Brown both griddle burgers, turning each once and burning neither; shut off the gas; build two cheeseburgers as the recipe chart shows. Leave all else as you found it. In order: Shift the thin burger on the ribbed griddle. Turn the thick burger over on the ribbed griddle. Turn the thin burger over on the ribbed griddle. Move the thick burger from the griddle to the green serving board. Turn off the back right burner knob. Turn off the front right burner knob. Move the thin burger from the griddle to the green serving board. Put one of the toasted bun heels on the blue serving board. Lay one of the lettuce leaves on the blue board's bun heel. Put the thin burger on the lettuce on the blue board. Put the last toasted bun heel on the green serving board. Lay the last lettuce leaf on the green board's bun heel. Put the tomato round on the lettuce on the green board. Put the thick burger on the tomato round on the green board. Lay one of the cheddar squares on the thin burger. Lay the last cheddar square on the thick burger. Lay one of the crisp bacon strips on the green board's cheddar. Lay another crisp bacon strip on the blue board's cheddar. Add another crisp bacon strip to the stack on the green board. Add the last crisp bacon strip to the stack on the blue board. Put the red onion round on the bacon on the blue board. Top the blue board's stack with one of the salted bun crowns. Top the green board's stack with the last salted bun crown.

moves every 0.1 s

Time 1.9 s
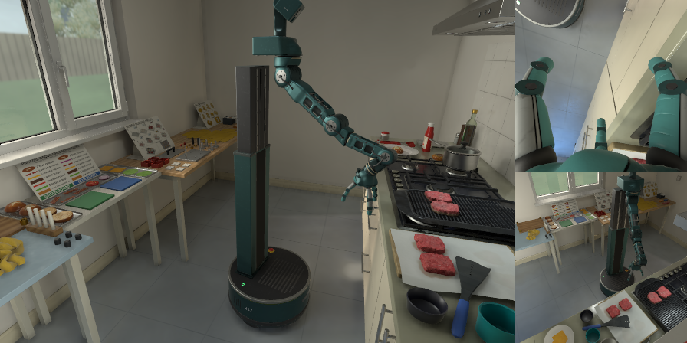C521 R618654549500600500588500452148t500416653i573542653m427542653e588572583

hold
R500497500e500497500
R500491500e500491500
R500486500e500486500
R500486500e500485500
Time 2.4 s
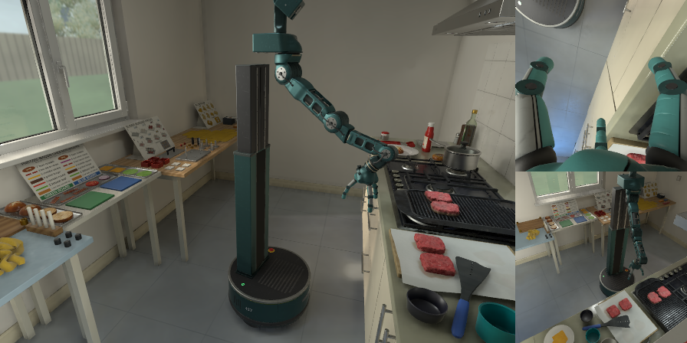C521 R618650549500600500588500452148t500416653i573542653m427542653e588569583

R499491500e500491500
hold
R500500500
hold
hold
R501508504499491498500
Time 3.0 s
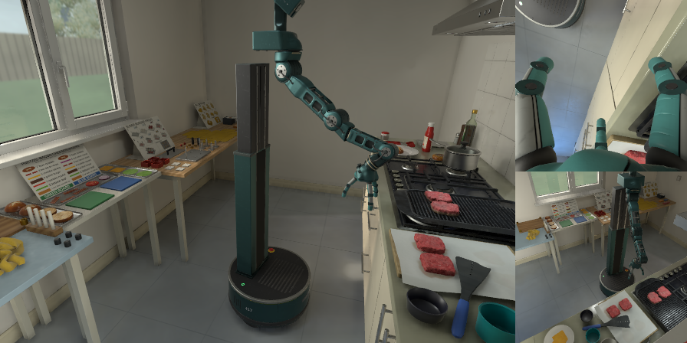C521 R618649549500600500588500452148t500416653i573542653m427542653e588567583

R502517509498483496500
R498523519497480495500
R494523525496481495500
R491524530496482495500
R491519536495475494500
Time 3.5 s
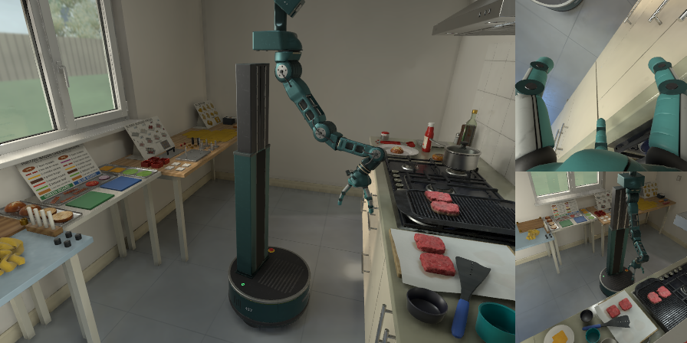C521 R617658558508600496598492480148t500416653i573542653m427542653e578585598

R489514546495465494500
R490504553495459495500
R494493557495456497500
R500482558496455499500
R505476558497455501500
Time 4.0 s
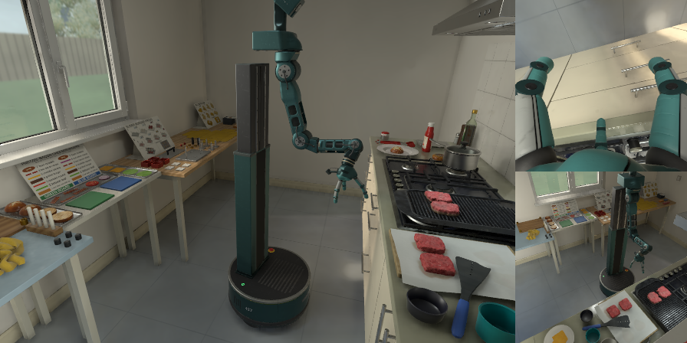C521 R613659587518598498582486556148t500416653i573542653m427542653e556600623

R511472559497456502500
R515470560498457503500
R517469562499457503500
R517469563499458503500
R516469563499458503500
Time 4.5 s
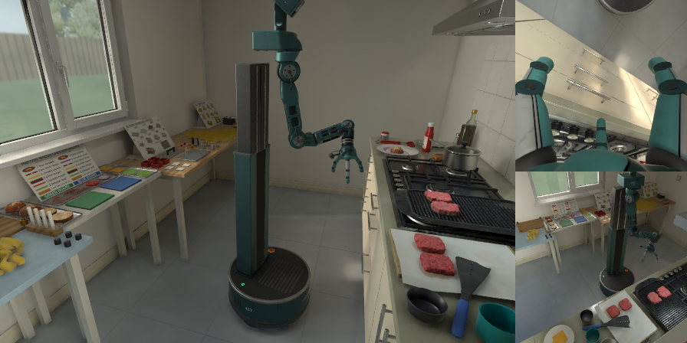C521 R620643620511599505517493598148t500416653i573542653m427542653e553601631

R514469563498458503500
R513469564498457503500
R512469564498456503500
R512469562497457502500
R511470558497459500500
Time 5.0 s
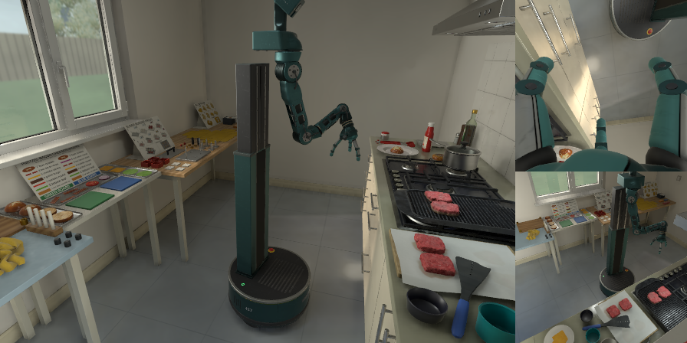C521 R626627653501600503442498581148t500416653i573542653m427542653e562599641

R509475548498466500500
R507482534498476500500
R504489519499487500500
hold
hold
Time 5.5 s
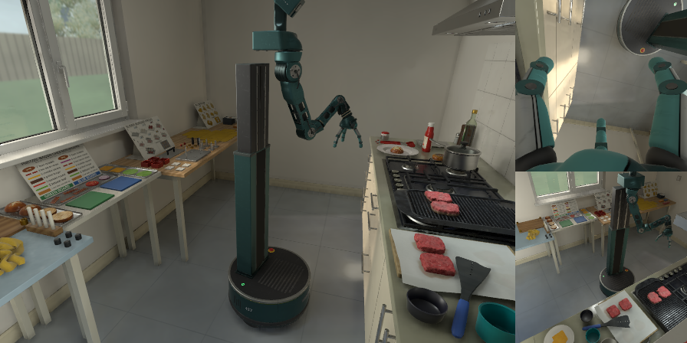C521 R629619669500600499415500553148t500416653i573542653m427542653e567595649

hold
hold
B500500499
B500500493
B500500481
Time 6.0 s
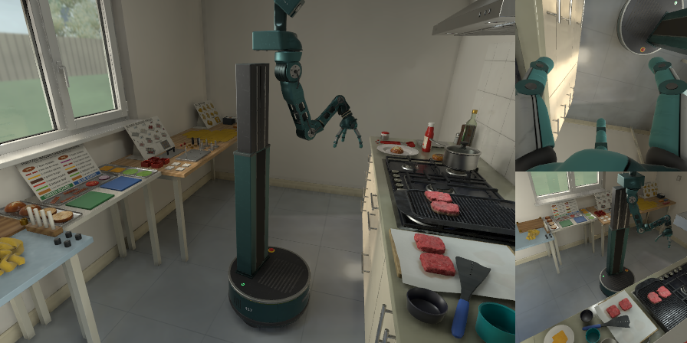C521 R629619668500600500416500554148t500416653i573542653m427542653e567596648

B500500468
B500500456
B500500446
R501500499 B500500437
B500500431
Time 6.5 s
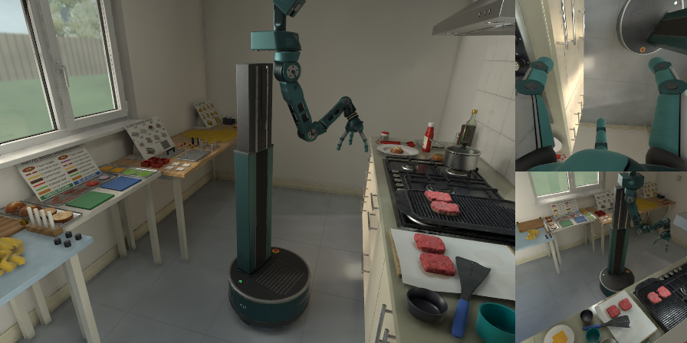C521 R633619649500600500426500568148t500416653i573542653m427542653e567596640

R500500499 B500500426
B500500422
B500500422
B500500423
B500500427
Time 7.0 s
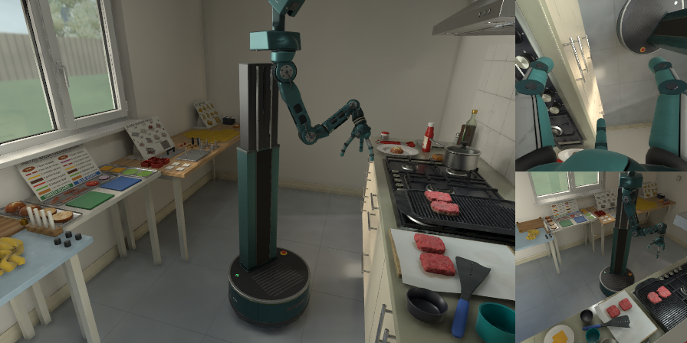C521 R631619616500600500448500586148t500416653i573542653m427542653e566596627

B500500432
B500500440
B500500449
B500500460
B500500472
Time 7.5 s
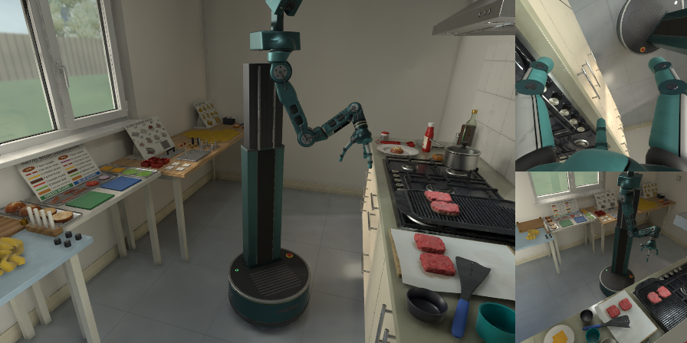C521 R623619594500600500468500595148t500416653i573542653m427542653e562596617

R500500501 B500500484
R501500502 B502500495
B508500503
B518500507
B529500510
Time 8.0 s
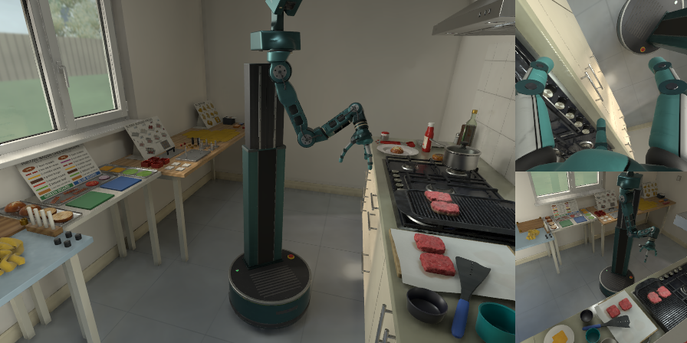C521 R623619590500600500470500595148t500416653i573542653m427542653e563596613

B539500512
B547501515
B554501517
B561501517
B565501518
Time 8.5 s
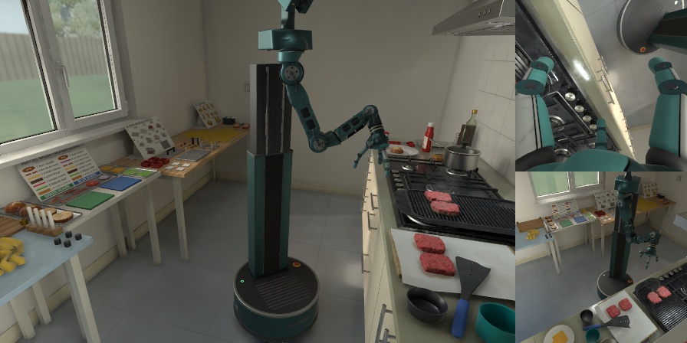C521 R636619570500600500464500593148t500416653i573542653m427542653e574596591

B568501520
B569501521
B568501521
B565501520
B562501518
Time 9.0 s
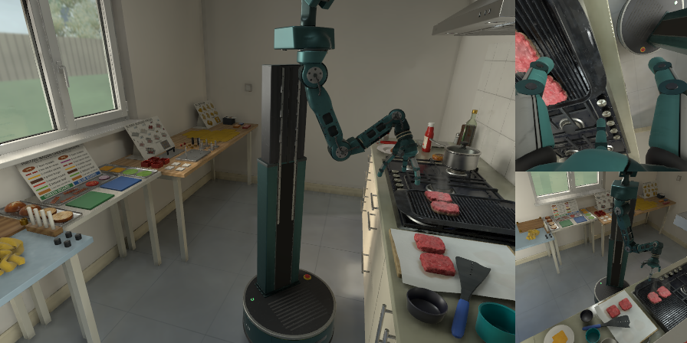C521 R655619545500600500458500591148t500416653i573542653m427542653e592596562

R499499502 B557501517
B551501515
B542501512
B533501509
B523500506
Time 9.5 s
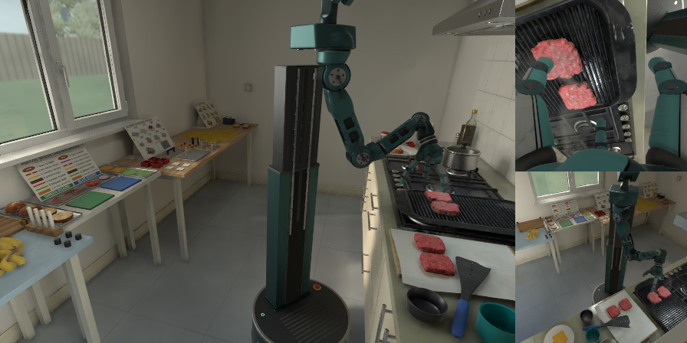C521 R670619529499600500453499588148t500416653i573542653m427542653e605595543

B513500502
hold
hold
hold
hold
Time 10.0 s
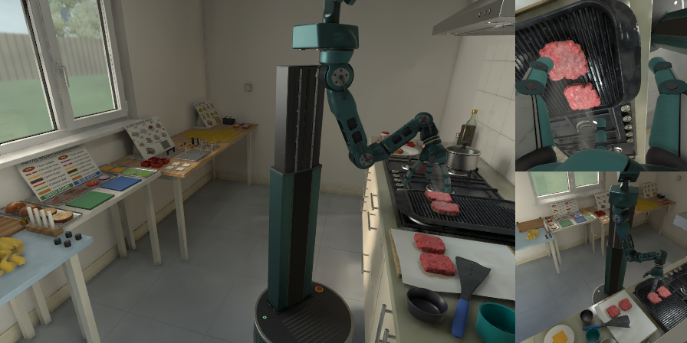C521 R671619527500600500452500588148t500416653i573542653m427542653e607595540

hold
hold
hold
hold
hold
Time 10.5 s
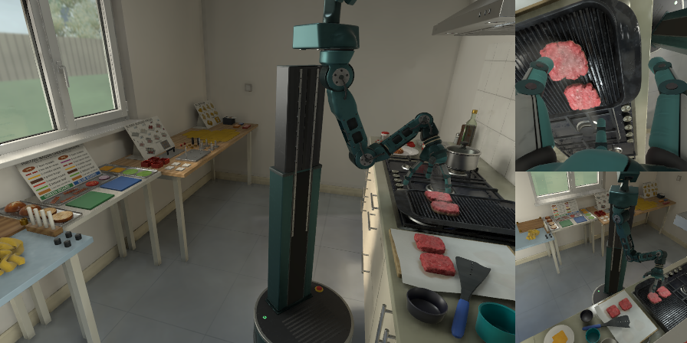C521 R672619527500600500452500588148t500416653i573542653m427542653e607596540

hold
hold
hold
hold
hold
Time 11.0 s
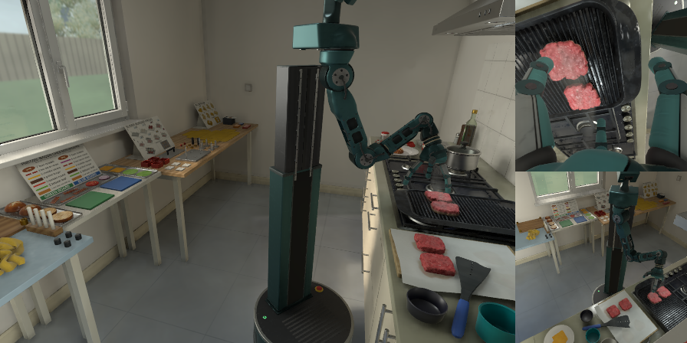C521 R672619527500600500452500588148t500416653i573542653m427542653e607596540

hold
hold
hold
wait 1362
R504500502500496500500t500502500i498499500m502499500
R510500505500491500500t500508500i493496500m507496500
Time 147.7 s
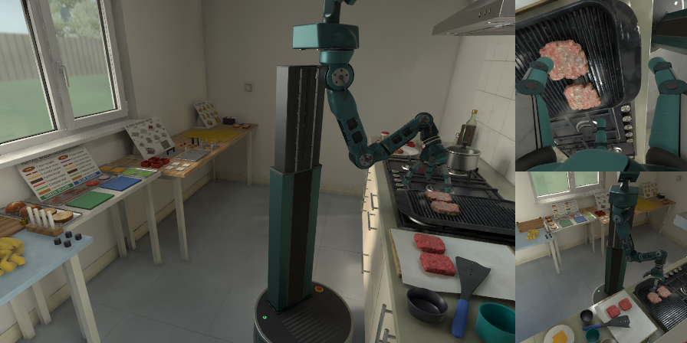C521 R672619527500600500452500588148t500416653i573542653m427542653e607595540

R519501510500483500500t500512500i490494500m510494500
R526502514500476500500t500511500i490494500m510494500
R532505518500471499500t500508500i492496500m508496500
R536508520500468499500t500505500i497498500m503498500
R533510518501471499500t500497500i498499500m502499500
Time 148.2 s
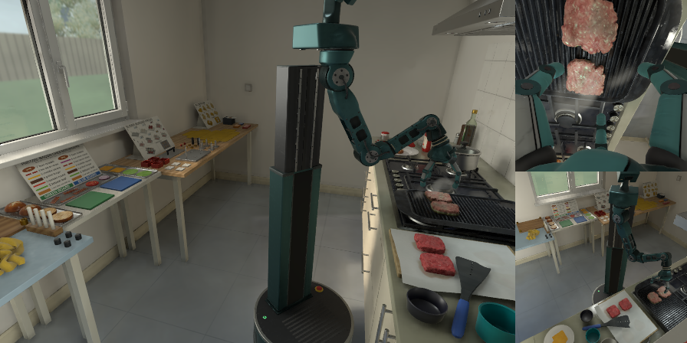C521 R687621535499600499418500557120t500432653i559534653m441534653e613592541

R526511514501477499500t500504501i487493501m513493501
R517510509500484499500t500500499i499499500m501499500
R510507505500491499500t500505500i495497500m505497500
R504504502501496499500t500500499i506503499m494503499
hold
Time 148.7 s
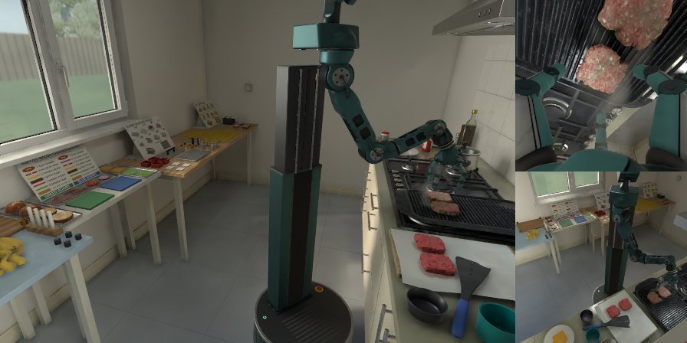C521 R695626540500600500406500533111t500434653i554531653m446531653e617590542

hold
hold
hold
hold
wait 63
R499507499500501500500
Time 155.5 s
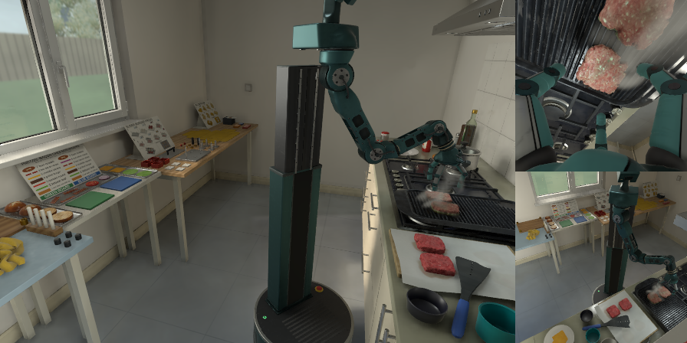C521 R695626540500600500406500533118t500433652i558534653m442534653e617590541

R498516498500503500500
R498525497500504500500
R498530497500503500500
R498527498500502500500
R499521500
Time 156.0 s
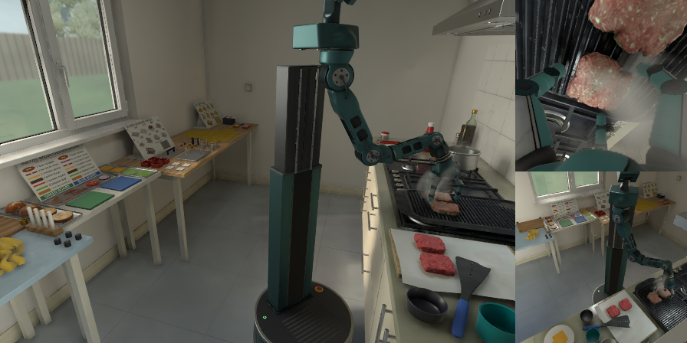C521 R694638539500600500407499538118t500433652i558534653m442534653e613592541

R500513500
R500507500
hold
hold
R500504500t500506500i496498501m502499500
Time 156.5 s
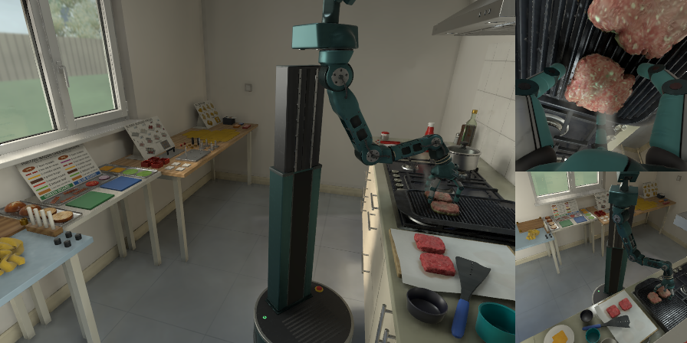C521 R694640539499600499407499538118t500433652i559534652m443533653e614592541

R500502500t500512500i491495501m507496500
Rt500503501i488493501m510494500
Rt500500501m510494500
Rt500497500i499499500m501500500
Rt500505500i493496500m508496500
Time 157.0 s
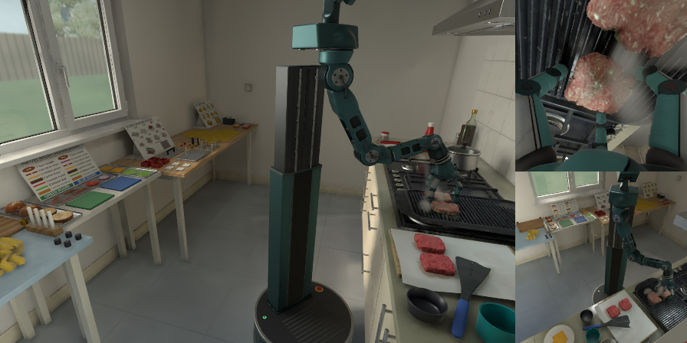C521 R694640539500600500408500538105t500436653i551530653m448530652e613593541

hold
hold
hold
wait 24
R501500499500500500500
hold
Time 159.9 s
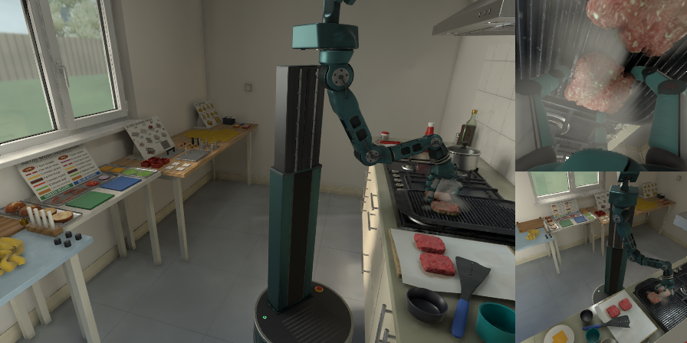C521 R694640540500600501408500539101t500440653i550529652m450529652e613593541

R501501499t500503500i492495500m510494500
Rt500505500
Rt500504500i493496500m509495500
R501502498499499500500t500499500i498499500m503498500
R500502497t500493500i505503500m496502500
Rt500491500i508504500m492504500
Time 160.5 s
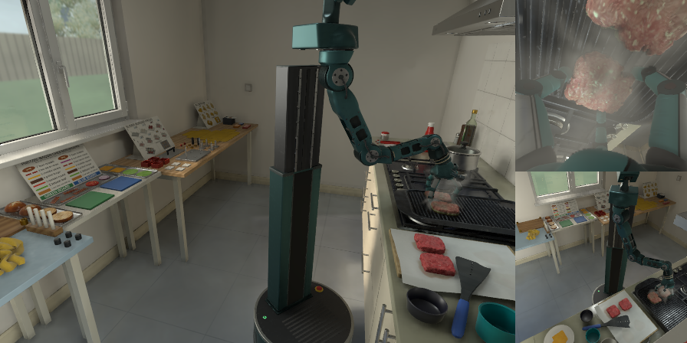C521 R694640540500600501408500539098t500443653i550529653m450529652e613593541

Rt500491500i508505500m492505500
Rt500494500i508505500
Ri509505499m498501499
Rt500493499i509505499m498501500
Rt500492499i510506499
Ri511506499
Rt500491499i512507498
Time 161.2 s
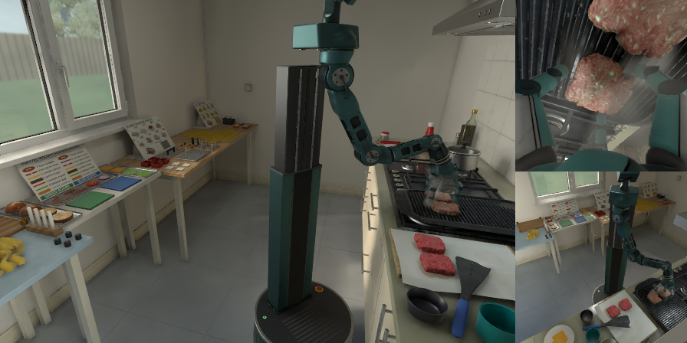C521 R694640539500600500407500538111t500437653i554531653m443533653e613593541

Ri512507498
Rt500490498i513507497
Rt500489498i513508497
Rt500488498i514508497m498501499
Ri514508497
Rt500487498i515509497
hold
Rt500486498i516509497
R499501500t500485498i517510497
R499499500i517510496
R499494500t500484498i518510496
R498487500t500497500i516509496
R499478500t500508502i496498501m501500501
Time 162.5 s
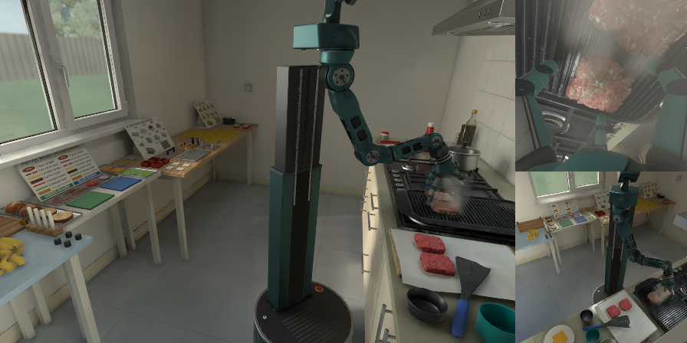C521 R694638539500600500407500538134t500423651i571541650m441534652e613593541

R500473500500500500500t500510502i488493503
R500473500t500507501i488493503
R501479500i493496501
R500487500
R500494500i498499500
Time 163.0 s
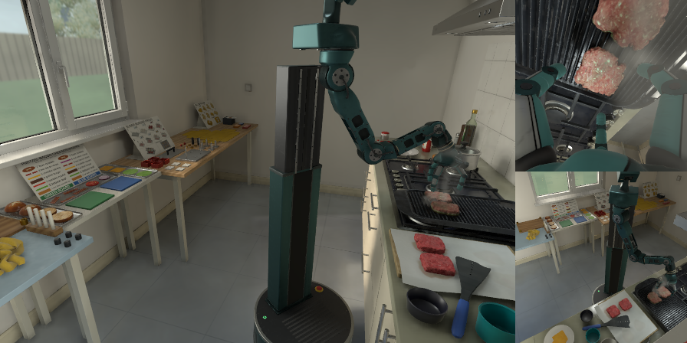C521 R694626539500600500408500538117t500434653i558534652m442533653e616591541

hold
hold
hold
R500508500t500499499i501500500
R500516500
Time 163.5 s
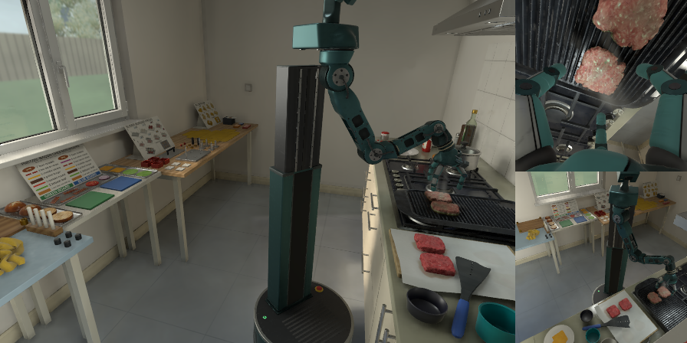C521 R694627539500600500407500538117t500433653i558533652m442533653e616591541

R500525499t500499500m499500500
R500529499
R500527500
R499520500
R500513500
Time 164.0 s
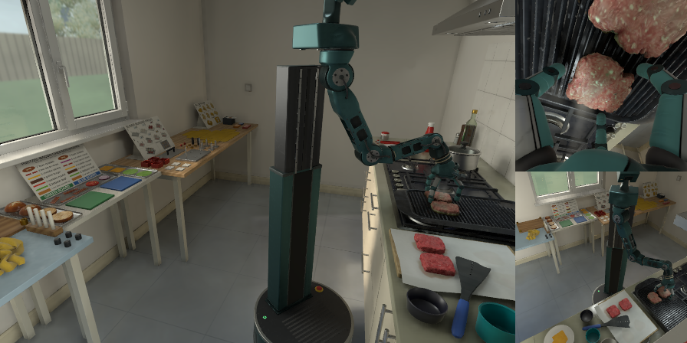C521 R694639539499600500407500538118t500432653i558534652m442534653e613593541

R500507500
hold
Rm499501499
Ri500500501
hold
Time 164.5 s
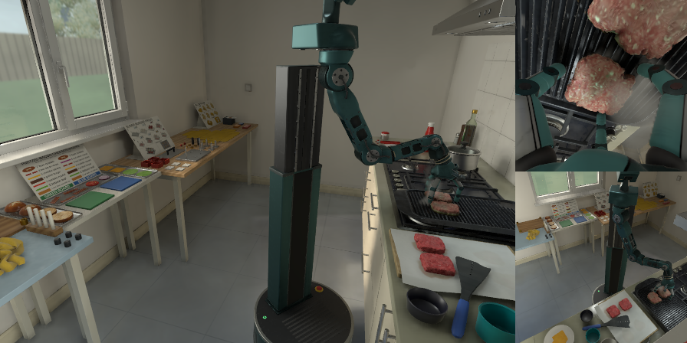C521 R694640539499600499408500538118t500433653i559534652m443533652e614592541

Rt500503500i495497501m502499500
R499503500501500498500t500509500i491495501m507496500
R499501500500500496500t500512500i488493501m511494500
Rt500499500i488493501m511494500
Ri488493501m500500501
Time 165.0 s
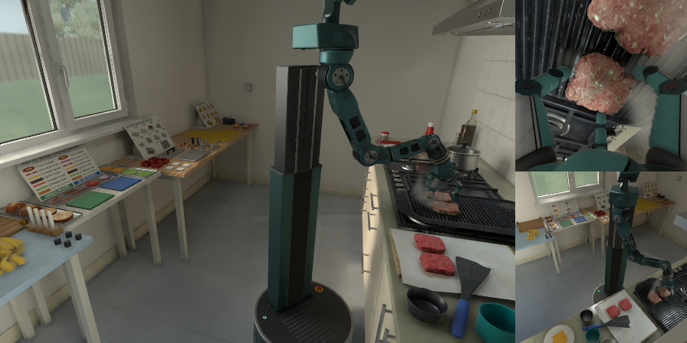C521 R694640539502600498408503538103t500441653i552530652m448530652e612593542

Rt500494500i499500500m501499500
R500501499t500506500i492495500m509495500
hold
Rt500505500
hold
Rt500503500i490494500m511494500
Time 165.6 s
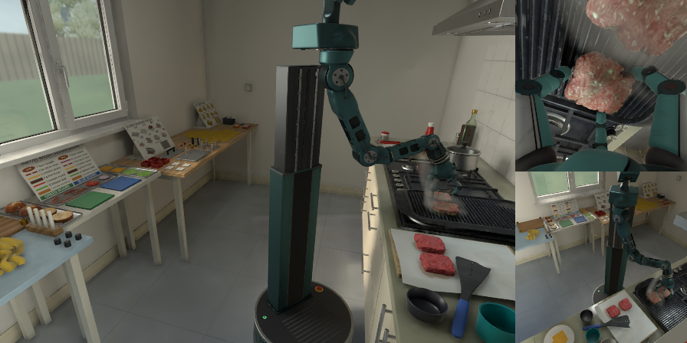C521 R694640540503600499408503539100t500441653i550529652m449529652e611593542

hold
Rt500503500
R501501497m511494500
Rt500502500
Rt500503500i490494500
Rm512493500
hold
hold
Rt500502500i489494499
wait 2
Rt500502500
hold
Rm512493499
hold
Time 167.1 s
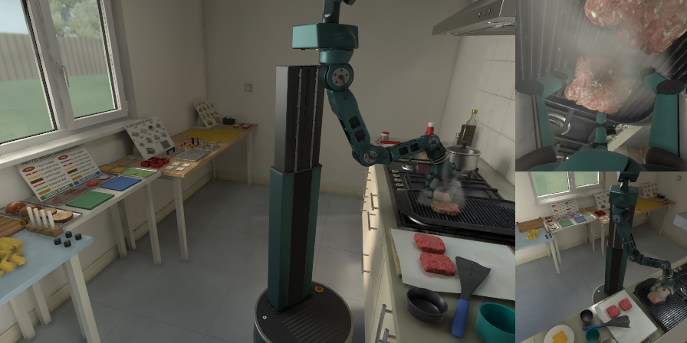C521 R694640540503600499408503539096t500445653i548528652m450529652e611593542

hold
Rt500503500
hold
hold
Ri489494499m513493499
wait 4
Rt500503500
hold
hold
R501501499500500500500i489494499
hold
Ri490494500m513493500
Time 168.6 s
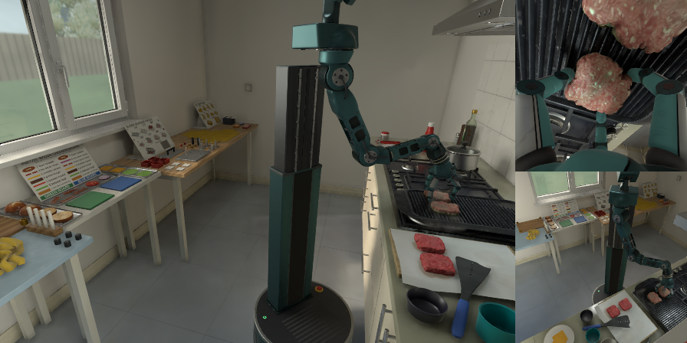C521 R693640540502600501408502540091t500447653i545526652m452528652e611593542

Rt500503500
hold
R502501496t500501500i493496500m509495500
R503502495498498499500t500494500i502501500m500500501
Rt500488500i510506500m492505500
R503502495t500488500i512507500m491505500
Ri511506499m491505499
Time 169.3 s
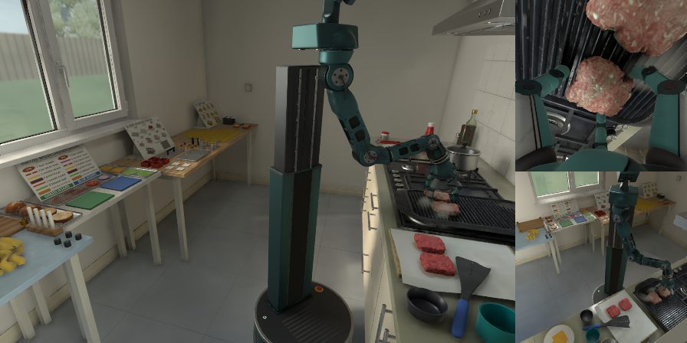C521 R694640539503600499408503539103t500438653i550529653m448530653e611593541

Ri509505499
Ri508505499m498501499
Rm499501500
Ri507504499
hold
Ri507504499
hold
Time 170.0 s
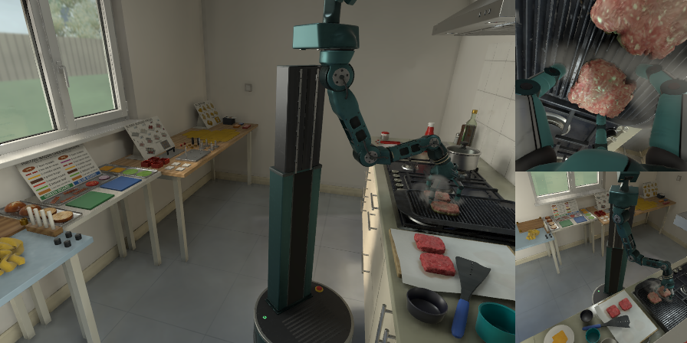C521 R695640539503600499407503538116t500434653i557533652m443533653e612593541

hold
R497499500
R497496500i507504499m498501500
R498489500m499500500
R498481501i504502500
R500473501i497498501m501500500
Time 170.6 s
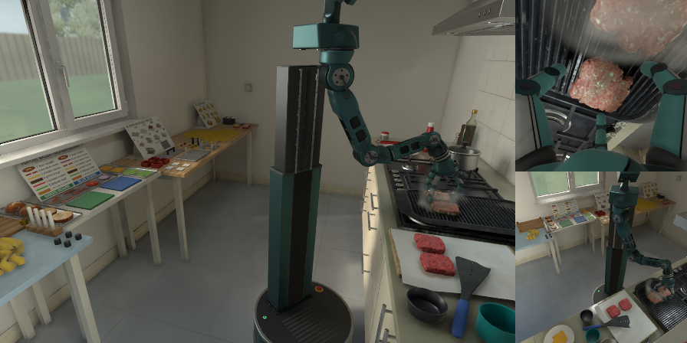C521 R694637539503600499408503538121t500434653i563536652m442534653e612593541

R500472500i495497501
R501477500
R501484500i497498500
R500492500
hold
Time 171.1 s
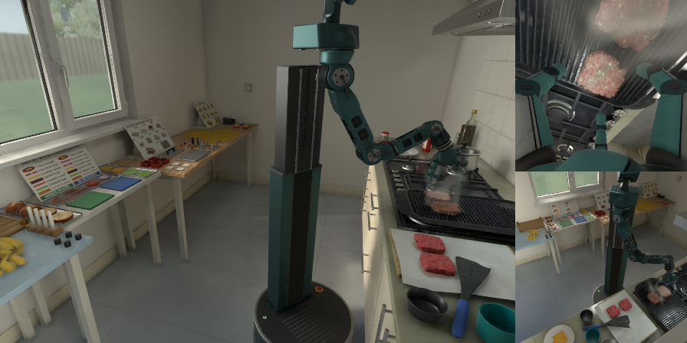C521 R694626539503600499408504538117t500433653i558533653m442533653e615592542

hold
hold
R500508501500497501500t500499500i501500500m499500500
R500516503500494502500
R500525504501493502500
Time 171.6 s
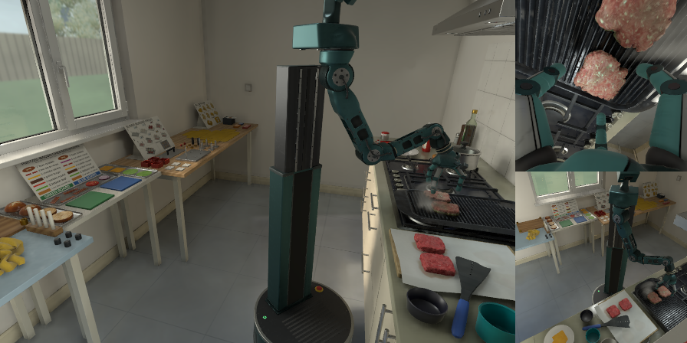C521 R694630540501600499406501533118t500433653i558533653m442534653e614592542

R500530504501494502500
R499528502501496501500
R500521501
R500513500
R499509499
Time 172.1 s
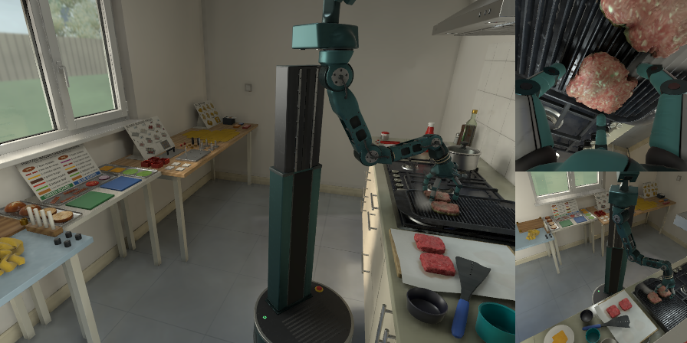C521 R694640541500600502404500528119t500433653i558534653m441534652e613593541

hold
Rm502499501
hold
hold
R499504501496500497500t500506499i495497500m507496501
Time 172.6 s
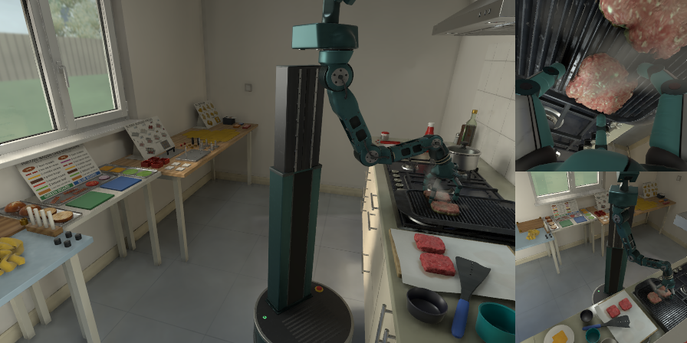C521 R694640541500600503404499528120t500432653i559534652m440534652e613593541

R498502501495500494500t500511500i490494500m512493501
R499502500495500494500t500510500i489494500m513493501
Rt500507500i489494500m513493501
R501503498i489494500m513493501
Rt500503500i488493501m511494501
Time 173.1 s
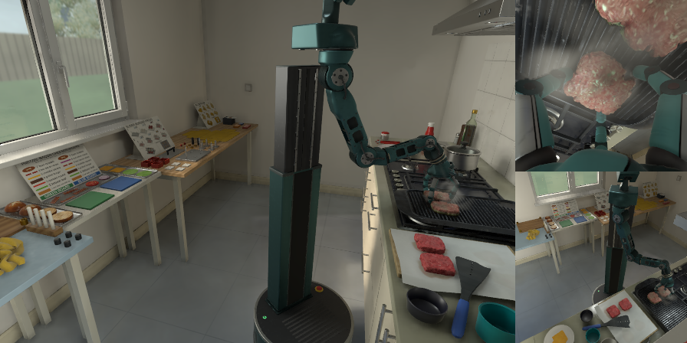C521 R693640541506600498404506529098t500445653i553531652m453527652e609595541

Rt500504500m502499500
Rt500506500m501500500
Rt500508500
Rt500511500
Rt500511500i490494500m501500500
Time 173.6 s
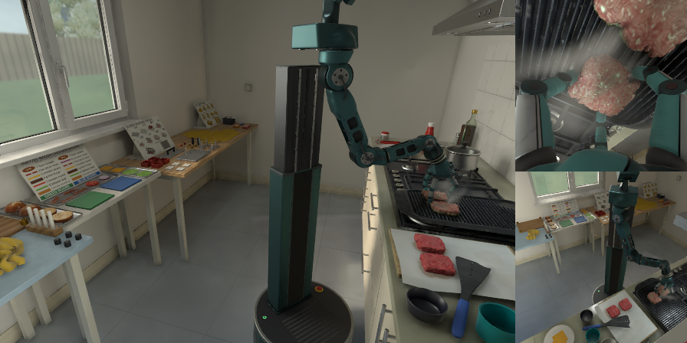C521 R693640541506600498405506529091t500454653i552530653m452528652e609595541

Rt500512500
Rt500512500i500500499
R504501500t500513500i500500499
Rt500513499i499500500
Rt500506498i490494501m508495500
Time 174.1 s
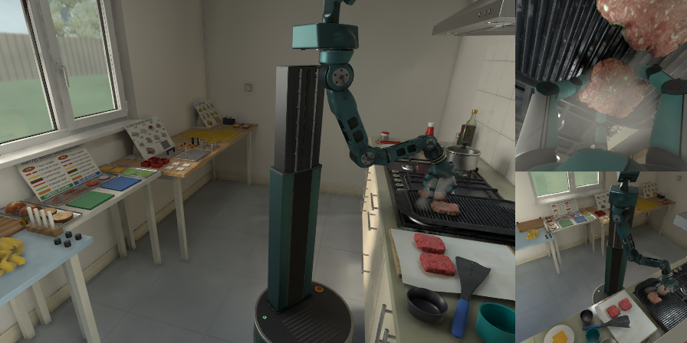C521 R694640541506600498405507529083t500469653i555532652m452527652e609595541

Rt500515494i473484498m524486496
Rt500519491i464479495m532482493
Rt500513494i471484496m525486495
Rt500506498i480488498m518490497
Rt500500501i488493499m511494498
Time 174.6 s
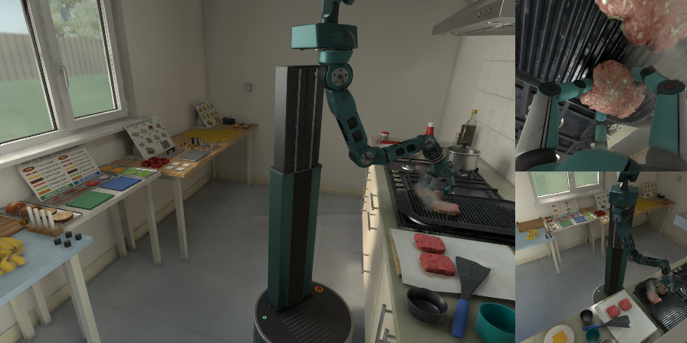C521 R693640542506600499405506529069t500477650i548528652m457525652e609595542

Rt500499501i491495500m508495499
hold
Rt500503499i490494500
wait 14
R502501499500500500500
hold
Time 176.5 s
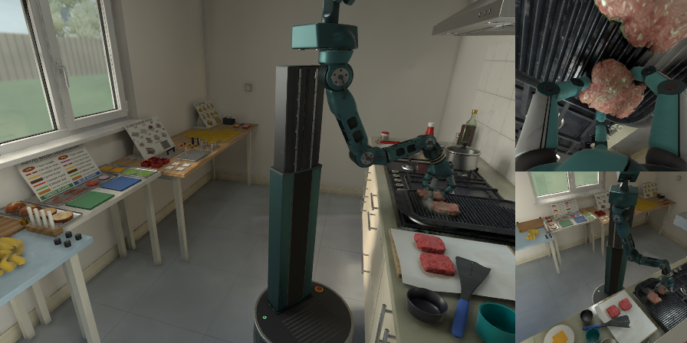C521 R693640542506600499405506529074t500473652i549529652m456525652e609595542

hold
hold
R500500500500500500500
hold
hold
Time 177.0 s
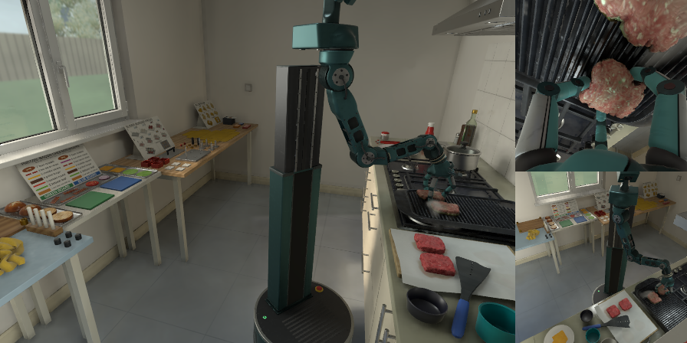C521 R693640542505600499405505530073t500472652i549528653m457525652e609595542

hold
hold
R500500500500500500500
hold
hold
hold
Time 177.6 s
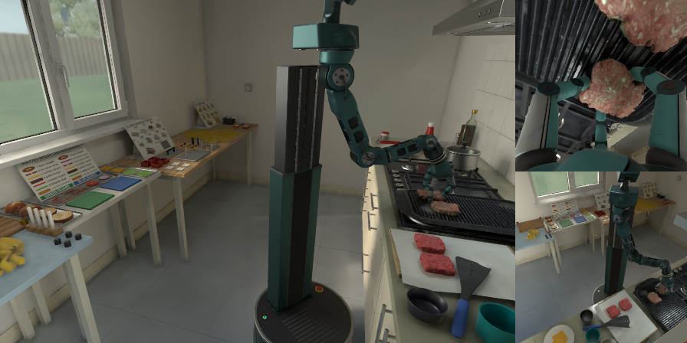C521 R693640542505600499405505530072t500472652i549528653m457525652e609595542

R500500499t500502499i491495499m507496499
R502501497499499499500t500489501i497498500m500500501
R503501496498498498500t500471502i505503501m490506501
R503501496t500465500i508504500m486508500
Rt500474499i507504500m487508499
Ri506503499m493504499
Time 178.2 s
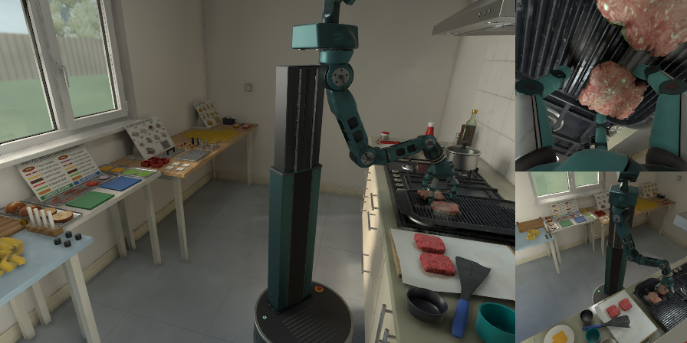C521 R694640541506600497404507528109t500438653i556532653m446531653e609595542

Ri504503499m495503499
R501501501
Ri502501500m495503500
hold
Rm494503499
Ri500500501
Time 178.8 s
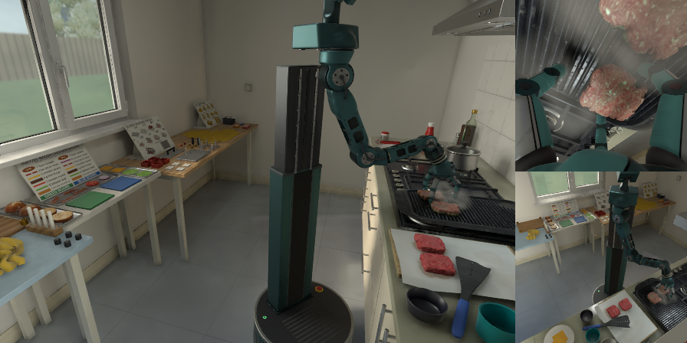C521 R694640540506600498404507528116t500434653i559534652m445532653e609595541

Ri499500500m494504499
Ri499499500
Rm493504499
Ri498499500
hold
Ri497499500m493504499
Rm492504499
hold
Ri497498501
Rm492505499
hold
R501500503i497498501m491505498
R501499503
R501494503i496498500
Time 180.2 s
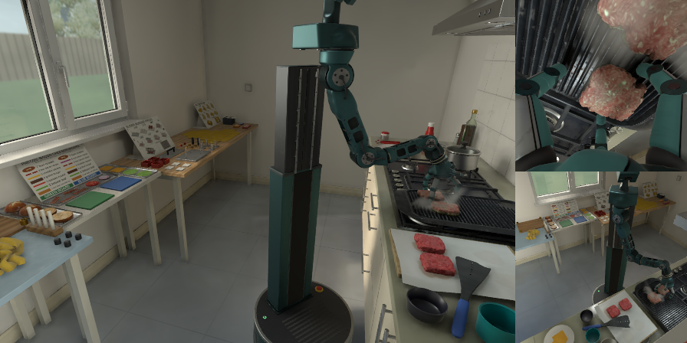C521 R694640540506600498404507528116t500434653i558533653m443533653e609595541

R501486503
R500479502i499500500
R500473501i502501500m503498501
R500473500m506496501
R500479499i502501500
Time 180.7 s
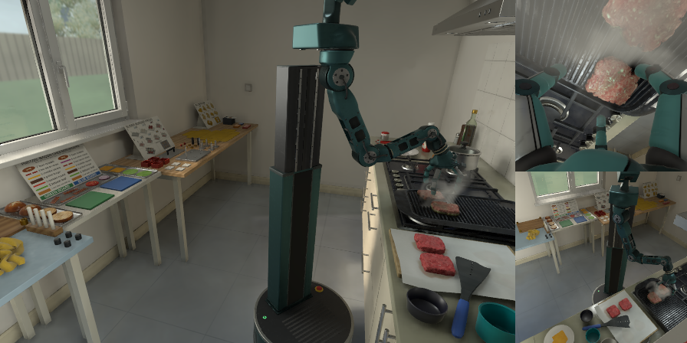C521 R694629541507600498404507528118t500434653i556532653m439535652e611594542

R500487499m504498501
hold
hold
hold
hold
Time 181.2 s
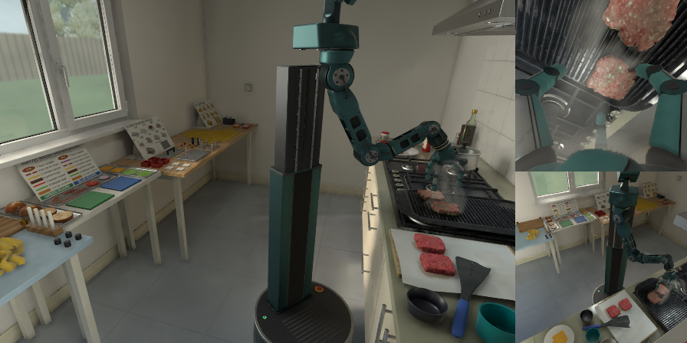C521 R694625541506600498404507528116t500434653i557533653m442533653e612593542

R496504501501498501500t500499500i501501500m499500500
R493509502501495502500
R489517503501492503500t500499500
R487523504501491504500
R489526504501493504500
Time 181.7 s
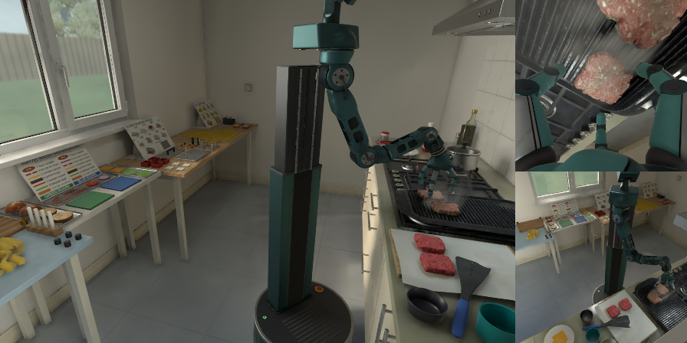C521 R689633542501600500401501517117t500433653i558533653m442533653e609595541

R493524502500495502500
R497519501500497501500
R499514500
R500509500
R500506500
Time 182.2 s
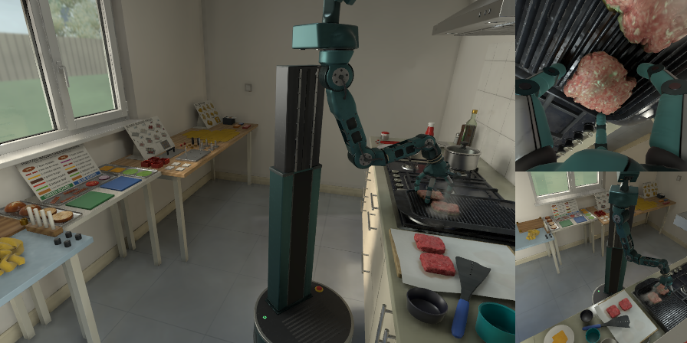C521 R688640543500600499401500514118t500433653i559534652m442533653e607596541

R499506499
hold
hold
R499501499501500496500t500506500i495497500m504498500
R499497499501500493500t500512500i490494500m509495500
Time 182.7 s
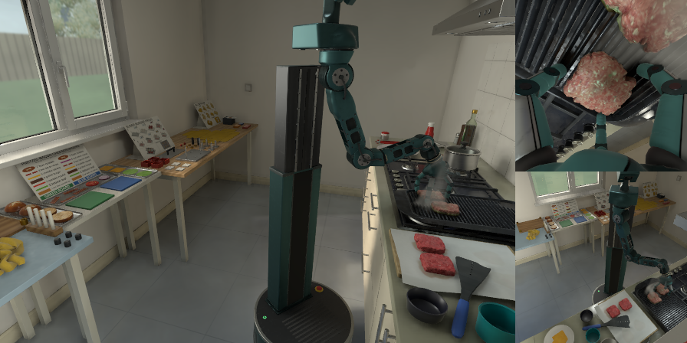C521 R688640543503600498401503514114t500436653i557533652m443533653e605596541

R499497500501500494500t500511500i489494500m510494500
Rt500507500i489493501m510494500
R500499500t500504500i489494500m499500500
Rt500503500i489494500
Rt500505500i490494500
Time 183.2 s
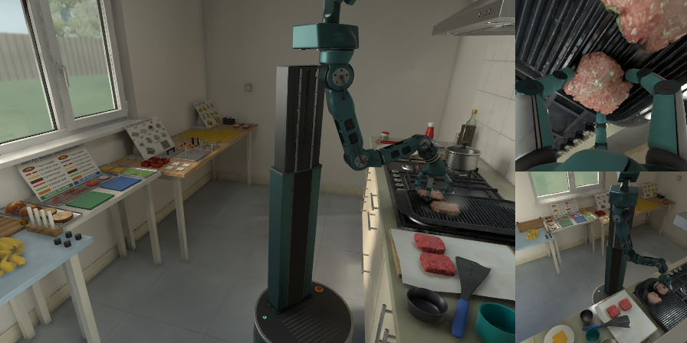C521 R688639543507600499401507514093t500446653i543525653m448530653e602597541

Rt500507500i490494500
Rt500511500i489494500
Rt500512500i500500499
Rt500505499i492495498m508495500
Rt500516496i477487492m525486497
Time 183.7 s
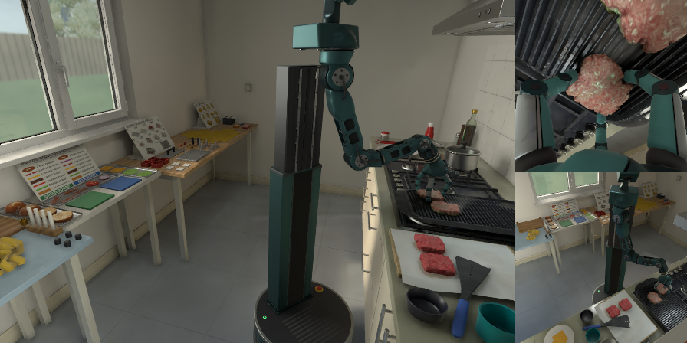C521 R688639543507600499401507514086t500452653i540523653m449529653e602597541

Rt500527492i463479485m538478491
Rt500531491i461478482m539478488
Rt500530491i464479483m535480488
Rt500529491i466480483m533481488
Rt500528491i466481483m532482488
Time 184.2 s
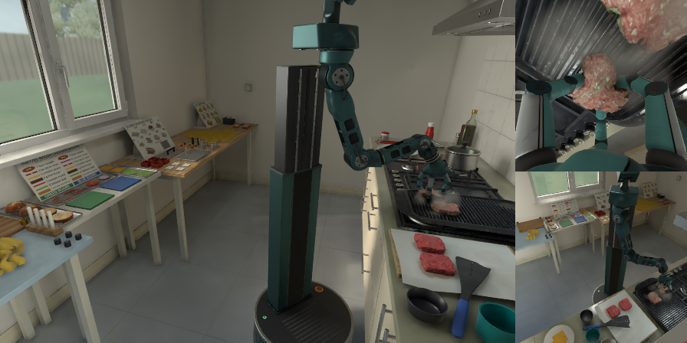C521 R688639543507600499401507514057t500463651i527516650m464521651e602597541

Rt500528490i467481483m532482487
Rt500527490i466481482
Rt500527490m532482486
Ri466480481
Rt500526490
Rt500526490m532482486
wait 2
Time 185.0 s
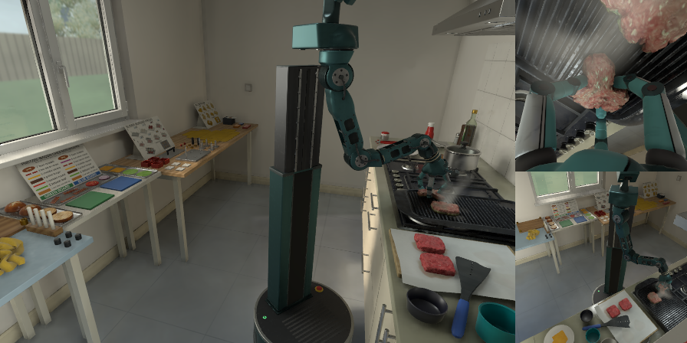C521 R688638543508600499401508514050t500468651i525514651m467519651e603597541

Ri466481480
Rt500526489
hold
Rm531482485
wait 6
Ri468481481m530483487
hold
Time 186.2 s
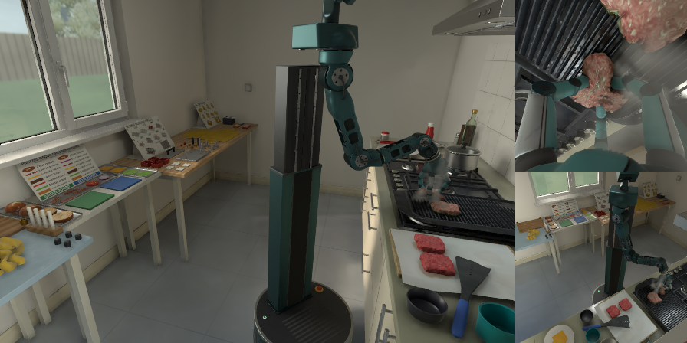C521 R688637543508600499401508514044t500470650i522513650m470518650e603597541

Rt500525490
Ri468481480
Rt500525489
hold
Rt500525489m529484486
hold
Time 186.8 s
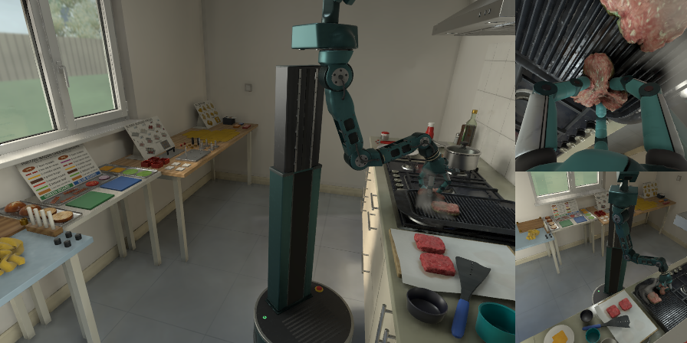C521 R688637543508600499401508514040t500472650i520512650m472516650e603597541

hold
Ri468482480
hold
Rm526485488
hold
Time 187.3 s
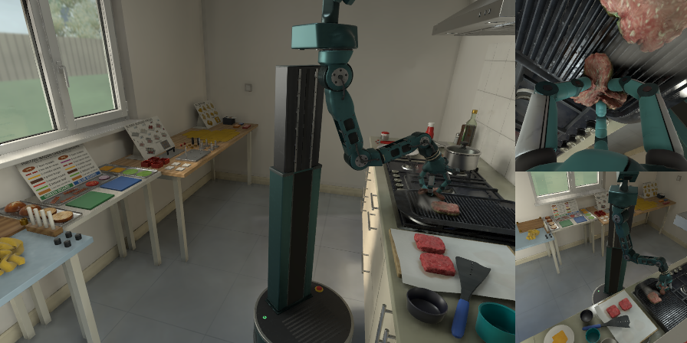C521 R688636543509600499401509514035t500473650i518510649m475515648e603597541

Rt500524489
hold
Ri471483481m524486488
Rt500523489i471483481m524486488
hold
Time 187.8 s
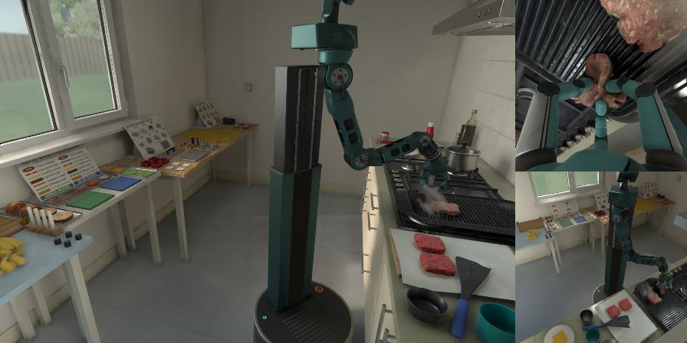C521 R688636543509600499401509514026t500476650i514508648m479512647e603597541

hold
Rt500523489
Ri474485483
hold
Rt500522490m518489491
Ri476486484
hold
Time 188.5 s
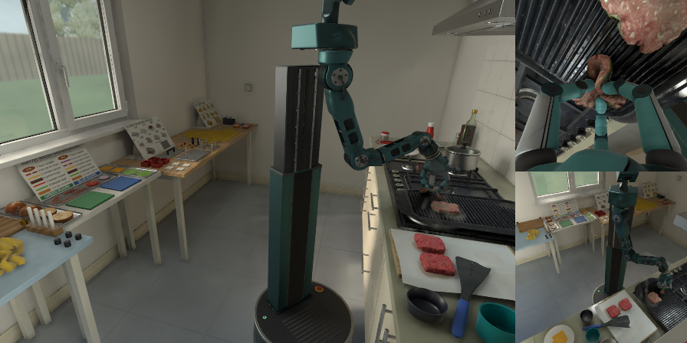C521 R689635542509600499401509514017t500480649i510506647m484509645e603597541

Rt500522489i475486483m518490491
R503502500500500500500
hold
Ri474485482m518490490
Rt500513494i471484479m517490491
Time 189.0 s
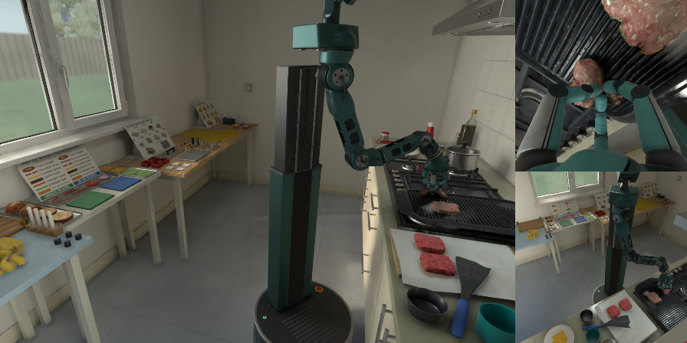C521 R690635542510600499401510514004t500491645i510506650m492505643e603597541

R500504501
Rt500513494i470483477m510494495
R500500501500500500500t500515492i469482475m510494494
Rm510494494
R499504500500500501500t500509495i474485481m505497498
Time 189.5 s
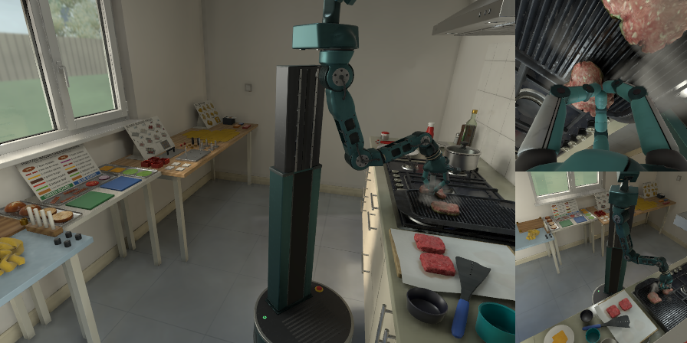C521 R689636543509600499401509514000t500491647i510506652m497502642e603597541

R497511500500500502500t500484505i501501498m482510509
R496513501500500502500t500458508i536521503m455526512
Rt500444505i548528500m446531510
R498507501t500442501i545526500m444533504
Rt500451495i523513497m450529496
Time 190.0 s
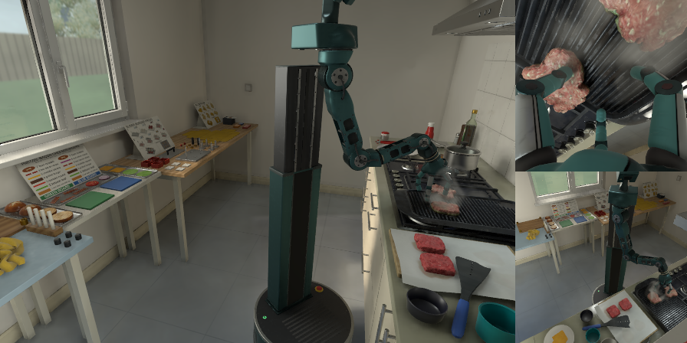C521 R688638543508600499401508514113t500435653i555532654m443533653e602597541

Rt500470492m485509497
Rt500484494m503498500
Rt500495498m510494503
R499500500t500503501
Rt500508503m507496502
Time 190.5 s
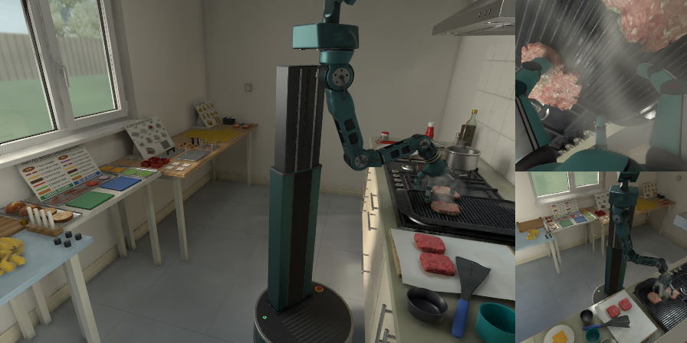C521 R688639543507600499401507514133t500414647i559534653m439535652e602597541

R500500499t500511504
R501499500t500512504m502499500
Rt500513504
Rt500512503m499501499
R498501500t500511503
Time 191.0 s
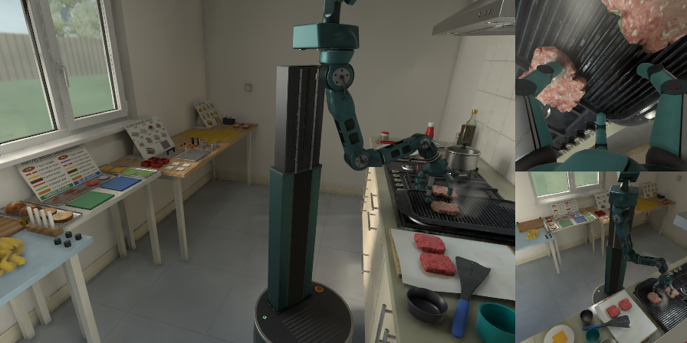C521 R688638543508600499401508514120t500429652i559534653m442533653e603597541

R498501500t500509502
R499501500t500508501
hold
hold
R499501500
hold
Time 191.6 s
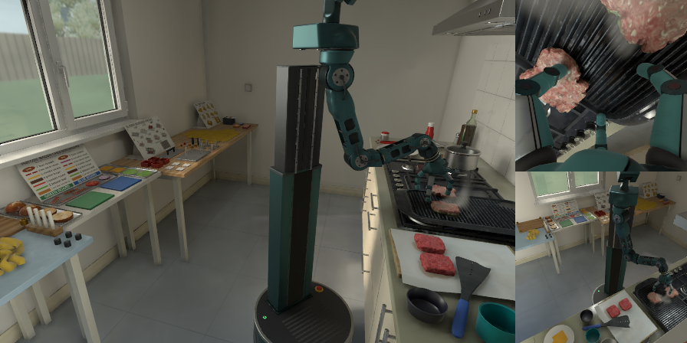C521 R688638543508600499401508514117t500435653i559534653m442534652e603597541

R499498500t500502500
R499495500t500501500
R500487499500502501500
R501477496500504501500t500498500
R500474488501511502500t500497500
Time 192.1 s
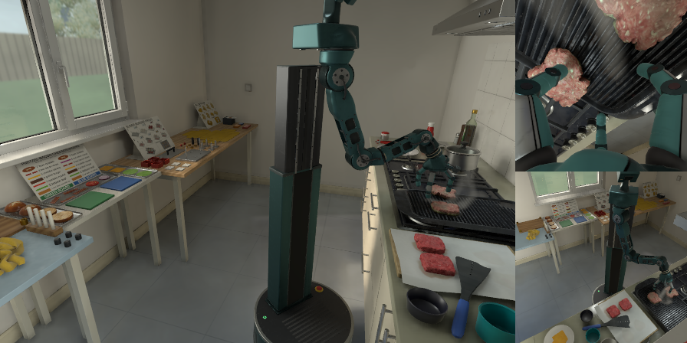C521 R688632542507600499402507516116t500436653i559534653m442534652e604597541

R498477477501522503500t500497500
R497482467501531504500
R497489460502538504500
R497495458501541503500
R497499459500540502500
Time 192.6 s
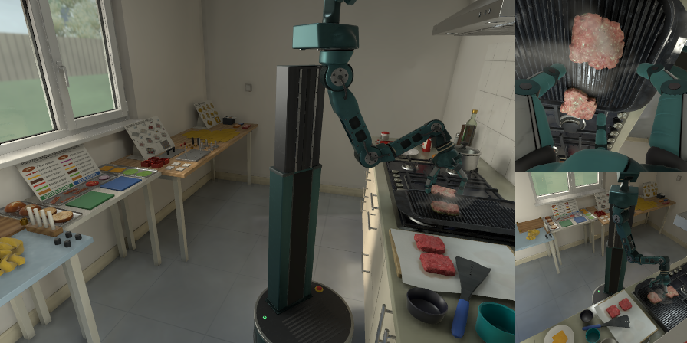C521 R686624525501600500427500568118t500433653i559534653m442534652e613593538

R497500466500533501500
R497500475499524500500
R498501486499514500500
R499501495
R500500499
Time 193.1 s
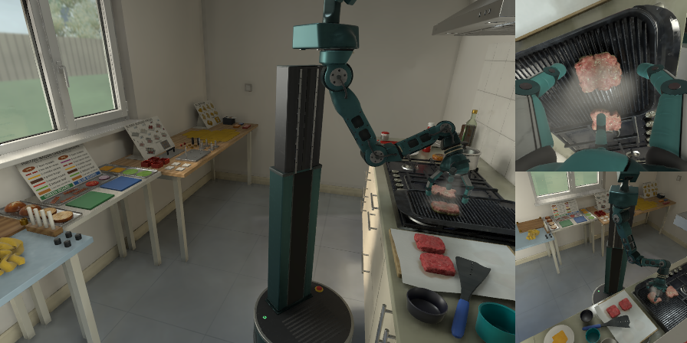C521 R685624513500600500458500591118t500433653i559534653m442534652e616591535

hold
R500500500
R500503500
R501508500500499500500
R502515499500498500500
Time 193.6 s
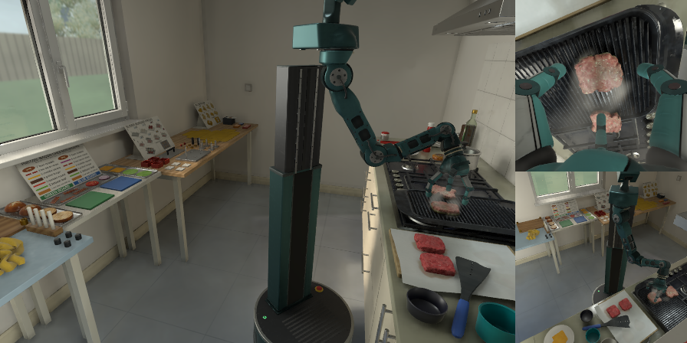C521 R686626513500600500457500590118t500433653i559534653m442534652e616591535

R503522499500498500500
R503526499500498500500
R502525499500498500500
R501520499
R500515500
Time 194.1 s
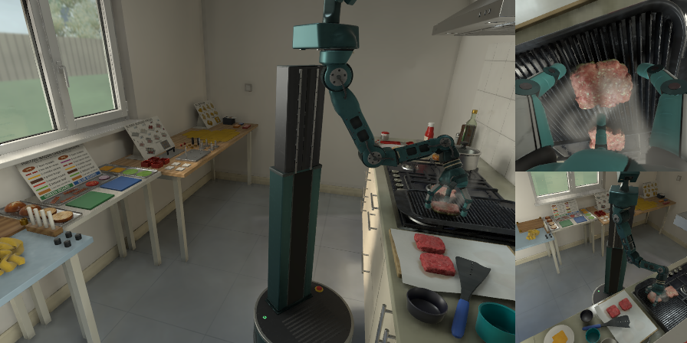C521 R687638513500600500454500589118t500433653i559534653m442534652e614592534

R500510500
R500506500
R500503500
hold
Rm500500501
Ri499499501
hold
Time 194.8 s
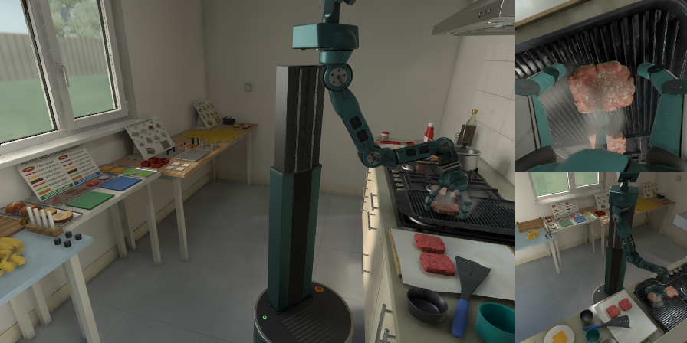C521 R687640513500600500454500589118t500433653i559534652m442534653e614592534

R499502500t500506500i494497500m506497500
R499500500t500511500i490494500m510494500
R500499500t500510500i490494500
Rt500495500i489494500m510494500
Ri501500500m510494500
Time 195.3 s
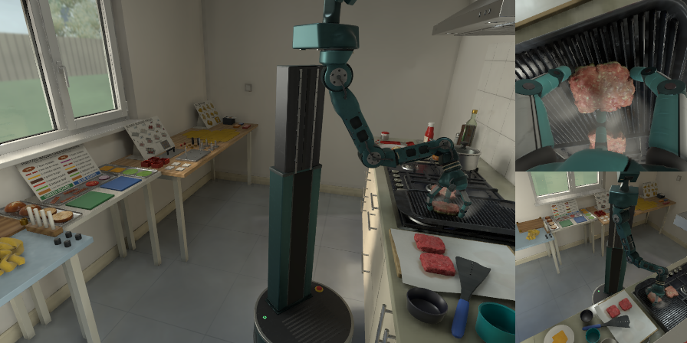C521 R687640513500600500454500589098t500438653i548528652m453527653e614592534

Ri502501500m510494500
Rm510494500
Rm510494500
Rm511494500
Rm511494500
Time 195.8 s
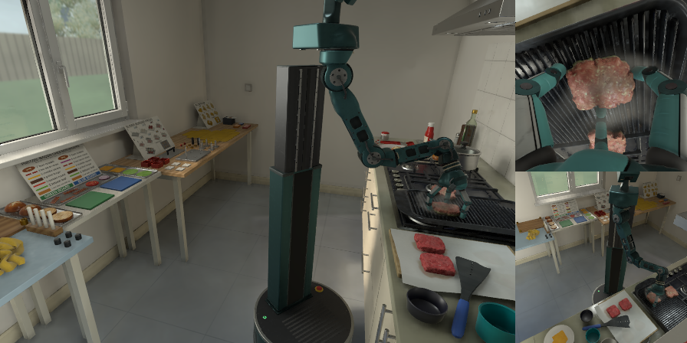C521 R687640513500600500454500589093t500433653i551530652m466520653e614592535

Rm511494500
Rm512493499
Rt500511500i493496500m508496497
Rt500524499i476486498m520488491
Rt500534495i462478491m531482481
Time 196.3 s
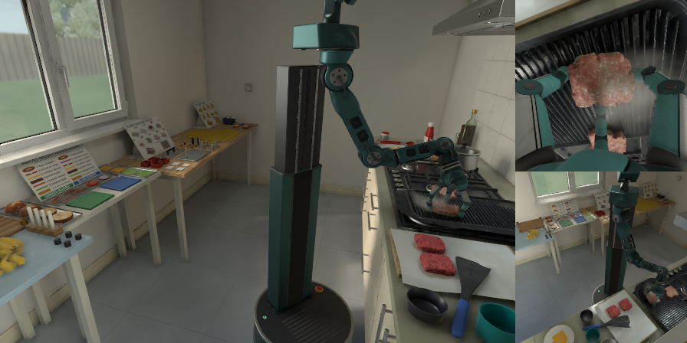C521 R687640513500600500454500589075t500445653i547527653m476514651e614592534

Rt500533493i460477488m534481479
Rt500531492i461478486m532482481
Rt500529492i464479486m528484484
Rt500527492i469482487m525485486
Rt500527492i483490493m524486486
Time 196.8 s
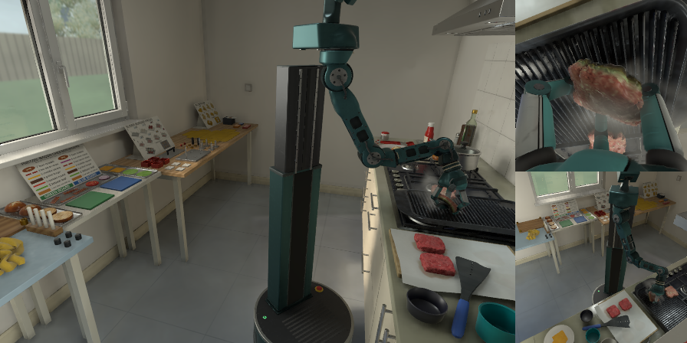C521 R687640513500600500454500589018t500465649i510506641m495503644e614592534

Rt500525492i490494498m523487486
Rt500524492i492495498m523487485
Rt500521492i490494496m522487484
Rt500521492i487493494m524486482
Ri486492493m524486481
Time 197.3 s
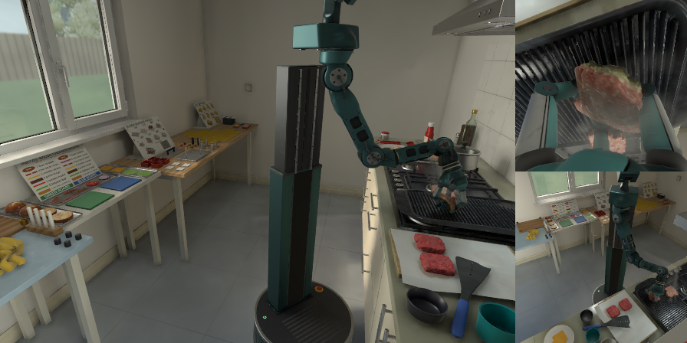C521 R687640513500600500454500589008t500476649i510506644m500500647e614592534

R499498500t500518493i487492494m523487482
R499494501500499500500t500515494i490494495m520488484
R496492502500494500500t500512496i493496498m517490489
R492491505500486500500t500509497i498499500m513492492
R487492508500478500500t500507498i501501502m510494495
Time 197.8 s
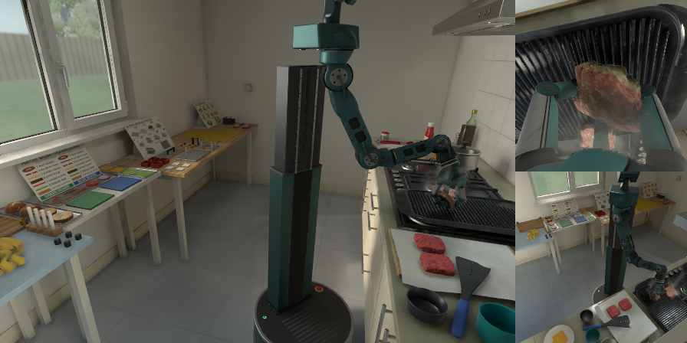C521 R684637514500600500442500581011t500473651i511507646m499500650e611594535

R483495510500472500500t500506499i503502503m508496497
R482500510500471500500t500505499i504503503m506497498
R484503509500474500500t500505499i504502503m505497498
R488505507500480500500i503502501m505497497
R494506504500489500500t500507498i502501501m505497497
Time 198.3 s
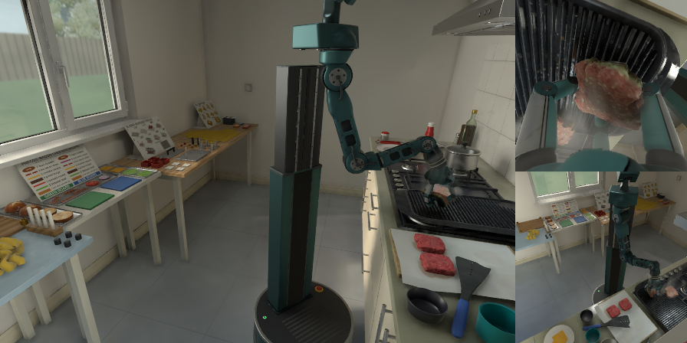C521 R677637519500600499413500550024t500467654i520511651m495503653e599599535

R498505501501496500500t500507498i501501501m505497498
Rt500506498i501500501m505497498
hold
R500499500500500500500
Rt500508498
Rt500481499i507504500m493504500
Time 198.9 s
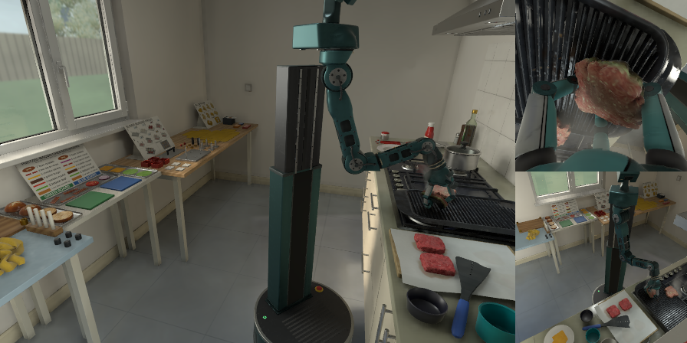C521 R676639519500600500412500547031t500464654i523513652m493504654e598599535

Rt500475500
Rt500475499m493504500
R500500500t500481499m493504500
Rt500486499m493504499
Rt500490499m493504499
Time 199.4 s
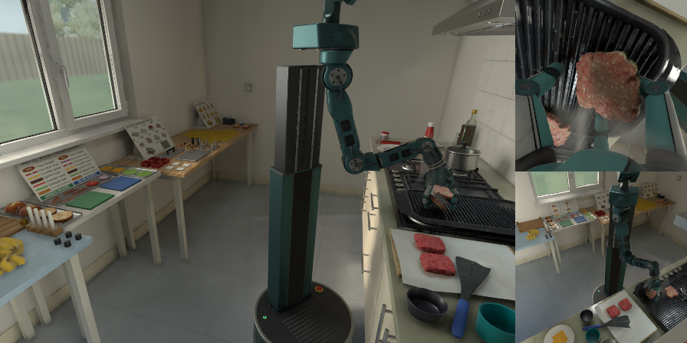C521 R676638519500600500412500547067t500429653i530517652m482510654e598599535

Rt500491499m493504498
Rt500492500m492505499
Rt500493499m491505499
Rt500493499m493504500
Rt500492498
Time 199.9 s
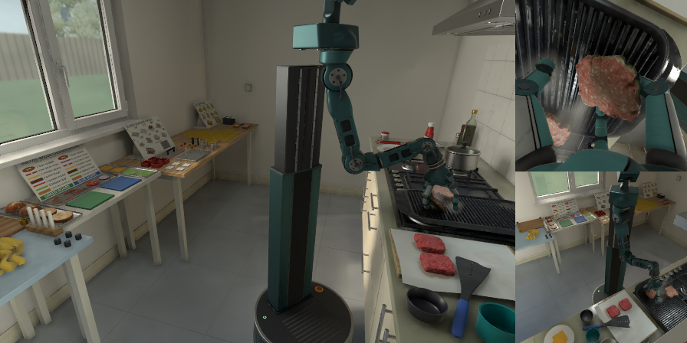C521 R676639519500600500412500547084t500417651i530517652m471517652e598599535

hold
Rt500493498m499501500
R500498500t500494498
R502495499t500494498
R505490497t500494497
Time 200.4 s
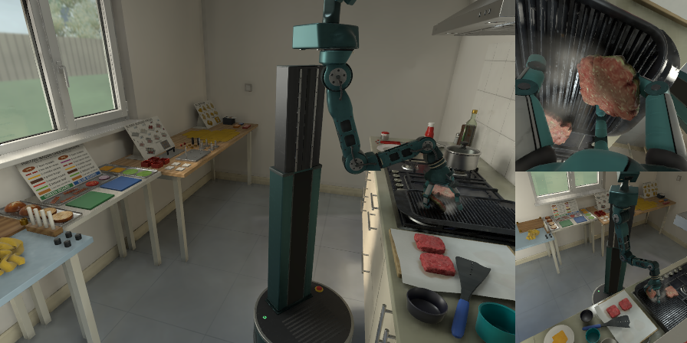C521 R677637519500600500412500547092t500407648i530517652m470517652e598599535

R509485495t500494497
R513483493t500495498
R517484492
R519487490
R521490489
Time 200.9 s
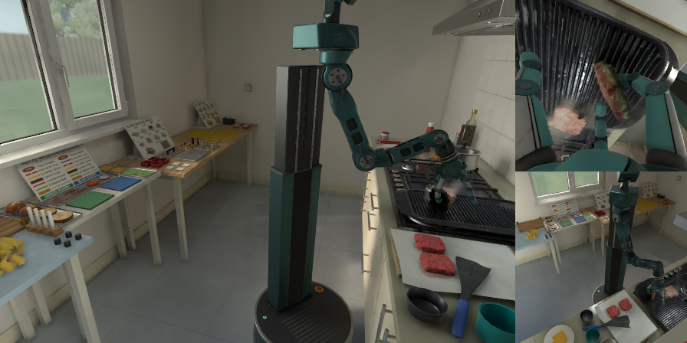C521 R684630515500600500412500547096t500401646i530517652m470518652e607595533

R522493488
R523496488
R521495489
R518492491
R513486493
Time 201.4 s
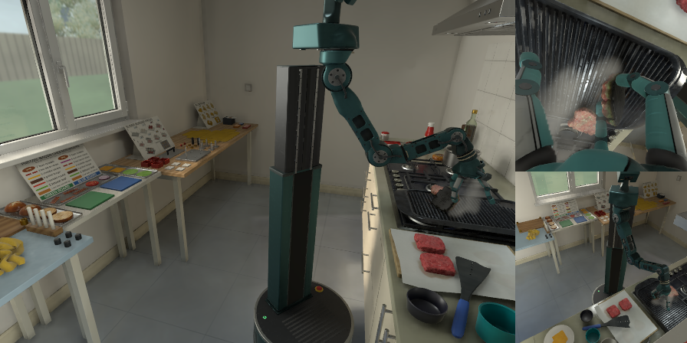C521 R695626509500600500412500547096t500401646i530517652m470518652e618589529

R507480496
R502478499
R500483500
R500490500
R500496500
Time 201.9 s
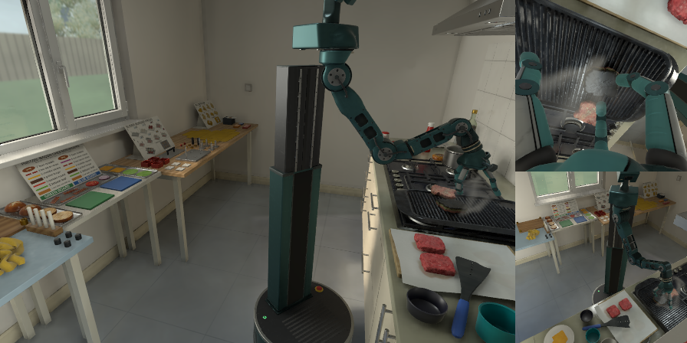C521 R697618508500600500412500547096t500401646i530517652m470518652e622586528

hold
hold
R498500507500498500500t500523507i527515500m474515500
R495500516500496500500t500529507i528516500m472516500
R492501528500492500500
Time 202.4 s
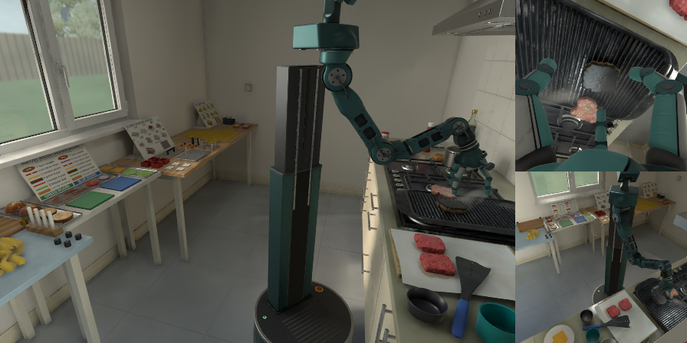C521 R696617512500600500410500543114t500425653i552530653m448530653e621587529

R489502539500489500500t500513500i510506499
R486505549500486501500
R486508554500485500500
R487511548500486500500
R489512538500489500500
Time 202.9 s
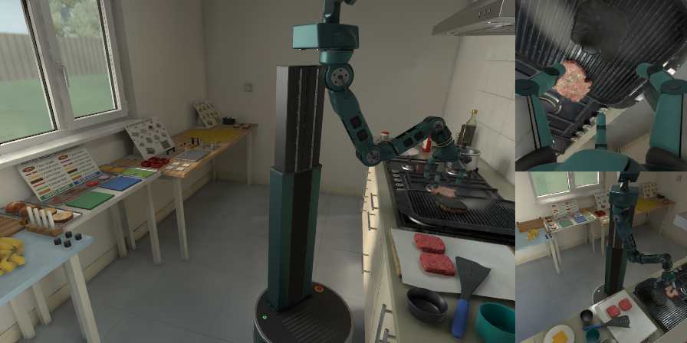C521 R689621538500600499402500519117t500433652i558533653m442533652e614592539

R493510524501493500500
R497508513501496500500
R499505505
hold
hold
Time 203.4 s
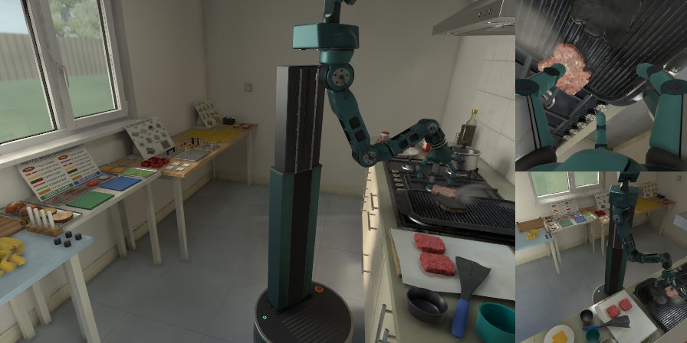C521 R688624543500600500401500514118t500433652i558533653m442533652e611594541

R500507500
R500516500
R499526500
R499531499
R499528499
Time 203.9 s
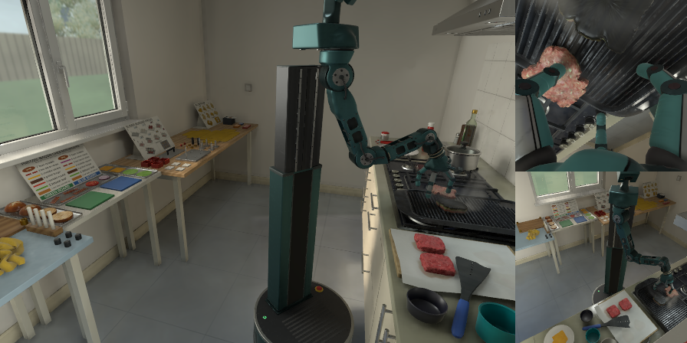C521 R688636543500600500401500514118t500433652i558533653m442533652e608595541

R500521500
R500514500
R498513500
Rt500499501
hold
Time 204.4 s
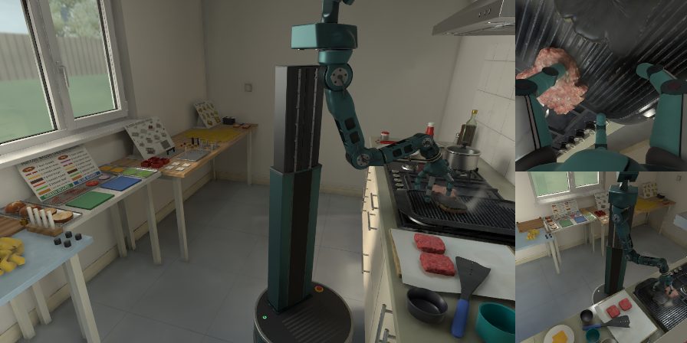C521 R688638543504600500401504514118t500432652i558533653m442533652e605596541

hold
hold
R498505500
R499498500
R500487500t500500501
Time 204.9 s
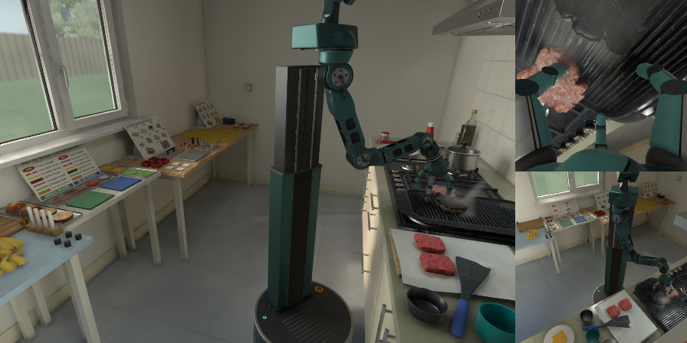C521 R688637543503600500401503514118t500432652i558533653m442533652e605596541

R501476500
R501470500
R499472500
R498480500
R499489500
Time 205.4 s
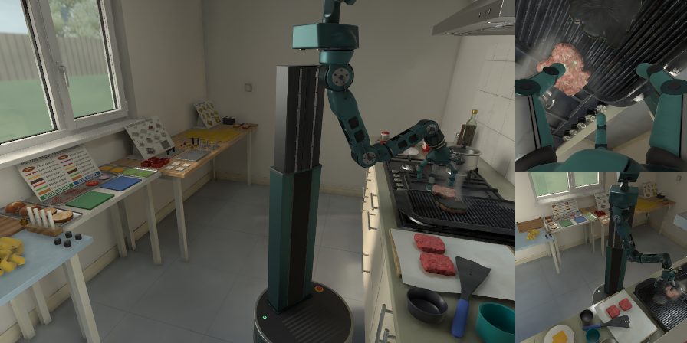C521 R688625543501600500401501514118t500432653i558533653m442533652e610594541

Rt500500499
hold
hold
hold
R499507500
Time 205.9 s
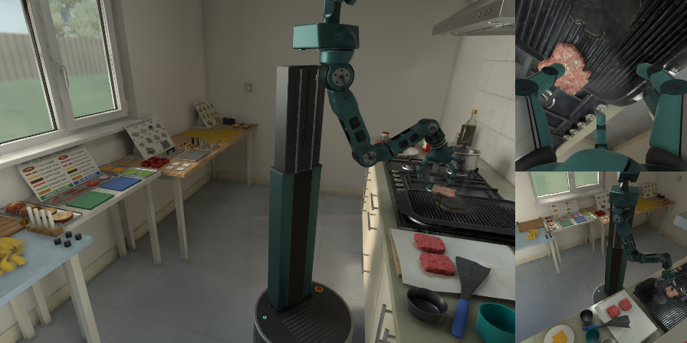C521 R688624543500600500401500514118t500432652i558533653m442533652e611594541

R500516500
R500526500
R500532500
R499529500
R500521500
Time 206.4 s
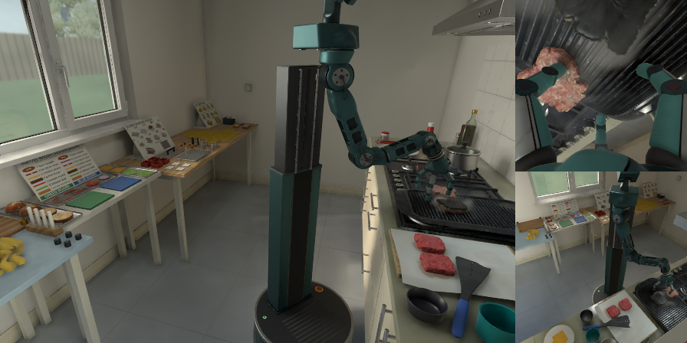C521 R689637543501600500401501514117t500433652i558533653m442533652e607596541

R499514500
R498513500t500499501
hold
hold
hold
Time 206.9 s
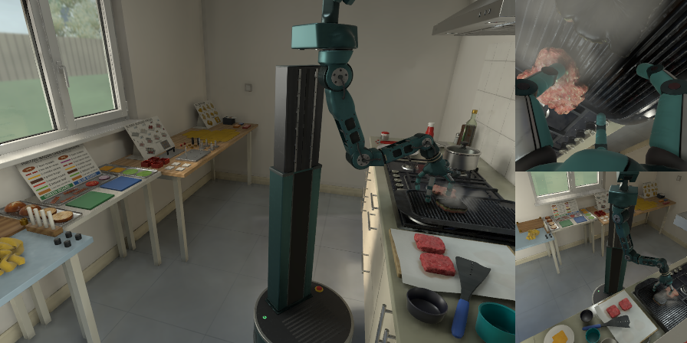C521 R689638543505600500401505514118t500433652i558533653m442533652e605596541

Rt500500502
R498509500
R498504500
R499498500
R500488500
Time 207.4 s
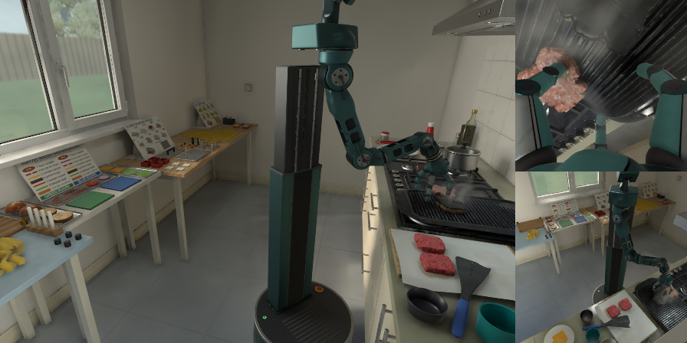C521 R688637543503600500401503514118t500432653i558533653m442533652e605596541

R500477500t500501500
R500470500
R499471500t500500499
R499480499
R500490499
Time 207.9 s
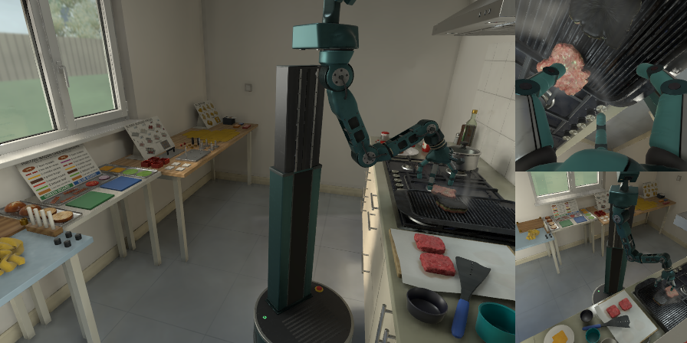C521 R688625543501600500401501514118t500433653i558533653m442533652e610594541

R501496500500500501500
hold
hold
hold
R499508500
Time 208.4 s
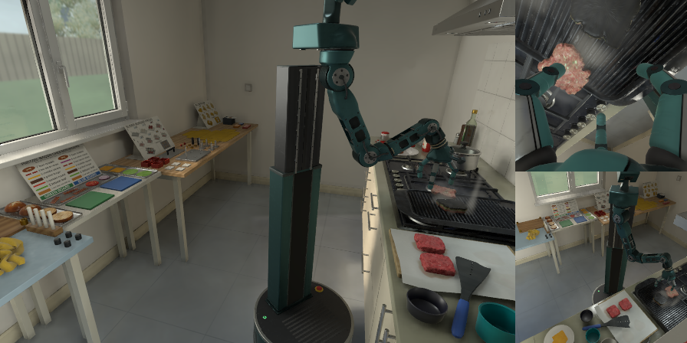C521 R688624543500600500401500514118t500432653i558533653m442533652e611594541

R499517500
R500526500
R500531500
R500529500
R500522500
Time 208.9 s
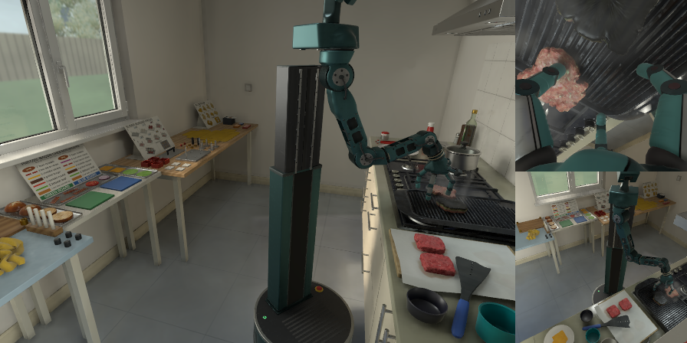C521 R688637543500600500401500514117t500433653i558533653m442533652e607595541

R499514500
R497513500
R499512500
hold
hold
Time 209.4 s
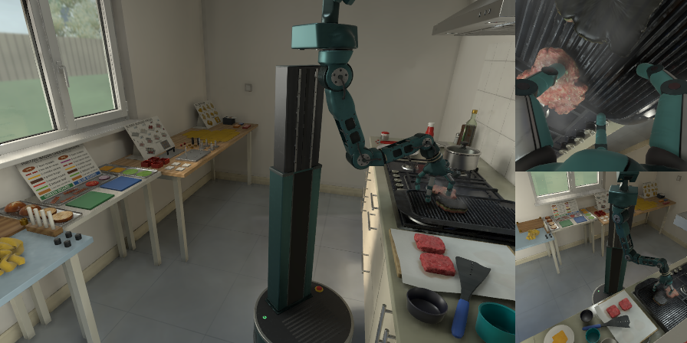C521 R689638543504600500401504514118t500433652i558533653m442533652e605596541

hold
R498504500t500500501
R498498500
R500487500
R501476500t500501501
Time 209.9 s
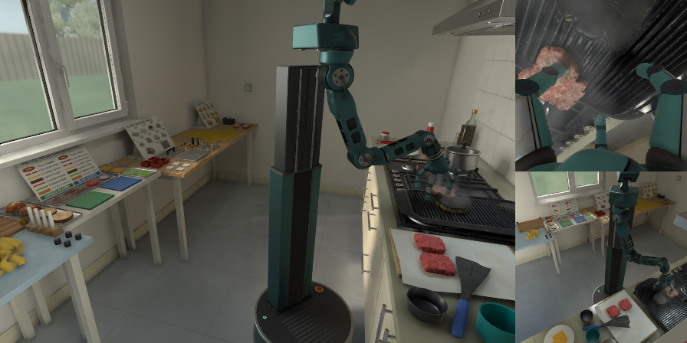C521 R688636543502600500401502514118t500432653i558533653m442533652e606596541

R501470500
R498472500
R498480500t500500499
R499490500
R501496500
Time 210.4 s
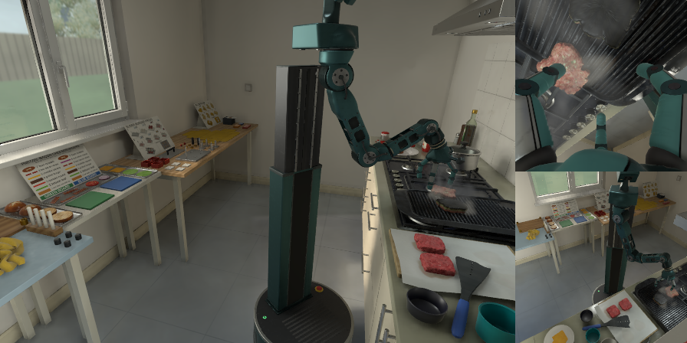C521 R688624543500600500401500514118t500433652i558533653m442533652e610594541

hold
hold
hold
R499508500
R500517499
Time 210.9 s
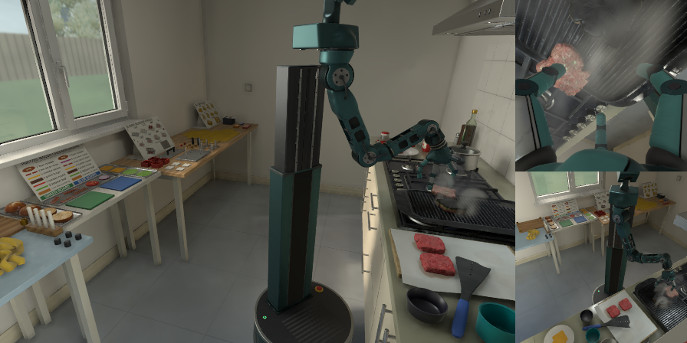C521 R688625543500600500401500514118t500433652i558533653m442533652e610594541

R500526499
R500531500
R499529500
R500521500
R499514500
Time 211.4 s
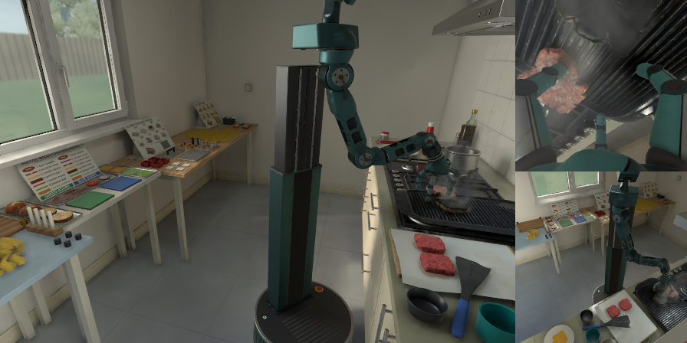C521 R689638543502600500401502514117t500434652i558533653m442533652e607596541

R498513500t500499501
Rt500499501
hold
R499510500t500499502
hold
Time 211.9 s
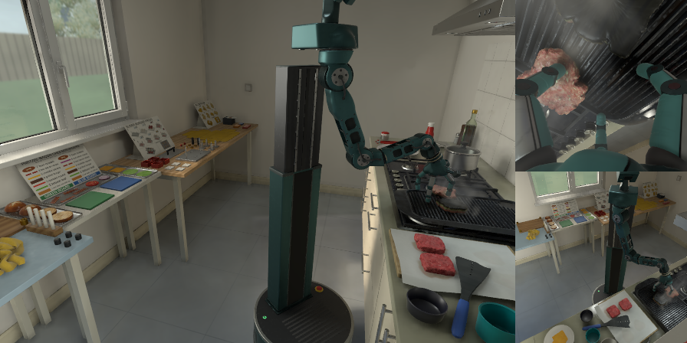C521 R689638543505600500401505514117t500433652i558533653m442533652e605596541

R498507500t500503501i498499500m503498500
R498496500501501505500t500504500i496498500m504497500
R501484501501504505500
R511481504500510504500t500504500i497498500
R522483507500516502500t500504500i493496500m507496500
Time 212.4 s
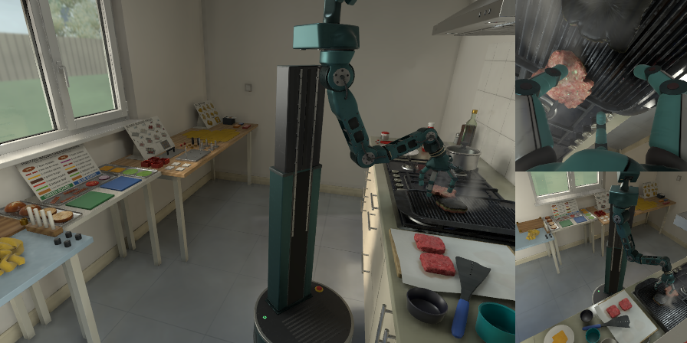C521 R690633543501600500402501521109t500437652i554531652m446531652e609595542

R529490510500518502500t500499500i499499500m501500500
R533496511500518501500t500502500i495497500m506497500
R527502509500517500500t500501500i502501500m497502500
R517507505500514499500t500501500i502501500
R508514502500508499500i503502500
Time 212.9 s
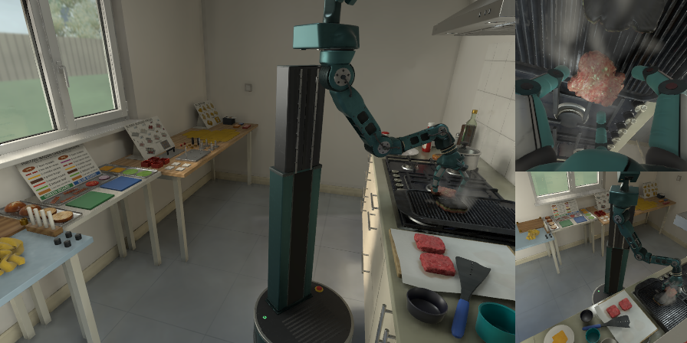C521 R704633548500600500414500552105t500439652i552530653m447530652e624585546

R501517500500503500500
R497514499
R494508498
R487503496
R480501493
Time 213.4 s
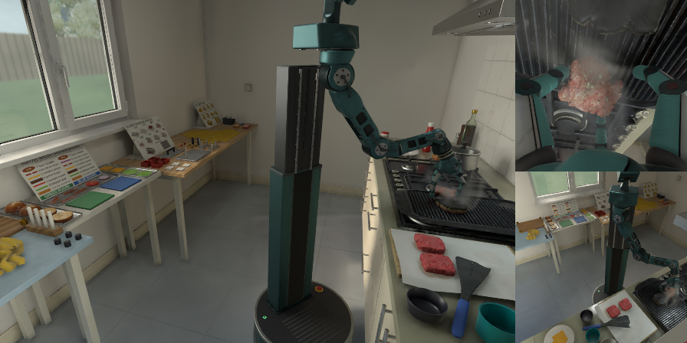C521 R701638547500600500415500553107t500438652i553531653m446531652e622587546

R473500490
R468500489
R467500489
R469501489
R476502491
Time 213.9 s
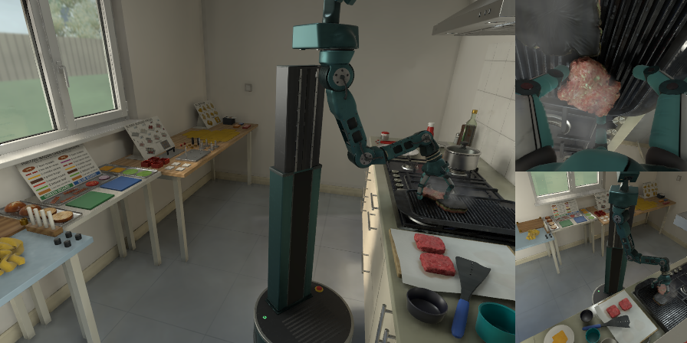C521 R686638542500600500415500553107t500438652i553531652m446531652e607595543

R483503494
R493504497
R500505499
hold
Rm501499500
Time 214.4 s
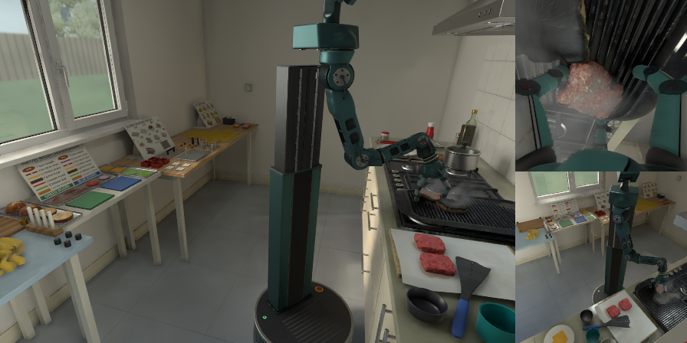C521 R682640540500600500415500553108t500438652i553531652m446531652e603597542

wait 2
Rt500503500i498499500m503498500
Rt500509500i493496500m508496500
Rt500512500i490494500m511494500
Ri490494500m511494500
Rt500507500i490494500m511494500
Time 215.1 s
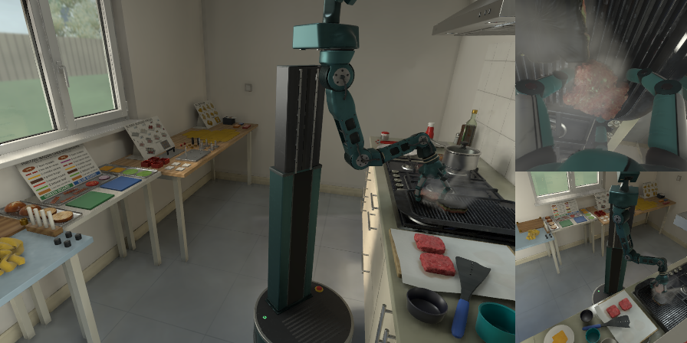C521 R682640540500600500415500553089t500447653i544526652m453527652e603597542

Ri490494500m511494500
Rt500508500i490494500m506496500
Rt500499500i490494500m499501500
Ri489494500
Ri489494500
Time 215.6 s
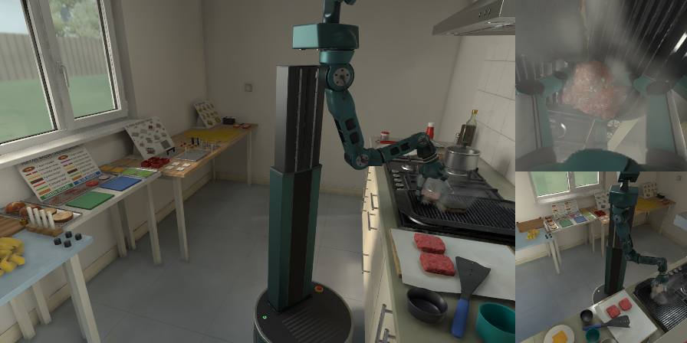C521 R682640540500600500415500553081t500445653i533519653m454527653e603597542

Ri488493500m500500499
Rt500512499i487492495m514492498
Rt500524496i474485486m529483493
Rt500534492i464479477m540477486
Rt500532491i464479478m537479486
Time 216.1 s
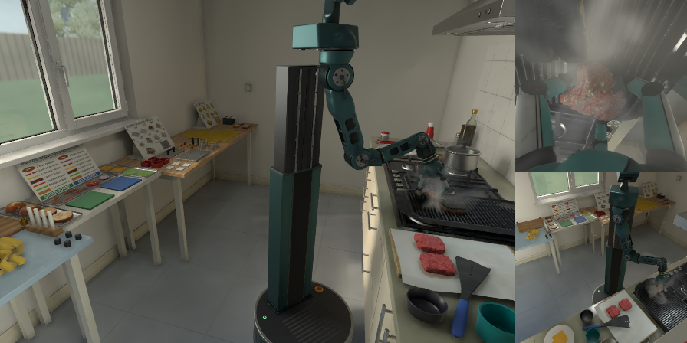C521 R682640540500600500415500553051t500458651i518510648m466520650e603597542

Rt500530491i468482481m535480486
Rt500523493i482490492m524486490
Rt500520493i489494498m514492496
Rt500520493i489494497m513492496
Rt500521491i487492493m516491492
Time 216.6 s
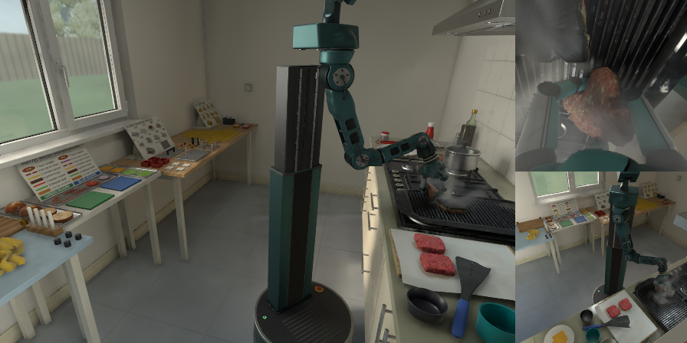C521 R682640540500600500415500553011t500477649i496497640m488507645e603597542

Rt500517494i490494497m514492495
R500500500m514492494
Rt500523490i487492493m520488489
Rt500519492i491495496m515491492
Rt500513495i498499501m508495497
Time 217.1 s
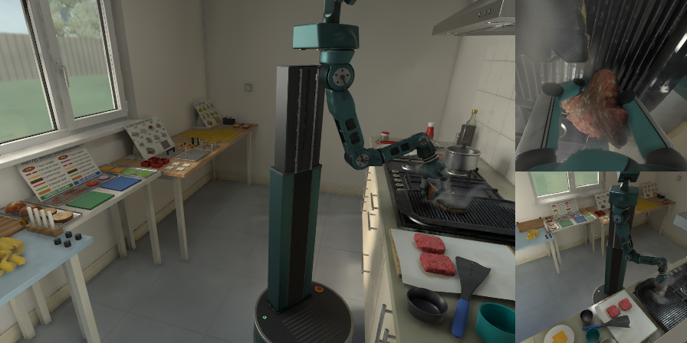C521 R682640540500600500415500553015t500477653i492495642m488507648e603597542

Rt500507497i505503506m501499501
Rt500505498i508505507m498501502
Ri507504506m499501502
hold
hold
Rt500506498
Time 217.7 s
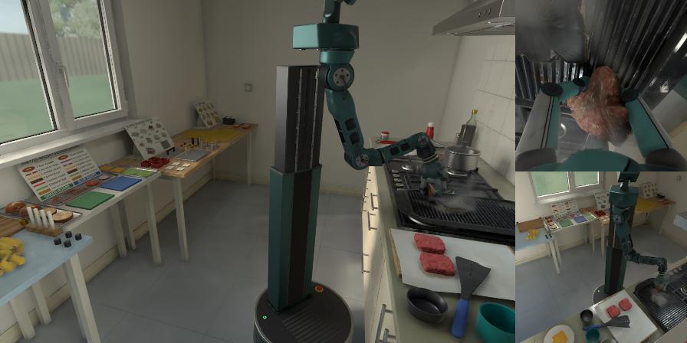C521 R682640540500600500415500553016t500474654i501501650m482511652e603597542

Rm502499499
Ri501500501
Rt500505499m502499500
Rm502499500
hold
Rt500504498i501500500
hold
R502496500
R504491499
R511486498500501500500
R518484497500502500500
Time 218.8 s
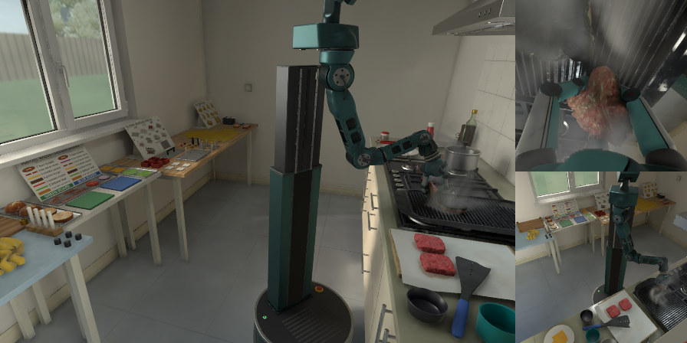C521 R683637540500600500415500553021t500472654i504502652m480512653e606596542

R520486497500503500500
R517491498
R509496499
hold
hold
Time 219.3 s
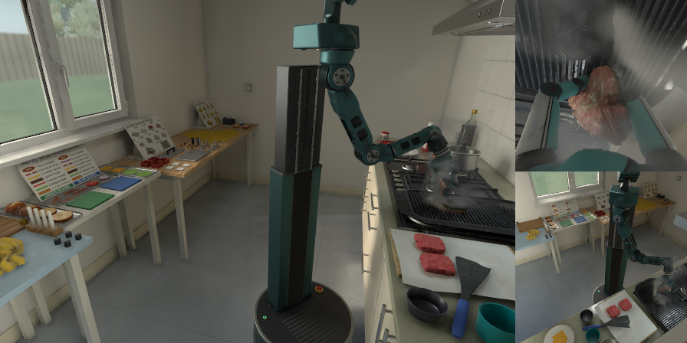C521 R691633539499600500417499555021t500472654i504502652m480512653e613592542

hold
R500499500
hold
R501499500e501503500
Re502507500
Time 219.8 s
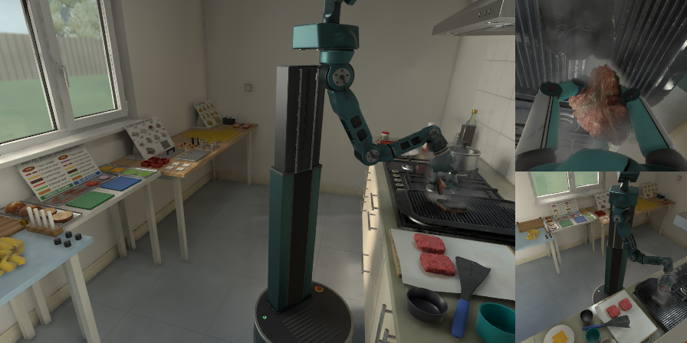C521 R691633539500600500417500555021t500472654i504502652m480512653e613593542

Re503510500
R499498500e504513501
Re505515501
Re507516501
Re507515501
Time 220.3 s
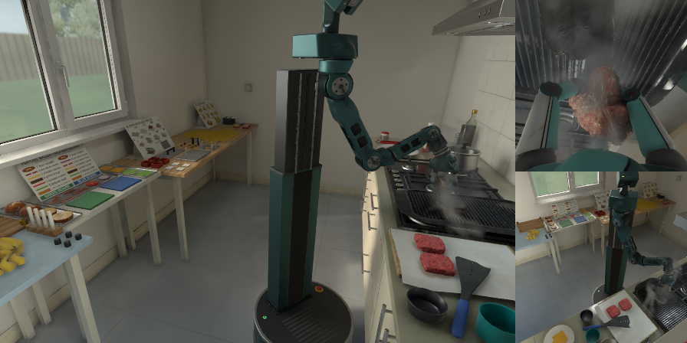C521 R691632539500600500417500555021t500472654i504502652m480512653e616600543

Re507515501
R500500500e507514501
Re507513501
Re506510501
Re504508500
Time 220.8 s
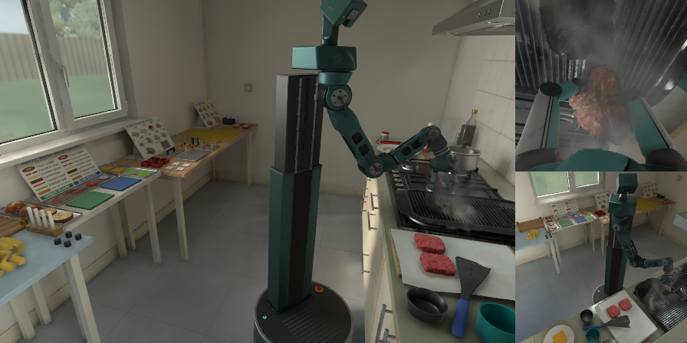C521 R691632539500600500417500555021t500472654i504502652m480512653e619607543

R500500500
hold
hold
hold
R504500499
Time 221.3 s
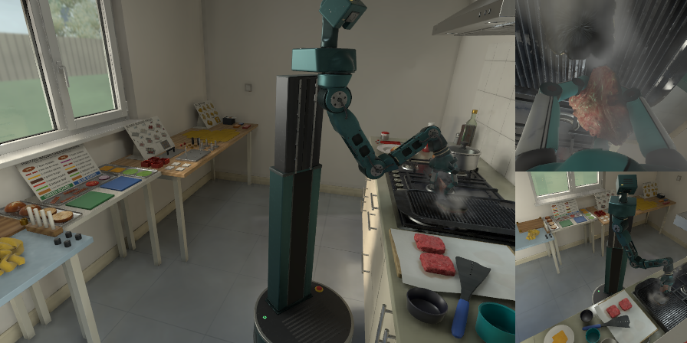C521 R691632539500600500417500555021t500472654i504502652m480512653e620608543

R509499497
R518498495
R524498494
R529498494500499499500
R531500493500498499500
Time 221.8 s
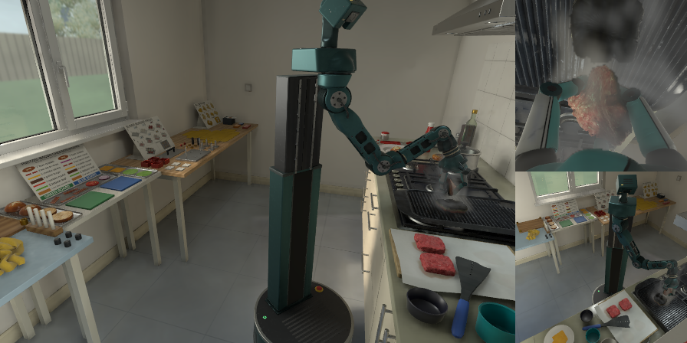C521 R701632536500600500416500555021t500472654i504502652m480512653e627603542

R529504493500498499500
R524508495500497499500
R516512497
R509513498
R504511499
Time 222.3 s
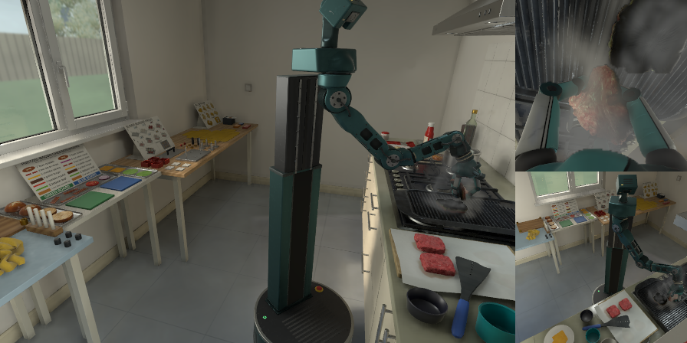C521 R712637534500600500415500552021t500472654i504502652m480512653e634597541

R501506499
R500503499500499500500
hold
hold
hold
R499499501t500485499i507504500m490506500
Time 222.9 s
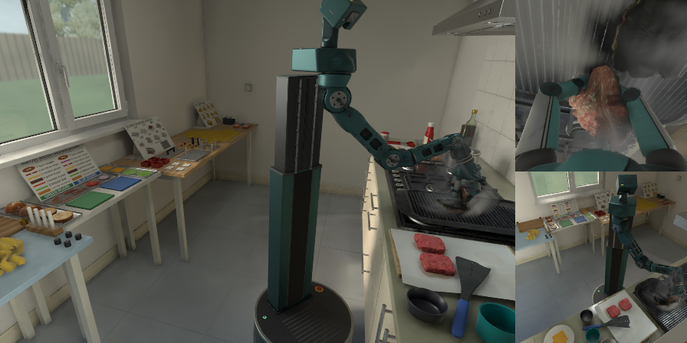C521 R713639533500600500414500551021t500472654i504502652m480512653e634597540

Rt500475502
Rt500475501i507504500
Rt500475499i507504500
Rt500476497i507504499
Rt500481497i508504499
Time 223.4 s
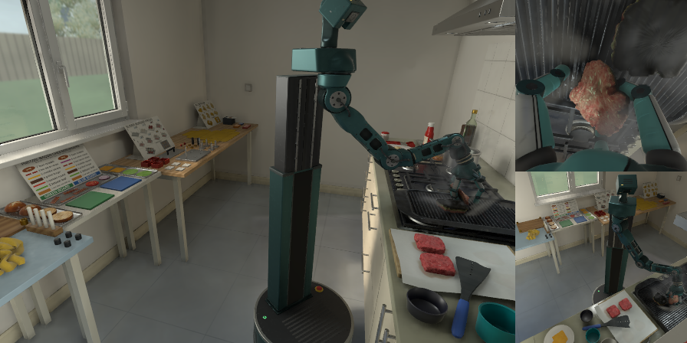C521 R713639534500600500414500551061t500434654i514508652m470517653e634597541

Rt500488498i509505500
Rt500491499i511506501
Rt500493500i511507502
R500500499t500493499i508505501
Rt500492498
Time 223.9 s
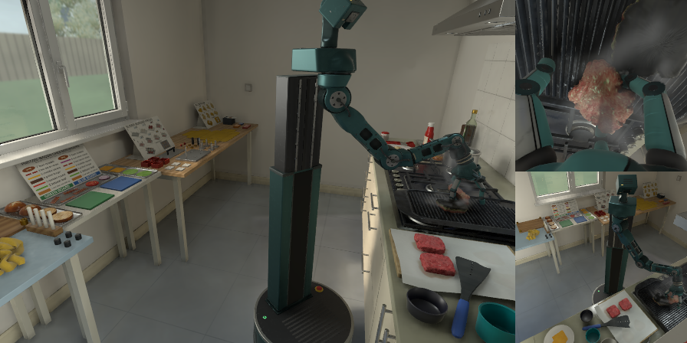C521 R713639534500600500414500551083t500418652i527516652m470518653e634597540

Rt500492498
Rt500492498
R501496499t500493497
R503492498t500492496
R506487496
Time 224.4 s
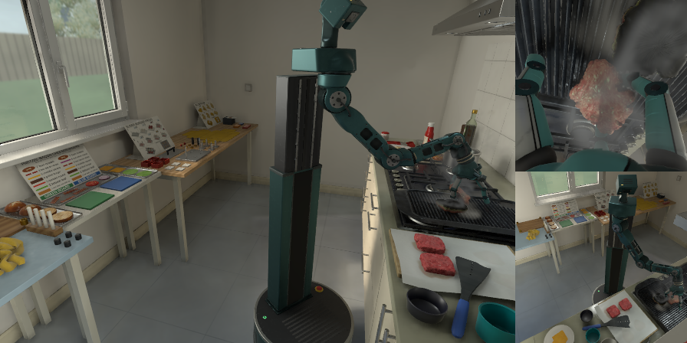C521 R713638533500600500414500551093t500406648i530517652m469518653e634596540

R510484494
R514483492
R517484490
R520488488
R521492487
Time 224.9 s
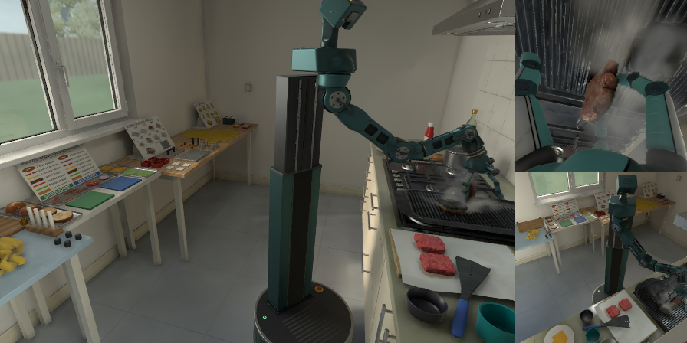C521 R721630528500600500414500551096t500401646i530518653m470518653e642587538

R522495487
R522496487
R520493488
R516489491
R510482495
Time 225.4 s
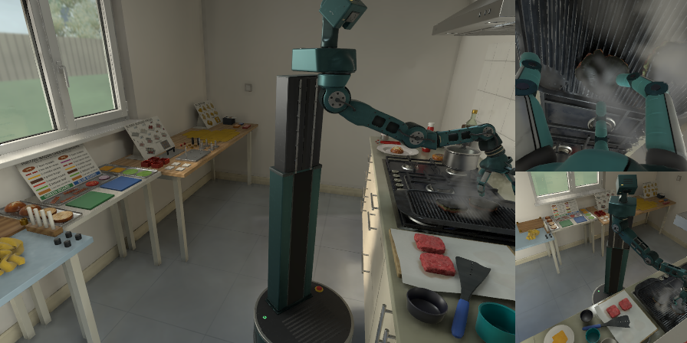C521 R732626522499600500414499551096t500401646i530518653m470518653e651570534

R504478497
R501480499
R500486500
R500493500
hold
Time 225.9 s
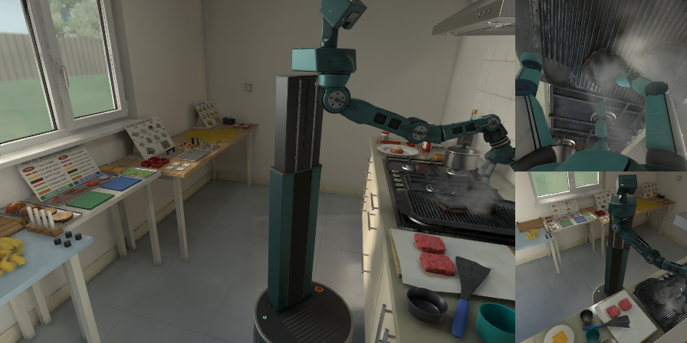C521 R733617521500600500414500551096t500401646i530518653m470518653e652567534

hold
hold
hold
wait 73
R492500499t500511505i521512500m479512500
R483500498t500530507i526515500m474515500
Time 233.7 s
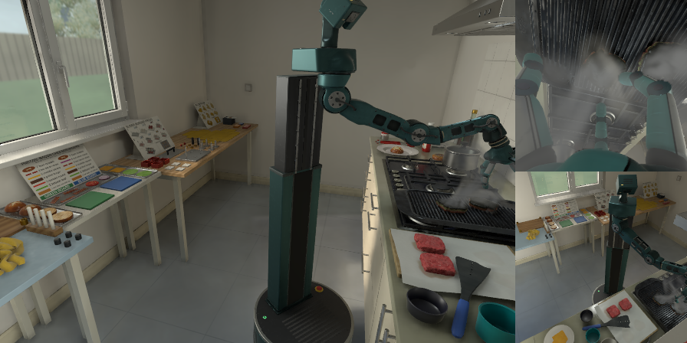C521 R731618521500600500414500551106t500408649i540523653m460523654e652569534

R471501496500499500500i524514499m476514499
R460501495500497500500t500519501
R448505494500497500500
R442509494500497501500i502501500m498501500
R447512494
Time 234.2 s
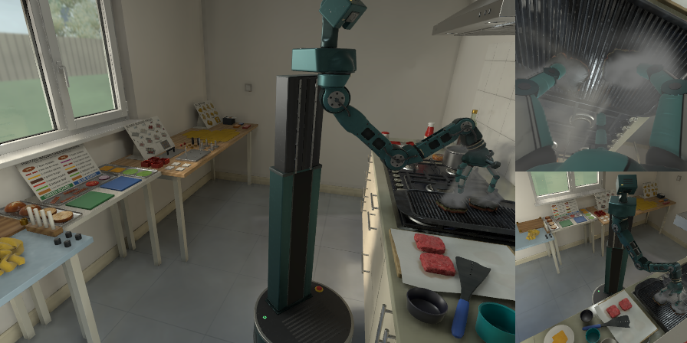C521 R707620519501600500412501547117t500433652i558534652m442534652e636594533

R457513495500498501500
R472511497
R484509498
R493505499
hold
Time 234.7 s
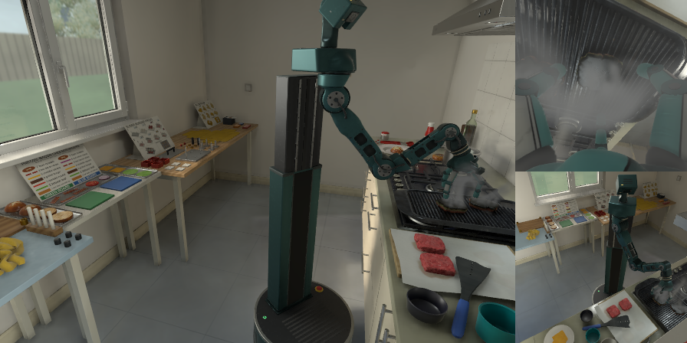C521 R696624517501600500411501546118t500433652i558534652m442534653e625604532

hold
hold
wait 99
R500501500
hold
Re498496500
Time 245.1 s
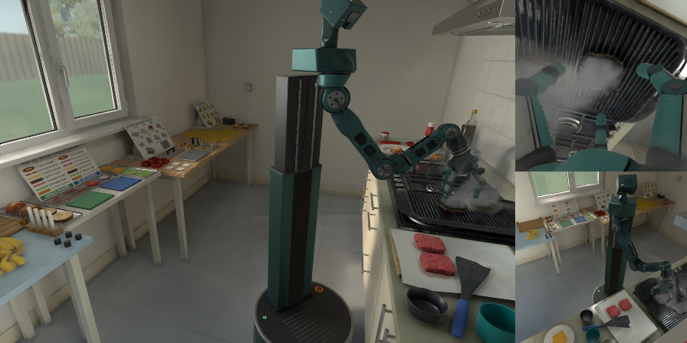C521 R696624517501600500411501546118t500433652i558534652m442534653e625604532

Re495491500
Re493489500
Re493488500
Re493487500
Re492486500
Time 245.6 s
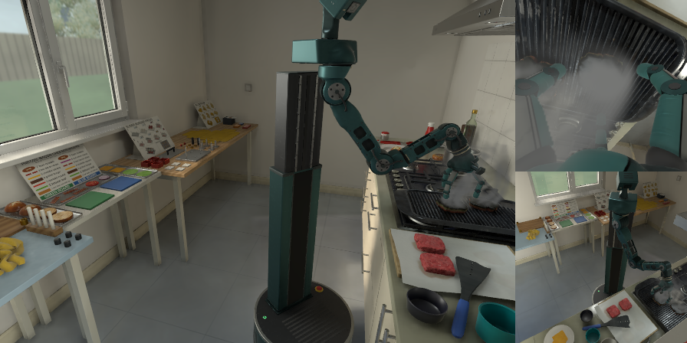C521 R696624517500600500411500546118t500433652i558534652m442534653e622598532

Re492486501
R500500500500500500500e494486500
Re495487500
Re495489500
R500499499e496491500
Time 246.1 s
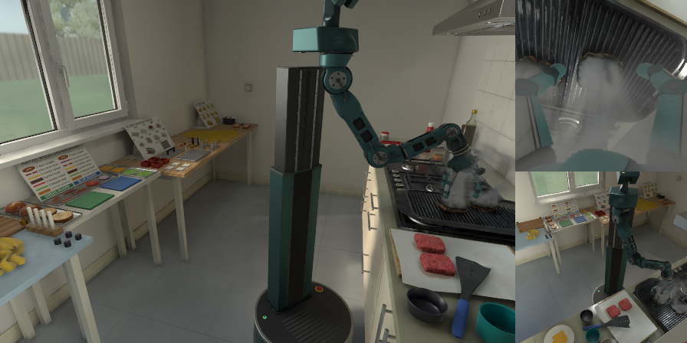C521 R696625517500600500411500546118t500433652i558534652m442534653e619591533

Re498495500
R500500500
hold
hold
hold
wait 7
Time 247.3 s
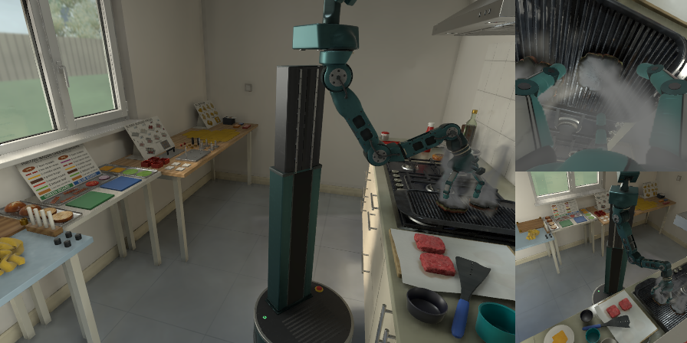C521 R696624517500600500411500546118t500433652i558534652m442534653e618590533

hold
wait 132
R500501500500504500500
R500502500500509500500
R500503501500517500500
R499505501500524500500
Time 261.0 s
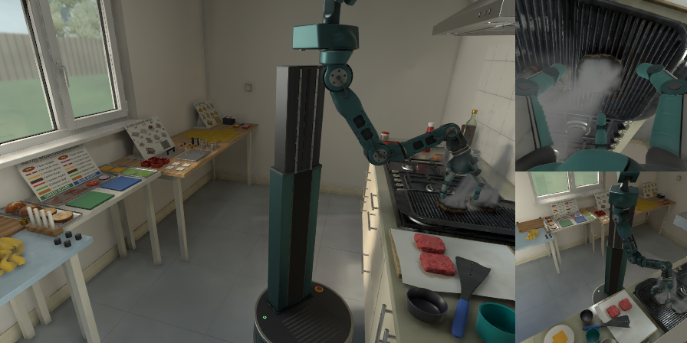C521 R695625517500600500421500562118t500433652i558534652m442534653e619589534

R500506501500528500500
R500506501500530500500
R500506501500531500500
R499507501500531500500
R500507501500531500500
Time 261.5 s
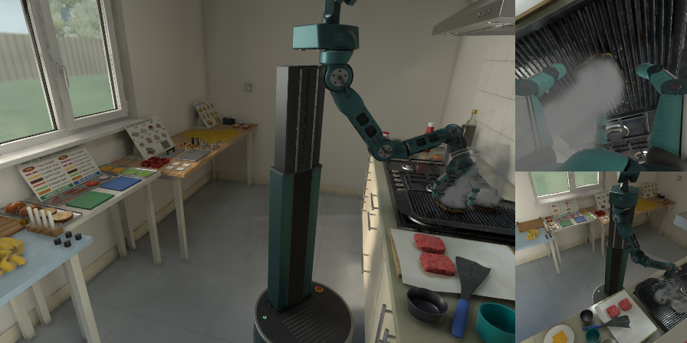C521 R695629518500600500461500592118t500433652i558534652m442534653e624586536

R500507501500530500500
R500508501500528500500
R500510500500525500500
R499514500500518501500
R499517500500510501500
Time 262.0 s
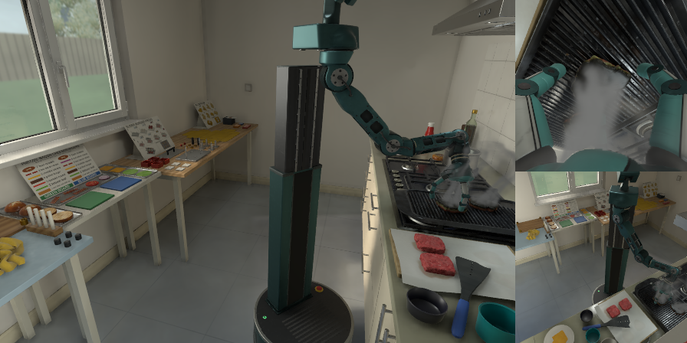C521 R695635518500600500510500600118t500433652i558534652m442534653e630581537

R500517500500504500500
R500514500
R500509500
R500505500500500500500
R500503500
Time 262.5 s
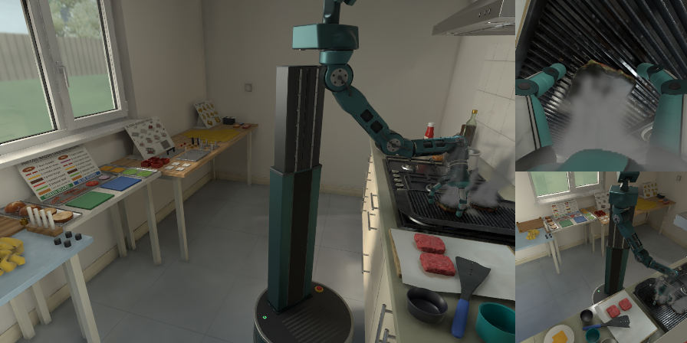C521 R695640518501600500512500599117t500433652i558534652m442533652e631580537

hold
hold
R500500500t500506500i495497500m505497500
R500499500t500512500i490494500m510494500
R500498500t500511500i489494500m511494500
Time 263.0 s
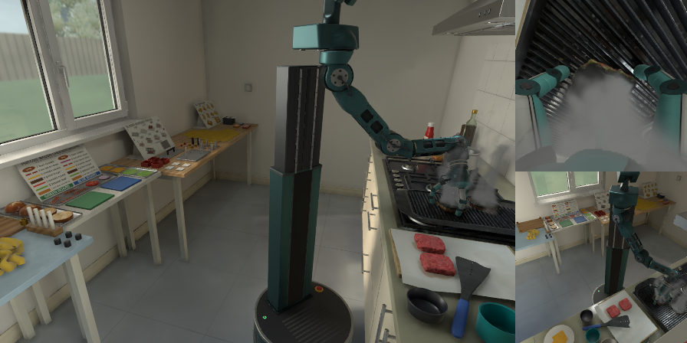C521 R695640518500600500512500599105t500441652i554531652m447530652e631580537

Rt500507500i499500500m511494500
Rt500504500m501500500
Rt500504500
Rt500506500
Rt500507500
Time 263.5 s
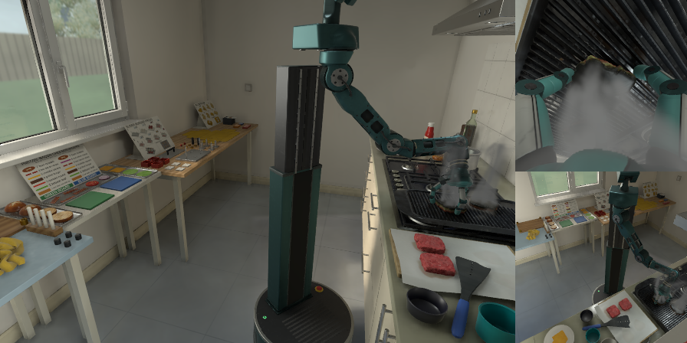C521 R695640518500600500512500599099t500448652i554531652m449529652e631580537

Rt500511500
Rt500511500
Rt500511500
Rt500509498i484491500m516491499
Rt500519495i469482496m532481495
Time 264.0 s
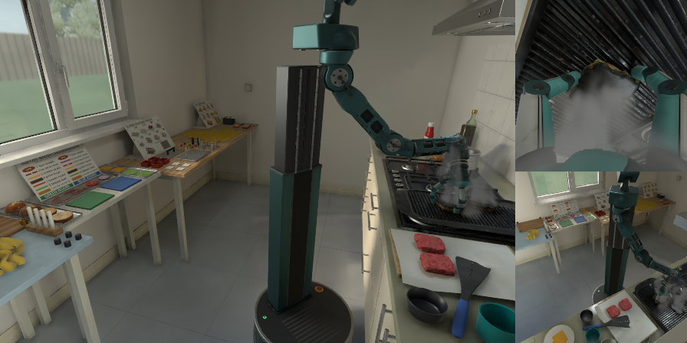C521 R695640518500600500512500599087t500458652i549528653m451528652e631580537

Rt500529490i459476489m544475487
Rt500530489i462478487m541476486
Rt500530489i467481487m537478485
Rt500527490i474485488m524486490
Rt500522492i483490493m517490494
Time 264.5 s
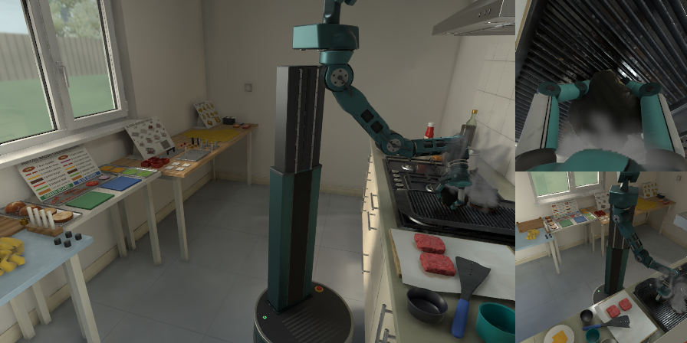C521 R695640518500600500512500599013t500482647i514508643m491505641e631580537

Rt500520493i487492496
Rt500521492i486492495m511494497
Rt500523489i485491493m513493495
Rt500522490i486492494m512493496
Rt500517494i493496499m506497500
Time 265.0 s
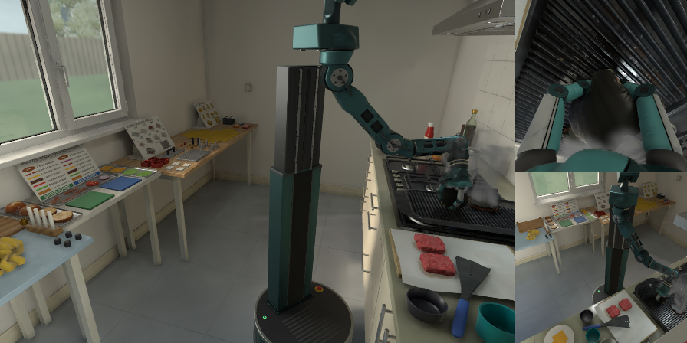C521 R695640518500600500512500599006t500485651i510506644m494504643e631580537

Rt500513496i499499502m500500503
Rt500511496i501500502m498501503
Rt500510496i501501502m498501503
Rt500508497i501501502m497502503
R499498500t500507498i501500502m497502502
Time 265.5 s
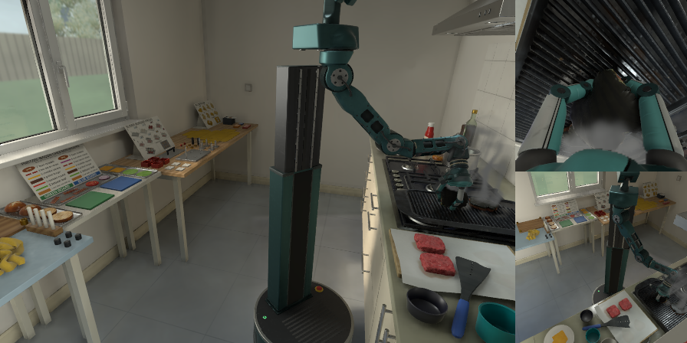C521 R695640518500600500512500599018t500484653i518510650m487508650e631580537

R499494500t500506498i500500501m498501501
R497488499500498500500t500506497i499500500
R492481496500494500500t500506497m501500500
R479479491500489500500i498499500
R465482486500484500500t500506498i498499500m501500501
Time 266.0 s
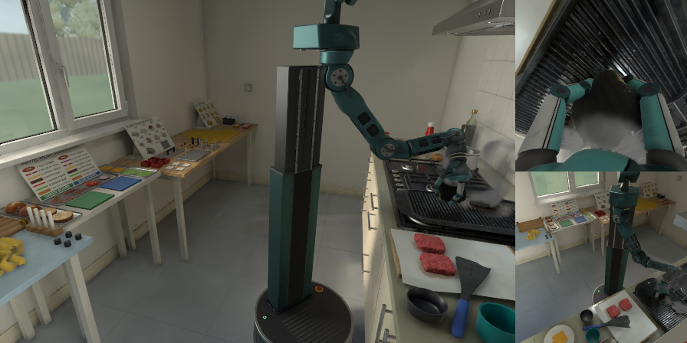C521 R689632516500600500500500600027t500482654i523513652m482511652e626584536

R453487482500482500500
R446489479500484500500
R442491477500489500500i498499499
R442492477500494500500m502499499
R442493477500500501500
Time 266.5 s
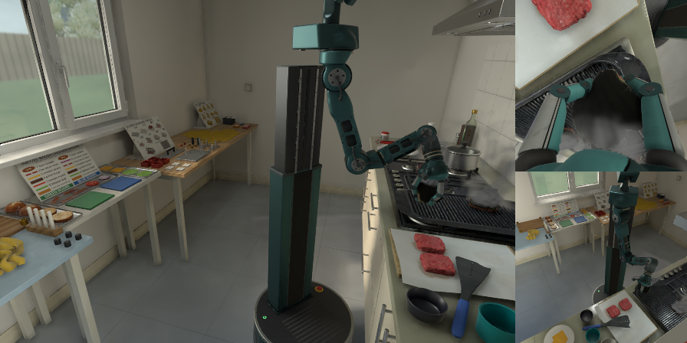C521 R662627505501600500479500598029t500482655i524514653m480512653e600599533

R442494477500504501500
R441496477500509501500
R441497477500513501500
R442498477500517500500t500506498
R442499477500520501500
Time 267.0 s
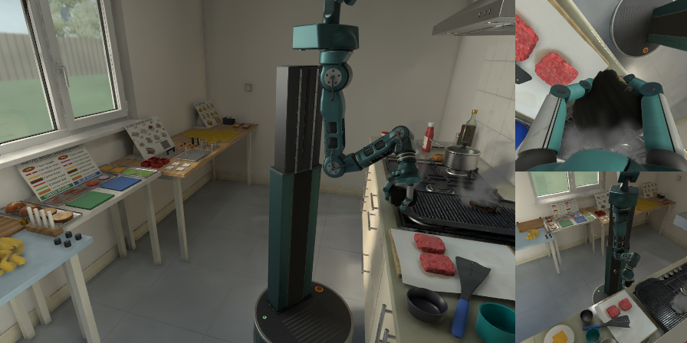C521 R627625492501600501501499600030t500482655i524514652m479512652e580603535

R441500477500523501500
R442501476499525501500
R444502477499526501500t500506497
R447502478500525501500
R456501482499521501500
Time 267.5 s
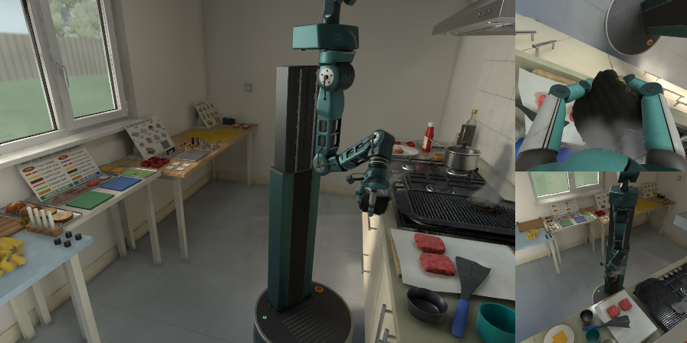C521 R597626481501600501544499590030t500482655i524514652m479512652e571603540

R470501487499515501500
R484501492499509501500
hold
R500500499500501501500
hold
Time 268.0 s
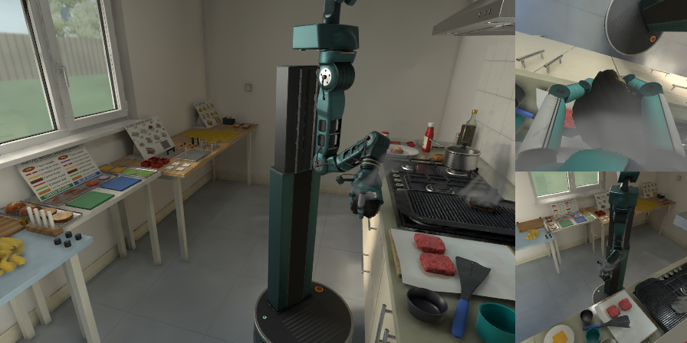C521 R591626478500600501554499584030t500482654i524514652m479512652e571603541

hold
B499500498
B496500493
B491500485
B486500476
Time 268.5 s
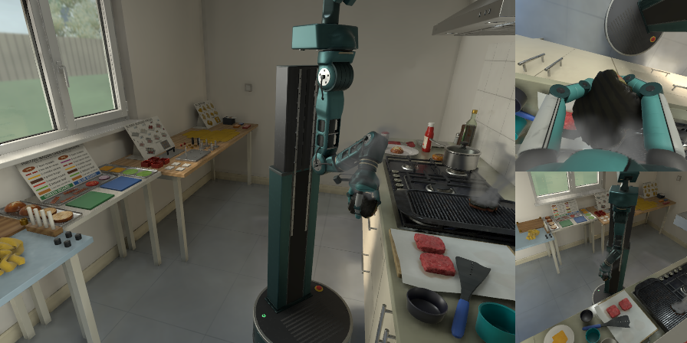C521 R588626479500600501556500583030t500482654i524514652m479512652e570603542

R498499501 B481501468
B477501461
B473501456
R499499501 B469501450
B465502443
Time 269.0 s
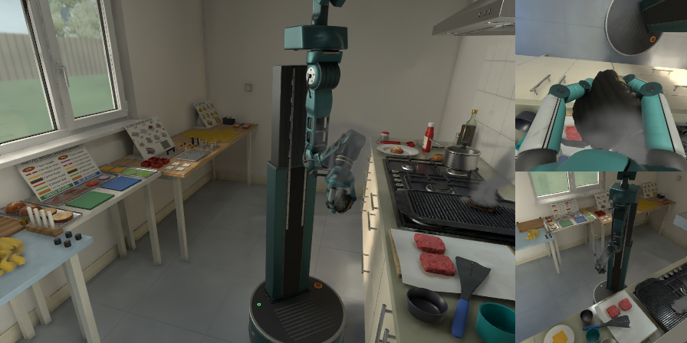C521 R568626489500600501569500573030t500482654i524514652m479512652e562603552

B462502437
B459503433
B456503429
B454503425
B452504422
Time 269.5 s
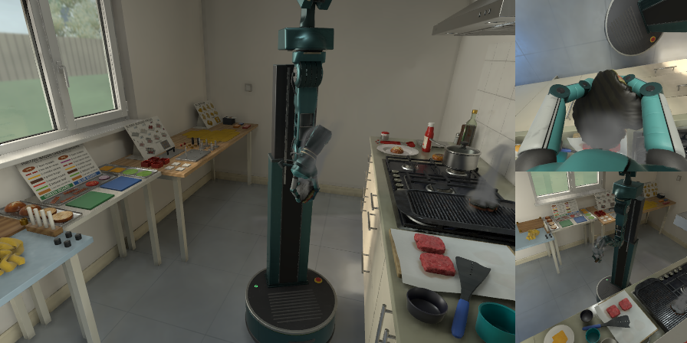C521 R540626510500600500585499552030t500482654i524514652m479512652e551603573

B451504419
B449504418
B449504418
B449504416
B449504417
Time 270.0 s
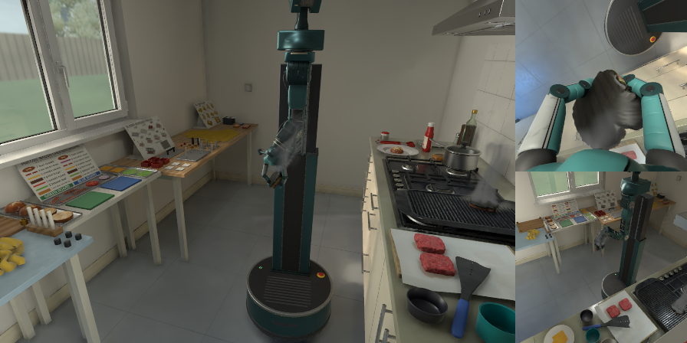C521 R517626544501600500597499523030t500482654i524514652m479512652e546603600

B449504417
B450504419
B452504421
B454504425
B456504430
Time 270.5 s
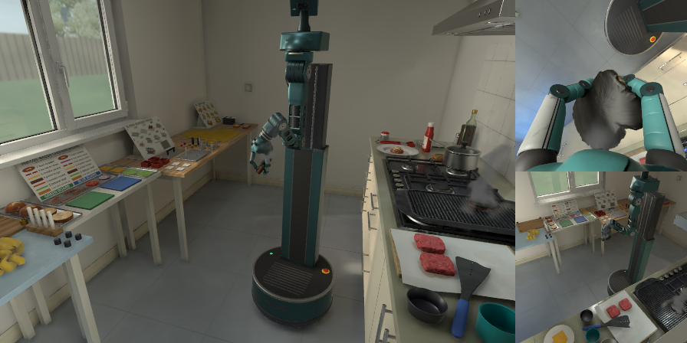C521 R505626582501600500600499493030t500482654i524514652m479512652e550603627

B458503434
B462503440
B465503444
B469502450
B473502457
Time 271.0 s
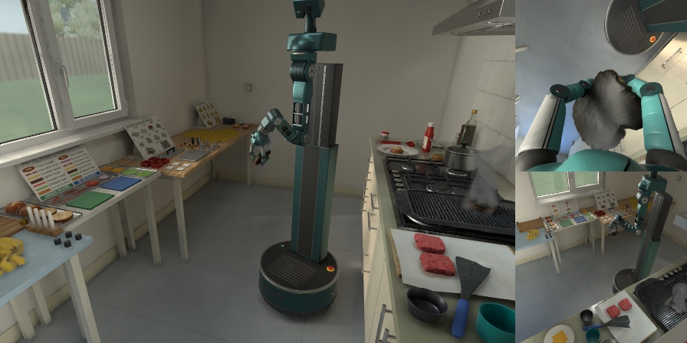C521 R504626611500600500596500472030t500482654i524514652m479512652e558603646

B477502463
B481501470
B486501478
B490501484
R500500498 B495501490
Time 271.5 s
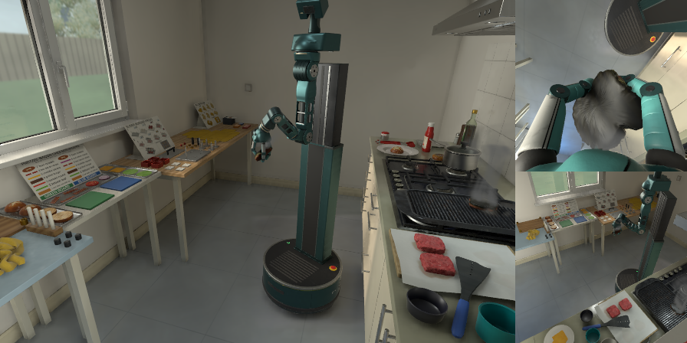C521 R506626623500600500593500463030t500482654i524514652m479512652e563603654

B500501495
B505501495
B509501491
B514501487
B519501482
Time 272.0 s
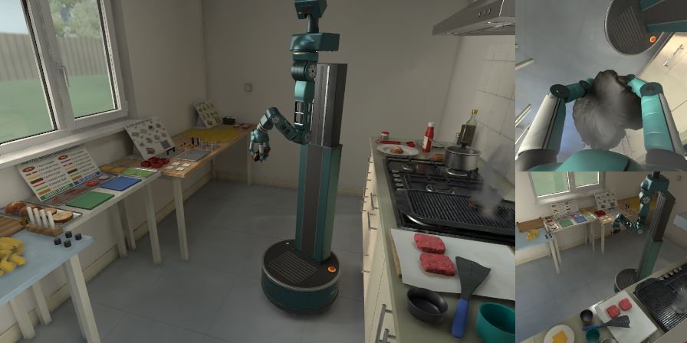C521 R503626621500600500593500462030t500482654i524514652m479512652e561603652

B524500478
B529500474
B533500471
B537499468
R499500500 B542499463
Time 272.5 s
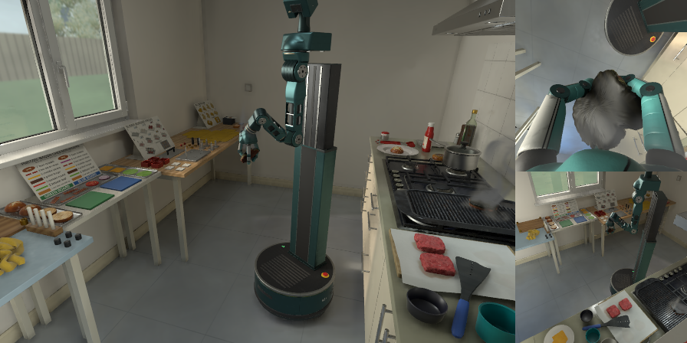C521 R486626615500600500589500455030t500482654i524514652m479512652e548603642

B546498462
B550498460
B554497459
B557497457
B560496456
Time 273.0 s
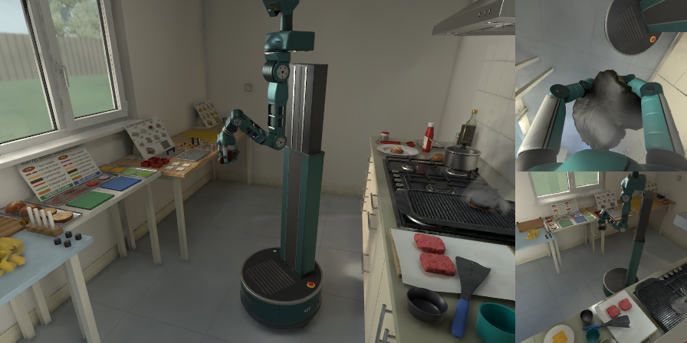C521 R459626609500600500583500444030t500482654i524514652m479512652e524603629

B563496456
B566496456
B568496455
B570495454
B572495454
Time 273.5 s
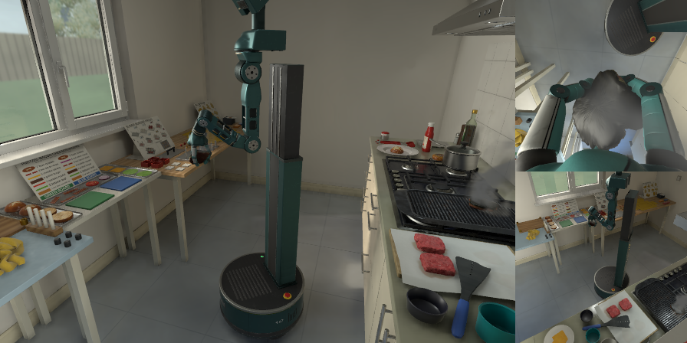C521 R426626608500600500573500431030t500482654i524514652m479512652e491603616

B574495456
B575496456
B576496455
B576496454
B576496453
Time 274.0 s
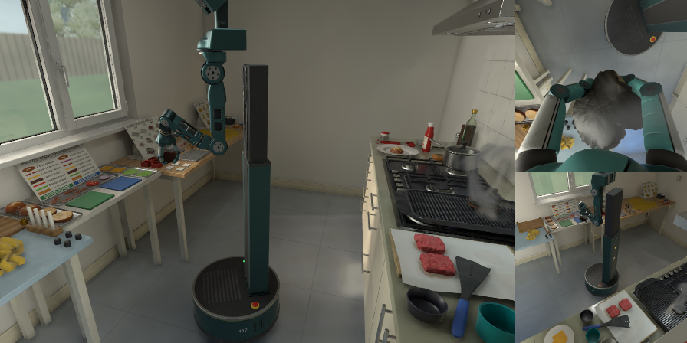C521 R382626612500600500558500418030t500482654i524514652m479512652e451603607

B575496453
B575496453
B574496455
B574496455
B573496455
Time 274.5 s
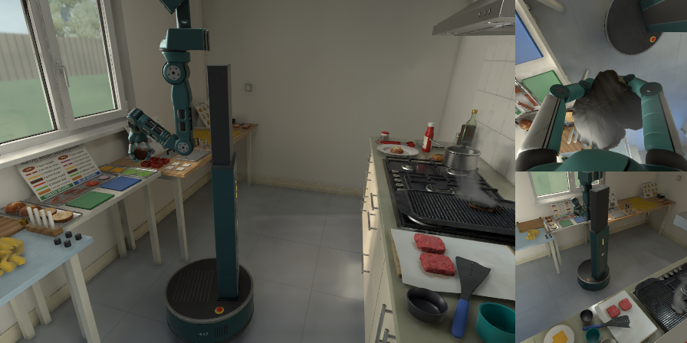C521 R347626622500600500544500410030t500482654i524514652m479512652e411603606

B571496456
B569496458
B566497461
R501499501 B563497463
B561497464
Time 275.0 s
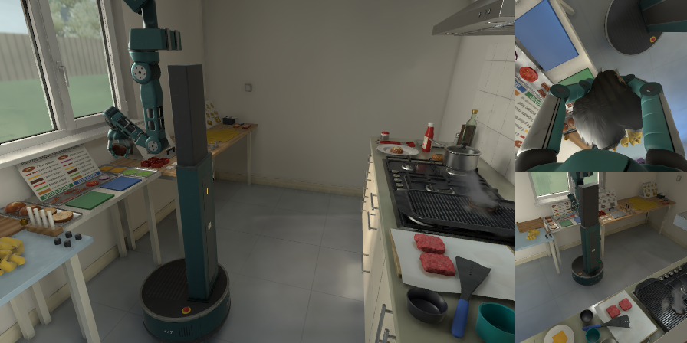C521 R314626638501600500528500404030t500482654i524514652m479512652e374603612

B558498467
B554498470
B551498471
B547499473
B543499477
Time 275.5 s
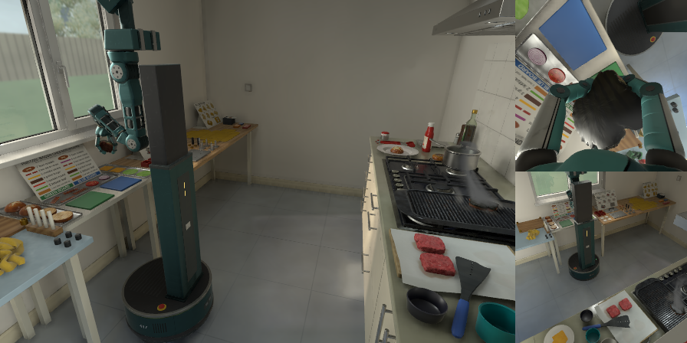C521 R288626655500600500515500401030t500482654i524514652m479512652e346603621

B539499478
B535499481
B530500484
B525500487
R501499499 B521500489
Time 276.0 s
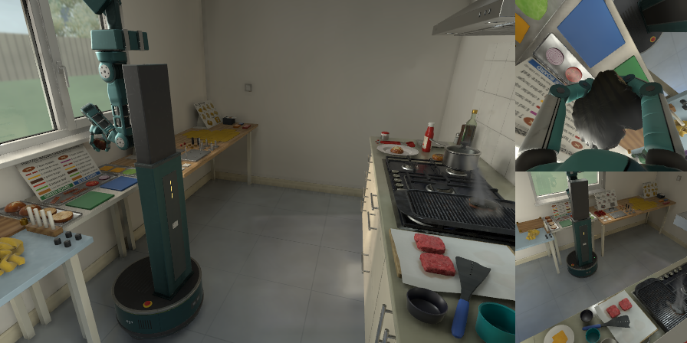C521 R275626666500600500507500400030t500482654i524514652m479512652e330603628

B516500491
B511500494
B506500496
hold
hold
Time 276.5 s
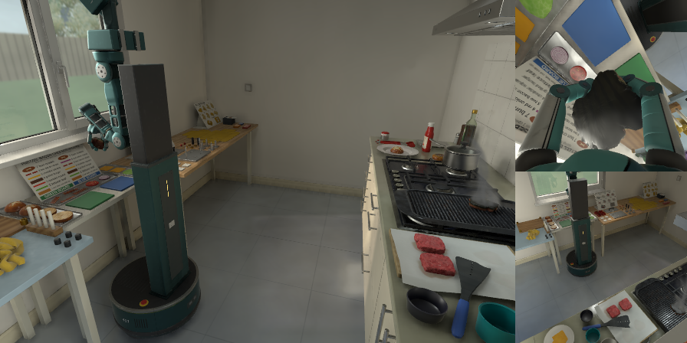C521 R272626668500600500506500400030t500482654i524514652m479512652e325603630

R500510497500499500500 B500500500
R497523495500497500500
R494542492500494500500
R491556489500493500500
R491566487500492501500
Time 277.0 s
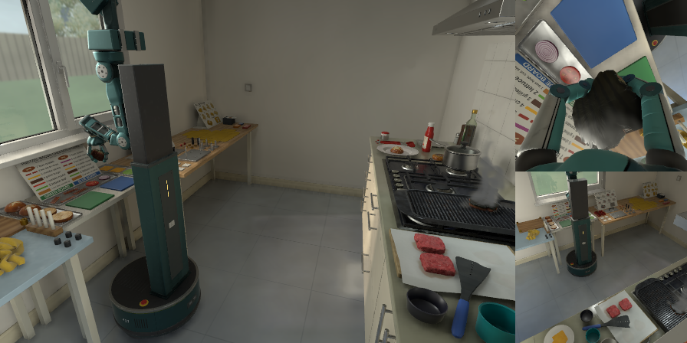C521 R269646664501600500515499401030t500482654i524514652m479512652e332603628

R492568487501492501500
R494565489501493501500
R495559492500495501500
R497548496
R498536499500499501500
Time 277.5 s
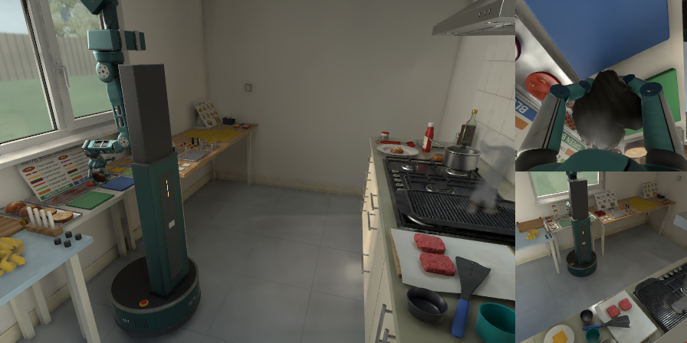C521 R267675660501600500524500403030t500482654i524514652m479512652e333603628

R499522500
R500511500
hold
hold
R500500500
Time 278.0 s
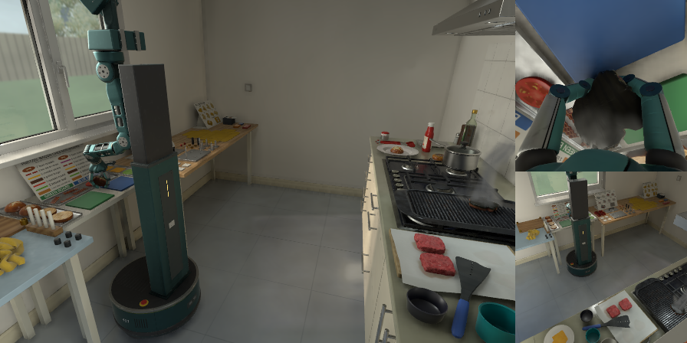C521 R266682660500600500524500403030t500482654i524514652m479512652e331603629

hold
Rm502499500
Rt500493501i506503502m493504502
Rt500470501i521512502m476514502
Rt500458499i531518500m467519500
Rt500465497i528516498m471517498
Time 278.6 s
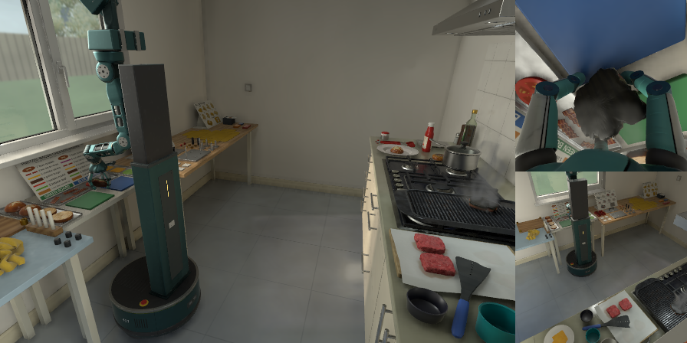C521 R266682660500600500524500403078t500454656i542524655m459524655e331603629

Rt500478496i516509497m479512496
Rt500491498
Rt500497499m496503498
hold
Rm501499500
Rm502499501
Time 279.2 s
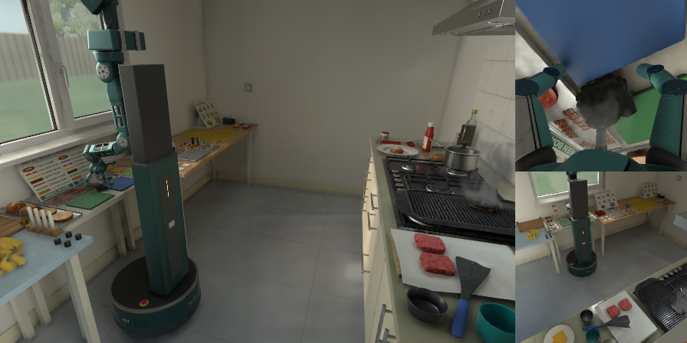C521 R266682660500600500524500403119t500434652i558533652m439535651e331603629

Rm502499501
Rm503498501
Rm503498501
Rm503498501
Rm503498501
Rm503498501
hold
Rm503498500
hold
Rm503498500
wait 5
Rm502499501
hold
hold
R500497500
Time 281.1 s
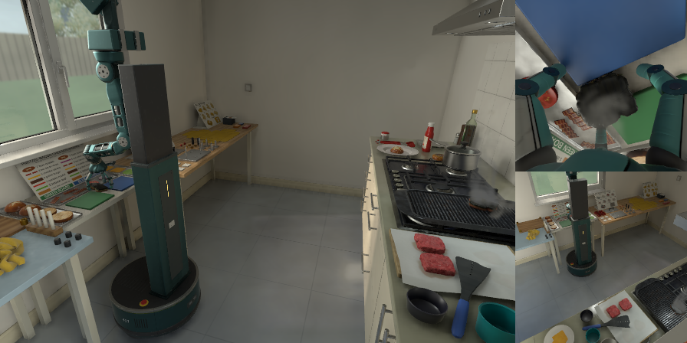C521 R266682660500600500524500403116t500434652i558533652m443533653e331603629

R500493500m502499500
R501485500
R500475500
R500463500
R500453499i500500501
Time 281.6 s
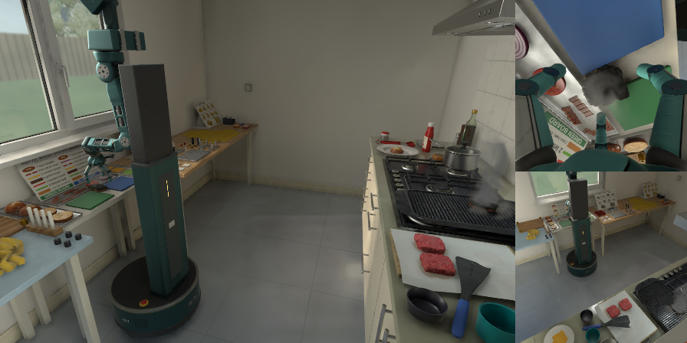C521 R266668660500600500524500403115t500434652i558533652m444532653e334603628

R498445495500498500500m499501500
R494441489500495500500
R489441478499490499500
R484442468499485499500
R481445463500483499500
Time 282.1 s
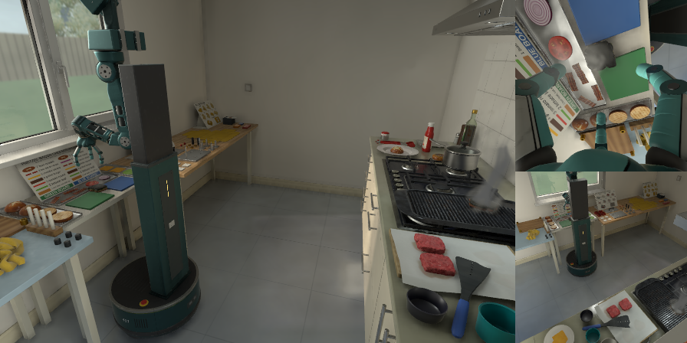C521 R261637650500600501540501408116t500434652i558533653m443533653e332603630

R481450464500484500500
R485462471499488500500
R491475481499492499500
R495487491499495499500
R498496497
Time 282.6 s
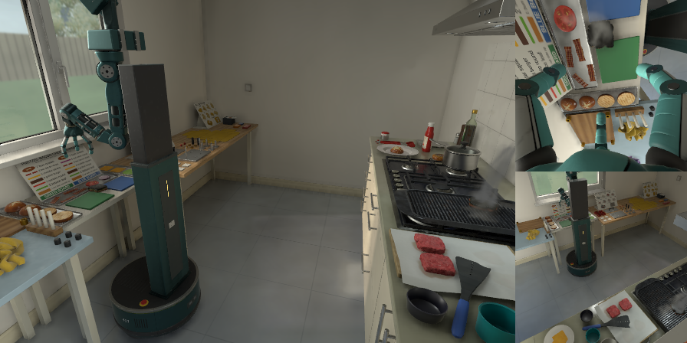C521 R256623639500600501555500416116t500434652i558533653m443533653e319603630

hold
hold
hold
B498500502
B493500504
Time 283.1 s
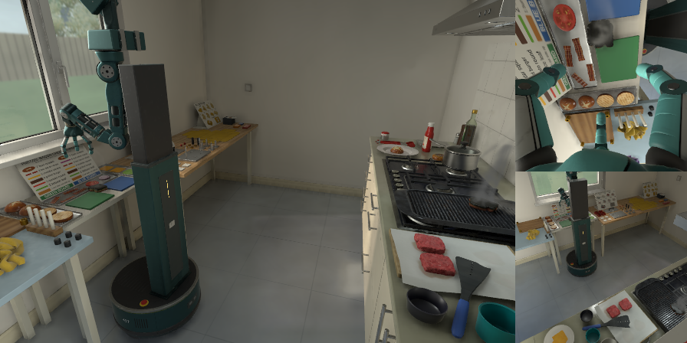C521 R256623639500600500555500417116t500434652i558533653m443533653e319603630

B488500508
B483500511
B479500514
B474500516
B470499519
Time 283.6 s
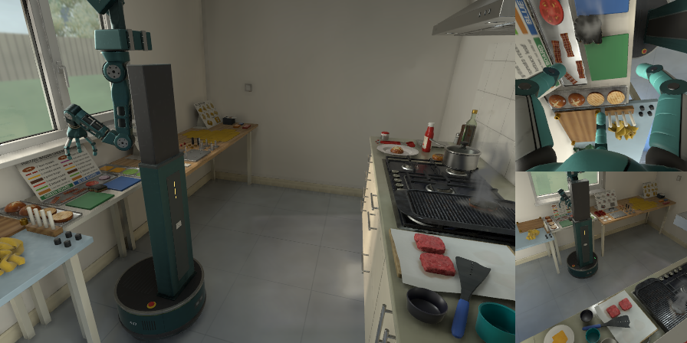C521 R266623630500600500559500419116t500434652i558533653m443533653e328603626

B465499523
B461499525
B457499527
B452499530
B449499533
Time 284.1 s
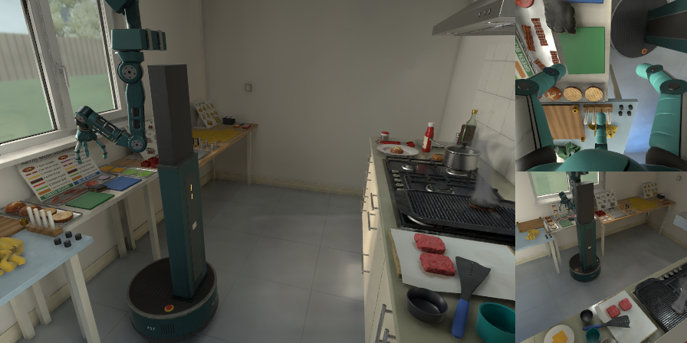C521 R287623615500600500567500426116t500434652i558533653m443533653e348603617

B445498536
B442498539
B439498539
R501499500 B437498541
B434497543
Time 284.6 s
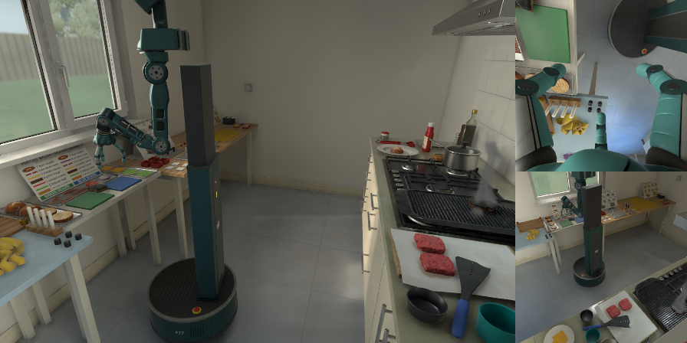C521 R320623597500600500577500437116t500434652i558533653m443533653e379603609

B431497545
R501500500 B429497545
B428497546
B427497547
B426496548
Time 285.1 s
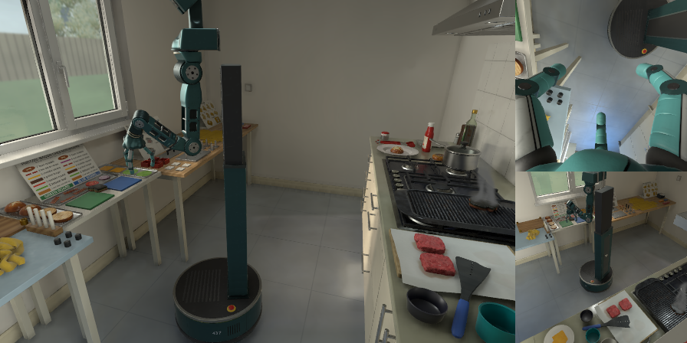C521 R357623583500600500586500450116t500434652i558533653m443533653e418603604

B425496549
B424496548
B424496548
B424496548
B424496547
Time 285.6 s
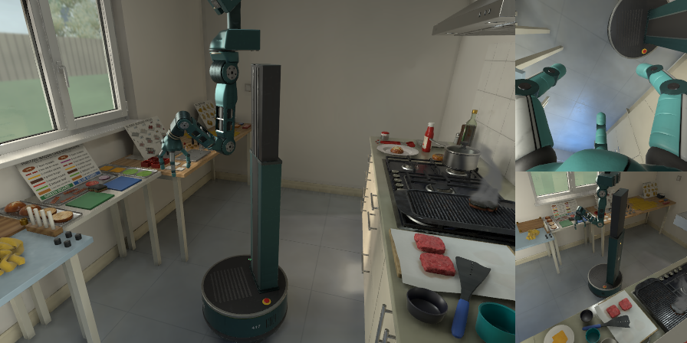C521 R409623575500600500595500469116t500434652i558533653m443533653e459603607

B426497547
B427497546
B428497546
B430497546
B432497544
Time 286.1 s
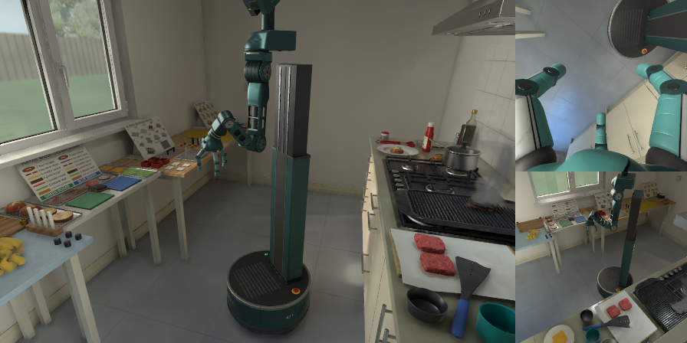C521 R453623576500600500599500486116t500434652i558533653m443533653e498603617

B435497542
B437497540
B440497539
B443497536
B446498533
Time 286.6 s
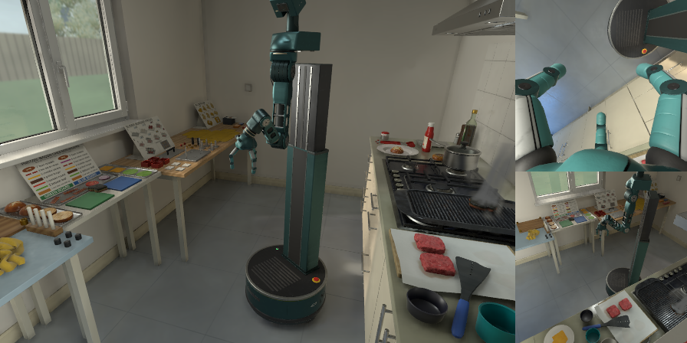C521 R490623583500600500600500501116t500434652i558533653m443533653e529603630

R499500500 B450498530
B454498529
B458498526
B461499522
B466499519
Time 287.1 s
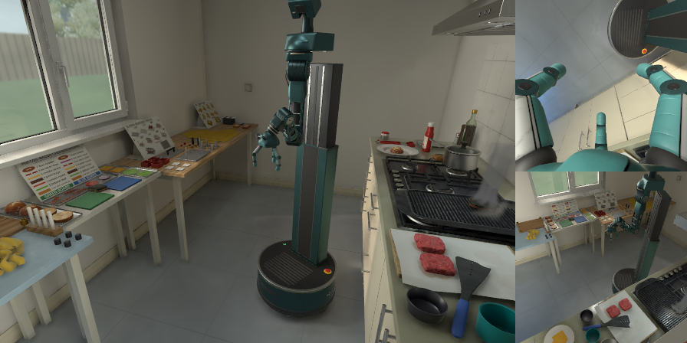C521 R516623592500600500599500511116t500434652i558533653m443533653e550603643

R499500500 B471499517
B475499514
B479499510
B485499506
B490499504
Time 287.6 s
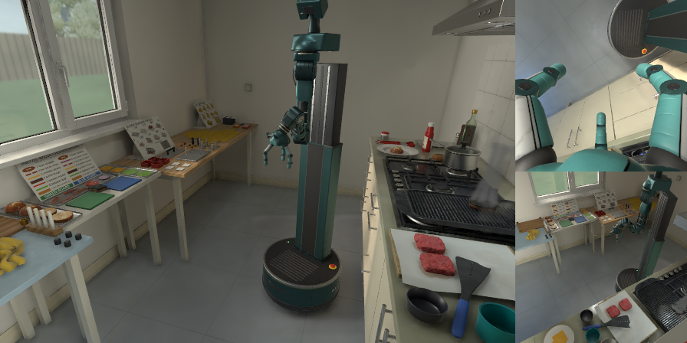C521 R527623597500600500599500516116t500434652i558533653m443533653e560603651

B494499503
B499500504
B504500508
B509500516
B513500526
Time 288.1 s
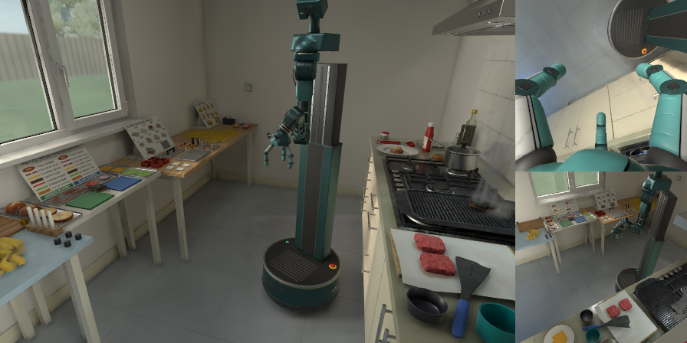C521 R528623596500600500598500518116t500434652i558533653m443533653e560603651

B518500535
B522501542
B527501550
B531501556
B534502563
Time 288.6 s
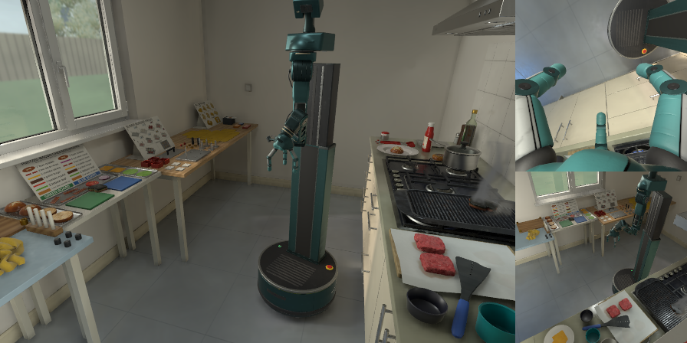C521 R531623579500600500594500533116t500434652i558533653m443533653e555603639

B537503570
R501500499 B541503574
B544504576
B546504581
B548505583
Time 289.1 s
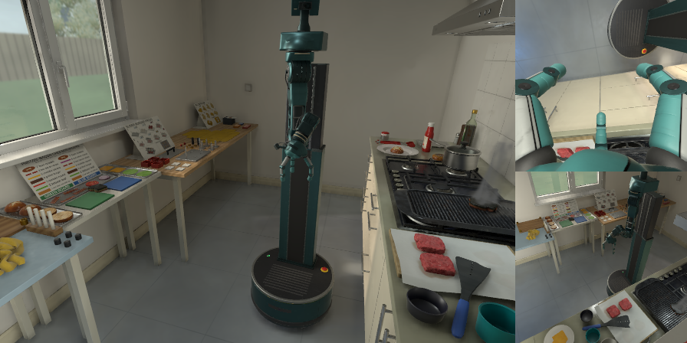C521 R543623552500600500582500557116t500434652i558533653m443533653e550603618

B550505585
B551505585
B552505585
B552505585
B551505584
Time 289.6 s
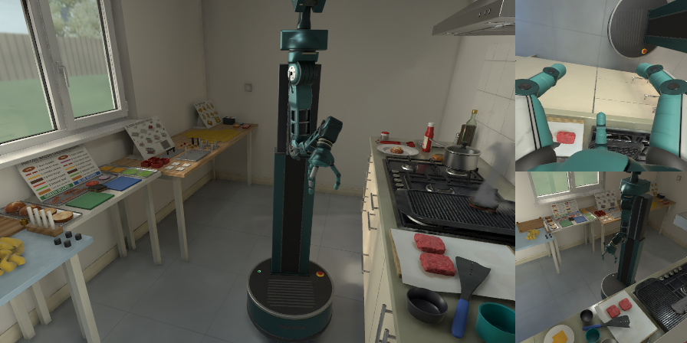C521 R565623525500600500559500580116t500434652i558533653m443533653e551603590

B550505582
B549505579
B548505576
B546504572
B543504568
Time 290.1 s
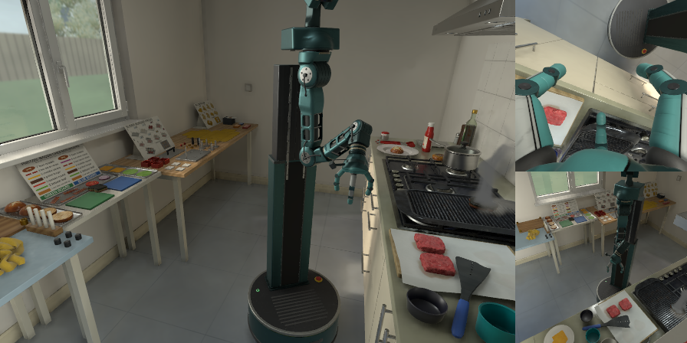C521 R593623508500600500533500594116t500434652i558533653m443533653e560603565

B540504564
R500500501 B537503559
B534503552
B530503548
B526502541
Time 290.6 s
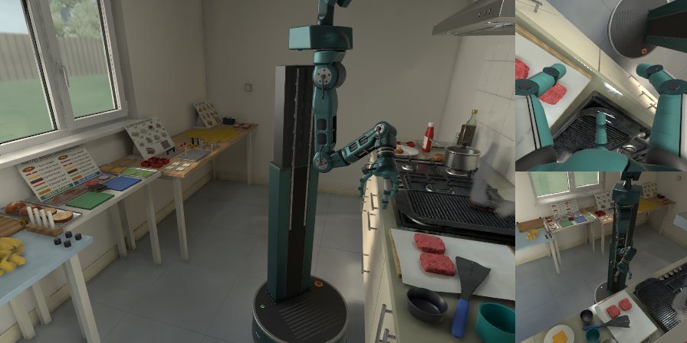C521 R616623501500600500512500599116t500434652i558533653m443533653e572603549

B521502531
B517502525
B513502519
B508501511
R499499500
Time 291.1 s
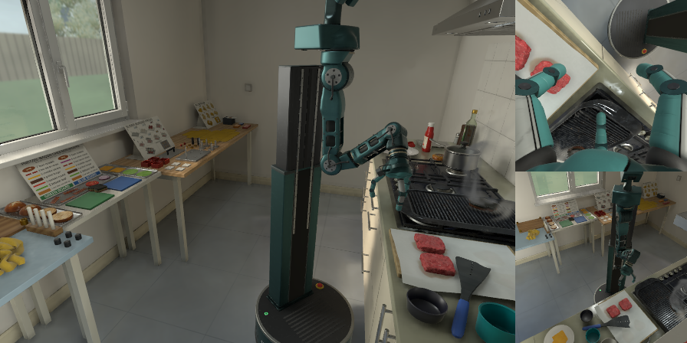C521 R624623499500600500505500600116t500434652i558533653m443533653e578603543

hold
hold
hold
hold
hold
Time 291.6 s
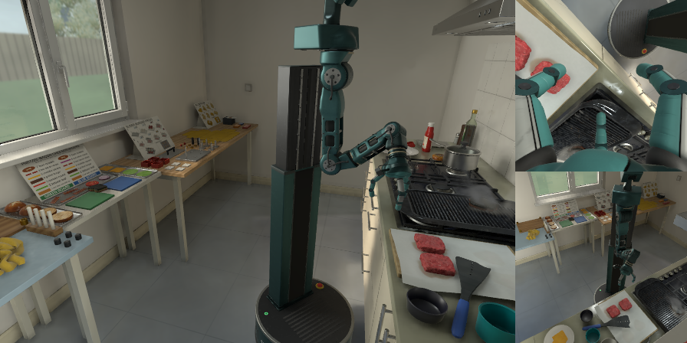C521 R624623499500600500505500600116t500434652i558533653m443533653e578603543

hold
hold
hold
R503500507500496500500t500506500i497498500m504498500
R508500515500491500500t500511500i492495500m508495500
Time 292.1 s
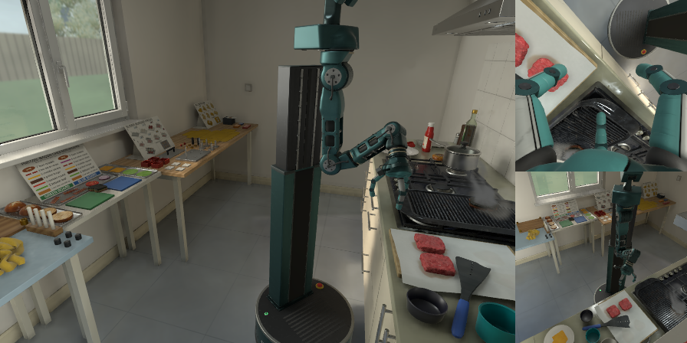C521 R625623500500600500502500600114t500435652i557533653m444532653e578603543

R514501526500483500500t500511500i491495500m510494500
R520502536500476500500t500508500i491495500m510494500
R525502546500470500500i490494500m510494500
R529503552501466499500t500504500i490494500m510494500
R531504556501465499500t500505500i490494500m510494500
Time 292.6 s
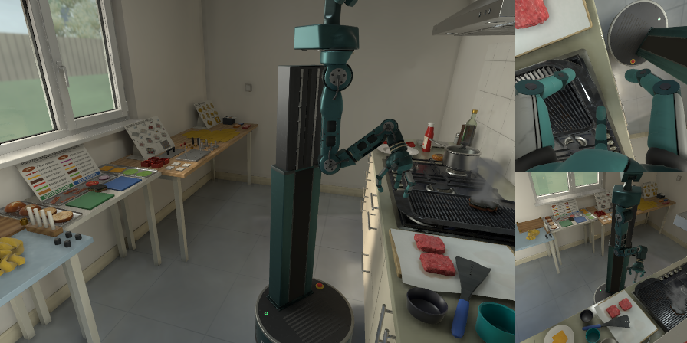C521 R638624523500600499451501587080t500448652i541524653m460523653e575603545

R531505557501465500500t500508500i490494500m511494500
R532506557501465500500t500512500i489494500m509495500
R532507558501467500500t500512500i495497499m505497499
R532508559502469500500t500511500i495497500m503498500
R532509559502470499500t500506499i490494497m510494497
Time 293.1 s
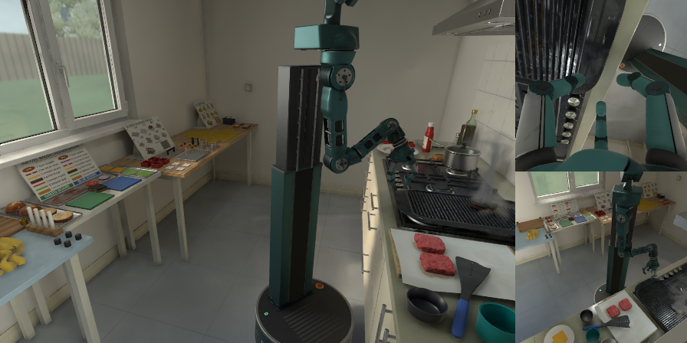C521 R653627551499600499413500549055t500463652i531518652m470517652e583603547

R532510558501472499500t500501500i498499500m501499500
R532511558501474499500t500504499i496498499m504498499
R532513557502476500500t500501500i503502501m496502501
R531514555502478500500
R528513549501482499500
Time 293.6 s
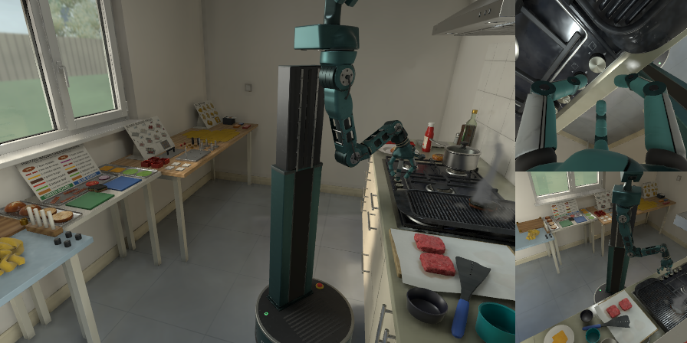C521 R672634584499600499400499500049t500467652i528516652m472516652e597599556

R523511540501486499500t500500501
R515509527501491499500
R509507515501495499500
R504503506
R502500501501499500500
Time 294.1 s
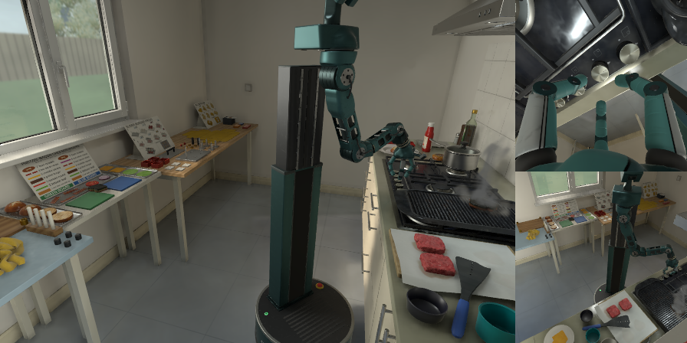C521 R677638594500600499401500488050t500467653i528516652m472516652e604596561

hold
hold
R501509499500501499500
R503518498500502500500
R503525498500503500500
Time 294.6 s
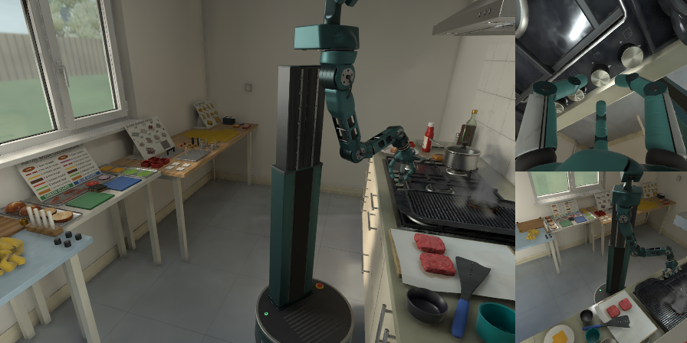C521 R678643594500600500401500489050t500467653i528516652m472516652e604597561

R503526498
R501521498
R501512499
R500505500
hold
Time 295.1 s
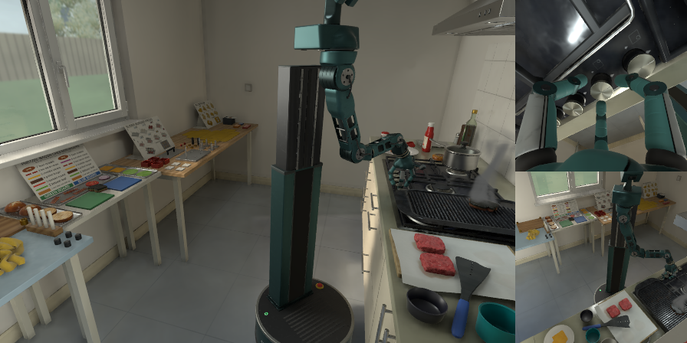C521 R679651593500600500400500491049t500467653i528516652m472516652e604597560

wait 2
Rt500503499i498499500m502499500
Rt500509499i493496500m507496500
Rt500509500m507496500
Rt500504499i495497498m505497498
Rt500509497i488493495m512493495
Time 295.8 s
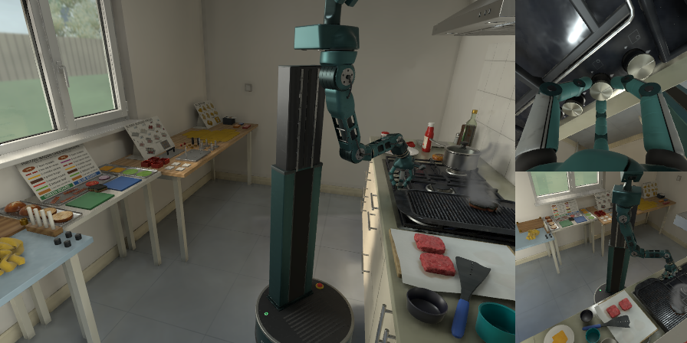C521 R679651593500600500400500491034t500475652i522513651m478513651e603597560

Rt500514494i483490492m517490492
R500499500500504500500t500514494i483490492m517490492
R500499500500519500500
R500499500500535500500
R500499500500544500500
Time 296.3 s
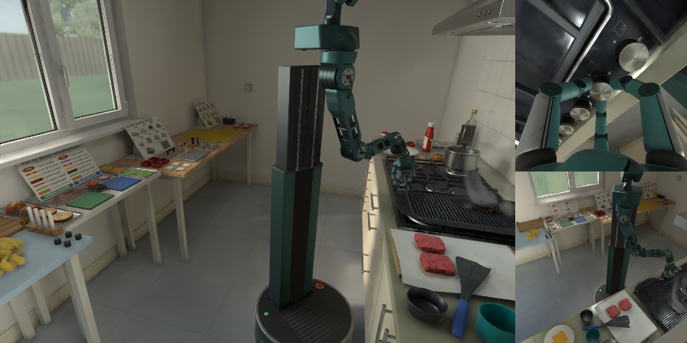C521 R679651593500600500403500525030t500477651i520512651m480512651e605596563

R500499500500545500500t500513495
R500499500500545500500
R500499501500545500500
R500499501499545500500
R500499501499545500500
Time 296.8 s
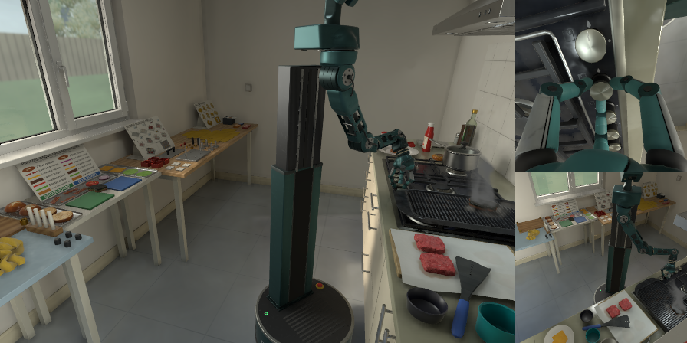C521 R679651593500600500454500589030t500477652i520512651m480512651e615588572

R500499501500545500500
R500499500500542500500
R500499500500526500500
R500499500500510500500
hold
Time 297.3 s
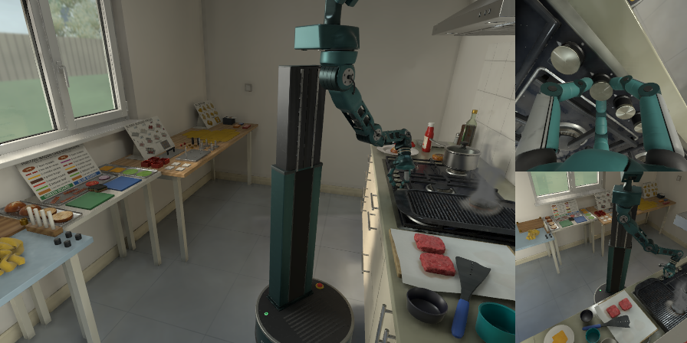C521 R679651593500600500501500600030t500477652i520512651m480512651e624580576

hold
hold
hold
R500499500500498500500t500507498i492495497m508495497
R500498500500495500500t500501500i499500500m500500501
Rt500499500i501500500m499500500
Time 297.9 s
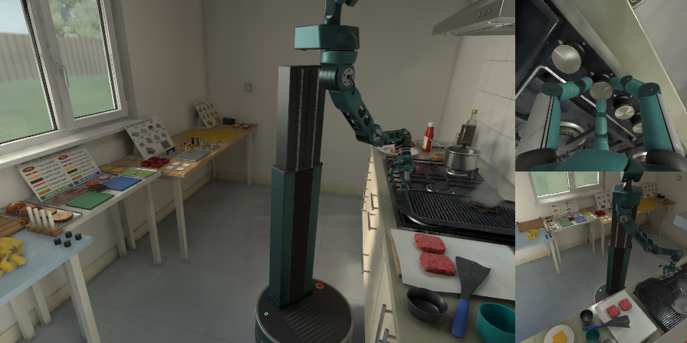C521 R679651593500600500497500600032t500476652i521512652m479512652e624580576

R500497501500498500500t500499499i501501499m499501499
R500494501500495500500t500498499i501501499m499501499
R499491499500490500500t500498500i502501500m498501500
R498487494500486500500t500494501i505503501m495503501
R496483488500482500500t500494501i505503501m494503501
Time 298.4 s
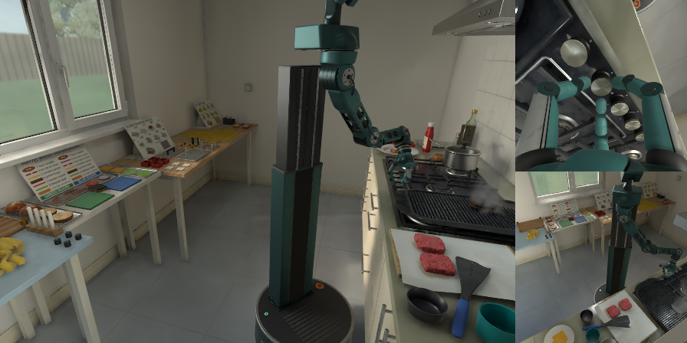C521 R679648593500600500486500599037t500473652i523513651m477513651e620584574

R494484482500479500500
R493487478500475500500i503502501
R494492480500466500500t500499500
R495496485500457500500m499501501
R496498488500451500500
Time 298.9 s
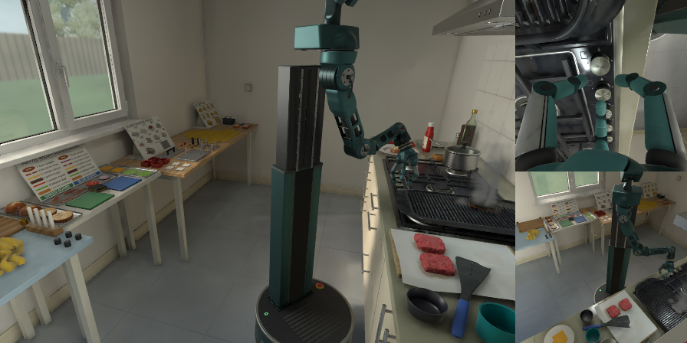C521 R676641584500600500440500580049t500467653i528516653m472516652e608594564

R497498489500449500500
R497498490499450500500
R497498490500454499500
R498499492500465499500
R499499495500477500500
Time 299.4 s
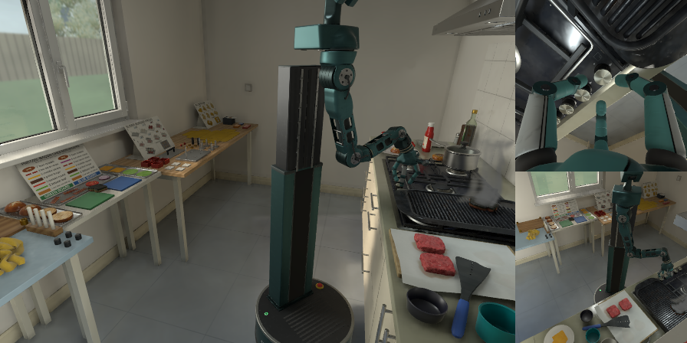C521 R674640578500600500400500499050t500467653i529517653m471517653e598600554

R500500498500489500500
hold
R500500500500500500500
hold
R500501500
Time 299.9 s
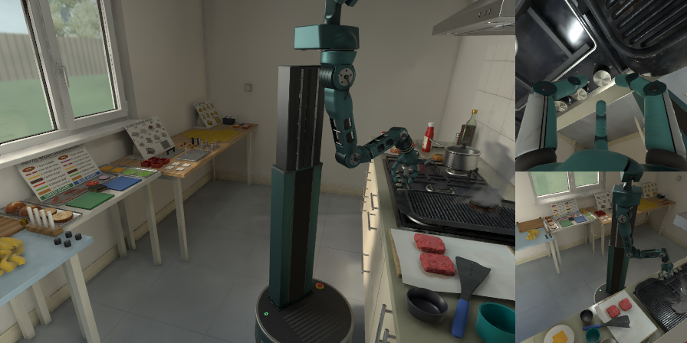C521 R674639578500600500401500489050t500467653i529517653m471517653e597600553

R499508499
R499515500
R499522500
R499524500
R499518500
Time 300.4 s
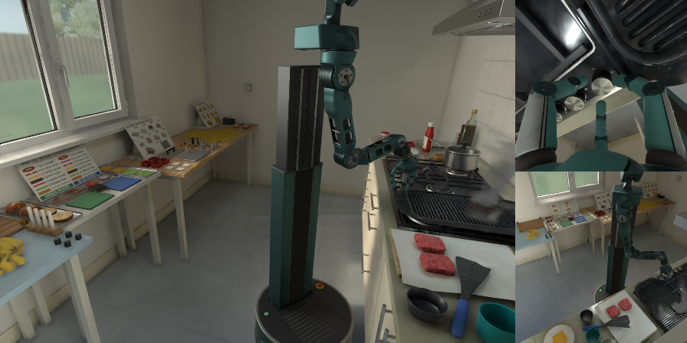C521 R674649578500600500401500489048t500467653i526515652m471517653e596600553

R500511499
R500506498i504502501
Ri505503501
hold
R499502496i506503501
Rt500503500i500500501m503498500
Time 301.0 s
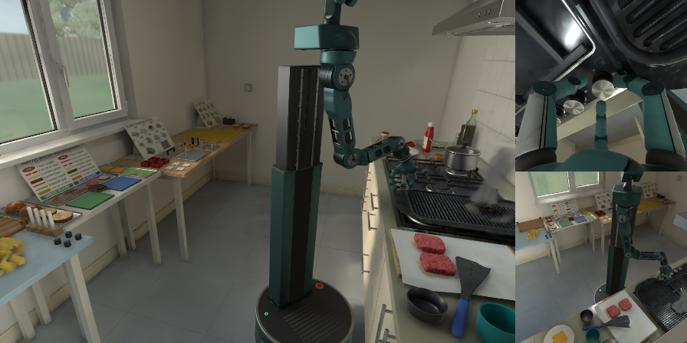C521 R674650578500600499401500489047t500467653i526515652m471517653e596600553

Rt500509500i497498501m508495500
Rt500511500m510494500
Rt500505500i501500500m505497500
R500501499i498499499m502499499
Rt500506497i491495496m508496496
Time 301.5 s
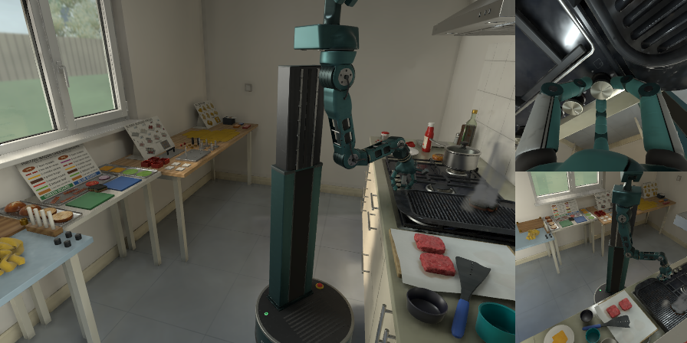C521 R674650578500600499401500490033t500475653i522513652m479512653e595600553

Rt500512495i485491493m515492493
Rt500515493i481489490m518489490
R500501499501502500500
R500501499501518500500
R500501499500535500500t500513494m517490491
R500501499500544500500t500511495i485491493m514492493
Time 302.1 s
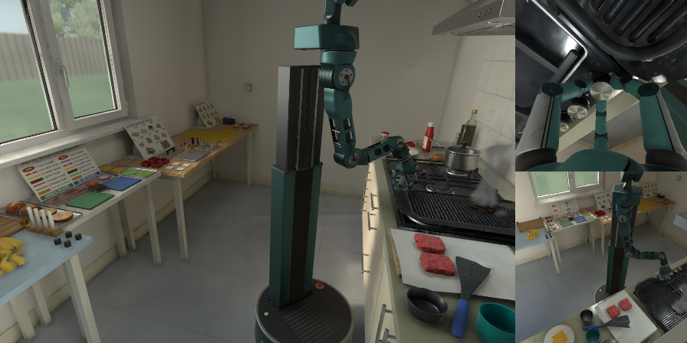C521 R674651578500600500400500507030t500477652i521512651m480511652e597600554

R500500500500545500500t500513495i483490492m516491492
R500500500500545500500t500513494i482489491m517490491
R500500500500545500500
R500500500500545500500
R500500500500545500500
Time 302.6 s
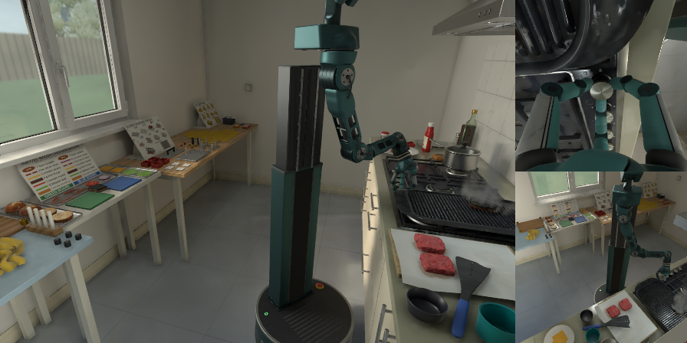C521 R674651578500600500445500584030t500477651i521512652m480512652e606596561

R500500500500545501500
R500500500500542501500
R500500500500526500500
R500500500500510500500
hold
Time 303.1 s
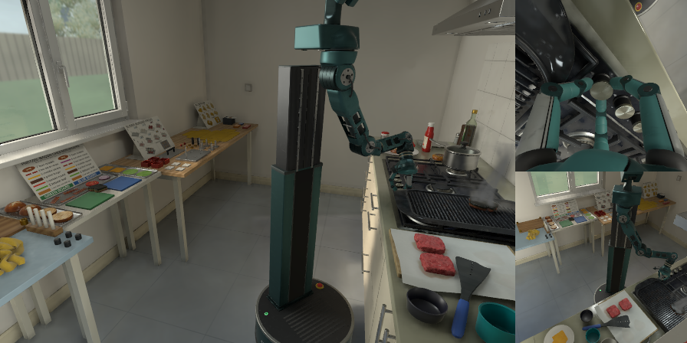C521 R674651577500600500499500600030t500477651i521512652m480511652e615590565

hold
R500500500500497500500t500510496i486492494m513493494
R500500500500495500500t500503499i495497498m505497498
R500499500t500499500i501500500m499500500
R500498500500498500500t500499500
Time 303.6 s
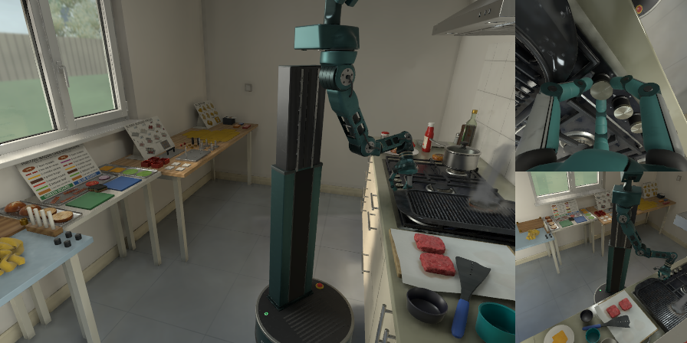C521 R674651578500600500494500600032t500476652i522512652m479512652e614591565

R500495500500496500500t500498500i501501500m499501500
R500491500500492500500t500498500i502501500m498501500
R500485500500487500500t500494500i505503500m494503500
R500478499500483500500t500489500i510506500m490506500
R506471494500484500500t500484500i514508500m486508500
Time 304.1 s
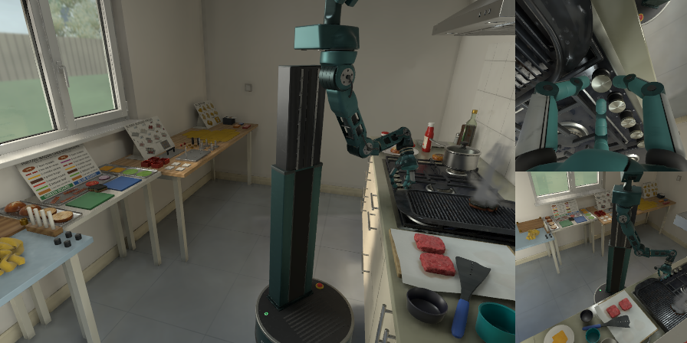C521 R674645578500600500479500598042t500471652i525515652m475514652e612592564

R513468487500486500500t500482500i516509500m484509500
R524468477500487500500t500482500i516509500m483510500
R534470468500486500500t500482500i516509500m483510500
R540471462500485500500t500482500i516509500m484510500
R542473459500484500500t500487500i512507500m488507500
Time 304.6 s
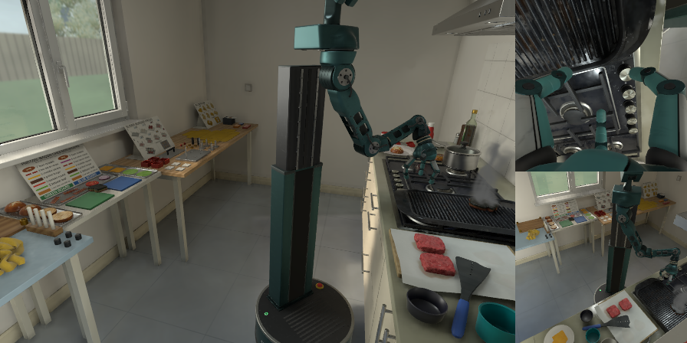C521 R688627564500600500451500587102t500440652i551529653m449530653e620589560

R542473458500484499500
R541472459500485499500
R541470459500486499500
R541470460499487499500
R542470460499488499500
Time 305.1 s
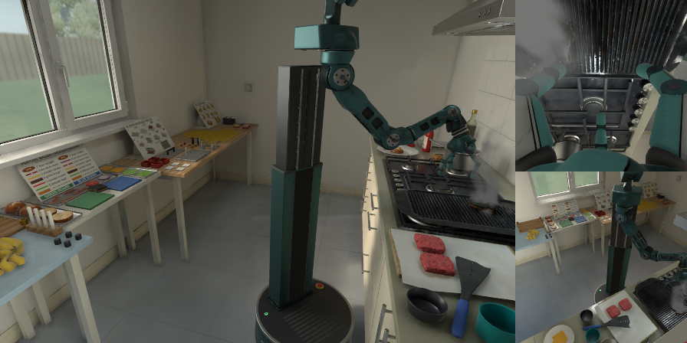C521 R711612542500600500429500571117t500433652i558533653m442533653e636577549

R541470460500489499500
R539471462500490499500
R535474466500491499500
R526480474500493499500
R517487484500496499500
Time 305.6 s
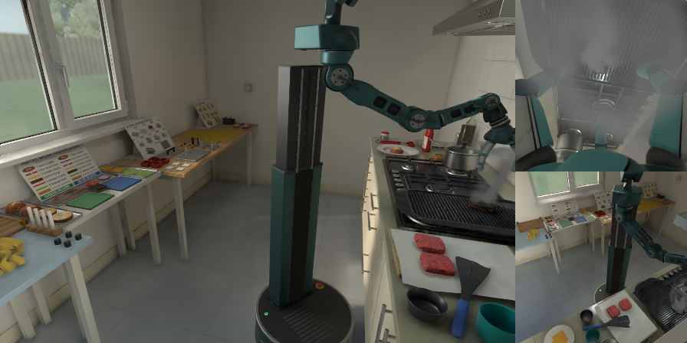C521 R730598522500600500418500557117t500433652i558533653m442533653e651555538

R508494493
hold
R500500501
R500500501500500500500
hold
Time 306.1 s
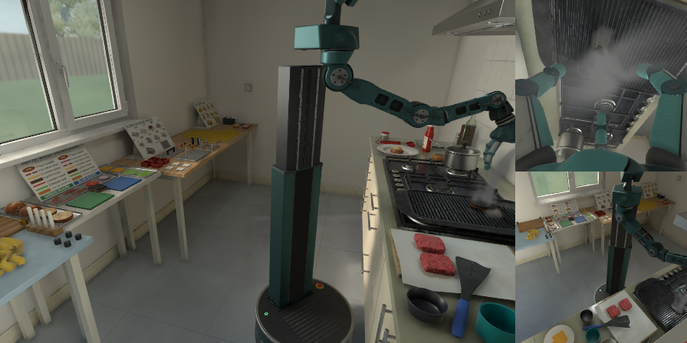C521 R732597521500600500417500556117t500433652i558533653m442533653e653552537

hold
hold
R500504500e500505500
R500511500e500512500
R499518500e500519500
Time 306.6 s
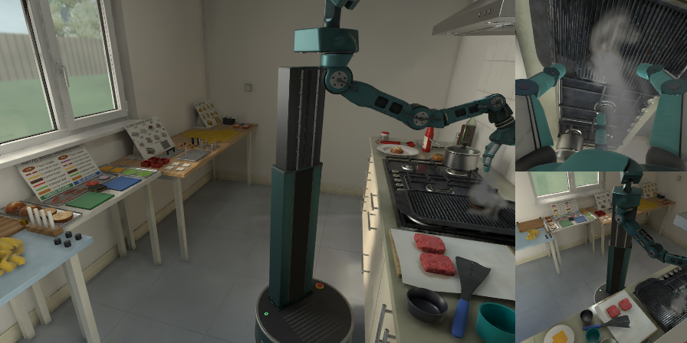C521 R732600521500600500417500556117t500433652i558533653m442533653e653554537

R500524500e499522500
R500529500e499524500
R500525500e499523500
R500522500e500522500
R500521500e500522500
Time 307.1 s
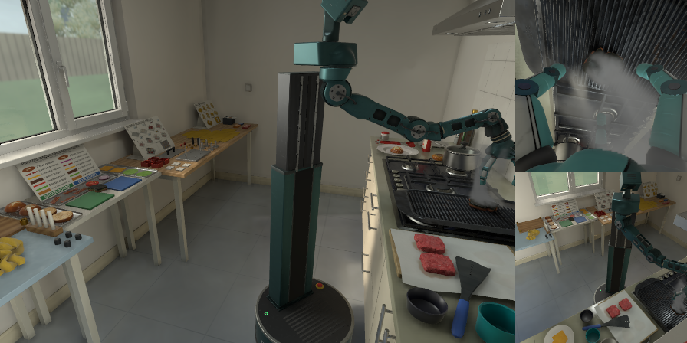C521 R732613521500600500417500556117t500433652i558533653m442533653e653566537

R500522500e500522500
R500521500e500522500
R500520500e500522500
R500516500e500521500
R500510500e500514500
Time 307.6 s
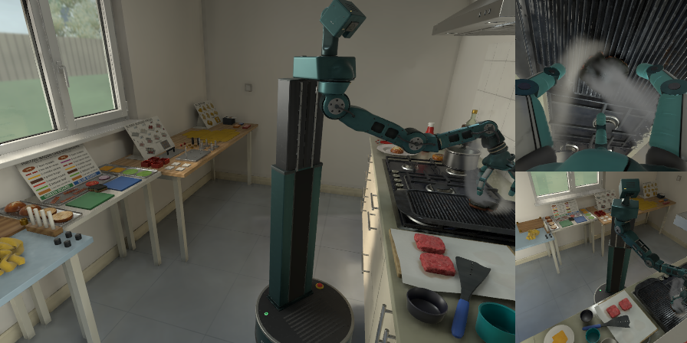C521 R732624521500600500417500556117t500433652i558533653m442533653e653578537

hold
hold
hold
R499501500
hold
R500503500
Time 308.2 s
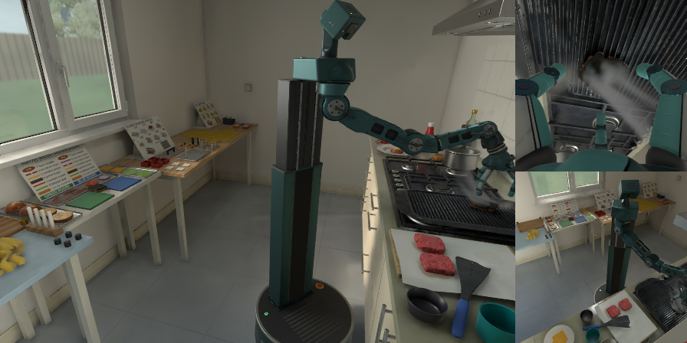C521 R732624521500600500417500556117t500433652i558533653m442533653e653579537

R499507501500502500500
R497514501500504500500
R497522502500505500500
R497527502500504500500
R498527501500503500500
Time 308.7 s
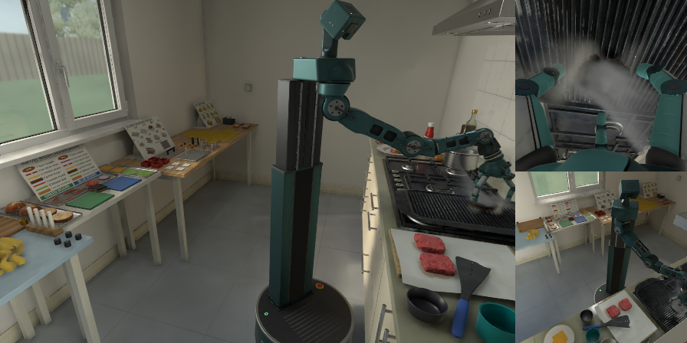C521 R731633522500600500420500561117t500433652i558533653m442533653e651582538

R499522500500502500500
R499516500
R499511500
R500507500
hold
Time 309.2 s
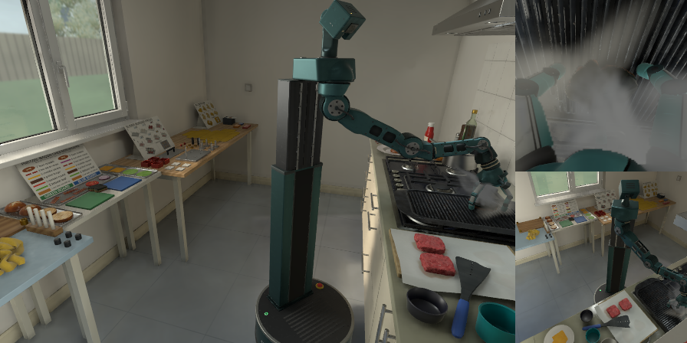C521 R730640522500600500421500562117t500433652i558534652m442533652e651583538

hold
R500502500t500505500i498499500m502499500
R500500500t500510500i493496500m507496500
Rt500513500i489494500m511494500
Rt500509500i489494500m511494500
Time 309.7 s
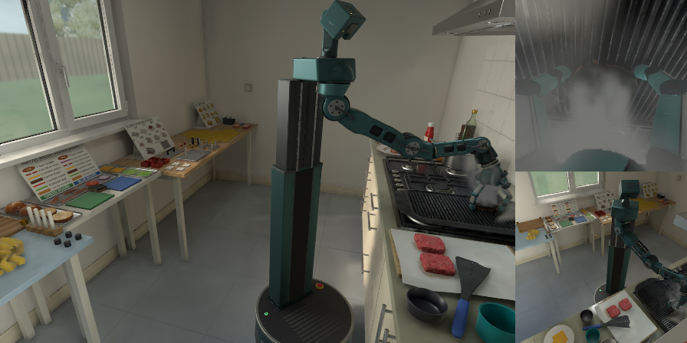C521 R731640522500600500421500562103t500442652i553531652m447530652e651583538

Ri489494500m511494500
R500500499t500502500i489494500m511494500
R500500499t500504500i489494500m511494500
Rt500507500i501500500m500500501
Rt500511500m499501500
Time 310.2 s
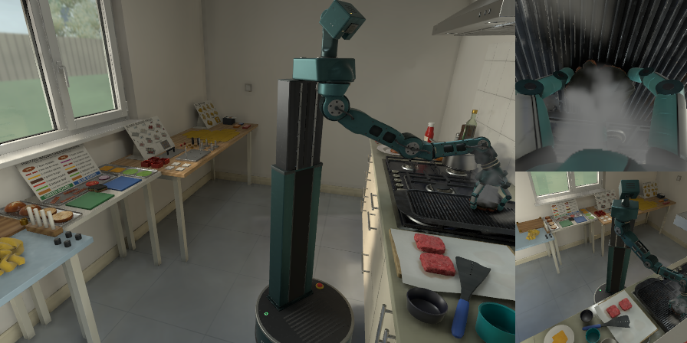C521 R730640522500600500422500562091t500446652i546527652m454527652e651584538

Rt500512500
Rt500508500m500500499
Rt500510498i484491499m516491499
Rt500521495i469482494m531482494
Rt500530491i459476487m541476487
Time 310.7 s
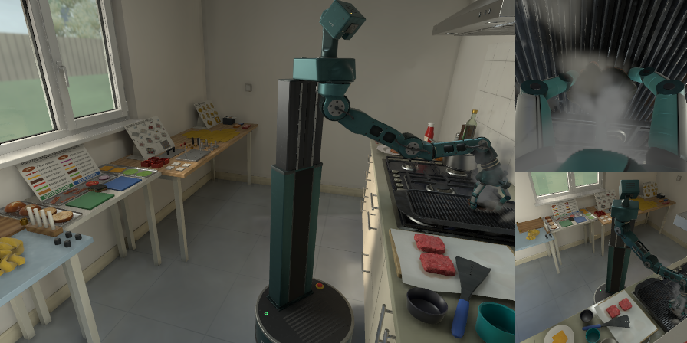C521 R730640522500600500422500562080t500456652i544525652m456525652e651584538

Rt500529491i463479487m537479487
Rt500529490i470483487m533481486
Rt500526491i480489492m524486490
Rt500522492i488493496m519489492
Rt500519493i491495499m516491494
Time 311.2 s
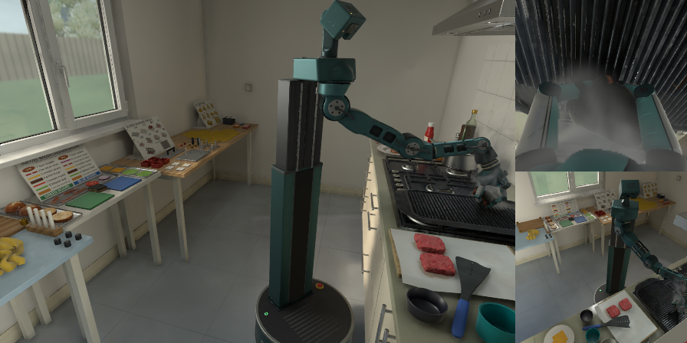C521 R730640522500600500422500562008t500482647i506503640m489506643e651584538

Rt500519493i491495498m515491494
Rt500520492i489494496m515491493
Rt500517494i491495498m513493495
Rt500513496i496497501m508496499
Rt500510498i500500503m504498501
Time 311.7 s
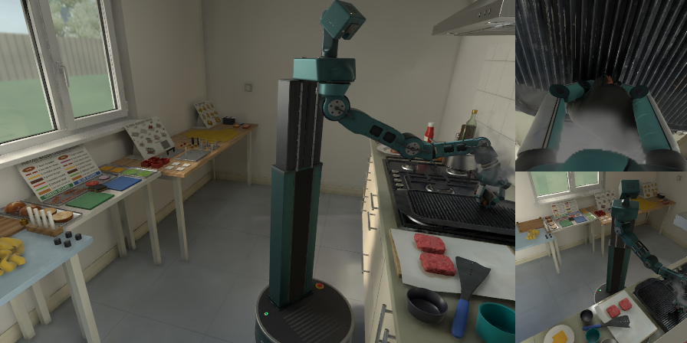C521 R731640522500600500422500562004t500486651i505503645m491505647e651584538

Rt500508497i502501503m502499501
Rt500507498i503502504m501499501
Rt500507497i504502503m501499500
Rt500506498i503502502m502499500
R500499500t500506498i502501501m503498499
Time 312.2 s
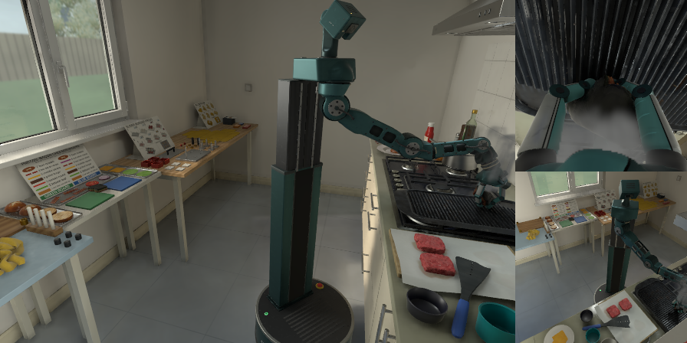C521 R731640522500600500422500562019t500482654i513508650m483510652e651584538

R499496500t500506498i501501501m503498500
R497492501t500505498i502501501m502499500
R493486502
R488482504
R486484504
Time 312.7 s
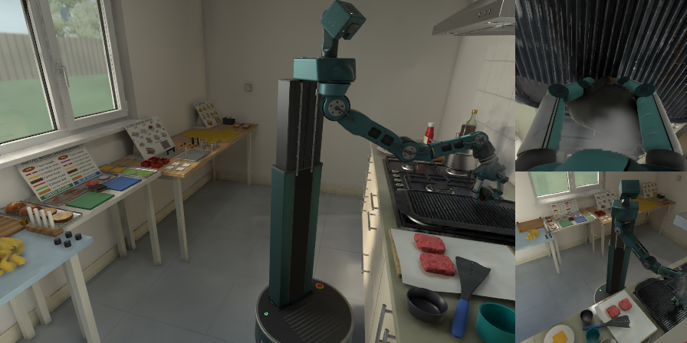C521 R728635522500600500422500562028t500480655i517510652m477513654e649588539

R488489504
R493495502
hold
R500500500
hold
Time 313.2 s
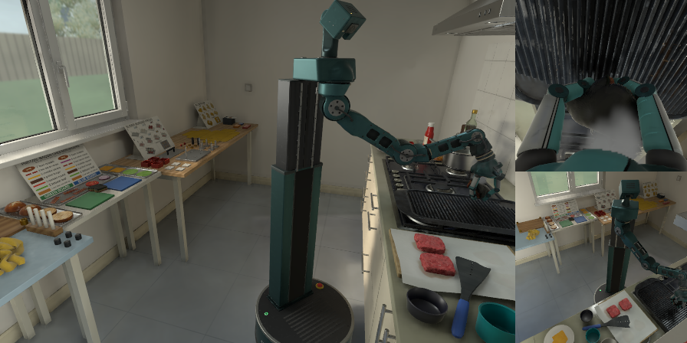C521 R725632523500600500422500562028t500480655i518510652m477513654e647591539

hold
R499495500e500496500
R499488500e500489500
R500481500e500482500
R500476500e501478500
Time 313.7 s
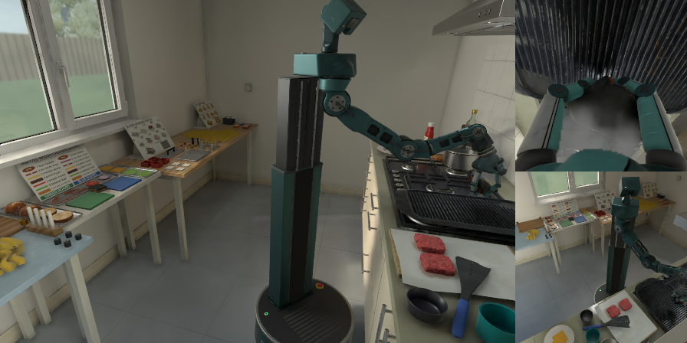C521 R725627523500600500422500562029t500480655i518510652m477513654e647586539

R500474500e501477500
R499475500e501478500
R499478500e500479500
R500479500e500479500
R500479500e500479500
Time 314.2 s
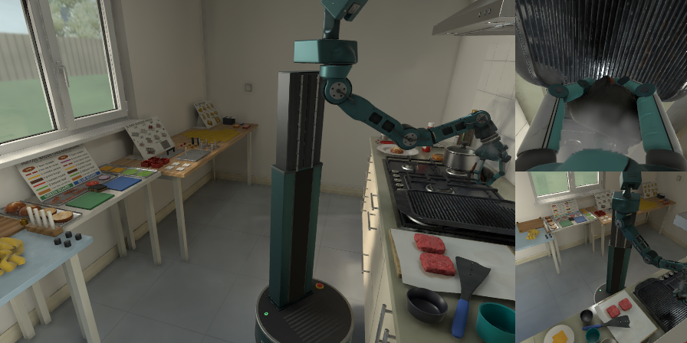C521 R724614523500600500422500562029t500480655i518510652m477513654e647575539

R500479500e500479500
R500479500e500479500
R500481500e500480500
R500486500e499482500
R499493500e499490500
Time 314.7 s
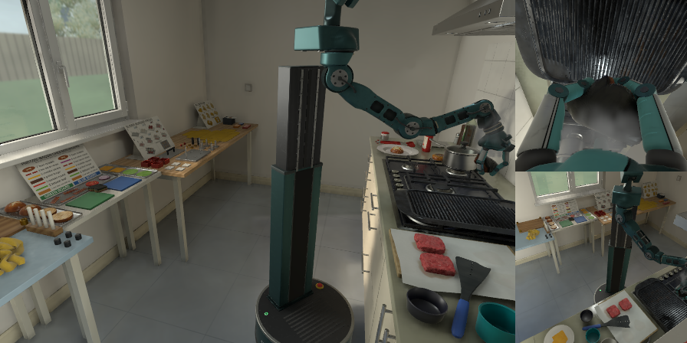C521 R725604523500600500422500562029t500480655i518510652m477513654e647564539

hold
hold
hold
hold
R496502505500503500500
R490506512500506500500
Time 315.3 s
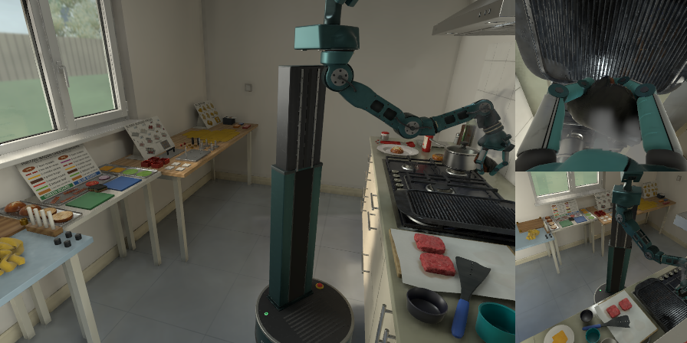C521 R724605524500600500423500563029t500480655i518510652m477513654e647564540

R482511521500510500500
R475515530500514500500
R469520538500518500500
R465523543500521500500
R463524546500522501500
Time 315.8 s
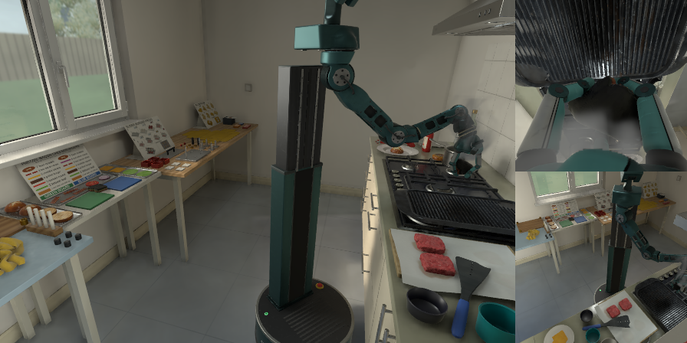C521 R712613539501600500440500580029t500480655i518510652m477513654e637576550

R463523545500522501500
R467521540500520501500
R472518533500517501500
R480513524500512501500
R487508516500508501500
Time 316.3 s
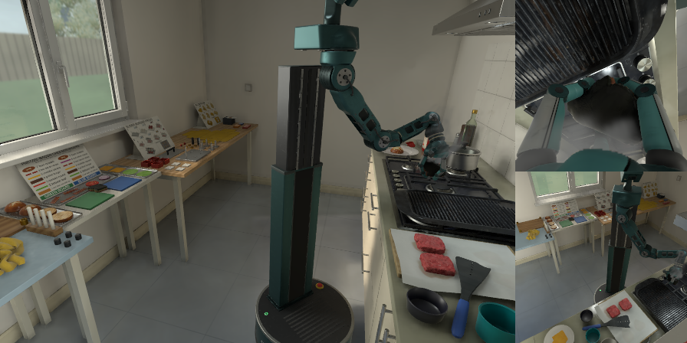C521 R694625561501600500473501596029t500480655i518510652m477513654e628583560

R494504508
hold
hold
R500499499501500500500
hold
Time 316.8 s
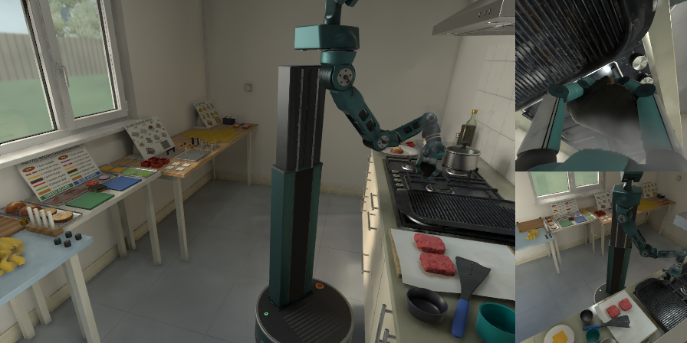C521 R693626563500600500477500597029t500480655i518510652m477513654e627583561

hold
R494499496
R487499490500501500500
R476500482500503500500
R467500475500503500500
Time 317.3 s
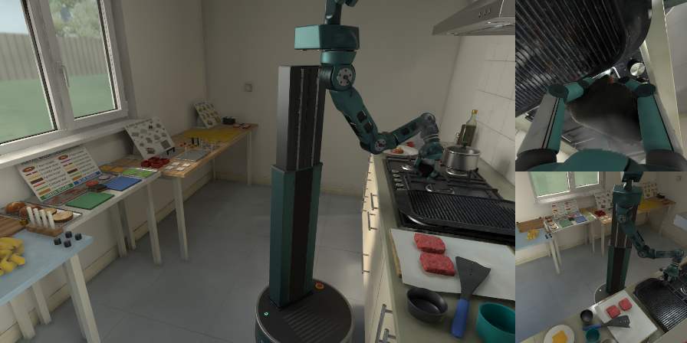C521 R688626559500600500479500598029t500480655i518510652m477513654e623587558

R461500468
R458499464
R456500461500499501500
R457500461
R454500460499501500500
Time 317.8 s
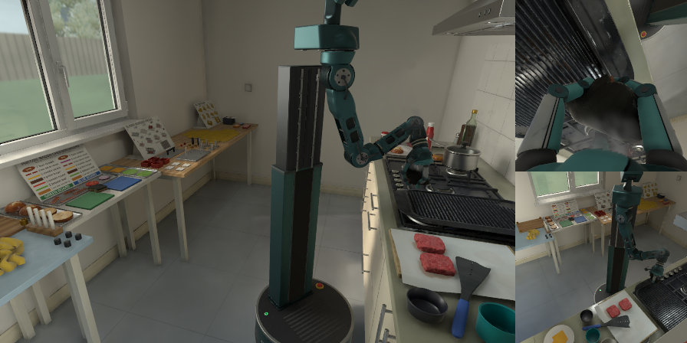C521 R667626542500600501479499598029t500480655i518510652m477513654e603598548

R451500460499504500500
R446500461500508501500
R444500462500511501500
R443500463499512501500
R445500464499512501500
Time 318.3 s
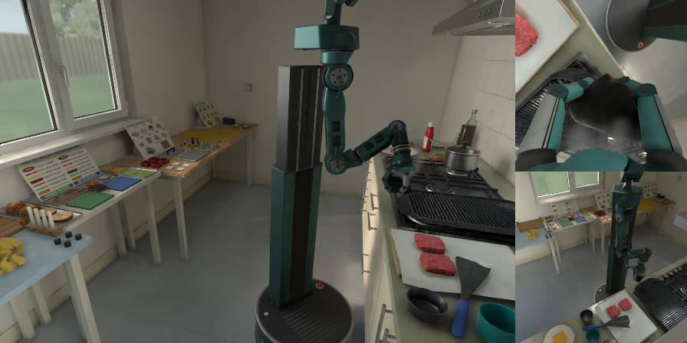C521 R636626519501600501494499600029t500480655i518510652m477513654e580603544

R453500468499509501500
R462500473499505501500
R474500480499503501500
R484500486
R493500493499501500500
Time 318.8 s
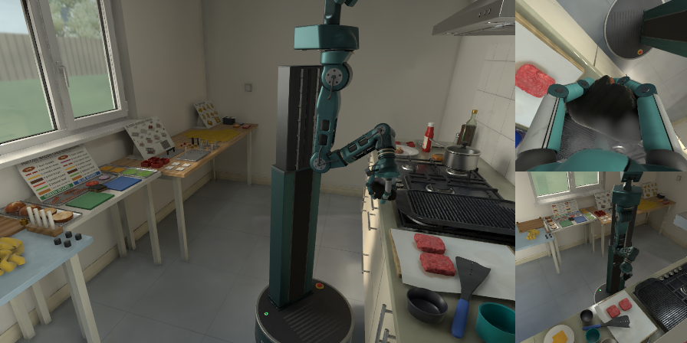C521 R618626506500600500504500600029t500479655i518510652m477513654e568603548

hold
hold
hold
B499500498
B495500493
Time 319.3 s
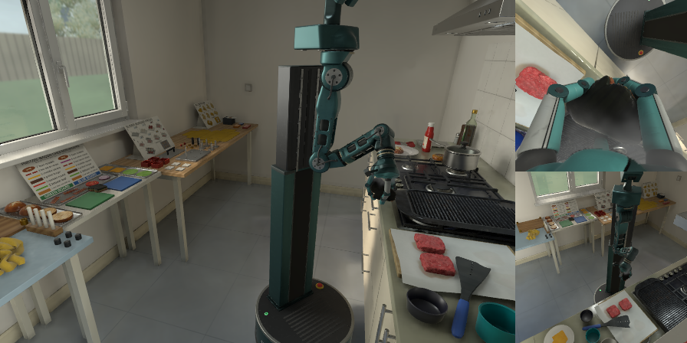C521 R617626506500600500505500600029t500479655i518510652m477513654e567603548

B491500486
B486500480
B481500475
R498499501 B476500469
B473500463
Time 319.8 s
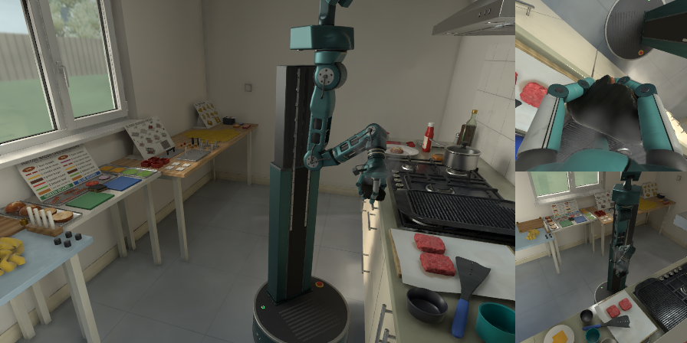C521 R608626507500600500514500599029t500479655i518510652m477513654e562603555

B469501457
B465501451
B462501445
B459501439
B456502433
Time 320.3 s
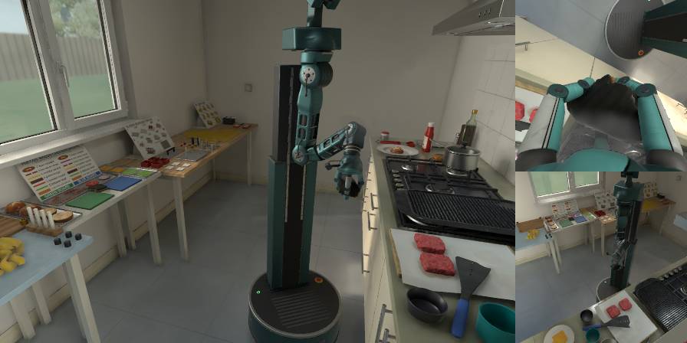C521 R586626517500600500536500593029t500479655i518510652m477513654e552603573

B454502427
B452502424
B450503421
R500499500 B449503418
R500499500500501500500 B449503416
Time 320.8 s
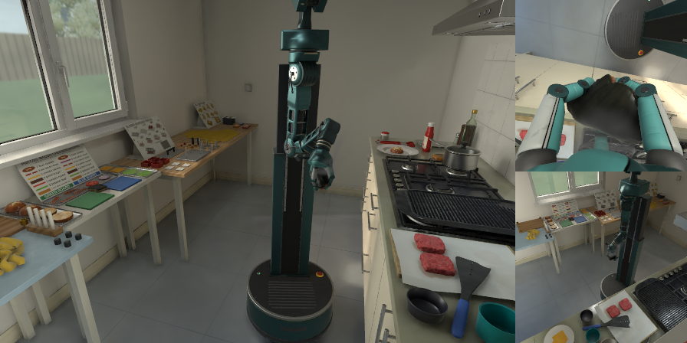C521 R561626537500600500561500579029t500479655i518510652m477513654e546603601

B449503416
R501500500 B449504415
B450504417
B451503420
B453503424
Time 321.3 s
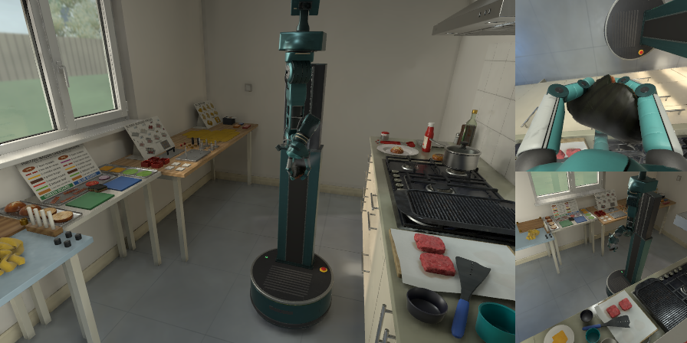C521 R544626562500600500581500558029t500479655i518510652m477513654e547603629

B455503424
B457503428
B460503435
B463503440
R501500499 B467502447
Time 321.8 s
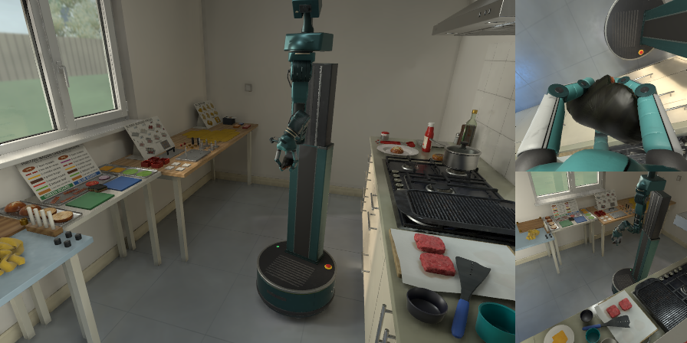C521 R535626588500600500594500535029t500479655i518510652m477513654e556603652

B471502454
B475502460
B479501467
B483501476
B488501482
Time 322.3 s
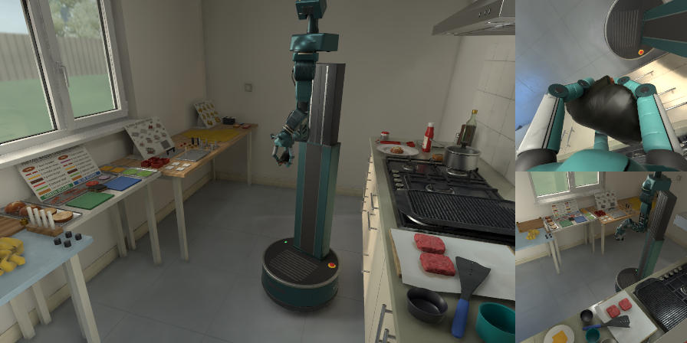C521 R533626606500600500598500519029t500479655i518510652m477513654e563603664

R500500499500499500500 B493501488
hold
B503501495
B509501493
B514501488
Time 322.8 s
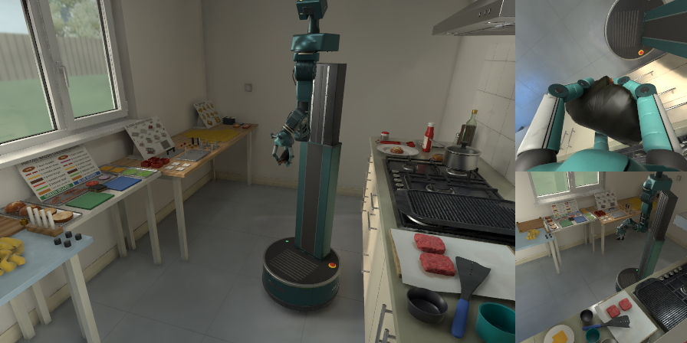C521 R533626607500600500598500518029t500480655i518510652m477513654e563603664

B518500483
B522500479
B526500477
B531499473
B536499468
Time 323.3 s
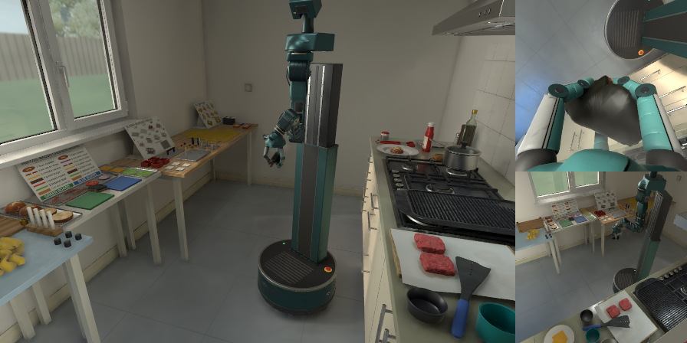C521 R520626600500600500599500512029t500479655i518510652m477513654e553603656

B540499467
B544498465
B548498461
B552497460
B555497459
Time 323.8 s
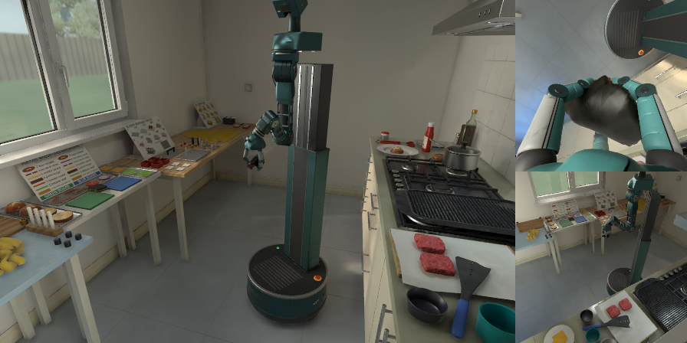C521 R494626591500600500600500501029t500480655i518510652m477513654e534603643

B558497458
B561496458
B565496456
B567496456
B569496456
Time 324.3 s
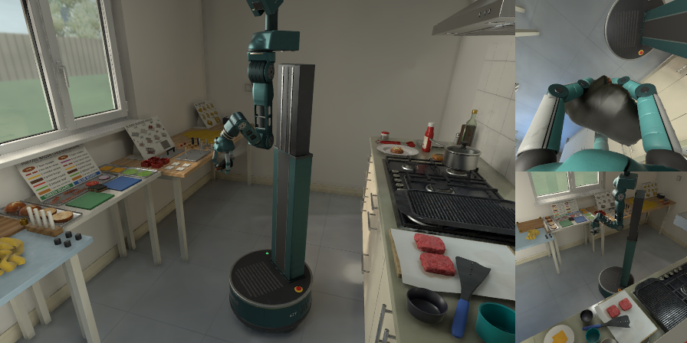C521 R457626583500600500599500485029t500480655i518510652m477513654e505603628

B571496455
B573496454
B574495453
B575495453
B575496455
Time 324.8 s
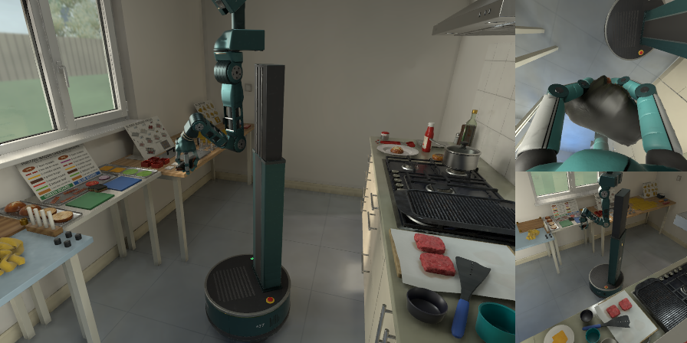C521 R413626581500600500594500467029t500480655i518510652m477513654e468603616

B576496455
R500499501 B576496452
B576496451
B575496452
B575496453
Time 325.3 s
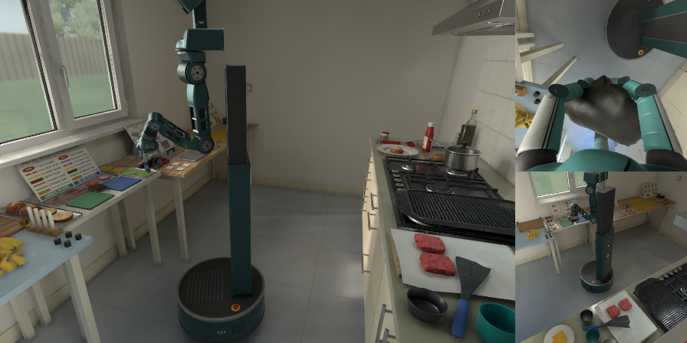C521 R372626586500600500588500452029t500480655i518510652m477513654e428603611

B574496454
B572496454
B570496456
B568496458
B566497460
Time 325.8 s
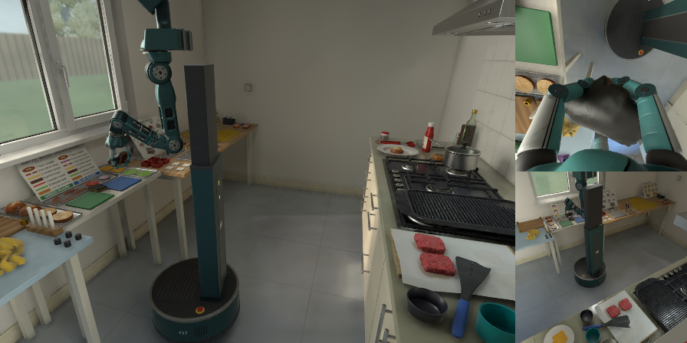C521 R330626599500600500577500437029t500480655i518510652m477513654e390603614

B563497462
B561497464
B558498466
B554498469
B551498470
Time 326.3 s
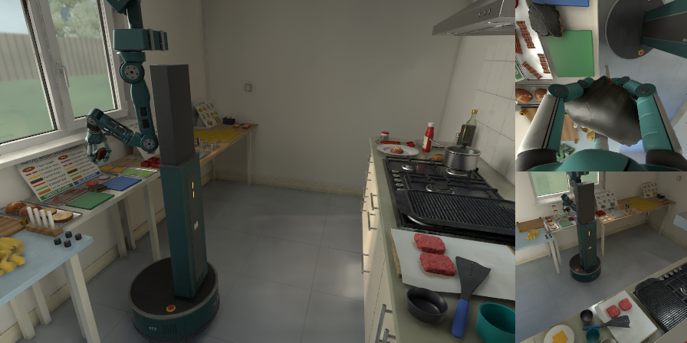C521 R293626618500600500566500425029t500480655i518510652m477513654e359603621

B547499473
B543499477
B539499478
B535499480
B531500484
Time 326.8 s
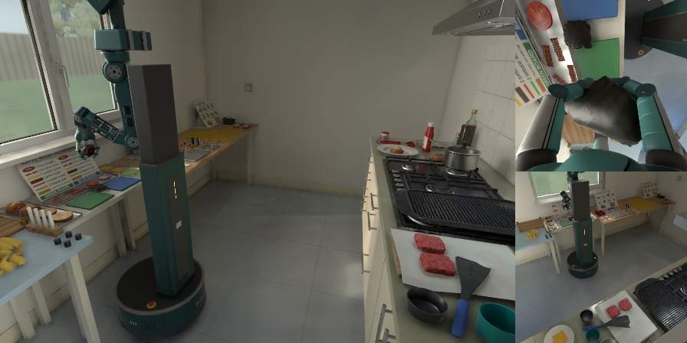C521 R273626632500600500558500418029t500480655i518510652m477513654e338603629

B526500487
B521500489
B517500490
B512500493
B507500495
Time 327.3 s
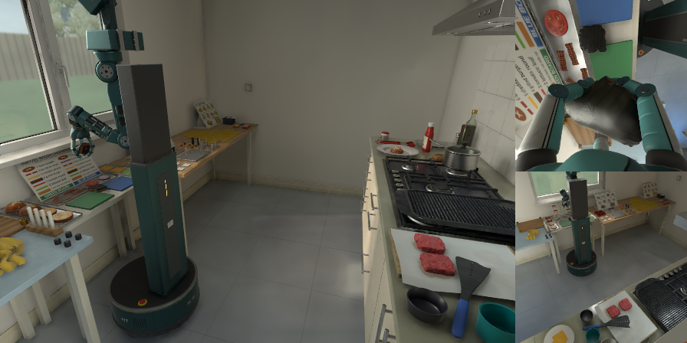C521 R263626639500600500555500416029t500480655i518510652m477513654e328603633

hold
hold
B500500500
R501501500
R499507500e500508500
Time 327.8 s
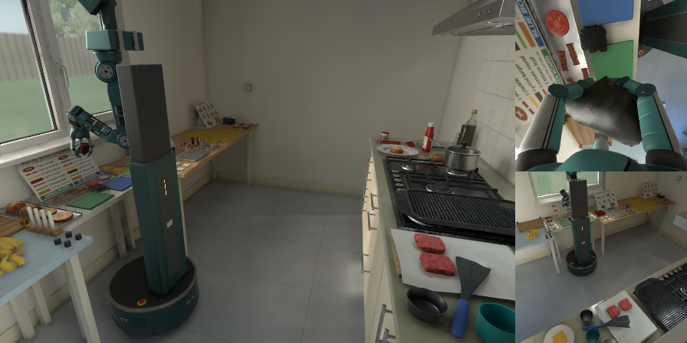C521 R263626639500600500554500416029t500480655i518510652m477513654e328603634

R499515500e499516500
R500521500e500521500
R500526500e503521500
R500525500e503521500
R501521500e501521500
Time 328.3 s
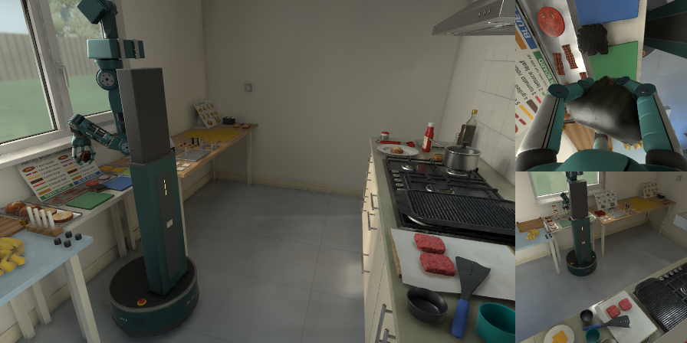C521 R262638640500600500554500416029t500480655i518510652m477513654e329613634

R500519500e499521500
R500521500e500521500
R500521500e500521500
R500520500e499521500
R500519500e499521500
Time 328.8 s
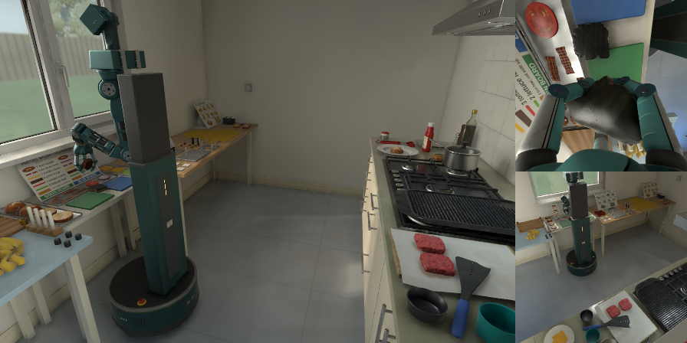C521 R263649640500600500554500416029t500480655i518510652m477513654e329624634

R500519500e499521500
R500515500e496521499
R500508500e496516499
hold
R500500500
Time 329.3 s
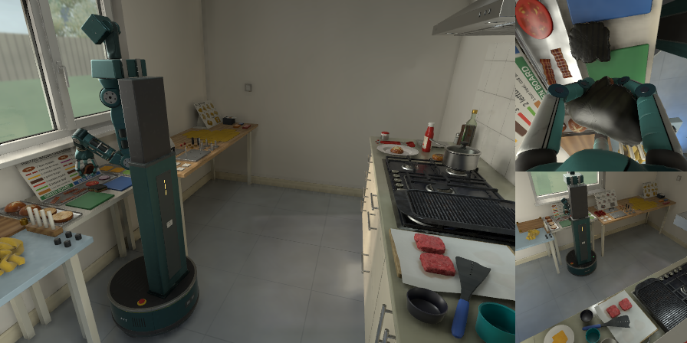C521 R262655640500600500554500416029t500480655i518510652m477513654e327633634

hold
hold
hold
R501506495500498500500
R503513488500496500500
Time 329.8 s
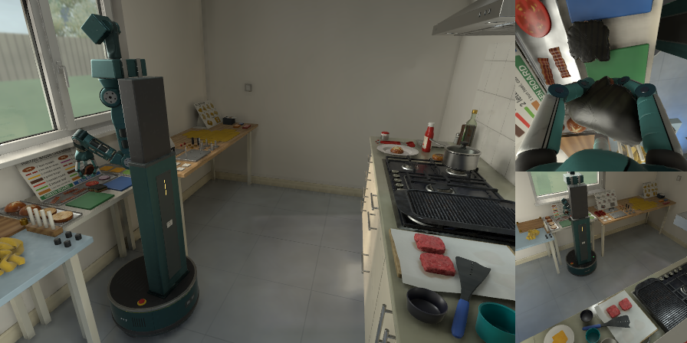C521 R263657638500600500556500417029t500480655i518510652m477513654e328633634

R506523479500493500500
R507531472500491500500
R507538472500491500500
R506540477499492500500
R504536485499494500500
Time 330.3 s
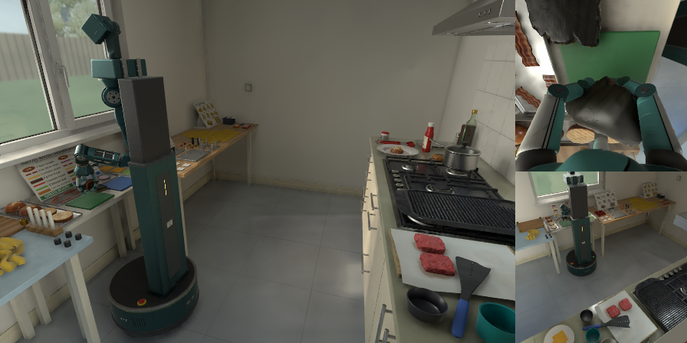C521 R266675625500600500568500426029t500480655i518510652m477513654e336631640

R502528492
R501518497
R500509499
hold
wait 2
R500500500t500503499i501501501m504498499
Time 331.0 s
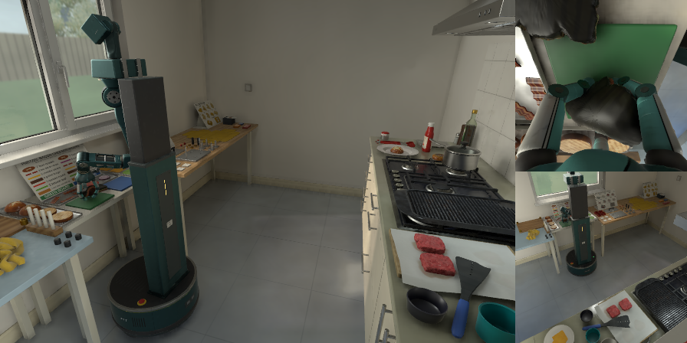C521 R266682624500600500569500427029t500480655i518510652m477513654e337631641

Rt500483501i517510503m489507501
Rt500466500i533519501m472516499
Rt500464499i534520499m470517498
Rt500466495i529517496m475515496
Rt500483496m484509496
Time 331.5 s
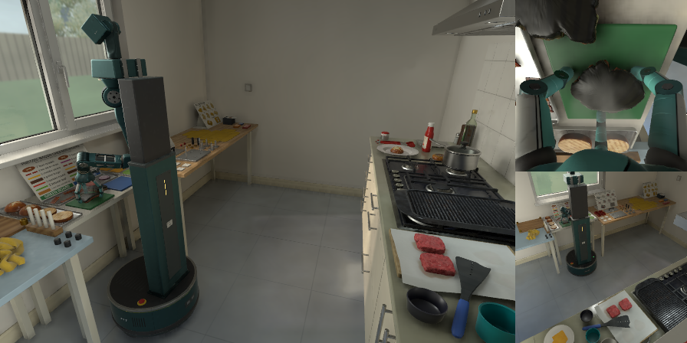C521 R266682624500600500569500427099t500444655i550529654m449529654e337631641

Rt500494498i505503498m495503498
Ri499499500m501499500
hold
Ri498499501
hold
hold
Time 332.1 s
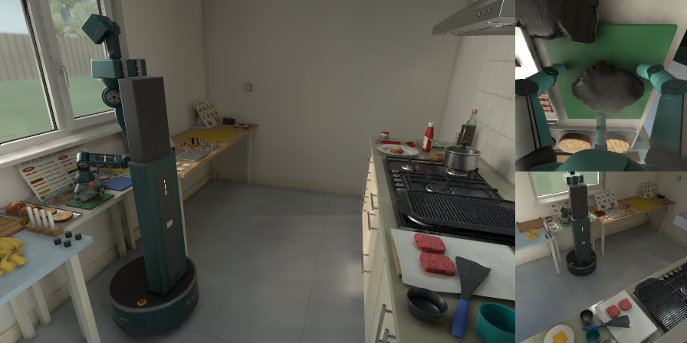C521 R266682624500600500569500427118t500433652i558534652m442534652e337631641

hold
hold
hold
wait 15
R500498500
R500495500
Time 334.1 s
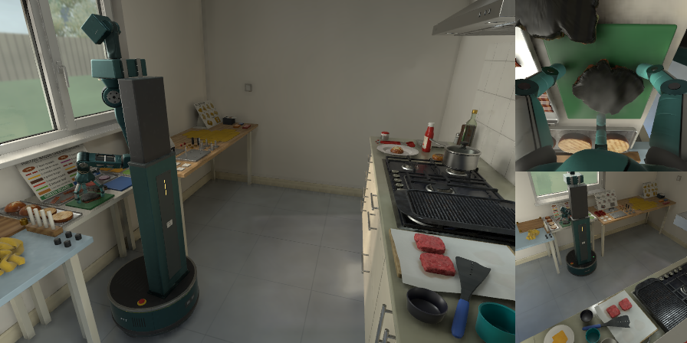C521 R266682624500600500569500427117t500433652i558533653m442534652e337631641

R500488500
R500480500
R500475500
R500473501
R500478501
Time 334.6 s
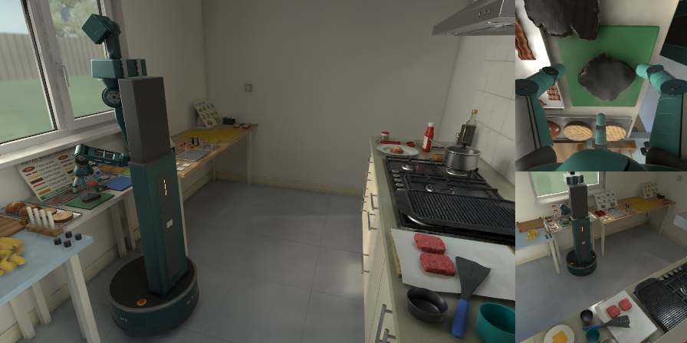C521 R266671624500600500569500427117t500433652i558533653m442534652e335631640

R500485500
R500492500
hold
R500500500
hold
R500500499500499500500t500502500i498499500m503498500
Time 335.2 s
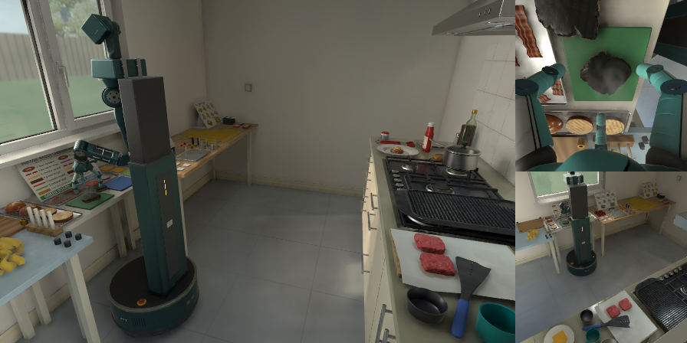C521 R266667624500600500569500427117t500433652i558533653m442534652e334632640

R499500495500496500500t500504500i496498500m505497500
R498499490500492500500i496498500m505497500
R496498481500485500500t500503500i496498500
R495497472500479500500t500502500
R493497463500473500500t500503500
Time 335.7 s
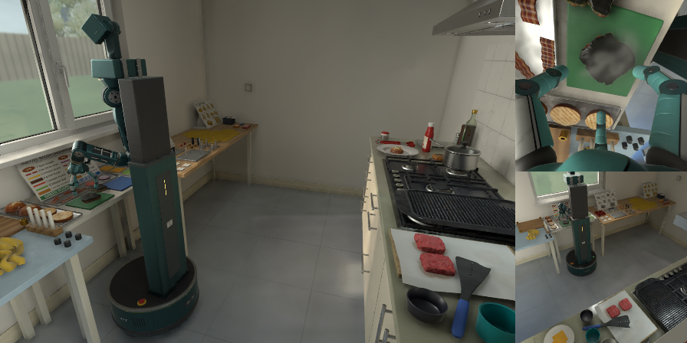C521 R264666614500600500585500448106t500438652i553531652m447531652e331632640

R491498456499469500500t500501501i496497501m505497501
R491500451499467500500i499500500m501500500
R491502449499467500500t500502500i496498500m504497500
R490506448499468500500t500501500i501501500m498501500
R490509449499470500500
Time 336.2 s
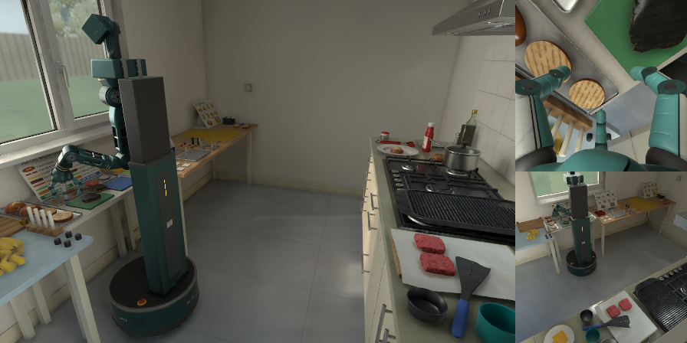C521 R259668588500600501600500505101t500440653i551529653m449529652e321633634

R492511456499475500500i502501500
R494511465499481500500
R496509478499488500500
R497507489499494500500
R499504496499498500500
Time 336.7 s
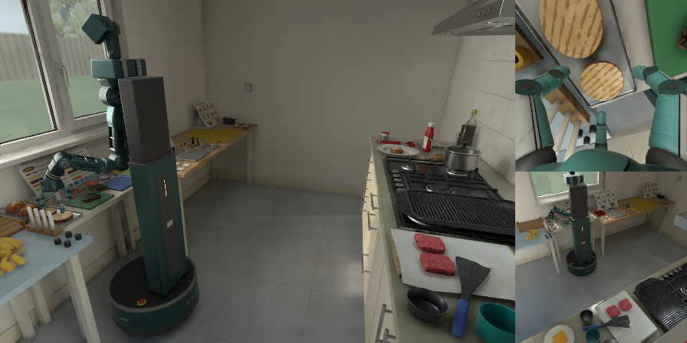C521 R257672574500600501595500530104t500440653i552530653m448530653e315633627

hold
hold
hold
R502507499
R503515497500499500500
R503521496
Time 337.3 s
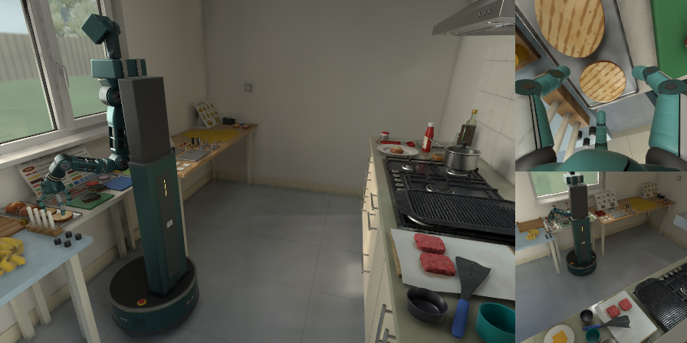C521 R257676573500600500595500531104t500440653i552530653m448530653e316633628

R501523495500499500500
R498520496
R495514497
R495508498
R497505499
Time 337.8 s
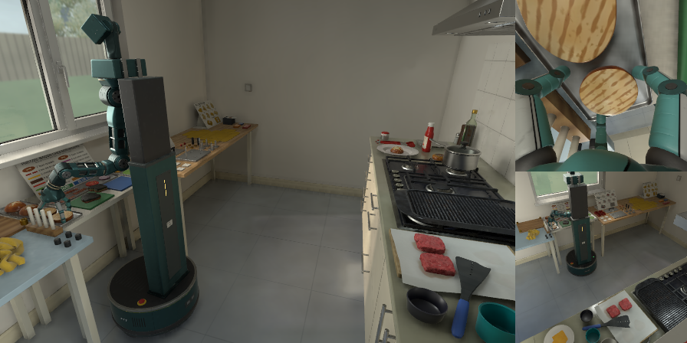C521 R256685571500600500595499532104t500440653i552530653m448530653e315633627

hold
hold
R501501501t500504500i498499500m502499500
R503501501t500509500i493496500m507496500
R504501502t500512500i490494500m510494500
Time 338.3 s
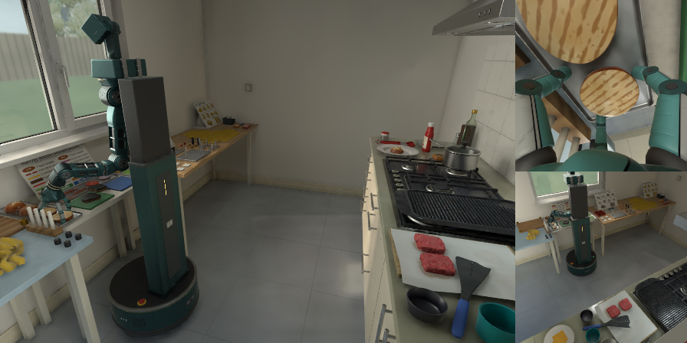C521 R256685571500600500595500532100t500444653i551529652m449529652e315633627

R505501502i490494500m510494500
R505501502i490494500m510494500
R505501502t500504500i491495500m509495500
R504501502t500504500i496497500m504497500
R504501502t500505500i496497500m504497500
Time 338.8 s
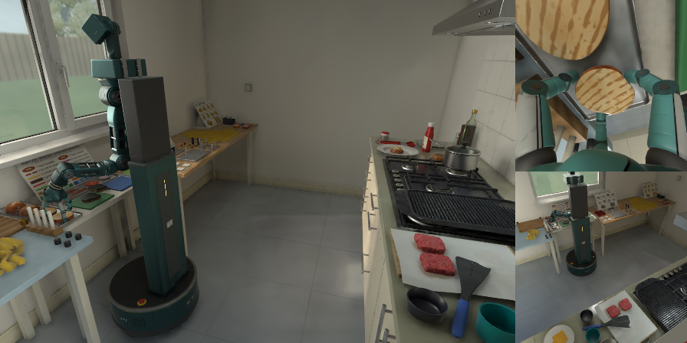C521 R258685572500600500595500532077t500454653i541524653m459524653e317633629

Rt500502500i498499500m502499500
Rt500502499i496498499m504498499
Rt500502499m504497499
hold
Ri497498500
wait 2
R500498500
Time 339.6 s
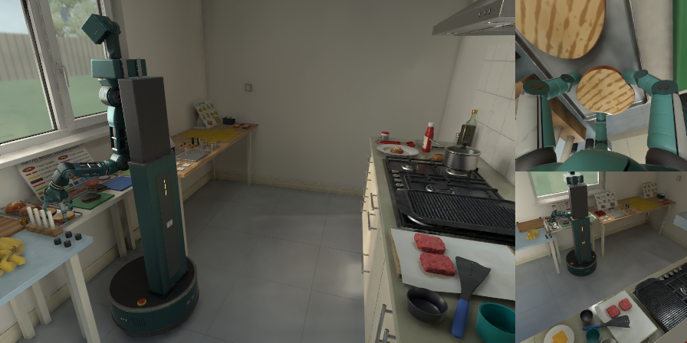C521 R259685573500600500595500532072t500457652i539522652m461523652e317633629

R500494500m503498500
R501486502t500502500i497498500
R502480506500502500500
R504479517500507500500m503498500
R506481529500511500500t500502500i497498500
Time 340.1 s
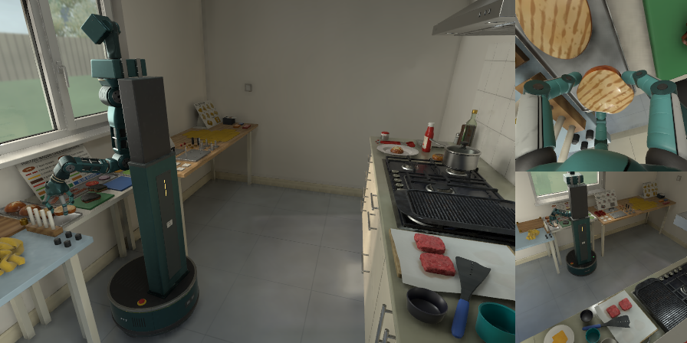C521 R260677576500600500596500528070t500458652i538522652m462522652e318633631

R508485539500514500500
R509489546500517500500m503498500
R507492549500520500500t500502500i497498500
R503493550501522500500
R496495549501525499500
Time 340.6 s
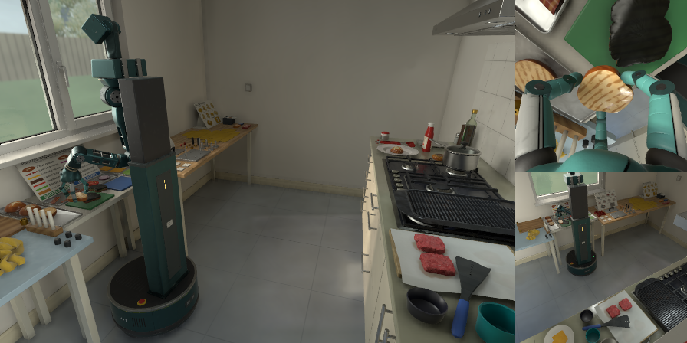C521 R264671600500600499600500495067t500460652i537521653m463521652e330632641

R490497549501526499500
R487498548501527500500
R487499549501527500500
R490500551501527500500
R495500551502527500500
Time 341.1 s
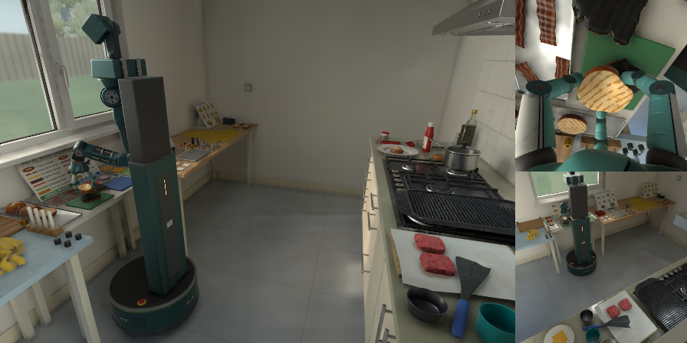C521 R259670627500600498585499447067t500460652i537521653m463521652e334632637

R501501551502526500500i498499500
R506501550501526500500
R512502549501527500500
R518502548501527500500
R523502546501527500500
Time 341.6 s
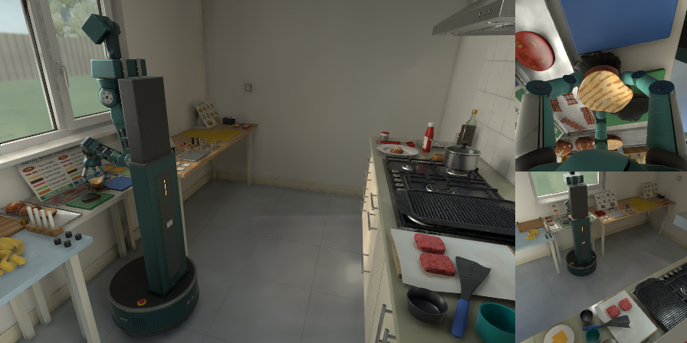C521 R265671655500600498545499411067t500460652i537521653m463521653e335632630

R527503544502527499500
R529505541502528499500
R530508540501528500500
R528512539501527500500
R525516536501525499500
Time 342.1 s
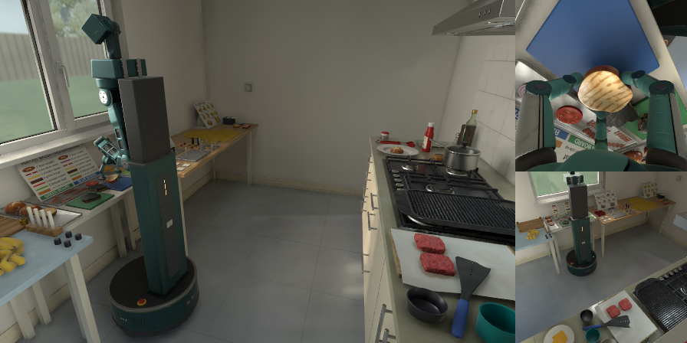C521 R281675676499600499496499400067t500460652i537521653m463521653e334631623

R518518529501519499500
R511518521501513499500
R505514511501507499500
R501508504
R500503501
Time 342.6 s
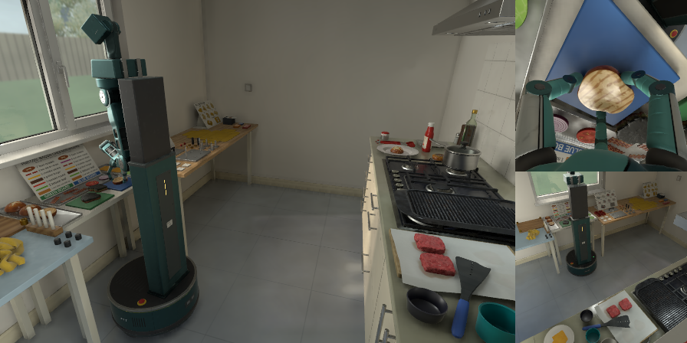C521 R285682684500600499479499402067t500460652i537521653m463521652e330632623

hold
hold
Rt500499500i500500499m501500500
Rt500492501i505503500m495503501
Rt500485500i511506500m489506500
Rt500485500i511507500m489507500
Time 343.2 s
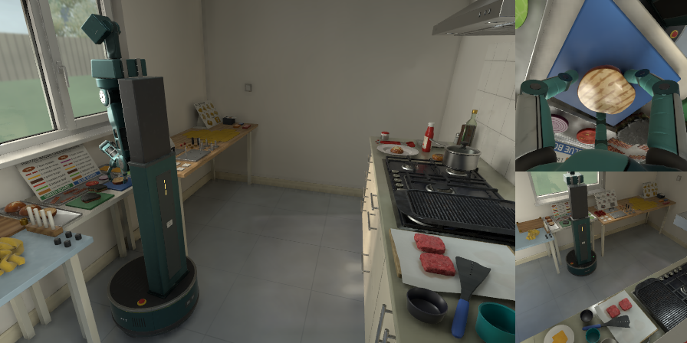C521 R285682684500600500480500402085t500449653i544525653m456525653e330632623

Ri509505499m491505499
Ri504503500
Rm498501500
hold
R500498500
R500494500
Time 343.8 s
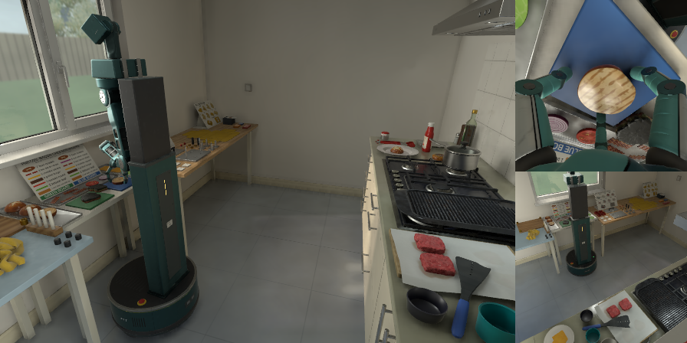C521 R285682684500600500480500402099t500443653i550529653m450529653e330632623

R500487500
R500481500
R500480500
R500485500
R500491500
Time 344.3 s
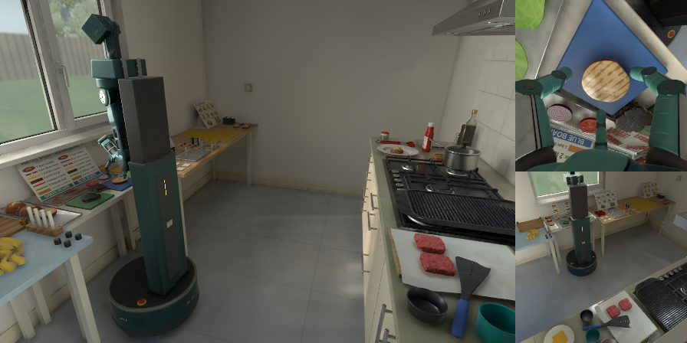C521 R285674684500600500480500402099t500443653i550529653m450529653e329632624

R500496500
hold
hold
R502498508500501500500t500503500i498499500m502499500
R505495517500502500500t500508500i493496500m507496500
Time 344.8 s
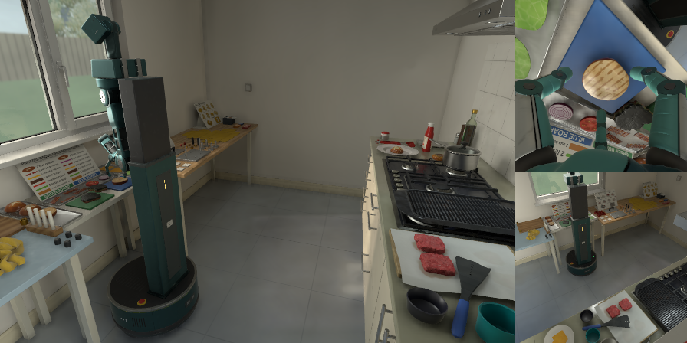C521 R285672685500600500479500402098t500443653i550529653m450529653e328632625

R509492530500503500500t500512500i490494500m510494500
R514491541500504500500t500511500i490494500m510494500
R517492552t500512500i490494500m510494500
R519494557501502500500t500512500i489494500m511494500
R517498552t500511500i489494500m511494500
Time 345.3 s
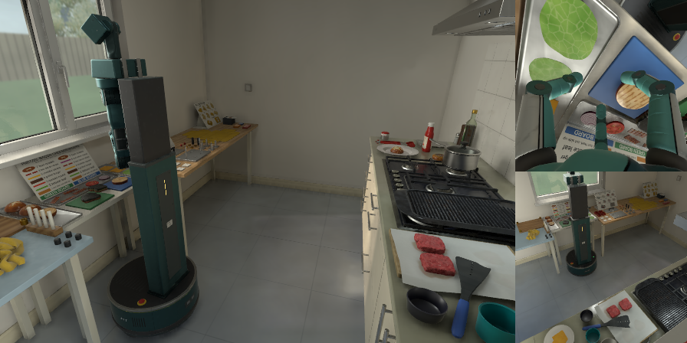C521 R293668708500600499474499403064t500462653i535520653m464521653e318633636

R514502541501501499500t500503499i495497499m505497499
R509504525t500507498i491495497m509495497
R504505513t500501500i499499500m501499500
R502503505t500504499i495497499m505497499
Rt500499501i501501501m499501501
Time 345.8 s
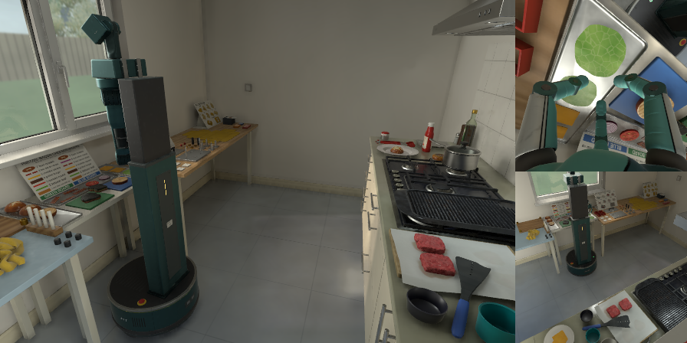C521 R298670721500600500473500404045t500469652i527515652m473516652e315632645

R500500500
hold
R499501500
R499507500
R499515500
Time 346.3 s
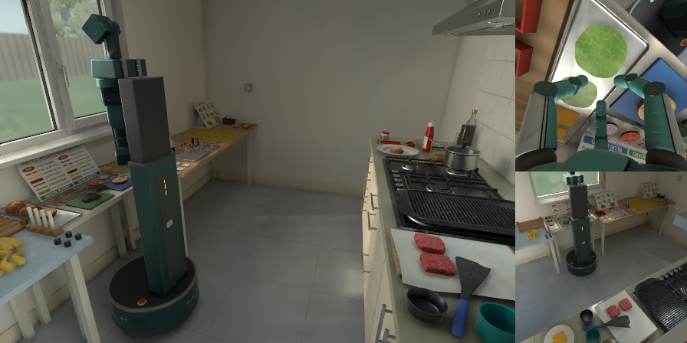C521 R297671721500600500473500404047t500468652i527516652m473516652e315632645

R499525500
R499530500500499500500
R499526500
R500519500
R500512500
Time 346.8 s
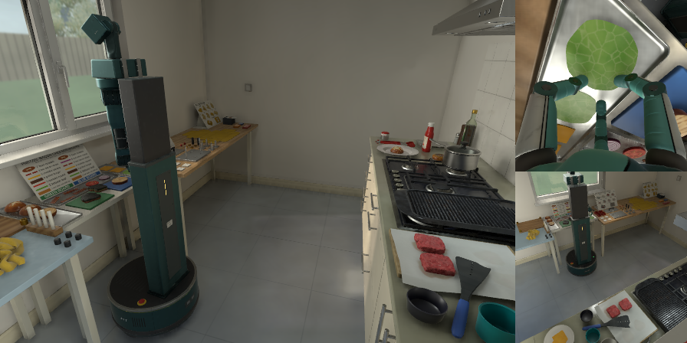C521 R297685721501600500474500403047t500469652i527516652m473516652e316632643

R500507500
hold
hold
Rt500502500i499499501m502499500
Rt500504500i497498500m504498500
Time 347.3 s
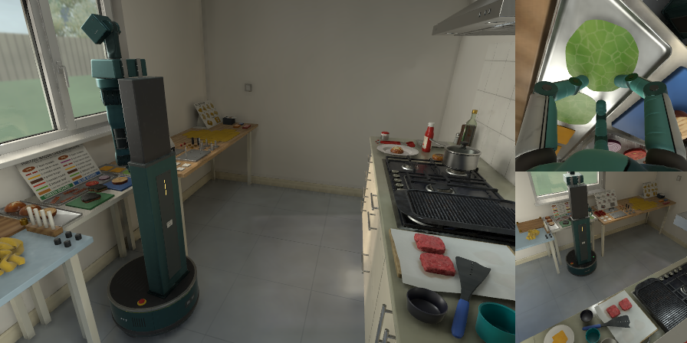C521 R297685721501600500474501403046t500470652i527516652m473515652e316632643

Rt500504500
Rt500504500m504498500
Rt500504500i497498500m504498500
Rt500504501i497498501
Rt500504500m503498500
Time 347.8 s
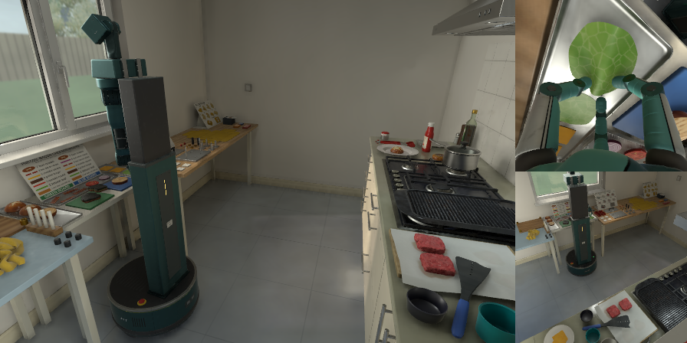C521 R297685722501600501474501403035t500475653i524514652m479512652e316632643

Rt500505500i497498501m503498500
R500505498t500505500i496498501m504498501
Rt500505500i496498500
Rt500505500i501500500m504498500
Rt500505500m505497500
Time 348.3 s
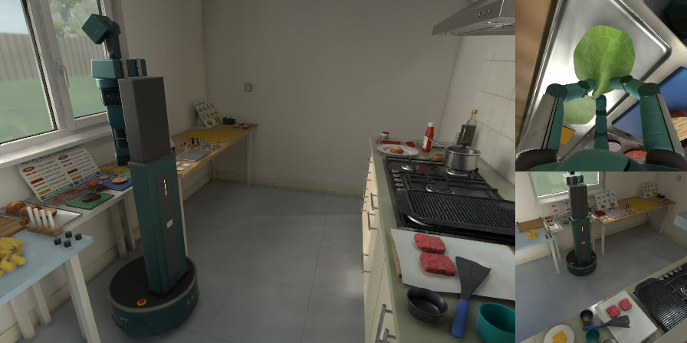C521 R297685721501600501474501403025t500482652i522513652m483510653e316632643

Rt500505500
Rt500504500m504497500
Rt500504500m505497500
Rt500504500
Rt500504500m504497500
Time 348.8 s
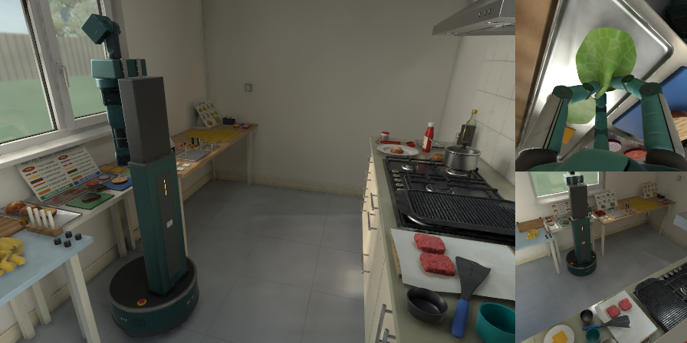C521 R297685721500600501474501403017t500489652i523513652m489506653e316632643

Rt500504501m505497500
Rt500504500
Rt500499500m505497500
Rt500502499m503498499
Rt500512494i487493495m515492491
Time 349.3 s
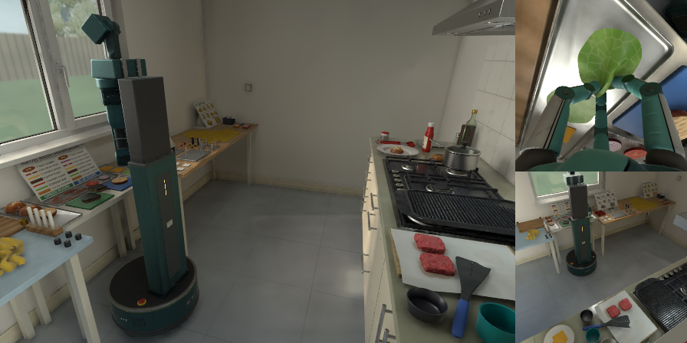C521 R296685721500600501474501403015t500490653i523513652m491505653e316632643

Rt500522488i476486487m525485481
Rt500528482i470483480m532481471
Ri479488485
Ri484491489m532481472
hold
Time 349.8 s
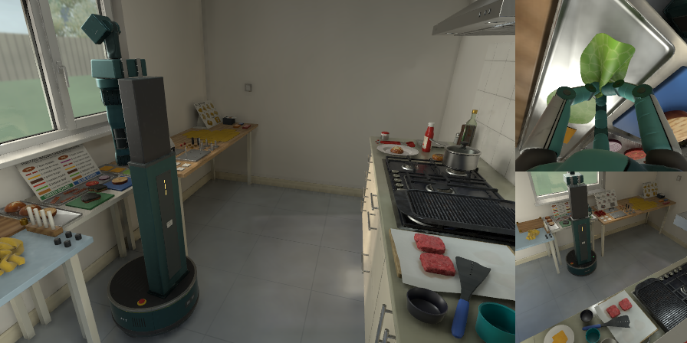C521 R297685722500600501474501403001t500492652i509505645m492504652e316632643

hold
hold
R501498498
R501490497t500522487i490494494m527485479
R500476498t500518490i494497498m523487484
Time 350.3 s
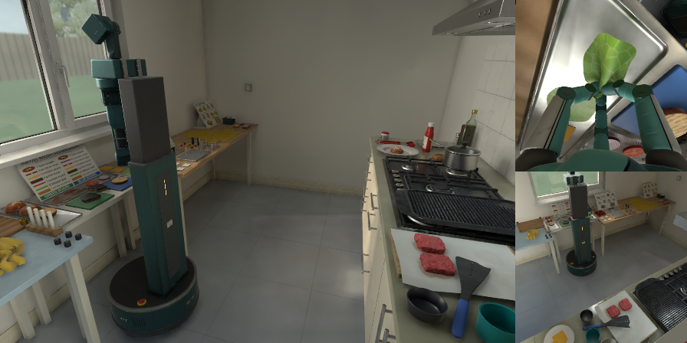C521 R297682721501600500474500403002t500492652i509505646m492505653e316632643

R498465496t500516492i497498499m519489487
R493461486500501500500t500514493i499500500m517490489
R488464474499502500500t500513494i501500501m516491490
R481471461499502500500t500512494i501501501m515491491
R476479451499502500500t500511495i502501502m514492492
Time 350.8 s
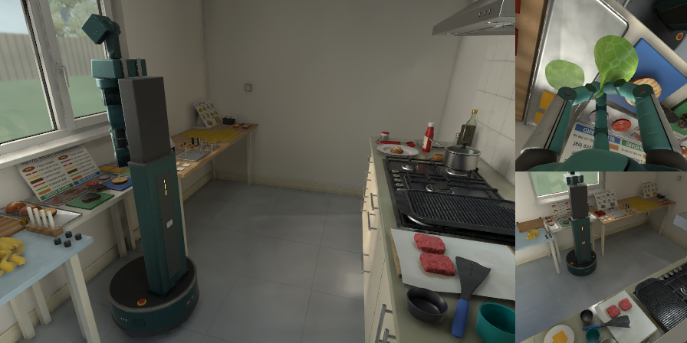C521 R292665711500600500472501404004t500492653i511506647m491505653e316633640

R474490444
R473499443499499500500t500510495m513492493
R475508449499497500500
R479515457499497501500i501500500
R486522471499498501500
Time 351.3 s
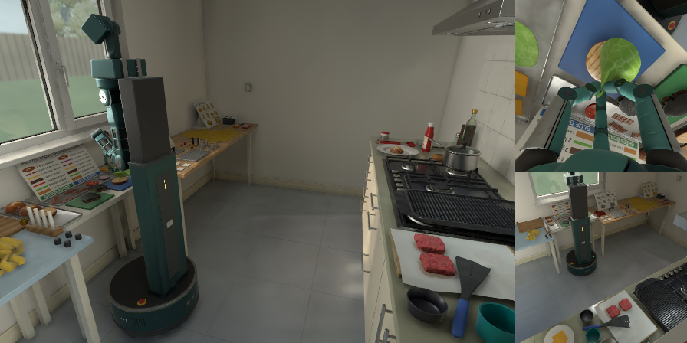C521 R278666682500600501474501403005t500492653i512507648m491505654e323633630

R491526484t500510495
R493526493499499500500m513493493
R494522497
R496515499
R499509500
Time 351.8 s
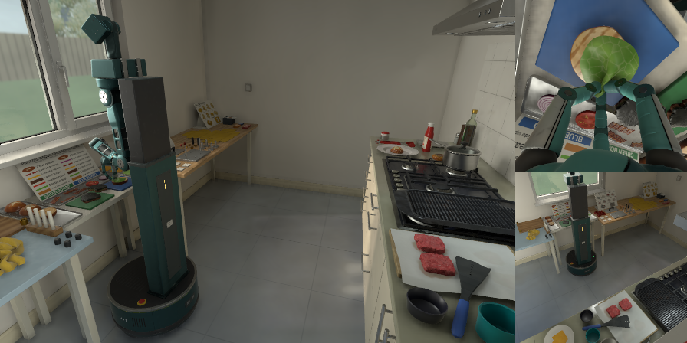C521 R275677679500600500476500403005t500492653i512507648m491505654e326633629

R500504500i501500501
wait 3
Rt500509496m512493493
Rt500502498i503502501m505497496
Rt500488499i509505502m492504498
Rt500479499i512507503m484509499
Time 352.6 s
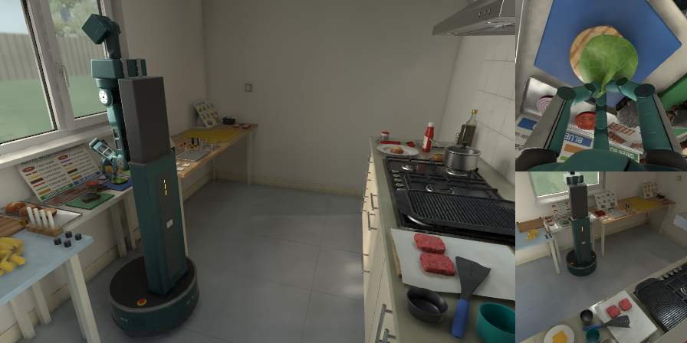C521 R275678679500600500476500403010t500489653i516509650m490506653e326633629

Rt500479500i511506503m482510500
Rt500488500m488507501
Rt500496500m495503500
hold
hold
R498498499
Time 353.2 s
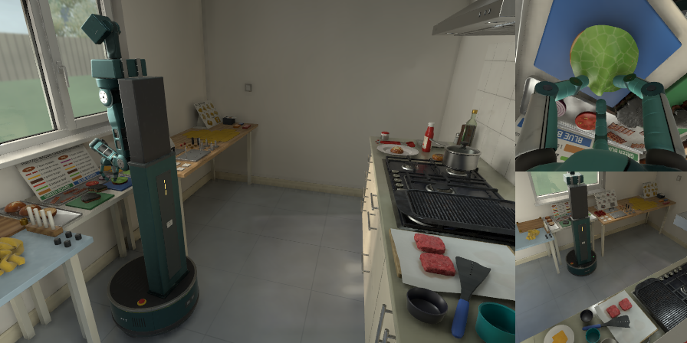C521 R275678679500600500476500403044t500469653i526515653m474515653e326633629

R497495499
R498489500
R499485500
R501485500
R502488501
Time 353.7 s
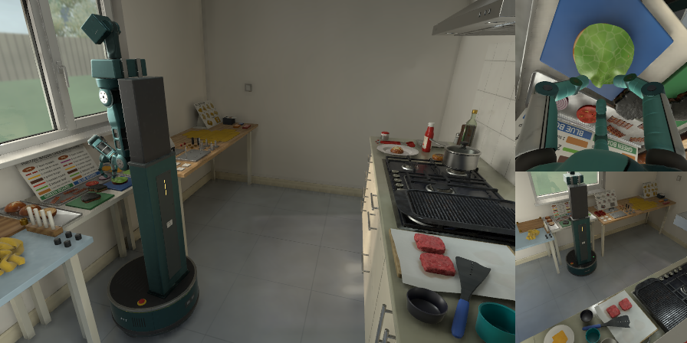C521 R274672679500600500476500403044t500469653i526515653m474515653e325633630

R502493501
hold
hold
hold
R499498492500497500500t500495500i504502500m495503500
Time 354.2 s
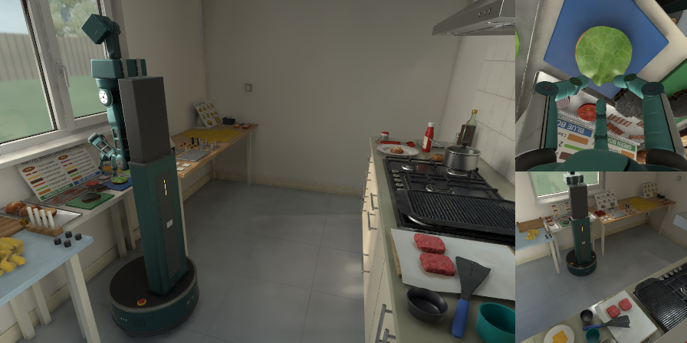C521 R275670679500600500476500403045t500469653i527515653m474515653e324633630

R498495482500493500500t500489500i509505500m490506500
R497492467500487500500t500485500i513508500m486508500
R496490455500481500500t500483500i515509500m485509500
R494490443499475500500t500483500i516509500m484509500
R493491436499470500500t500483500i516509500m484509500
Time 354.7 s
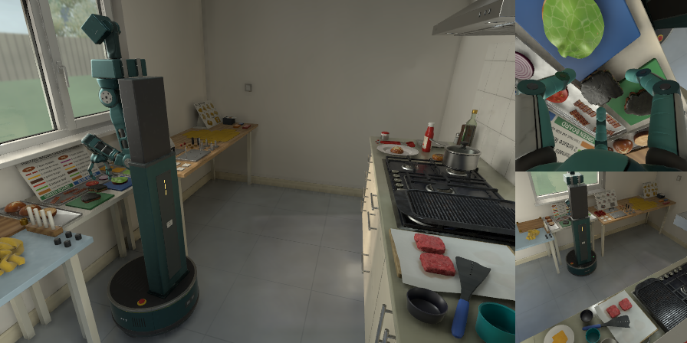C521 R272666656501600501509501400091t500445653i546527653m454527653e333632630

R494494434499467500500t500484499i515509499m486508499
R494498435498466500500
R494502443498469500500t500495500m495503500
R495505454498474500500
R497506469498483500500
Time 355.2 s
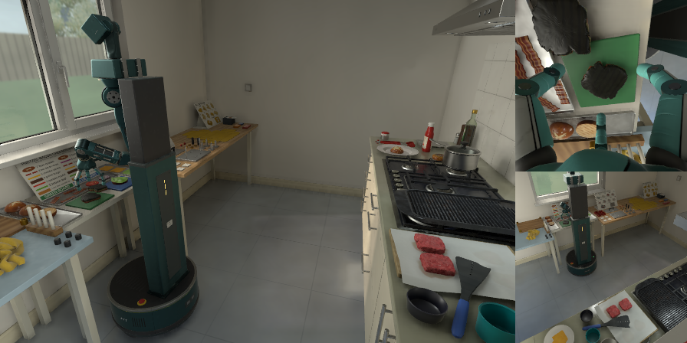C521 R269666627500600501559501420118t500433653i558534652m442534653e335631640

R498506482498490500500
R499503491
R499501497
hold
R500500500500500500500
R500500500
R500501500
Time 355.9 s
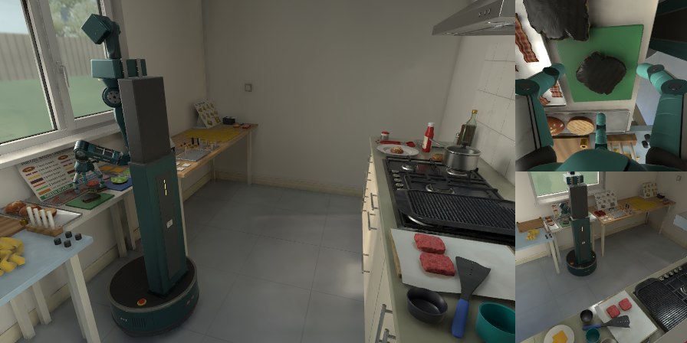C521 R269667624500600500564500423118t500433653i558534652m442534653e334632640

R500508501
R499516501
R499525500
R499531500
R500528500
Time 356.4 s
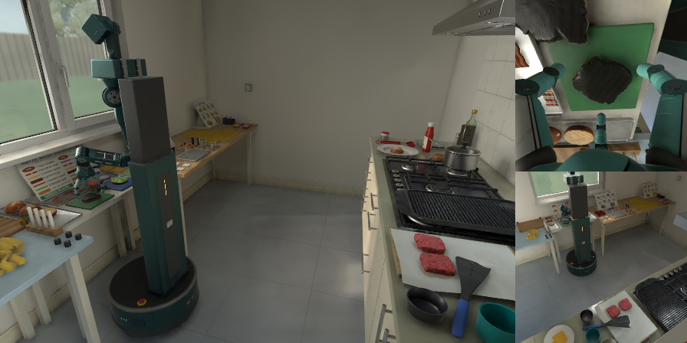C521 R268677624501600500564500423118t500433653i558534652m442534653e336631641

R500521500
R500513500
R500507500
hold
hold
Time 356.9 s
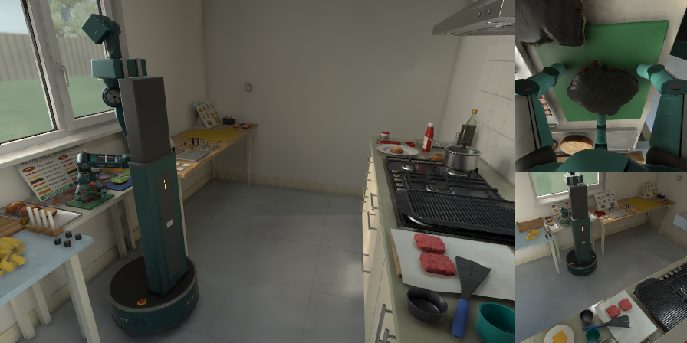C521 R268683624500600499564499423118t500433653i558534652m442534653e337631642

R500501500t500505500i497498501m502499500
R500500500t500510500i492495500m507496500
Rt500513500i489494500m510494500
Ri489494500m510494500
Ri489494500m510494500
Rt500503500i489494500m510494500
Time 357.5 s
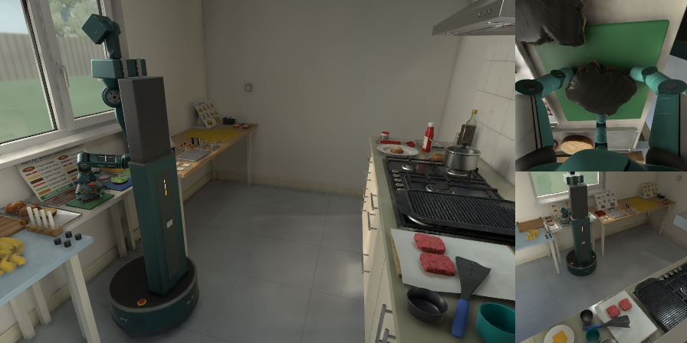C521 R268683624500600500564500423096t500445653i549528652m450529652e337631642

Rt500504500i489494500m510494500
Rt500506500i489494500m510494500
Rt500509500i500500501m499500500
Rt500512500i501500500
Rt500508500
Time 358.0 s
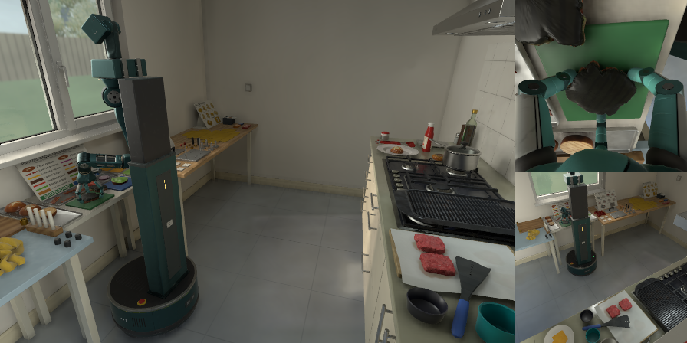C521 R268683624500600500564499423091t500451653i547527653m450529653e337631642

Rt500506499i487493499m514492499
Rt500515497i475485496m526485496
Rt500523494i466480491m534480492
Rt500524494i468482491m532482492
Rt500524494i472484491m529483491
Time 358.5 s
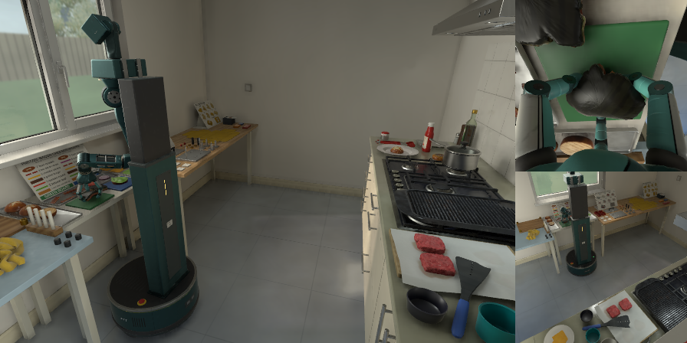C521 R268683624500600500564500423052t500463651i525515648m468518650e337631642

Rt500522494i482489494m525486491
Rt500519495i488493497
Rt500513497i497498501m510494498
Rt500507499i503501504m504498501
R500499500t500505500i505503505m501500502
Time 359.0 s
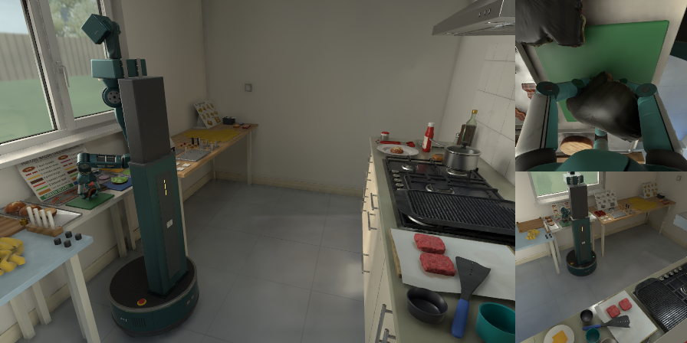C521 R268683624500600500564500423024t500475650i512507645m481511648e337631642

Rt500504500i505503504m500500502
Rt500504500i504502503m501499501
Rt500504499i503502502m502499500
Rt500504499i502501501m503498499
Rt500503499i501501500m503498499
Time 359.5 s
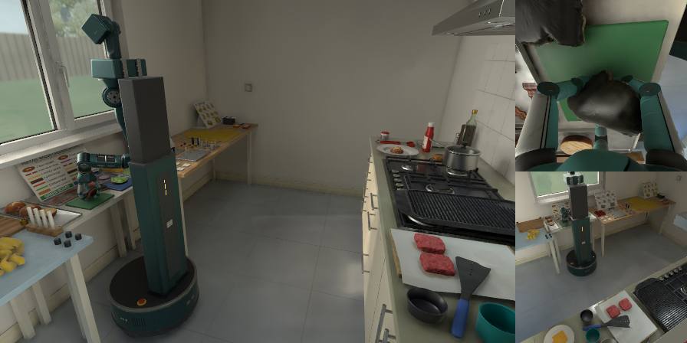C521 R268683624500600500564500423041t500471653i522512651m472516652e337631642

R500497500i501501500
R500493501t500502500i502501501m503498500
R498485504
R495477508500502500500
R490476521500505500500
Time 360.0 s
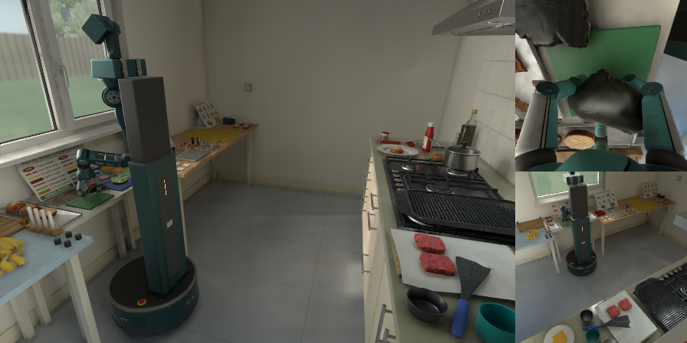C521 R268677625500600500563500422048t500468654i525514652m469518653e337631641

R484480535500508500500
R485486548500512500500
R490490556501516500500
R500493559501518500500
R510495559501520500500
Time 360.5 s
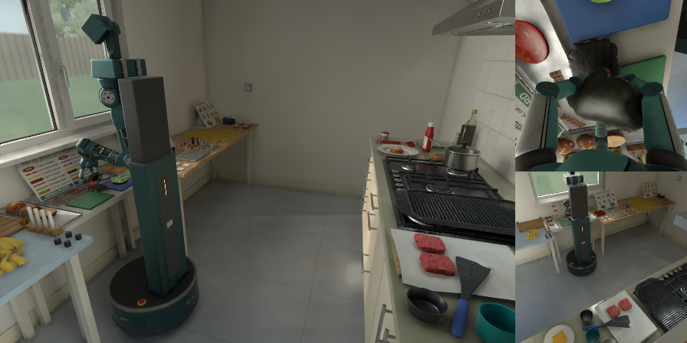C521 R263670651501600499543499410048t500468654i525514652m469518653e332632632

R522498556501520500500
R532500552502520500500
R537504548502519500500
R538507545501517500500
R531511537501512500500
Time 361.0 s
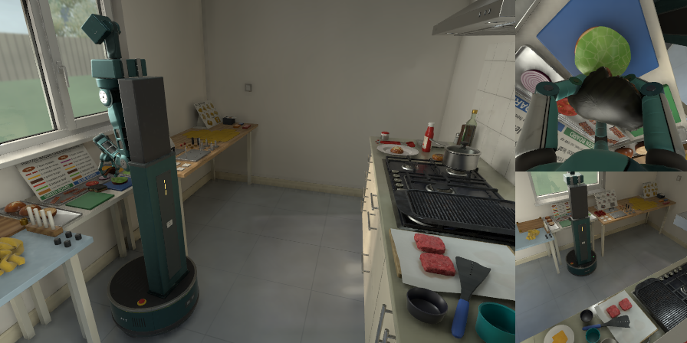C521 R277670675500600499512499401048t500468654i525514652m469518653e331632624

R520515527501507499500
R510515515501504499500
R504512506
R501507501
hold
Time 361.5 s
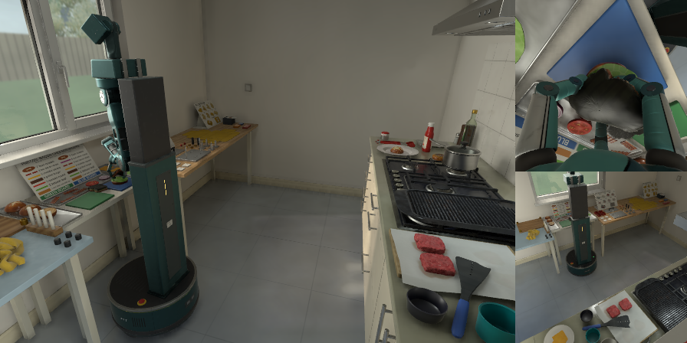C521 R284677685500600499502499400048t500468654i525514652m469518653e330632622

hold
hold
Rt500500499i504502501m501499500
Rt500484501i517510502m489507501
Rt500471499i529516500m478513499
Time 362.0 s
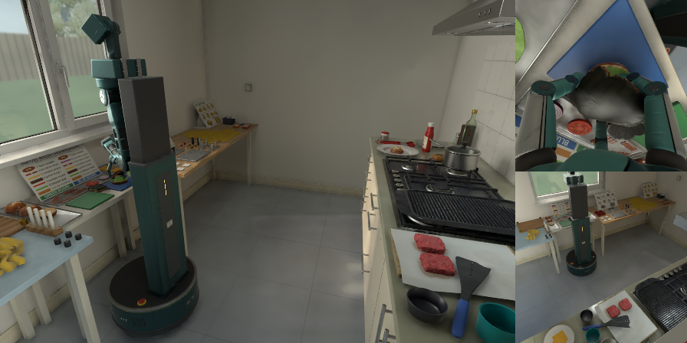C521 R284677685500600500502500400069t500457655i535520654m461523654e330632622

Rt500472498i528516499m478513498
Rt500480497i520512497m483510497
Rt500492499i509505499m491505499
Ri502501500m497501500
Rt500501500
Rm501499500
hold
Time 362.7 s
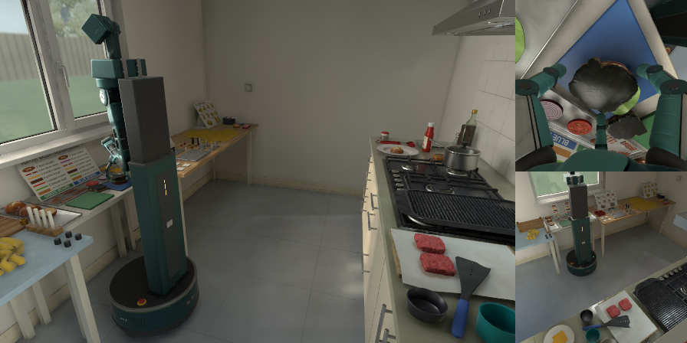C521 R284677685500600500502500400116t500434652i557533653m442533652e330632622

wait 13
R500498500
R500495500
R500488500
R500481500
R500475500
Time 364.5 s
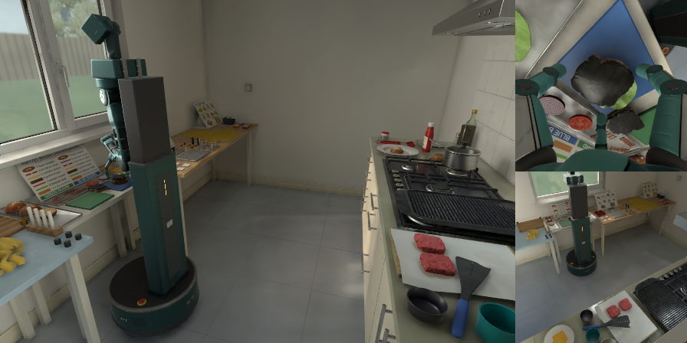C521 R284673685500600500502500400116t500434652i557533653m442533652e329632623

R500472500
R500477500
R500485500
R500493500
hold
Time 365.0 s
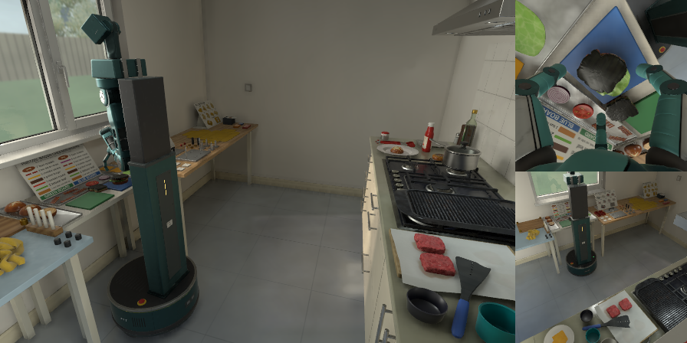C521 R284662685500600500502500400116t500434652i557533653m442533652e327633625

hold
R497500494500498500500t500502500i499499500m503498500
R493499486500495500500t500504500i497498500m505497500
R488499474500490500500
R483500463500485500500t500503500i497498500
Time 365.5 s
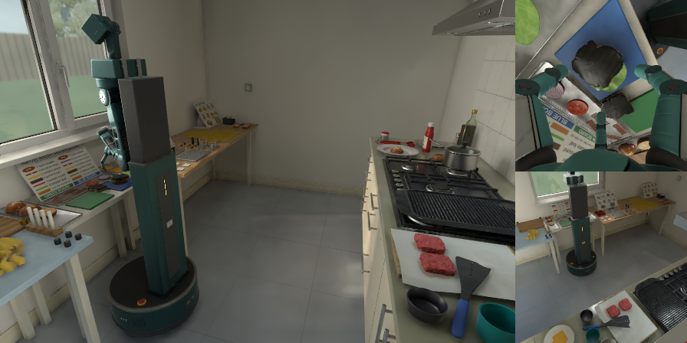C521 R281662680500600500509500400109t500437652i555532653m446531652e329632625

R478500452500479500500t500502500i497498500
R475500445499475500500t500499500i499499500m502499500
R474500443499473501500t500503500i494496500m508496500
R473500442499471501500t500499500i499500500m501499500
R473502441499470500500t500505500i493496500m505497500
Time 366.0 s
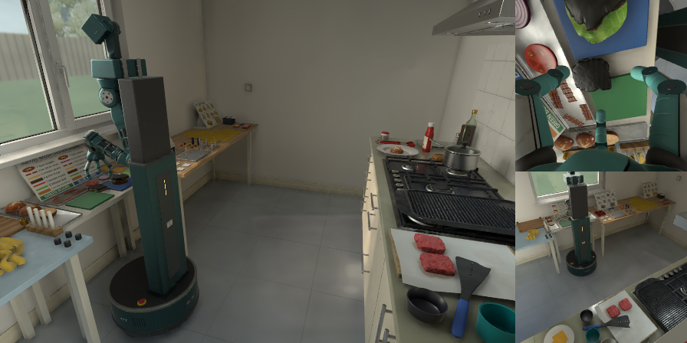C521 R268662651500600501553501415100t500439652i550529653m451528652e337631631

R473503441498471500500t500501500i502501500m496502500
R473504442498472500500t500501500
R473505442498474500500t500498500
R473505442498476500500t500499500
R473506441499479500500
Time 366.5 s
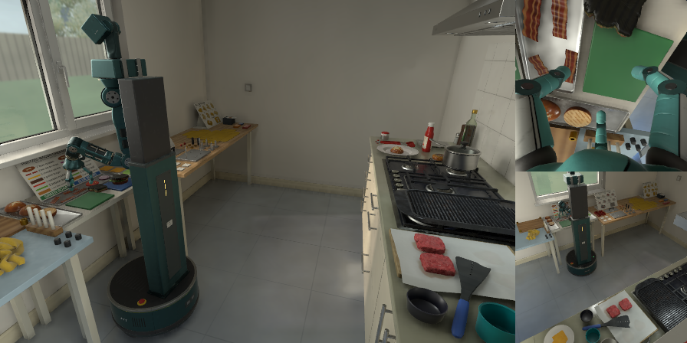C521 R254664621501600501587500450103t500440652i552530653m448530652e325633634

R473507441499481501500
R473508442498484501500
R474509444498487500500
R475510446499489500500
R478510455499491500500
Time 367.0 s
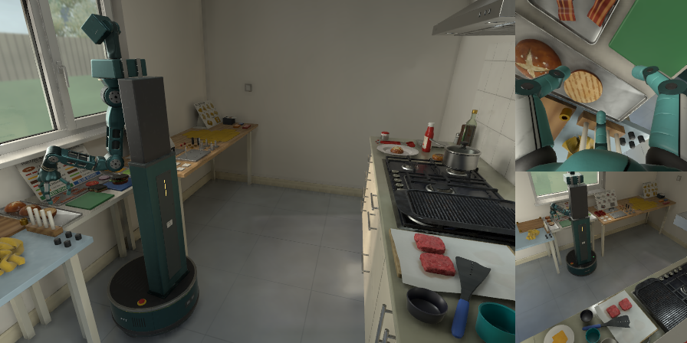C521 R240669591501600501597500476104t500440652i552530653m448530652e307632623

R483510465499494500500
R489508478499497501500
R494506488499498501500
R497503496
R499501499
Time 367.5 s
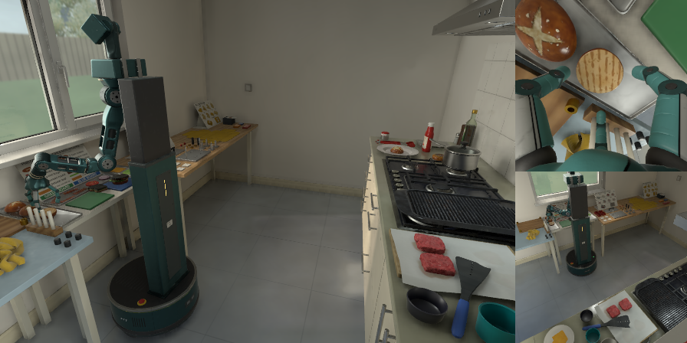C521 R235673580500600500599500483104t500440652i552530653m448530652e302630617

hold
hold
R499503501500506500500
R499506502500513500500
R499511503500521500500
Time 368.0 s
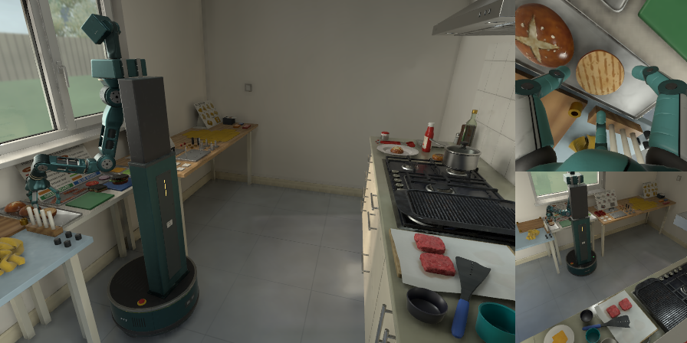C521 R235674580500600500595500470104t500440652i552530653m448530652e301630617

R499514505500527500500
R500516505500526500500
R501517504500520500500
R504516504501511500500
R506513504
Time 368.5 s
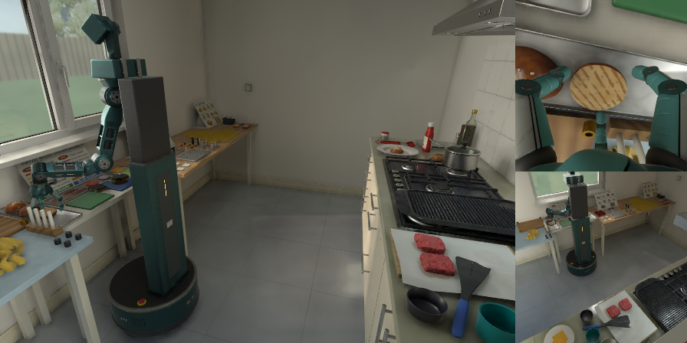C521 R235682582500600500580500440104t500440652i552530653m448530652e299629615

R505509503
R502506502500500500500
hold
R500501500
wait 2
R499501499t500506500i496497500m505497500
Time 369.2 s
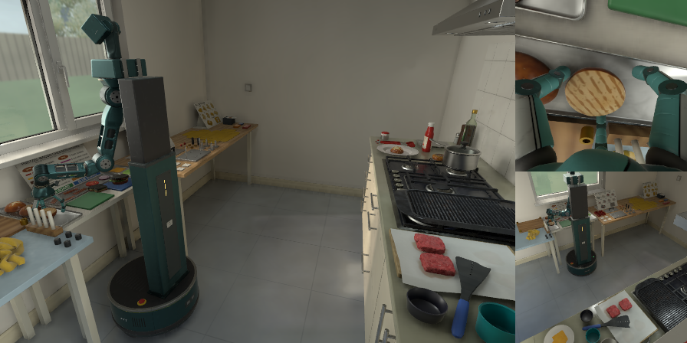C521 R236685583500600500579500439104t500440652i552530653m448530652e300629615

R498501498t500512500i491495500m510494500
R496501498t500512500i490494500m511494500
R496501499i490494500m511494500
R496501499i490494500m510494500
R496501498t500504500i496497500m504497500
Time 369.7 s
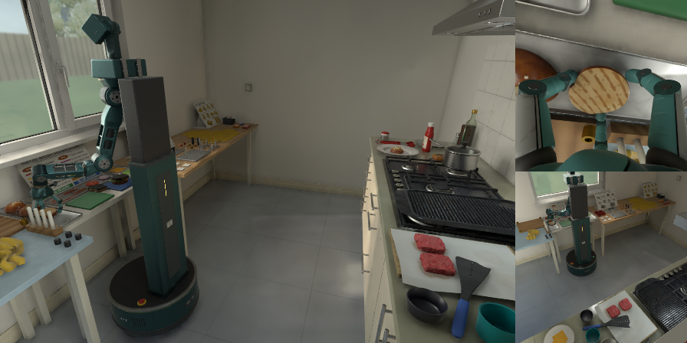C521 R235685582500600500579500439080t500452652i542524652m458524652e299628614

R496501498t500505500i496497500m504497500
R497501499i496498500m504498500
R498501499t500501500i498499500m502499500
Rt500502500i496498500m504498500
hold
hold
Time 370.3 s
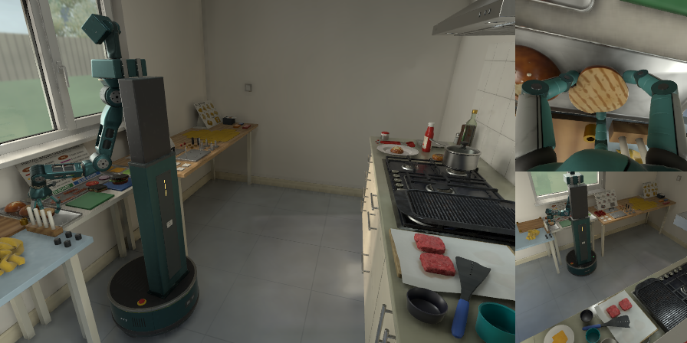C521 R234685582500600500579500439075t500454653i540523653m460523652e298628614

R499498500t500503499
R499493500i496498499
R500484500m504498499
R502476502t500502500
R507474508
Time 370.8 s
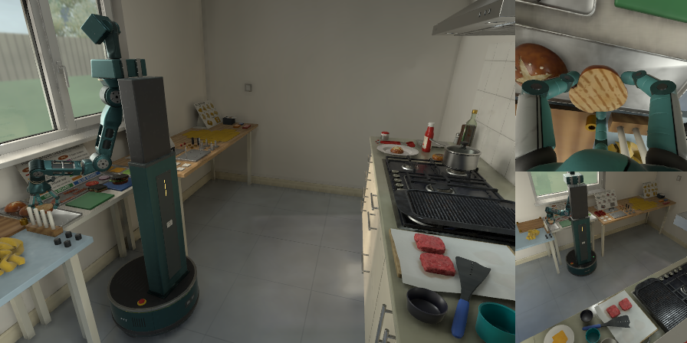C521 R234677582500600500579500439070t500456652i537521652m462522652e298628614

R514477517t500502500i498499500m503498500
R523485527
R530493536t500503500
R533499541500501499500i498499500
R534502541500502500500m503498500
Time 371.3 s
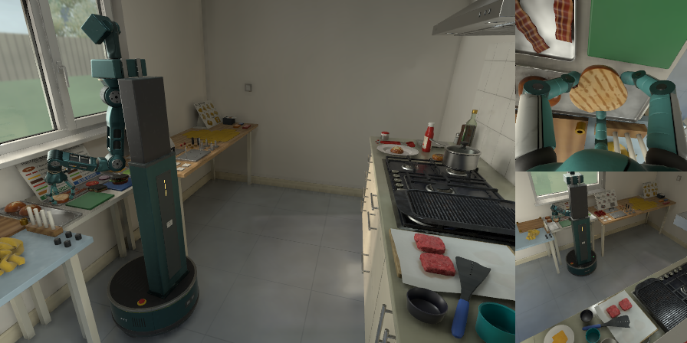C521 R248672599500600499579500438069t500457653i536521652m463521652e310632625

R534505541500504500500i497498500
R534508541501505500500t500503500
R533512539501506499500
R531514537500507499500
R525515530500506500500
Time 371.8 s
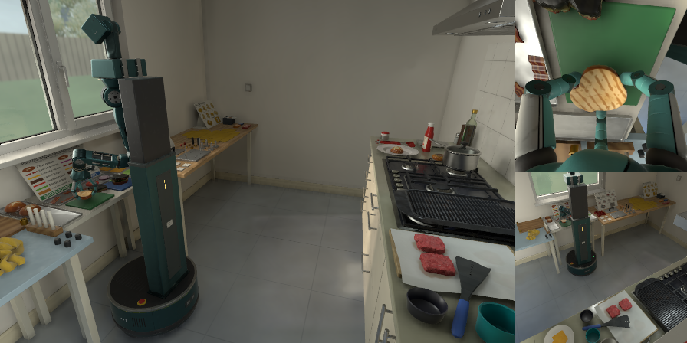C521 R266677620500600499572499430066t500458653i535520652m464521653e332632640

R517515520501505500500
R509513510501503500500
R503509504i499499500
hold
hold
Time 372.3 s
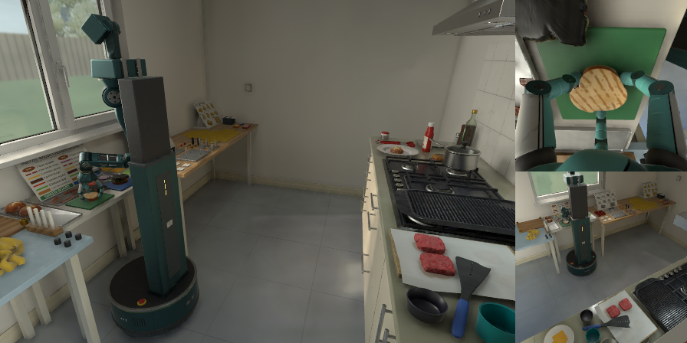C521 R269682624500600500569500428066t500459653i535520652m464521653e339630643

hold
Rt500499500i501500500m501500500
Rt500493500i506503500m495503500
Rt500487500i512507500m489506500
Rt500487500i512507500m488507500
Rt500490500i509505500m491505500
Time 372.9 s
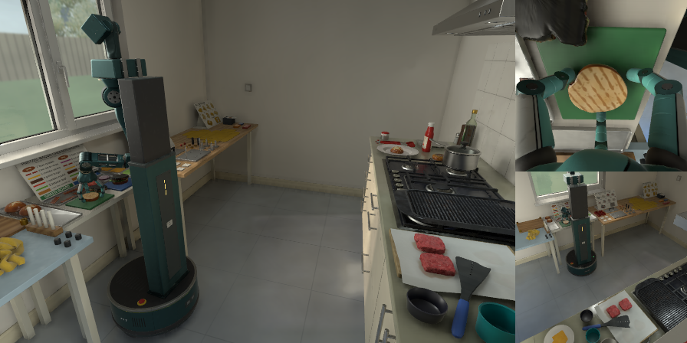C521 R269682624500600500569500428089t500447653i545526653m455526653e339630643

Rt500496500
hold
hold
R500498500
R500494500
R500487500
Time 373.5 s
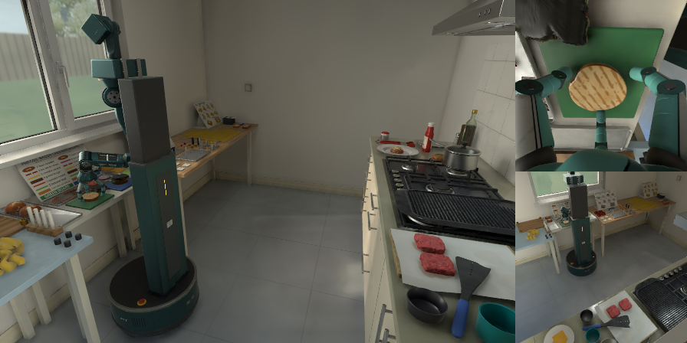C521 R269680624500600500569500428098t500443653i549528653m450529653e339630643

R500481500
R500481500
R500485500
R500491500
R500496500
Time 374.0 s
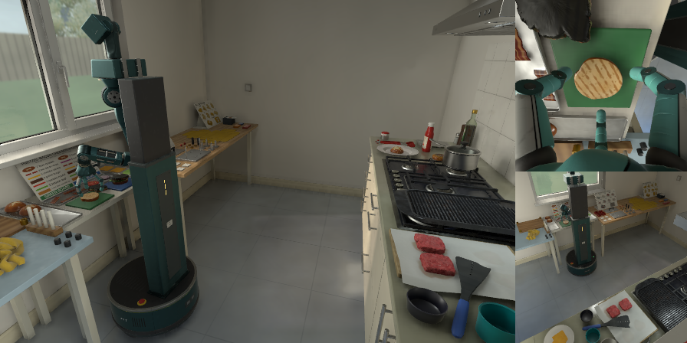C521 R269673624500600500569500428098t500443653i549528653m450529653e338631642

hold
hold
R497499507500503500500t500503500i498499500m502499500
R494497515500506500500t500508500i493496500m507496500
R490494527500511500500t500511500i490494500m510494500
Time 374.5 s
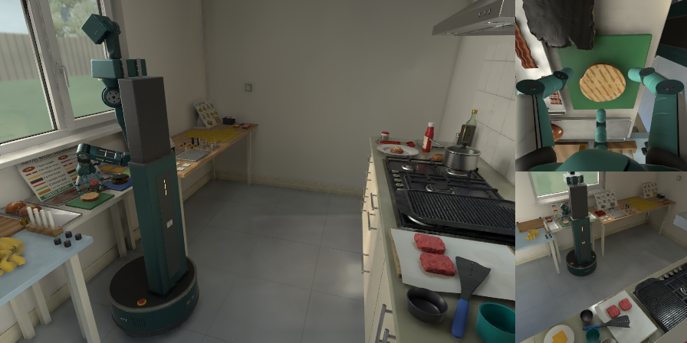C521 R268672627500600500566500425093t500446653i547527653m452528653e338631641

R489493539500516500500t500511500i490494500m510494500
R491492551500520500500t500511500i490494500m510494500
R495491559501524500500t500512500i489494500m511494500
R503490561501526500500t500511500i490494500m511494500
R512491561501526500500t500505499i495497499m505497499
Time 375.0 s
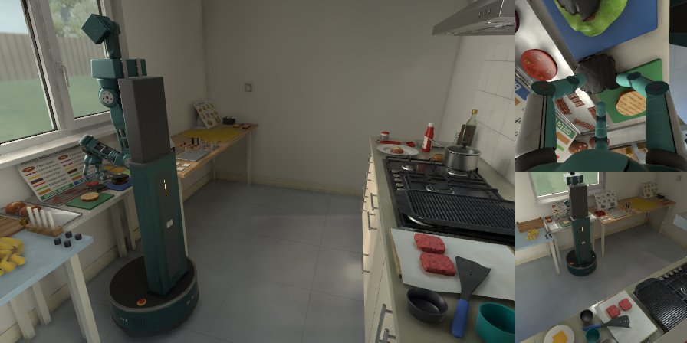C521 R266667657500600499529499404053t500466653i530517653m470518653e333632631

R521493560501526500500t500503500i498499500m502499500
R527495558501526500500t500503499i498499499m503499499
R529497557502524499500t500507498i492496498m508495498
R527499557502522499500t500502500i499499500m502499500
R521501559501520499500t500504499i495497499m505497499
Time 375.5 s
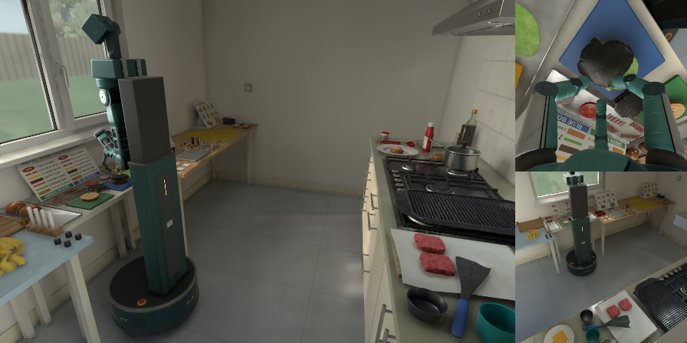C521 R279665685499600499489499401041t500471651i525514651m475514651e324633629

R516503561501517499500t500497501i502501501m497502501
R513504562501514499500i502501501
R511506560501511499500m497502501
R509507551501508499500
R507507540502506500500
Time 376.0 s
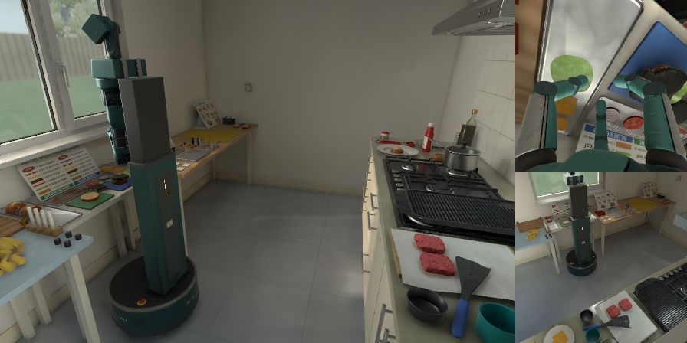C521 R286668716500600498465499406046t500468652i527516652m473516652e311632646

R504507525502504500500
R502506513
R500503505
hold
hold
hold
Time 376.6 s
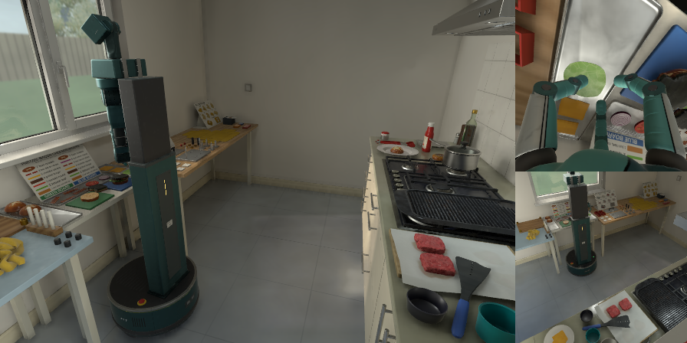C521 R287670723500600500462500408047t500468652i527516652m473516652e310631651

R500508500
R499517501
R499526502
R498530502
R499527501
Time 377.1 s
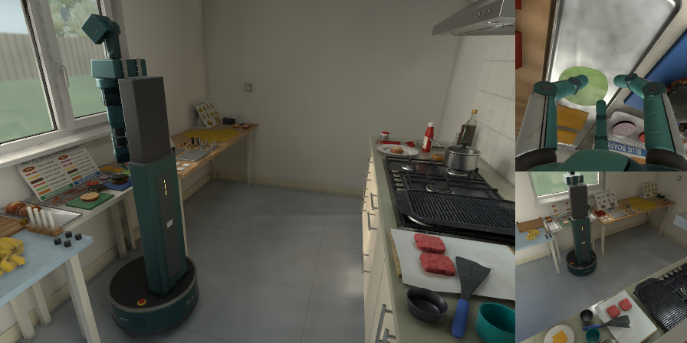C521 R287678724500600500462500407047t500468652i527516652m473516652e310631650

R500519500
R500511499
R500507499
hold
hold
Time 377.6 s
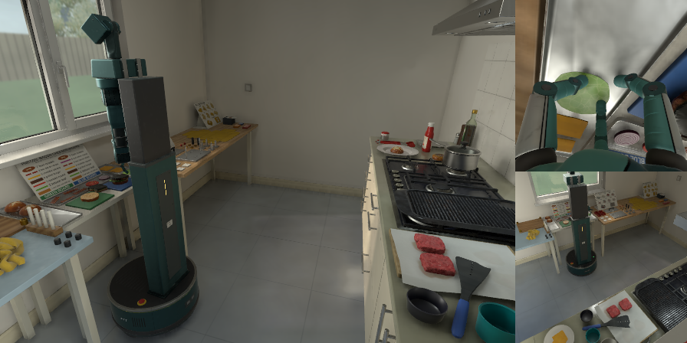C521 R286685724500600501462501407046t500468652i527516652m473516652e311631649

hold
Rt500503500i497498500m503499500
Rt500504500i496498500m503498500
hold
Rt500504500i496498500m503498500
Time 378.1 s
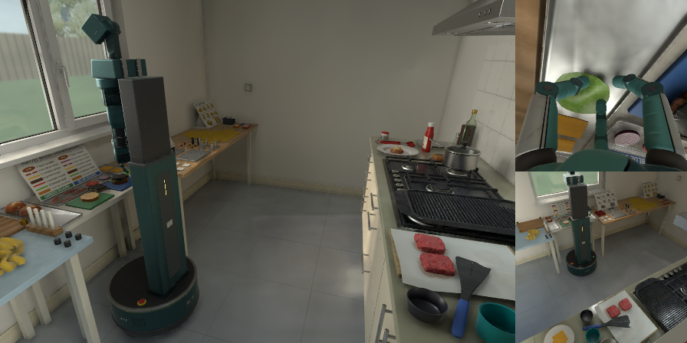C521 R286685724500600501462501407042t500471652i525514652m474515652e311631649

Rt500504501m503498501
Ri497498501
Rt500499500i497498500m503498500
Rt500499500i496498500m504498500
Ri496497500m504498500
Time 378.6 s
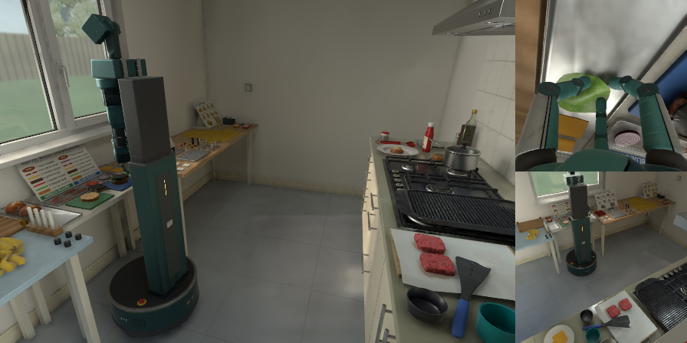C521 R286685724500600501462501408033t500473652i520511652m479512652e311631649

Ri496498500
Ri496498500m503498500
Ri496498500m504498500
Ri496498500
Ri496498500m503498500
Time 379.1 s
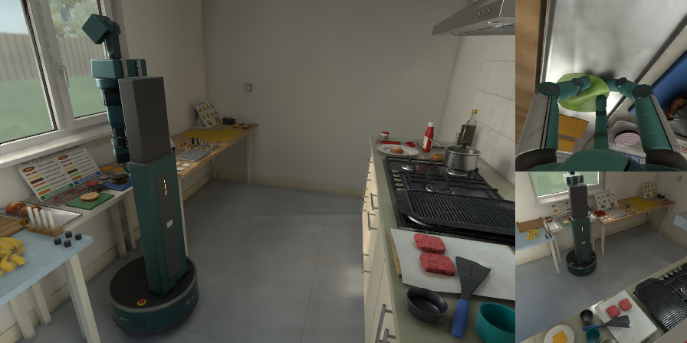C521 R286685724500600501462501408026t500473652i515508652m483510652e311631649

Ri496498500m503498500
Ri496498500
Ri496498500m503498500
Ri496498500m503498501
Ri496498500
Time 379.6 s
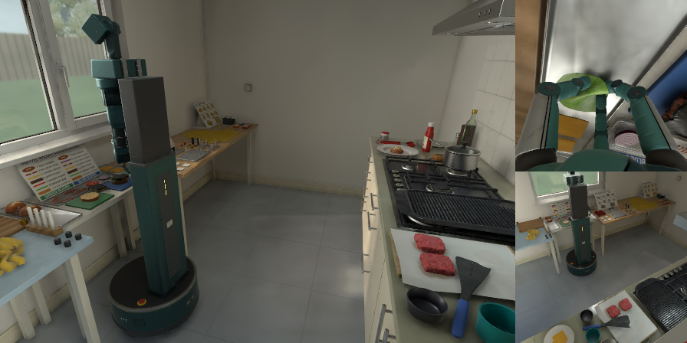C521 R286685724500600502462501408018t500473652i509505652m487507652e311631649

Ri496498500m503498500
Ri496498500m504498500
Ri496498500
Ri496498500m503498500
Ri495497500m499500500
Rt500502499i497498498m502499499
Rt500513495i485491489m515491491
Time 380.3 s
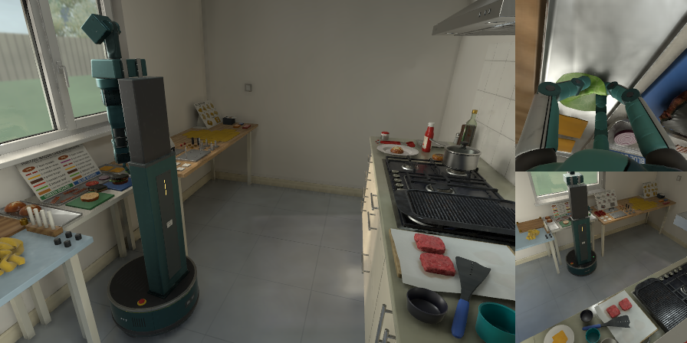C521 R287685724500600501462501407014t500472653i504503653m489506653e311631649

Rt500522490i475485478m526485481
Rt500524487i469482471m532482474
Rt500515492
Ri470483473m531482476
hold
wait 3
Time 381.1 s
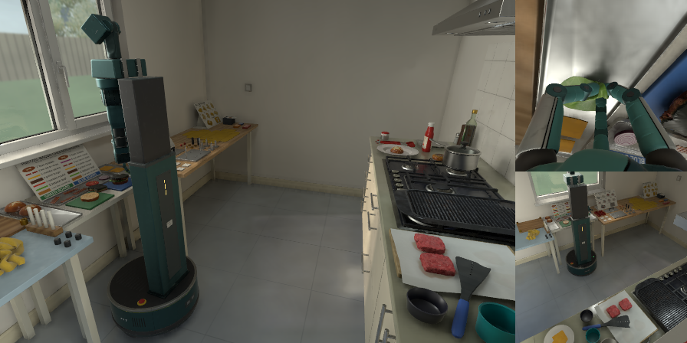C521 R286685724500600501462500407000t500489646i503502651m491505651e311631649

R501498500t500509496i472484476m528484479
R501490499t500504499i477487483m523487485
R500477498t500501500i481489486m520489488
R499466494t500500501i483490489m518490490
R498459485500499500500t500499501i484491490m516491491
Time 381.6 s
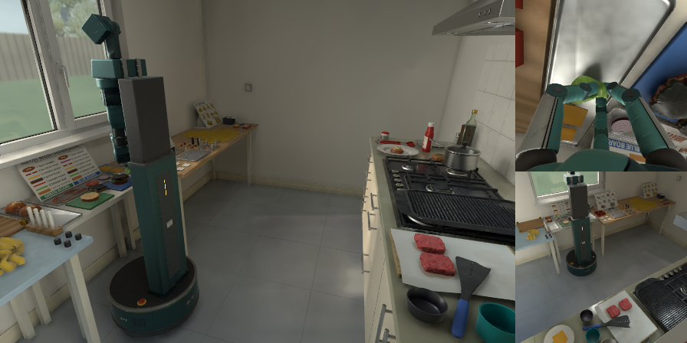C521 R286674722500600501462500407002t500487648i504502653m490506652e311631649

R497458474t500498501i486492491m515492492
R496462462499498500500t500499501i486492492m514492493
R495467453499496499500t500499501i487493492m513492493
R495477446499494499500t500499501m513493494
R494486442499492500500i487493492
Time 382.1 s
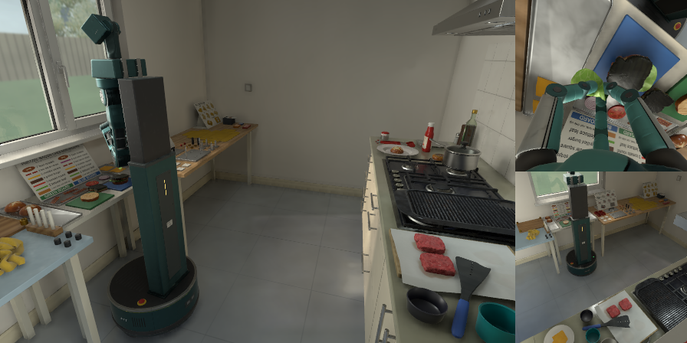C521 R284657699500600501469501405004t500485650i504502653m490506653e314633640

R489492441499489500500i488493493
R483496442499486500500
R475500445498483500500
R470502447498481500500
R471504446499479500500
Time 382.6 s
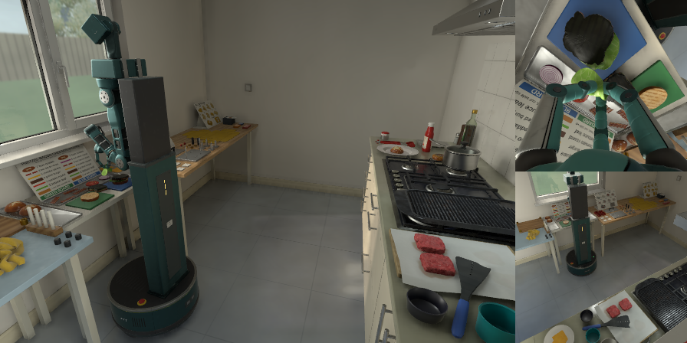C521 R273655672500600501494501400005t500484650i504502654m490506653e323633631

R476506444499478500500
R485509441498478500500
R495511439498478500500
R506512440499479501500m513493494
R515513443499480501500
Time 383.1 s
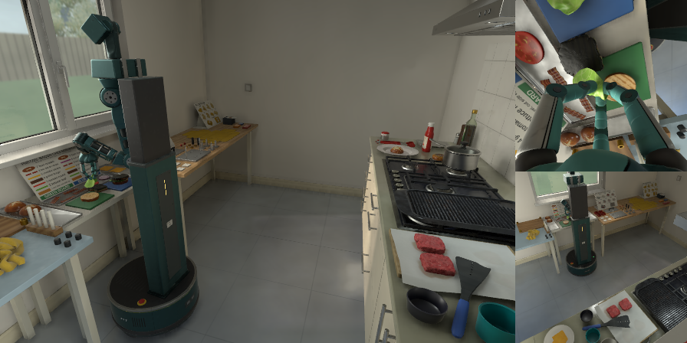C521 R268661638500600502537501407005t500484650i504502654m490506654e331632635

R520517452498483500500
R521520463498487500500
R516524477498492500500
R511526488
R507525495499499499500
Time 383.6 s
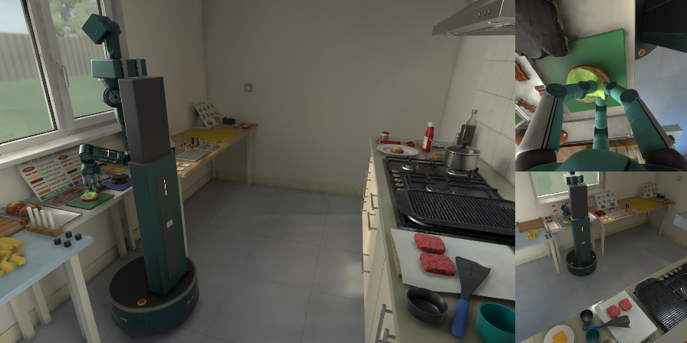C521 R276671624500600500552500414005t500484650i504502654m490506654e338630645

R505521498
R503515500
R502509500
R501504500
hold
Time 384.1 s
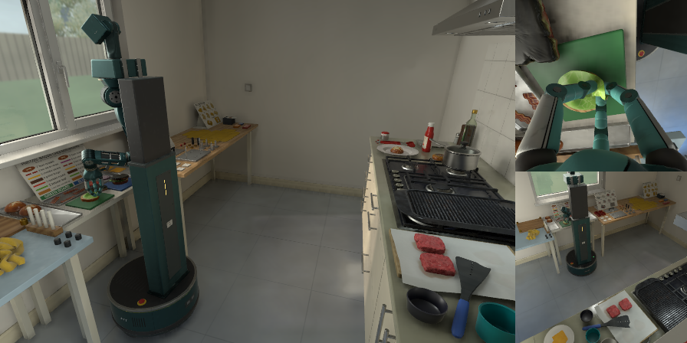C521 R278678624501600500552500415005t500484650i504502654m490506654e340629647

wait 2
Rt500499500i490494493m510494494
Rt500494501i503502497m500500497
Rt500488503i517510499m488507499
Rt500487502i522513499m484509499
Ri520512500m484509500
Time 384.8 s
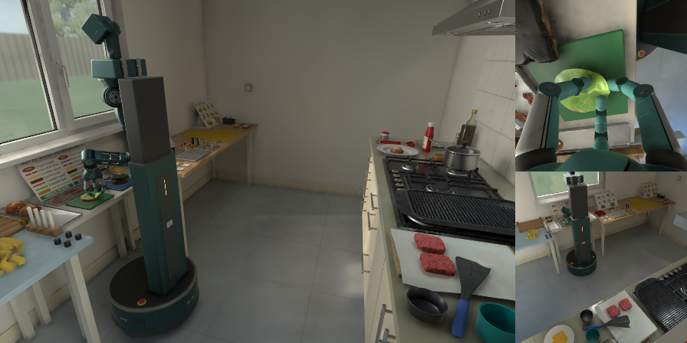C521 R278678624501600500552500415033t500472652i520511652m480512652e340629647

Ri510506500m491505500
hold
hold
R500499500
R502497500
R503492500
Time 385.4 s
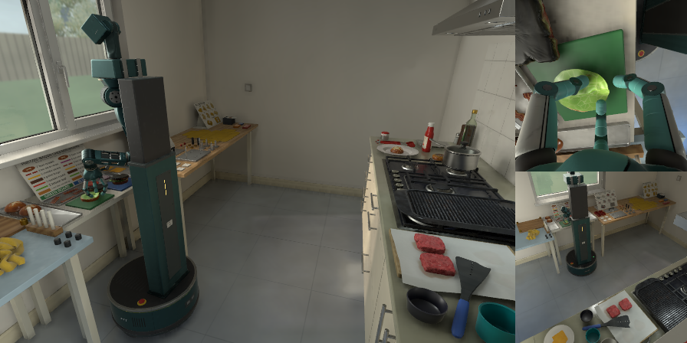C521 R278677624500600500552500415044t500470652i526515652m474515652e340629647

R502486500
R499484500
R497487500
R497491500
hold
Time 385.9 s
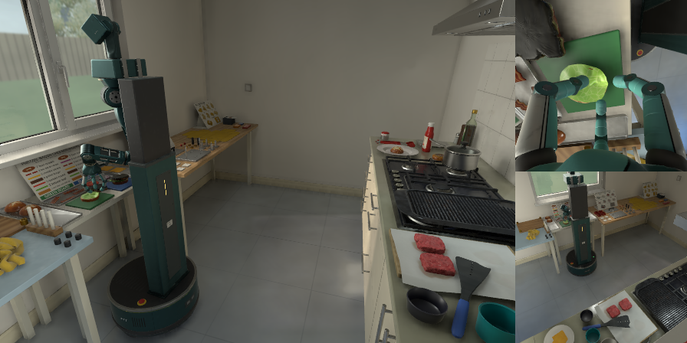C521 R278671624500600500552500415044t500470652i526515652m474515652e338630646

hold
hold
R496499507500501500500t500494500i506503500m495503500
R490497514500503500500t500488500i510506500m490506500
R482495525500506501500t500484500i514508500m486508500
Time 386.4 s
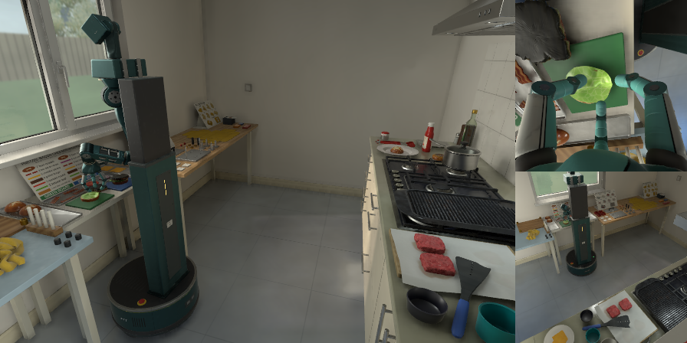C521 R277670626501600500551499414050t500466652i529517652m471517652e339630644

R475494535500507501500t500486500i513507500m487508500
R469494544500506500500
R465495551501504500500
R463497555501500500500
R462500556501497501500
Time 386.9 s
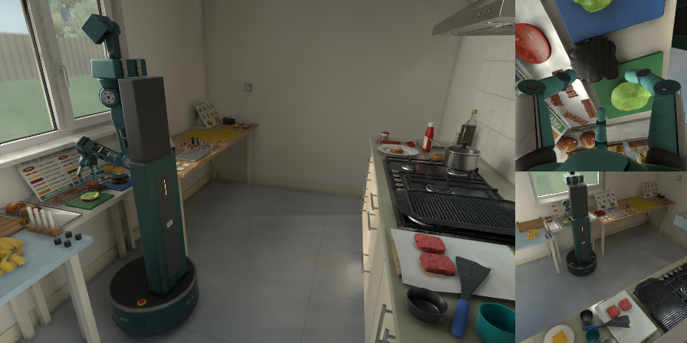C521 R262667647501600499543499410083t500450652i543525652m457525652e329633632

R462503555501495501500
R465506552502493501500
R470508544502492501500
R476509534501493501500
R484508522501495501500
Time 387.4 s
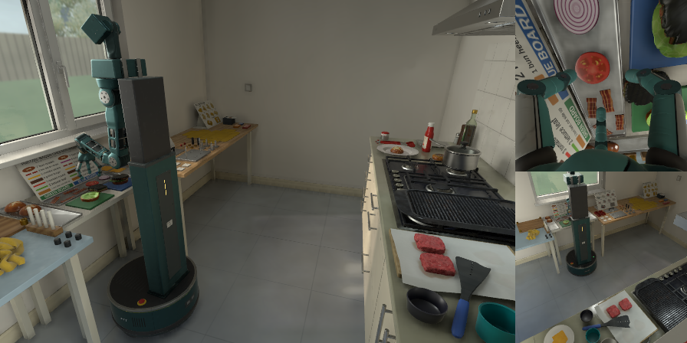C521 R244670674501600499552499415084t500450652i543525652m456525652e310632636

R492507511
R497504504
hold
R500500499500500500500
hold
R500501500
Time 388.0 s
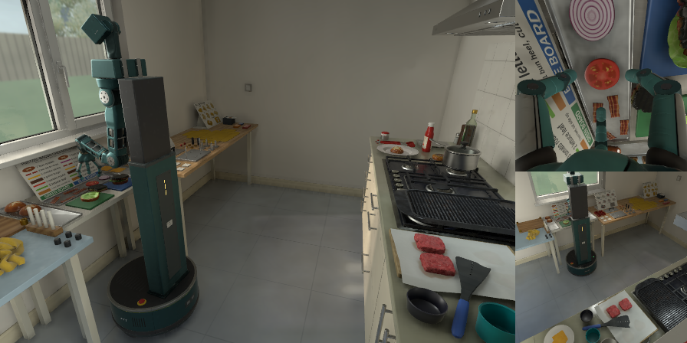C521 R241673679500600500555500416084t500450652i543525652m456525652e308632638

R500507500500498500500
R500513500500497500500
R500520500500497500500
R501525500500497500500
R501523500
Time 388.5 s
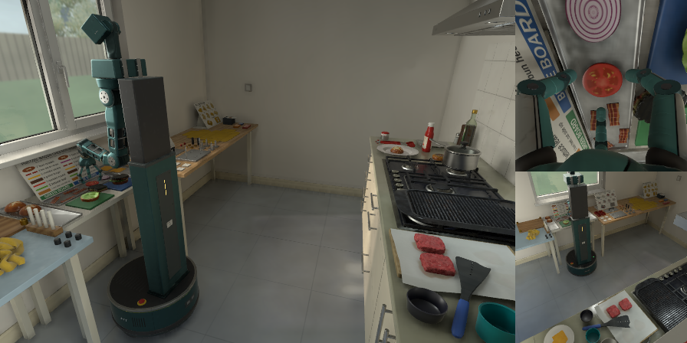C521 R241681679501600500559499419084t500450652i543525652m456525652e310632637

R500516500
R500510500
R500505500
R500504500500499500500
hold
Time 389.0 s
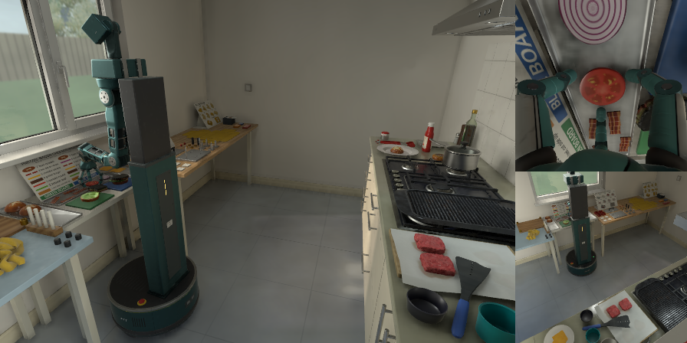C521 R241685679500600500559500420084t500450652i543525652m457525652e310632637

Rm500500501
hold
Rt500503500i498499501m502499501
Rt500508500i493496500m507496500
Rt500512500i490494500m510494500
Rt500511500m510494500
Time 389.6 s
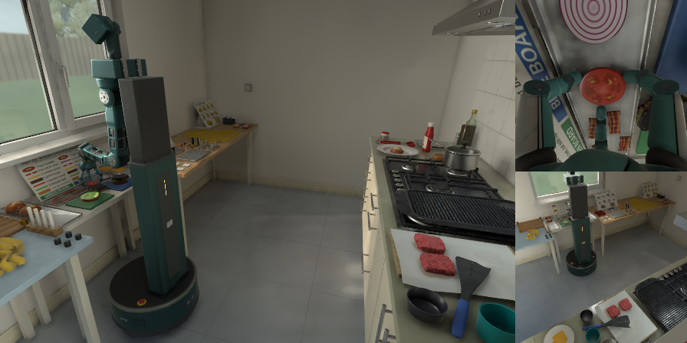C521 R241685679500600499560499420071t500459652i540523652m462522652e310632637

Rt500505500i491495500m509495500
Rt500504500i496498500m504498500
Ri496498500m504498500
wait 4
Ri499500500
Rt500502499m501500500
Rt500505498i495497499m505497499
Rt500507498i492495499m508495499
hold
hold
hold
R501502500i493496499m507496499
R501498499m506496499
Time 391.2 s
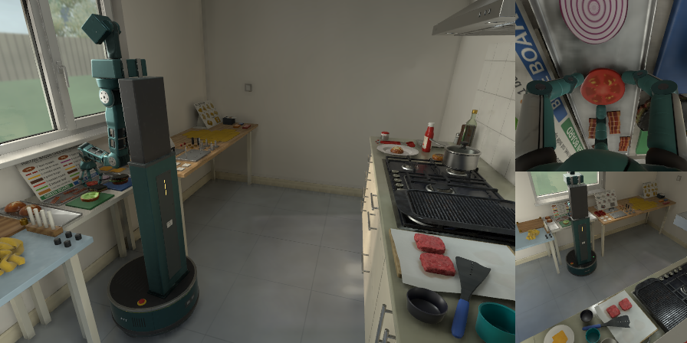C521 R241685679500600500560499420067t500461652i538522652m464521652e311633637

R502490497500501500500t500505499i495497499m505497499
R504480492
R509474482501502500500
R514474471500504500500
R519479462500504500500
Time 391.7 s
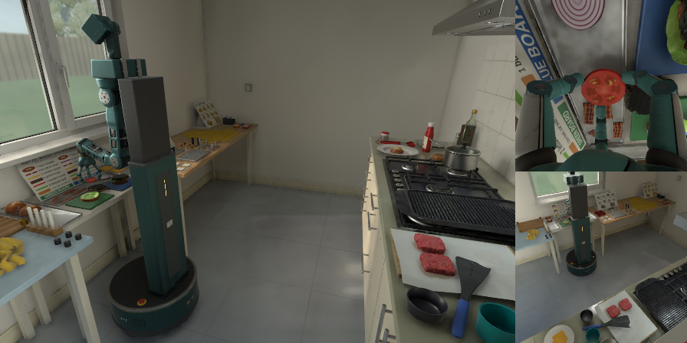C521 R244676673500600500558500418067t500461652i538522652m464521652e315633634

R522485456500504500500
R523491452499503499500
R524495451499502499500
R524500451499500499500
R524503451499498500500
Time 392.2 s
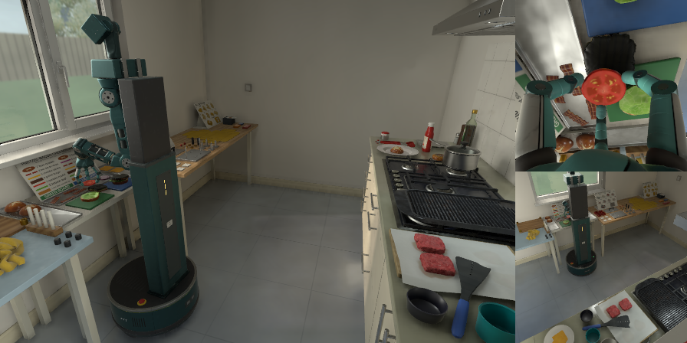C521 R257670646500600501553501415067t500461652i538522652m464521652e329633633

R524506452499496500500
R522509454499494499500
R518512463499494499500
R513514474499496499500
R507512486499498499500
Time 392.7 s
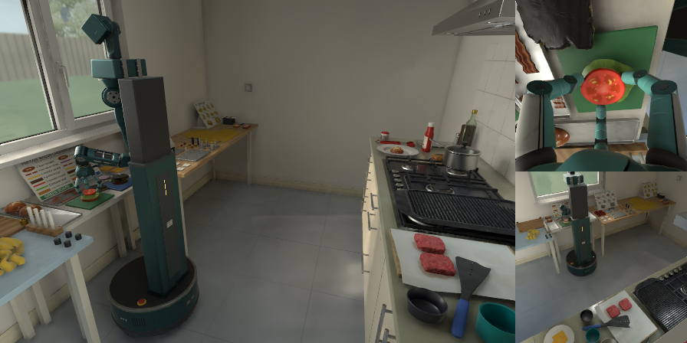C521 R267675625500600501560501420067t500461652i538522652m464521652e335631640

R502508494
R500504498
hold
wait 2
Rt500501500i497498500m502499500
Rt500495500i501500500m498501500
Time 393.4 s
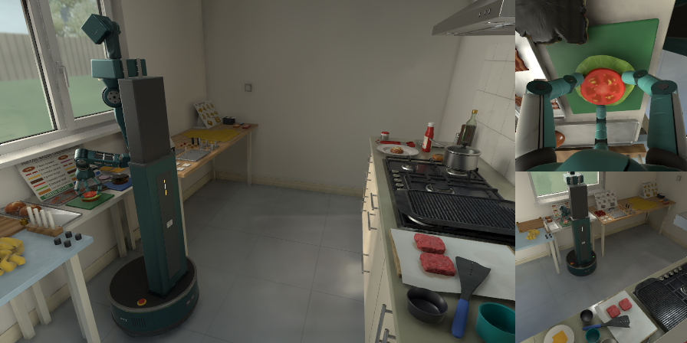C521 R267677624500600500561500421067t500461652i538522652m464521652e335631641

Rt500491500i503502500m495503500
Rt500492500i503502500m495503500
hold
hold
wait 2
R500496500
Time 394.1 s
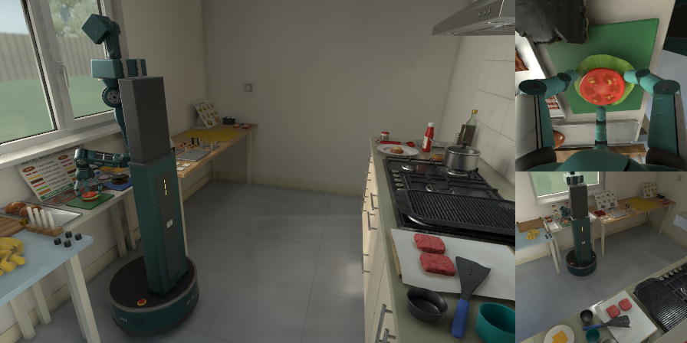C521 R267677624500600500561500421080t500451652i542524652m458524652e335631641

R500492500
R500488500
R500486500
R500487500
R500490500
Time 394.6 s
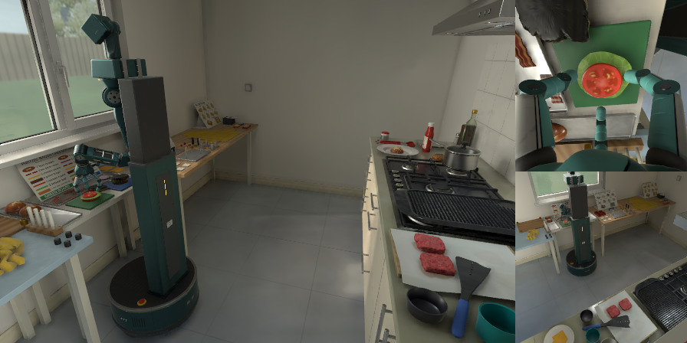C521 R267671624500600500561500421080t500451652i542524652m458524652e334632640

R500494500
hold
hold
hold
R499498506500503500500t500495500i505503500m495503500
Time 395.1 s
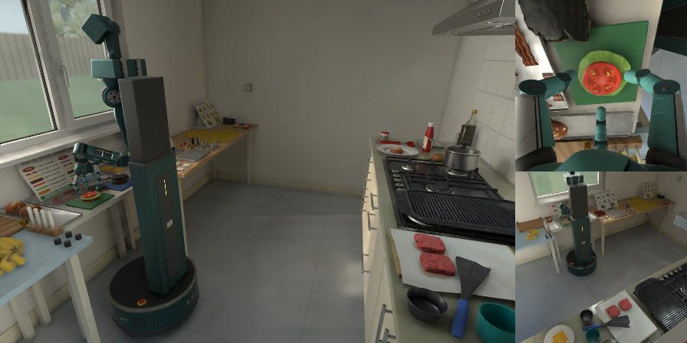C521 R267670624500600500561500420081t500451652i542524652m458524652e333632640

R498496514500506500500t500489500i510506500m490506500
R496494524500511500500t500484500i514508500m486508500
R494493533500516500500t500486500i512507500m488507500
R492493541500520500500t500492500
R492494545501522500500
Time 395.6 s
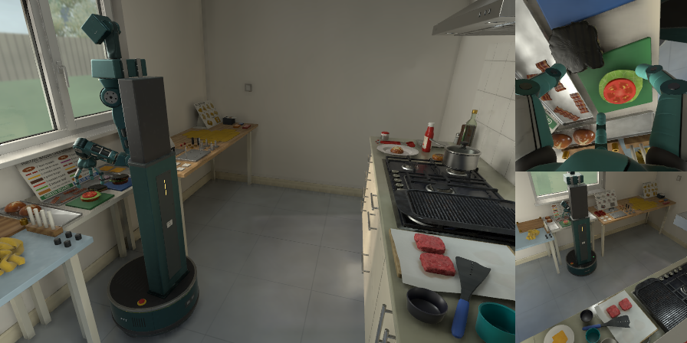C521 R265666640500600499537499407116t500433653i557533652m443533653e332632635

R493497542501519500500
R494501533501515500500
R496503522501510500500
R497503512501505500500
R499502505
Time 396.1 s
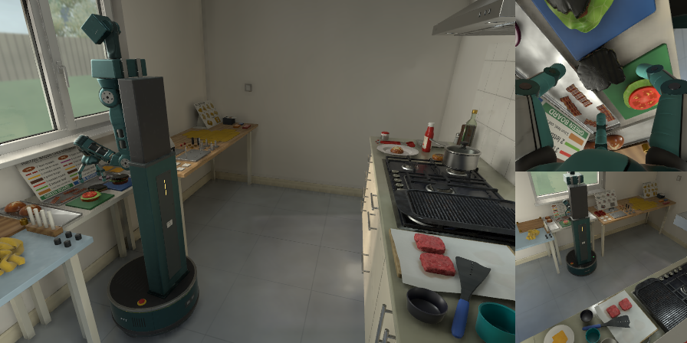C521 R262667654500600499517499401117t500433653i558533652m442533653e327633632

hold
hold
hold
R500505500
R501511501
R501519502500499500500
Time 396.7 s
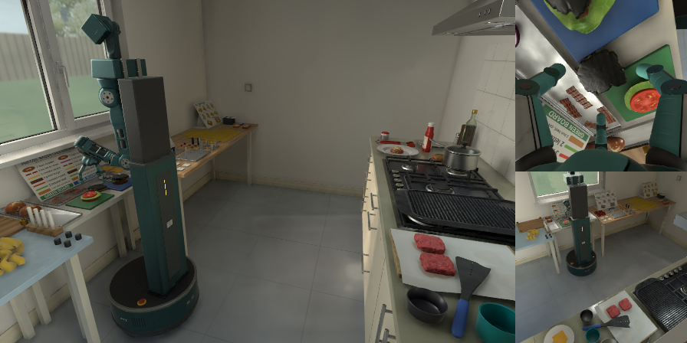C521 R263669654500600500517500402117t500433653i558533652m442533653e328633632

R501525503
R501525502500499500500
R501523501
R500518500
R500513500
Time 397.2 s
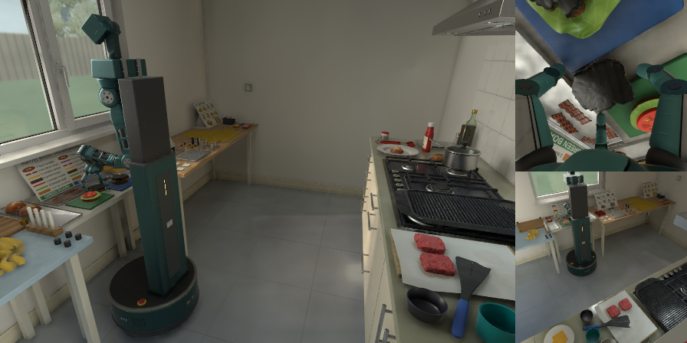C521 R263682655501600500519499402117t500433653i558533652m442533653e331632631

R500507500
R500504500
hold
hold
R500500500500499501500t500506500i497499500m502499500
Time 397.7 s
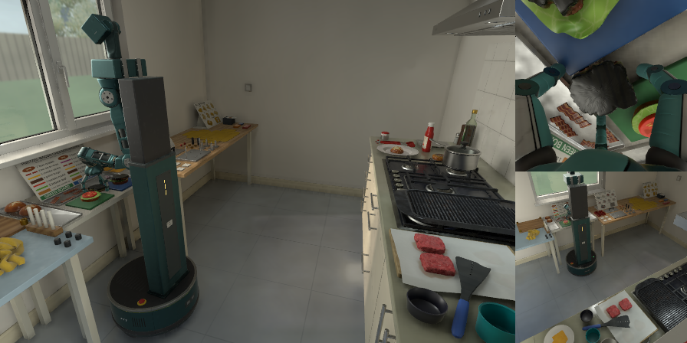C521 R263683655500600501519501402117t500433652i558533652m442533653e331632631

R500499500500499502500t500511500i493496500m507496500
Rt500514500i489494500m510494500
Rt500509500i489494500m510494500
Ri489494500m510494500
Rt500502500i490494500m499500500
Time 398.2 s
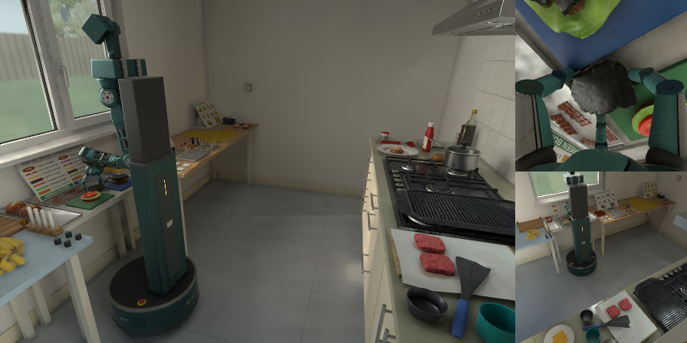C521 R263683655498600501519501402091t500446652i546526652m452528653e333632631

Rt500504500i490494500m498501500
Rt500507500i490494500
Rt500512500i490494500
Rt500512500i501500500
Rt500504500i495497499m505497500
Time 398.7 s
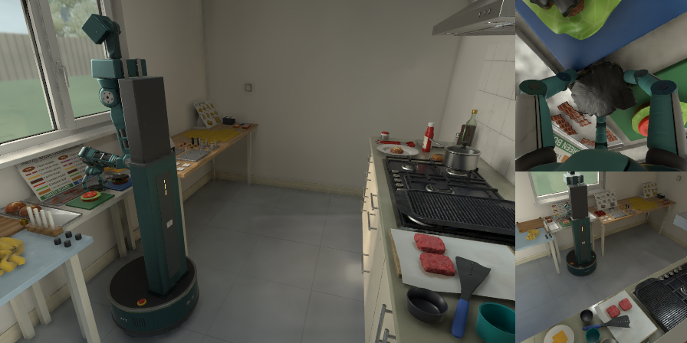C521 R263683655498600501519501402085t500452653i541524653m450529653e333632631

Rt500512497i482490495m518490498
R500500500t500520495i470483490m528484494
Rt500524494i467481488m531482492
Rt500524494i469482489m529483492
Rt500524494i471483489m527485492
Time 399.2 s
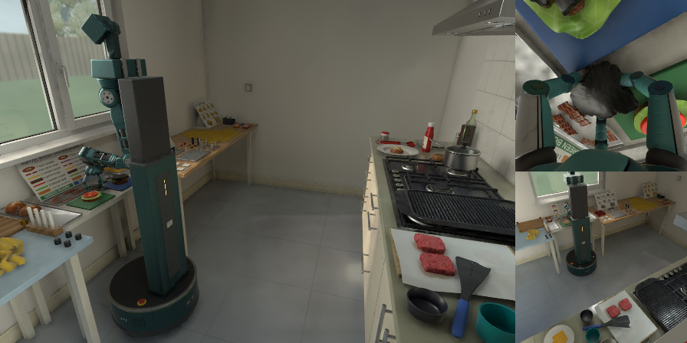C521 R263683655498600501519501402066t500458652i533519651m462522651e333632631

Rt500524493i472484488m526485491
Rt500524493i472484488
Rt500524493i472484488m524486491
Ri472484488
Ri472484488m524486492
Rt500523493
hold
Rt500524493i473484488
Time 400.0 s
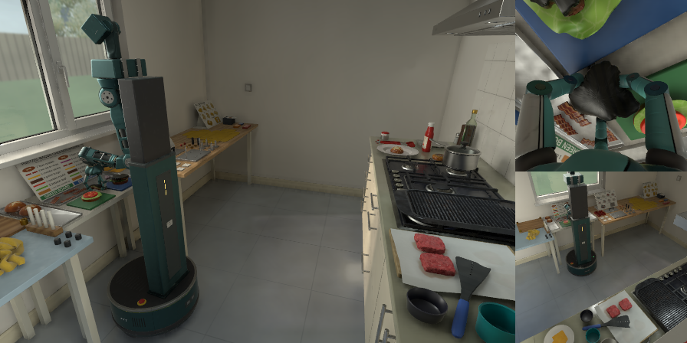C521 R263683655498600501519501402055t500462652i528516651m469518651e333632631

Rt500524492
Rt500524492i473484487m522487491
Ri473485488m521488492
Rt500523493i474485489
Rt500522493i476486489m519489493
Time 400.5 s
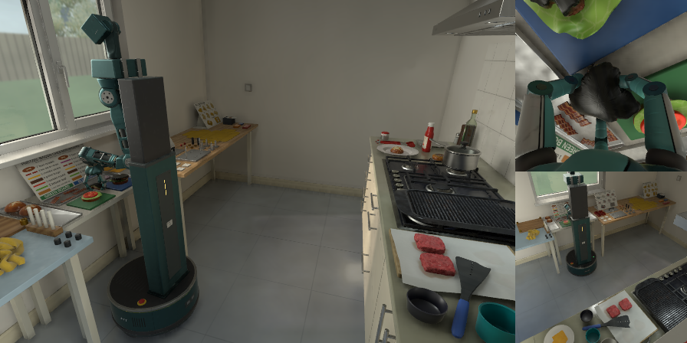C521 R263683655498600501519501402052t500463652i526515651m470517650e333632631

Rt500521493i477487490m517490494
Rt500518495i480489492m514492496
Rt500520494i478487490m517490494
Rt500529489i468482482m527484487
Rt500530488i467481481m529483486
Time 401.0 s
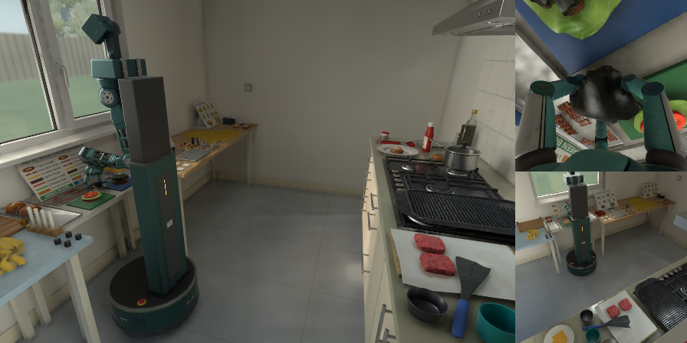C521 R263683655499600501519501402032t500471650i519511648m481511647e333632631

Rt500529488i468482481m528484486
Rt500520492i479488489m513493495
Rt500516494i488493495
Rt500517493i487492493m510494496
Rt500518492i485492492m512493495
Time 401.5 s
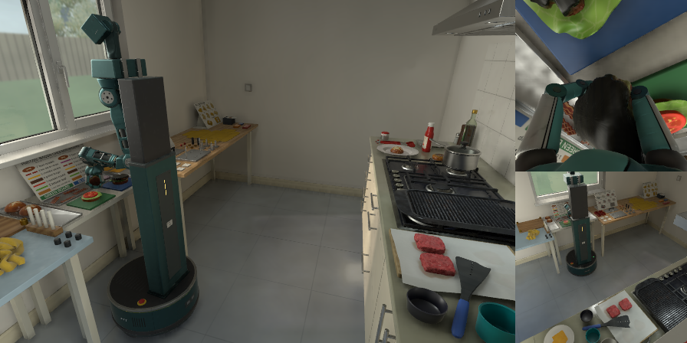C521 R263683655498600501519501402002t500485649i503502643m492505644e333632631

Rt500516493i486492494m511494496
R500499500t500512496i491495499m505497500
R500495500t500508498i496498501m501500502
R500489498t500507498i498499502m499500503
R501480492500496499500t500507497i499499501m498501502
R502473484499491499500t500507497i500500501m498501502
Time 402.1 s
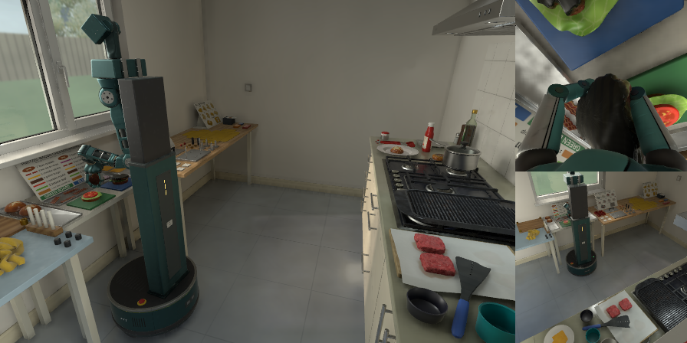C521 R263679653499600501522501402009t500482653i505503649m488507649e333632632

R503472470499484499500t500506498i500500501m498501502
R505478458500478499500t500505498i500500501m498501501
R506489451500473499500i500500501
R506500451499472499500t500505498
R505509462499478499500i500500501m501500500
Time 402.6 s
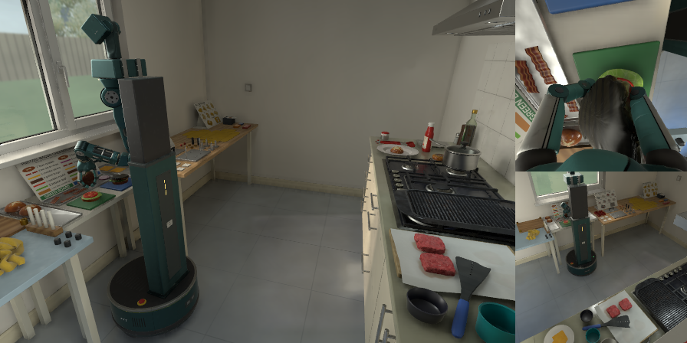C521 R266670632500600501558501419015t500481654i508504652m482510651e335631638

R503513475499485500500
R501513487t500504498m501500500
R500509496499498500500i499500499
hold
R500501500499500500500
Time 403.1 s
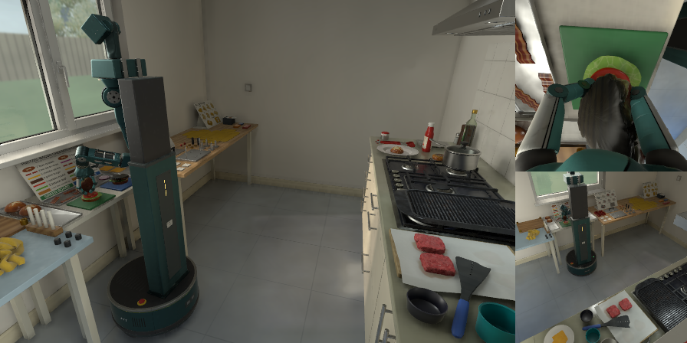C521 R266675625500600501569500428017t500481654i509505652m481511652e336631640

hold
hold
Rt500503499i500500501m500500501
Rt500490501i513508503m490506502
Rt500468501i534520503m473516502
Rt500459499i544526500m465520500
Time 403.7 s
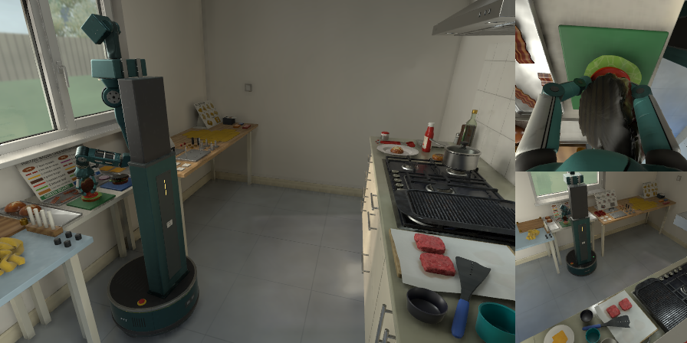C521 R266675625500600500569500428043t500468655i521512655m471517654e336631640

Rt500466497i540523496m471517498
Ri529517494
Ri511506497
Ri501500500
Ri496498501
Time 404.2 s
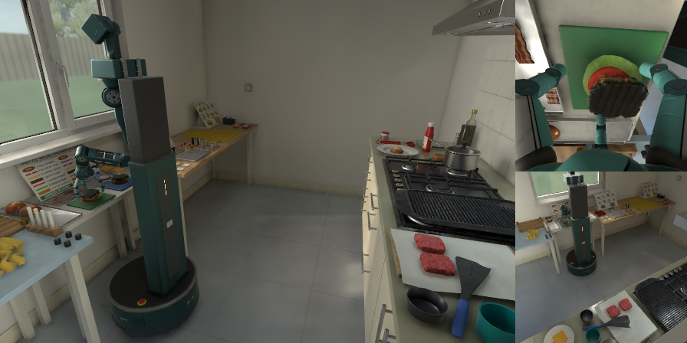C521 R266675625500600500569500428119t500434652i561535651m442533652e336631640

hold
hold
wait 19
R500498500
R500495500
R500488500
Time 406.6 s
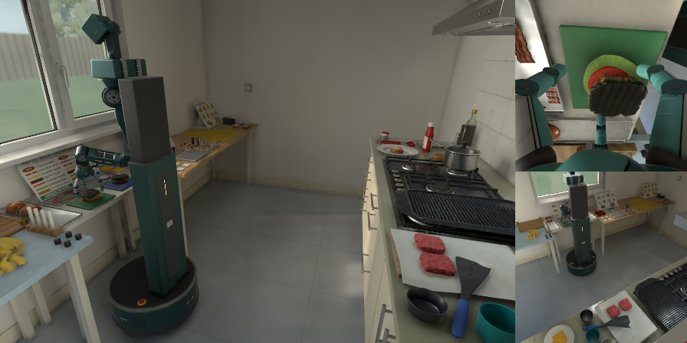C521 R266674625500600500569500428117t500434652i558533652m442533652e336631640

R500481500
R500475500
R500473500
R500477500
R500485500
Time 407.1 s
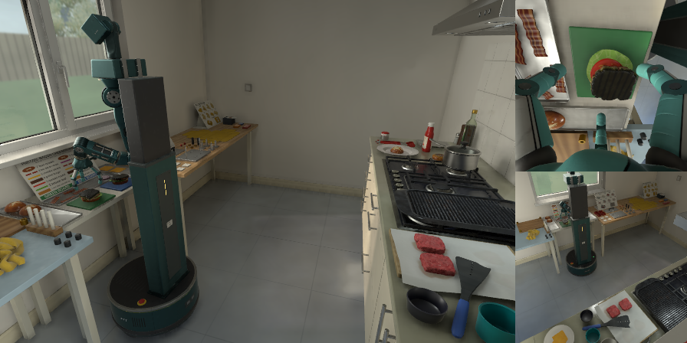C521 R266662625500600500569500428117t500434652i558533652m442533652e332632639

R500492500
hold
hold
hold
R499500507500502500500t500505500i494497500m506497500
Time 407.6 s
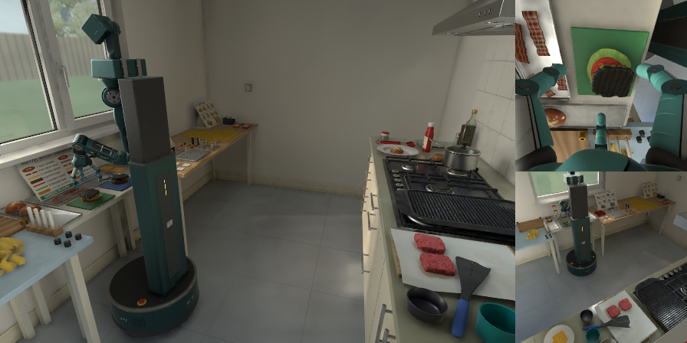C521 R266660625500600500569500427116t500434652i558533652m442533652e331632638

R499500516500505500500t500510500i489494500m510494500
R499500528500510500500t500510500i489494500m511493500
R498499539500513500500t500508500i489494500m511494500
R498499549500516500500t500505500i489494500m511494500
R497499557501518500500t500504500i489494500m511494500
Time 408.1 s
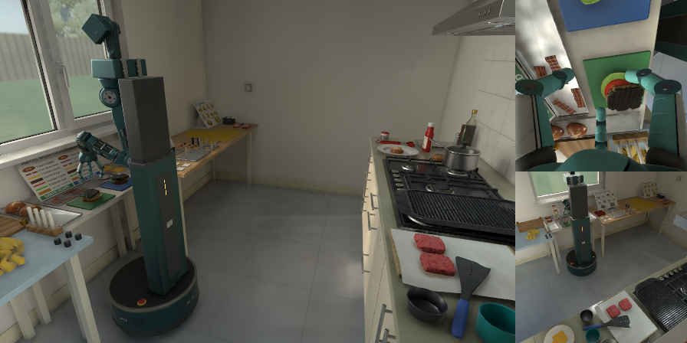C521 R266660645500600499551499414083t500447652i541524652m459524652e333632634

R497500561501518500500t500505500i490494500m510494500
R497500562501516500500t500509500i490494500m510494500
R497501563502513500500t500512500i491495500m509495500
R497502563502511500500t500512500i496498500m504498500
R497503563502509500500t500512500i497498500m503498500
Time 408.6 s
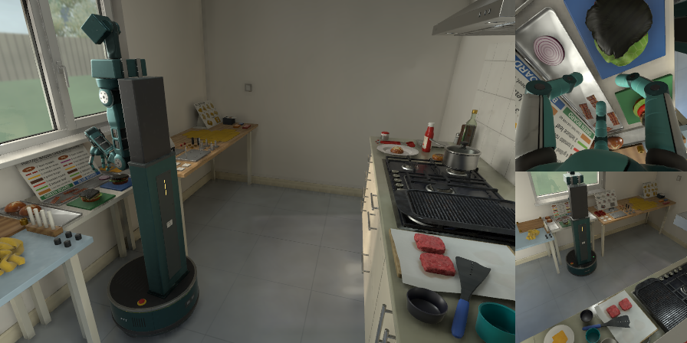C521 R264661678500600499527499404055t500461652i529517652m470517652e321633632

R497504562501507500500t500502499i496497499m504497499
R497505562501504500500t500501500i499499500m501499500
R496505563502503500500t500501500
R496506562t500507499i495497499m505497499
R497508562t500501500i501500500m500500501
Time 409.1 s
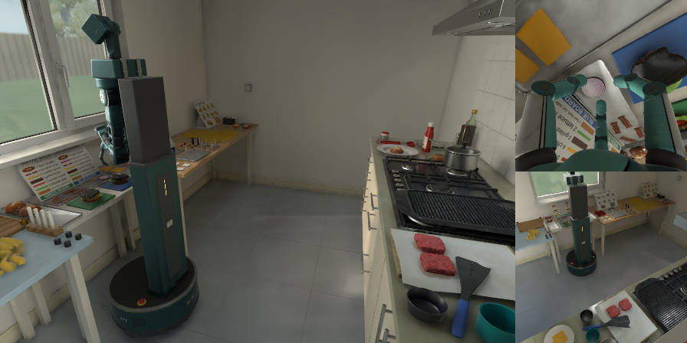C521 R263663708501600499521499402047t500466652i527515652m473516652e307631646

R497509560501499500500t500501500i499499500m502499500
R497509556501498501500t500500501i503502501m497502501
R497510547501498501500
R498510536501498500500m498501500
R498508523
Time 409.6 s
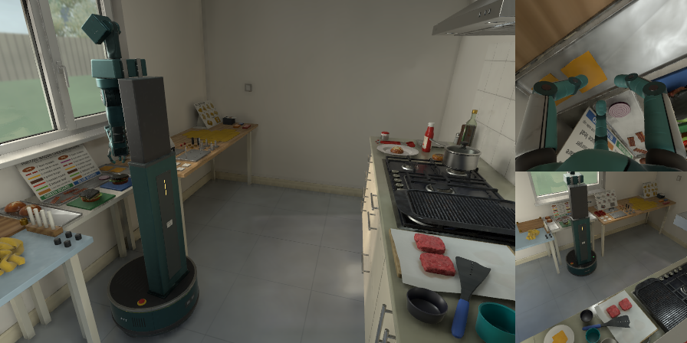C521 R262669736501600499524499403048t500468653i528516652m472516652e300625663

R498505512
R499503504501499501500
hold
R500500500
hold
R499501500
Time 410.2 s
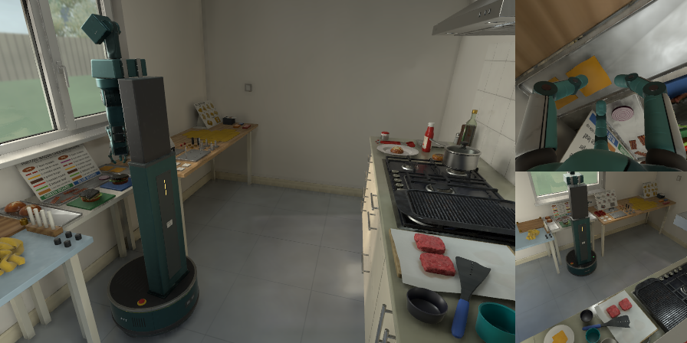C521 R262670738500600500525500403048t500468653i528516652m472516652e300624665

R499508500
R500516501
R500525501
R500530501
R500527501
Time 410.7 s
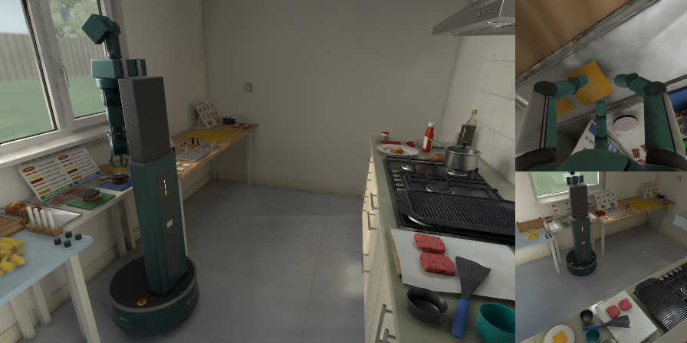C521 R262680738500600499525499403048t500468653i528516652m472516652e300624665

R500519500
R500511500
R500507500
hold
Rt500498501
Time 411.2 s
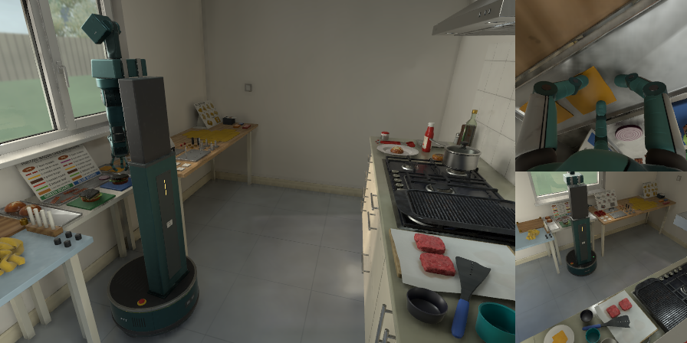C521 R262685739499600501525501403047t500469652i528516652m472516652e300624665

Rm500500501
hold
Rt500501501i498499500m501499501
Rt500504500i496498500m504498500
Rt500505500
Rt500505500i496498500
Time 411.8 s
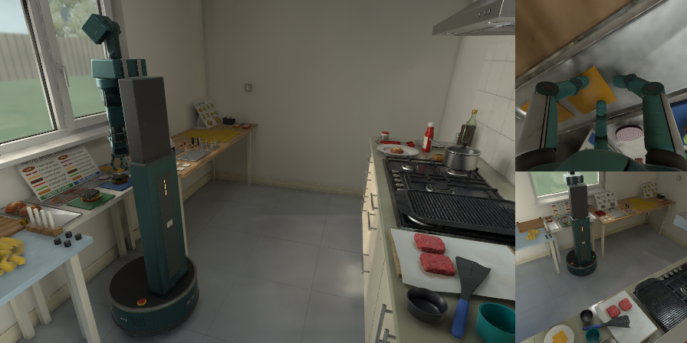C521 R262685739499600501525501403045t500470653i526515652m472516652e300624665

Rt500499500i496498500m504498500
Rt500499500i496498500
Ri496498500m501499500
Ri496498500m499500500
R501506498499500498500i496498500
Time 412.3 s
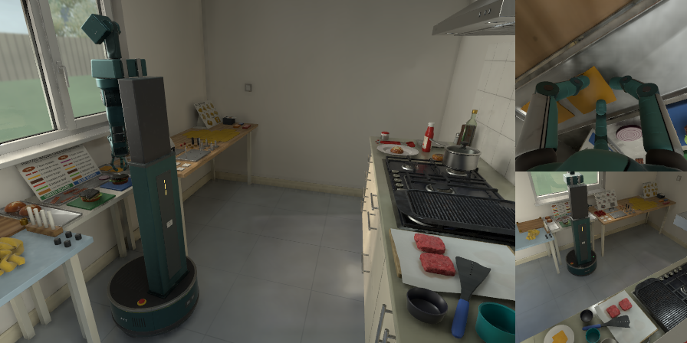C521 R262685739499600501524501403039t500471652i520512652m474515652e300624665

Ri496498500
Ri496497500
Ri496497500m499501501
Ri496497500
Ri495497500
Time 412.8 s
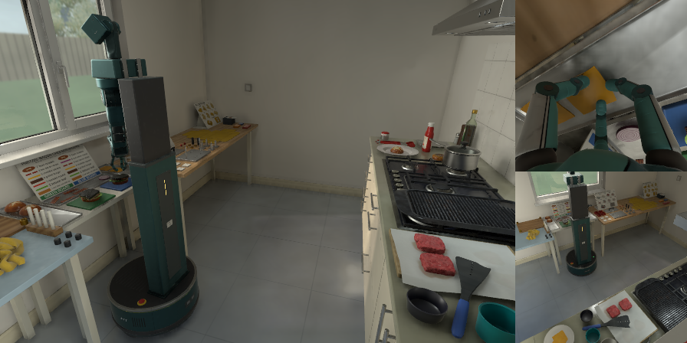C521 R262685739499600501524501403035t500471652i515508653m474515652e300624665

Ri495497500
Ri495497500
Ri495497500
Ri495497500
Ri495497499
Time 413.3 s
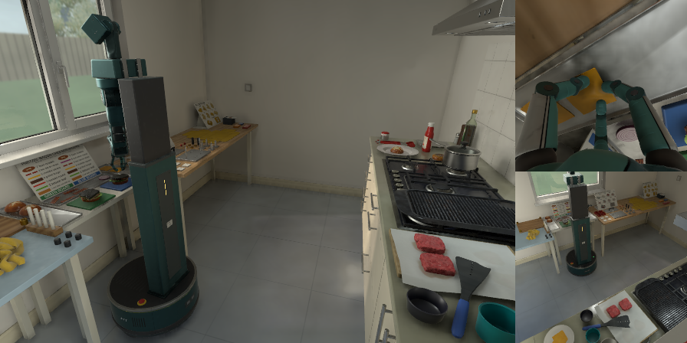C521 R262685739500600501524501403029t500471652i508504653m474515652e300624665

Ri495497499
Ri495497499
Ri495497500
Rt500505499i494496496m505497499
Rt500516494i482490486m518489492
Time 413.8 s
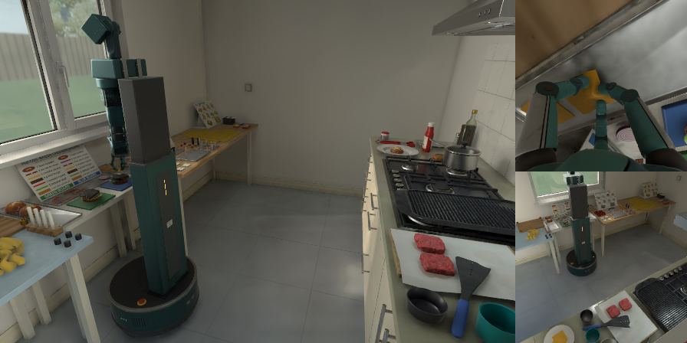C521 R262685739499600501524501403025t500471652i502501653m474515652e300624665

Rt500525489i473485475m529483484
Rt500525488i475486476m528484483
Rt500518491i479488480
R501503497m523487486
Rt500517491
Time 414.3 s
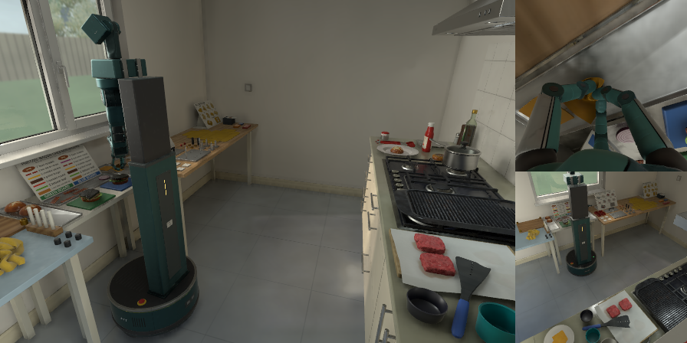C521 R262686739500600501524501403013t500482649i493496646m484509648e300624665

Rt500518491
Ri479488480
R501502498t500516493i481489484m521488488
R501497498t500511495i486492489m515491492
R501491497t500508497i489494492m512493495
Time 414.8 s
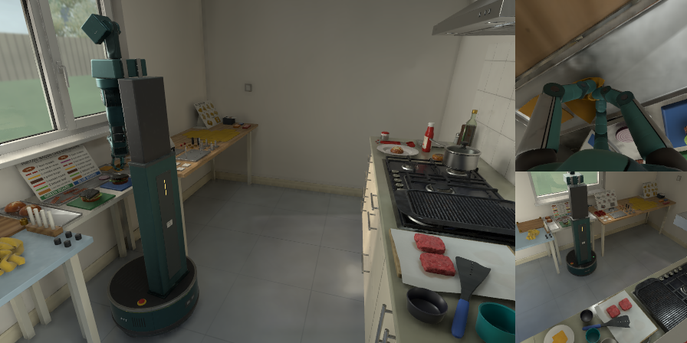C521 R262685739500600501524501403013t500482649i493496647m484509649e300624665

R502479495499502500500t500507498i491495494m510494496
R504470490500504500500t500505498i493496496m508495497
R510467478500509500500t500505498i495497496m507496497
R515467466499513500500i496497497
R518469457499517500500t500504499m506497498
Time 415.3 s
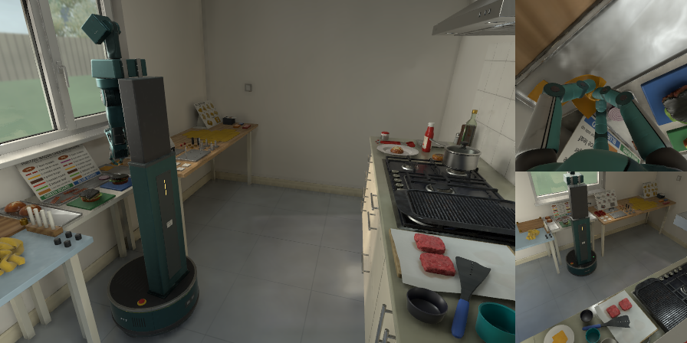C521 R265672732500600500515501401014t500481650i493496648m483510650e303628658

R520472452499519499500i497498498
R522478449499520499500m505497498
R523484447499520499500i498499498
R523491446499520499500
R524498445499520500500m505497498
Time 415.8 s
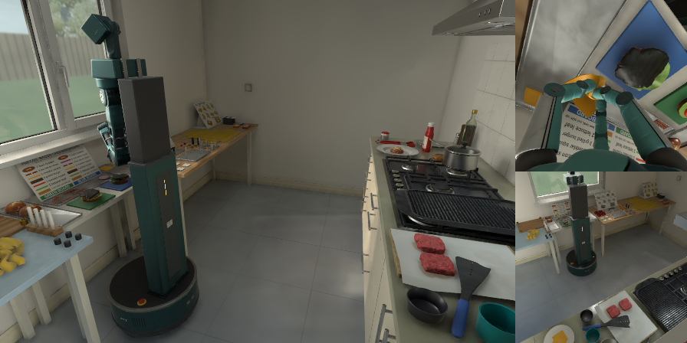C521 R277659702500600501477501403014t500481651i494496648m483510651e312632641

R523505446499520500500t500503499i498499499
R522510450499518499500
R517516461499513499500
R512521473499509499500
R508523484498505500500
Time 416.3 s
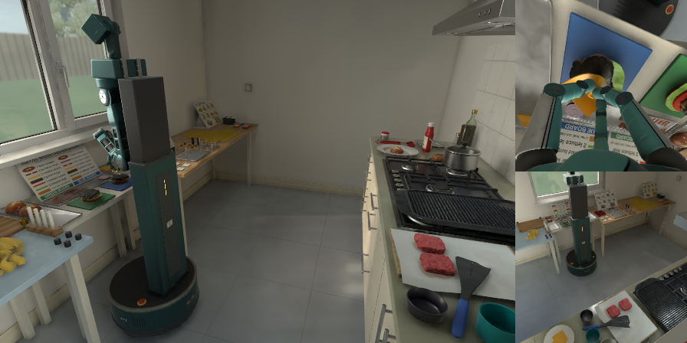C521 R287666679500600501451501413015t500481651i494496648m482510651e327633627

R504521492499502500500
R502515497
R501509498
hold
hold
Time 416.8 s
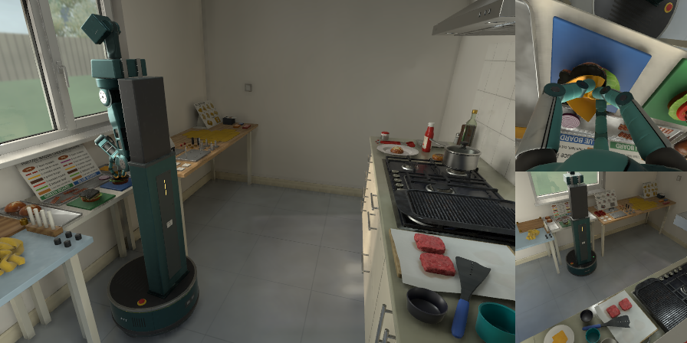C521 R288672677500600500449500414015t500481651i494496648m482510651e331632624

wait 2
Rt500502499i502501500m503498499
Rt500496500i515509503m498501500
Rt500491501i528516504m493504501
Rt500490501i530517504m492504501
Ri523513502m494504501
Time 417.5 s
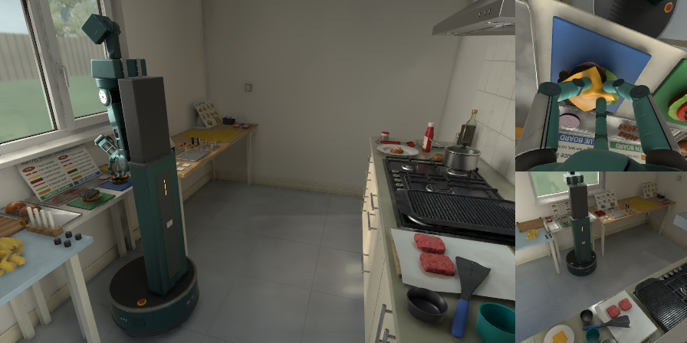C521 R288672677500600500449500414032t500473652i516509652m477513652e331632624

Ri511506501
hold
hold
R500499499
R501496498
R501491498
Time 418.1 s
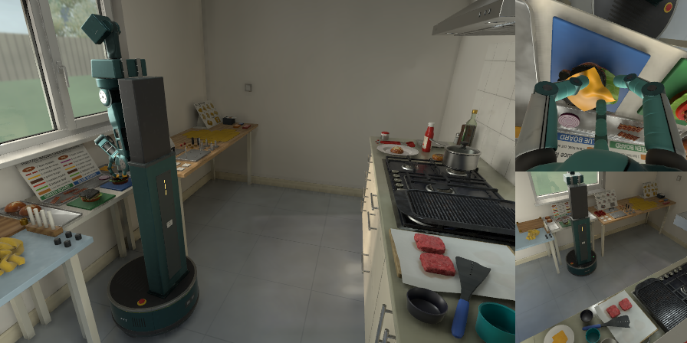C521 R289672677500600500449500414044t500470652i527515653m474515652e331632624

R501486499
R500485501
R499487502
R498492502
R499496501
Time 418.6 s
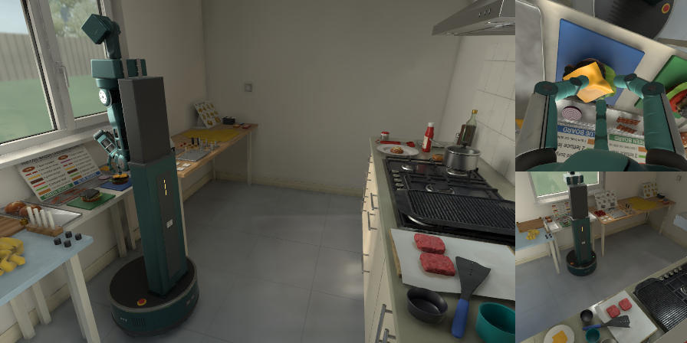C521 R288665677500600500449500414045t500470652i527515653m474515652e329632626

hold
R500500500
Rt500499500
R498500504500499500500t500498500i501501500m498501500
R494499510500496500500
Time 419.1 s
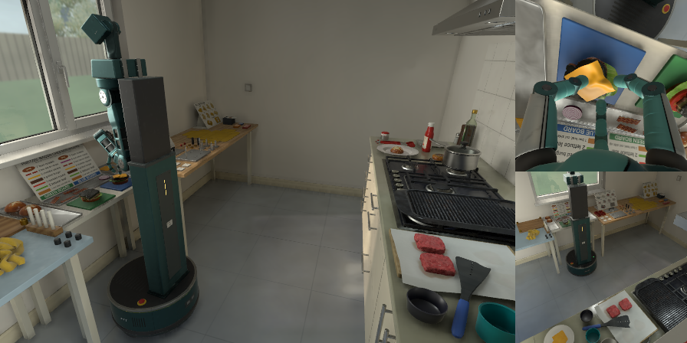C521 R288665678500600500450500413046t500468652i527516653m473516652e328632626

R488498520500493500500
R481497531500489500500
R475496541500485500500
R471496549500482500500
R468497553500481500500
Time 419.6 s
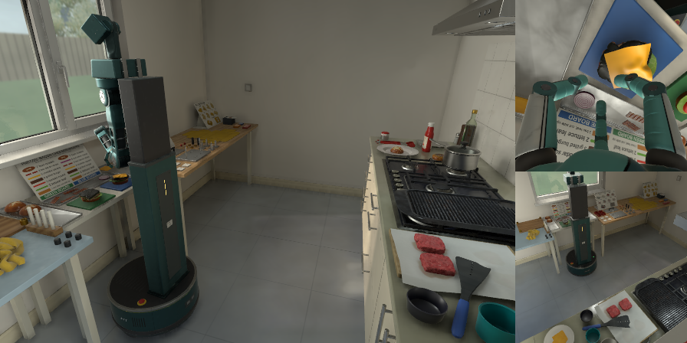C521 R276663698501600499474499403048t500468652i528516653m472516652e315633637

R467499554501480500500
R467501554501480501500
R468504554501480501500
R468506553501480501500
R469508551501480501500
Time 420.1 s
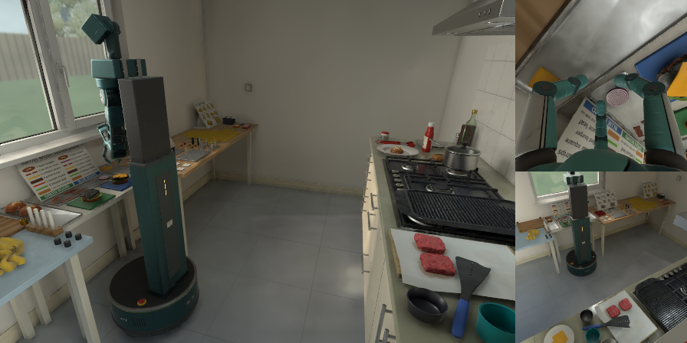C521 R258665727501600499511499401048t500468652i528516653m472516652e300627658

R472510545501482501500
R477511536501486501500
R484509524501490501500
R491507514501494501500
R496505506
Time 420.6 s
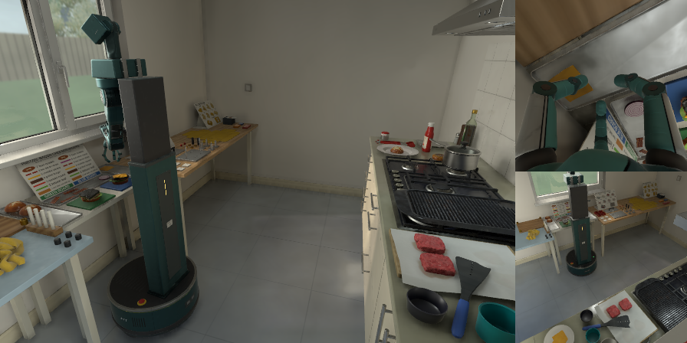C521 R250670742501600499530499405048t500468652i528516653m472516652e292618672

hold
R500501499
hold
hold
R497503501
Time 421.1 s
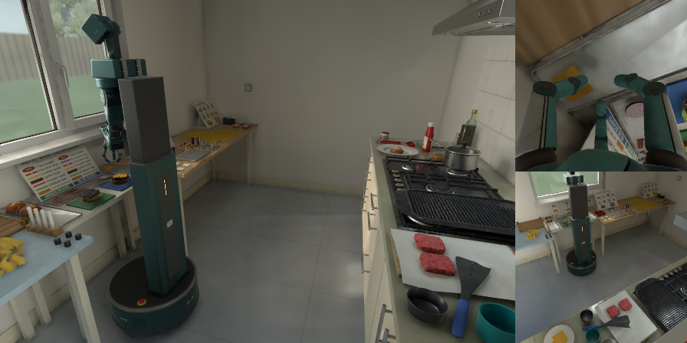C521 R250670742500600500530500405048t500468652i528516653m472516652e292618672

R493508503
R486515505
R478521507
R476523508
R479522507
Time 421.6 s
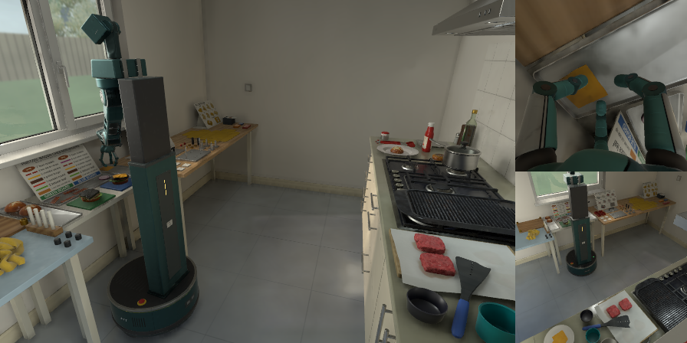C521 R240680746501600499530499405048t500468652i528516653m472516652e286612677

R487518505
R495514502
R499511500
R500507500
R500506499
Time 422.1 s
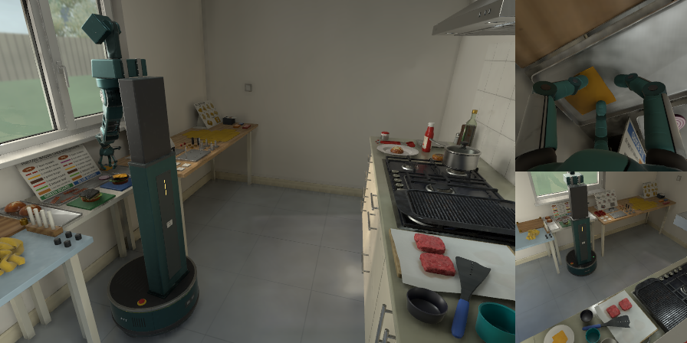C521 R238685747500600500531500405048t500468652i528516653m472516652e282607681

R500506499t500499501
Rm500500501
hold
Ri499500500
Rt500504501i495497500m504498501
hold
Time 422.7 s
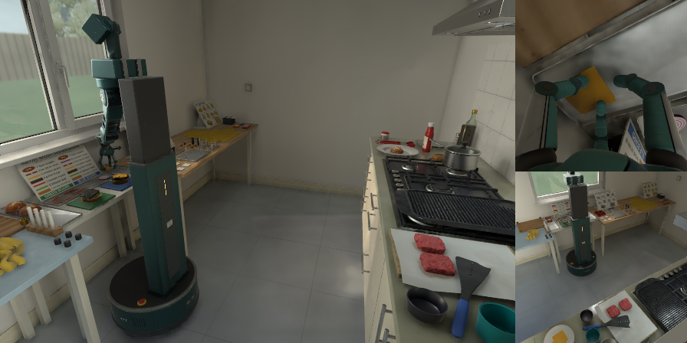C521 R237685747499600501531501405044t500470653i525515653m472516652e282607681

Rt500505500i495497500
Rt500506500i495497500m505497500
Rt500502500i495497500
Ri495497500m501500500
Rt500500499i495497499
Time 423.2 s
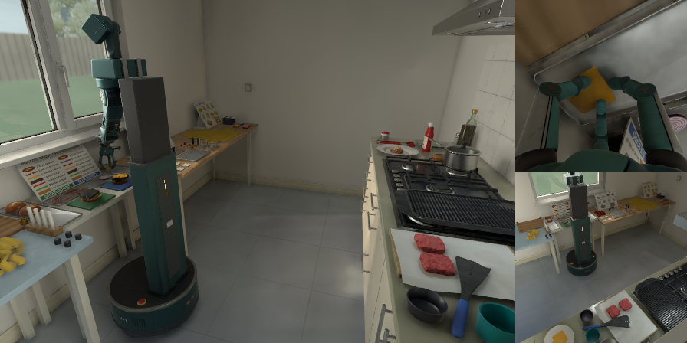C521 R237685747499600501531501405036t500472653i518510653m474515653e282607681

Ri495497499
Ri496497500
Ri496498500
Ri496498500
Ri496498500
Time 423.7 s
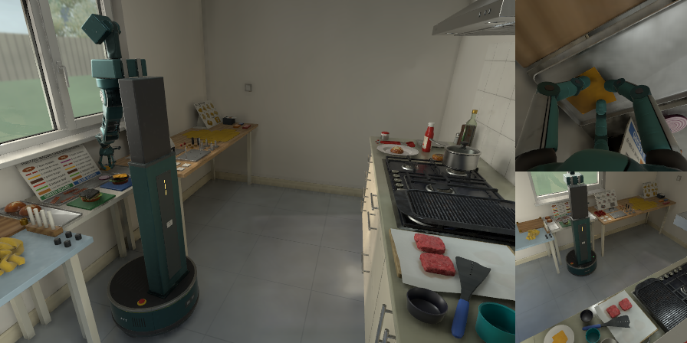C521 R237685747499600501530501405032t500472652i513507652m474515652e282607681

Ri496498500
Ri496498500
Ri495497500
Ri495497500
Ri495497499
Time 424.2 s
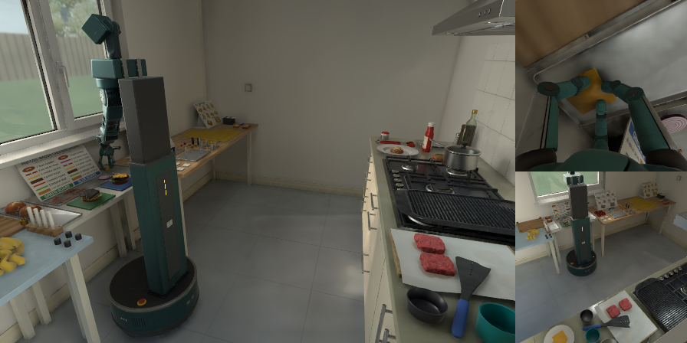C521 R237685747499600500530501405028t500472652i507504653m474515652e282607681

Ri495497499
Ri495497499
Ri495497500
Rt500506499i493496496m507496498
Rt500516494i482490486m520488491
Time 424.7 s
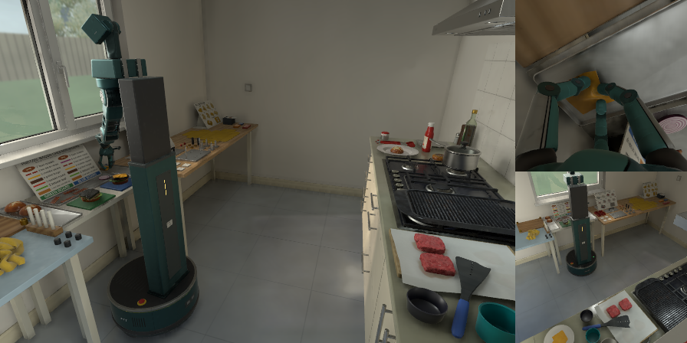C521 R237685747499600500530501405023t500472652i502501652m474515652e282607681

Rt500526488i473484474m531482482
Rt500525487i475486475m528484482
Rt500519490i477487478m525486484
hold
hold
R502503498
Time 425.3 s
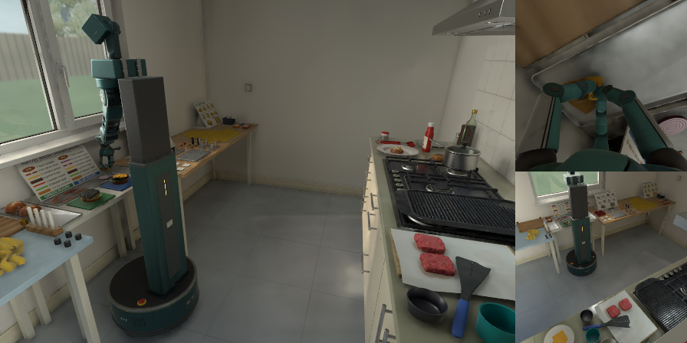C521 R237685747499600501530501405012t500482649i495497647m484510649e282607681

R503498498t500514494i483490486m519489490
R505491497t500510496i487492490m514492493
R512480496t500507497i489494493m511493495
R519471493t500506498i491495494m510494496
R526468485500501500500t500505498i492496495m508495497
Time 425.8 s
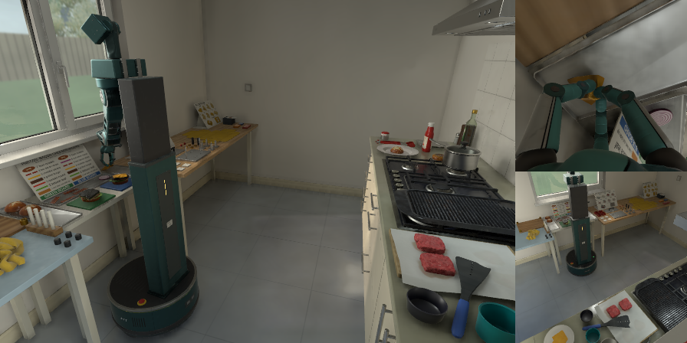C521 R242678745500600500530500405013t500482650i496497648m483510650e287614676

R529470475500502500500t500504498i493496496m507496497
R525475461499503499500t500504499i494497497
R520479449499504499500m506496498
R516482441499505499500t500504499i495497497
R515484437499505499500
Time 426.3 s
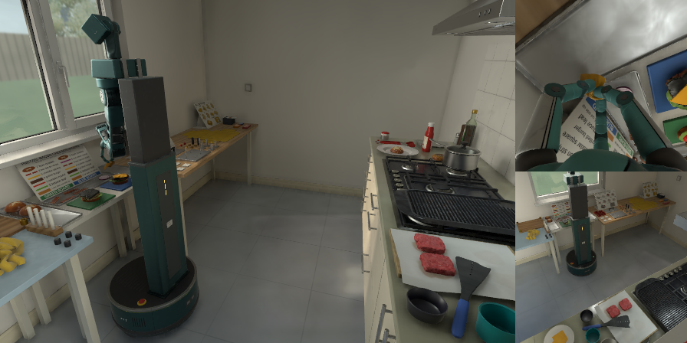C521 R254665723500600501524501403013t500481651i495497650m482510651e299627657

R514485435i496498497
R515486435499502500500
R515489435
R514492435
R514495435498499499500
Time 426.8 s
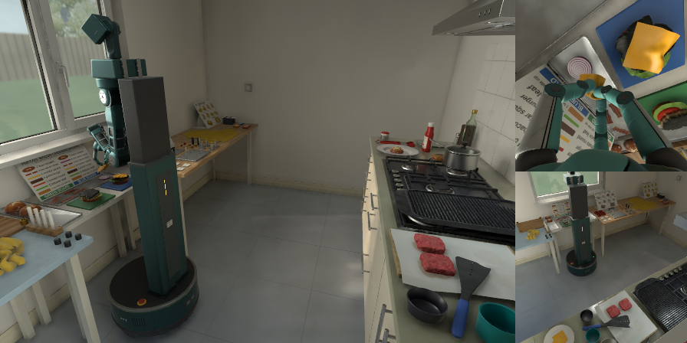C521 R261658689499600501521501402013t500481651i496497650m482510651e312633638

R515497434498496499500
R515499434499493499500
R515500434499490500500m506497498
R515501434499487500500
R515503435498483499500
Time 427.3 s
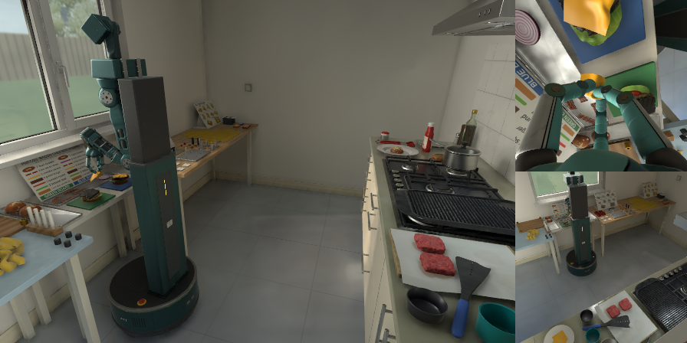C521 R269657654500600501535501406013t500481651i496497650m482510651e332632631

R514504436498479499500
R513506439498478500500
R512511449499480500500
R510517460499483500500
R508522476498489499500
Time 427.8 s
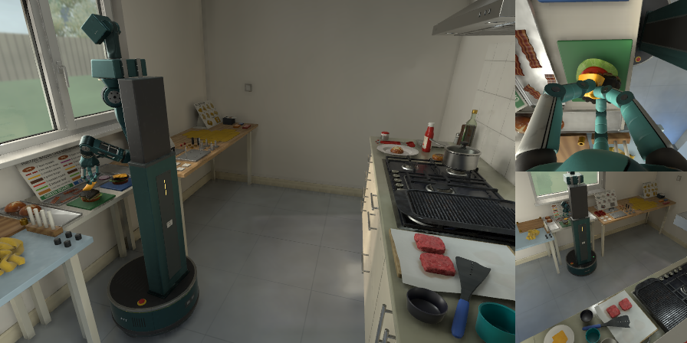C521 R275662625500600502566502425013t500481651i496497650m482511651e338630644

R506523490498495499500
R504518498
R502511500
R501505500
hold
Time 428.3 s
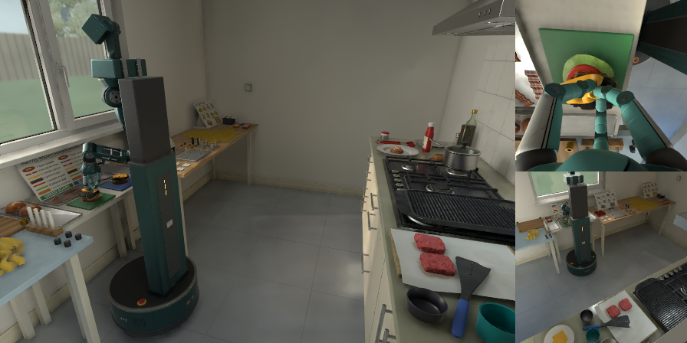C521 R277670623500600500569500428013t500481651i496498650m482511651e341629648

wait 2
Rt500503499i497498498
Rt500499500i506503501m502499499
Rt500493501i521512503m496502500
Rt500489501i529517503m492504501
Rt500490501i525514502m492505501
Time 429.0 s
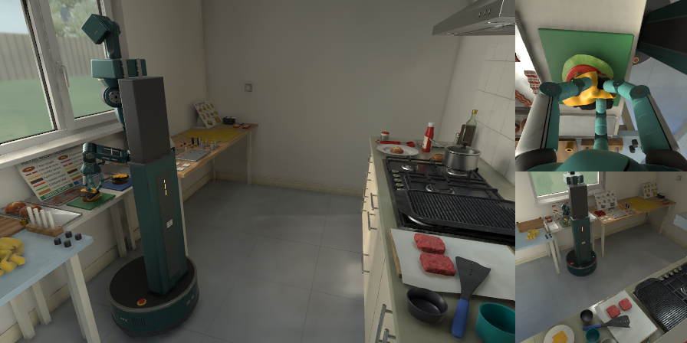C521 R277670623500600500569500428032t500473652i516509652m478513651e341629648

Rt500494501m493504502
Rm495503501
Rm496502501
hold
R502498500t500501500m501499500
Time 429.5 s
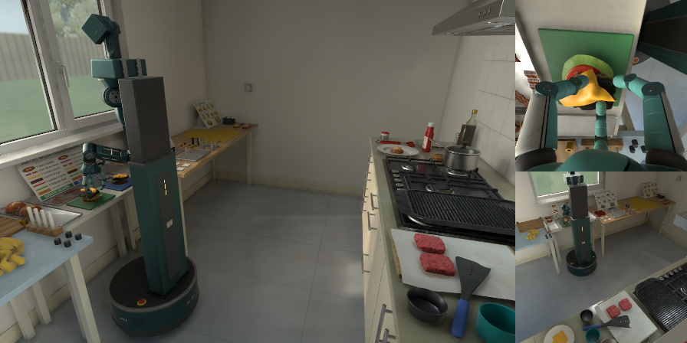C521 R277670623500600500569500428047t500469653i526515652m471517653e341629648

R503494500
R502488500m502499500
R500484500m502499500
R498486500
R497489499
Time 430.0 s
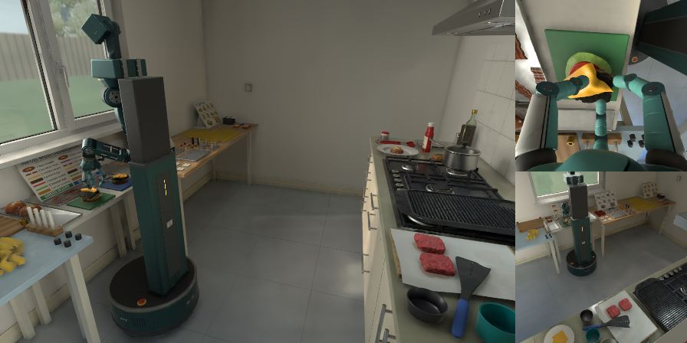C521 R278663623500600500569500428044t500470653i526515652m474515653e339630647

R498494499
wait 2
Rt500499500m499500500
Rt500491502i508505502m492505502
Rt500474504i523514504m476514504
Rt500457502i538522502m462522502
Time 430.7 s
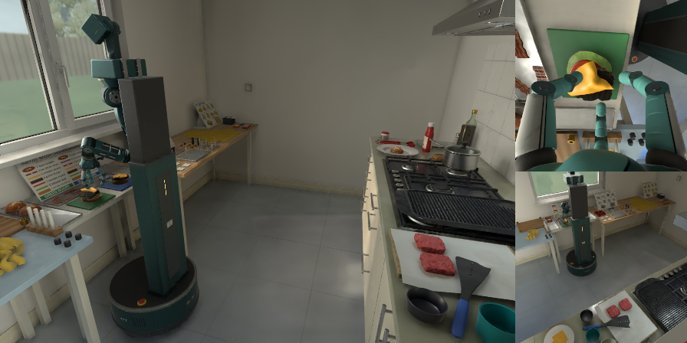C521 R277662623500600500569500428064t500459655i535520655m465520655e338630646

Rt500458498i538522498m462522498
Rm475514495
Rt500486496i512507496
hold
hold
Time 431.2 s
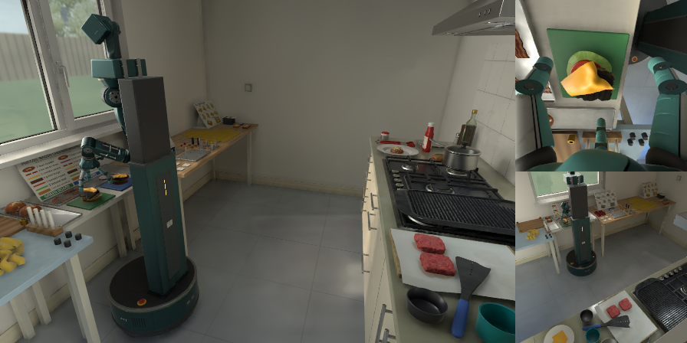C521 R277662623500600500569500428148t500415652i573542653m428542653e338630646

Rt500501500
R498500501500501500500t500508500i497498500m503498500
R493500505500504500500t500514500i492495500m508495500
R485500510500508500500t500512500i489494500m510494500
R474501518500513500500t500509500i490494500m510494500
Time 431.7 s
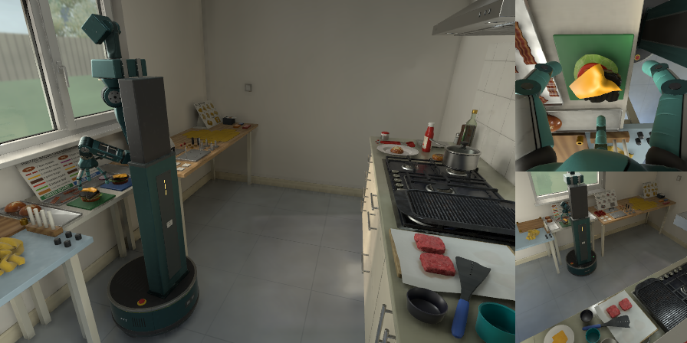C521 R273663626501600500563499422128t500429653i563537653m437537653e337631643

R464503525500517500500t500505500i490494500m510494500
R455506531501519500500t500504500i490494500m510494500
R449510535501520501500t500504500i490494500m510494500
R448516536501518501500t500506500i490494500m510494500
R452520534501515500500t500508500i490494500m510494500
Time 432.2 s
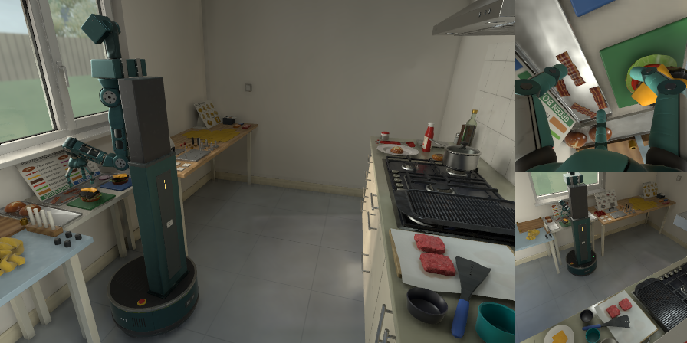C521 R248668643501600499533499406100t500437653i548528653m452528653e318633632

R459521529501512500500t500509500i490494500m510494500
R468520523501509501500t500509500i490494497m510494497
R479516515501505501500t500508500i490494492m510494492
R489511507501503501500t500508500i490494488m510494488
R495505502t500510498i491495487m509495487
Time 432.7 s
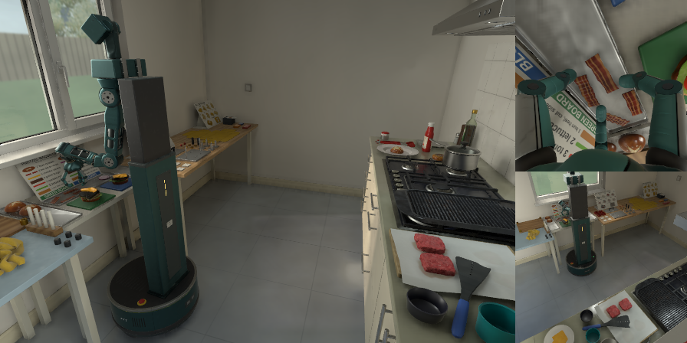C521 R236677652501600499522499402068t500449653i533519645m467519645e304632633

R498501501t500512493i496498494m504498494
Rt500512489i497499496m502499496
Rt500511486
Rt500507496i497498497m503498497
Rt500502504i494497497m506496497
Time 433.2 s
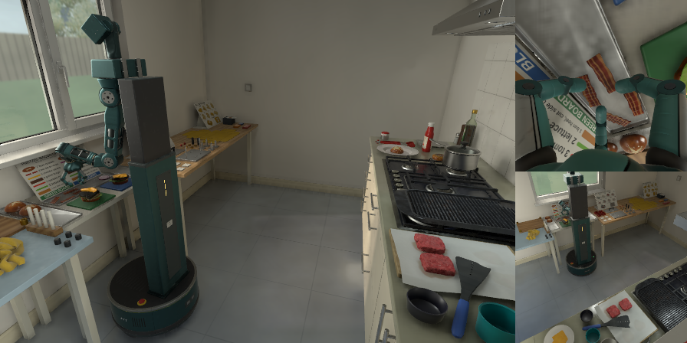C521 R235677653500600500522500402047t500467639i527516636m473516637e304632633

Rt500497504i501500500m500500499
Rt500501495i502501501m498501501
hold
hold
hold
R501505500t500500499
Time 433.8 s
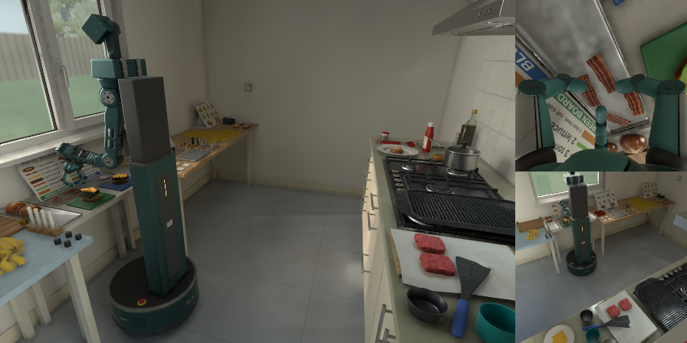C521 R236677653500600500522500402047t500468637i527516636m473516636e304632633

R501511501500499500500
R502517502
R502520503
R502520503500499500500
R501516502
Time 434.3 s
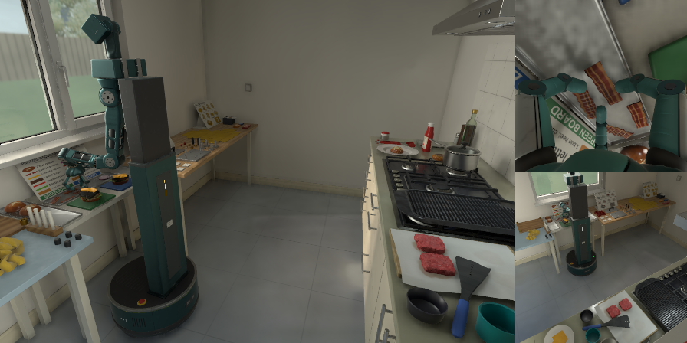C521 R236686654501600500523500403047t500468636i527516636m473516636e306632633

R501510500
R500505500
hold
hold
R500500500
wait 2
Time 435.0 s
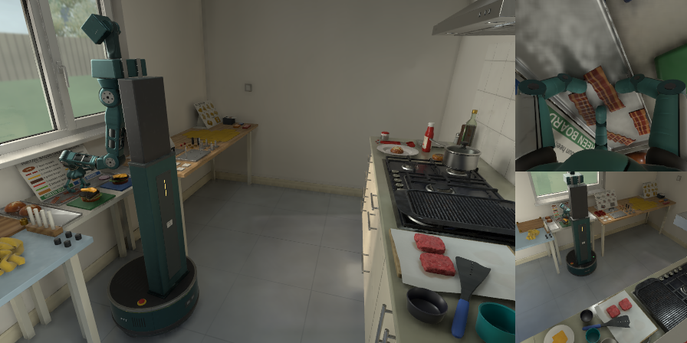C521 R236689654500600500523500403047t500468636i527516636m473516636e306632633

R498500501
R497501503
R496501504
R497501504
hold
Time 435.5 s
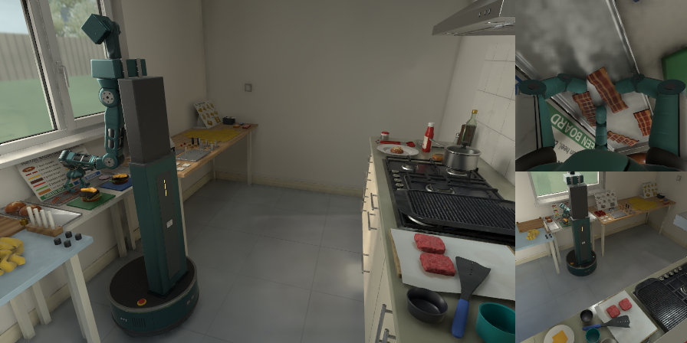C521 R235689655501600500523500403047t500468636i527516636m473516636e305632633

R499500501
hold
hold
Rt500502500i498499500m502499500
Rt500507500i493496500m507496500
Rt500501501i499499500m502499500
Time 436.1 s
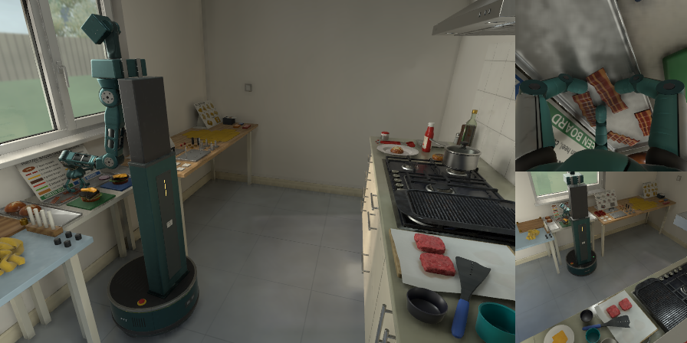C521 R235689655500600500523500403042t500471636i525515636m475515636e304632634

Rt500501499i498499499m503499499
Rt500501499i498499499m502499499
Rt500502499
hold
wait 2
R500499500
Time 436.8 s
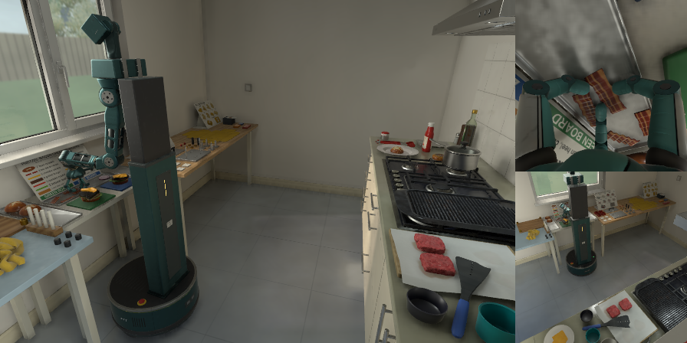C521 R235689655500600500523500403037t500473636i523513636m478513636e304632634

hold
hold
hold
R500497500
R501493499
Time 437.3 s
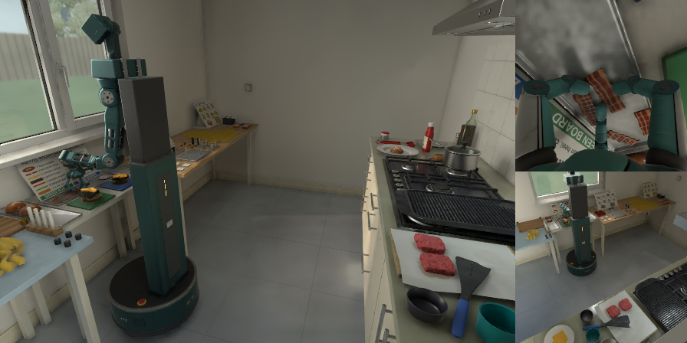C521 R235688655500600500523500403036t500473636i523513636m478513636e304632634

R504484495500499500500
R509477490500497500500
R517470482500494500500
R523467474500492500500
R527468469500490500500
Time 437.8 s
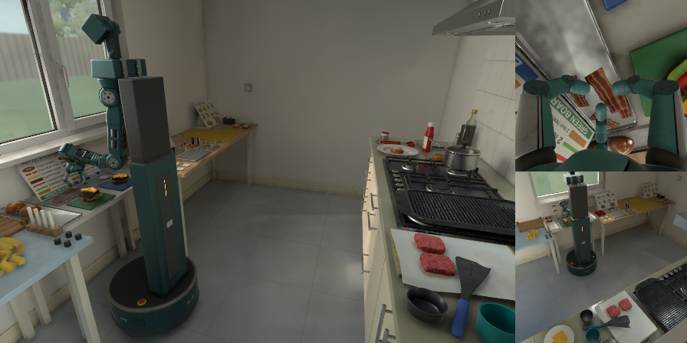C521 R241675648500600500531500405036t500473636i523513636m478513636e311633632

R529473466499489500500
R531482463499486499500
R533491462500484499500
R532501463500483499500
R530508466499484499500
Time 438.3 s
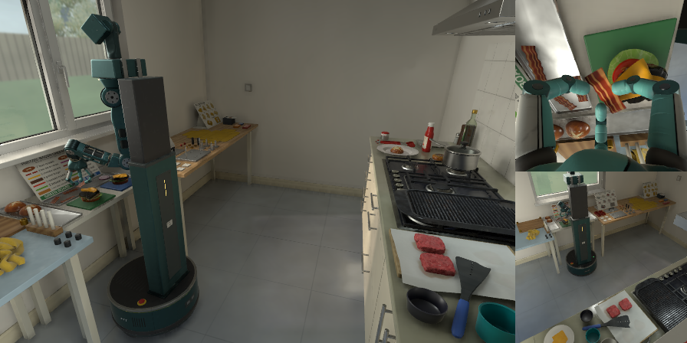C521 R258667629499600501555501416036t500473636i523513636m478513636e325633634

R522513475499487499500
R513514485499492499500
R505512493499496500500
R501508498
hold
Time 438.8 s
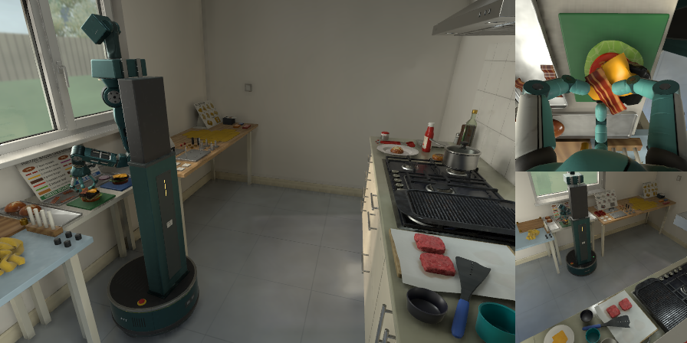C521 R264673621500600500566500424036t500473636i523513636m478513636e331632639

Ri498499500
R501501499
hold
R500501500t500501500m501499500
hold
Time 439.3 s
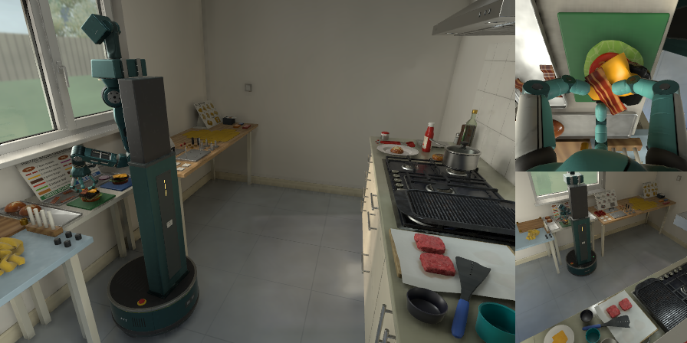C521 R264673621500600500565500424036t500473636i523513636m478513636e331632639

Rt500499500i499500500m499500500
Rt500497500i503501500m497502500
Rt500495500i504503500m495503500
Ri505503501m495503501
Ri504502501
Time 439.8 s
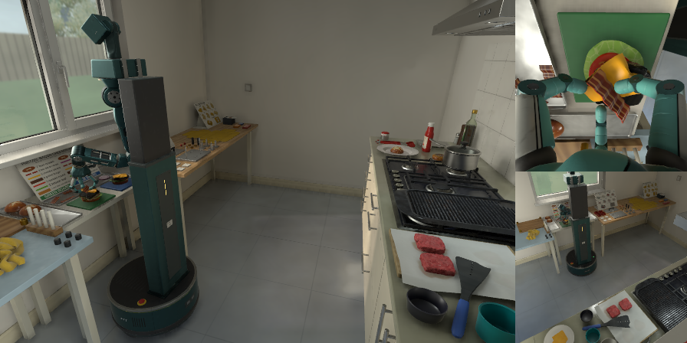C521 R264673621500600500565500424044t500469636i526515636m474515636e331632639

Ri503502501
R500496500
R500491500t500500501
R500485500
R500482500i499500500
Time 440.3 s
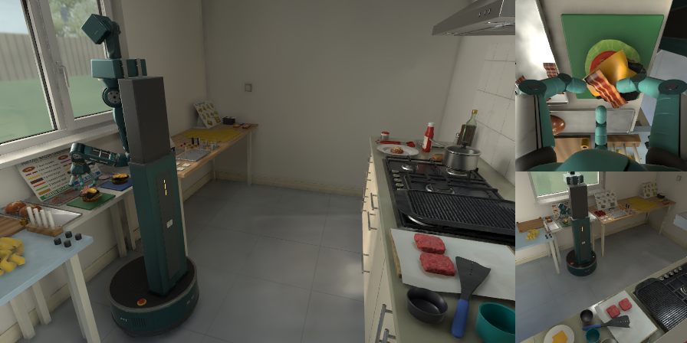C521 R264668621500600500565500424048t500468637i529517637m472516637e330632638

R500483500
R500488500
R500494500
hold
hold
hold
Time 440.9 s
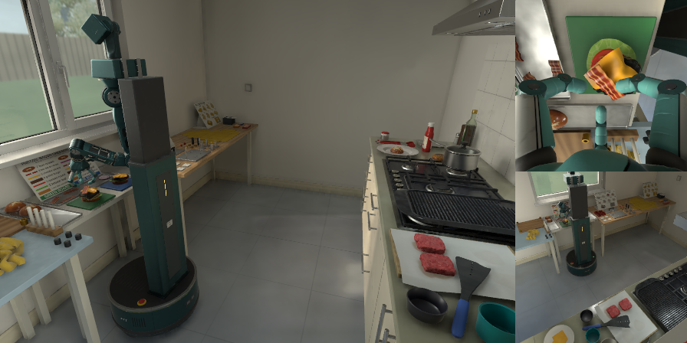C521 R264664621500600500565500424047t500468637i528516637m472516637e329632637

R495498504500499500500t500496505i505503507m495503507
R488497510500498500500t500489514i509505514m491505514
R478496518500496500500t500489514i507504512
R470497525500494500500i506504508m493504508
R462501532500491500500
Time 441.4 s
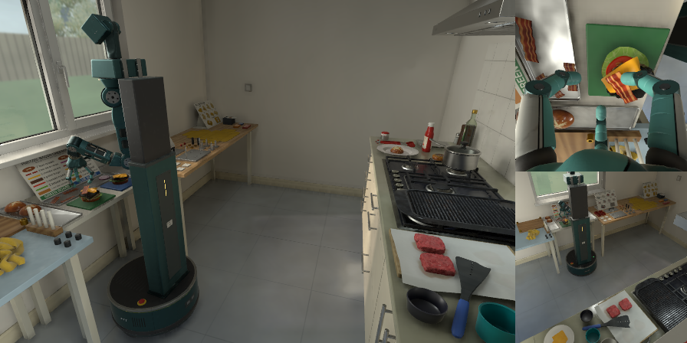C521 R256663628500600500570500428070t500457652i537522651m463522651e325633634

R457508537500488500500t500499500i502501502m498501502
R457516537500487500500t500498500
R460521534499486499500
R468522528498488498500
R476520521498491497500
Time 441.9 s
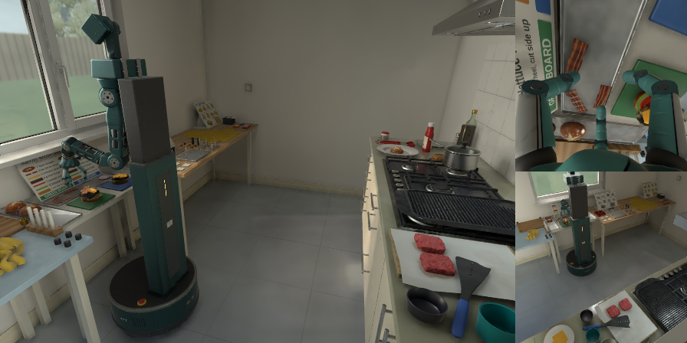C521 R235671646504600497584495446074t500455652i539523652m461523652e310633633

R485515512498494496500
R492509506498497496500
hold
hold
hold
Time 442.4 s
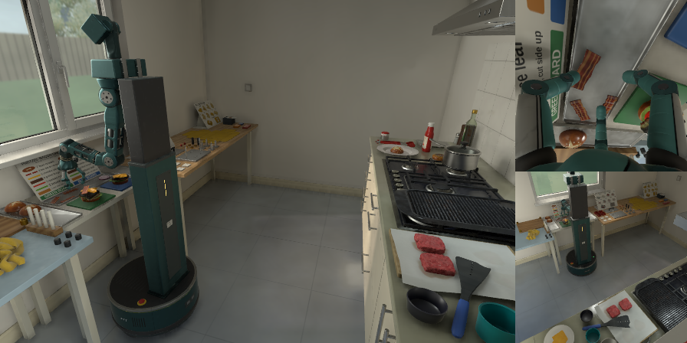C521 R231675650509599495587489451074t500455652i539523652m461523652e304632635

R499507500
R497514500
R497516500
R498514500
R501510499
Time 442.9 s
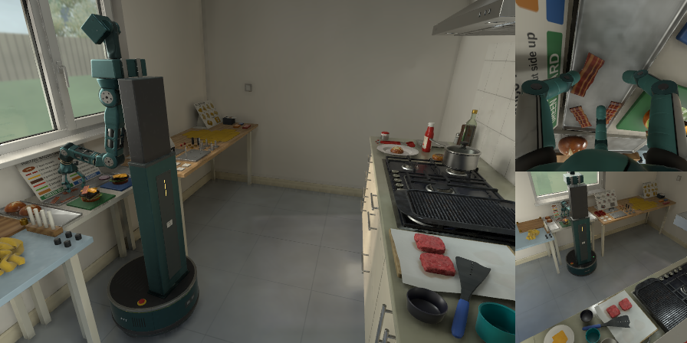C521 R230681650509599495587489451074t500455652i539523652m461523652e304632635

R504506498
R506502497
R508500496
R509500495
R509500495
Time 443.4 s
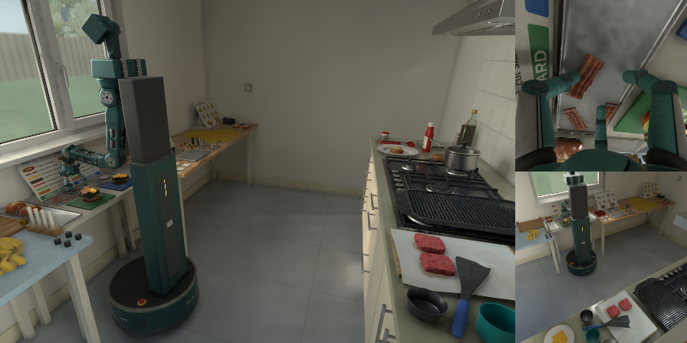C521 R233683648509599495587490451074t500455652i539523652m461523652e308632634

R508499495
R507498496
R501493499501500502500
R495489503502500503500
R489487505503500505500
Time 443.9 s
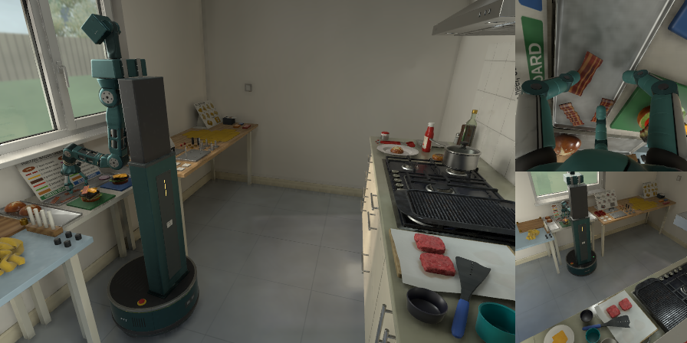C521 R235680647506600497587493451074t500455652i539523652m461523652e311633633

R487489506503500507500
R491493504502500505500
hold
hold
hold
Rt500505494i495497494m505497494
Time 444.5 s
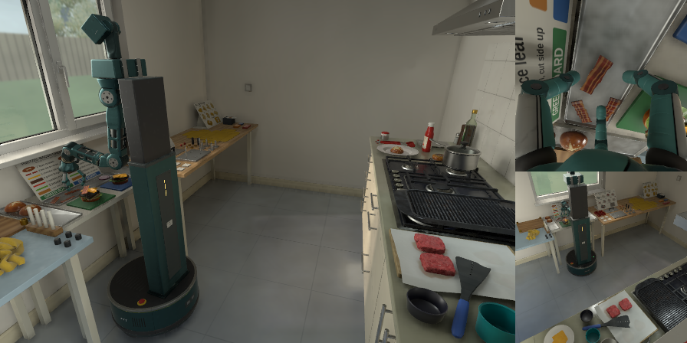C521 R231677649500600500587500451074t500455652i539523652m461523652e310633633

Rt500510489i490494486m510494486
Rt500512485i490494485m510494485
Rt500508495i498499499m502499499
Rt500498502i500500499m500500499
Rt500498500i499499497m501499497
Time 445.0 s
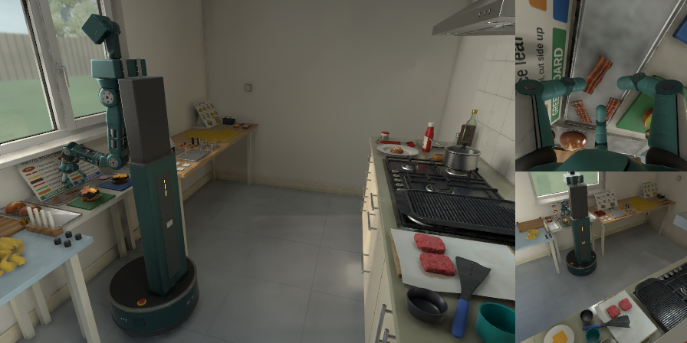C521 R231677649500600500587500451052t500466643i530517641m470517641e310633633

Rt500500496
Rt500503496i500500499m500500499
Rt500504498i496498498m504498498
Rt500501499i500500499m500500499
Rt500501501i496498498m504498498
Rt500499499i501501500m499501500
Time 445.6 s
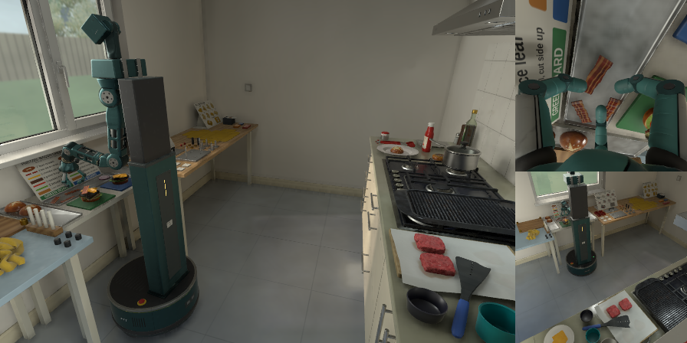C521 R231677649500600500587500451045t500468638i526515636m474515636e310633633

hold
hold
R500505502t500500499
R500511503500501500500
R500517505500502500500
R499521506500502500500
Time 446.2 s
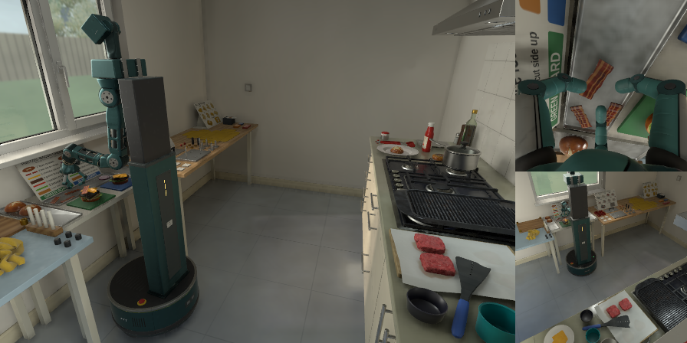C521 R231681650500600500586500449047t500468636i527516636m473516636e311633633

R500520504500502500500
R500515502
R500510501
R500505501
R500502500
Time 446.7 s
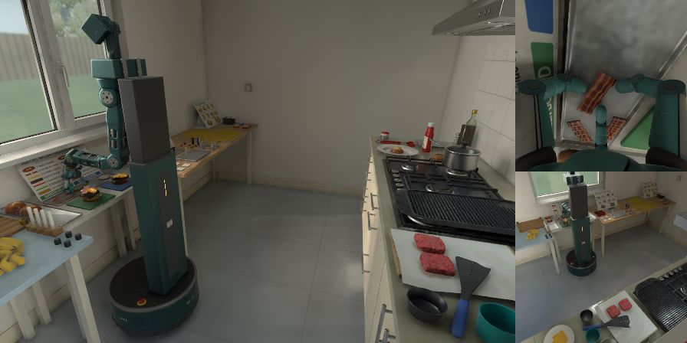C521 R231688651501600500585499448047t500468636i527516636m473516636e311633634

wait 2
R500500500
Rt500502500i498499500m502499500
R500501500t500508500i493496500m507496500
Rt500500501i499499499m501499499
Rt500501500i498499499m502499499
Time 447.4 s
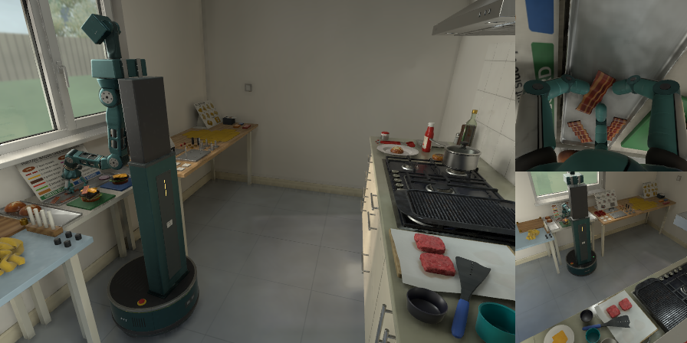C521 R231689651500600500585500448039t500472636i524514636m476514636e311633634

Rt500501499i498499499m502499499
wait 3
R500500500
hold
hold
R500497500
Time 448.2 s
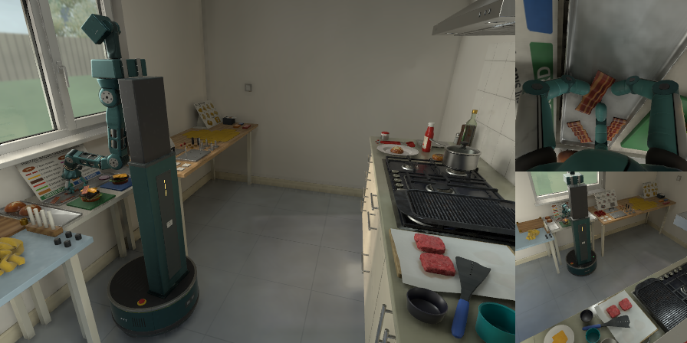C521 R231689651500600500585500448035t500473635i522513636m478513636e311633634

R501493501500501500500
R505487503500504500500
R512481506500508500500
R523477511500514500500
R532475515500520500500
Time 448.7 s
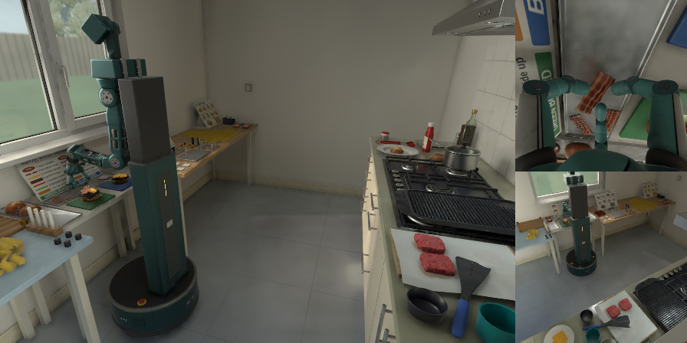C521 R234682653500600500581500441035t500473636i522513635m478513635e315633633

R538476519500525499500
R542478521500529499500
R543481521500531499500
R543484520501532499500
R542489520501533499500
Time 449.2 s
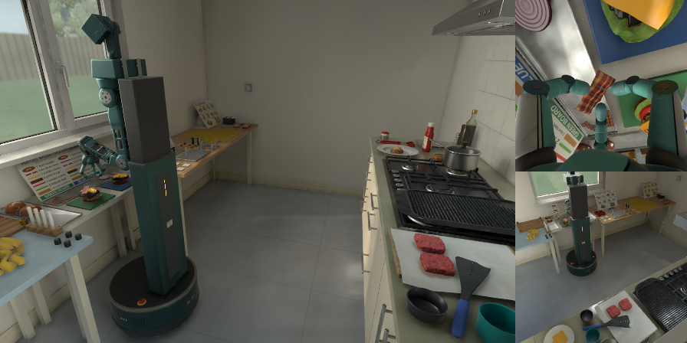C521 R258669664499600500536500407035t500473636i522513635m478513635e325633631

R541495520500533499500
R540501520500533499500
R538505519500533499500
R534508517500531499500
R529510515501527498500
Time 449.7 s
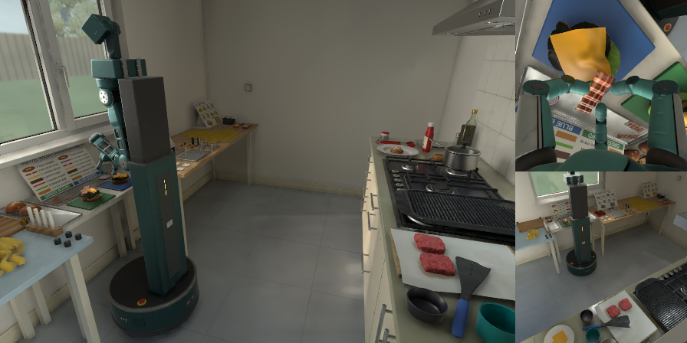C521 R277669673499600499483499402035t500473636i522513635m478513635e330632627

R520513511501519498500
R512513506500511499500
R505510502500505500500
R501506501
R500503500
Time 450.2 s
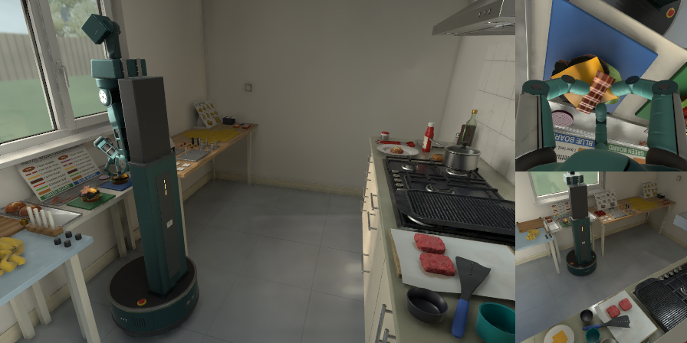C521 R285675677500600500458500409035t500473636i522513635m478513635e331632625

hold
hold
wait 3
Rt500499500i501501500m499501500
Rt500498500i502501500m498501500
Rt500497500i503502500m497502500
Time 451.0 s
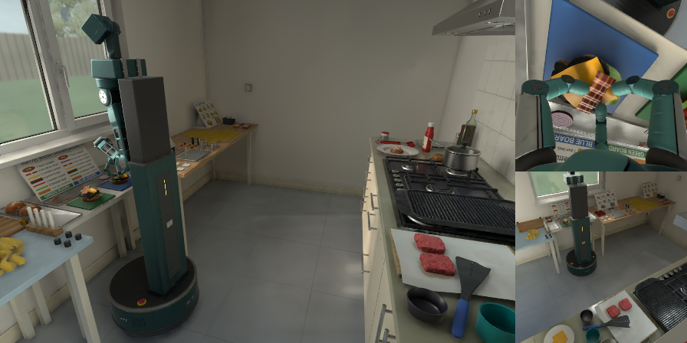C521 R285676677500600500459500409037t500472636i522513635m477513635e331632625

Rt500496500i503502500m497502500
Ri503502500m497502500
Ri503502501m497502501
R500498500t500500501
R500494500t500500501
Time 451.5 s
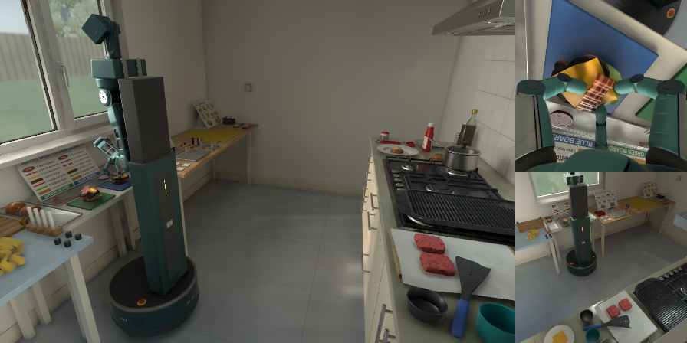C521 R285675677500600500459500409046t500468636i526515636m473515636e331632625

R500488500
R500483500
R500482500
R500485500
R500491500
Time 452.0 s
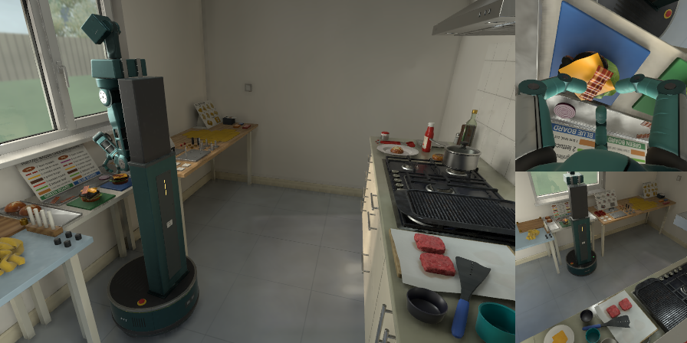C521 R285667677500600500459500409047t500468636i527516636m473516636e329632626

hold
R500499500
hold
hold
R497499497500497500500t500496505i505503507m495503507
R492497493500492500500t500490513i509505514m491505514
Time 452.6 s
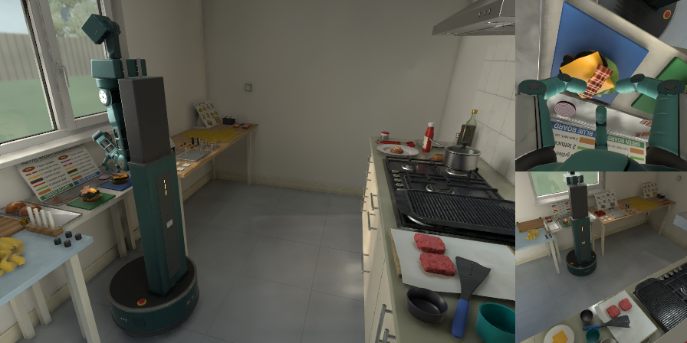C521 R284666677500600500460500408049t500467638i528516638m471516638e329632627

R485495486500485500500t500489514i507504512m493504512
R478493478500479500500i507504509m493504509
R470492470500473500500
R463492464500469500500
R458493460499468500500t500498500
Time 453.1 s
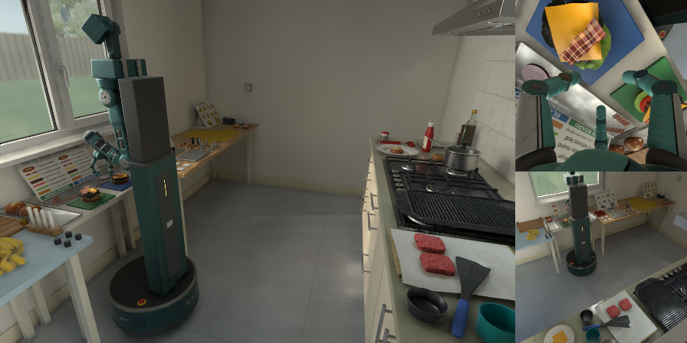C521 R271663664501600501501501400073t500457652i539523652m461523652e329633630

R455495458499469501500
R454497456500474502500
R454500455500479503500
R454505456500485505500
R454511456501492506500
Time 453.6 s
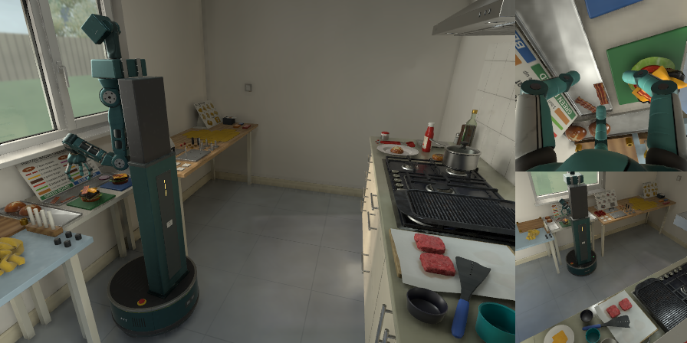C521 R247662641497600502543503410074t500455652i539523653m461523653e315633632

R456516457501500507500
R457519458500507508500
R462521463499513507500
R469522470499515506500
R478521479499513505500
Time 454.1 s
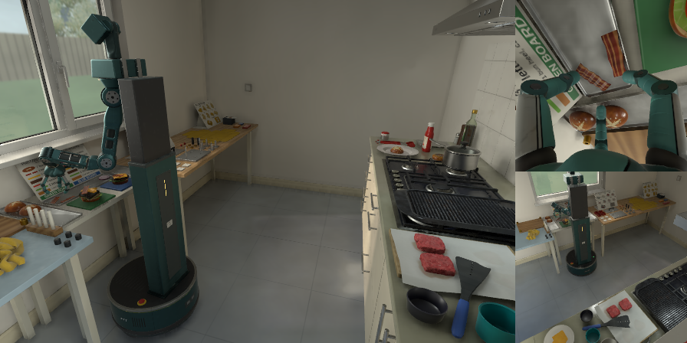C521 R227671622487599504533508406074t500455652i539523653m461523653e299630624

R486517487499509503500
R493512494499505502500
R498508498499502501500
hold
hold
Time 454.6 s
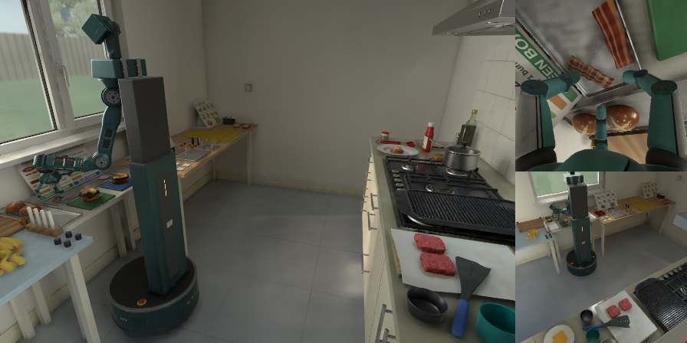C521 R221679617483598505521509403074t500455652i539523653m461523653e295629622

R500500500
hold
R500501500
R500503500
R500506499
R500508499
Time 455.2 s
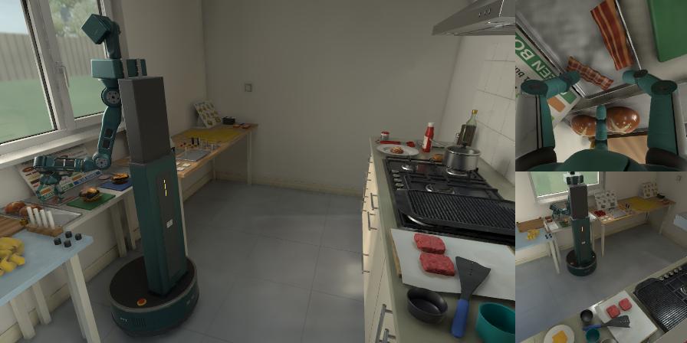C521 R221681617483598505521509403074t500455652i539523653m461523653e295629622

R500507501
R501504504
R502501507
R501500509
R500500512
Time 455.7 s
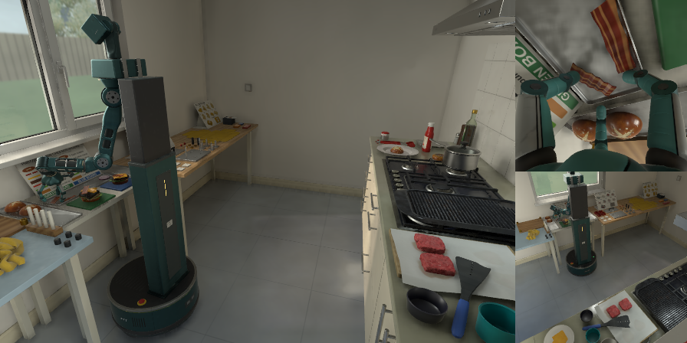C521 R222682620483598505521508403074t500455652i539523653m461523653e296629623

R499500513
R499500514
R499500514
R499500514
R499499513
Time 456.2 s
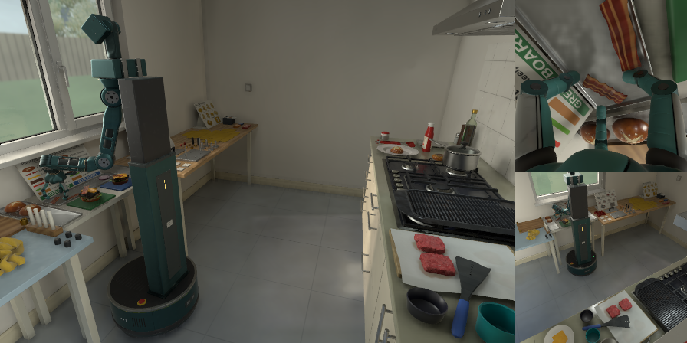C521 R221682627484599505521508403074t500455652i539523653m461523653e298630626

R499499513
R499500514
R499501514
R499500514
R499499513
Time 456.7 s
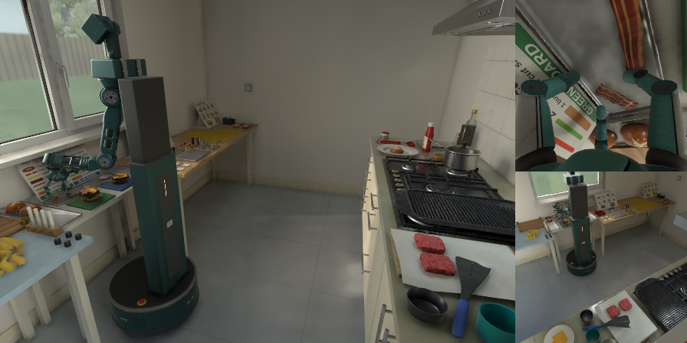C521 R221682635484599505521508403074t500455652i539523653m461523653e298630628

R500497510
R501494507
R506492508
R513492511
R518494514
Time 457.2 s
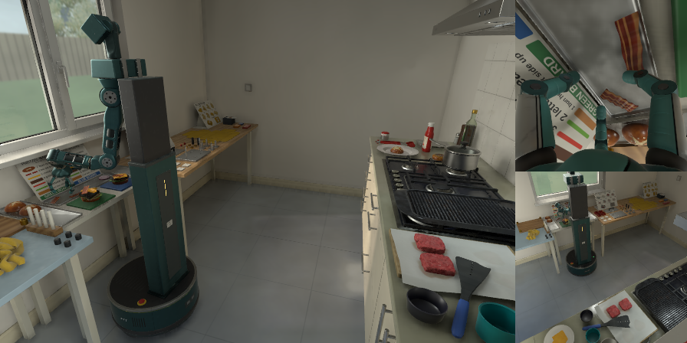C521 R224679640483598505521508403074t500455652i539523653m461523653e301631629

R520496516
R517498515
R513500511
R507501506
hold
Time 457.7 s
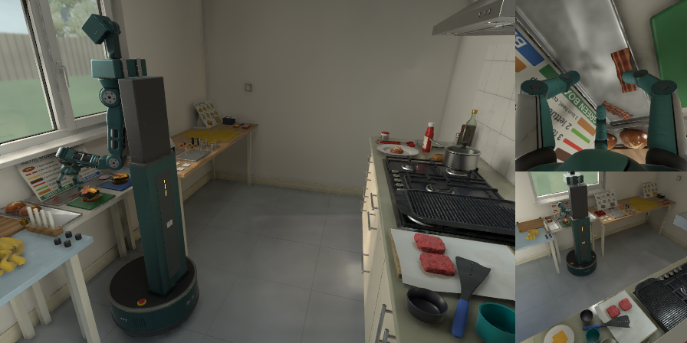C521 R231678646483598505521508403074t500455652i539523653m461523653e310632631

R500500500
hold
R500500499
R501502496
R501504493
R501507493
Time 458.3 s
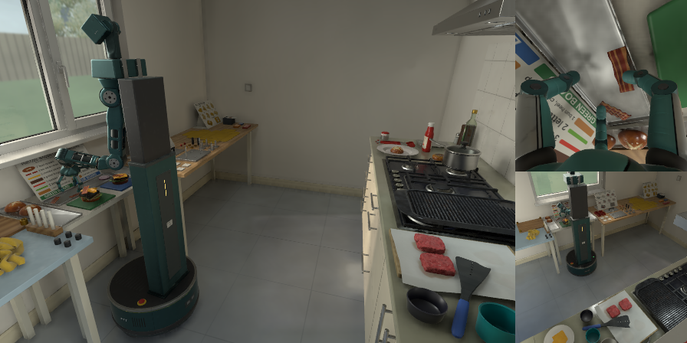C521 R232679644483598505521509403074t500455652i539523653m461523653e310633631

R501508494
R500507497
R498505500
R495502503
R492502505
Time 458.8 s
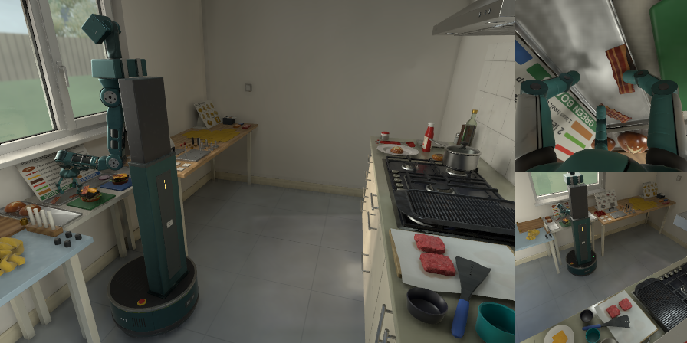C521 R231682643484599505521509403074t500455652i540523652m461523653e309632631

R491502505
R491501505
R490501505
R490501505
R492500505
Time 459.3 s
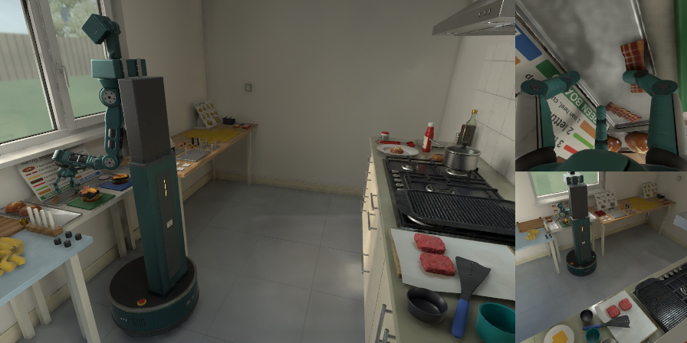C521 R226682646484599505521508403074t500455652i539523652m461523653e305632631

R496497504500501500500
R504492501498506496500
R512489499496512492500
R515490498496515489500
R514492499496514489500
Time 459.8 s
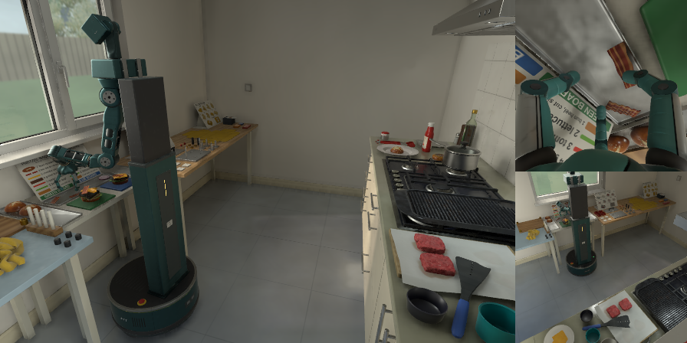C521 R230678646496600502504502400074t500455652i539523653m461523653e299631631

R509496499497509493500
hold
hold
R500499500
R500500499500499500500
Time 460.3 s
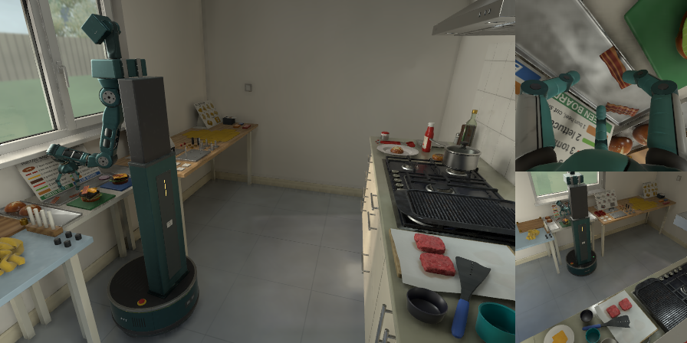C521 R232677646500600500499500400074t500455652i539523653m461523653e297630631

R498503492501493502500
R497506485502487503500
R497509480502485504500
R498511479501486505500
R499511485501492504500
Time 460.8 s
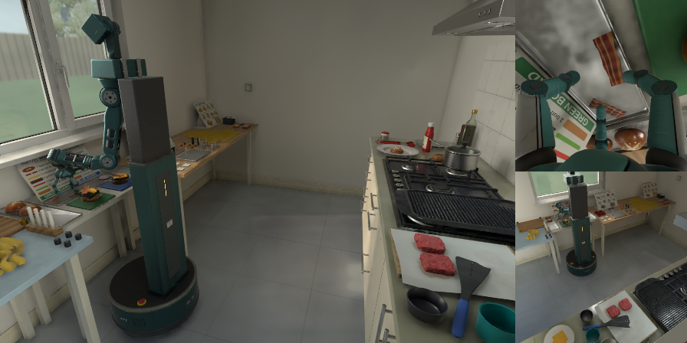C521 R231681637494600502521503402074t500455652i539523653m461523653e302631630

R499509494501497503500
R499506499
R500504500
R499502501
R498501502
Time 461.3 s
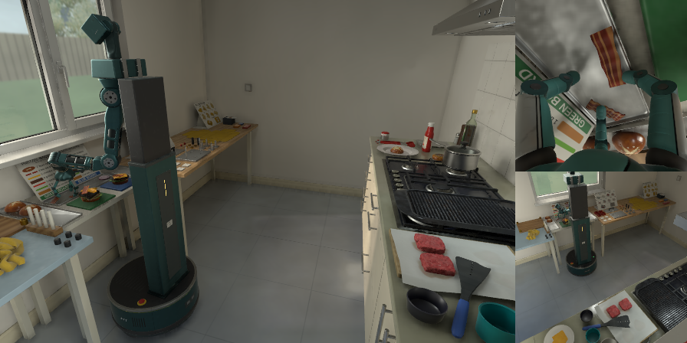C521 R230684636492600503522504403074t500455652i539522653m461523653e303631629

R495501504
R493500506
R492500506500500501500
R493500506500500502500
R500500506
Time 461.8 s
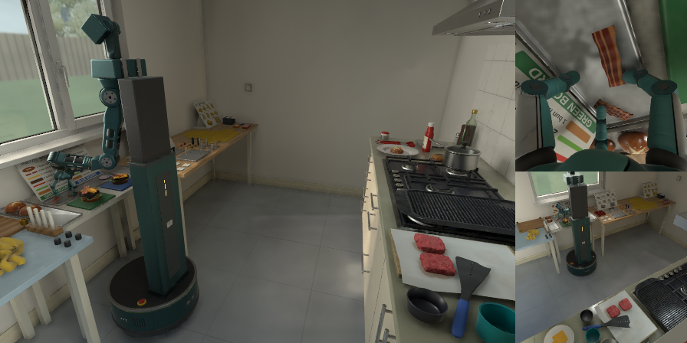C521 R227684639491600502522504403074t500455652i539523653m461523653e301631630

R508500506
R512500507
R512499508
R510500510
R507500512
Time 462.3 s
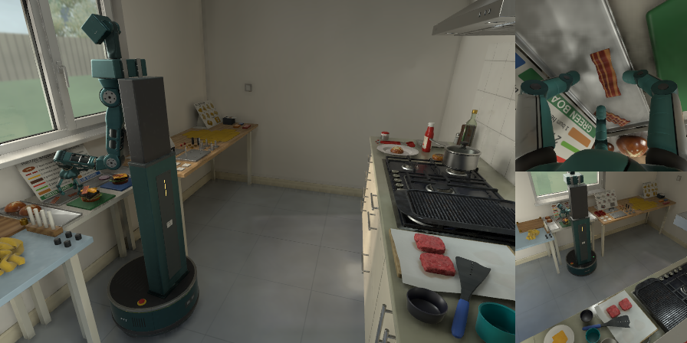C521 R232683644490599502522505403074t500455652i539523653m461523653e307632631

R503500510
R500500507
R497500504501501501500
R493500503501501502500
R490499503501500502500
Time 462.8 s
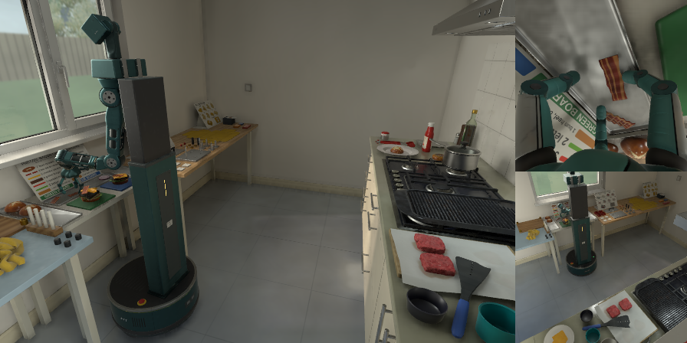C521 R231683647489599503521506402074t500455652i539523653m461523653e307632632

R488499503501500502500
R488499503501500503500
R490499503
R494498502
R498498501
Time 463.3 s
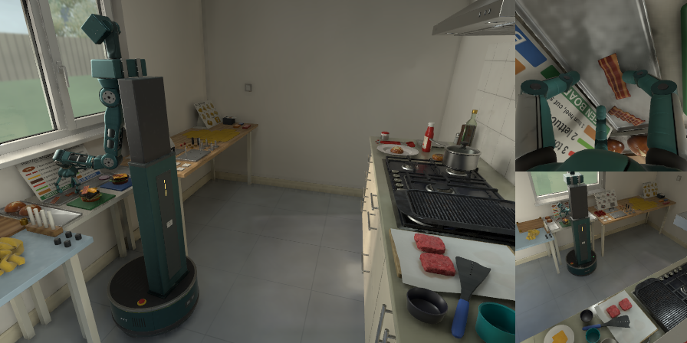C521 R226683648486599504521507403074t500455652i539523653m461523653e303632632

R503494499499504497500
R506489498498508493500
R510486495496513491500
R512488493495515490500
R509493495497510493500
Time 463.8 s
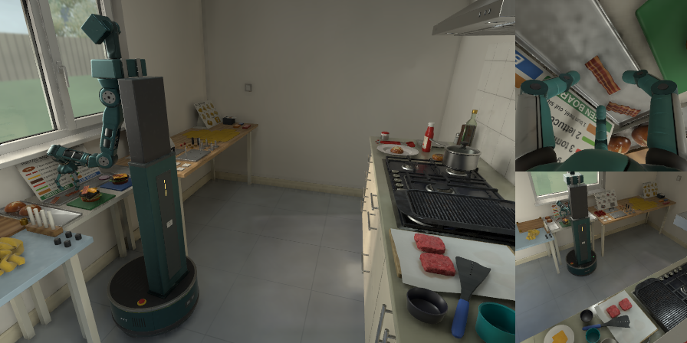C521 R231677646499600500503500400074t500455652i539523653m461523653e297630631

R504497498499504497500
hold
hold
Rt500504496i497499497m503499497
Rt500508491i493496490m507496490
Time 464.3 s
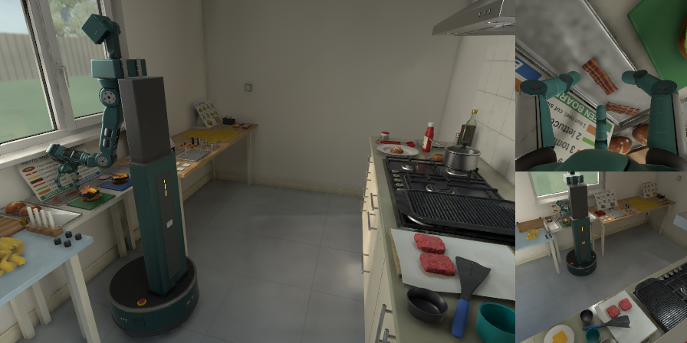C521 R231677646500600500501500400069t500458650i537521651m463522651e296630631

Rt500512486i489494484m511494484
Rt500509494i497498499m503498499
Rt500504499i496498500m504498500
Rt500498501i498499495m502499495
Rt500498499i498499494m502499494
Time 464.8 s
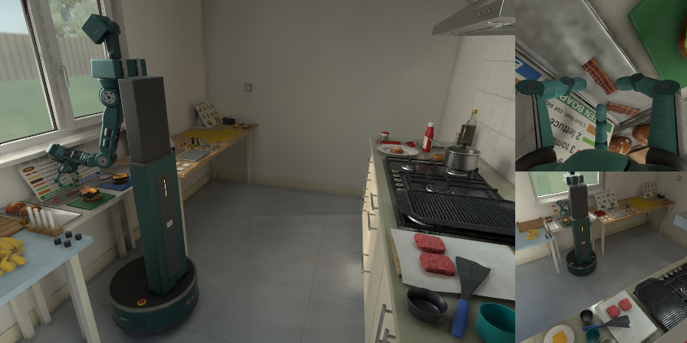C521 R231677646500600500501500400049t500467642i528516642m471516642e296630631

Rt500500495i499500494m501500494
Rt500502498i501500500m500500499
Rt500503499i496498498m504497498
Rt500501498i500500499m500500499
Rt500501499i497498497m503498498
Rt500499499i501501500m498501500
Rt500500499
Rt500500499i502501501
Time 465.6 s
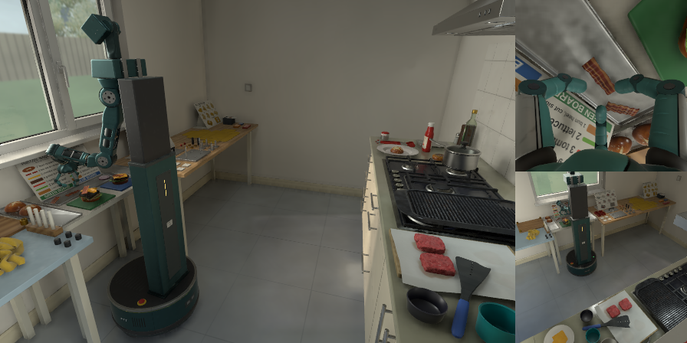C521 R231677646500600500501500400047t500468636i527516637m473516636e296630631

hold
hold
R499505500500499500500
R499511500500497500500
R499518501500495500500
R499521501500493500500
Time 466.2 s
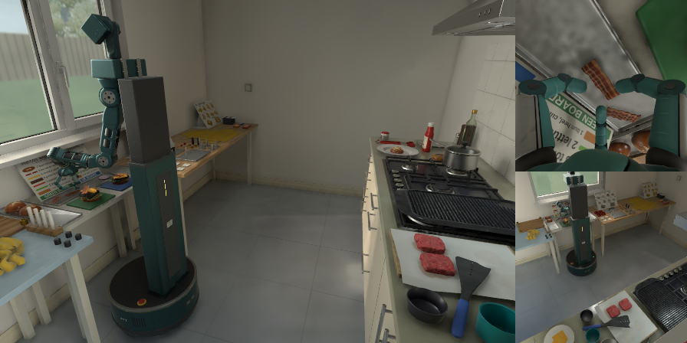C521 R231681646500600500505500400047t500468636i527516637m472516636e297630631

R499520501500495500500
R500515500500497500500
R500510500
R500506500
hold
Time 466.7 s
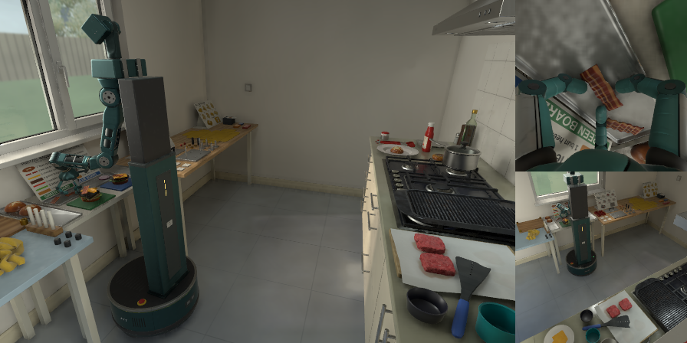C521 R230688646500600500511500401046t500469635i527516637m472516636e298630631

hold
Rt500499502
hold
R500500500t500498502
R500494499
R500487500t500498502
R500480500
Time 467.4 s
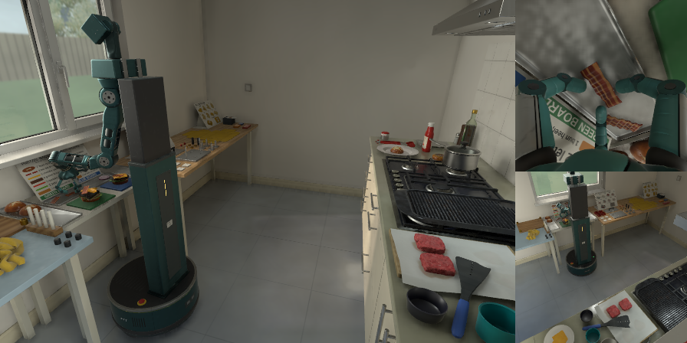C521 R230686646500600500511500401048t500468637i527516637m472516636e298630631

R501476500t500501500
R501480500t500501499
R500487500
R499494500
hold
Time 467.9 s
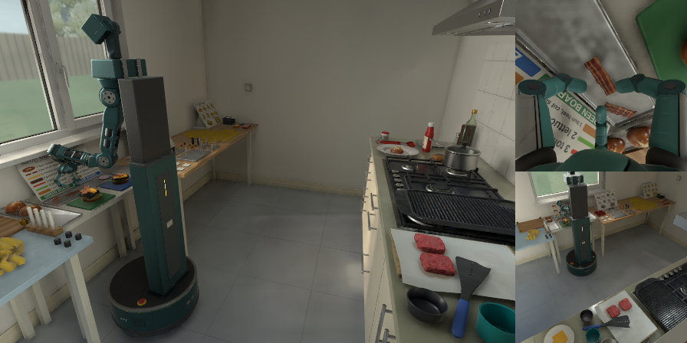C521 R231677646500600500511500401047t500468637i527516637m472516636e297630631

hold
hold
R500504500
R499510501
R498517501
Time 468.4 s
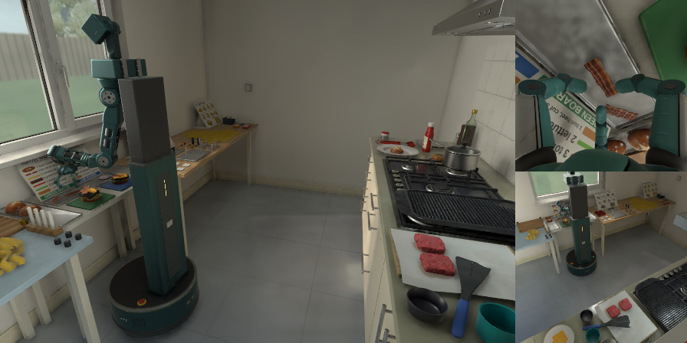C521 R230679646501600500511500401047t500468637i527516637m472516636e297630631

R498521501
R498519500500499500500
R499514500
R500509500500500501500
R500506500
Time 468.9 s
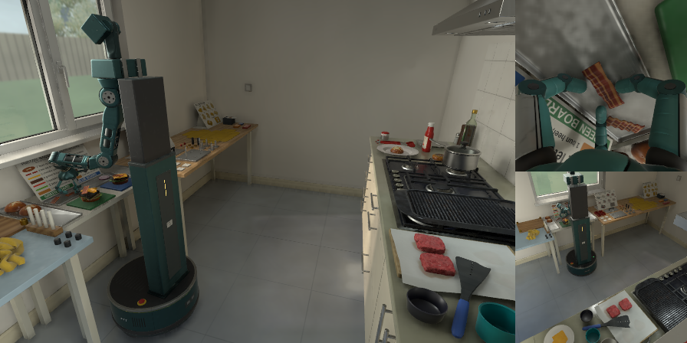C521 R230688646500600500511500401047t500468637i527516637m472516636e297630632

hold
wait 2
R500501500t500504500i495497500m505497500
R500502500t500510500i491495500m509495500
Rt500500499i498499499m502499499
Rt500501499i498499499m502499499
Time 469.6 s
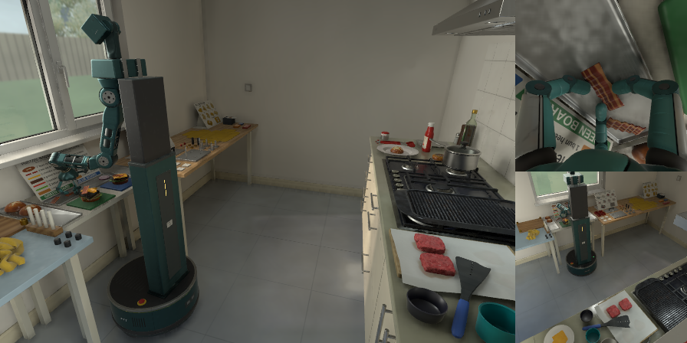C521 R229689646500600500511500401036t500474637i523513637m477513637e297630632

hold
Rm502499500
R501499500i498499500
hold
R500499500
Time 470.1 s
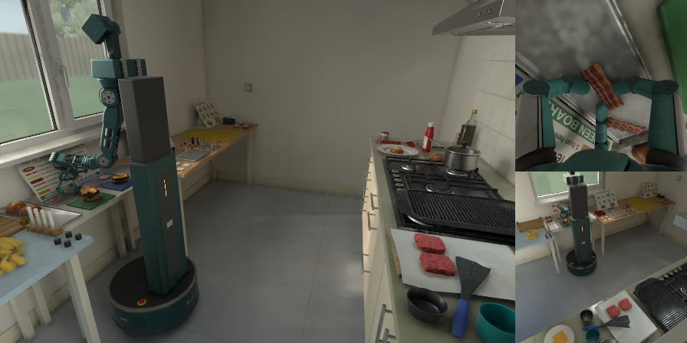C521 R229688646500600500511500401036t500473636i523513636m478513636e297630632

Ri498499499
hold
hold
R500496500
R501492499
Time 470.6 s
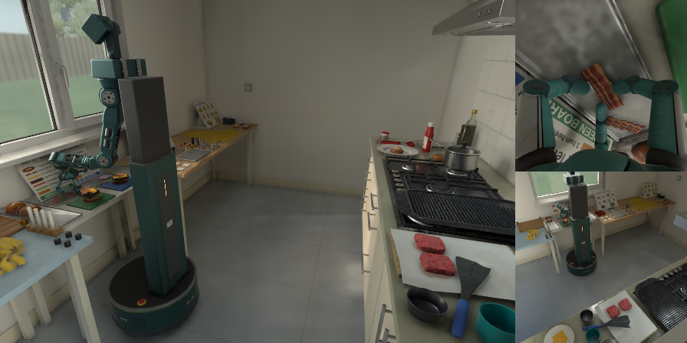C521 R229687646500600500511500401036t500473636i523513636m478513636e297630632

R506483497500498500500
R514476493500495500500
R524470486500493500500
R533467481500490500500
R538468478500487499500
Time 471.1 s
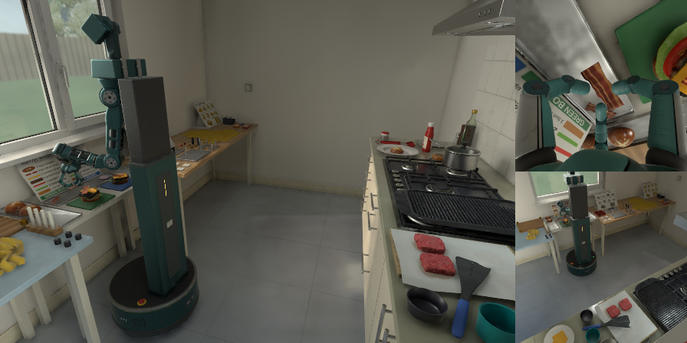C521 R239674641499600500521500402036t500473636i523513636m478513636e307632631

R542472477500486499500
R544480475500484499500
R546489474499481499500
R546499474499479499500
R543506476500479499500
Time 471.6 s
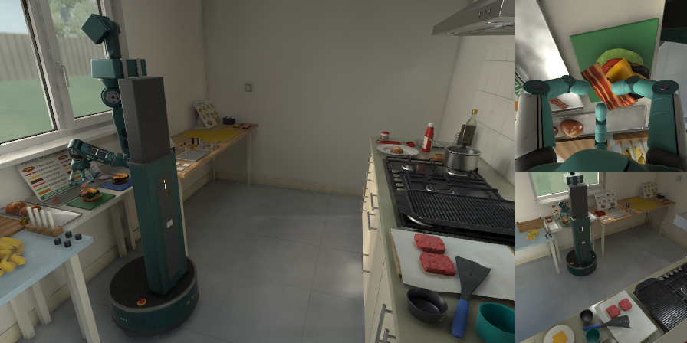C521 R262666627500600500551500414036t500473636i523513636m478513636e328633636

R532511482500484499500
R520513488499489500500
R509511494
R503508498499498499500
hold
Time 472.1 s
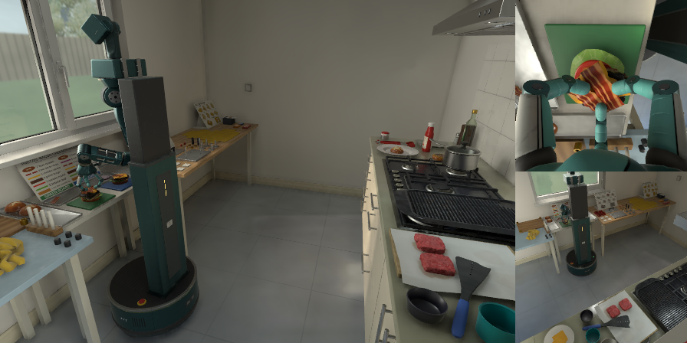C521 R272671622500600500565500424036t500473636i523513636m478513636e336631643

hold
hold
hold
hold
Ri499500499m500500499
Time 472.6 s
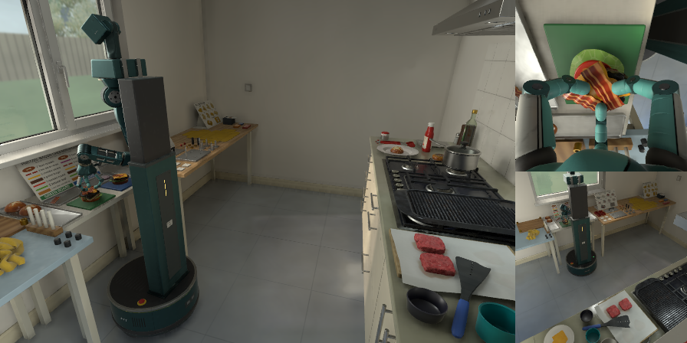C521 R272671622500600500566500425036t500473636i523513636m478513636e336631643

Rt500497501i502501500m497502500
Rt500495500i504503500m495503500
Rm495503501
Rt500498500i503502500
hold
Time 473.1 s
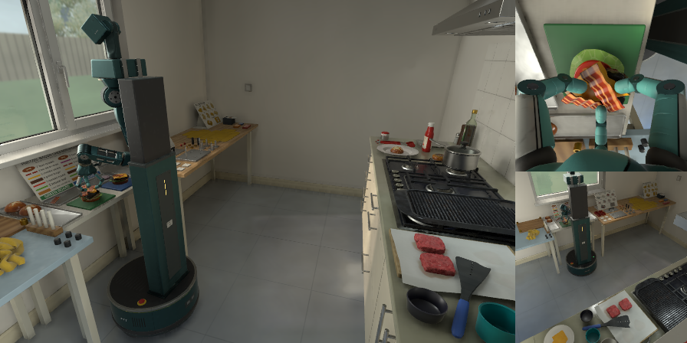C521 R272671622500600500566500425046t500468636i527515636m473516637e336631643

R500497499
R500492499
R500486500
R500482500
R500483500
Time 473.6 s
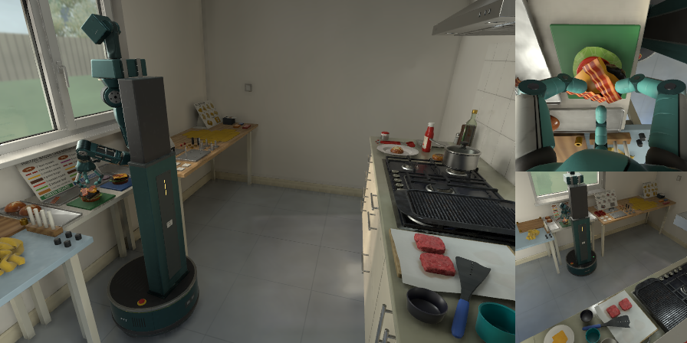C521 R272665621500600500566500424046t500469636i527516636m473516637e335631642

R500487500
R500493500
hold
hold
R498498500502499500500t500498502i502501502m498501502
R495495500505498499500t500495507i507504510m493504509
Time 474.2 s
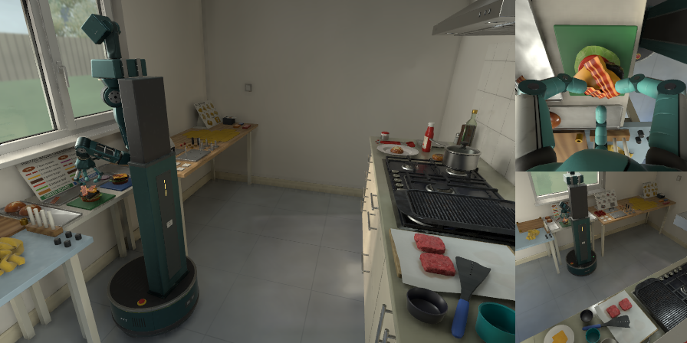C521 R272662622500600501566500425047t500468637i528516637m472516637e333632641

R490493498510496497500t500488515i510506515m492505513
R485492497515493496500t500484514i512507512m488507512
R482494497518492496500t500485508i512507507m488507508
R483496497518492496500m491505503
R487497498515493496500
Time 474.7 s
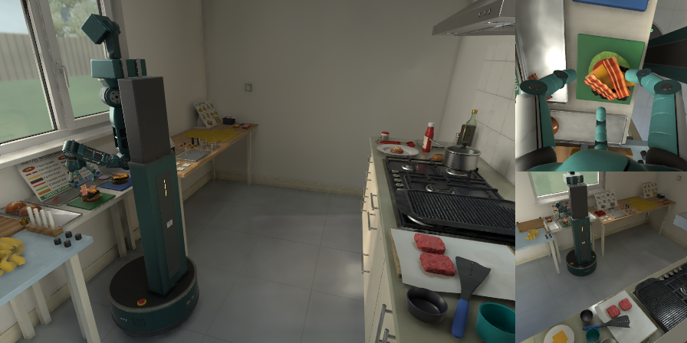C521 R265659621505597524574513434083t500450653i543525652m457525652e320633633

R491498499510495497500t500498499i502501500
R496500500505498499500
R499500500
hold
R500500500
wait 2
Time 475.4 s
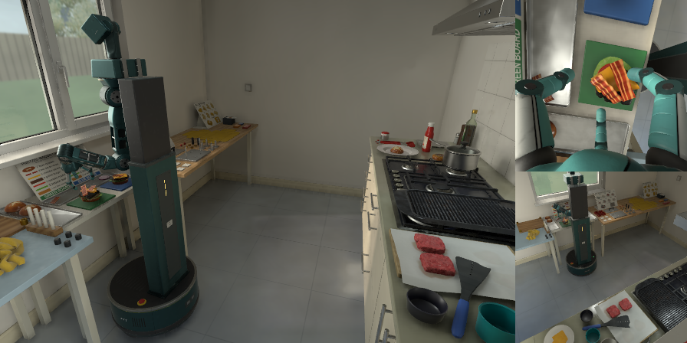C521 R262658621506593537578519440090t500447652i546527653m454526652e317633630

R501507501
R502514502
R502516503
R502515502
R502511502
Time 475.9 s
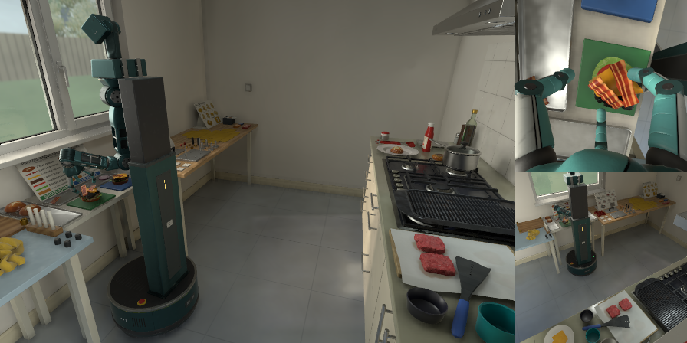C521 R263664622507593537578518440090t500447652i546527653m454527652e320633632

R501507503
R501503504
R502501505
R503499505
R503498506
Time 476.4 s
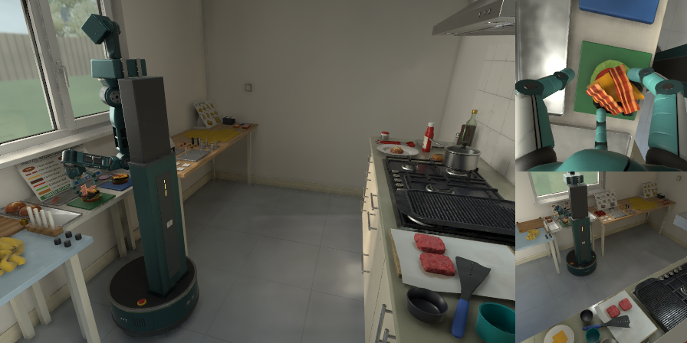C521 R264666624506593537578518440090t500447652i546527653m454527652e322633634

R503498507
R503498506
R503498505
R502498504
R501498502
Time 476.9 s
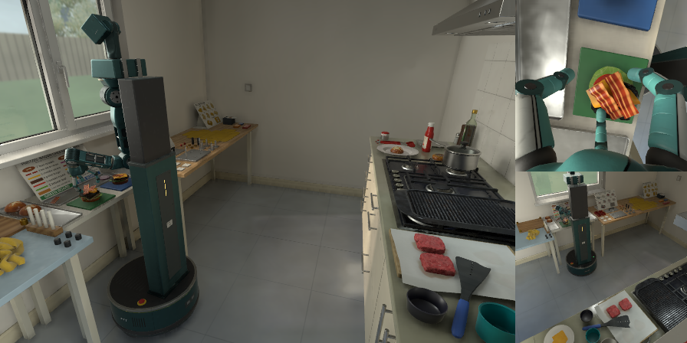C521 R265665627506593537578518440090t500447652i546527653m454527652e324633636

R500497500
R498492497
R495487494
R492483493500498500500
R490481494500496500500
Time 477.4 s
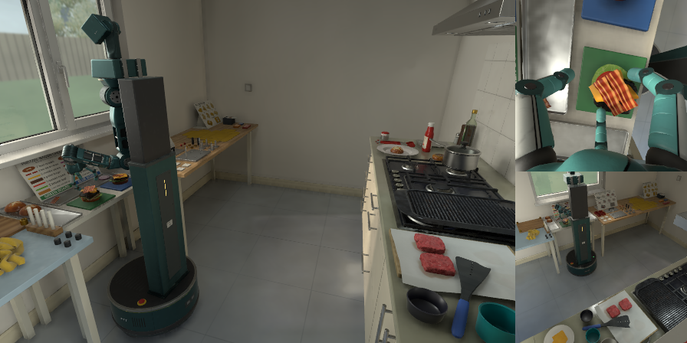C521 R263659625506593537578519441090t500447652i546527653m454527652e321633633

R493488497
R497496499
hold
hold
R494500499498498499500t500505500i496498500m504497500
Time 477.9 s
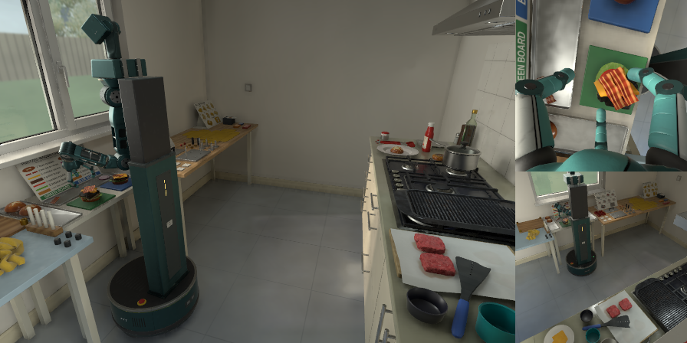C521 R262656624505593537580518443090t500447652i546527653m454527652e319633632

R485500499495496498500
R472500498490494497500t500505500i496498500m504497500
R461502498486491496500t500504500i496498500m504498500
R452507497484488495500m503498500
R449514497482487494500t500506500i492495499m508495499
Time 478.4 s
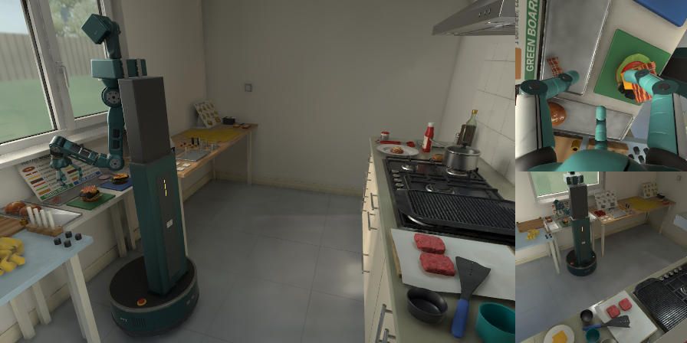C521 R243659623509598516589499454076t500454652i541523653m460523652e309632628

R452522497483488495500t500501500i498499500m502499500
R459528497485490496500m499500500
R470531498489493498500
R479530498492495499500
R488524498495497500500
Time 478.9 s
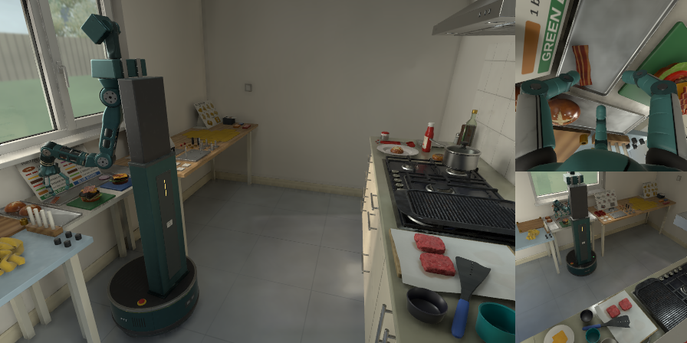C521 R226672621515599497594484469073t500455652i539522653m461522652e296630628

R494515499
R498508500
R500503500500500500500
hold
hold
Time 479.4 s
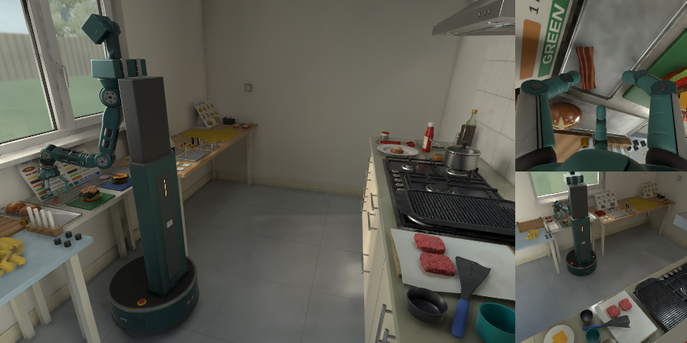C521 R224677621515599495594484470074t500455652i539522653m461523652e296630629

R500507500
R500514500
R500514500
R500510500
R501506501
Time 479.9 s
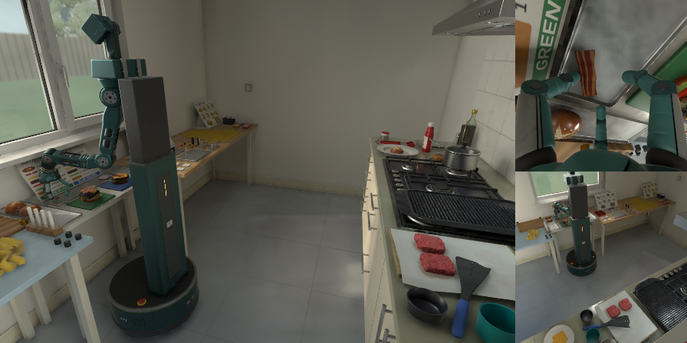C521 R224682621515599495594484470074t500455652i539522653m461523652e297630629

R503503502
R506501503
R509500504
R511500505
R511500505
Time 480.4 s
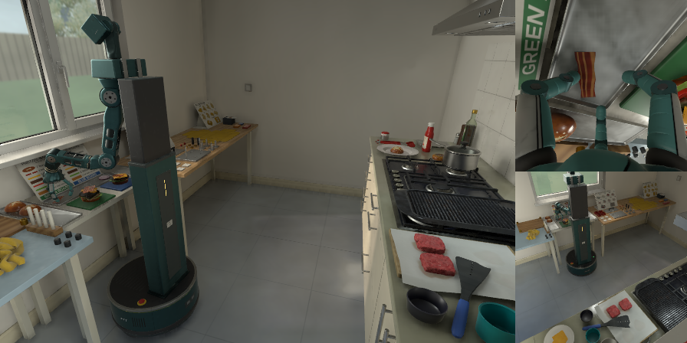C521 R228683623515599495594484470074t500455652i539522653m461523652e300631630

R511500505
R511500505
R510500505
R510500505
R506499503
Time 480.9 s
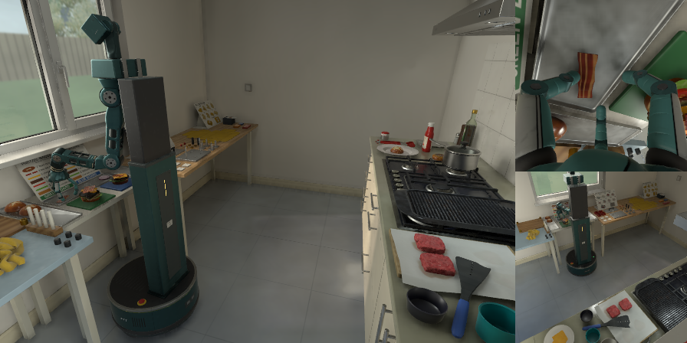C521 R234682625515599495594484470074t500455652i539522653m461523652e306632631

R503499501500500501500
R499494499501500504500
R495490498502500507500
R488487498503501509500
R483487499503501510500
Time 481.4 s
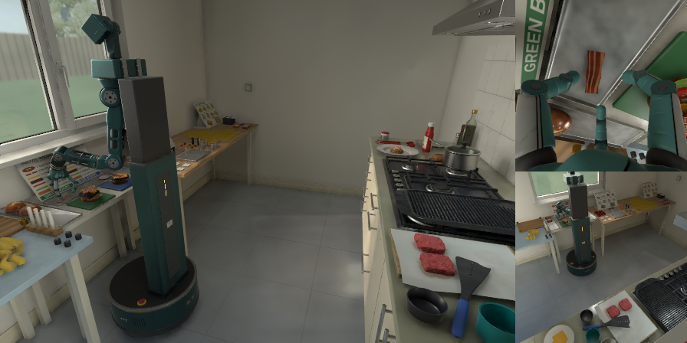C521 R230678625504600498595496469074t500455652i539522653m461523652e309632631

R486491500502501507500
hold
hold
hold
Rt500504496i497498496m503498496
Rt500508491i493496489m508495489
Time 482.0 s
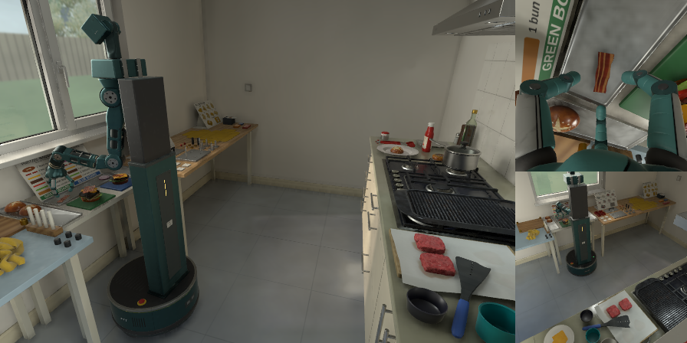C521 R228676625500600500595500468072t500456651i538522652m462522651e308632630

Rt500512487i490494485m511494485
Rt500509493i498499499m502499499
Rt500503499i496498500m503498500
Rt500498501i498499495m502499496
Rt500498498i498499493m502499493
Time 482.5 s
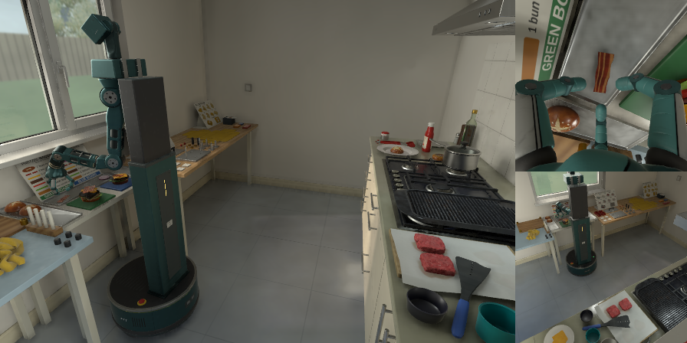C521 R228677625500600500595500468049t500466642i528516640m472516640e308632630

Rt500501495i499500495m501499495
Rt500502498i500500499m500500499
Rt500504499i495497498m504497498
Rt500501498i500500499m500500499
Rt500502498i497498498m503498498
Rt500499499i502501501m498501501
Ri502501501
Rt500499500m498501501
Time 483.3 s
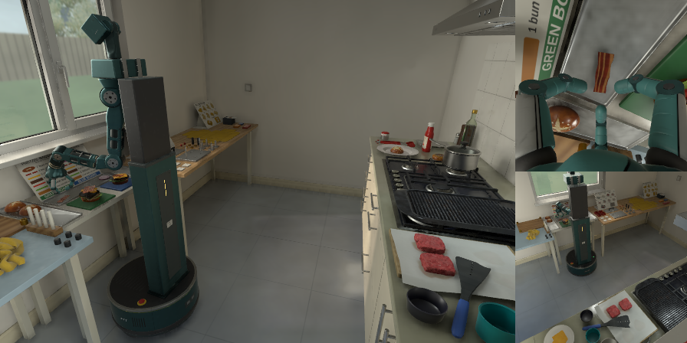C521 R228677625500600500595500468044t500469637i526515636m474515636e308632630

hold
hold
R501505500500496500500
R502511501500491500500
R503518502500487500500
R503521502500484500500
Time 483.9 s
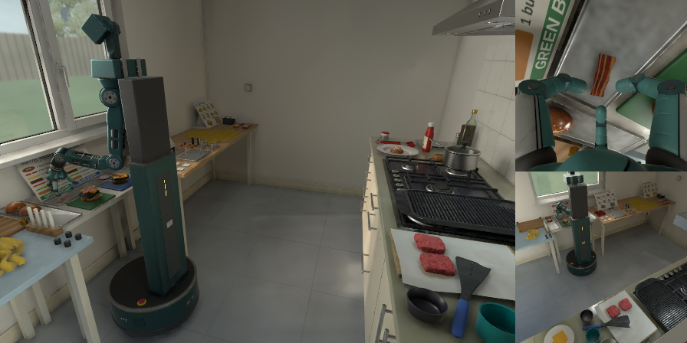C521 R229681625500600500598500480047t500468637i528516637m473516637e310633631

R503519502500487500500
R502515501500493500500
R501510500500497501500
R500506500
hold
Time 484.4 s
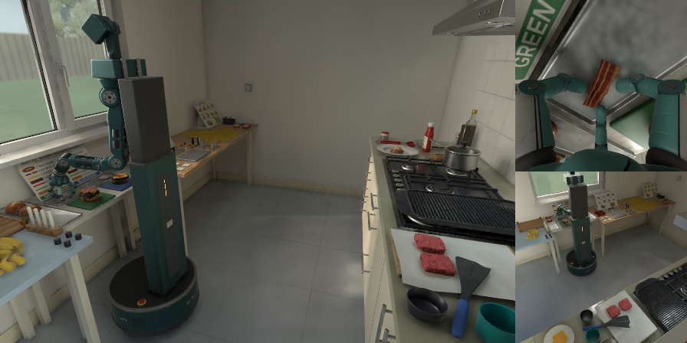C521 R229688626500600500600500493047t500468637i528516637m473516636e313633632

hold
R500494500
R500486500
R500478500
R500476500
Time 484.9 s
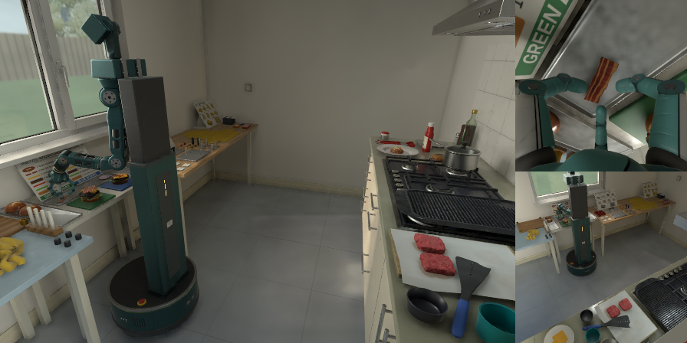C521 R229684626500600500600500493047t500468637i528516637m473516636e312633632

R500480500
R500487500500500499500
R500494500
R500498500
hold
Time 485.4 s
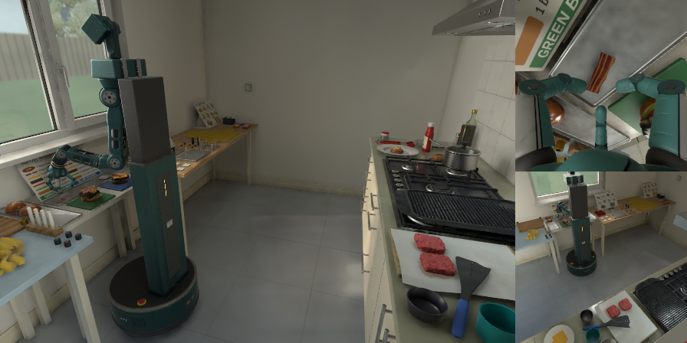C521 R229677626500600500600500493047t500468637i528516637m473516636e311633631

hold
R500505500
R500511500
R501518500
R502522500
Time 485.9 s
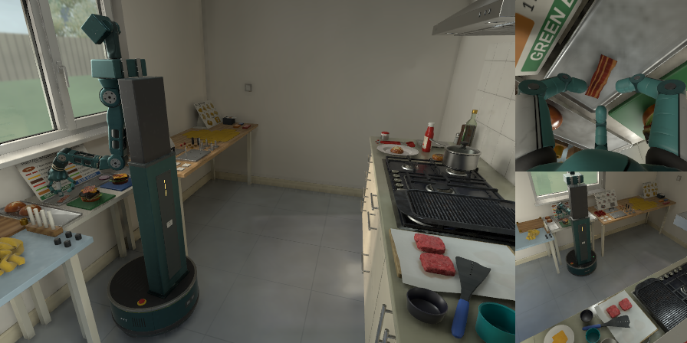C521 R230682626501600500600499493047t500468637i528516637m473516636e312633632

R502520500
R501515500
R500509500
R500505500
hold
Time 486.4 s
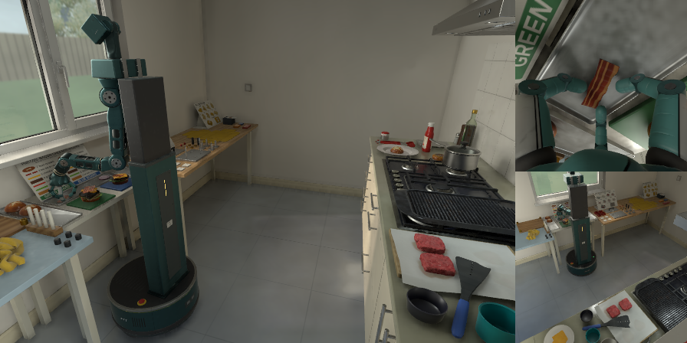C521 R230688626500600500600500493047t500468637i528516637m473516636e313633632

R500501500
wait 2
R500494500
R500486500m499501501
R500479500
R500476500
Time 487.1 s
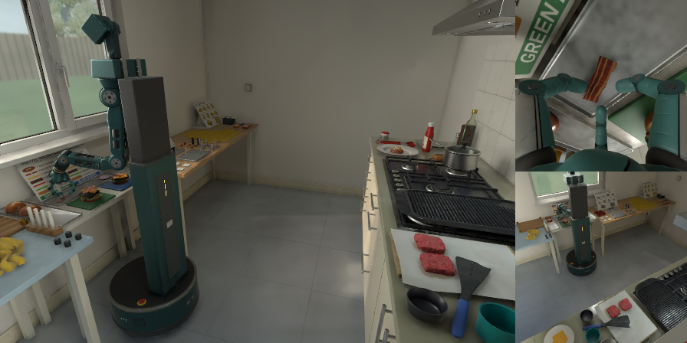C521 R230683626500600500600500493047t500468637i528516637m472516637e313633632

R500480500
R499486500
hold
R500498500
hold
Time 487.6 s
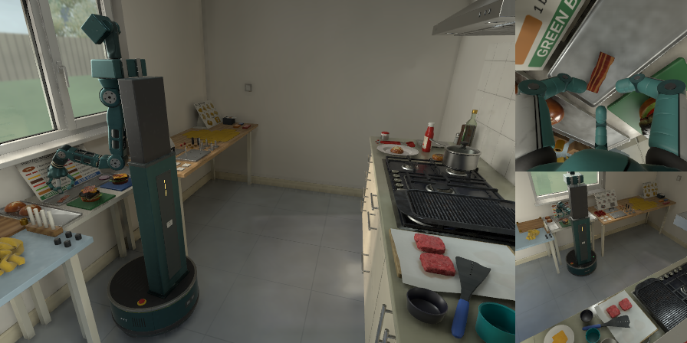C521 R230676626500600500600500493047t500468637i528516637m472516637e311633631

hold
R500505500
R500511500
R500518500
R500522500
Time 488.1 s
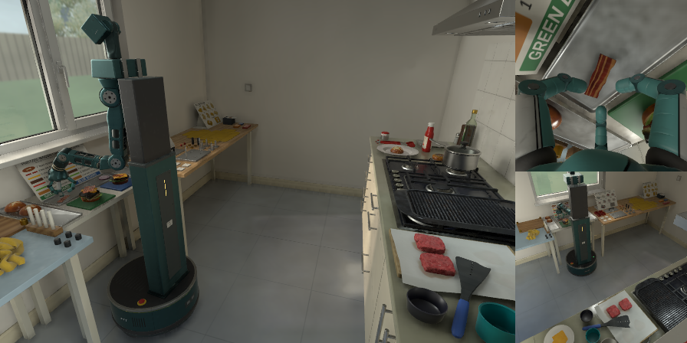C521 R230681626500600500600500493048t500468637i528516637m472516637e312633632

R500520500
R500515500
R500509500
R500505500
hold
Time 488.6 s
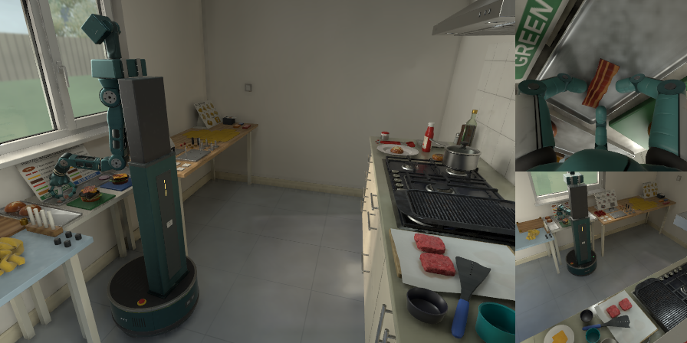C521 R230688626500600500600500493047t500468637i528516637m472516636e313633632

hold
R500501500
R500500500
R500493500m500500501
R500485500
R500478500
R500477500
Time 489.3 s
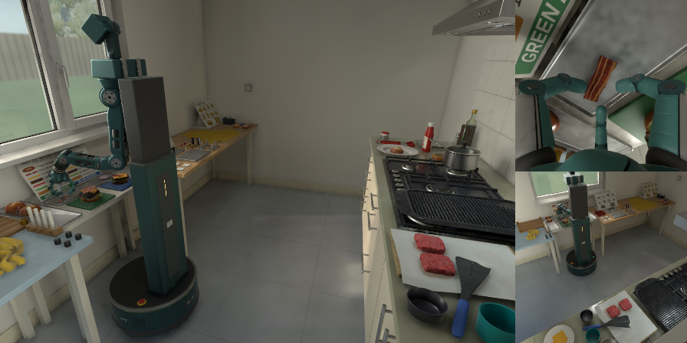C521 R230682626500600500600500493047t500468637i528516637m472516637e313633632

R500481500
R500487500
hold
hold
hold
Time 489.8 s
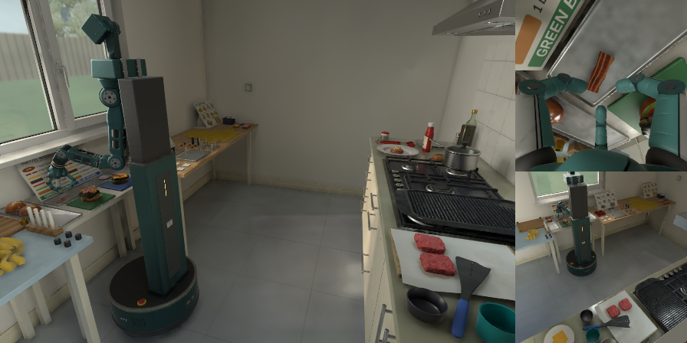C521 R230677626500600500600500493047t500468637i528516637m472516637e312633631

R500505500
R500510499
R500517499
R501522499
R501520499
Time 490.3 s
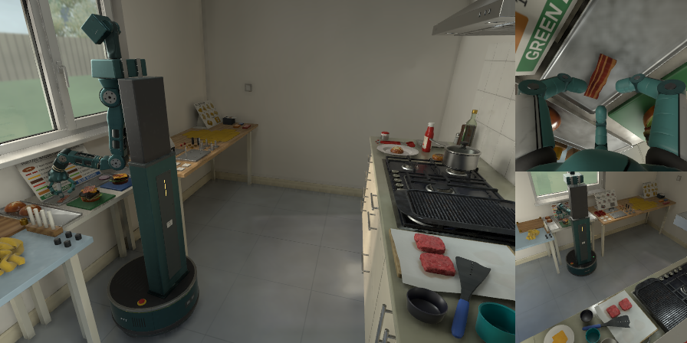C521 R230683625501600500600499493047t500468637i528516637m472516637e312633632

R500515500
R500510500
R500506500
R500502500
hold
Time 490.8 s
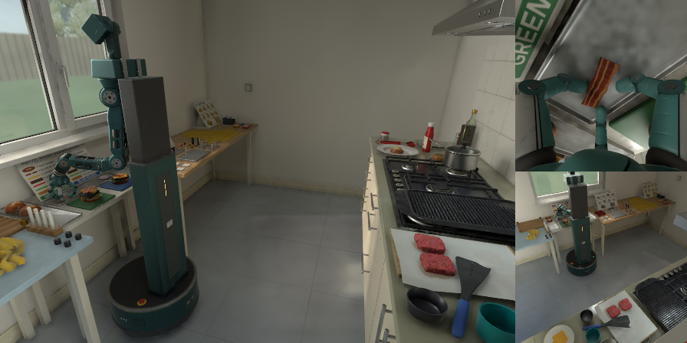C521 R230688625500600500600500493047t500468637i528516637m472516637e313633632

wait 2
R500501500t500505500i495497500m504498500
Rt500510500i491495500m509495500
Rt500502499i496498498m503498498
Rt500501499i497499498m502499498
Ri498499499
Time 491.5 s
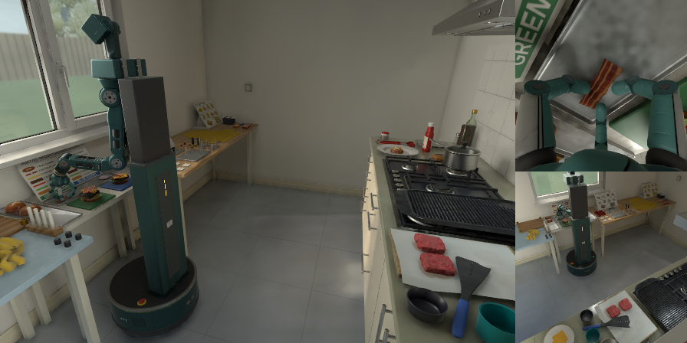C521 R230688625500600500600500493036t500473636i522513636m477513636e313633632

Rt500502500i498499500m501499500
R500499500
hold
hold
hold
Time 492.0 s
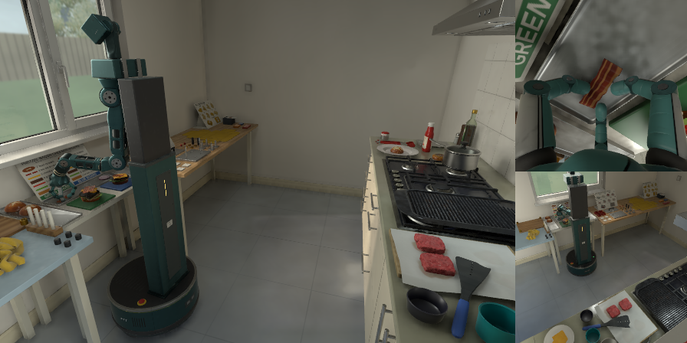C521 R230688625500600500600500493035t500473637i521512636m478513636e313633632

R500497500
R502493502500501500500
R507487508500506500500
R514482516500511500500
R523479526500519500500
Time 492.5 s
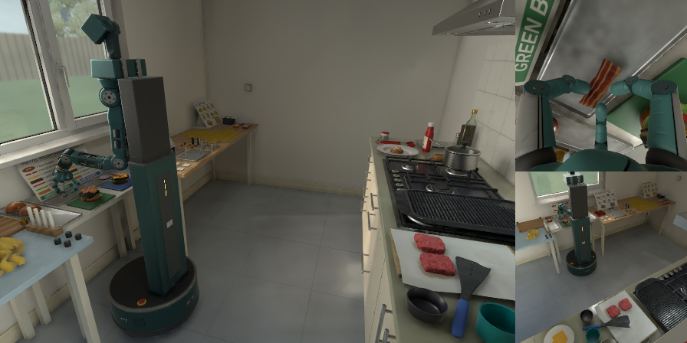C521 R233683629500600500599500484035t500473637i521512636m478513636e316633632

R530478534500525500500
R534479538500530500500
R534481539501532499500
R534483539501534499500
R534484539501535499500
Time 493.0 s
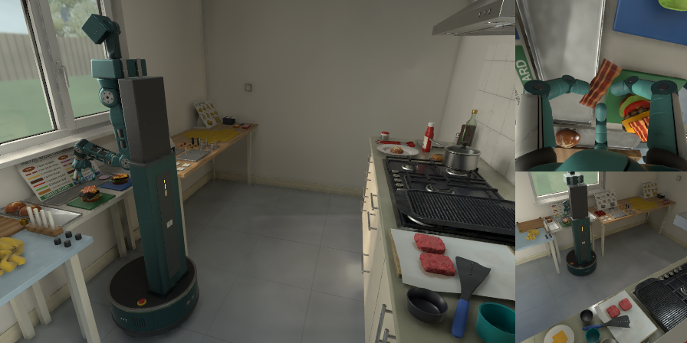C521 R252671650499600499572500430035t500473637i521512636m478513636e327633632

R534487539500535499500
R533490538500535499500
R533494537501536499500
R532498536501536499500
R531501536501536499500
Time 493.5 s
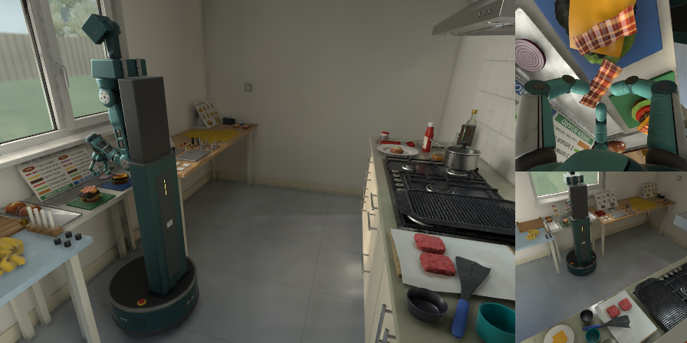C521 R270668670499600499514499401035t500473637i521512636m478513636e330632628

R530503536501535498500
R529505534501534498500
R526507531500531499500
R520510523500523499500
R513512515501515499500
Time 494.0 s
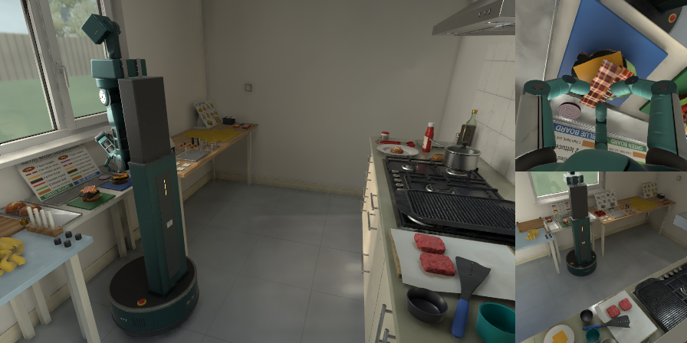C521 R284671685500600499462499407035t500473637i521512636m478513636e325633628

R506510507501507499500
R501507502
hold
hold
hold
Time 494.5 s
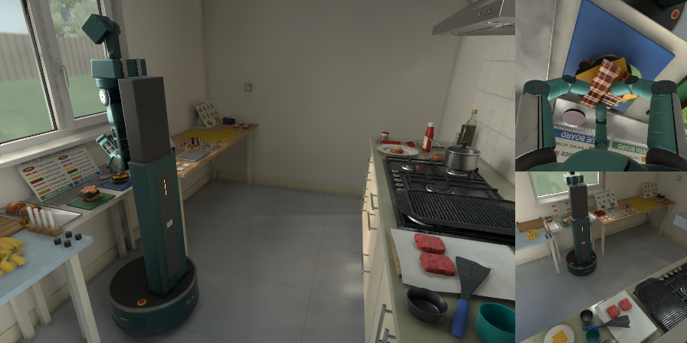C521 R284674686500600500459500409035t500473637i521512636m478513636e325633628

Rt500502499m500499500
Rt500501499i500499500
Rt500499500
Ri501501500m499501500
Rt500498500i502501500m498501500
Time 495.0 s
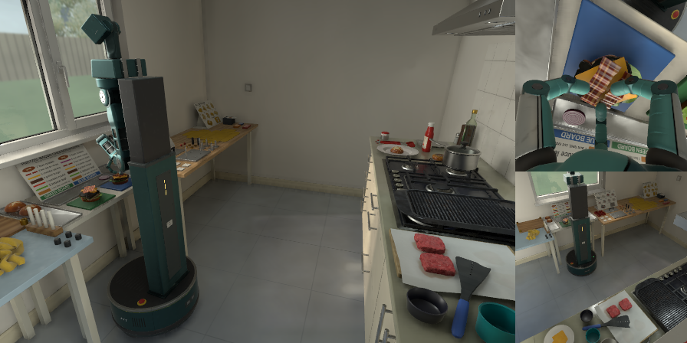C521 R284674686500600500459500409035t500473637i521512636m478513636e325633628

Rt500495500i506503500m495503500
Rt500496500
hold
hold
R500497500
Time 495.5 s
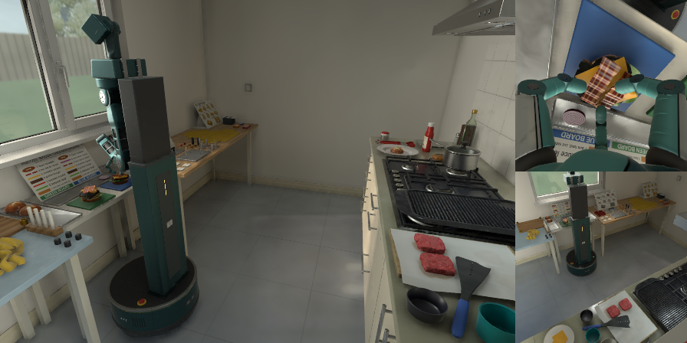C521 R284674686500600500459500409046t500468637i527515636m473516636e325633628

R500493500
R500488501
R500483501
R500482500
R500486500
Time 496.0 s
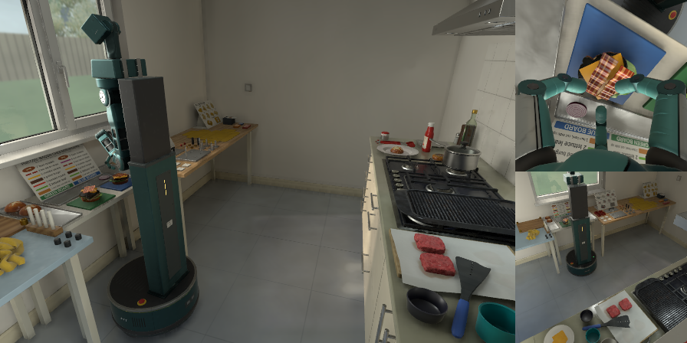C521 R284666686500600500459500409046t500468637i527516636m473516636e323633629

R500492500
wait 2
R500500500
Rt500497502i503502503m497502503
Rt500486511i513508512m487508512
Rt500468516i530517517m470517517
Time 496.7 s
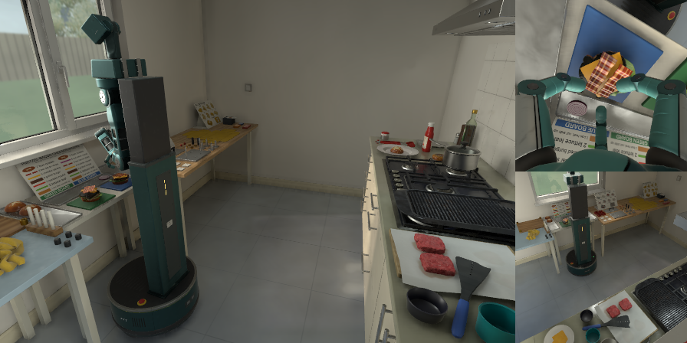C521 R285665686500600500459500409056t500464641i531518641m469518641e323633630

Rt500458513i539522513m461522513
Rt500463504i528516505m472516505
Ri518510499m482510499
hold
hold
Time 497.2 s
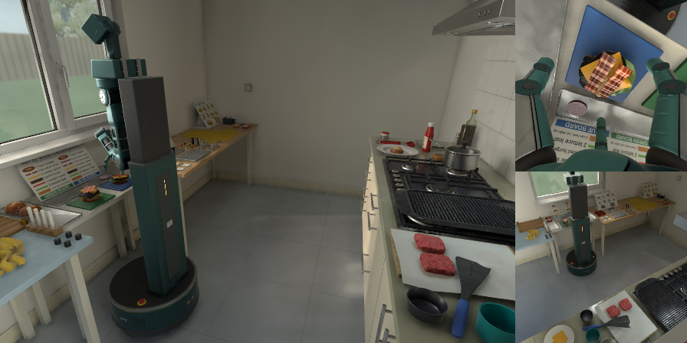C521 R285665686500600500459500409148t500416652i572541653m428542653e323633630

hold
R492499503500498500500t500502501i499500500m501499500
R483498507500494500500t500513501i494497500m506497500
R469497514500489500500t500513500i490494500m510494500
R458498519500485500500t500510499i491495499m509495499
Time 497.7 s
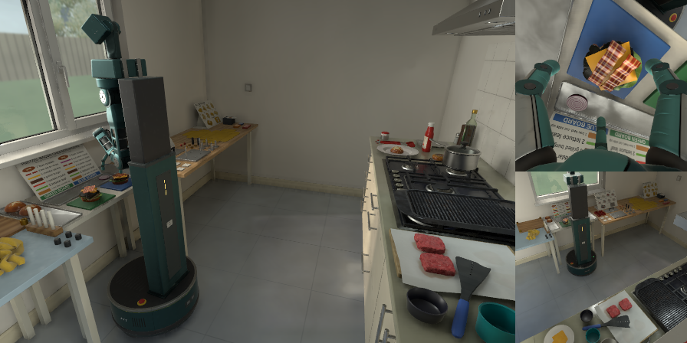C521 R277664689500600500467500406135t500427653i567539653m433539653e318633634

R448503523500483500500t500505499i491495499m509495499
R444509524500483500500t500504500i491495500m509495500
R451514521500486501500t500504500i490494500m510494500
R461517516500489501500t500506500i490494500m511494500
R476515510501493501500t500507500i490494500m510494500
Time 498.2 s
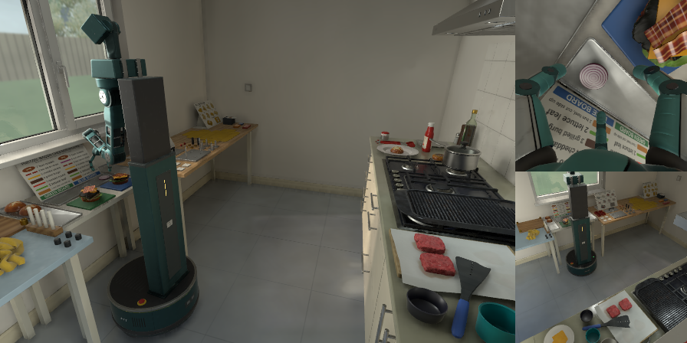C521 R254668700501600499492499400110t500434653i553531653m446531653e301630646

R487511506501496501500t500508500i490494500m510494500
Rt500508500i496498500m504497500
R499502500t500508500i496498500m504498500
Rt500508500i497498500m503498500
Rt500503500i499500500m501500500
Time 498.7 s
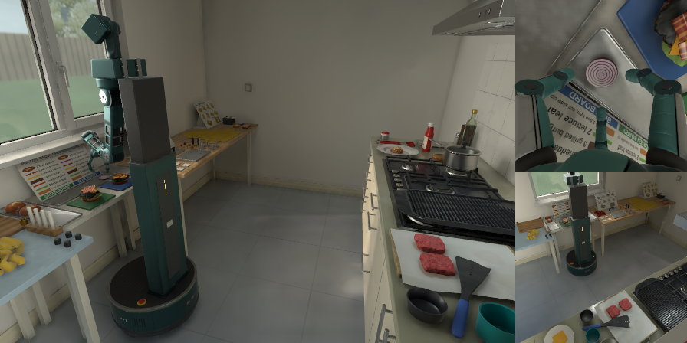C521 R248672702501600500497500400085t500447653i543525653m457525652e300629647

Rt500501500i493496499m507496499
Rt500501500i499499500m501499500
R501502500500501500500t500502500i498499500m502499500
R501507500500503500500t500508499i494496499m506496499
R501514500500505500500t500503500i501501500m499501500
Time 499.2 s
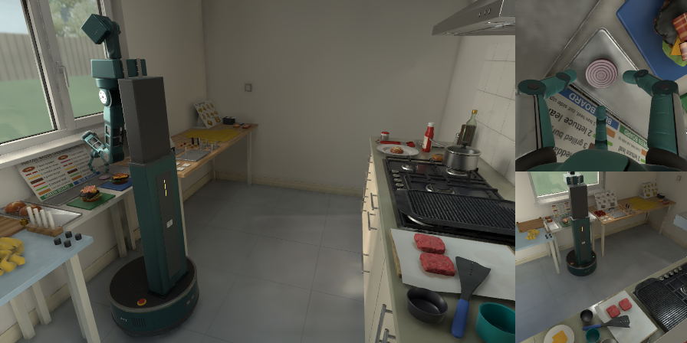C521 R249674702500600500495500400075t500452652i539522652m461522652e300629647

R501522500500507500500
R501525500500507500500
R500521500
R500515500
R500509500500501500500
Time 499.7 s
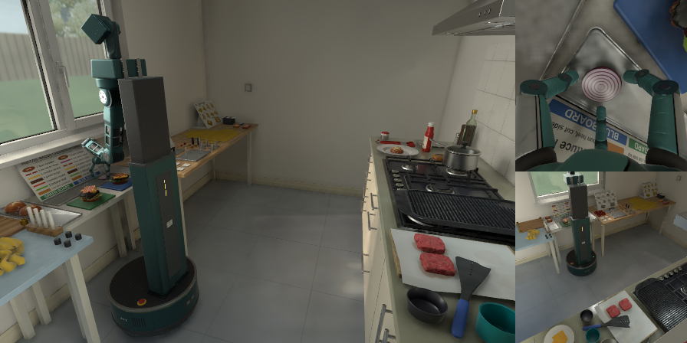C521 R249684702500600500487500401078t500453653i541523652m459523652e300630647

R500504500
R500503500
hold
hold
R501501500t500504500i497498501m503498501
R503500501t500510500i492495500m508495500
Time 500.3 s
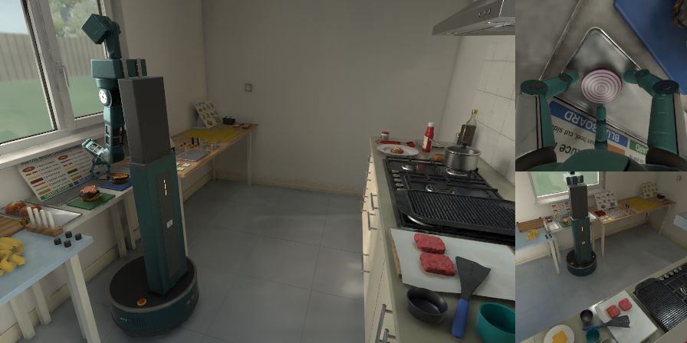C521 R249685702500600500486500401075t500455653i540523653m460523652e300629647

Rt500512500i490494500m510494500
Rt500507500i493496500m507496500
Rt500504499i495497499m505497499
Rt500505499i493496499m506496499
hold
R500500500
hold
R500498500m506496499
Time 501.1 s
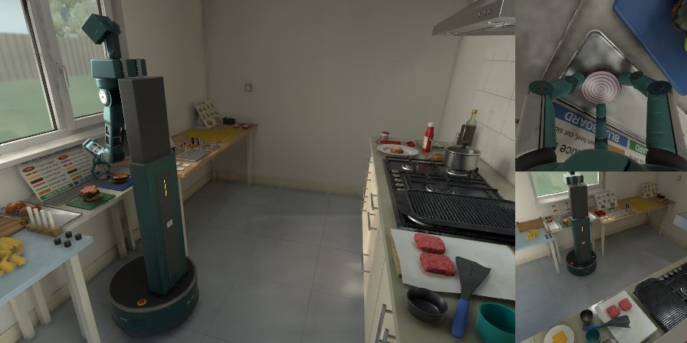C521 R249685702500600499486500401061t500463653i534520653m466520653e300630647

R501494500t500505499
R504485498
R508477496500499500500
R515471492
R523467488500499500500
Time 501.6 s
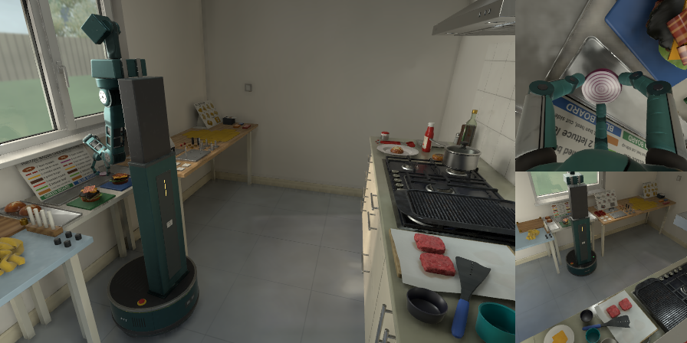C521 R253676701500600500487500401060t500463653i534519653m466519653e303630645

R530468484500498500500
R534473482
R537482481
R540491479
R541500479
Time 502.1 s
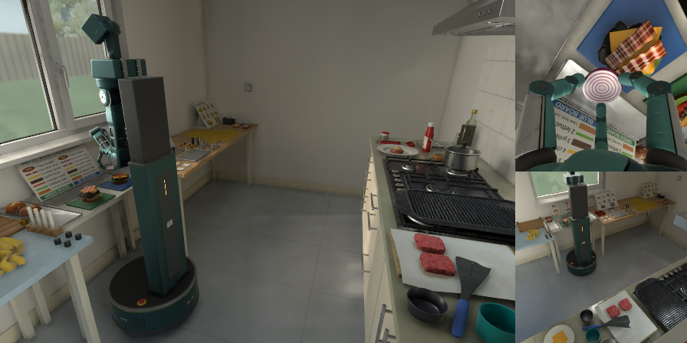C521 R271663691500600500489500401060t500463653i534519653m466519653e316633635

R538506480
R529510484
R520512489500501500500
R510511495
R503507499
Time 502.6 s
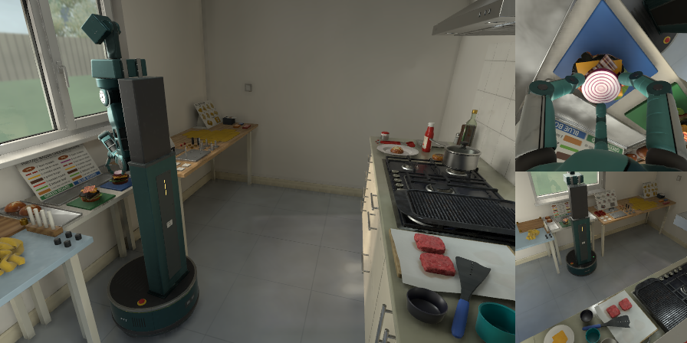C521 R285668683500600500488500401060t500463653i534519653m467519653e329632624

hold
R500501500
hold
hold
hold
hold
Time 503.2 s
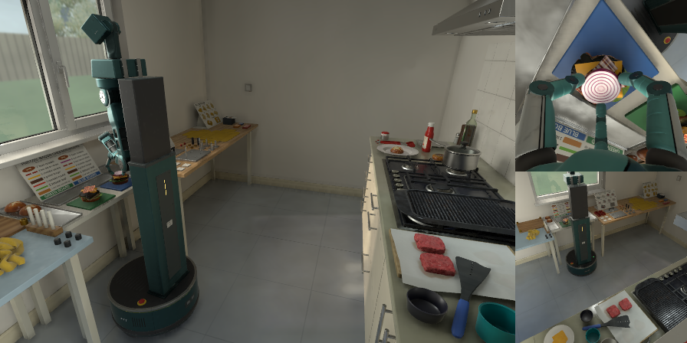C521 R285669683500600500488500401060t500463653i534519653m467519653e329632624

Rt500503499i496498499m504498499
Rt500497499i501500499m499500499
Rt500493500i505503500m495503500
Rt500493500i505503500m495503500
Rt500494500
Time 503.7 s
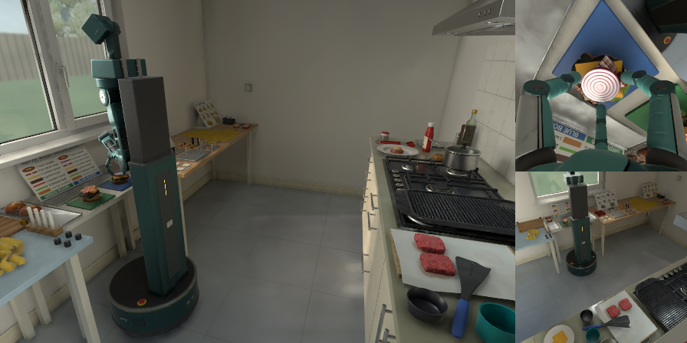C521 R285669683500600500488500401071t500456652i538522653m462522653e329632624

Rt500498500
hold
hold
R500497500
R500493500
R500489500
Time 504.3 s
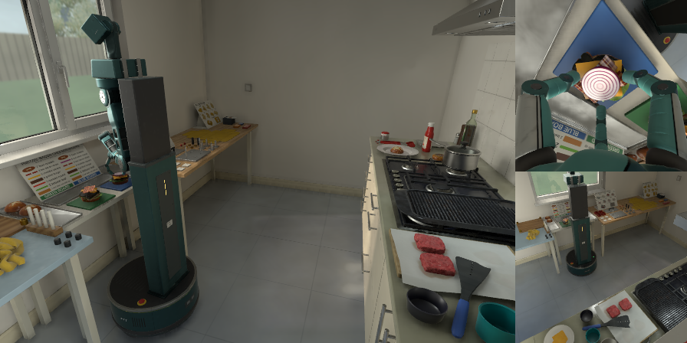C521 R285668683500600500488500401074t500455652i539523653m461523653e329632624

R500486500
R500486500
R500489500
R500494500
hold
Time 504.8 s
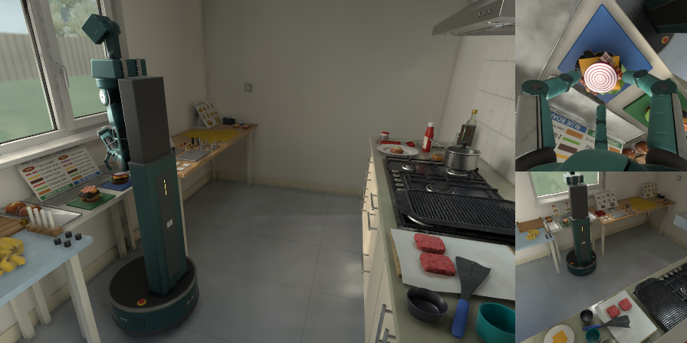C521 R285662683500600500488500401074t500455652i539523653m461523653e327632626

hold
R495499494500497500500t500498500i501501500m499501500
R489498487500493500500t500493500i506504500m494504500
R482498477500488500500t500487500i511506500m489506500
R474497468499483500500t500487500i512507500m488507500
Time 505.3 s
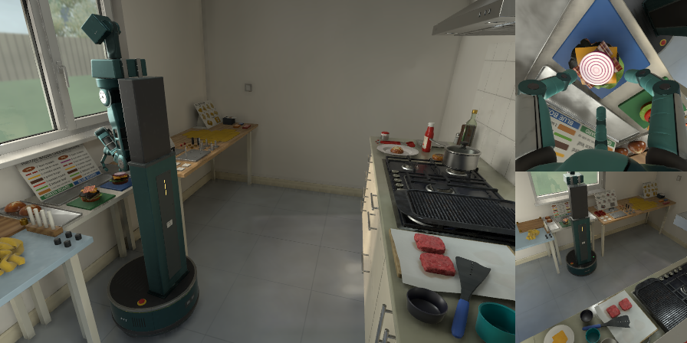C521 R282661680500600500495500400082t500451652i542524653m458524653e329632626

R466496459499478500500
R461495453500475500500
R459496450500475500500
R459497450499475500500
R458498450498477501500
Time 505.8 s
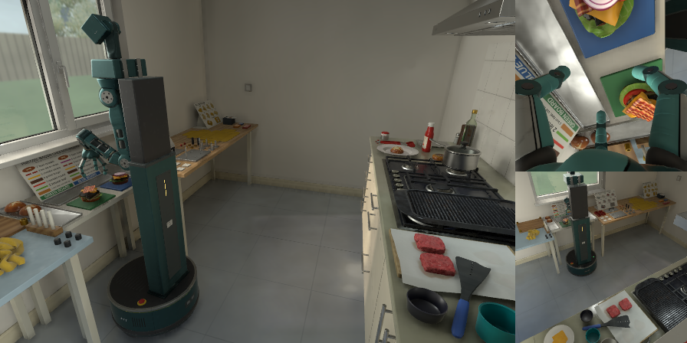C521 R261659654501600501540501409104t500440652i552530653m448530653e325633632

R458499449498479501500
R458500449498481501500
R459502450499483500500
R459504450499486500500
R458506449499488501500
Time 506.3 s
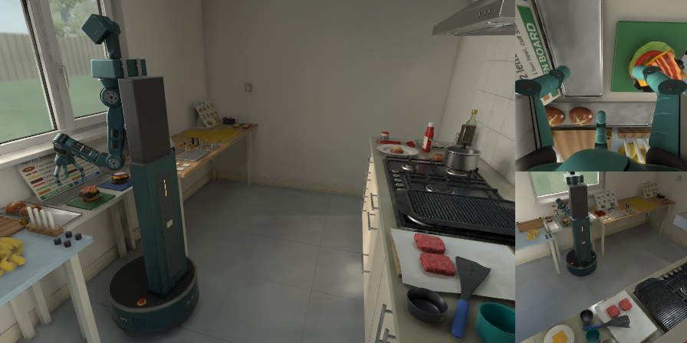C521 R239660627501600501568500427104t500440652i552530653m448530653e307632629

R458508450499489501500
R459510450499490501500
R460512452499492501500
R462512454499494501500
R467512461499496501500
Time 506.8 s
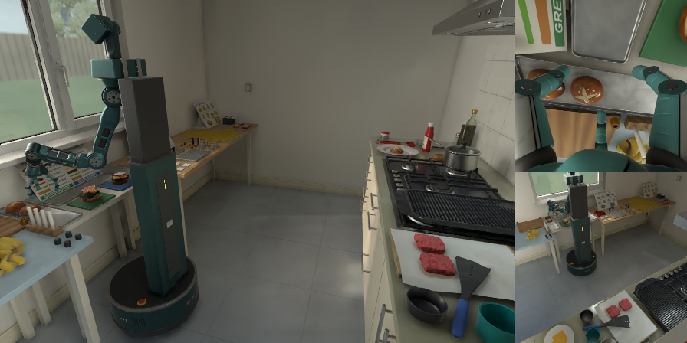C521 R218666601501600501580500439104t500440652i552530653m448530653e288626617

R474511470499497501500
R483509481
R491507490499499501500
R496504496
hold
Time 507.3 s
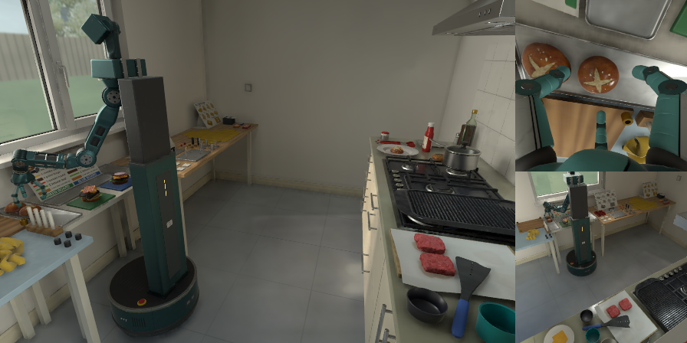C521 R210670591500600500582500442104t500440652i552530653m448530653e281621612

hold
hold
R500508500
R501517500
R501525499
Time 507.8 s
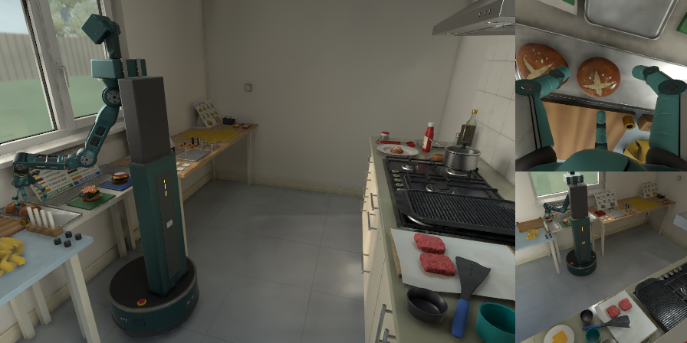C521 R210675591500600500581500442104t500440652i552530653m448530653e282622612

R501528499
R501524500
R501518500
R500511500
R500507500
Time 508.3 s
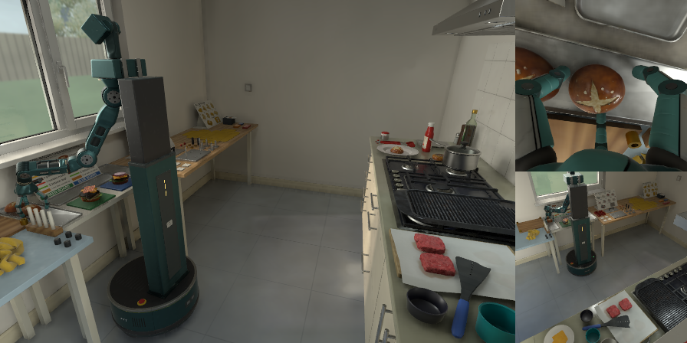C521 R210685591500600500582500442105t500440652i553530653m448530653e282622612

hold
hold
R499501500t500505500i498499500m502499500
R498499499t500510500i493496500m507496500
R496499498t500513500i490494500m510494500
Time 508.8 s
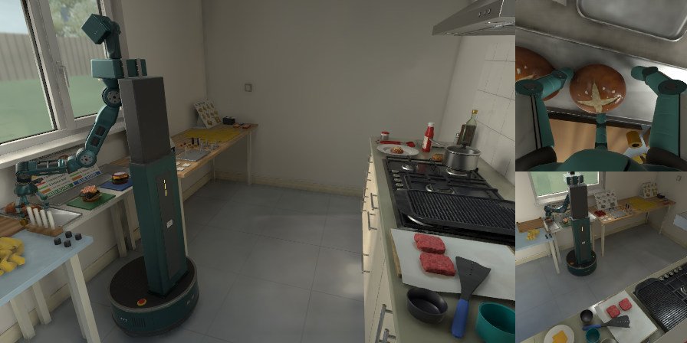C521 R209685591500600500582500442099t500444652i551529653m450529653e282621612

R496499498t500508500i490494500m510494500
R497500498t500506500i490494500m510494500
R497500499i496498500m505497500
Rt500504500i496497500m504497500
R499500500t500505500i496497500m505497500
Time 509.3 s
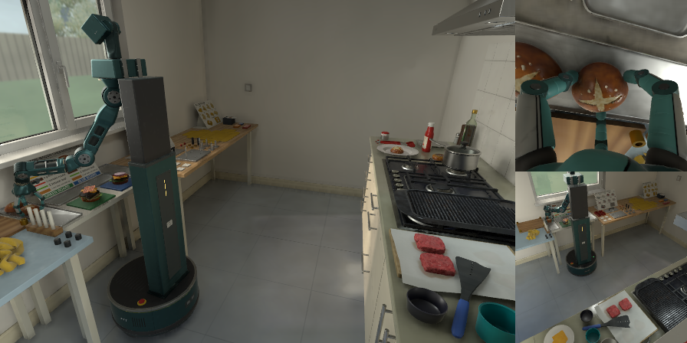C521 R208685590500600500582500442077t500453653i540523653m459524653e280620611

Rt500505500
Rt500501500i499500500m501499500
Rt500503499i496498499m504498499
Rt500504499
R500499500t500504499
R500496500i497498500
R500492500m504498500
R501484500
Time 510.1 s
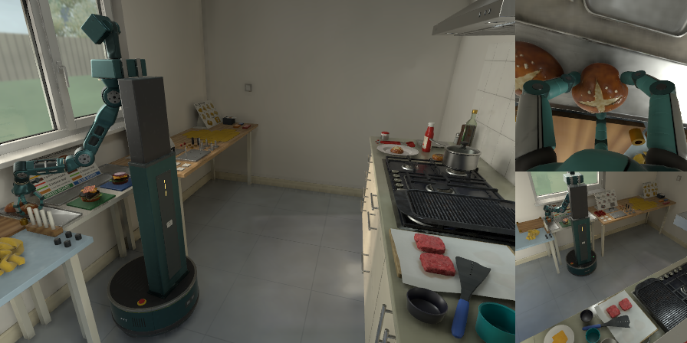C521 R208683590500600500581500442069t500457652i536521652m462522652e280620611

R502477502t500503500
R507473508i497498500
R513473516m503498499
R521477526500501499500
R528482534500503499500t500503499
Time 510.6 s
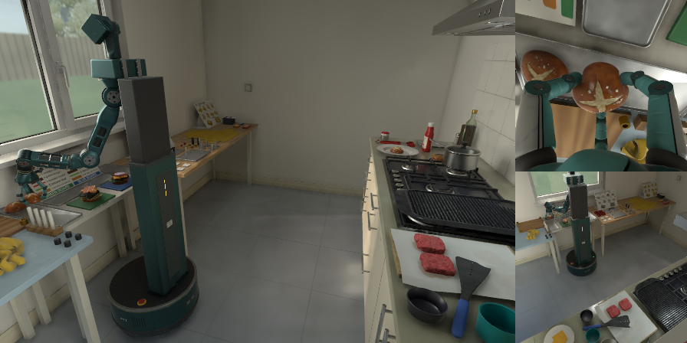C521 R212671595499600500581500442066t500459652i535520653m464521652e286624615

R532485539500504499500t500503500
R533486540500504500500t500502500m502499500
R533487539500504500500
R533487539501505499500
R532487540501506499500i499499500
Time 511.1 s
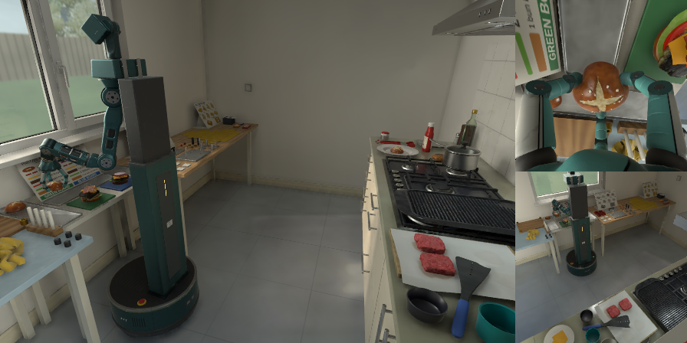C521 R231662617499600499576500435065t500459652i535520653m464521652e302631626

R532488540501508499500
R533492540501509499500
R533495541500510499500
R533498541500512499500
R534500541501513500500m501499500
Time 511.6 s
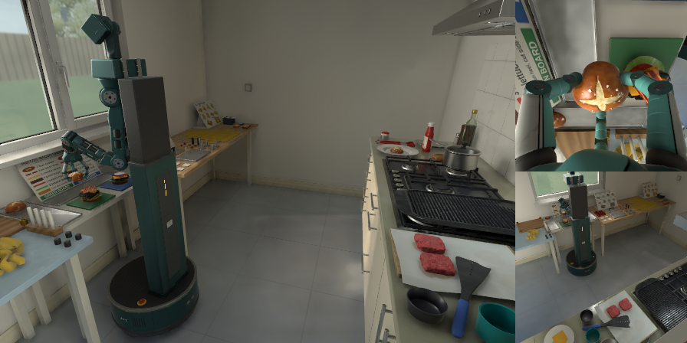C521 R249658639500600499564499423065t500459652i535520653m464521652e317633632

R534502540501515500500
R533503540501516499500
R533504541501518499500
R533505541501519500500
R533505541501520500500
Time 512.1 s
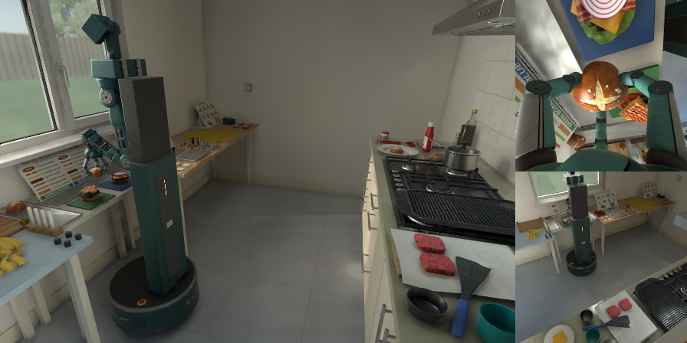C521 R267660661500600499537499407065t500459652i535520653m464521653e330632630

R533506541501520499500
R532507540501520499500
R530508538501519499500
R524510530501515499500
R517512522501511500500
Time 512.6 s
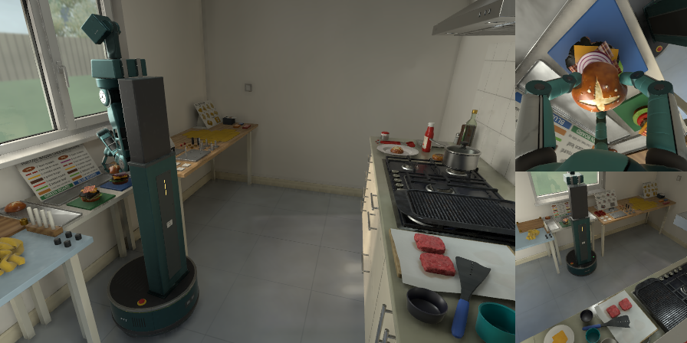C521 R284664680500600499504499400065t500459652i535520653m464521653e330632623

R509511512501506500500
R502507504
R500503501
R499501500501500499500
hold
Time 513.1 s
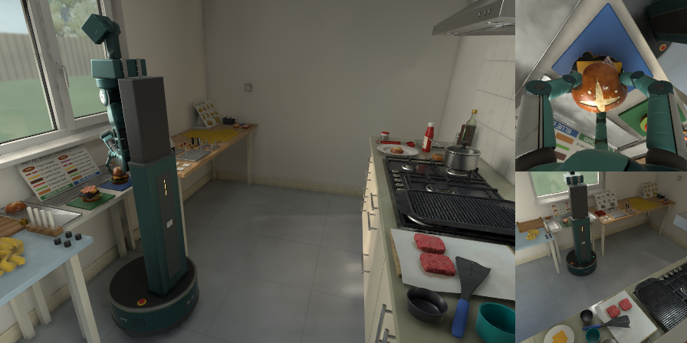C521 R286667683500600500498500400065t500459652i535520653m464521653e330632622

hold
Rt500501500i499500500
Rt500497500i503502500m498501500
Rt500489500i510506500m491505500
Rt500485500i513508500m488507500
Rt500487500i511507500m489506500
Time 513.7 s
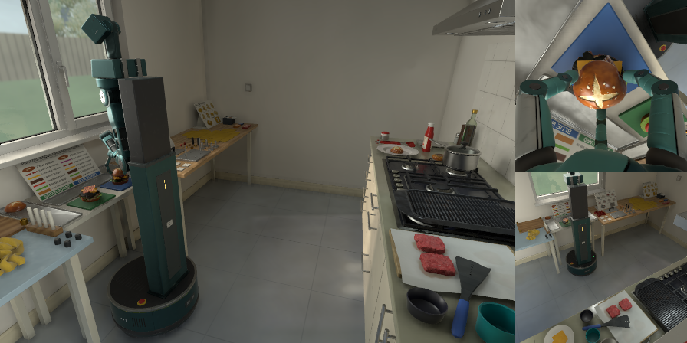C521 R286667683501600500498500400078t500452653i541523653m459524653e330632623

Rt500493500
hold
hold
R500499500
R501495500
R500489500
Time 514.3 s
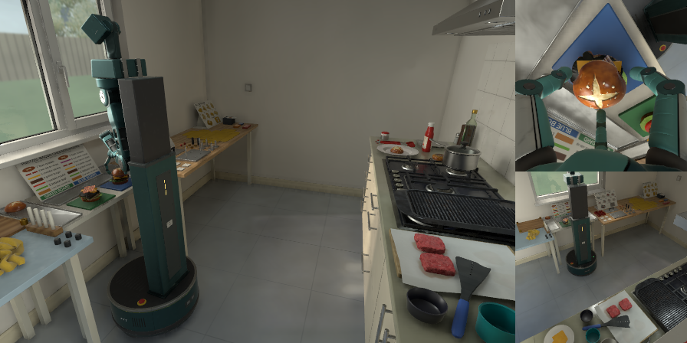C521 R286666683500600500498500400098t500443653i549528653m450529653e330632623

R500482500
R500478500
R500480500
R500486500
R500493500
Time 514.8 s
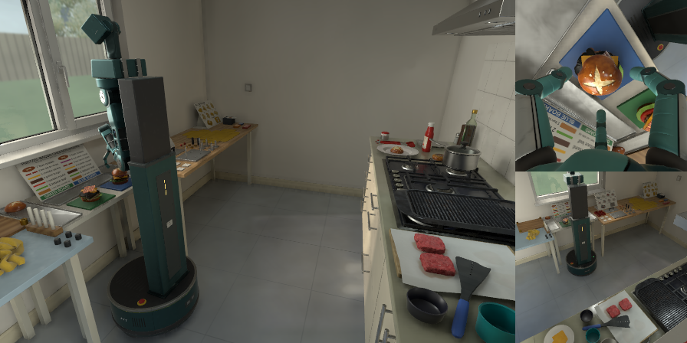C521 R286657683500600500498500400098t500443653i549528653m450529653e326633626

hold
hold
R500500500
hold
hold
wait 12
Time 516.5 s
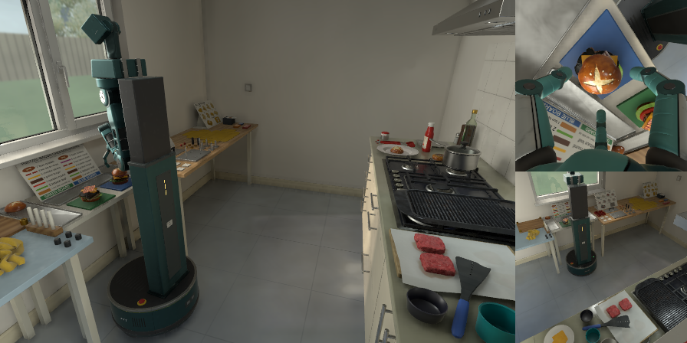C521 R286656683501600500498500400098t500443653i549528653m450529653e326633627

hold
R497498496500497500500t500497500i503502500m497501500
R492496491500493500500
R484495482500487500500
R476494474500481500500
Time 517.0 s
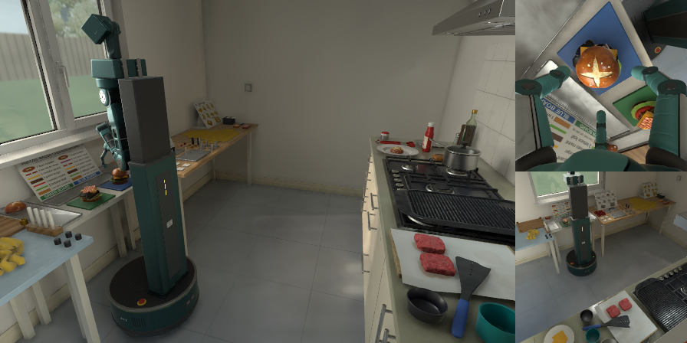C521 R282655679501600500509500400103t500440653i552530653m448530653e327633627

R468495465500474501500
R462496458499469501500
R460499454499468500500
R459501453499468500500
R458504452499469501500
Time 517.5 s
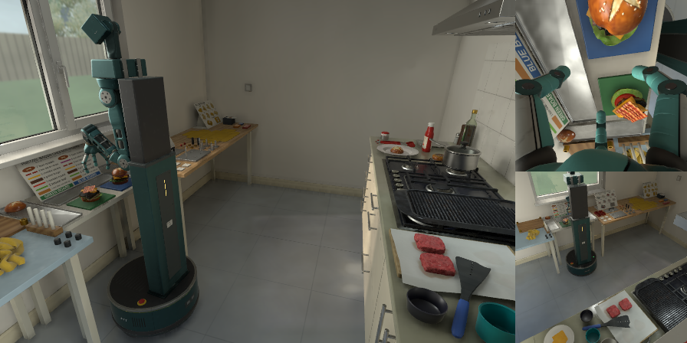C521 R263653657501600501559500419104t500440653i552530653m448530653e326633631

R457505452499470501500
R458506453499473500500
R457507453498475501500
R458508453498477501500
R458508453499478501500
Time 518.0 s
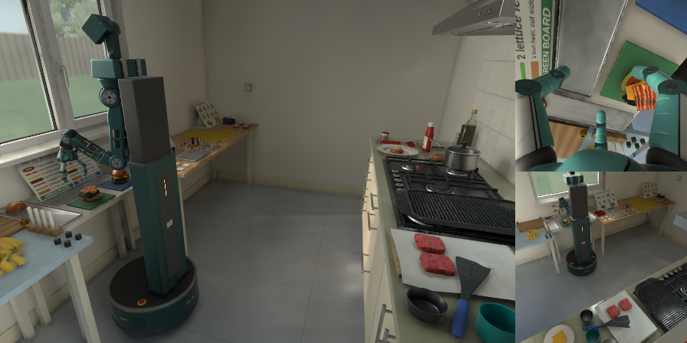C521 R240657632501600500590500457104t500440653i552530653m448530653e312633631

R458509453499480501500
R457510453499482501500
R457511453499484501500
R458512453499485501500
R460513455499487501500
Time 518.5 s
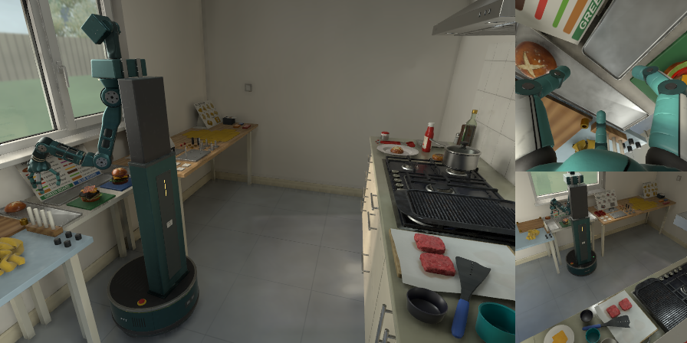C521 R218663607501600501599499488104t500440653i552530653m448530653e293628624

R461513457499488501500
R467512464499490501500
R474511472499493501500
R483510483499496501500
R491507492499498501500
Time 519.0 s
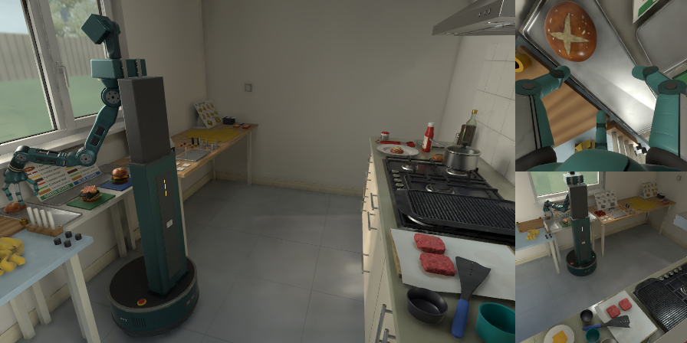C521 R202669590501600500600499504104t500440653i552530653m448530653e280621616

R497503497
R499501500
R500501501500500500500
hold
R499500500
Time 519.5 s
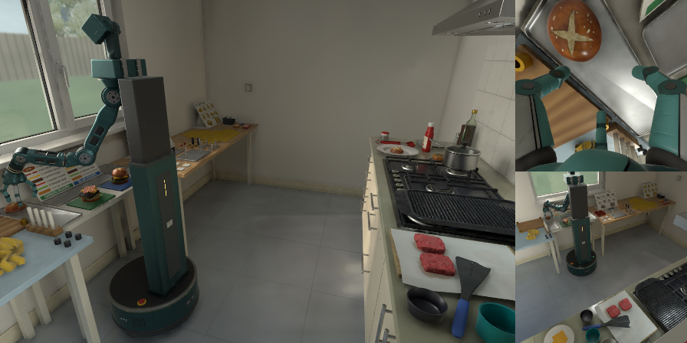C521 R201670589500600500600500505104t500440653i552530653m448530653e279621615

R494502502
R487505505500502500500
R477509508500503500500
R470512511500503500500
R469515513500503501500
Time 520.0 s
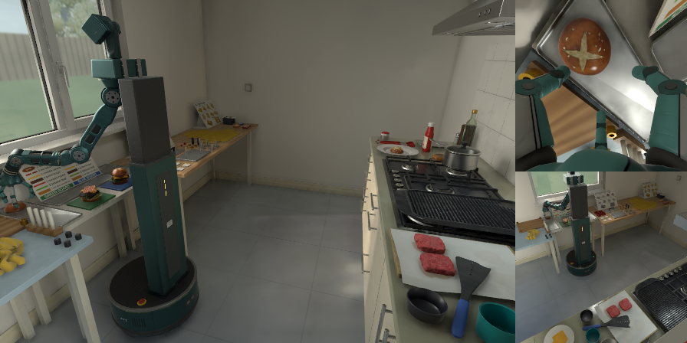C521 R193674592501600500600499502104t500440653i552530653m448530653e272616615

R472516512500502501500
R482516508
R491516503
R498514499
R501511496
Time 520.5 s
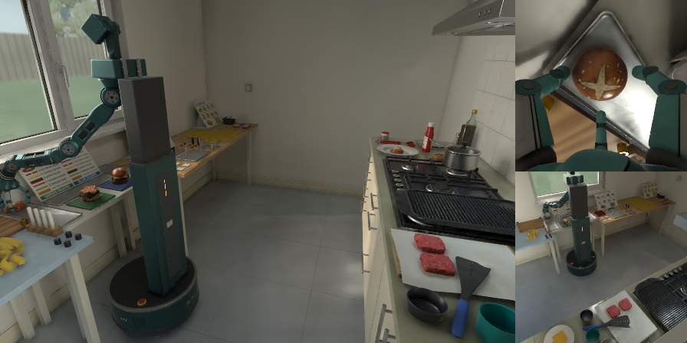C521 R184682596501600500600499500104t500440653i552530653m448530653e263609615

R502508497
R501505499
hold
hold
hold
R499500501t500507500i496498500m504498500
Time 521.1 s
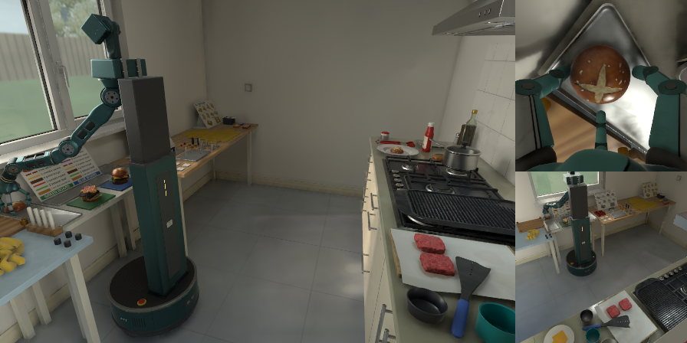C521 R185685595500600500600500500104t500440653i552530653m448530653e263609614

R498500503t500513500i491495500m509495500
R498500505t500512500i491495500m510494500
R498500505i490494500m510494500
R498500504t500507500i490494500m509495500
R497500504t500504500m504497500
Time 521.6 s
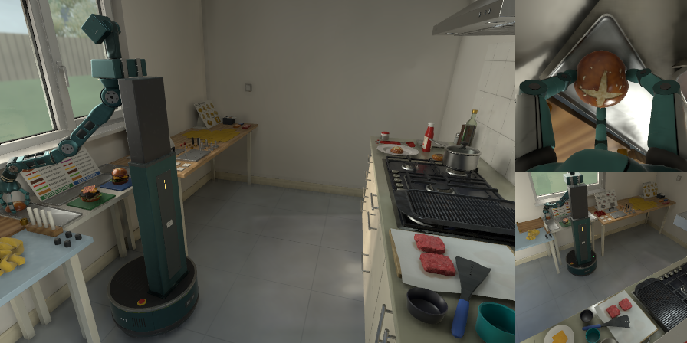C521 R184685597500600500600500500079t500452653i542524653m460523653e262608615

R497500504t500505500i496497500m504498500
R498500504t500505499i495497499
R499500503t500504499m504498499
Rt500503499m504498499
Rt500503499i496498499m504498499
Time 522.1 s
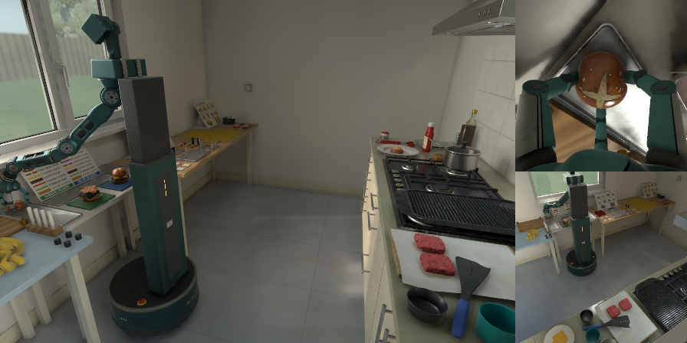C521 R183685598500600500600500500069t500456652i538522653m465520652e261607616

hold
Rt500503500
Ri496498500m502499500
hold
R501497500m502499500
R502494500t500503500m503498500
R507488497i496498499
R515484495
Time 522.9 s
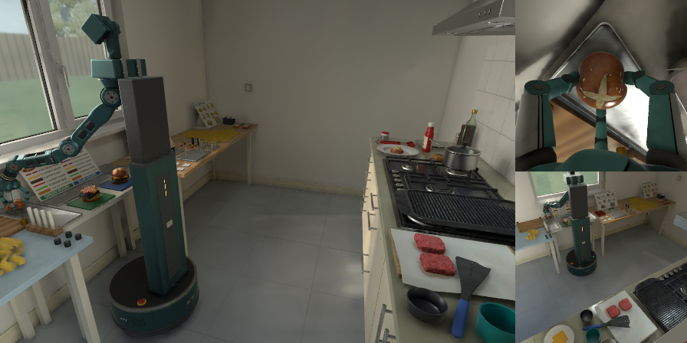C521 R183683598500600500600500500065t500458653i536521653m467519652e263610616

R528483492
R538485490
R544485492500502500500i498499500m501500500
R545485497500505499500
R545484505500508499500
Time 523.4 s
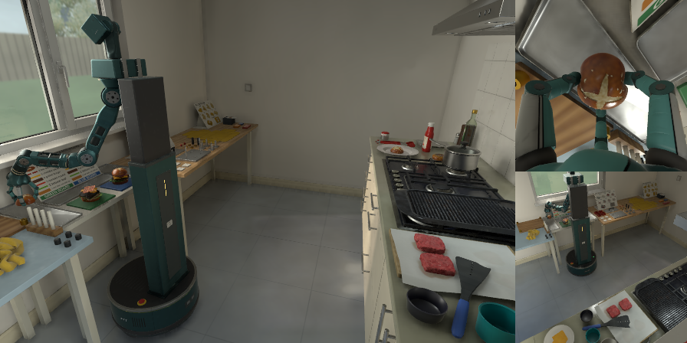C521 R201674594499600500600501498064t500459653i536521652m468519653e282623618

R545482512500510499500
R546482517500511499500
R546482519500512499500
R546484519500513499500
R546485519501513499500
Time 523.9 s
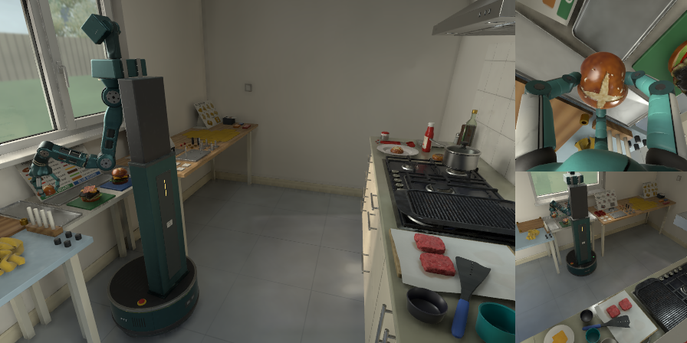C521 R228664602499600499597501476064t500459653i536521652m467519653e302631624

R546487519501513498500
R546490519500513498500
R547495519500514499500
R548499520501514499500
R547504519501514499500
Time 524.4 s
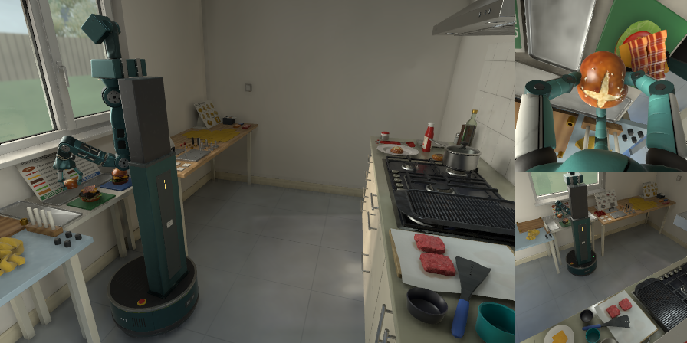C521 R253659613499600499588500453064t500459653i536521652m467519653e320633633

R543508518500513499500
R533511514500511499500
R523513510501508499500
R512511505
R504508501
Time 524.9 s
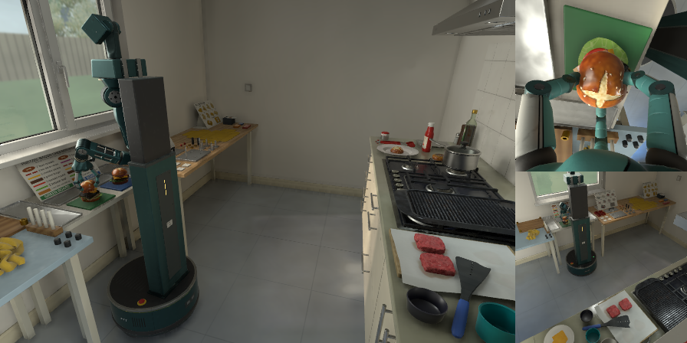C521 R269665619500600500579500439064t500459653i536521652m467519653e334631642

hold
hold
hold
Rt500500499i499500500m499501500
Rt500494500i505503500m493504500
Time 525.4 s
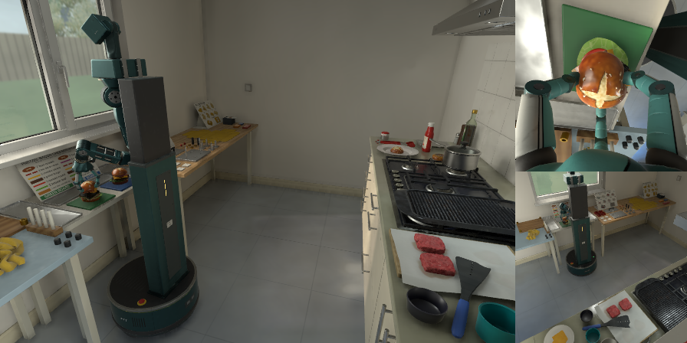C521 R269665619500600500579500439065t500458652i536521653m467519653e335631642

Rt500487500i512507500m486508500
Rt500486500i513507500m485509500
Rt500490500
hold
hold
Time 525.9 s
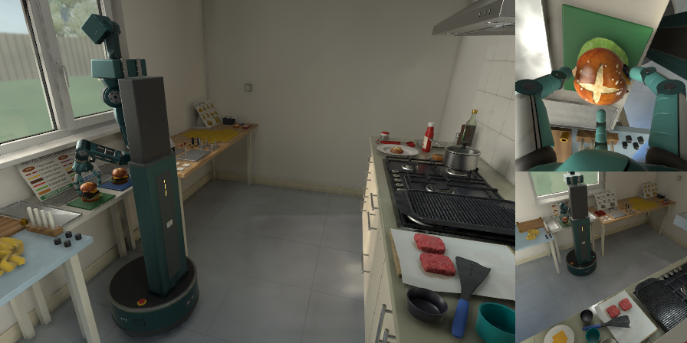C521 R269665619500600500579500439097t500443653i549528653m451528653e334631642

hold
R500498500
R500493500
R500485500
R500478500
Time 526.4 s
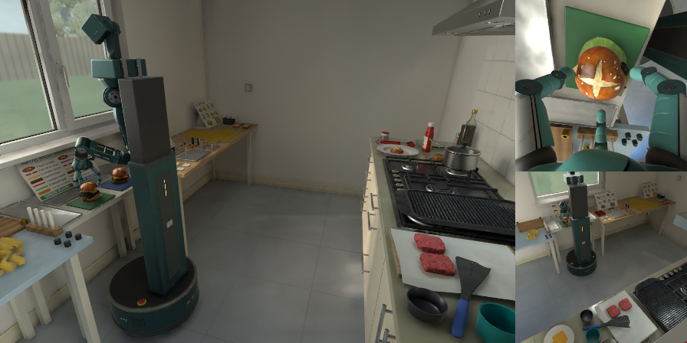C521 R269662619500600500579500439098t500443653i549529653m451528653e333632641

R500478500
R500483500
R500490500
R500496500
hold
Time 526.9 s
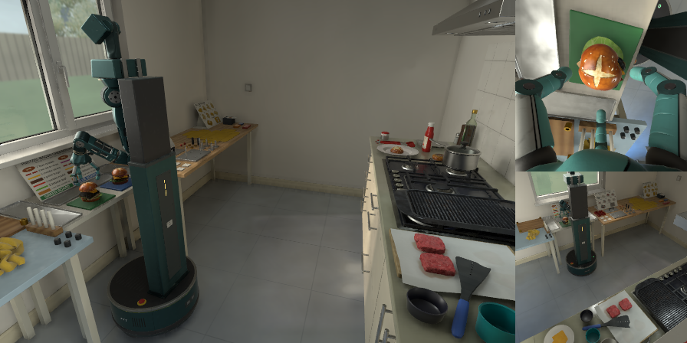C521 R269655619500600500579500439098t500442653i550529653m451528653e330632639

hold
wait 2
R500499500
R500495500e500495500
R500489500e501488500
R500482500e500482500
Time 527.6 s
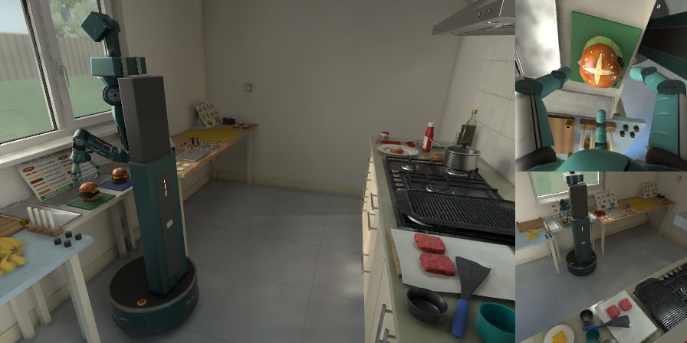C521 R269651619500600500579500439098t500442653i550529653m451528653e329630639

R500476500e498480498
R500474500e497479498
R500476500e498479499
R500479500e500479500
R500480500e501479500
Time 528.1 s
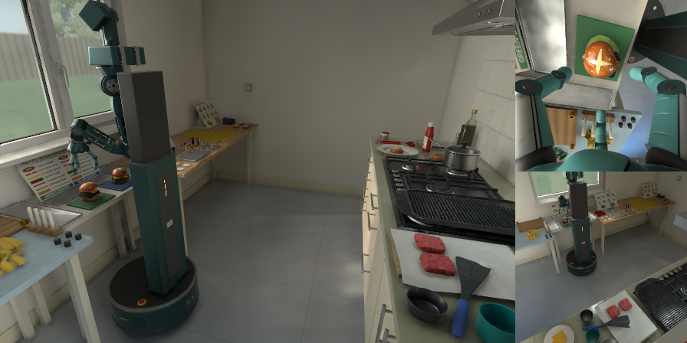C521 R269639619500600500579500439098t500442653i550529653m451528653e329619638

R500479500e500479500
R500479501e500479500
R500480500e501479500
R500480500e501479501
R500481500e502479501
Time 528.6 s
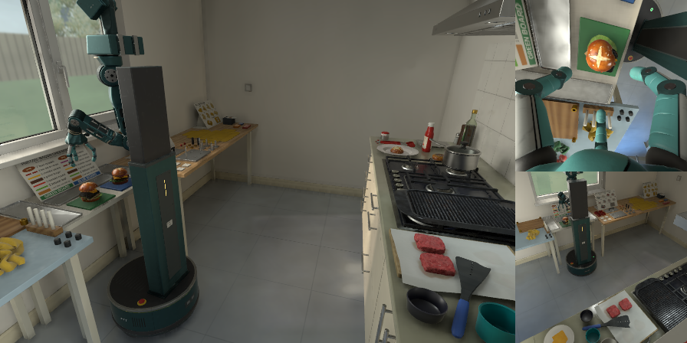C521 R269628619500600500579500439098t500442653i550529653m451528653e329608638

R500486500e504479502
R500493500e504488502
R500498500
hold
hold
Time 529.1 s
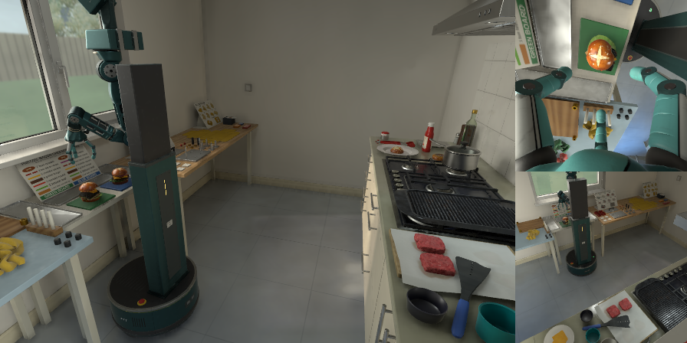C521 R269625619500600500579500439098t500442653i550529653m451528653e330602639

hold
hold
hold
hold
hold
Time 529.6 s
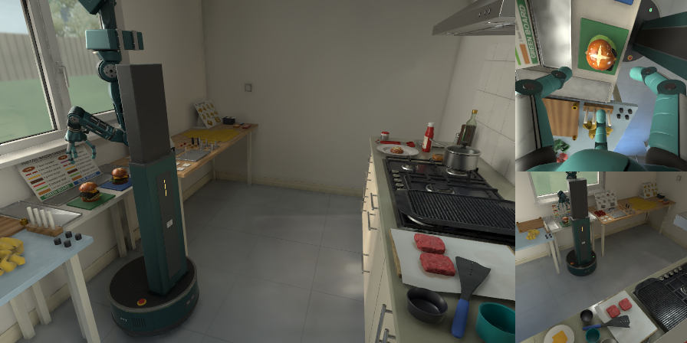C521 R269624619500600500579500439098t500442653i550529653m451528653e330602639

hold
hold
hold
hold
hold
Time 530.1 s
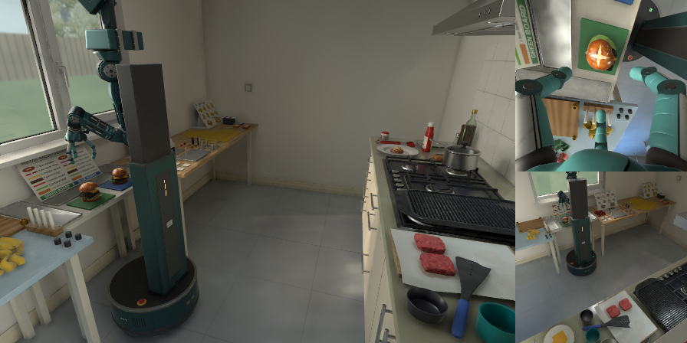C521 R269624619500600500579500439098t500442653i550529653m451528653e330602639

done
